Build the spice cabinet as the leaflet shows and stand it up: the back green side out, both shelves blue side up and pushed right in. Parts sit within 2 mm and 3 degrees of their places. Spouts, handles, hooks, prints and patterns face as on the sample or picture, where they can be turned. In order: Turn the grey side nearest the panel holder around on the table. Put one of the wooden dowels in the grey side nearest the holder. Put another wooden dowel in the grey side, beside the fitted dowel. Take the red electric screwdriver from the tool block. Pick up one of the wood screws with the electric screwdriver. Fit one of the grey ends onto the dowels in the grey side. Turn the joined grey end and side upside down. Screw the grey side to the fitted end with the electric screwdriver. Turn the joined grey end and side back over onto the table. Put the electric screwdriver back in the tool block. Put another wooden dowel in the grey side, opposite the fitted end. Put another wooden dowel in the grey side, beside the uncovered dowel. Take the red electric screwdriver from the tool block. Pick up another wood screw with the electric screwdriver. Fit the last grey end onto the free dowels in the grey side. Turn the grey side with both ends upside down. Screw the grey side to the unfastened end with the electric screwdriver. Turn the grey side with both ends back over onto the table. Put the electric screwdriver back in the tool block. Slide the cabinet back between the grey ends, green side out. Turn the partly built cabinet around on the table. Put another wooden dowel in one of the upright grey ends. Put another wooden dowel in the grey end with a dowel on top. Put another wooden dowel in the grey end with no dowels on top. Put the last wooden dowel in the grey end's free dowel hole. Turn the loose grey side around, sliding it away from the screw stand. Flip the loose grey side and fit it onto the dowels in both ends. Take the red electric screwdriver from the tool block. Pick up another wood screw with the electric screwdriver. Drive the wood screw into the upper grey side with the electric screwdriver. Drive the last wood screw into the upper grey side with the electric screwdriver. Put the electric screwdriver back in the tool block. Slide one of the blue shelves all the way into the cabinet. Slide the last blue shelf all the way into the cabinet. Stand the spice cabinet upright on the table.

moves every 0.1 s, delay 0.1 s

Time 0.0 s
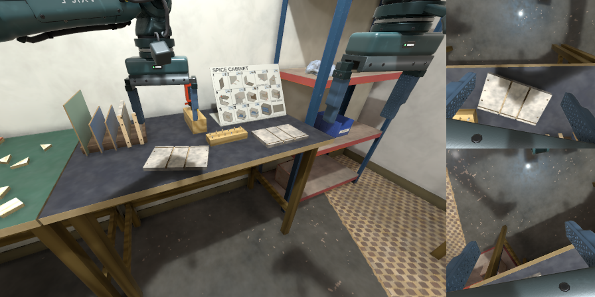C533 R564533324500600500401500484110e610494267 L470543345500600501401500484110e426501285 E491533

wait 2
R498501500500501502500
R494501500501502505500
R490502501501503508500
R487501501501504511500e505503497
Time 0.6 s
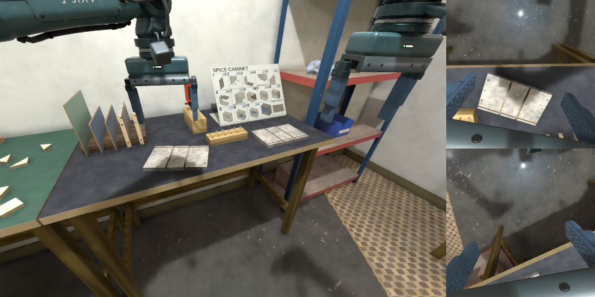C533 R562533324495600501401495486110e611495267 L470543345500600501401500484110e426501285 E491533

R483501501501505514500e506504495
R479499502501507517500e508507494
R476497502501509520500e509509495
R473493503500510523500e511510494
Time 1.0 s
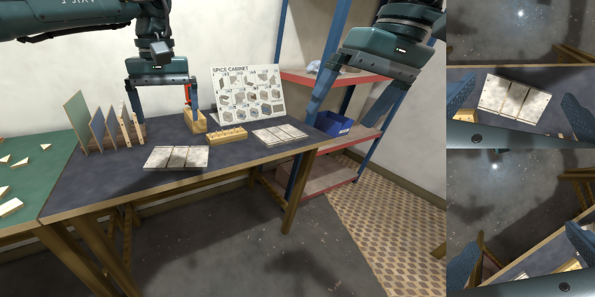C533 R554533325473596504404473495110e613497265 L470543345500600501401500484110e426501285 E491533

R471488503499512527500e512512493
R470483504498514529500e513514493
R471477505496515532500e514516493
R473470507493517535500e514517493
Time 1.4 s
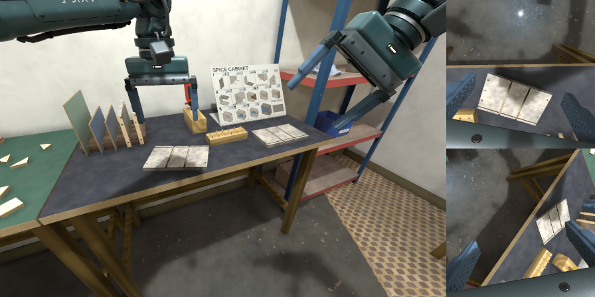C533 R542527326438578511423437512110e618502263 L470543345500600501401500484110e426501285 E491533

R478464509491518537500e514519493
R484459511488519538500e514521494
R492456514485519540500e513522494
R501455517482519542500e512524495
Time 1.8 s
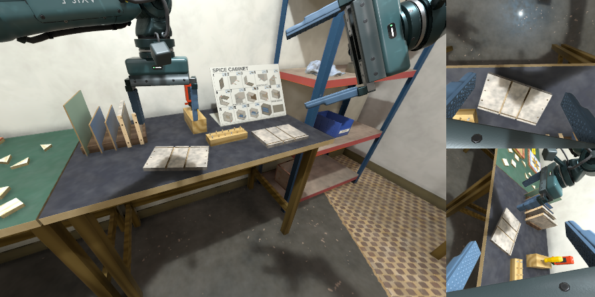C533 R533511330410537523474412540110e624510260 L470543345500600501401500484110e426501285 E491533

R511456521479519543500e512526496
R520461524476519543500e511527497
R528469527473518543500e510528498
R535479529471516543500e509528498
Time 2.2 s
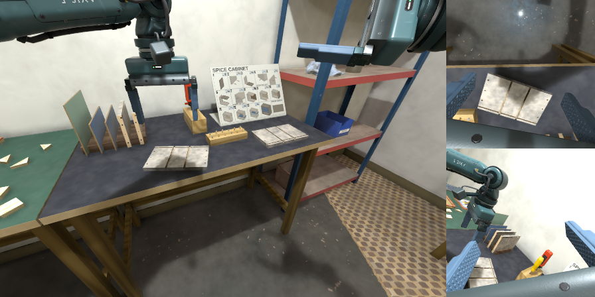C533 R537495338409494542534430563110e629520257 L470543345500600501401500484110e426501285 E491533

R540491531469515543500e507528500
R541505530467514542500e506530501
R540519528466513541500e505530501
R535533526464511538500e503529503
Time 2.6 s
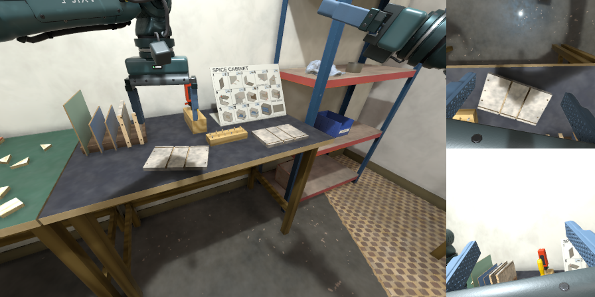C533 R555492353440469573575510566110e633532257 L470543345500600501401500484110e426501285 E491533

R529542521464510536500
R522553515463509534500
R515560509463509531500e500524504
R510568506462509527500e499522505
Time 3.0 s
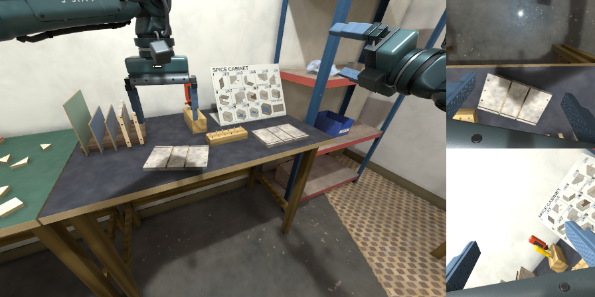C533 R567511361464490593557576531110e633545259 L470542345500600501401500484110e426501285 E491533

R507574502462510524500e497520507
R505577497462510521500e497519506
R504578492463512518500e497517506
R506580488464514515500e496515506
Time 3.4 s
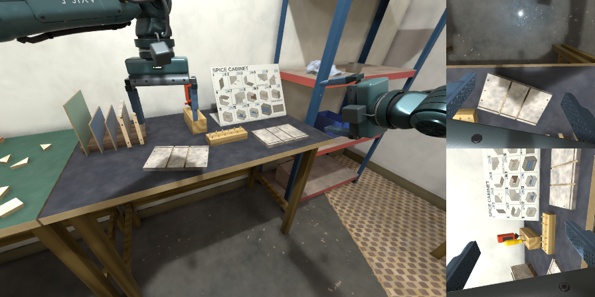C533 R569544361473533591526593474110e632555261 L470543345500600501401500484110e426501285 E491533

R508580485465516512500e496514506
R510577481467517509500e495513506
R509568478470516506500
R507559476474515504500
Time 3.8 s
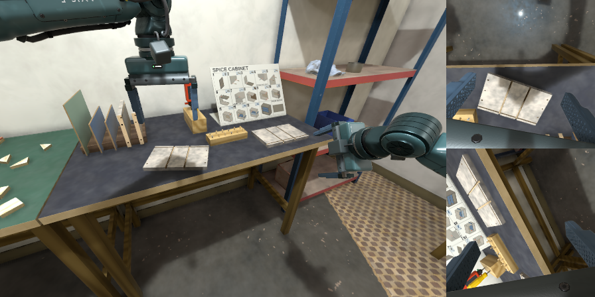C533 R572578354483571569499570428110e630561264 L470542345500600501401500484110e426501285 E491533

R506548477478513502500
R505539478482511501500
R504529481486509500500
R503521485489507500500
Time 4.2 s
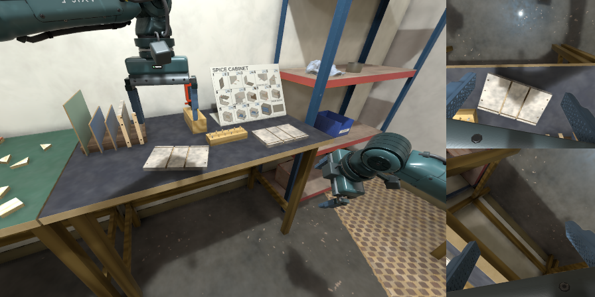C533 R574598345491588546482544412110e629566265 L470543345500600501401500484110e426501285 E491533

R502513491493504500500
R501506496497502499500
hold
R500499500500500500500
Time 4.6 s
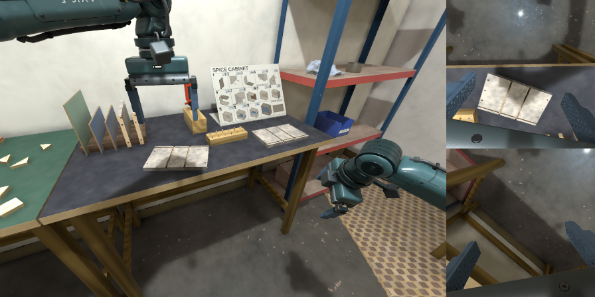C533 R575603341494592539478537410110e628568266 L470543345500600501401500484110e426501285 E491533

hold
R500500500
R500499500e501497499 L500498500
R500493500e501490500 L500493500e500493500
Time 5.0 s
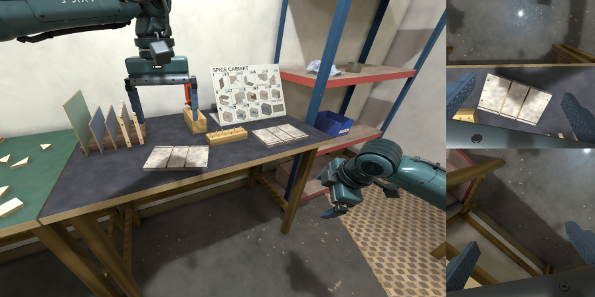C533 R575602341494592539478537410110e628568266 L470543345500600501401500484110e426501285 E491533

R500485500e500484501 L500485500e500485500
R500478500e500480501 L500478500e501480500
R500474500e500479502 L500475500e502478500
R500476500e500479501 L500477500e501479500
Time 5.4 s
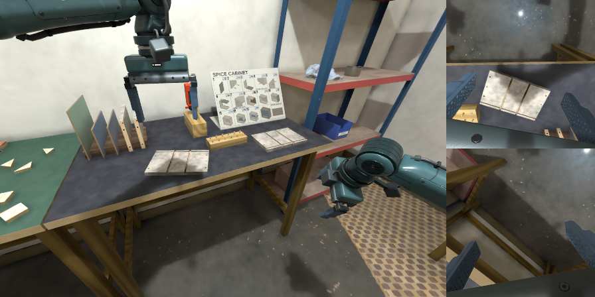C533 R575601341494592539478537410110e628568266 L470541345500600501401500484110e426502285 E491533

R500478500e500479501 L500478500e500479500
R500480500e500479500 L500479500e500479500
R500481500e500480500 L500481500e500480500
R500481500e500481500 L500481500e500481500
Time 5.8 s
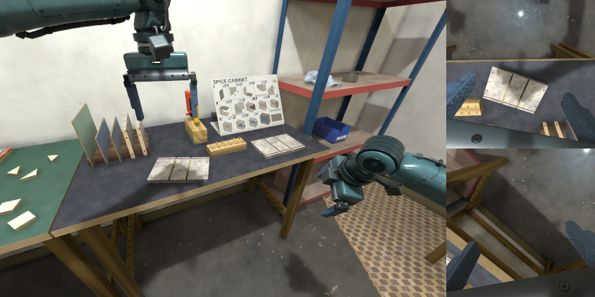C533 R575601341494592539478537410110e628568266 L470541345500600501401500484110e427502285 E491533

R500483500e500481500 L500483500e499481500
R500488500e500482499 L500488500e497482501
hold
L500500500
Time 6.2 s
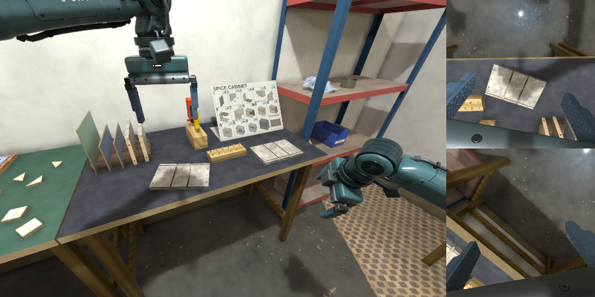C533 R575603341494592539478537410110e628568266 L470543345500600501401500484110e426502285 E491532

hold
hold
hold
B502501502
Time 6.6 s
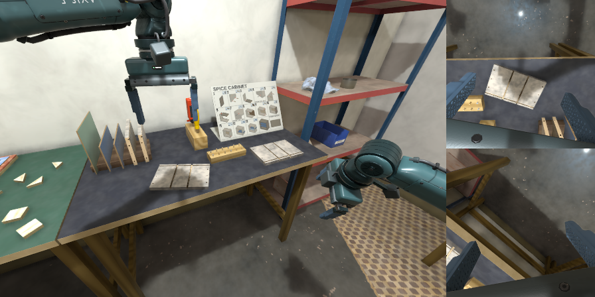C533 R575603341494592539478537410110e628567266 L470543345500600501401500484110e426501285 E491533

B509504513
B520510530
B532517546
B540521557
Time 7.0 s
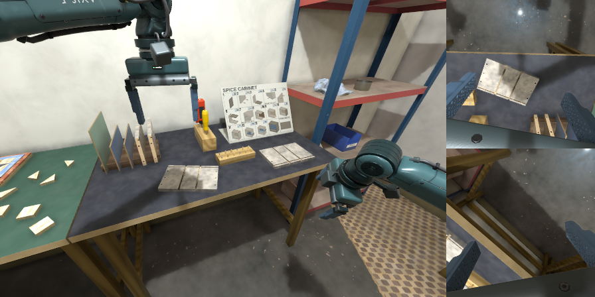C532 R575603341494592539478537410110e630567262 L470542345500600501401500484110e428501285 E491532

B544523562
B541522559
B535518550
B525513536
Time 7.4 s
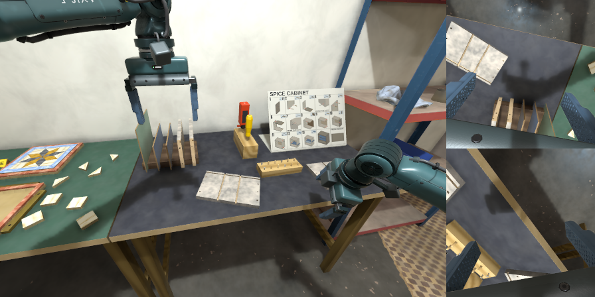C533 R575603341494592538478536410110e631567261 L470543345500600501401500484110e429501284 E491533

B512506518
hold
hold
hold
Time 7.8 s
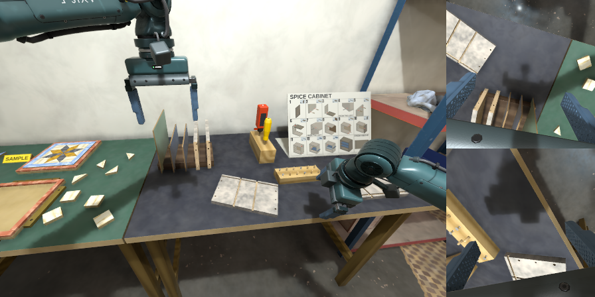C533 R575603341494592538478536410110e629567265 L470543345501600501401501484110e426501285 E491533

hold
hold
hold
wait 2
E509509
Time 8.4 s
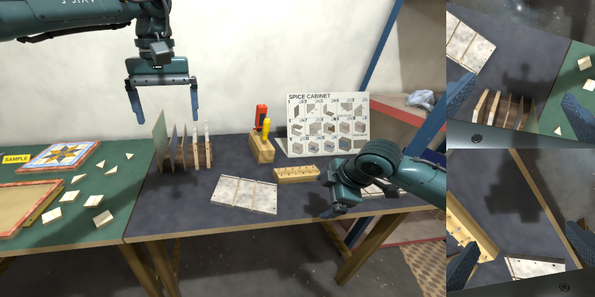C533 R575603341494592539478537410110e628567266 L470543345500600501401500484110e426501285 E491533

E524527
E537541
E536539
hold
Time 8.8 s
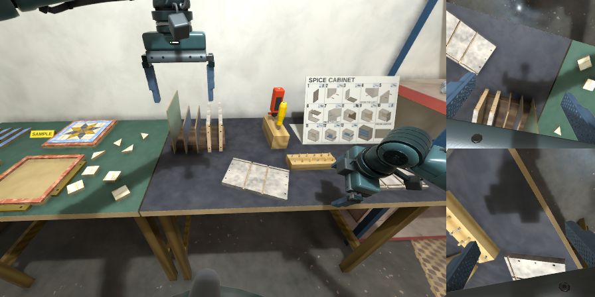C539 R586600334498592539469537412110e632565253 L482540348500600501400500494110e432499293 E497539

hold
hold
hold
hold
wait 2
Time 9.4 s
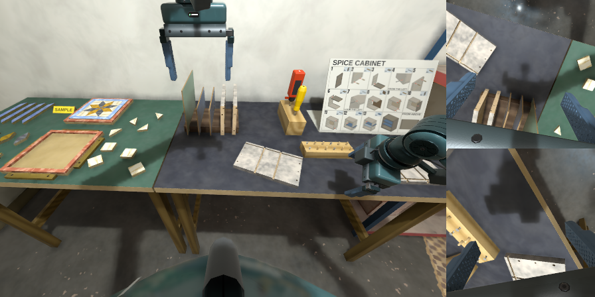C542 R592599329500592539464537414110e633563246 L489539349500600501400500500110e436498297 E500542

R496501503499496499500
R491502507498492497500
R484502512496488495500
R480501515495485494500
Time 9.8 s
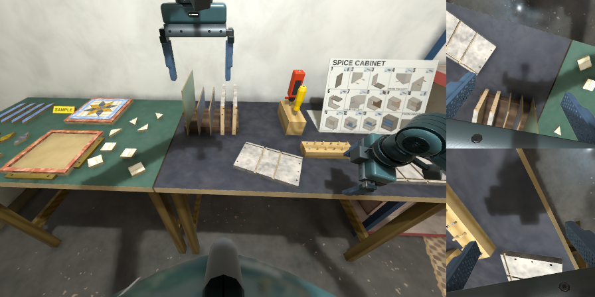C542 R589599331500593537472536411110e631566249 L489539349500600501400500500110e436498297 E500542

R478500516495483494500
R477500516495482494500
R478500516495482494500
R479500516495483495500
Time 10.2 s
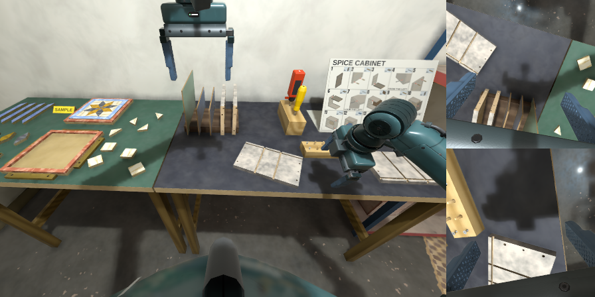C542 R580599338500595530499530405110e623574264 L489539349500600501400500500110e436498297 E500542

R479500515495483496500
R479500514495482496500
R480500514496482496500e486492524
R481500514496482496500e488488523
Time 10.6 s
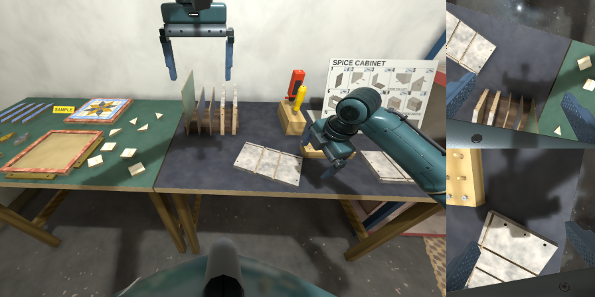C543 R570599345500597522527522406110e615575277 L489539349500600501400500500110e436498297 E500542

R482500514495482497500
R482500513495482497500e485490521
R482499513495482497500e486487520
R482499513495482498500e484489519
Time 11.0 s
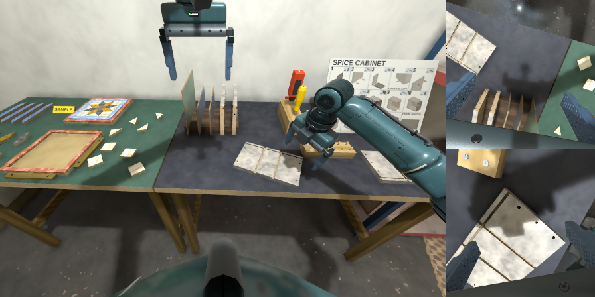C543 R562599351500599515553513416110e609570286 L489539349500600501400500500110e436498297 E500542

R482500513495482498500
R482500513496481498500
R482501513495481499500
R482503513495482500500
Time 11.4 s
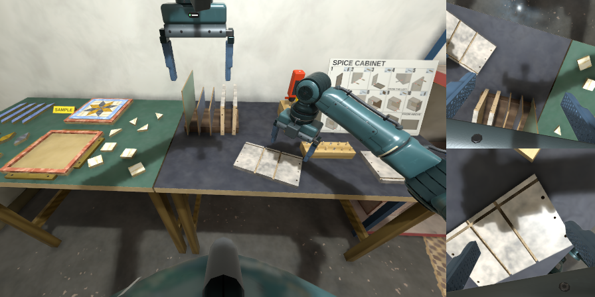C543 R555599356501600508574505433110e601566295 L489539349500600501400500500110e436498297 E500542

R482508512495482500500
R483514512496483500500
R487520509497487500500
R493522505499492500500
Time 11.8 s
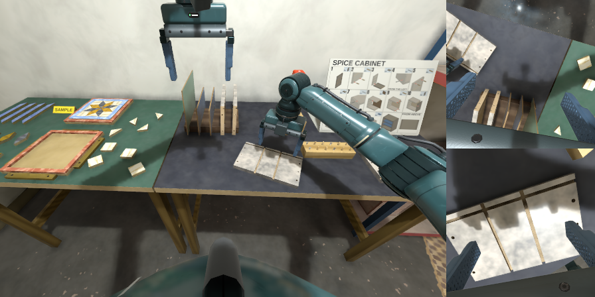C542 R547604362500600501589501455110e591565301 L489539349500600501400500500110e436498297 E500542

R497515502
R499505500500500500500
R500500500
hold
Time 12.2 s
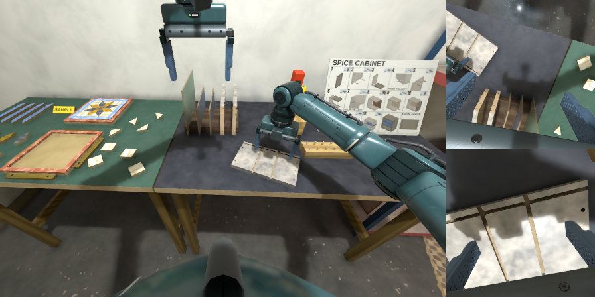C542 R546609362500600500591500459110e589567301 L489539349500600501400500500110e436498297 E500542

hold
R498497501
R484487505
R470480509500501500500
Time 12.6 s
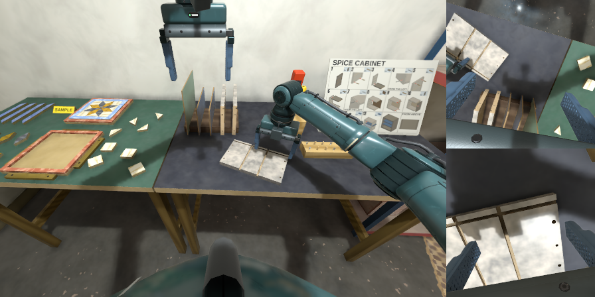C542 R545608363500600500591500458110e588566302 L489539349500600501400500500110e436498297 E500542

R471495508
R480516505500501500500
R491518503500501500500
hold
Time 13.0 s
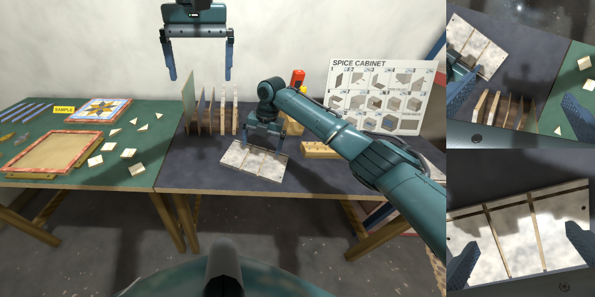C543 R534608366500600500590500457110e579565306 L489539349500600501400500500110e436498297 E500542

hold
hold
R498504499
R496507498
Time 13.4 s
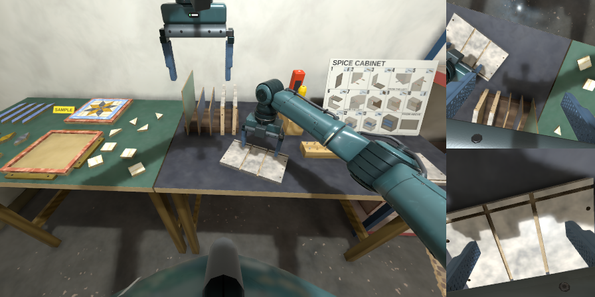C542 R534609366500600500590500457110e578565306 L489539349500600501400500500110e436498297 E500542

R495510497501499501500
R495511497
R497510498
R498508500
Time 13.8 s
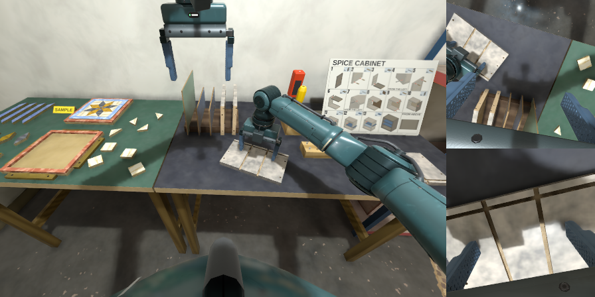C542 R532613365499600501591501458110e578568305 L489539349500600501400500500110e436498297 E500542

R500507500
R500507500
R500508500500500500500
R500510500
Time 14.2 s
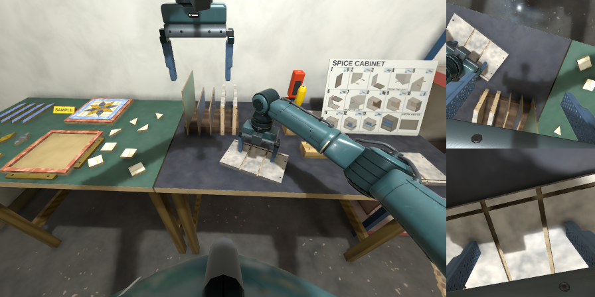C542 R532615365499600501591501458110e577569305 L489539349500600501400500500110e436498298 E500542

hold
hold
R501510500500503500500
R501510500500507500500
R501510499500512500500
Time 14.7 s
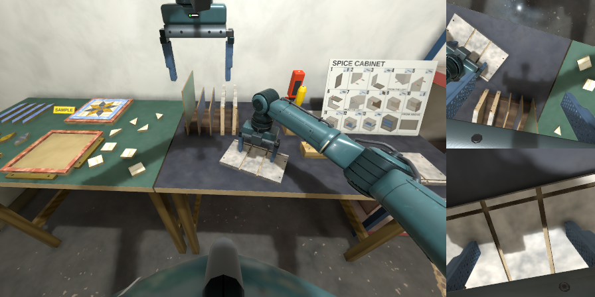C542 R532615365499600501590501457110e577569305 L489539349500600501400500500110e436498298 E500542

R502510499500515500500
R502510499500516500500
R502510499499517500500
R501510499499517500500
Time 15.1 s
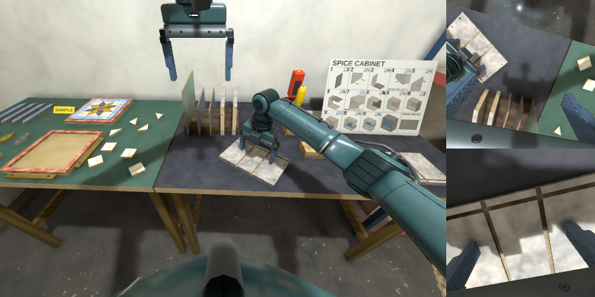C542 R532615365500600502578501438110e577569305 L489539349500600501400500500110e436498298 E500542

R501510499500517500500
R501510498500517500500
R501510498500517500500
R500510498500517500500
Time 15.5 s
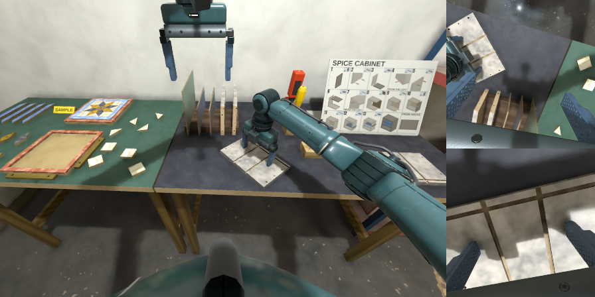C542 R532615365499600501562501421110e577570304 L489539349500600501400500500110e436498298 E500542

R500510499500517500500
R500509499500517500500
R500509498500517500500
R500509498500518500500
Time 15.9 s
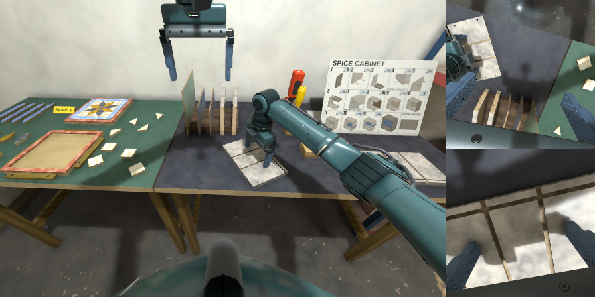C542 R532615365499600501542501409110e576572304 L489539349500600501400500500110e436498298 E500542

R500509498500518500500
R500509499500517500500
R500509499500517500500e501504498
R500509498500517500500e501505498
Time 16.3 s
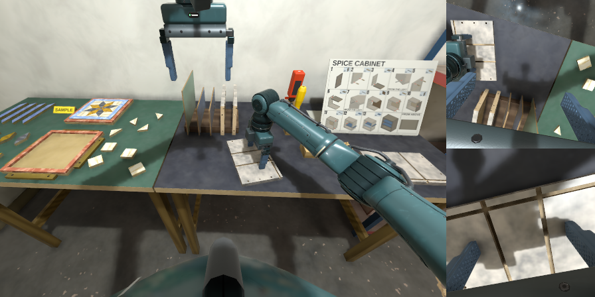C542 R531615364499600501519501402110e575573304 L489539349500600501400500500110e436498298 E500542

R499509499500517500500e500505498
R499509499500517500500
R499509499500518500500
R499509498500518500500
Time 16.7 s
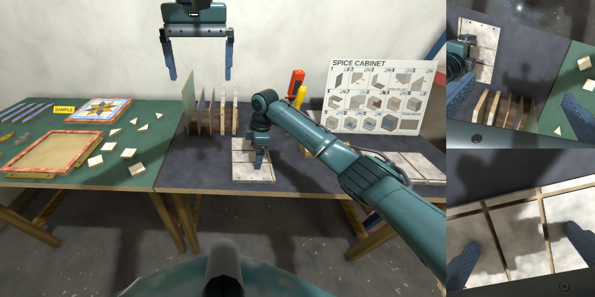C542 R531615364499600501496501400110e575573304 L489539349500600501400500500110e436498298 E500542

R499509498500517500500
R498509498500517500500
R498509499500517499500
R498509499500517499500
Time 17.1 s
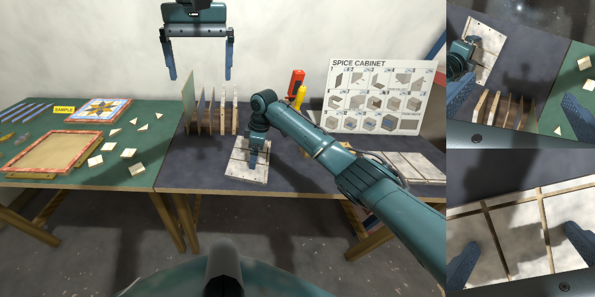C542 R530615364499600501475501403110e574574303 L489539349500600501400500500110e436498298 E500542

R499509499500518500500
R499509499500518500500
R498509499500517500500
R498509499500517499500
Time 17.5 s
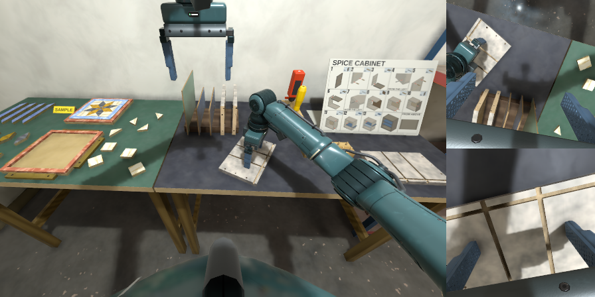C542 R529615364499600501450501413110e572575303 L489539349500600501400500500110e436498298 E500542

R498509498500517499500
R498509499500517500500
R498509499500517500500
R497509499500517499500
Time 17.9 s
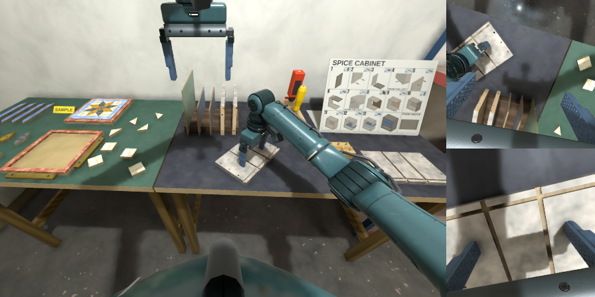C542 R528615364499600501431500427110e571576303 L489539349500600501400500500110e436498298 E500542

R497509499499517499500
R497509500500518500500
R498509500500518500500
R498509500499517499500
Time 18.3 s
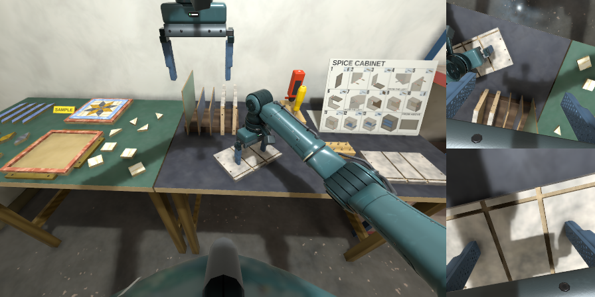C542 R526615364499600502416500446110e569577303 L489539349500600501400500500110e436498298 E500542

R497509500499517499500
R497509500500517500500
R498509500500517500500
R498509500499517500500
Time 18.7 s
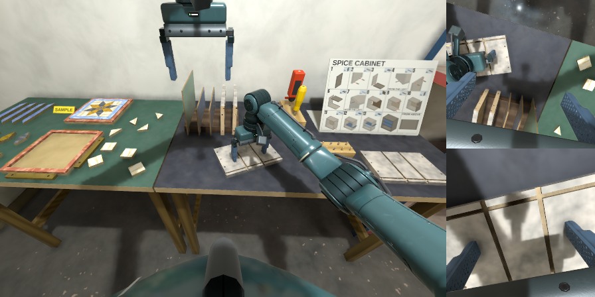C542 R525615364499600502406500467110e567578303 L489539349500600501400500500110e436498298 E500542

R497509500499517500500
R496509500499518500500
R497509500499517500500
R498509500499514500500
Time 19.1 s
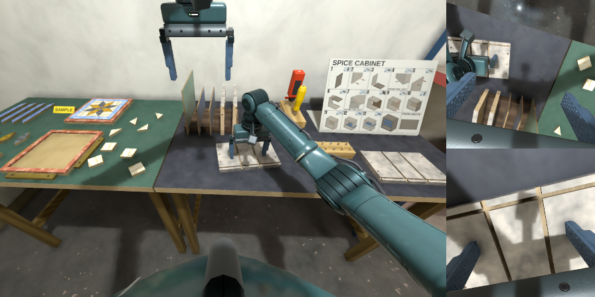C542 R523615365499600501400499490110e564578303 L489539349500600501400500500110e436498298 E500542

R499509500500510500500
R499509500500506500500
R500509499499503500500
R500509499
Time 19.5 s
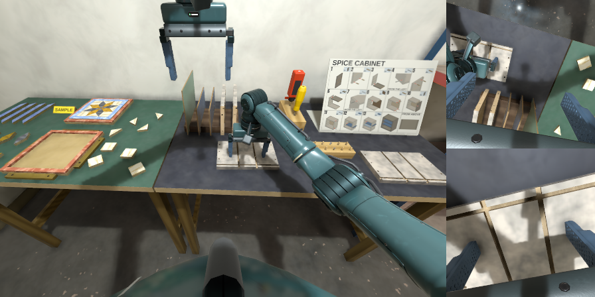C542 R523615365499600502400499501110e563579303 L489539349500600501400500500110e436498298 E500542

hold
R500508499
R500501499
R500492499
R500483500
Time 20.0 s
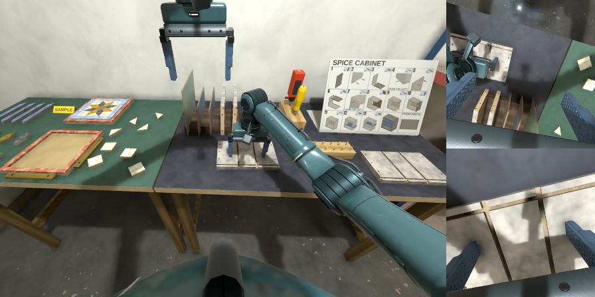C542 R523615365499600501400499501110e563579302 L489539349500600501400500500110e436498297 E500542

R500480500
R500488500
hold
hold
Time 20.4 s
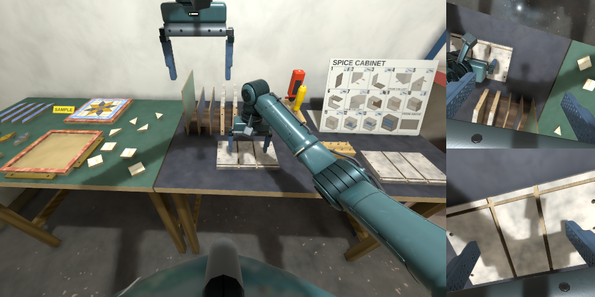C542 R523608364499600501400499502110e563576304 L489539349500600501400500500110e436497297 E500542

hold
R511499501502500500460e513501498
R524498503505500500460
R539498506509500502460
R549498509512499503460
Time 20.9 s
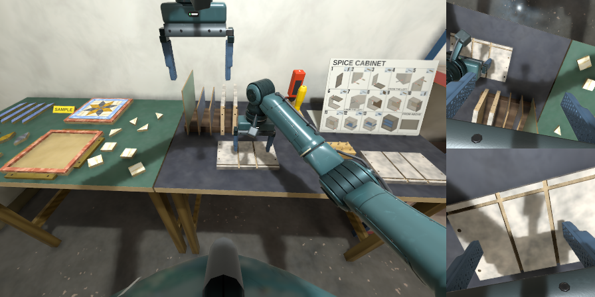C543 R527608365499600503400499502103e568577303 L489539349500600501400500500110e436497297 E500542

R554498512513499503460
R553497513512500502460
R552492510510501500460
R553486507507501498460
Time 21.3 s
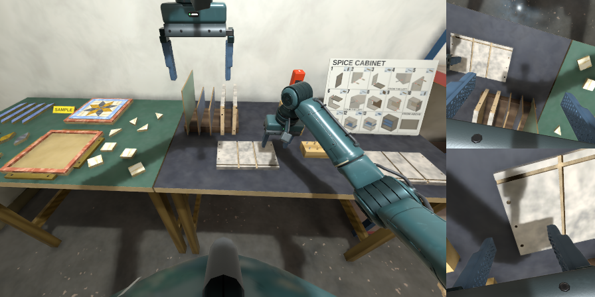C542 R550606370495597522400495501062e586581295 L489539349500600501400500500110e436498297 E500542

R553482504505501497465
R552482502504501497500
R553487500503501498500
R552493500503501498500
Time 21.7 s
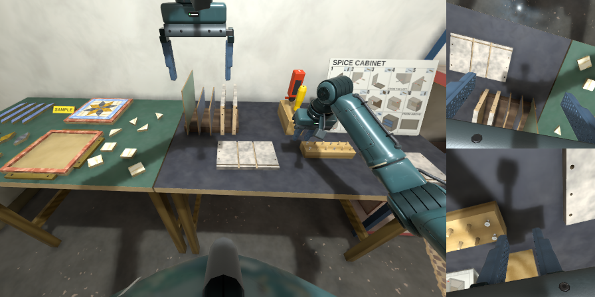C543 R573599372499595531400498502026e598578290 L489539349500600501400500500110e436498297 E500542

R538505500
R521514499501500499500
R509512499
R503504500
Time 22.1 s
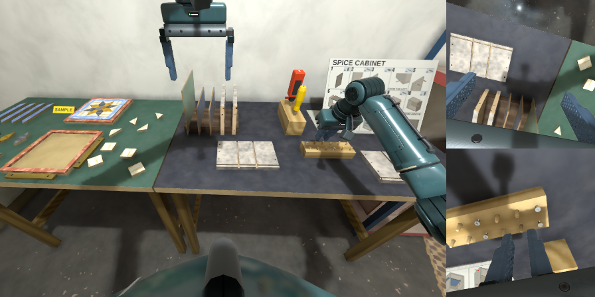C542 R590601372501594534400500503018e606577285 L489539349500600501400500500110e436498297 E500542

hold
hold
R497509498501501500500
R494517496
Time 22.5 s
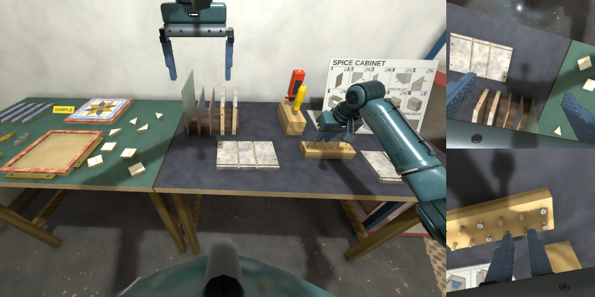C543 R590602372501594535400500503018e606578284 L489539349500600501400500500110e436498297 E500542

R496519497501500500500
R498515500
R500509500
hold
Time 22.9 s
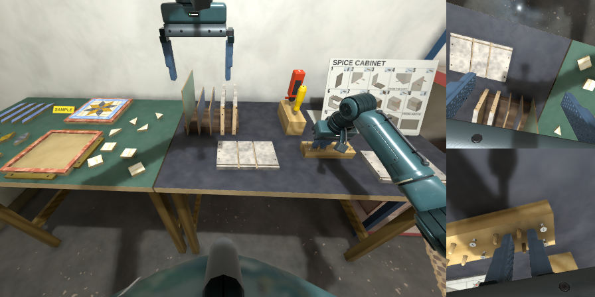C542 R589609371501593536400500503018e606581282 L489539349500600501400500500110e436498297 E500542

hold
R500499500500500500481
hold
R500500500
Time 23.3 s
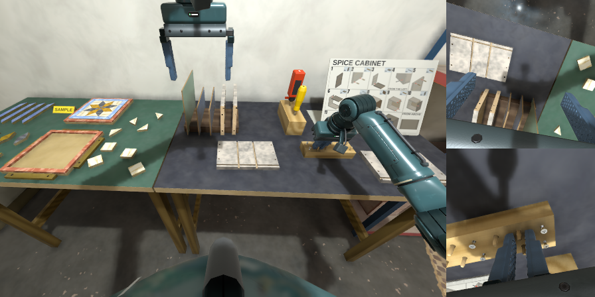C543 R589609371501593536400500503009e606582282 L489539349500600501400500500110e436498297 E500542

hold
hold
hold
R500495500 L505487492503502497500
R500488500 L509476486505504495500
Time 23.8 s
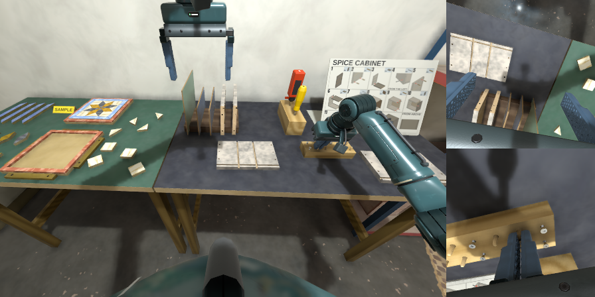C542 R589609371501593536400500503004e606582282 L489539349500600501400500500110e436498297 E500542

R500476499 L506481488
R500467500500500498500e503485508 L502494496501501499500
R499458503501500496500
R497450504501500495500
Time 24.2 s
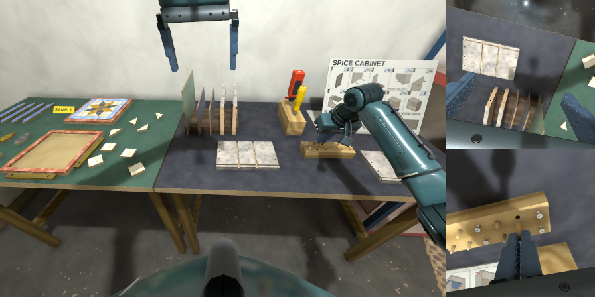C542 R589600371502593536400501503004e606578284 L491532345505600506400505504110e433494295 E500542

R493448507501500493500
R489450511501500491500
R481459517502499489500
R473471523503499489500
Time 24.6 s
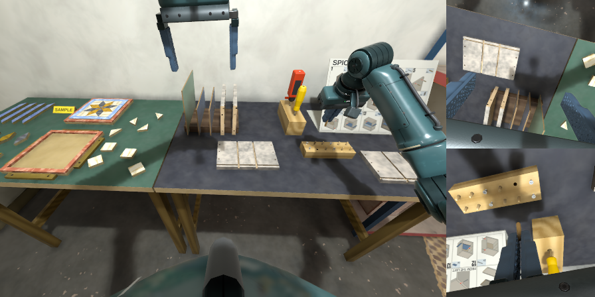C542 R586578374512592538401511503004e603567293 L491532345505600506400505504110e433494295 E500542

R467491528502499490500
R463510529502500492500 L500500500
R463523527502500495500
R463529524501499497500
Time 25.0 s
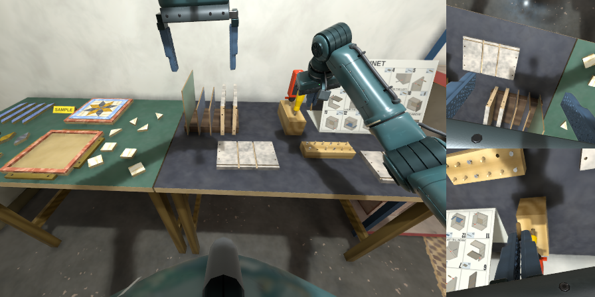C542 R573573385525588540403526503004e589560303 L491532345505600506400505504110e433494295 E500542

R463532521
R462534518
R460535515500500502500
R459535511500500503500
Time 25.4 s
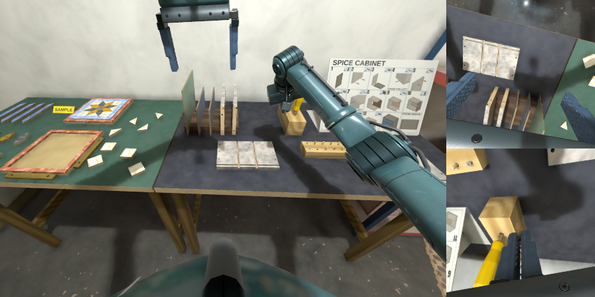C543 R556586394527587541404529502004e574562308 L491532345505600506400505504110e433494294 E500542

R457533506500500504500
R455530500499500504500
R453523491499500506500
R452516483499500507500
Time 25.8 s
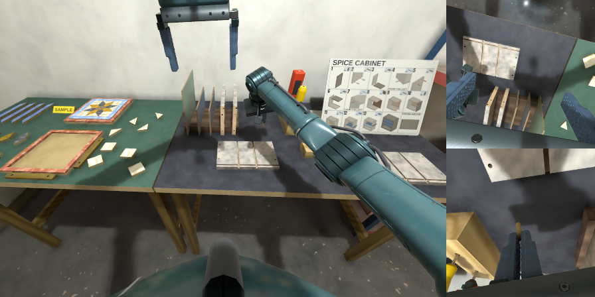C543 R538600397523589540403524502004e558563309 L491532345505600506400505504110e433494294 E500542

R455508474498501507500e492513495
R457501468498501508500
R461496463498500508500
R463494461497500507500
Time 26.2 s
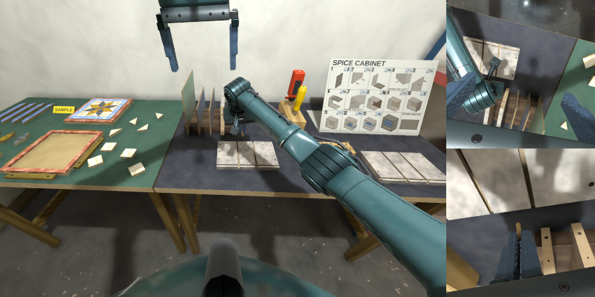C543 R518604387514591538401514503004e554570306 L491532345505600506400505504110e433494294 E500542

R466494459497501507500
R469497459498501507500
R478505468499500505500
R487511479
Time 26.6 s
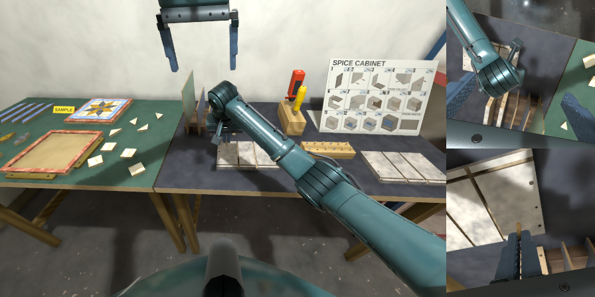C542 R503602369504593535400503503004e553578302 L491532345505600506400505504110e433494295 E500542

R494509490499500501500
hold
hold
hold
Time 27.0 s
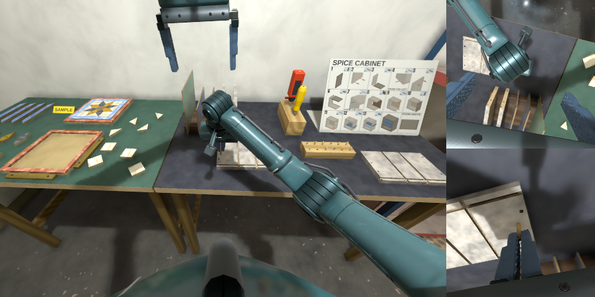C542 R499605363501594534400500503004e552582300 L491532345505600506400505504110e433494295 E500542

R498504499
R497507497501500501500
R496509497502500501500
R497509497
R498508498
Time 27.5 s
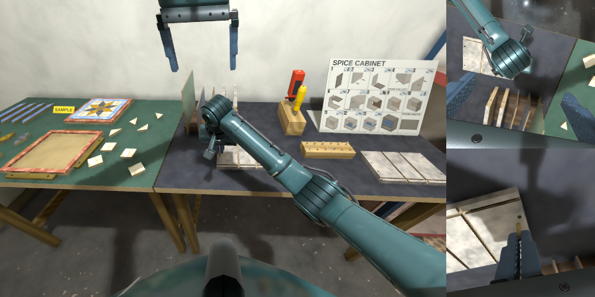C542 R498608363501593536400499503004e552584299 L491532345505600506400505504110e433494295 E500542

R499507499
R500505500
R500503500
hold
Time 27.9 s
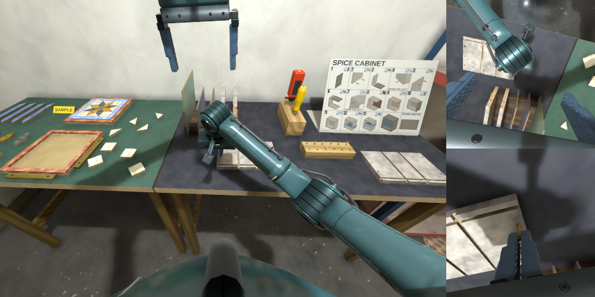C542 R497610362501593536400499503004e552585298 L491532345505600506400505504110e433494295 E500542

hold
hold
R500507501
R500511501
R500510500
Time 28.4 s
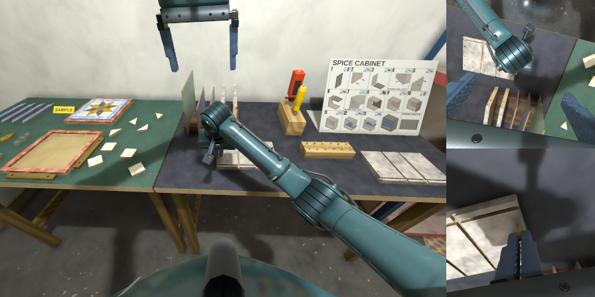C542 R497611362500593536400499503004e552585298 L491532345505600506400505504110e433494295 E500542

R500508500500500500500
hold
hold
R500505500499500500514
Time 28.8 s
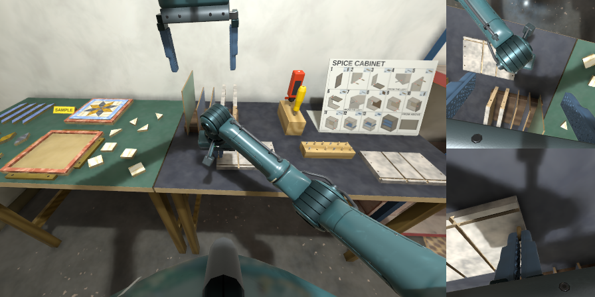C542 R497612362500593537400499503004e553586298 L491532345505600506400505504110e433494295 E500542

R500503500
R500498501
R500493500
R500488500e503494504
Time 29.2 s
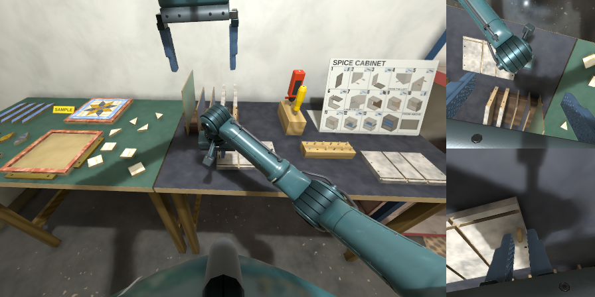C543 R497612362501593536400499503018e553586298 L491532345505600506400505504110e433494295 E500542

R502483501
R513481508501501501500
R524484516501502503500
R535496523501503504500
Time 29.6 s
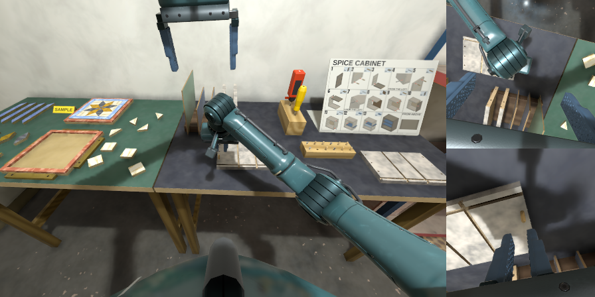C542 R501605364500593537400498504018e554583300 L491532345505600506400505504110e433494295 E500542

R541507527501504505500
R544509527501505506500
R544502523502505506500
R541486514502504505500
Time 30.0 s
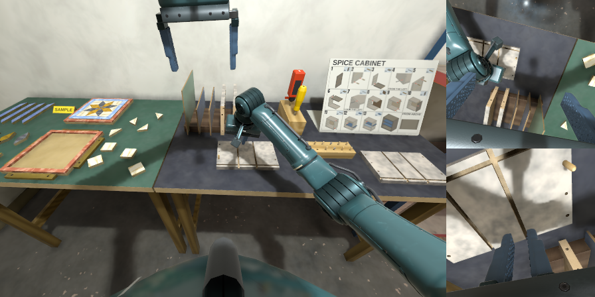C543 R518606375494592538401490510018e564583300 L491532345505600506400505504110e433494294 E500542

R538472504501502503500
R539467497500500500500
R543471495499498497500
R548480496499497496500
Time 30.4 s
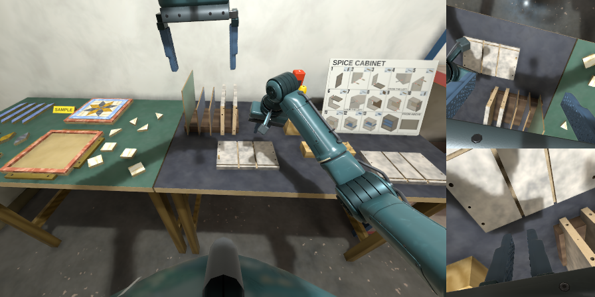C542 R536595377493591540402487512018e575581299 L491532345505600506400505504110e433494295 E500542

R551488498498497496500e532490494
R553494500498497496500
R553498502499497496500
R553503503499497496500
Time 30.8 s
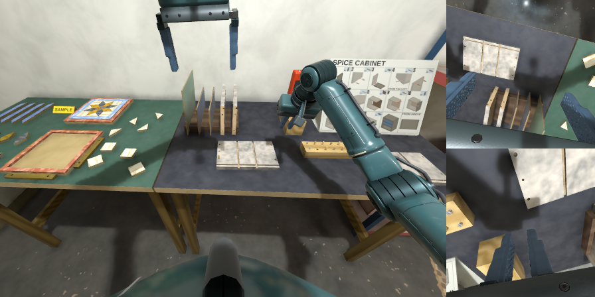C542 R559590376496593538401493507018e588577297 L491532345505600506400505504110e433494294 E500542

R553506503499497497500
R552512503499497497500
R547517503499498497500
R534520503499498497500
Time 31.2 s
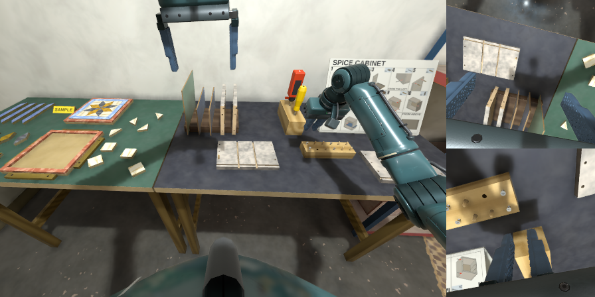C542 R581594378499593536400498503018e598575292 L491532345505600506400505504110e433494295 E500542

R520520501
R508513500
hold
hold
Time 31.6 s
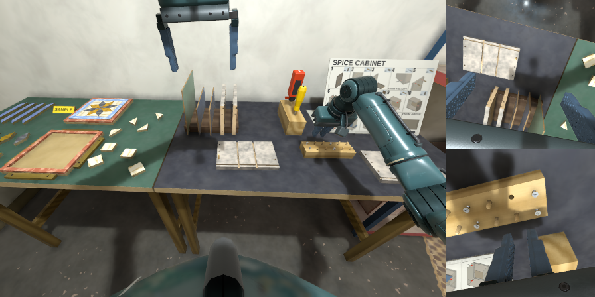C543 R589600378500593536400500502018e602576289 L491532345505600506400505504110e433494294 E500542

R500510500
R501520499500501500500
R501522499
R500516500
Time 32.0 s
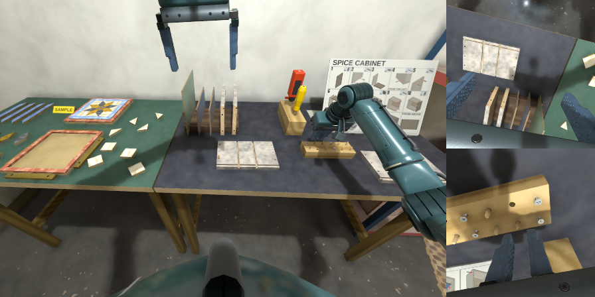C542 R589605378501593535400500502018e602578288 L491532345505600506400505504110e433494294 E500542

R499509500
hold
hold
R500500500500500500482
hold
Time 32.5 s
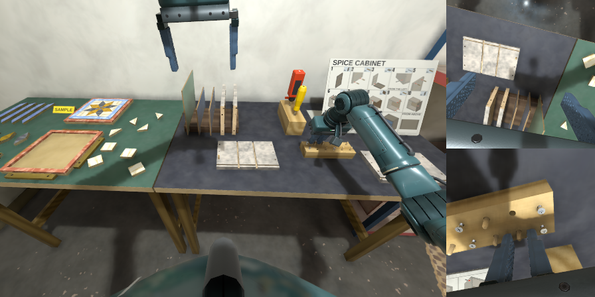C542 R589609378501593536400500503018e601579287 L491532345505600506400505504110e433494294 E500542

hold
hold
hold
hold
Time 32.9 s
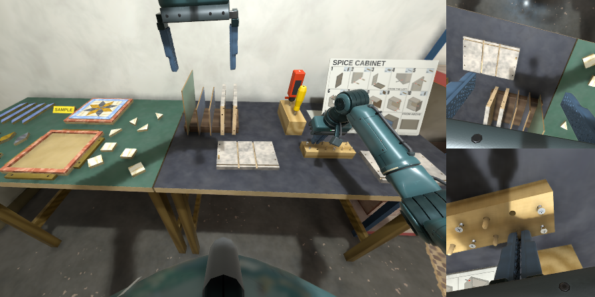C542 R589609378501593536400500503004e601579287 L491532345505600506400505504110e433494294 E500542

R500495500
R499489500
R496480500
R490475500
R474480500497499498500
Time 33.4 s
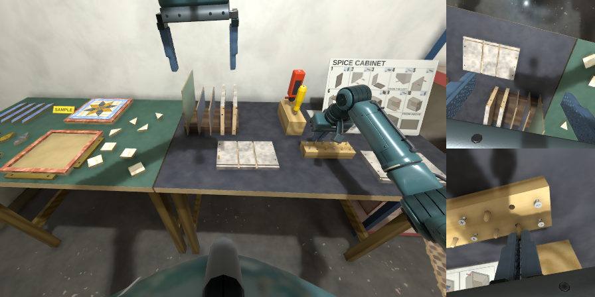C543 R588604378501593536400500503004e601578288 L491532345505600506400505504110e433494294 E500542

R458489500495498497500
R451497500494498497500
R451501499494497497500
R451500496494493497500
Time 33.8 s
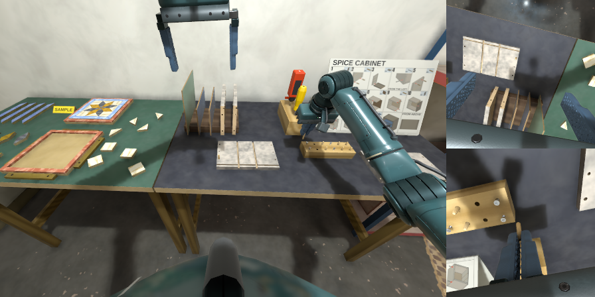C543 R573599378503595530400503500004e593575295 L491532345505600506400505504110e433494294 E500542

R451498495494490498500
R450495497497491500500
R449494500501492502500
R449494503503494503500e477496508
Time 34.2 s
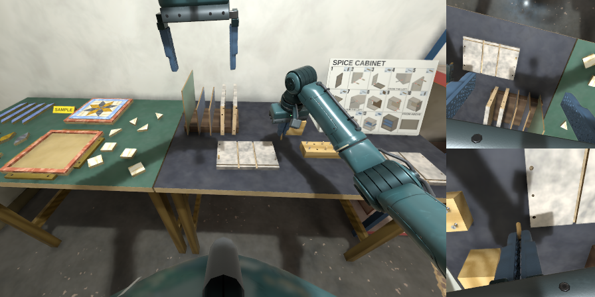C542 R554598377504597523401506489004e581574301 L491532345505600506400505504110e433494294 E500542

R449496505504495504500
R449497506504496503500
R449499506503497502500
R449500506503497502500
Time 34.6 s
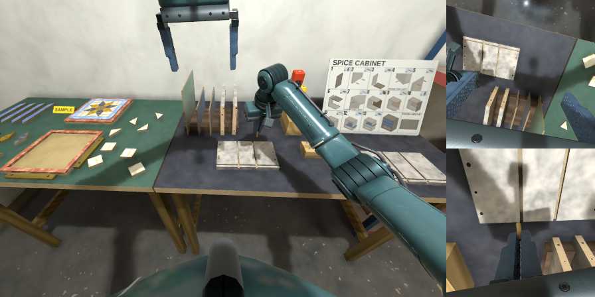C542 R529596378497596528402503480004e570572305 L491532345505600506400505504110e433494294 E500542

R450503506503497502500
R451508506503498502500
R454512506503498502500
R466516504502498502500
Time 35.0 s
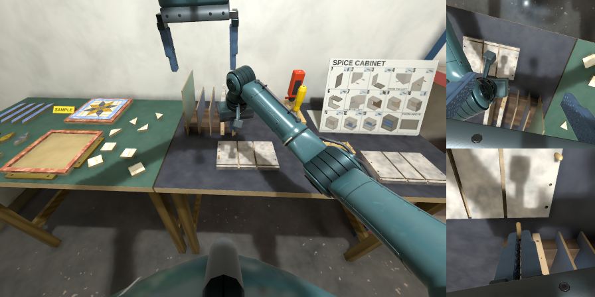C542 R507598381493595532403501477004e554569306 L491532345505600506400505504110e433494294 E500542

R480517503
R492512501
R498504500
hold
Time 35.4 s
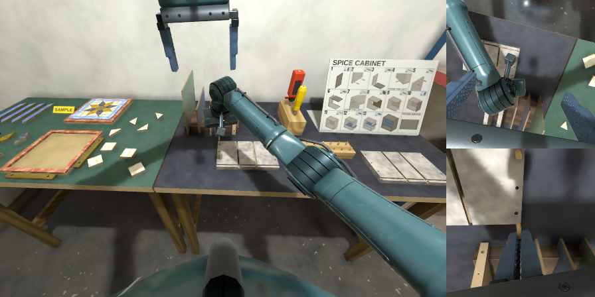C543 R497604382491594533403500475004e547569306 L491532345505600506400505504110e433494294 E500542

hold
hold
R501504500501500500500
R501508500502500500500
R501511500502500501500
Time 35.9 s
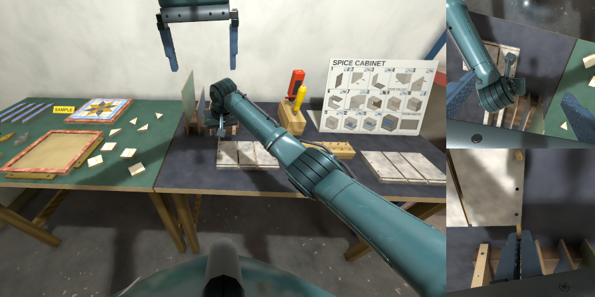C542 R497605382491594534403500475004e547570305 L491532345505600506400505504110e433494295 E500542

R501512500502500501500
R500510500
R500507500
R500505500
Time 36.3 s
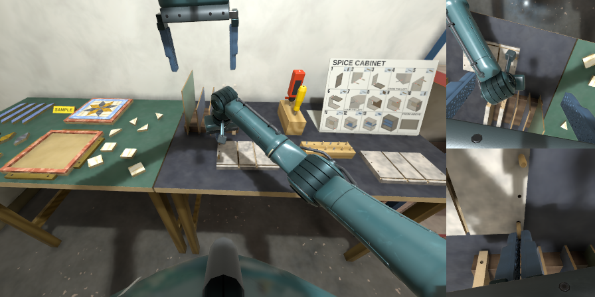C543 R497609382490593536403500475004e548573304 L491532345505600506400505504110e433494294 E500542

R500504500
hold
hold
hold
R500504500
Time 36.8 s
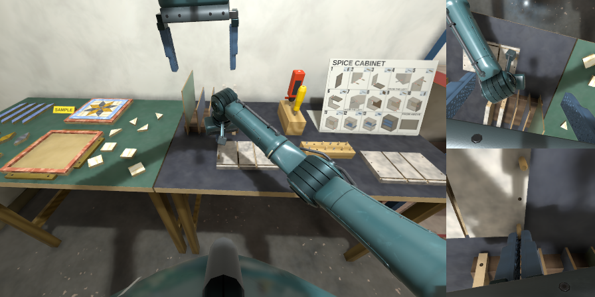C542 R497610382490593536403500475004e548574304 L491532345505600506400505504110e433494295 E500542

R500507500
R500509500
R500510500
hold
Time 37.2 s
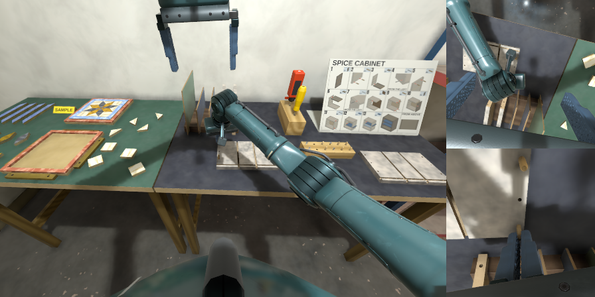C542 R497611382490592537403500475004e548574304 L491532345505600506400505504110e433494295 E500542

R500508500
hold
hold
R500503500499500500514
R500500500
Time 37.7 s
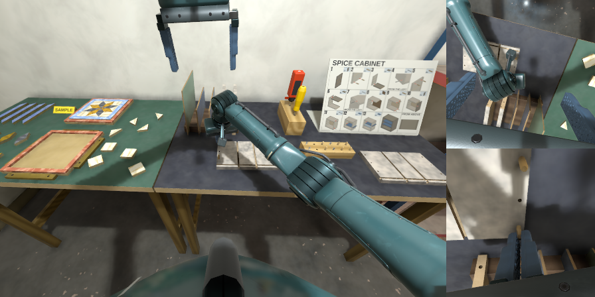C542 R497611383490592537403500475004e548574304 L491532345505600506400505504110e433494295 E500542

R500499500
R500495500
R500487499
R500481500
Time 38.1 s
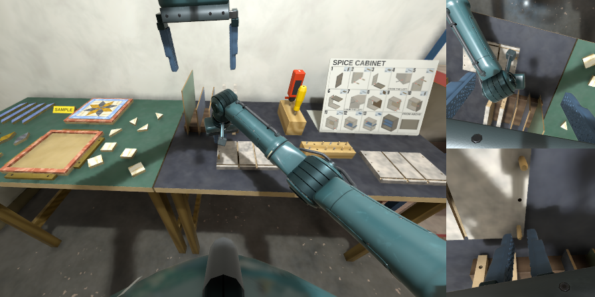C542 R497611382490593536403500475018e548574304 L491532345505600506400505504110e433494295 E500542

R500486500
R500495500
hold
hold
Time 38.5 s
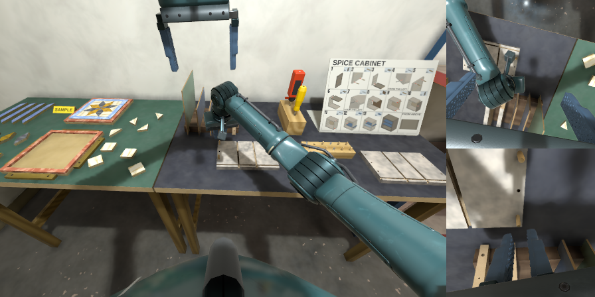C542 R497605382490593536403500475018e548572305 L491532345505600506400505504110e433494295 E500542

hold
R500496500e502495501 L500496500e500496500
R500490500e502488501 L500490500e500490500
R500483500e501482500 L500483500e500483500
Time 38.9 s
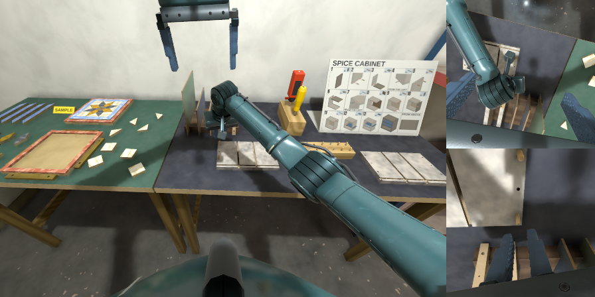C543 R497605382490593536403500475018e549572305 L491532345505600506400505504110e433495294 E500542

R500478499e500479500 L500478500e501478500
R500474500e500476501 L500473500e502476499
R500475500e500477501 L500474500e502477499
R500478500e500479500 L500478500e501479500
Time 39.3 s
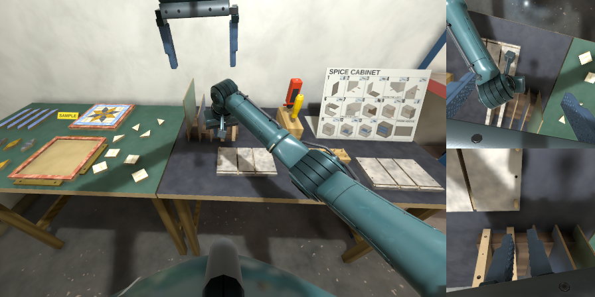C542 R497604382490593536403500475018e549572305 L491530345505600506400505504110e434495294 E500542

R500480500e500480500 L500481500e500480500
R500480500e500480500 L500481500e500480500
R500481500e500480500 L500481500e500481500
R500481500e500481500 L500481500e500481501
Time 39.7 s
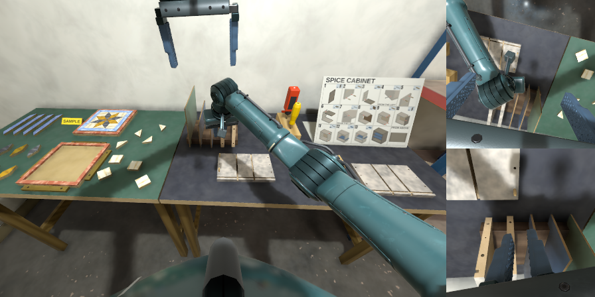C543 R497603382490593536403500475018e549572305 L491530345505600506400505504110e434495294 E500542

R500481500e500481500 L500481500e500481501
R500482500e500481500 L500482500e499481500
R500482500e500481500 L500482500e499481500
R500483500e500481499 L500483500e499481500
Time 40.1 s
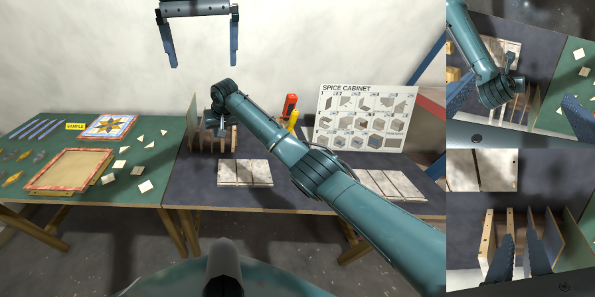C542 R497604382490593536403500475018e549572305 L491531345505600506400505504110e434495294 E500542

R500487500e500484499 L500487500e498483501
Le498490501
hold
hold
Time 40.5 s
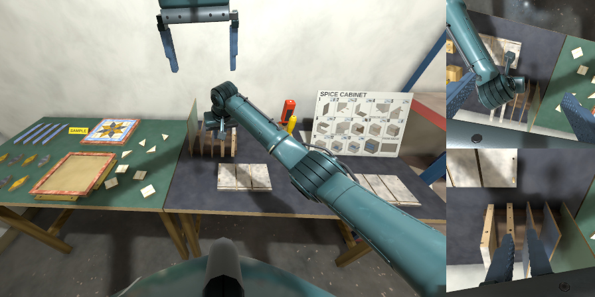C542 R497605382490593536403500475018e549571305 L491533345505600506400505504110e433494295 E500542

hold
hold
hold
B500498501
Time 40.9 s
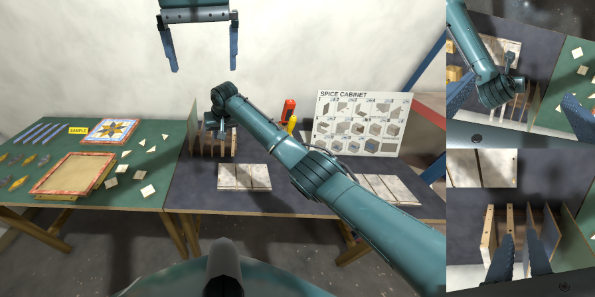C542 R497606382490593536403500475018e549572305 L491533345505600506400505504110e433494294 E500542

B502494504
B504490508
B507486511
B508482513
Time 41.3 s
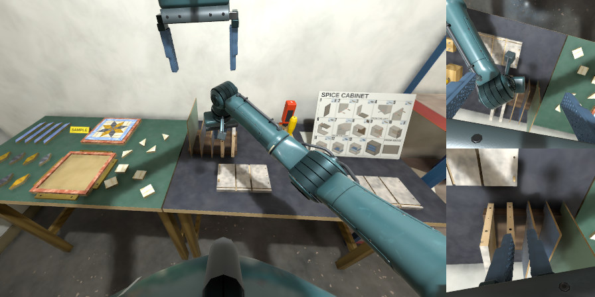C542 R497605382490593536403500475018e548571305 L491532345505600506400505504110e433494295 E500542

B510479516
B511475519
B513472521
B514469523
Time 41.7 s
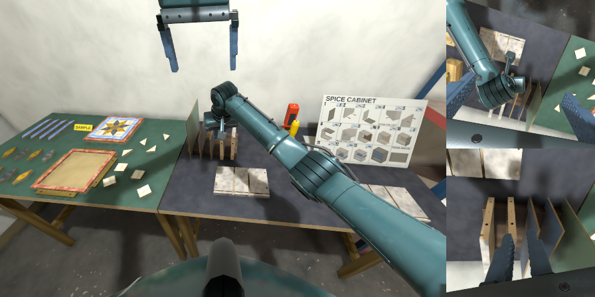C542 R497605382490593536403500475018e548571304 L491532345505600506400505504110e432494294 E500542

B515467525
B516465527
B517464528
B518463529
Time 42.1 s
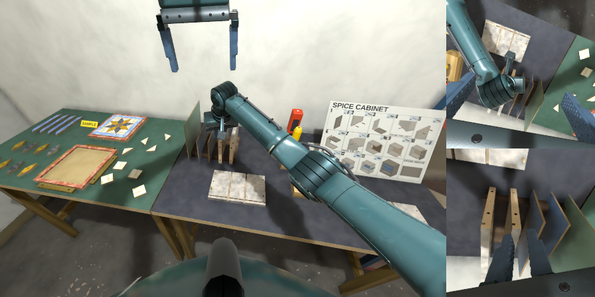C542 R497605382490593536403500475018e548571304 L491532345505600506400505504110e432494294 E500542

B518463529
B518463529
B517463528
B517464528
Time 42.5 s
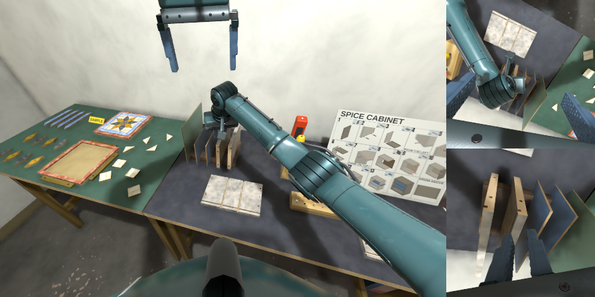C542 R497605382490593536403500475018e548571304 L491532345505600506400505504110e432494294 E500542

B516465527
R500500500 B515467525
B514469523
B513472521
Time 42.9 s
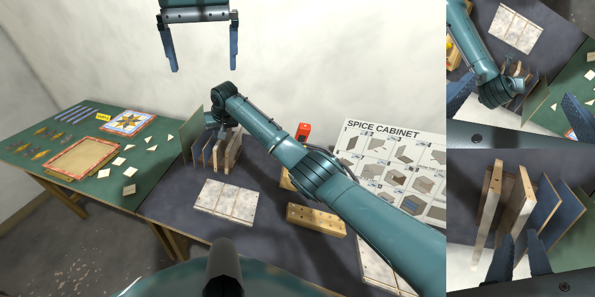C543 R497605382490593536403500475018e548571304 L491533345505600506400505504110e432494294 E500542

B511475519
B510479517
B508482514
B506486511
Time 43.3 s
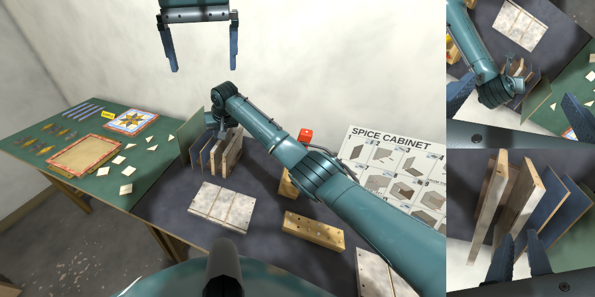C543 R497605382490593536403499475018e549571305 L491532345505600506400505504110e433494294 E500542

B504490508
B503494504
hold
hold
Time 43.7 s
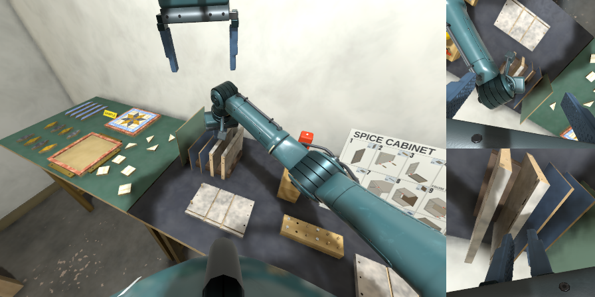C542 R497605382490593536403500475018e549572305 L491532345505600506400505504110e433494294 E500542

hold
hold
hold
R510497499499497499540
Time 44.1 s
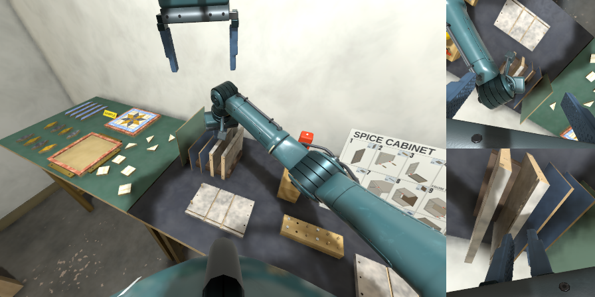C542 R497605382490593536403500475018e549572305 L491532345505600506400505504110e433494294 E500542

R522493498498494497540
R535489496497490496540
R544485495496487495535
R548482494496486494500
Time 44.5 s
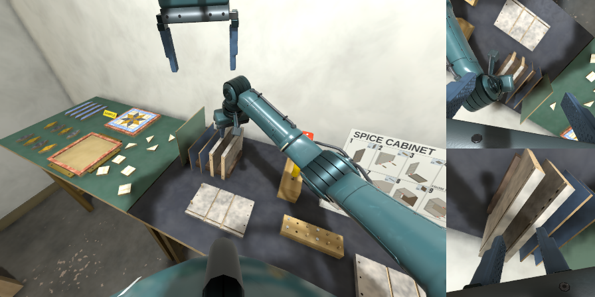C543 R508602381491594532407503464045e555572306 L491532345505600506400505504110e433494294 E500542

R547481493496485494500
R547483493495485494500
R548484494495485494500
R548487494495485494500
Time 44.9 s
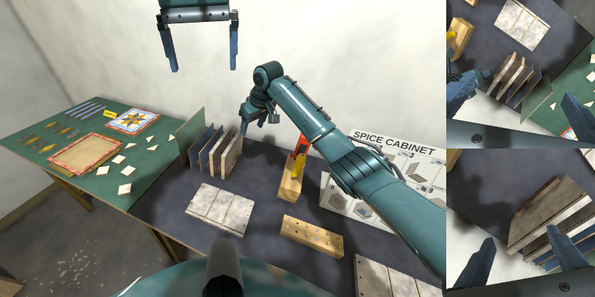C542 R529594378493597525418509444066e570570306 L491532345505600506400505504110e433494294 E500542

R547491493495485495500
R547495494495484495500
R548497495494484495500
R550497497492486496500
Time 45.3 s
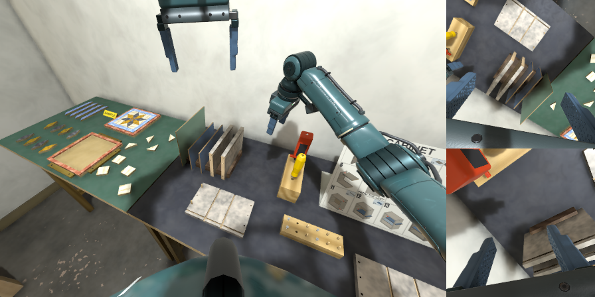C542 R550591375496599516434510426066e582566304 L491532345505600506400505504110e433494294 E500542

R550495499492487497500
R550493500492487497500
R547495501492487498500
R535504501494491499500
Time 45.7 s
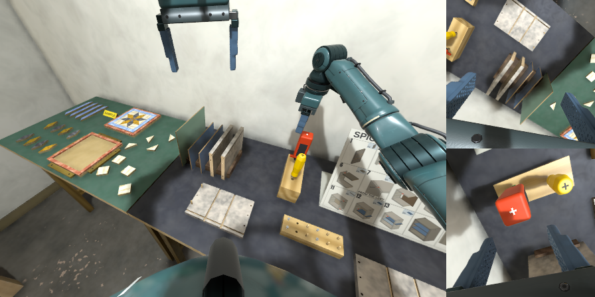C542 R572588375499600504451503413066e589560303 L491532345505600506400505504110e433494294 E500542

R520512501496495499500
R508510501
R502503501500499500500
R500501500
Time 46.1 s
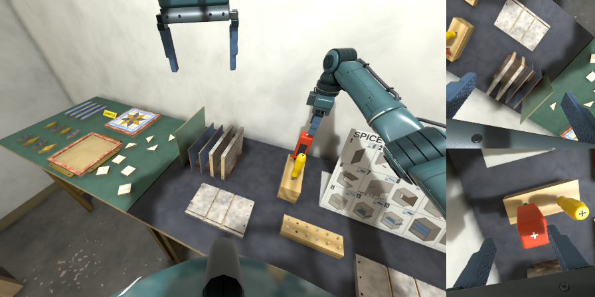C543 R580592375500600499457499410066e590556304 L491532345505600506400505504110e433494294 E500542

hold
hold
R497502498501500499500
R493506495501499499486
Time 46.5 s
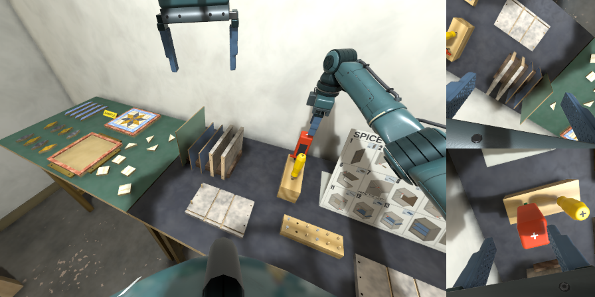C543 R580592375500600499457499410066e590557304 L491532345505600506400505504110e433494294 E500542

R490512493501499499500
R490519493502499499500
R493528495
R498535498
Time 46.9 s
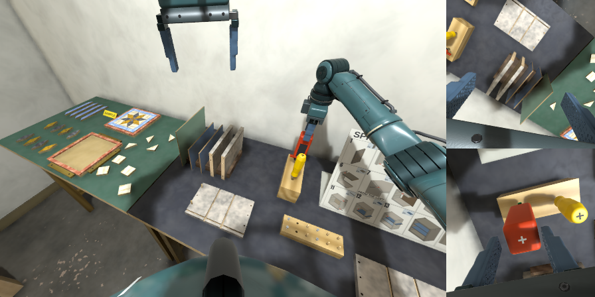C542 R576599373501600502459502409052e592562301 L491532345505600506400505504110e433494294 E500542

R501534500e501511496
R500528501
R500519500
R500513500500499500500
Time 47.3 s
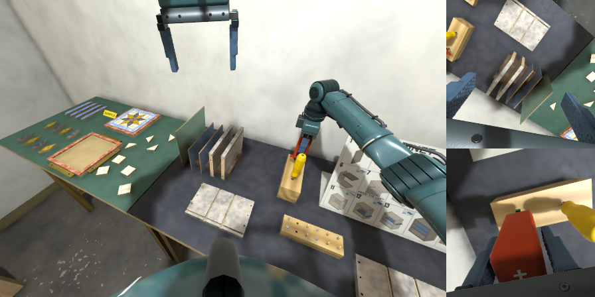C543 R576611373501600501458502409052e592568299 L491532345505600506400505504110e433494294 E500542

hold
hold
hold
R500500500500500500460
R500500500500500500460
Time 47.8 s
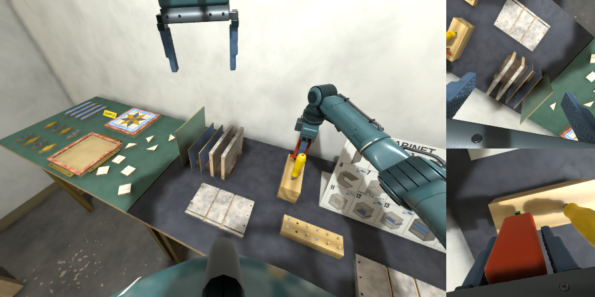C542 R576614373501600501459502409052e592569299 L491532345505600506400505504110e433494294 E500542

R500500500500500500460
R500500500500500500460
R500500500500500500490
R500500500500500500490
R500500500500500500490
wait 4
R500493500
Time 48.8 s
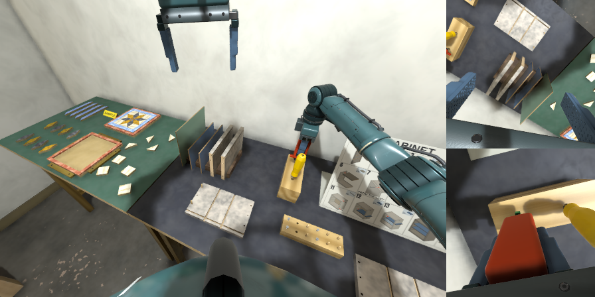C542 R576614373501600501459502409042e592569299 L491532345505600506400505504110e433494294 E500542

R500485500
R499474500
R499466500
R499463500
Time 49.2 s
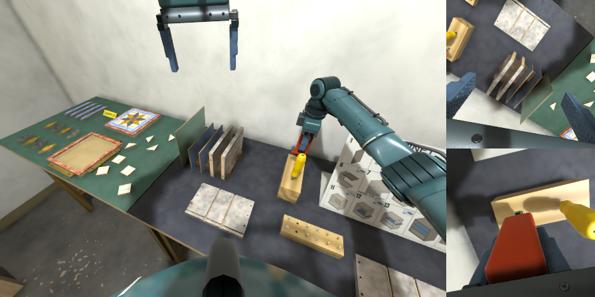C543 R575607372501600501459502409042e592567299 L491532345505600506400505504110e433494294 E500542

R498464499
R490463497501501500500
R479461493502502500500e502483504
R469469484502503499500e508482501
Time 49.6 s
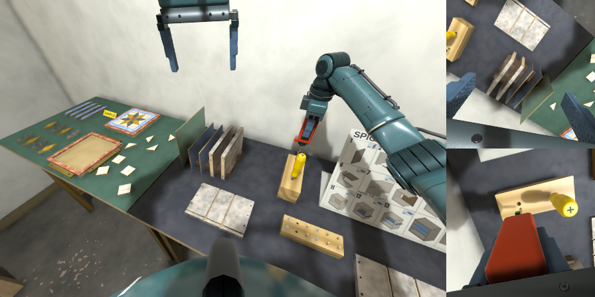C543 R572591371501600502458503409042e592561301 L491532345505600506400505504110e433494294 E500542

R465481475502504499500e513486497
R467494466501504499500e517492492
R473503459e522493488
R479509455500501500500e526490485
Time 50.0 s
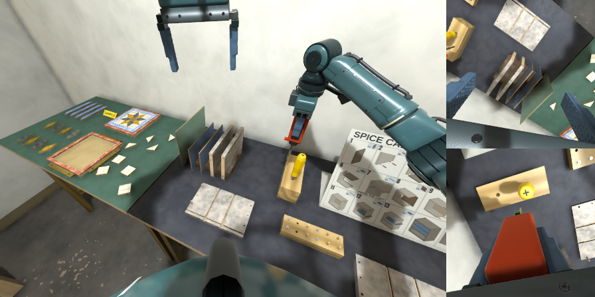C543 R558584359503600505454506412042e598555300 L491533345505600506400505504110e433494294 E500542

R484512453500501500500e527488483
R488513451e526487482
R491514450499500501500e522496482
R495513449498499501500e519503482
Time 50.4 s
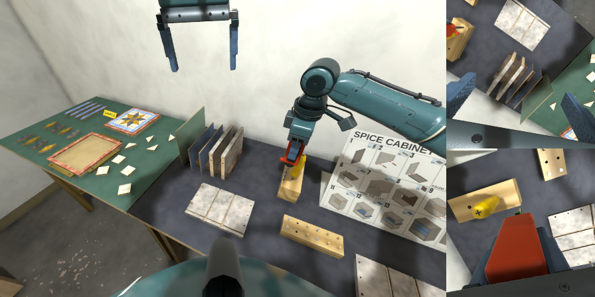C543 R552590339503600506453507412042e609550293 L491532345505600506400505504110e433494294 E500542

R499511449498498501500e518504481
R505508450497495501500
R510506455496494502500
R510512471496496502500
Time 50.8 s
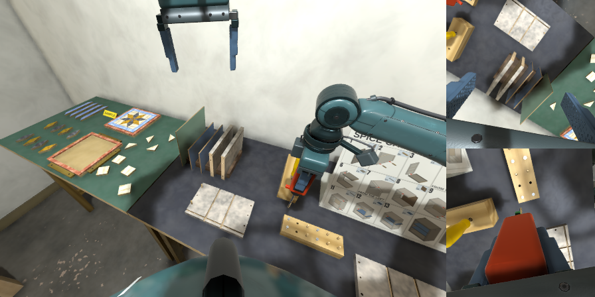C543 R553594317502600503458503410042e617552284 L491533345505600506400505504110e433494294 E500542

R506518488498498501500
R502514498499499500500
hold
hold
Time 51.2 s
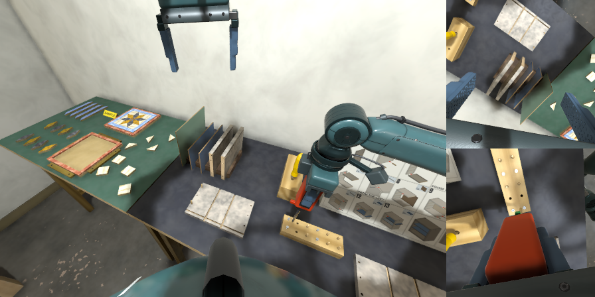C543 R555600312501600500460500408042e622554278 L491533345505600506400505504110e433494294 E500542

R500499500
R499500500
R496502498
R493505495501500500500
R494507495
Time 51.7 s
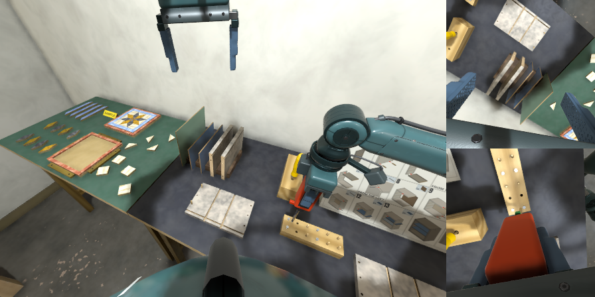C543 R555600312501600500460500408042e621554279 L491533345505600506400505504110e433494294 E500542

R496506497501500500500
R498503499
hold
R500499500
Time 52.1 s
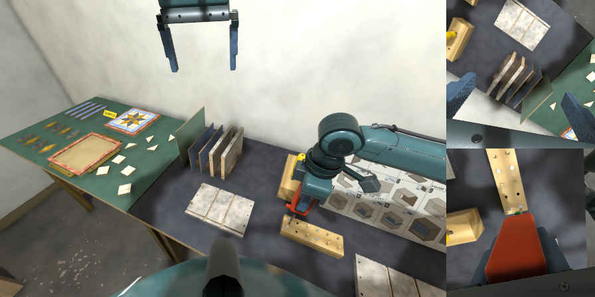C543 R552603310501600501460502408042e621556279 L491532345505600506400505504110e433494294 E500542

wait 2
R500500500
R500502500
R500503500
R500504500
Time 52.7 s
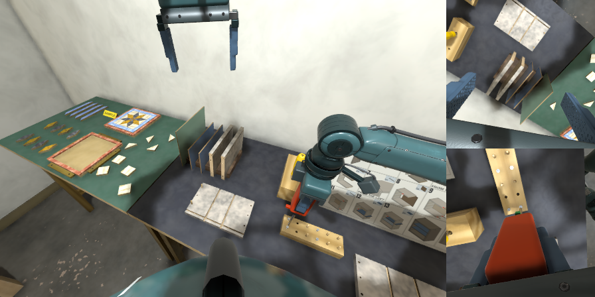C543 R552604310501600501460501408042e621556279 L491533345505600506400505504110e433494294 E500542

R500504500
R500504499
R500504499
R500504500
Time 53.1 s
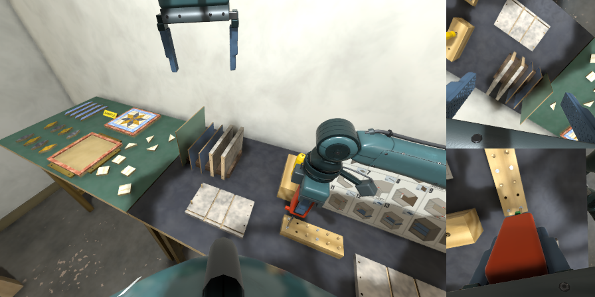C543 R552606310501600501460502408042e621557279 L491533345505600506400505504110e433494294 E500542

R500504500
R500504500
hold
hold
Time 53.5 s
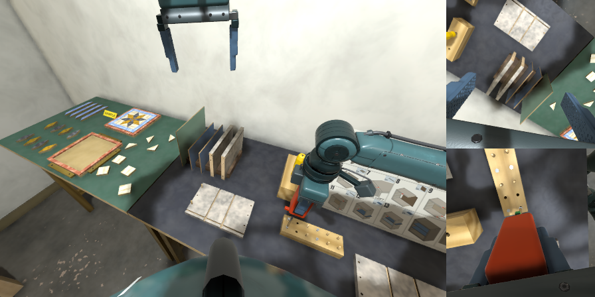C542 R552607311501600502460502408042e621557279 L491533345505600506400505504110e433494295 E500542

hold
hold
R501503500
R501500499
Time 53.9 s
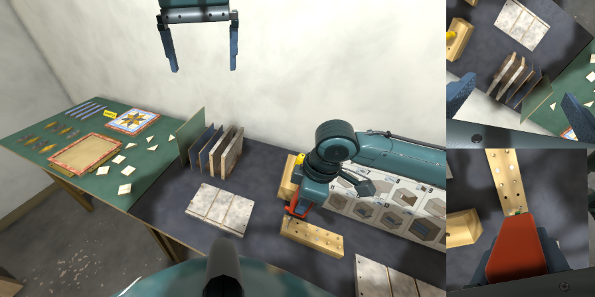C542 R552607311501600502460502408042e621557279 L491533345505600506400505504110e433494295 E500542

R500497499
R500493500
R500487500
R500484500
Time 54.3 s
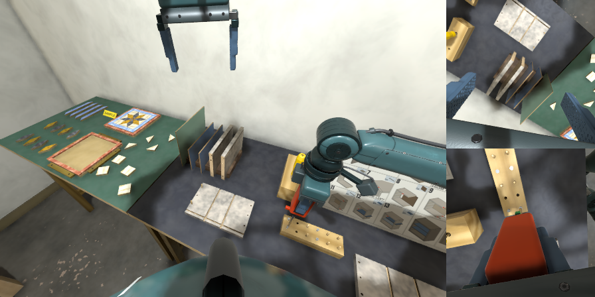C543 R553605310501600501460501408042e621557279 L491532345505600506400505504110e433494294 E500542

R500482500
R499482500
R499484500
R500488500
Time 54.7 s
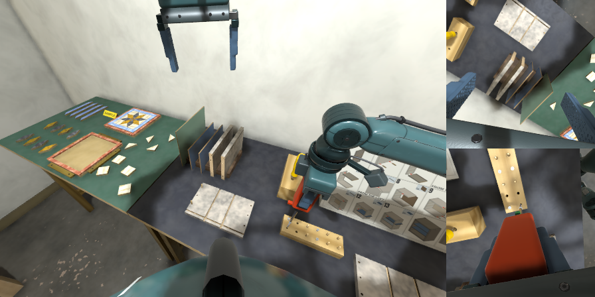C543 R552598310501600501460501408042e621554280 L491532345505600506400505504110e433494294 E500542

R500493500
hold
hold
R493483506499502500500
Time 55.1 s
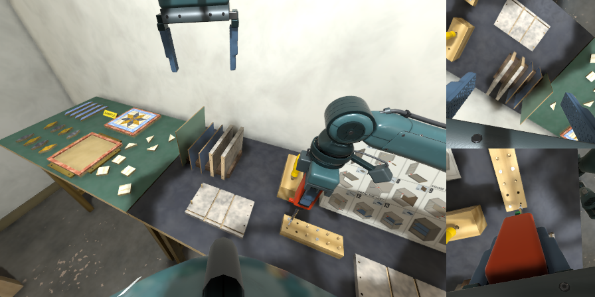C543 R552596310501600501460501408042e620553280 L491532345505600506400505504110e433494294 E500542

R487469512498503499500e486483521
R489475510498502499500e488483517
Re496491506
hold
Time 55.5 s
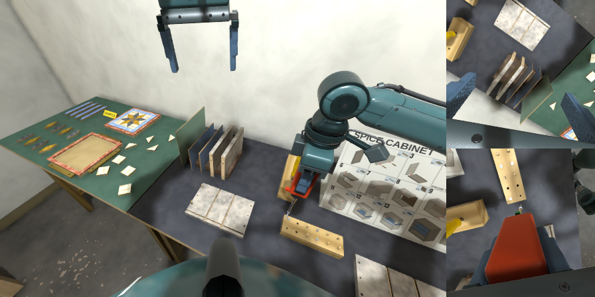C543 R549587314502600499458500409042e616549286 L491533345505600506400505504110e433494294 E500542

R501499499
B500500499
B502501491
B506503476
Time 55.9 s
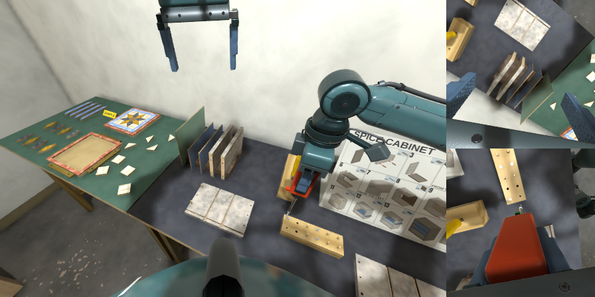C543 R549587314501600499457500410042e616548286 L491532345505600506400505504110e433494294 E500542

B511504460
B515505446
B517506437
B518507433
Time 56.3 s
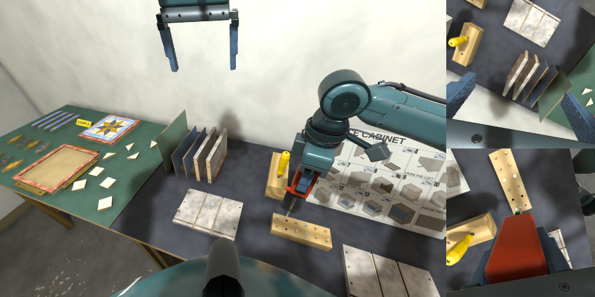C543 R549587314501600499457500410042e615548288 L491532345505600506400505504110e432494292 E500542

B517507434
B516506439
B514505448
B510503462
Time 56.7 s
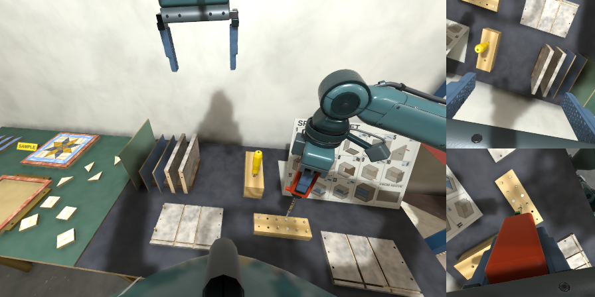C543 R549587314501600499457500410042e615548288 L491532345505600506400505504110e432494292 E500542

B505502479
hold
hold
hold
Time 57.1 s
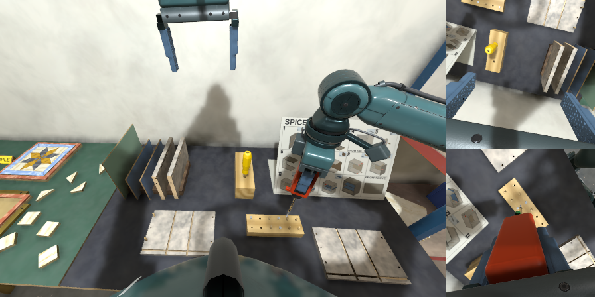C543 R549587314501600499457500410042e616548286 L491532345505600506400505504110e434494295 E500542

hold
hold
hold
hold
L498503501500496500460
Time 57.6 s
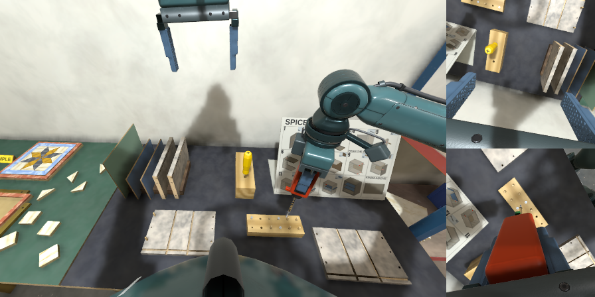C543 R549587314501600499457500410042e616548286 L491532345505600506400505504110e433494294 E500542

L497506502499491500460
L495509503499487500460
L493511503499483500460
L492512503499481500460
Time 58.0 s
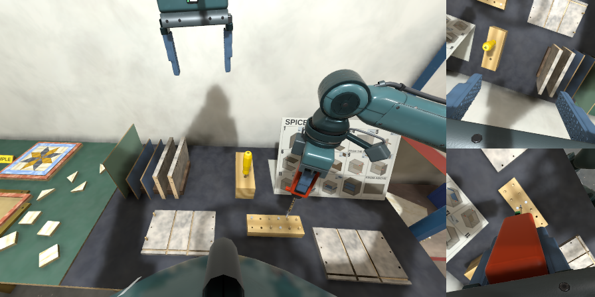C543 R549587314501600499457500410042e616548286 L490535346505600505400505492091e433495295 E500542

L493511504498481500460
L492510505498482501460
L492510504499482501464
L492510504499481501500
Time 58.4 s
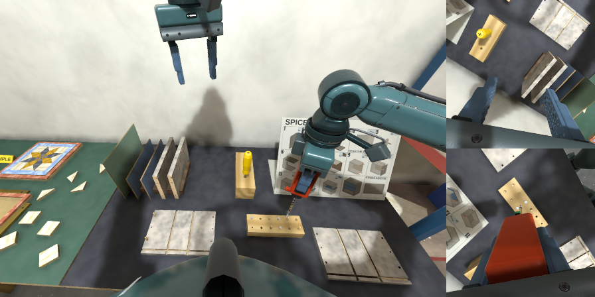C543 R549587314501600499457500410042e616548286 L487539348503600504407504465055e431496295 E500542

L491510504499481501500e499499499
L492510504499481501500e500499499
L492510504499482501500e499500500
L491511504499482501500e499501501
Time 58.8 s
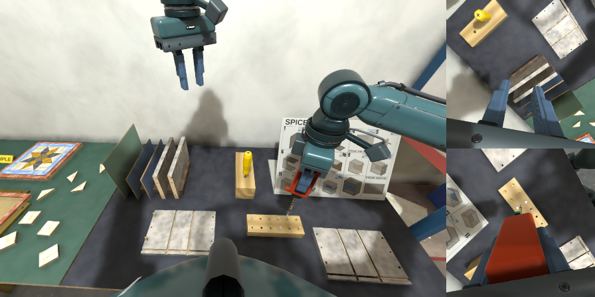C543 R549587314501600499457500410042e616548286 L483544350501600503421502439028e431496295 E500542

L491512504499481501500
L491512504499481502500
L491513505499481502500
L491513505500482502500
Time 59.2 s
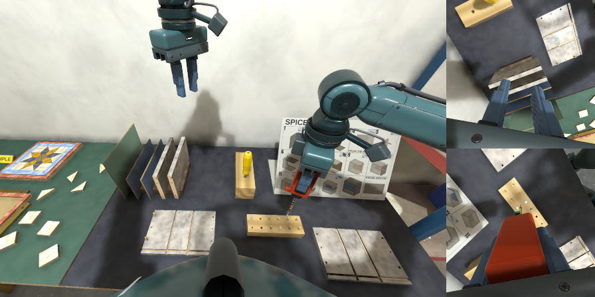C543 R549587314501600499457500410042e616548286 L479549352498600501441500420028e430497295 E500542

L490514505500482502500
L489516505500481502500
L489518505500481502500
L488520505500482502500
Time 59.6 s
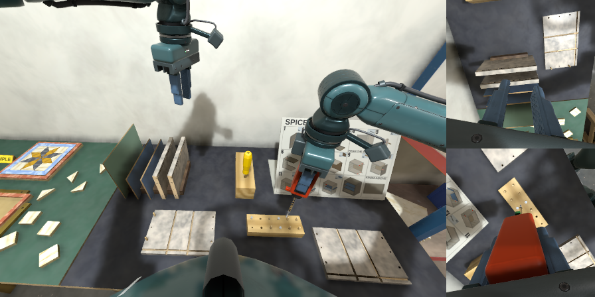C543 R549587314501600499457500410042e616548286 L475555354495600499466498406028e430498297 E500542

L488523505500482502500
L487527506500481502500e494513507
L485532506500481503500e493517508
L484537507500482502500e490523510
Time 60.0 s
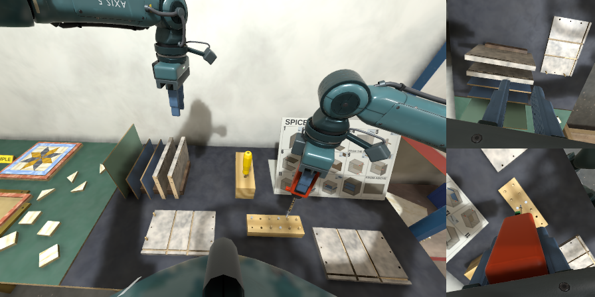C542 R549587314501600499457500410042e616548286 L469566356493600497493497400028e428502299 E500542

L484541507501482502500e490523509
L485542507502481501500e490524509
L486541506502481501500e490524507
L489536505502482500500e493521506
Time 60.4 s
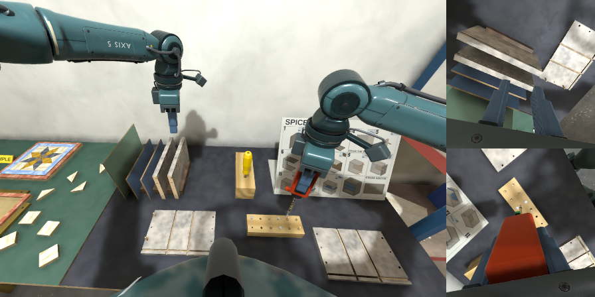C543 R549587314501600499457500410042e616548286 L462583359491600496522498402028e424512303 E500542

L492530505502482499500
L495522504502481499500
L496516503503481499500e494513503
L497512502503482499500e492511501
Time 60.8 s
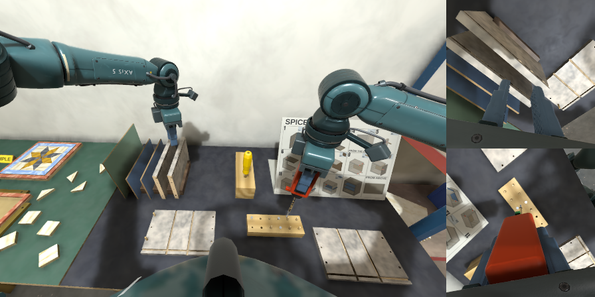C543 R549587314501600499457500410042e616548286 L459595361493600496545500411028e422519305 E500542

L498509502502482499500
L499507502502481499500
L500506502502481499500
L500505502501482499500
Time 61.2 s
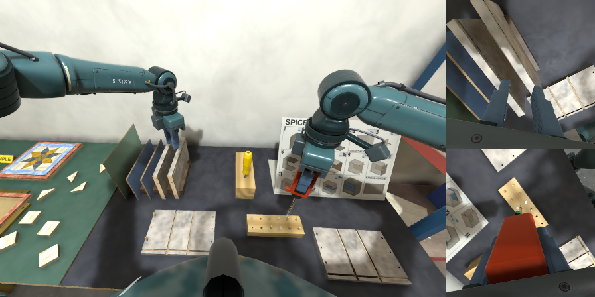C543 R549587314501600499457500410042e616548286 L458601362495600498571502430028e420523305 E500542

L500504502501482499500
L501504501501481499500
L501503501501481499500
L501504502501481499500e499505501
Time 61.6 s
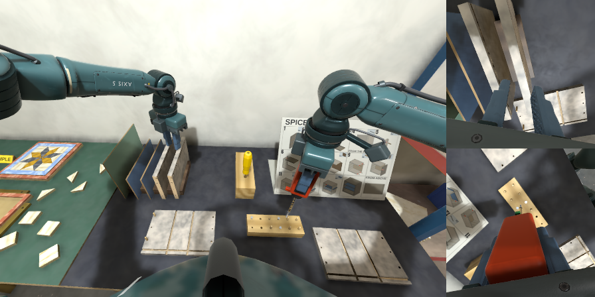C543 R549587314501600499457500410042e616548286 L458603363497600499586502449028e420524305 E500542

L501505502501481499500e497508501
L501507501501482499500
L501510501501483500500
L501514500500486500500
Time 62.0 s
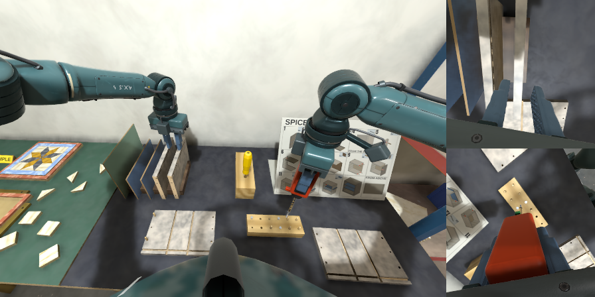C543 R549587314501600499457500410042e616548286 L458605364499600500598501479028e419526306 E500542

L501516501500490499500
L501511500
L500504500500499500500
L500499500
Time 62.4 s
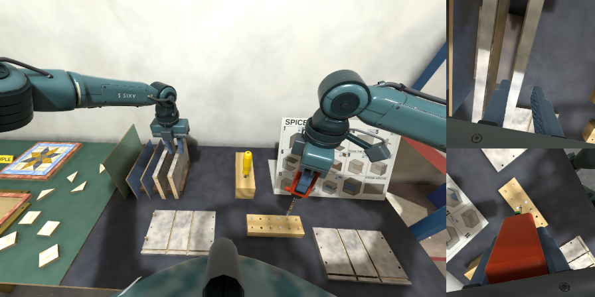C543 R549587314501600499457500410042e616548286 L459611364500600500600500494028e420529306 E500542

hold
hold
hold
L498503498501500500500
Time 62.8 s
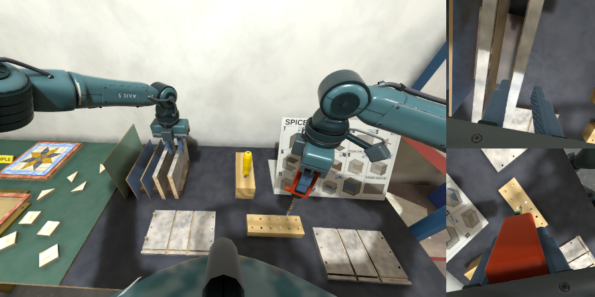C543 R549587314501600499457500410042e616548286 L459611364500600500600500494028e420529306 E500542

L497508496
L496516496
L496523497
L498529498e500520503
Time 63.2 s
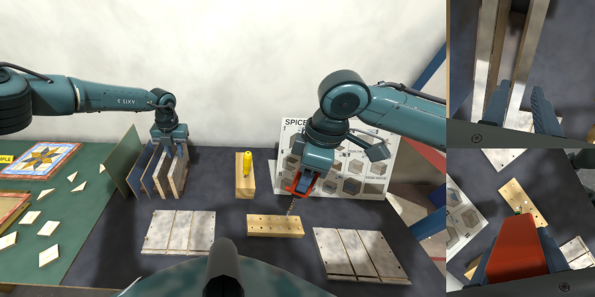C542 R549587314501600499457500410042e616548286 L458616363500600501600500494028e419530306 E500542

L500531499e500524502
L500529500
L500523500
L500516500
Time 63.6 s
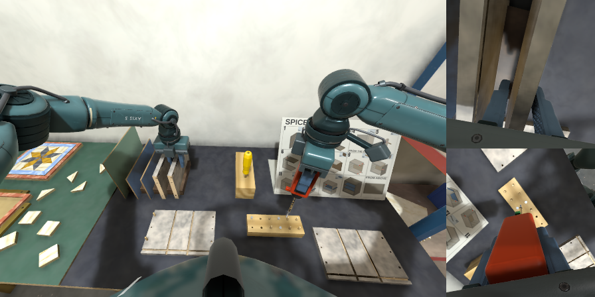C543 R549587314501600499457500410042e616548286 L457628363500600500600500494028e419539307 E500542

L500510500
hold
L500501500
L500500500500500500472
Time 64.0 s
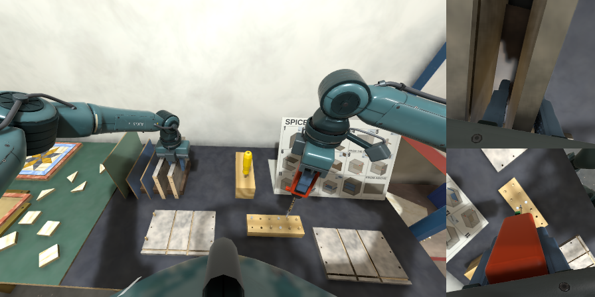C543 R549587314501600499457500410042e616548286 L457632363500600501600500494028e420542308 E500542

hold
hold
hold
hold
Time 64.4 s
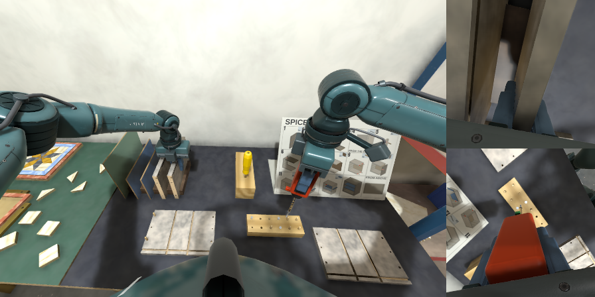C543 R549587314501600499457500410042e616548286 L457632363500600501600500494015e420542308 E500542

hold
hold
hold
R511493488499497500500 L500496500
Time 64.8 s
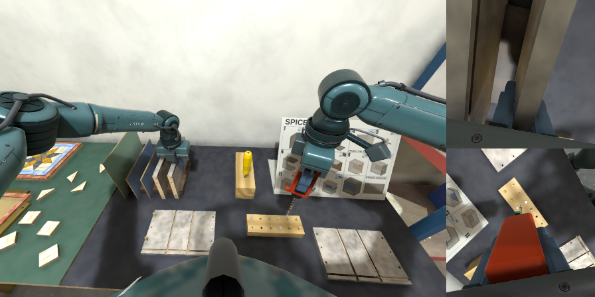C543 R549587314501600499457500410042e616548286 L457632363500600501600500494015e420542308 E500542

R522486477499494500500 L500491500
R528483472499493501500 L500480500
R525484474498493501500 L500471500
R515490484 L500465500
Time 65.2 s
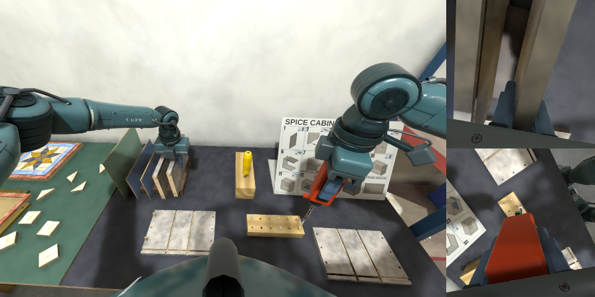C543 R558581304501600498465498406042e623545278 L457627363500600500600500494015e419540307 E500542

R505497494 L501463499
R500499499500499499500 L506460494500501499500
L511459486501501498500
R500499500500500500500 L518464477501501497500
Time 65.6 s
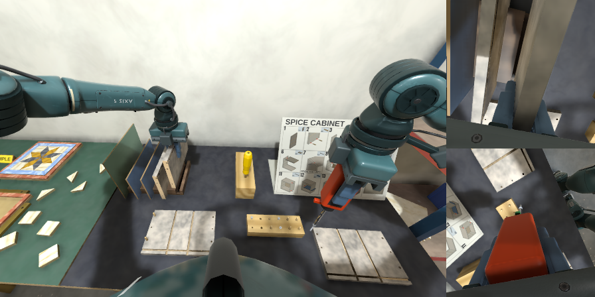C543 R560580302501600497468497405042e626544273 L458613361500600500600500494015e416531305 E500542

L525472470501500495500
L527476468501500495500e492480491
L527476467500501495500e495481492
L528476467500501495500e496483492
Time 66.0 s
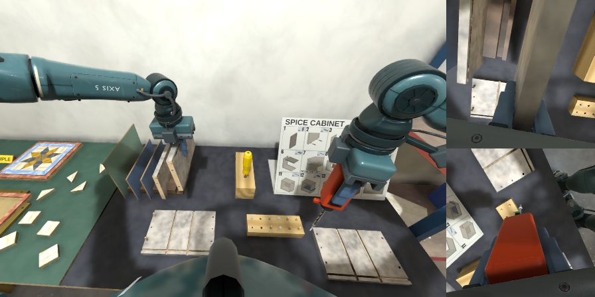C543 R560580302501600497468497405042e626545273 L470598348507600503599493493015e412521301 E500542

L527477468501501495500e498485493
L521480474501501496500
L515485482500500497500
L508492491
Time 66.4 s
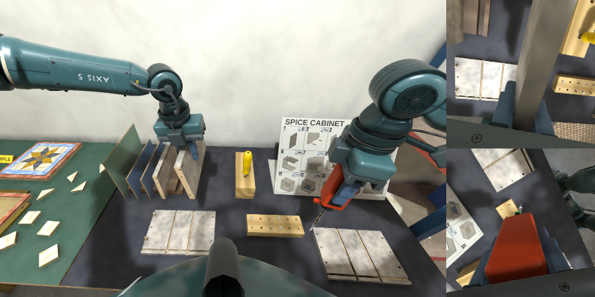C543 R560580302501600497468497405042e626544273 L480589336514599503599486491015e410515298 E500542

hold
hold
hold
B500500503
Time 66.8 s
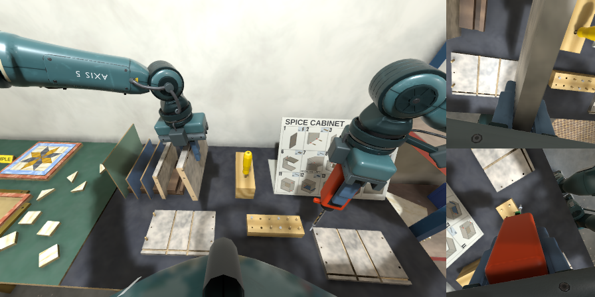C543 R560580302501600497468497405042e626544273 L481588334515599503599486492015e410514298 E500542

B499500513
B497499527
B496499542
B495499553
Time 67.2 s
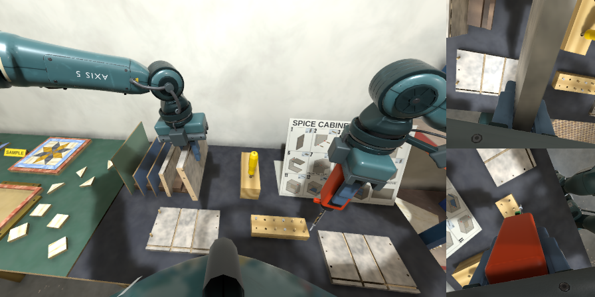C543 R560580302501600497468497405042e627544271 L481588334515599503599486492015e412514299 E500542

B495499562
B494499569
B494499573
B494498574
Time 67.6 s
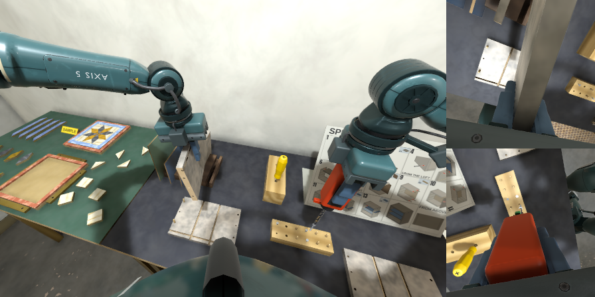C543 R560580302501600497468497405042e627544270 L481588334515599503599486492015e413514301 E500542

B494498571
B494499566
B495499557
B496499547
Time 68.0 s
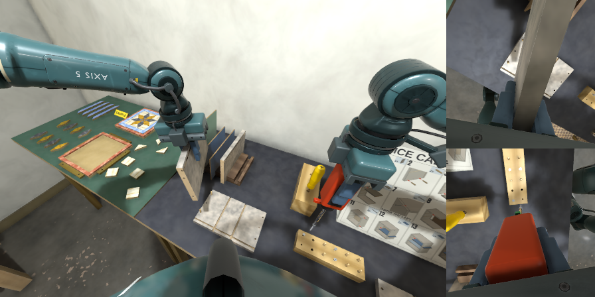C543 R560580302501600497468497405042e627544271 L481588334515599503599486492015e412514300 E500542

B497499535
B498500521
hold
hold
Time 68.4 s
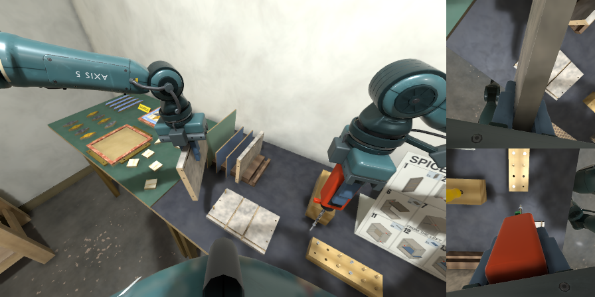C543 R560580302501600497468497405042e626544273 L481588334515599503599486492015e411514298 E500542

hold
hold
hold
L500501502503501498500
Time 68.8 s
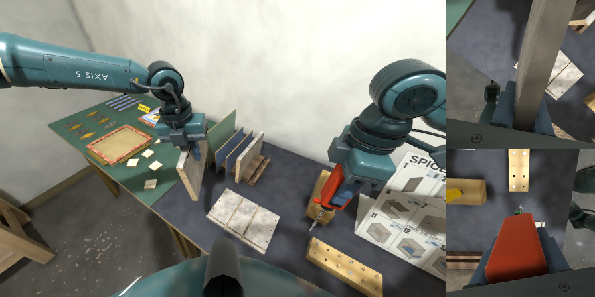C543 R560580302501600497468497405042e626544273 L481588334515599503599486492015e410514298 E500542

L501503505506502495500
L502505509509504491500
L501504514511505488500
L500503517512505487500
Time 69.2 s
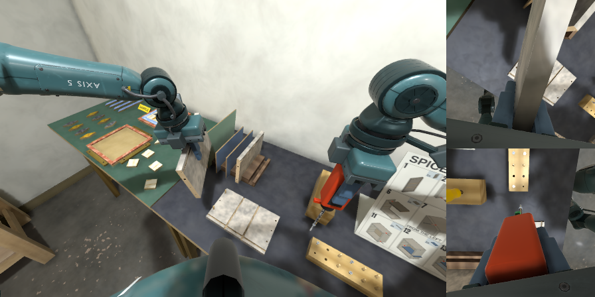C543 R560580302501600497468497405042e626544273 L482590337524596512596478486015e407516297 E500542

L500502518512505487500
L501502517512505487500
L502501517511504486500
L502499517511504486500
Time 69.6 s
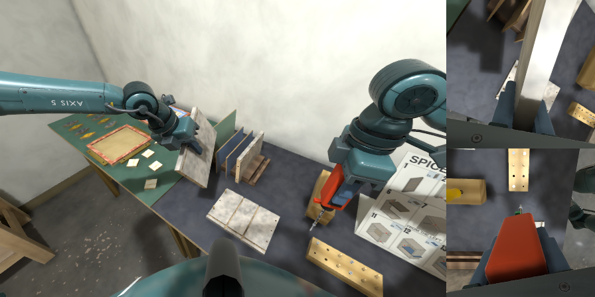C543 R560580302501600497468497405042e626544273 L482592344541588524590465475015e398523293 E500542

L501498517511503486500
L502498516511503485500
L503497516511503485500
L503496514511502486500
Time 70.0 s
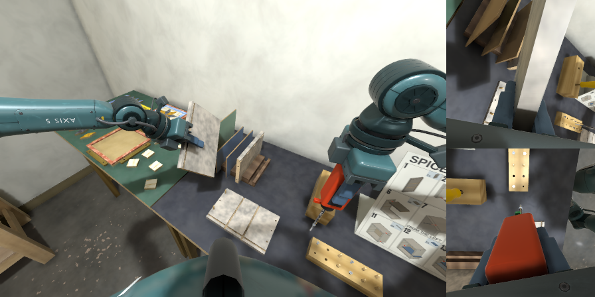C543 R560580302501600497468497405042e626544273 L483591352562570536578450462015e392532290 E500542

L504494513511502485500
L506493511511502485500
L507493510511501485500
L509490508512500485500
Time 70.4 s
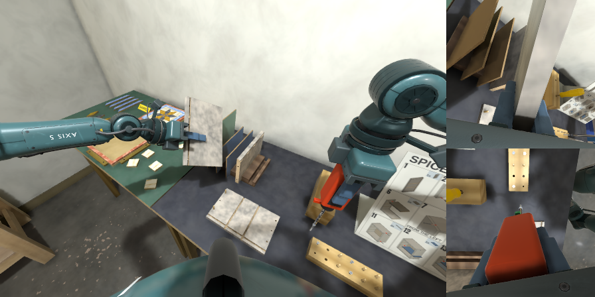C543 R560580302501600497468497405042e626544273 L485589358576548543565442450015e388543287 E500542

L511489504512500485500
L515487499511499486500
L519485495512498487500
L525483488513496490500e505502505
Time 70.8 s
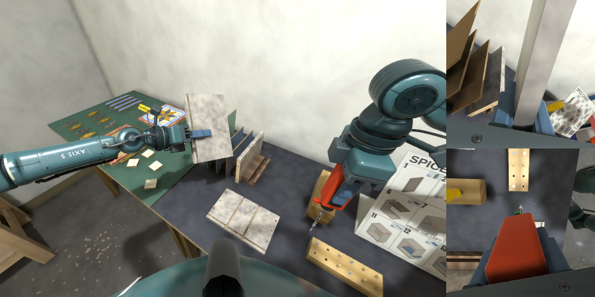C543 R560580302501600497468497405042e626544273 L491585359583523551553439441015e388559284 E500542

L526486481513494493500e508480515
L524492478513492498500e511470520
L520500476512491504500e514477519
L511509479512490508500e515489515
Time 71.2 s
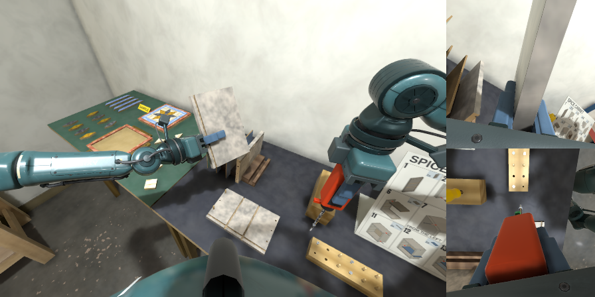C543 R560580302501600497468497405042e626544273 L501580351579506561555447435015e392555289 E500542

L505516481512490510500
L500520484512490510500
L497524486512491511500
L495529487512491511500
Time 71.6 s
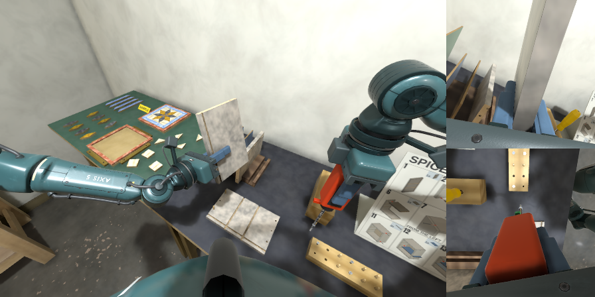C543 R560580302501600497468497405042e626545273 L503587344569506572569465437015e398554295 E500542

L493532487512492511500e513523503
L491538489511493510500e513525501
L490543491511493510500e512529498
L492540493508495508500e512527497
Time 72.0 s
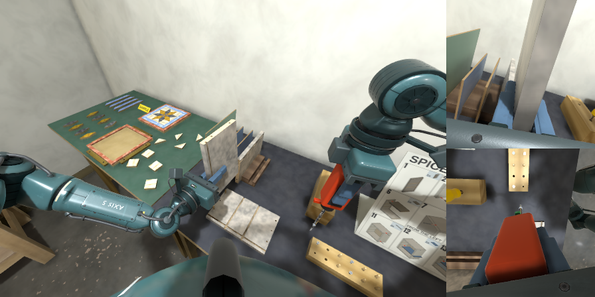C543 R560580302501600497468497405042e626545273 L500604338558503582582491443015e403563296 E500542

L495531496505497504500e509520497
L498518498
L499507499
L500500500500500500500
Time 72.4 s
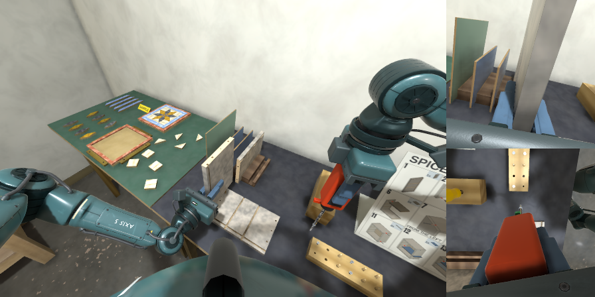C543 R560580302501600497468497405042e626544273 L498615336554500584584500446015e407572294 E500542

L500499500
hold
L498504498501500500500
L495509495502499501500
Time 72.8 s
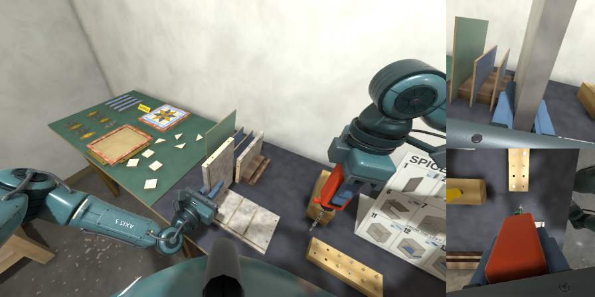C543 R560580302501600497468497405042e626544273 L498615336554500584584500446015e407572294 E500542

L495512495
L497511498
L499506499
hold
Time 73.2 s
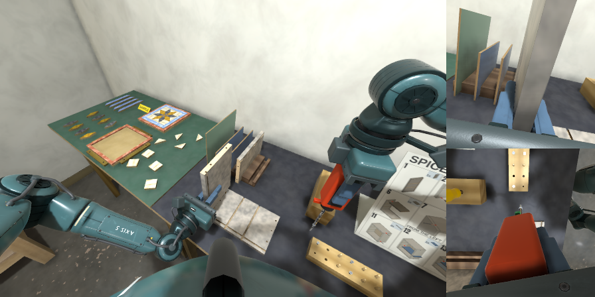C543 R560580302501600497468497405042e626544273 L496621335553500585585501447015e407575293 E500542

hold
L500501500501500500500
L499503501
L500504500
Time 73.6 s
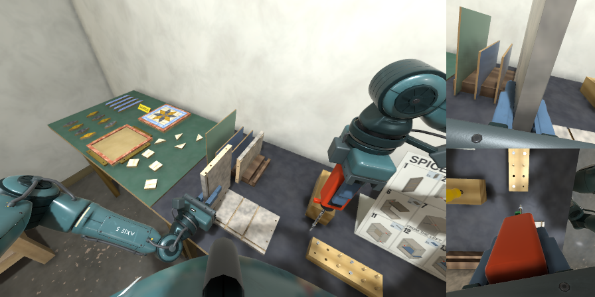C543 R560580302501600497468497405042e626544273 L496621335553500585585502447015e407576293 E500542

L500504500
L500506500
L500507500
L499509500500500500500e499509494
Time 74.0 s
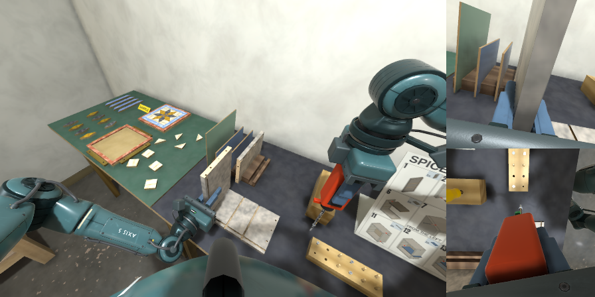C542 R560580302501600497468497405042e626544273 L496623335554499584584502446015e408577293 E500542

L499511500e499511492
L499514500
L499516500
L499518500
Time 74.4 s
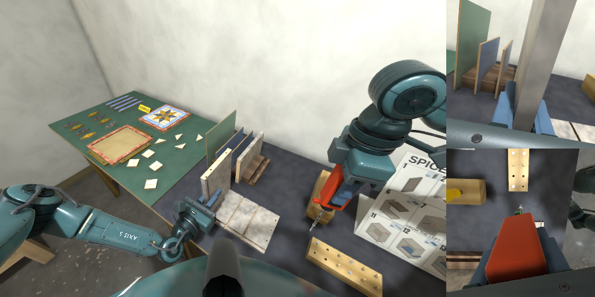C542 R560580302501600497468497405042e626545274 L496625336554499584584502446015e408580291 E500542

L499520500
L499520500
L499519500
L499519500
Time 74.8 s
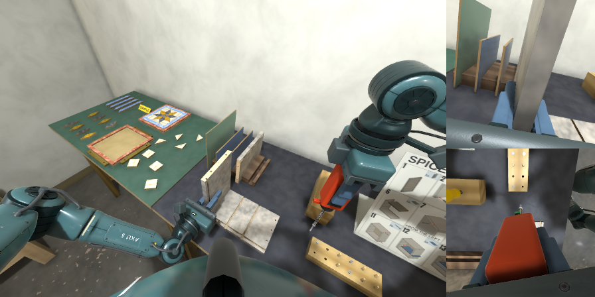C542 R560580302501600497468498405042e626545274 L496628336554498584584502446015e409581291 E500542

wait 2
L499514500
L499509500
L499501500
L500493500499500500500
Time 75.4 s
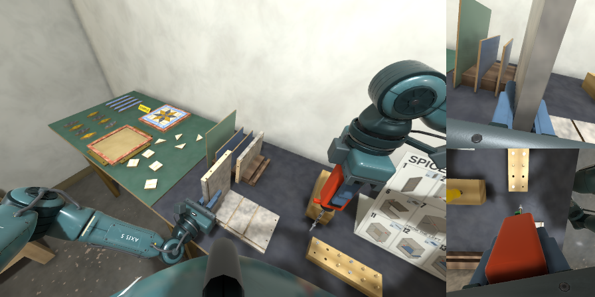C542 R560580302501600497468497405042e626545274 L496627336554498584584502446015e408581291 E500542

L500488500497500497500
L500486500494500491500
L500490500492500486500
L500494500491500484500e498500499
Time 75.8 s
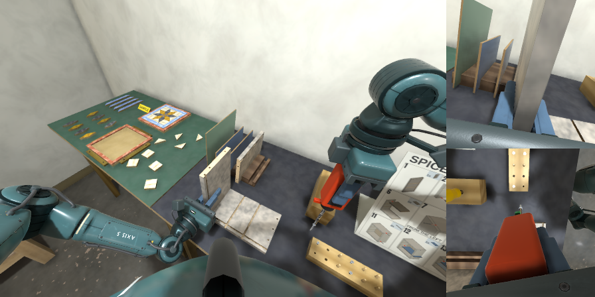C543 R560580302501600497468497405042e626544273 L496624335554500584584495446015e406580290 E500542

L500495499490500483500e499501499
L500495500490499483500e498502497
L500495500490499483500e498503496
L500496499491500483500e498503496
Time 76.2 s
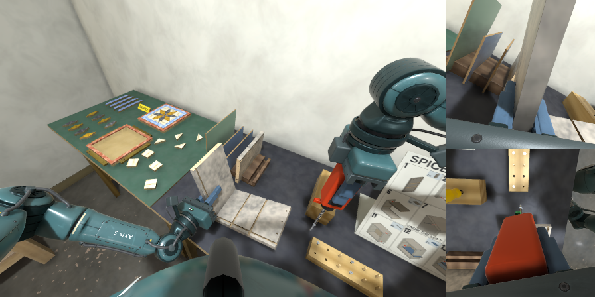C543 R560580302501600497468497405042e626544273 L496622335554500584580468449015e405580289 E500542

L500496499491500483500
L500496500490500483500
L500496500490500483500
L500496500490500484500
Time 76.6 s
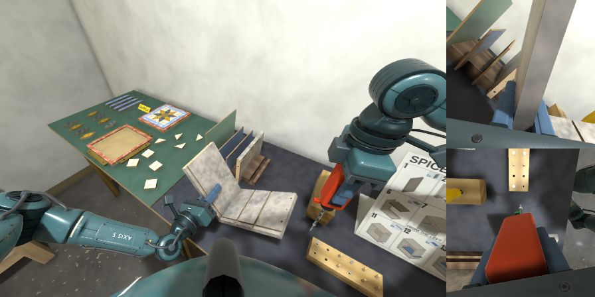C543 R560580302501600497468497405042e626544273 L496621335553500585569443456015e404581287 E500542

L500496500490500484500
L500497499490500483500
L500497499490500483500e499502498
L500497499490500483500
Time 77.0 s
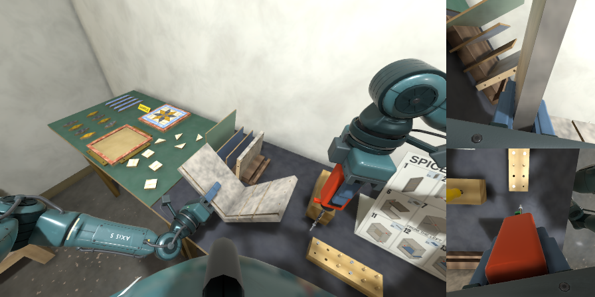C543 R560580302501600497468497405042e626544273 L496620335553500585553422466015e402582285 E500542

L500496500490500483500
L500497500490500484500
L500497500490500484500
L500497500490500483500
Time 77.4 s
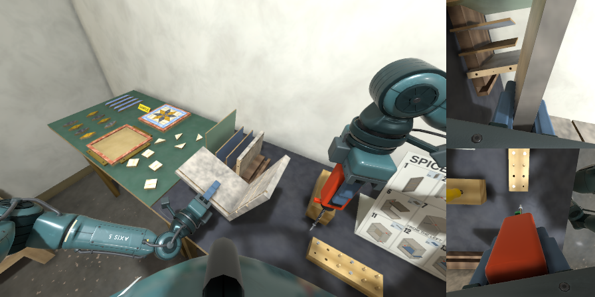C543 R560580302501600497468497405042e626544273 L496619335553500585532408480015e401583284 E500542

L500497499490500483500e500502498
L500498499491499484500
L500498500491499484500
L501498500490500484500
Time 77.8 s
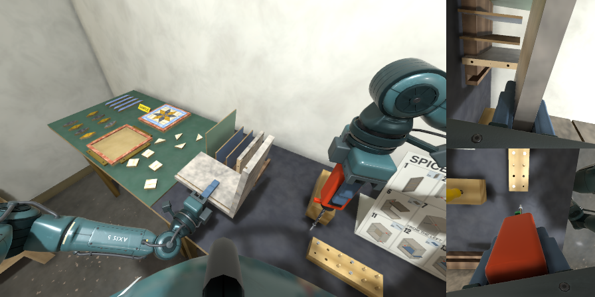C543 R560580302501600497468497405042e626544273 L496618335553500585509401494015e401584283 E500542

L500497500490500484500
L500497500491500483500
L500499499491500483500e499501498
R499498500 L500498499490500484500
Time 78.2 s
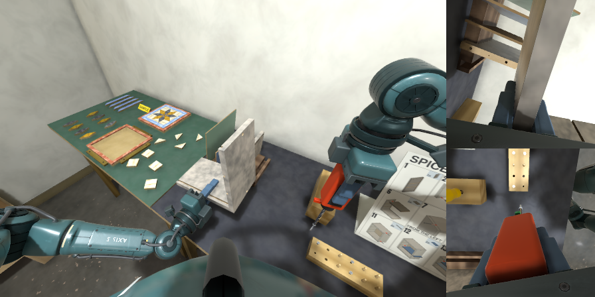C543 R560580302501600497468497405042e626544273 L496618335553500585485402510015e400585280 E500542

R492494504 L500498500490500484500
R484488510e488492520 L500498500491500484500
R474481516e479478528 L499499500491500484500
R467475520500499500500e474466531 L499499500491500484500
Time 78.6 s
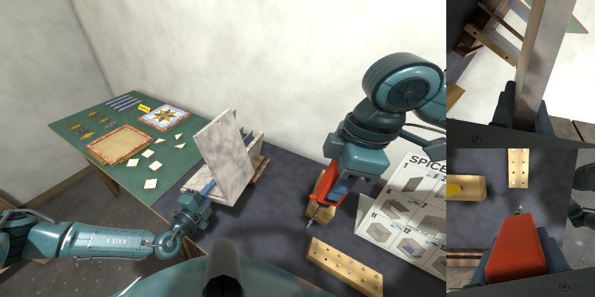C543 R557578304501600497468497405042e623543278 L496618335553500585462411524015e400586279 E500542

R465472522500499499500e469464531 L500499499491500484500
R465472522499499499500e467464527 L500498499491500485500
R465473522e465467523 L500499499490500485500
R466472523500499500500e464469519 L500499500491500484500
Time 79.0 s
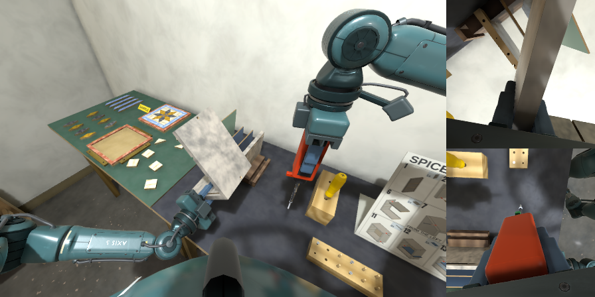C543 R544568312502600496469497405042e610528291 L496618335553500585444425535015e400588278 E500542

R466471523500499500500e462472517 L500499500491500484500
R466471522500499500500e462470512 L500499499491500485500
R466471522501499500500e462473509 L500499499491500485500
R466471522502500501500e461480509 L500499500492500485500
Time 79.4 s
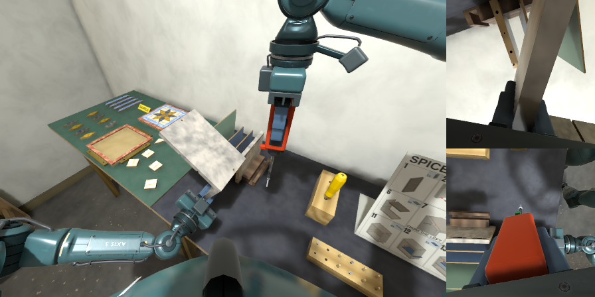C543 R527555323503600494470495405042e594515298 L496618335553501585427450546015e399589276 E500542

R465471521502501501500e459479506 L500499500492500485500
R464472521503501501500e457477502 L501500499491501485500
R462476521e454483501 L500500499491500485500
R462483520502500501500e454492502 L499500500492500486500
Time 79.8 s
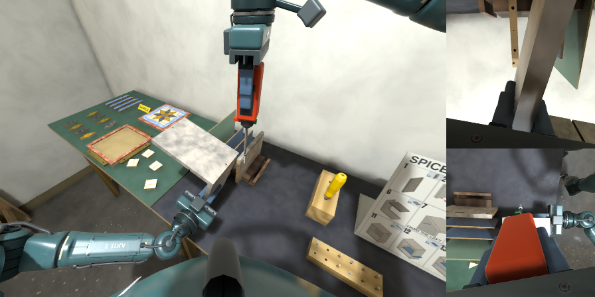C543 R512543333502600497470498405042e576506301 L496619335553501585418476552015e399590274 E500542

R472498515502500501500 L500500500494500488500
R485510509 L500499500496500492500
R495510504 L501498499499500496500
L501498499
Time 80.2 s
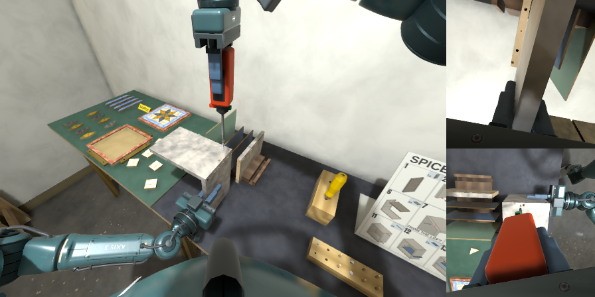C543 R500541339502600499470500405042e562505302 L496619335553501585415498553015e399591273 E500542

hold
L500499500501500501500
hold
hold
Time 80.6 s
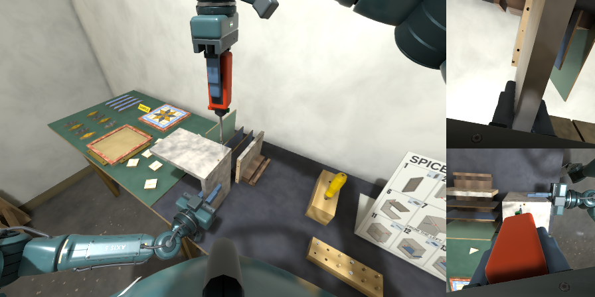C543 R499542340501600499470500405042e561505302 L496619335553501585415499553015e399591273 E500542

L500498499
hold
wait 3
L500502500502500501500
L500505500503500501500
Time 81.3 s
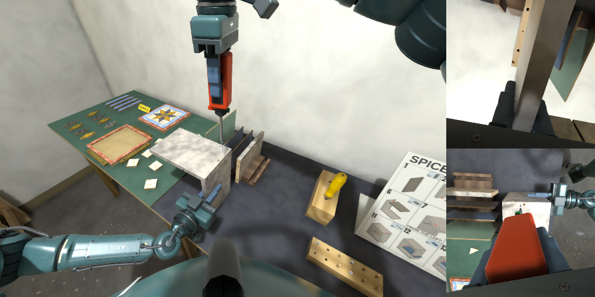C543 R499542340501600499470500405042e561505302 L496619335553501585415499553015e399591273 E500542

L500507499
L500505499
L500502500
R500499499
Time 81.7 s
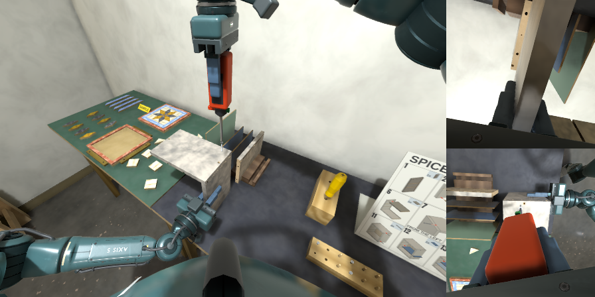C543 R499542340501600499470500405042e561505302 L496622335553500585415498553015e400592272 E500542

hold
L500502499
hold
R499504498
R497509496501500500500
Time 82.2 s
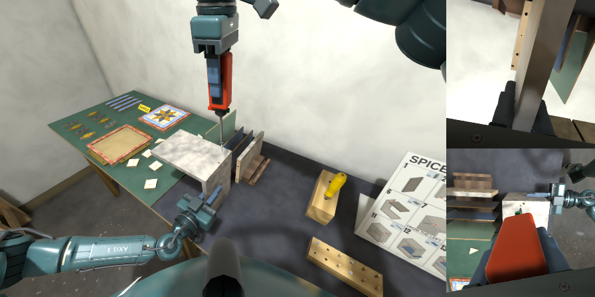C542 R499542339501600499470500405042e561505303 L496622335553500585415498553015e400592273 E500542

R497512496
R497511496501500501500
R498510497501500501500
R499509498
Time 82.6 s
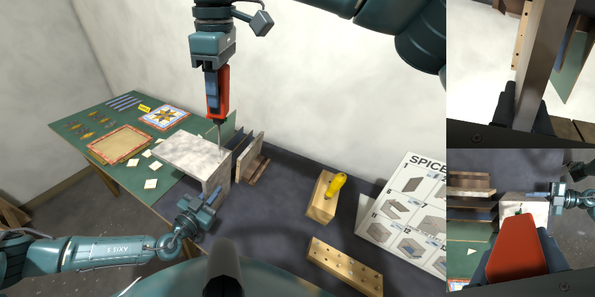C543 R498547338501600501470501405042e563507303 L496622335553500585415498553015e400592273 E500542

hold
hold
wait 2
R499500500
R499502500
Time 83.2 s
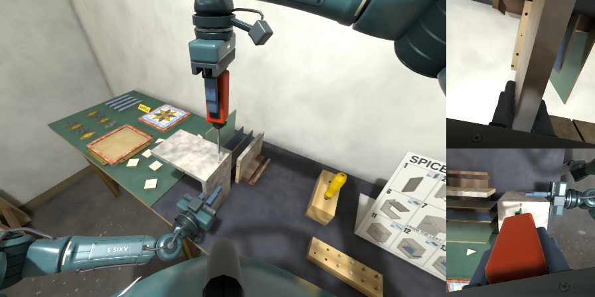C543 R498549337500600501470501405042e564508304 L496622335553500585415498553015e400592273 E500542

R500504500
R500505500
R500505500
R500506500e501500500
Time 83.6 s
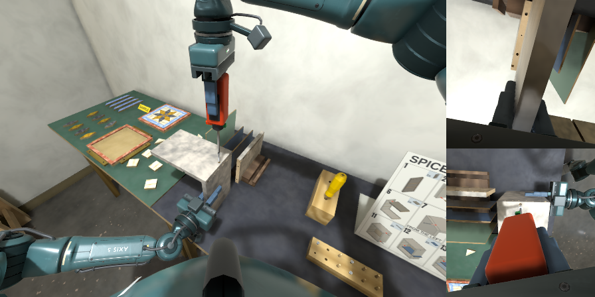C543 R498551337500600501470501405042e564509304 L496622335553500585415498553015e400592273 E500542

R500508500e502500500
R500508500
R501506500
R500504500
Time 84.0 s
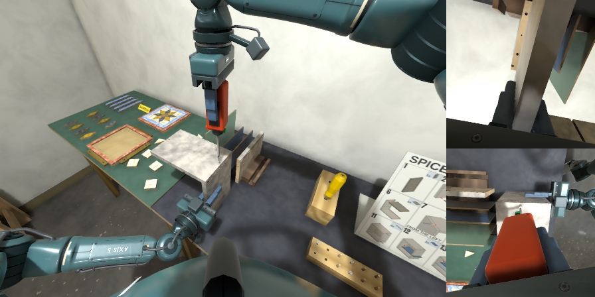C542 R497555337500600501470501405042e565510305 L496622335553500585415498553015e400592273 E500542

hold
R500500500
hold
hold
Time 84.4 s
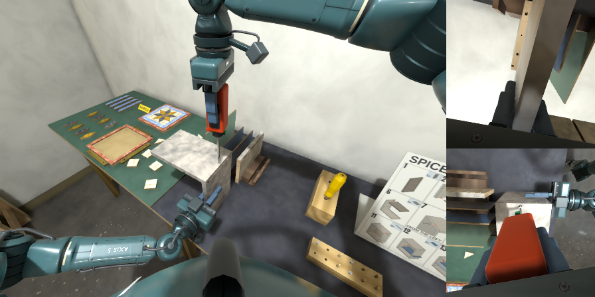C542 R498556338500600501470501405042e565511305 L496622335553500585415498553015e400592273 E500542

R500502500
R500504500
R500507500
R500510501
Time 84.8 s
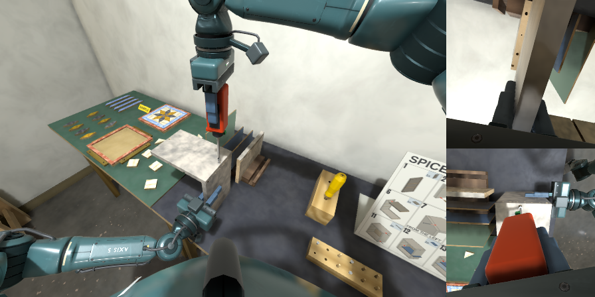C542 R497556338500600501470501405042e565511305 L496622335553500585415498553015e400593273 E500542

R500512501
R500513501
hold
R500513501
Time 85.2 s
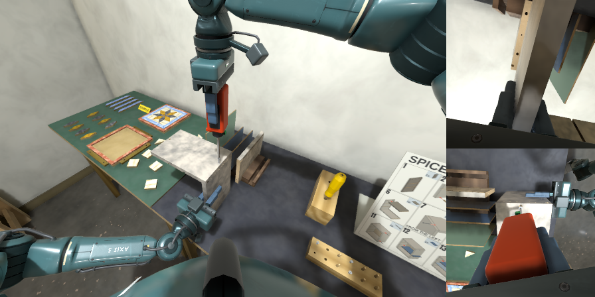C542 R498556338500600502470502405042e565511305 L496622336553500585415498553015e400593273 E500542

R500514501
hold
hold
hold
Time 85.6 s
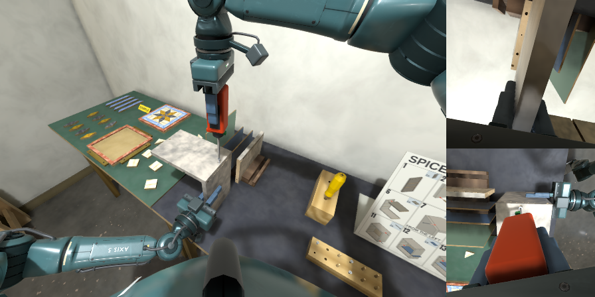C542 R498557338501600502470502405042e565511306 L496622336553500585415498553015e400593273 E500542

R500513501
R500513501
R500513501
R500513501
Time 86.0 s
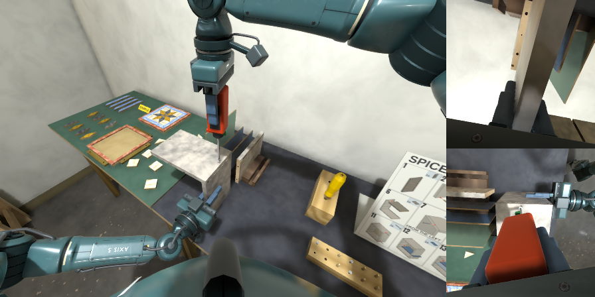C542 R498557338501600502470502405042e565511306 L496622336553500585415498553015e400593273 E500542

R500513501
R500514501
hold
hold
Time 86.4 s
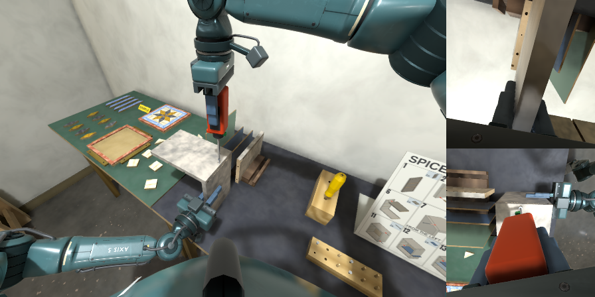C542 R498557338501600502470502405042e565511306 L496622336553500585415498553015e400593273 E500542

hold
R500513501
R500514501
hold
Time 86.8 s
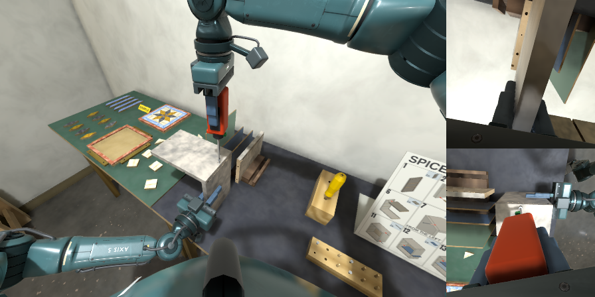C542 R498558338501600502470502405042e565512306 L496622336553500585415498553015e400593273 E500542

hold
hold
R500513501
R500514501
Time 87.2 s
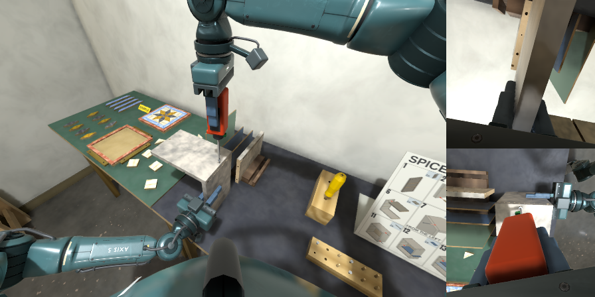C542 R498558338501600502470502404042e565512306 L496622336553500585415498553015e400593273 E500542

hold
hold
hold
R500514501
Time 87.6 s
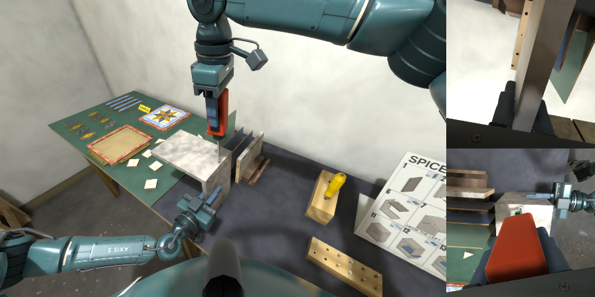C542 R498558338501600502471502404042e565512306 L496622336553500585415498553015e400593273 E500542

hold
hold
hold
R500513501
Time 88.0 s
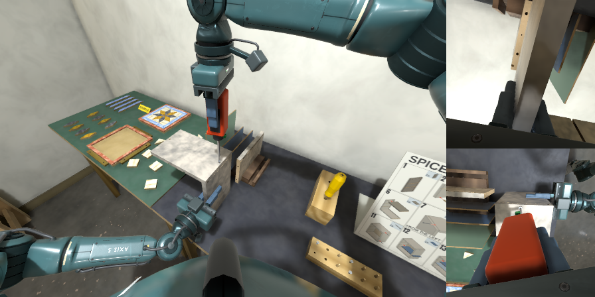C542 R498559338501600502471502404042e565512306 L496622336553500585415498553015e400593273 E500542

R500513501
R500514501
hold
hold
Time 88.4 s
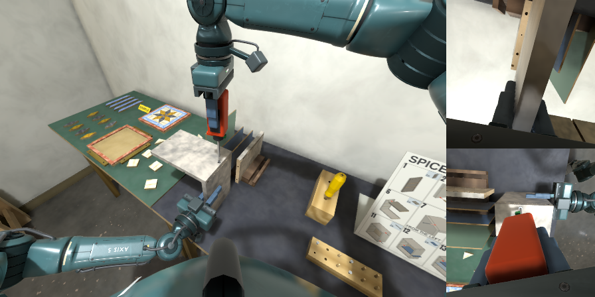C542 R498559338501600502471502404042e565512306 L496622336553500585415498553015e400593273 E500542

hold
R500513501
R500514501
hold
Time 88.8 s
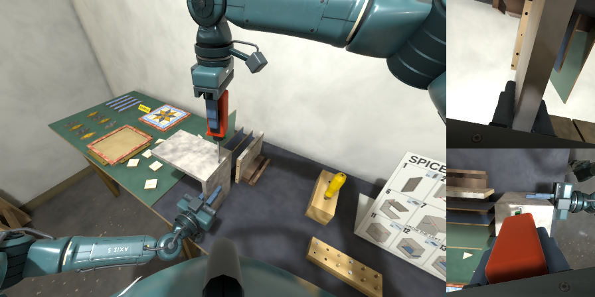C542 R498559338501600502471502404042e566512306 L496622336553500585415498553015e400593273 E500542

hold
hold
hold
R500514501
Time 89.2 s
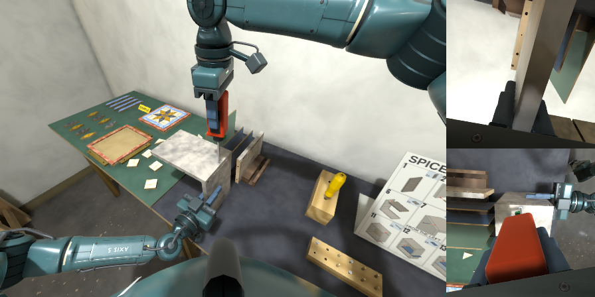C542 R498560338501600502471502404042e566513306 L496622336553500585415498553015e400593273 E500542

hold
hold
hold
R500514501
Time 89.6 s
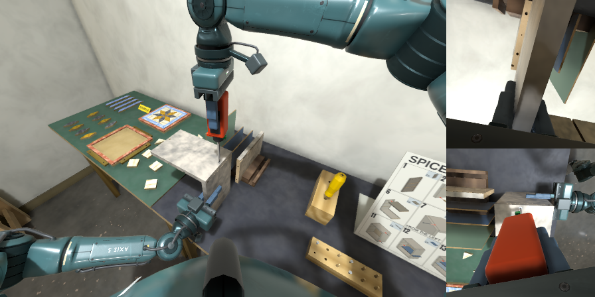C542 R498560338501600502471502404042e566513306 L496622336553500585415498553015e400593273 E500542

hold
hold
hold
R500514501
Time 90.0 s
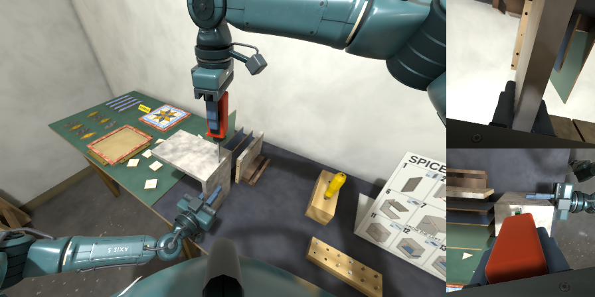C542 R498560338501600502471502404042e566513306 L496622336553500585415498553015e400593273 E500542

hold
hold
hold
hold
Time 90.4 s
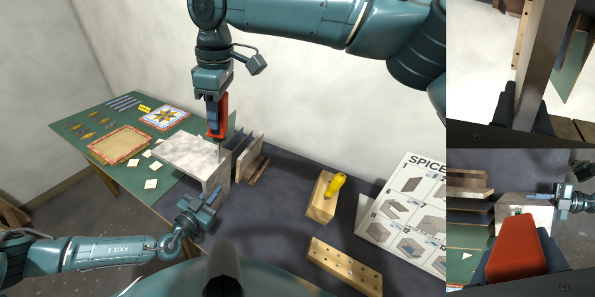C542 R498560338501600502471502404042e566513306 L496622336553500585415498553015e400593273 E500542

hold
R500514501
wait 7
R500509501
R500503501
R500493501
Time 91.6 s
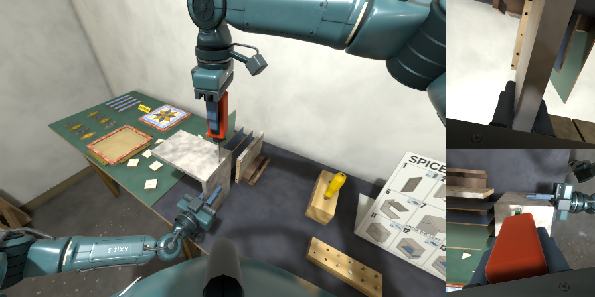C542 R498560338501600502471502404042e566513306 L496622336553500585415498553015e400593273 E500542

R502482500
R516477501500502500500
R532480504500503500500
R544493506500503500500e536497492
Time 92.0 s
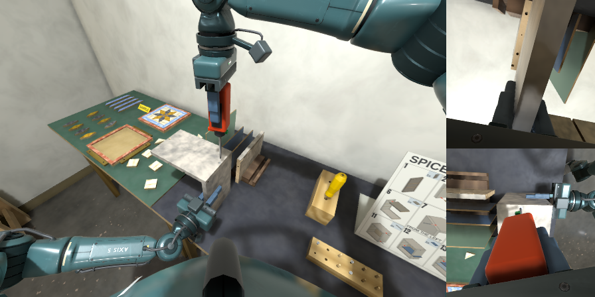C542 R501554338501600501469501405042e568511305 L496622335553499585415498553015e400593273 E500542

R549505506500504500500e541502491
R550511505500504500500e541508491 L500499500
R550513506500504500500e539511490 L500495500501500501500
R549514506499504500500e537511488 L500491500503500505500
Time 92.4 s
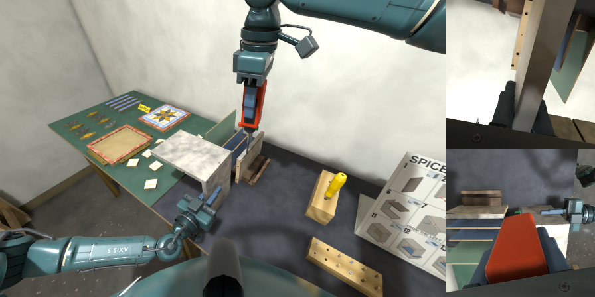C543 R521555340500600501463501407042e584512301 L496622335553499585415498553015e400592272 E500542

R549515505499504499500e534511487 L500489500507500510500
R549515504500504499500e533511485 L500492500510500513500
R550515505500504500500e531512484 L500495500511500515500
R549514505500504500500e528512484 L500496500512500516500
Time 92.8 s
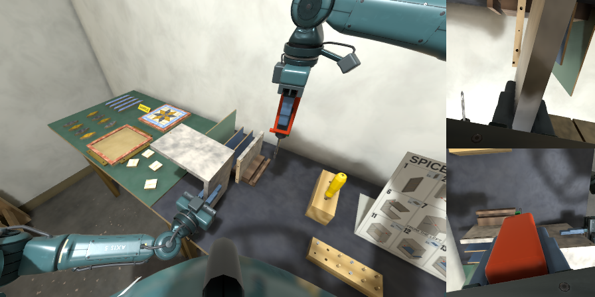C543 R542562343501600501458501409042e600517295 L496619335553500585417484553015e399591273 E500542

R549514505500504499500e526512483 L500497500511500516500
R549514505500504499500e523511483 L500498500511500516500
R549514505500504500500e521510483 L500497500511500516500e502496506
R549515505499504500500e519509483 L500498500511500515500
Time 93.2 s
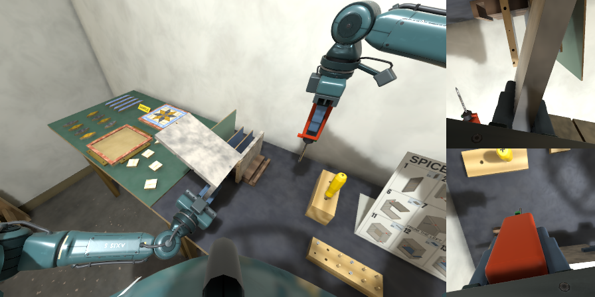C543 R561567345501600501453501412042e612522288 L496618335553500585423459549015e399589275 E500542

R549515505500504500500 L501498500511500515500
R548516505500504500500 L500499500511499516500
R548518505500504499500 L500499499511499516500
R545523504500504499500 L500498499511500515500
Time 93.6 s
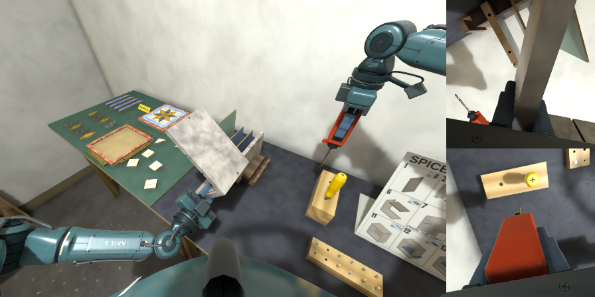C543 R585575348500600500447500415042e619527281 L496618335553500585438432539015e399588277 E500542

R539527504500503500500 L500498500511500515500
R526527503500502500500 L500499500511500515500e501495506
R513523501 L500499500511500515500
R505513499 L499499500511500515500
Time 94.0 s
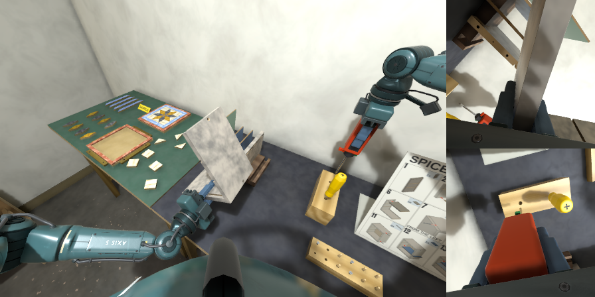C543 R601585350501600500444500417042e622533278 L496618335553500585455415528015e400587279 E500542

R501503499 L499499499510500515500
L500499500510500515500
L500499500510500515500
L500500500511500515500
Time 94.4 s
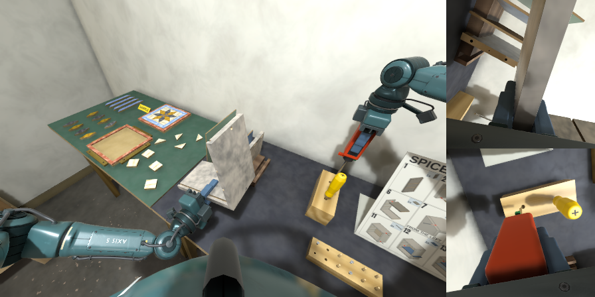C543 R603591350501600500443500418042e623534278 L496618335553500585480403512015e400586280 E500542

L500499499511500514500e502497505
L500499499510499514500
L500500500510500514500
L500500500510500514500
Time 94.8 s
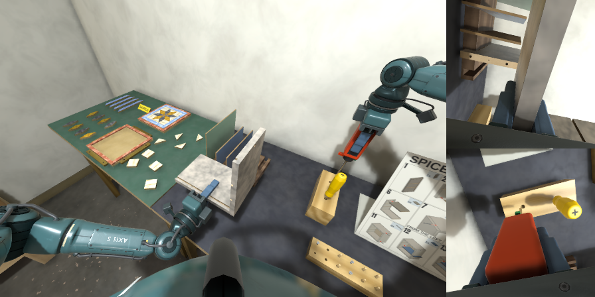C543 R603590350501600500443500418042e623534278 L496618335553500585505400497015e401584282 E500542

L500500500510500515500
L500499499510500514500
L500499499511500514500e503497505
L500500499511500514500
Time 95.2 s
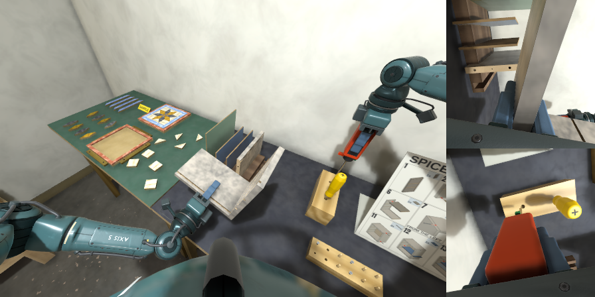C543 R603590350501600500443500418042e623534278 L496619335553500585527405484015e401583283 E500542

L500501500510500514500
L500501500510500514500
L500501499510500514500
L500500499510500514500
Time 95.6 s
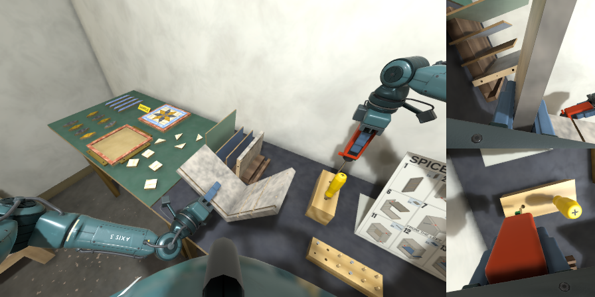C543 R603590350501600500443500418042e623534278 L496620335553500585551420468015e402582285 E500542

L500500500510500514500
L500501500510500514500e504497506
L500502500510500514500
L500501500510500514500
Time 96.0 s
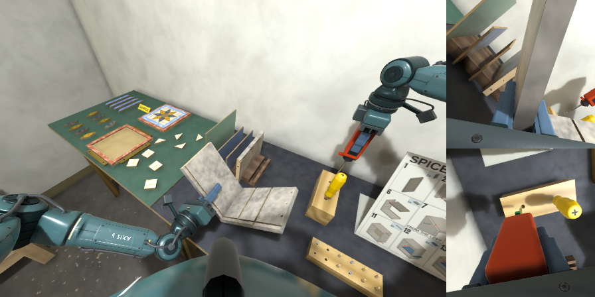C543 R603590350501600500443500418042e623534278 L496621335553500585568441457015e403581287 E500542

L500501500510500514500
L500502499510500513500
L500502499510500513500
L500501499510500514500
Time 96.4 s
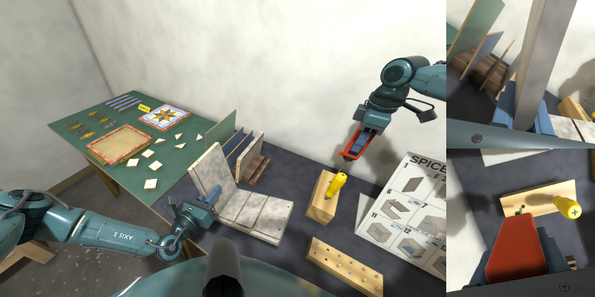C543 R603590350501600500443500418042e623534278 L496622335553500585580466450015e405581288 E500542

L500502500510500514500e504496505
L500503500509501514500
L500503500509500512500
L500507499505500507500
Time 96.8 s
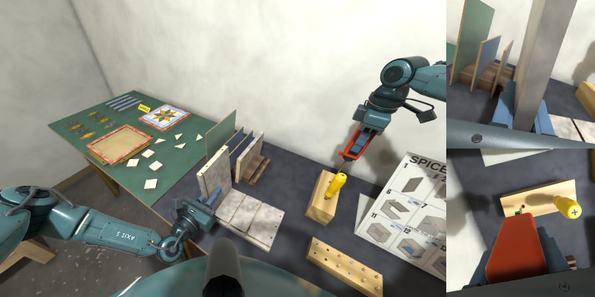C543 R603590350501600500443500418042e623534278 L496624335554500584584494446015e406580290 E500542

L500510499
L500509499
L500506499
L500504500
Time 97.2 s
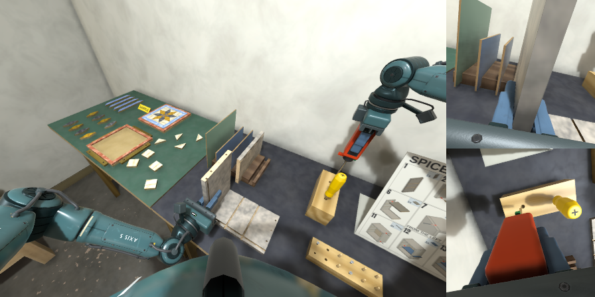C543 R603591350501600500443500418042e623534278 L496627335554500584584502446015e408581290 E500542

hold
hold
hold
hold
R500499501
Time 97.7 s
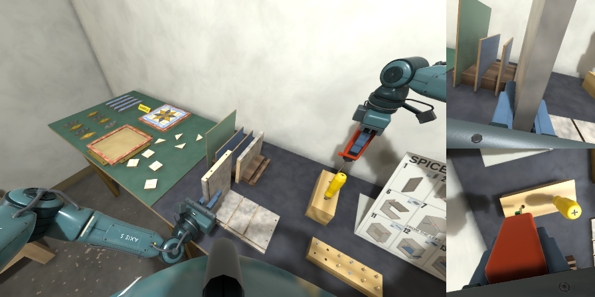C542 R603591350501600500443500418042e623534278 L496627335554499584584502446015e408582290 E500542

hold
R500499501
hold
hold
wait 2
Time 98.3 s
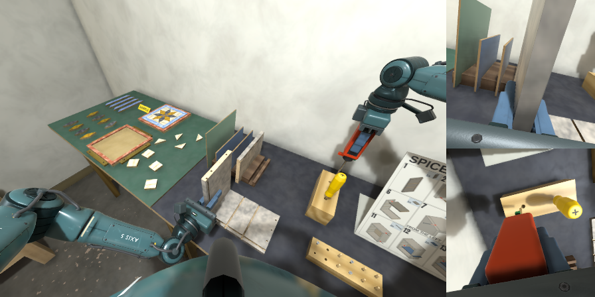C542 R603591351501600500443500418042e623534278 L496627335554499584584502446015e408582290 E500542

E489500
E464500
E434500
E414500
E415500
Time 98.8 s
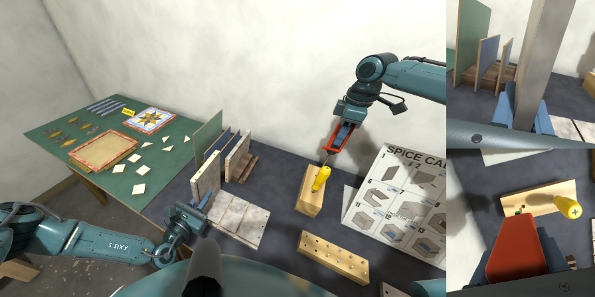C542 R588591362501600500454500411042e616534292 L483627334543499590590502457015e401582278 E493542

E438500
hold
hold
L500505498
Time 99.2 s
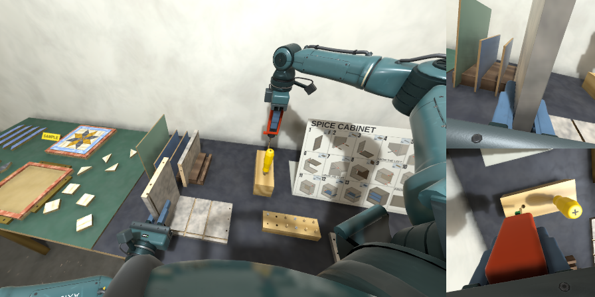C542 R544591381501600500482500402042e592534323 L453627324515499599599502485015e391582246 E476542

hold
hold
hold
L500500500500500500500
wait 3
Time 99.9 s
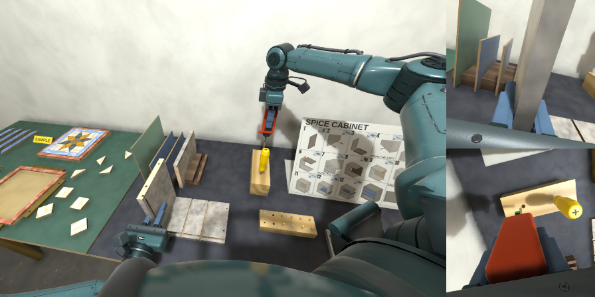C543 R542591382501600500484500401042e590534324 L452627323513498599599502487015e391582244 E475542

hold
L500499500
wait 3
L500501499500500500520
L500503499499500500500
L500505498
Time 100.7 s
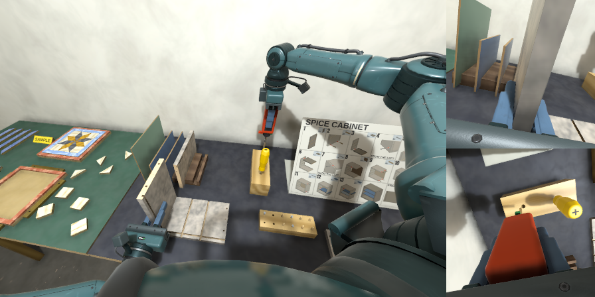C543 R542590382501600500484500401042e590534324 L452627323513498599599502487015e391582244 E475542

hold
hold
hold
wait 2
L499500495
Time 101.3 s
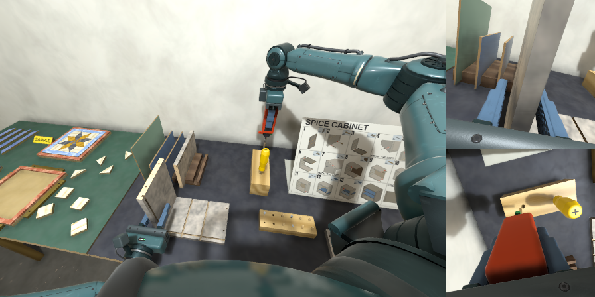C543 R542591382501600500484500401042e590534324 L452629322513499599599502487035e391582244 E475542

L497500482
L496500470
L495500466
L495501466
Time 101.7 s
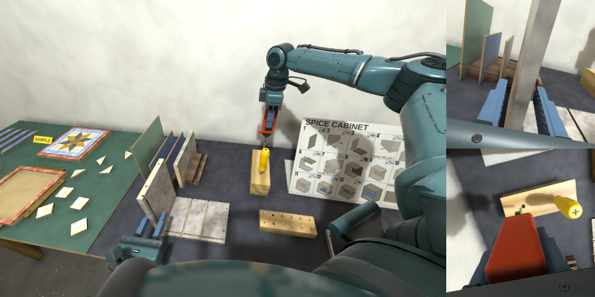C543 R542591382501600500484500401042e591534325 L450629314513500599599502487035e389582240 E475542

L496500467e491503474
L497500473e493503476
L498500485
hold
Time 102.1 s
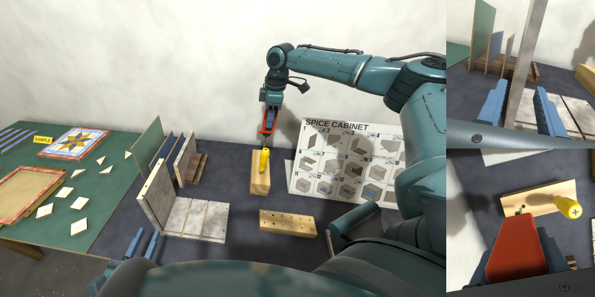C542 R542590382501600500484500401042e591534325 L449629301513500599599502487035e385583230 E475542

hold
hold
R498505497
R497511495501500501500
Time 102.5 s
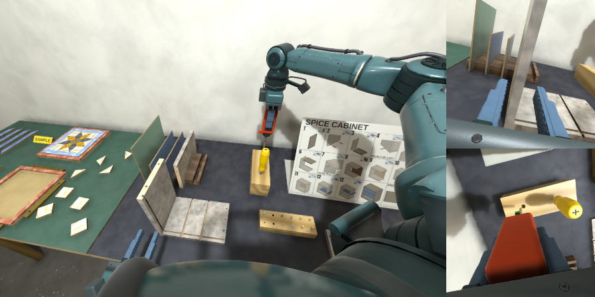C543 R542591382501600500484500401042e590534324 L449629301513499599599502487035e385583229 E475542

R497512496
R498509497
hold
R500501499
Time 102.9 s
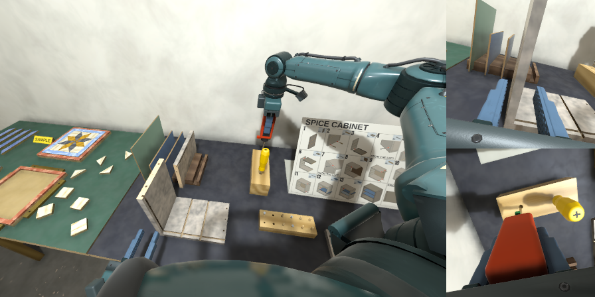C543 R541596380500600501483501401042e591536324 L449629301513499599599502487035e385583229 E475542

hold
hold
R500501500
R500503500
R500506500
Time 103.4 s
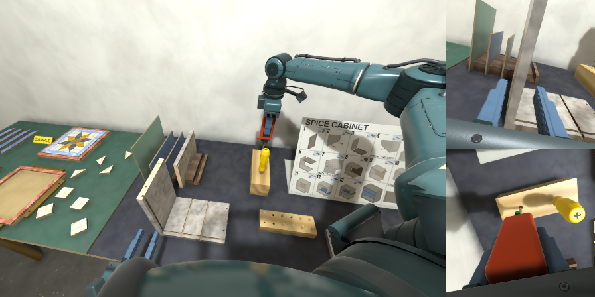C543 R541597380500600501483501401042e592536324 L449629301513499599599502487035e385583229 E475542

R500509500
R500516500
R500522500
R500525501
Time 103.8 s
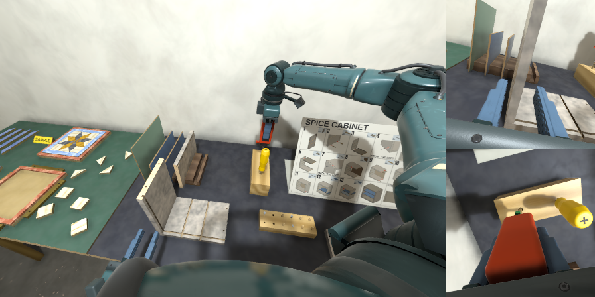C543 R541603380500600501483501401042e591538324 L449629301513499599599502487035e385583229 E475542

R500525500
R500519500
R500511500
R500506500
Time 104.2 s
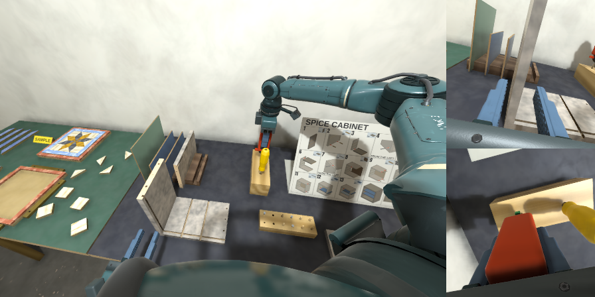C543 R541613381500600501483501401042e590542325 L449629301513499599599502487035e385583229 E475542

R500504500
hold
hold
R500500500501500500518
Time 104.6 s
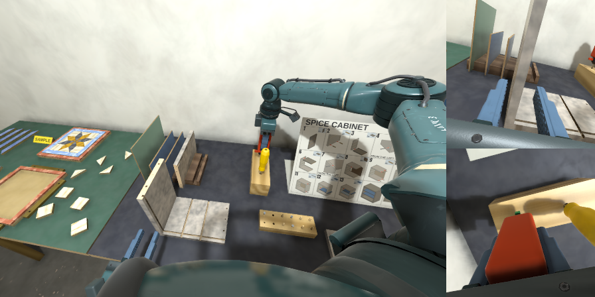C543 R541614381500600501484501401042e590543325 L449629301513499599599502487035e385583229 E475542

hold
hold
hold
hold
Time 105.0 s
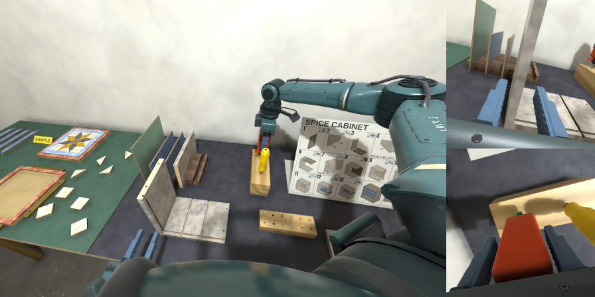C542 R541614381500600502484502401060e590543325 L449629301513499599599502487035e385583229 E475542

hold
R500499500
R500491500e501494500
R500480500e502490498
R500469499e503487498
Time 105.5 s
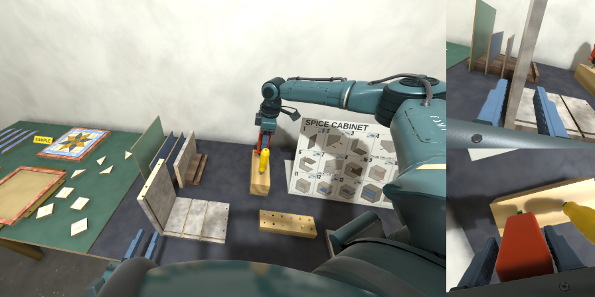C543 R541612381500600502484502401060e590542325 L449629301513499599599502487035e385584229 E475542

R500461499499500500460
R500456499499500501460
R501458494500500501460
R504471478499500503468
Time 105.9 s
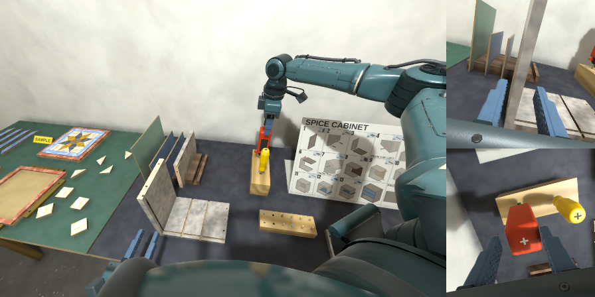C543 R541594380499600501484501401045e592536324 L449629301513499599599502487035e385583229 E475542

R508488461498500506500
R513506454497500507500
R515519455497499507500
R517530461498499507500
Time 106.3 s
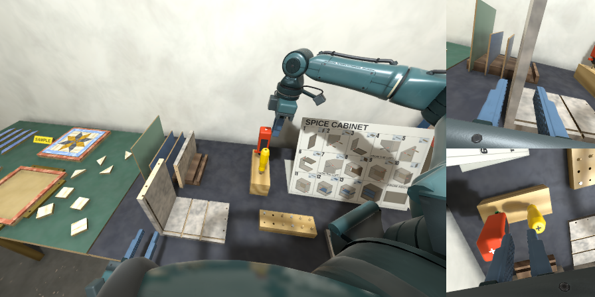C542 R545591364491600499484497401018e604537315 L449629301513499599599502487035e385583229 E475542

R517536465499500506500
R514537465500500506500
R509535463502500506500
R504532459503500506500
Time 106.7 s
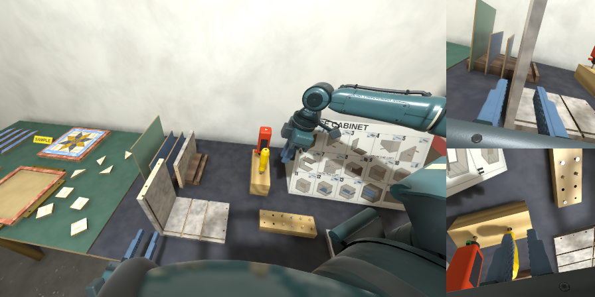C543 R552607348481598498485496401018e616542301 L449629301513499599599502487035e385583229 E475542

R500528456503500506500
R498527455502500506500e513503468
R497528456502500506500e511503470
R496530459502500506500e507501477
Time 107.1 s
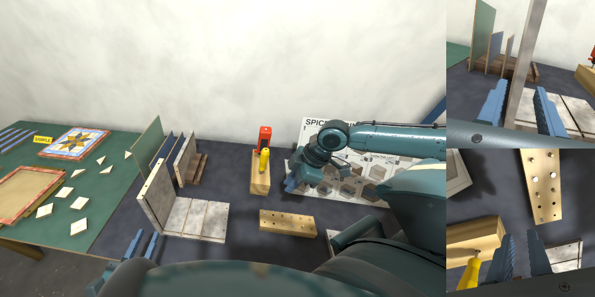C542 R552618331474597502485498401018e624543286 L449629301513499599599502487035e385583229 E475542

R496532463502500505500e504499487 Le501500500
R496530474501500503500
R498525486
R500515495500500501500
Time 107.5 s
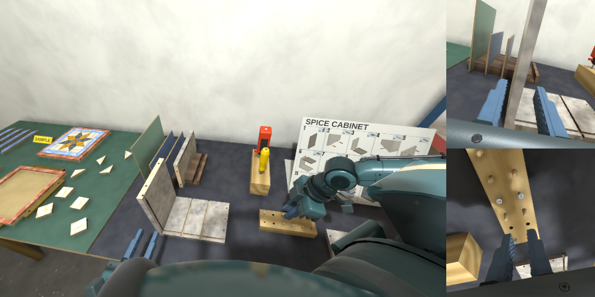C542 R550632315467594505485500401018e626543281 L449628301513499599599502487035e385583229 E475542

hold
hold
hold
R498509498501500500500
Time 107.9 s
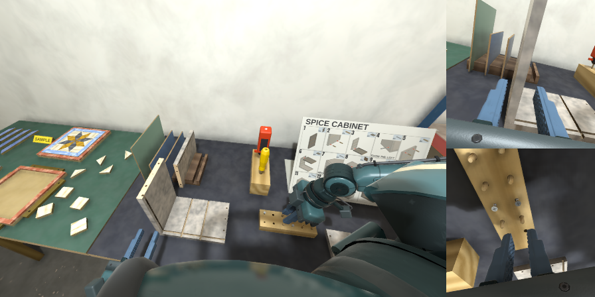C542 R550635315466594505485500401018e625543282 L449628301513499599599502487035e385583229 E475542

R497518496e494501516
R498519496501500500500e494501517
R499515498
R499508500
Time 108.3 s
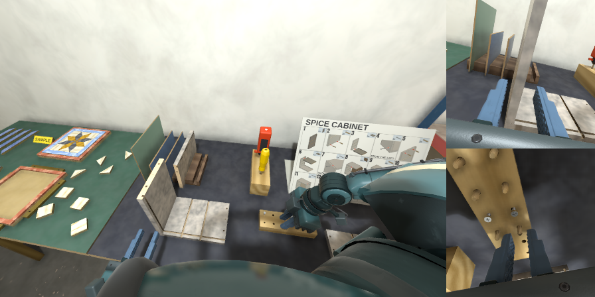C543 R549642313466594506485501401018e624544287 L449629301513499599599502487035e385583229 E475542

R500503500
hold
R500500500500500500482
hold
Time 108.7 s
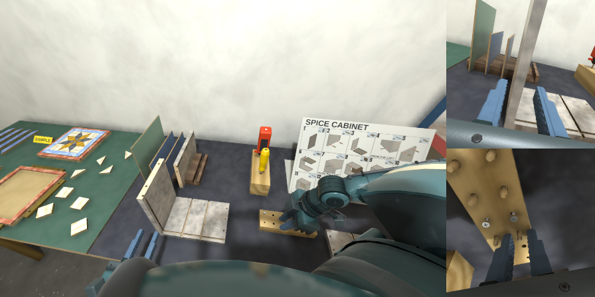C542 R549643313466594506485501401018e623544289 L449629301513499599599502487035e385583229 E475542

hold
hold
hold
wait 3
R500494500
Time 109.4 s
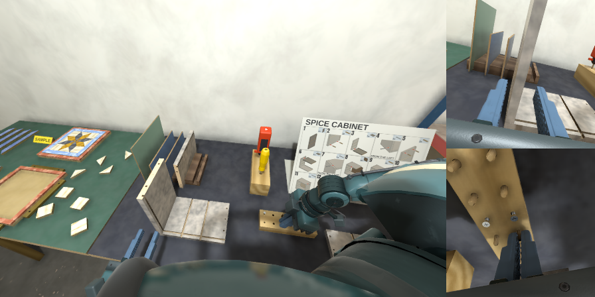C543 R549643313466594506485501401004e623544289 L449629301513499599599502487035e385583229 E475542

R499488500
R495478502499499501500
R487472504497497502500
R471480509494495504500
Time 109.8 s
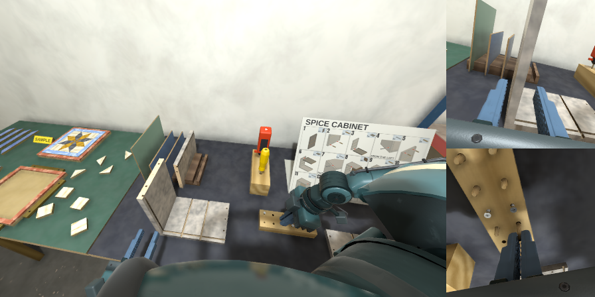C542 R548638314465594506486501401004e624543286 L449629301513499599599502487035e385583229 E475542

R454491513492493505500
R446496513492493505500
R445495508494495504500
R447492499500500500500
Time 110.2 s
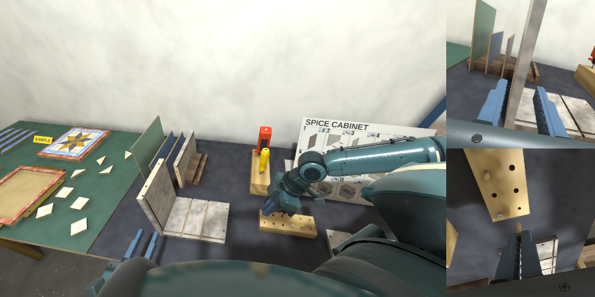C543 R531632318460591493495490401004e616546300 L449629301513499599599502487035e385583228 E475542

R449493492505504496500e461506541
R453502487508507494500
R459513484509509494500
R473521487507507497500
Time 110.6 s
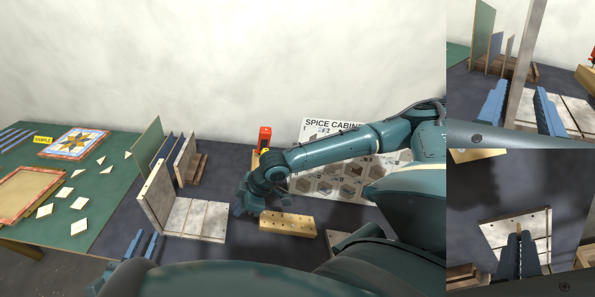C542 R511629316463593496493493401004e598550319 L449629301513499599599502487035e385583229 E475542

R487522494504504499500
R497515498
hold
hold
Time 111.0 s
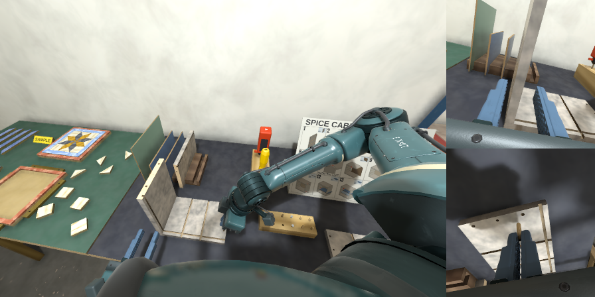C543 R501638311467594507484501401004e587558325 L449629301513499599599502487035e385583229 E475542

hold
R500504499499500500500
R499508497499500501500
R499510496
R499509497499500501500
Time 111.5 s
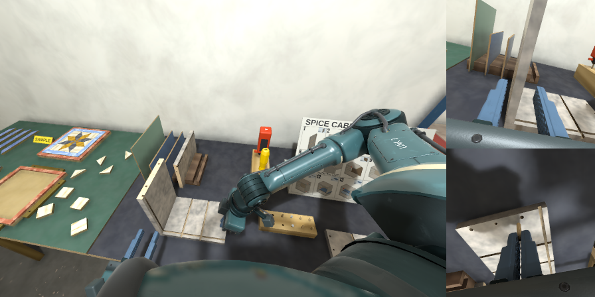C542 R501639311467594506484501401004e587559325 L449629301513499599599502487035e385583229 E475542

R499508498
R500507499
R500505500
R500503500
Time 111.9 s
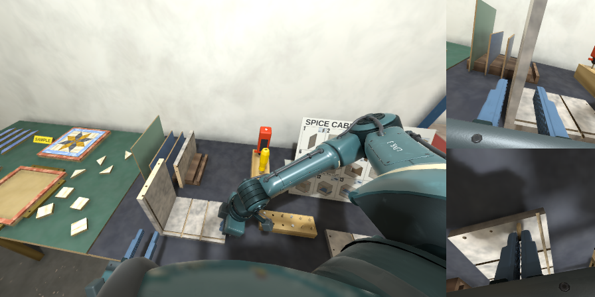C543 R500644310466594505484499401004e586561325 L449629301513499599599502487035e385583229 E475542

hold
hold
R500504500
R500507500
R500509500
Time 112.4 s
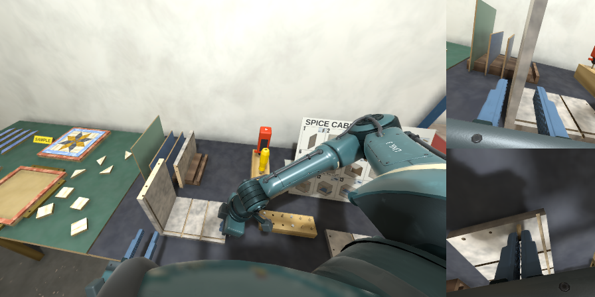C542 R500644310466594505484500401004e586562325 L449629301513499599599502487035e385583229 E475542

R500509500
R501508500
hold
hold
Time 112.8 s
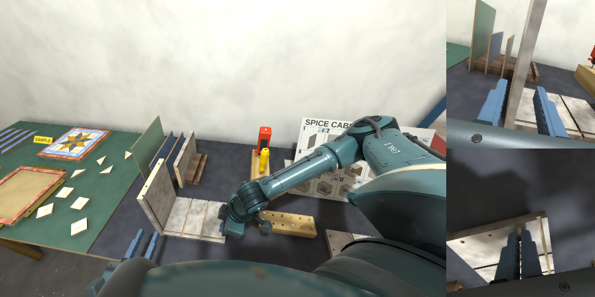C542 R500646310465594505485500401004e586563325 L449629301513499599599502487035e385583229 E475542

R501505500500500499514 L498487491501499502500
R501503500 L496477483502497504500
R500501500e498498502 L496482486
R499494500e499495502
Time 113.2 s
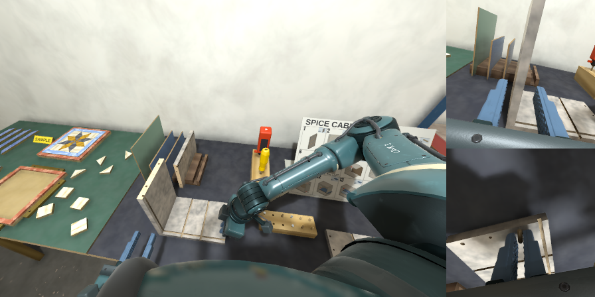C543 R501646310466594505485500401014e586563324 L448624297511498599599505489035e383582225 E475542

R500488500e501493501
R502483500e506490500
R509477500499498500500e513483497
R519476502499496499500
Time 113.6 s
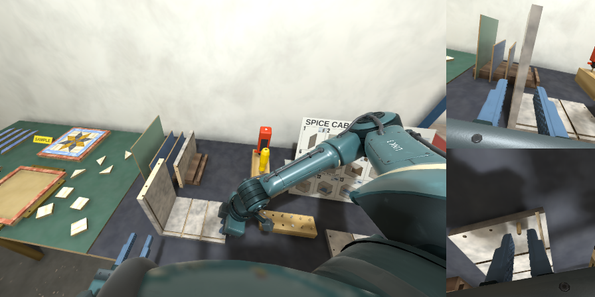C543 R501642310466594505485500401018e586560325 L448622296510498599599505490035e382581224 E475542

R531491510499496498500
R540508519499497498500
R545508521
R547499519500500500500
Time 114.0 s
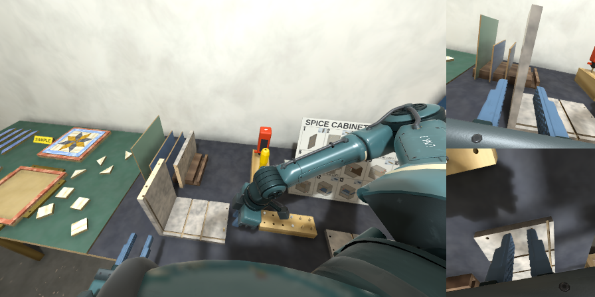C542 R513638314468595502490499401018e598553319 L448622296511498599599505490035e383581225 E475542

R548489514501501501500
R549483508501502501500
R549482503501502501500
R547487500501501501500
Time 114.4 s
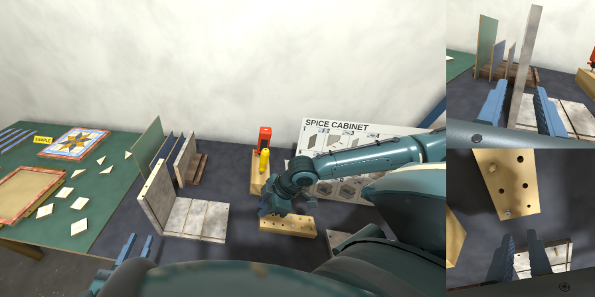C543 R531635320467594503488499401018e616546301 L448622296511498599599505490035e383581224 E475542

R535501499501501501500
R520512499
R509511500
R503505500
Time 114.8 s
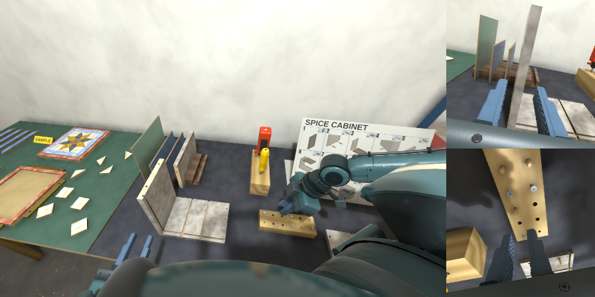C542 R548632321465593506486501401018e624543285 L448622296511498599599505490035e382581225 E475542

hold
hold
R500510500
R500520501
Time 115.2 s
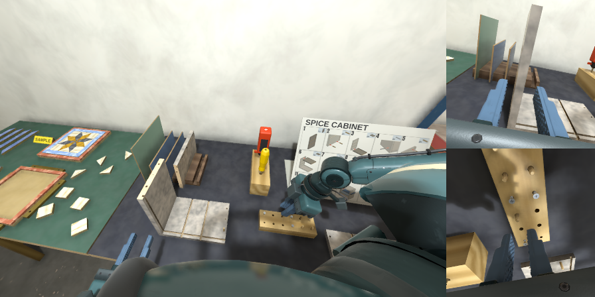C542 R550634321465594506486501401018e624543285 L448622296511498599599505490035e383581224 E475542

R500521501
R500516500
R500508500
R500503500
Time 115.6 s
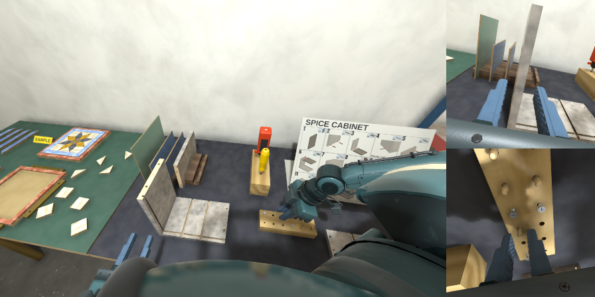C543 R550642321465594506486501401018e622544290 L448622296511498599599505490035e383581224 E475542

hold
R500500500500500500482
hold
hold
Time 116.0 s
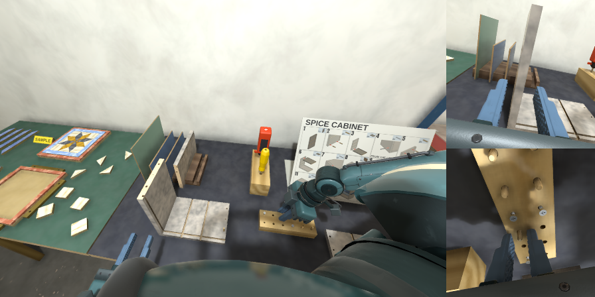C543 R550643321465594506486501401016e622545291 L448622296511498599599505490035e383581224 E475542

hold
hold
hold
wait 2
R500495500
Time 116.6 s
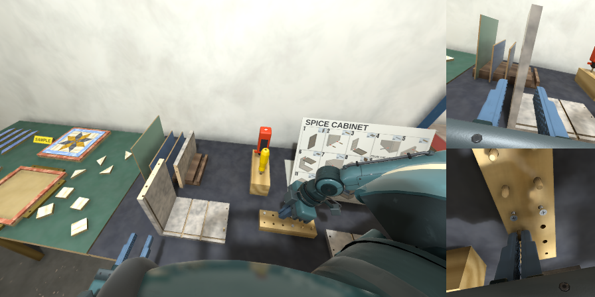C543 R550643321465594506486501401004e622545291 L448622296511498599599505490035e383581224 E475542

R499488500
R496477500
R491470502
R475474505
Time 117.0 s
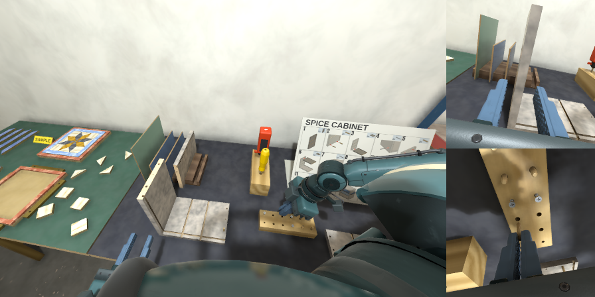C543 R549636321465594506486501401004e623544288 L448622296511498599599505490035e383581224 E475542

R458483508
R449491511
R447495511e465508552
R447497511
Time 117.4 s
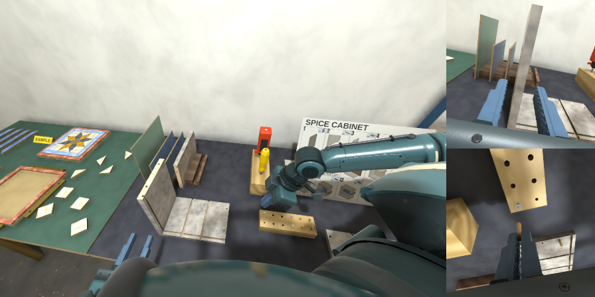C543 R531629324465594505486501401004e617546299 L448622296510498599599505490035e383581224 E475542

R447499511500499500500
R449506509
R454514508
R471521506
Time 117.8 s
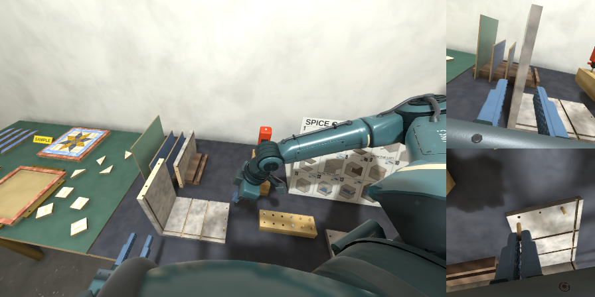C543 R511629328466594504487500401004e599548319 L448622296510498599599505490035e383581224 E475542

R487522503
R497515500
hold
hold
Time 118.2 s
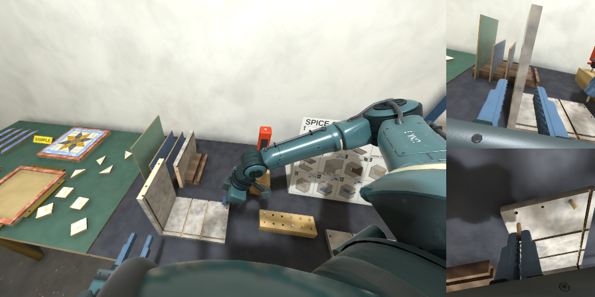C543 R502637330465594505487500401004e589553325 L448622296511498599599505490035e382581224 E475542

hold
R501504501
R502508501
R502511501
R501511501
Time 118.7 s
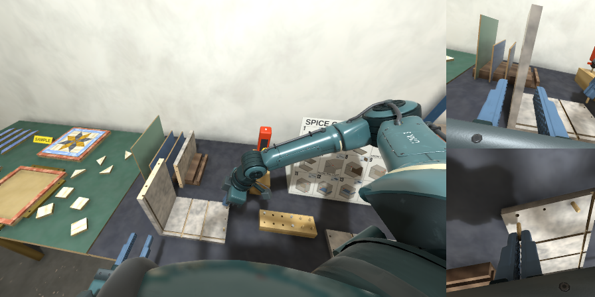C542 R503639330466594505487500401004e589554325 L448622296511498599599505490035e382581224 E475542

R501509501
R500507500
R500505500
R500503500
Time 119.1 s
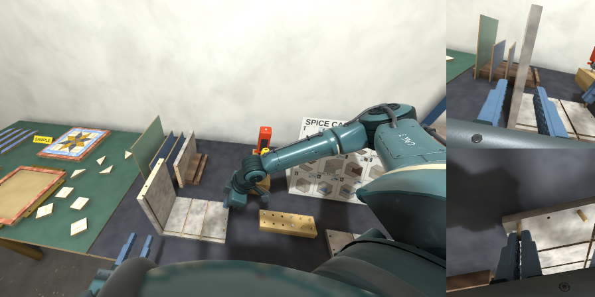C543 R503643330465594505487500401004e588556325 L448622296511498599599505490035e382581224 E475542

hold
hold
R501504500
R500506500
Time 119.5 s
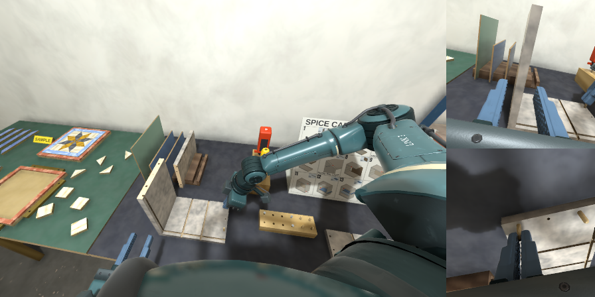C542 R503644330465594505487500401004e588556325 L448622296511498599599505490035e382581224 E475542

R500507500
R500508500
R500508500
hold
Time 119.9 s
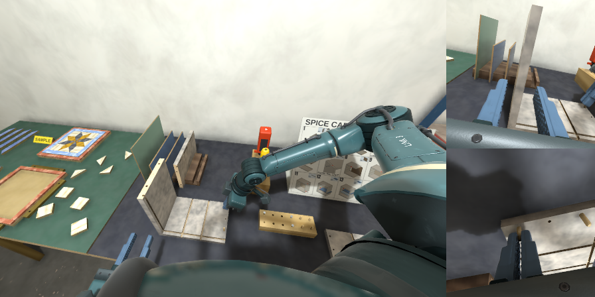C542 R503645330465594505487500401004e588557325 L448622296511498599599505490035e382581225 E475542

hold
hold
R501502500500500500514
R501500500e499497501
R500498500
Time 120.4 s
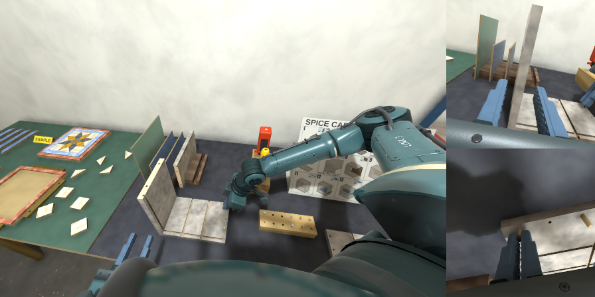C542 R503646330465594505487500401004e588557325 L448622296511498599599505490035e382581225 E475542

R499495500500500500540
R500486500500500500540
R502476501500500499539
R511466505498500497500
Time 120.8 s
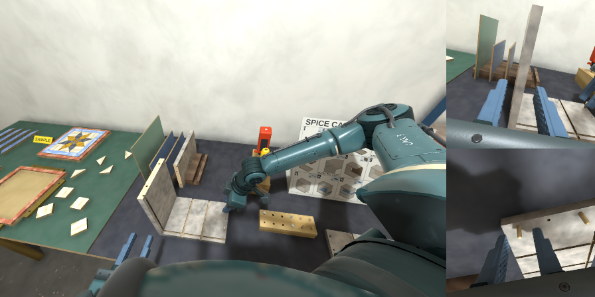C543 R503643330465594505487500401036e588555325 L448622296511498599599505490035e383581224 E475542

R520459511497500496500
R526458519496499494500
R527462525495499492500
R519464532495499491500
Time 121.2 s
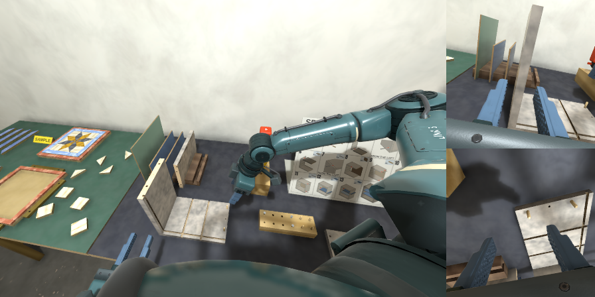C542 R511626335471596501488498401066e596547321 L448622296511498599599505490035e382581224 E475542

R511464536496499491500e490482507 Le500500500
R505463539497500492500
R504464540499501492500
R509465540501501492500
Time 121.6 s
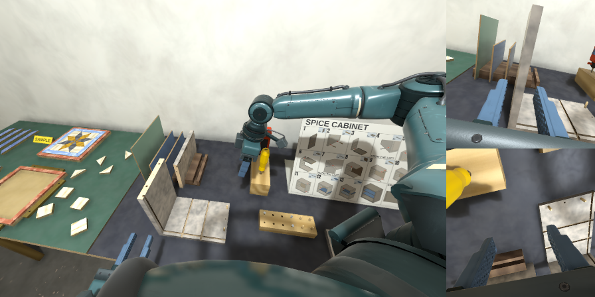C543 R517610350483598495488493401066e594539323 L448622296511498599599505490035e383581224 E475542

R515466539502501493500
R524468537502501494500
R531471535502501495500
R537476533502502496500e505491496
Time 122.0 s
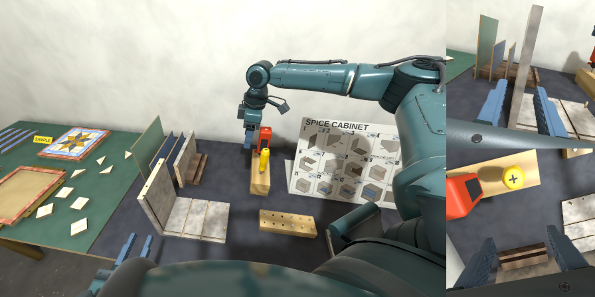C543 R523595367493600497486496401066e589534325 L448622296511498599599505490035e383581224 E475542

R539483529503502496500e507493495
R532496522e506498496
R521507513501501498500
R510507506
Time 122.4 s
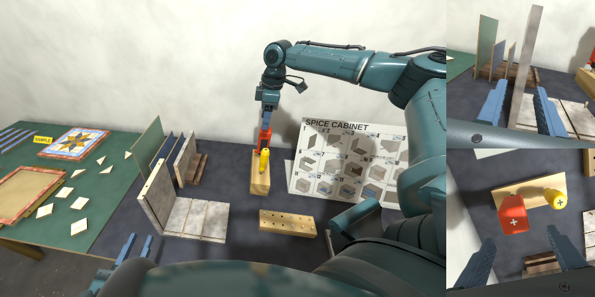C542 R539588379498600500484500401066e591532324 L448622296511498599599505490035e382581225 E475542

R503503502
L500500500
hold
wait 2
R499505499501500500500
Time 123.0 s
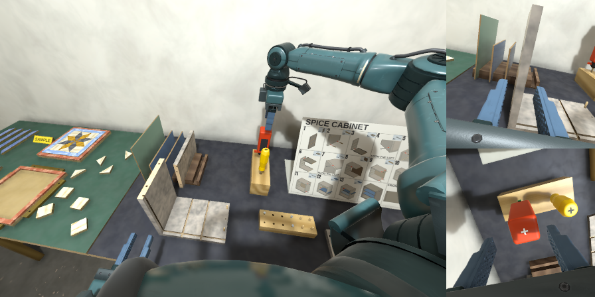C543 R541590381499600501483501401066e592532324 L448622296511498599599505490035e382581224 E475542

R498510498502499499486
R498518497
R497525497501499499500
R499532499501500499500
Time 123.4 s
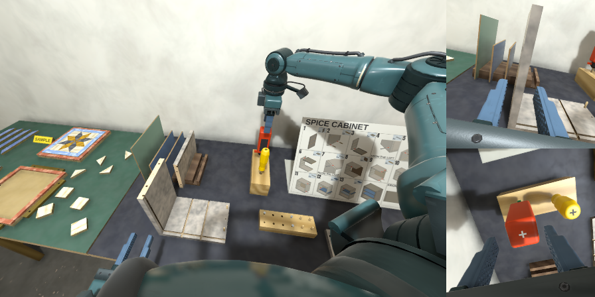C542 R540594380500600503484503401055e592534324 L448622296511498599599505490035e383581225 E475542

R500535501
R500531501
R500525501e497506502
R500518501e496501502
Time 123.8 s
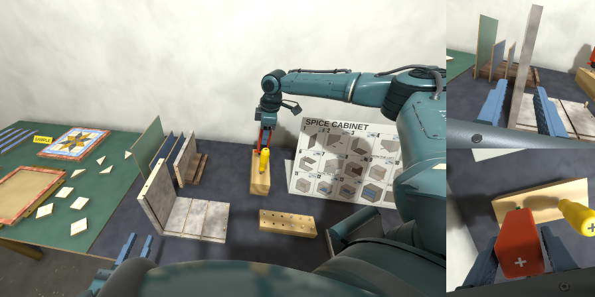C543 R540608380501600503484503401052e591539325 L448622296511498599599505490035e382581224 E475542

R500512500e498501501
R500505500e500502500
Re500500500
hold
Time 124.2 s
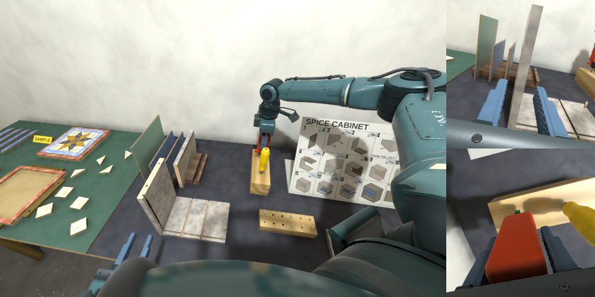C543 R540613380501600503484503401052e590539325 L448622296511498599599505490035e382581224 E475542

R500500500500500500460
R500499500500500500460
R500499500500500500460
R500500500500500500460
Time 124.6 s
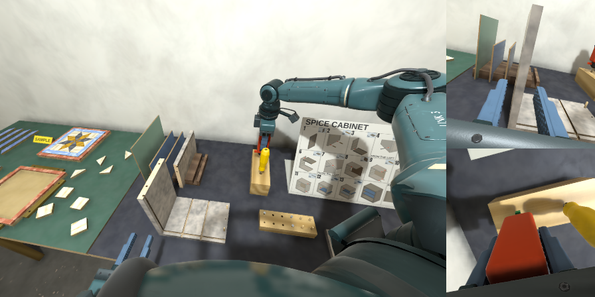C543 R540614380501600503484503401042e590539325 L448622296511498599599505490035e383581224 E475542

R500500500500500500490
R500500500500500500490
R500500500500500500490
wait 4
R499493500
R499485500
R499475499
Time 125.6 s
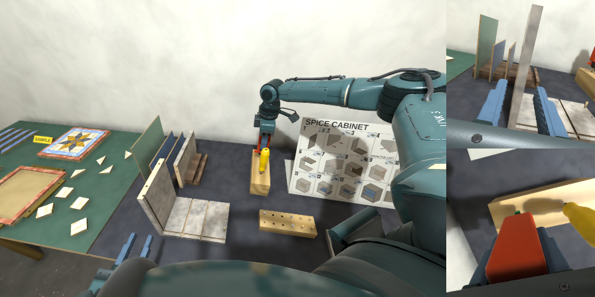C543 R540613380501600503484503401042e590539325 L448622296511498599599505490035e383581224 E475542

R500469499
R500467499
R500465499
R502463499500501501500
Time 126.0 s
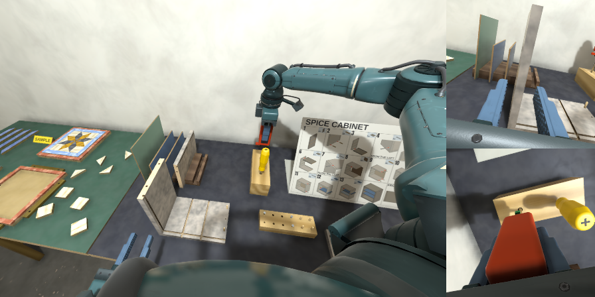C543 R540603380501600503484503401042e592536324 L448622296511498599599505490035e383581224 E475542

R506463499499503502500
R511475499498505504500
R513489500498505504500
R509497500499503503500
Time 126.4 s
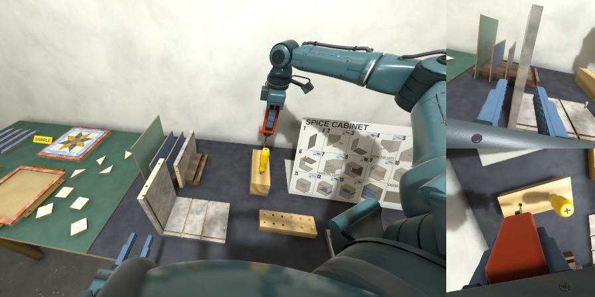C543 R542588379499600502481502402042e594533322 L448622296511498599599505490035e383581224 E475542

hold
R500499500500500500500
hold
B499500500
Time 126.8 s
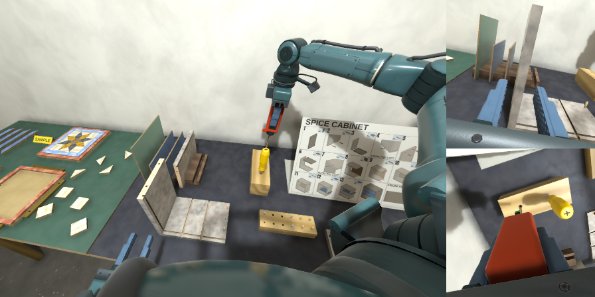C543 R545587379495600501477500403042e596533321 L448622296511498599599505490035e382581224 E475542

B491496501
B477491503
B465486504
B461485504
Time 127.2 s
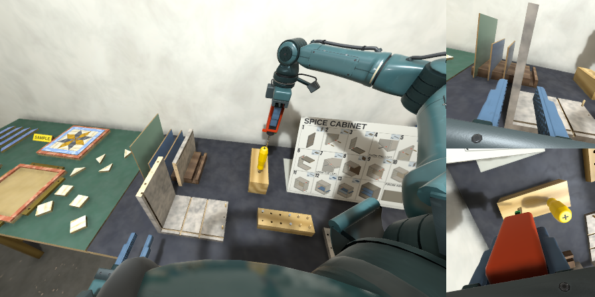C543 R545587379496600501477500403042e597533320 L448622295511498599599505489035e383581224 E475542

B468488503
B483494502
hold
hold
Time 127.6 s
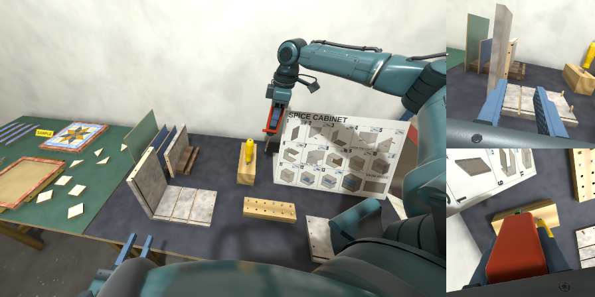C542 R545587380495600501477500403042e595533322 L447622296510498599599506490035e382581225 E475542

hold
hold
hold
hold
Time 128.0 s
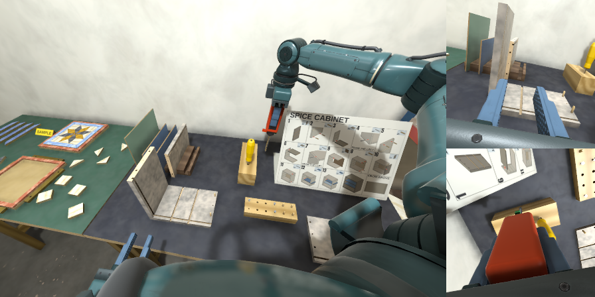C543 R545587379495600501477500403042e596533321 L448622296511498599599505490035e382581224 E475542

R500496491499499500500
R500492480499498500500
R502483469498496500500
R502478463496493500500
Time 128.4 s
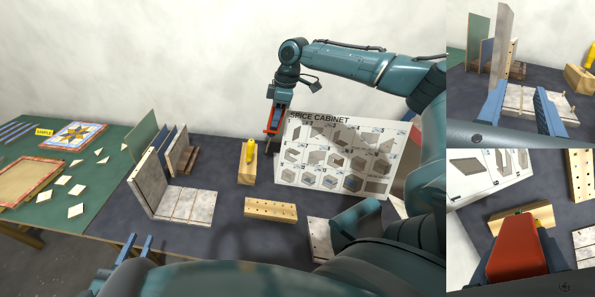C543 R545586375495600500479499402042e598533319 L448622296511498599599505490035e383581224 E475542

R492486463495492500500
R478498466496493499500
R470511471
R468517474500499499500e491498507
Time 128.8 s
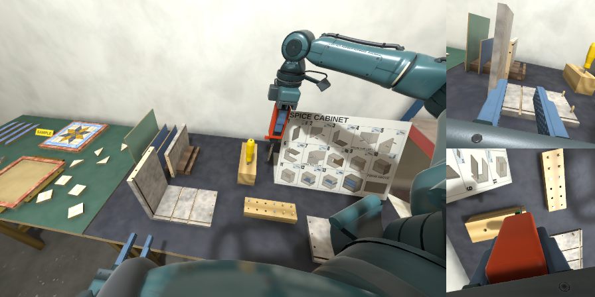C542 R543580362496600495488495401042e602533316 L448622296511498599599505490035e382581225 E475542

R472518470502501499500
R478516465504502498500
R485519463504503498500
R490523466503503499500
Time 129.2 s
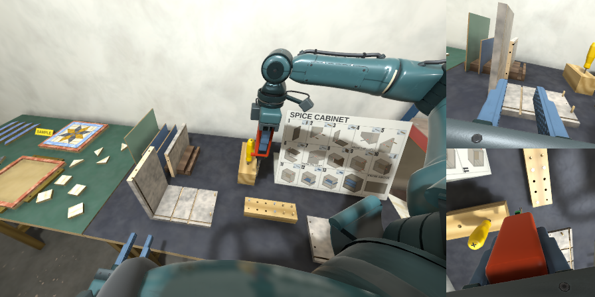C543 R530587349498600496488496401042e600533318 L448622296511498599599505490035e382581224 E475542

R494524477
R498521489
R500512497
R500503499
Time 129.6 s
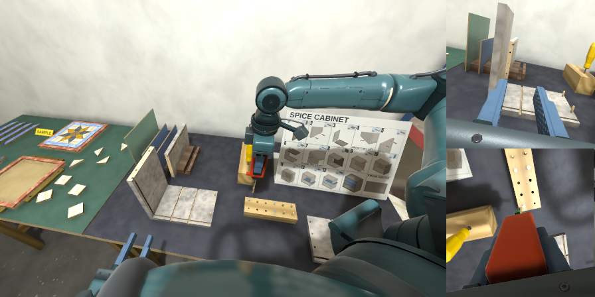C543 R526597336500600500485500401042e600536319 L448622296511498599599505490035e382581224 E475542

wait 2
R500499500
hold
R498501499501500500500
R495504496
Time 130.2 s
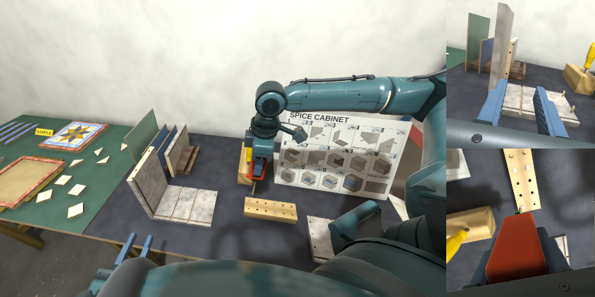C543 R526600336499600500485500401042e600536318 L448622296511498599599505490035e382581224 E475542

R494506495501500500500
R496506497
R498505499
hold
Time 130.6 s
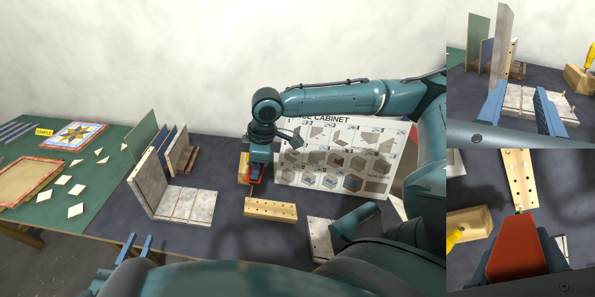C543 R524603335499600501485501401042e598537320 L448622296511498599599505490035e382581224 E475542

hold
hold
R500500500
R500502500
R500504499
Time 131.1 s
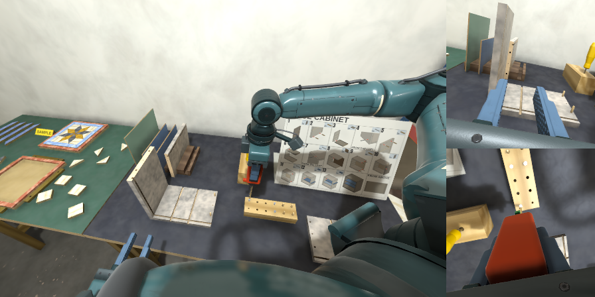C543 R524603335499600501485501401042e598537320 L448622296511498599599505490035e382581224 E475542

R500505499
R500505499e498498501
R500505500
R500504500
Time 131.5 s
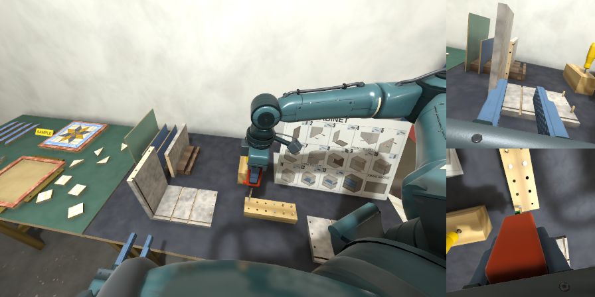C543 R524606334499600501485501401042e597537320 L448622296511498599599505490035e382581224 E475542

R501505500
hold
hold
hold
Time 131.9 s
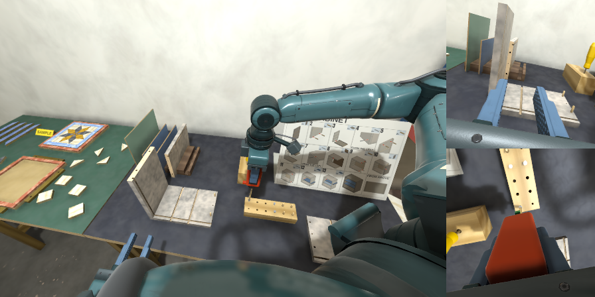C542 R524606335499600502485502401042e597537320 L448622296511498599599505490035e383581225 E475542

hold
hold
R500502499
R500499499
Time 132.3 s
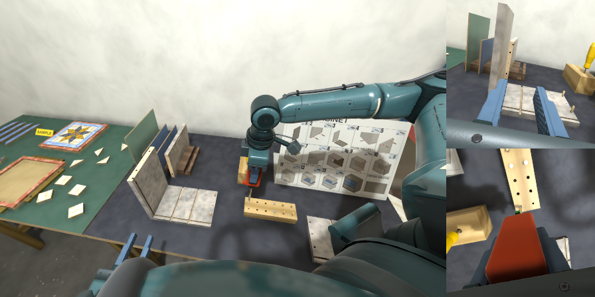C542 R524606335499600502485502401042e597537320 L448622296511498599599505490035e383581225 E475542

R500496499
R500492500
R500487500
R500484500
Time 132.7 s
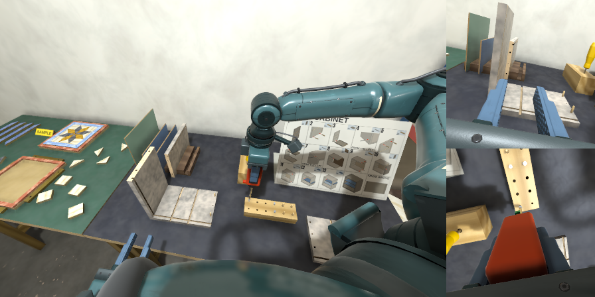C543 R524604334499600501485501401042e598537320 L448622296511498599599505490035e383581224 E475542

R500482500
R500481500
R500484499
R500488500
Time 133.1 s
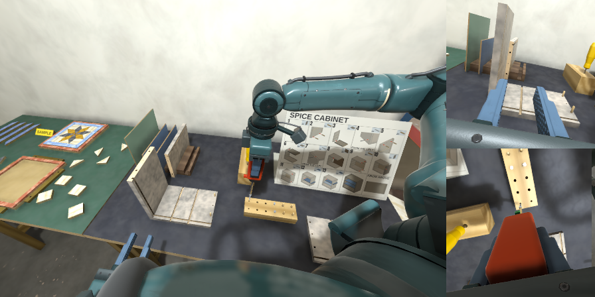C543 R524597334499600501485501401042e598535319 L448622296511498599599505490035e383581224 E475542

R500494500
hold
hold
hold
R503488496500505501500 L495492504
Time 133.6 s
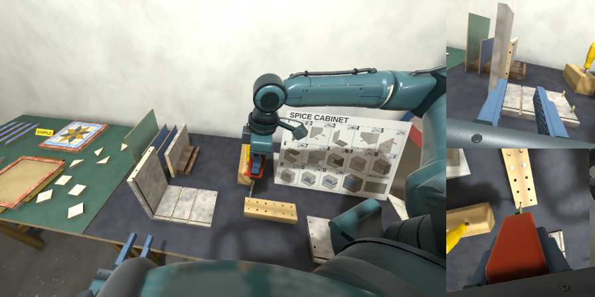C543 R524595334499600501485501401042e598534319 L448622296511498599599505490035e383581224 E475542

R505479492499508502500 L488483508
R504484493499506501500 L481473513499500499500
L477466517
R500499500 L475463520499500499500
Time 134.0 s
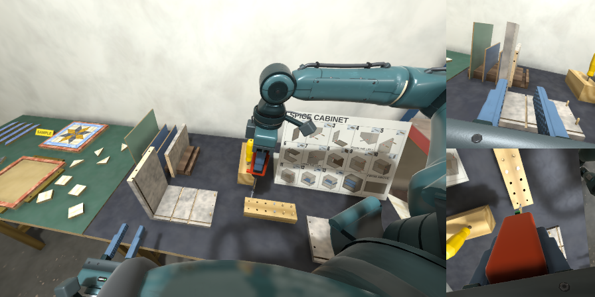C542 R526590332498600500477500403042e601534317 L442613300510499599599504490035e379575222 E475542

L474463519499500499500e487468488
L474463518499499499500e489468489
L475463518499499499500
L475463519499500499500
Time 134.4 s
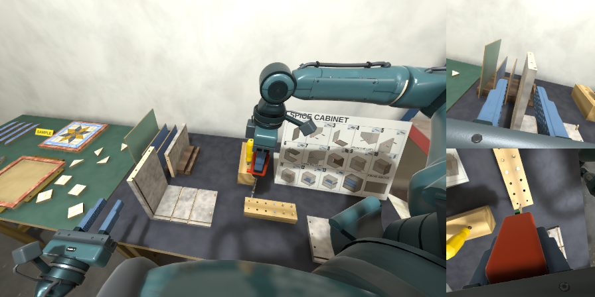C543 R526589332498600500477500403042e601533317 L432599307510500600599503490035e373561217 E475542

L474463519499500499500
L474462519499500499500
L476464518499500499500
L480471514
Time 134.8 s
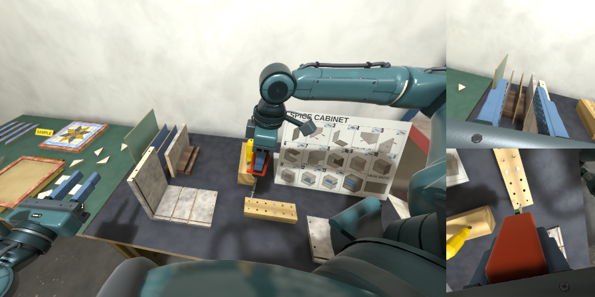C543 R526590332498600500477500403042e601534317 L419581317510502599600501490035e371551210 E475542

L486479510
L492489505
L497496502
hold
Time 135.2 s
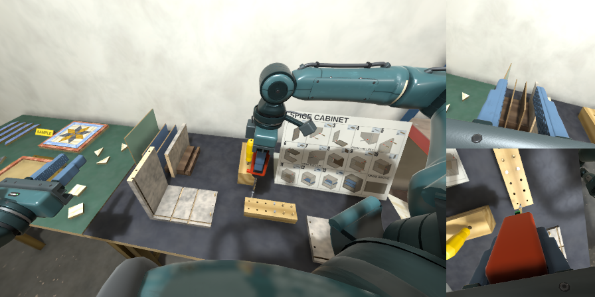C543 R526590332498600500477500403042e601534317 L414573320510502599600500490035e370546207 E475542

hold
B501500499
B502501493
B505503482
B508505468
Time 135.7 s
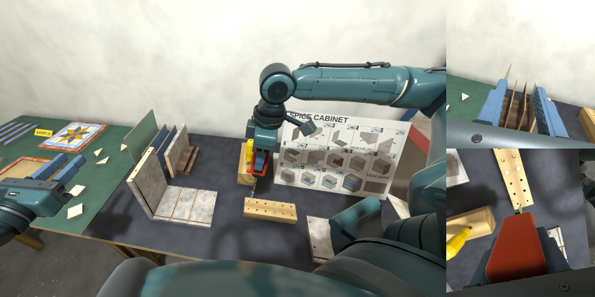C542 R526589332498600500477500403042e601534317 L414573321510502600600501490035e370546208 E475542

B511507456
B514509445
B517510437
B518510430
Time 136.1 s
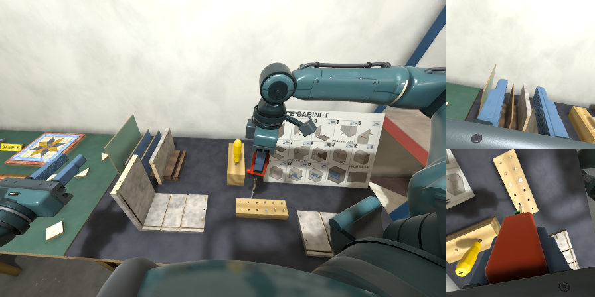C542 R526590332498600500477500403042e601534317 L414573321510502600600501490035e370546207 E475542

B519511426
B519511425
B519511427
B518510430
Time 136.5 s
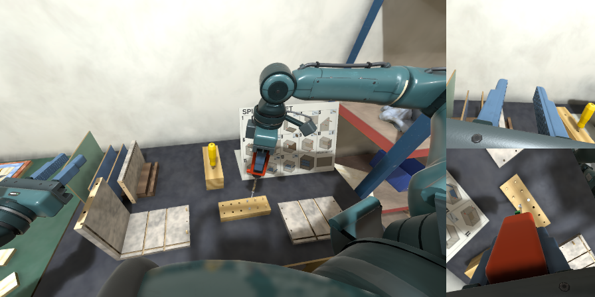C543 R526590332498600500477500403042e601534317 L414573321510502600600501490035e370546207 E475542

B517509436
B515508444
L500500499 B512507454
B509506465
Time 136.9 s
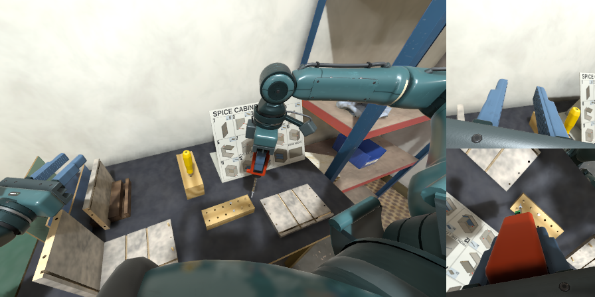C543 R526590332498600500477500403042e601534317 L414573320510502600600501490035e370546207 E475542

B505504478
B502501491
hold
hold
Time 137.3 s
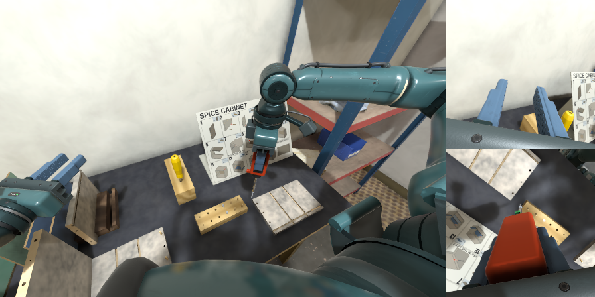C543 R526590332498600500477500403042e601534317 L414573320510502600600500490035e370546207 E475542

hold
hold
E508500
E532500
E562500
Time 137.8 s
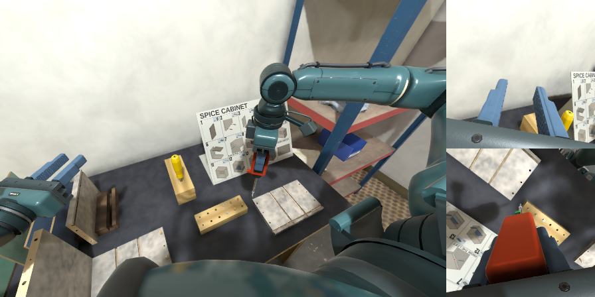C543 R526590332498600500477500403042e601534317 L415573321510502599599501490035e370546208 E475542

E585500
E587500
E566500
hold
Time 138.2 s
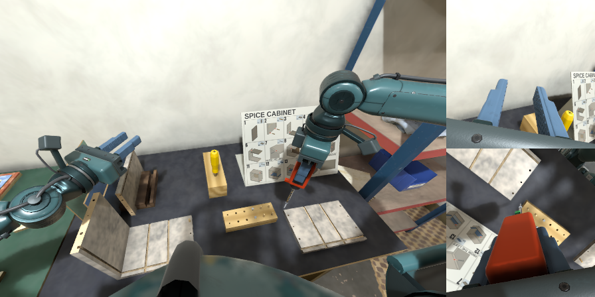C543 R556590320498600501449500414042e623534283 L446573343539502592592501461035e370546248 E493542

hold
hold
hold
hold
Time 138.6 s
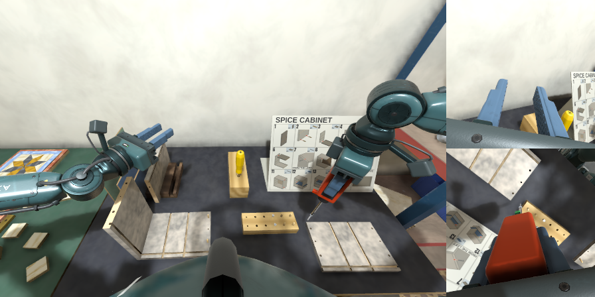C543 R567590312498600501438500421042e629534267 L461573349551502586586501449035e373546265 E500542

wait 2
L499501501497500498500
L498503502493500495500
L498504503489499492500
L498506504486499490500
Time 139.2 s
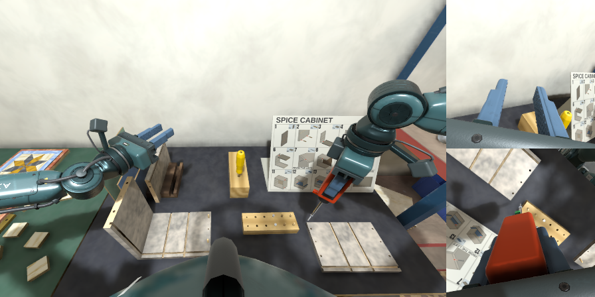C543 R567590312498600501438500421042e629534267 L461574349551504586586497449035e373546265 E500542

L497506504485498489500
L496506505485497489500
L497506505485497489500
L497506505485497489500
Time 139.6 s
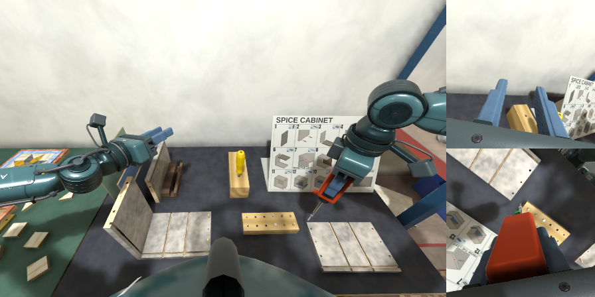C543 R567590312498600501438500421042e629534267 L460577351550515585585471456035e373545265 E500542

L496506504485497489500
L496505504485496489500
L496505505485495490500
L497506505485495490500
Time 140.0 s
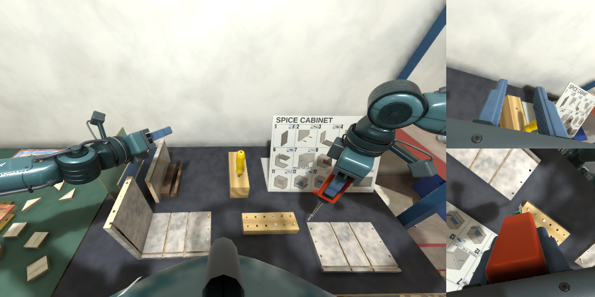C543 R567590312498600501438500421042e629534267 L458579353549526583579448469035e374543265 E500542

L496506504485495490500
L496506504486494490500
L496505504486493490500
L496505504485493490500
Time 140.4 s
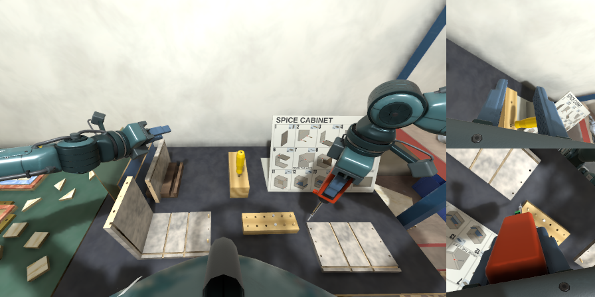C543 R567590312498600501438500421042e629534267 L457582355547536580572431489035e374540267 E500542

L497505504485493491500
L497505504486493491500e506487508
L496505504486492491500
L496505504486491491500
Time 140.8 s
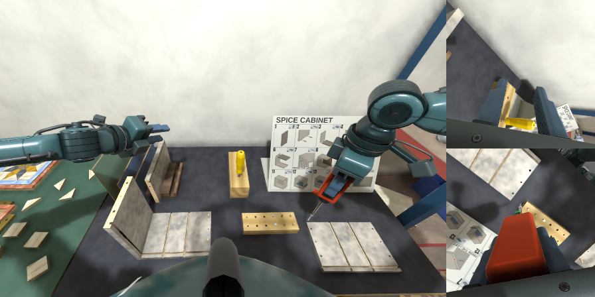C543 R567589312498600501438500421042e629533267 L455584357545547576561421512035e376535270 E500542

L496505504486491491500
L496505504486491491500
L497504504486490492500
L497505504486489492500e503500506
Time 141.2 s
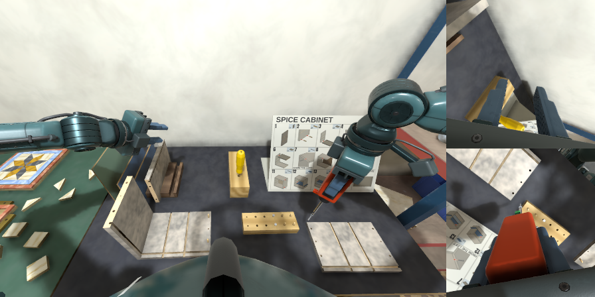C543 R567589312498600501438500421042e629533267 L453586359543556571546419536035e378530272 E500542

L497505503487489492500e502503505
L496505503487489492500e503498505
L496504504487489493500e506493507
L496504503487489493500
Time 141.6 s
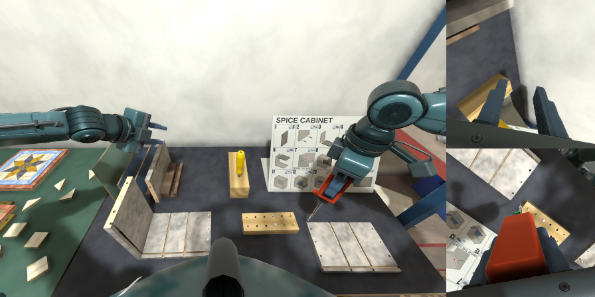C543 R567590312498600501438500421042e629534267 L452588361539565566528424559035e380530275 E500542

L497504503487488493500
L496504503488487494500
L497505503488487494500
L497504503488487494500
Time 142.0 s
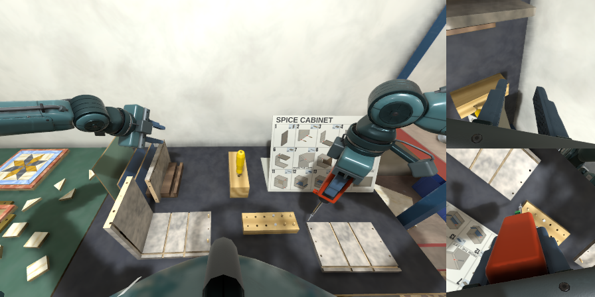C543 R567589312498600501438500421042e629533267 L450590362534573559508435576035e382527278 E500542

L497504503488487494500
L496504503488487494500
L496504503488486495500
L497504503489486496500
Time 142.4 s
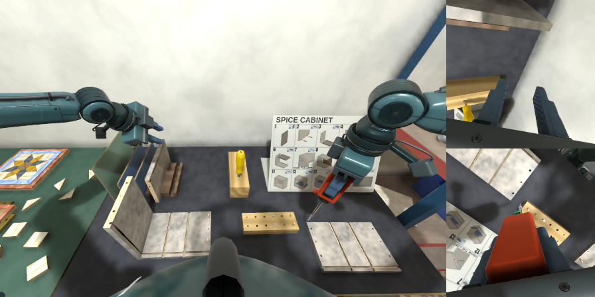C543 R567589312498600501438500421042e629533267 L449592363531580551487450586035e385527281 E500542

L497504503489486496500
L496504502489485496500e508495508
L496504502489485496500
L496504503490485497500
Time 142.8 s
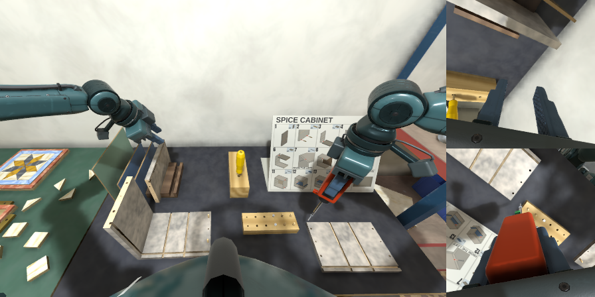C543 R567589312498600501438500421042e629533267 L447594365526586543465467587035e388526285 E500542

L496504503490484497500
L497503503490484497500
L496504502490485498500
L496504502490485499500
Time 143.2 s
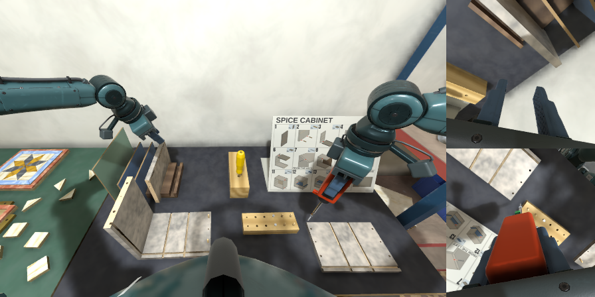C543 R567590312498600501438500421042e629534267 L446596366521591535443482580035e392526288 E500542

L497503503491484499500e512495509
L497504503491483499500
L496504503491483499500
L496504502491484500500
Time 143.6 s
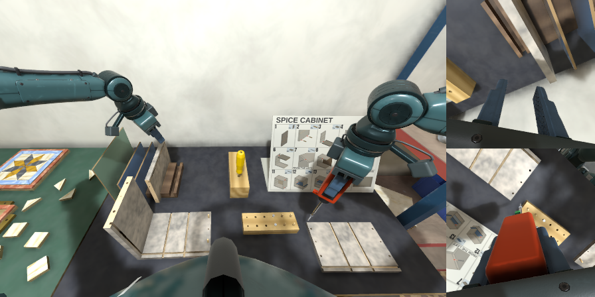C543 R567590312498600501438500421042e629534267 L444597367515595526425494566035e396524292 E500542

L496505502492484500500
L497506503492483500500
L496506503492483501500
L497506503492483502500
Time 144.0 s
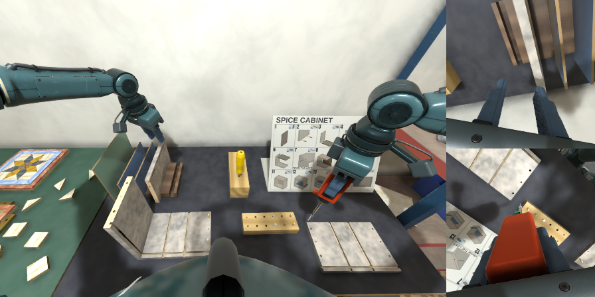C543 R567590312498600501438500421042e629534267 L443599368510598517411502545035e401525296 E500542

L496507502493483502500e515499509
L496509502493483502500e515502509
L496511503493483503500
L497516502493483503500
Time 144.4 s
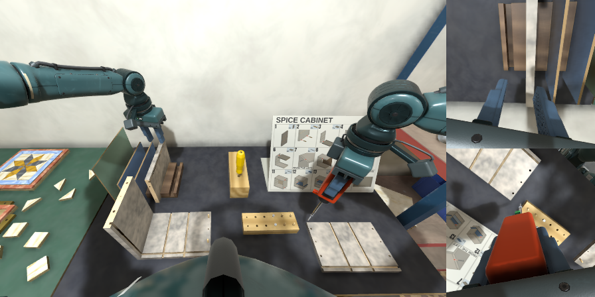C543 R567590312498600501438500421042e629534267 L441602369505599509403503523035e408526300 E500542

L498519502495487502500e509517507
L498519501497492502500e505518505
L498512500499496501500e502509502
hold
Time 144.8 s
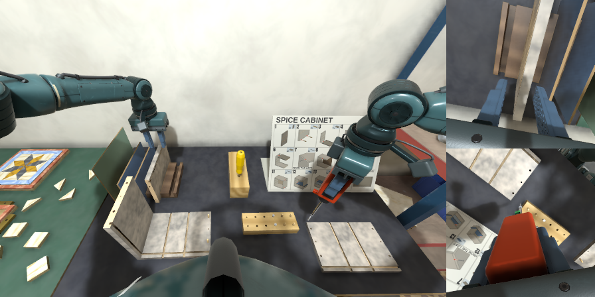C543 R567589312498600501438500421042e629533267 L440610370500600500400500500035e412533304 E500542

hold
hold
L498503498
L496507495
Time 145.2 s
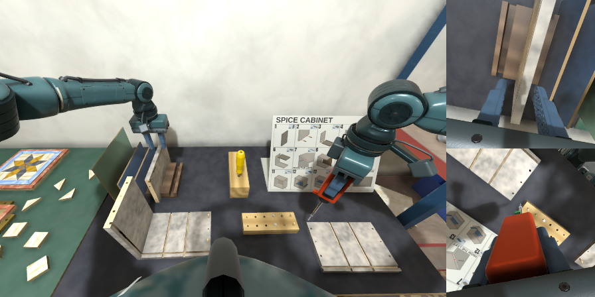C543 R567589312498600501438500421042e629534267 L440611370500600500400500499035e413533304 E500542

L495514494
L496521494
L497528497
L499532499501500500500
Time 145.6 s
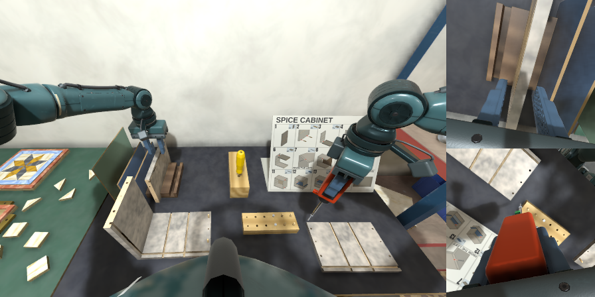C542 R567589312498600501438500421042e629534267 L438617368500600500400500499035e410535304 E500542

L500530500
L500525500e506511503
L500517500
L500510500
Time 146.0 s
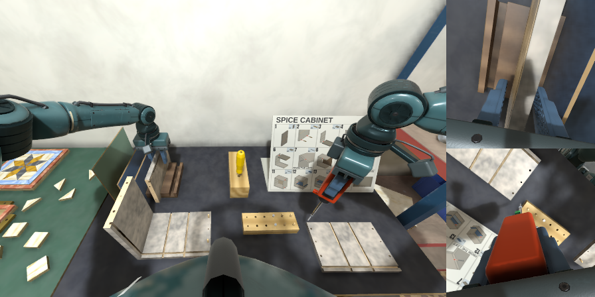C543 R567589312498600501438500421042e629533267 L438629367500600500400500499035e412542305 E500542

hold
L500501500
L500500500500500500465
hold
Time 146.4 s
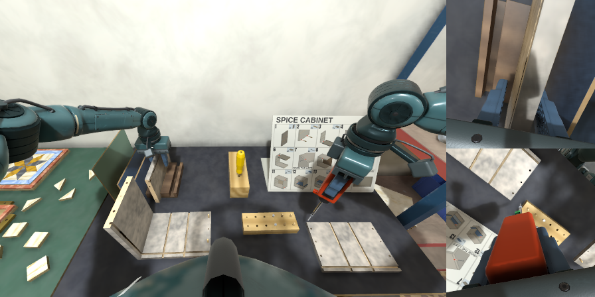C543 R567589312498600501438500421042e629533267 L438632367500600501400500500035e413543305 E500542

hold
hold
hold
hold
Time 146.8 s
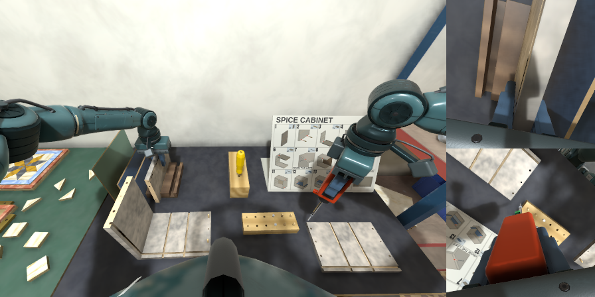C543 R567589312498600501438500421042e629533267 L438632367500600500400500499015e413544305 E500542

hold
hold
R518494492497502501500 L500495500
R537489485495504501500 L500488500
R544486481494505501500 L500475500
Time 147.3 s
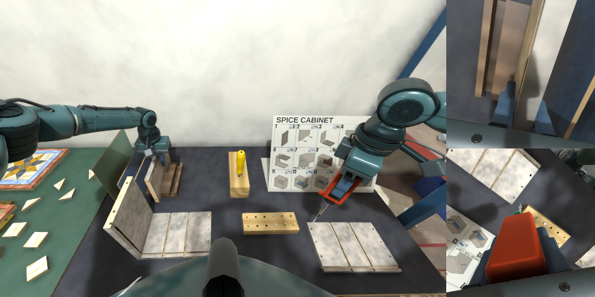C543 R573588310498600498437497423042e631534264 L438631367500600500400500499015e413543304 E500542

R541487482494504501500 L501466500
R525492489 L500458500
L502454499e494475495
R500499500 L509451497e499470496
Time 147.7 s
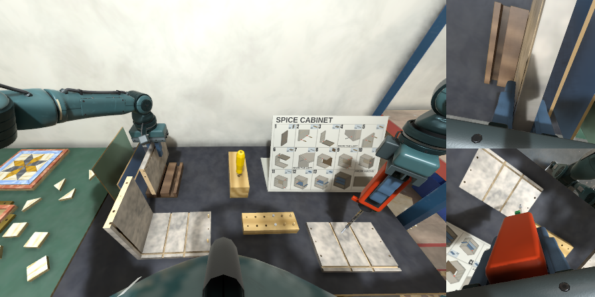C543 R586584304496600493433492426042e635538250 L438616367500600501400500499015e410536303 E500542

L518451494499499501500
L525451491
L529453490499499501500
L530453490499498501500
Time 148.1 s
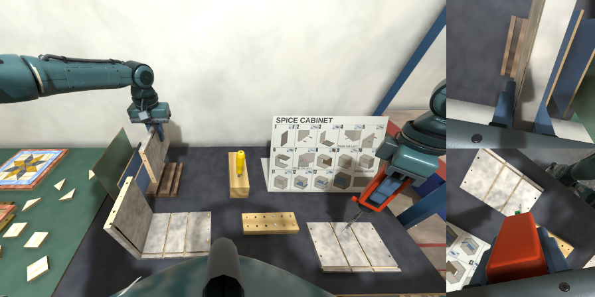C543 R586584304496600492433492426042e635538250 L447595365499600500400499498015e410524302 E500542

L530454489e515474498
L530454489500499501500
L528455490499499501500
L523463492499499501500
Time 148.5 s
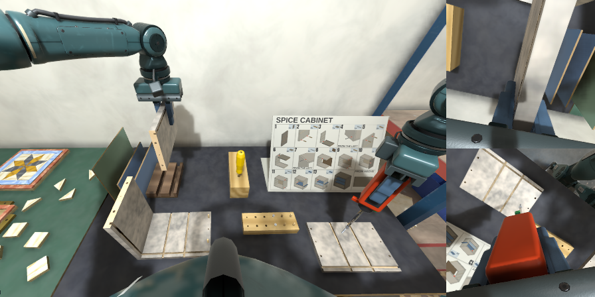C543 R586584304496600492433492426042e635537250 L460575360497600500400497496015e416514301 E500542

L516474495
L508486497
hold
hold
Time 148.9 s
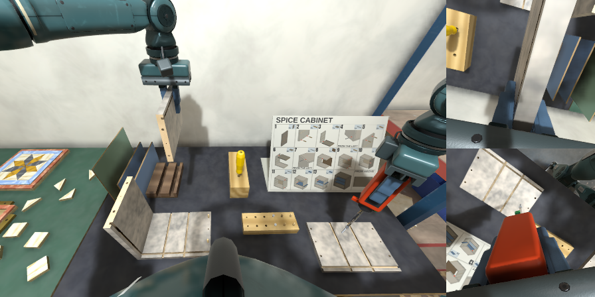C543 R586584304496600493433492426042e635537250 L466566358496600499400496495015e421509300 E500542

hold
B499500503
B497499511
B494498523
B491497536
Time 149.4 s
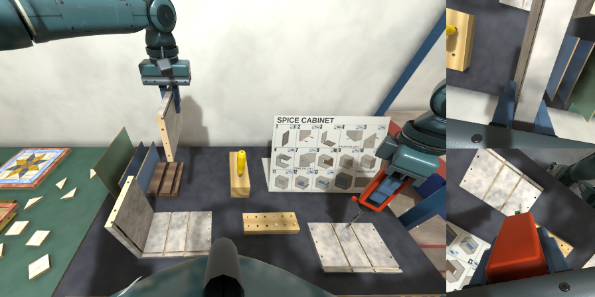C543 R586584304496600493433492426042e635537250 L466566358496600499400496495015e421509300 E500542

B488496547
B486495557
B484494564
B483494570
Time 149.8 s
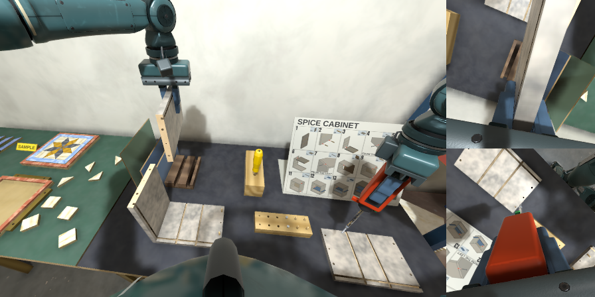C543 R586584304496600492433492426042e635537252 L466566358496600499400496495015e419509297 E500542

B482494574
B481493577
B481493577
B482493574
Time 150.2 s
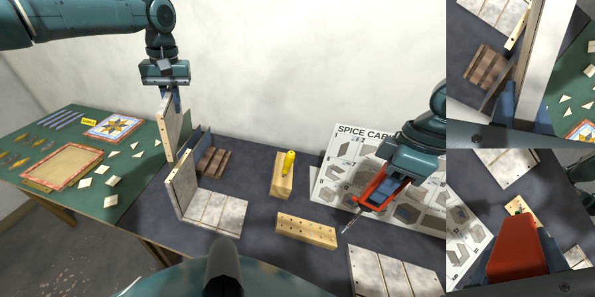C543 R586584304496600492433492426042e635537250 L466566358497600499400497495015e421509300 E500542

B483494569
B484494563
B486495555
B489496545
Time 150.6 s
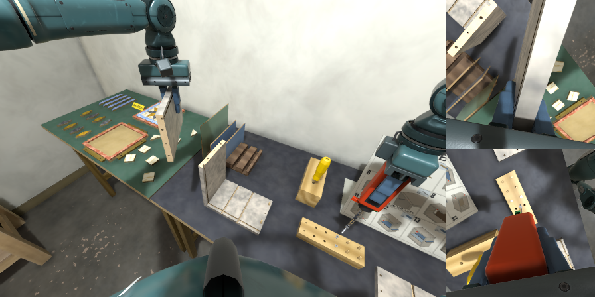C543 R586584304496600492433492426042e635537250 L466566358497600499400497495015e421509300 E500542

B492498535
B495499523
B497499510
hold
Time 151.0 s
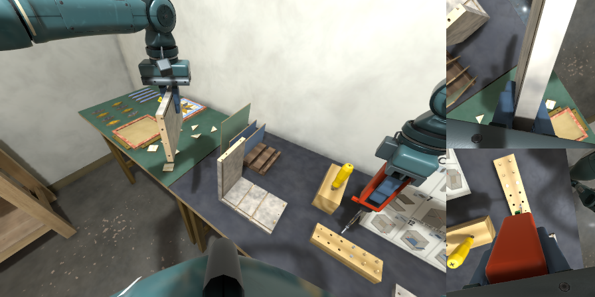C543 R586584304496600493433492426042e635537250 L466566358497600499400497495015e421509300 E500542

hold
hold
hold
hold
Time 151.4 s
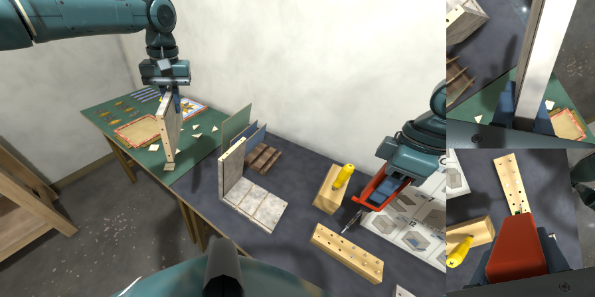C543 R586584304496600493433492426042e635537250 L466566358496600499400496495015e421509300 E500542

hold
L503501499501504499500
L505503498502508498500
L507505496503513497500
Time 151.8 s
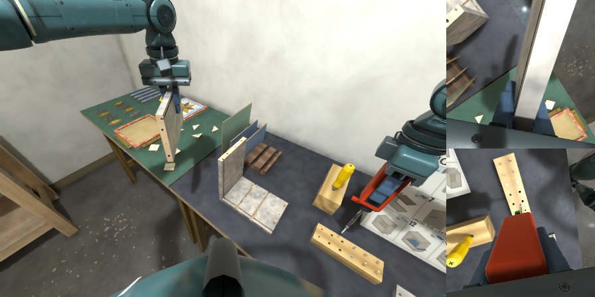C543 R586584304496600493433492426042e635537250 L466566358497600500400497498015e421509300 E500542

L508506496504516496500
L507507497504517495500
L505506498503518495500
L504505498503518495500e489505497
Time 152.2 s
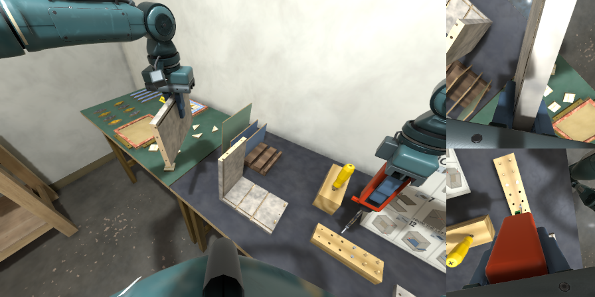C543 R586584304496600493433492426042e635537250 L469569357503600505402502520015e416511300 E500542

L504505499504518495500e490504497
L503504499504518496500
L502503499504518496500
L503503500505518495500
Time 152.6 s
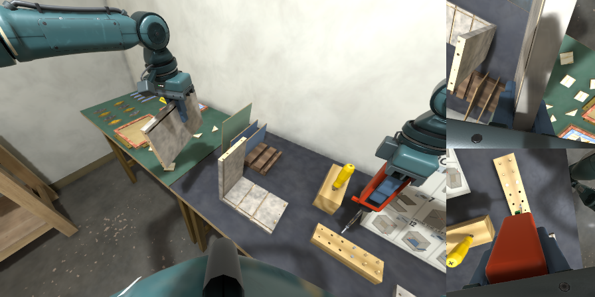C543 R586584304496600493433492426042e635537250 L471572357512599509412507546015e412514299 E500542

L503502501505517495500
L503501501505517496500
L504500501506517496500
L505500500506517496500
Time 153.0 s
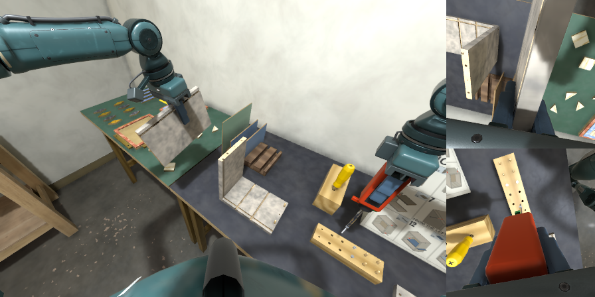C543 R586584304496600493433492426042e635537250 L472573357521597512428508569015e407518298 E500542

L505500500507517496500e494504498
L505499501507517496500
L506498501508517496500
L508498501508517497500
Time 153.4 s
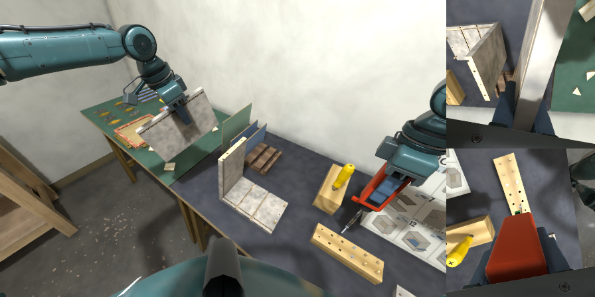C543 R586584304496600493433492426042e635537250 L474573358530594515446504584015e404521297 E500542

L508497501509516497500
L509497502510516497500
L509496502511516497500
L509496501510515497500
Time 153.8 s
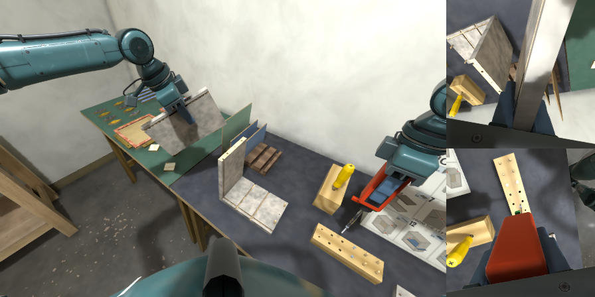C543 R586584304496600493433492426042e635537250 L478573358539590519472493596015e402524297 E500542

L510496501511515497500e497503499
L511496501512515498500
L511495500512514498500
L511495500513513498500
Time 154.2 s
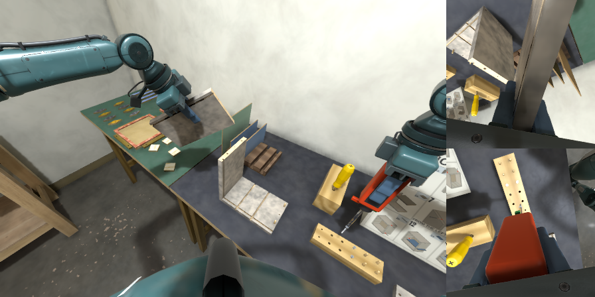C543 R586584304496600493433492426042e635537250 L483572359547585523494477597015e401527296 E500542

L511496501513513499500
L512497500513513499500
L513496500514513499500
L512496500515513500500
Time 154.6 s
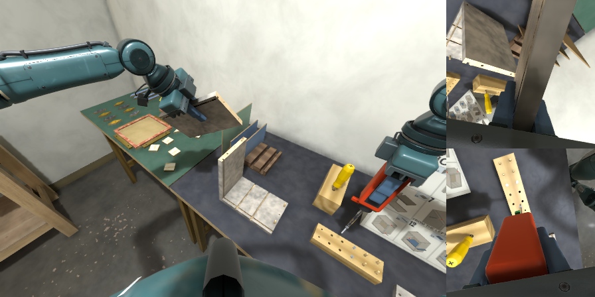C543 R586585304496600493433492426042e635538250 L488570359554579529513459590015e400529296 E500542

L512496499514511500500
L507497499508506500500
L502498499503502500500
L500499500e501497500
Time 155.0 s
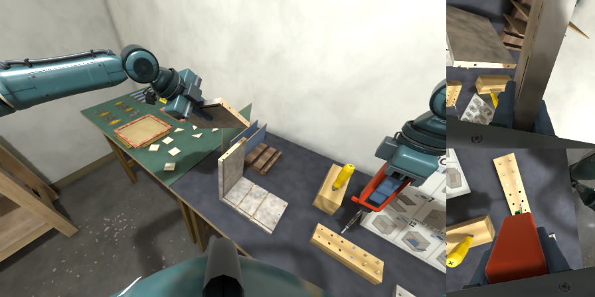C543 R586584304496600493433492426042e635538250 L492569359559573534526443578015e400531297 E500542

Le501497500
hold
L500499500501501500500
L505498499507505500500
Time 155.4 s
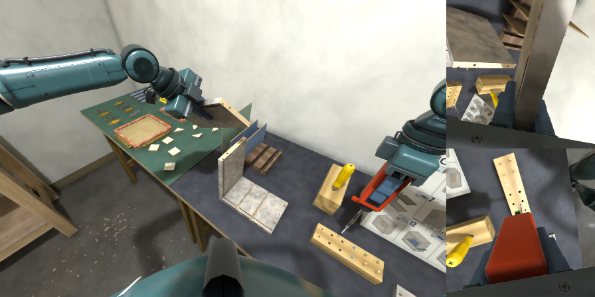C543 R586584304496600493433492426042e635537250 L493569360559573534526443578015e400530296 E500542

L511498499513509500500
L514497498515510501500
L514497498516510501500
L514498497517510501500
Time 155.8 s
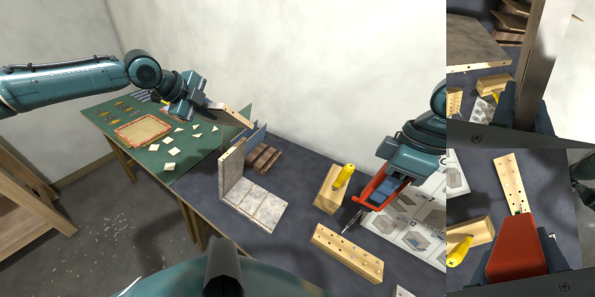C543 R586584304496600493433492426042e635537250 L497569359562568538535432565015e400532297 E500542

L514499497517509502500e503500502
L515499496517509503500e503498502
L515500496517508503500e505498503
L515501496517508503500e504502503
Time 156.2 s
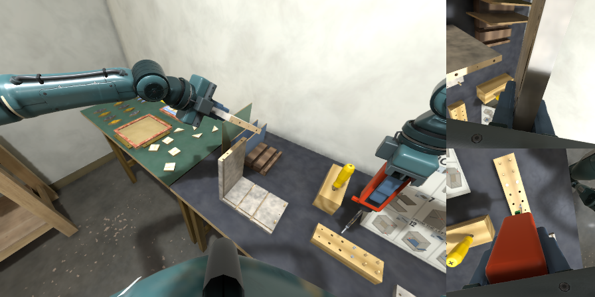C543 R586584304496600493433492426042e635537250 L503568358566560545545420540015e401532298 E500542

L515501495517508503500
L515502494517507504500
L516503493518506504500
L516504493518505504500
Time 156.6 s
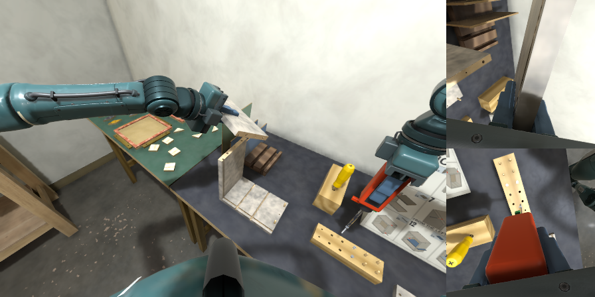C543 R586584304496600493433492426042e635537250 L510569356569551552553416514015e403534299 E500542

L515505492518505504500
L516506492518505505500
L517507491518505506500
L517509489518504506500
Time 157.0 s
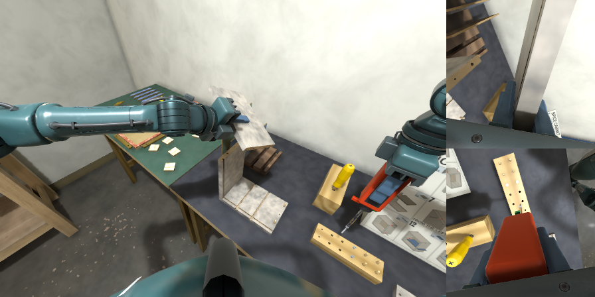C543 R586584304496600493433492426042e635537250 L517572353569541559559420487015e407542302 E500542

L517511488518503506500
L517513487518502506500
L518514486518502506500
L518515485518502507500
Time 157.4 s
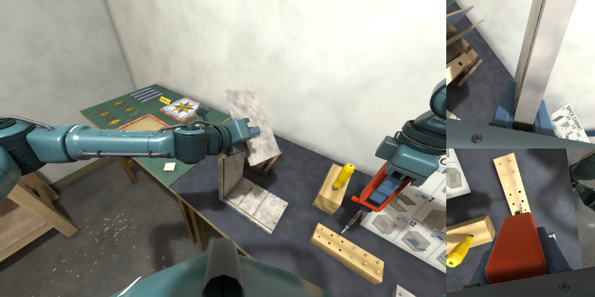C543 R586584304496600493433492426042e635537250 L524577348569532565565433464015e413553304 E500542

L519516484518502507500
L519519483518501507500
L519521482518500508500
L520523480517500508500
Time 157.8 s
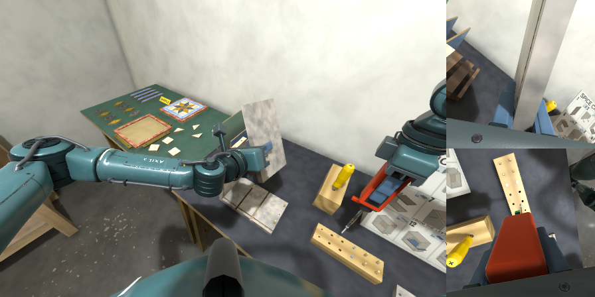C543 R586584304496600493433492426042e635537250 L533585342567521571570452447015e422563305 E500542

L520525479517500508500
L520528478517499508500e531523496
L521531476517499508500e534523494
L521536476516499508500e535526490
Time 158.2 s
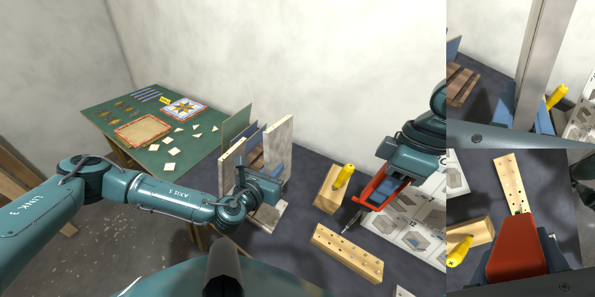C543 R586584304496600493433492426042e635537250 L542596333565510576575476439015e434574304 E500542

L519539477514498508500e533527486
L513534483510499505500
L508526490506500503500
L503515496
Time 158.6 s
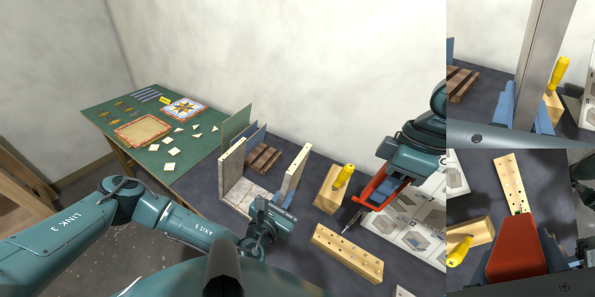C543 R586584304496600493433492426042e635537250 L549612323563501578578497437015e447585299 E500542

hold
hold
hold
L497505499501498500500
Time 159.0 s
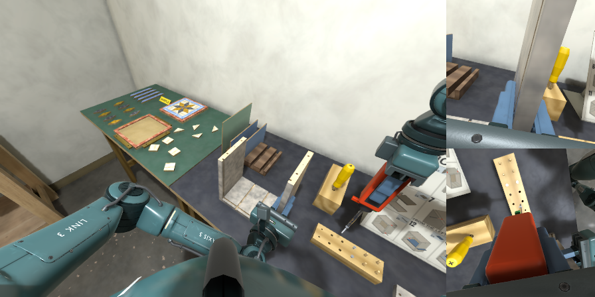C543 R586584304496600493433492426042e635537250 L550616322563501578578500437015e449587297 E500542

L494511498502497501500
L495513497
L498510498
hold
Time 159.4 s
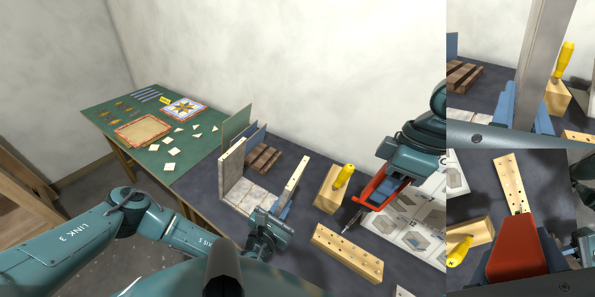C543 R586584304496600493433492426042e635537250 L549620322561500580579502439015e449589295 E500542

L500501500
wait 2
L499500500
L500502500501500499500
L500504500
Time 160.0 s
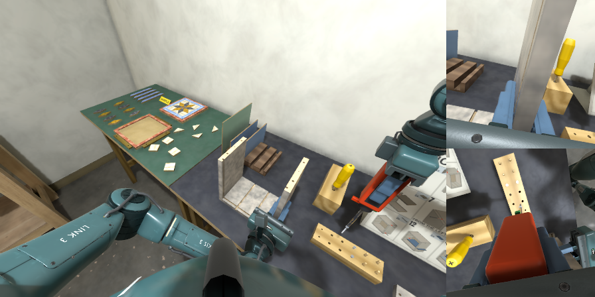C543 R586584304496600493433492426042e635537250 L549621322561500579579502439015e449590295 E500542

L500505500
L500506500
L500506500
L499508500
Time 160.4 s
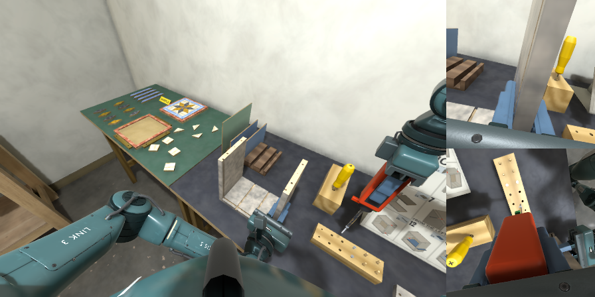C543 R586584304496600493433492426042e635537250 L549624322561499579579501439015e450591294 E500542

L499511500
L499513501
L499515501
L499518501e505504496
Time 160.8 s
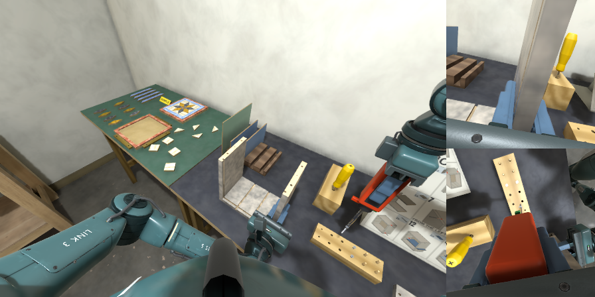C542 R586584305496600493433492426042e635538250 L549626322561499579579502439015e451592293 E500542

L499520501
L499519501
L499519501
hold
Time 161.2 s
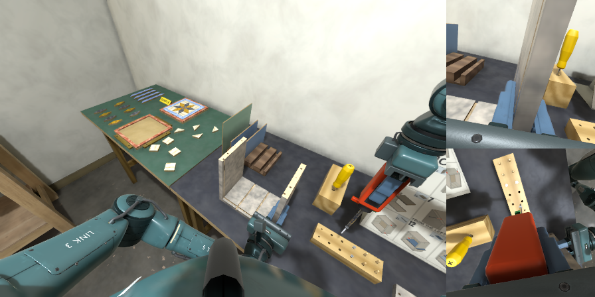C542 R586584305496600493433492426042e635538251 L549628322561499579579502439015e452593293 E500542

hold
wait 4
L499514501
L499508501
L499501501
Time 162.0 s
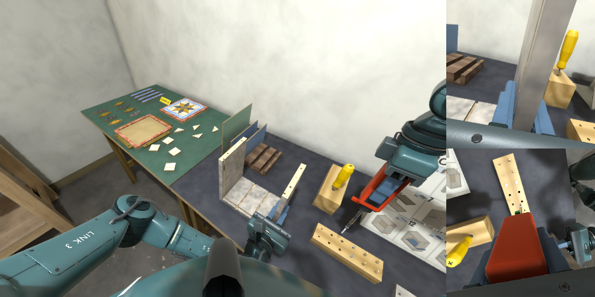C542 R586584305496600493433492426042e636538251 L549628322561498579579502439015e452593293 E500542

L499492501
L498481502496500497500
L496472503494500492500
L495469503493500489500
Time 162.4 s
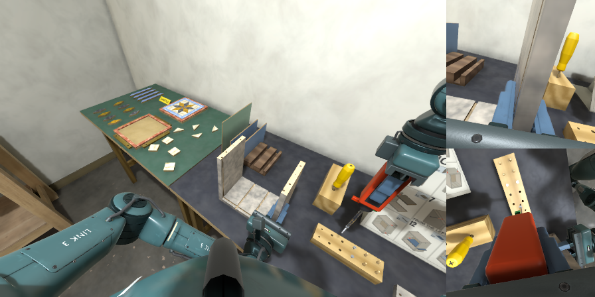C543 R586584304496600492433492426042e635537250 L548624322561501580580497439015e449591293 E500542

L494469504492500487500e487490508
L494468505492500486500
L494470505492500487500
L494471504491501487500
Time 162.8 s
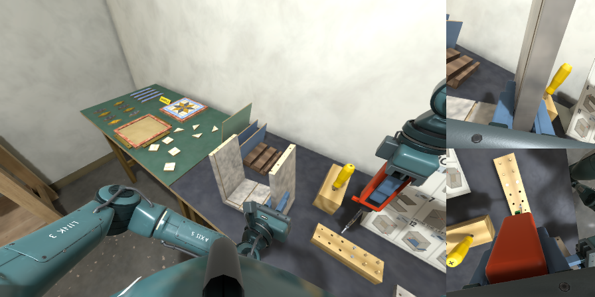C543 R586584304496600493433492426042e635537250 L546612324560501580576471442015e443588296 E500542

L493472505492500487500
L494474505492500486500
L494477505492500486500
L494481505491500487500e491497501
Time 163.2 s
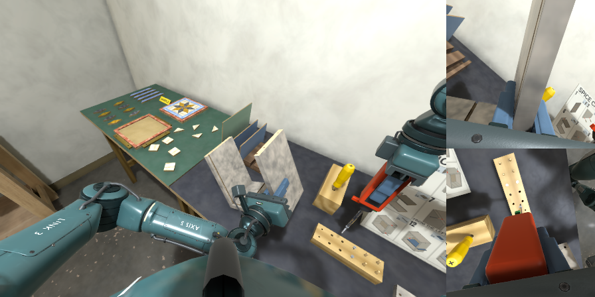C543 R586584304496600493433492426042e635537250 L543602326561501579569449448015e437587297 E500542

L493482504491499487500e492498500
L494484504492500486500
L494487504492500486500
L493490505491500487500
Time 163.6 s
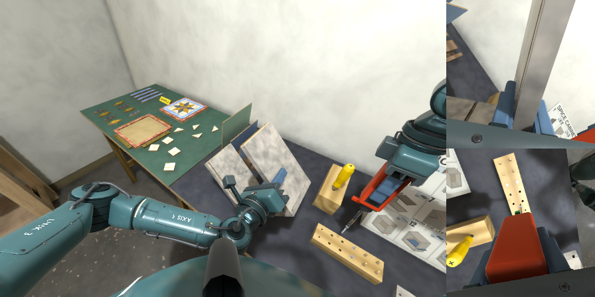C543 R586584304496600493433492426042e635537250 L540594328561501579552425460015e433587296 E500542

L493492504490500487500
L493493504490499486500
L494495504490500486500
L494495505490500486500
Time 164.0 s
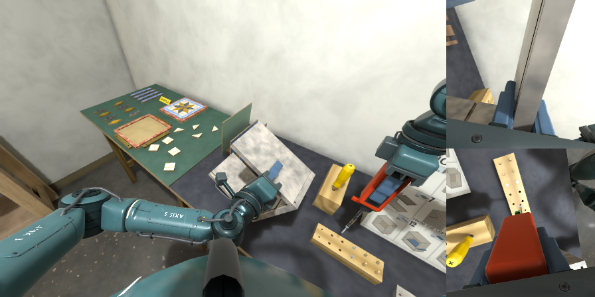C543 R586584304496600492433492426042e635537250 L538591330561501579535410475015e429589293 E500542

L493495505491499486500e493505494
L493495504490499485500e494505494
L494496504490500485500
L494496504490500485500
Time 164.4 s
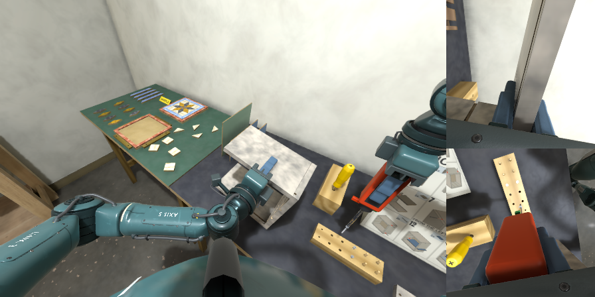C543 R586584304496600492433492426042e635537250 L535590333561501579514401491015e426592291 E500542

L493496504490500485500
L493496504489500485500
L493496504489500485500
L494496504489500485500
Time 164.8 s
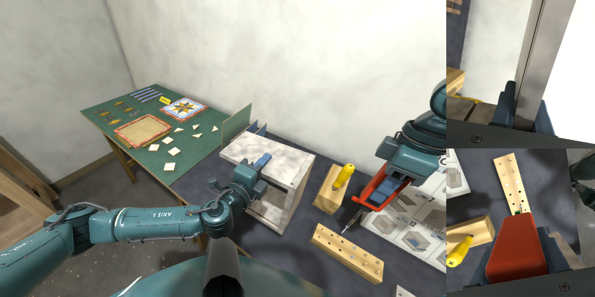C543 R586584304496600493433492426042e635537250 L532589335561501579492401508015e424595287 E500542

L494497504490500485500
L496497502494500490500
hold
hold
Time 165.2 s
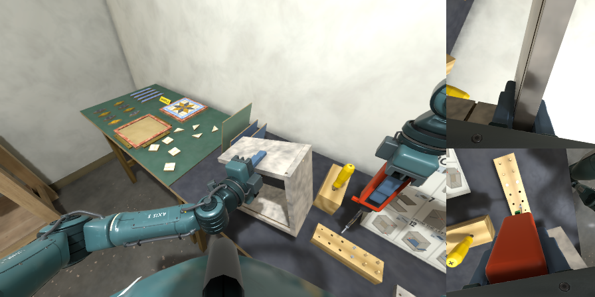C543 R586584304496600493433492426042e635537250 L530588336562501579475406521015e422597283 E500542

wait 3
R499499499
hold
hold
R500498499
hold
L499497500499500497500
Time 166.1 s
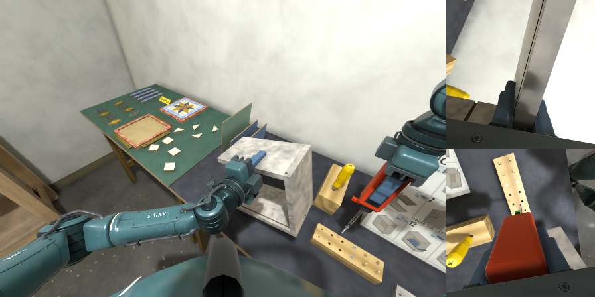C543 R586584304496600492433492426042e635537250 L530588336562501579475405521015e422597284 E500542

L497497502495500492500
L495497504490500486500e498505494
L494498504488500483500e497506492
L493499504488500483500e498508489
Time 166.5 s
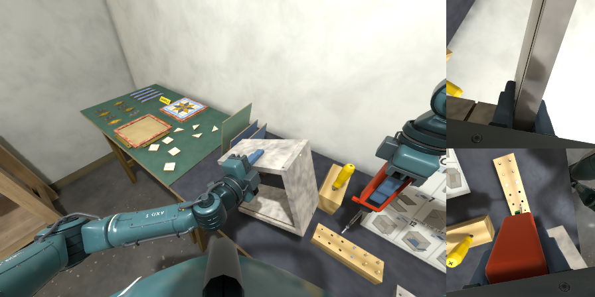C543 R586584304496600493433492426042e635537250 L528588338562501578464412530015e422598282 E500542

L493501504489499484500
L493504504488499484500
L494507504488500483500
L493509505488500483500
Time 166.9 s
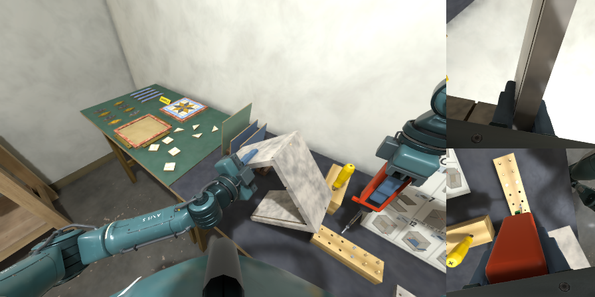C543 R586584304496600493433492426042e635537250 L526590340562501579446428544015e421602277 E500542

L493512504488500483500
R498498499 L494514504488500483500
R491492499 L494517504488500483500
R482483498500499500500 L493520504487500483500
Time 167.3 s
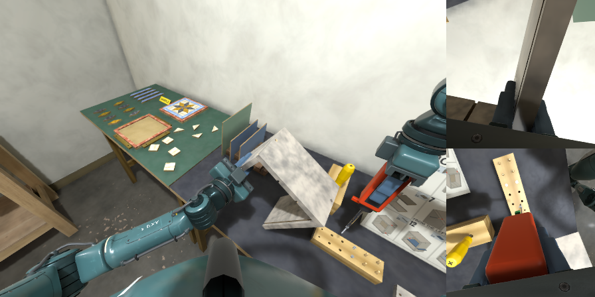C543 R585584304496600492433492426042e635537250 L523597342562500579432450554015e421607269 E500542

R472474491500498501500 L493522504487500483500
R465467483500498501500 L493524505488500483500
R463464479500498501500 L494526505488500483500
R463463479499498502500 L494526504487500483500
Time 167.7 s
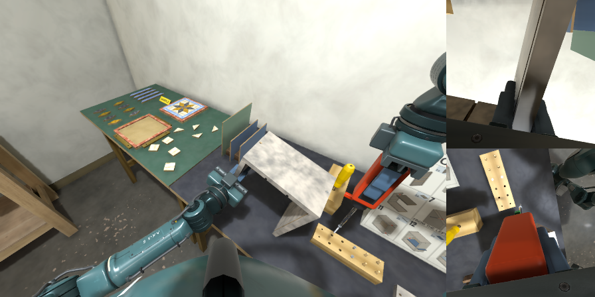C543 R575574300495600492435491425042e633534256 L520606344562500578425472560015e425613259 E500542

R462462483498498502500e487474523 L495522503489499486500
R461462489499498502500 L496516502492499489500
R461463501499498502500 L498507500
R462465513499498502500 L500500499498500495500
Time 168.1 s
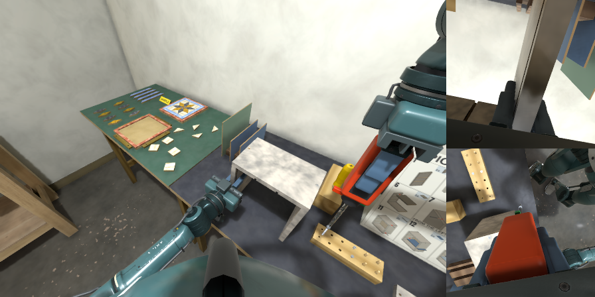C543 R556556293493599491438489423042e627523266 L518617346562501579422495562015e431617249 E500542

R464470525499498502500
R468474535500498501500
R472479542501499500500e467482528
R476482546502499500500e467485525
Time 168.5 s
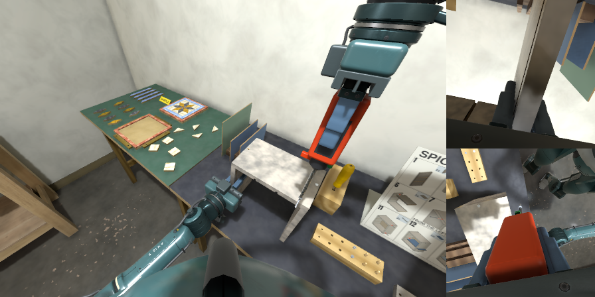C543 R542544305492599489440487421042e614513281 L518618345562501579422496562015e432617248 E500542

R478484548503499499500e466488523
R479486549503500499500e463490522
R479487549504501498500e460491521
R479487549504501497500e457486516 L499497500
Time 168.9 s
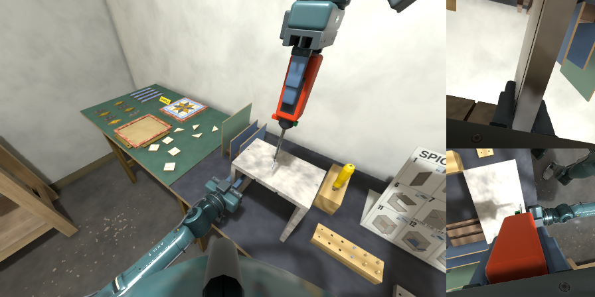C543 R532537326493599492441490420042e598507291 L518618345562501579422496562015e432617248 E500542

R478492548505500496500e453484513
R478498545506500495500e454491512
R485509531505500496500e471501510
R493518516e490506506
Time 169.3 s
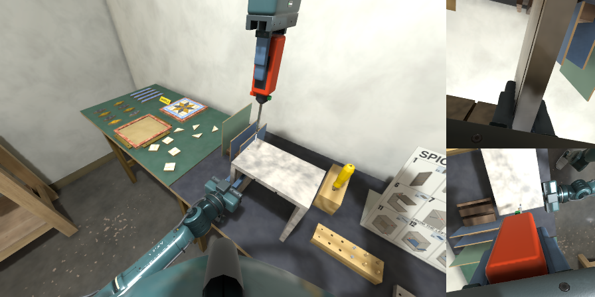C543 R522536345500600499440499420042e579503298 L518618346562501579422496562015e432617248 E500542

R500514505
hold
hold
hold
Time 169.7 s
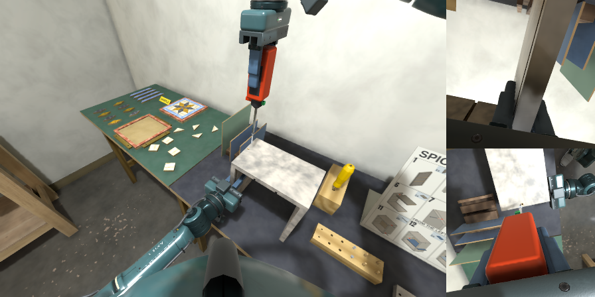C543 R521541348500600500440500420042e576504300 L518618346562501578422496562015e432617248 E500542

hold
hold
L500501499498500496500
L500506499
L500508500497500496500
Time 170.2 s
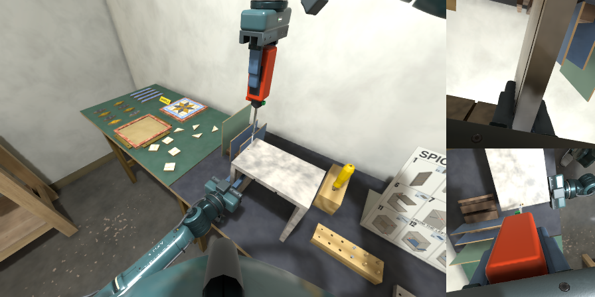C543 R522541348500600500440500420042e576504300 L518618346562501578422496562015e432617248 E500542

L501506500
L500504500498500496500
L500504499
hold
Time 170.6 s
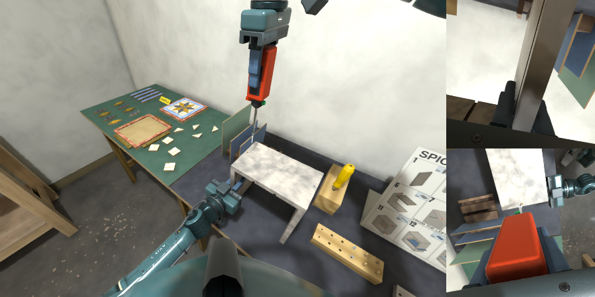C543 R522541348500600500440500420042e576504300 L518622346562502578422498562015e435618246 E500542

L500501499
hold
hold
hold
hold
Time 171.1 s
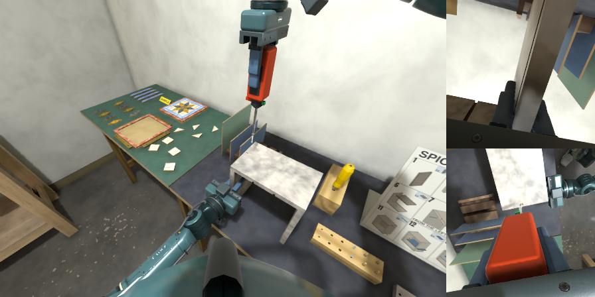C543 R522541348500600500440500420042e576504300 L518622346562501578422499562015e436618245 E500542

hold
R498505501501501500500
R496511501
R496514500501500500500
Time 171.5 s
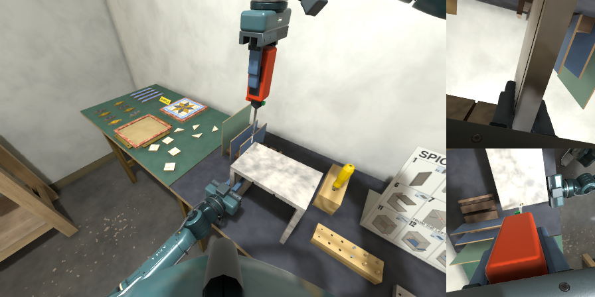C542 R521541348500600501439501420042e576505300 L518622346562501578422499562015e436618245 E500542

R496513500501499501500
R497512500501500501500
R498510500
R499506500
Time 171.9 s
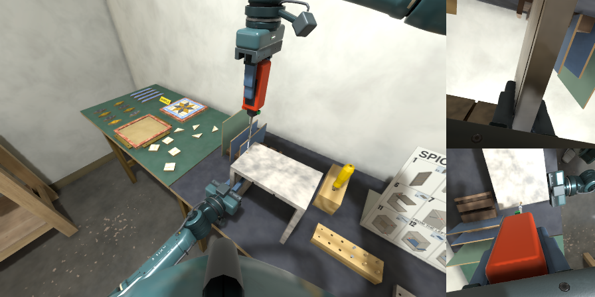C543 R520548348500600502440501420042e578507301 L518622346562501578422499562015e436618245 E500542

hold
hold
hold
hold
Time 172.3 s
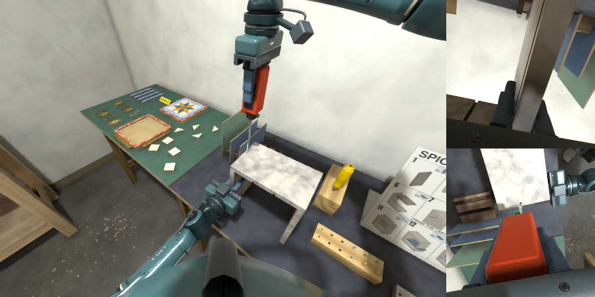C542 R519550348500600502439502420042e578508301 L518622346562501578422499562015e436618245 E500542

hold
R500499501
hold
R500499501
hold
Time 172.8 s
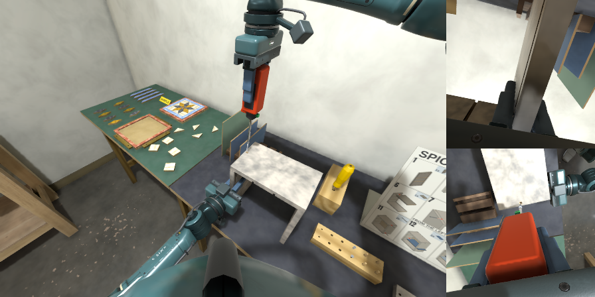C543 R519549349500600502439502420042e578508301 L518622346562501579421499562015e437618245 E500542

hold
hold
hold
hold
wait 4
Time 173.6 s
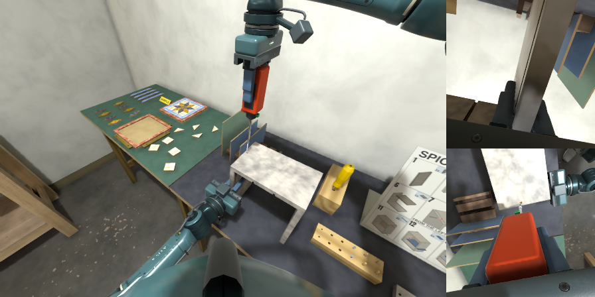C542 R519549349500600502439502420042e578508302 L518622346562501579421499562015e437618245 E500542

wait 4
R501500500
R501501499
R500503499
R499505499
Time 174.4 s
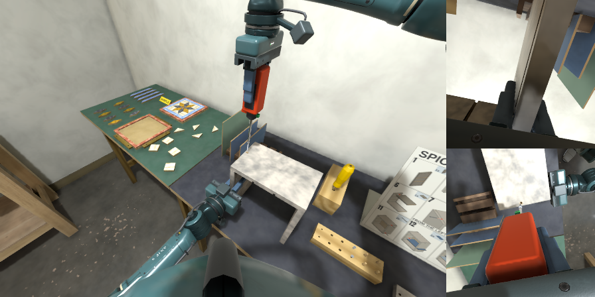C542 R520550349500600502439502420042e578508301 L518622346562501579421499562015e437618245 E500542

R500506500
R500506500
R500507500
R500508500
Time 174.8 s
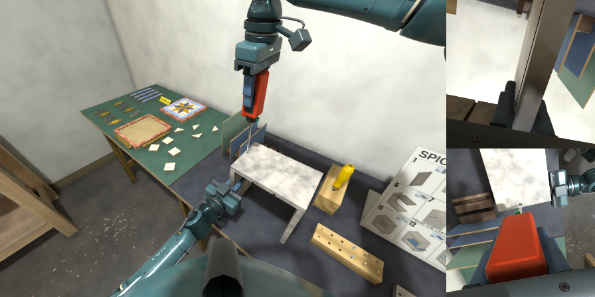C542 R520553348500600502439501420042e579510302 L518622346562501579421499562015e437618245 E500542

R500507500
R500505500
hold
hold
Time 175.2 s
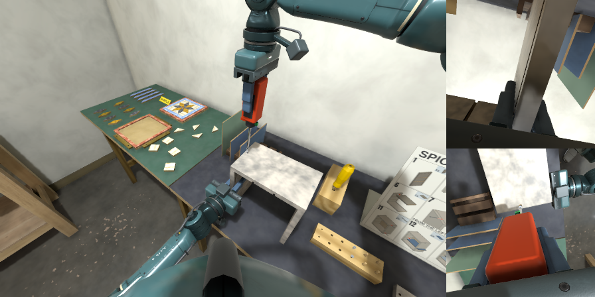C542 R519556348500600502439502420042e579511302 L518622346562501579421499562015e436618245 E500542

hold
R500501501
R500503501
R500506500
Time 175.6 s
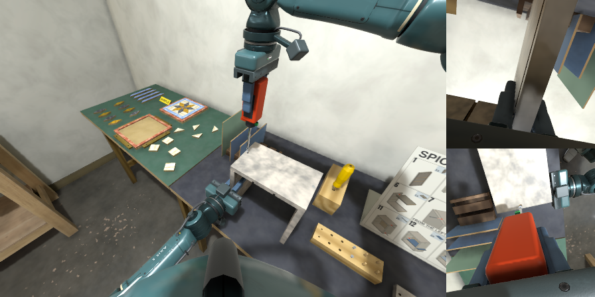C542 R520556348500600502439502420042e579511302 L518622346562501579421499562015e437618245 E500542

R500509500
R500512501
R500513501
R500514501
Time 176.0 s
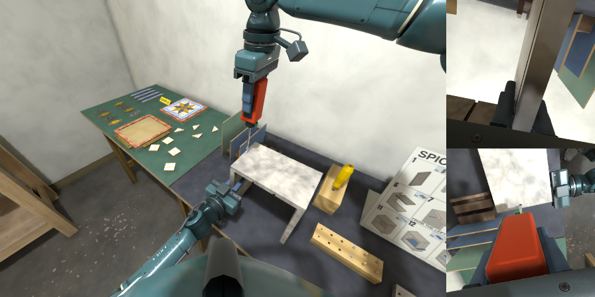C542 R519556349499600503440502420042e580511303 L518622346562500578422499562015e437618245 E500542

hold
hold
R500514502
R500514502
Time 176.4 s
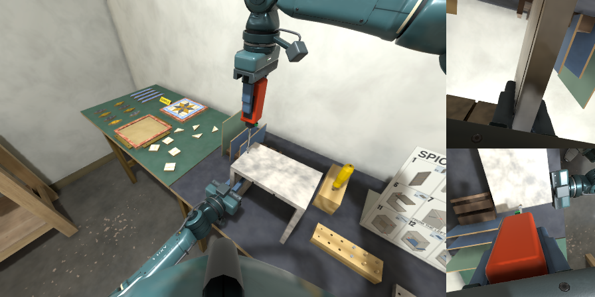C542 R519556349500600503440502420042e579511303 L518622346562500578422499562015e437618245 E500542

R500514502
R500514502
R500514502
R500514502
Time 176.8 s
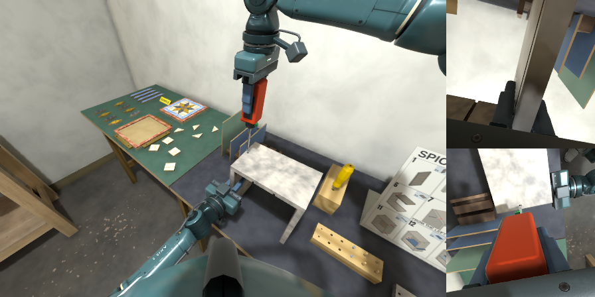C542 R519556349500600503440502420042e579512303 L518622346562500578422499562015e437618245 E500542

R500514502
R500514502
R500514502
R500514502
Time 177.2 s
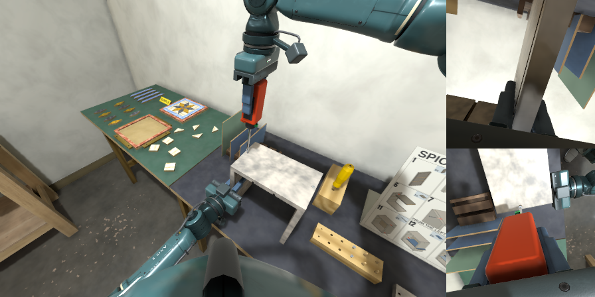C542 R519557349500600503440502420042e579512303 L518622346562500578422499562015e437618245 E500542

R500514502
R500514502
R500514502
R500514502
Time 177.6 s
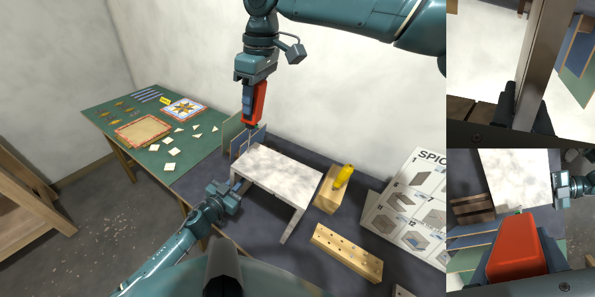C542 R519557349500600503440502420042e580512303 L518622346562500578422499562015e437618245 E500542

R500515502
hold
hold
hold
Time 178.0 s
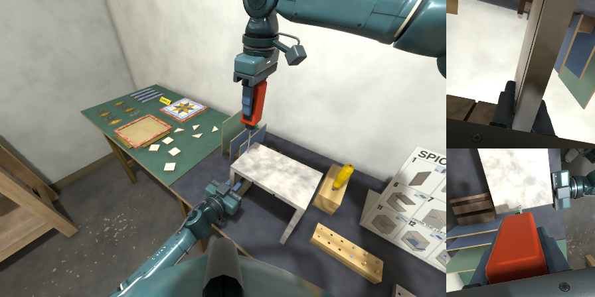C542 R519558349500600503440502420042e580512303 L518622346562500578422499562015e437618246 E500542

R500514502
R500514502
R500514502
R500515502
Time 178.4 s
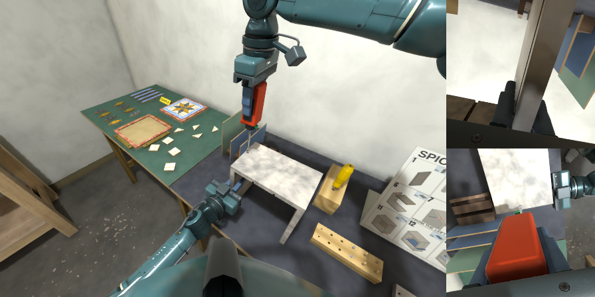C542 R519558349500600503440502420042e580512303 L518622346563500578422499563015e436618246 E500542

hold
hold
hold
R500514502
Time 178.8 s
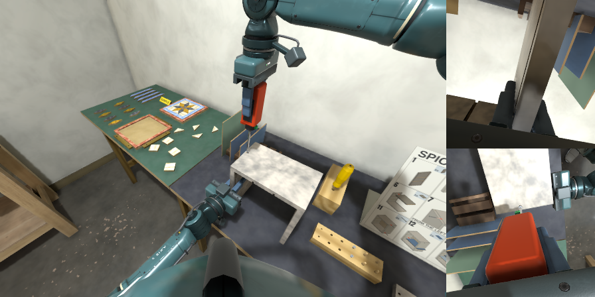C542 R519558349500600503440502420042e580513304 L518622346563500578422499563015e436618246 E500542

R500514502
R500515502
hold
hold
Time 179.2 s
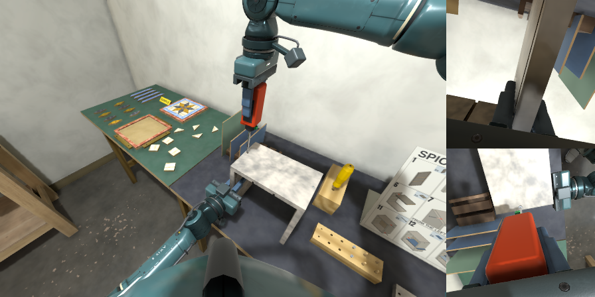C542 R519559349500600503440502420042e580513304 L518622346563500578422499563015e436618246 E500542

hold
hold
R500515502
hold
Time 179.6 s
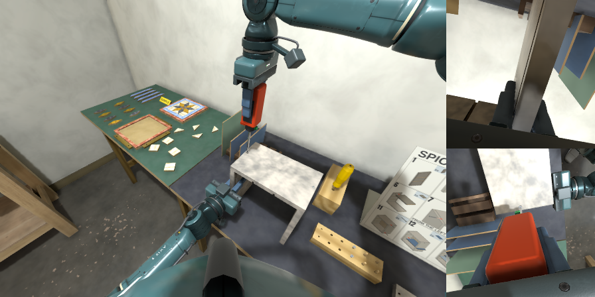C542 R519559349500600503440502420042e580513304 L518622346563500578422499563015e436618246 E500542

hold
hold
hold
R500515503
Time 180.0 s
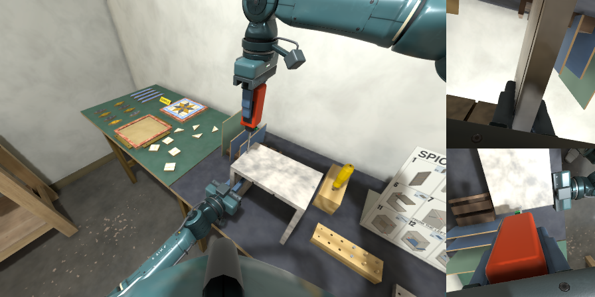C542 R519559349500600503441502420042e580513304 L518622346563500578422499563015e436618246 E500542

hold
hold
hold
R500514502
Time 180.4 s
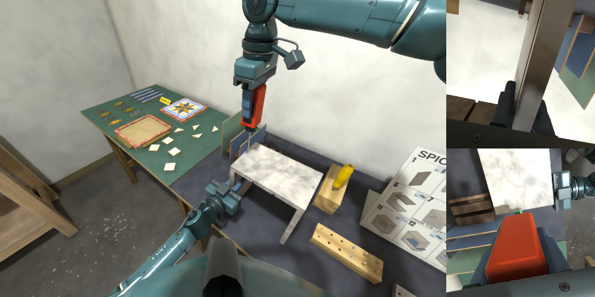C542 R519560349500600502441502420042e580513304 L518622346563500578422499563015e436618246 E500542

R500515502
hold
hold
hold
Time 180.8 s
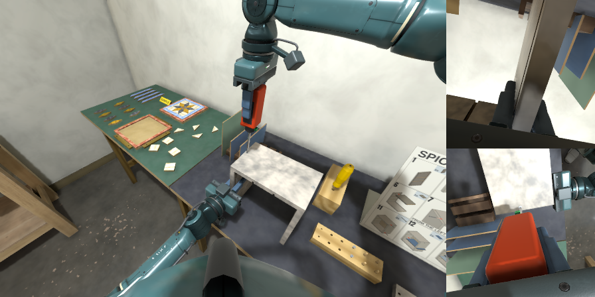C542 R519560349500600502441502420042e580513304 L518622346563500578422499563015e436618246 E500542

hold
hold
hold
hold
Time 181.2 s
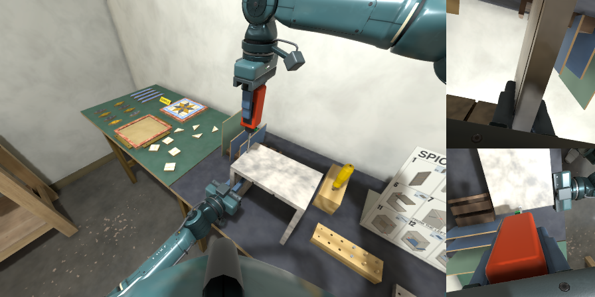C542 R519560349500600502441502419042e580513304 L518622346563500578422499563015e436618246 E500542

hold
R500514502
hold
R500515503
hold
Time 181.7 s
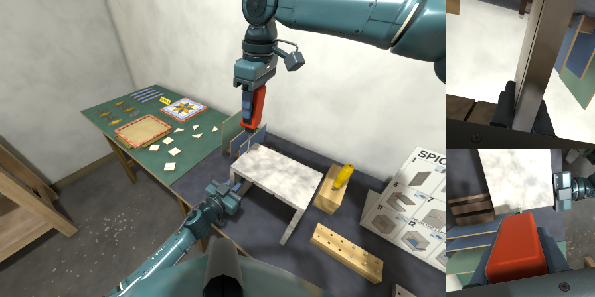C542 R519560349500600502441502419042e580513304 L518622346563500577423499563015e436618246 E500542

hold
hold
hold
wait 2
R500509502
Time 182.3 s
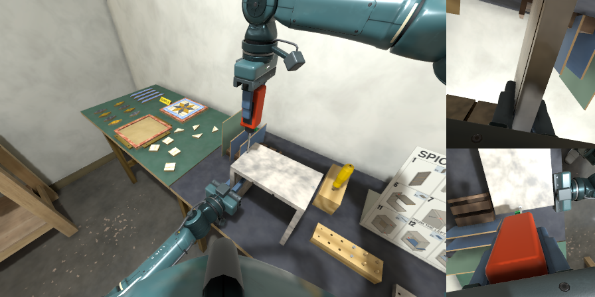C542 R519560349500600502441502419042e580514304 L518622346563500577423499563015e436618246 E500542

R500502502
R500491502
R503478501
R518470502
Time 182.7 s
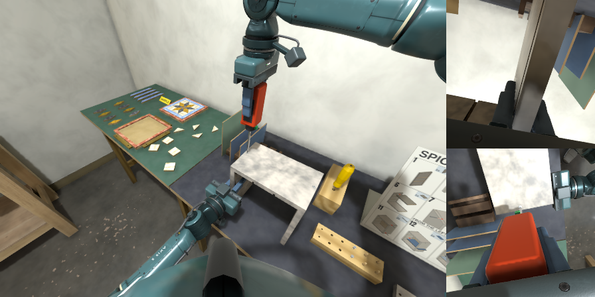C543 R520557348500600502439501420042e580513303 L518622345562500578422499562015e436618245 E500542

R535470503
R547480505500501500500e527494487
R553492505e531499486 L500500501
R555500505499501500500e532505486 L500497501
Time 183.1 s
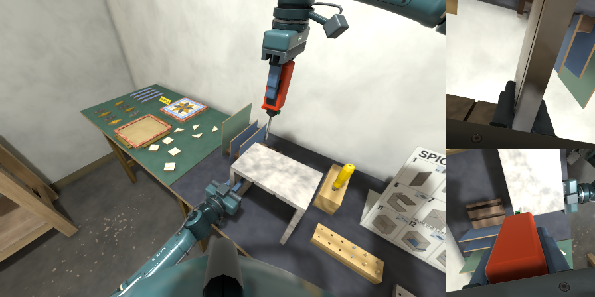C542 R536547350500600502439502421042e587510299 L518622346562500578422499562015e437618244 E500542

R555505505499501500500e531508486 L500492500498500498500
R555509505e529509486 L501483500499500500500
R553511505500501499500e527511486 L503474498503501502500e481493520
R552514504e524512487 L505468496507501505500e481491523
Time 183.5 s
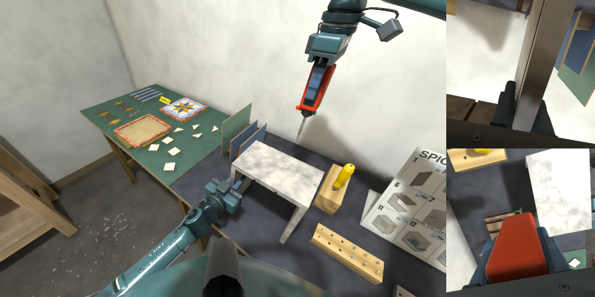C543 R560550352499600501438501422042e601513292 L518619346561503579421496561015e432617248 E500542

R552518504499501500500e522513487 L506466495510501509500e483489525
R551521504e520514488 L507466495511501511500
R549524504500501500500e518514489 L507468494511501511500
R548526504e516514489 L507471494511501510500
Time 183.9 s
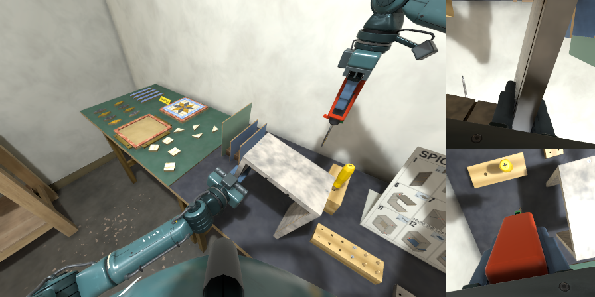C543 R580557354499600501437500422042e611519287 L520608344562503579424475560015e423612260 E500542

R547527504500501499500e513515491 L507472494511501510500
R545530504e511516492 L506475495511500511500
R543533503500501500500e509515495 L506477495510500511500
R539537503500501500500e507516496 L506480494510501510500
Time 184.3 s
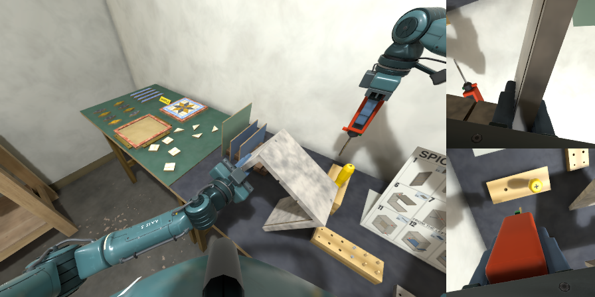C543 R603572357500600501436500423042e617525283 L523596342561503579435445553015e420605271 E500542

R533539503e504515500 L507482494511501510500
R522535501 L506486495511500511500
R511526500 L506488495511500511500
R503513500 L506491494511500510500
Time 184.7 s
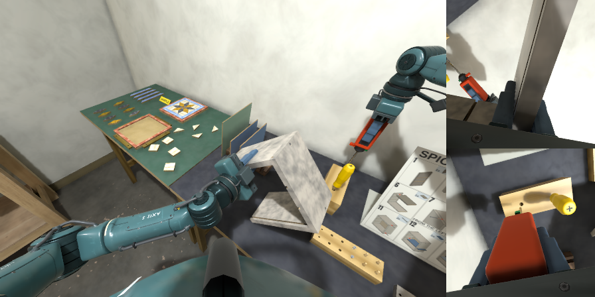C543 R615587358500600500435500424042e619532282 L526590340562503579448427543015e420600279 E500542

L506494494511500511500
R499499499500501500500 L506496495511501511500
L506498495511501511500
L506499495511500512500
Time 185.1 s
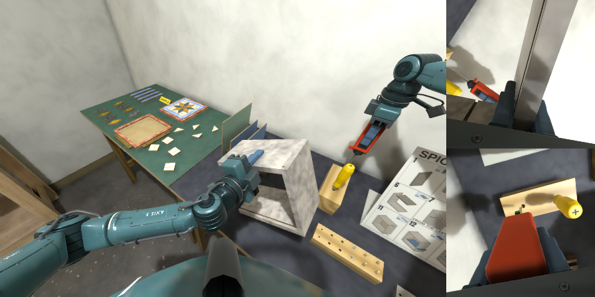C543 R616591358500600501435501424042e619534282 L529588337562502579468409527015e421597283 E500542

R499498500 L506499495511500512500
L506499495511500512500
L506500494511500512500
L506499494511500512500e504492509
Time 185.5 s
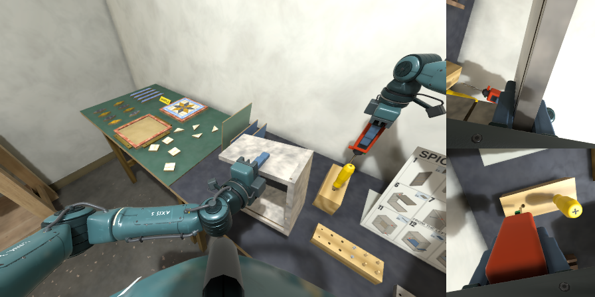C543 R616591358500600501435500424042e619534282 L532589335561502579489401511015e423594287 E500542

L506499494511501512500
L506499495512501512500
L506500495512500513500
L506500494512500513500
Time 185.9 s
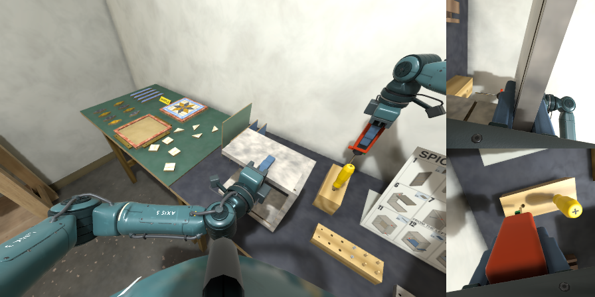C543 R616591358500600501435500424042e619534282 L534590333561502579510401494015e426591291 E500542

L506500494512500513500
L506500495512501513500
L506501495512501513500
L505501495513500513500
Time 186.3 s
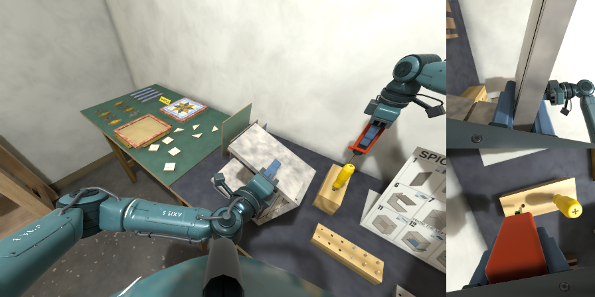C543 R616591358500600501435500424042e619534282 L537591331561502579532408478015e429589294 E500542

L506503494513500514500
L507504494512500514500e509492508
L506506495512500514500
L506509495513501514500
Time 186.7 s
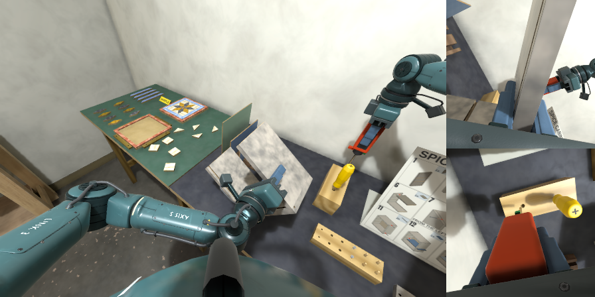C543 R616591358500600501435500424042e619534282 L540593329561502579548420465015e433586297 E500542

L506512494513501515500
L506514494513500515500
L506516495513500515500
L506519495513500515500
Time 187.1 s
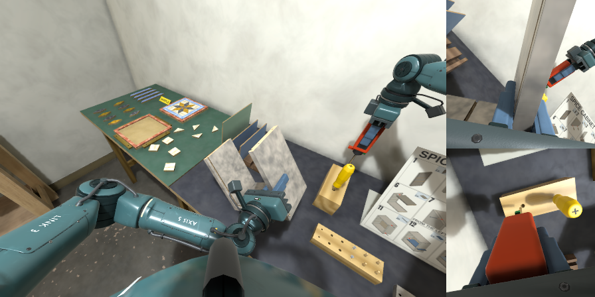C543 R616591358500600501435500424042e619534282 L543600327561501579565442451015e437585298 E500542

L505521494513500515500
L505523494513500515500
L506525494513500515500e515502500
L506527495514500516500
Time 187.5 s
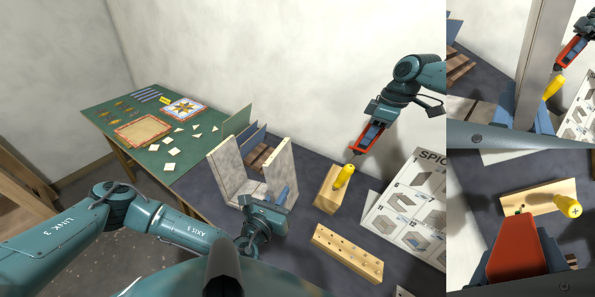C543 R616591358500600501435500424042e619534282 L545610324561501580575466443015e442587297 E500542

R500498499 L506527495514501516500
L506526495513500515500
L505525495512500514500
L503520496508500510500
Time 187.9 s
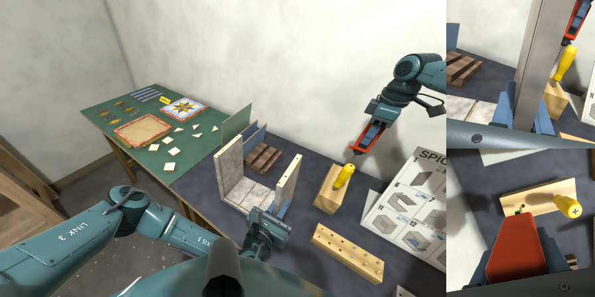C543 R616590358500600501435500424042e619534282 L548622322561500579579493439015e449589296 E500542

L501514498
L499509500
L499508500
hold
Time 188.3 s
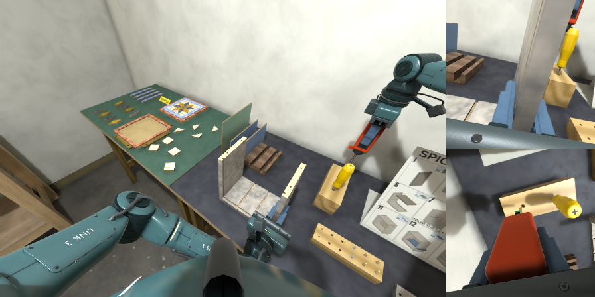C542 R616590358500600501435500424042e619534283 L549628322561500579579502439015e452591294 E500542

hold
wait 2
E497500
E480500
E452500
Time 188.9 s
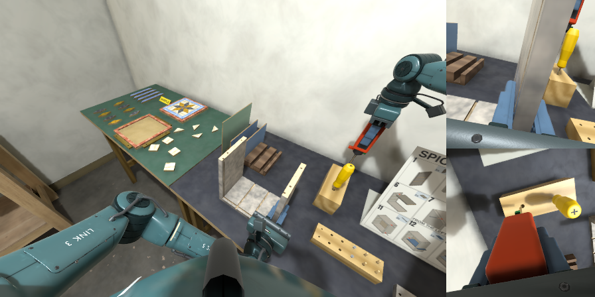C542 R616590358500600501435501424042e619534283 L549627322561500579579502439015e452591294 E500542

E423500
E409500
E417500
E445500
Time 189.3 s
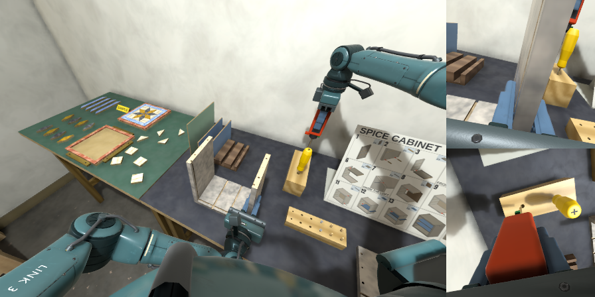C542 R578590384500600501457501410042e601534312 L523627331538500592592502462015e437591278 E485542

hold
hold
hold
hold
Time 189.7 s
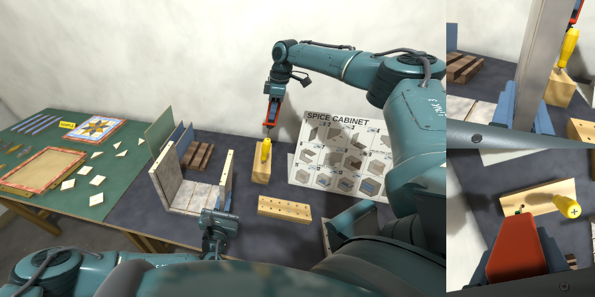C542 R547590395500600501475501403042e584534329 L503627333520500598598502480015e428591265 E474542

hold
hold
L500500500
hold
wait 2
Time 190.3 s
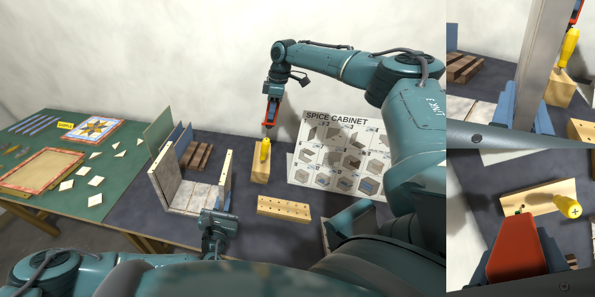C543 R547590395500600500475500403042e583534329 L503627333519500598598502481015e428591265 E474542

hold
L500499500
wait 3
L500500500500500500520
hold
hold
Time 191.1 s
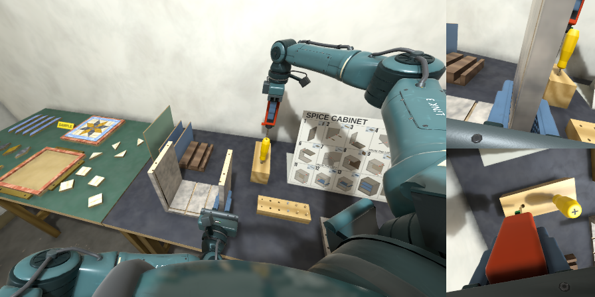C543 R547590395500600501475500403042e583534329 L503627333519500598598502481025e428591265 E474542

hold
hold
L499503499
L499505497
L498504492
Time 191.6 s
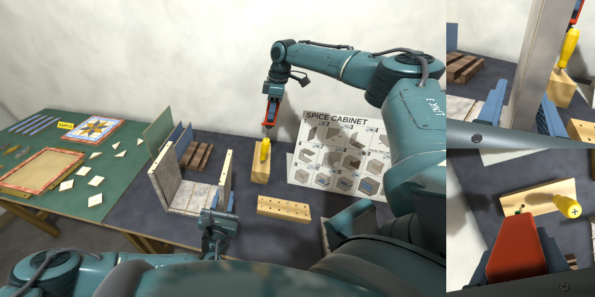C543 R547590395500600501475500403042e583534329 L503628333519500598598502481035e428591265 E474542

L496502486
L494500474
L493500463
L492500458
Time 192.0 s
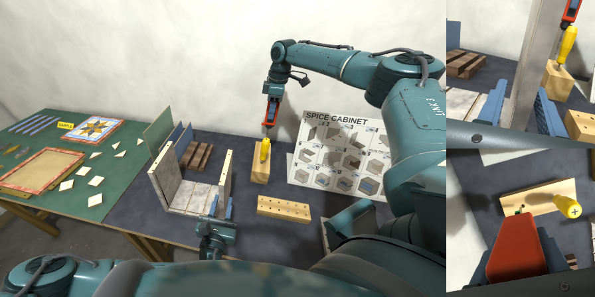C543 R547590395500600500475500403042e583534329 L501629327519500598598502481035e426593262 E474542

L490502462500501500500e485504489
L486507478495506501500e478493495
L483512494491510502500e469485495
L482512501491510502500e469486492
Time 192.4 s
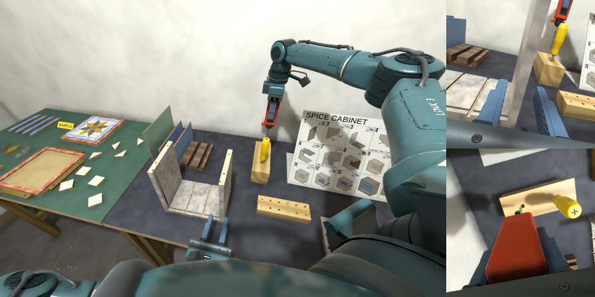C543 R547590395500600501475500403042e583534329 L497630312523503597597502477035e418593257 E474542

L484509500494508501500e476489493
L491505500497505500500
L497502500
L500500500
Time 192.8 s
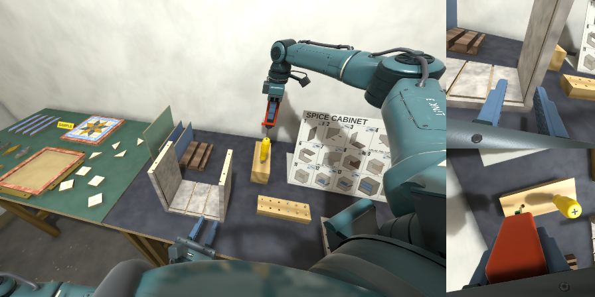C543 R547590395500600501475500403042e583534329 L490634312534513593594500465035e408589255 E474542

hold
R499500499
R497504498
R496509497
R497510497
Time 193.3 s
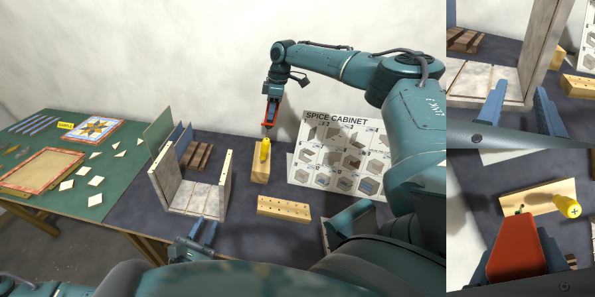C543 R546591395500600501475500403042e583534329 L490634312534513593594500465035e407588255 E474542

R499508499
R499504500
hold
hold
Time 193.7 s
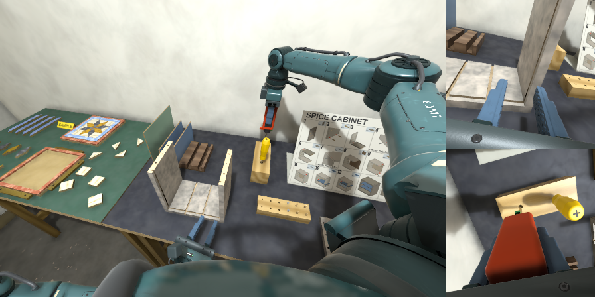C543 R545595394500600501475500403042e583535329 L490634312534513593594500465035e407588255 E474542

hold
R501501499
R501503500
R501506500
R500509500
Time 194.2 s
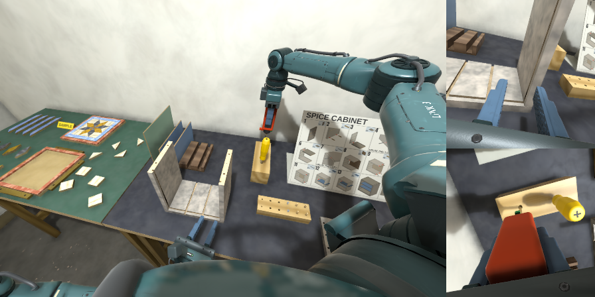C543 R546596394500600500475500403042e583536329 L490634312534513593594500465035e407588255 E474542

R500516500
R500522500
R500526500
R500525500
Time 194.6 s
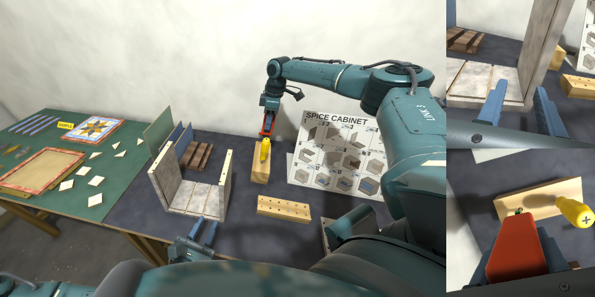C543 R546603395499600501475500403042e583539329 L490634312534513593594500465035e407588255 E474542

R500518500
R500511499
R500506499
R500504500
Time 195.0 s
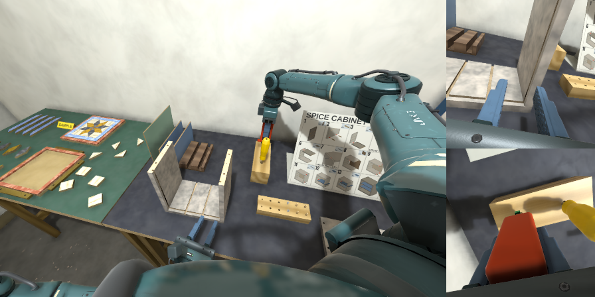C543 R545612395499600501475500403042e582542330 L490634312534513593594500465035e407588255 E474542

R500502500
hold
hold
hold
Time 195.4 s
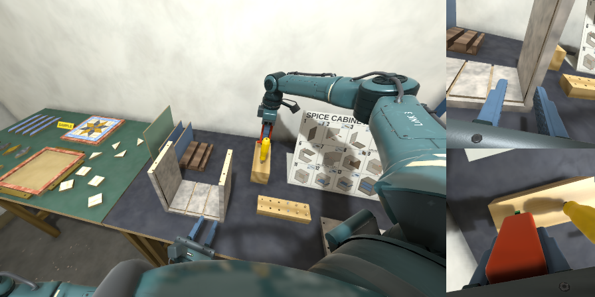C543 R545613395500600501475500403042e582543330 L490634312534513593594500465035e407588255 E474542

R501500500500500500518 L495490502
Re500496501 L490479504500501501500
L484468507499502501500
R499498500 L480460509499503500500
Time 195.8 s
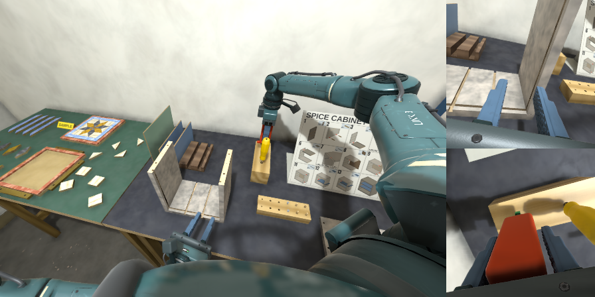C542 R546613395499600501475501403058e582542330 L487628313535514593593501464035e404585255 E474542

R499492500 L478456510499503500500e471459499
R500483500 L478455510499503501500e473456498
R501472499 L478454510500503501500e474456494
R500463499 L478455510500503501500e476457490
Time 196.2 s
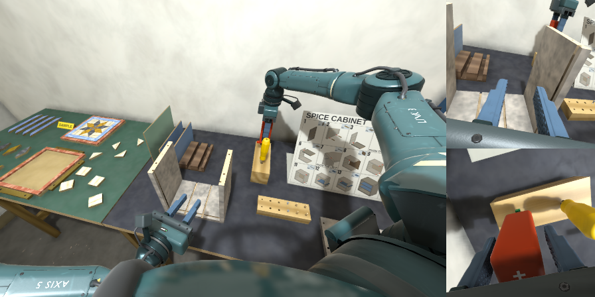C543 R546608395500600501475500403060e582541330 L478609317539516591592501460035e392569255 E474542

R500458500 L478455510499503500500e479456487
R500457500500499500500 L479457509499503500500e480458483
R499457502500496501500 L482464508500502500500e486468484
R498458504500494502500 L487475506500501500500e490476488
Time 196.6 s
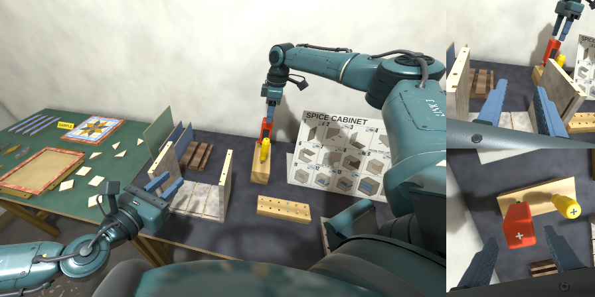C543 R546590394499600501477501403060e584534329 L468590321543517589590501456035e383550249 E474542

R497467505500492502500 L494487503500501500500
R497479505499492502500 L498496501
R499490503
hold
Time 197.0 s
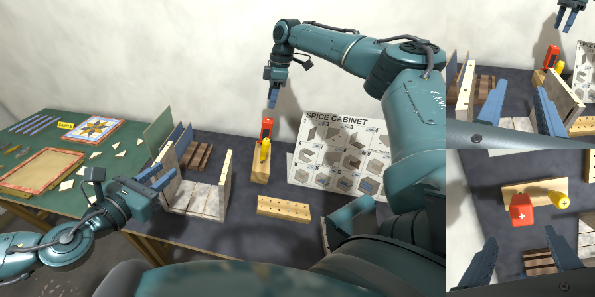C543 R545577396496600500487500401060e581529329 L466585322544517588589501455035e380543246 E474542

hold
R500500500
B500499499
B503495489
B507488472
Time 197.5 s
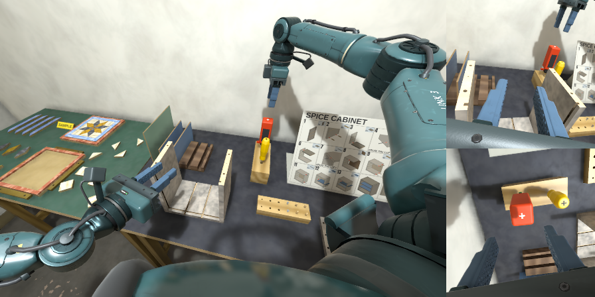C542 R545577396496600500487500401060e580529330 L466585323544516588589501455035e380543246 E474542

B510480455
B512475444
R502501501 L502500501 B513473441
B512476447
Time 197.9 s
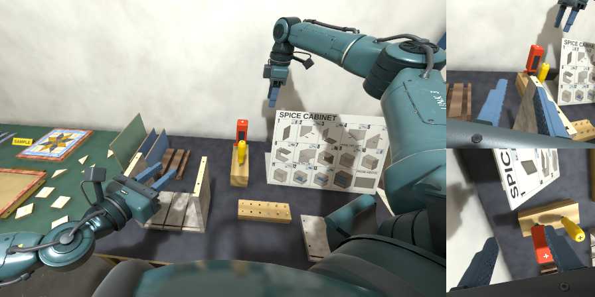C543 R545577396496600500487499401060e577529330 L466585322544517588589501455035e379543241 E474542

B509482460
B505491479
R498498499501499500500
hold
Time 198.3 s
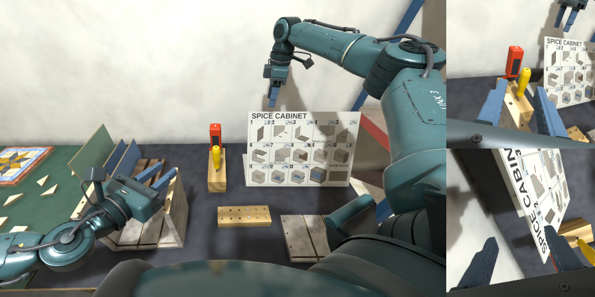C543 R544577396496600500487499401060e580529329 L466585322544517588589501455035e380543246 E474542

R499499499
hold
hold
hold
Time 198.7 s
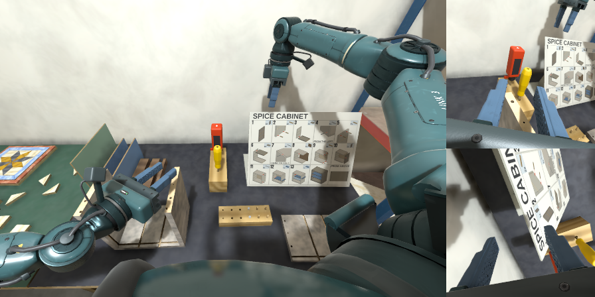C543 R545577396496600501488500401060e581529329 L466585322544517588589501455035e380543246 E474542

hold
L489499502500499500495
L477497504501497500500
L465488506501496500500
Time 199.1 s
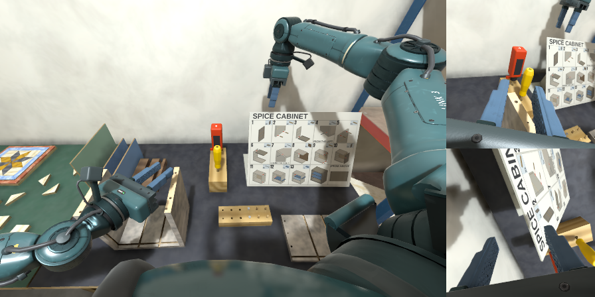C543 R545577396496600501488500401060e581529329 L463585323543516589590501456030e380543245 E474542

L458479507501496500500
L456474508501496499500
L456474507501496499500
L454477507501496500500
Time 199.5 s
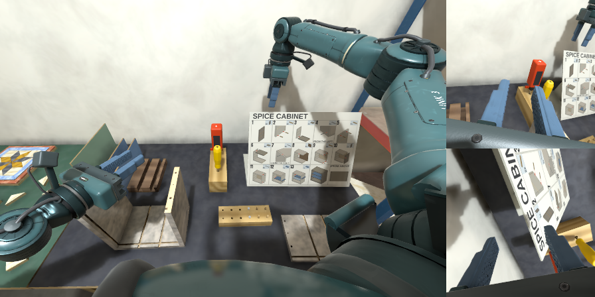C542 R545577397496600501488500401060e581529329 L445576326538515591592501462030e374539231 E474542

L451482507501496500500
L450492506501495500500
L449502506501494500500e496511475
Re500499500 L451513506502494499500e498521481
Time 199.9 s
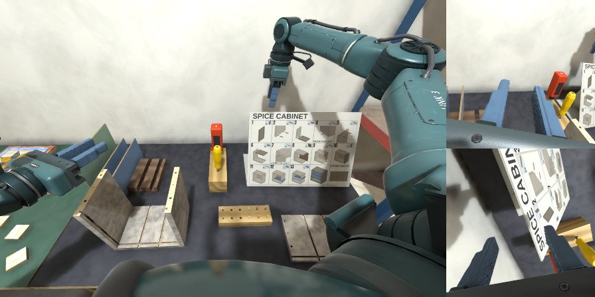C542 R545577397496600501488500401060e581529329 L424570329531513594595502468030e371538217 E474542

L455523504503494499500
L459533502502493500500
L462537501502493500500
L467540501503494500500e503522500
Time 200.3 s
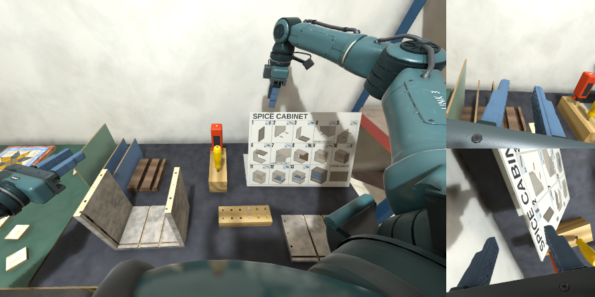C543 R545577396496600501488500401060e581529329 L405581330522511597597502477030e371549210 E474542

L472543500503494500500e503517506
L475545500503493500500e503516509
L477546500503493500500
L480547502503493500500
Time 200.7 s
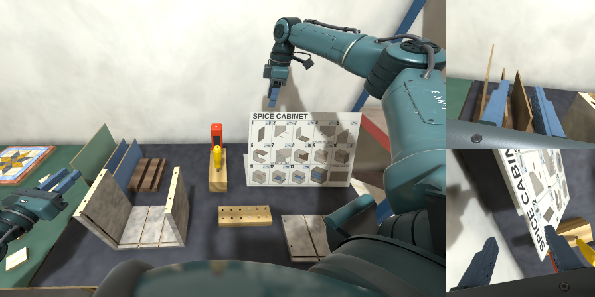C543 R545577396496600501488500401060e581529329 L392600330513506599599503487030e372558211 E474542

L481548503503493500500
L483548508503493500500
L485544513503493500500
L490531518502495500500
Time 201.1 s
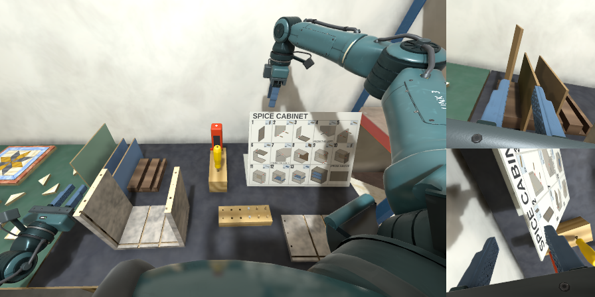C542 R545577397496600501488500401060e581529329 L385620332504501600600503496030e376569219 E474542

L495518519501497500500
L498507512
L499502504
hold
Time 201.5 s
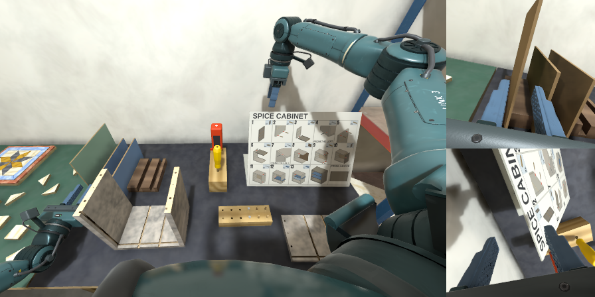C543 R545577396496600501488500401060e581529329 L382627338500499600600503500030e382577228 E474542

hold
L499497501499499501500
L499494504499498502500
L499495514
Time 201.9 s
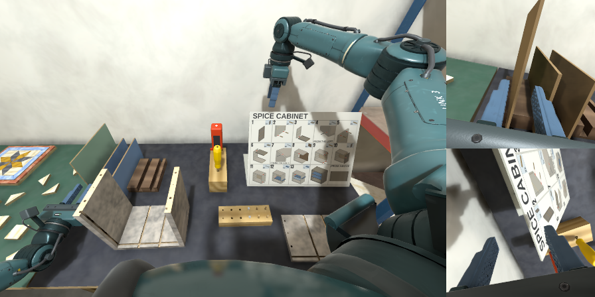C543 R545577396496600501488500401060e581529329 L382626339499500600600504501030e382576228 E474542

L499498524
L499499529
L499500528
L500500524
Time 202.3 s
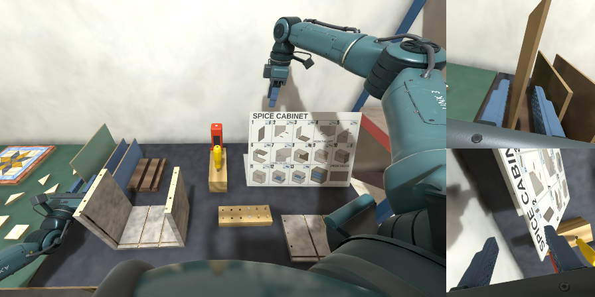C543 R545577396496600501488500401060e581529329 L382625349498500600600505502030e385577235 E474542

L500500519
L500500513
L500500508
L499500504
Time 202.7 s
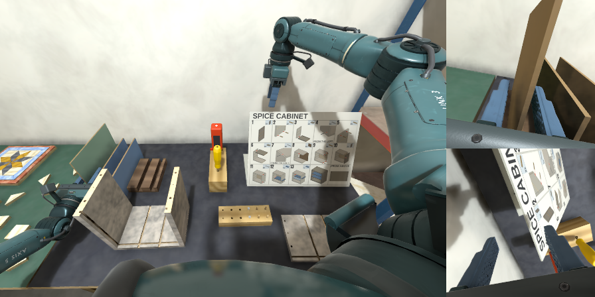C543 R545577396496600501488500401060e581529329 L382625356498500600600505502030e389579243 E474542

hold
hold
L500501500500499500470
hold
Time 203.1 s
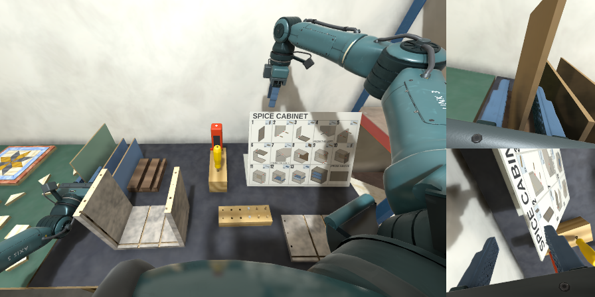C543 R545577396496600501488500401060e581529329 L381625357498500600600505502030e390579244 E474542

hold
hold
hold
hold
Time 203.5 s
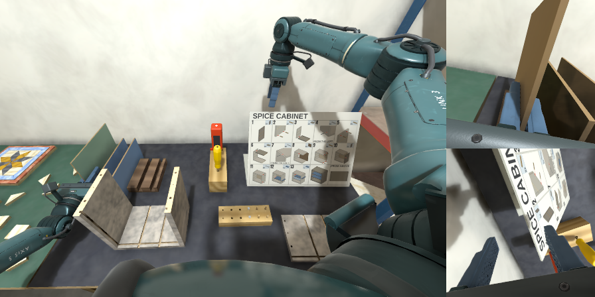C543 R545577396496600501488500401060e581529329 L381625357498500600600505502004e390579244 E474542

hold
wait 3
Le501504496
L500499500
L500494499
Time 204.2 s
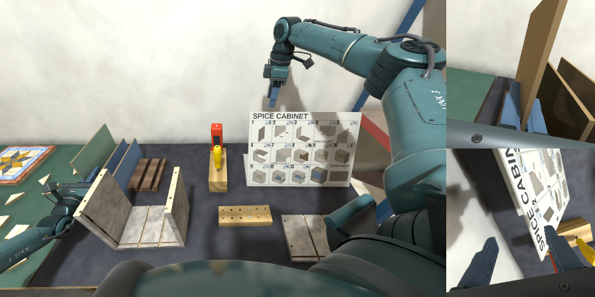C543 R545577396496600501488500401060e581529329 L382625357498500600600505502003e390579243 E474542

L500487500500500500500
L500475501
L500465501
L500458502500501501500
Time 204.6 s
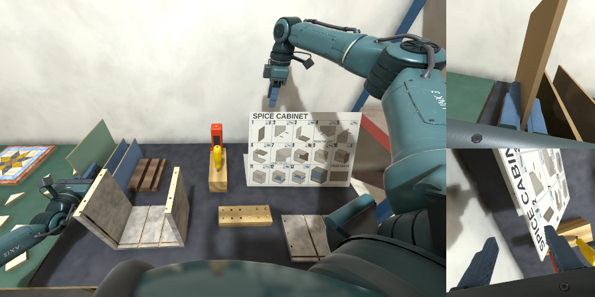C543 R545577396496600501488500401060e581529329 L381618357498501600600505502003e387577241 E474542

L499455505498502503500
L501454512494504507500
L504456517490506511500
L507459517489507512500
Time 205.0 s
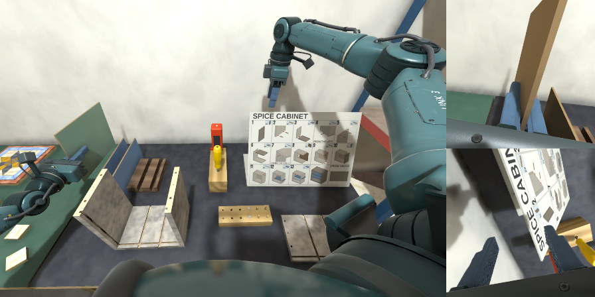C542 R545577397496600501488500401060e581529329 L382599361501508600599512498003e381568236 E474542

L511463513489509512500e497476507
L516465509490510511500e498481506
L520466506490511510500e499480508
L529468502489512509500e500479509
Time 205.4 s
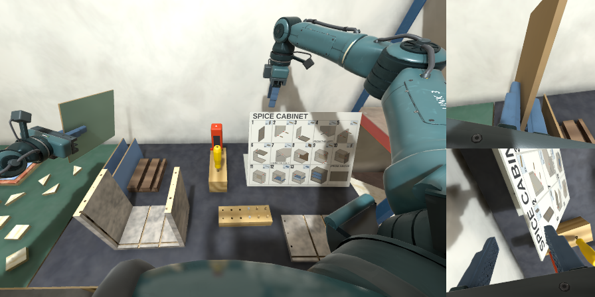C543 R545577396496600501488500401060e581529329 L386585366510524596595526484003e379558239 E474542

L536471498489513508500e501478510
L543475493489514506500
L548479489489514504500
L551483485488514503500
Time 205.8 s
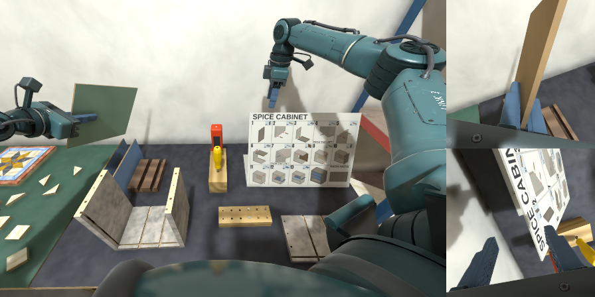C543 R545578397496600501488500401060e581529329 L403572365526545586585532458003e379548243 E474542

L552486481488514503500
L550488477488514504500
L546489474488513505500
L541489471488513506500
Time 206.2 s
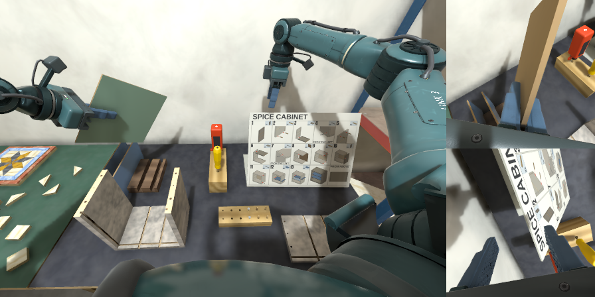C543 R545578396496600501488500401060e581529329 L425567356539561569572526436003e381540247 E474542

L535489469488513508500
L529489469489513509500
L523489468489512510500e508477506
L518488468490512510500
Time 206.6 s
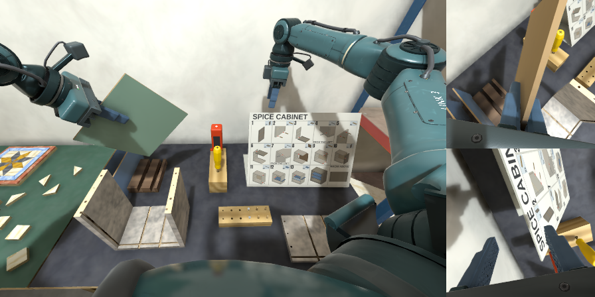C543 R545578396496600501488500401060e581529329 L440562343541577549555521419003e384532250 E474542

L515488467490512511500
L511487467491512511500
L508488467491512512500
L505488467491511513500
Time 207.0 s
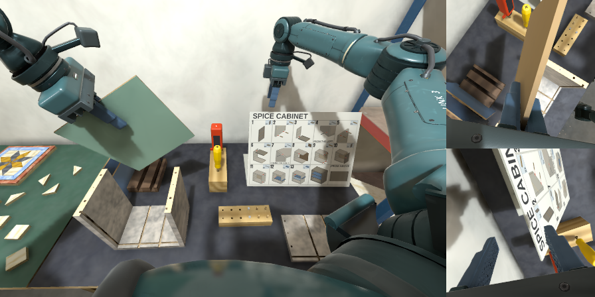C543 R545577396496600501488500401060e581529329 L446557330535588531539517409003e387523251 E474542

L503488467492511513500
L500488467492511513500
L497489467492510513500e508477496
L495492468492510514500e508477495
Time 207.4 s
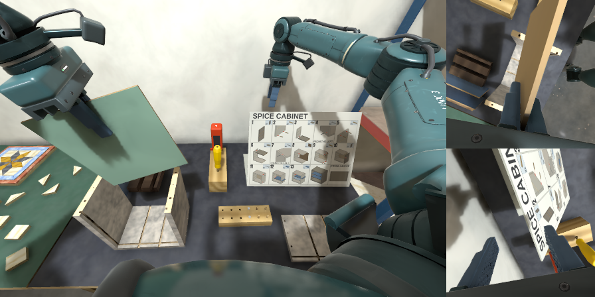C543 R545577396496600501488500401060e581529329 L447551314518597513518509402003e390515251 E474542

L494495471492510513500e507483497
L495502478494508510500
L496508485496505507500
L497507493
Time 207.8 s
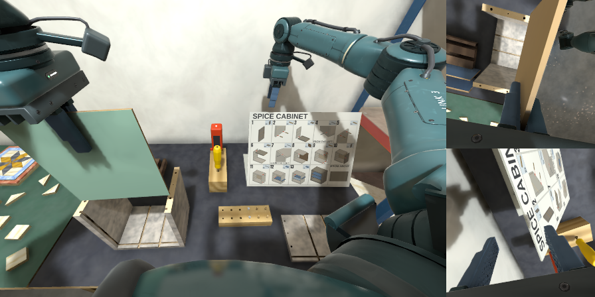C543 R545577397496600501488500401060e581529329 L445551303502600501504501400003e392508249 E474542

L499502498
hold
hold
L499505503495499502500
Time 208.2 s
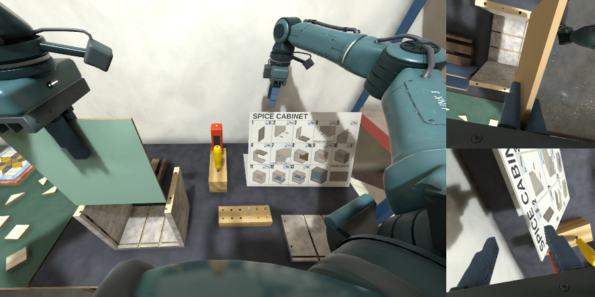C543 R545577396496600501488500401060e581529329 L444552301500600500503500400003e392508249 E474542

L499510505492499503500
L499511504494499502500
L500508502497499501500
L500504500
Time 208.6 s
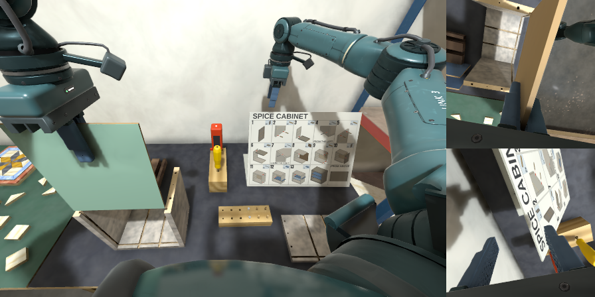C543 R545577396496600501488500401060e581529329 L444556303497600492505492400003e394509253 E474542

hold
L500500500
hold
hold
L499502500
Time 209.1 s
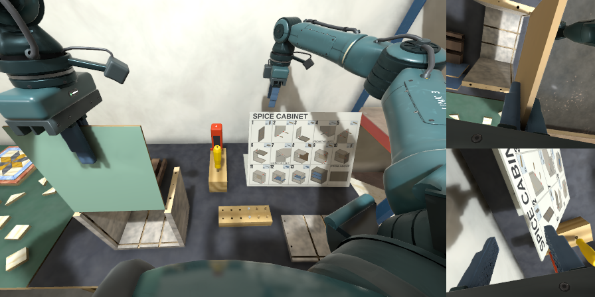C543 R545577396496600501488500401060e581529329 L444557303497600491505492400003e394510254 E474542

L499504500
L500503501
L500501502
L500500502
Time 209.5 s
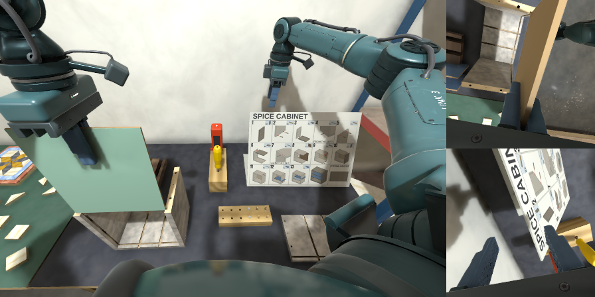C542 R545577397496600501488500401060e581529329 L444558303498600491505491400003e394510254 E474542

L500500502
L500500502
L500500502
L501501501
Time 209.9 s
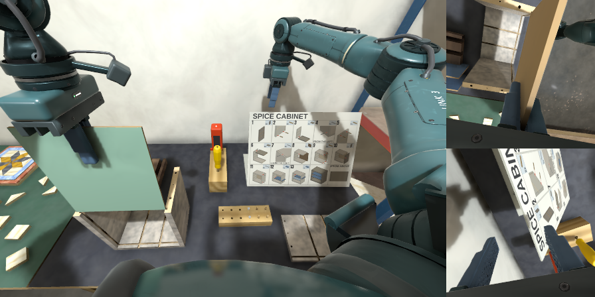C543 R545577396496600501488500401060e581529329 L444558304497600491505491401003e395510255 E474542

L502501500
L503501499
L503501499
L501501500501500499500
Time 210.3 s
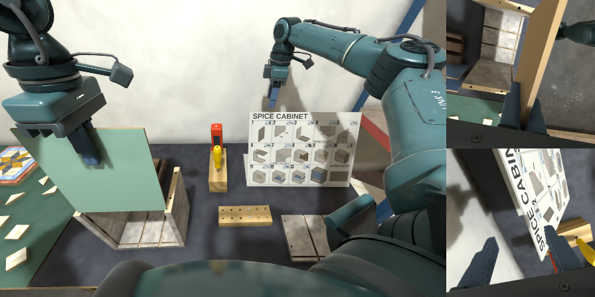C543 R545577396496600501488500401060e581529329 L445559304497600491505491401003e395510255 E474542

L499501500
L499500501
L499500502500500499500
hold
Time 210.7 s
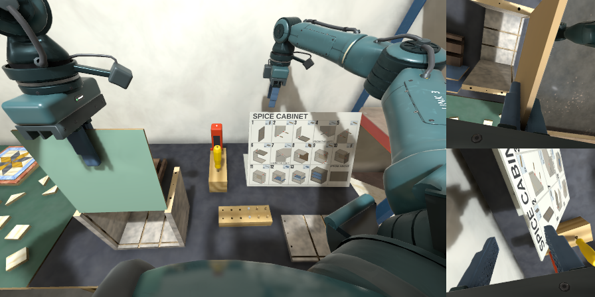C542 R545577397496600501488500401060e581529329 L444559304498600491504491400003e394511255 E474542

L500500502
L500500503
hold
L500501499503500499500
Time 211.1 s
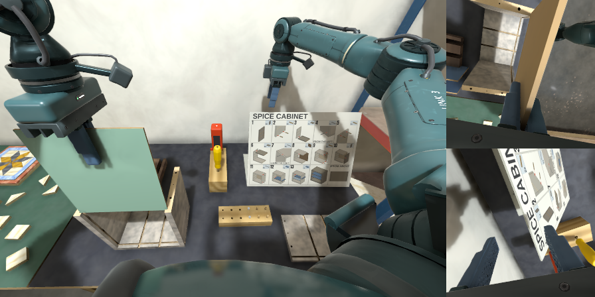C542 R545577397496600501488500401060e581529329 L444559305499600490504490401003e394511255 E474542

L499503496505500499500
L499504494505500499500
L499503494504500500500
L500502496502500500500
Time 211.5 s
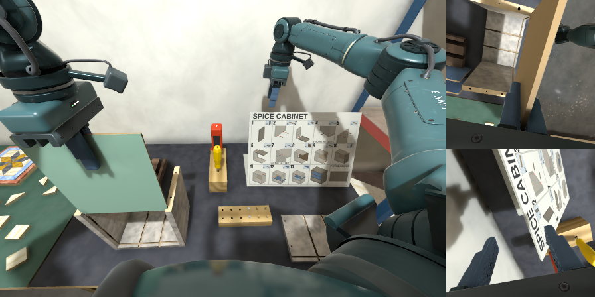C542 R545577397496600501488500401060e581529329 L444561303500600496504496400003e392512253 E474542

L500500499501500500500
hold
hold
L500503499
L500507498501500500500
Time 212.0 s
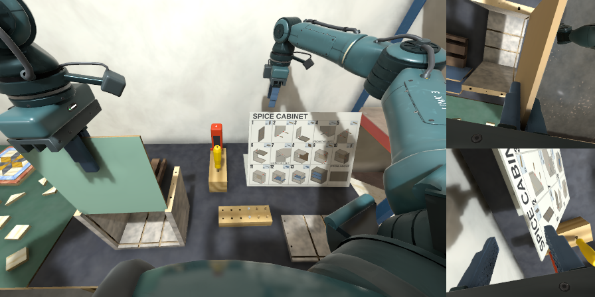C543 R545577396496600501488500401060e581529329 L444561302500600497504497400003e391512251 E474542

L500511497502500500500
L500515497503500500500
L500522497
L500529499501500500500e496509500
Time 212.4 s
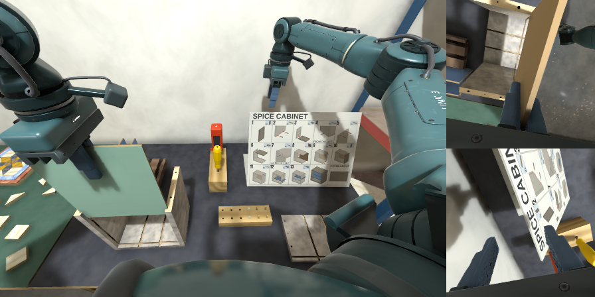C543 R545577397496600501488500401060e581529329 L444566301500600500504500400003e389514250 E474542

L500535500
L500538500
L500539500
L501540500
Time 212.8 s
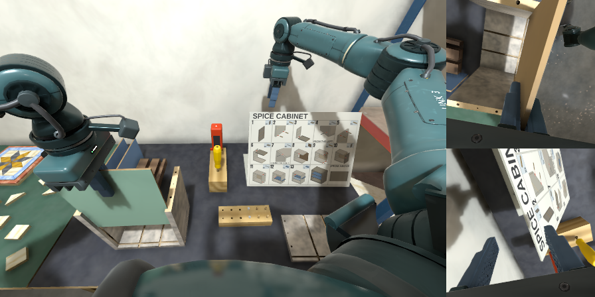C543 R545577396496600501488500401060e581529329 L444580301500600501504501400003e388520251 E474542

L501540500
L500540500
L500537501e500516505
L500533501e501514505
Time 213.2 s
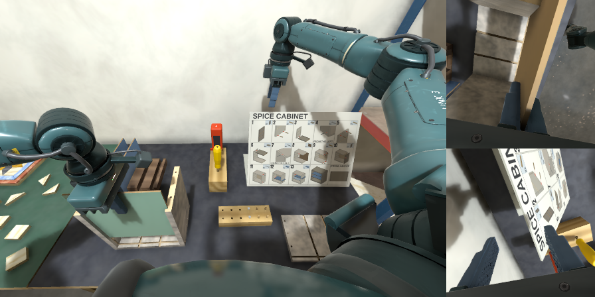C543 R545577396496600501488500401060e581529329 L444598301499600501504501400003e387529254 E474542

L500524500e500511503
L500515500e500509502
L501510500e501505502
L501508500
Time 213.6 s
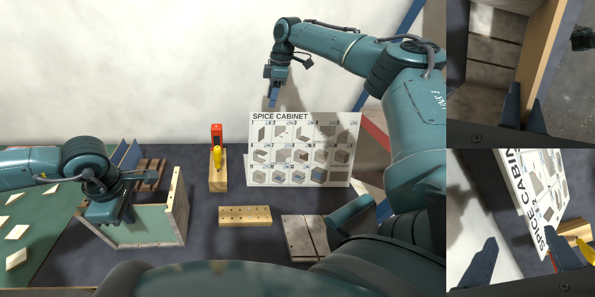C543 R545577397496600501488500401060e581529329 L444610301499600501504501400003e388534256 E474542

L500506501
L500504501
hold
hold
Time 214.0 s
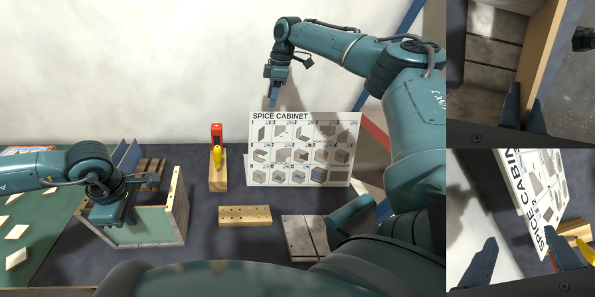C542 R545577397496600501488500401060e581529330 L444612301499600501504501400003e388535257 E474542

L500502500500500500522
hold
L500501500
L500496500
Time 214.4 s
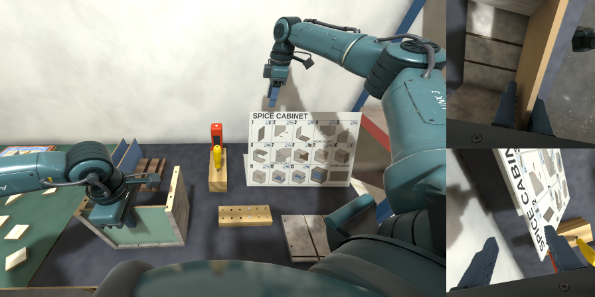C543 R545577396496600501488500401060e581529329 L444612301499600501504501400017e388535257 E474542

L500480500
L500464500
L500457499
L500456499500500500509
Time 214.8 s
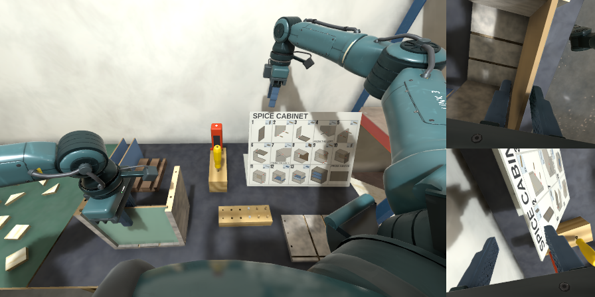C543 R545577396496600501488500401060e581529329 L444604301500600501504501400025e387531255 E474542

L497458501500495500500e499479492
L494463503500490500500e500479492
L492475505500486500500
L490487507500483500500
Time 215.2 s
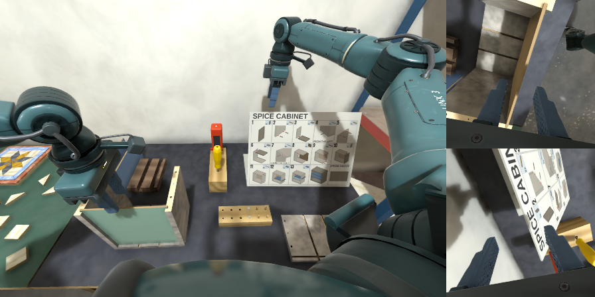C542 R545577397496600501488500401060e581529329 L443586301500600501511501401034e387522252 E474542

L489495507499481500500
L489498507499481500500
L490499506500481500500
L489499506500481500500
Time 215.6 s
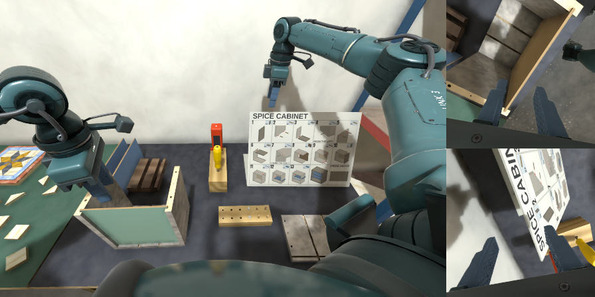C543 R545577396496600501488500401060e581529329 L438582304500600500538500407034e387521251 E474542

L489499507500481500500
L489499507500481500500
L490500507500481500500
L489500507500481500500
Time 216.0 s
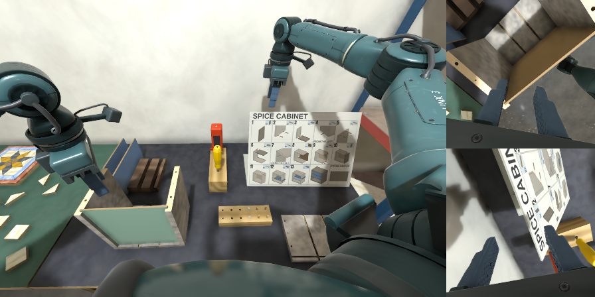C543 R545577396496600501488500401060e581529329 L434582307500600500563500422034e386520250 E474542

L489500507500481500500
L489499506500481500500e500496498
L490499506500482500500
L490499507500482500500
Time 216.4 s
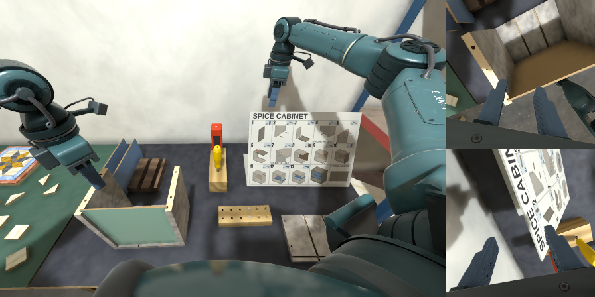C543 R545577396496600501488500401060e581529329 L429582310500600500583500444034e386520249 E474542

L490500507500481500500
L490500506500481500500
L489501507500481501500
L489503507500481501500
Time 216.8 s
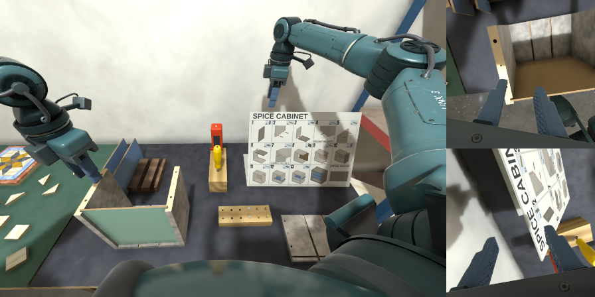C543 R545577396496600501488500401060e581529329 L424582313501600500595499469034e386520249 E474542

L489508507500481500500
L490514506500483500500
L493520504500487500500
L496522502500492500500
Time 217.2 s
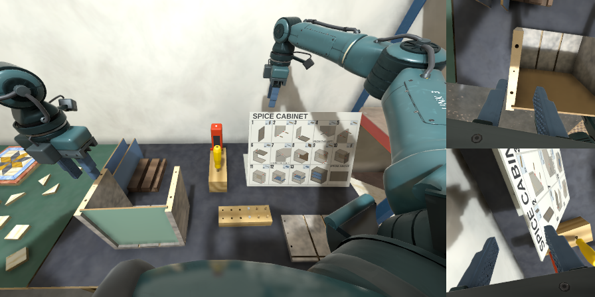C543 R545577396496600501488500401060e581529329 L419585316500600500600500497034e386521249 E474542

L498515501
hold
hold
hold
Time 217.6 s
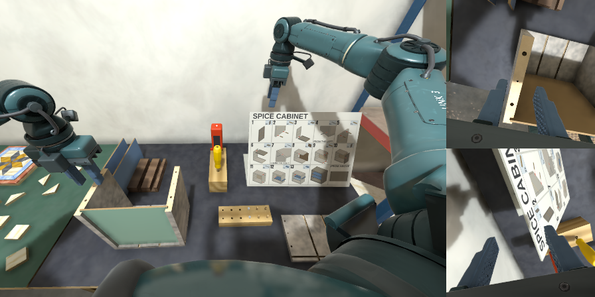C542 R545577397496600501488500401060e581529329 L418591316500600500600500504034e385524250 E474542

L499503498
L498508497
L497516496501500501500e498503498
L498523497e499506501
L499528498e498511501
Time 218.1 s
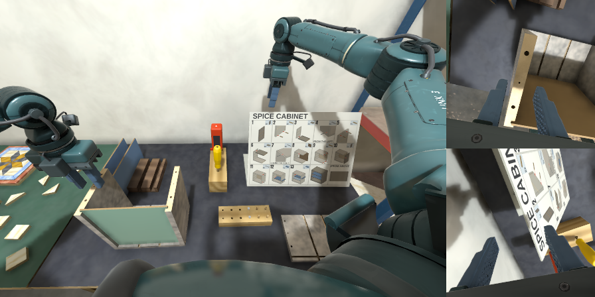C542 R545577396496600501488500401060e581529329 L418595315500600500600500504034e385525250 E474542

L499531499e500514505
L500529500
L500523501
L500516500
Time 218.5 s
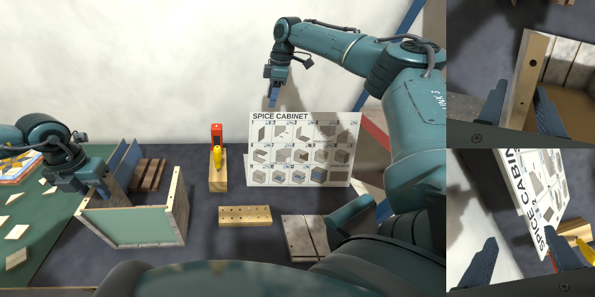C543 R545577397496600501488500401060e581529329 L417607315499600501600501504034e385530251 E474542

L500509500
L500504500
hold
hold
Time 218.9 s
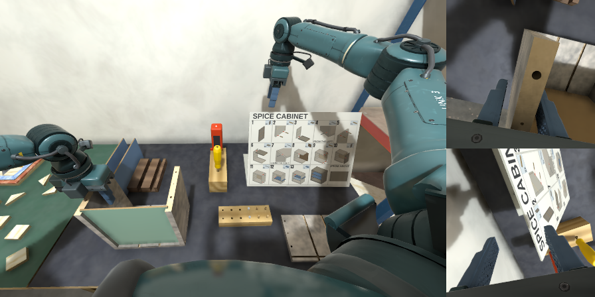C543 R545577397496600501488500401060e581529329 L417612315499600501600501504034e385533252 E474542

L500500500500500500465
hold
hold
hold
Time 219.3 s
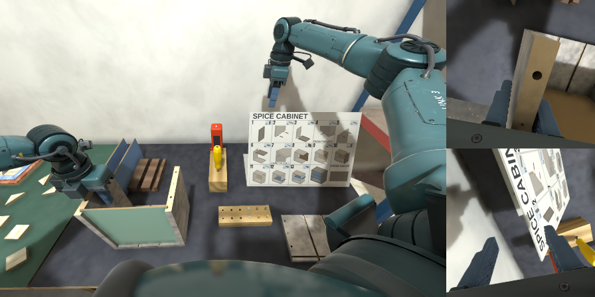C543 R545577396496600501488500401060e581529329 L417612315499600501600501504019e385533252 E474542

hold
L500500500500500500500
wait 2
L500496500
L501492500500501500500
L501487501500507500500
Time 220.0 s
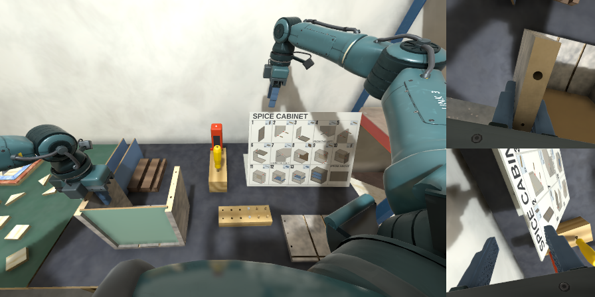C543 R545577396496600501488500401060e581529329 L417612314500600501600500504015e385533252 E474542

L504485502500513499500
L506489505500517497500
L507491509500518496500
L507494512499518496500
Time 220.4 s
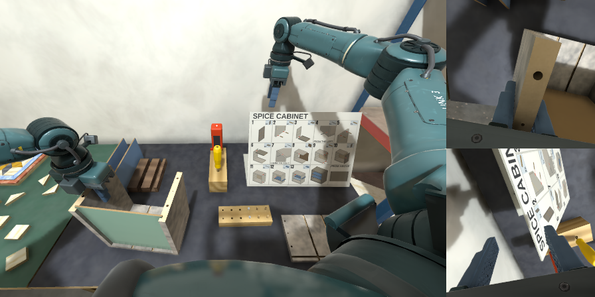C543 R545577396496600501488500401060e581529329 L418609316496600501599504486015e386531253 E474542

L509495513499517496500
L510497512499517496500
L511497512499518496500
L511497511499518495500
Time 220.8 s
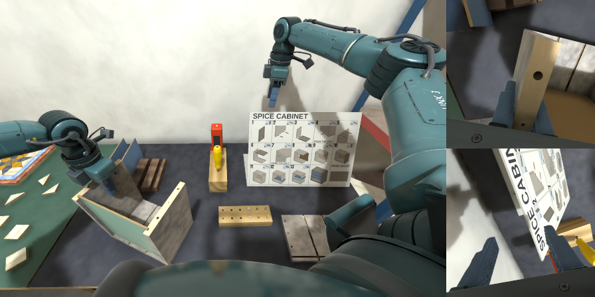C543 R545577396496600501488500401060e581529329 L421608320497600501593503463015e389532257 E474542

L513496511499518496500
L513496511498518497500e512500513
L514497511498518497500
L515497510498518497500
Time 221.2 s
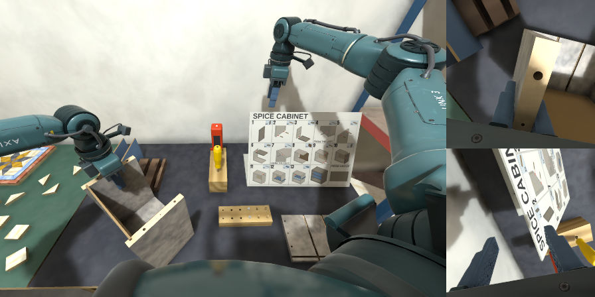C543 R545577396496600501488500401060e581529329 L426608327500600501576501435015e393533262 E474542

L516497508498518498500
L516497507497518498500
L517497507497518498500
L517497506497518498500
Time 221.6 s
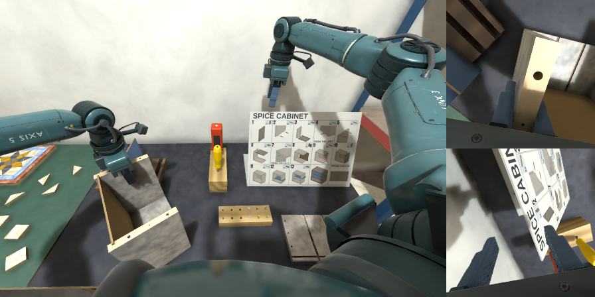C543 R545577396496600501488500401060e581529329 L432608331500600502554501416015e398534266 E474542

L517497505497518498500
L517497504497518499500
L518497503497518499500
L518497502496518499500
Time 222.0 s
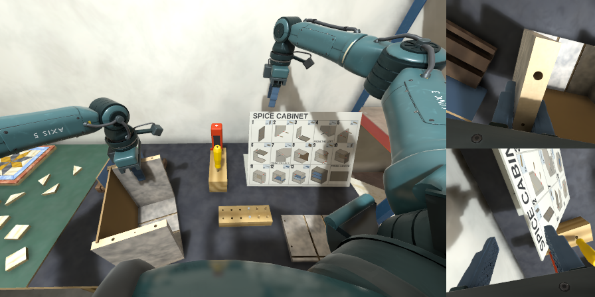C543 R545577396496600501488500401060e581529329 L440608334501600501528501404015e403536271 E474542

L518497500496518499500
L517496499497518500500
L518496499497519500500
L517497498496518500500
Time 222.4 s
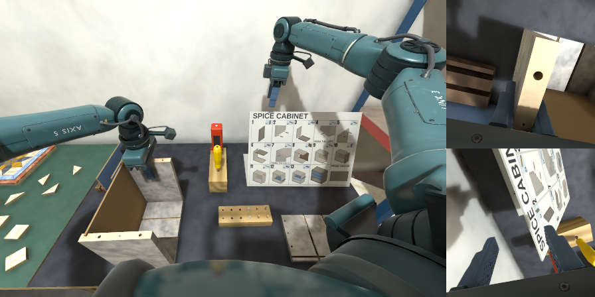C543 R545577396496600501488500401060e581529329 L447608335501600501500501400015e407537273 E474542

L517497497496518501500
L516497495497518501500
L516497494497518501500
L515497493497518501500
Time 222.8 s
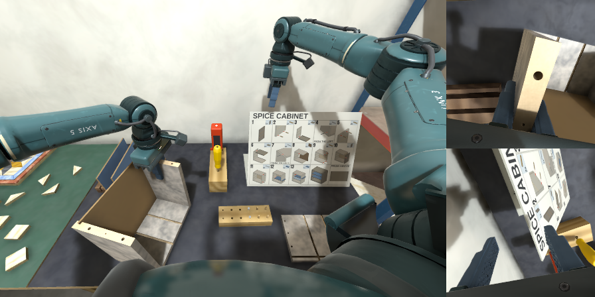C543 R545577396496600501488500401060e581529329 L455608335501600500471501404015e411537276 E474542

L514497492497519502500e507496502
L514497491497518502500e505495503
Re500500500 L513497491496518502500e506496502
L512497490496518502500e506497501
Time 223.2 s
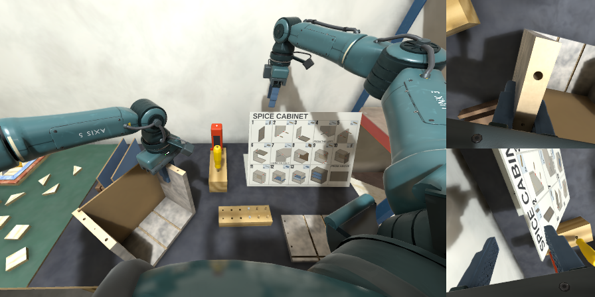C543 R545578396496600501488500401060e581529329 L461609332501600501445501417015e412538277 E474542

L510497490497518503500e504498500
L509495490498518503500e501497499
L508497488497518503500e501497499
L507498487497518503500e501496499
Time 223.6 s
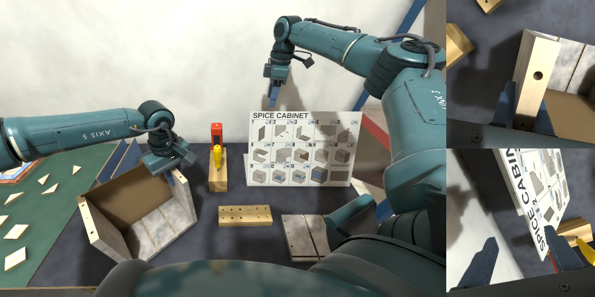C543 R545577396496600501488500401060e581529329 L466608328501600500423501436015e413537277 E474542

L506498488498518504500e501495499
L504497488498518504500e499495498
L502497487498519504500e498496498
L501498487498518504500e496497497
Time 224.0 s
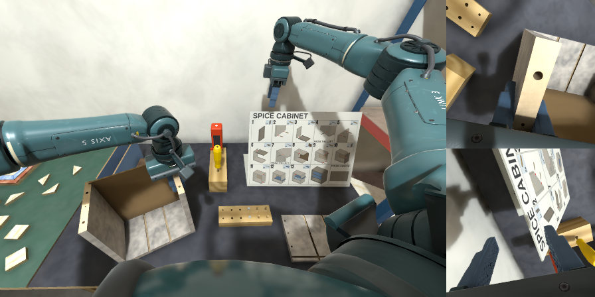C543 R545577396496600501488500401060e581529329 L469608323501600500408501460015e413537277 E474542

L500500488499518504500e496496497
L498501487499518504500e494496496
L496501488499517504500e494495496
L497503493499510504500e497499498
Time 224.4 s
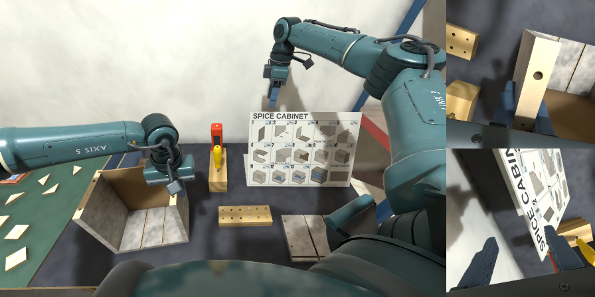C543 R545577396496600501488500401060e581529329 L470609318500600500401500485015e410538275 E474542

L499506498e499500499
L500506500500500504500e502500501
L499503500e502499501
L500502499e501496500
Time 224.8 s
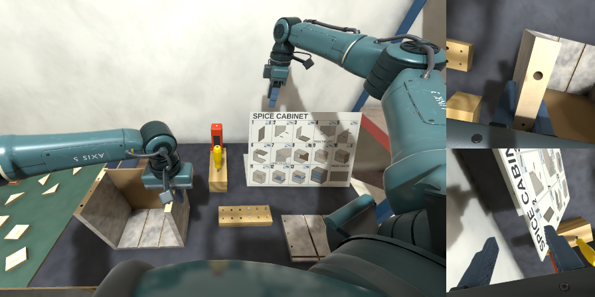C543 R545577396496600501488500401060e581529329 L469612316500600500400500497015e409539275 E474542

Le501497500
L500501500
hold
hold
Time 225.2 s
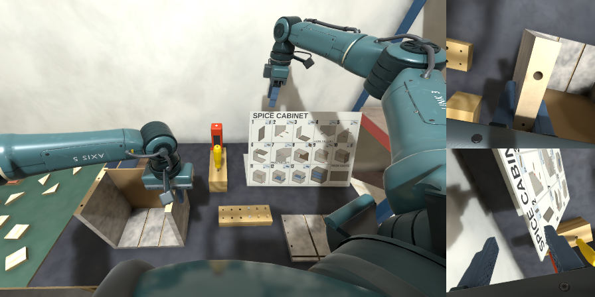C542 R545577396496600501488500401060e581529329 L469612316500600501400500498015e409538275 E474542

L500497500499499504500
hold
hold
hold
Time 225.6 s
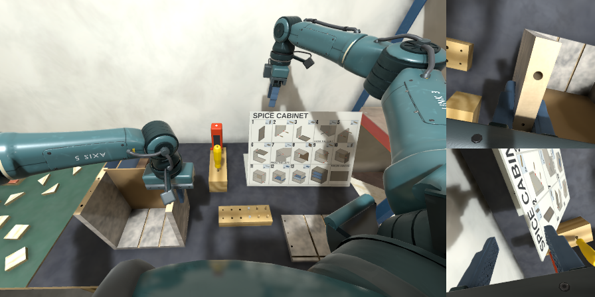C543 R545577396496600501488500401060e581529329 L469612316499600500400499497015e410538275 E474542

hold
L500497500
hold
hold
hold
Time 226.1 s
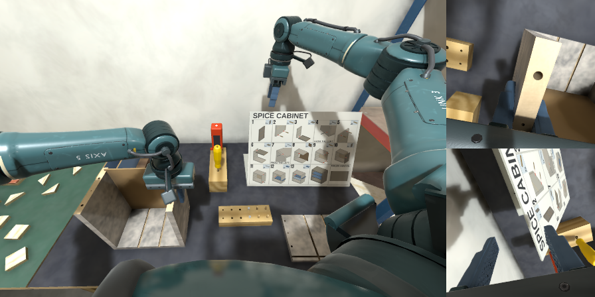C543 R545577396496600501488500401060e581529329 L469612316499600500400499497015e410538276 E474542

R501505490500499501460 L500500499500500500520
R503511479500499503460 L499500499
R508514467500498505461 L499502499500501501500
R512515459500497506500 L498503499500502501500
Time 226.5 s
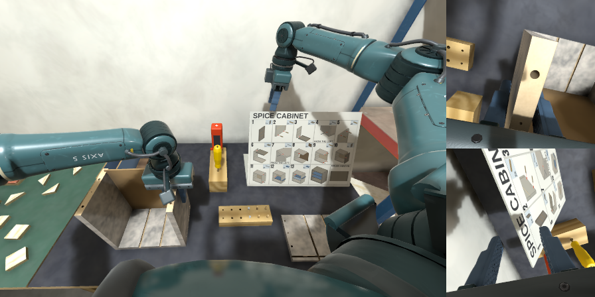C542 R545580391493600501489500401044e586531327 L469612316500600500400500497031e409539275 E474542

R507518455500497506500 L498495499
R498520453499497506500 L499483499
R491522454499497506500 L500469500
R488522456500498505500 L500459500
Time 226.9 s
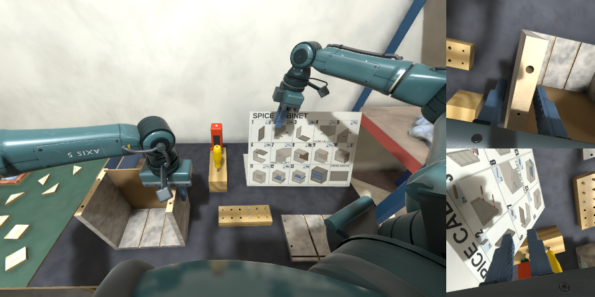C542 R547587373485599500493499400018e604536316 L468609316500600500400500498035e409537275 E474542

R487524456500498504500 L500454500
R486525457499498505500 L499455498499501500500
R486526458499498505500 L494467493495504497500
R486527458500498504500 L489481489491507494500
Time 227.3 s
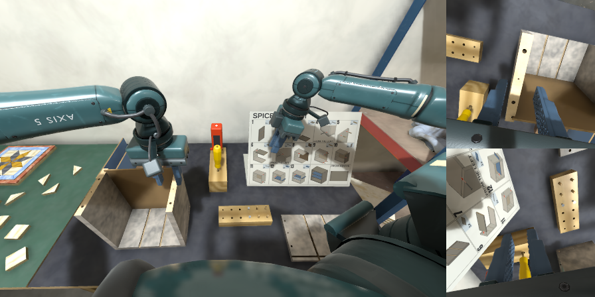C542 R542597354478598500497499400018e612540307 L468590316500600500400500499035e408528273 E474542

R486528459500498504500 L487493488491507493500
R487529460500498505500 L489499489493505495500
R489531462500498505500 L494501493496503497500
R490533464500498504500 L498500498
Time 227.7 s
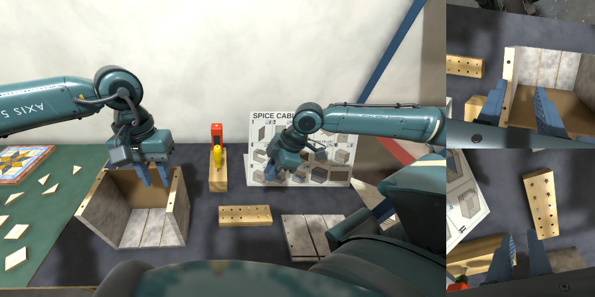C543 R535611334471596499500499400018e616543301 L463585310508599487401509508035e402529269 E474542

R491537468500498503500
R493539473500498503500
R496535482
R498526491500499501500
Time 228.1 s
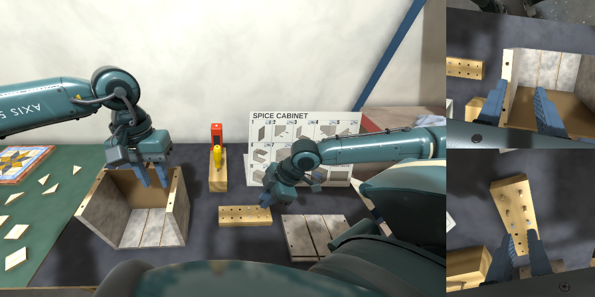C543 R532628321467594498503499400018e616545301 L463585310509599487401510508035e401529269 E474542

R500514497500500501500
R500505499
hold
hold
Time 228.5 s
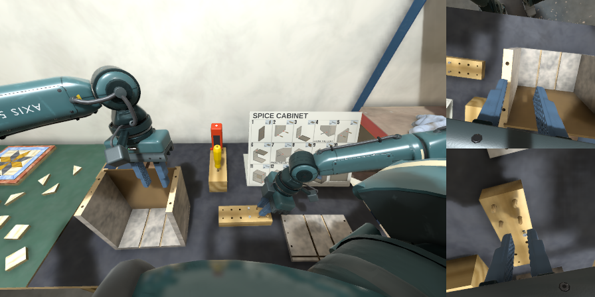C542 R531633320466594499502499400018e615547303 L463585310509599487401510508035e401529269 E474542

R497509500501500500500
R494518499501499501500
R496519498501500501500
R499515500
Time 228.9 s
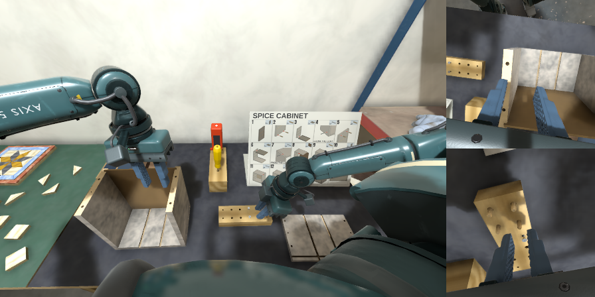C543 R530638319465594499503500400018e613548305 L463585310509599487401510508035e402529269 E474542

R500509500500500500500
R500503500
hold
R500500500500500500482
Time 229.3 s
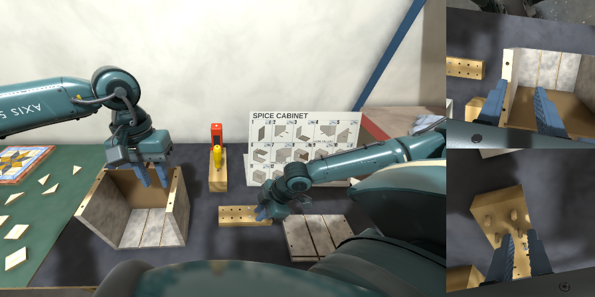C543 R530641319465594500503501400018e611549307 L463585310509599487401510508035e402529269 E474542

hold
R500500500
hold
hold
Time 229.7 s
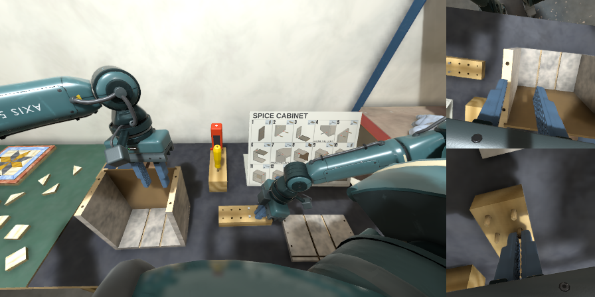C543 R530641319465594500503501400004e611549307 L463585310509599487401510508035e402529269 E474542

hold
R500495500 L492502492
R500488500 L483504483500499501500
R496477501500499500500 L474506474
R491468502500498500500 L467507468499499501500
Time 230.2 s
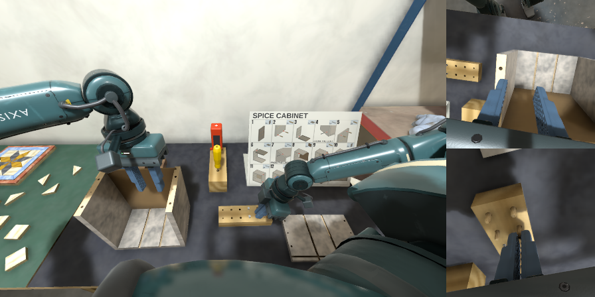C543 R530639319465594499503500400004e612549306 L460586307508599487401509508035e398530266 E474542

R481463504500495500500 L464508464499499501500
R471461505500492500500 L463508464e469503460
R464461506500491500500 L463508464499499501500e472501457
R461463506500490500500e472493530 L463508464
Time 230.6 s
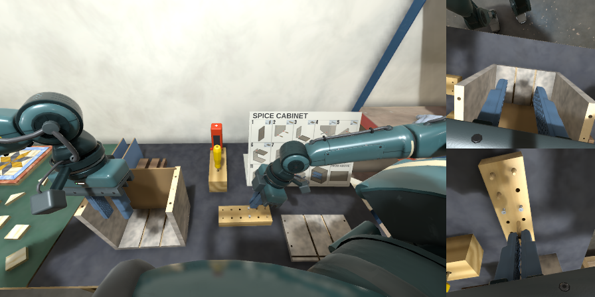C542 R524626321465594498508501400004e611546308 L447589294507599487401508506035e384532251 E474542

R460465506500490500500 L464508464499499501500
R460465506500490500500 L464508465500499501500
R460466505499491500500 L464508464500499501500
R460465505500492500500 L464508464499499501500
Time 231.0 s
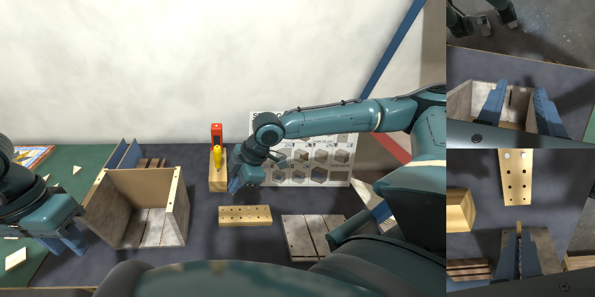C543 R507609323466594493523501403004e597543321 L431593278507599486400507505035e374534229 E474542

R460466504500493500500 L464508464499499501500
R459466503500494500500 L465507466499499501500
R458467502e460482515 L472506472
R457469502e458481512 L480505480e502503467
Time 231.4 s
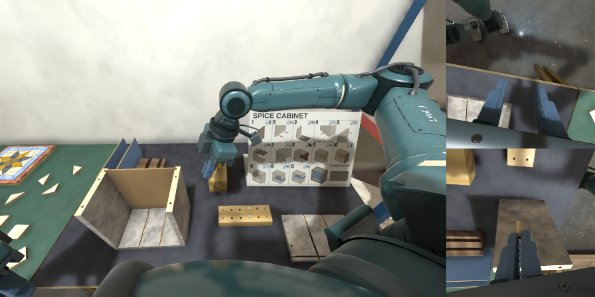C543 R487592325468594488535500406004e580538331 L413596260506599486400506503035e371538205 E474542

R455473501500503500500e456485510 L489502490500500501500
R452476501500505500500e454485507
R450481500500507500500e452488504
R449484500500509501500e451488500
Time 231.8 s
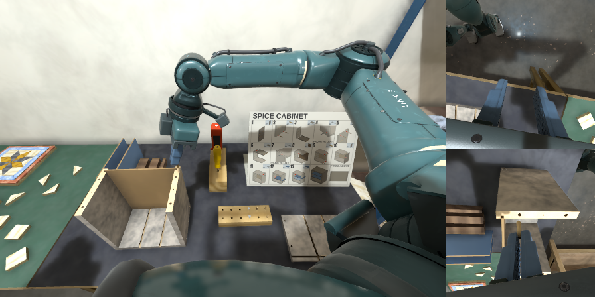C542 R468580325468594489533500405004e560530335 L408598255505599486400505503035e372539196 E474542

R448489499500509501500e452491497 L500500500
R447493500500510500500e449493493
R446498500500510500500e449496490 L500500500
R447503500501510500500e449498486
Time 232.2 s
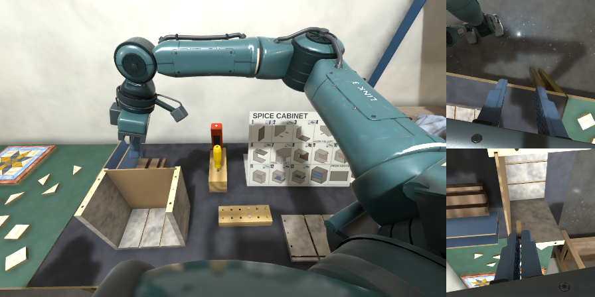C542 R445575325467594492520499402004e538526334 L408598255505599486400505503035e372539196 E474542

R449510500501510501500
R452516500501509501500
R466521500500507500500
R481521500
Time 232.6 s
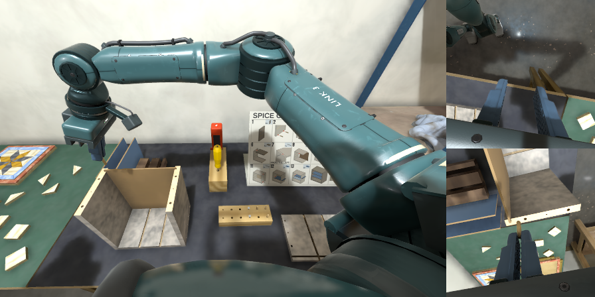C542 R423578324466594497506499400004e516527327 L408597255505599486400505503035e372539196 E474542

R493514501
hold
hold
hold
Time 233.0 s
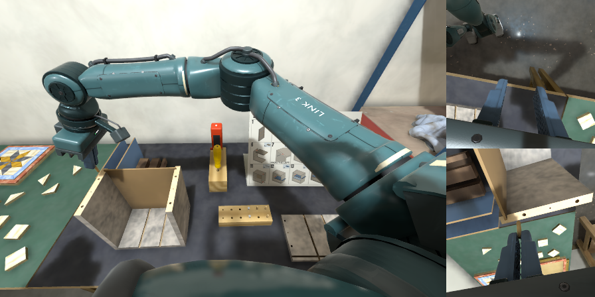C543 R417584324466594498503499400004e511531325 L408597255505599486400505503035e372539196 E474542

R499503498501501501500
R498507496
R498509495501500501500
R498510495501499502500
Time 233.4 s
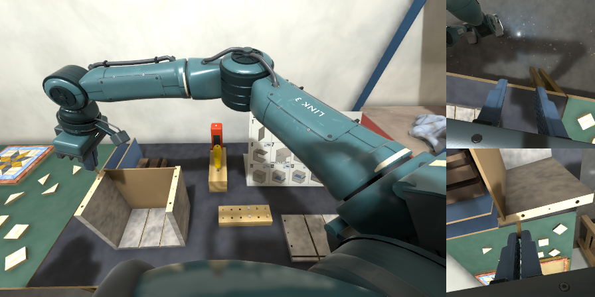C543 R417585323465594500502500400004e511531325 L408597255505599486400505503035e372539196 E474542

R499509496
R500507499
R500505500
R500503500e498496499
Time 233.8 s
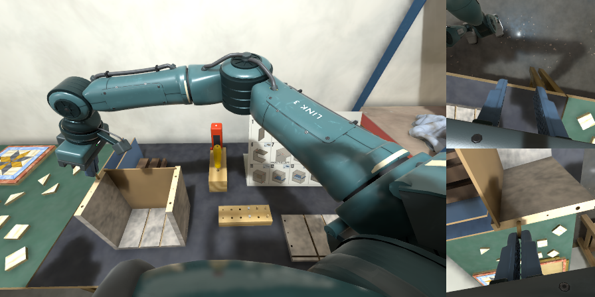C543 R416589322464593500502501400004e512533325 L408597255505599486400505503035e372539196 E474542

R500502500e499496499
Re499501500
hold
hold
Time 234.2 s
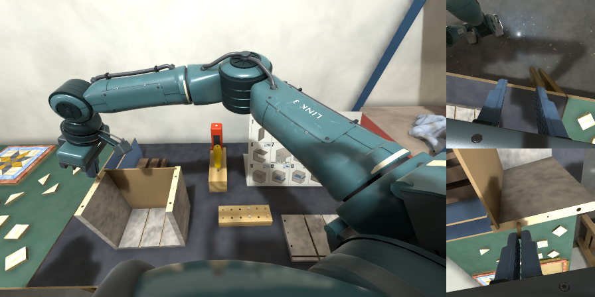C542 R416590322464593500502501400004e511533325 L408598255505599486400505503035e372539196 E474542

R500503501
R500506500
R500509500
R500511500
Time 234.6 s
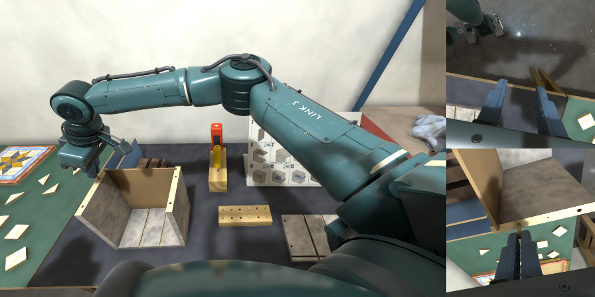C542 R416590322464593500502501400004e511533325 L408598255505599486400505503035e372539196 E474542

R500513500
R500514500
R500514500
R500514500
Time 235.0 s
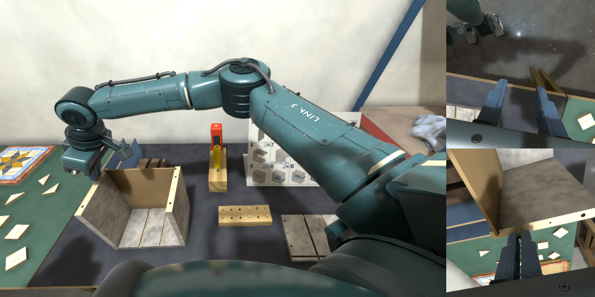C542 R416593322463593500502501400004e511535326 L408598255505599486400505503035e371539196 E474542

hold
hold
hold
R500508500500501498514
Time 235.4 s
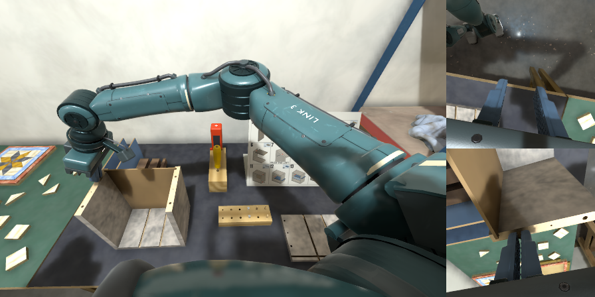C542 R416594322463593500502501400004e511536326 L408598255505599486400505503035e371539196 E474542

R500506500
R500501500
R500498498
R500493499
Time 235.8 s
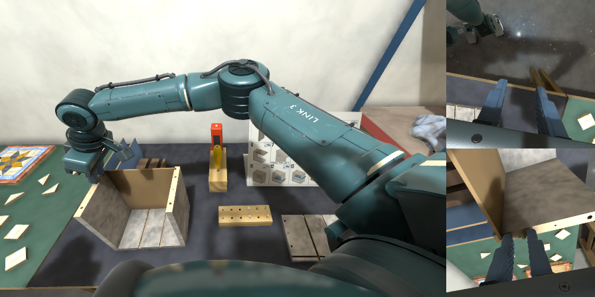C543 R416594322464593501502501400018e511535325 L408598255505599486400505503035e372539196 E474542

R501487499
R506478500e507486502
R514472501e515480505
R531476502
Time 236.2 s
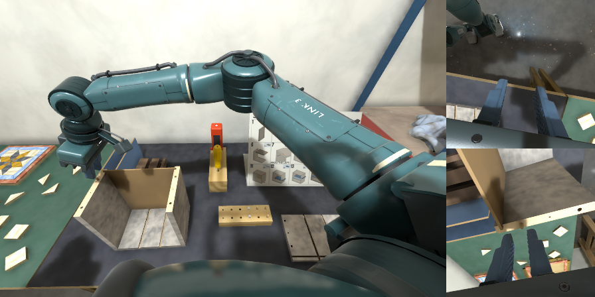C543 R418587322464593501501502400018e512532325 L408598255505599486400505503035e372539196 E474542

R546486502500499500500
R554495503
R556502502e553495514
R556507502e553497510
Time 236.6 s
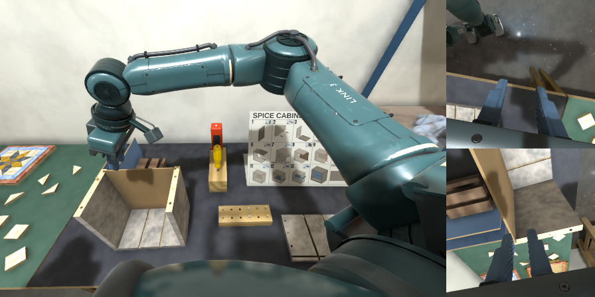C543 R435581322464593501502502400018e529526332 L408597255505599486400505503035e372539196 E474542

R555510502
R555512502
R555515502499499499500
R554518502
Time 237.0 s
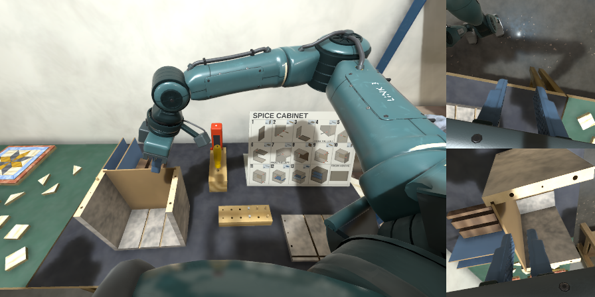C543 R462586324464593501502502400018e553527335 L408598255505599486400505503035e372539196 E474542

R553520501e552511492
R552522501e551510488
R551524502499500499500e550512484
R550526502e549515480
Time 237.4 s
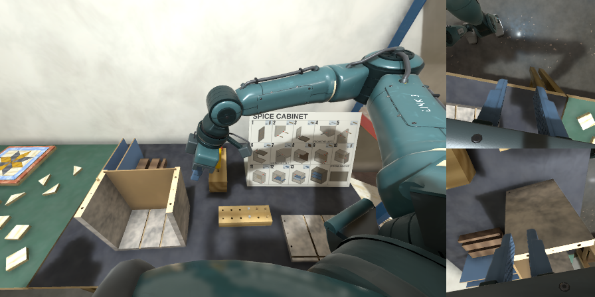C543 R482594324464593500503501400018e576533332 L408598255505599486400505503035e372539196 E474542

R549527501e548517476
R548528501e544514473
R547530501
R545532501
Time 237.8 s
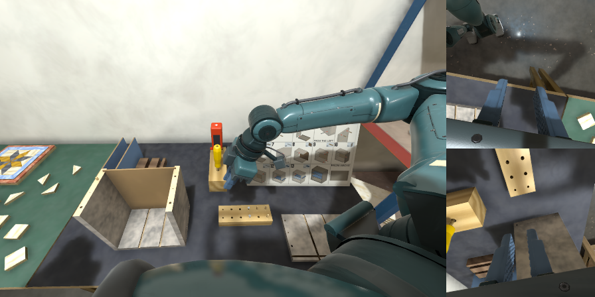C543 R506606325464593499503500400018e597538321 L408597255505599486400505503035e372539196 E474542

R543534501
R540538501499499499500
R535540501
R524536501
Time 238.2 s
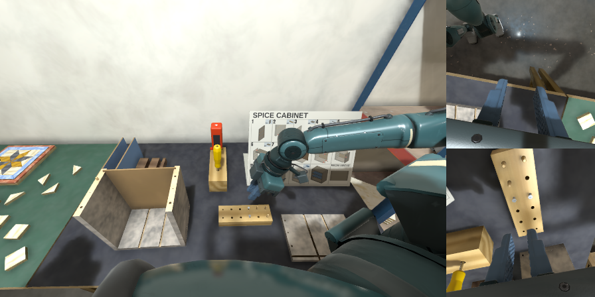C542 R524622326465594498504500400018e610544309 L408597255505599486400505503035e372539196 E474542

R513528501
R505515500
hold
R500500500
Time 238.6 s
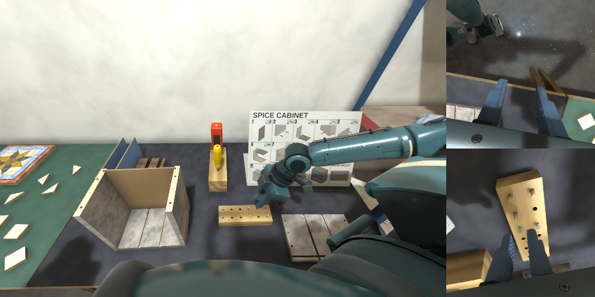C543 R529632326465594498504500400018e612546306 L408597255505599486400505503035e372539196 E474542

hold
R500502500
R500510501501500500500
R500519502
R500521502e492502510
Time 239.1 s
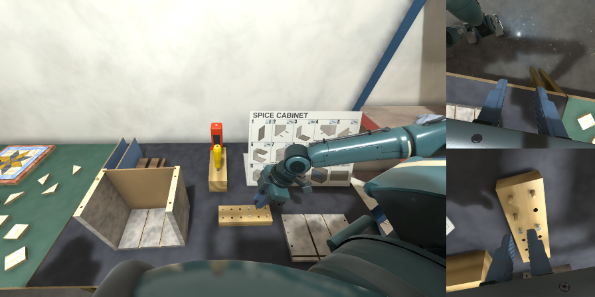C542 R529634326465594499504500400018e612546307 L408597255505599486400505503035e372539196 E474542

R500517501e493502508
R500509501e496500505
hold
hold
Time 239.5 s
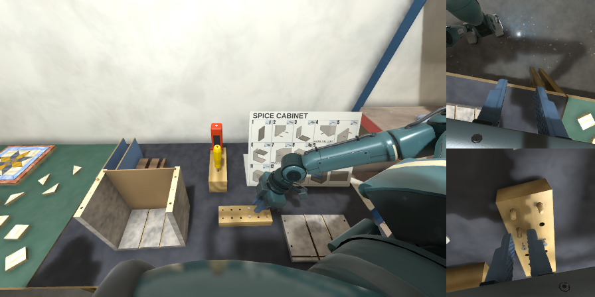C543 R529641327465594499504500400018e609548310 L408598255505599486400505503035e372539196 E474542

R500500500500500500482
hold
hold
hold
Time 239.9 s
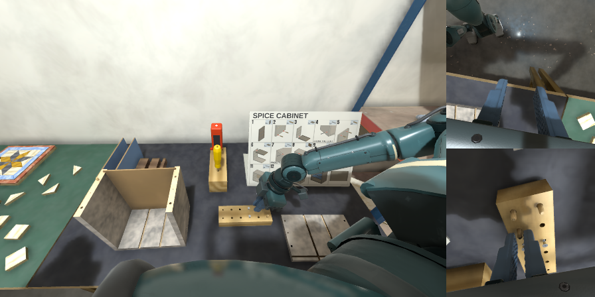C543 R529641327465594499504501400006e609547311 L408598255505599486400505503035e372539196 E474542

hold
hold
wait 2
R500494500 L491507487497493500500
R499488500 L482514475495487500500
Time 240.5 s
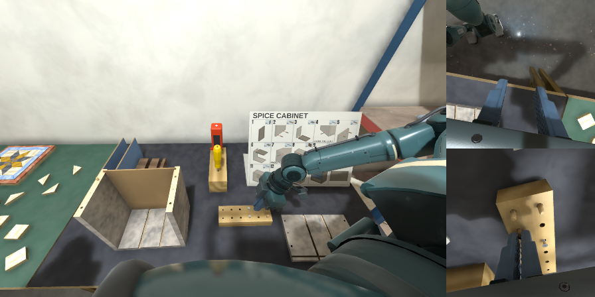C543 R529641327465594499504500400004e609547311 L408598254505599486400505502035e372539196 E474542

R496477499 L482518468495485501500
R490468499 L487517469495486501500
R480463499500499499500 L493511480497491500500
R470461498500498499500 L498504493499497500500
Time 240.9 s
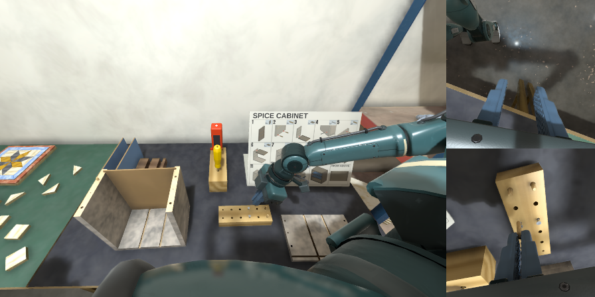C542 R526630327465594499504501400004e611546308 L401605242508598480402504480035e375542183 E474542

R463462497499497498500
R461463496499497498500
R461463494499497498500e468486527
R461463493499497498500e466483526
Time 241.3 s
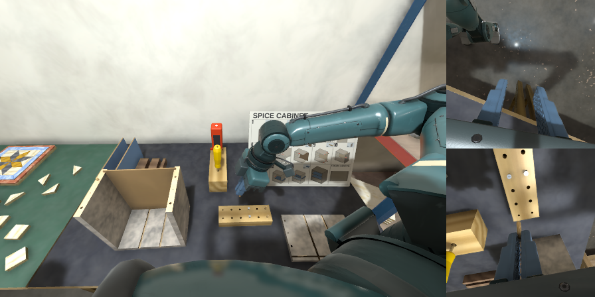C543 R511613325468595497508500400004e602542317 L401606241508598479402504479035e376542181 E474542

R461463492499496498500e463481524
R463463490499496498500e462479520
R468462484499496498500
R472463477499496498500
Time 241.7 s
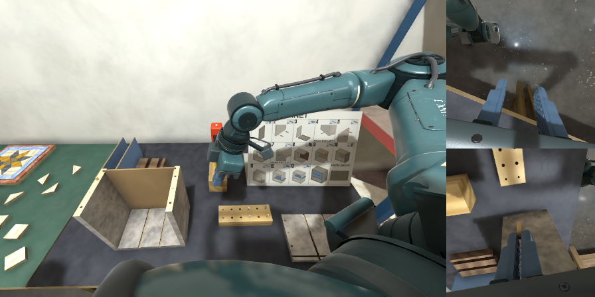C543 R494596320472596494514498401004e586533327 L401605241508598479402504480035e376542181 E474542

R467470475499499500500
R459479476499502502500
R452486482500502503500
R449489487501502503500e448487506
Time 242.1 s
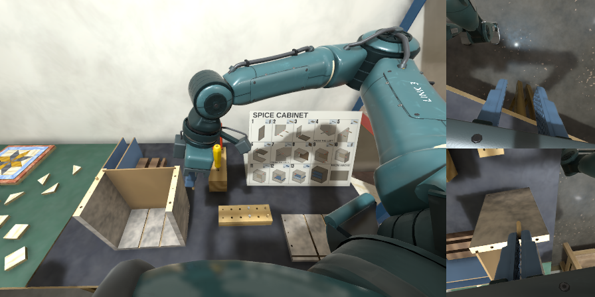C542 R481585311472596493514497401004e569526333 L401605241508598479402504480035e375542181 E474542

R447490490501503502500e446487502
R447491492501503503500e448491498
R447492493500502503500e451496495
R446492494500502503500e451498492
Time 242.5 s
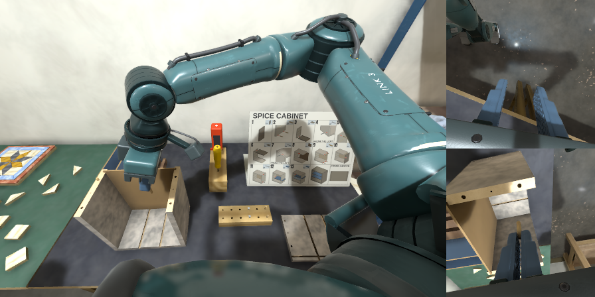C542 R456581305469595495511499401004e546521334 L401606241508598479402504480035e376542181 E474542

R446495494501503502500e451499489
R446497494501502502500e452501486
R446501495501502502500e455505484
R449505496501502502500e457508482
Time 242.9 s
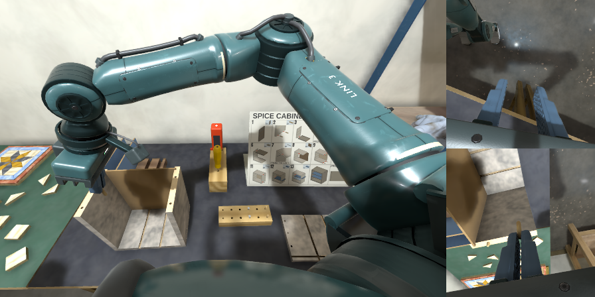C542 R432579302467594497507499400004e525521329 L401606241508598479402504480035e376542181 E474542

R461510498501501502500e467510485
R476514499500501502500
R489510501
hold
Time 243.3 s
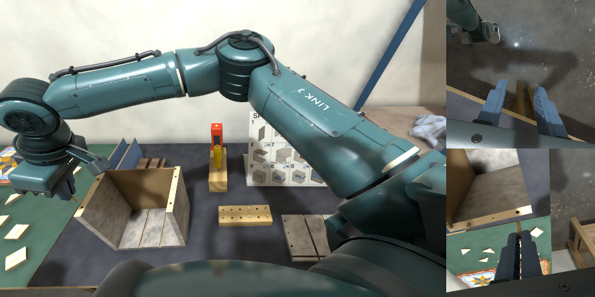C542 R417583301464593497505499400004e510525323 L401606241508598479402504480035e376542181 E474542

R501501501
R501501500
hold
R500504500
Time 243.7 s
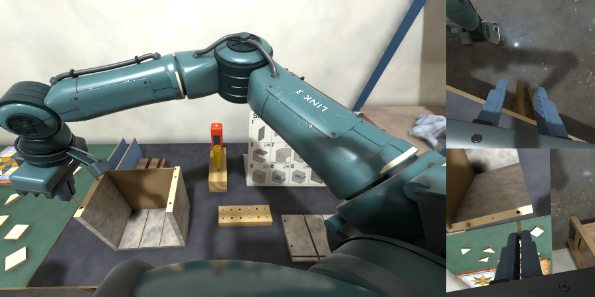C542 R417584301464593498505500400004e509526322 L401606241508598479402504480035e376542181 E474542

R501508499501500500500
R501511499
R500512499
R500510499
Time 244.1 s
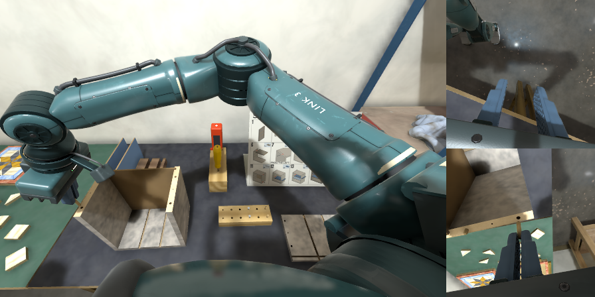C542 R417587301464593498505500400004e509527323 L401606241508598479402504480035e376542181 E474542

R500508500
R500505500
R500503500
R500503500
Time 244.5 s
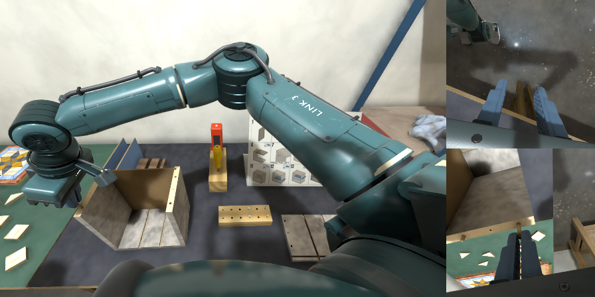C542 R417590301464593499505500400004e509529323 L401606241508598479402504480035e376542181 E474542

hold
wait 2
R500503500
R500506500
R500510500
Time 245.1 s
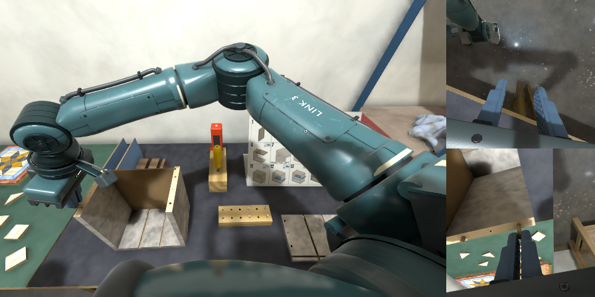C542 R417590301464593499505500400004e509529323 L401606241508598479402504480035e375542181 E474542

R499512500
R500514500
R499515500
R500515500e498503499
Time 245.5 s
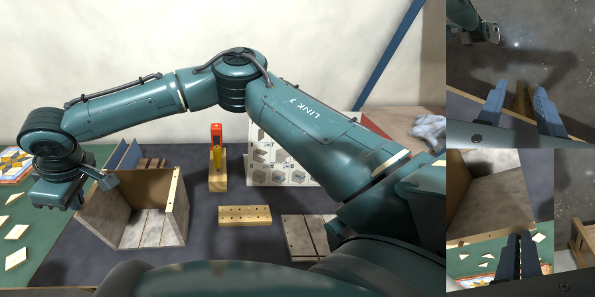C542 R417593301463593499505501400004e508531323 L401605241508598480402504480035e375542181 E474542

R500513500 L499500501
R500512500
hold
hold
R500509500500500499514
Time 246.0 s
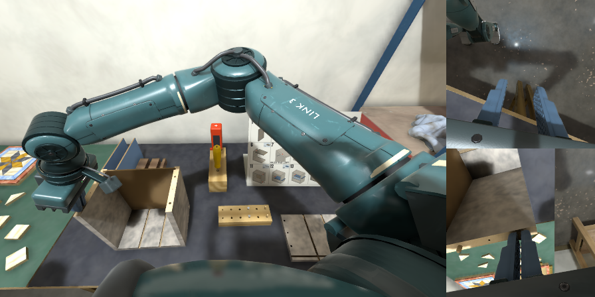C542 R417594301463593499505501400004e508530323 L401605241508598480402504480035e375542181 E474542

R500506500
R500503499
R500500497
R500499497
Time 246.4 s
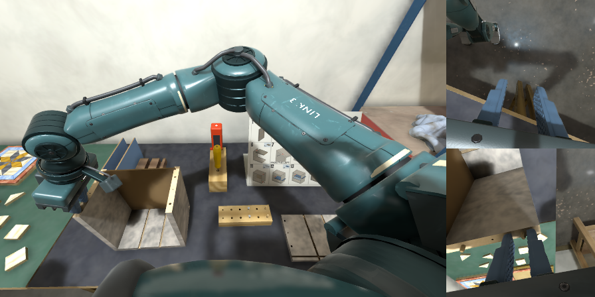C543 R417594301463593499505501400018e509530323 L401605241508598479402504480035e375542181 E474542

R499497499
R500488500
R500481500
R500486500
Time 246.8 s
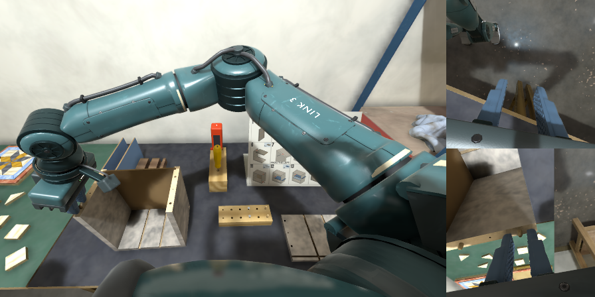C543 R417592301464593499505500400018e509529323 L401605241508598479402504480035e376542181 E474542

R500495500
hold
hold
hold
R511499500500499500500
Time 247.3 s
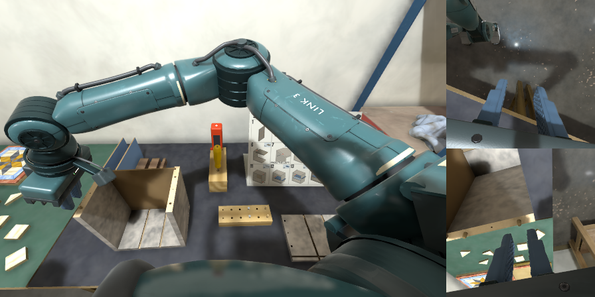C543 R417588301464593499505501400018e509528323 L401605241508598479402504480035e376542181 E474542

R524496500
R536487499499497500500e531486514
R543478497499495500500
R546473495499495500500
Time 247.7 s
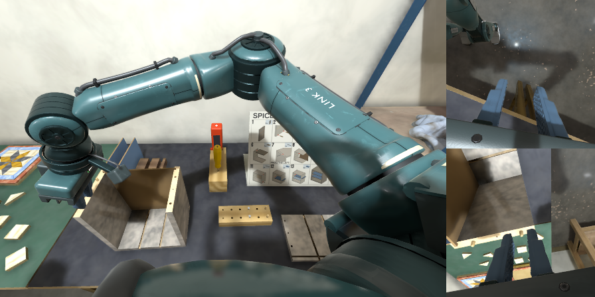C543 R427586300464593498507500400018e517525327 L401605241508598479402504480035e376542181 E474542

R546471494499494500500
R546471494498493500500
R547473495498492500500
R549477497498491500500e547494503
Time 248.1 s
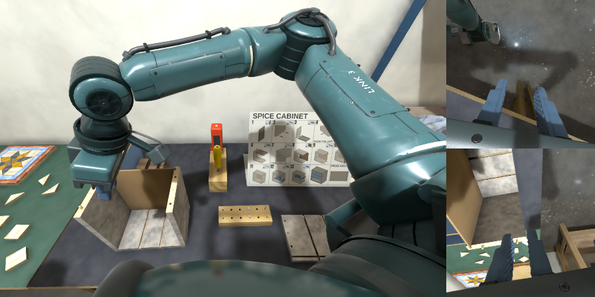C542 R447574298463593493516499401018e536519332 L401606241508598479402504480035e376542181 E474542

R550483499498491499500
R550496504498491499500
R547512510498491500500
R539528515498492500500
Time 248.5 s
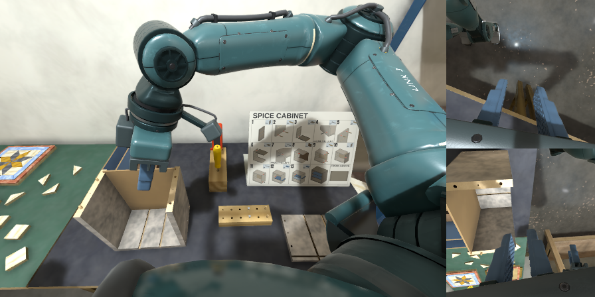C542 R468567298465593486529497404018e558519333 L401605241508598480402504480035e376542181 E474542

R531538518498495499500
R525544519499497499500e530525496
R521546519e526523495
R520547519e521521494
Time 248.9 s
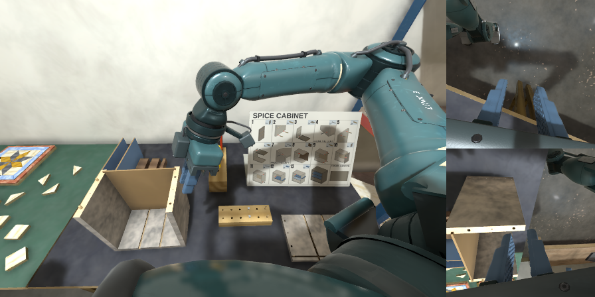C543 R482582305466592481537494407018e575531332 L401605241508598480402504480035e376542181 E474542

R519548518500501499500
R519547518500502499500
R521546518501504500500
R526544516501505500500
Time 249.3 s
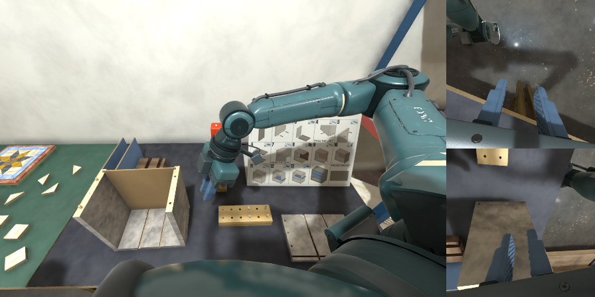C543 R491602314466592481536494407018e583541329 L401605241508598480402504480035e376542181 E474542

R530541515502507499500
R537535512502508499500
R544527508502509499500
R549518503502511499500
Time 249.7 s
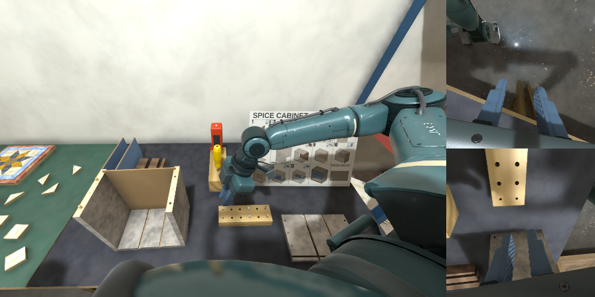C543 R504620320465593486526496404018e595547323 L401605241508598480402504480035e376542181 E474542

R552512500502511499500
R553509496502510499500
R550508494502510499500
R537512494502507499500
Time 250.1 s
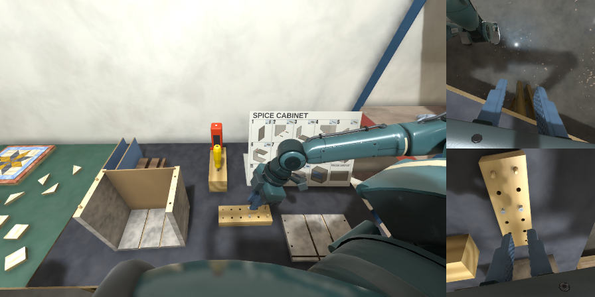C543 R526627321465593495511499401018e613546306 L401605241508598479402504480035e376542181 E474542

R522515496501504499500
R509511498
R502504500
hold
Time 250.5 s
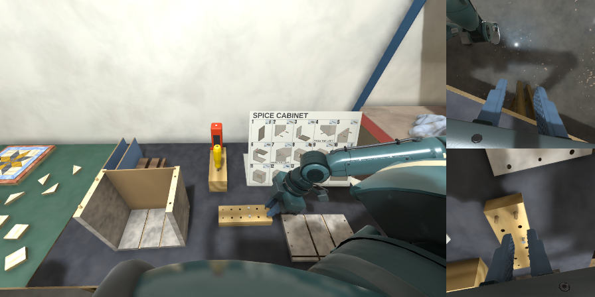C543 R537632319465594499503500400018e619545296 L401605241508598479402504480035e376542181 E474542

hold
R500507501
R500515502
R500517501
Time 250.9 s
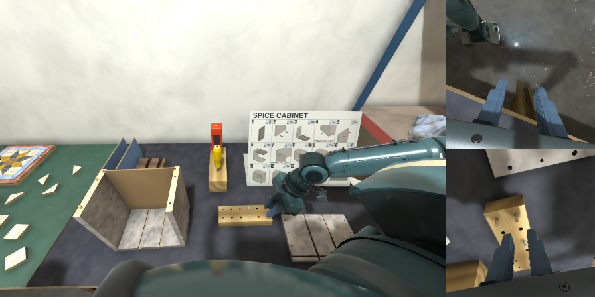C542 R537633319465594499503500400018e618545297 L401605241508598479402504480035e376542181 E474542

R500514501501500501500
R500512501
R500510500500500500500
R500506500
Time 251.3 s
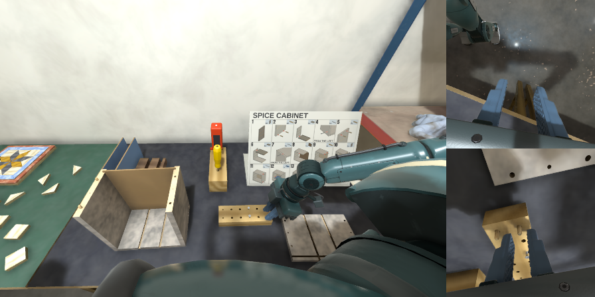C542 R537640320465593500503501400018e616547300 L401605241508598479402504480035e375542181 E474542

hold
hold
R500500500500500500482
hold
hold
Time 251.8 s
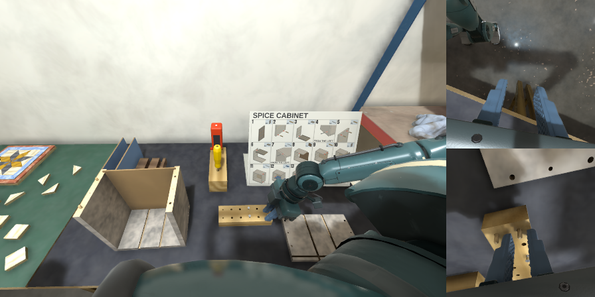C542 R537641320465594499503501400017e616547301 L401605241508598479402504480035e375542181 E474542

hold
hold
hold
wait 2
R500494500
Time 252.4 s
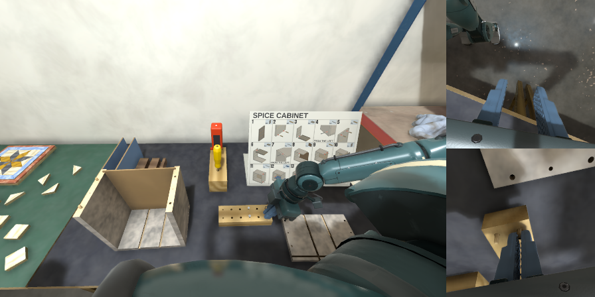C543 R537641320465594499503501400004e616547301 L401605241508598479402504480035e376542181 E474542

R499487500
R497477500
R492467501
R480462501
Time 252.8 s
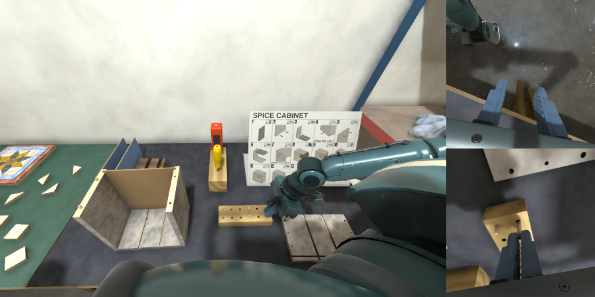C543 R536636320465594500503501400004e617546299 L401605241508598479402504480035e375542181 E474542

R469460502
R462462503500499500500e483497528
R458465503
R457466503
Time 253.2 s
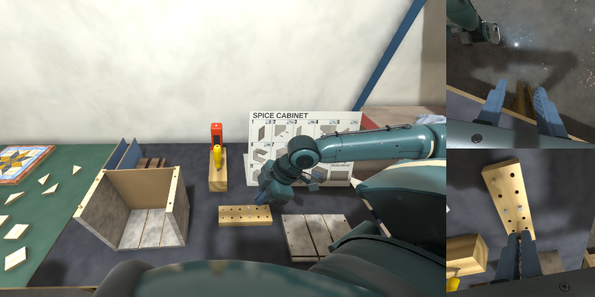C543 R525619320465594499504501400004e614545304 L401605241508598479402504480035e375542181 E474542

R456467502
R456467503
R456467503
R456467503500499501500
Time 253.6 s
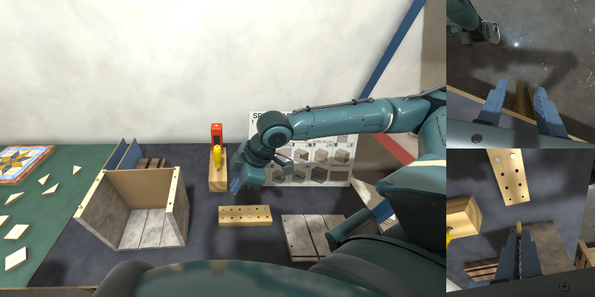C543 R506604321465594499505501400004e599542319 L401605241508598479402504480035e375542181 E474542

R456467503e458481523
R456467503e457480520 Le500500500
R456467503
R454471503499499500500
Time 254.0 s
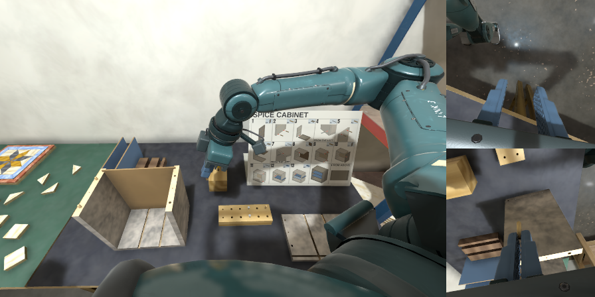C543 R487589322465594499506501400004e581534330 L401605241508598479402504480035e376542181 E474542

R455479503
R467496502
R481511501
R493512500
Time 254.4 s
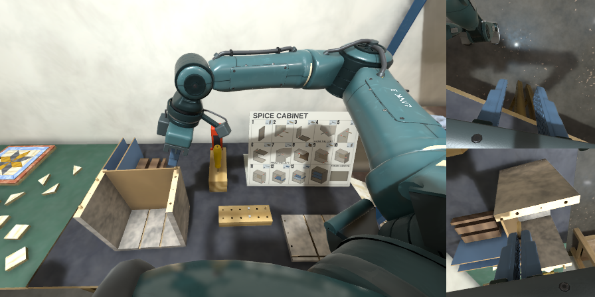C543 R469581323466594497507499400004e563531335 L401606241508598479402504480035e376542181 E474542

hold
hold
hold
R501507501501500499500
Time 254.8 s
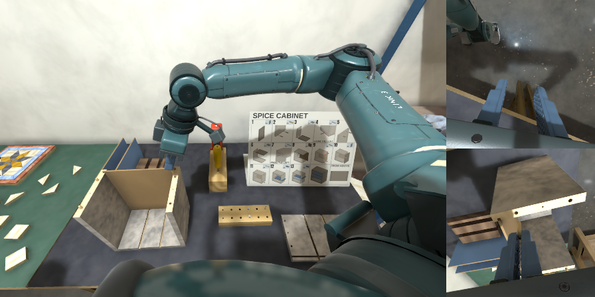C542 R467584323465594497506500400004e561532335 L401605241508598479402504480035e375542181 E474542

R501513502502500498500
R501512501502500498500
R500508500
R500507499
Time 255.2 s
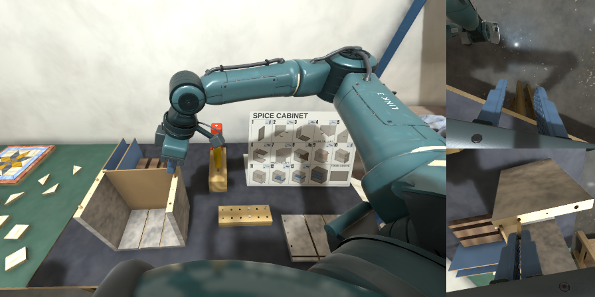C543 R467588324467594499506501400004e560533335 L401605241508598479402504480035e375542181 E474542

R500506500e499499500
hold
hold
hold
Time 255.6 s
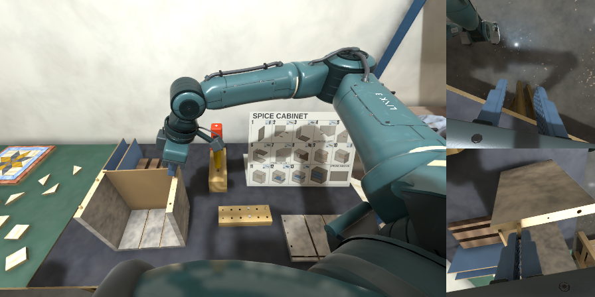C542 R467590324467594500506502400004e560534336 L401606241508598480402504480035e375542181 E474542

hold
R500503500
R500506500
R500509500
R500511500
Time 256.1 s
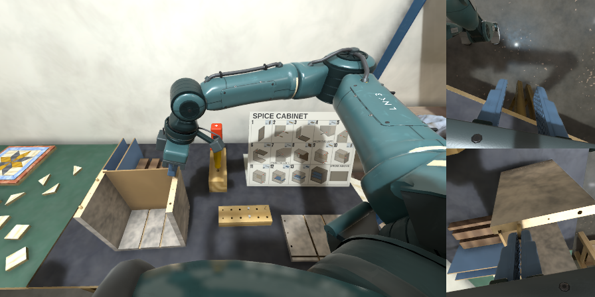C542 R467591324467594500506502400004e560534336 L401606241508598479402504480035e375542181 E474542

R500513500
R500515500
R500514500
R500513500
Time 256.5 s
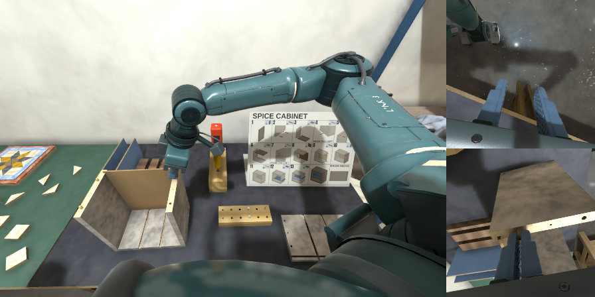C542 R467594324466594500506502400004e559536336 L401606241508598480402504480035e375542181 E474542

hold
hold
R501509500499500499514
R501507500
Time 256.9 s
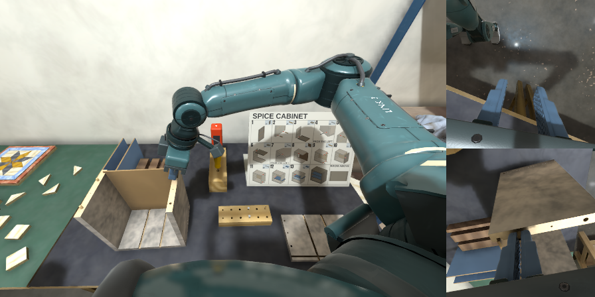C542 R467595324466594500506502400004e559536336 L401606241508598480402504480035e375542181 E474542

R501503500
R501499497
R500496498
R500492500
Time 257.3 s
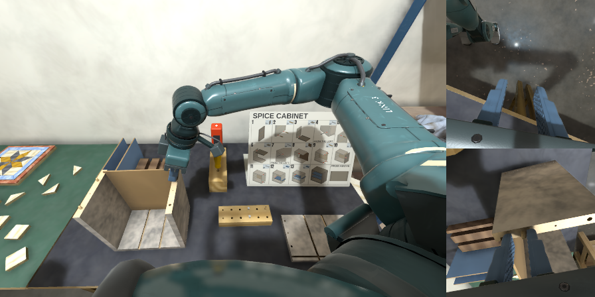C543 R467594324467594499506501400018e560536336 L401606241508598479402504480035e375542181 E474542

R502482501
R507476501
R523486501
R540503501e542502492
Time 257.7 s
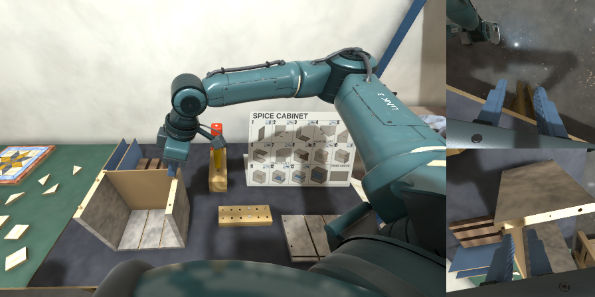C543 R468588324467594499506502400018e561533335 L401606241508598479402504480035e376542181 E474542

R548517502500501500500e548507488
R547524502e548511485
R546527501
R545527501499500500500
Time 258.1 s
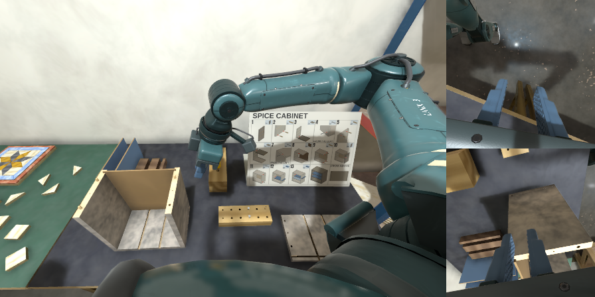C543 R487593325467594500505502400018e580536330 L401605241508598479402504480035e375542181 E474542

R546527501
R546527501
R545527501500501500500
R545527501
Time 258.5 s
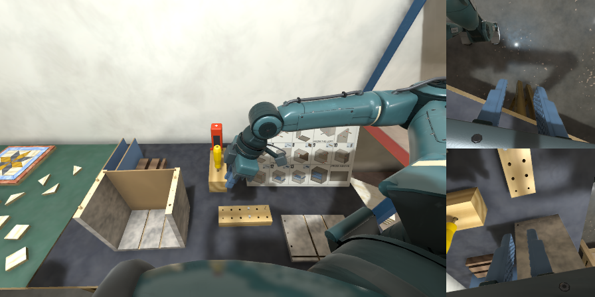C543 R507605325466594499505501400018e600542319 L401606241508598480402504480035e375542181 E474542

R545528501499501500500
R543530502
R539534502
R534537501500500500500
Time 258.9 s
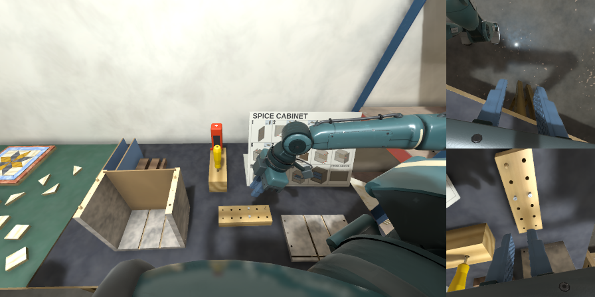C542 R526617326466594499504500400018e614544304 L401606241508598480402504480035e375542181 E474542

R523534500
R511527500
R503514500500500500500
hold
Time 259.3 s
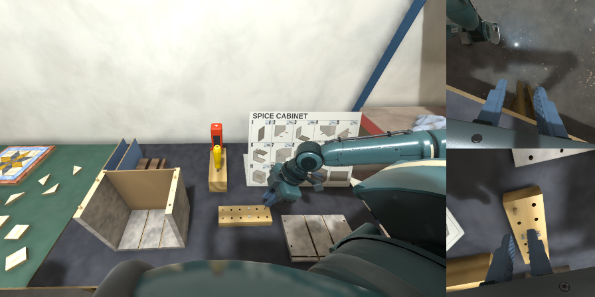C542 R536631326465594499504500400018e617545300 L401606241508598479402504480035e375542181 E474542

R500500500
hold
R500502501
R500510502500500501500
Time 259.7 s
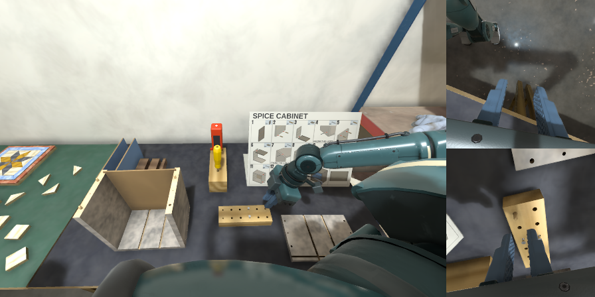C543 R537633326465594499504500400018e617546300 L401606241508598479402504480035e375542181 E474542

R500519503501500501500
R500521502
R500517501
R500509500
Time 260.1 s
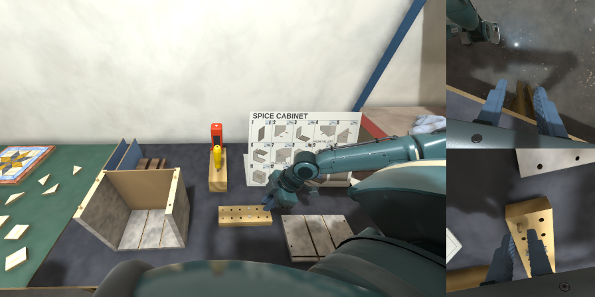C543 R537640327465593500504501400018e615547303 L401606241508598479402504480035e375542181 E474542

R500503500
hold
R500500500500500500482
hold
hold
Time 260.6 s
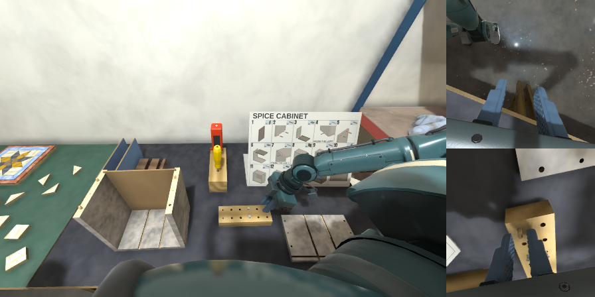C543 R537642327464593500504501400017e614548304 L401606241508598479402504480035e375542181 E474542

hold
hold
hold
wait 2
R500495500
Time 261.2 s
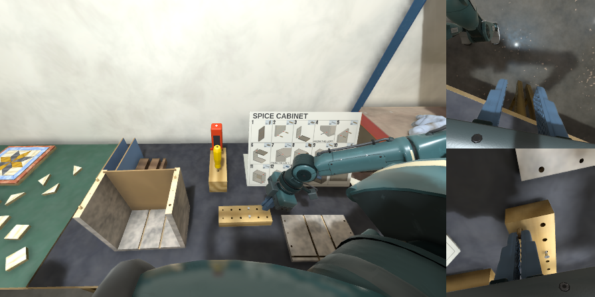C543 R537642327464593500504501400004e614548304 L401606241508598479402504480035e375542181 E474542

R499488500
R496477500499500500500
R490468499498499500500
R474467499495496501500
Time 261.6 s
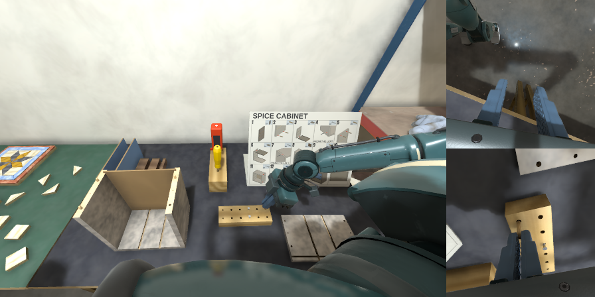C543 R536636327464593499504501400004e615547302 L401606241508598479402504480035e375542181 E474542

R460471497491493501500e479500529
R453474492490493500500e472498536
R454473487492494500500e470496533
R458470483496496501500e473494526
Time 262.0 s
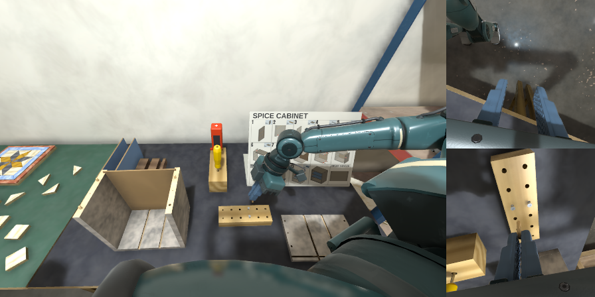C543 R521623325465593487512490401004e608546311 L401605241508598479402504480035e376542181 E474542

R461466482
R462464482502501500500
R462463482504502500500
R463464484504502500500
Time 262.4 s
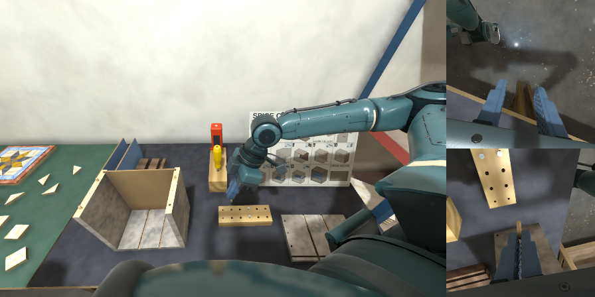C543 R504608318465592483515488402004e596542322 L401605241508598479402504480035e375542181 E474542

R463464485504502500500
R461465485504503500500e458479519
R460466485504503500500e454475516
R459468485504503500500e451474512
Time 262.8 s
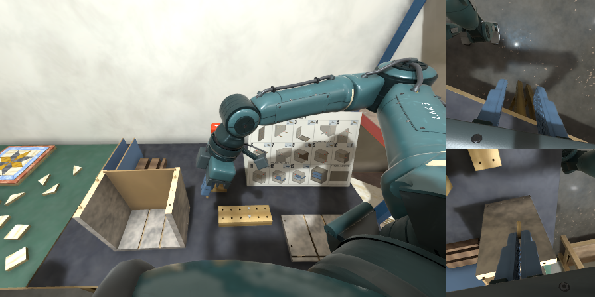C543 R487593310465593491511494401004e580535330 L401605241508598479402504480035e375542181 E474542

R459473485504502500500e450477508
R467488488503502500500
R478502492
R490506496
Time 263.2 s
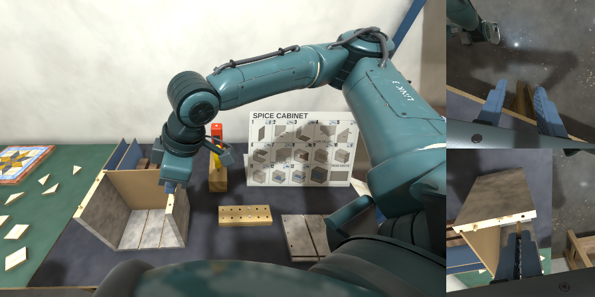C542 R471582304466594497508500400004e559525334 L401606241508598479402504480035e376542181 E474542

hold
hold
hold
R500504500501500500500
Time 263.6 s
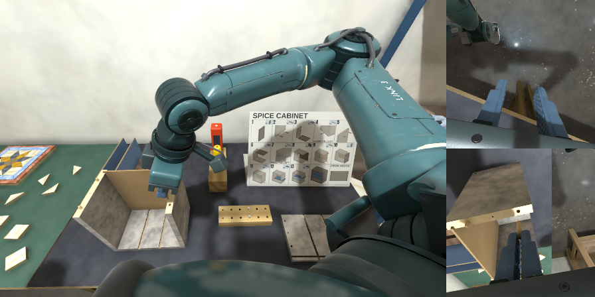C543 R468583303465594497507500400004e556526335 L401605241508598479402504480035e375542181 E474542

R500509500
R501512499
R501512499
R500510499501500499500
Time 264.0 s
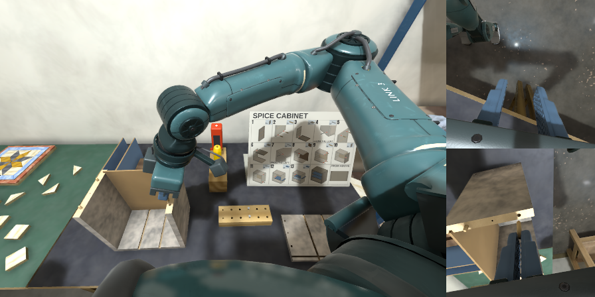C543 R468587303465594498507501400004e556528335 L401605241508598479402504480035e376542181 E474542

R500507499
R500505500500500500500
R500504500
hold
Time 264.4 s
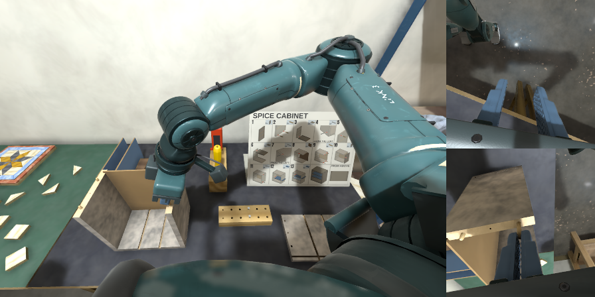C542 R468590303466594499507501400004e555529335 L401605241508598479402504480035e376542181 E474542

hold
hold
hold
R500503500
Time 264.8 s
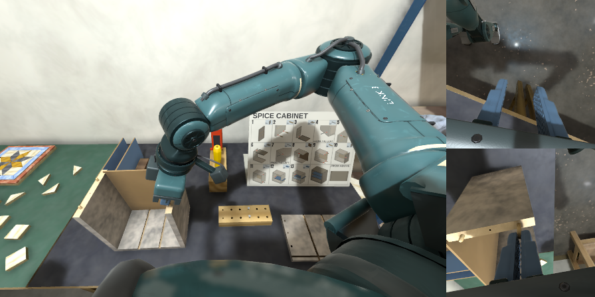C542 R468590303466594498507501400004e555529335 L401605241508598479402504480035e375542181 E474542

R500505500
R500508500
R500511500
R500513500
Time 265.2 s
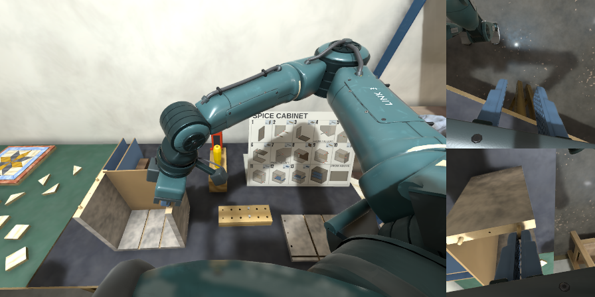C542 R468592303465594499507501400004e555530336 L401605241508598480402504480035e375542181 E474542

R500514500
R500513500
R500512500e496503500
R500511500e497500500
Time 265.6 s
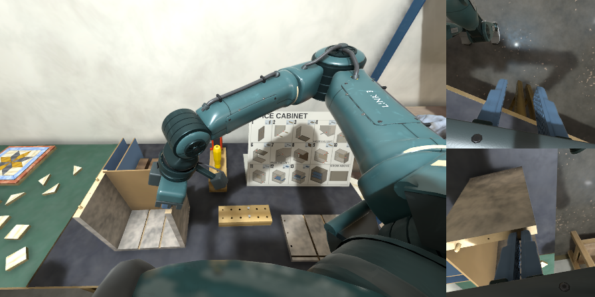C542 R468595303465594499507501400004e554532336 L401605241508598480402504480035e375542181 E474542

Re496504500
hold
hold
R501508500500500499514
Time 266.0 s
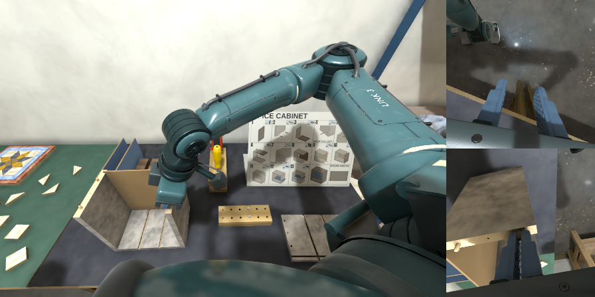C542 R468595303465593499507501400004e554531336 L401606241508598480402504480035e375542181 E474542

R501505500
R501502500
R501500498
R501499498
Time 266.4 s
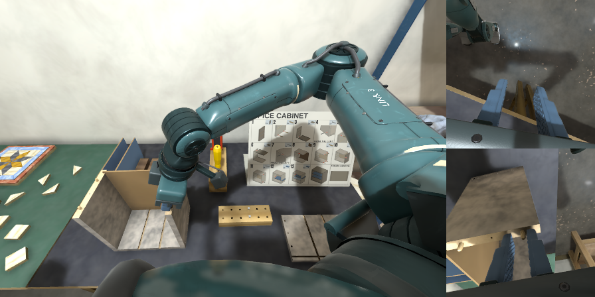C543 R468594303465594499507501400018e555531336 L401605241508598479402504480035e375542181 E474542

R500496500
R500488501
R500481500
R500486499
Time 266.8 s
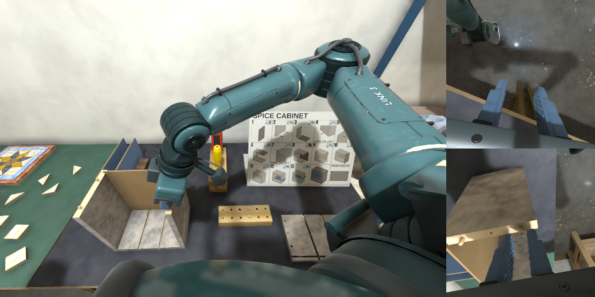C543 R468591303465594499507501400018e555530335 L401605241508598479402504480035e375542181 E474542

R500495500
hold
hold
R501502500500500493482
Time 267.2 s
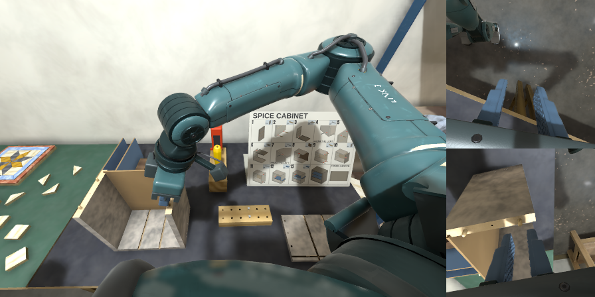C543 R468588303465594499507501400018e555528335 L401605241508598479402504480035e375542181 E474542

R502503499500500487500
R501503499501500485500
R502503500501500485500
R503503500501500485500e475491496
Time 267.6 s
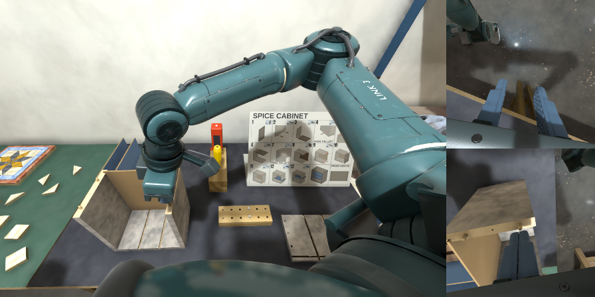C543 R469590302483598500507501400000e548526335 L401606241508598479402504480035e376542181 E474542

R502503499500500486500
R501504499500500491500
R500504500
R501504500
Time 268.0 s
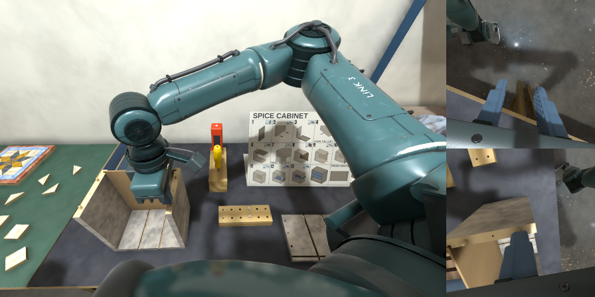C542 R470591302499600500507500400000e538523333 L401605241508598479402504480035e376542181 E474542

R500504500
R500503500
hold
hold
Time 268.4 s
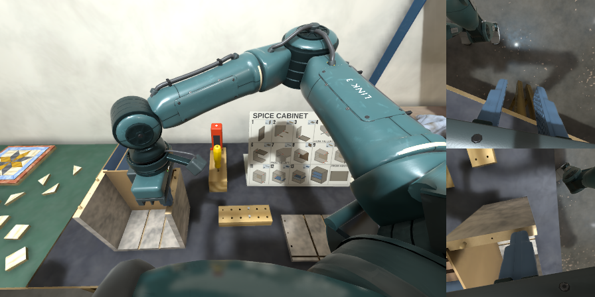C543 R470592302499600500507500400000e538524333 L401605241508598479402504480035e376542181 E474542

R500504500
R500507500
R500510500
R501513500
R500512500
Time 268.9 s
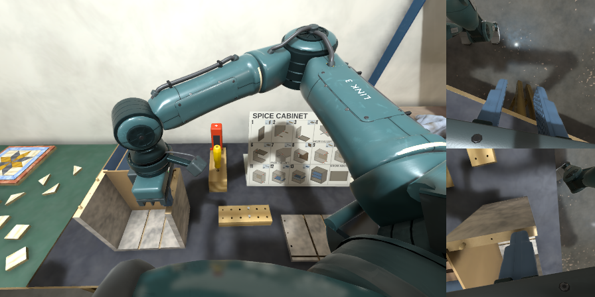C542 R469593303498600500507500400000e537525334 L401605241508598480402504480035e375542181 E474542

hold
hold
hold
R501509501
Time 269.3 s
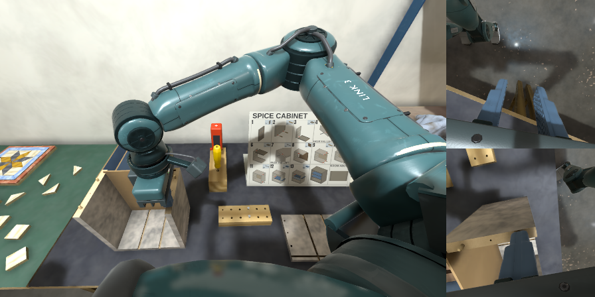C542 R469594303498600500507500400000e537525334 L401606241508598480402504480035e375542182 E474542

R501502501
R501494501
R500485501
R500481500e502487497
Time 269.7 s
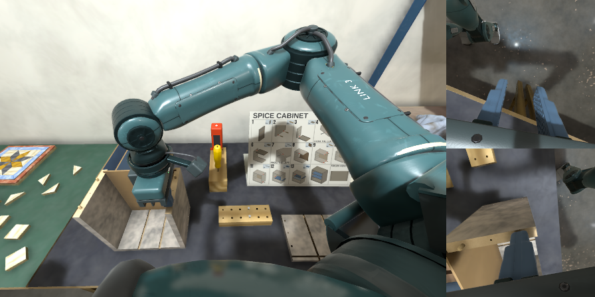C543 R470593302499600500507500400000e538525333 L401605241508598479402504480035e376542181 E474542

R500488500
hold
hold
R500500500
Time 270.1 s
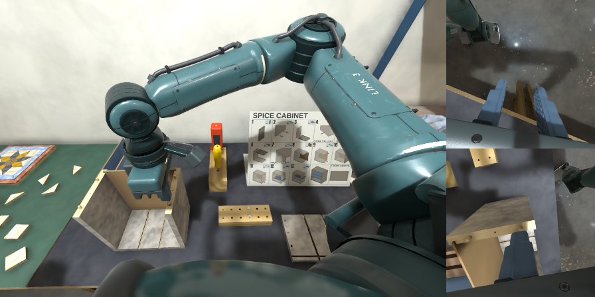C542 R470587303499600500507500400000e538521333 L401605241508598479402504480035e376542181 E474542

B500500499
B496498492
B489495478
B481491461
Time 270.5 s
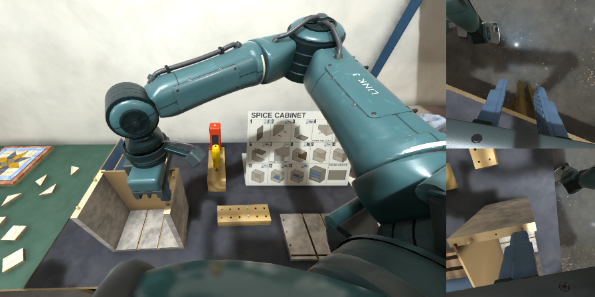C543 R470587302499600500507500400000e538521333 L401605241508597479402504480035e376542180 E474542

B474488448
B469486438
B466486432
B465486429
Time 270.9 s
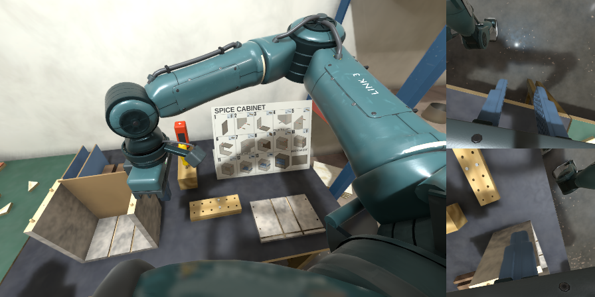C543 R470587302499600500507500400000e534521335 L401605241508597479402504480035e375542179 E474542

B466486432
B469487439
B475489449
B481492461
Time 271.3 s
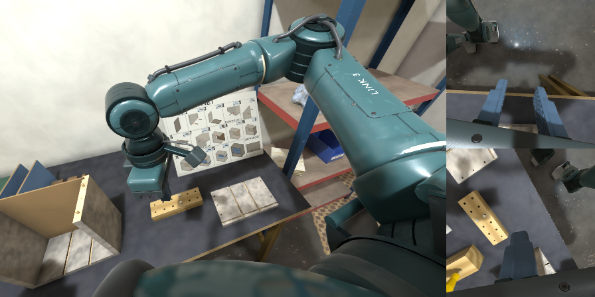C543 R469587303499600500507500400000e535521334 L401605241508598479402504480035e375542180 E474542

B489495476
hold
hold
R503507505500504500540 B500500500
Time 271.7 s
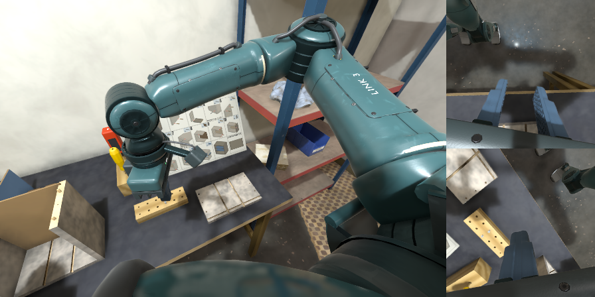C542 R470587303499600500507500400000e538521333 L401605241508598479402504480035e375542181 E474542

R510513510500508500540
R519520516500513500540
R522525522500517500540
R523527524500519500540
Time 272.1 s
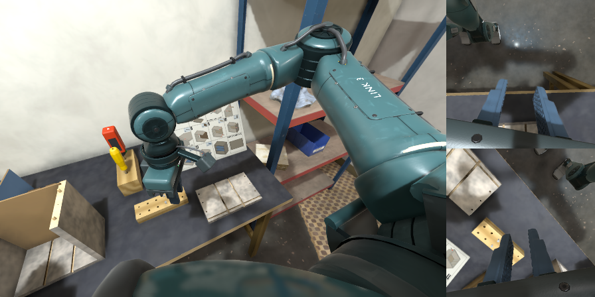C542 R475594308499600500492500400025e543524334 L401605241508598480402504480035e375542181 E474542

R523526523500518500540
R523525522500518499540e525510502
R523525521500519499540e521508500
R521523521500519499540
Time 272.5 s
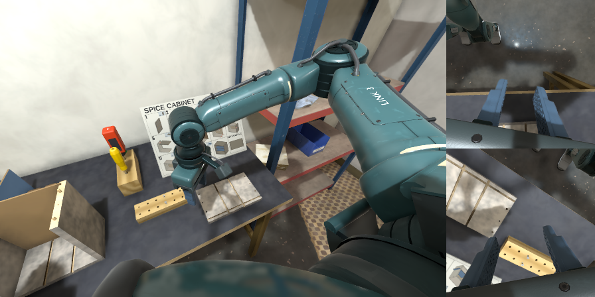C543 R484604317499600500468500405057e555530336 L401605241508598480402504480035e375542181 E474542

R520522520500518500540
R520522520500518500535
R520522519500518500500
R520521519500518500500
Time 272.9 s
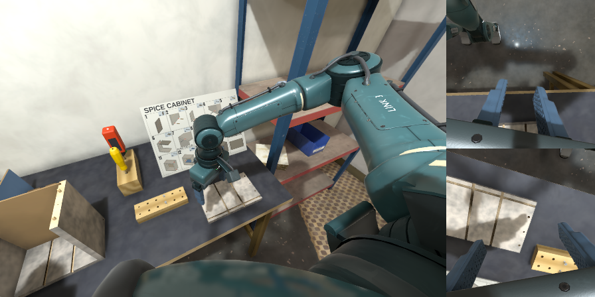C543 R494615327499600499440499420097e564535335 L401605241508598479402504480035e375542181 E474542

R519521519500519499500
R519522519500519499500
R519525519500518500500
R519530518500517500500e510513497
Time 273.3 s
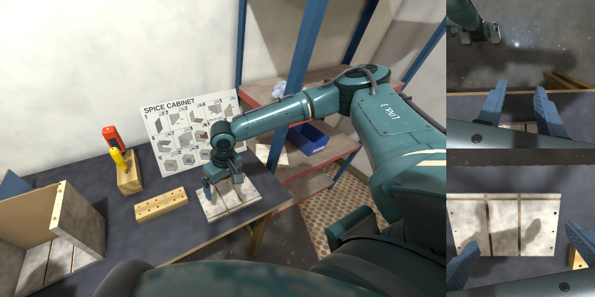C543 R502625335500600499420499440110e571540334 L401605241508598480402504480035e376542181 E474542

R517535517500516499500e503512499
R512534511501511499500
R506527505501506500500
R502515502
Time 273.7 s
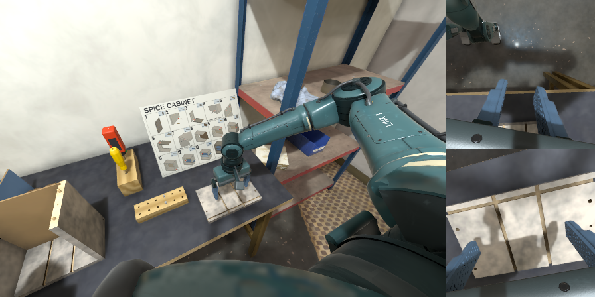C543 R509639341501600499410500457110e573546333 L401605241508598479402504480035e376542181 E474542

hold
hold
hold
R499503499
R497507499500499501500
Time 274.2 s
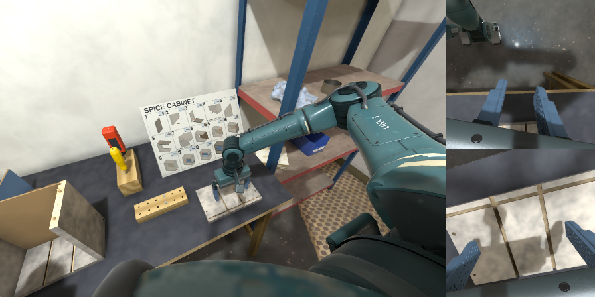C543 R509642342500600500409500458110e573548333 L401605241508598479402504480035e376542181 E474542

R496510498501498501500
R496511498
R498510499
R499508500500500501500
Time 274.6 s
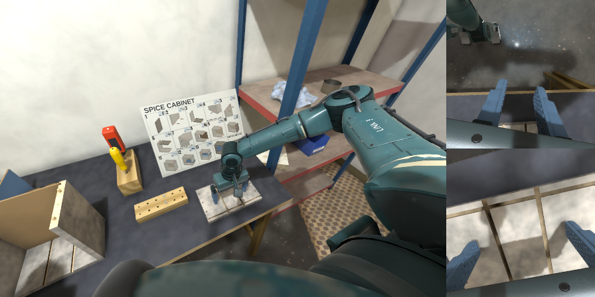C543 R507645341499600500410500456110e571550333 L401605241508598479402504480035e375542181 E474542

R500507500
R501507500
R501507500
R501509500
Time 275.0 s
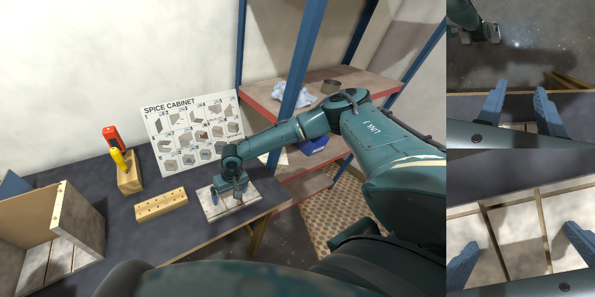C542 R507648341499600501410499456110e570552334 L401605241508598480402504480035e375542182 E474542

hold
hold
R501509499500497500500
R502509499500493500500
R504509497500488500500
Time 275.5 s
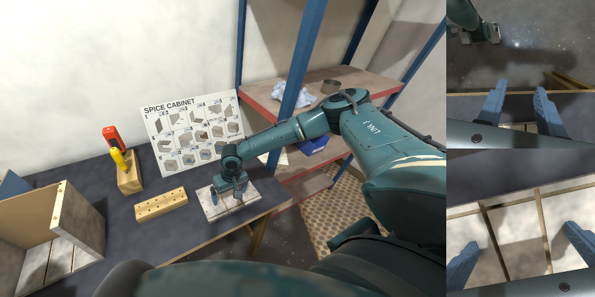C542 R507648342499600501411499454110e570552334 L401605241508598480402504480035e375542181 E474542

R506509496500485500500
R507509497499484500500
R506509497499484500500e500500500
R505509496499484500500e500500500
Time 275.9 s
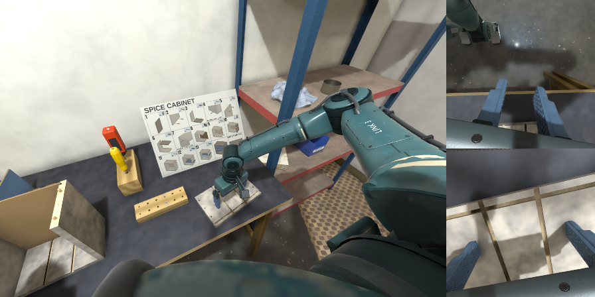C542 R508648341499600501423499437110e571551334 L401605241508598480402504480035e375542181 E474542

R505509495500483500500e500500500
R506509496500483500500
R507509497499483500500
R506509496499483500500
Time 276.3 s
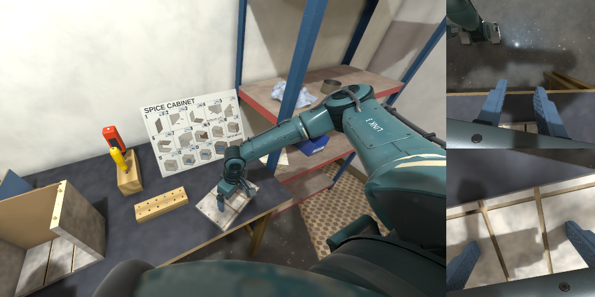C542 R509648339498600501439500420110e571550334 L401605241508598480402504480035e376542181 E474542

R505509496499483500500
R506509497499483500500
R506509496499484500500
R505509495499484500500e504508498
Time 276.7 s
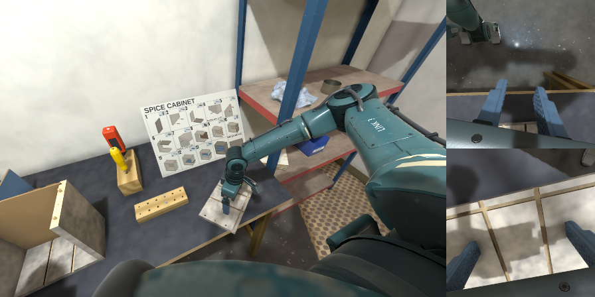C542 R510648339498600501460500408110e572549334 L401605241508598480402504480035e376542181 E474542

R505509497499483500500e506510497
R505509497499483500500e504507498
R505509496499483499500e500501500
R505509496499483499500
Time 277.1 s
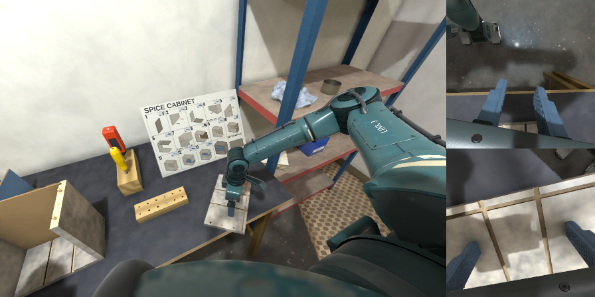C542 R511648337498600501482500402110e574550333 L401605241508598480402504480035e375542181 E474542

R504509497499483500500
R505509496499483500500
R505509495499483500500
R504509496499483500500
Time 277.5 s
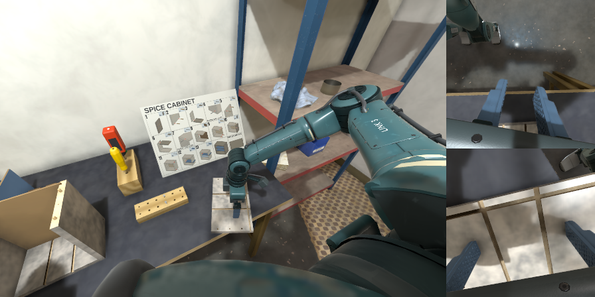C542 R512648337498600500505500400110e574550333 L401605241508598480402504480035e375542182 E474542

R503509497499483500500
R504509497500483500500e503508498
R505509496500483500500e505510497
R504509496500484500500
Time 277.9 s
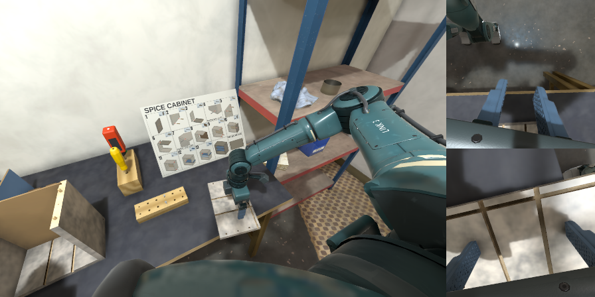C542 R513648335498600500529501404110e575550333 L401605241508598480402504480035e376542182 E474542

R502509497499484500500
R502509497499483500500
R504509496500484500500
R504509496500484500500
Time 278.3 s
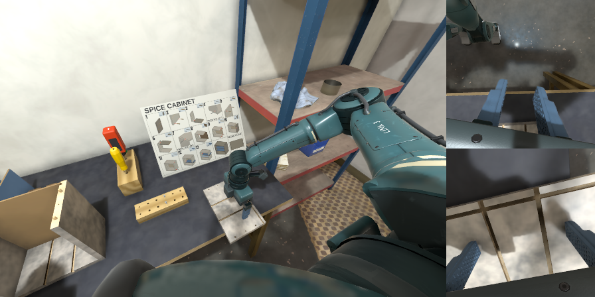C542 R513648334498600500550501414110e576551332 L401606241508598480402504480035e376542181 E474542

R502509497499484500500
R501509497499484500500
R504509496500484500500
R504509495499484500500e503508498
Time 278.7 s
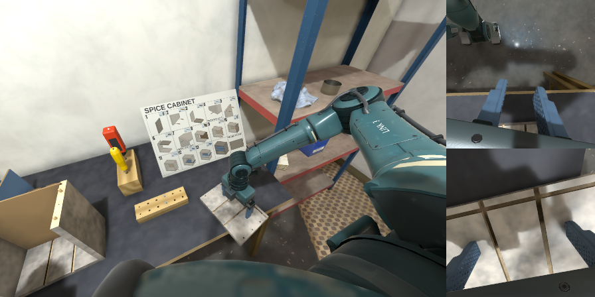C542 R513648333499600500569501427110e575550333 L401606241508598480402504480035e376542182 E474542

R503509496499484500500e503509498
R503509496499484500500
R503509495499484500500
R503509495499484500500
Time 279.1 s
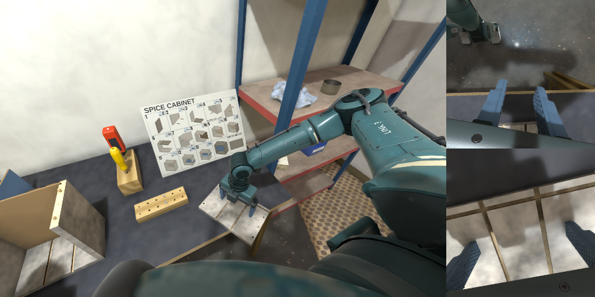C542 R513648332499600500584501445110e576551332 L401605241508598480402504480035e376542181 E474542

R503509495499484500500
R503509496499484500500
R502509495499483500500
R502509494499483500500
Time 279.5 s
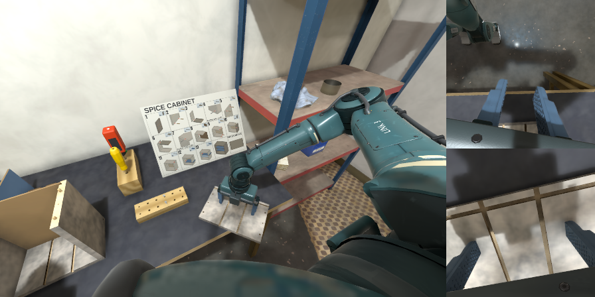C542 R513648331499600500594501466110e576550332 L401605241508598480402504480035e376542181 E474542

R503509494499483500500
R504509495499484500500e503508498
R503509495499484500500e503509498
R503509495499484500500
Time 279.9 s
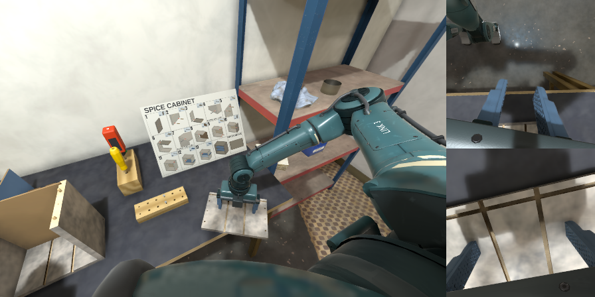C542 R513648329499600500599501489110e576550332 L401605241508598480402504480035e376542181 E474542

R503509495499484500500
R503509494499484500500
R503509494499483500500
R503509495499483500500
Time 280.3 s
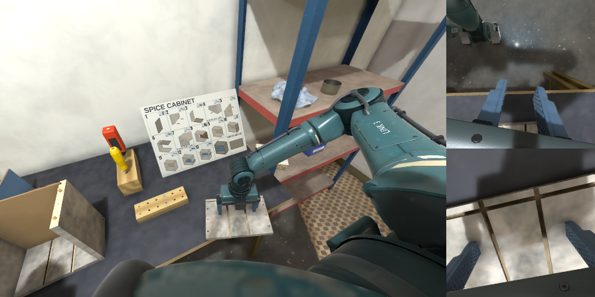C542 R513648327499600500599501512110e576551332 L401605241508598480402504480035e376542182 E474542

R503509495499484500500e500506499
R504509495499484500500e502508498
R504509495499484500500e502508498
R503509495499487500500
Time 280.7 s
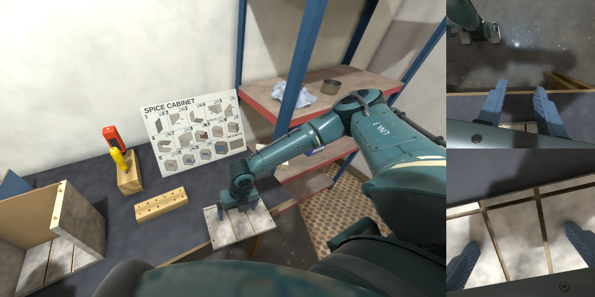C542 R513648325499600500594501535110e576551332 L401605241508598480402504480035e376542181 E474542

R502509496499490500500
R503509497
R502509498
hold
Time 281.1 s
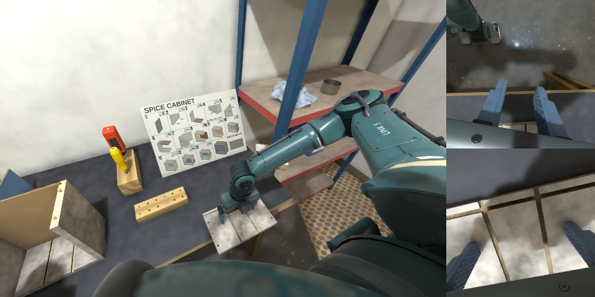C542 R514648324499600500589501545110e577552332 L401605241508598480402504480035e376542181 E474542

hold
R502500499
R502492499
R500483500500499500500
R500481499
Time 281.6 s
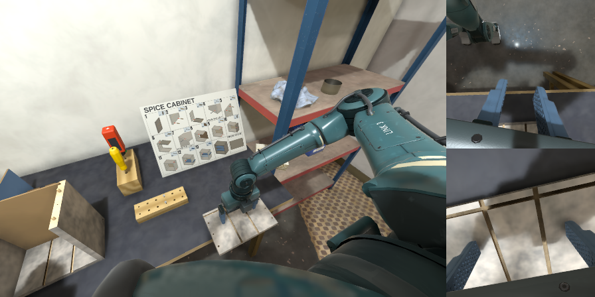C543 R514645323499600499589501545110e578551331 L401605241508598479402504480035e375542181 E474542

R500488500
hold
R500500500
hold
hold
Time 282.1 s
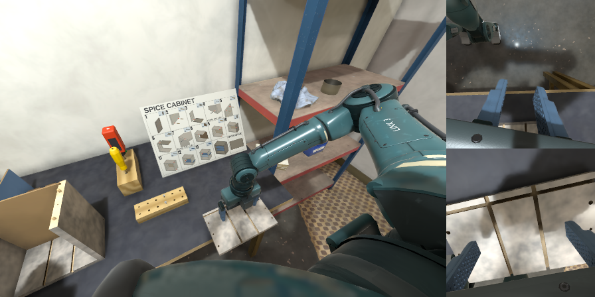C542 R514641323499600500589501546110e579548331 L401605241508598479402504480035e376542181 E474542

hold
hold
R500501500
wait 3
R512484494497498499500
R523469489494496499500
R517477492
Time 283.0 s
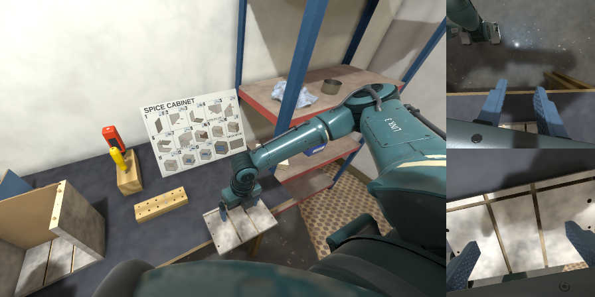C543 R516639322500600498588501547110e582547330 L401605241508598479402504480035e376542181 E474542

R506492497498499500500
hold
hold
hold
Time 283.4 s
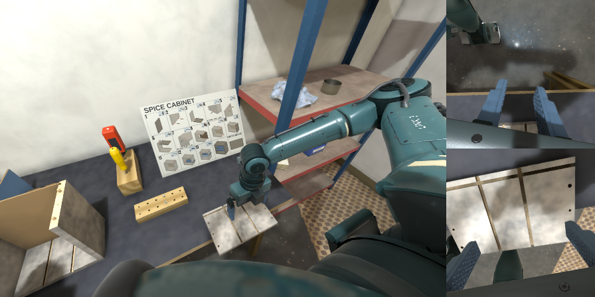C543 R521632320500600494587503549110e588544327 L401605241508598479402504480035e376542181 E474542

B499502500
B497506501
B495512501
B494516502
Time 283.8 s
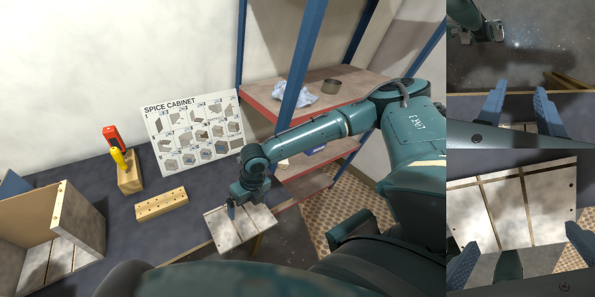C543 R520633320500600494587503549110e587544327 L401605241508598479402504480035e375542181 E474542

B492520502
B491524503
B489528503
B488530504
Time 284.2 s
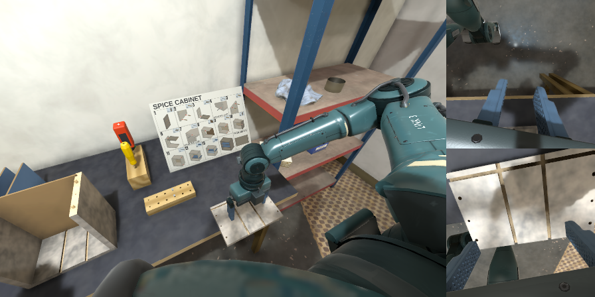C543 R520633320500600494587503549110e587544327 L401605241508598479402504480035e375542181 E474542

B487532504
B486535504
B485537504
B485537504
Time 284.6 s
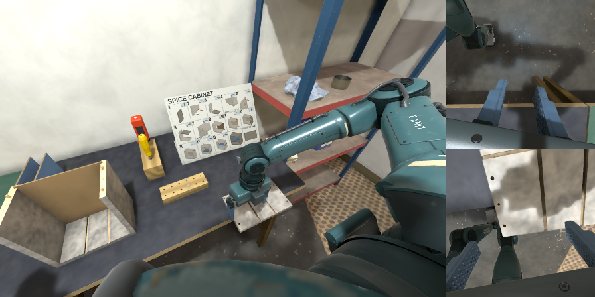C543 R520633320500600494587503549110e587544327 L401605241508598479402504480035e375542181 E474542

B485537504
B485537504
B485536504
B486534504
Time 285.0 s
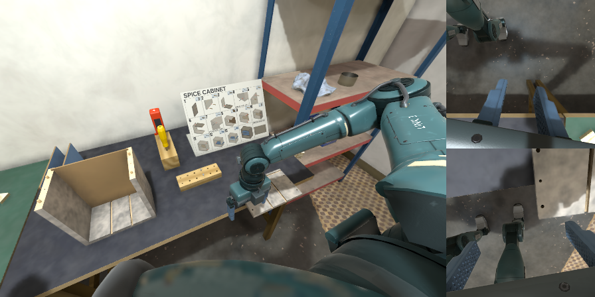C543 R521633320500600494587503549110e587544327 L401605241508598479402504480035e375542181 E474542

B487532504
B488530504
B489527503
B491523503
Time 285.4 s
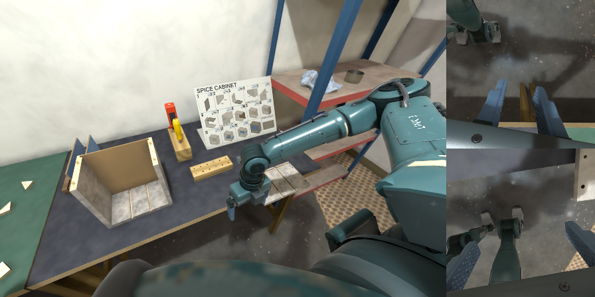C542 R521633320500600494587503549110e586544326 L401605241508598480402504480035e374542180 E474542

B493519502
B494515502
B495511501
B497506501
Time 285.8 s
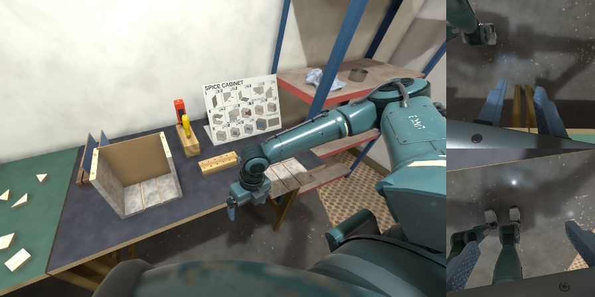C543 R521633320500600494587503549110e588544327 L401605241508598480402504480035e376542181 E474542

hold
hold
R503503502503497501460
R506506503506494502460
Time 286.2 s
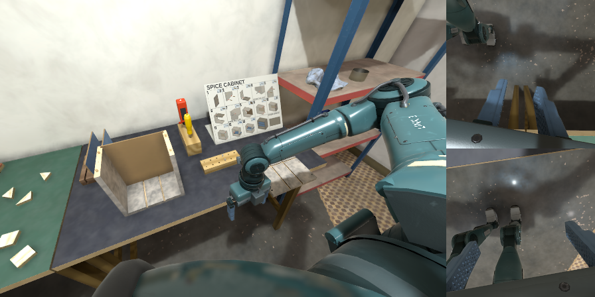C543 R521633320500600494587503549110e587544327 L401605241508598479402504480035e375542181 E474542

R510512504510492503460
R512518505513490503460e513513491
R512521503515489503460e514519489
R512523502515489502465e510518491
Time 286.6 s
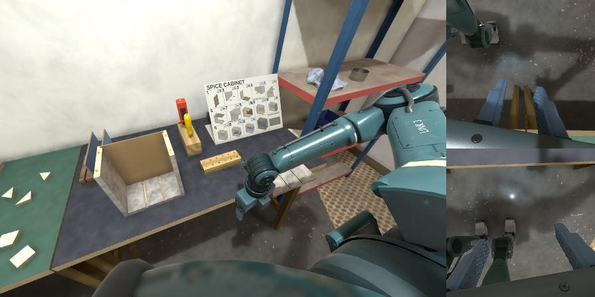C542 R524638322497600508581498559080e592547325 L401605241508598479402504480035e376542181 E474542

R513524501515489500500e509520491
R514523499516489499500e508522490
R516521498516489499500e508520489
R518519496516489498500e509519488
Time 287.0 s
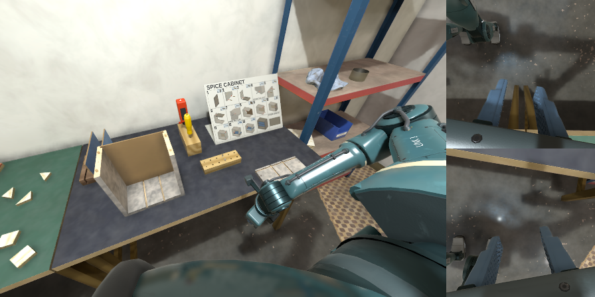C543 R530648322493595529570484570045e596556320 L401605241508598479402504480035e376542181 E474542

R522516495516489497500e511518485
R524513494516489497500e515516481
R527510494516490496500e516513480
R529506493516490496500e516508480
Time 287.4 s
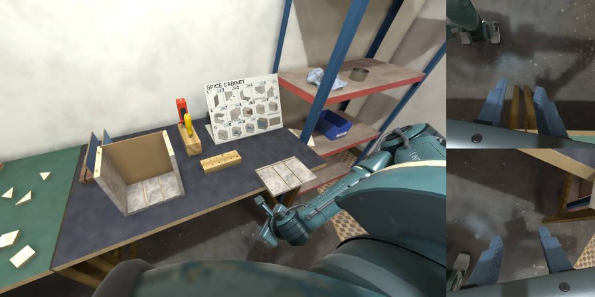C543 R539655320490586549557464574045e601563314 L401605241508598479402504480035e376542181 E474542

R530503493516489496500e516504481
R530501493515489495500e516501482
R531498495515490495500e514499483
R530495497515490496500e513496485
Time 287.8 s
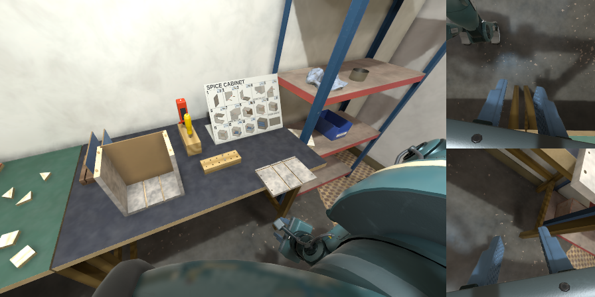C543 R553658316487574566542444571045e608565306 L401605241508598479402504480035e376542181 E474542

R529493499516489496500e512495486
R527492501516489495500
R526490505516490495500
R523488509516491496500
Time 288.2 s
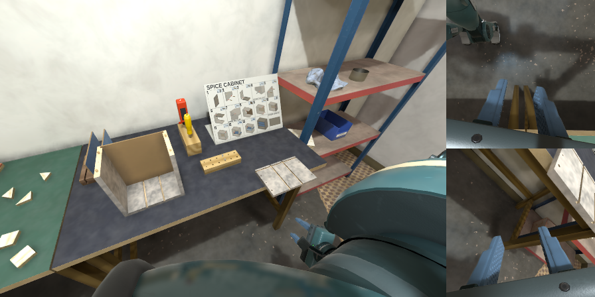C542 R566655316480558579527426561045e613564300 L401605241508598480402504480035e375542181 E474542

R520487512516491496500
R518486515516492496500
R515485520517493495500
R512485524517493495500
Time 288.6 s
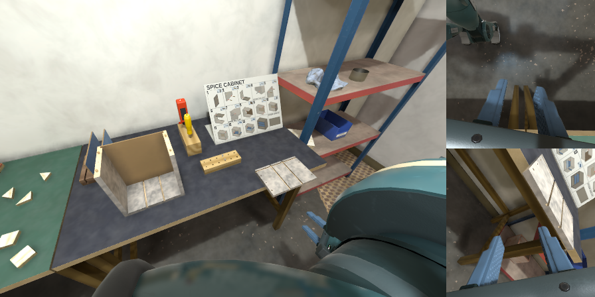C543 R575650321472539588515411544045e615562298 L401605241508598479402504480035e375542181 E474542

R509485527517493496500
R508485531517494496500
R505487536518496496500
R502491539517496496500
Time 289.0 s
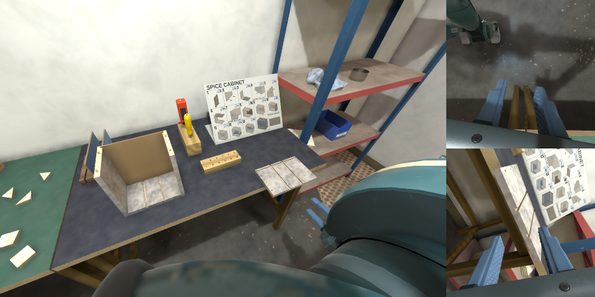C542 R579643333464518592505402521045e615561298 L401605241508598479402504480035e375542181 E474542

R498499535513497497500
R496505526508499498500
R497505514
hold
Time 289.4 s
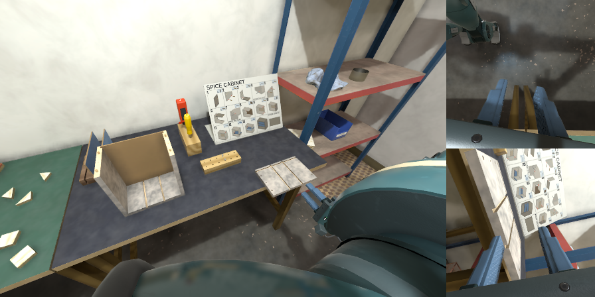C543 R579642347461501592500400501045e611567301 L401605241508598479402504480035e375542181 E474542

hold
hold
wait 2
R498506501
R497512503501499500500
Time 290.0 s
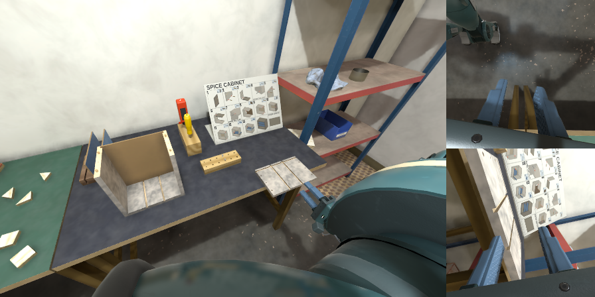C543 R579642348461501592500400501045e611567301 L401605241508598479402504480035e376542181 E474542

R495517507
R493519511501499500500
R491514516
R490506520
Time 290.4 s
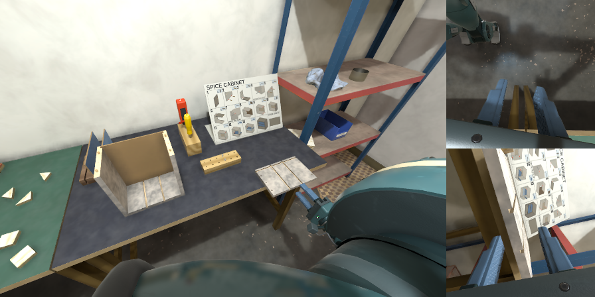C543 R577649351460499592500400499045e606574302 L401605241508598479402504480035e375542181 E474542

R490501522
R490500523
R492500519
R494500515
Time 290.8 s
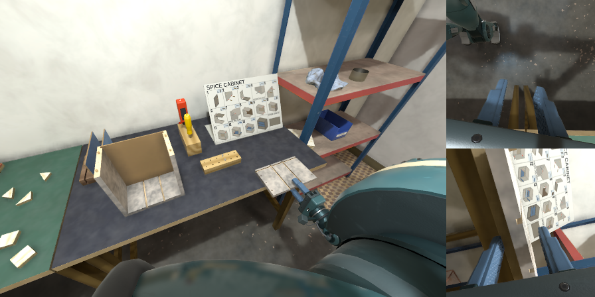C543 R573650359460499592500400499045e603576304 L401605241508598479402504480035e376542181 E474542

R496500510
R497500506
R498500503
hold
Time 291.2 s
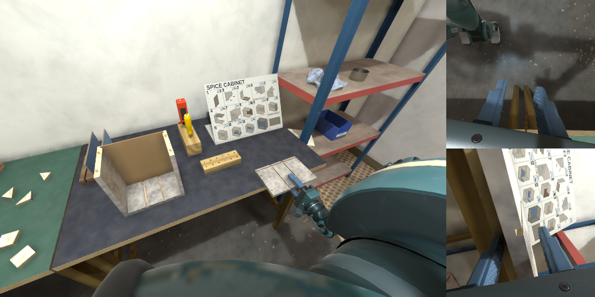C543 R570650365460499592500400499045e602577305 L401605241508598479402504480035e376542181 E474542

hold
R500500500500500500460
R501500500500500500460
R501500500500500500460
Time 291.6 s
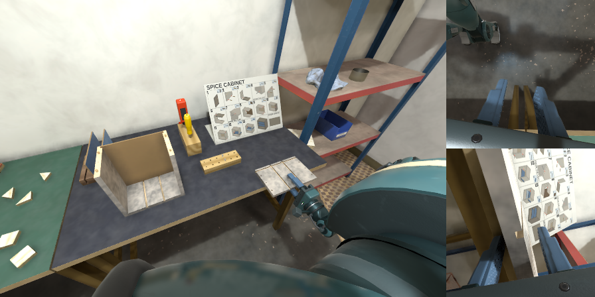C543 R570650366460499592500400499039e602577306 L401605241508598479402504480035e376542181 E474542

R500500499500500500465
hold
R500500500
hold
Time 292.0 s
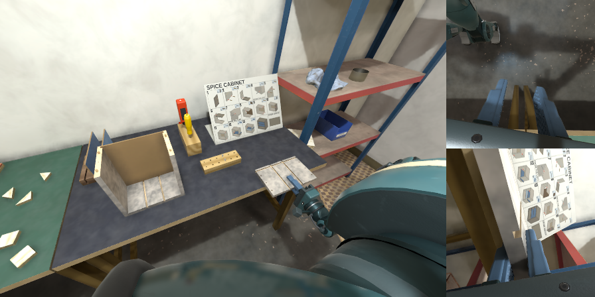C542 R570650366460499592500400499015e602577306 L401605241508598480402504480035e376542181 E474542

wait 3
R500497500
R500492500
R500479501
R498468502500500501500
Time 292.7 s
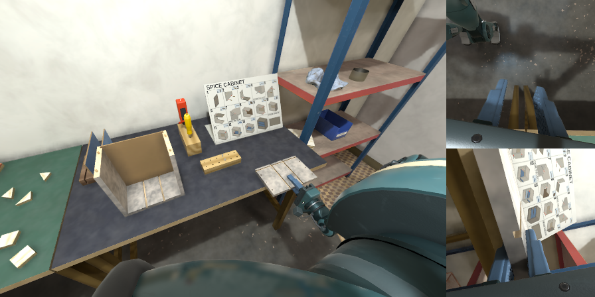C543 R570648365460500592500400500015e603575305 L401605241508598479402504480035e375542181 E474542

R490463507498500506500
R482463513496501512500
R476468517494502516500
R474474517494502517500
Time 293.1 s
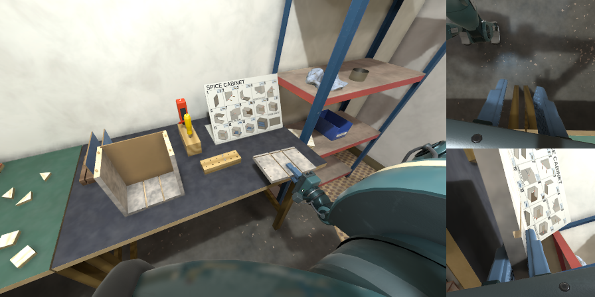C543 R566635368461500592509400504015e610564304 L401605241508598479402504480035e375542181 E474542

R473477517494502518500
R472478518494501518500
R471478517494501517500
R471479516493502517500
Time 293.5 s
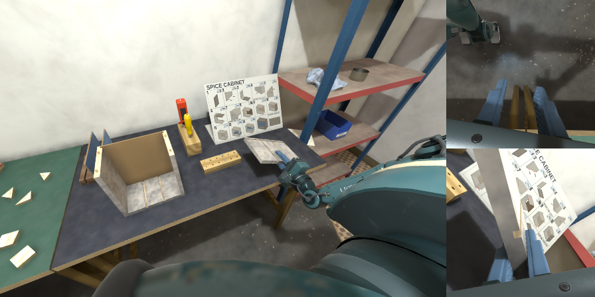C543 R553623377463500593537408515015e610560306 L401605241508598479402504480035e375542181 E474542

R471479516493502518500
R470478516494502518500
R469478515495502517500e489501512
R468477514495502517500
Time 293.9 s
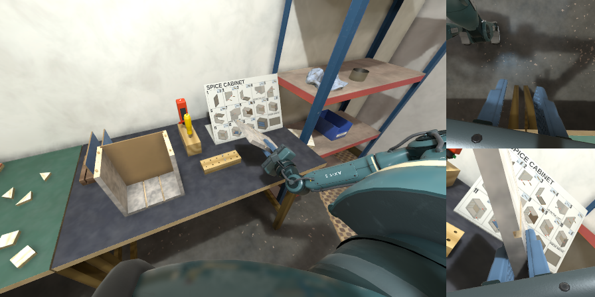C543 R540614384466501594560424523015e608560308 L401605241508598479402504480035e375542181 E474542

R468476514494502518500
R467476513494502518500
R465474512495502517500
R464473511495502517500
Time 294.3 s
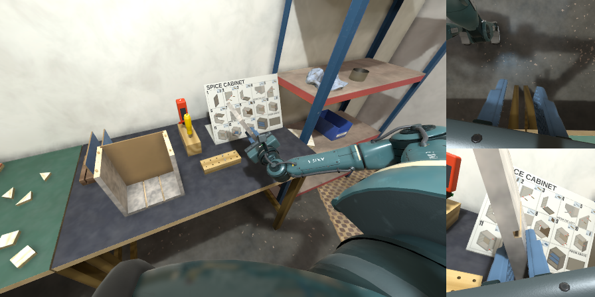C543 R525604390469502595579445527015e602561314 L401605241508598479402504480035e375542181 E474542

R462470509495502518500
R460468507495502518500
R458467505496502517500
R457466502496502517500e470502518
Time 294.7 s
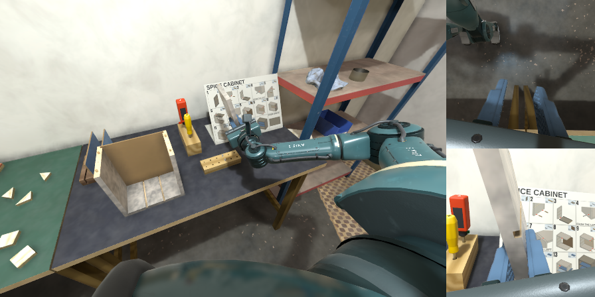C543 R511593393471503596590467528015e593563320 L401605241508598479402504480035e375542181 E474542

R457467499495501518500e469500517
R457466496496501518500
R457469493496500517500
R457471490496500518500
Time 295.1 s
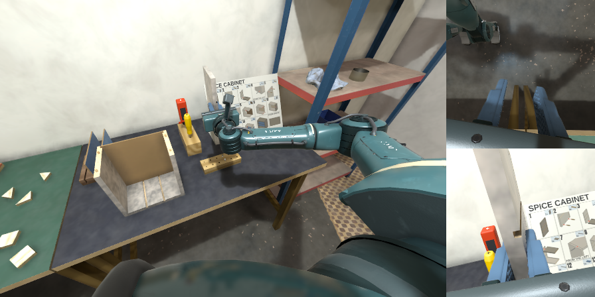C543 R492578393473503596596494527015e580564327 L401605241508598479402504480035e376542181 E474542

R459474486496500518500
R462478484496499518500
R466482483496498518500
R468486483496498518500
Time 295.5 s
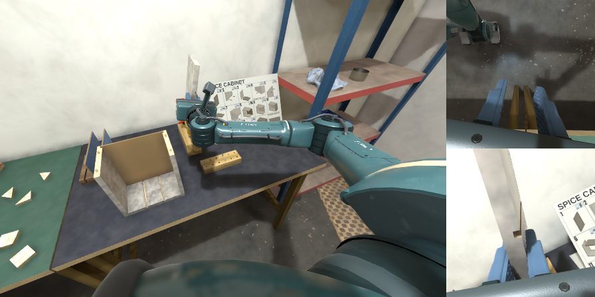C543 R472566387472502596593525527015e565567331 L401605241508598479402504480035e376542181 E474542

R471491482495498518500
R474495481495499518500e475509498
R476498480496499518500e477509497
R478499480496498518500e479511495
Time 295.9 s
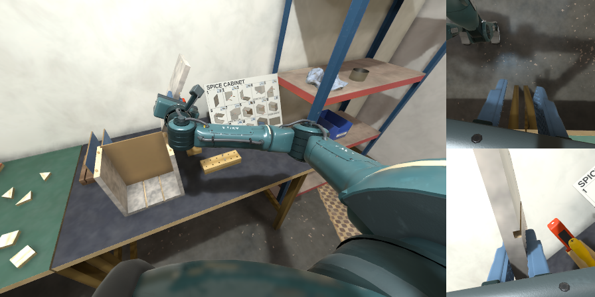C543 R460563379469502595582551526015e553571331 L401605241508598479402504480035e376542181 E474542

R480502481495498518500
R481504481494498518500
R482506481494498517500
R483507480495498517500
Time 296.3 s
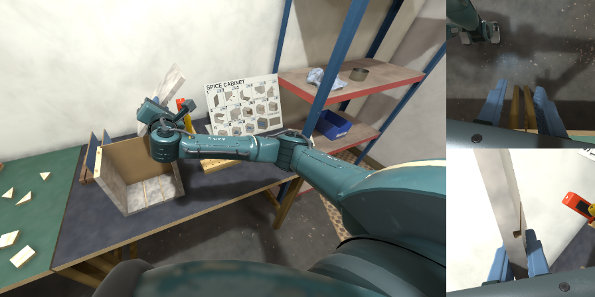C543 R451564370466502594564573522015e544577328 L401605241508598479402504480035e376542181 E474542

R484509480495498518500
R484509480494498518500
R485511481494498517500
R485513481494498517500
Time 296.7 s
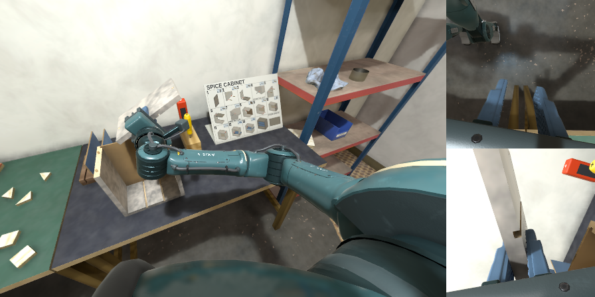C543 R445568363463501593545588517015e538584323 L401605241508598479402504480035e376542181 E474542

R486515480494498517500
R487516480493498517500
R487521480493498518500
R488524481494499517500
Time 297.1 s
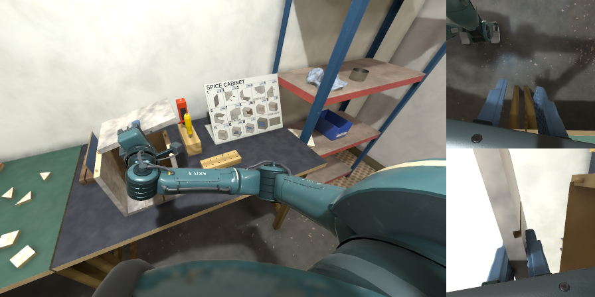C543 R439574354460501592520598508015e533591316 L401605241508598479402504480035e376542181 E474542

R491525485495499512500e495512486
R495522490497499508500
R498513496
R499504498
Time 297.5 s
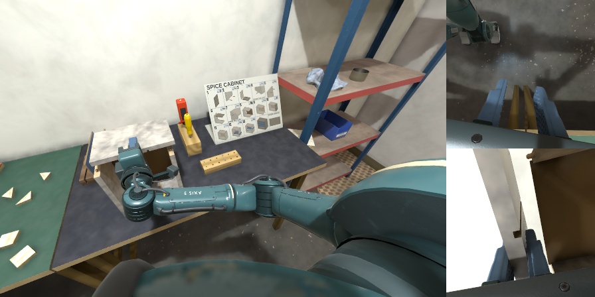C543 R435585348459501591501600500015e531597309 L401605241508598479402504480035e376542181 E474542

hold
hold
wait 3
R500498500
hold
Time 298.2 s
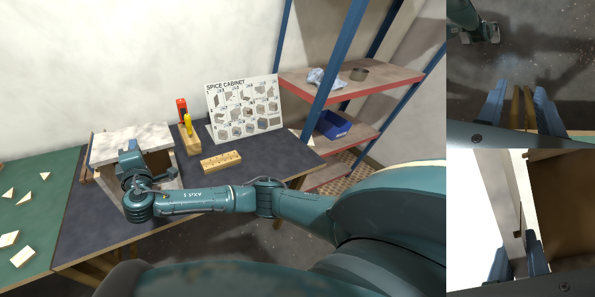C543 R434586348459501591500600499015e531598309 L401605241508598479402504480035e376542181 E474542

R500499500500500501500
R500499500
hold
R499501498501500500500
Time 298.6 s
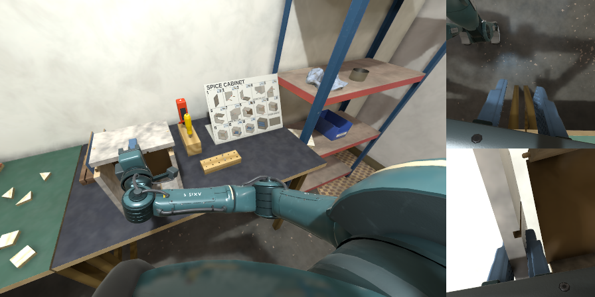C543 R434586348459501591500600499015e531598309 L401605241508598479402504480035e376542181 E474542

R497504494
R497507492502500500500
R498508495
R499506498
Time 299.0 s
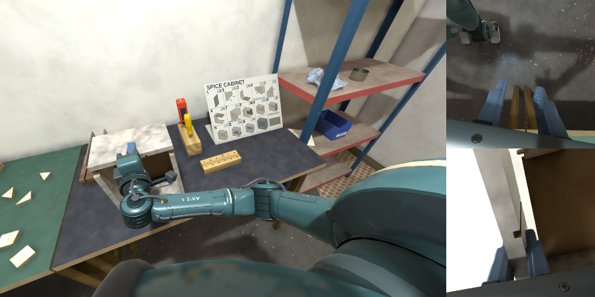C543 R433588346459499591500600501015e530599307 L401605241508598479402504480035e376542181 E474542

hold
hold
hold
R499501500
R498502500
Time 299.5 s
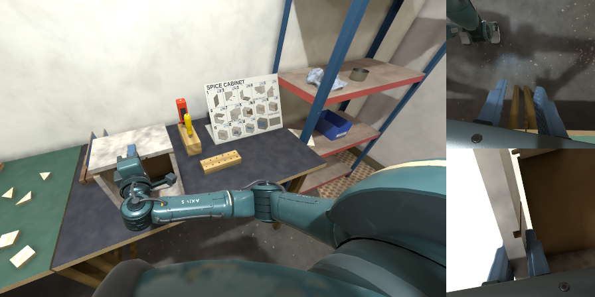C543 R433589345459499591500600501015e530599307 L401605241508598479402504480035e376542181 E474542

R498503499500500500500
R499503499
R500504500
R500505500
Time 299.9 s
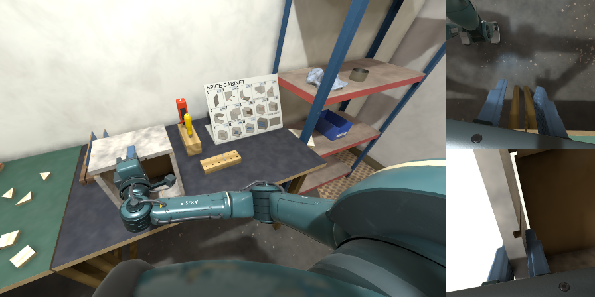C543 R432591345459499591500600501015e530599306 L401605241508598479402504480035e376542181 E474542

R500508500498500500500
R500510500497500499500
R500512500496500498500
R500514500
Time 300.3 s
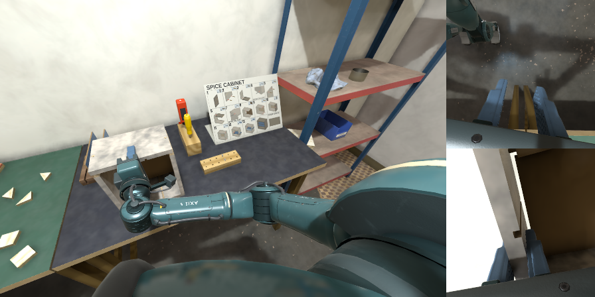C542 R432591346459498591499600502015e529600306 L401605241508598480402504480035e375542181 E474542

hold
hold
R501508500
R501502500496499498500
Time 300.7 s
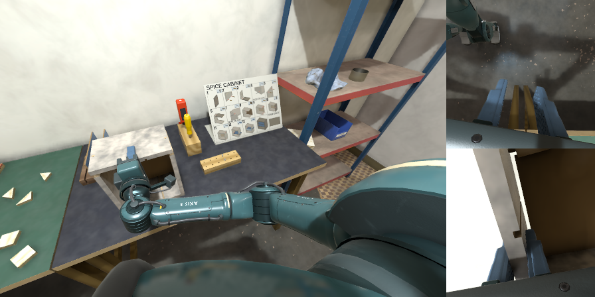C542 R432591346459497591499600502015e529600306 L401605241508598480402504480035e375542181 E474542

R500496500498499499500
R500491500
R500490500500500501500
hold
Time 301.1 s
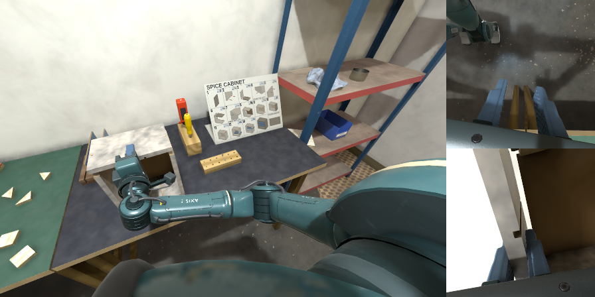C543 R432589345458501591501600500015e530599306 L401605241508598479402504480035e376542181 E474542

hold
hold
R501502501502500501500
R502504501
R502503501
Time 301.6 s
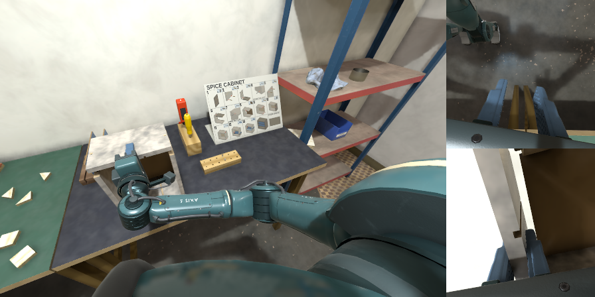C543 R433588345458499591500600501015e529599307 L401605241508598479402504480035e376542181 E474542

hold
hold
R501500499
R501502499
R501503499
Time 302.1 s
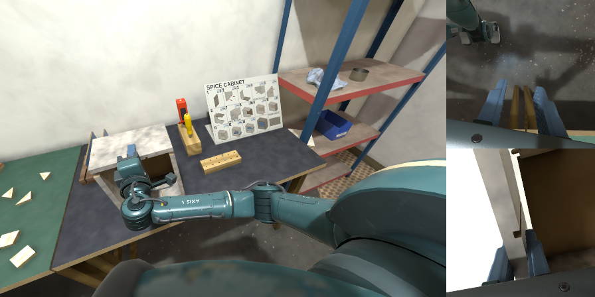C543 R433589346458499591500600501015e530600306 L401605241508598479402504480035e376542181 E474542

R500504499
R500504499
R500504500e500499502
R501505500499500500500
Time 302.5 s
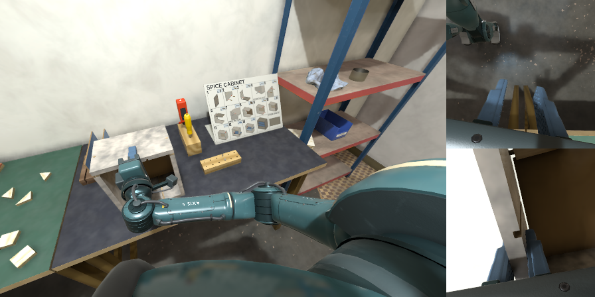C543 R433591345458499591500600501015e531600306 L401605241508598479402504480035e376542181 E474542

R501507500
R501509500498500499500
R501510500
hold
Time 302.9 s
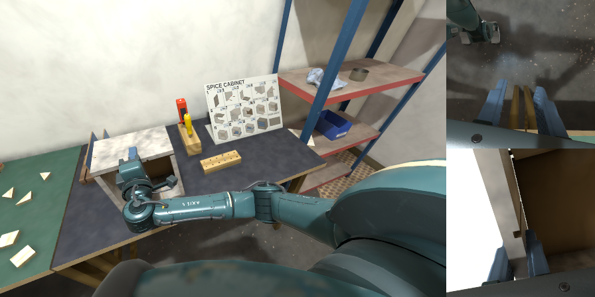C542 R433592346458498591500600502015e530600307 L401605241508598480402504480035e375542181 E474542

hold
R501514500496500498500
R501519500495500498500
R501524500494500497500
R501527500492500497500
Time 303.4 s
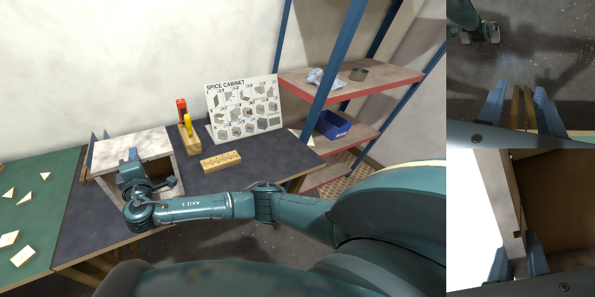C542 R433592346458499591500600501015e530600307 L401605241508598480402504480035e375542182 E474542

R501527500
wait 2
R501530500491500496500
R501533500
R501533500
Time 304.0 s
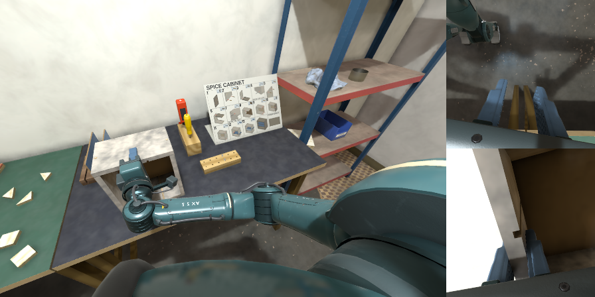C542 R433593346458500591500600500015e530600307 L400605241508598480402504480035e375542182 E474542

R501533500490500495500
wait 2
R501525500493500497500
R501517500496500498500
R501509500498500499500
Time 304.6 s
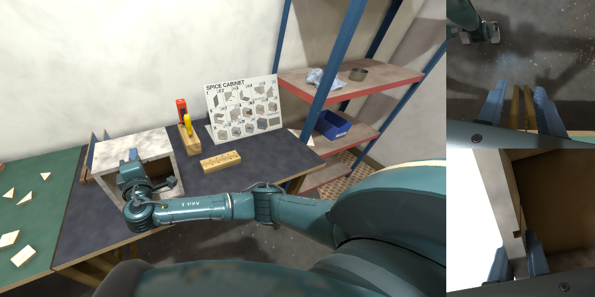C542 R433593346458500591500600500015e530600307 L400605241508598480402504480035e375542182 E474542

R501502500501500500500
R501500500
hold
hold
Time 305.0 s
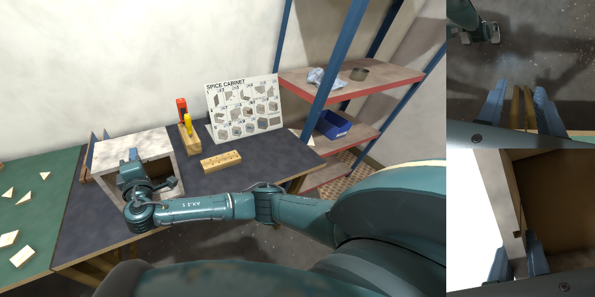C543 R433593345458499591500600501015e531600306 L401605241508598479402504480035e376542181 E474542

R501501500500500500523
hold
hold
hold
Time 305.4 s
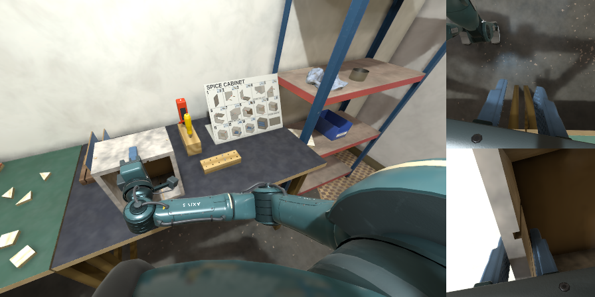C543 R433593345458499591500600501030e531600306 L401605241508598480402504480035e375542181 E474542

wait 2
R500500500
hold
R500500499
R501500496
R504501490e502501499
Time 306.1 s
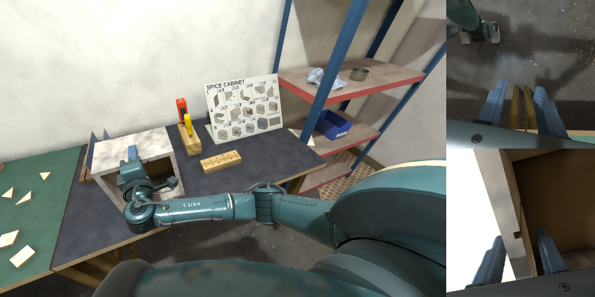C543 R434593345458499591500600501038e531600306 L401605241508598479402504480035e376542181 E474542

R510501479e506504496
R515500468e508509492
R517500463e508511489
R518500464e509510488
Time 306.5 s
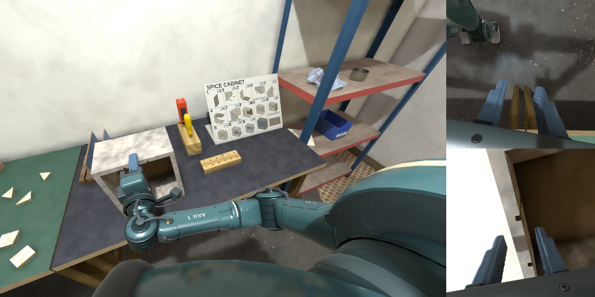C543 R438593334458499591500600501038e533602304 L401605241508598479402504480035e375542181 E474542

R524499470e516509492
R531499479500499501500
R535498501500498501500
R537496522500497501500
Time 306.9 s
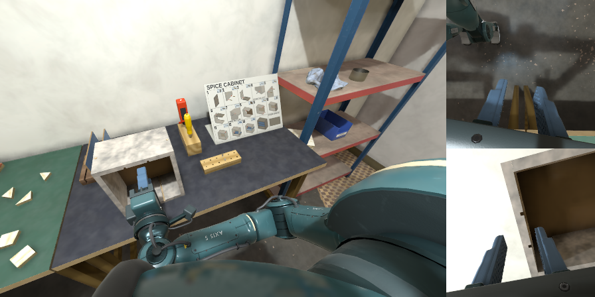C542 R448593324457499590500600501038e541606301 L401605241508598479402504480035e376542181 E474542

R538495532500497500500e550484521
R537495533500497500500e550480520
R536495533500497501500e550478515
R536495531499497501500e548476511
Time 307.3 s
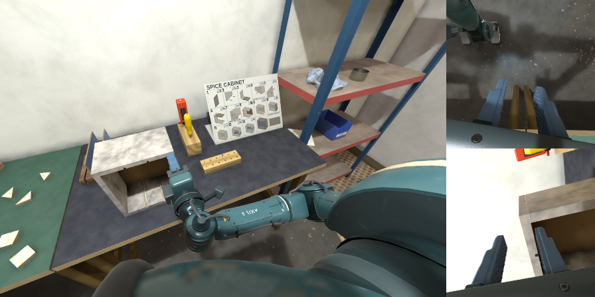C543 R464591335453499588499600500038e561601308 L401605241508598480402504480035e375542181 E474542

R530496524e539478507
R522497517500499500500
R511498509
hold
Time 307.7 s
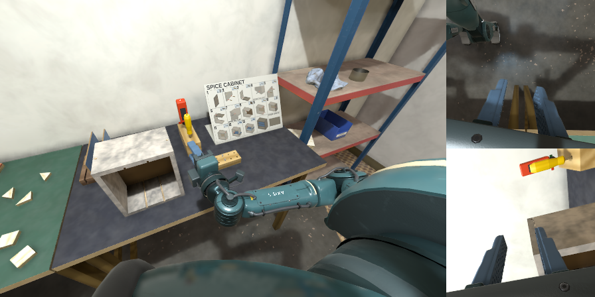C543 R478589346450500587498600499038e579592311 L401605241508598479402504480035e375542181 E474542

hold
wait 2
R500501500
R500502500
hold
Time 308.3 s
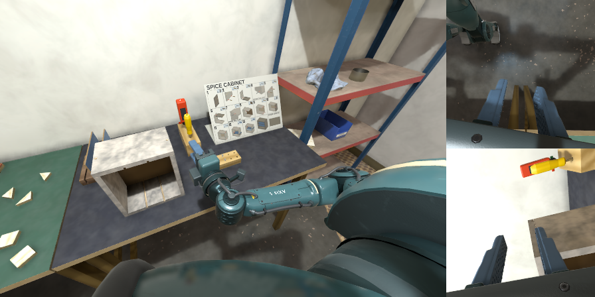C543 R478589346450500587498600499038e580591312 L401605241508598479402504480035e376542181 E474542

hold
hold
B501499501
B503496505
B506490510
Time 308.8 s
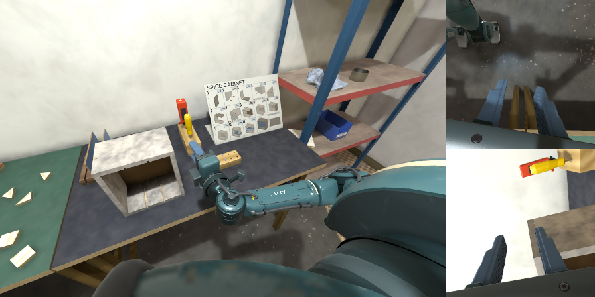C542 R478590346450500587498600500038e580591311 L401605241508598480402504480035e375542181 E474542

B510485516
B514480521
B518475525
B520472528
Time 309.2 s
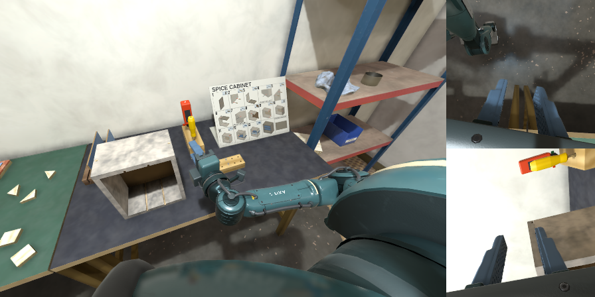C542 R478590346450500587498600499038e579591312 L401605241508598480402504480035e375542181 E474542

B522469531
B524467534
B525465536
B525465536
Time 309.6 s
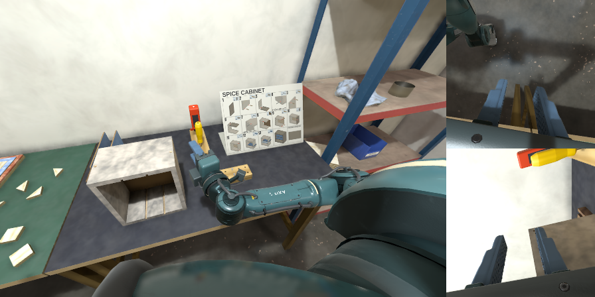C542 R478590346450500587498600499038e580591308 L401605241508598480402504480035e374542181 E474542

B525465536
B525465536
B524467535
B523469532
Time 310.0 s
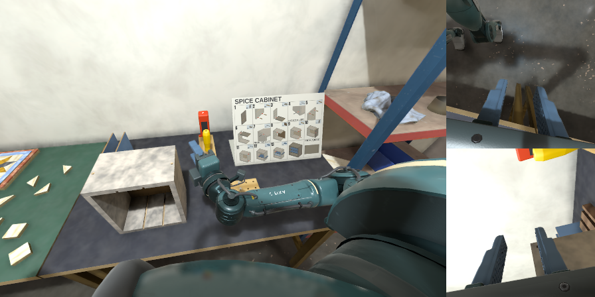C542 R478590346450500587498600499038e580591308 L401605241508598480402504480035e374542181 E474542

B520472528
B517476525
B514480521
B511484516
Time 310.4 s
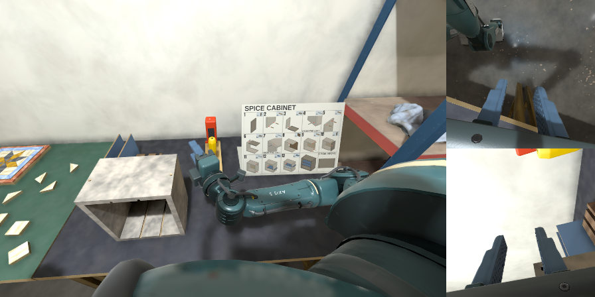C543 R478590346450500587498600499038e579591309 L401605241508598479402504480035e374542181 E474542

B507489511
B503495505
hold
hold
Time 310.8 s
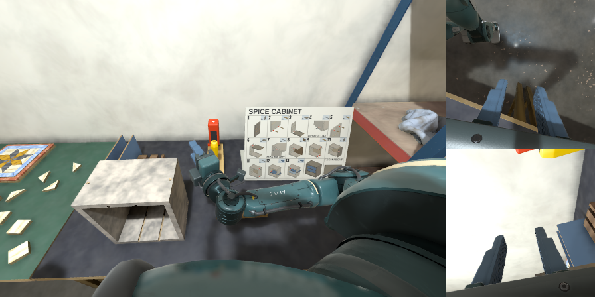C543 R478590346450500587498600499038e579591311 L401605241508598479402504480035e375542181 E474542

hold
hold
R501500504496500499528
R502501508492500498500
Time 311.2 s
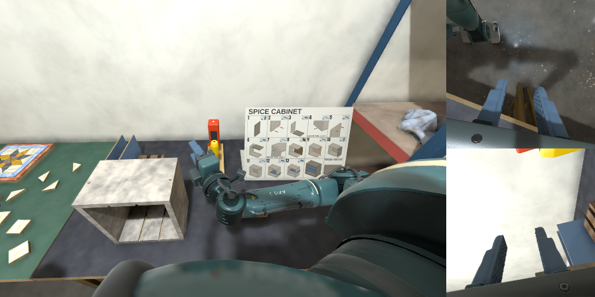C543 R478590346450501587499600499038e579591311 L401605241508598479402504480035e375542181 E474542

R503501512487501496500
R504502514483501495500
R504501513482501494500
R505501512482502493500
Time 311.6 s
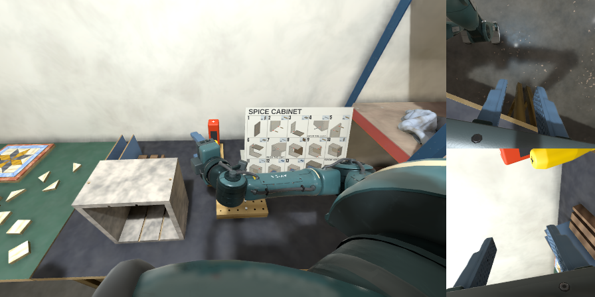C543 R479590352452521585505597478066e580588314 L401605241508598479402504480035e375542181 E474542

R504500511482502493500
R504500511482503493500
R504500511482503493500e491484514
R504500510482503493500
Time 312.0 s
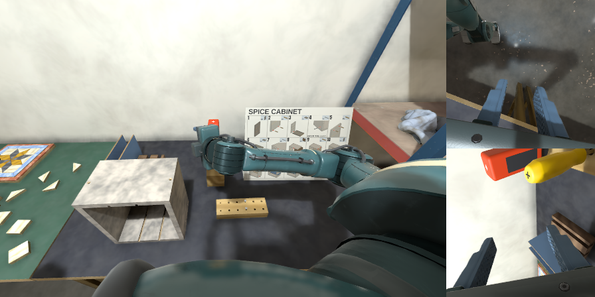C543 R481590357459548578513587453066e578582320 L401605241508598479402504480035e375542181 E474542

R505499510483504493500
R504498510483504492500
R503497510483504492500
R503496509483505492500
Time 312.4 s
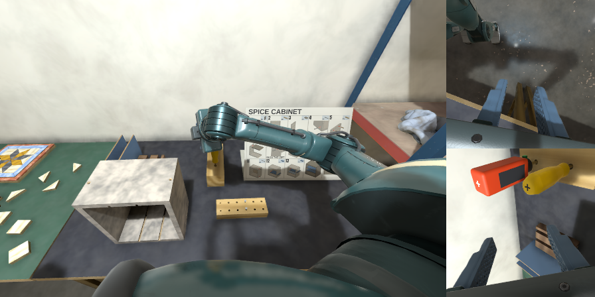C542 R483589361468568566518573434066e572576325 L401605241508598479402504480035e375542181 E474542

R503495510483505492500
R502494512484505492500
R501491515484506492500
R501490519484507493500
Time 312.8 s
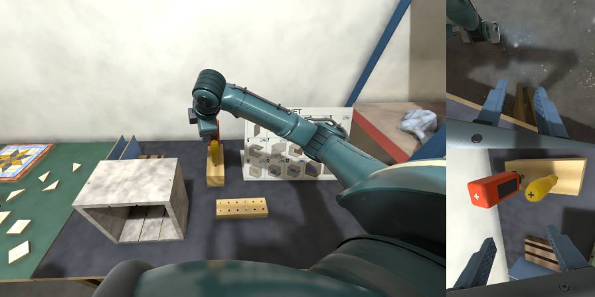C543 R484587367483587546520549415066e563571330 L401605241508598479402504480035e375542181 E474542

R504491526484508496500e481475510
R508495531484509498500e485473509
R512498533484509498500
R513503532484509497500
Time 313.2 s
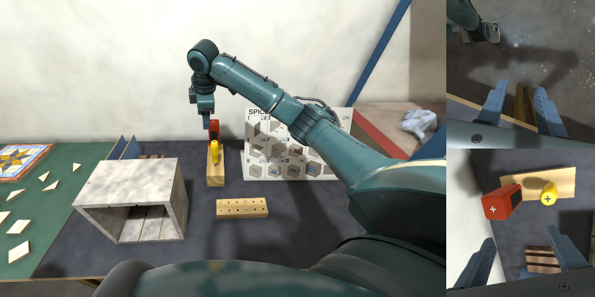C542 R486583378493597524511525404066e554561334 L401605241508598479402504480035e375542181 E474542

R513507529485508496500
R513510526486507496500
R512514521489506497500
R509519515493504497500
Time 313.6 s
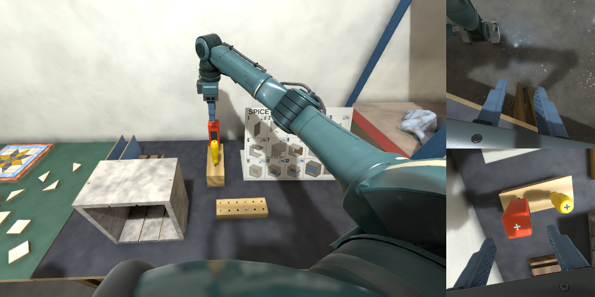C543 R492586390500600502501502400066e542552335 L401605241508598479402504480035e376542181 E474542

R506517510496502498500
R503509504
hold
hold
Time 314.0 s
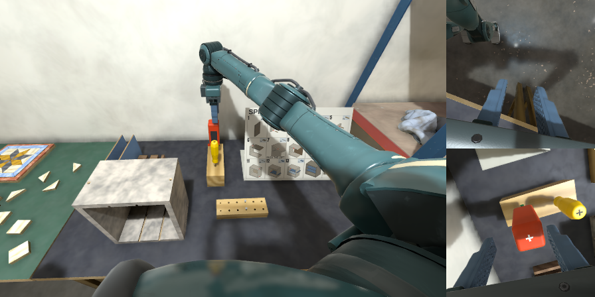C543 R494592393502600496499496400066e535549334 L401606241508598479402504480035e376542181 E474542

hold
R497503498501500500500
R495506495502499500486
R494514493502499501500
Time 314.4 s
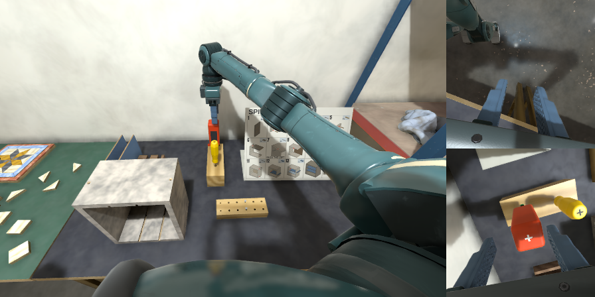C543 R493593393502600497499497400066e536550334 L401605241508598479402504480035e376542181 E474542

R494521494502499501500
R497529496
R499533498
R500531500
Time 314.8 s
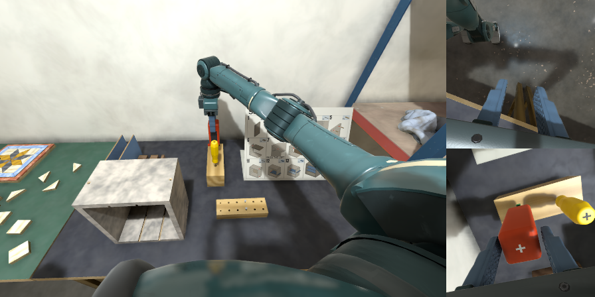C543 R491603391501600500500500400052e539557334 L401605241508598479402504480035e376542181 E474542

R500524500
R501517500
R501511500
R500505500
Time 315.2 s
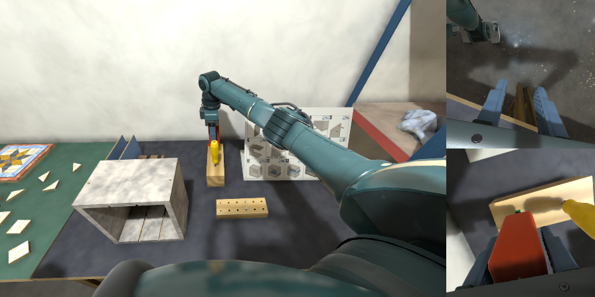C543 R491612391501600499500499400052e538562333 L401605241508598479402504480035e376542181 E474542

hold
R500500500
R500500500500500500460
R500500500500500500460
R500499500500500500460
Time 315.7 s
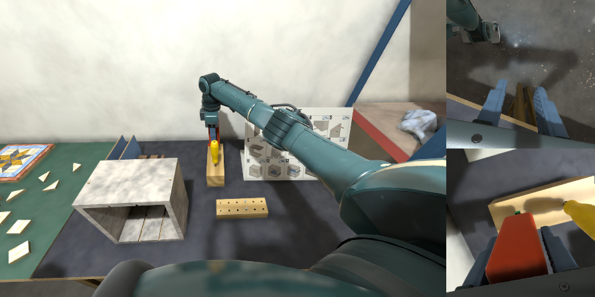C543 R491613391501600499500499400052e538563333 L401605241508598479402504480035e375542181 E474542

R500500500500500500460
R500500500501500500490
R500500500501500500490
R500500501500500500490
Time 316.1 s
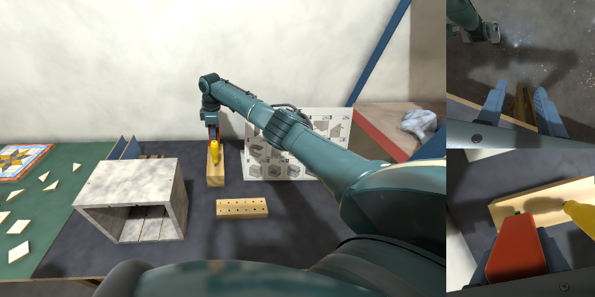C542 R491613391501600500500500400042e539563333 L401605241508598479402504480035e376542181 E474542

hold
hold
hold
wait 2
R500492500
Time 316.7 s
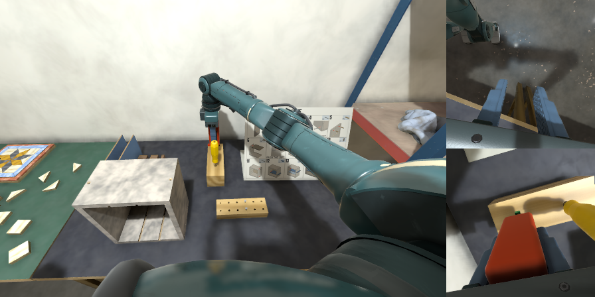C542 R491613391501600499500499400042e538563333 L401605241508598479402504480035e375542181 E474542

R500483500
R500473501
R499467501
R499462501
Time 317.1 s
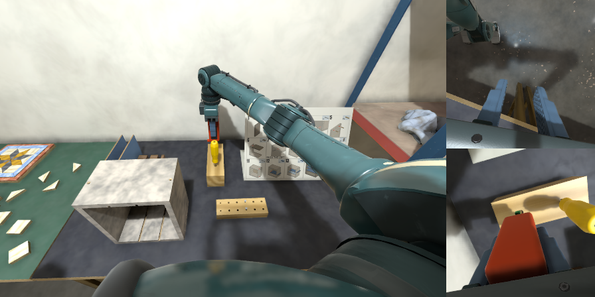C543 R491605391501600499500499400042e539560333 L401605241508598479402504480035e375542181 E474542

R502462501502500500500
R514469503506501498500e520491503
R528478502510503497500e536500504
R538493493510503497500e550512500
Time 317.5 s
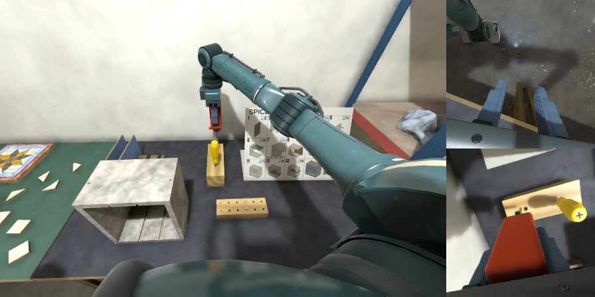C543 R495591392503600506499506400042e542555335 L401606241508598479402504480035e376542181 E474542

R540505481507501498500e555518495
R532506466502499499500e554509492
R523501454498498500500e549495492
R516498448495497501500e544487491
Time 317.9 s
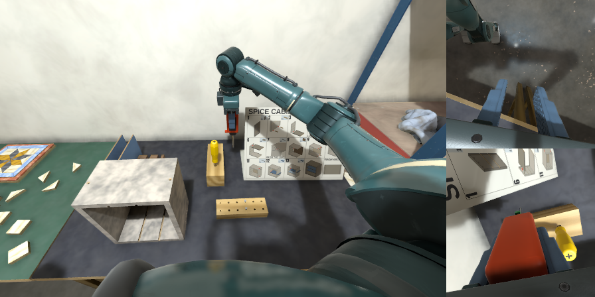C543 R510592381505599514498514401042e565559333 L401605241508598479402504480035e375542181 E474542

R513498446494497502500e540483490
R511498445494498502500e531489490
R510498445495498501500e526497489
R509499445495498501500
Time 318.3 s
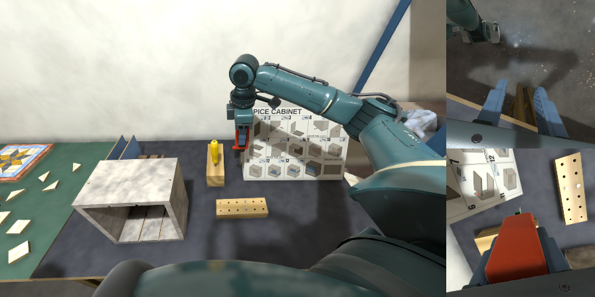C543 R516592358503600507501507400042e582554329 L401605241508598479402504480035e375542181 E474542

R508501446495498501500
R508506446496498501500
R508510449496498501500
R505515463497498501500
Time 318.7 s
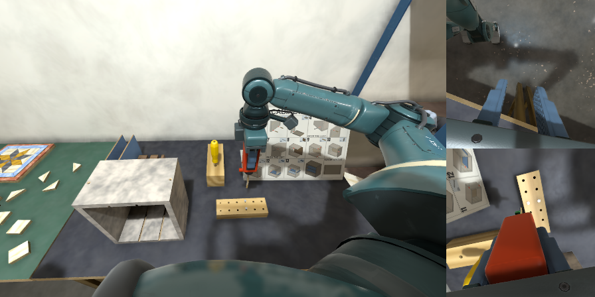C543 R521594335502600502504502400042e592555324 L401605241508598479402504480035e375542181 E474542

R502516478498499501500
R500511490
hold
hold
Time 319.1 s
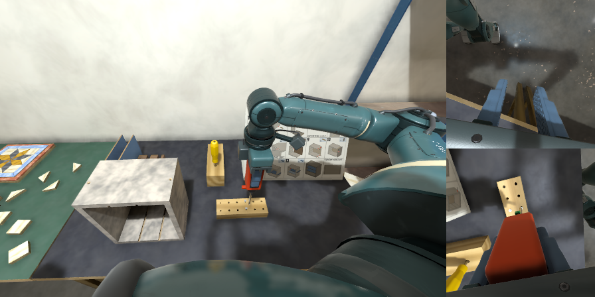C543 R522600326501600500505500400042e596557320 L401605241508598479402504480035e375542181 E474542

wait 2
R498502499500500501500
R496506499501500502500
R497507499
R499506499500500501500
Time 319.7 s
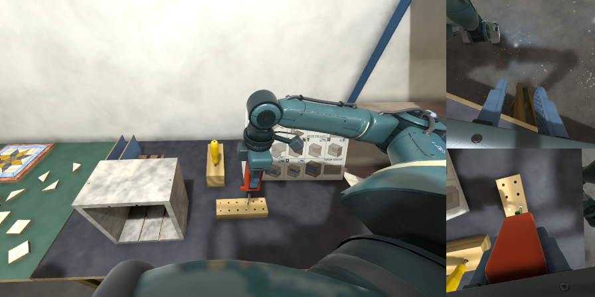C543 R521601326499600500505500400042e596557320 L401605241508598479402504480035e375542181 E474542

hold
hold
hold
hold
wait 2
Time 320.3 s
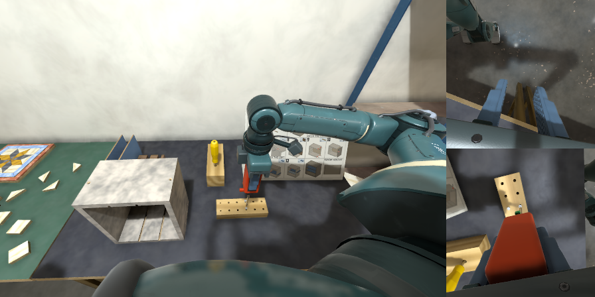C543 R521603326498600500505500400042e596558320 L401605241508598479402504480035e375542181 E474542

R500498500
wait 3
R500500500
R500502500
R500503500
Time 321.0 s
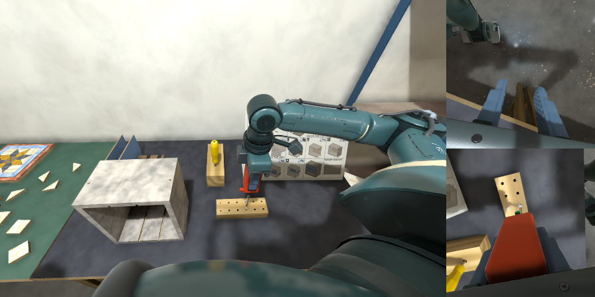C543 R521602326498600500505500400042e596558320 L401605241508598479402504480035e375542181 E474542

R500504500
R500504500
R501504500
R501504500
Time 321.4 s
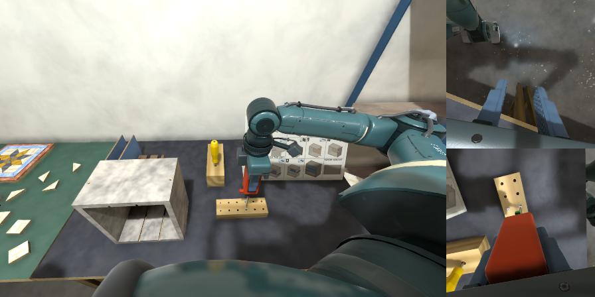C543 R521605326498600500505500400042e596558320 L401605241508598479402504480035e375542181 E474542

R500504500
R500503499
R500504499
hold
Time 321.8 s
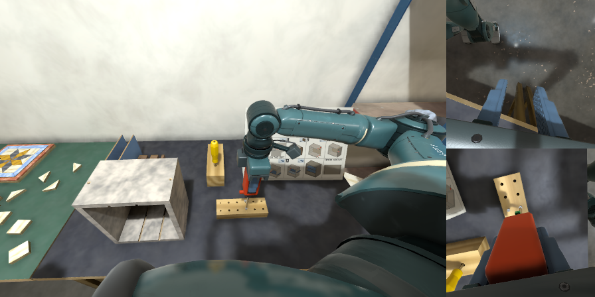C542 R521606326498600500505500400042e597559319 L401605241508598480402504480035e375542181 E474542

hold
hold
hold
R501502500
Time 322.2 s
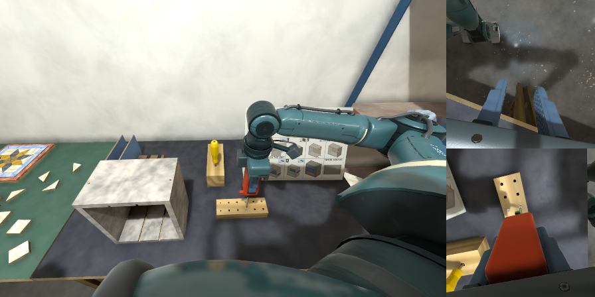C542 R521606326498600500505501400042e597559319 L401606241508598480402504480035e376542181 E474542

R501500500
R500497500
R500493500
R500487500
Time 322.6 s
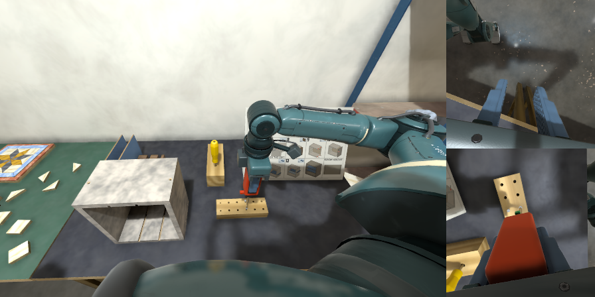C543 R521606326498600500505500400042e597559319 L401605241508598479402504480035e375542181 E474542

R500484500
R500482500
R500482500
R500484500
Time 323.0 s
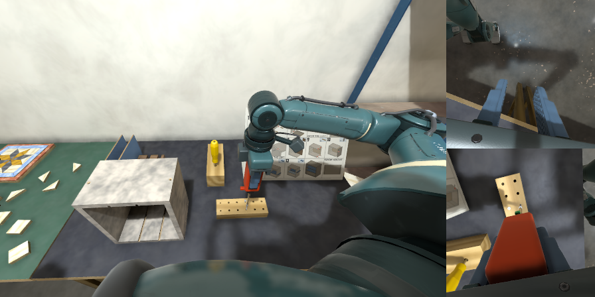C543 R521601326498600500505500400042e596557320 L401605241508598479402504480035e375542181 E474542

R500488500
R500493500
hold
hold
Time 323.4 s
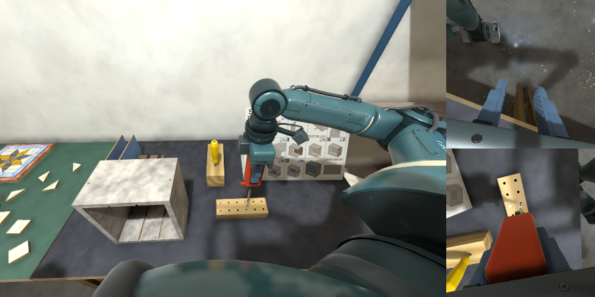C543 R521595326498600500505500400042e596555321 L401605241508598479402504480035e375542181 E474542

hold
R492491499 L501501504502497501505
R483481498e481494514 L502502511504493502500
R473470498e471482521 L502503524507489503500
R467463498e465471523 L502503537510487503500
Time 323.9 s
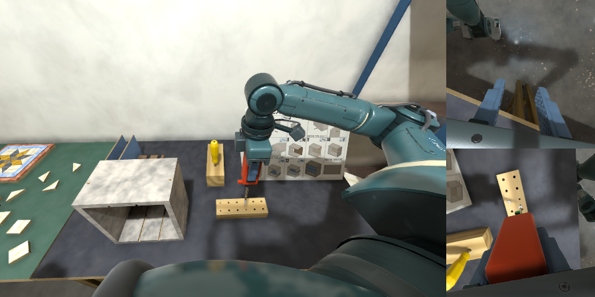C543 R518591325498600500505500400042e592555324 L401606243508598483403503475040e375542182 E474542

R465458498e462462521 L503503549512488503500
R465457497e463457515 L503503555513490503500
R465457497500500500500e465454510 L503504557513493501500
R465458497e465451504 L504507557513494499500
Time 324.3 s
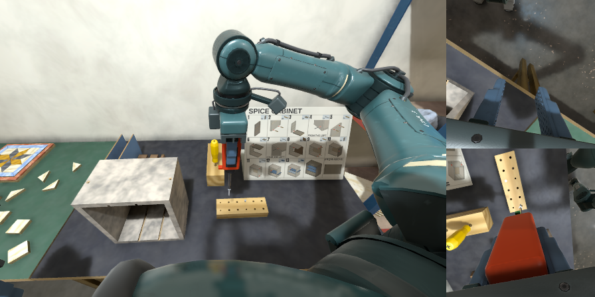C543 R503573324499600500505500400042e576539332 L402607263505600500409504459040e372541194 E474542

R465458497500500500500e466453499 L506513553514494497500
R466457498500500499500e465457495 L508519546515493494500
R466457497e466458491 L509525527514492491500
R465458497e465463489 L509530508512491488500
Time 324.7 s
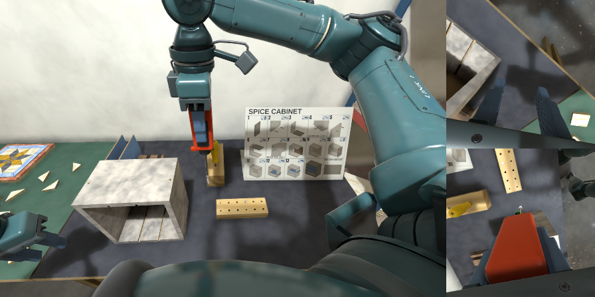C543 R488555323501600499505499400042e560519332 L405612286508598520414517452040e371543208 E474542

R463460496e464464485 L508532492510490487500
R463466496500500500500e463471484 L508532483508488487500
R472487497e473488491 L508529478506487487500
R484507499e486501499 L508525477505487487500
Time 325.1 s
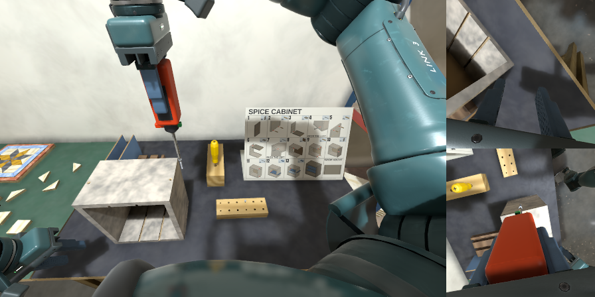C543 R475541322501600500505499400042e545504326 L408624286519592535425537445040e371548200 E474542

R494511501 L507522479504487487500
L507520480503487487500
L505517482503487487500
L505515483502487487500
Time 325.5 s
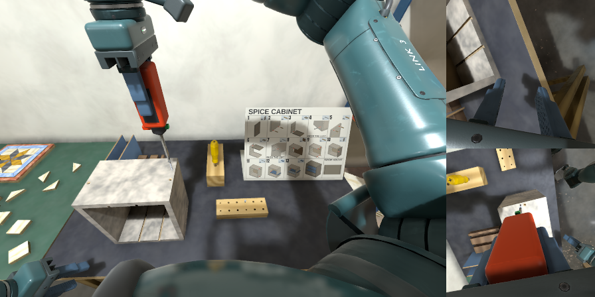C543 R468542321501600499505499400042e541505326 L412636276530583547448556435040e373550190 E474542

L505512485502486488500
L505510487502487488500
L504507491502490490500
L502505494502492492500
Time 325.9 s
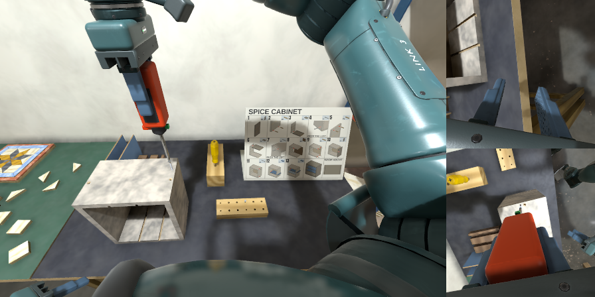C543 R468541321501600500505500400042e541505326 L414641269534575556474565429040e374551186 E474542

L503504495501493493500
Re500500501 L503503496501494494500e503505494
L502502497501495494500e505507489
L501501497501496495500
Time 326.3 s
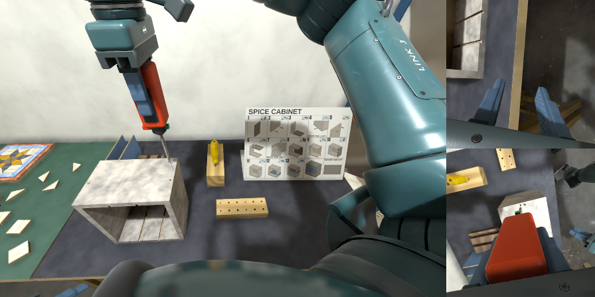C543 R468541321501600500505499400042e541505326 L415643267535570562489569428040e375551184 E474542

L502501498501495495500
L502502498501495495500
L502501498502496495500
L501501497502496495500
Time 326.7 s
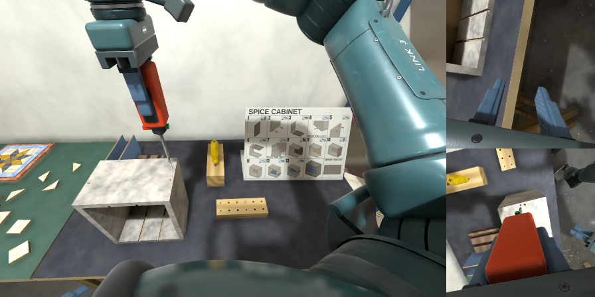C543 R468541321501600500505500400042e541505326 L415644266535568564497569428040e377554181 E474542

L501501498502494494500
L500501499502493494500
L500500499501493494500
L501500499501494494500
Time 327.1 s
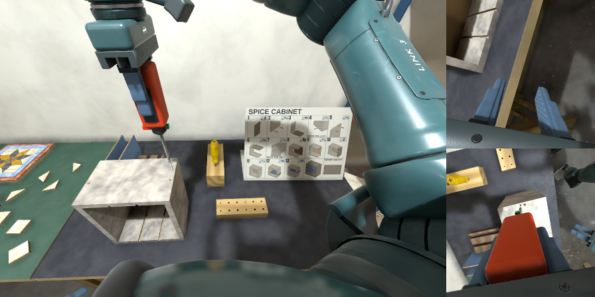C543 R468541321501600500505499400042e541505326 L416644265535563569509571430040e380559175 E474542

L502499500502492492500
L501499500502489489500e520520478
L501498501503488487500
L501497502503487487500e526523478
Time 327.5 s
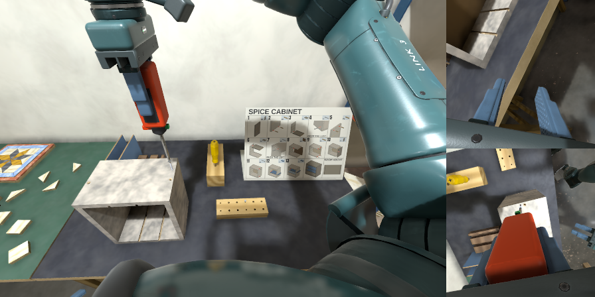C543 R468541321501600499505499400042e541505326 L417644265534557574527570434040e386564167 E474542

L501495504503487486500
L502494506503488486500e528522483
L502493508504488486500e530523485
L502493508504488486500e527521489
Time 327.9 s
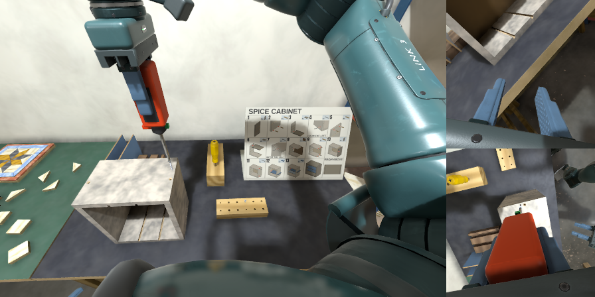C543 R468541321501600500505499400042e541505326 L417642267530547583553564445040e397574159 E474542

L501492509504489486500
L501491510505489486500
L501490511505489486500
L501489512505489486500
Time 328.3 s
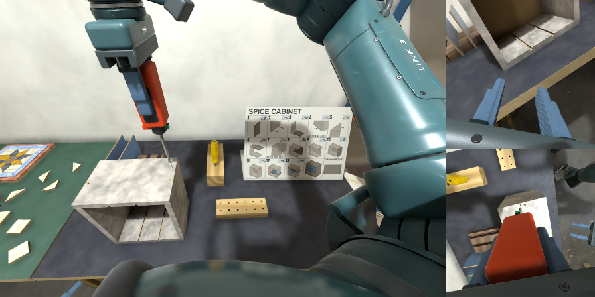C543 R468541321501600500505499400042e541505326 L418639270524535590574554459040e408582155 E474542

L501488513505490486500
L501489514506490485500
L500488515506490485500
L500487516506490486500
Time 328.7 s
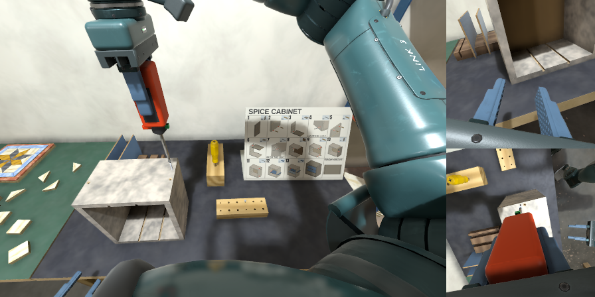C543 R468541321501600500505500400042e541505326 L418634276515524596589538476040e417590155 E474542

L501486518507491486500
L500486520507491485500
L500486523507491485500
L500484527508492485500
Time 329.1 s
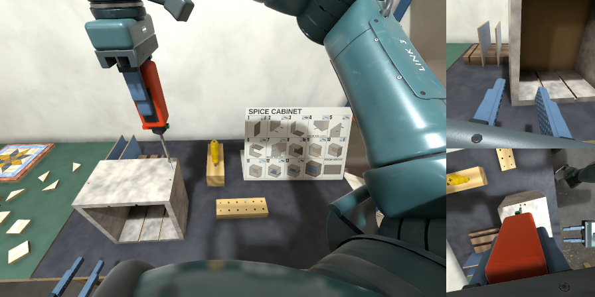C543 R468541321501600500505500400042e541505326 L418628284505512599598519493040e426598159 E474542

L500486527507494488500
L499491525505496492500
L499495518503497496500
L500498508
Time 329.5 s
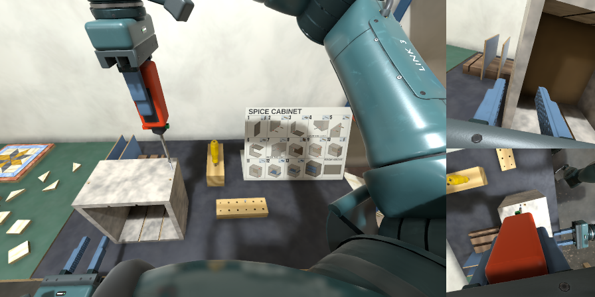C543 R468541321501600500505500400042e541505326 L418623296497501600600501503040e433606168 E474542

hold
hold
hold
hold
L498499505500500501500
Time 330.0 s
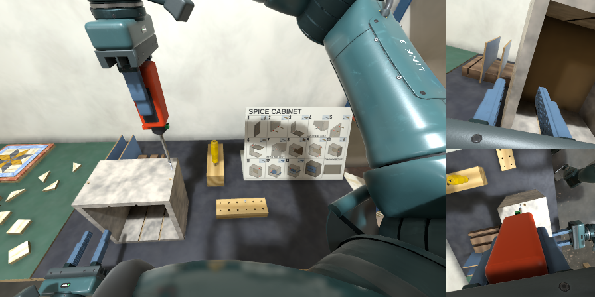C543 R468541321501600500505500400042e541505326 L418622298495501600600500505040e434608170 E474542

L497499512499499503500
L497500523
L498500532
L499500533
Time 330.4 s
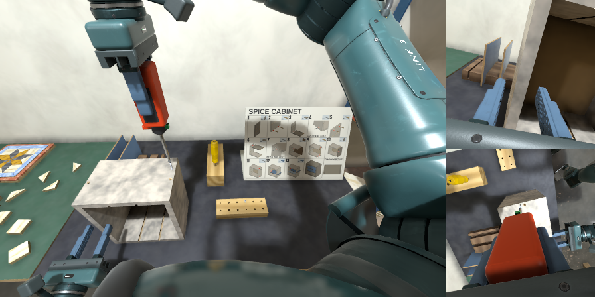C543 R468541321501600500505500400042e541505326 L417622301495501600600502505040e432610175 E474542

L499500528
L499501519
L500500511
L500500505
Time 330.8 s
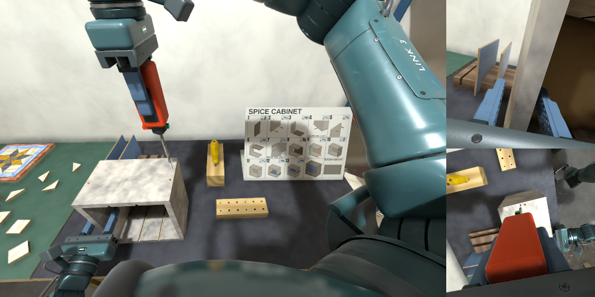C543 R468541321501600500505500400042e541505326 L417622315494501600600502506040e428614186 E474542

hold
L500500500
L500500500500500500460
hold
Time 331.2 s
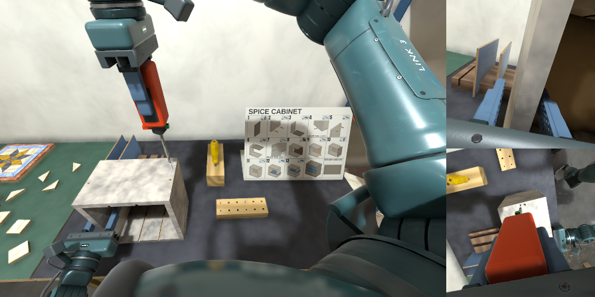C543 R468541321501600500505500400042e541505326 L417622317494501600600502506040e428614187 E474542

hold
hold
hold
hold
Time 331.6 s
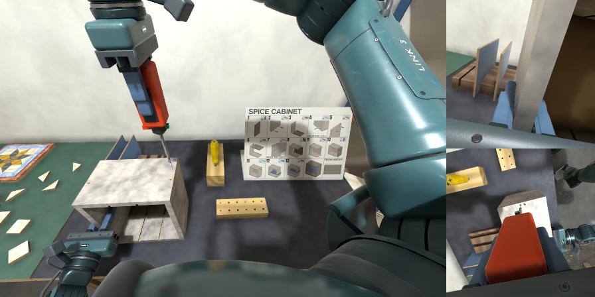C543 R468541321501600500505500400042e541505326 L417622317494501600600502506015e428614187 E474542

hold
hold
R499502495
R498506491500500501500
R497508492
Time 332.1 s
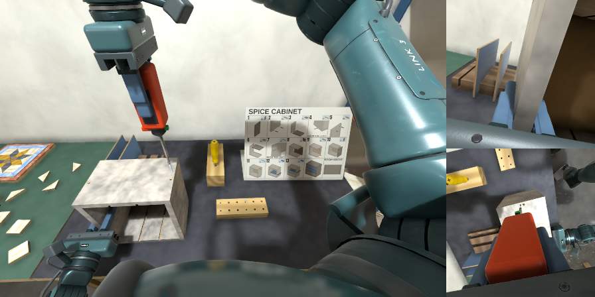C543 R468542320501600500505500400042e541505326 L417622317494501600600502506015e428614187 E474542

R499507496
R499504498501500500500
hold
hold
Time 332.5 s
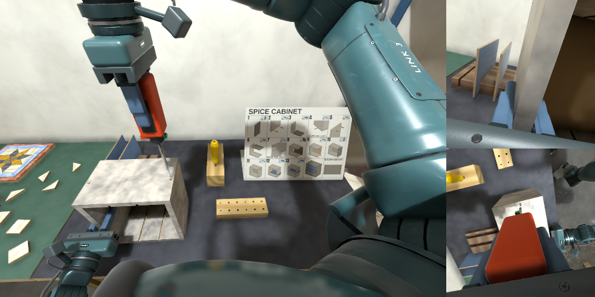C543 R467545318500600500505500400042e541506327 L417622317494501600600502506015e428614187 E474542

R501499500
hold
hold
hold
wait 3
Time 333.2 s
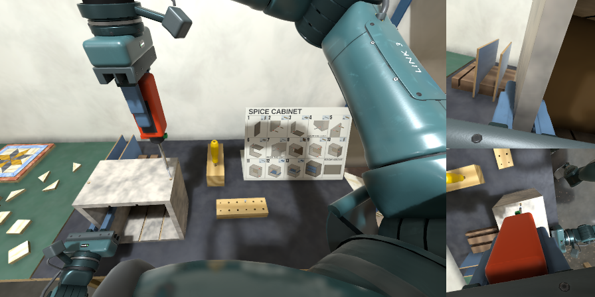C543 R467545318500600500505500400042e541506327 L417622317494501600600502506015e428614187 E474542

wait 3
R500500500
R500501500
R500503500
R499504500
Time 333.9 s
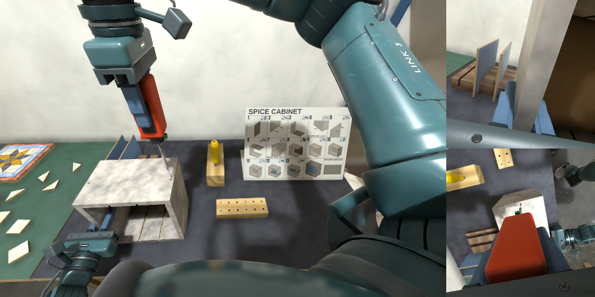C543 R467545318500600500505500400042e541506327 L417622317494501600600502506015e428614187 E474542

R499506500
R500507500
R500507500
R500507500
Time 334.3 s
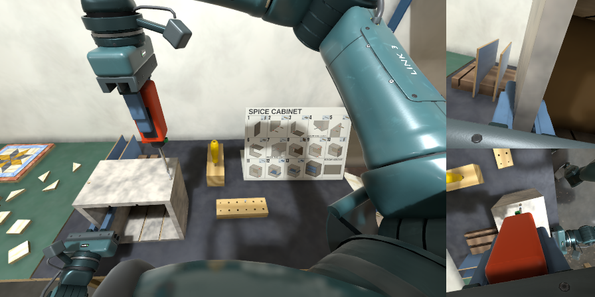C543 R467548318500600500505500400042e541507328 L417622317494501600600502506015e428614187 E474542

R500506500
R500504500
hold
R500500500
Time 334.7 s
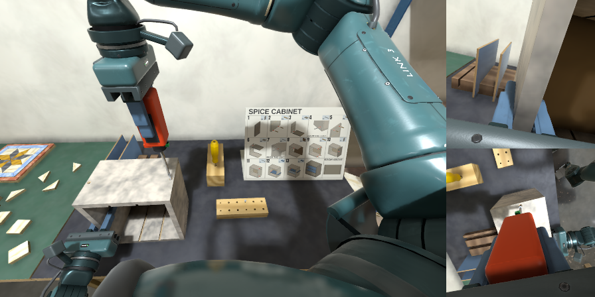C543 R467551318500600500505500400042e541509328 L417622317494501600600502506015e428614187 E474542

hold
hold
hold
R501500499
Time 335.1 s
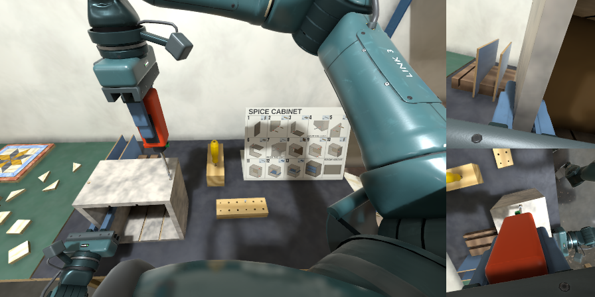C543 R467551318500600501505501400042e541509328 L417622317494501600600502506015e428614187 E474542

R501503499
R500506500
R500509500
R500510500
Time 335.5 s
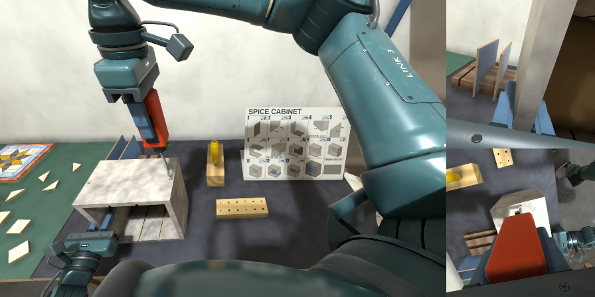C542 R467552318500600501505501400042e541509329 L417622317494501600600502506015e428614188 E474542

R500512501
R500512501499500500500
R500513501
hold
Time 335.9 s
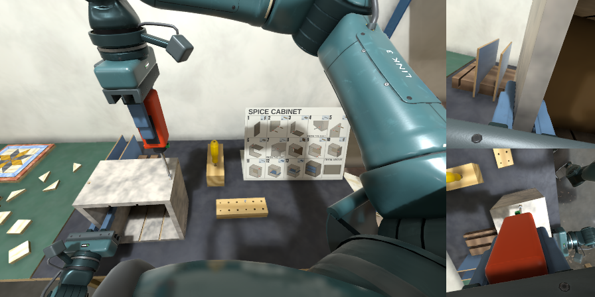C542 R467552318500600501506501400042e541509329 L416622317494501600600502506015e428614188 E474542

hold
hold
R499513501
hold
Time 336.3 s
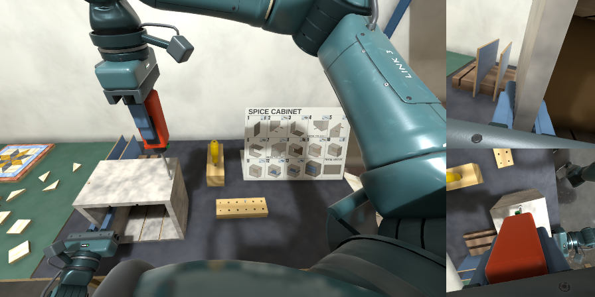C542 R467552318500600501506501400042e541509329 L416622317494501600600502506015e428614188 E474542

hold
hold
R500513501
hold
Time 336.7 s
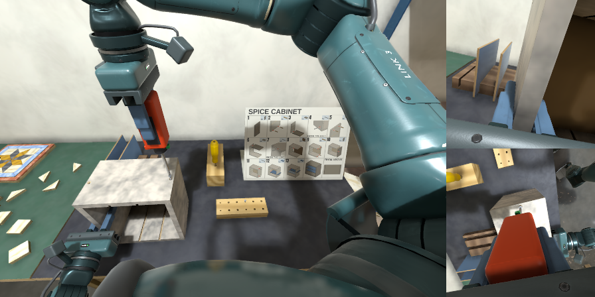C542 R467552318500600501506501400042e540510329 L416622317494501600600502506015e428614188 E474542

hold
R499513501
hold
hold
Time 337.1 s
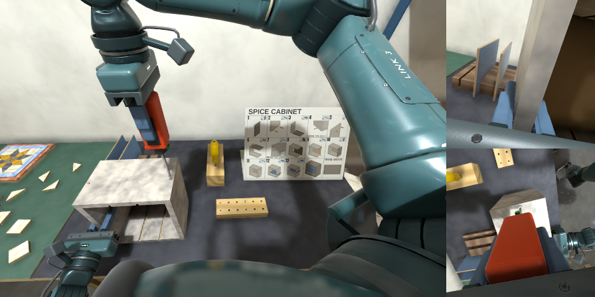C542 R467553318500600501506501400042e541510329 L416622317494501600600502506015e428614188 E474542

hold
R500513501
hold
R499513501
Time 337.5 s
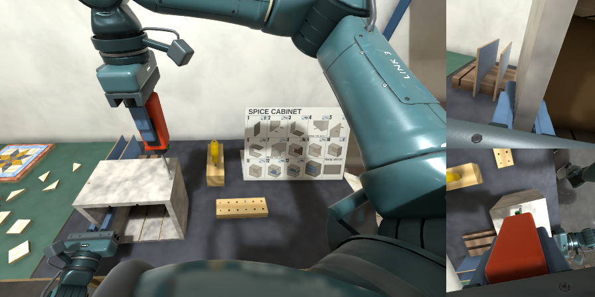C542 R467553318500600501506501400042e541510329 L417622317494501600600502506015e428614188 E474542

hold
R499513501
hold
hold
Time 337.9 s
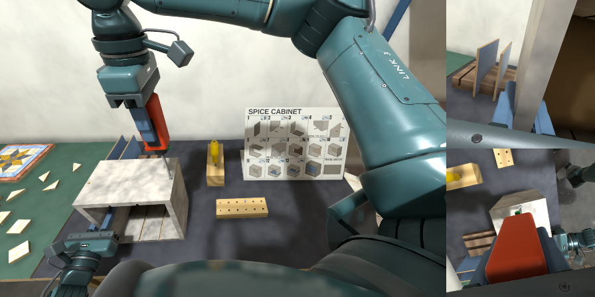C542 R467554319500600501506501400042e540510329 L417622317494501600600502506015e428614188 E474542

R500513501
hold
R499513501
R499513501
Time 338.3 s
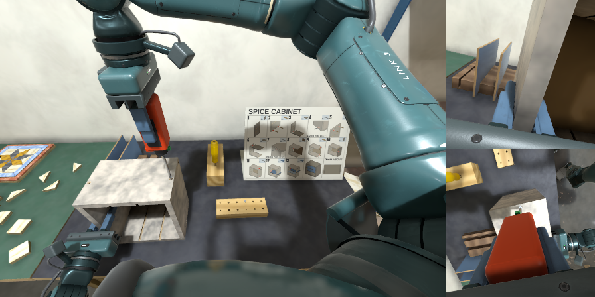C542 R467554318500600501506501400042e541510329 L417622317494501600600502506015e428614188 E474542

hold
hold
R500513501
hold
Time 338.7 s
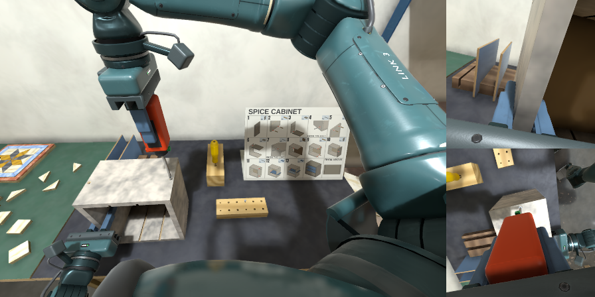C542 R467554318500600501507501400042e540510329 L417622317494501600600502506015e428614188 E474542

R499513501
R499513501
hold
hold
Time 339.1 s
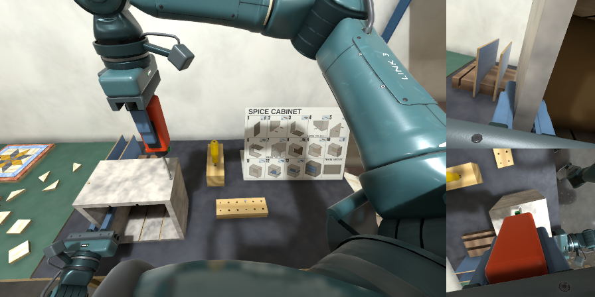C542 R467555318500600501507501400042e540511330 L417622317494501600600502506015e428614188 E474542

R500513501
hold
R499513501
R499513501
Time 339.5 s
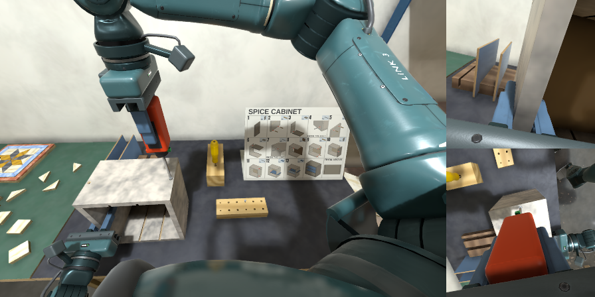C542 R467555318500600501507501400042e541511330 L417622317494501600600502506015e428614188 E474542

hold
hold
R500513501
hold
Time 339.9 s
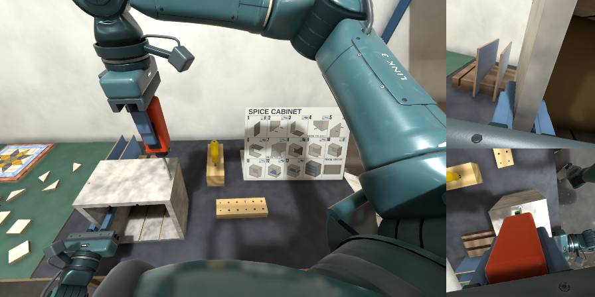C542 R467555318500600501507501400042e540511330 L417622317494501600600502506015e428614188 E474542

R499513501
R499513501
hold
hold
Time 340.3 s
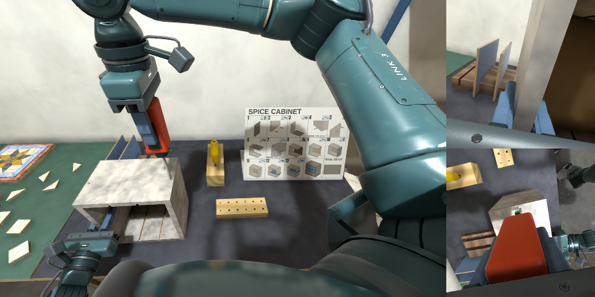C542 R467555318500600501507501400042e540511330 L417622317494501600600502506015e428614188 E474542

R500513501
hold
R499513501
R499513501
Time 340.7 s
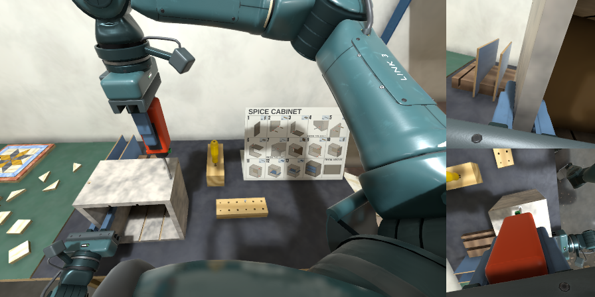C542 R467556318500600501507501400042e541511330 L417622317494501600600502506015e428614188 E474542

hold
hold
hold
hold
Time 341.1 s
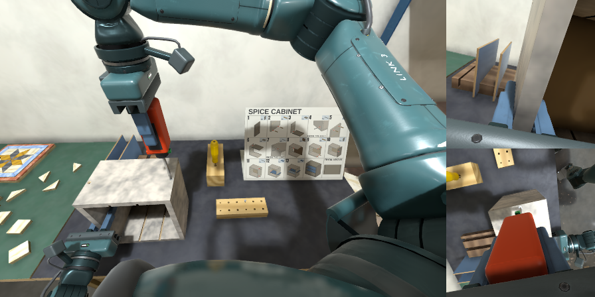C542 R467556318500600501507501400042e540511330 L417622317494501600600502506015e428614188 E474542

hold
R500513501
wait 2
R499514501
hold
R499513501
hold
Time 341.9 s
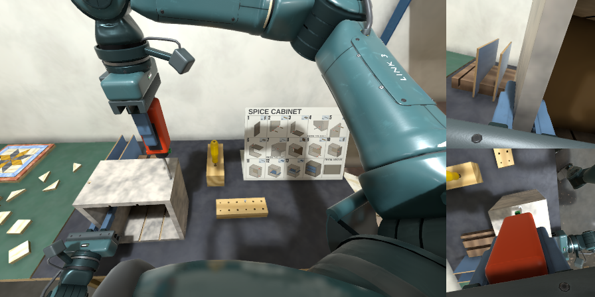C542 R467556318500600501508501400042e540511330 L417622317494501600600502506015e428614188 E474542

hold
R499507501
R500500501
R500489501
R503480501
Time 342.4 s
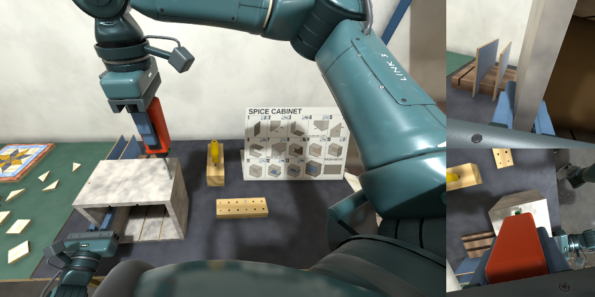C543 R467555318500600500506500400042e541511329 L417622316494501600600502506015e428614187 E474542

R517484504
R533498509
R542516512e542510506
R543529512e545516505
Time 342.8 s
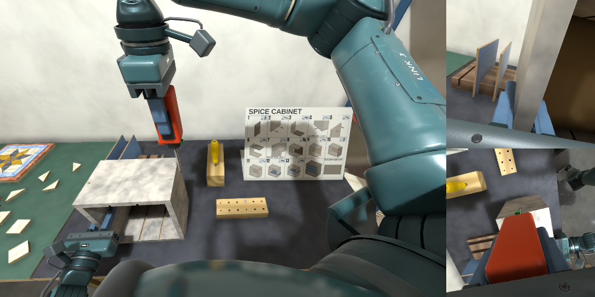C543 R476552321499600500505500400042e548511330 L417622317494501600600502506015e428614187 E474542

R542535511e544520503
R542535510499500499500
R542534510
R542534511
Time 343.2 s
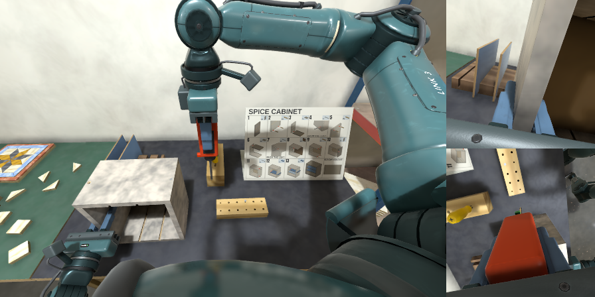C543 R495567326500600500505500400042e567519331 L417622316494501600600502506015e428614187 E474542

R542535511
R540536510
R536540509e533519486
R531542508500500499500e527517487
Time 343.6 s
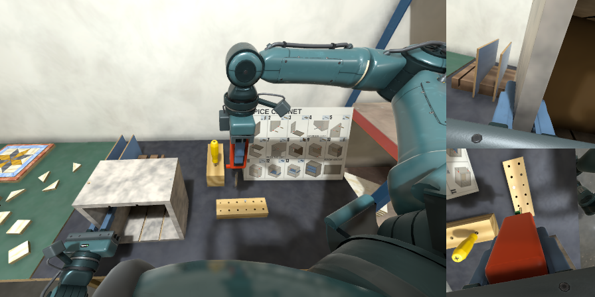C543 R512583331500600500505500400042e586530327 L417622316494501600600502506015e428614187 E474542

R520536505e515514492
R509528502
R503515500
hold
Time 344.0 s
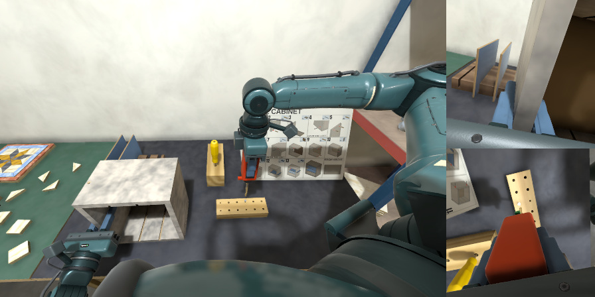C543 R520598333501600499505499400042e594536323 L417622316494501600600502506015e428614187 E474542

R500499500
hold
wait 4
R501503500501500501500
R503508500501500502500
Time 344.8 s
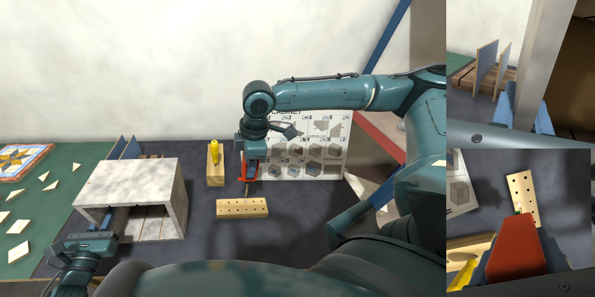C543 R520598333500600500505500400042e594537323 L417622317494501600600502506015e428614187 E474542

R503509500501500502500
R502507500
R500504500
hold
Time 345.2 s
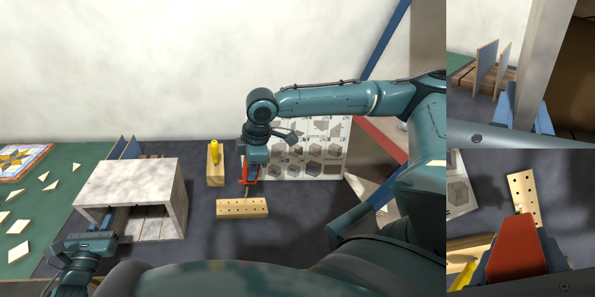C543 R521602333498600501505501400042e596538322 L417622317494501600600502506015e428614187 E474542

hold
hold
hold
hold
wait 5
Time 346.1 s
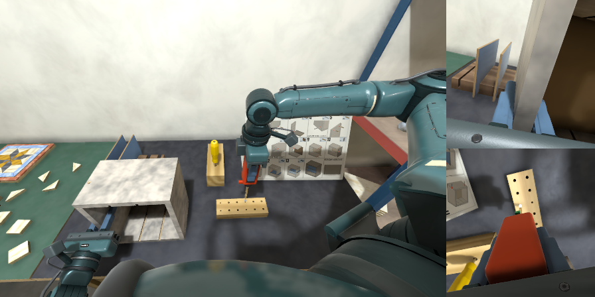C543 R521602333498600501505501400042e596538322 L417622317494501600600502506015e428614187 E474542

hold
R501500499
R501502500
R501503500
R500504500
R500504500
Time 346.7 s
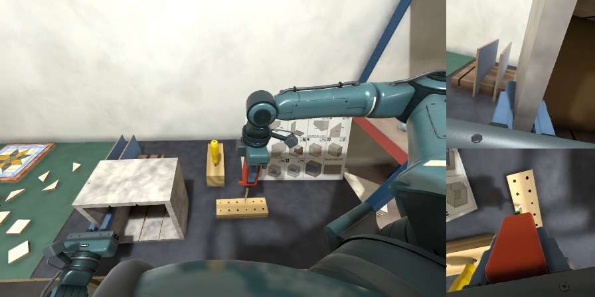C543 R521604333498600501505501400042e596539322 L417622317494501600600502506015e428614187 E474542

R500504500
R500504500
R500504500
R500504500
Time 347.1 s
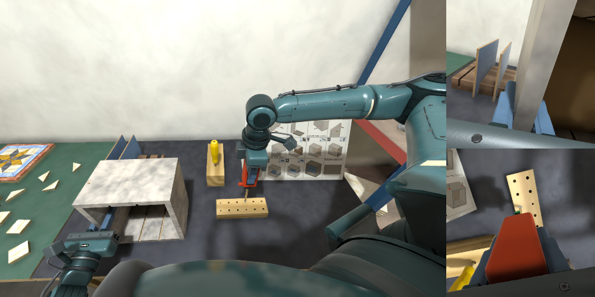C543 R521605333498600501505501400042e596539322 L417622317494501600600502506015e428614187 E474542

R501504499
hold
hold
hold
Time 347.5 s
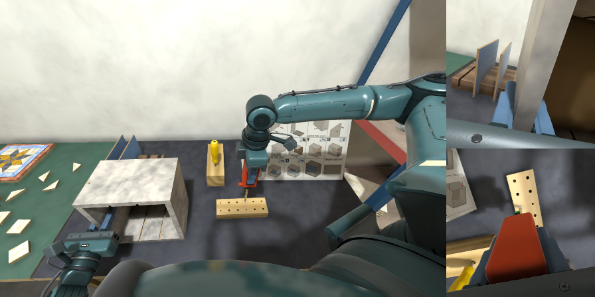C542 R521606333498600501505501400042e596540322 L417622317494501600600502506015e428614188 E474542

hold
R501503500
R501501500
R501497500
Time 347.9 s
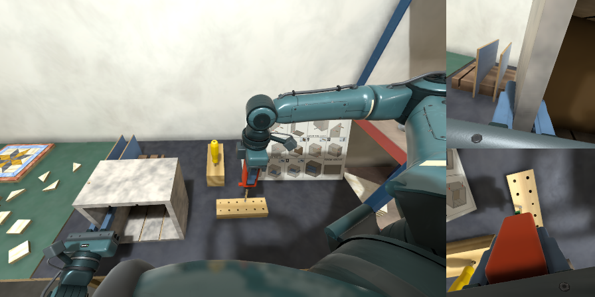C542 R521606333498600501505501400042e596540322 L417622317494501600600502506015e428614188 E474542

R500493500
R500488500
R500484500
R500482500
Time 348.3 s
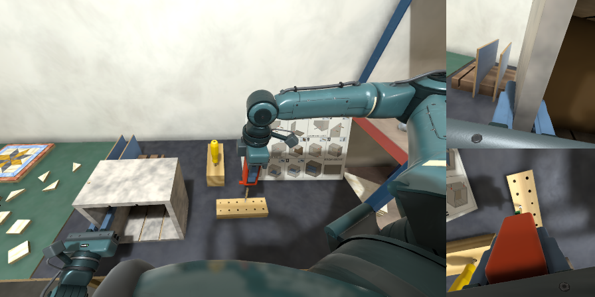C543 R521603333498600501505501400042e596539322 L417622317494501600600502506015e428614187 E474542

R500481500
R501484499
R500488500
R500494500
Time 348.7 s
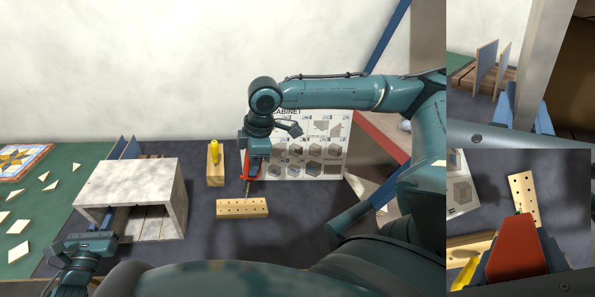C543 R521595333498600501505501400042e597537321 L417622317494501600600502506015e428614187 E474542

hold
R500499500
hold
hold
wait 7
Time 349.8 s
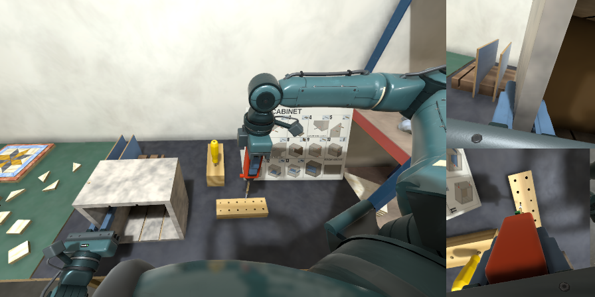C543 R521595333498600501505501400042e597537321 L417622317494501600600502506015e428614187 E474542

hold
hold
hold
hold
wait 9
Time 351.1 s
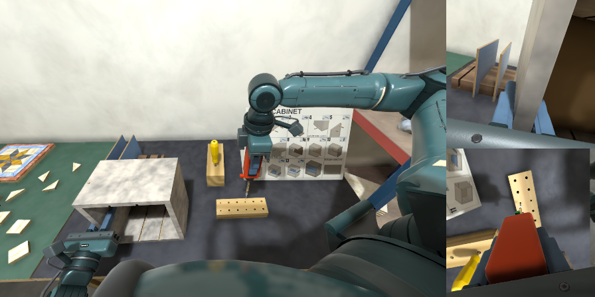C543 R521595333498600501505501400042e597537321 L417622317494501600600502506015e428614187 E474542

hold
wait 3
R500488484500500502500 L500500500499500500523
R501479470500500505500e511494490
R501483476e509493492
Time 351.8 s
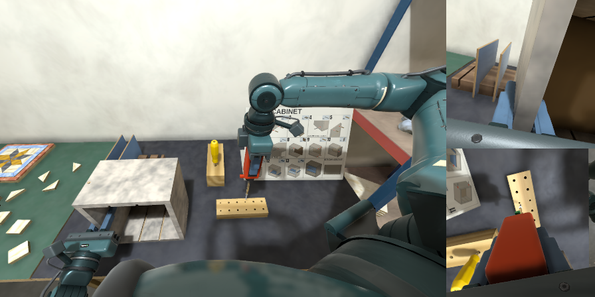C543 R521593330497600501505501400042e598536321 L417622316494501600600502505015e428614187 E474542

L500500497
L500500486
L501500473
L502499466
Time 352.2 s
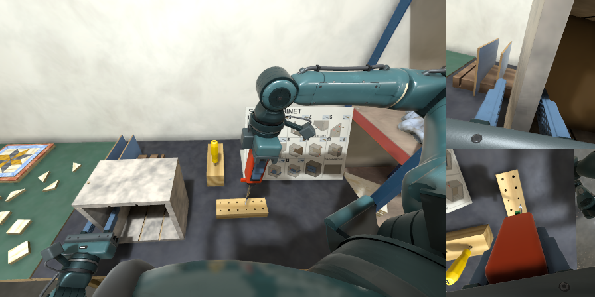C543 R521589324494600501505501400042e600534318 L417622314494502600600502506038e428613185 E474542

L502499466
R500499500 L501500467
L501500469
L501499481
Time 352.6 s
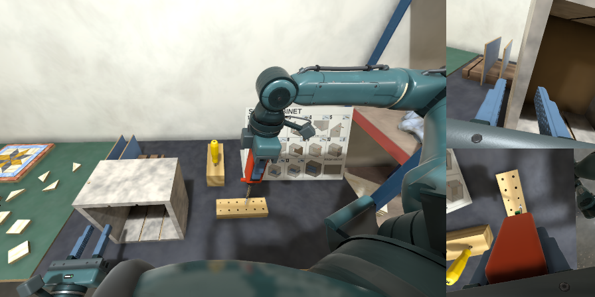C543 R521589324494600501505501400042e600535319 L418622301495502600600502505038e432608171 E474542

L501499494
hold
hold
B500501501
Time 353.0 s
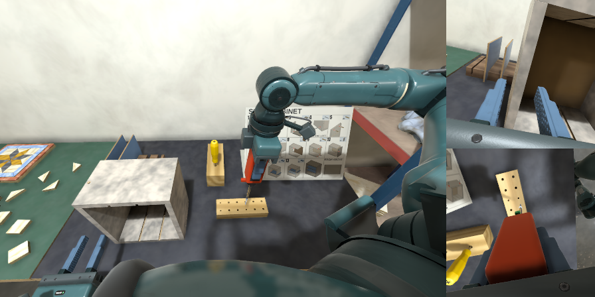C543 R521589324494600501505501400042e600535319 L418622294495502600600502505038e435606167 E474542

B501502510
B502505527
L499501500 B503509545
B504512557
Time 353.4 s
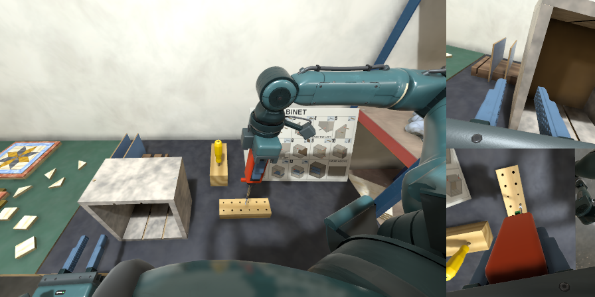C543 R521589324494600501505501400042e599535319 L418621295495502600600502505038e434606167 E474542

B504512560
B504511555
B503509544
B502505527
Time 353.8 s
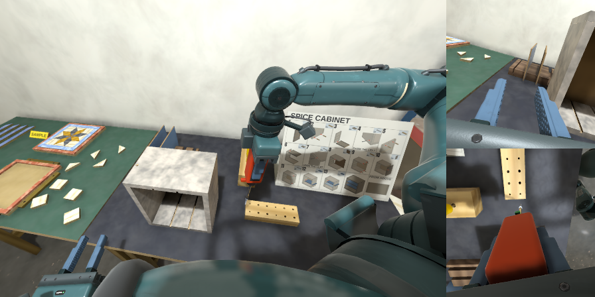C543 R521589324494600501505501400042e600534319 L418622295495502600600502505038e435606167 E474542

hold
hold
hold
hold
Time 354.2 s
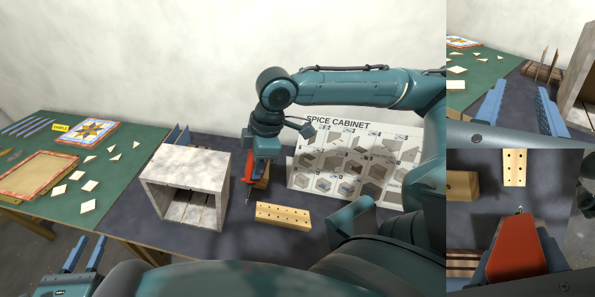C543 R521589324494600501505501400042e600534319 L418622295495502600600502505038e434606167 E474542

hold
R494489500 L508500505500502500503
R489478500 L518500510500504499500
R488464499499499500500 L529500514500507499500
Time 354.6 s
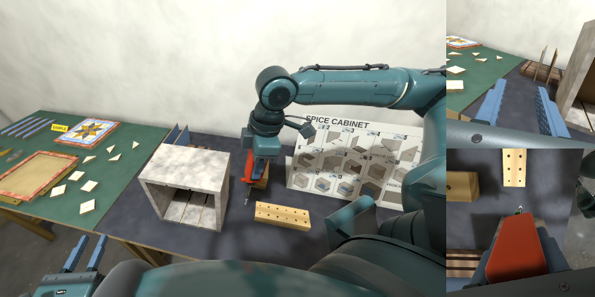C543 R520587324494600501505501400042e599534319 L419622295496502600600502504039e434607168 E474542

R491453497498499501500 L538500516501510499500
R495447496498499502500 L541499517501512499500
R498446495e495479499 L541499518500512498500
R500446494498498501500e494478498 L536500524500510499500
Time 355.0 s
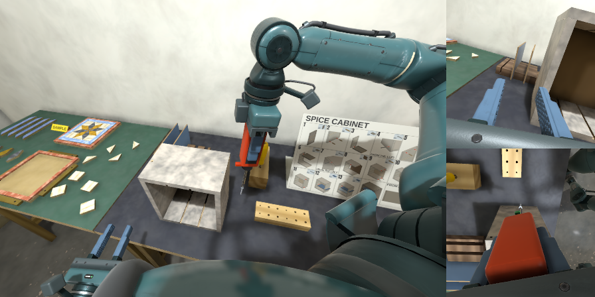C543 R517569323493600499506499400042e595528321 L434622302509500600600500491041e431609173 E474542

R498447495498498501500e491479499 L529500529500508499500
R488454499498499500500e480478505 L518500527500505499500
R476461504499499498500e468476510 L509500521
R462473508500499497500e458476512 L503500512
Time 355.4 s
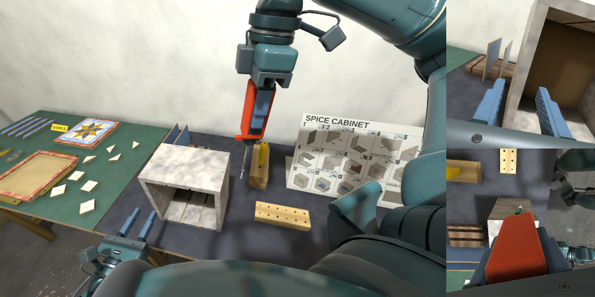C543 R515546321492600496509497400042e589518322 L446622313521500598598499479041e425613186 E474542

R453484511501500498500
R450491513502501498500
R449493514502501498500
R449493513
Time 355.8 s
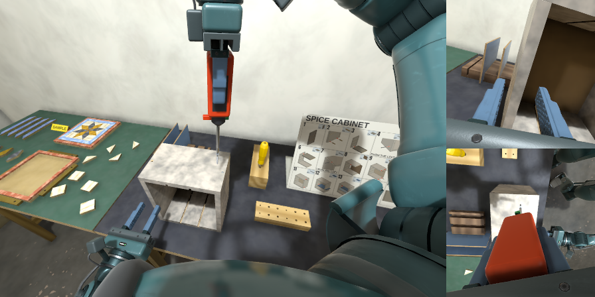C543 R496538326496600496509497400042e569509327 L447621317521500598598498479041e425613189 E474542

R449494513501500499500e448489499
R448496514502501499500e447490495
R448498514502501499500e445494492
R449503513501500499500e445500490
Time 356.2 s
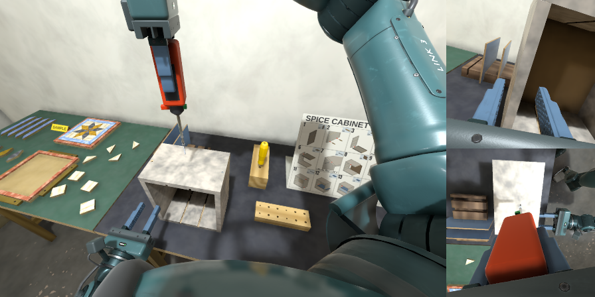C543 R477535330498600497508497400042e546504326 L447622316521500598598498479041e425613189 E474542

R452507512501500499500e447504488
R464513510e461507491
R478516506502500500500
R491511504
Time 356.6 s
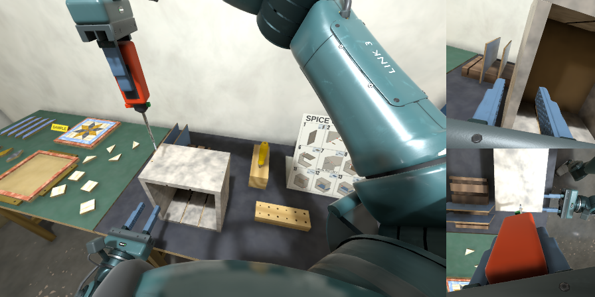C543 R454538336501600499508499400042e525505322 L448622316521500598598498479041e426613189 E474542

hold
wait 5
R501499500
hold
hold
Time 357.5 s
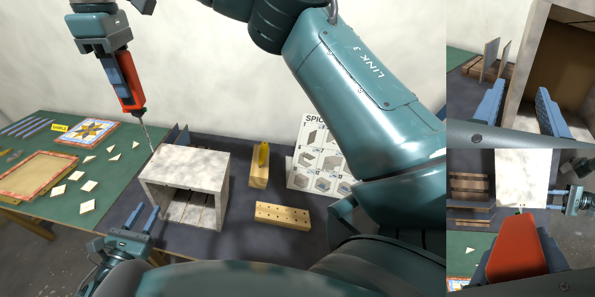C543 R452541337500600500508500400042e522507322 L447621316521500598598498479041e425613189 E474542

hold
L501500504500500503500
L502501511499499505500
L505501522
L507501532
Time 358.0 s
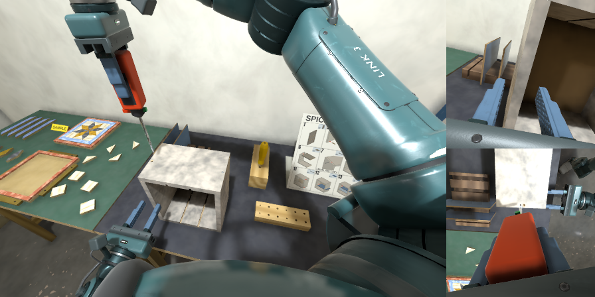C543 R452541337500600500508500400042e523507322 L448622319520501598598502480041e425614191 E474542

L507501534
L506500529
L505500519
L502500511
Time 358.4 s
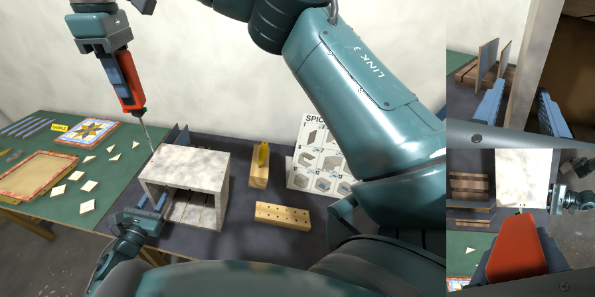C543 R452541337500600500508500400042e523507322 L451622332520502598598502480041e426616205 E474542

L501500505
hold
hold
L500500500500500501460
hold
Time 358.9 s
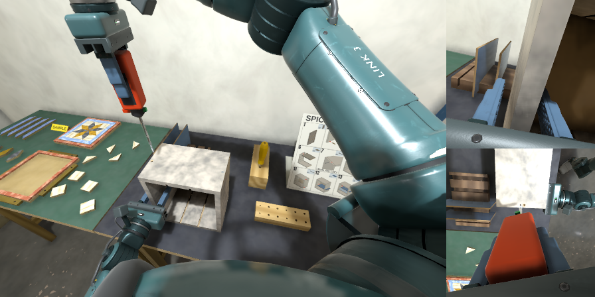C543 R452541337500600500508500400042e523507322 L451622335520502598598503480041e426616208 E474542

hold
hold
hold
hold
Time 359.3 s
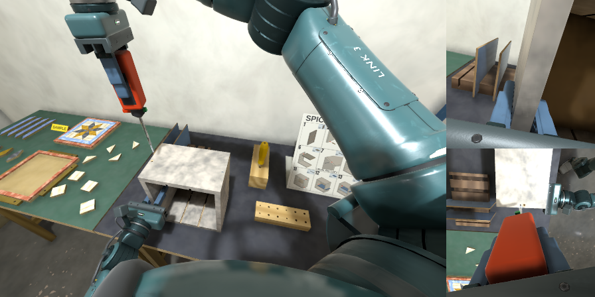C543 R452541337500600500508500400042e523507322 L451622335520502598598503480018e426616208 E474542

hold
hold
hold
hold
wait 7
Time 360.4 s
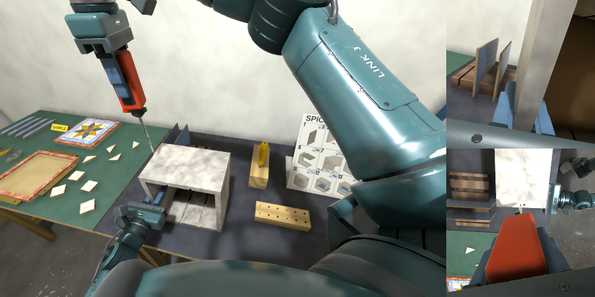C543 R452541337500600500508500400042e523507322 L451622335520502598598502480015e426616208 E474542

hold
hold
hold
L501500499500500501500
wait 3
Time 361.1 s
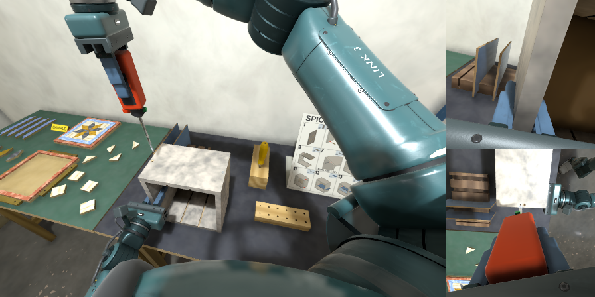C543 R452541337500600500508500400042e523507322 L451622335520502598598502480015e426616208 E474542

hold
hold
hold
hold
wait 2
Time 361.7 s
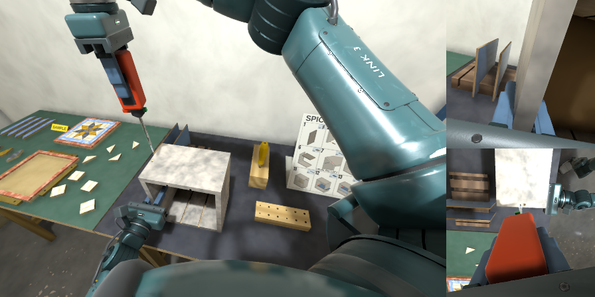C543 R452541337500600500508500400042e523507322 L451622335520501598598502480015e427616208 E474542

hold
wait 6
L500500500
hold
hold
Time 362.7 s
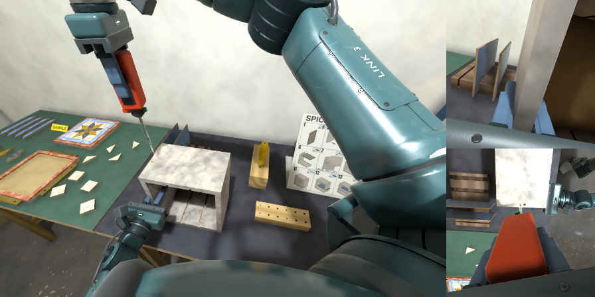C543 R452541337500600500508500400042e523507322 L451622335520501598598502480015e427616208 E474542

hold
hold
hold
hold
hold
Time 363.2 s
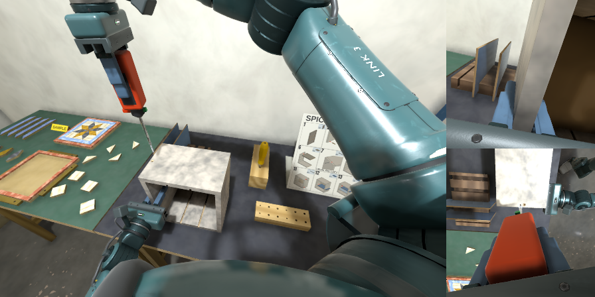C543 R452541337500600500508500400042e523507322 L451622335520501598598502480015e426616208 E474542

hold
hold
hold
hold
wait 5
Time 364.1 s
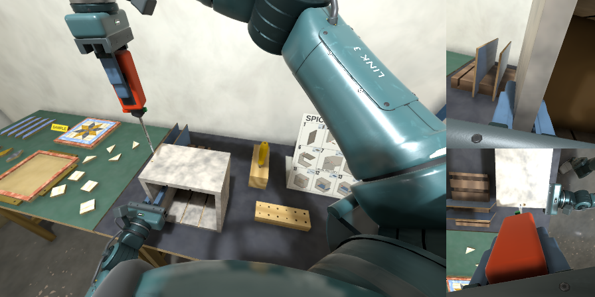C543 R452541337500600500508500400042e523507322 L451622335520502598598502480015e426616208 E474542

hold
hold
hold
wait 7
R498503496
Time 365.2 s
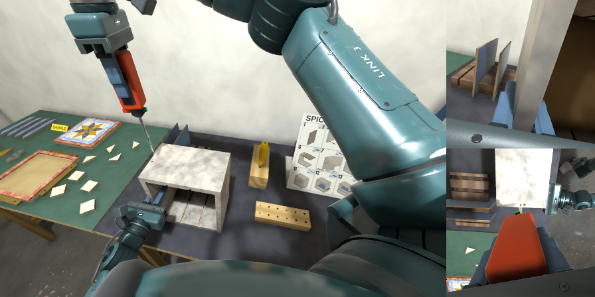C543 R452541337500600500508500400042e523507322 L451622335520502598598502480015e426616208 E474542

R496507492
R496509493500500501500
R498507496
R500504498
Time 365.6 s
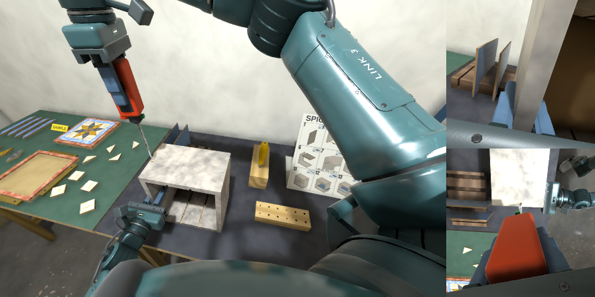C543 R450544335500600500508500400042e523508323 L451622335520502598598502480015e426616208 E474542

hold
hold
hold
hold
R500500500
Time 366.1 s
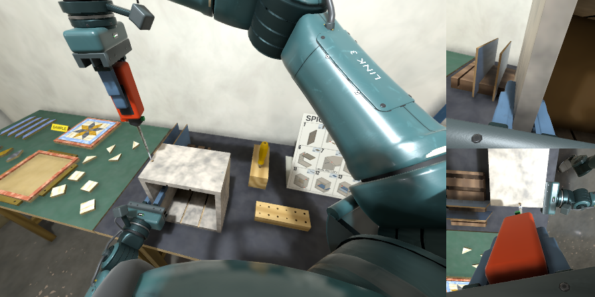C543 R450545334500600500508500400042e523508323 L451622335520502598598502480015e426616208 E474542

R500501501
R500503501
R500504500
R501505500
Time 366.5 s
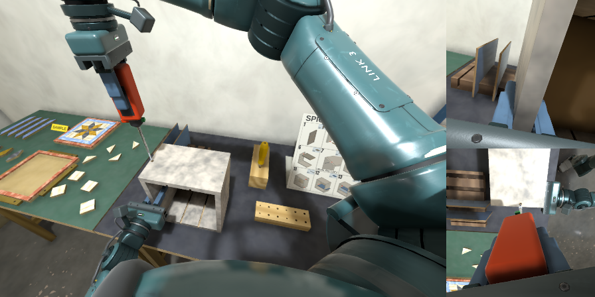C543 R450546334499600500508500400042e523509323 L451622335520502598598502480015e426616208 E474542

R501506500
R500507500
R500507500
R500506500
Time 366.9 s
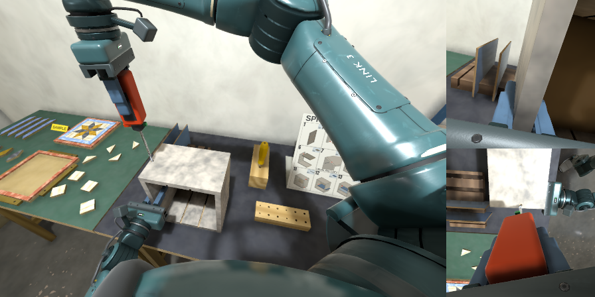C543 R450549335500600500508500400042e523510324 L451622335520502598598502480015e426616208 E474542

R500504499
hold
hold
R501500500
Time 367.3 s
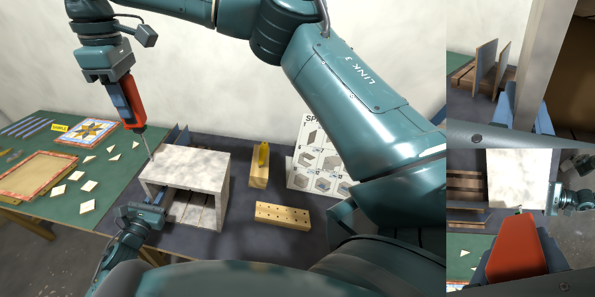C543 R450551334499600500508500400042e524511325 L451622335520502598598502480015e426616208 E474542

hold
R500501500
R500503500
R500506500
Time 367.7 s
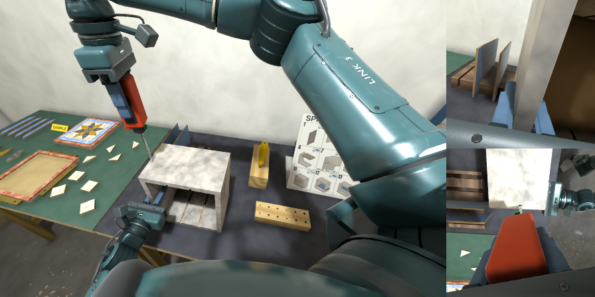C543 R450551335499600500508500400042e524511325 L451622335520501598598502480015e426616208 E474542

R500509500
R500511500
R500512501
R500513501
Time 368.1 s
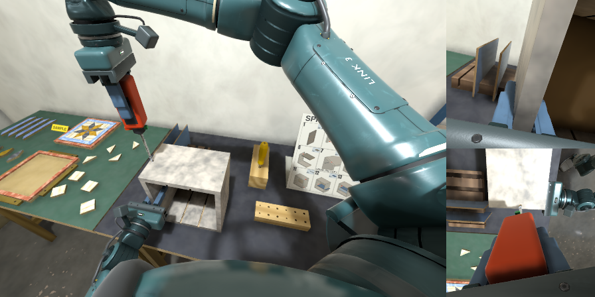C542 R450551335499600500508501400042e524512325 L451622336520502598598502480015e426616208 E474542

hold
R500514501
hold
hold
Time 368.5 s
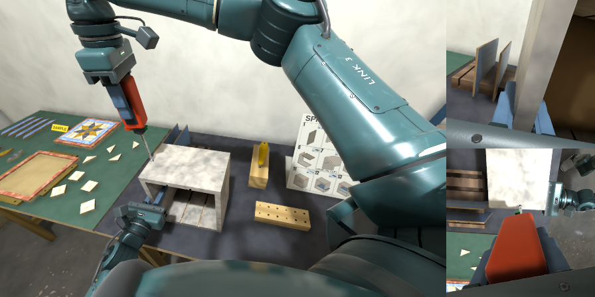C542 R450551335499600501508501400042e524512326 L451622336520502598598502480015e426616209 E474542

hold
R499513501
R499513501
R499513501
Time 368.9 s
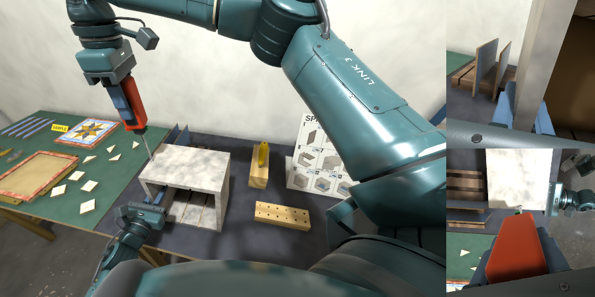C542 R450552335499600501508501400042e524512326 L451622336520502598598502480015e426616208 E474542

hold
R499513501
R499513501
R499513501
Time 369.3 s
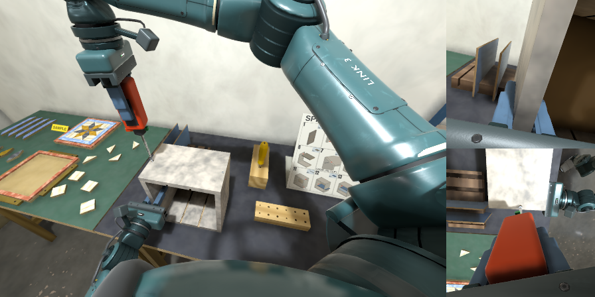C542 R450552335499600501508501400042e524512326 L451622336520502598598502480015e426616208 E474542

R500513501
R500513501
R499513501
R499514501
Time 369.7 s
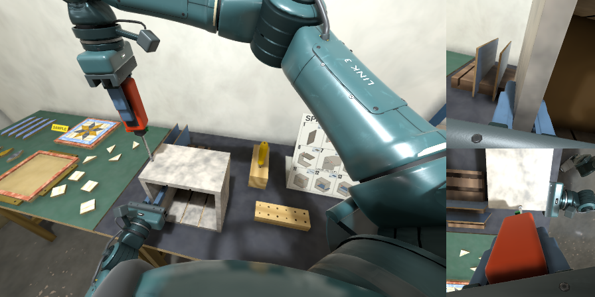C542 R450553335499600501509501400042e524512326 L451622336520502598598502480015e426616209 E474542

hold
hold
hold
R499514501
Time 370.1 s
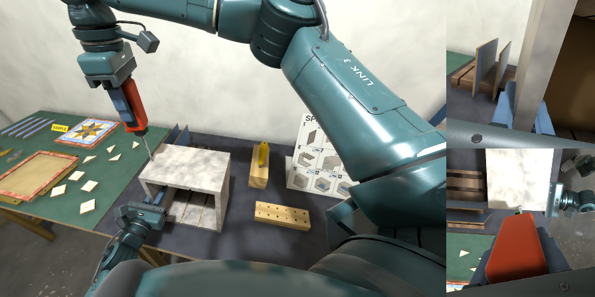C542 R450553335499600501509501400042e524513326 L451622336520502598598502480015e426616209 E474542

hold
hold
hold
R499514501
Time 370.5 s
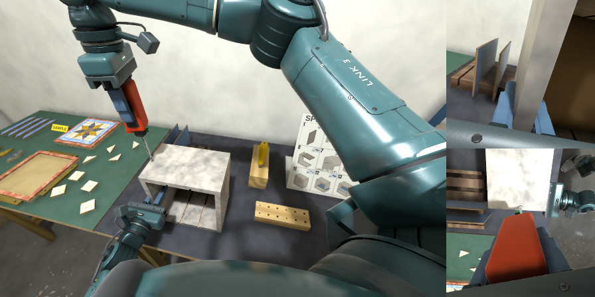C542 R450553335499600501509501400042e524513326 L451622336520502598598502480015e426616209 E474542

hold
hold
hold
R500514501
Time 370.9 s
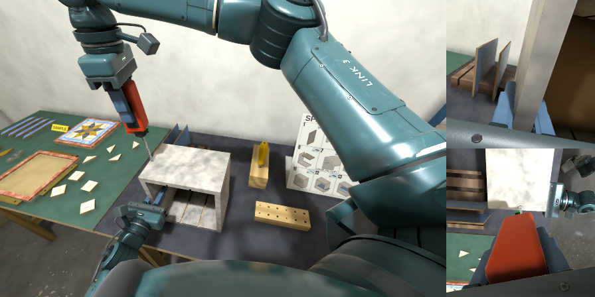C542 R450554335500600501509501400042e524513326 L451622336520502598598502480015e426616209 E474542

hold
R499514502
hold
hold
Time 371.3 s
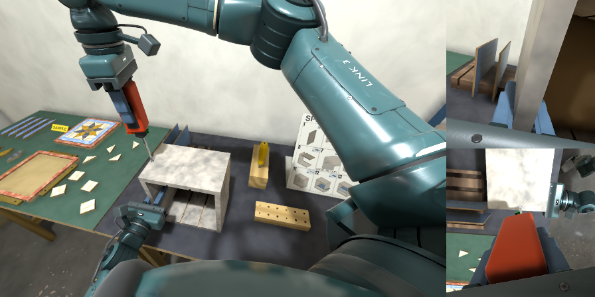C542 R450554335499600500509500400042e524513326 L451622336520502598598502480015e426616209 E474542

R499514501
hold
hold
R499514501
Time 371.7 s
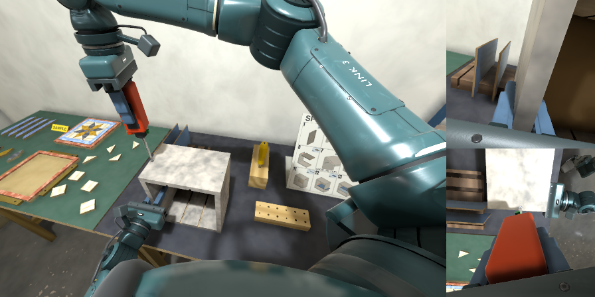C542 R450554335500600501509501400042e524513326 L451622336520502598598502480015e425616209 E474542

hold
hold
R499514502
hold
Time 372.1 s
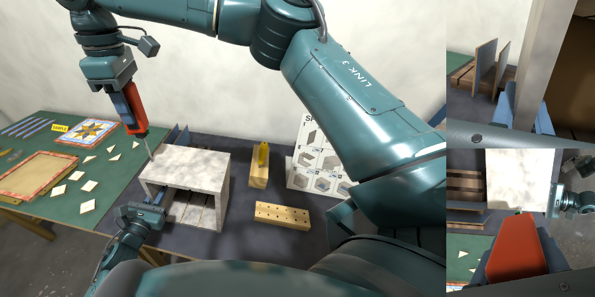C542 R450555334500600501509501400042e524513326 L451622336520502598598502480015e425616209 E474542

hold
R499514501
hold
hold
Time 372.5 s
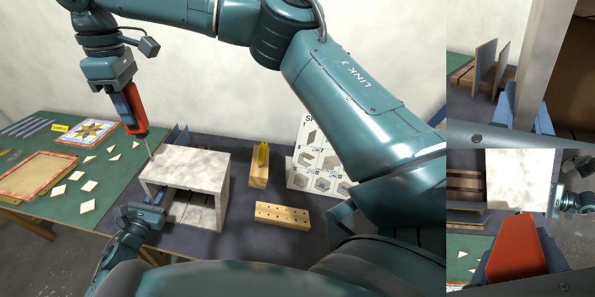C542 R450555335500600501509501400042e524514326 L451622336520502598598502480015e425616209 E474542

R499514502
hold
hold
R499514501
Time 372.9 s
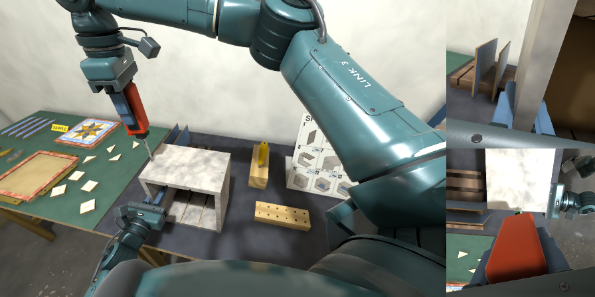C542 R450555335500600500509501400042e524514326 L451622336520502598598502480015e425616209 E474542

hold
hold
R499514502
hold
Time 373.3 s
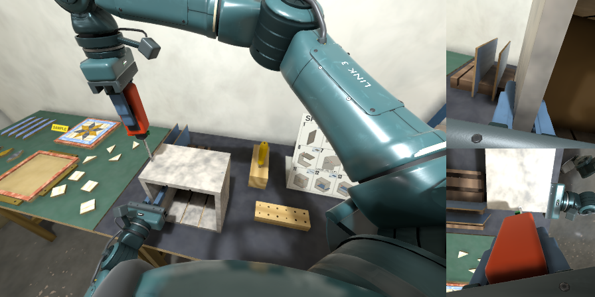C542 R450555334500600501509501400042e524514326 L451622336520502598598502480015e425616209 E474542

hold
hold
R499508502 L500500501500499501523
R500501502
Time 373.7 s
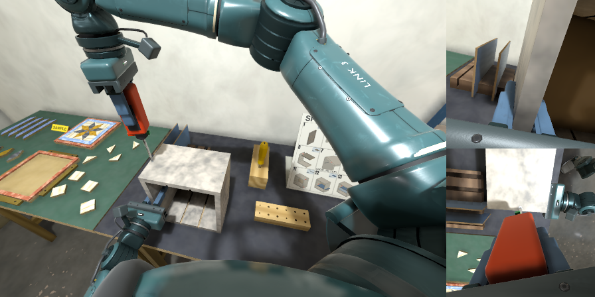C542 R450555335500600501510501401042e524514326 L451622336521502598598502479015e425616209 E474542

R500490501
R503478502 L498500497
R516470509501502500500 L496500485
R530471517500504500500e524487503 L494500473
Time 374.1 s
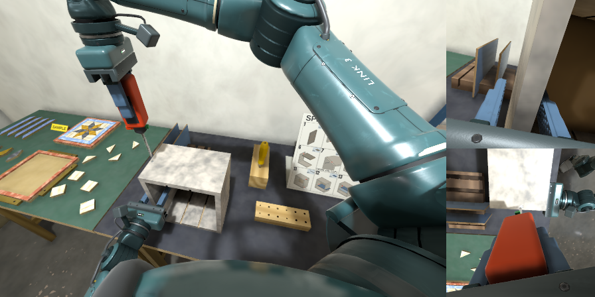C543 R452550335500600500508500400042e524512325 L451622334520502598598503480038e426616208 E474542

R542481524500505500500e536492507 L494500468
R547493527500504500500e540499510 L493500467
R548501527500504500500e541504510 L493500467
R548504527500505499500e541506507 L494500470
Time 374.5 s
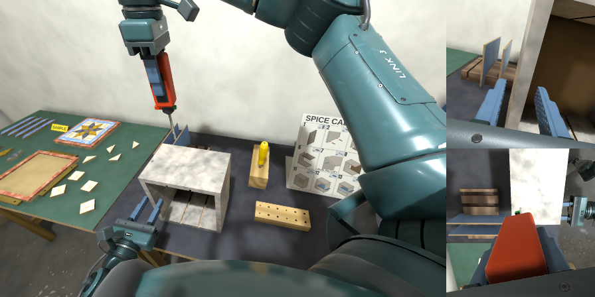C543 R470543346499600500501500400042e538509328 L448622320520502598598503480038e424615194 E474542

R547507527500505499500e539508505 L496500482
R547510527500505500500e538509504 L499500494
R546514527500505500500e537511502
R546516526500505499500e534512500
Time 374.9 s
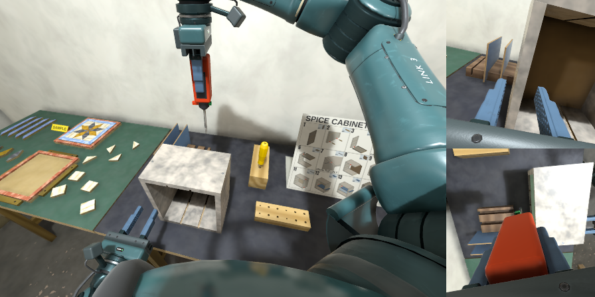C543 R490547358499600500493500400042e556513331 L447622314520502598598503480038e425612186 E474542

R545518525500504499500e532513499
R544520525500504500500e529514499
R543522525500504500500e528514497
R543524524500504500500e526514496
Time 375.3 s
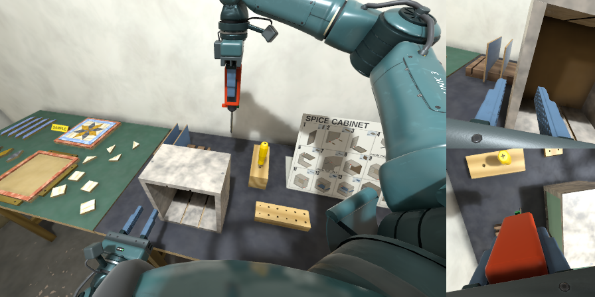C543 R510556369500600500487500401042e570519330 L447622314520502598598503480038e425612186 E474542

R542526523500504500500e523514496
R541528523500505500500e520514496
R539530522500504499500
R537532521500504499500
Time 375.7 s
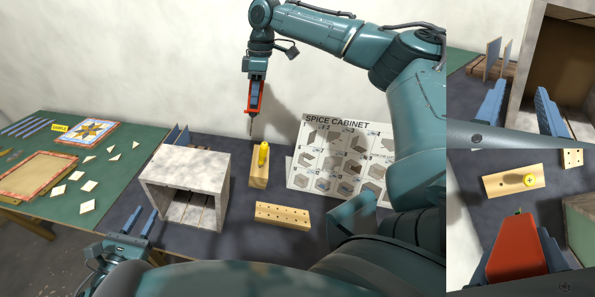C543 R528568380500600500480500402042e581525329 L447622314520502598598503480038e425613186 E474542

R534536519500504500500
R530539517500503500500
R521535511
R511526506
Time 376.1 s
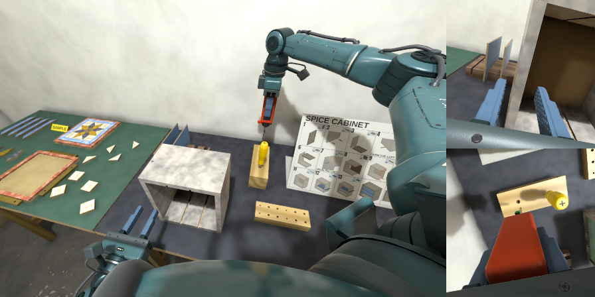C543 R541582387500600499476499403042e586532327 L447622314520502598598503480038e425613186 E474542

R504513502501501500500
hold
R499499499500500500500
hold
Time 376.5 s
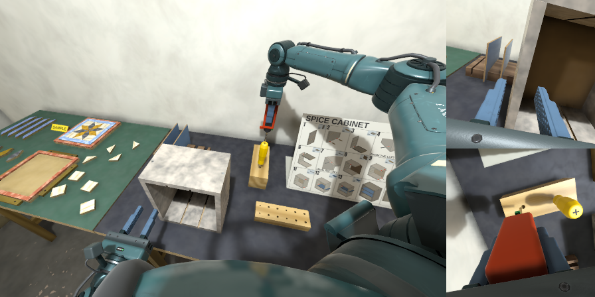C543 R544590389500600500475500403042e587536327 L447622314520502598598503480038e425613186 E474542

hold
R496504498
R494509496e499500501
R495510497e499501501
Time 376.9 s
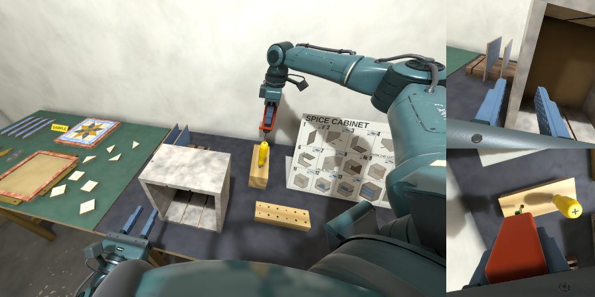C543 R543591389500600500475500403042e587536327 L447622314520502598598503480038e425613186 E474542

R497508499e500500499
hold
hold
R500498499
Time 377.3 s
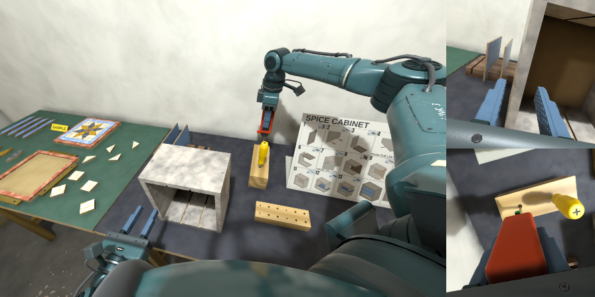C543 R542594388500600500475500403042e587536327 L447622314520502598598503480038e425612186 E474542

hold
R501500500
R502502500
R502503500
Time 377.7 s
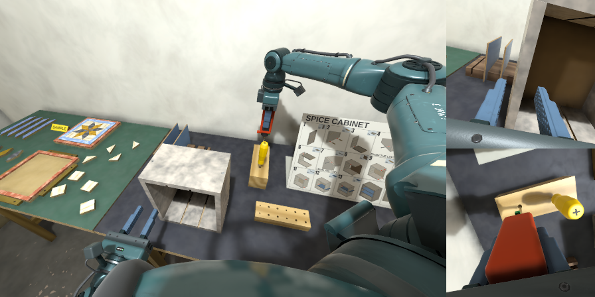C543 R542595388500600500475500403042e587536327 L447622314520502598598503480038e425612186 E474542

R502506500
R501509500501500501500
R500516500
R499522499500500500500
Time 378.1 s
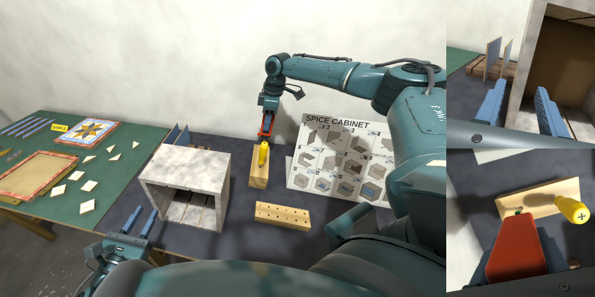C543 R543599388499600501475500403042e587537327 L447622314520502598598503480038e425612186 E474542

R500525500
R500525500
R500520499
R500512499
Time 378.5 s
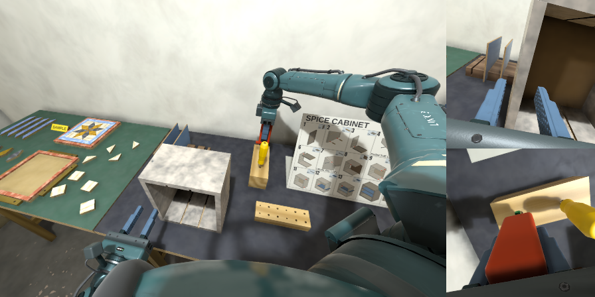C543 R542610388499600500475500403042e587541328 L447622314520502598598503480038e425612186 E474542

R500506500
R500504500
R500502500
hold
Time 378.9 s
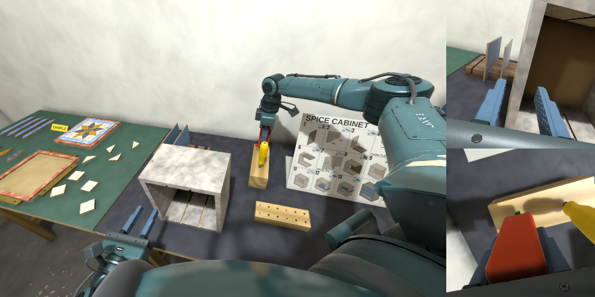C543 R542613388500600500475500403042e586543328 L447622314520502598598503480038e425613186 E474542

hold
R500501500500500500518 L489495501
L477489503501500501500
L464483504502500502500
R500499500 L455479506502500502500
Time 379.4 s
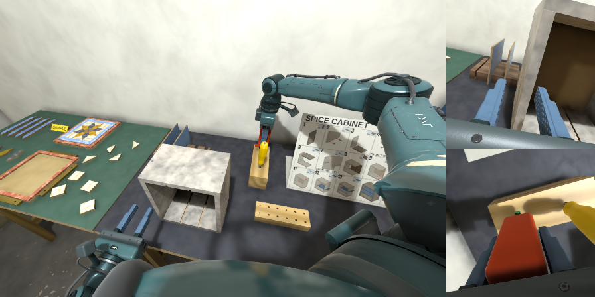C542 R542613388500600500475500403051e586543328 L442619314520501598598504480038e420611187 E474542

R500493500 L450476506502500503500
R500485500 L450475506502500503500
R500474500 L450476506502499503500
R501464500e503484498 L452477506502499503500
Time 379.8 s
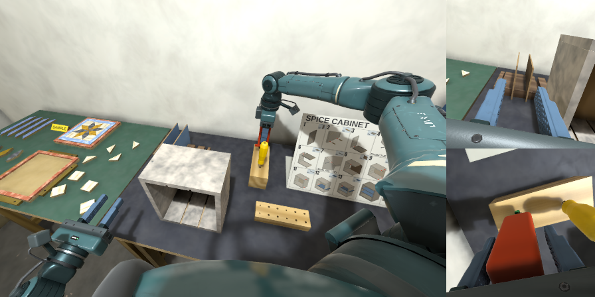C543 R542610388500600500475500403060e586542328 L421609317520499598598508480038e405603188 E474542

R500459500 L461480505502500502500
R499459499 L472486504e483486504
R499460494499500502500 L485493502e490492502
R499463489498499505500 Le497497501
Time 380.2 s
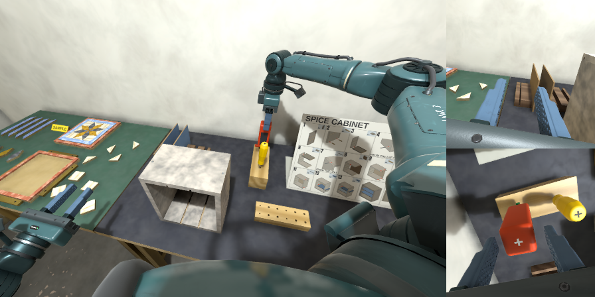C542 R542596388500600500475500403060e588536327 L405602319520498598597512481038e395596191 E474542

R499475485498499507500
R498488483498499507500
R498497489498499505500
hold
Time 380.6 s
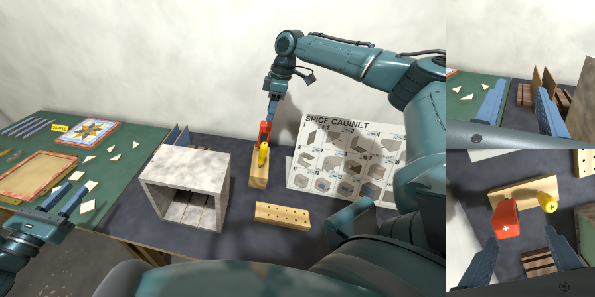C542 R542582382491600498476496403060e593534324 L403600319519498598597512481038e394595191 E474542

hold
R500500500
L500500500 B500500499
B502502493
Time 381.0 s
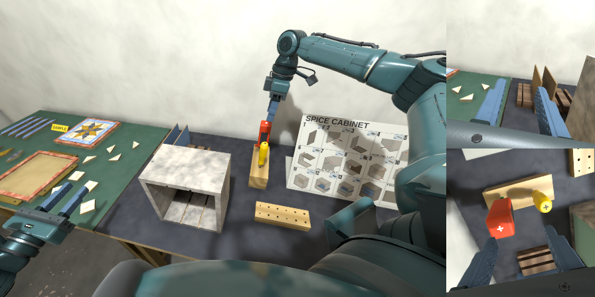C543 R542582381489599497477494403060e594534323 L403600319519498598597512481038e394595191 E474542

B505507481
B508512467
B511516454
B515519444
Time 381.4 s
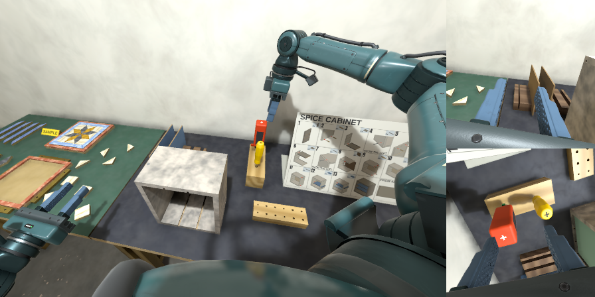C543 R542582381489599497477494403060e594534323 L403600319519498598597512481038e394595191 E474542

B517521436
B519523430
B520525426
B520525425
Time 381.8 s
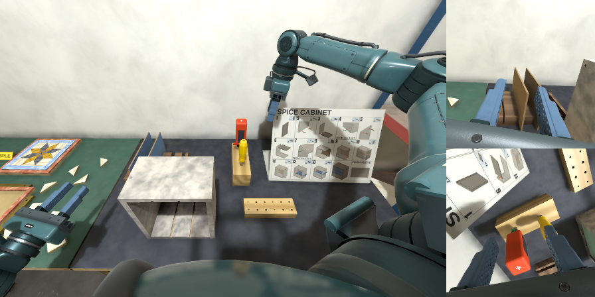C543 R542582381489599497477494403060e594534323 L403600319519497598597512481038e394595191 E474542

B519524428
L500500500500500501500 B517522433
B515520440
B513517449
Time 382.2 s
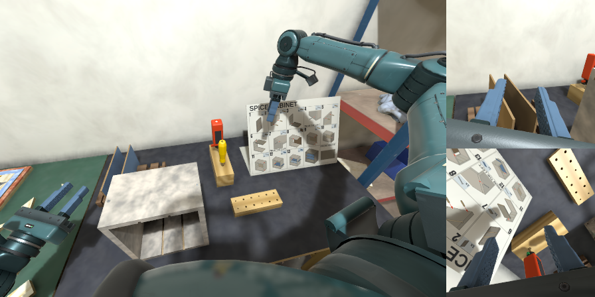C543 R542582381489599497477494403060e594534323 L403601319519498598597512481038e394595191 E474542

B510513460
B507509473
B503505487
hold
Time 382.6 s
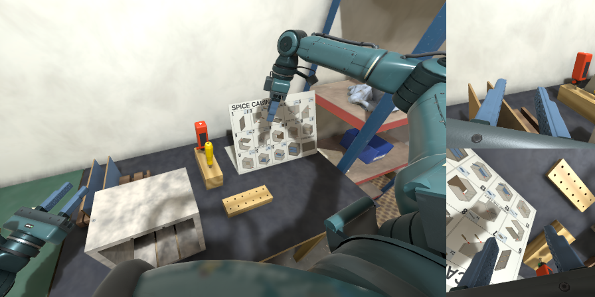C543 R542582381489599497477494403060e594534323 L403601319519498598597512481038e394595191 E474542

hold
hold
hold
hold
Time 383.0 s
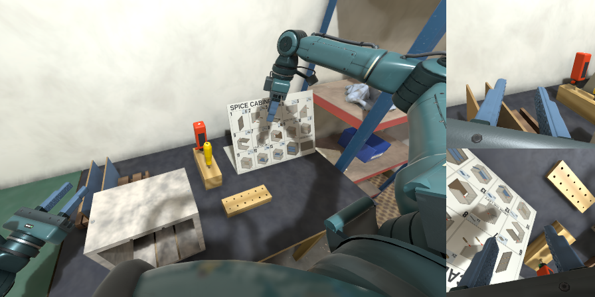C543 R542582381489599497477494403060e594534323 L403600319519498598597512481038e394595191 E474542

hold
E513500
E539500
E570500
E589500
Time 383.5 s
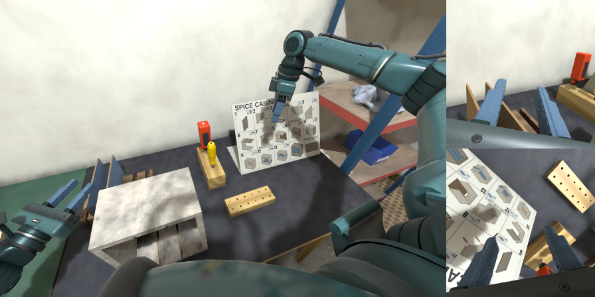C543 R550582378489599497472494404060e599534318 L408600324525498597596512476038e392595196 E477542

E588500
E564500
hold
hold
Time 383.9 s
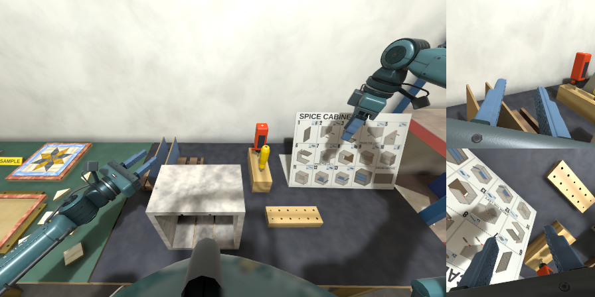C543 R595582355489599501443494418060e622534283 L443600349554498584584512446038e388595233 E495542

hold
hold
hold
hold
L500501501497500498490
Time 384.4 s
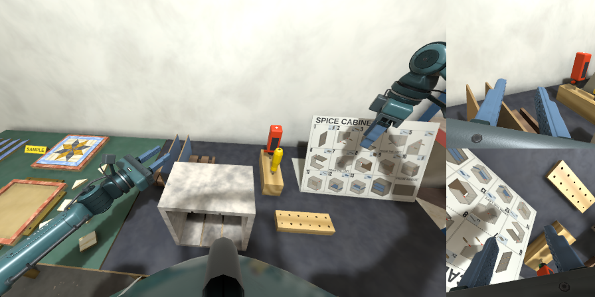C543 R605582347489599502436494423060e626534273 L453600354561498579579512440038e388595242 E500542

L501501502492500496500
L502501503488500493500
L503502504485500491500
L503502505484500491500
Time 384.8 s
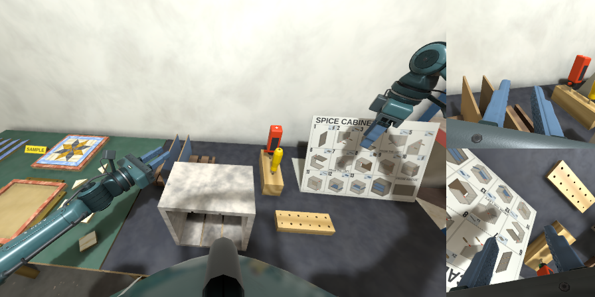C543 R605582347489599502436494423060e626534273 L454601355561502579579501439028e386591245 E500542

L502502505483499491500
L502502505483498491500
L503502505484498491500
L503501504484498491500
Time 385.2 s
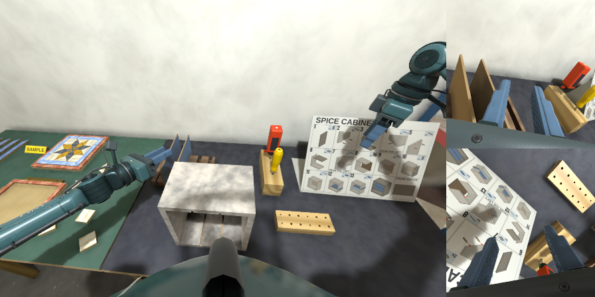C543 R605582347489599502436494423060e626534273 L455602357560514579579472445028e381582252 E500542

L502501504484497491500
L502501505484497492500
L503501505483497492500
L502501505483496492500
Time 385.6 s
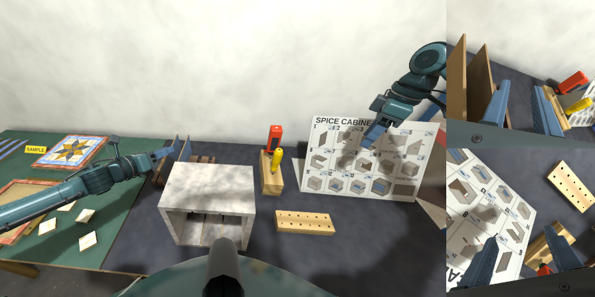C542 R605582347489599502436494423060e626534273 L456602359559525577576450458028e378573259 E500542

L502502504484495491500
L502501504484494492500
L503501504484494492500
L503501504485494492500
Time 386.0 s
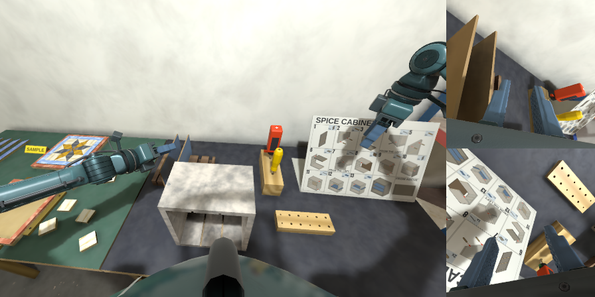C543 R605582347489599502436494423060e626534273 L456603361557536574570432479028e377564266 E500542

L502501504485494492500e503489511
L502501504484493492500e503491510
L502501504484493493500
L502501504485492493500
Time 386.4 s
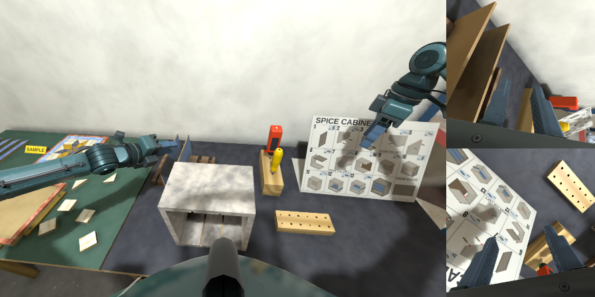C542 R605582347489599502436494423060e626534273 L457603363555544571563422500028e378559271 E500542

L502500504485491493500
L502501503485491493500
L502501504485491493500
L501501504485490493500
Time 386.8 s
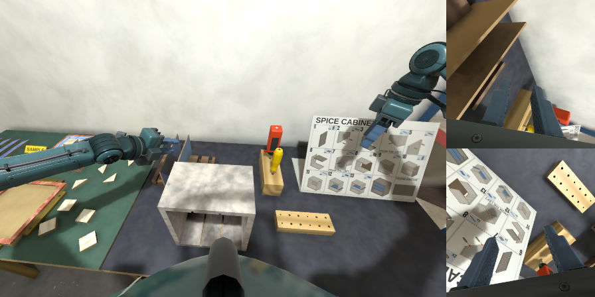C543 R605582347489599502436494423060e626534273 L458604364551555566551419529028e380556275 E500542

L502500504486490493500
L501500503486490494500
L501501503486489494500
L502501503486489494500
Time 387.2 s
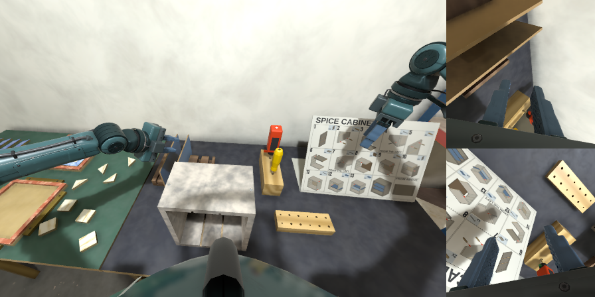C543 R605582347489599502436494423060e626534273 L459604366547564560536423553028e382555278 E500542

L502501504486489495500
L501500504486488495500
L501501503487488495500
L501501503487487495500
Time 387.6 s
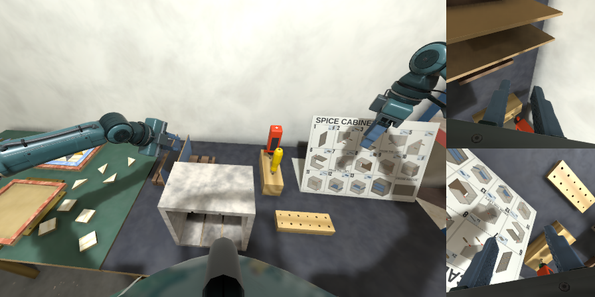C543 R605582347489599502436494423060e626534273 L459604367543571555521433571028e385555283 E500542

L501500503487487496500
L501500503487487496500
L501501503488487496500
L501501503488486497500
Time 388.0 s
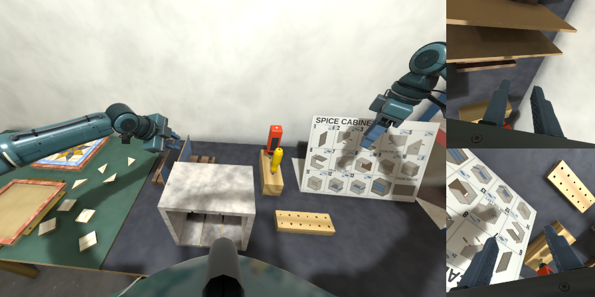C543 R605582347489599502436494423060e626534273 L460604369539579548501447585028e389554287 E500542

L501500503488486497500e510494511
L501500503488486497500
L501501503488486498500
L501500503489485498500
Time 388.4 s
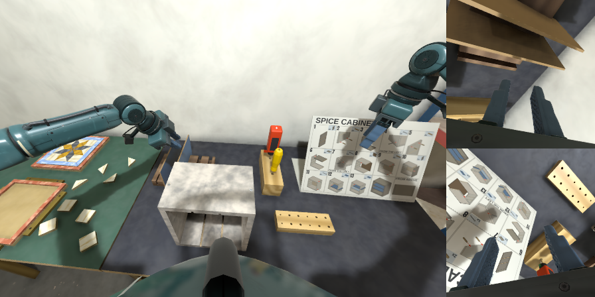C542 R605582347489599502436494423060e626534273 L460605370532586540477466591028e393553291 E500542

L501499503489485498500
L501500502489485498500
L501501502490484499500
L501501503490484500500
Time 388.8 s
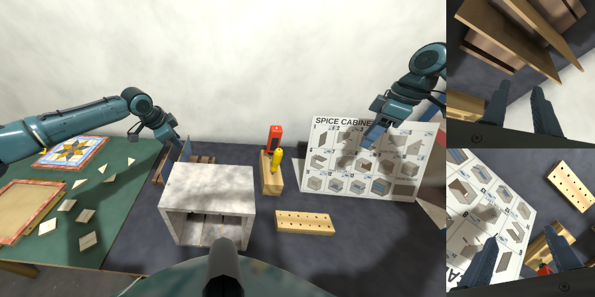C543 R605582347489599502436494423060e626534273 L460605371527590533458480589028e398552295 E500542

L501500503490484500500
L501500503490484500500
L501501503491484500500
L501501503491484500500
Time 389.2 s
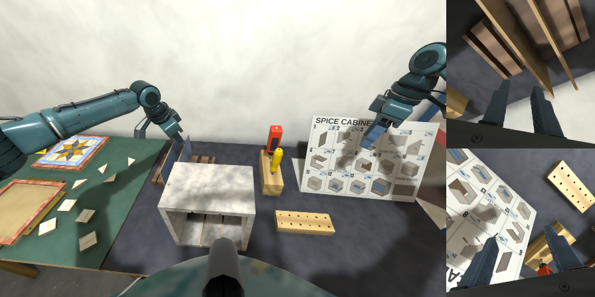C543 R605582347489599502436494423060e626534273 L461605372520595524435494576028e404551299 E500542

L501501502491484501500
L501501502491483502500e516495509
L501501503492483502500
L501502503492483502500
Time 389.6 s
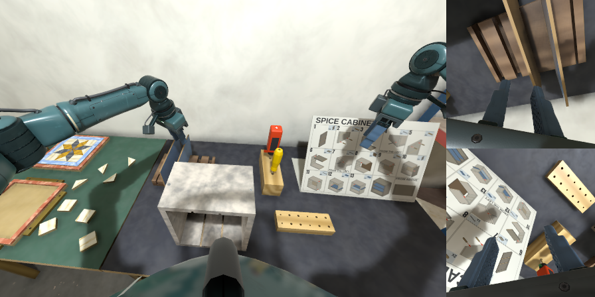C543 R605582347489599502436494423060e626534273 L461605373513598516418502557028e410550303 E500542

L500503502492483502500
L500504503493483503500
L501505503493483503500
L501508502493483503500
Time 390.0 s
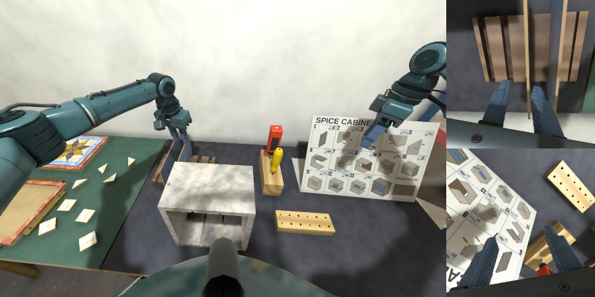C543 R605582347489599502436494423060e626534273 L462607375507600507406504534028e418549307 E500542

L501512502494484504500
L501516502496487504500
L501517501497492502500
L500512500498496501500
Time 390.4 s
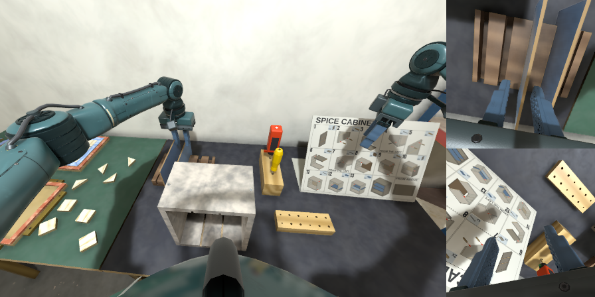C543 R605582347489599502436494423060e626534273 L462612375501600500401501512028e426551309 E500542

hold
hold
hold
L497503500501500500500
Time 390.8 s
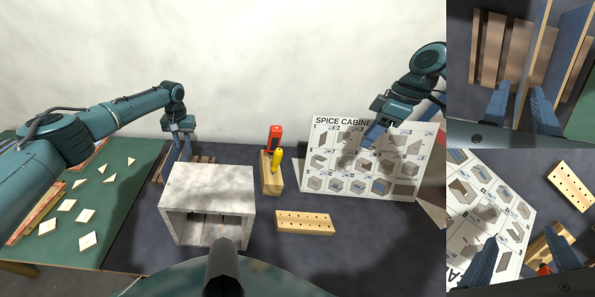C542 R605582347489599502436494423060e626534273 L462614375501600499401501510028e429552309 E500542

L495507500502500501500e494500499
L494516499e495503498
L495523499501500501500
L496529499
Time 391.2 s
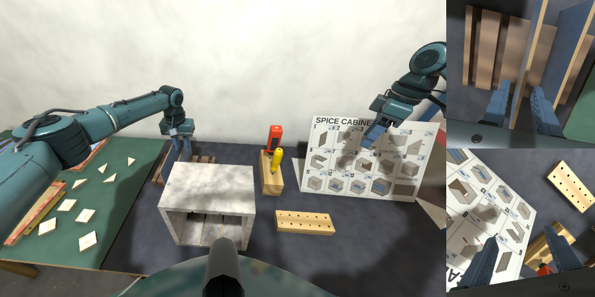C542 R605582347489599502436494423060e626534273 L460619375500600501401500510028e427553309 E500542

L499531500
L500529500
L501524501
L500516501
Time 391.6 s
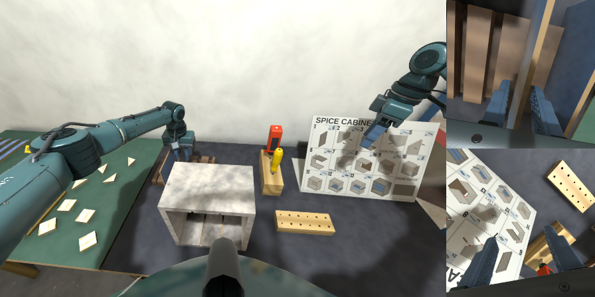C543 R605582347489599502436494423060e626534273 L459632375499600501401499510028e429559308 E500542

L500510500
hold
L500501500
L500500500500499500472
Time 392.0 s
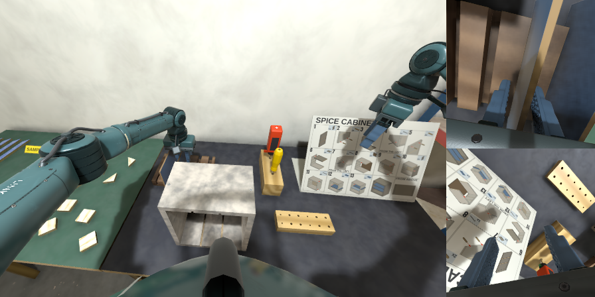C543 R605582347489599502436494423060e626534273 L459636375499600501401499510028e431562308 E500542

hold
L500500500500500500500
hold
hold
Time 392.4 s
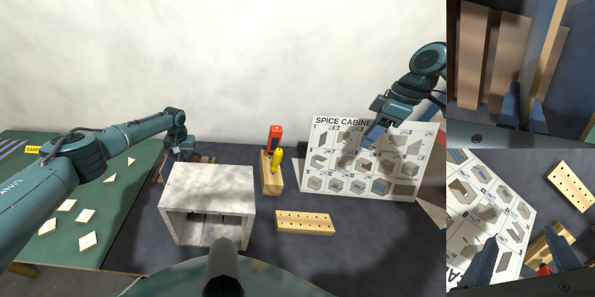C543 R605582347489599502436494423060e626534273 L459636375499600501400499510005e431562308 E500542

hold
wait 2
L500495500
L500489500
L500477500
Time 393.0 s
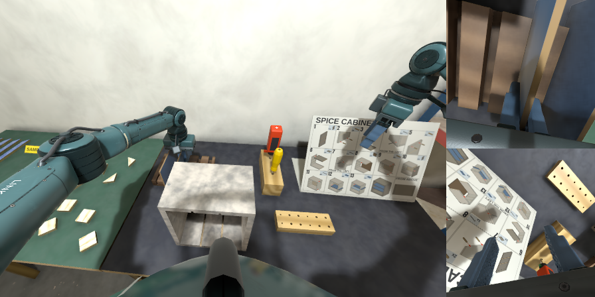C543 R605582347489599502436494423060e626534273 L459634375499600501400499510004e431562308 E500542

L499466500
L499458499e487477502
L499454497e486475501
L497452489501500500500e476476497
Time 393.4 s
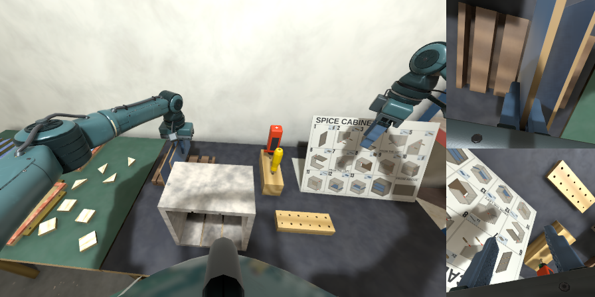C543 R605582347489599502436494423060e626534273 L459619375499600501400499510004e426555308 E500542

L494451480e468476492
L491453473501500501500
L490455471502500501500
L492464476
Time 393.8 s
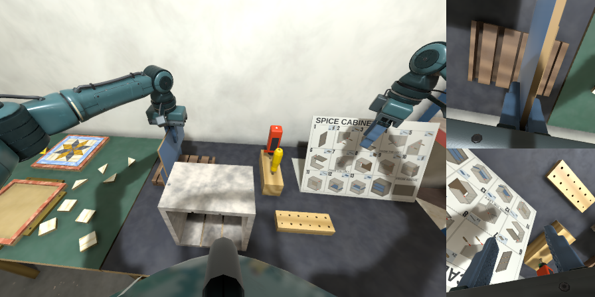C542 R605582347489599502436494423060e626534273 L457599366498600504400498509004e414545305 E500542

L495474483500500500500
L498486491
hold
hold
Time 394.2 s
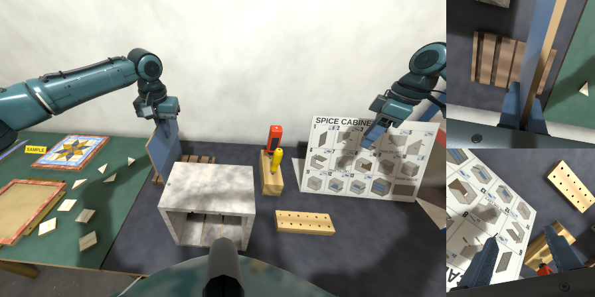C543 R605582347489599502436494423060e626534273 L455589360498600505400498509004e406540301 E500542

hold
B499498502
B495494509
B489489519
B483482528
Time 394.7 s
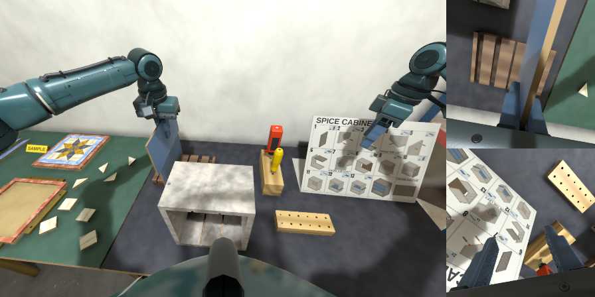C543 R605582347489599502436494423060e626534272 L455589360498600505400498509004e406540301 E500542

B479476537
B475472544
B472468550
B470465554
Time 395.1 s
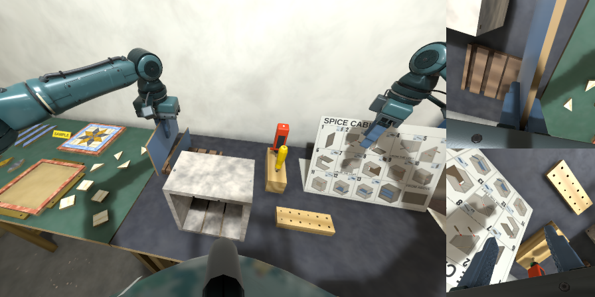C543 R605582347489599502436494423060e626534272 L455589360498600505400498509004e406540301 E500542

B469464556
B469464557
B469464556
B471465553
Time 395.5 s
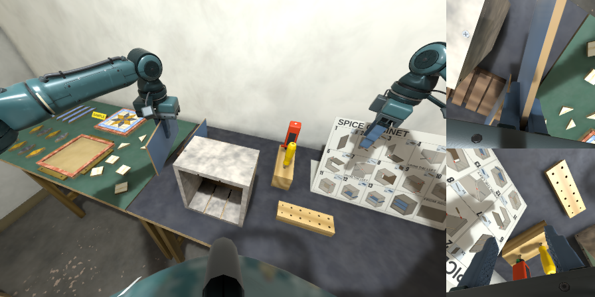C542 R605582347489599502436494423060e626534273 L455589360498600505400498509004e406540302 E500542

B473468549
B476473543
B480478535
B485483527
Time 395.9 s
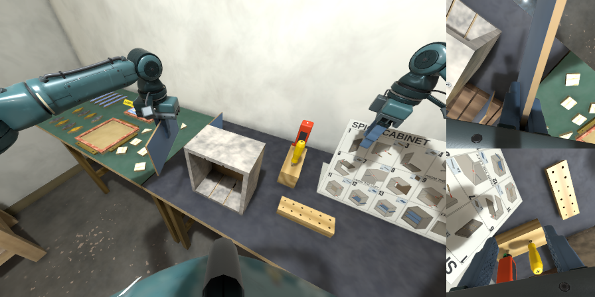C542 R605582347489599502436494423060e626534273 L454589360498600505400498509004e406540302 E500542

B490489518
B495495508
hold
hold
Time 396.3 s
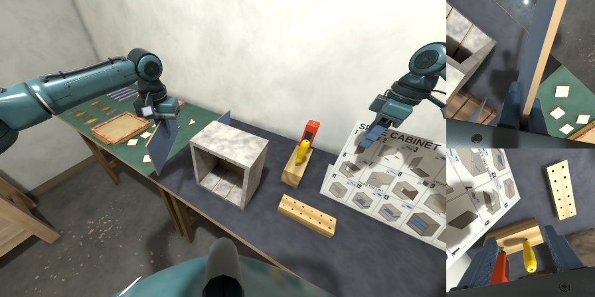C542 R605582347489599502436494423060e626534273 L454589360498600505400498509004e406540302 E500542

hold
hold
R489500501500500500510 L502501498502497499500
R475500503500499499500 L504502495504493496500
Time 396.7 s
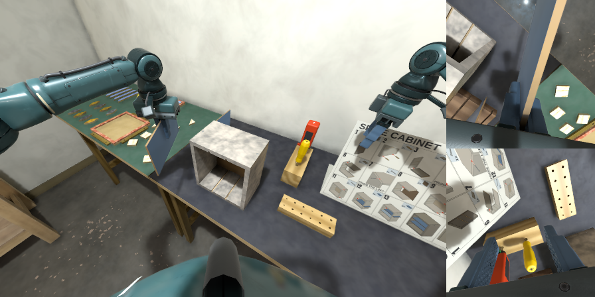C543 R605582347489599502436494423060e626534273 L455589360498600505400498509004e406540301 E500542

R461498505500498498500 L505502491506490493500
R451497506500498498500 L507501487507488490500
R447496506500498498500e483493522 L508499484507489487500
R447496506e480491524 L508497482507490486500
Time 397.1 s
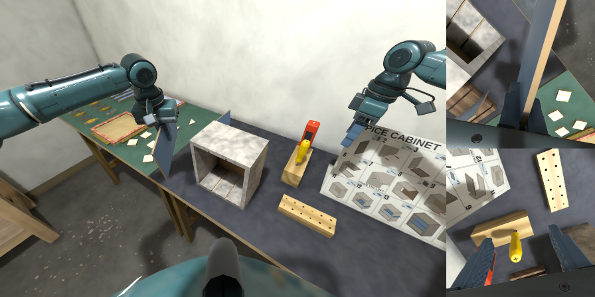C543 R589582349491600502438496422070e622533278 L457590356506599514400507496004e400542297 E500542

R447495506500498499500e478492524 L507496481505492484500
R446495506500498498500e474493526 L507495481504493483500
R446495507500498498500e471493526 L506495481502494482500
R447495507500498498500e468495526 L505495480501495482500
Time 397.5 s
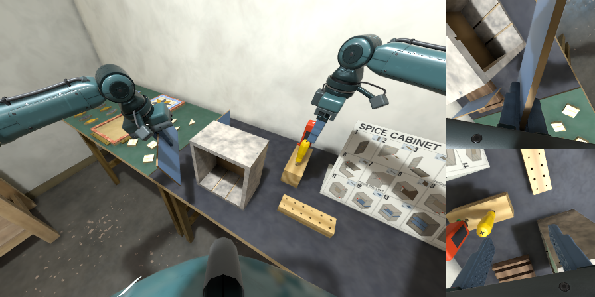C543 R566580352493600501440497420070e612530289 L460589348526593524406530484004e389546288 E500542

R447496506500498499500e465495525 L504496480499495482500
R447496506500497499500e462493523 L503496481498495482500
R447496506500497498500 L502496483497495482500
R447497506500498498500 L502498483495494482500
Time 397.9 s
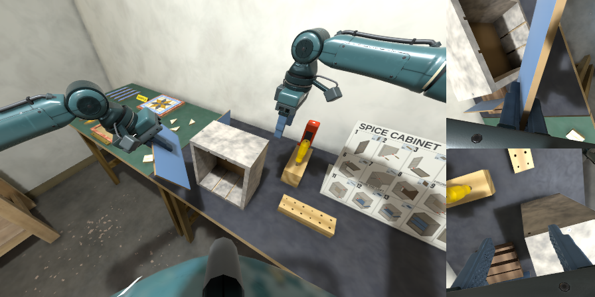C543 R542578354496600501443498418070e597527300 L462587340548583527419554477004e380549276 E500542

R448504506500498498500 L502499484494494483500
R453512506500498498500 L501500485493494484500
R467519504 L501501486493493485500
R484521502500499500500e485507505 L501502487492492485500
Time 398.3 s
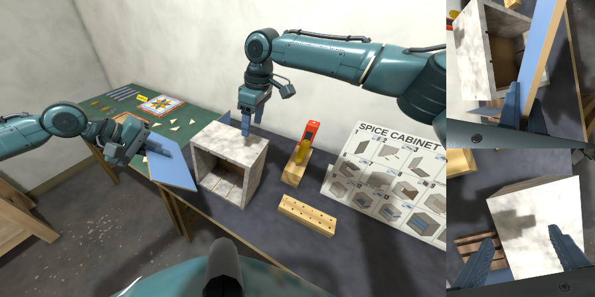C543 R520580357500600500445500416070e578527308 L463586333566571526438571465004e374551265 E500542

R495514500 L502503488491491485500
L502504490491491486500
R500500500 L501505490491490487500
L502506491491489487500
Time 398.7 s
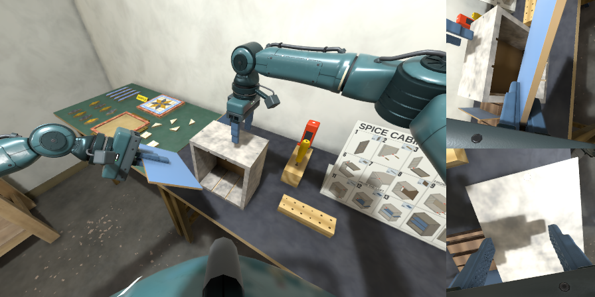C543 R516585357500600500446500416070e574529309 L464588328577558528460577449004e371552257 E500542

L503507491491489488500
L503508492491489488500
L504508493491489488500
L505509494491488488500
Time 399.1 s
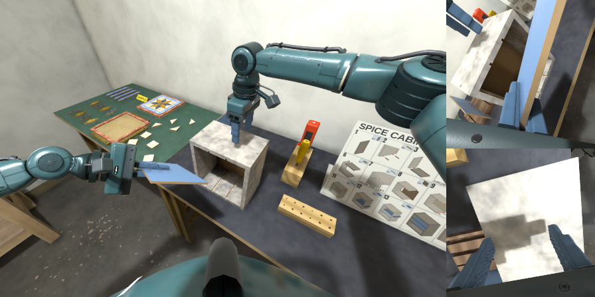C543 R516585357500600500446500416070e574529309 L465591324581547534484574434004e370552252 E500542

L506509494491488489500
L506510495492488489500
L507510495492488488500
L508511495492488488500
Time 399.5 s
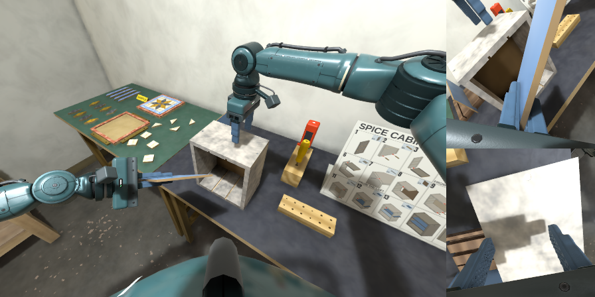C543 R516585357500600500446500416070e574529309 L467595321582538543510565425004e369553249 E500542

L509512496493488488500
L510512496493488488500
L510513496493487487500e507530492
L511513497494487487500e509535490
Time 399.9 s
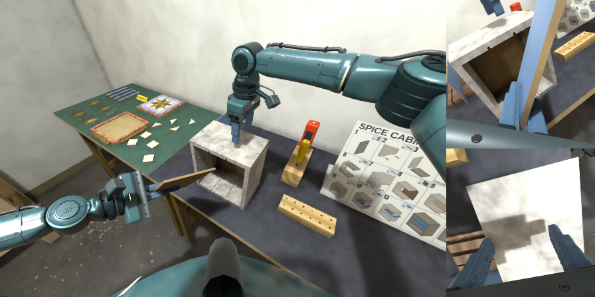C543 R516585357500600500446500416070e574529309 L471600319579528554535552422004e370560248 E500542

L512514497494488487500
L513514497494488486500
L514515498495488486500
L515516498495489486500
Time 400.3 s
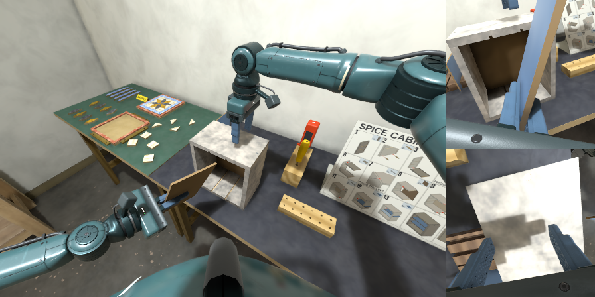C543 R516585357500600500446500416070e574529309 L477606318572518567558536427004e376576244 E500542

L516516500496489486500
L518517501496489485500
L521517504497490484500
L523516507498490485500
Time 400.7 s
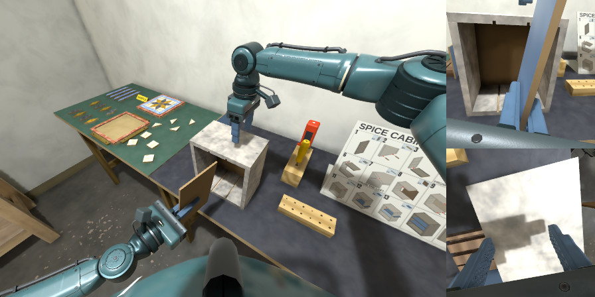C543 R516585357500600500446500416070e574529309 L484613318563508577576516437004e388594236 E500542

L522513511498493489500
L518508513499496493500
L510503509
L504501503
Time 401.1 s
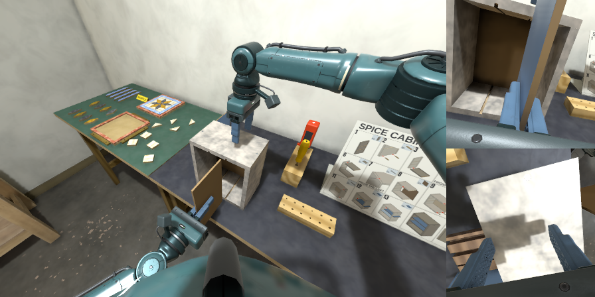C543 R516585357500600500446500416070e574529309 L493619323555500584584501445004e403608232 E500542

L501500500500500500500
hold
R500501500
R499504498
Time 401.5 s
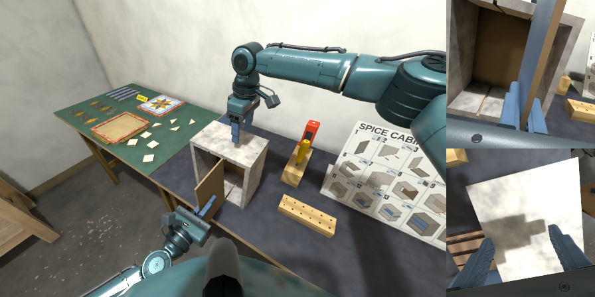C543 R516585357500600500446500416070e574529309 L494619323554500584584500446004e405609233 E500542

R499508496501500500500
R499511496
R499513496501499500500
R500513497
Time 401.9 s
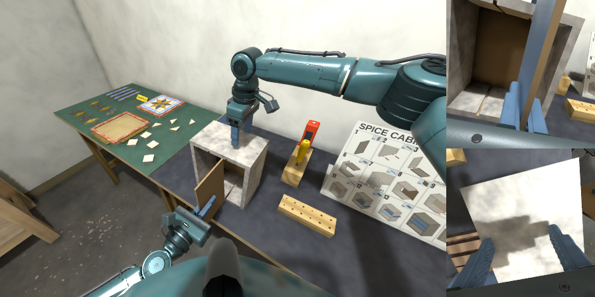C543 R515588356500600501446500416070e575531309 L494619323554500584584500446004e405608233 E500542

R500511499
R500510500
R500514500
R500516500
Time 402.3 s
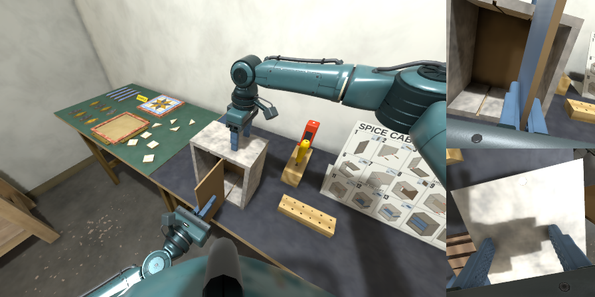C542 R515591356499600501447501415069e575533310 L494619323554499584584500446004e405609233 E500542

R501518500
hold
hold
L497506503502498500500
L497510503503497499500
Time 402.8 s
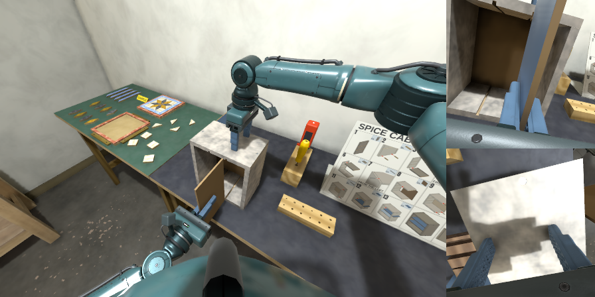C542 R515591356499600501447501415069e575533310 L494619324554499584584500446004e405609234 E500542

L500508504503498499500
L502503506
L502501505
hold
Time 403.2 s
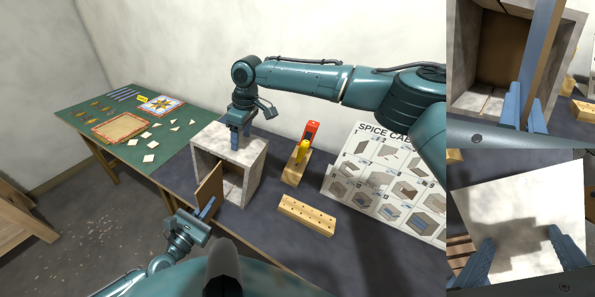C542 R515591356499600501447500415069e575533310 L494622325552495585585502448004e406609234 E500542

hold
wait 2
L500501502
L500502503
hold
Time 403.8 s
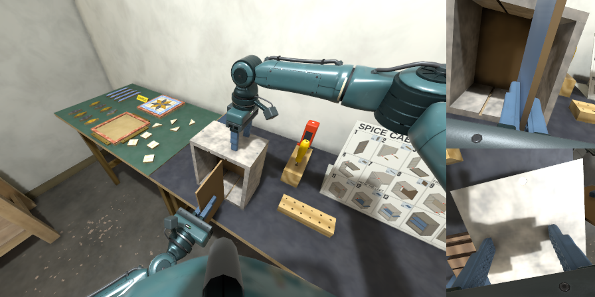C542 R515591356499600501447500415069e575533310 L494622325552496585585502448004e407610235 E500542

L500501503
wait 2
L501500503
L503500505
L504500507
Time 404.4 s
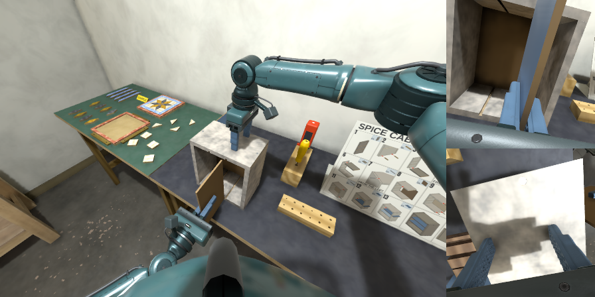C542 R515591356499600501447500415069e575533310 L494622326552496585585502448004e407610235 E500542

L504501507
L502504504
L501506502
L501505501
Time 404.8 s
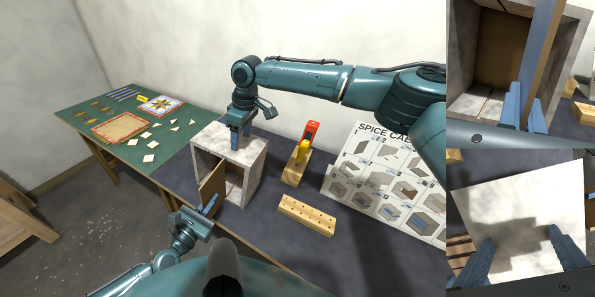C542 R515591356499600501447500415069e575533310 L496623327552496585585502448004e409611236 E500542

L502504501
L502504501499500500500
L502504500
L502504500498500500500
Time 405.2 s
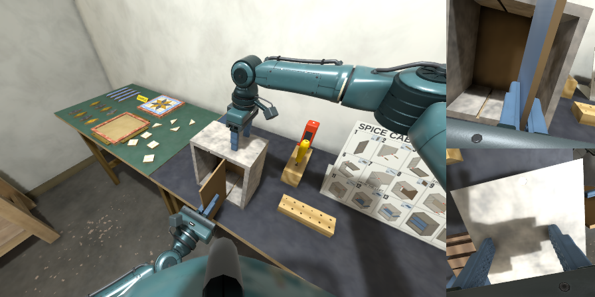C542 R515591356499600501447500415069e575533310 L496623327551494586586502449004e409611237 E500542

L502504500
L502502501
hold
L501502501498500499500
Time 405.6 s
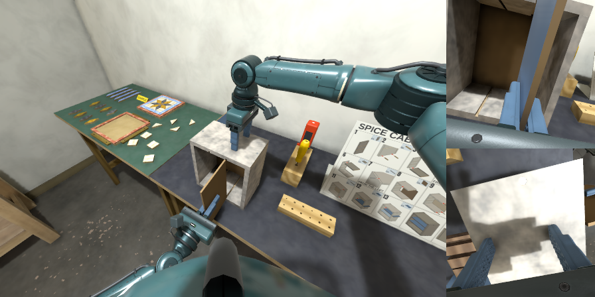C542 R515591356499600501447500415069e575533310 L497624327551495586586502449004e410611236 E500542

L500503502498499499500
L500504502498499499500
L500504503
L499504503498499500500
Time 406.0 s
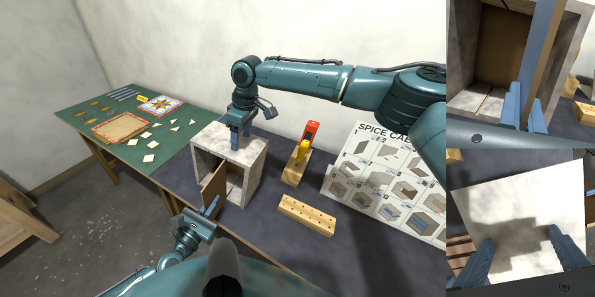C542 R515591356499600501447500415069e575533310 L497624327550495587587501450004e411612235 E500542

L499504503497499500500
hold
hold
L500503503498500501500
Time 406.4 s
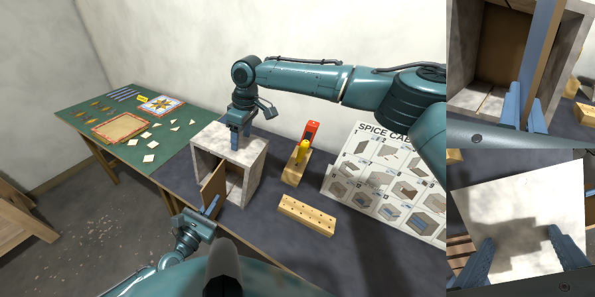C542 R515591356499600501447500415069e575533310 L496624327549496587587499451004e412612235 E500542

L501503504497499501500
L501503504496499501500
L501503504497499502500e508503492
L501504503
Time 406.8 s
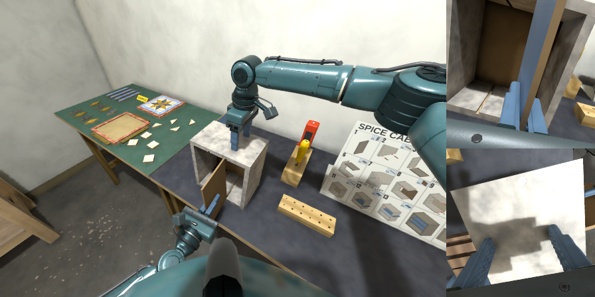C542 R515591356499600501447500415069e575533310 L497624328548498588588499452004e413613234 E500542

L502504503498500502500
R500518500 L502504503498500503500
hold
L502504503498501503500
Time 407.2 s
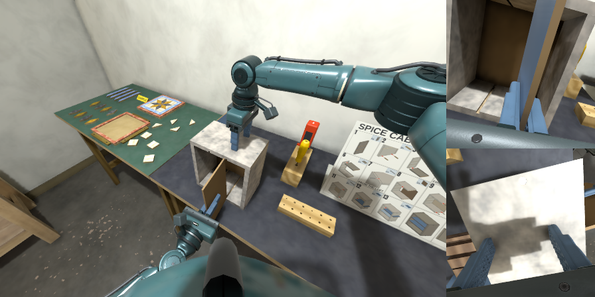C542 R515591356499600501447500415069e575533310 L497624328547499588588499453004e415614232 E500542

L503504503499501503500
L503504503499500503500
L502504503499500503500
L502504503
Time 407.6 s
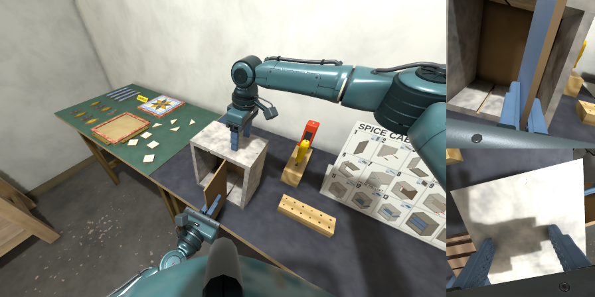C542 R515592356499600501447500415069e575533310 L498624328547500588588502453004e416614232 E500542

L502504503499501502500
L501502505499503501500
L500501508499505500500
L501500510499506500500
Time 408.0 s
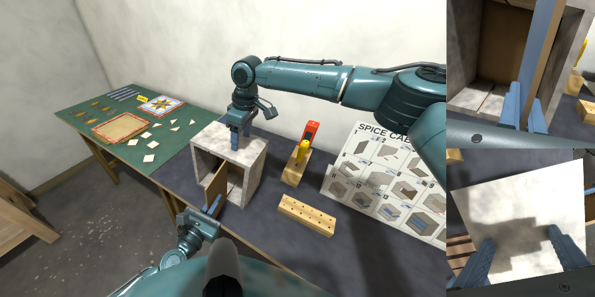C542 R515592356499600501447500415069e575533310 L498624328547501588588502453004e415614232 E500542

L502499511500505500500
hold
hold
hold
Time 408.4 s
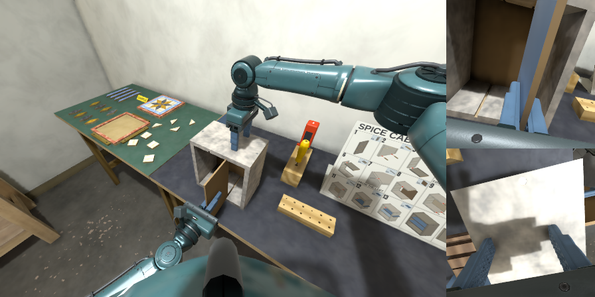C542 R515591356499600501447500415069e575533310 L498624330553502585585502447004e413613235 E500542

L501500506
L503500507500501499500
L504499509
L504500509
L504500509501501499500
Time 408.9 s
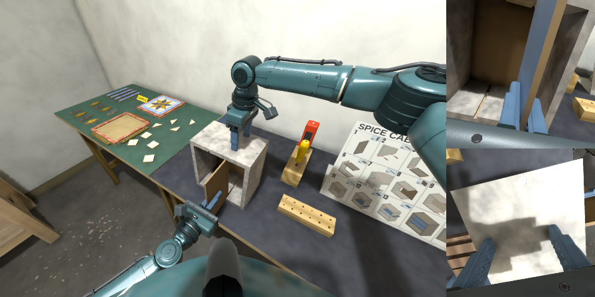C542 R515592356499600501447500415069e575533310 L498624331554503584584502446004e413613236 E500542

L504500509
L505499509
L505499509
L504499509
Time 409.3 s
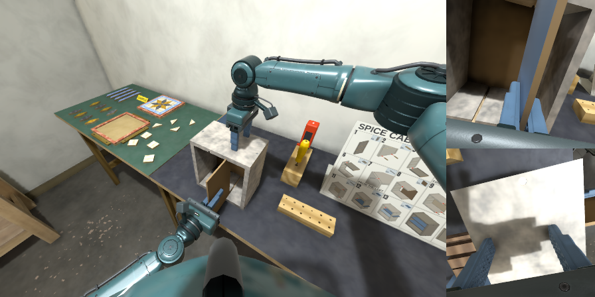C542 R515592356499600501447500415069e575533310 L500624333554503584584502446004e414613238 E500542

L504499509
L504499509
L504499509
L504499508
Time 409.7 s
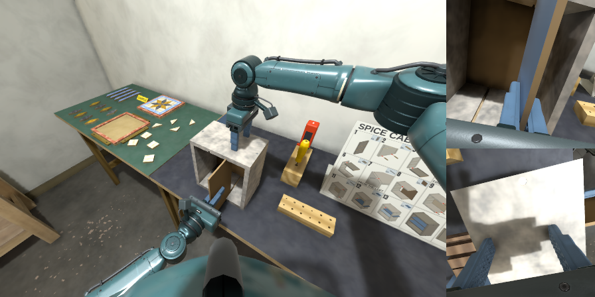C542 R515592356499600501447500415069e575533310 L501624335554503584584502446004e415614240 E500542

hold
hold
hold
L504499509
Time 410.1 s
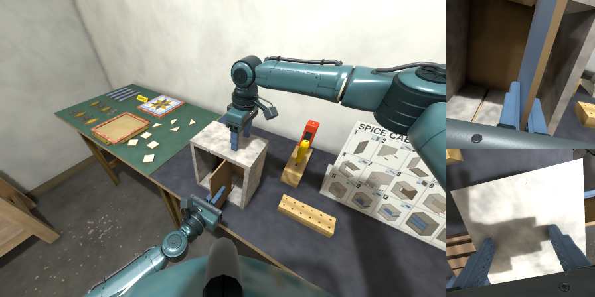C542 R515592356499600501447500415069e575533310 L501624336554503584584502446004e416614240 E500542

L508499515
L514499523
L518499530
L520499533
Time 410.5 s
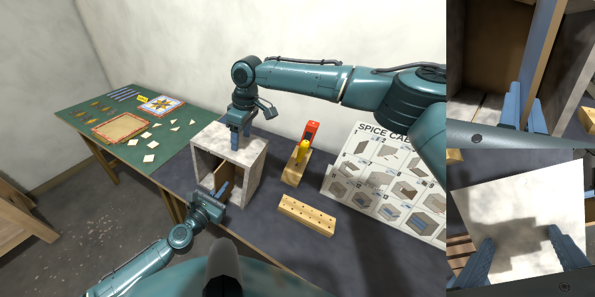C542 R515592356499600501447500415069e575533310 L505624342554503584584502446004e419615244 E500542

L519499531
L515499524
L511499518
L508499514
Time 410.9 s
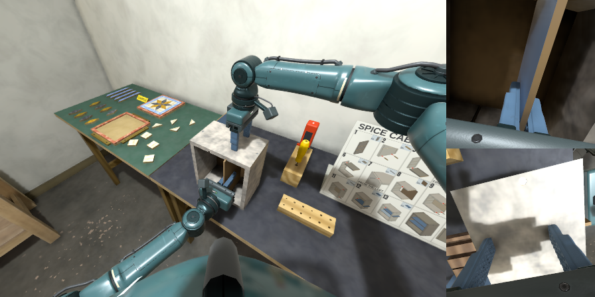C542 R515592356499600501447500415069e575533310 L511624351554503584584502446004e427615254 E500542

L507499512
L506499510
L505499508
hold
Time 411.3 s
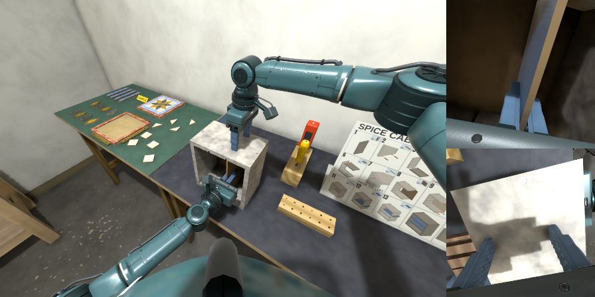C542 R515592356499600501447500415069e575533310 L513624355554503584584502446004e431615257 E500542

hold
R500513500 L502499504500500499521
R500506500 L501499503
R500496500
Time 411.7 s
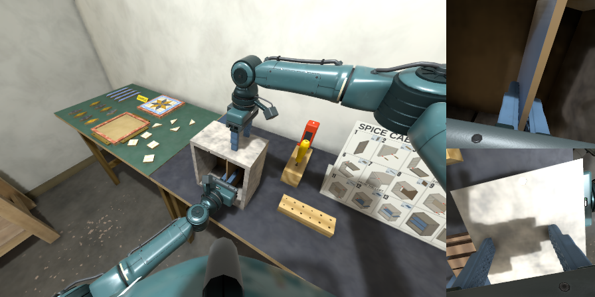C542 R515591356499600501447500415069e575533310 L514624354554502584584501446011e431615256 E500542

R501483500 L499499499
R500468499501501500500e500481497 L494498490e491499494
R500463498500503501500 L487499481e483499487
R500478495500505501500 L481500473e478500477
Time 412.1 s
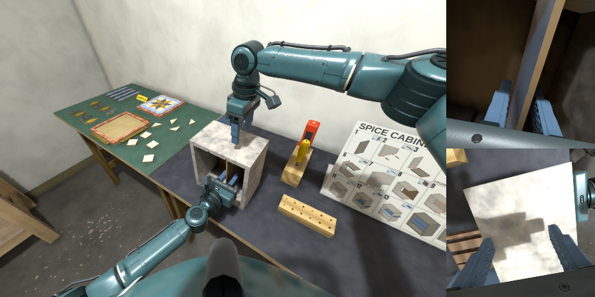C543 R515582355499600502446501416070e575529309 L512623352554502584584501446025e429615255 E500542

R502497493500507502500 L478500467e475499471
R502504494499505502500 L475500464e473496468
L472498466
L464494477500500501500
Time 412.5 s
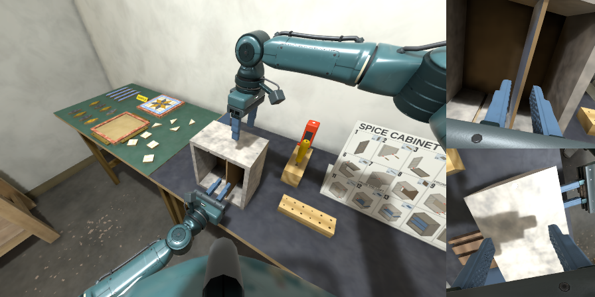C543 R516579353497600501440499420070e578526308 L502623337554502584584501446025e418614243 E500542

L455491490499500502500
L451489502499501502500
L451487510498501501500
L451486513498501501500e465474501
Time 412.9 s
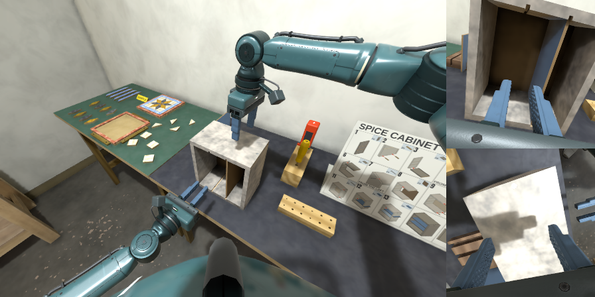C543 R516579353497600501440499420070e578526308 L482619334555505583583502445025e402607235 E500542

L451486514498501502500e472476497
L452487515498501502500e485486488
L452487515499501502500e499498481
L451488514499501502500
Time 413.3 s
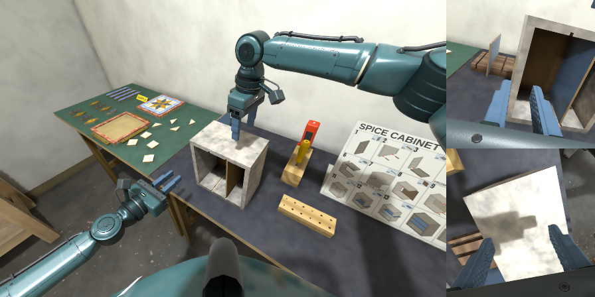C543 R516579353497600501440499420070e578526308 L461612340556509582582503443025e390597234 E500542

L450488513498501502500
L450486513498501501500
L452487513
L461490511499500501500
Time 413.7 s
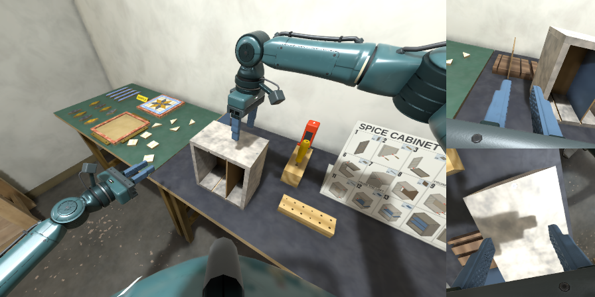C543 R516579353497600501440499420070e578526308 L440607346558513581581503442025e389596228 E500542

L473493507
L485496504500500501500
hold
hold
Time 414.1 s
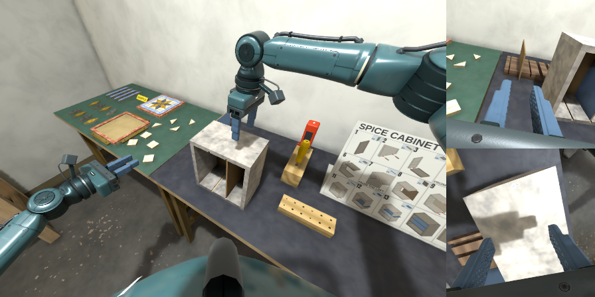C543 R516579353497600501440499420070e578526308 L429604348558514580581504441025e388594229 E500542

hold
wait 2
R499500500 L501500498
hold
hold
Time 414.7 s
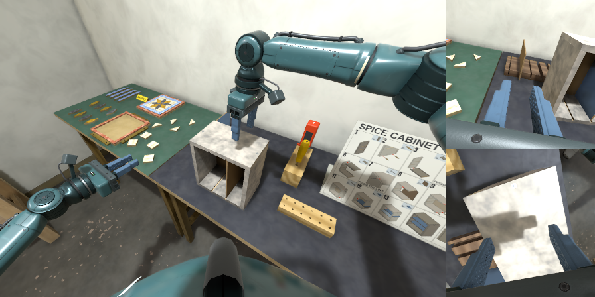C543 R516579353497600501440499420070e578526308 L430604348558514580581504441025e387594229 E500542

hold
R500501501 B502501497
B506505488
B512510475
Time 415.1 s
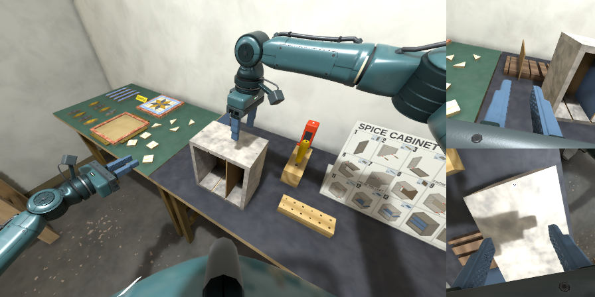C542 R515579353497600501440499420070e577526308 L430604348558514580581504441025e387594229 E500542

B518514462
B524518450
L500501501 B528522441
B532524433
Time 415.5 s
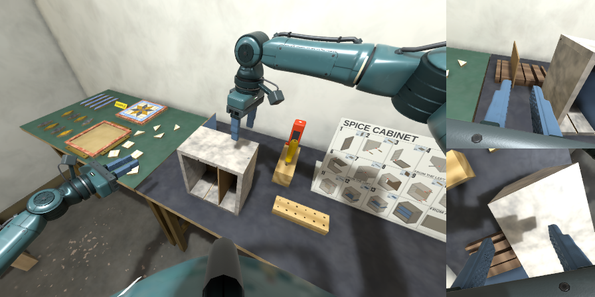C542 R516580353497600501440499420070e577526308 L430604348558514580581504441025e388594225 E500542

R499500500 B535526428
B536526425
B536526425
B535526427
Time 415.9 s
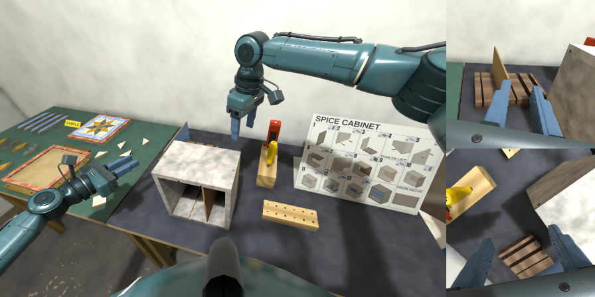C543 R516580353497600501440499420070e577526308 L430604348558514580581504441025e389594224 E500542

B533525432
B530522438
B526519447
B520515457
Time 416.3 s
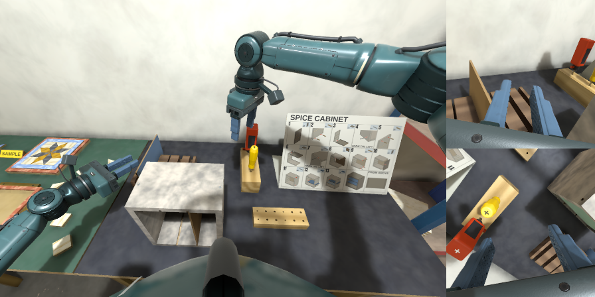C543 R516580353497600501440499420070e577526308 L430604348558514580581504441025e389594225 E500542

B514511470
B508507483
hold
hold
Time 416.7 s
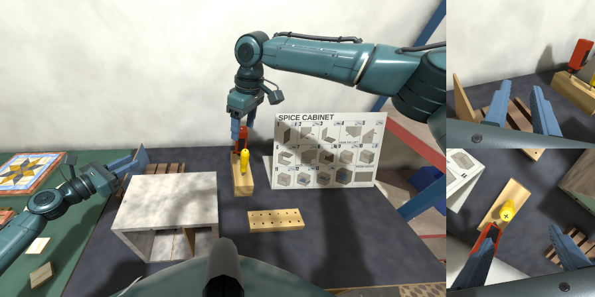C543 R515580353497600500440498420070e578526308 L430604348558514580581504441025e388594229 E500542

hold
hold
hold
hold
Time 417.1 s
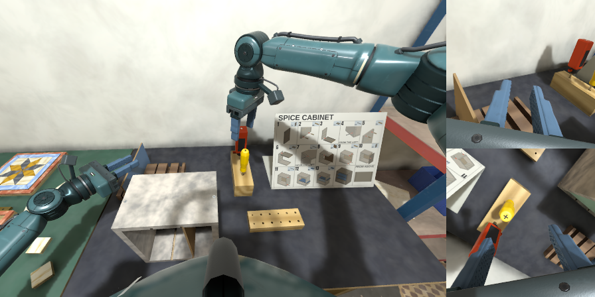C543 R515580353497600501440499420070e578526308 L430604348558514580581504441025e387594229 E500542

hold
L500500501500501504503
L499501502501501508500
L498502504501502513500
L499503504501503517500
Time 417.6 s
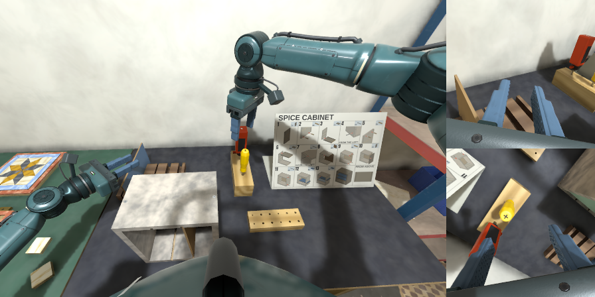C543 R515580353497600501440499420070e578526308 L429604348557517580580509441028e386592230 E500542

L499501505502504518500
L498501505502505518500
L498501505501505518500
L498501505501505518500
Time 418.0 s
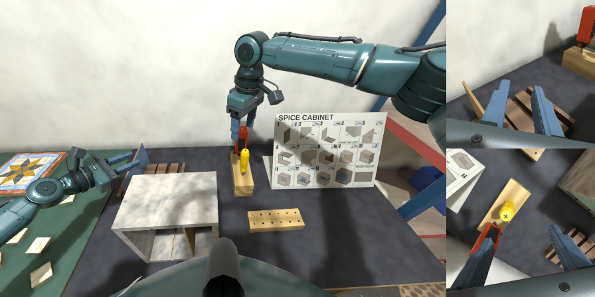C543 R515580353497600501440499420070e578526308 L429605350556530577571530437028e379583235 E500542

L498501504501506518500
L498501504501507518500
L498501505501508517500
L498501505501508517500
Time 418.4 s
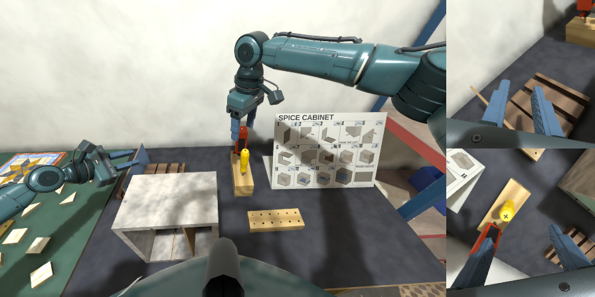C543 R515580353497600501440499420070e578526308 L428606352552544573555549432028e375575241 E500542

L498500504500508517500
L498500504500508516500
L498500504500509516500
L498501504500510516500
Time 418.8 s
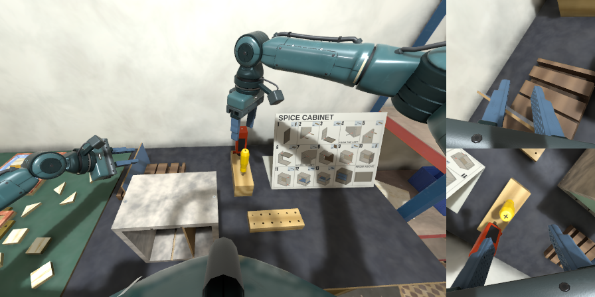C543 R515580353497600501440499420070e578526308 L427606354549555568535559427028e375573247 E500542

L498500504500510516500
L499500503500511515500
L498501503499511515500
L497501503499511515500
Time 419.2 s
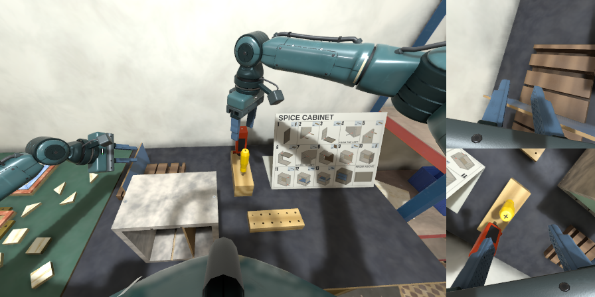C543 R515580353497600501440499420070e578526308 L425606356543567560505565424028e376573253 E500542

L498500503499512515500
L498500503499512514500
L498500504499512514500
L498500503498513513500
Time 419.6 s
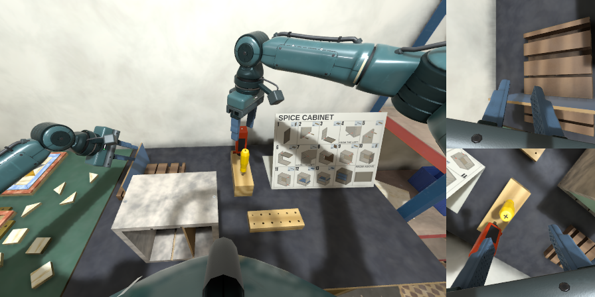C543 R515580353497600501440499420070e578526308 L424606357537577552478561424028e378573259 E500542

L498500503498514513500
L497500503498514513500
L497500503497513512500
L498500503497514512500
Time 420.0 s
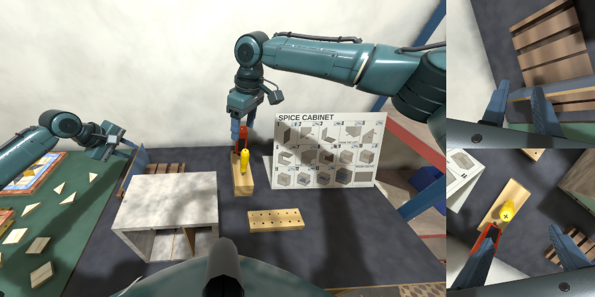C543 R515580353497600501440499420070e578526308 L423606359530585542451552430028e381572266 E500542

L498500503497514512500
L498500503497514511500
L497500502496515510500
L497500502496515510500
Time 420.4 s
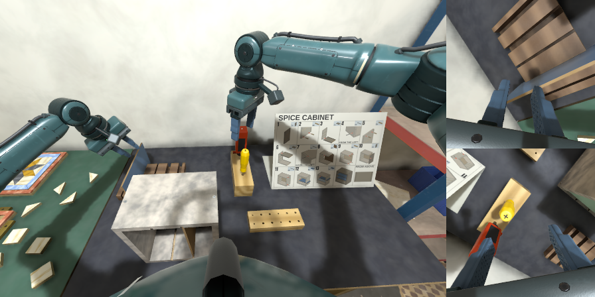C543 R515580353497600501440499420070e578526308 L422606360524591533432540439028e384571273 E500542

L497500503496515510500
L498500503495516510500
L497500503495516509500
L497501503495515508500
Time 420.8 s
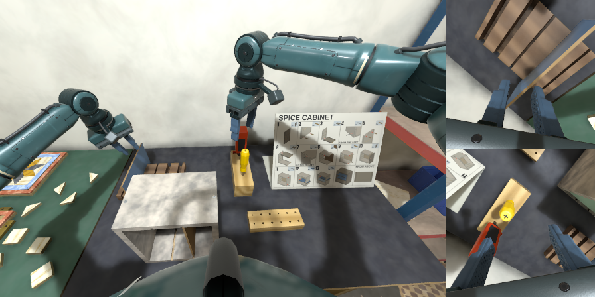C543 R515580353497600501440499420070e578526308 L421606361515597521413523457028e388568280 E500542

L497503502494515508500
L497504502494516508500
L498508503494516507500
L498512503494515506500
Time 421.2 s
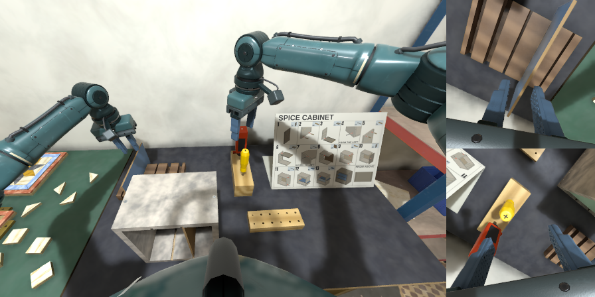C543 R515580353497600501440499420070e578526308 L419607362507599509403509478028e393566287 E500542

L498517502495512505500
L498519501497508503500
L499513500
L499505500
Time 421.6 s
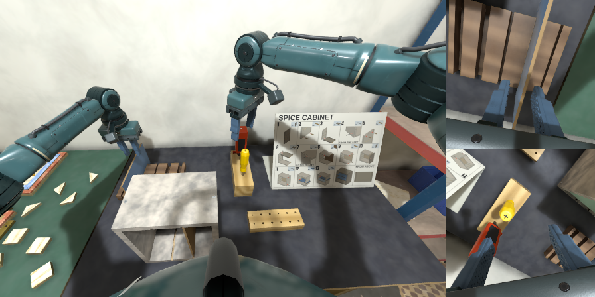C543 R515580353497600501440499420070e578526308 L419614363501600501400501496028e398567291 E500542

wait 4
L500499500
hold
hold
hold
L498503498499500501500
L496508496
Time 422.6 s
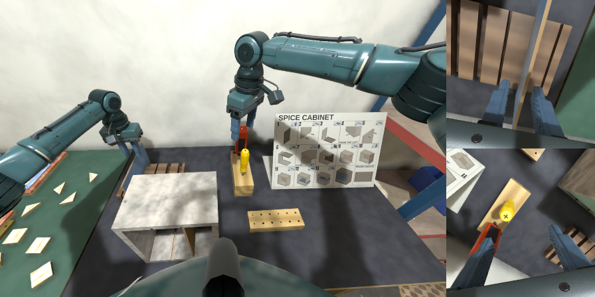C543 R515580353497600501440499420070e578526308 L418615363501600501400501496028e398567291 E500542

L496516495499500501500
L496523496
L497529498
L499532500
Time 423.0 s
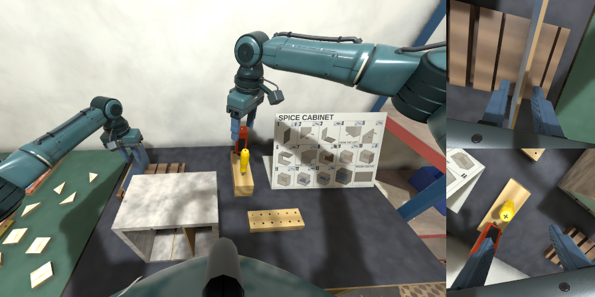C542 R515580353497600501440499420070e578526308 L417620361499600500400499496028e397569289 E500542

L500530500
L500524500
L500517500e502503500
L500510500
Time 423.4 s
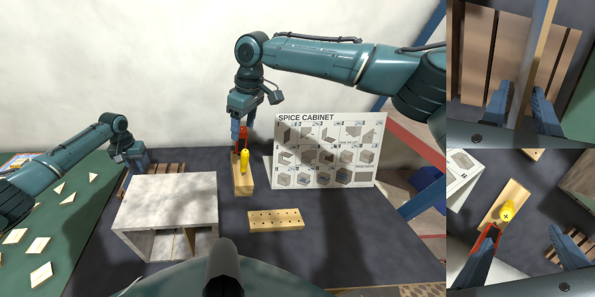C543 R515580353497600501440499420070e578526308 L416634361499600499400499496028e399574288 E500542

L500504500500499501500
hold
L500500500500500500500
L500500500500500500471
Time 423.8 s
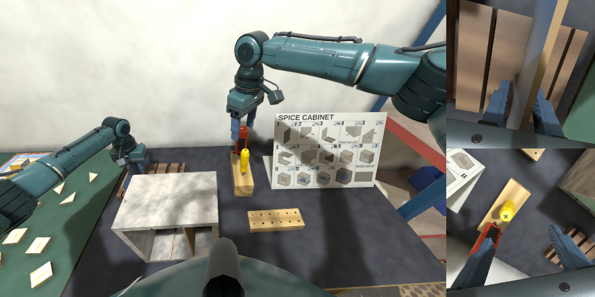C543 R515579353497600501440499420070e578526308 L416637361498600499400498495028e400574289 E500542

hold
hold
hold
hold
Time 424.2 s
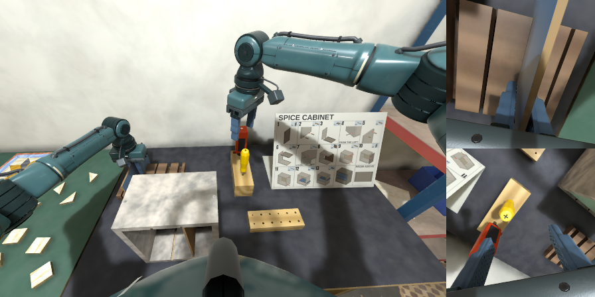C543 R515579353497600501440499420070e578526308 L416637361498600499400498495008e400574289 E500542

hold
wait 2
L500495500
L500490500
L500482500
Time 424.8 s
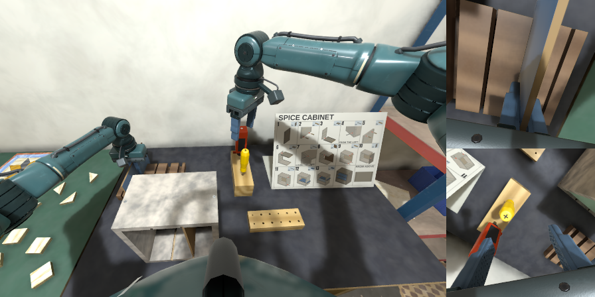C543 R515579353497600501440499420070e578526308 L416637361498600499400498495004e400574289 E500542

L500475500
L500469500
L500467499500500499500
L502465495501500498500
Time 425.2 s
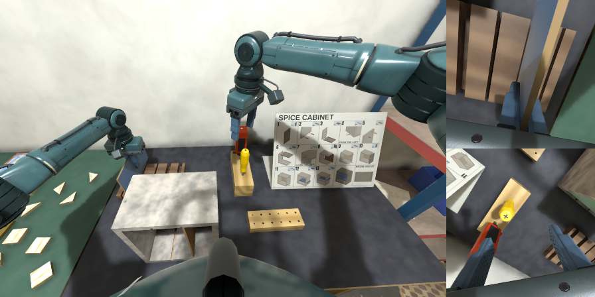C543 R515579353497600501440499420070e578526308 L417626361499600500400499495004e398571289 E500542

L505467491502499497500
L508480486502497496500
L510495484502497495500
L507501489502498496500
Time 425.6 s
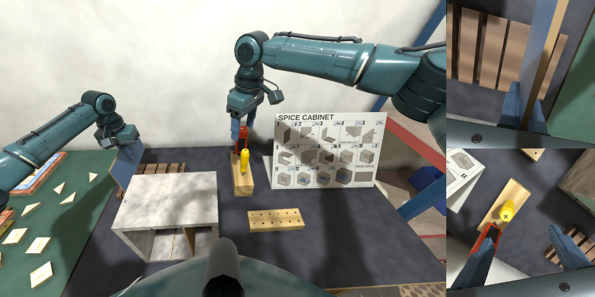C543 R515579353497600501440499420070e578526308 L418614358502600502400502494004e393568286 E500542

L503501496
hold
hold
hold
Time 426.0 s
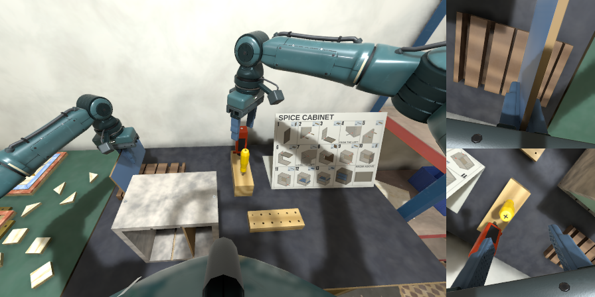C543 R515579353497600501440499420070e578526308 L420614354506600505401507492004e390569283 E500542

hold
B498499503
B494495513
B487491526
B481486539
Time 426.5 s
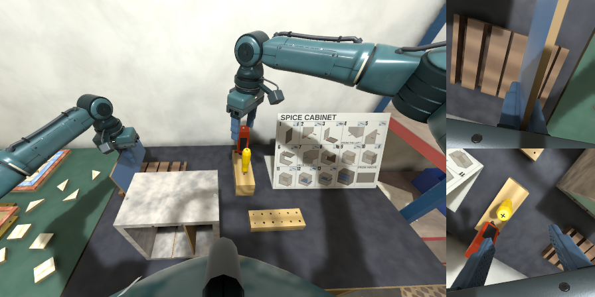C543 R516580353497600500440499420070e578526307 L421614354506600504401506492004e391569284 E500542

B475481550
B471477560
B467475568
B466473572
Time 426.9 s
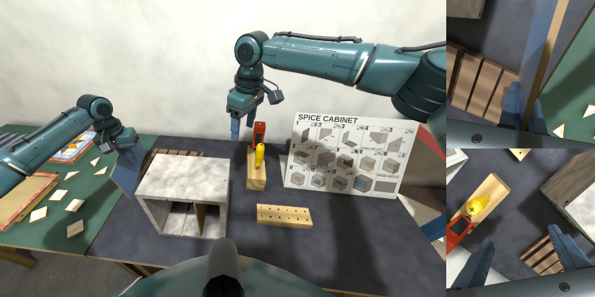C543 R515579353497600500440499420070e578526308 L420614354506600504401507492004e391569283 E500542

B465472574
B465472574
B466474571
B469476564
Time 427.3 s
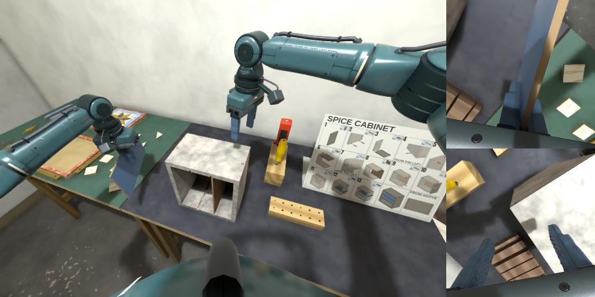C543 R515579353497600500440499420070e579526308 L420614354506600505401507492004e391569288 E500542

B473479556
B478483546
B484488534
B491493521
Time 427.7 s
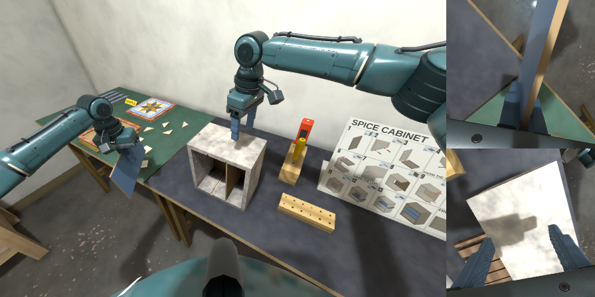C542 R515579353497600501440499420070e577526308 L420614355506600505401507492004e390569283 E500542

hold
hold
hold
hold
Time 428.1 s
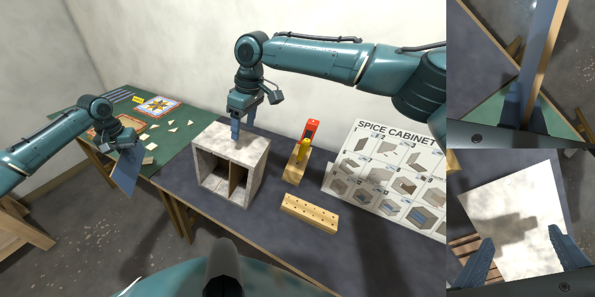C543 R515580353497600501440499420070e578526308 L420614354506600504401506492004e390569282 E500542

hold
hold
hold
R489497511500497499500 L503498499501497499500
R479494522500494499500 L507495498503493497500
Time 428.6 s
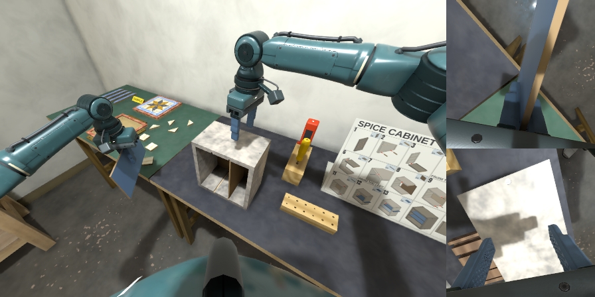C543 R515579353497600501440499420070e578526308 L420614354506600504401506492004e391569283 E500542

R474495526499493499500 L512488497505489494500
R476499525499494499500 L516479497506486491500
R484514516500495499500 L519470496506486489500
R493527507 L519463497505487488500
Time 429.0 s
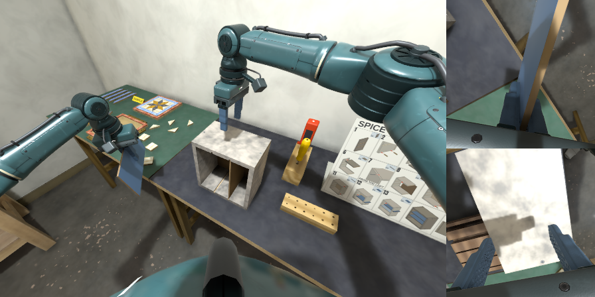C543 R506578363499600499447498415070e560528310 L426609353513598513404515477004e388569280 E500542

R498522503 L518461498504488488500
L517461498503488487500
L515463498503488486500
L513467498502488486500
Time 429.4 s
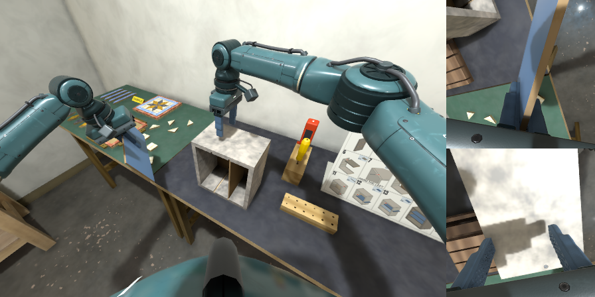C543 R504585365499600499449499414070e556532311 L433593352527593523414534461004e386568277 E500542

L512473498502489486500
L511478499501489485500
L508484499500488485500
L506489499500488486500
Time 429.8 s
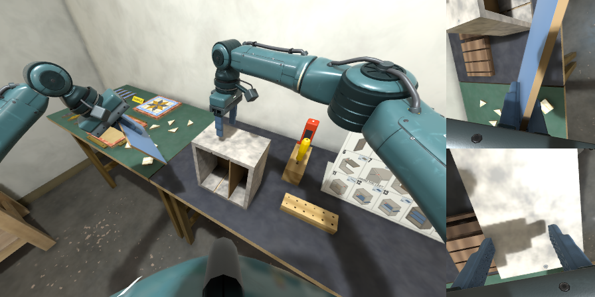C543 R504585365499600500449499414070e556532311 L439580352541585532432552449004e384567275 E500542

L505494499499489486500e492502486
L505498499499489485500e493504485
L504501499499488485500
L504504498498488486500
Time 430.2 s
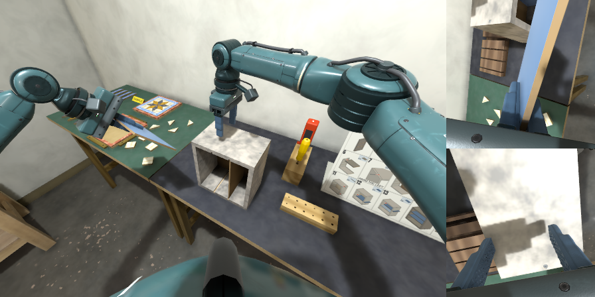C543 R504585365499600500449499414070e556532311 L441577351552575540455564438004e381569270 E500542

L503507497498488486500
L503509497498489486500
L502511497497489486500
L503512497497489486500
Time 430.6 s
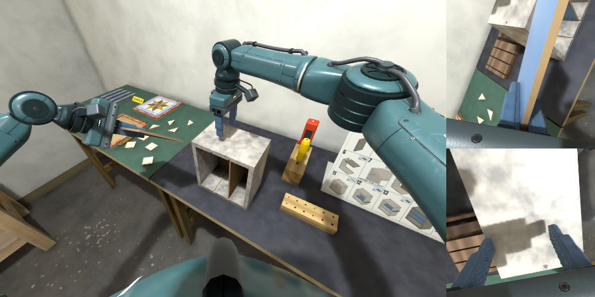C543 R504585365499600500449499414070e556532311 L443580350559566547478569431004e379573262 E500542

L504514496497489486500
L505515495497488486500
L506516494497488485500
L506517493497489485500
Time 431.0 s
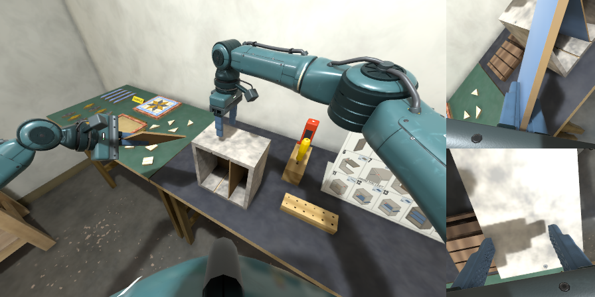C543 R504585365499600500449499414070e556532311 L444585349563555555505568427004e378576253 E500542

L507517493497490485500
L509517492498489485500
L511518491498489485500
L513517489497490485500
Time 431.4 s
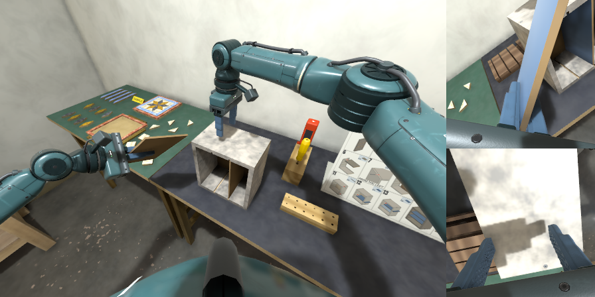C543 R504585365499600500449499414070e556532311 L448593346564543564532560427004e378581244 E500542

L514517488497491485500
L516518488498491485500
L518518487498491484500
L520517485498491484500
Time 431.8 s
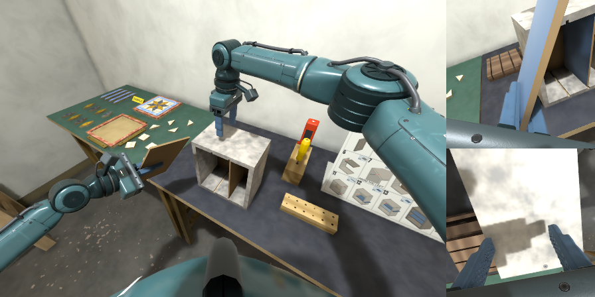C543 R504585365499600500449499414070e556532311 L454602341562529573558546433004e385591235 E500542

L522517485498492484500
L524517485499492483500
L525518485499493483500
L528518485499493483500
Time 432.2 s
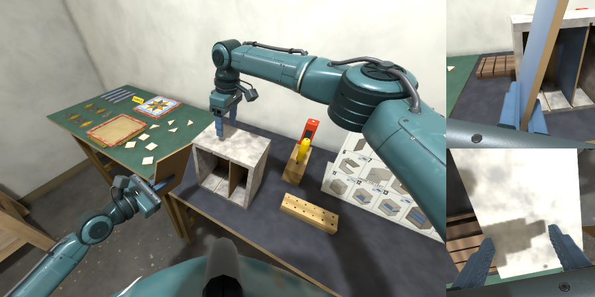C543 R504585365499600500449499414070e556532311 L464609334558516580575527440004e400604222 E500542

L532518487499494483500
L534517491500495483500
L530512500500497487500
L523507507500499492500
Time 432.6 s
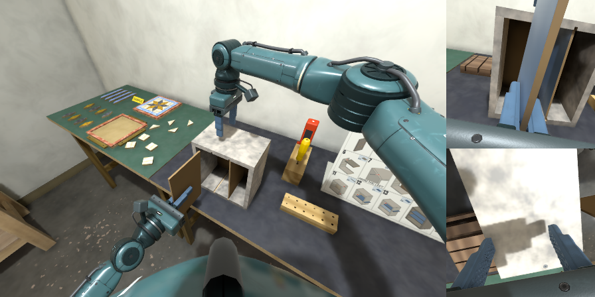C542 R504585365499600500449499414070e556532311 L478617329552502585585506448004e411610217 E500542

L513502506
L505501502
hold
hold
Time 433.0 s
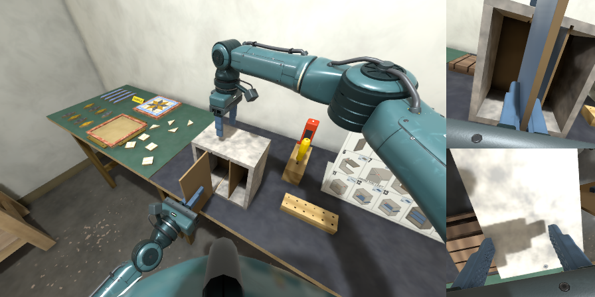C543 R504585365499600500449499414070e556532311 L484619331551498586586500449004e415612221 E500542

hold
hold
R499504499
R498508498501499499500
R497512497 L500499500500499500500
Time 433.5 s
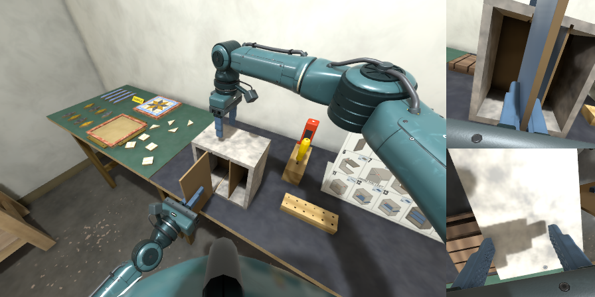C543 R503586365499600500449499414070e556533311 L484619331551498586586500449004e415612221 E500542

R497513498501500500500
R498512498501500500500e502503500 L500500500
R499511499e501502500
R500510500e499503501
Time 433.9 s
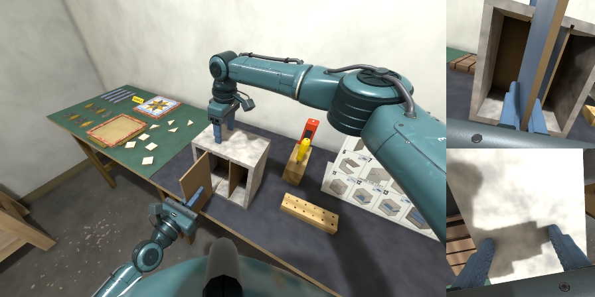C543 R502591364500600501450501413070e556534311 L484619331551499586586500449004e417613220 E500542

R500514500
R500516500
R500518500
hold
hold
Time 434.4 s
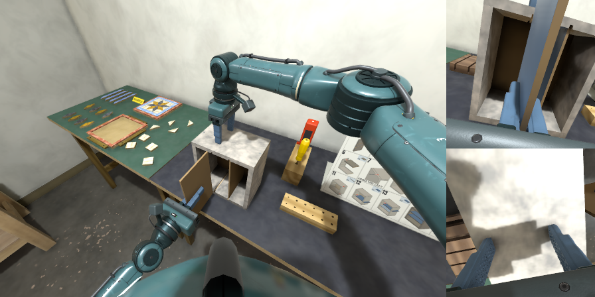C542 R502592365499600501450501413069e556535312 L484619331551498586586500449004e416613221 E500542

L499507503502499499500
L498512504503498499500
L499510506502498500500
L502505507
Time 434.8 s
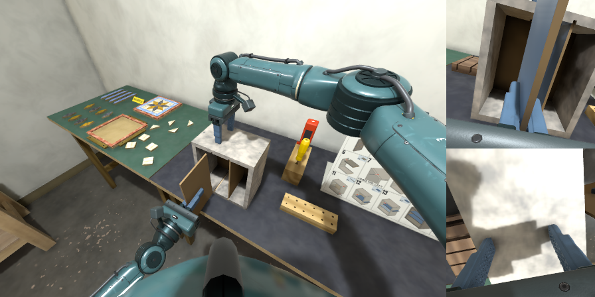C542 R502591365499600501450501413069e556535312 L484621332549495587587501451004e412612225 E500542

L502501506
L501501503500500500500
hold
hold
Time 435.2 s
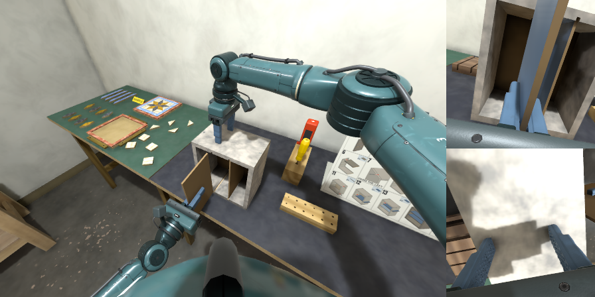C542 R502591365499600501450501413069e556535312 L484622333549495587587501451004e413612227 E500542

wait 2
L499501503
L499502503
L499502503
hold
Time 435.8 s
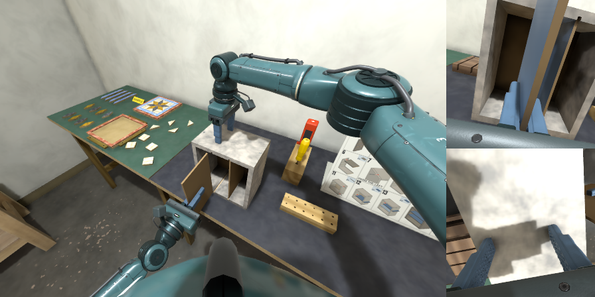C542 R502591365499600501450501413069e556535312 L484623333549495587587501451004e413612227 E500542

hold
hold
L502500504
L504500505
L504500506
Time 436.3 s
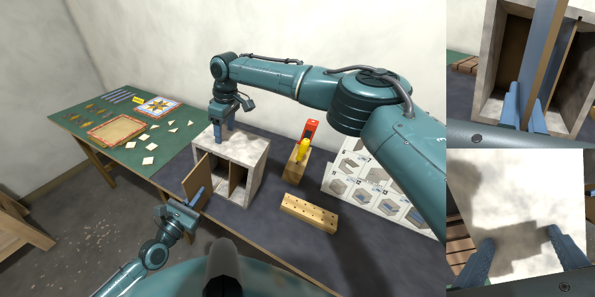C542 R502591365499600501450501413069e556535312 L484623334549495587587501451004e413613227 E500542

L503501506
L502504505
L501507502500500500500
L500506501
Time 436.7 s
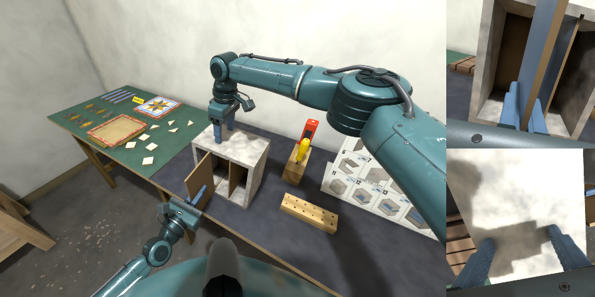C542 R502591365499600501450501413069e556535312 L486623336549495587587501451004e415613229 E500542

L501504501
hold
L502504501
L502504501
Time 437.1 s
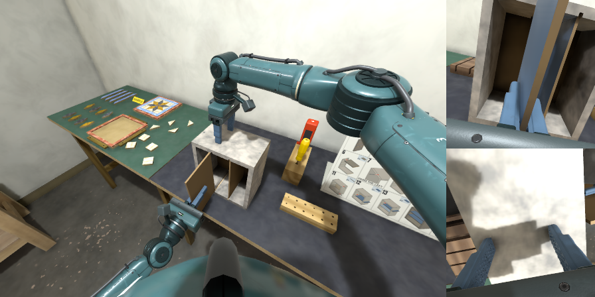C542 R502591365499600501450501413069e556535312 L486624336548493587588502452004e414613230 E500542

L503504500
hold
L502502500
L501503501498500498500e505502496
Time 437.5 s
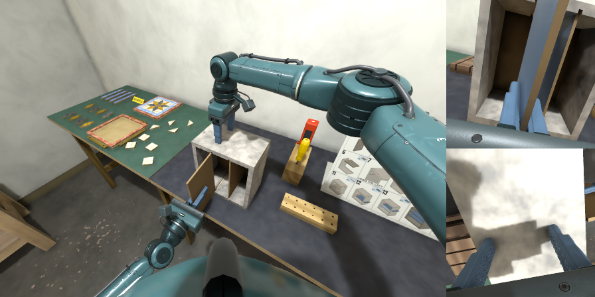C542 R502591365499600501450501413069e556535312 L487624335548494588588502452004e415614229 E500542

L500503502498499498500e507503495
L500504502498499499500
L500504503497500499500
L500504503497500499500
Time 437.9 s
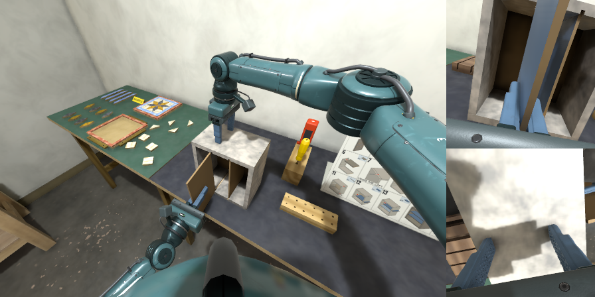C542 R502591365499600501450501413069e556535312 L486624335546494589589501454004e418614228 E500542

L500504503
L500504502498499500500
hold
hold
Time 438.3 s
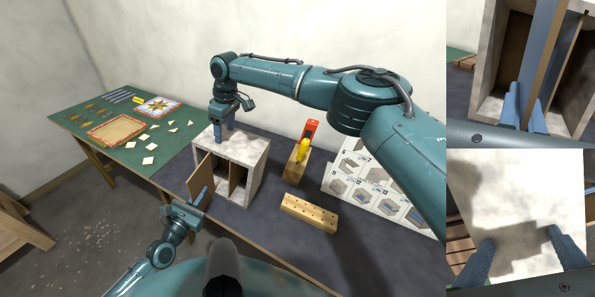C542 R502591365499600501450501413069e556535312 L486625336545495589589499455004e419615227 E500542

hold
L500503503498500501500
L501503504496500501500
L501503504496499501500
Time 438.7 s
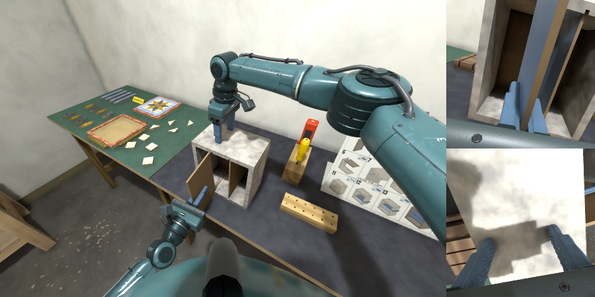C542 R502591365499600501450501413069e556535312 L486624336545496589589499455004e420615226 E500542

L502504504497499502500
hold
L502504503
L502504503498500503500
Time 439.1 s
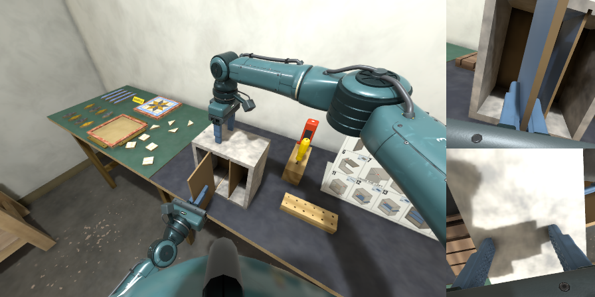C542 R502591365499600501450501413069e556535312 L487624336544498590590499456004e425616224 E500542

L503504503
L503504503498501503500
L503504503498501503500
L503504503498501503500
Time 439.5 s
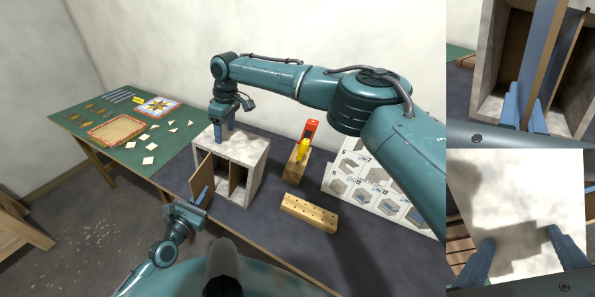C542 R502591365499600501450501413069e556535312 L487624336543498590590501457004e426616223 E500542

L503504503498501503500
L503504503498501503500
hold
L501503504499503501500
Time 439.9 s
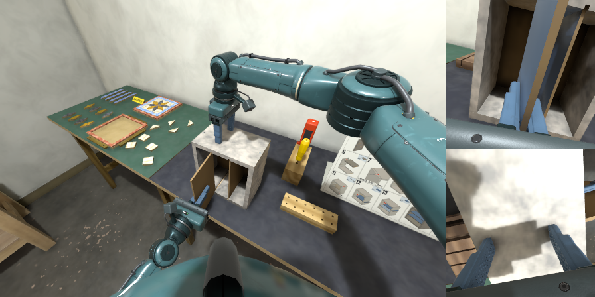C542 R502591365499600501450501413069e556535312 L488624336543500590590503457004e429617221 E500542

L500501507499505500500
L501500509499506500500
L502500511500505499500
hold
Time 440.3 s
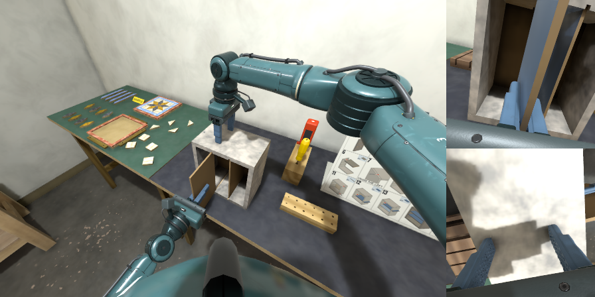C542 R502591365499600501450501413069e556535312 L488624338549502587587502451004e425616224 E500542

L502500506
hold
hold
hold
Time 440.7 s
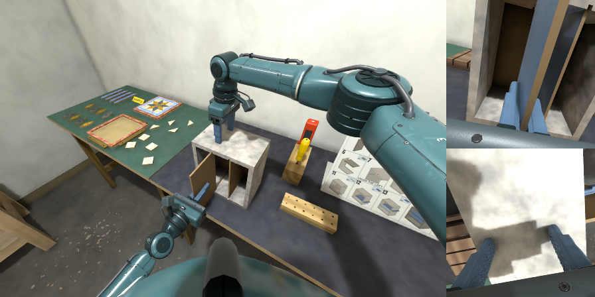C542 R502591365499600501450501413069e556535312 L488624339550501587587502450004e423616227 E500542

L502500506501501500500
L503500507
L504500508501501499500
L505500509501501499500
L504500509
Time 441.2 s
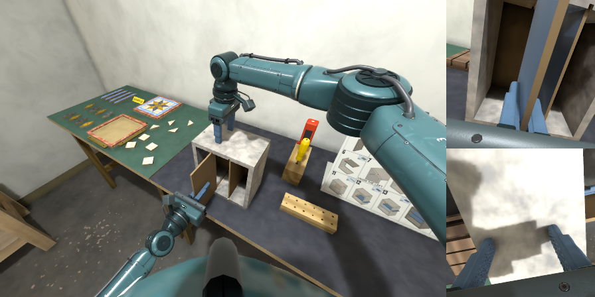C542 R502591365499600501450501413069e556535312 L488624340551501586586502449004e422616229 E500542

L504500508
L504500508
L505500509
L505500509
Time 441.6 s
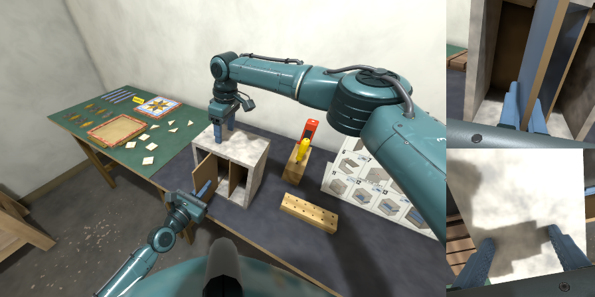C542 R502591365499600501450501413069e556535312 L489624342552502586586502448004e423616231 E500542

L504500508
L504500508
L504500508
L503500507
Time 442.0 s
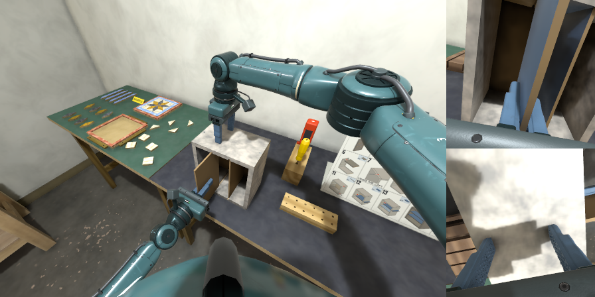C542 R502591365499600501450501413069e556535312 L491624344552502586586502448004e425617232 E500542

hold
hold
L504500509
L508499515
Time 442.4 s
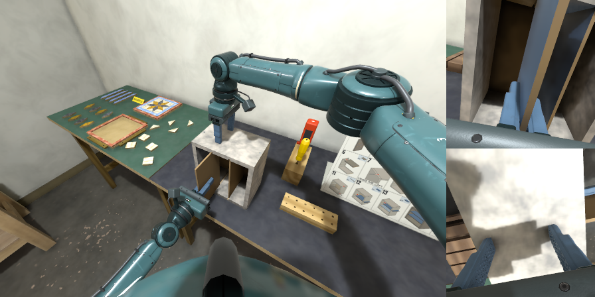C542 R502591365499600501450501413069e556535312 L491624344552502586586502448004e425617233 E500542

L513499523501500500500
L517499530
L519500533
L518500531
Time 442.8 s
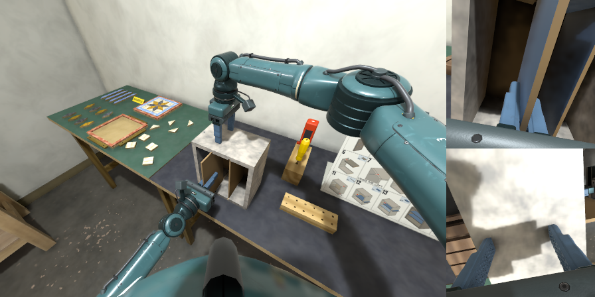C542 R502591365499600501450501413069e556535312 L495624352552502586586502448004e431618239 E500542

L514500524
L510499518
L508499513
L507499511
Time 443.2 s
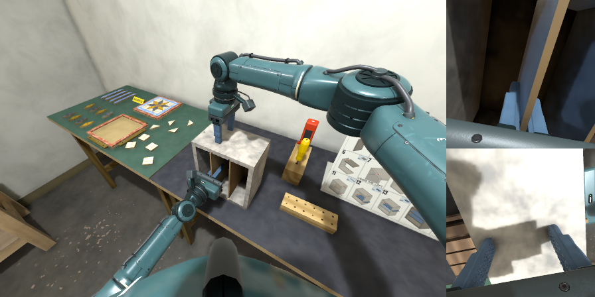C542 R502591365499600501450501413069e556535312 L500624360551502586586502448004e436618249 E500542

L506500509
L505500508
hold
hold
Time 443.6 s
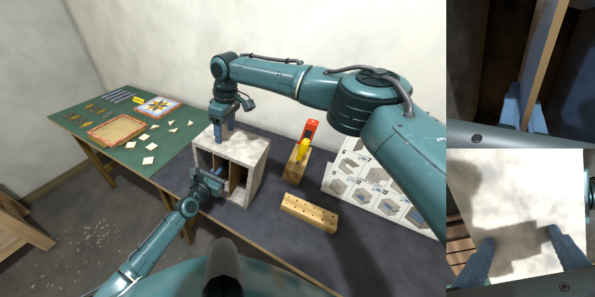C542 R502591365499600501450501413069e556535312 L502624363551502586586502449004e437617252 E500542

R499514500 L502500505500500500521
R499508500 L502500503
R500499500 L501499503
R500489500 L498499499
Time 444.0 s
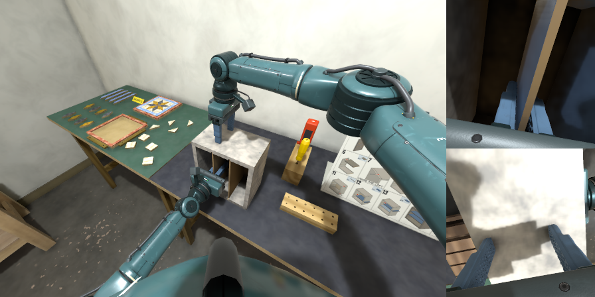C542 R502591365499600501450501413069e556535312 L502624363552502586586502448011e437617252 E500542

R500478500 L492499489
R499471499 L486500478
R493467496501503499500 L481500469
R486463492502505497500e486477495 L478500464501500500509
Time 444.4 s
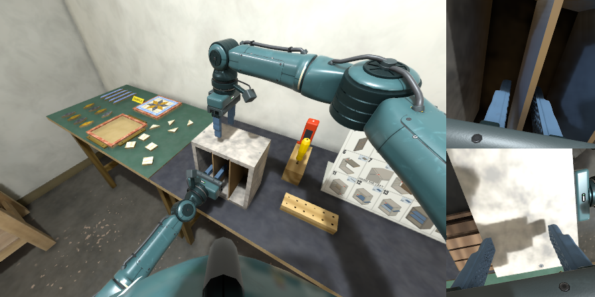C543 R502583364500600501450501413070e556531311 L500624359552502586586502448025e435618246 E500542

R480463488503507496500e482475493 L477499463502500502500
R478466486504508497500e481478494 L478499466504500505500
R481474488503507498500 L483500477507500510500
R487482492502504499500 L489501488509501514500
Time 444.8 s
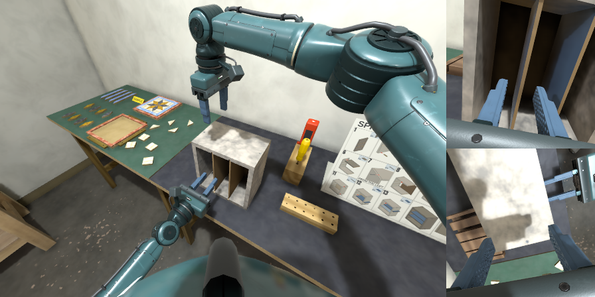C542 R495568359505600505442507419070e550521308 L490623343551501586586507449034e424617232 E500542

R494491496 L493500495510500516500
L495500497510500516500
R500500499500500500500 L496500499510500516500
L495500500510500516500
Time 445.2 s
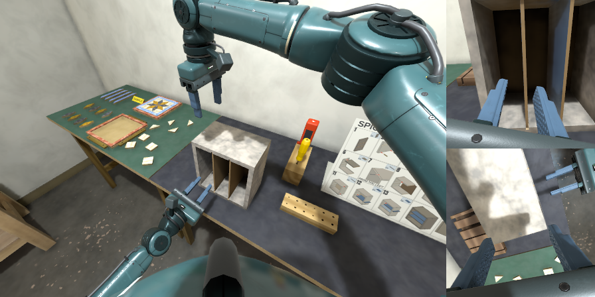C543 R491562357506600507439509421070e547518307 L486623339552501586581533451034e418615229 E500542

L495500501509500516500
L496500501509500516500
L497500501510500516500
L497500501510500516500
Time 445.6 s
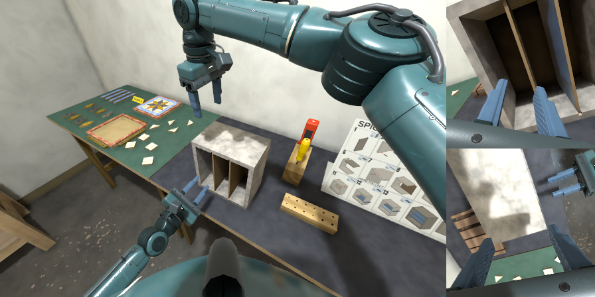C543 R491562357506600507439509421070e547518307 L484623340552501586571555456034e417614229 E500542

L497500501510500516500
L496500501510500516500
L496500501510500516500
L497500502510500516500
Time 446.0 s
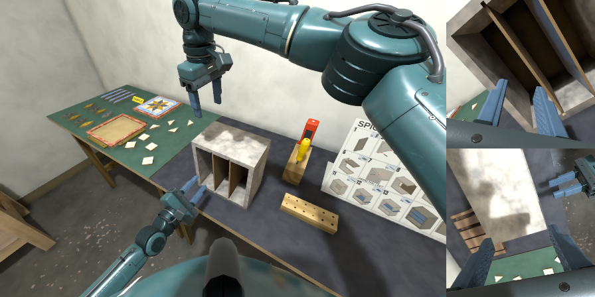C543 R491562357506600507439509421070e547518307 L483623340552500586555577467034e416614229 E500542

L497500502509500516500
L497500501509499516500
L497500501510499516500
L497500501510500516500
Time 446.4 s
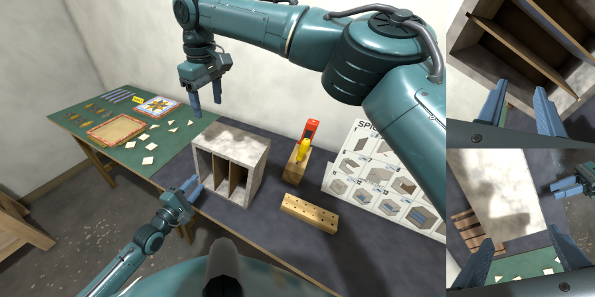C543 R491562357506600507439509421070e547518307 L481623341551501586531593481034e415614229 E500542

L496499502510500516500
L496500502510500516500
L497500502510500516500
L497500501509500516500
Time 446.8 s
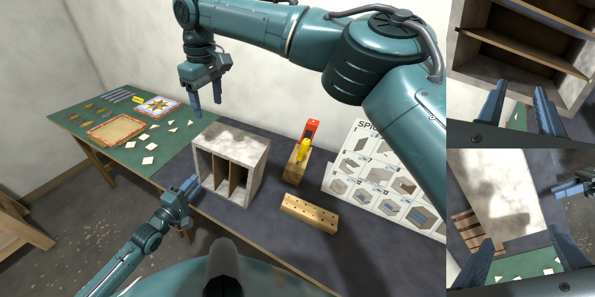C543 R491562357506600507439509421070e547518307 L480623341551500586508600496034e414613230 E500542

L497500501509500516500
L497500501510500516500
L497500502510500516500
L496500502509499516500
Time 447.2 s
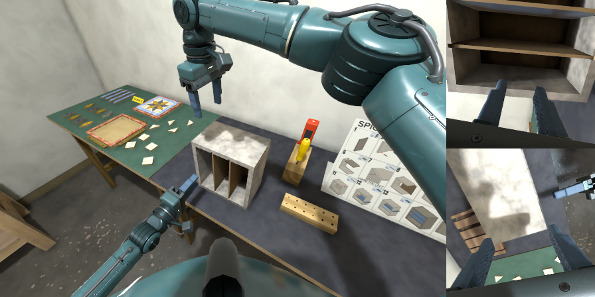C543 R491562357506600507439509421070e547518307 L478623342552500586483598511034e413613230 E500542

L496500501509499516500
L497500501510500516500
L497500501510500516500
L497500502510500516500
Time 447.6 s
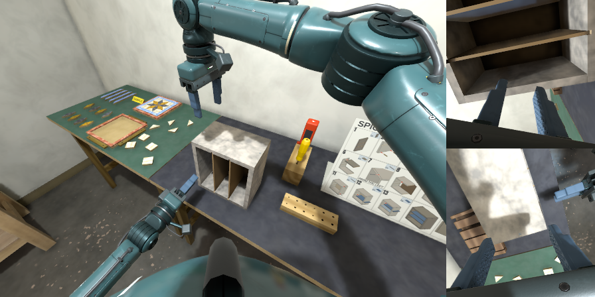C542 R491562357506600507439509421070e547518307 L477623343551500586460588524034e413613230 E500542

L497500501510500516500
L497499502510500516500
L497500502509499516500
L496500502509499516500
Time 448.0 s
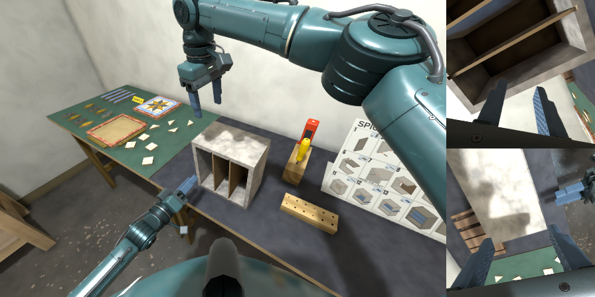C543 R491562357506600507439509421070e547518307 L475623343552499586440571537034e412612230 E500542

L497500501510500516500
L497500502510500516500
L498500503510500516500
L498499504510500516500
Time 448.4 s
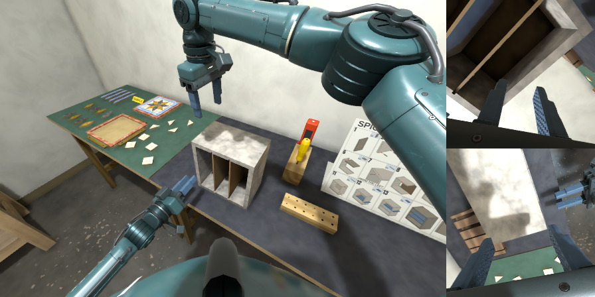C543 R491562357506600507439509421070e547518307 L474622344551499586427552544034e412612231 E500542

L499499505509499516500
L500500506509499516500
L501500509510500516500
L503499513509500515500
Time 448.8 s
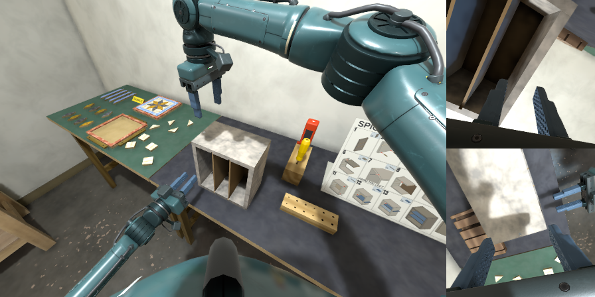C543 R491562357506600507439509421070e547518307 L473622346551499586416522550034e413613232 E500542

L507499516507500511500
L509500517504500507500
L506500511502500504500
hold
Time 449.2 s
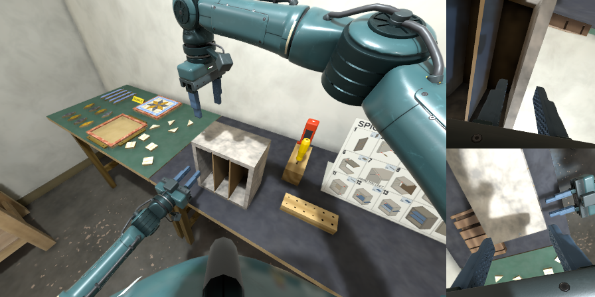C543 R491562357506600507439509421070e547518307 L476622353551499586414502551034e415614239 E500542

hold
hold
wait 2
L500500499
L500499498
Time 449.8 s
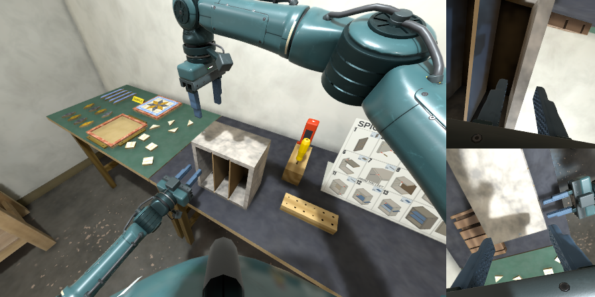C543 R491562357506600507439509421070e547518307 L476622354551499586414500551034e415614239 E500542

hold
L500500500
hold
hold
L502501505500500501500
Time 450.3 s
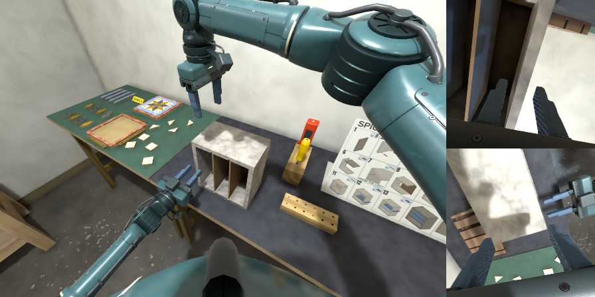C543 R491562357506600507439509421070e547518307 L476622353551499586414500551034e415614239 E500542

L505502512500500503500
L511501522
L516501529
L517500529
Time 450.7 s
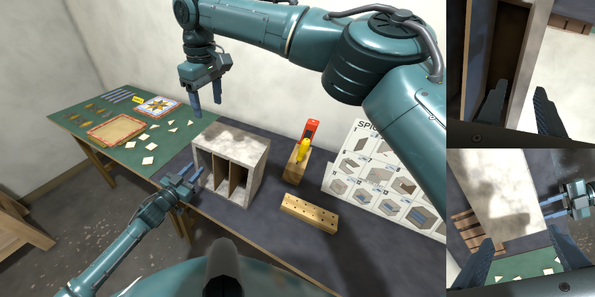C542 R491562357506600507439509421070e547518307 L479622358551500586414498551034e417614245 E500542

L515500525
L511500517
L506500510
hold
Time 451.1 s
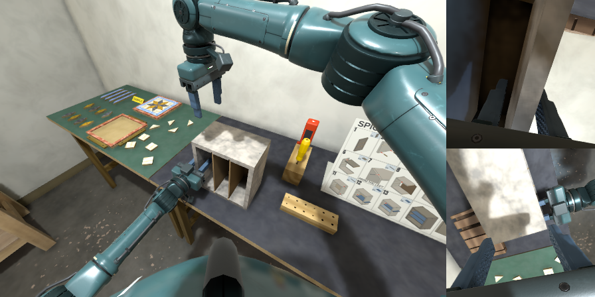C543 R491562357506600507439509421070e547518307 L485622369551500586414498551034e424614255 E500542

L500500501
L500500500500500500465
hold
hold
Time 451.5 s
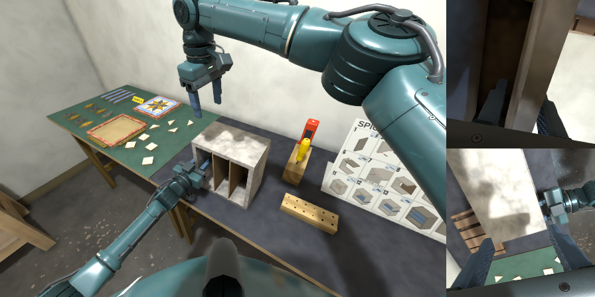C543 R491562357506600507439509421070e547518307 L486622370551500586414498551034e424613256 E500542

hold
hold
hold
hold
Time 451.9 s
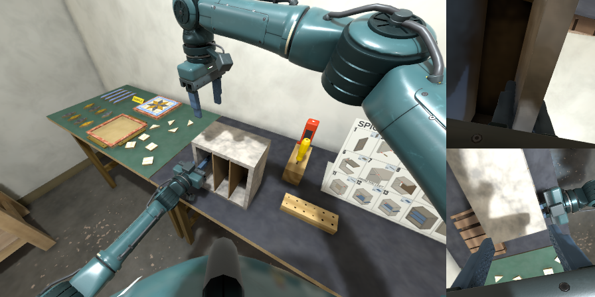C543 R491562357506600507439509421070e547518307 L486622370551500586414498551015e425613256 E500542

hold
L502494498502500503500
L505488497503500506500
L508479495506501510500
L510474494508501513500
L509472494508500514500
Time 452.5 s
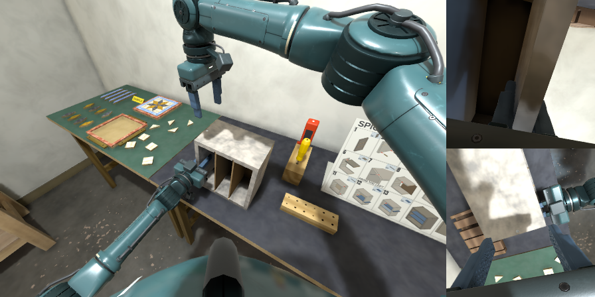C543 R491562357506600507439509421070e547518307 L487619369551500586414490550015e424613256 E500542

L508472494509500514500e486492510
L508474494508500514500
R500500500 L509475495508500513500
L509477495508500513500
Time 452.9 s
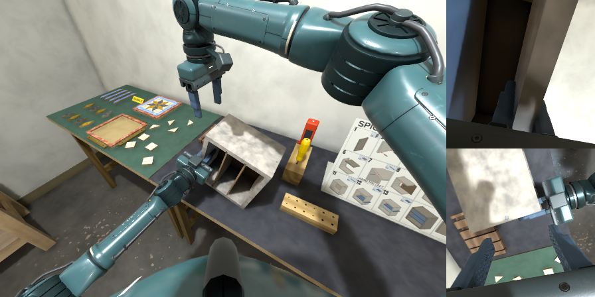C543 R491562357506600507439509421070e547518307 L491609366551501586418470549015e418610259 E500542

L508478495508499513500
L509480494508499513500
L509482494508500512500
L509484494508500512500
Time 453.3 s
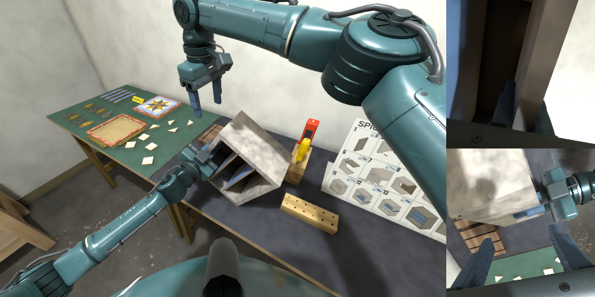C543 R491562357506600507439509421070e547518307 L496599364550501586427446543015e415607264 E500542

L509485495508499512500
L510486495508499512500
L510488494508500511500
L510489493507501511500
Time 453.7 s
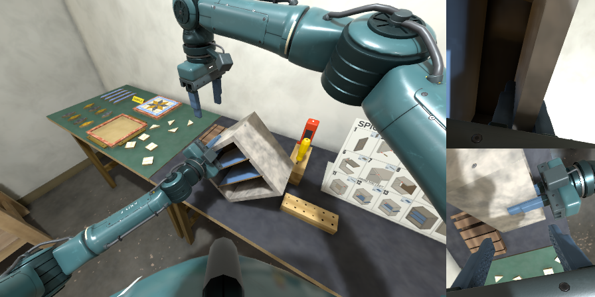C543 R491562357506600507439509421070e547518307 L500594362550501587438430536015e413603270 E500542

L510491494507500510500
L510492494507500510500
L511493493507500510500
L510494493507500510500
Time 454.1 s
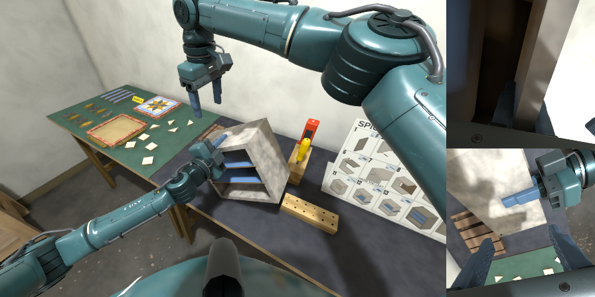C543 R491562357506600507439509421070e547518307 L504591359550501587456414526015e413600274 E500542

L510496493508500509500
L511497493508501508500
L511497493508501507500
L510499493508500508500
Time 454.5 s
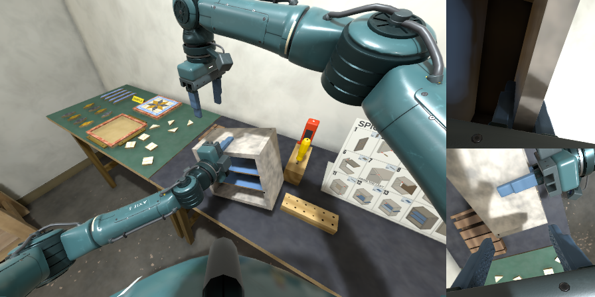C543 R491563357506600507439509421070e547518307 L509592356550502587474405517015e414599276 E500542

L510502493509500509500
L510503493509500509500e505500504
L510502494508500508500e505499505
L508500495507501507500e505499503
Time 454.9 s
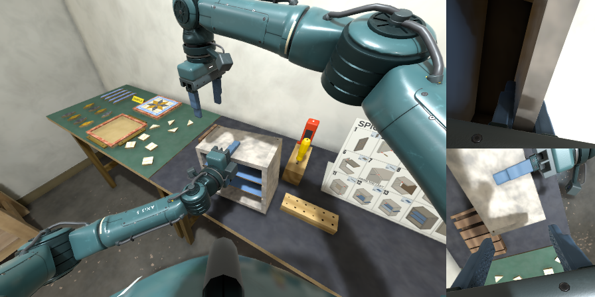C543 R491562357506600507439509421070e547518307 L513594353549500587490401505015e417599278 E500542

L506499496506501505500e504501501
L502497497504500502500e502501500
L501496498503500500500
hold
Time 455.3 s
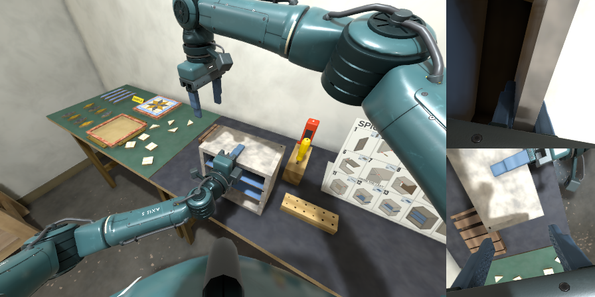C543 R491562357506600507439509421070e547518307 L516596352550500587500400500015e418599279 E500542

hold
hold
hold
L500494499
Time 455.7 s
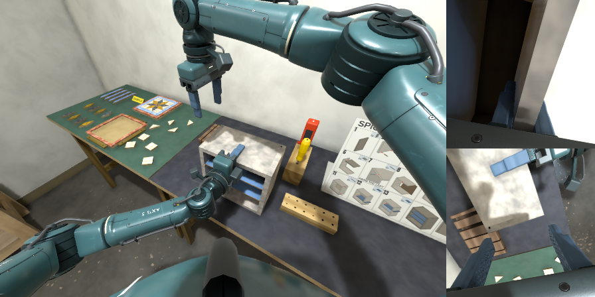C543 R491562357506600507439509421070e547518307 L516596352550499587501400499015e418599279 E500542

L500493498503499500500
hold
L500495499502500499500
hold
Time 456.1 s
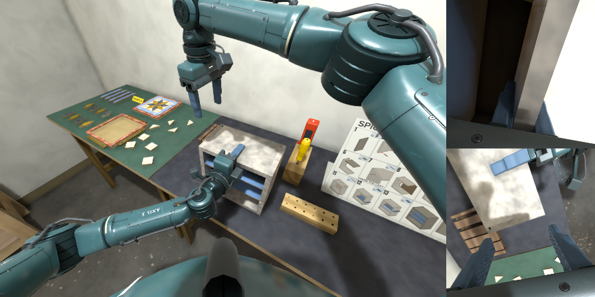C543 R491562357506600507439509421070e547518307 L516595351549499587502400498015e418599279 E500542

hold
hold
L500500499
L500504499
L500506499
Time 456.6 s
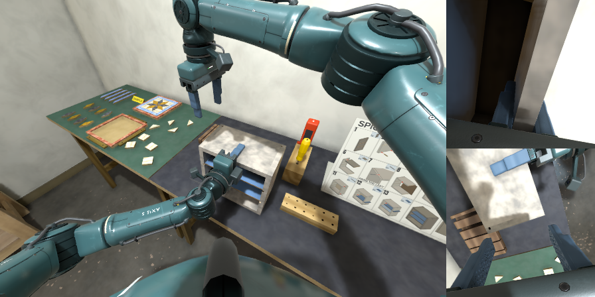C543 R491562357506600507439509421070e547518307 L516595352550499587501400498015e418599279 E500542

L500504499
L500503499
L500502499
L500501499
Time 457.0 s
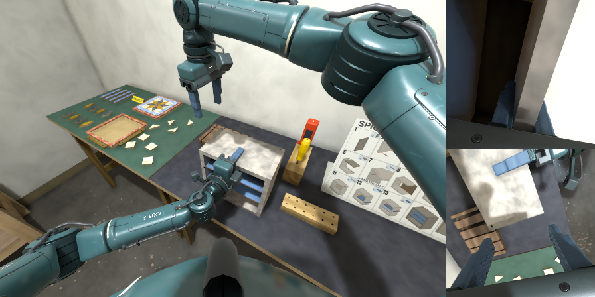C543 R491562357506600507439509421070e547518307 L516599352550499587501400498015e419600278 E500542

hold
hold
L500497500
hold
L500497499502500499500
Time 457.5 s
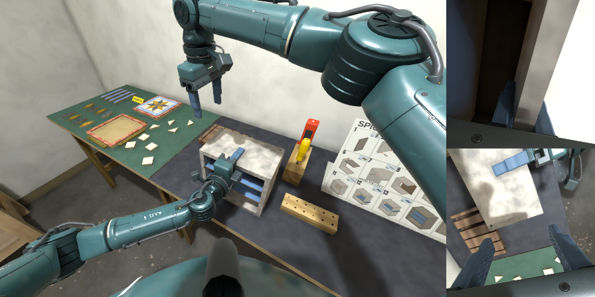C543 R491563357506600507439509421070e547518307 L516599352550500587501400499015e419600278 E500542

hold
L500497499
hold
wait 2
L500497499502500499500
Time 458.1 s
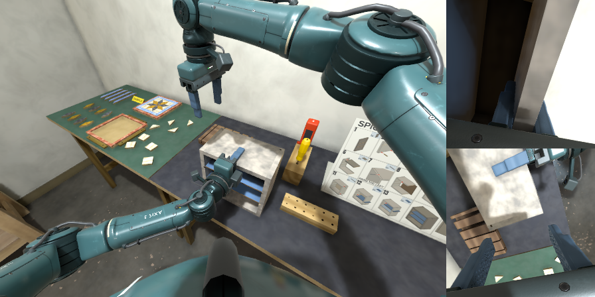C543 R491562357506600507439509421070e547518307 L516599352550500587501400499015e419600278 E500542

L500500499500500500530
L500502498
L499504498501500500500
hold
hold
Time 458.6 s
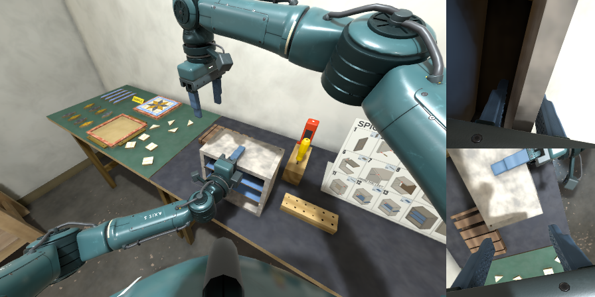C542 R491562357506600507439509421070e547518307 L516599352550499587501400499036e419601278 E500542

hold
hold
hold
L495500492
L487500478
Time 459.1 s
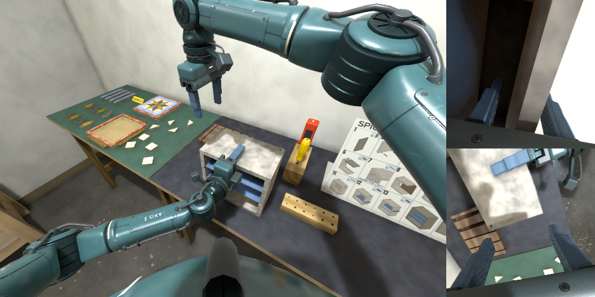C543 R491562357506600507439509421070e547518307 L516600351550499587501400498045e419601278 E500542

L481500467
L479499464
L480498465
L480498466e476497479
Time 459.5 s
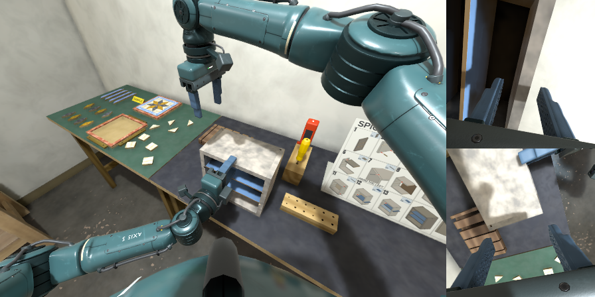C542 R491562357506600507439509421070e547518307 L508599337550499587502400498045e410602270 E500542

L480499466e476495479
L480499465e477494477
L482499469
L487499476
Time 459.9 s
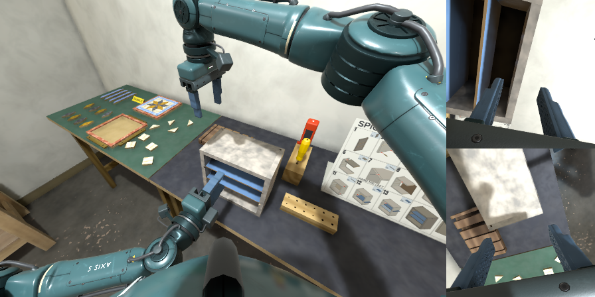C543 R491562357506600507439509421070e547518307 L499599322550499587502400498045e400600260 E500542

L492500486
L497500494
L499500499
hold
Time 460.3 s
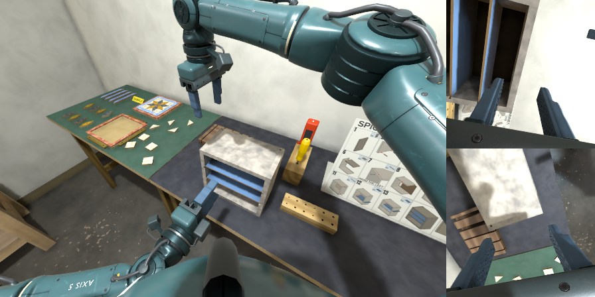C543 R491562357506600507439509421070e547518307 L496599317550499587501400498045e395598255 E500542

hold
hold
hold
L500501501
L500502501
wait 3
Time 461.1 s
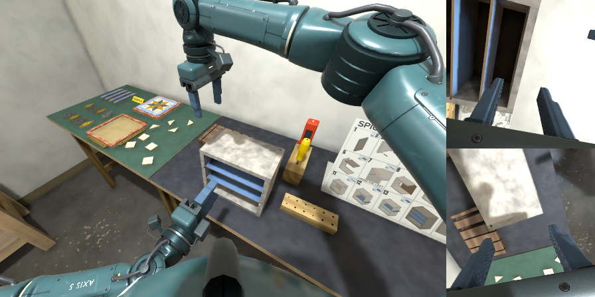C543 R491562357506600507439509421070e547518307 L496599317550499587501400498045e395598255 E500542

hold
hold
hold
hold
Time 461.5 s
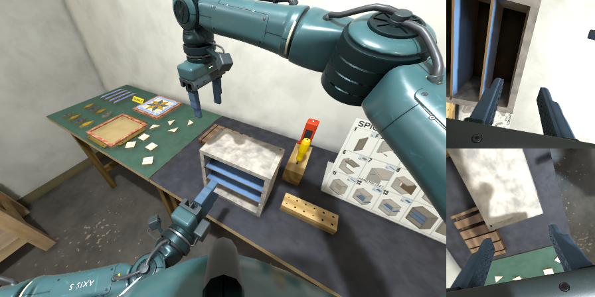C543 R491562357506600507439509421070e547518307 L496599317550499587501400498045e395598255 E500542

hold
hold
hold
hold
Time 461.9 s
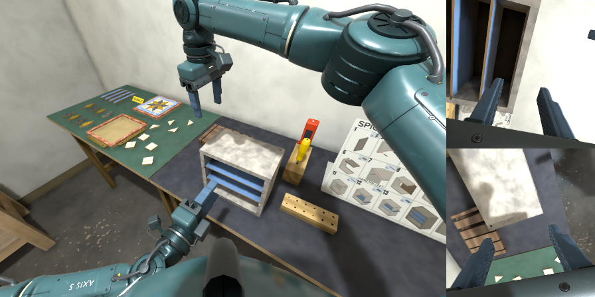C543 R491562357506600507439509421070e547518307 L496599317550499587501400498045e395598255 E500542

done
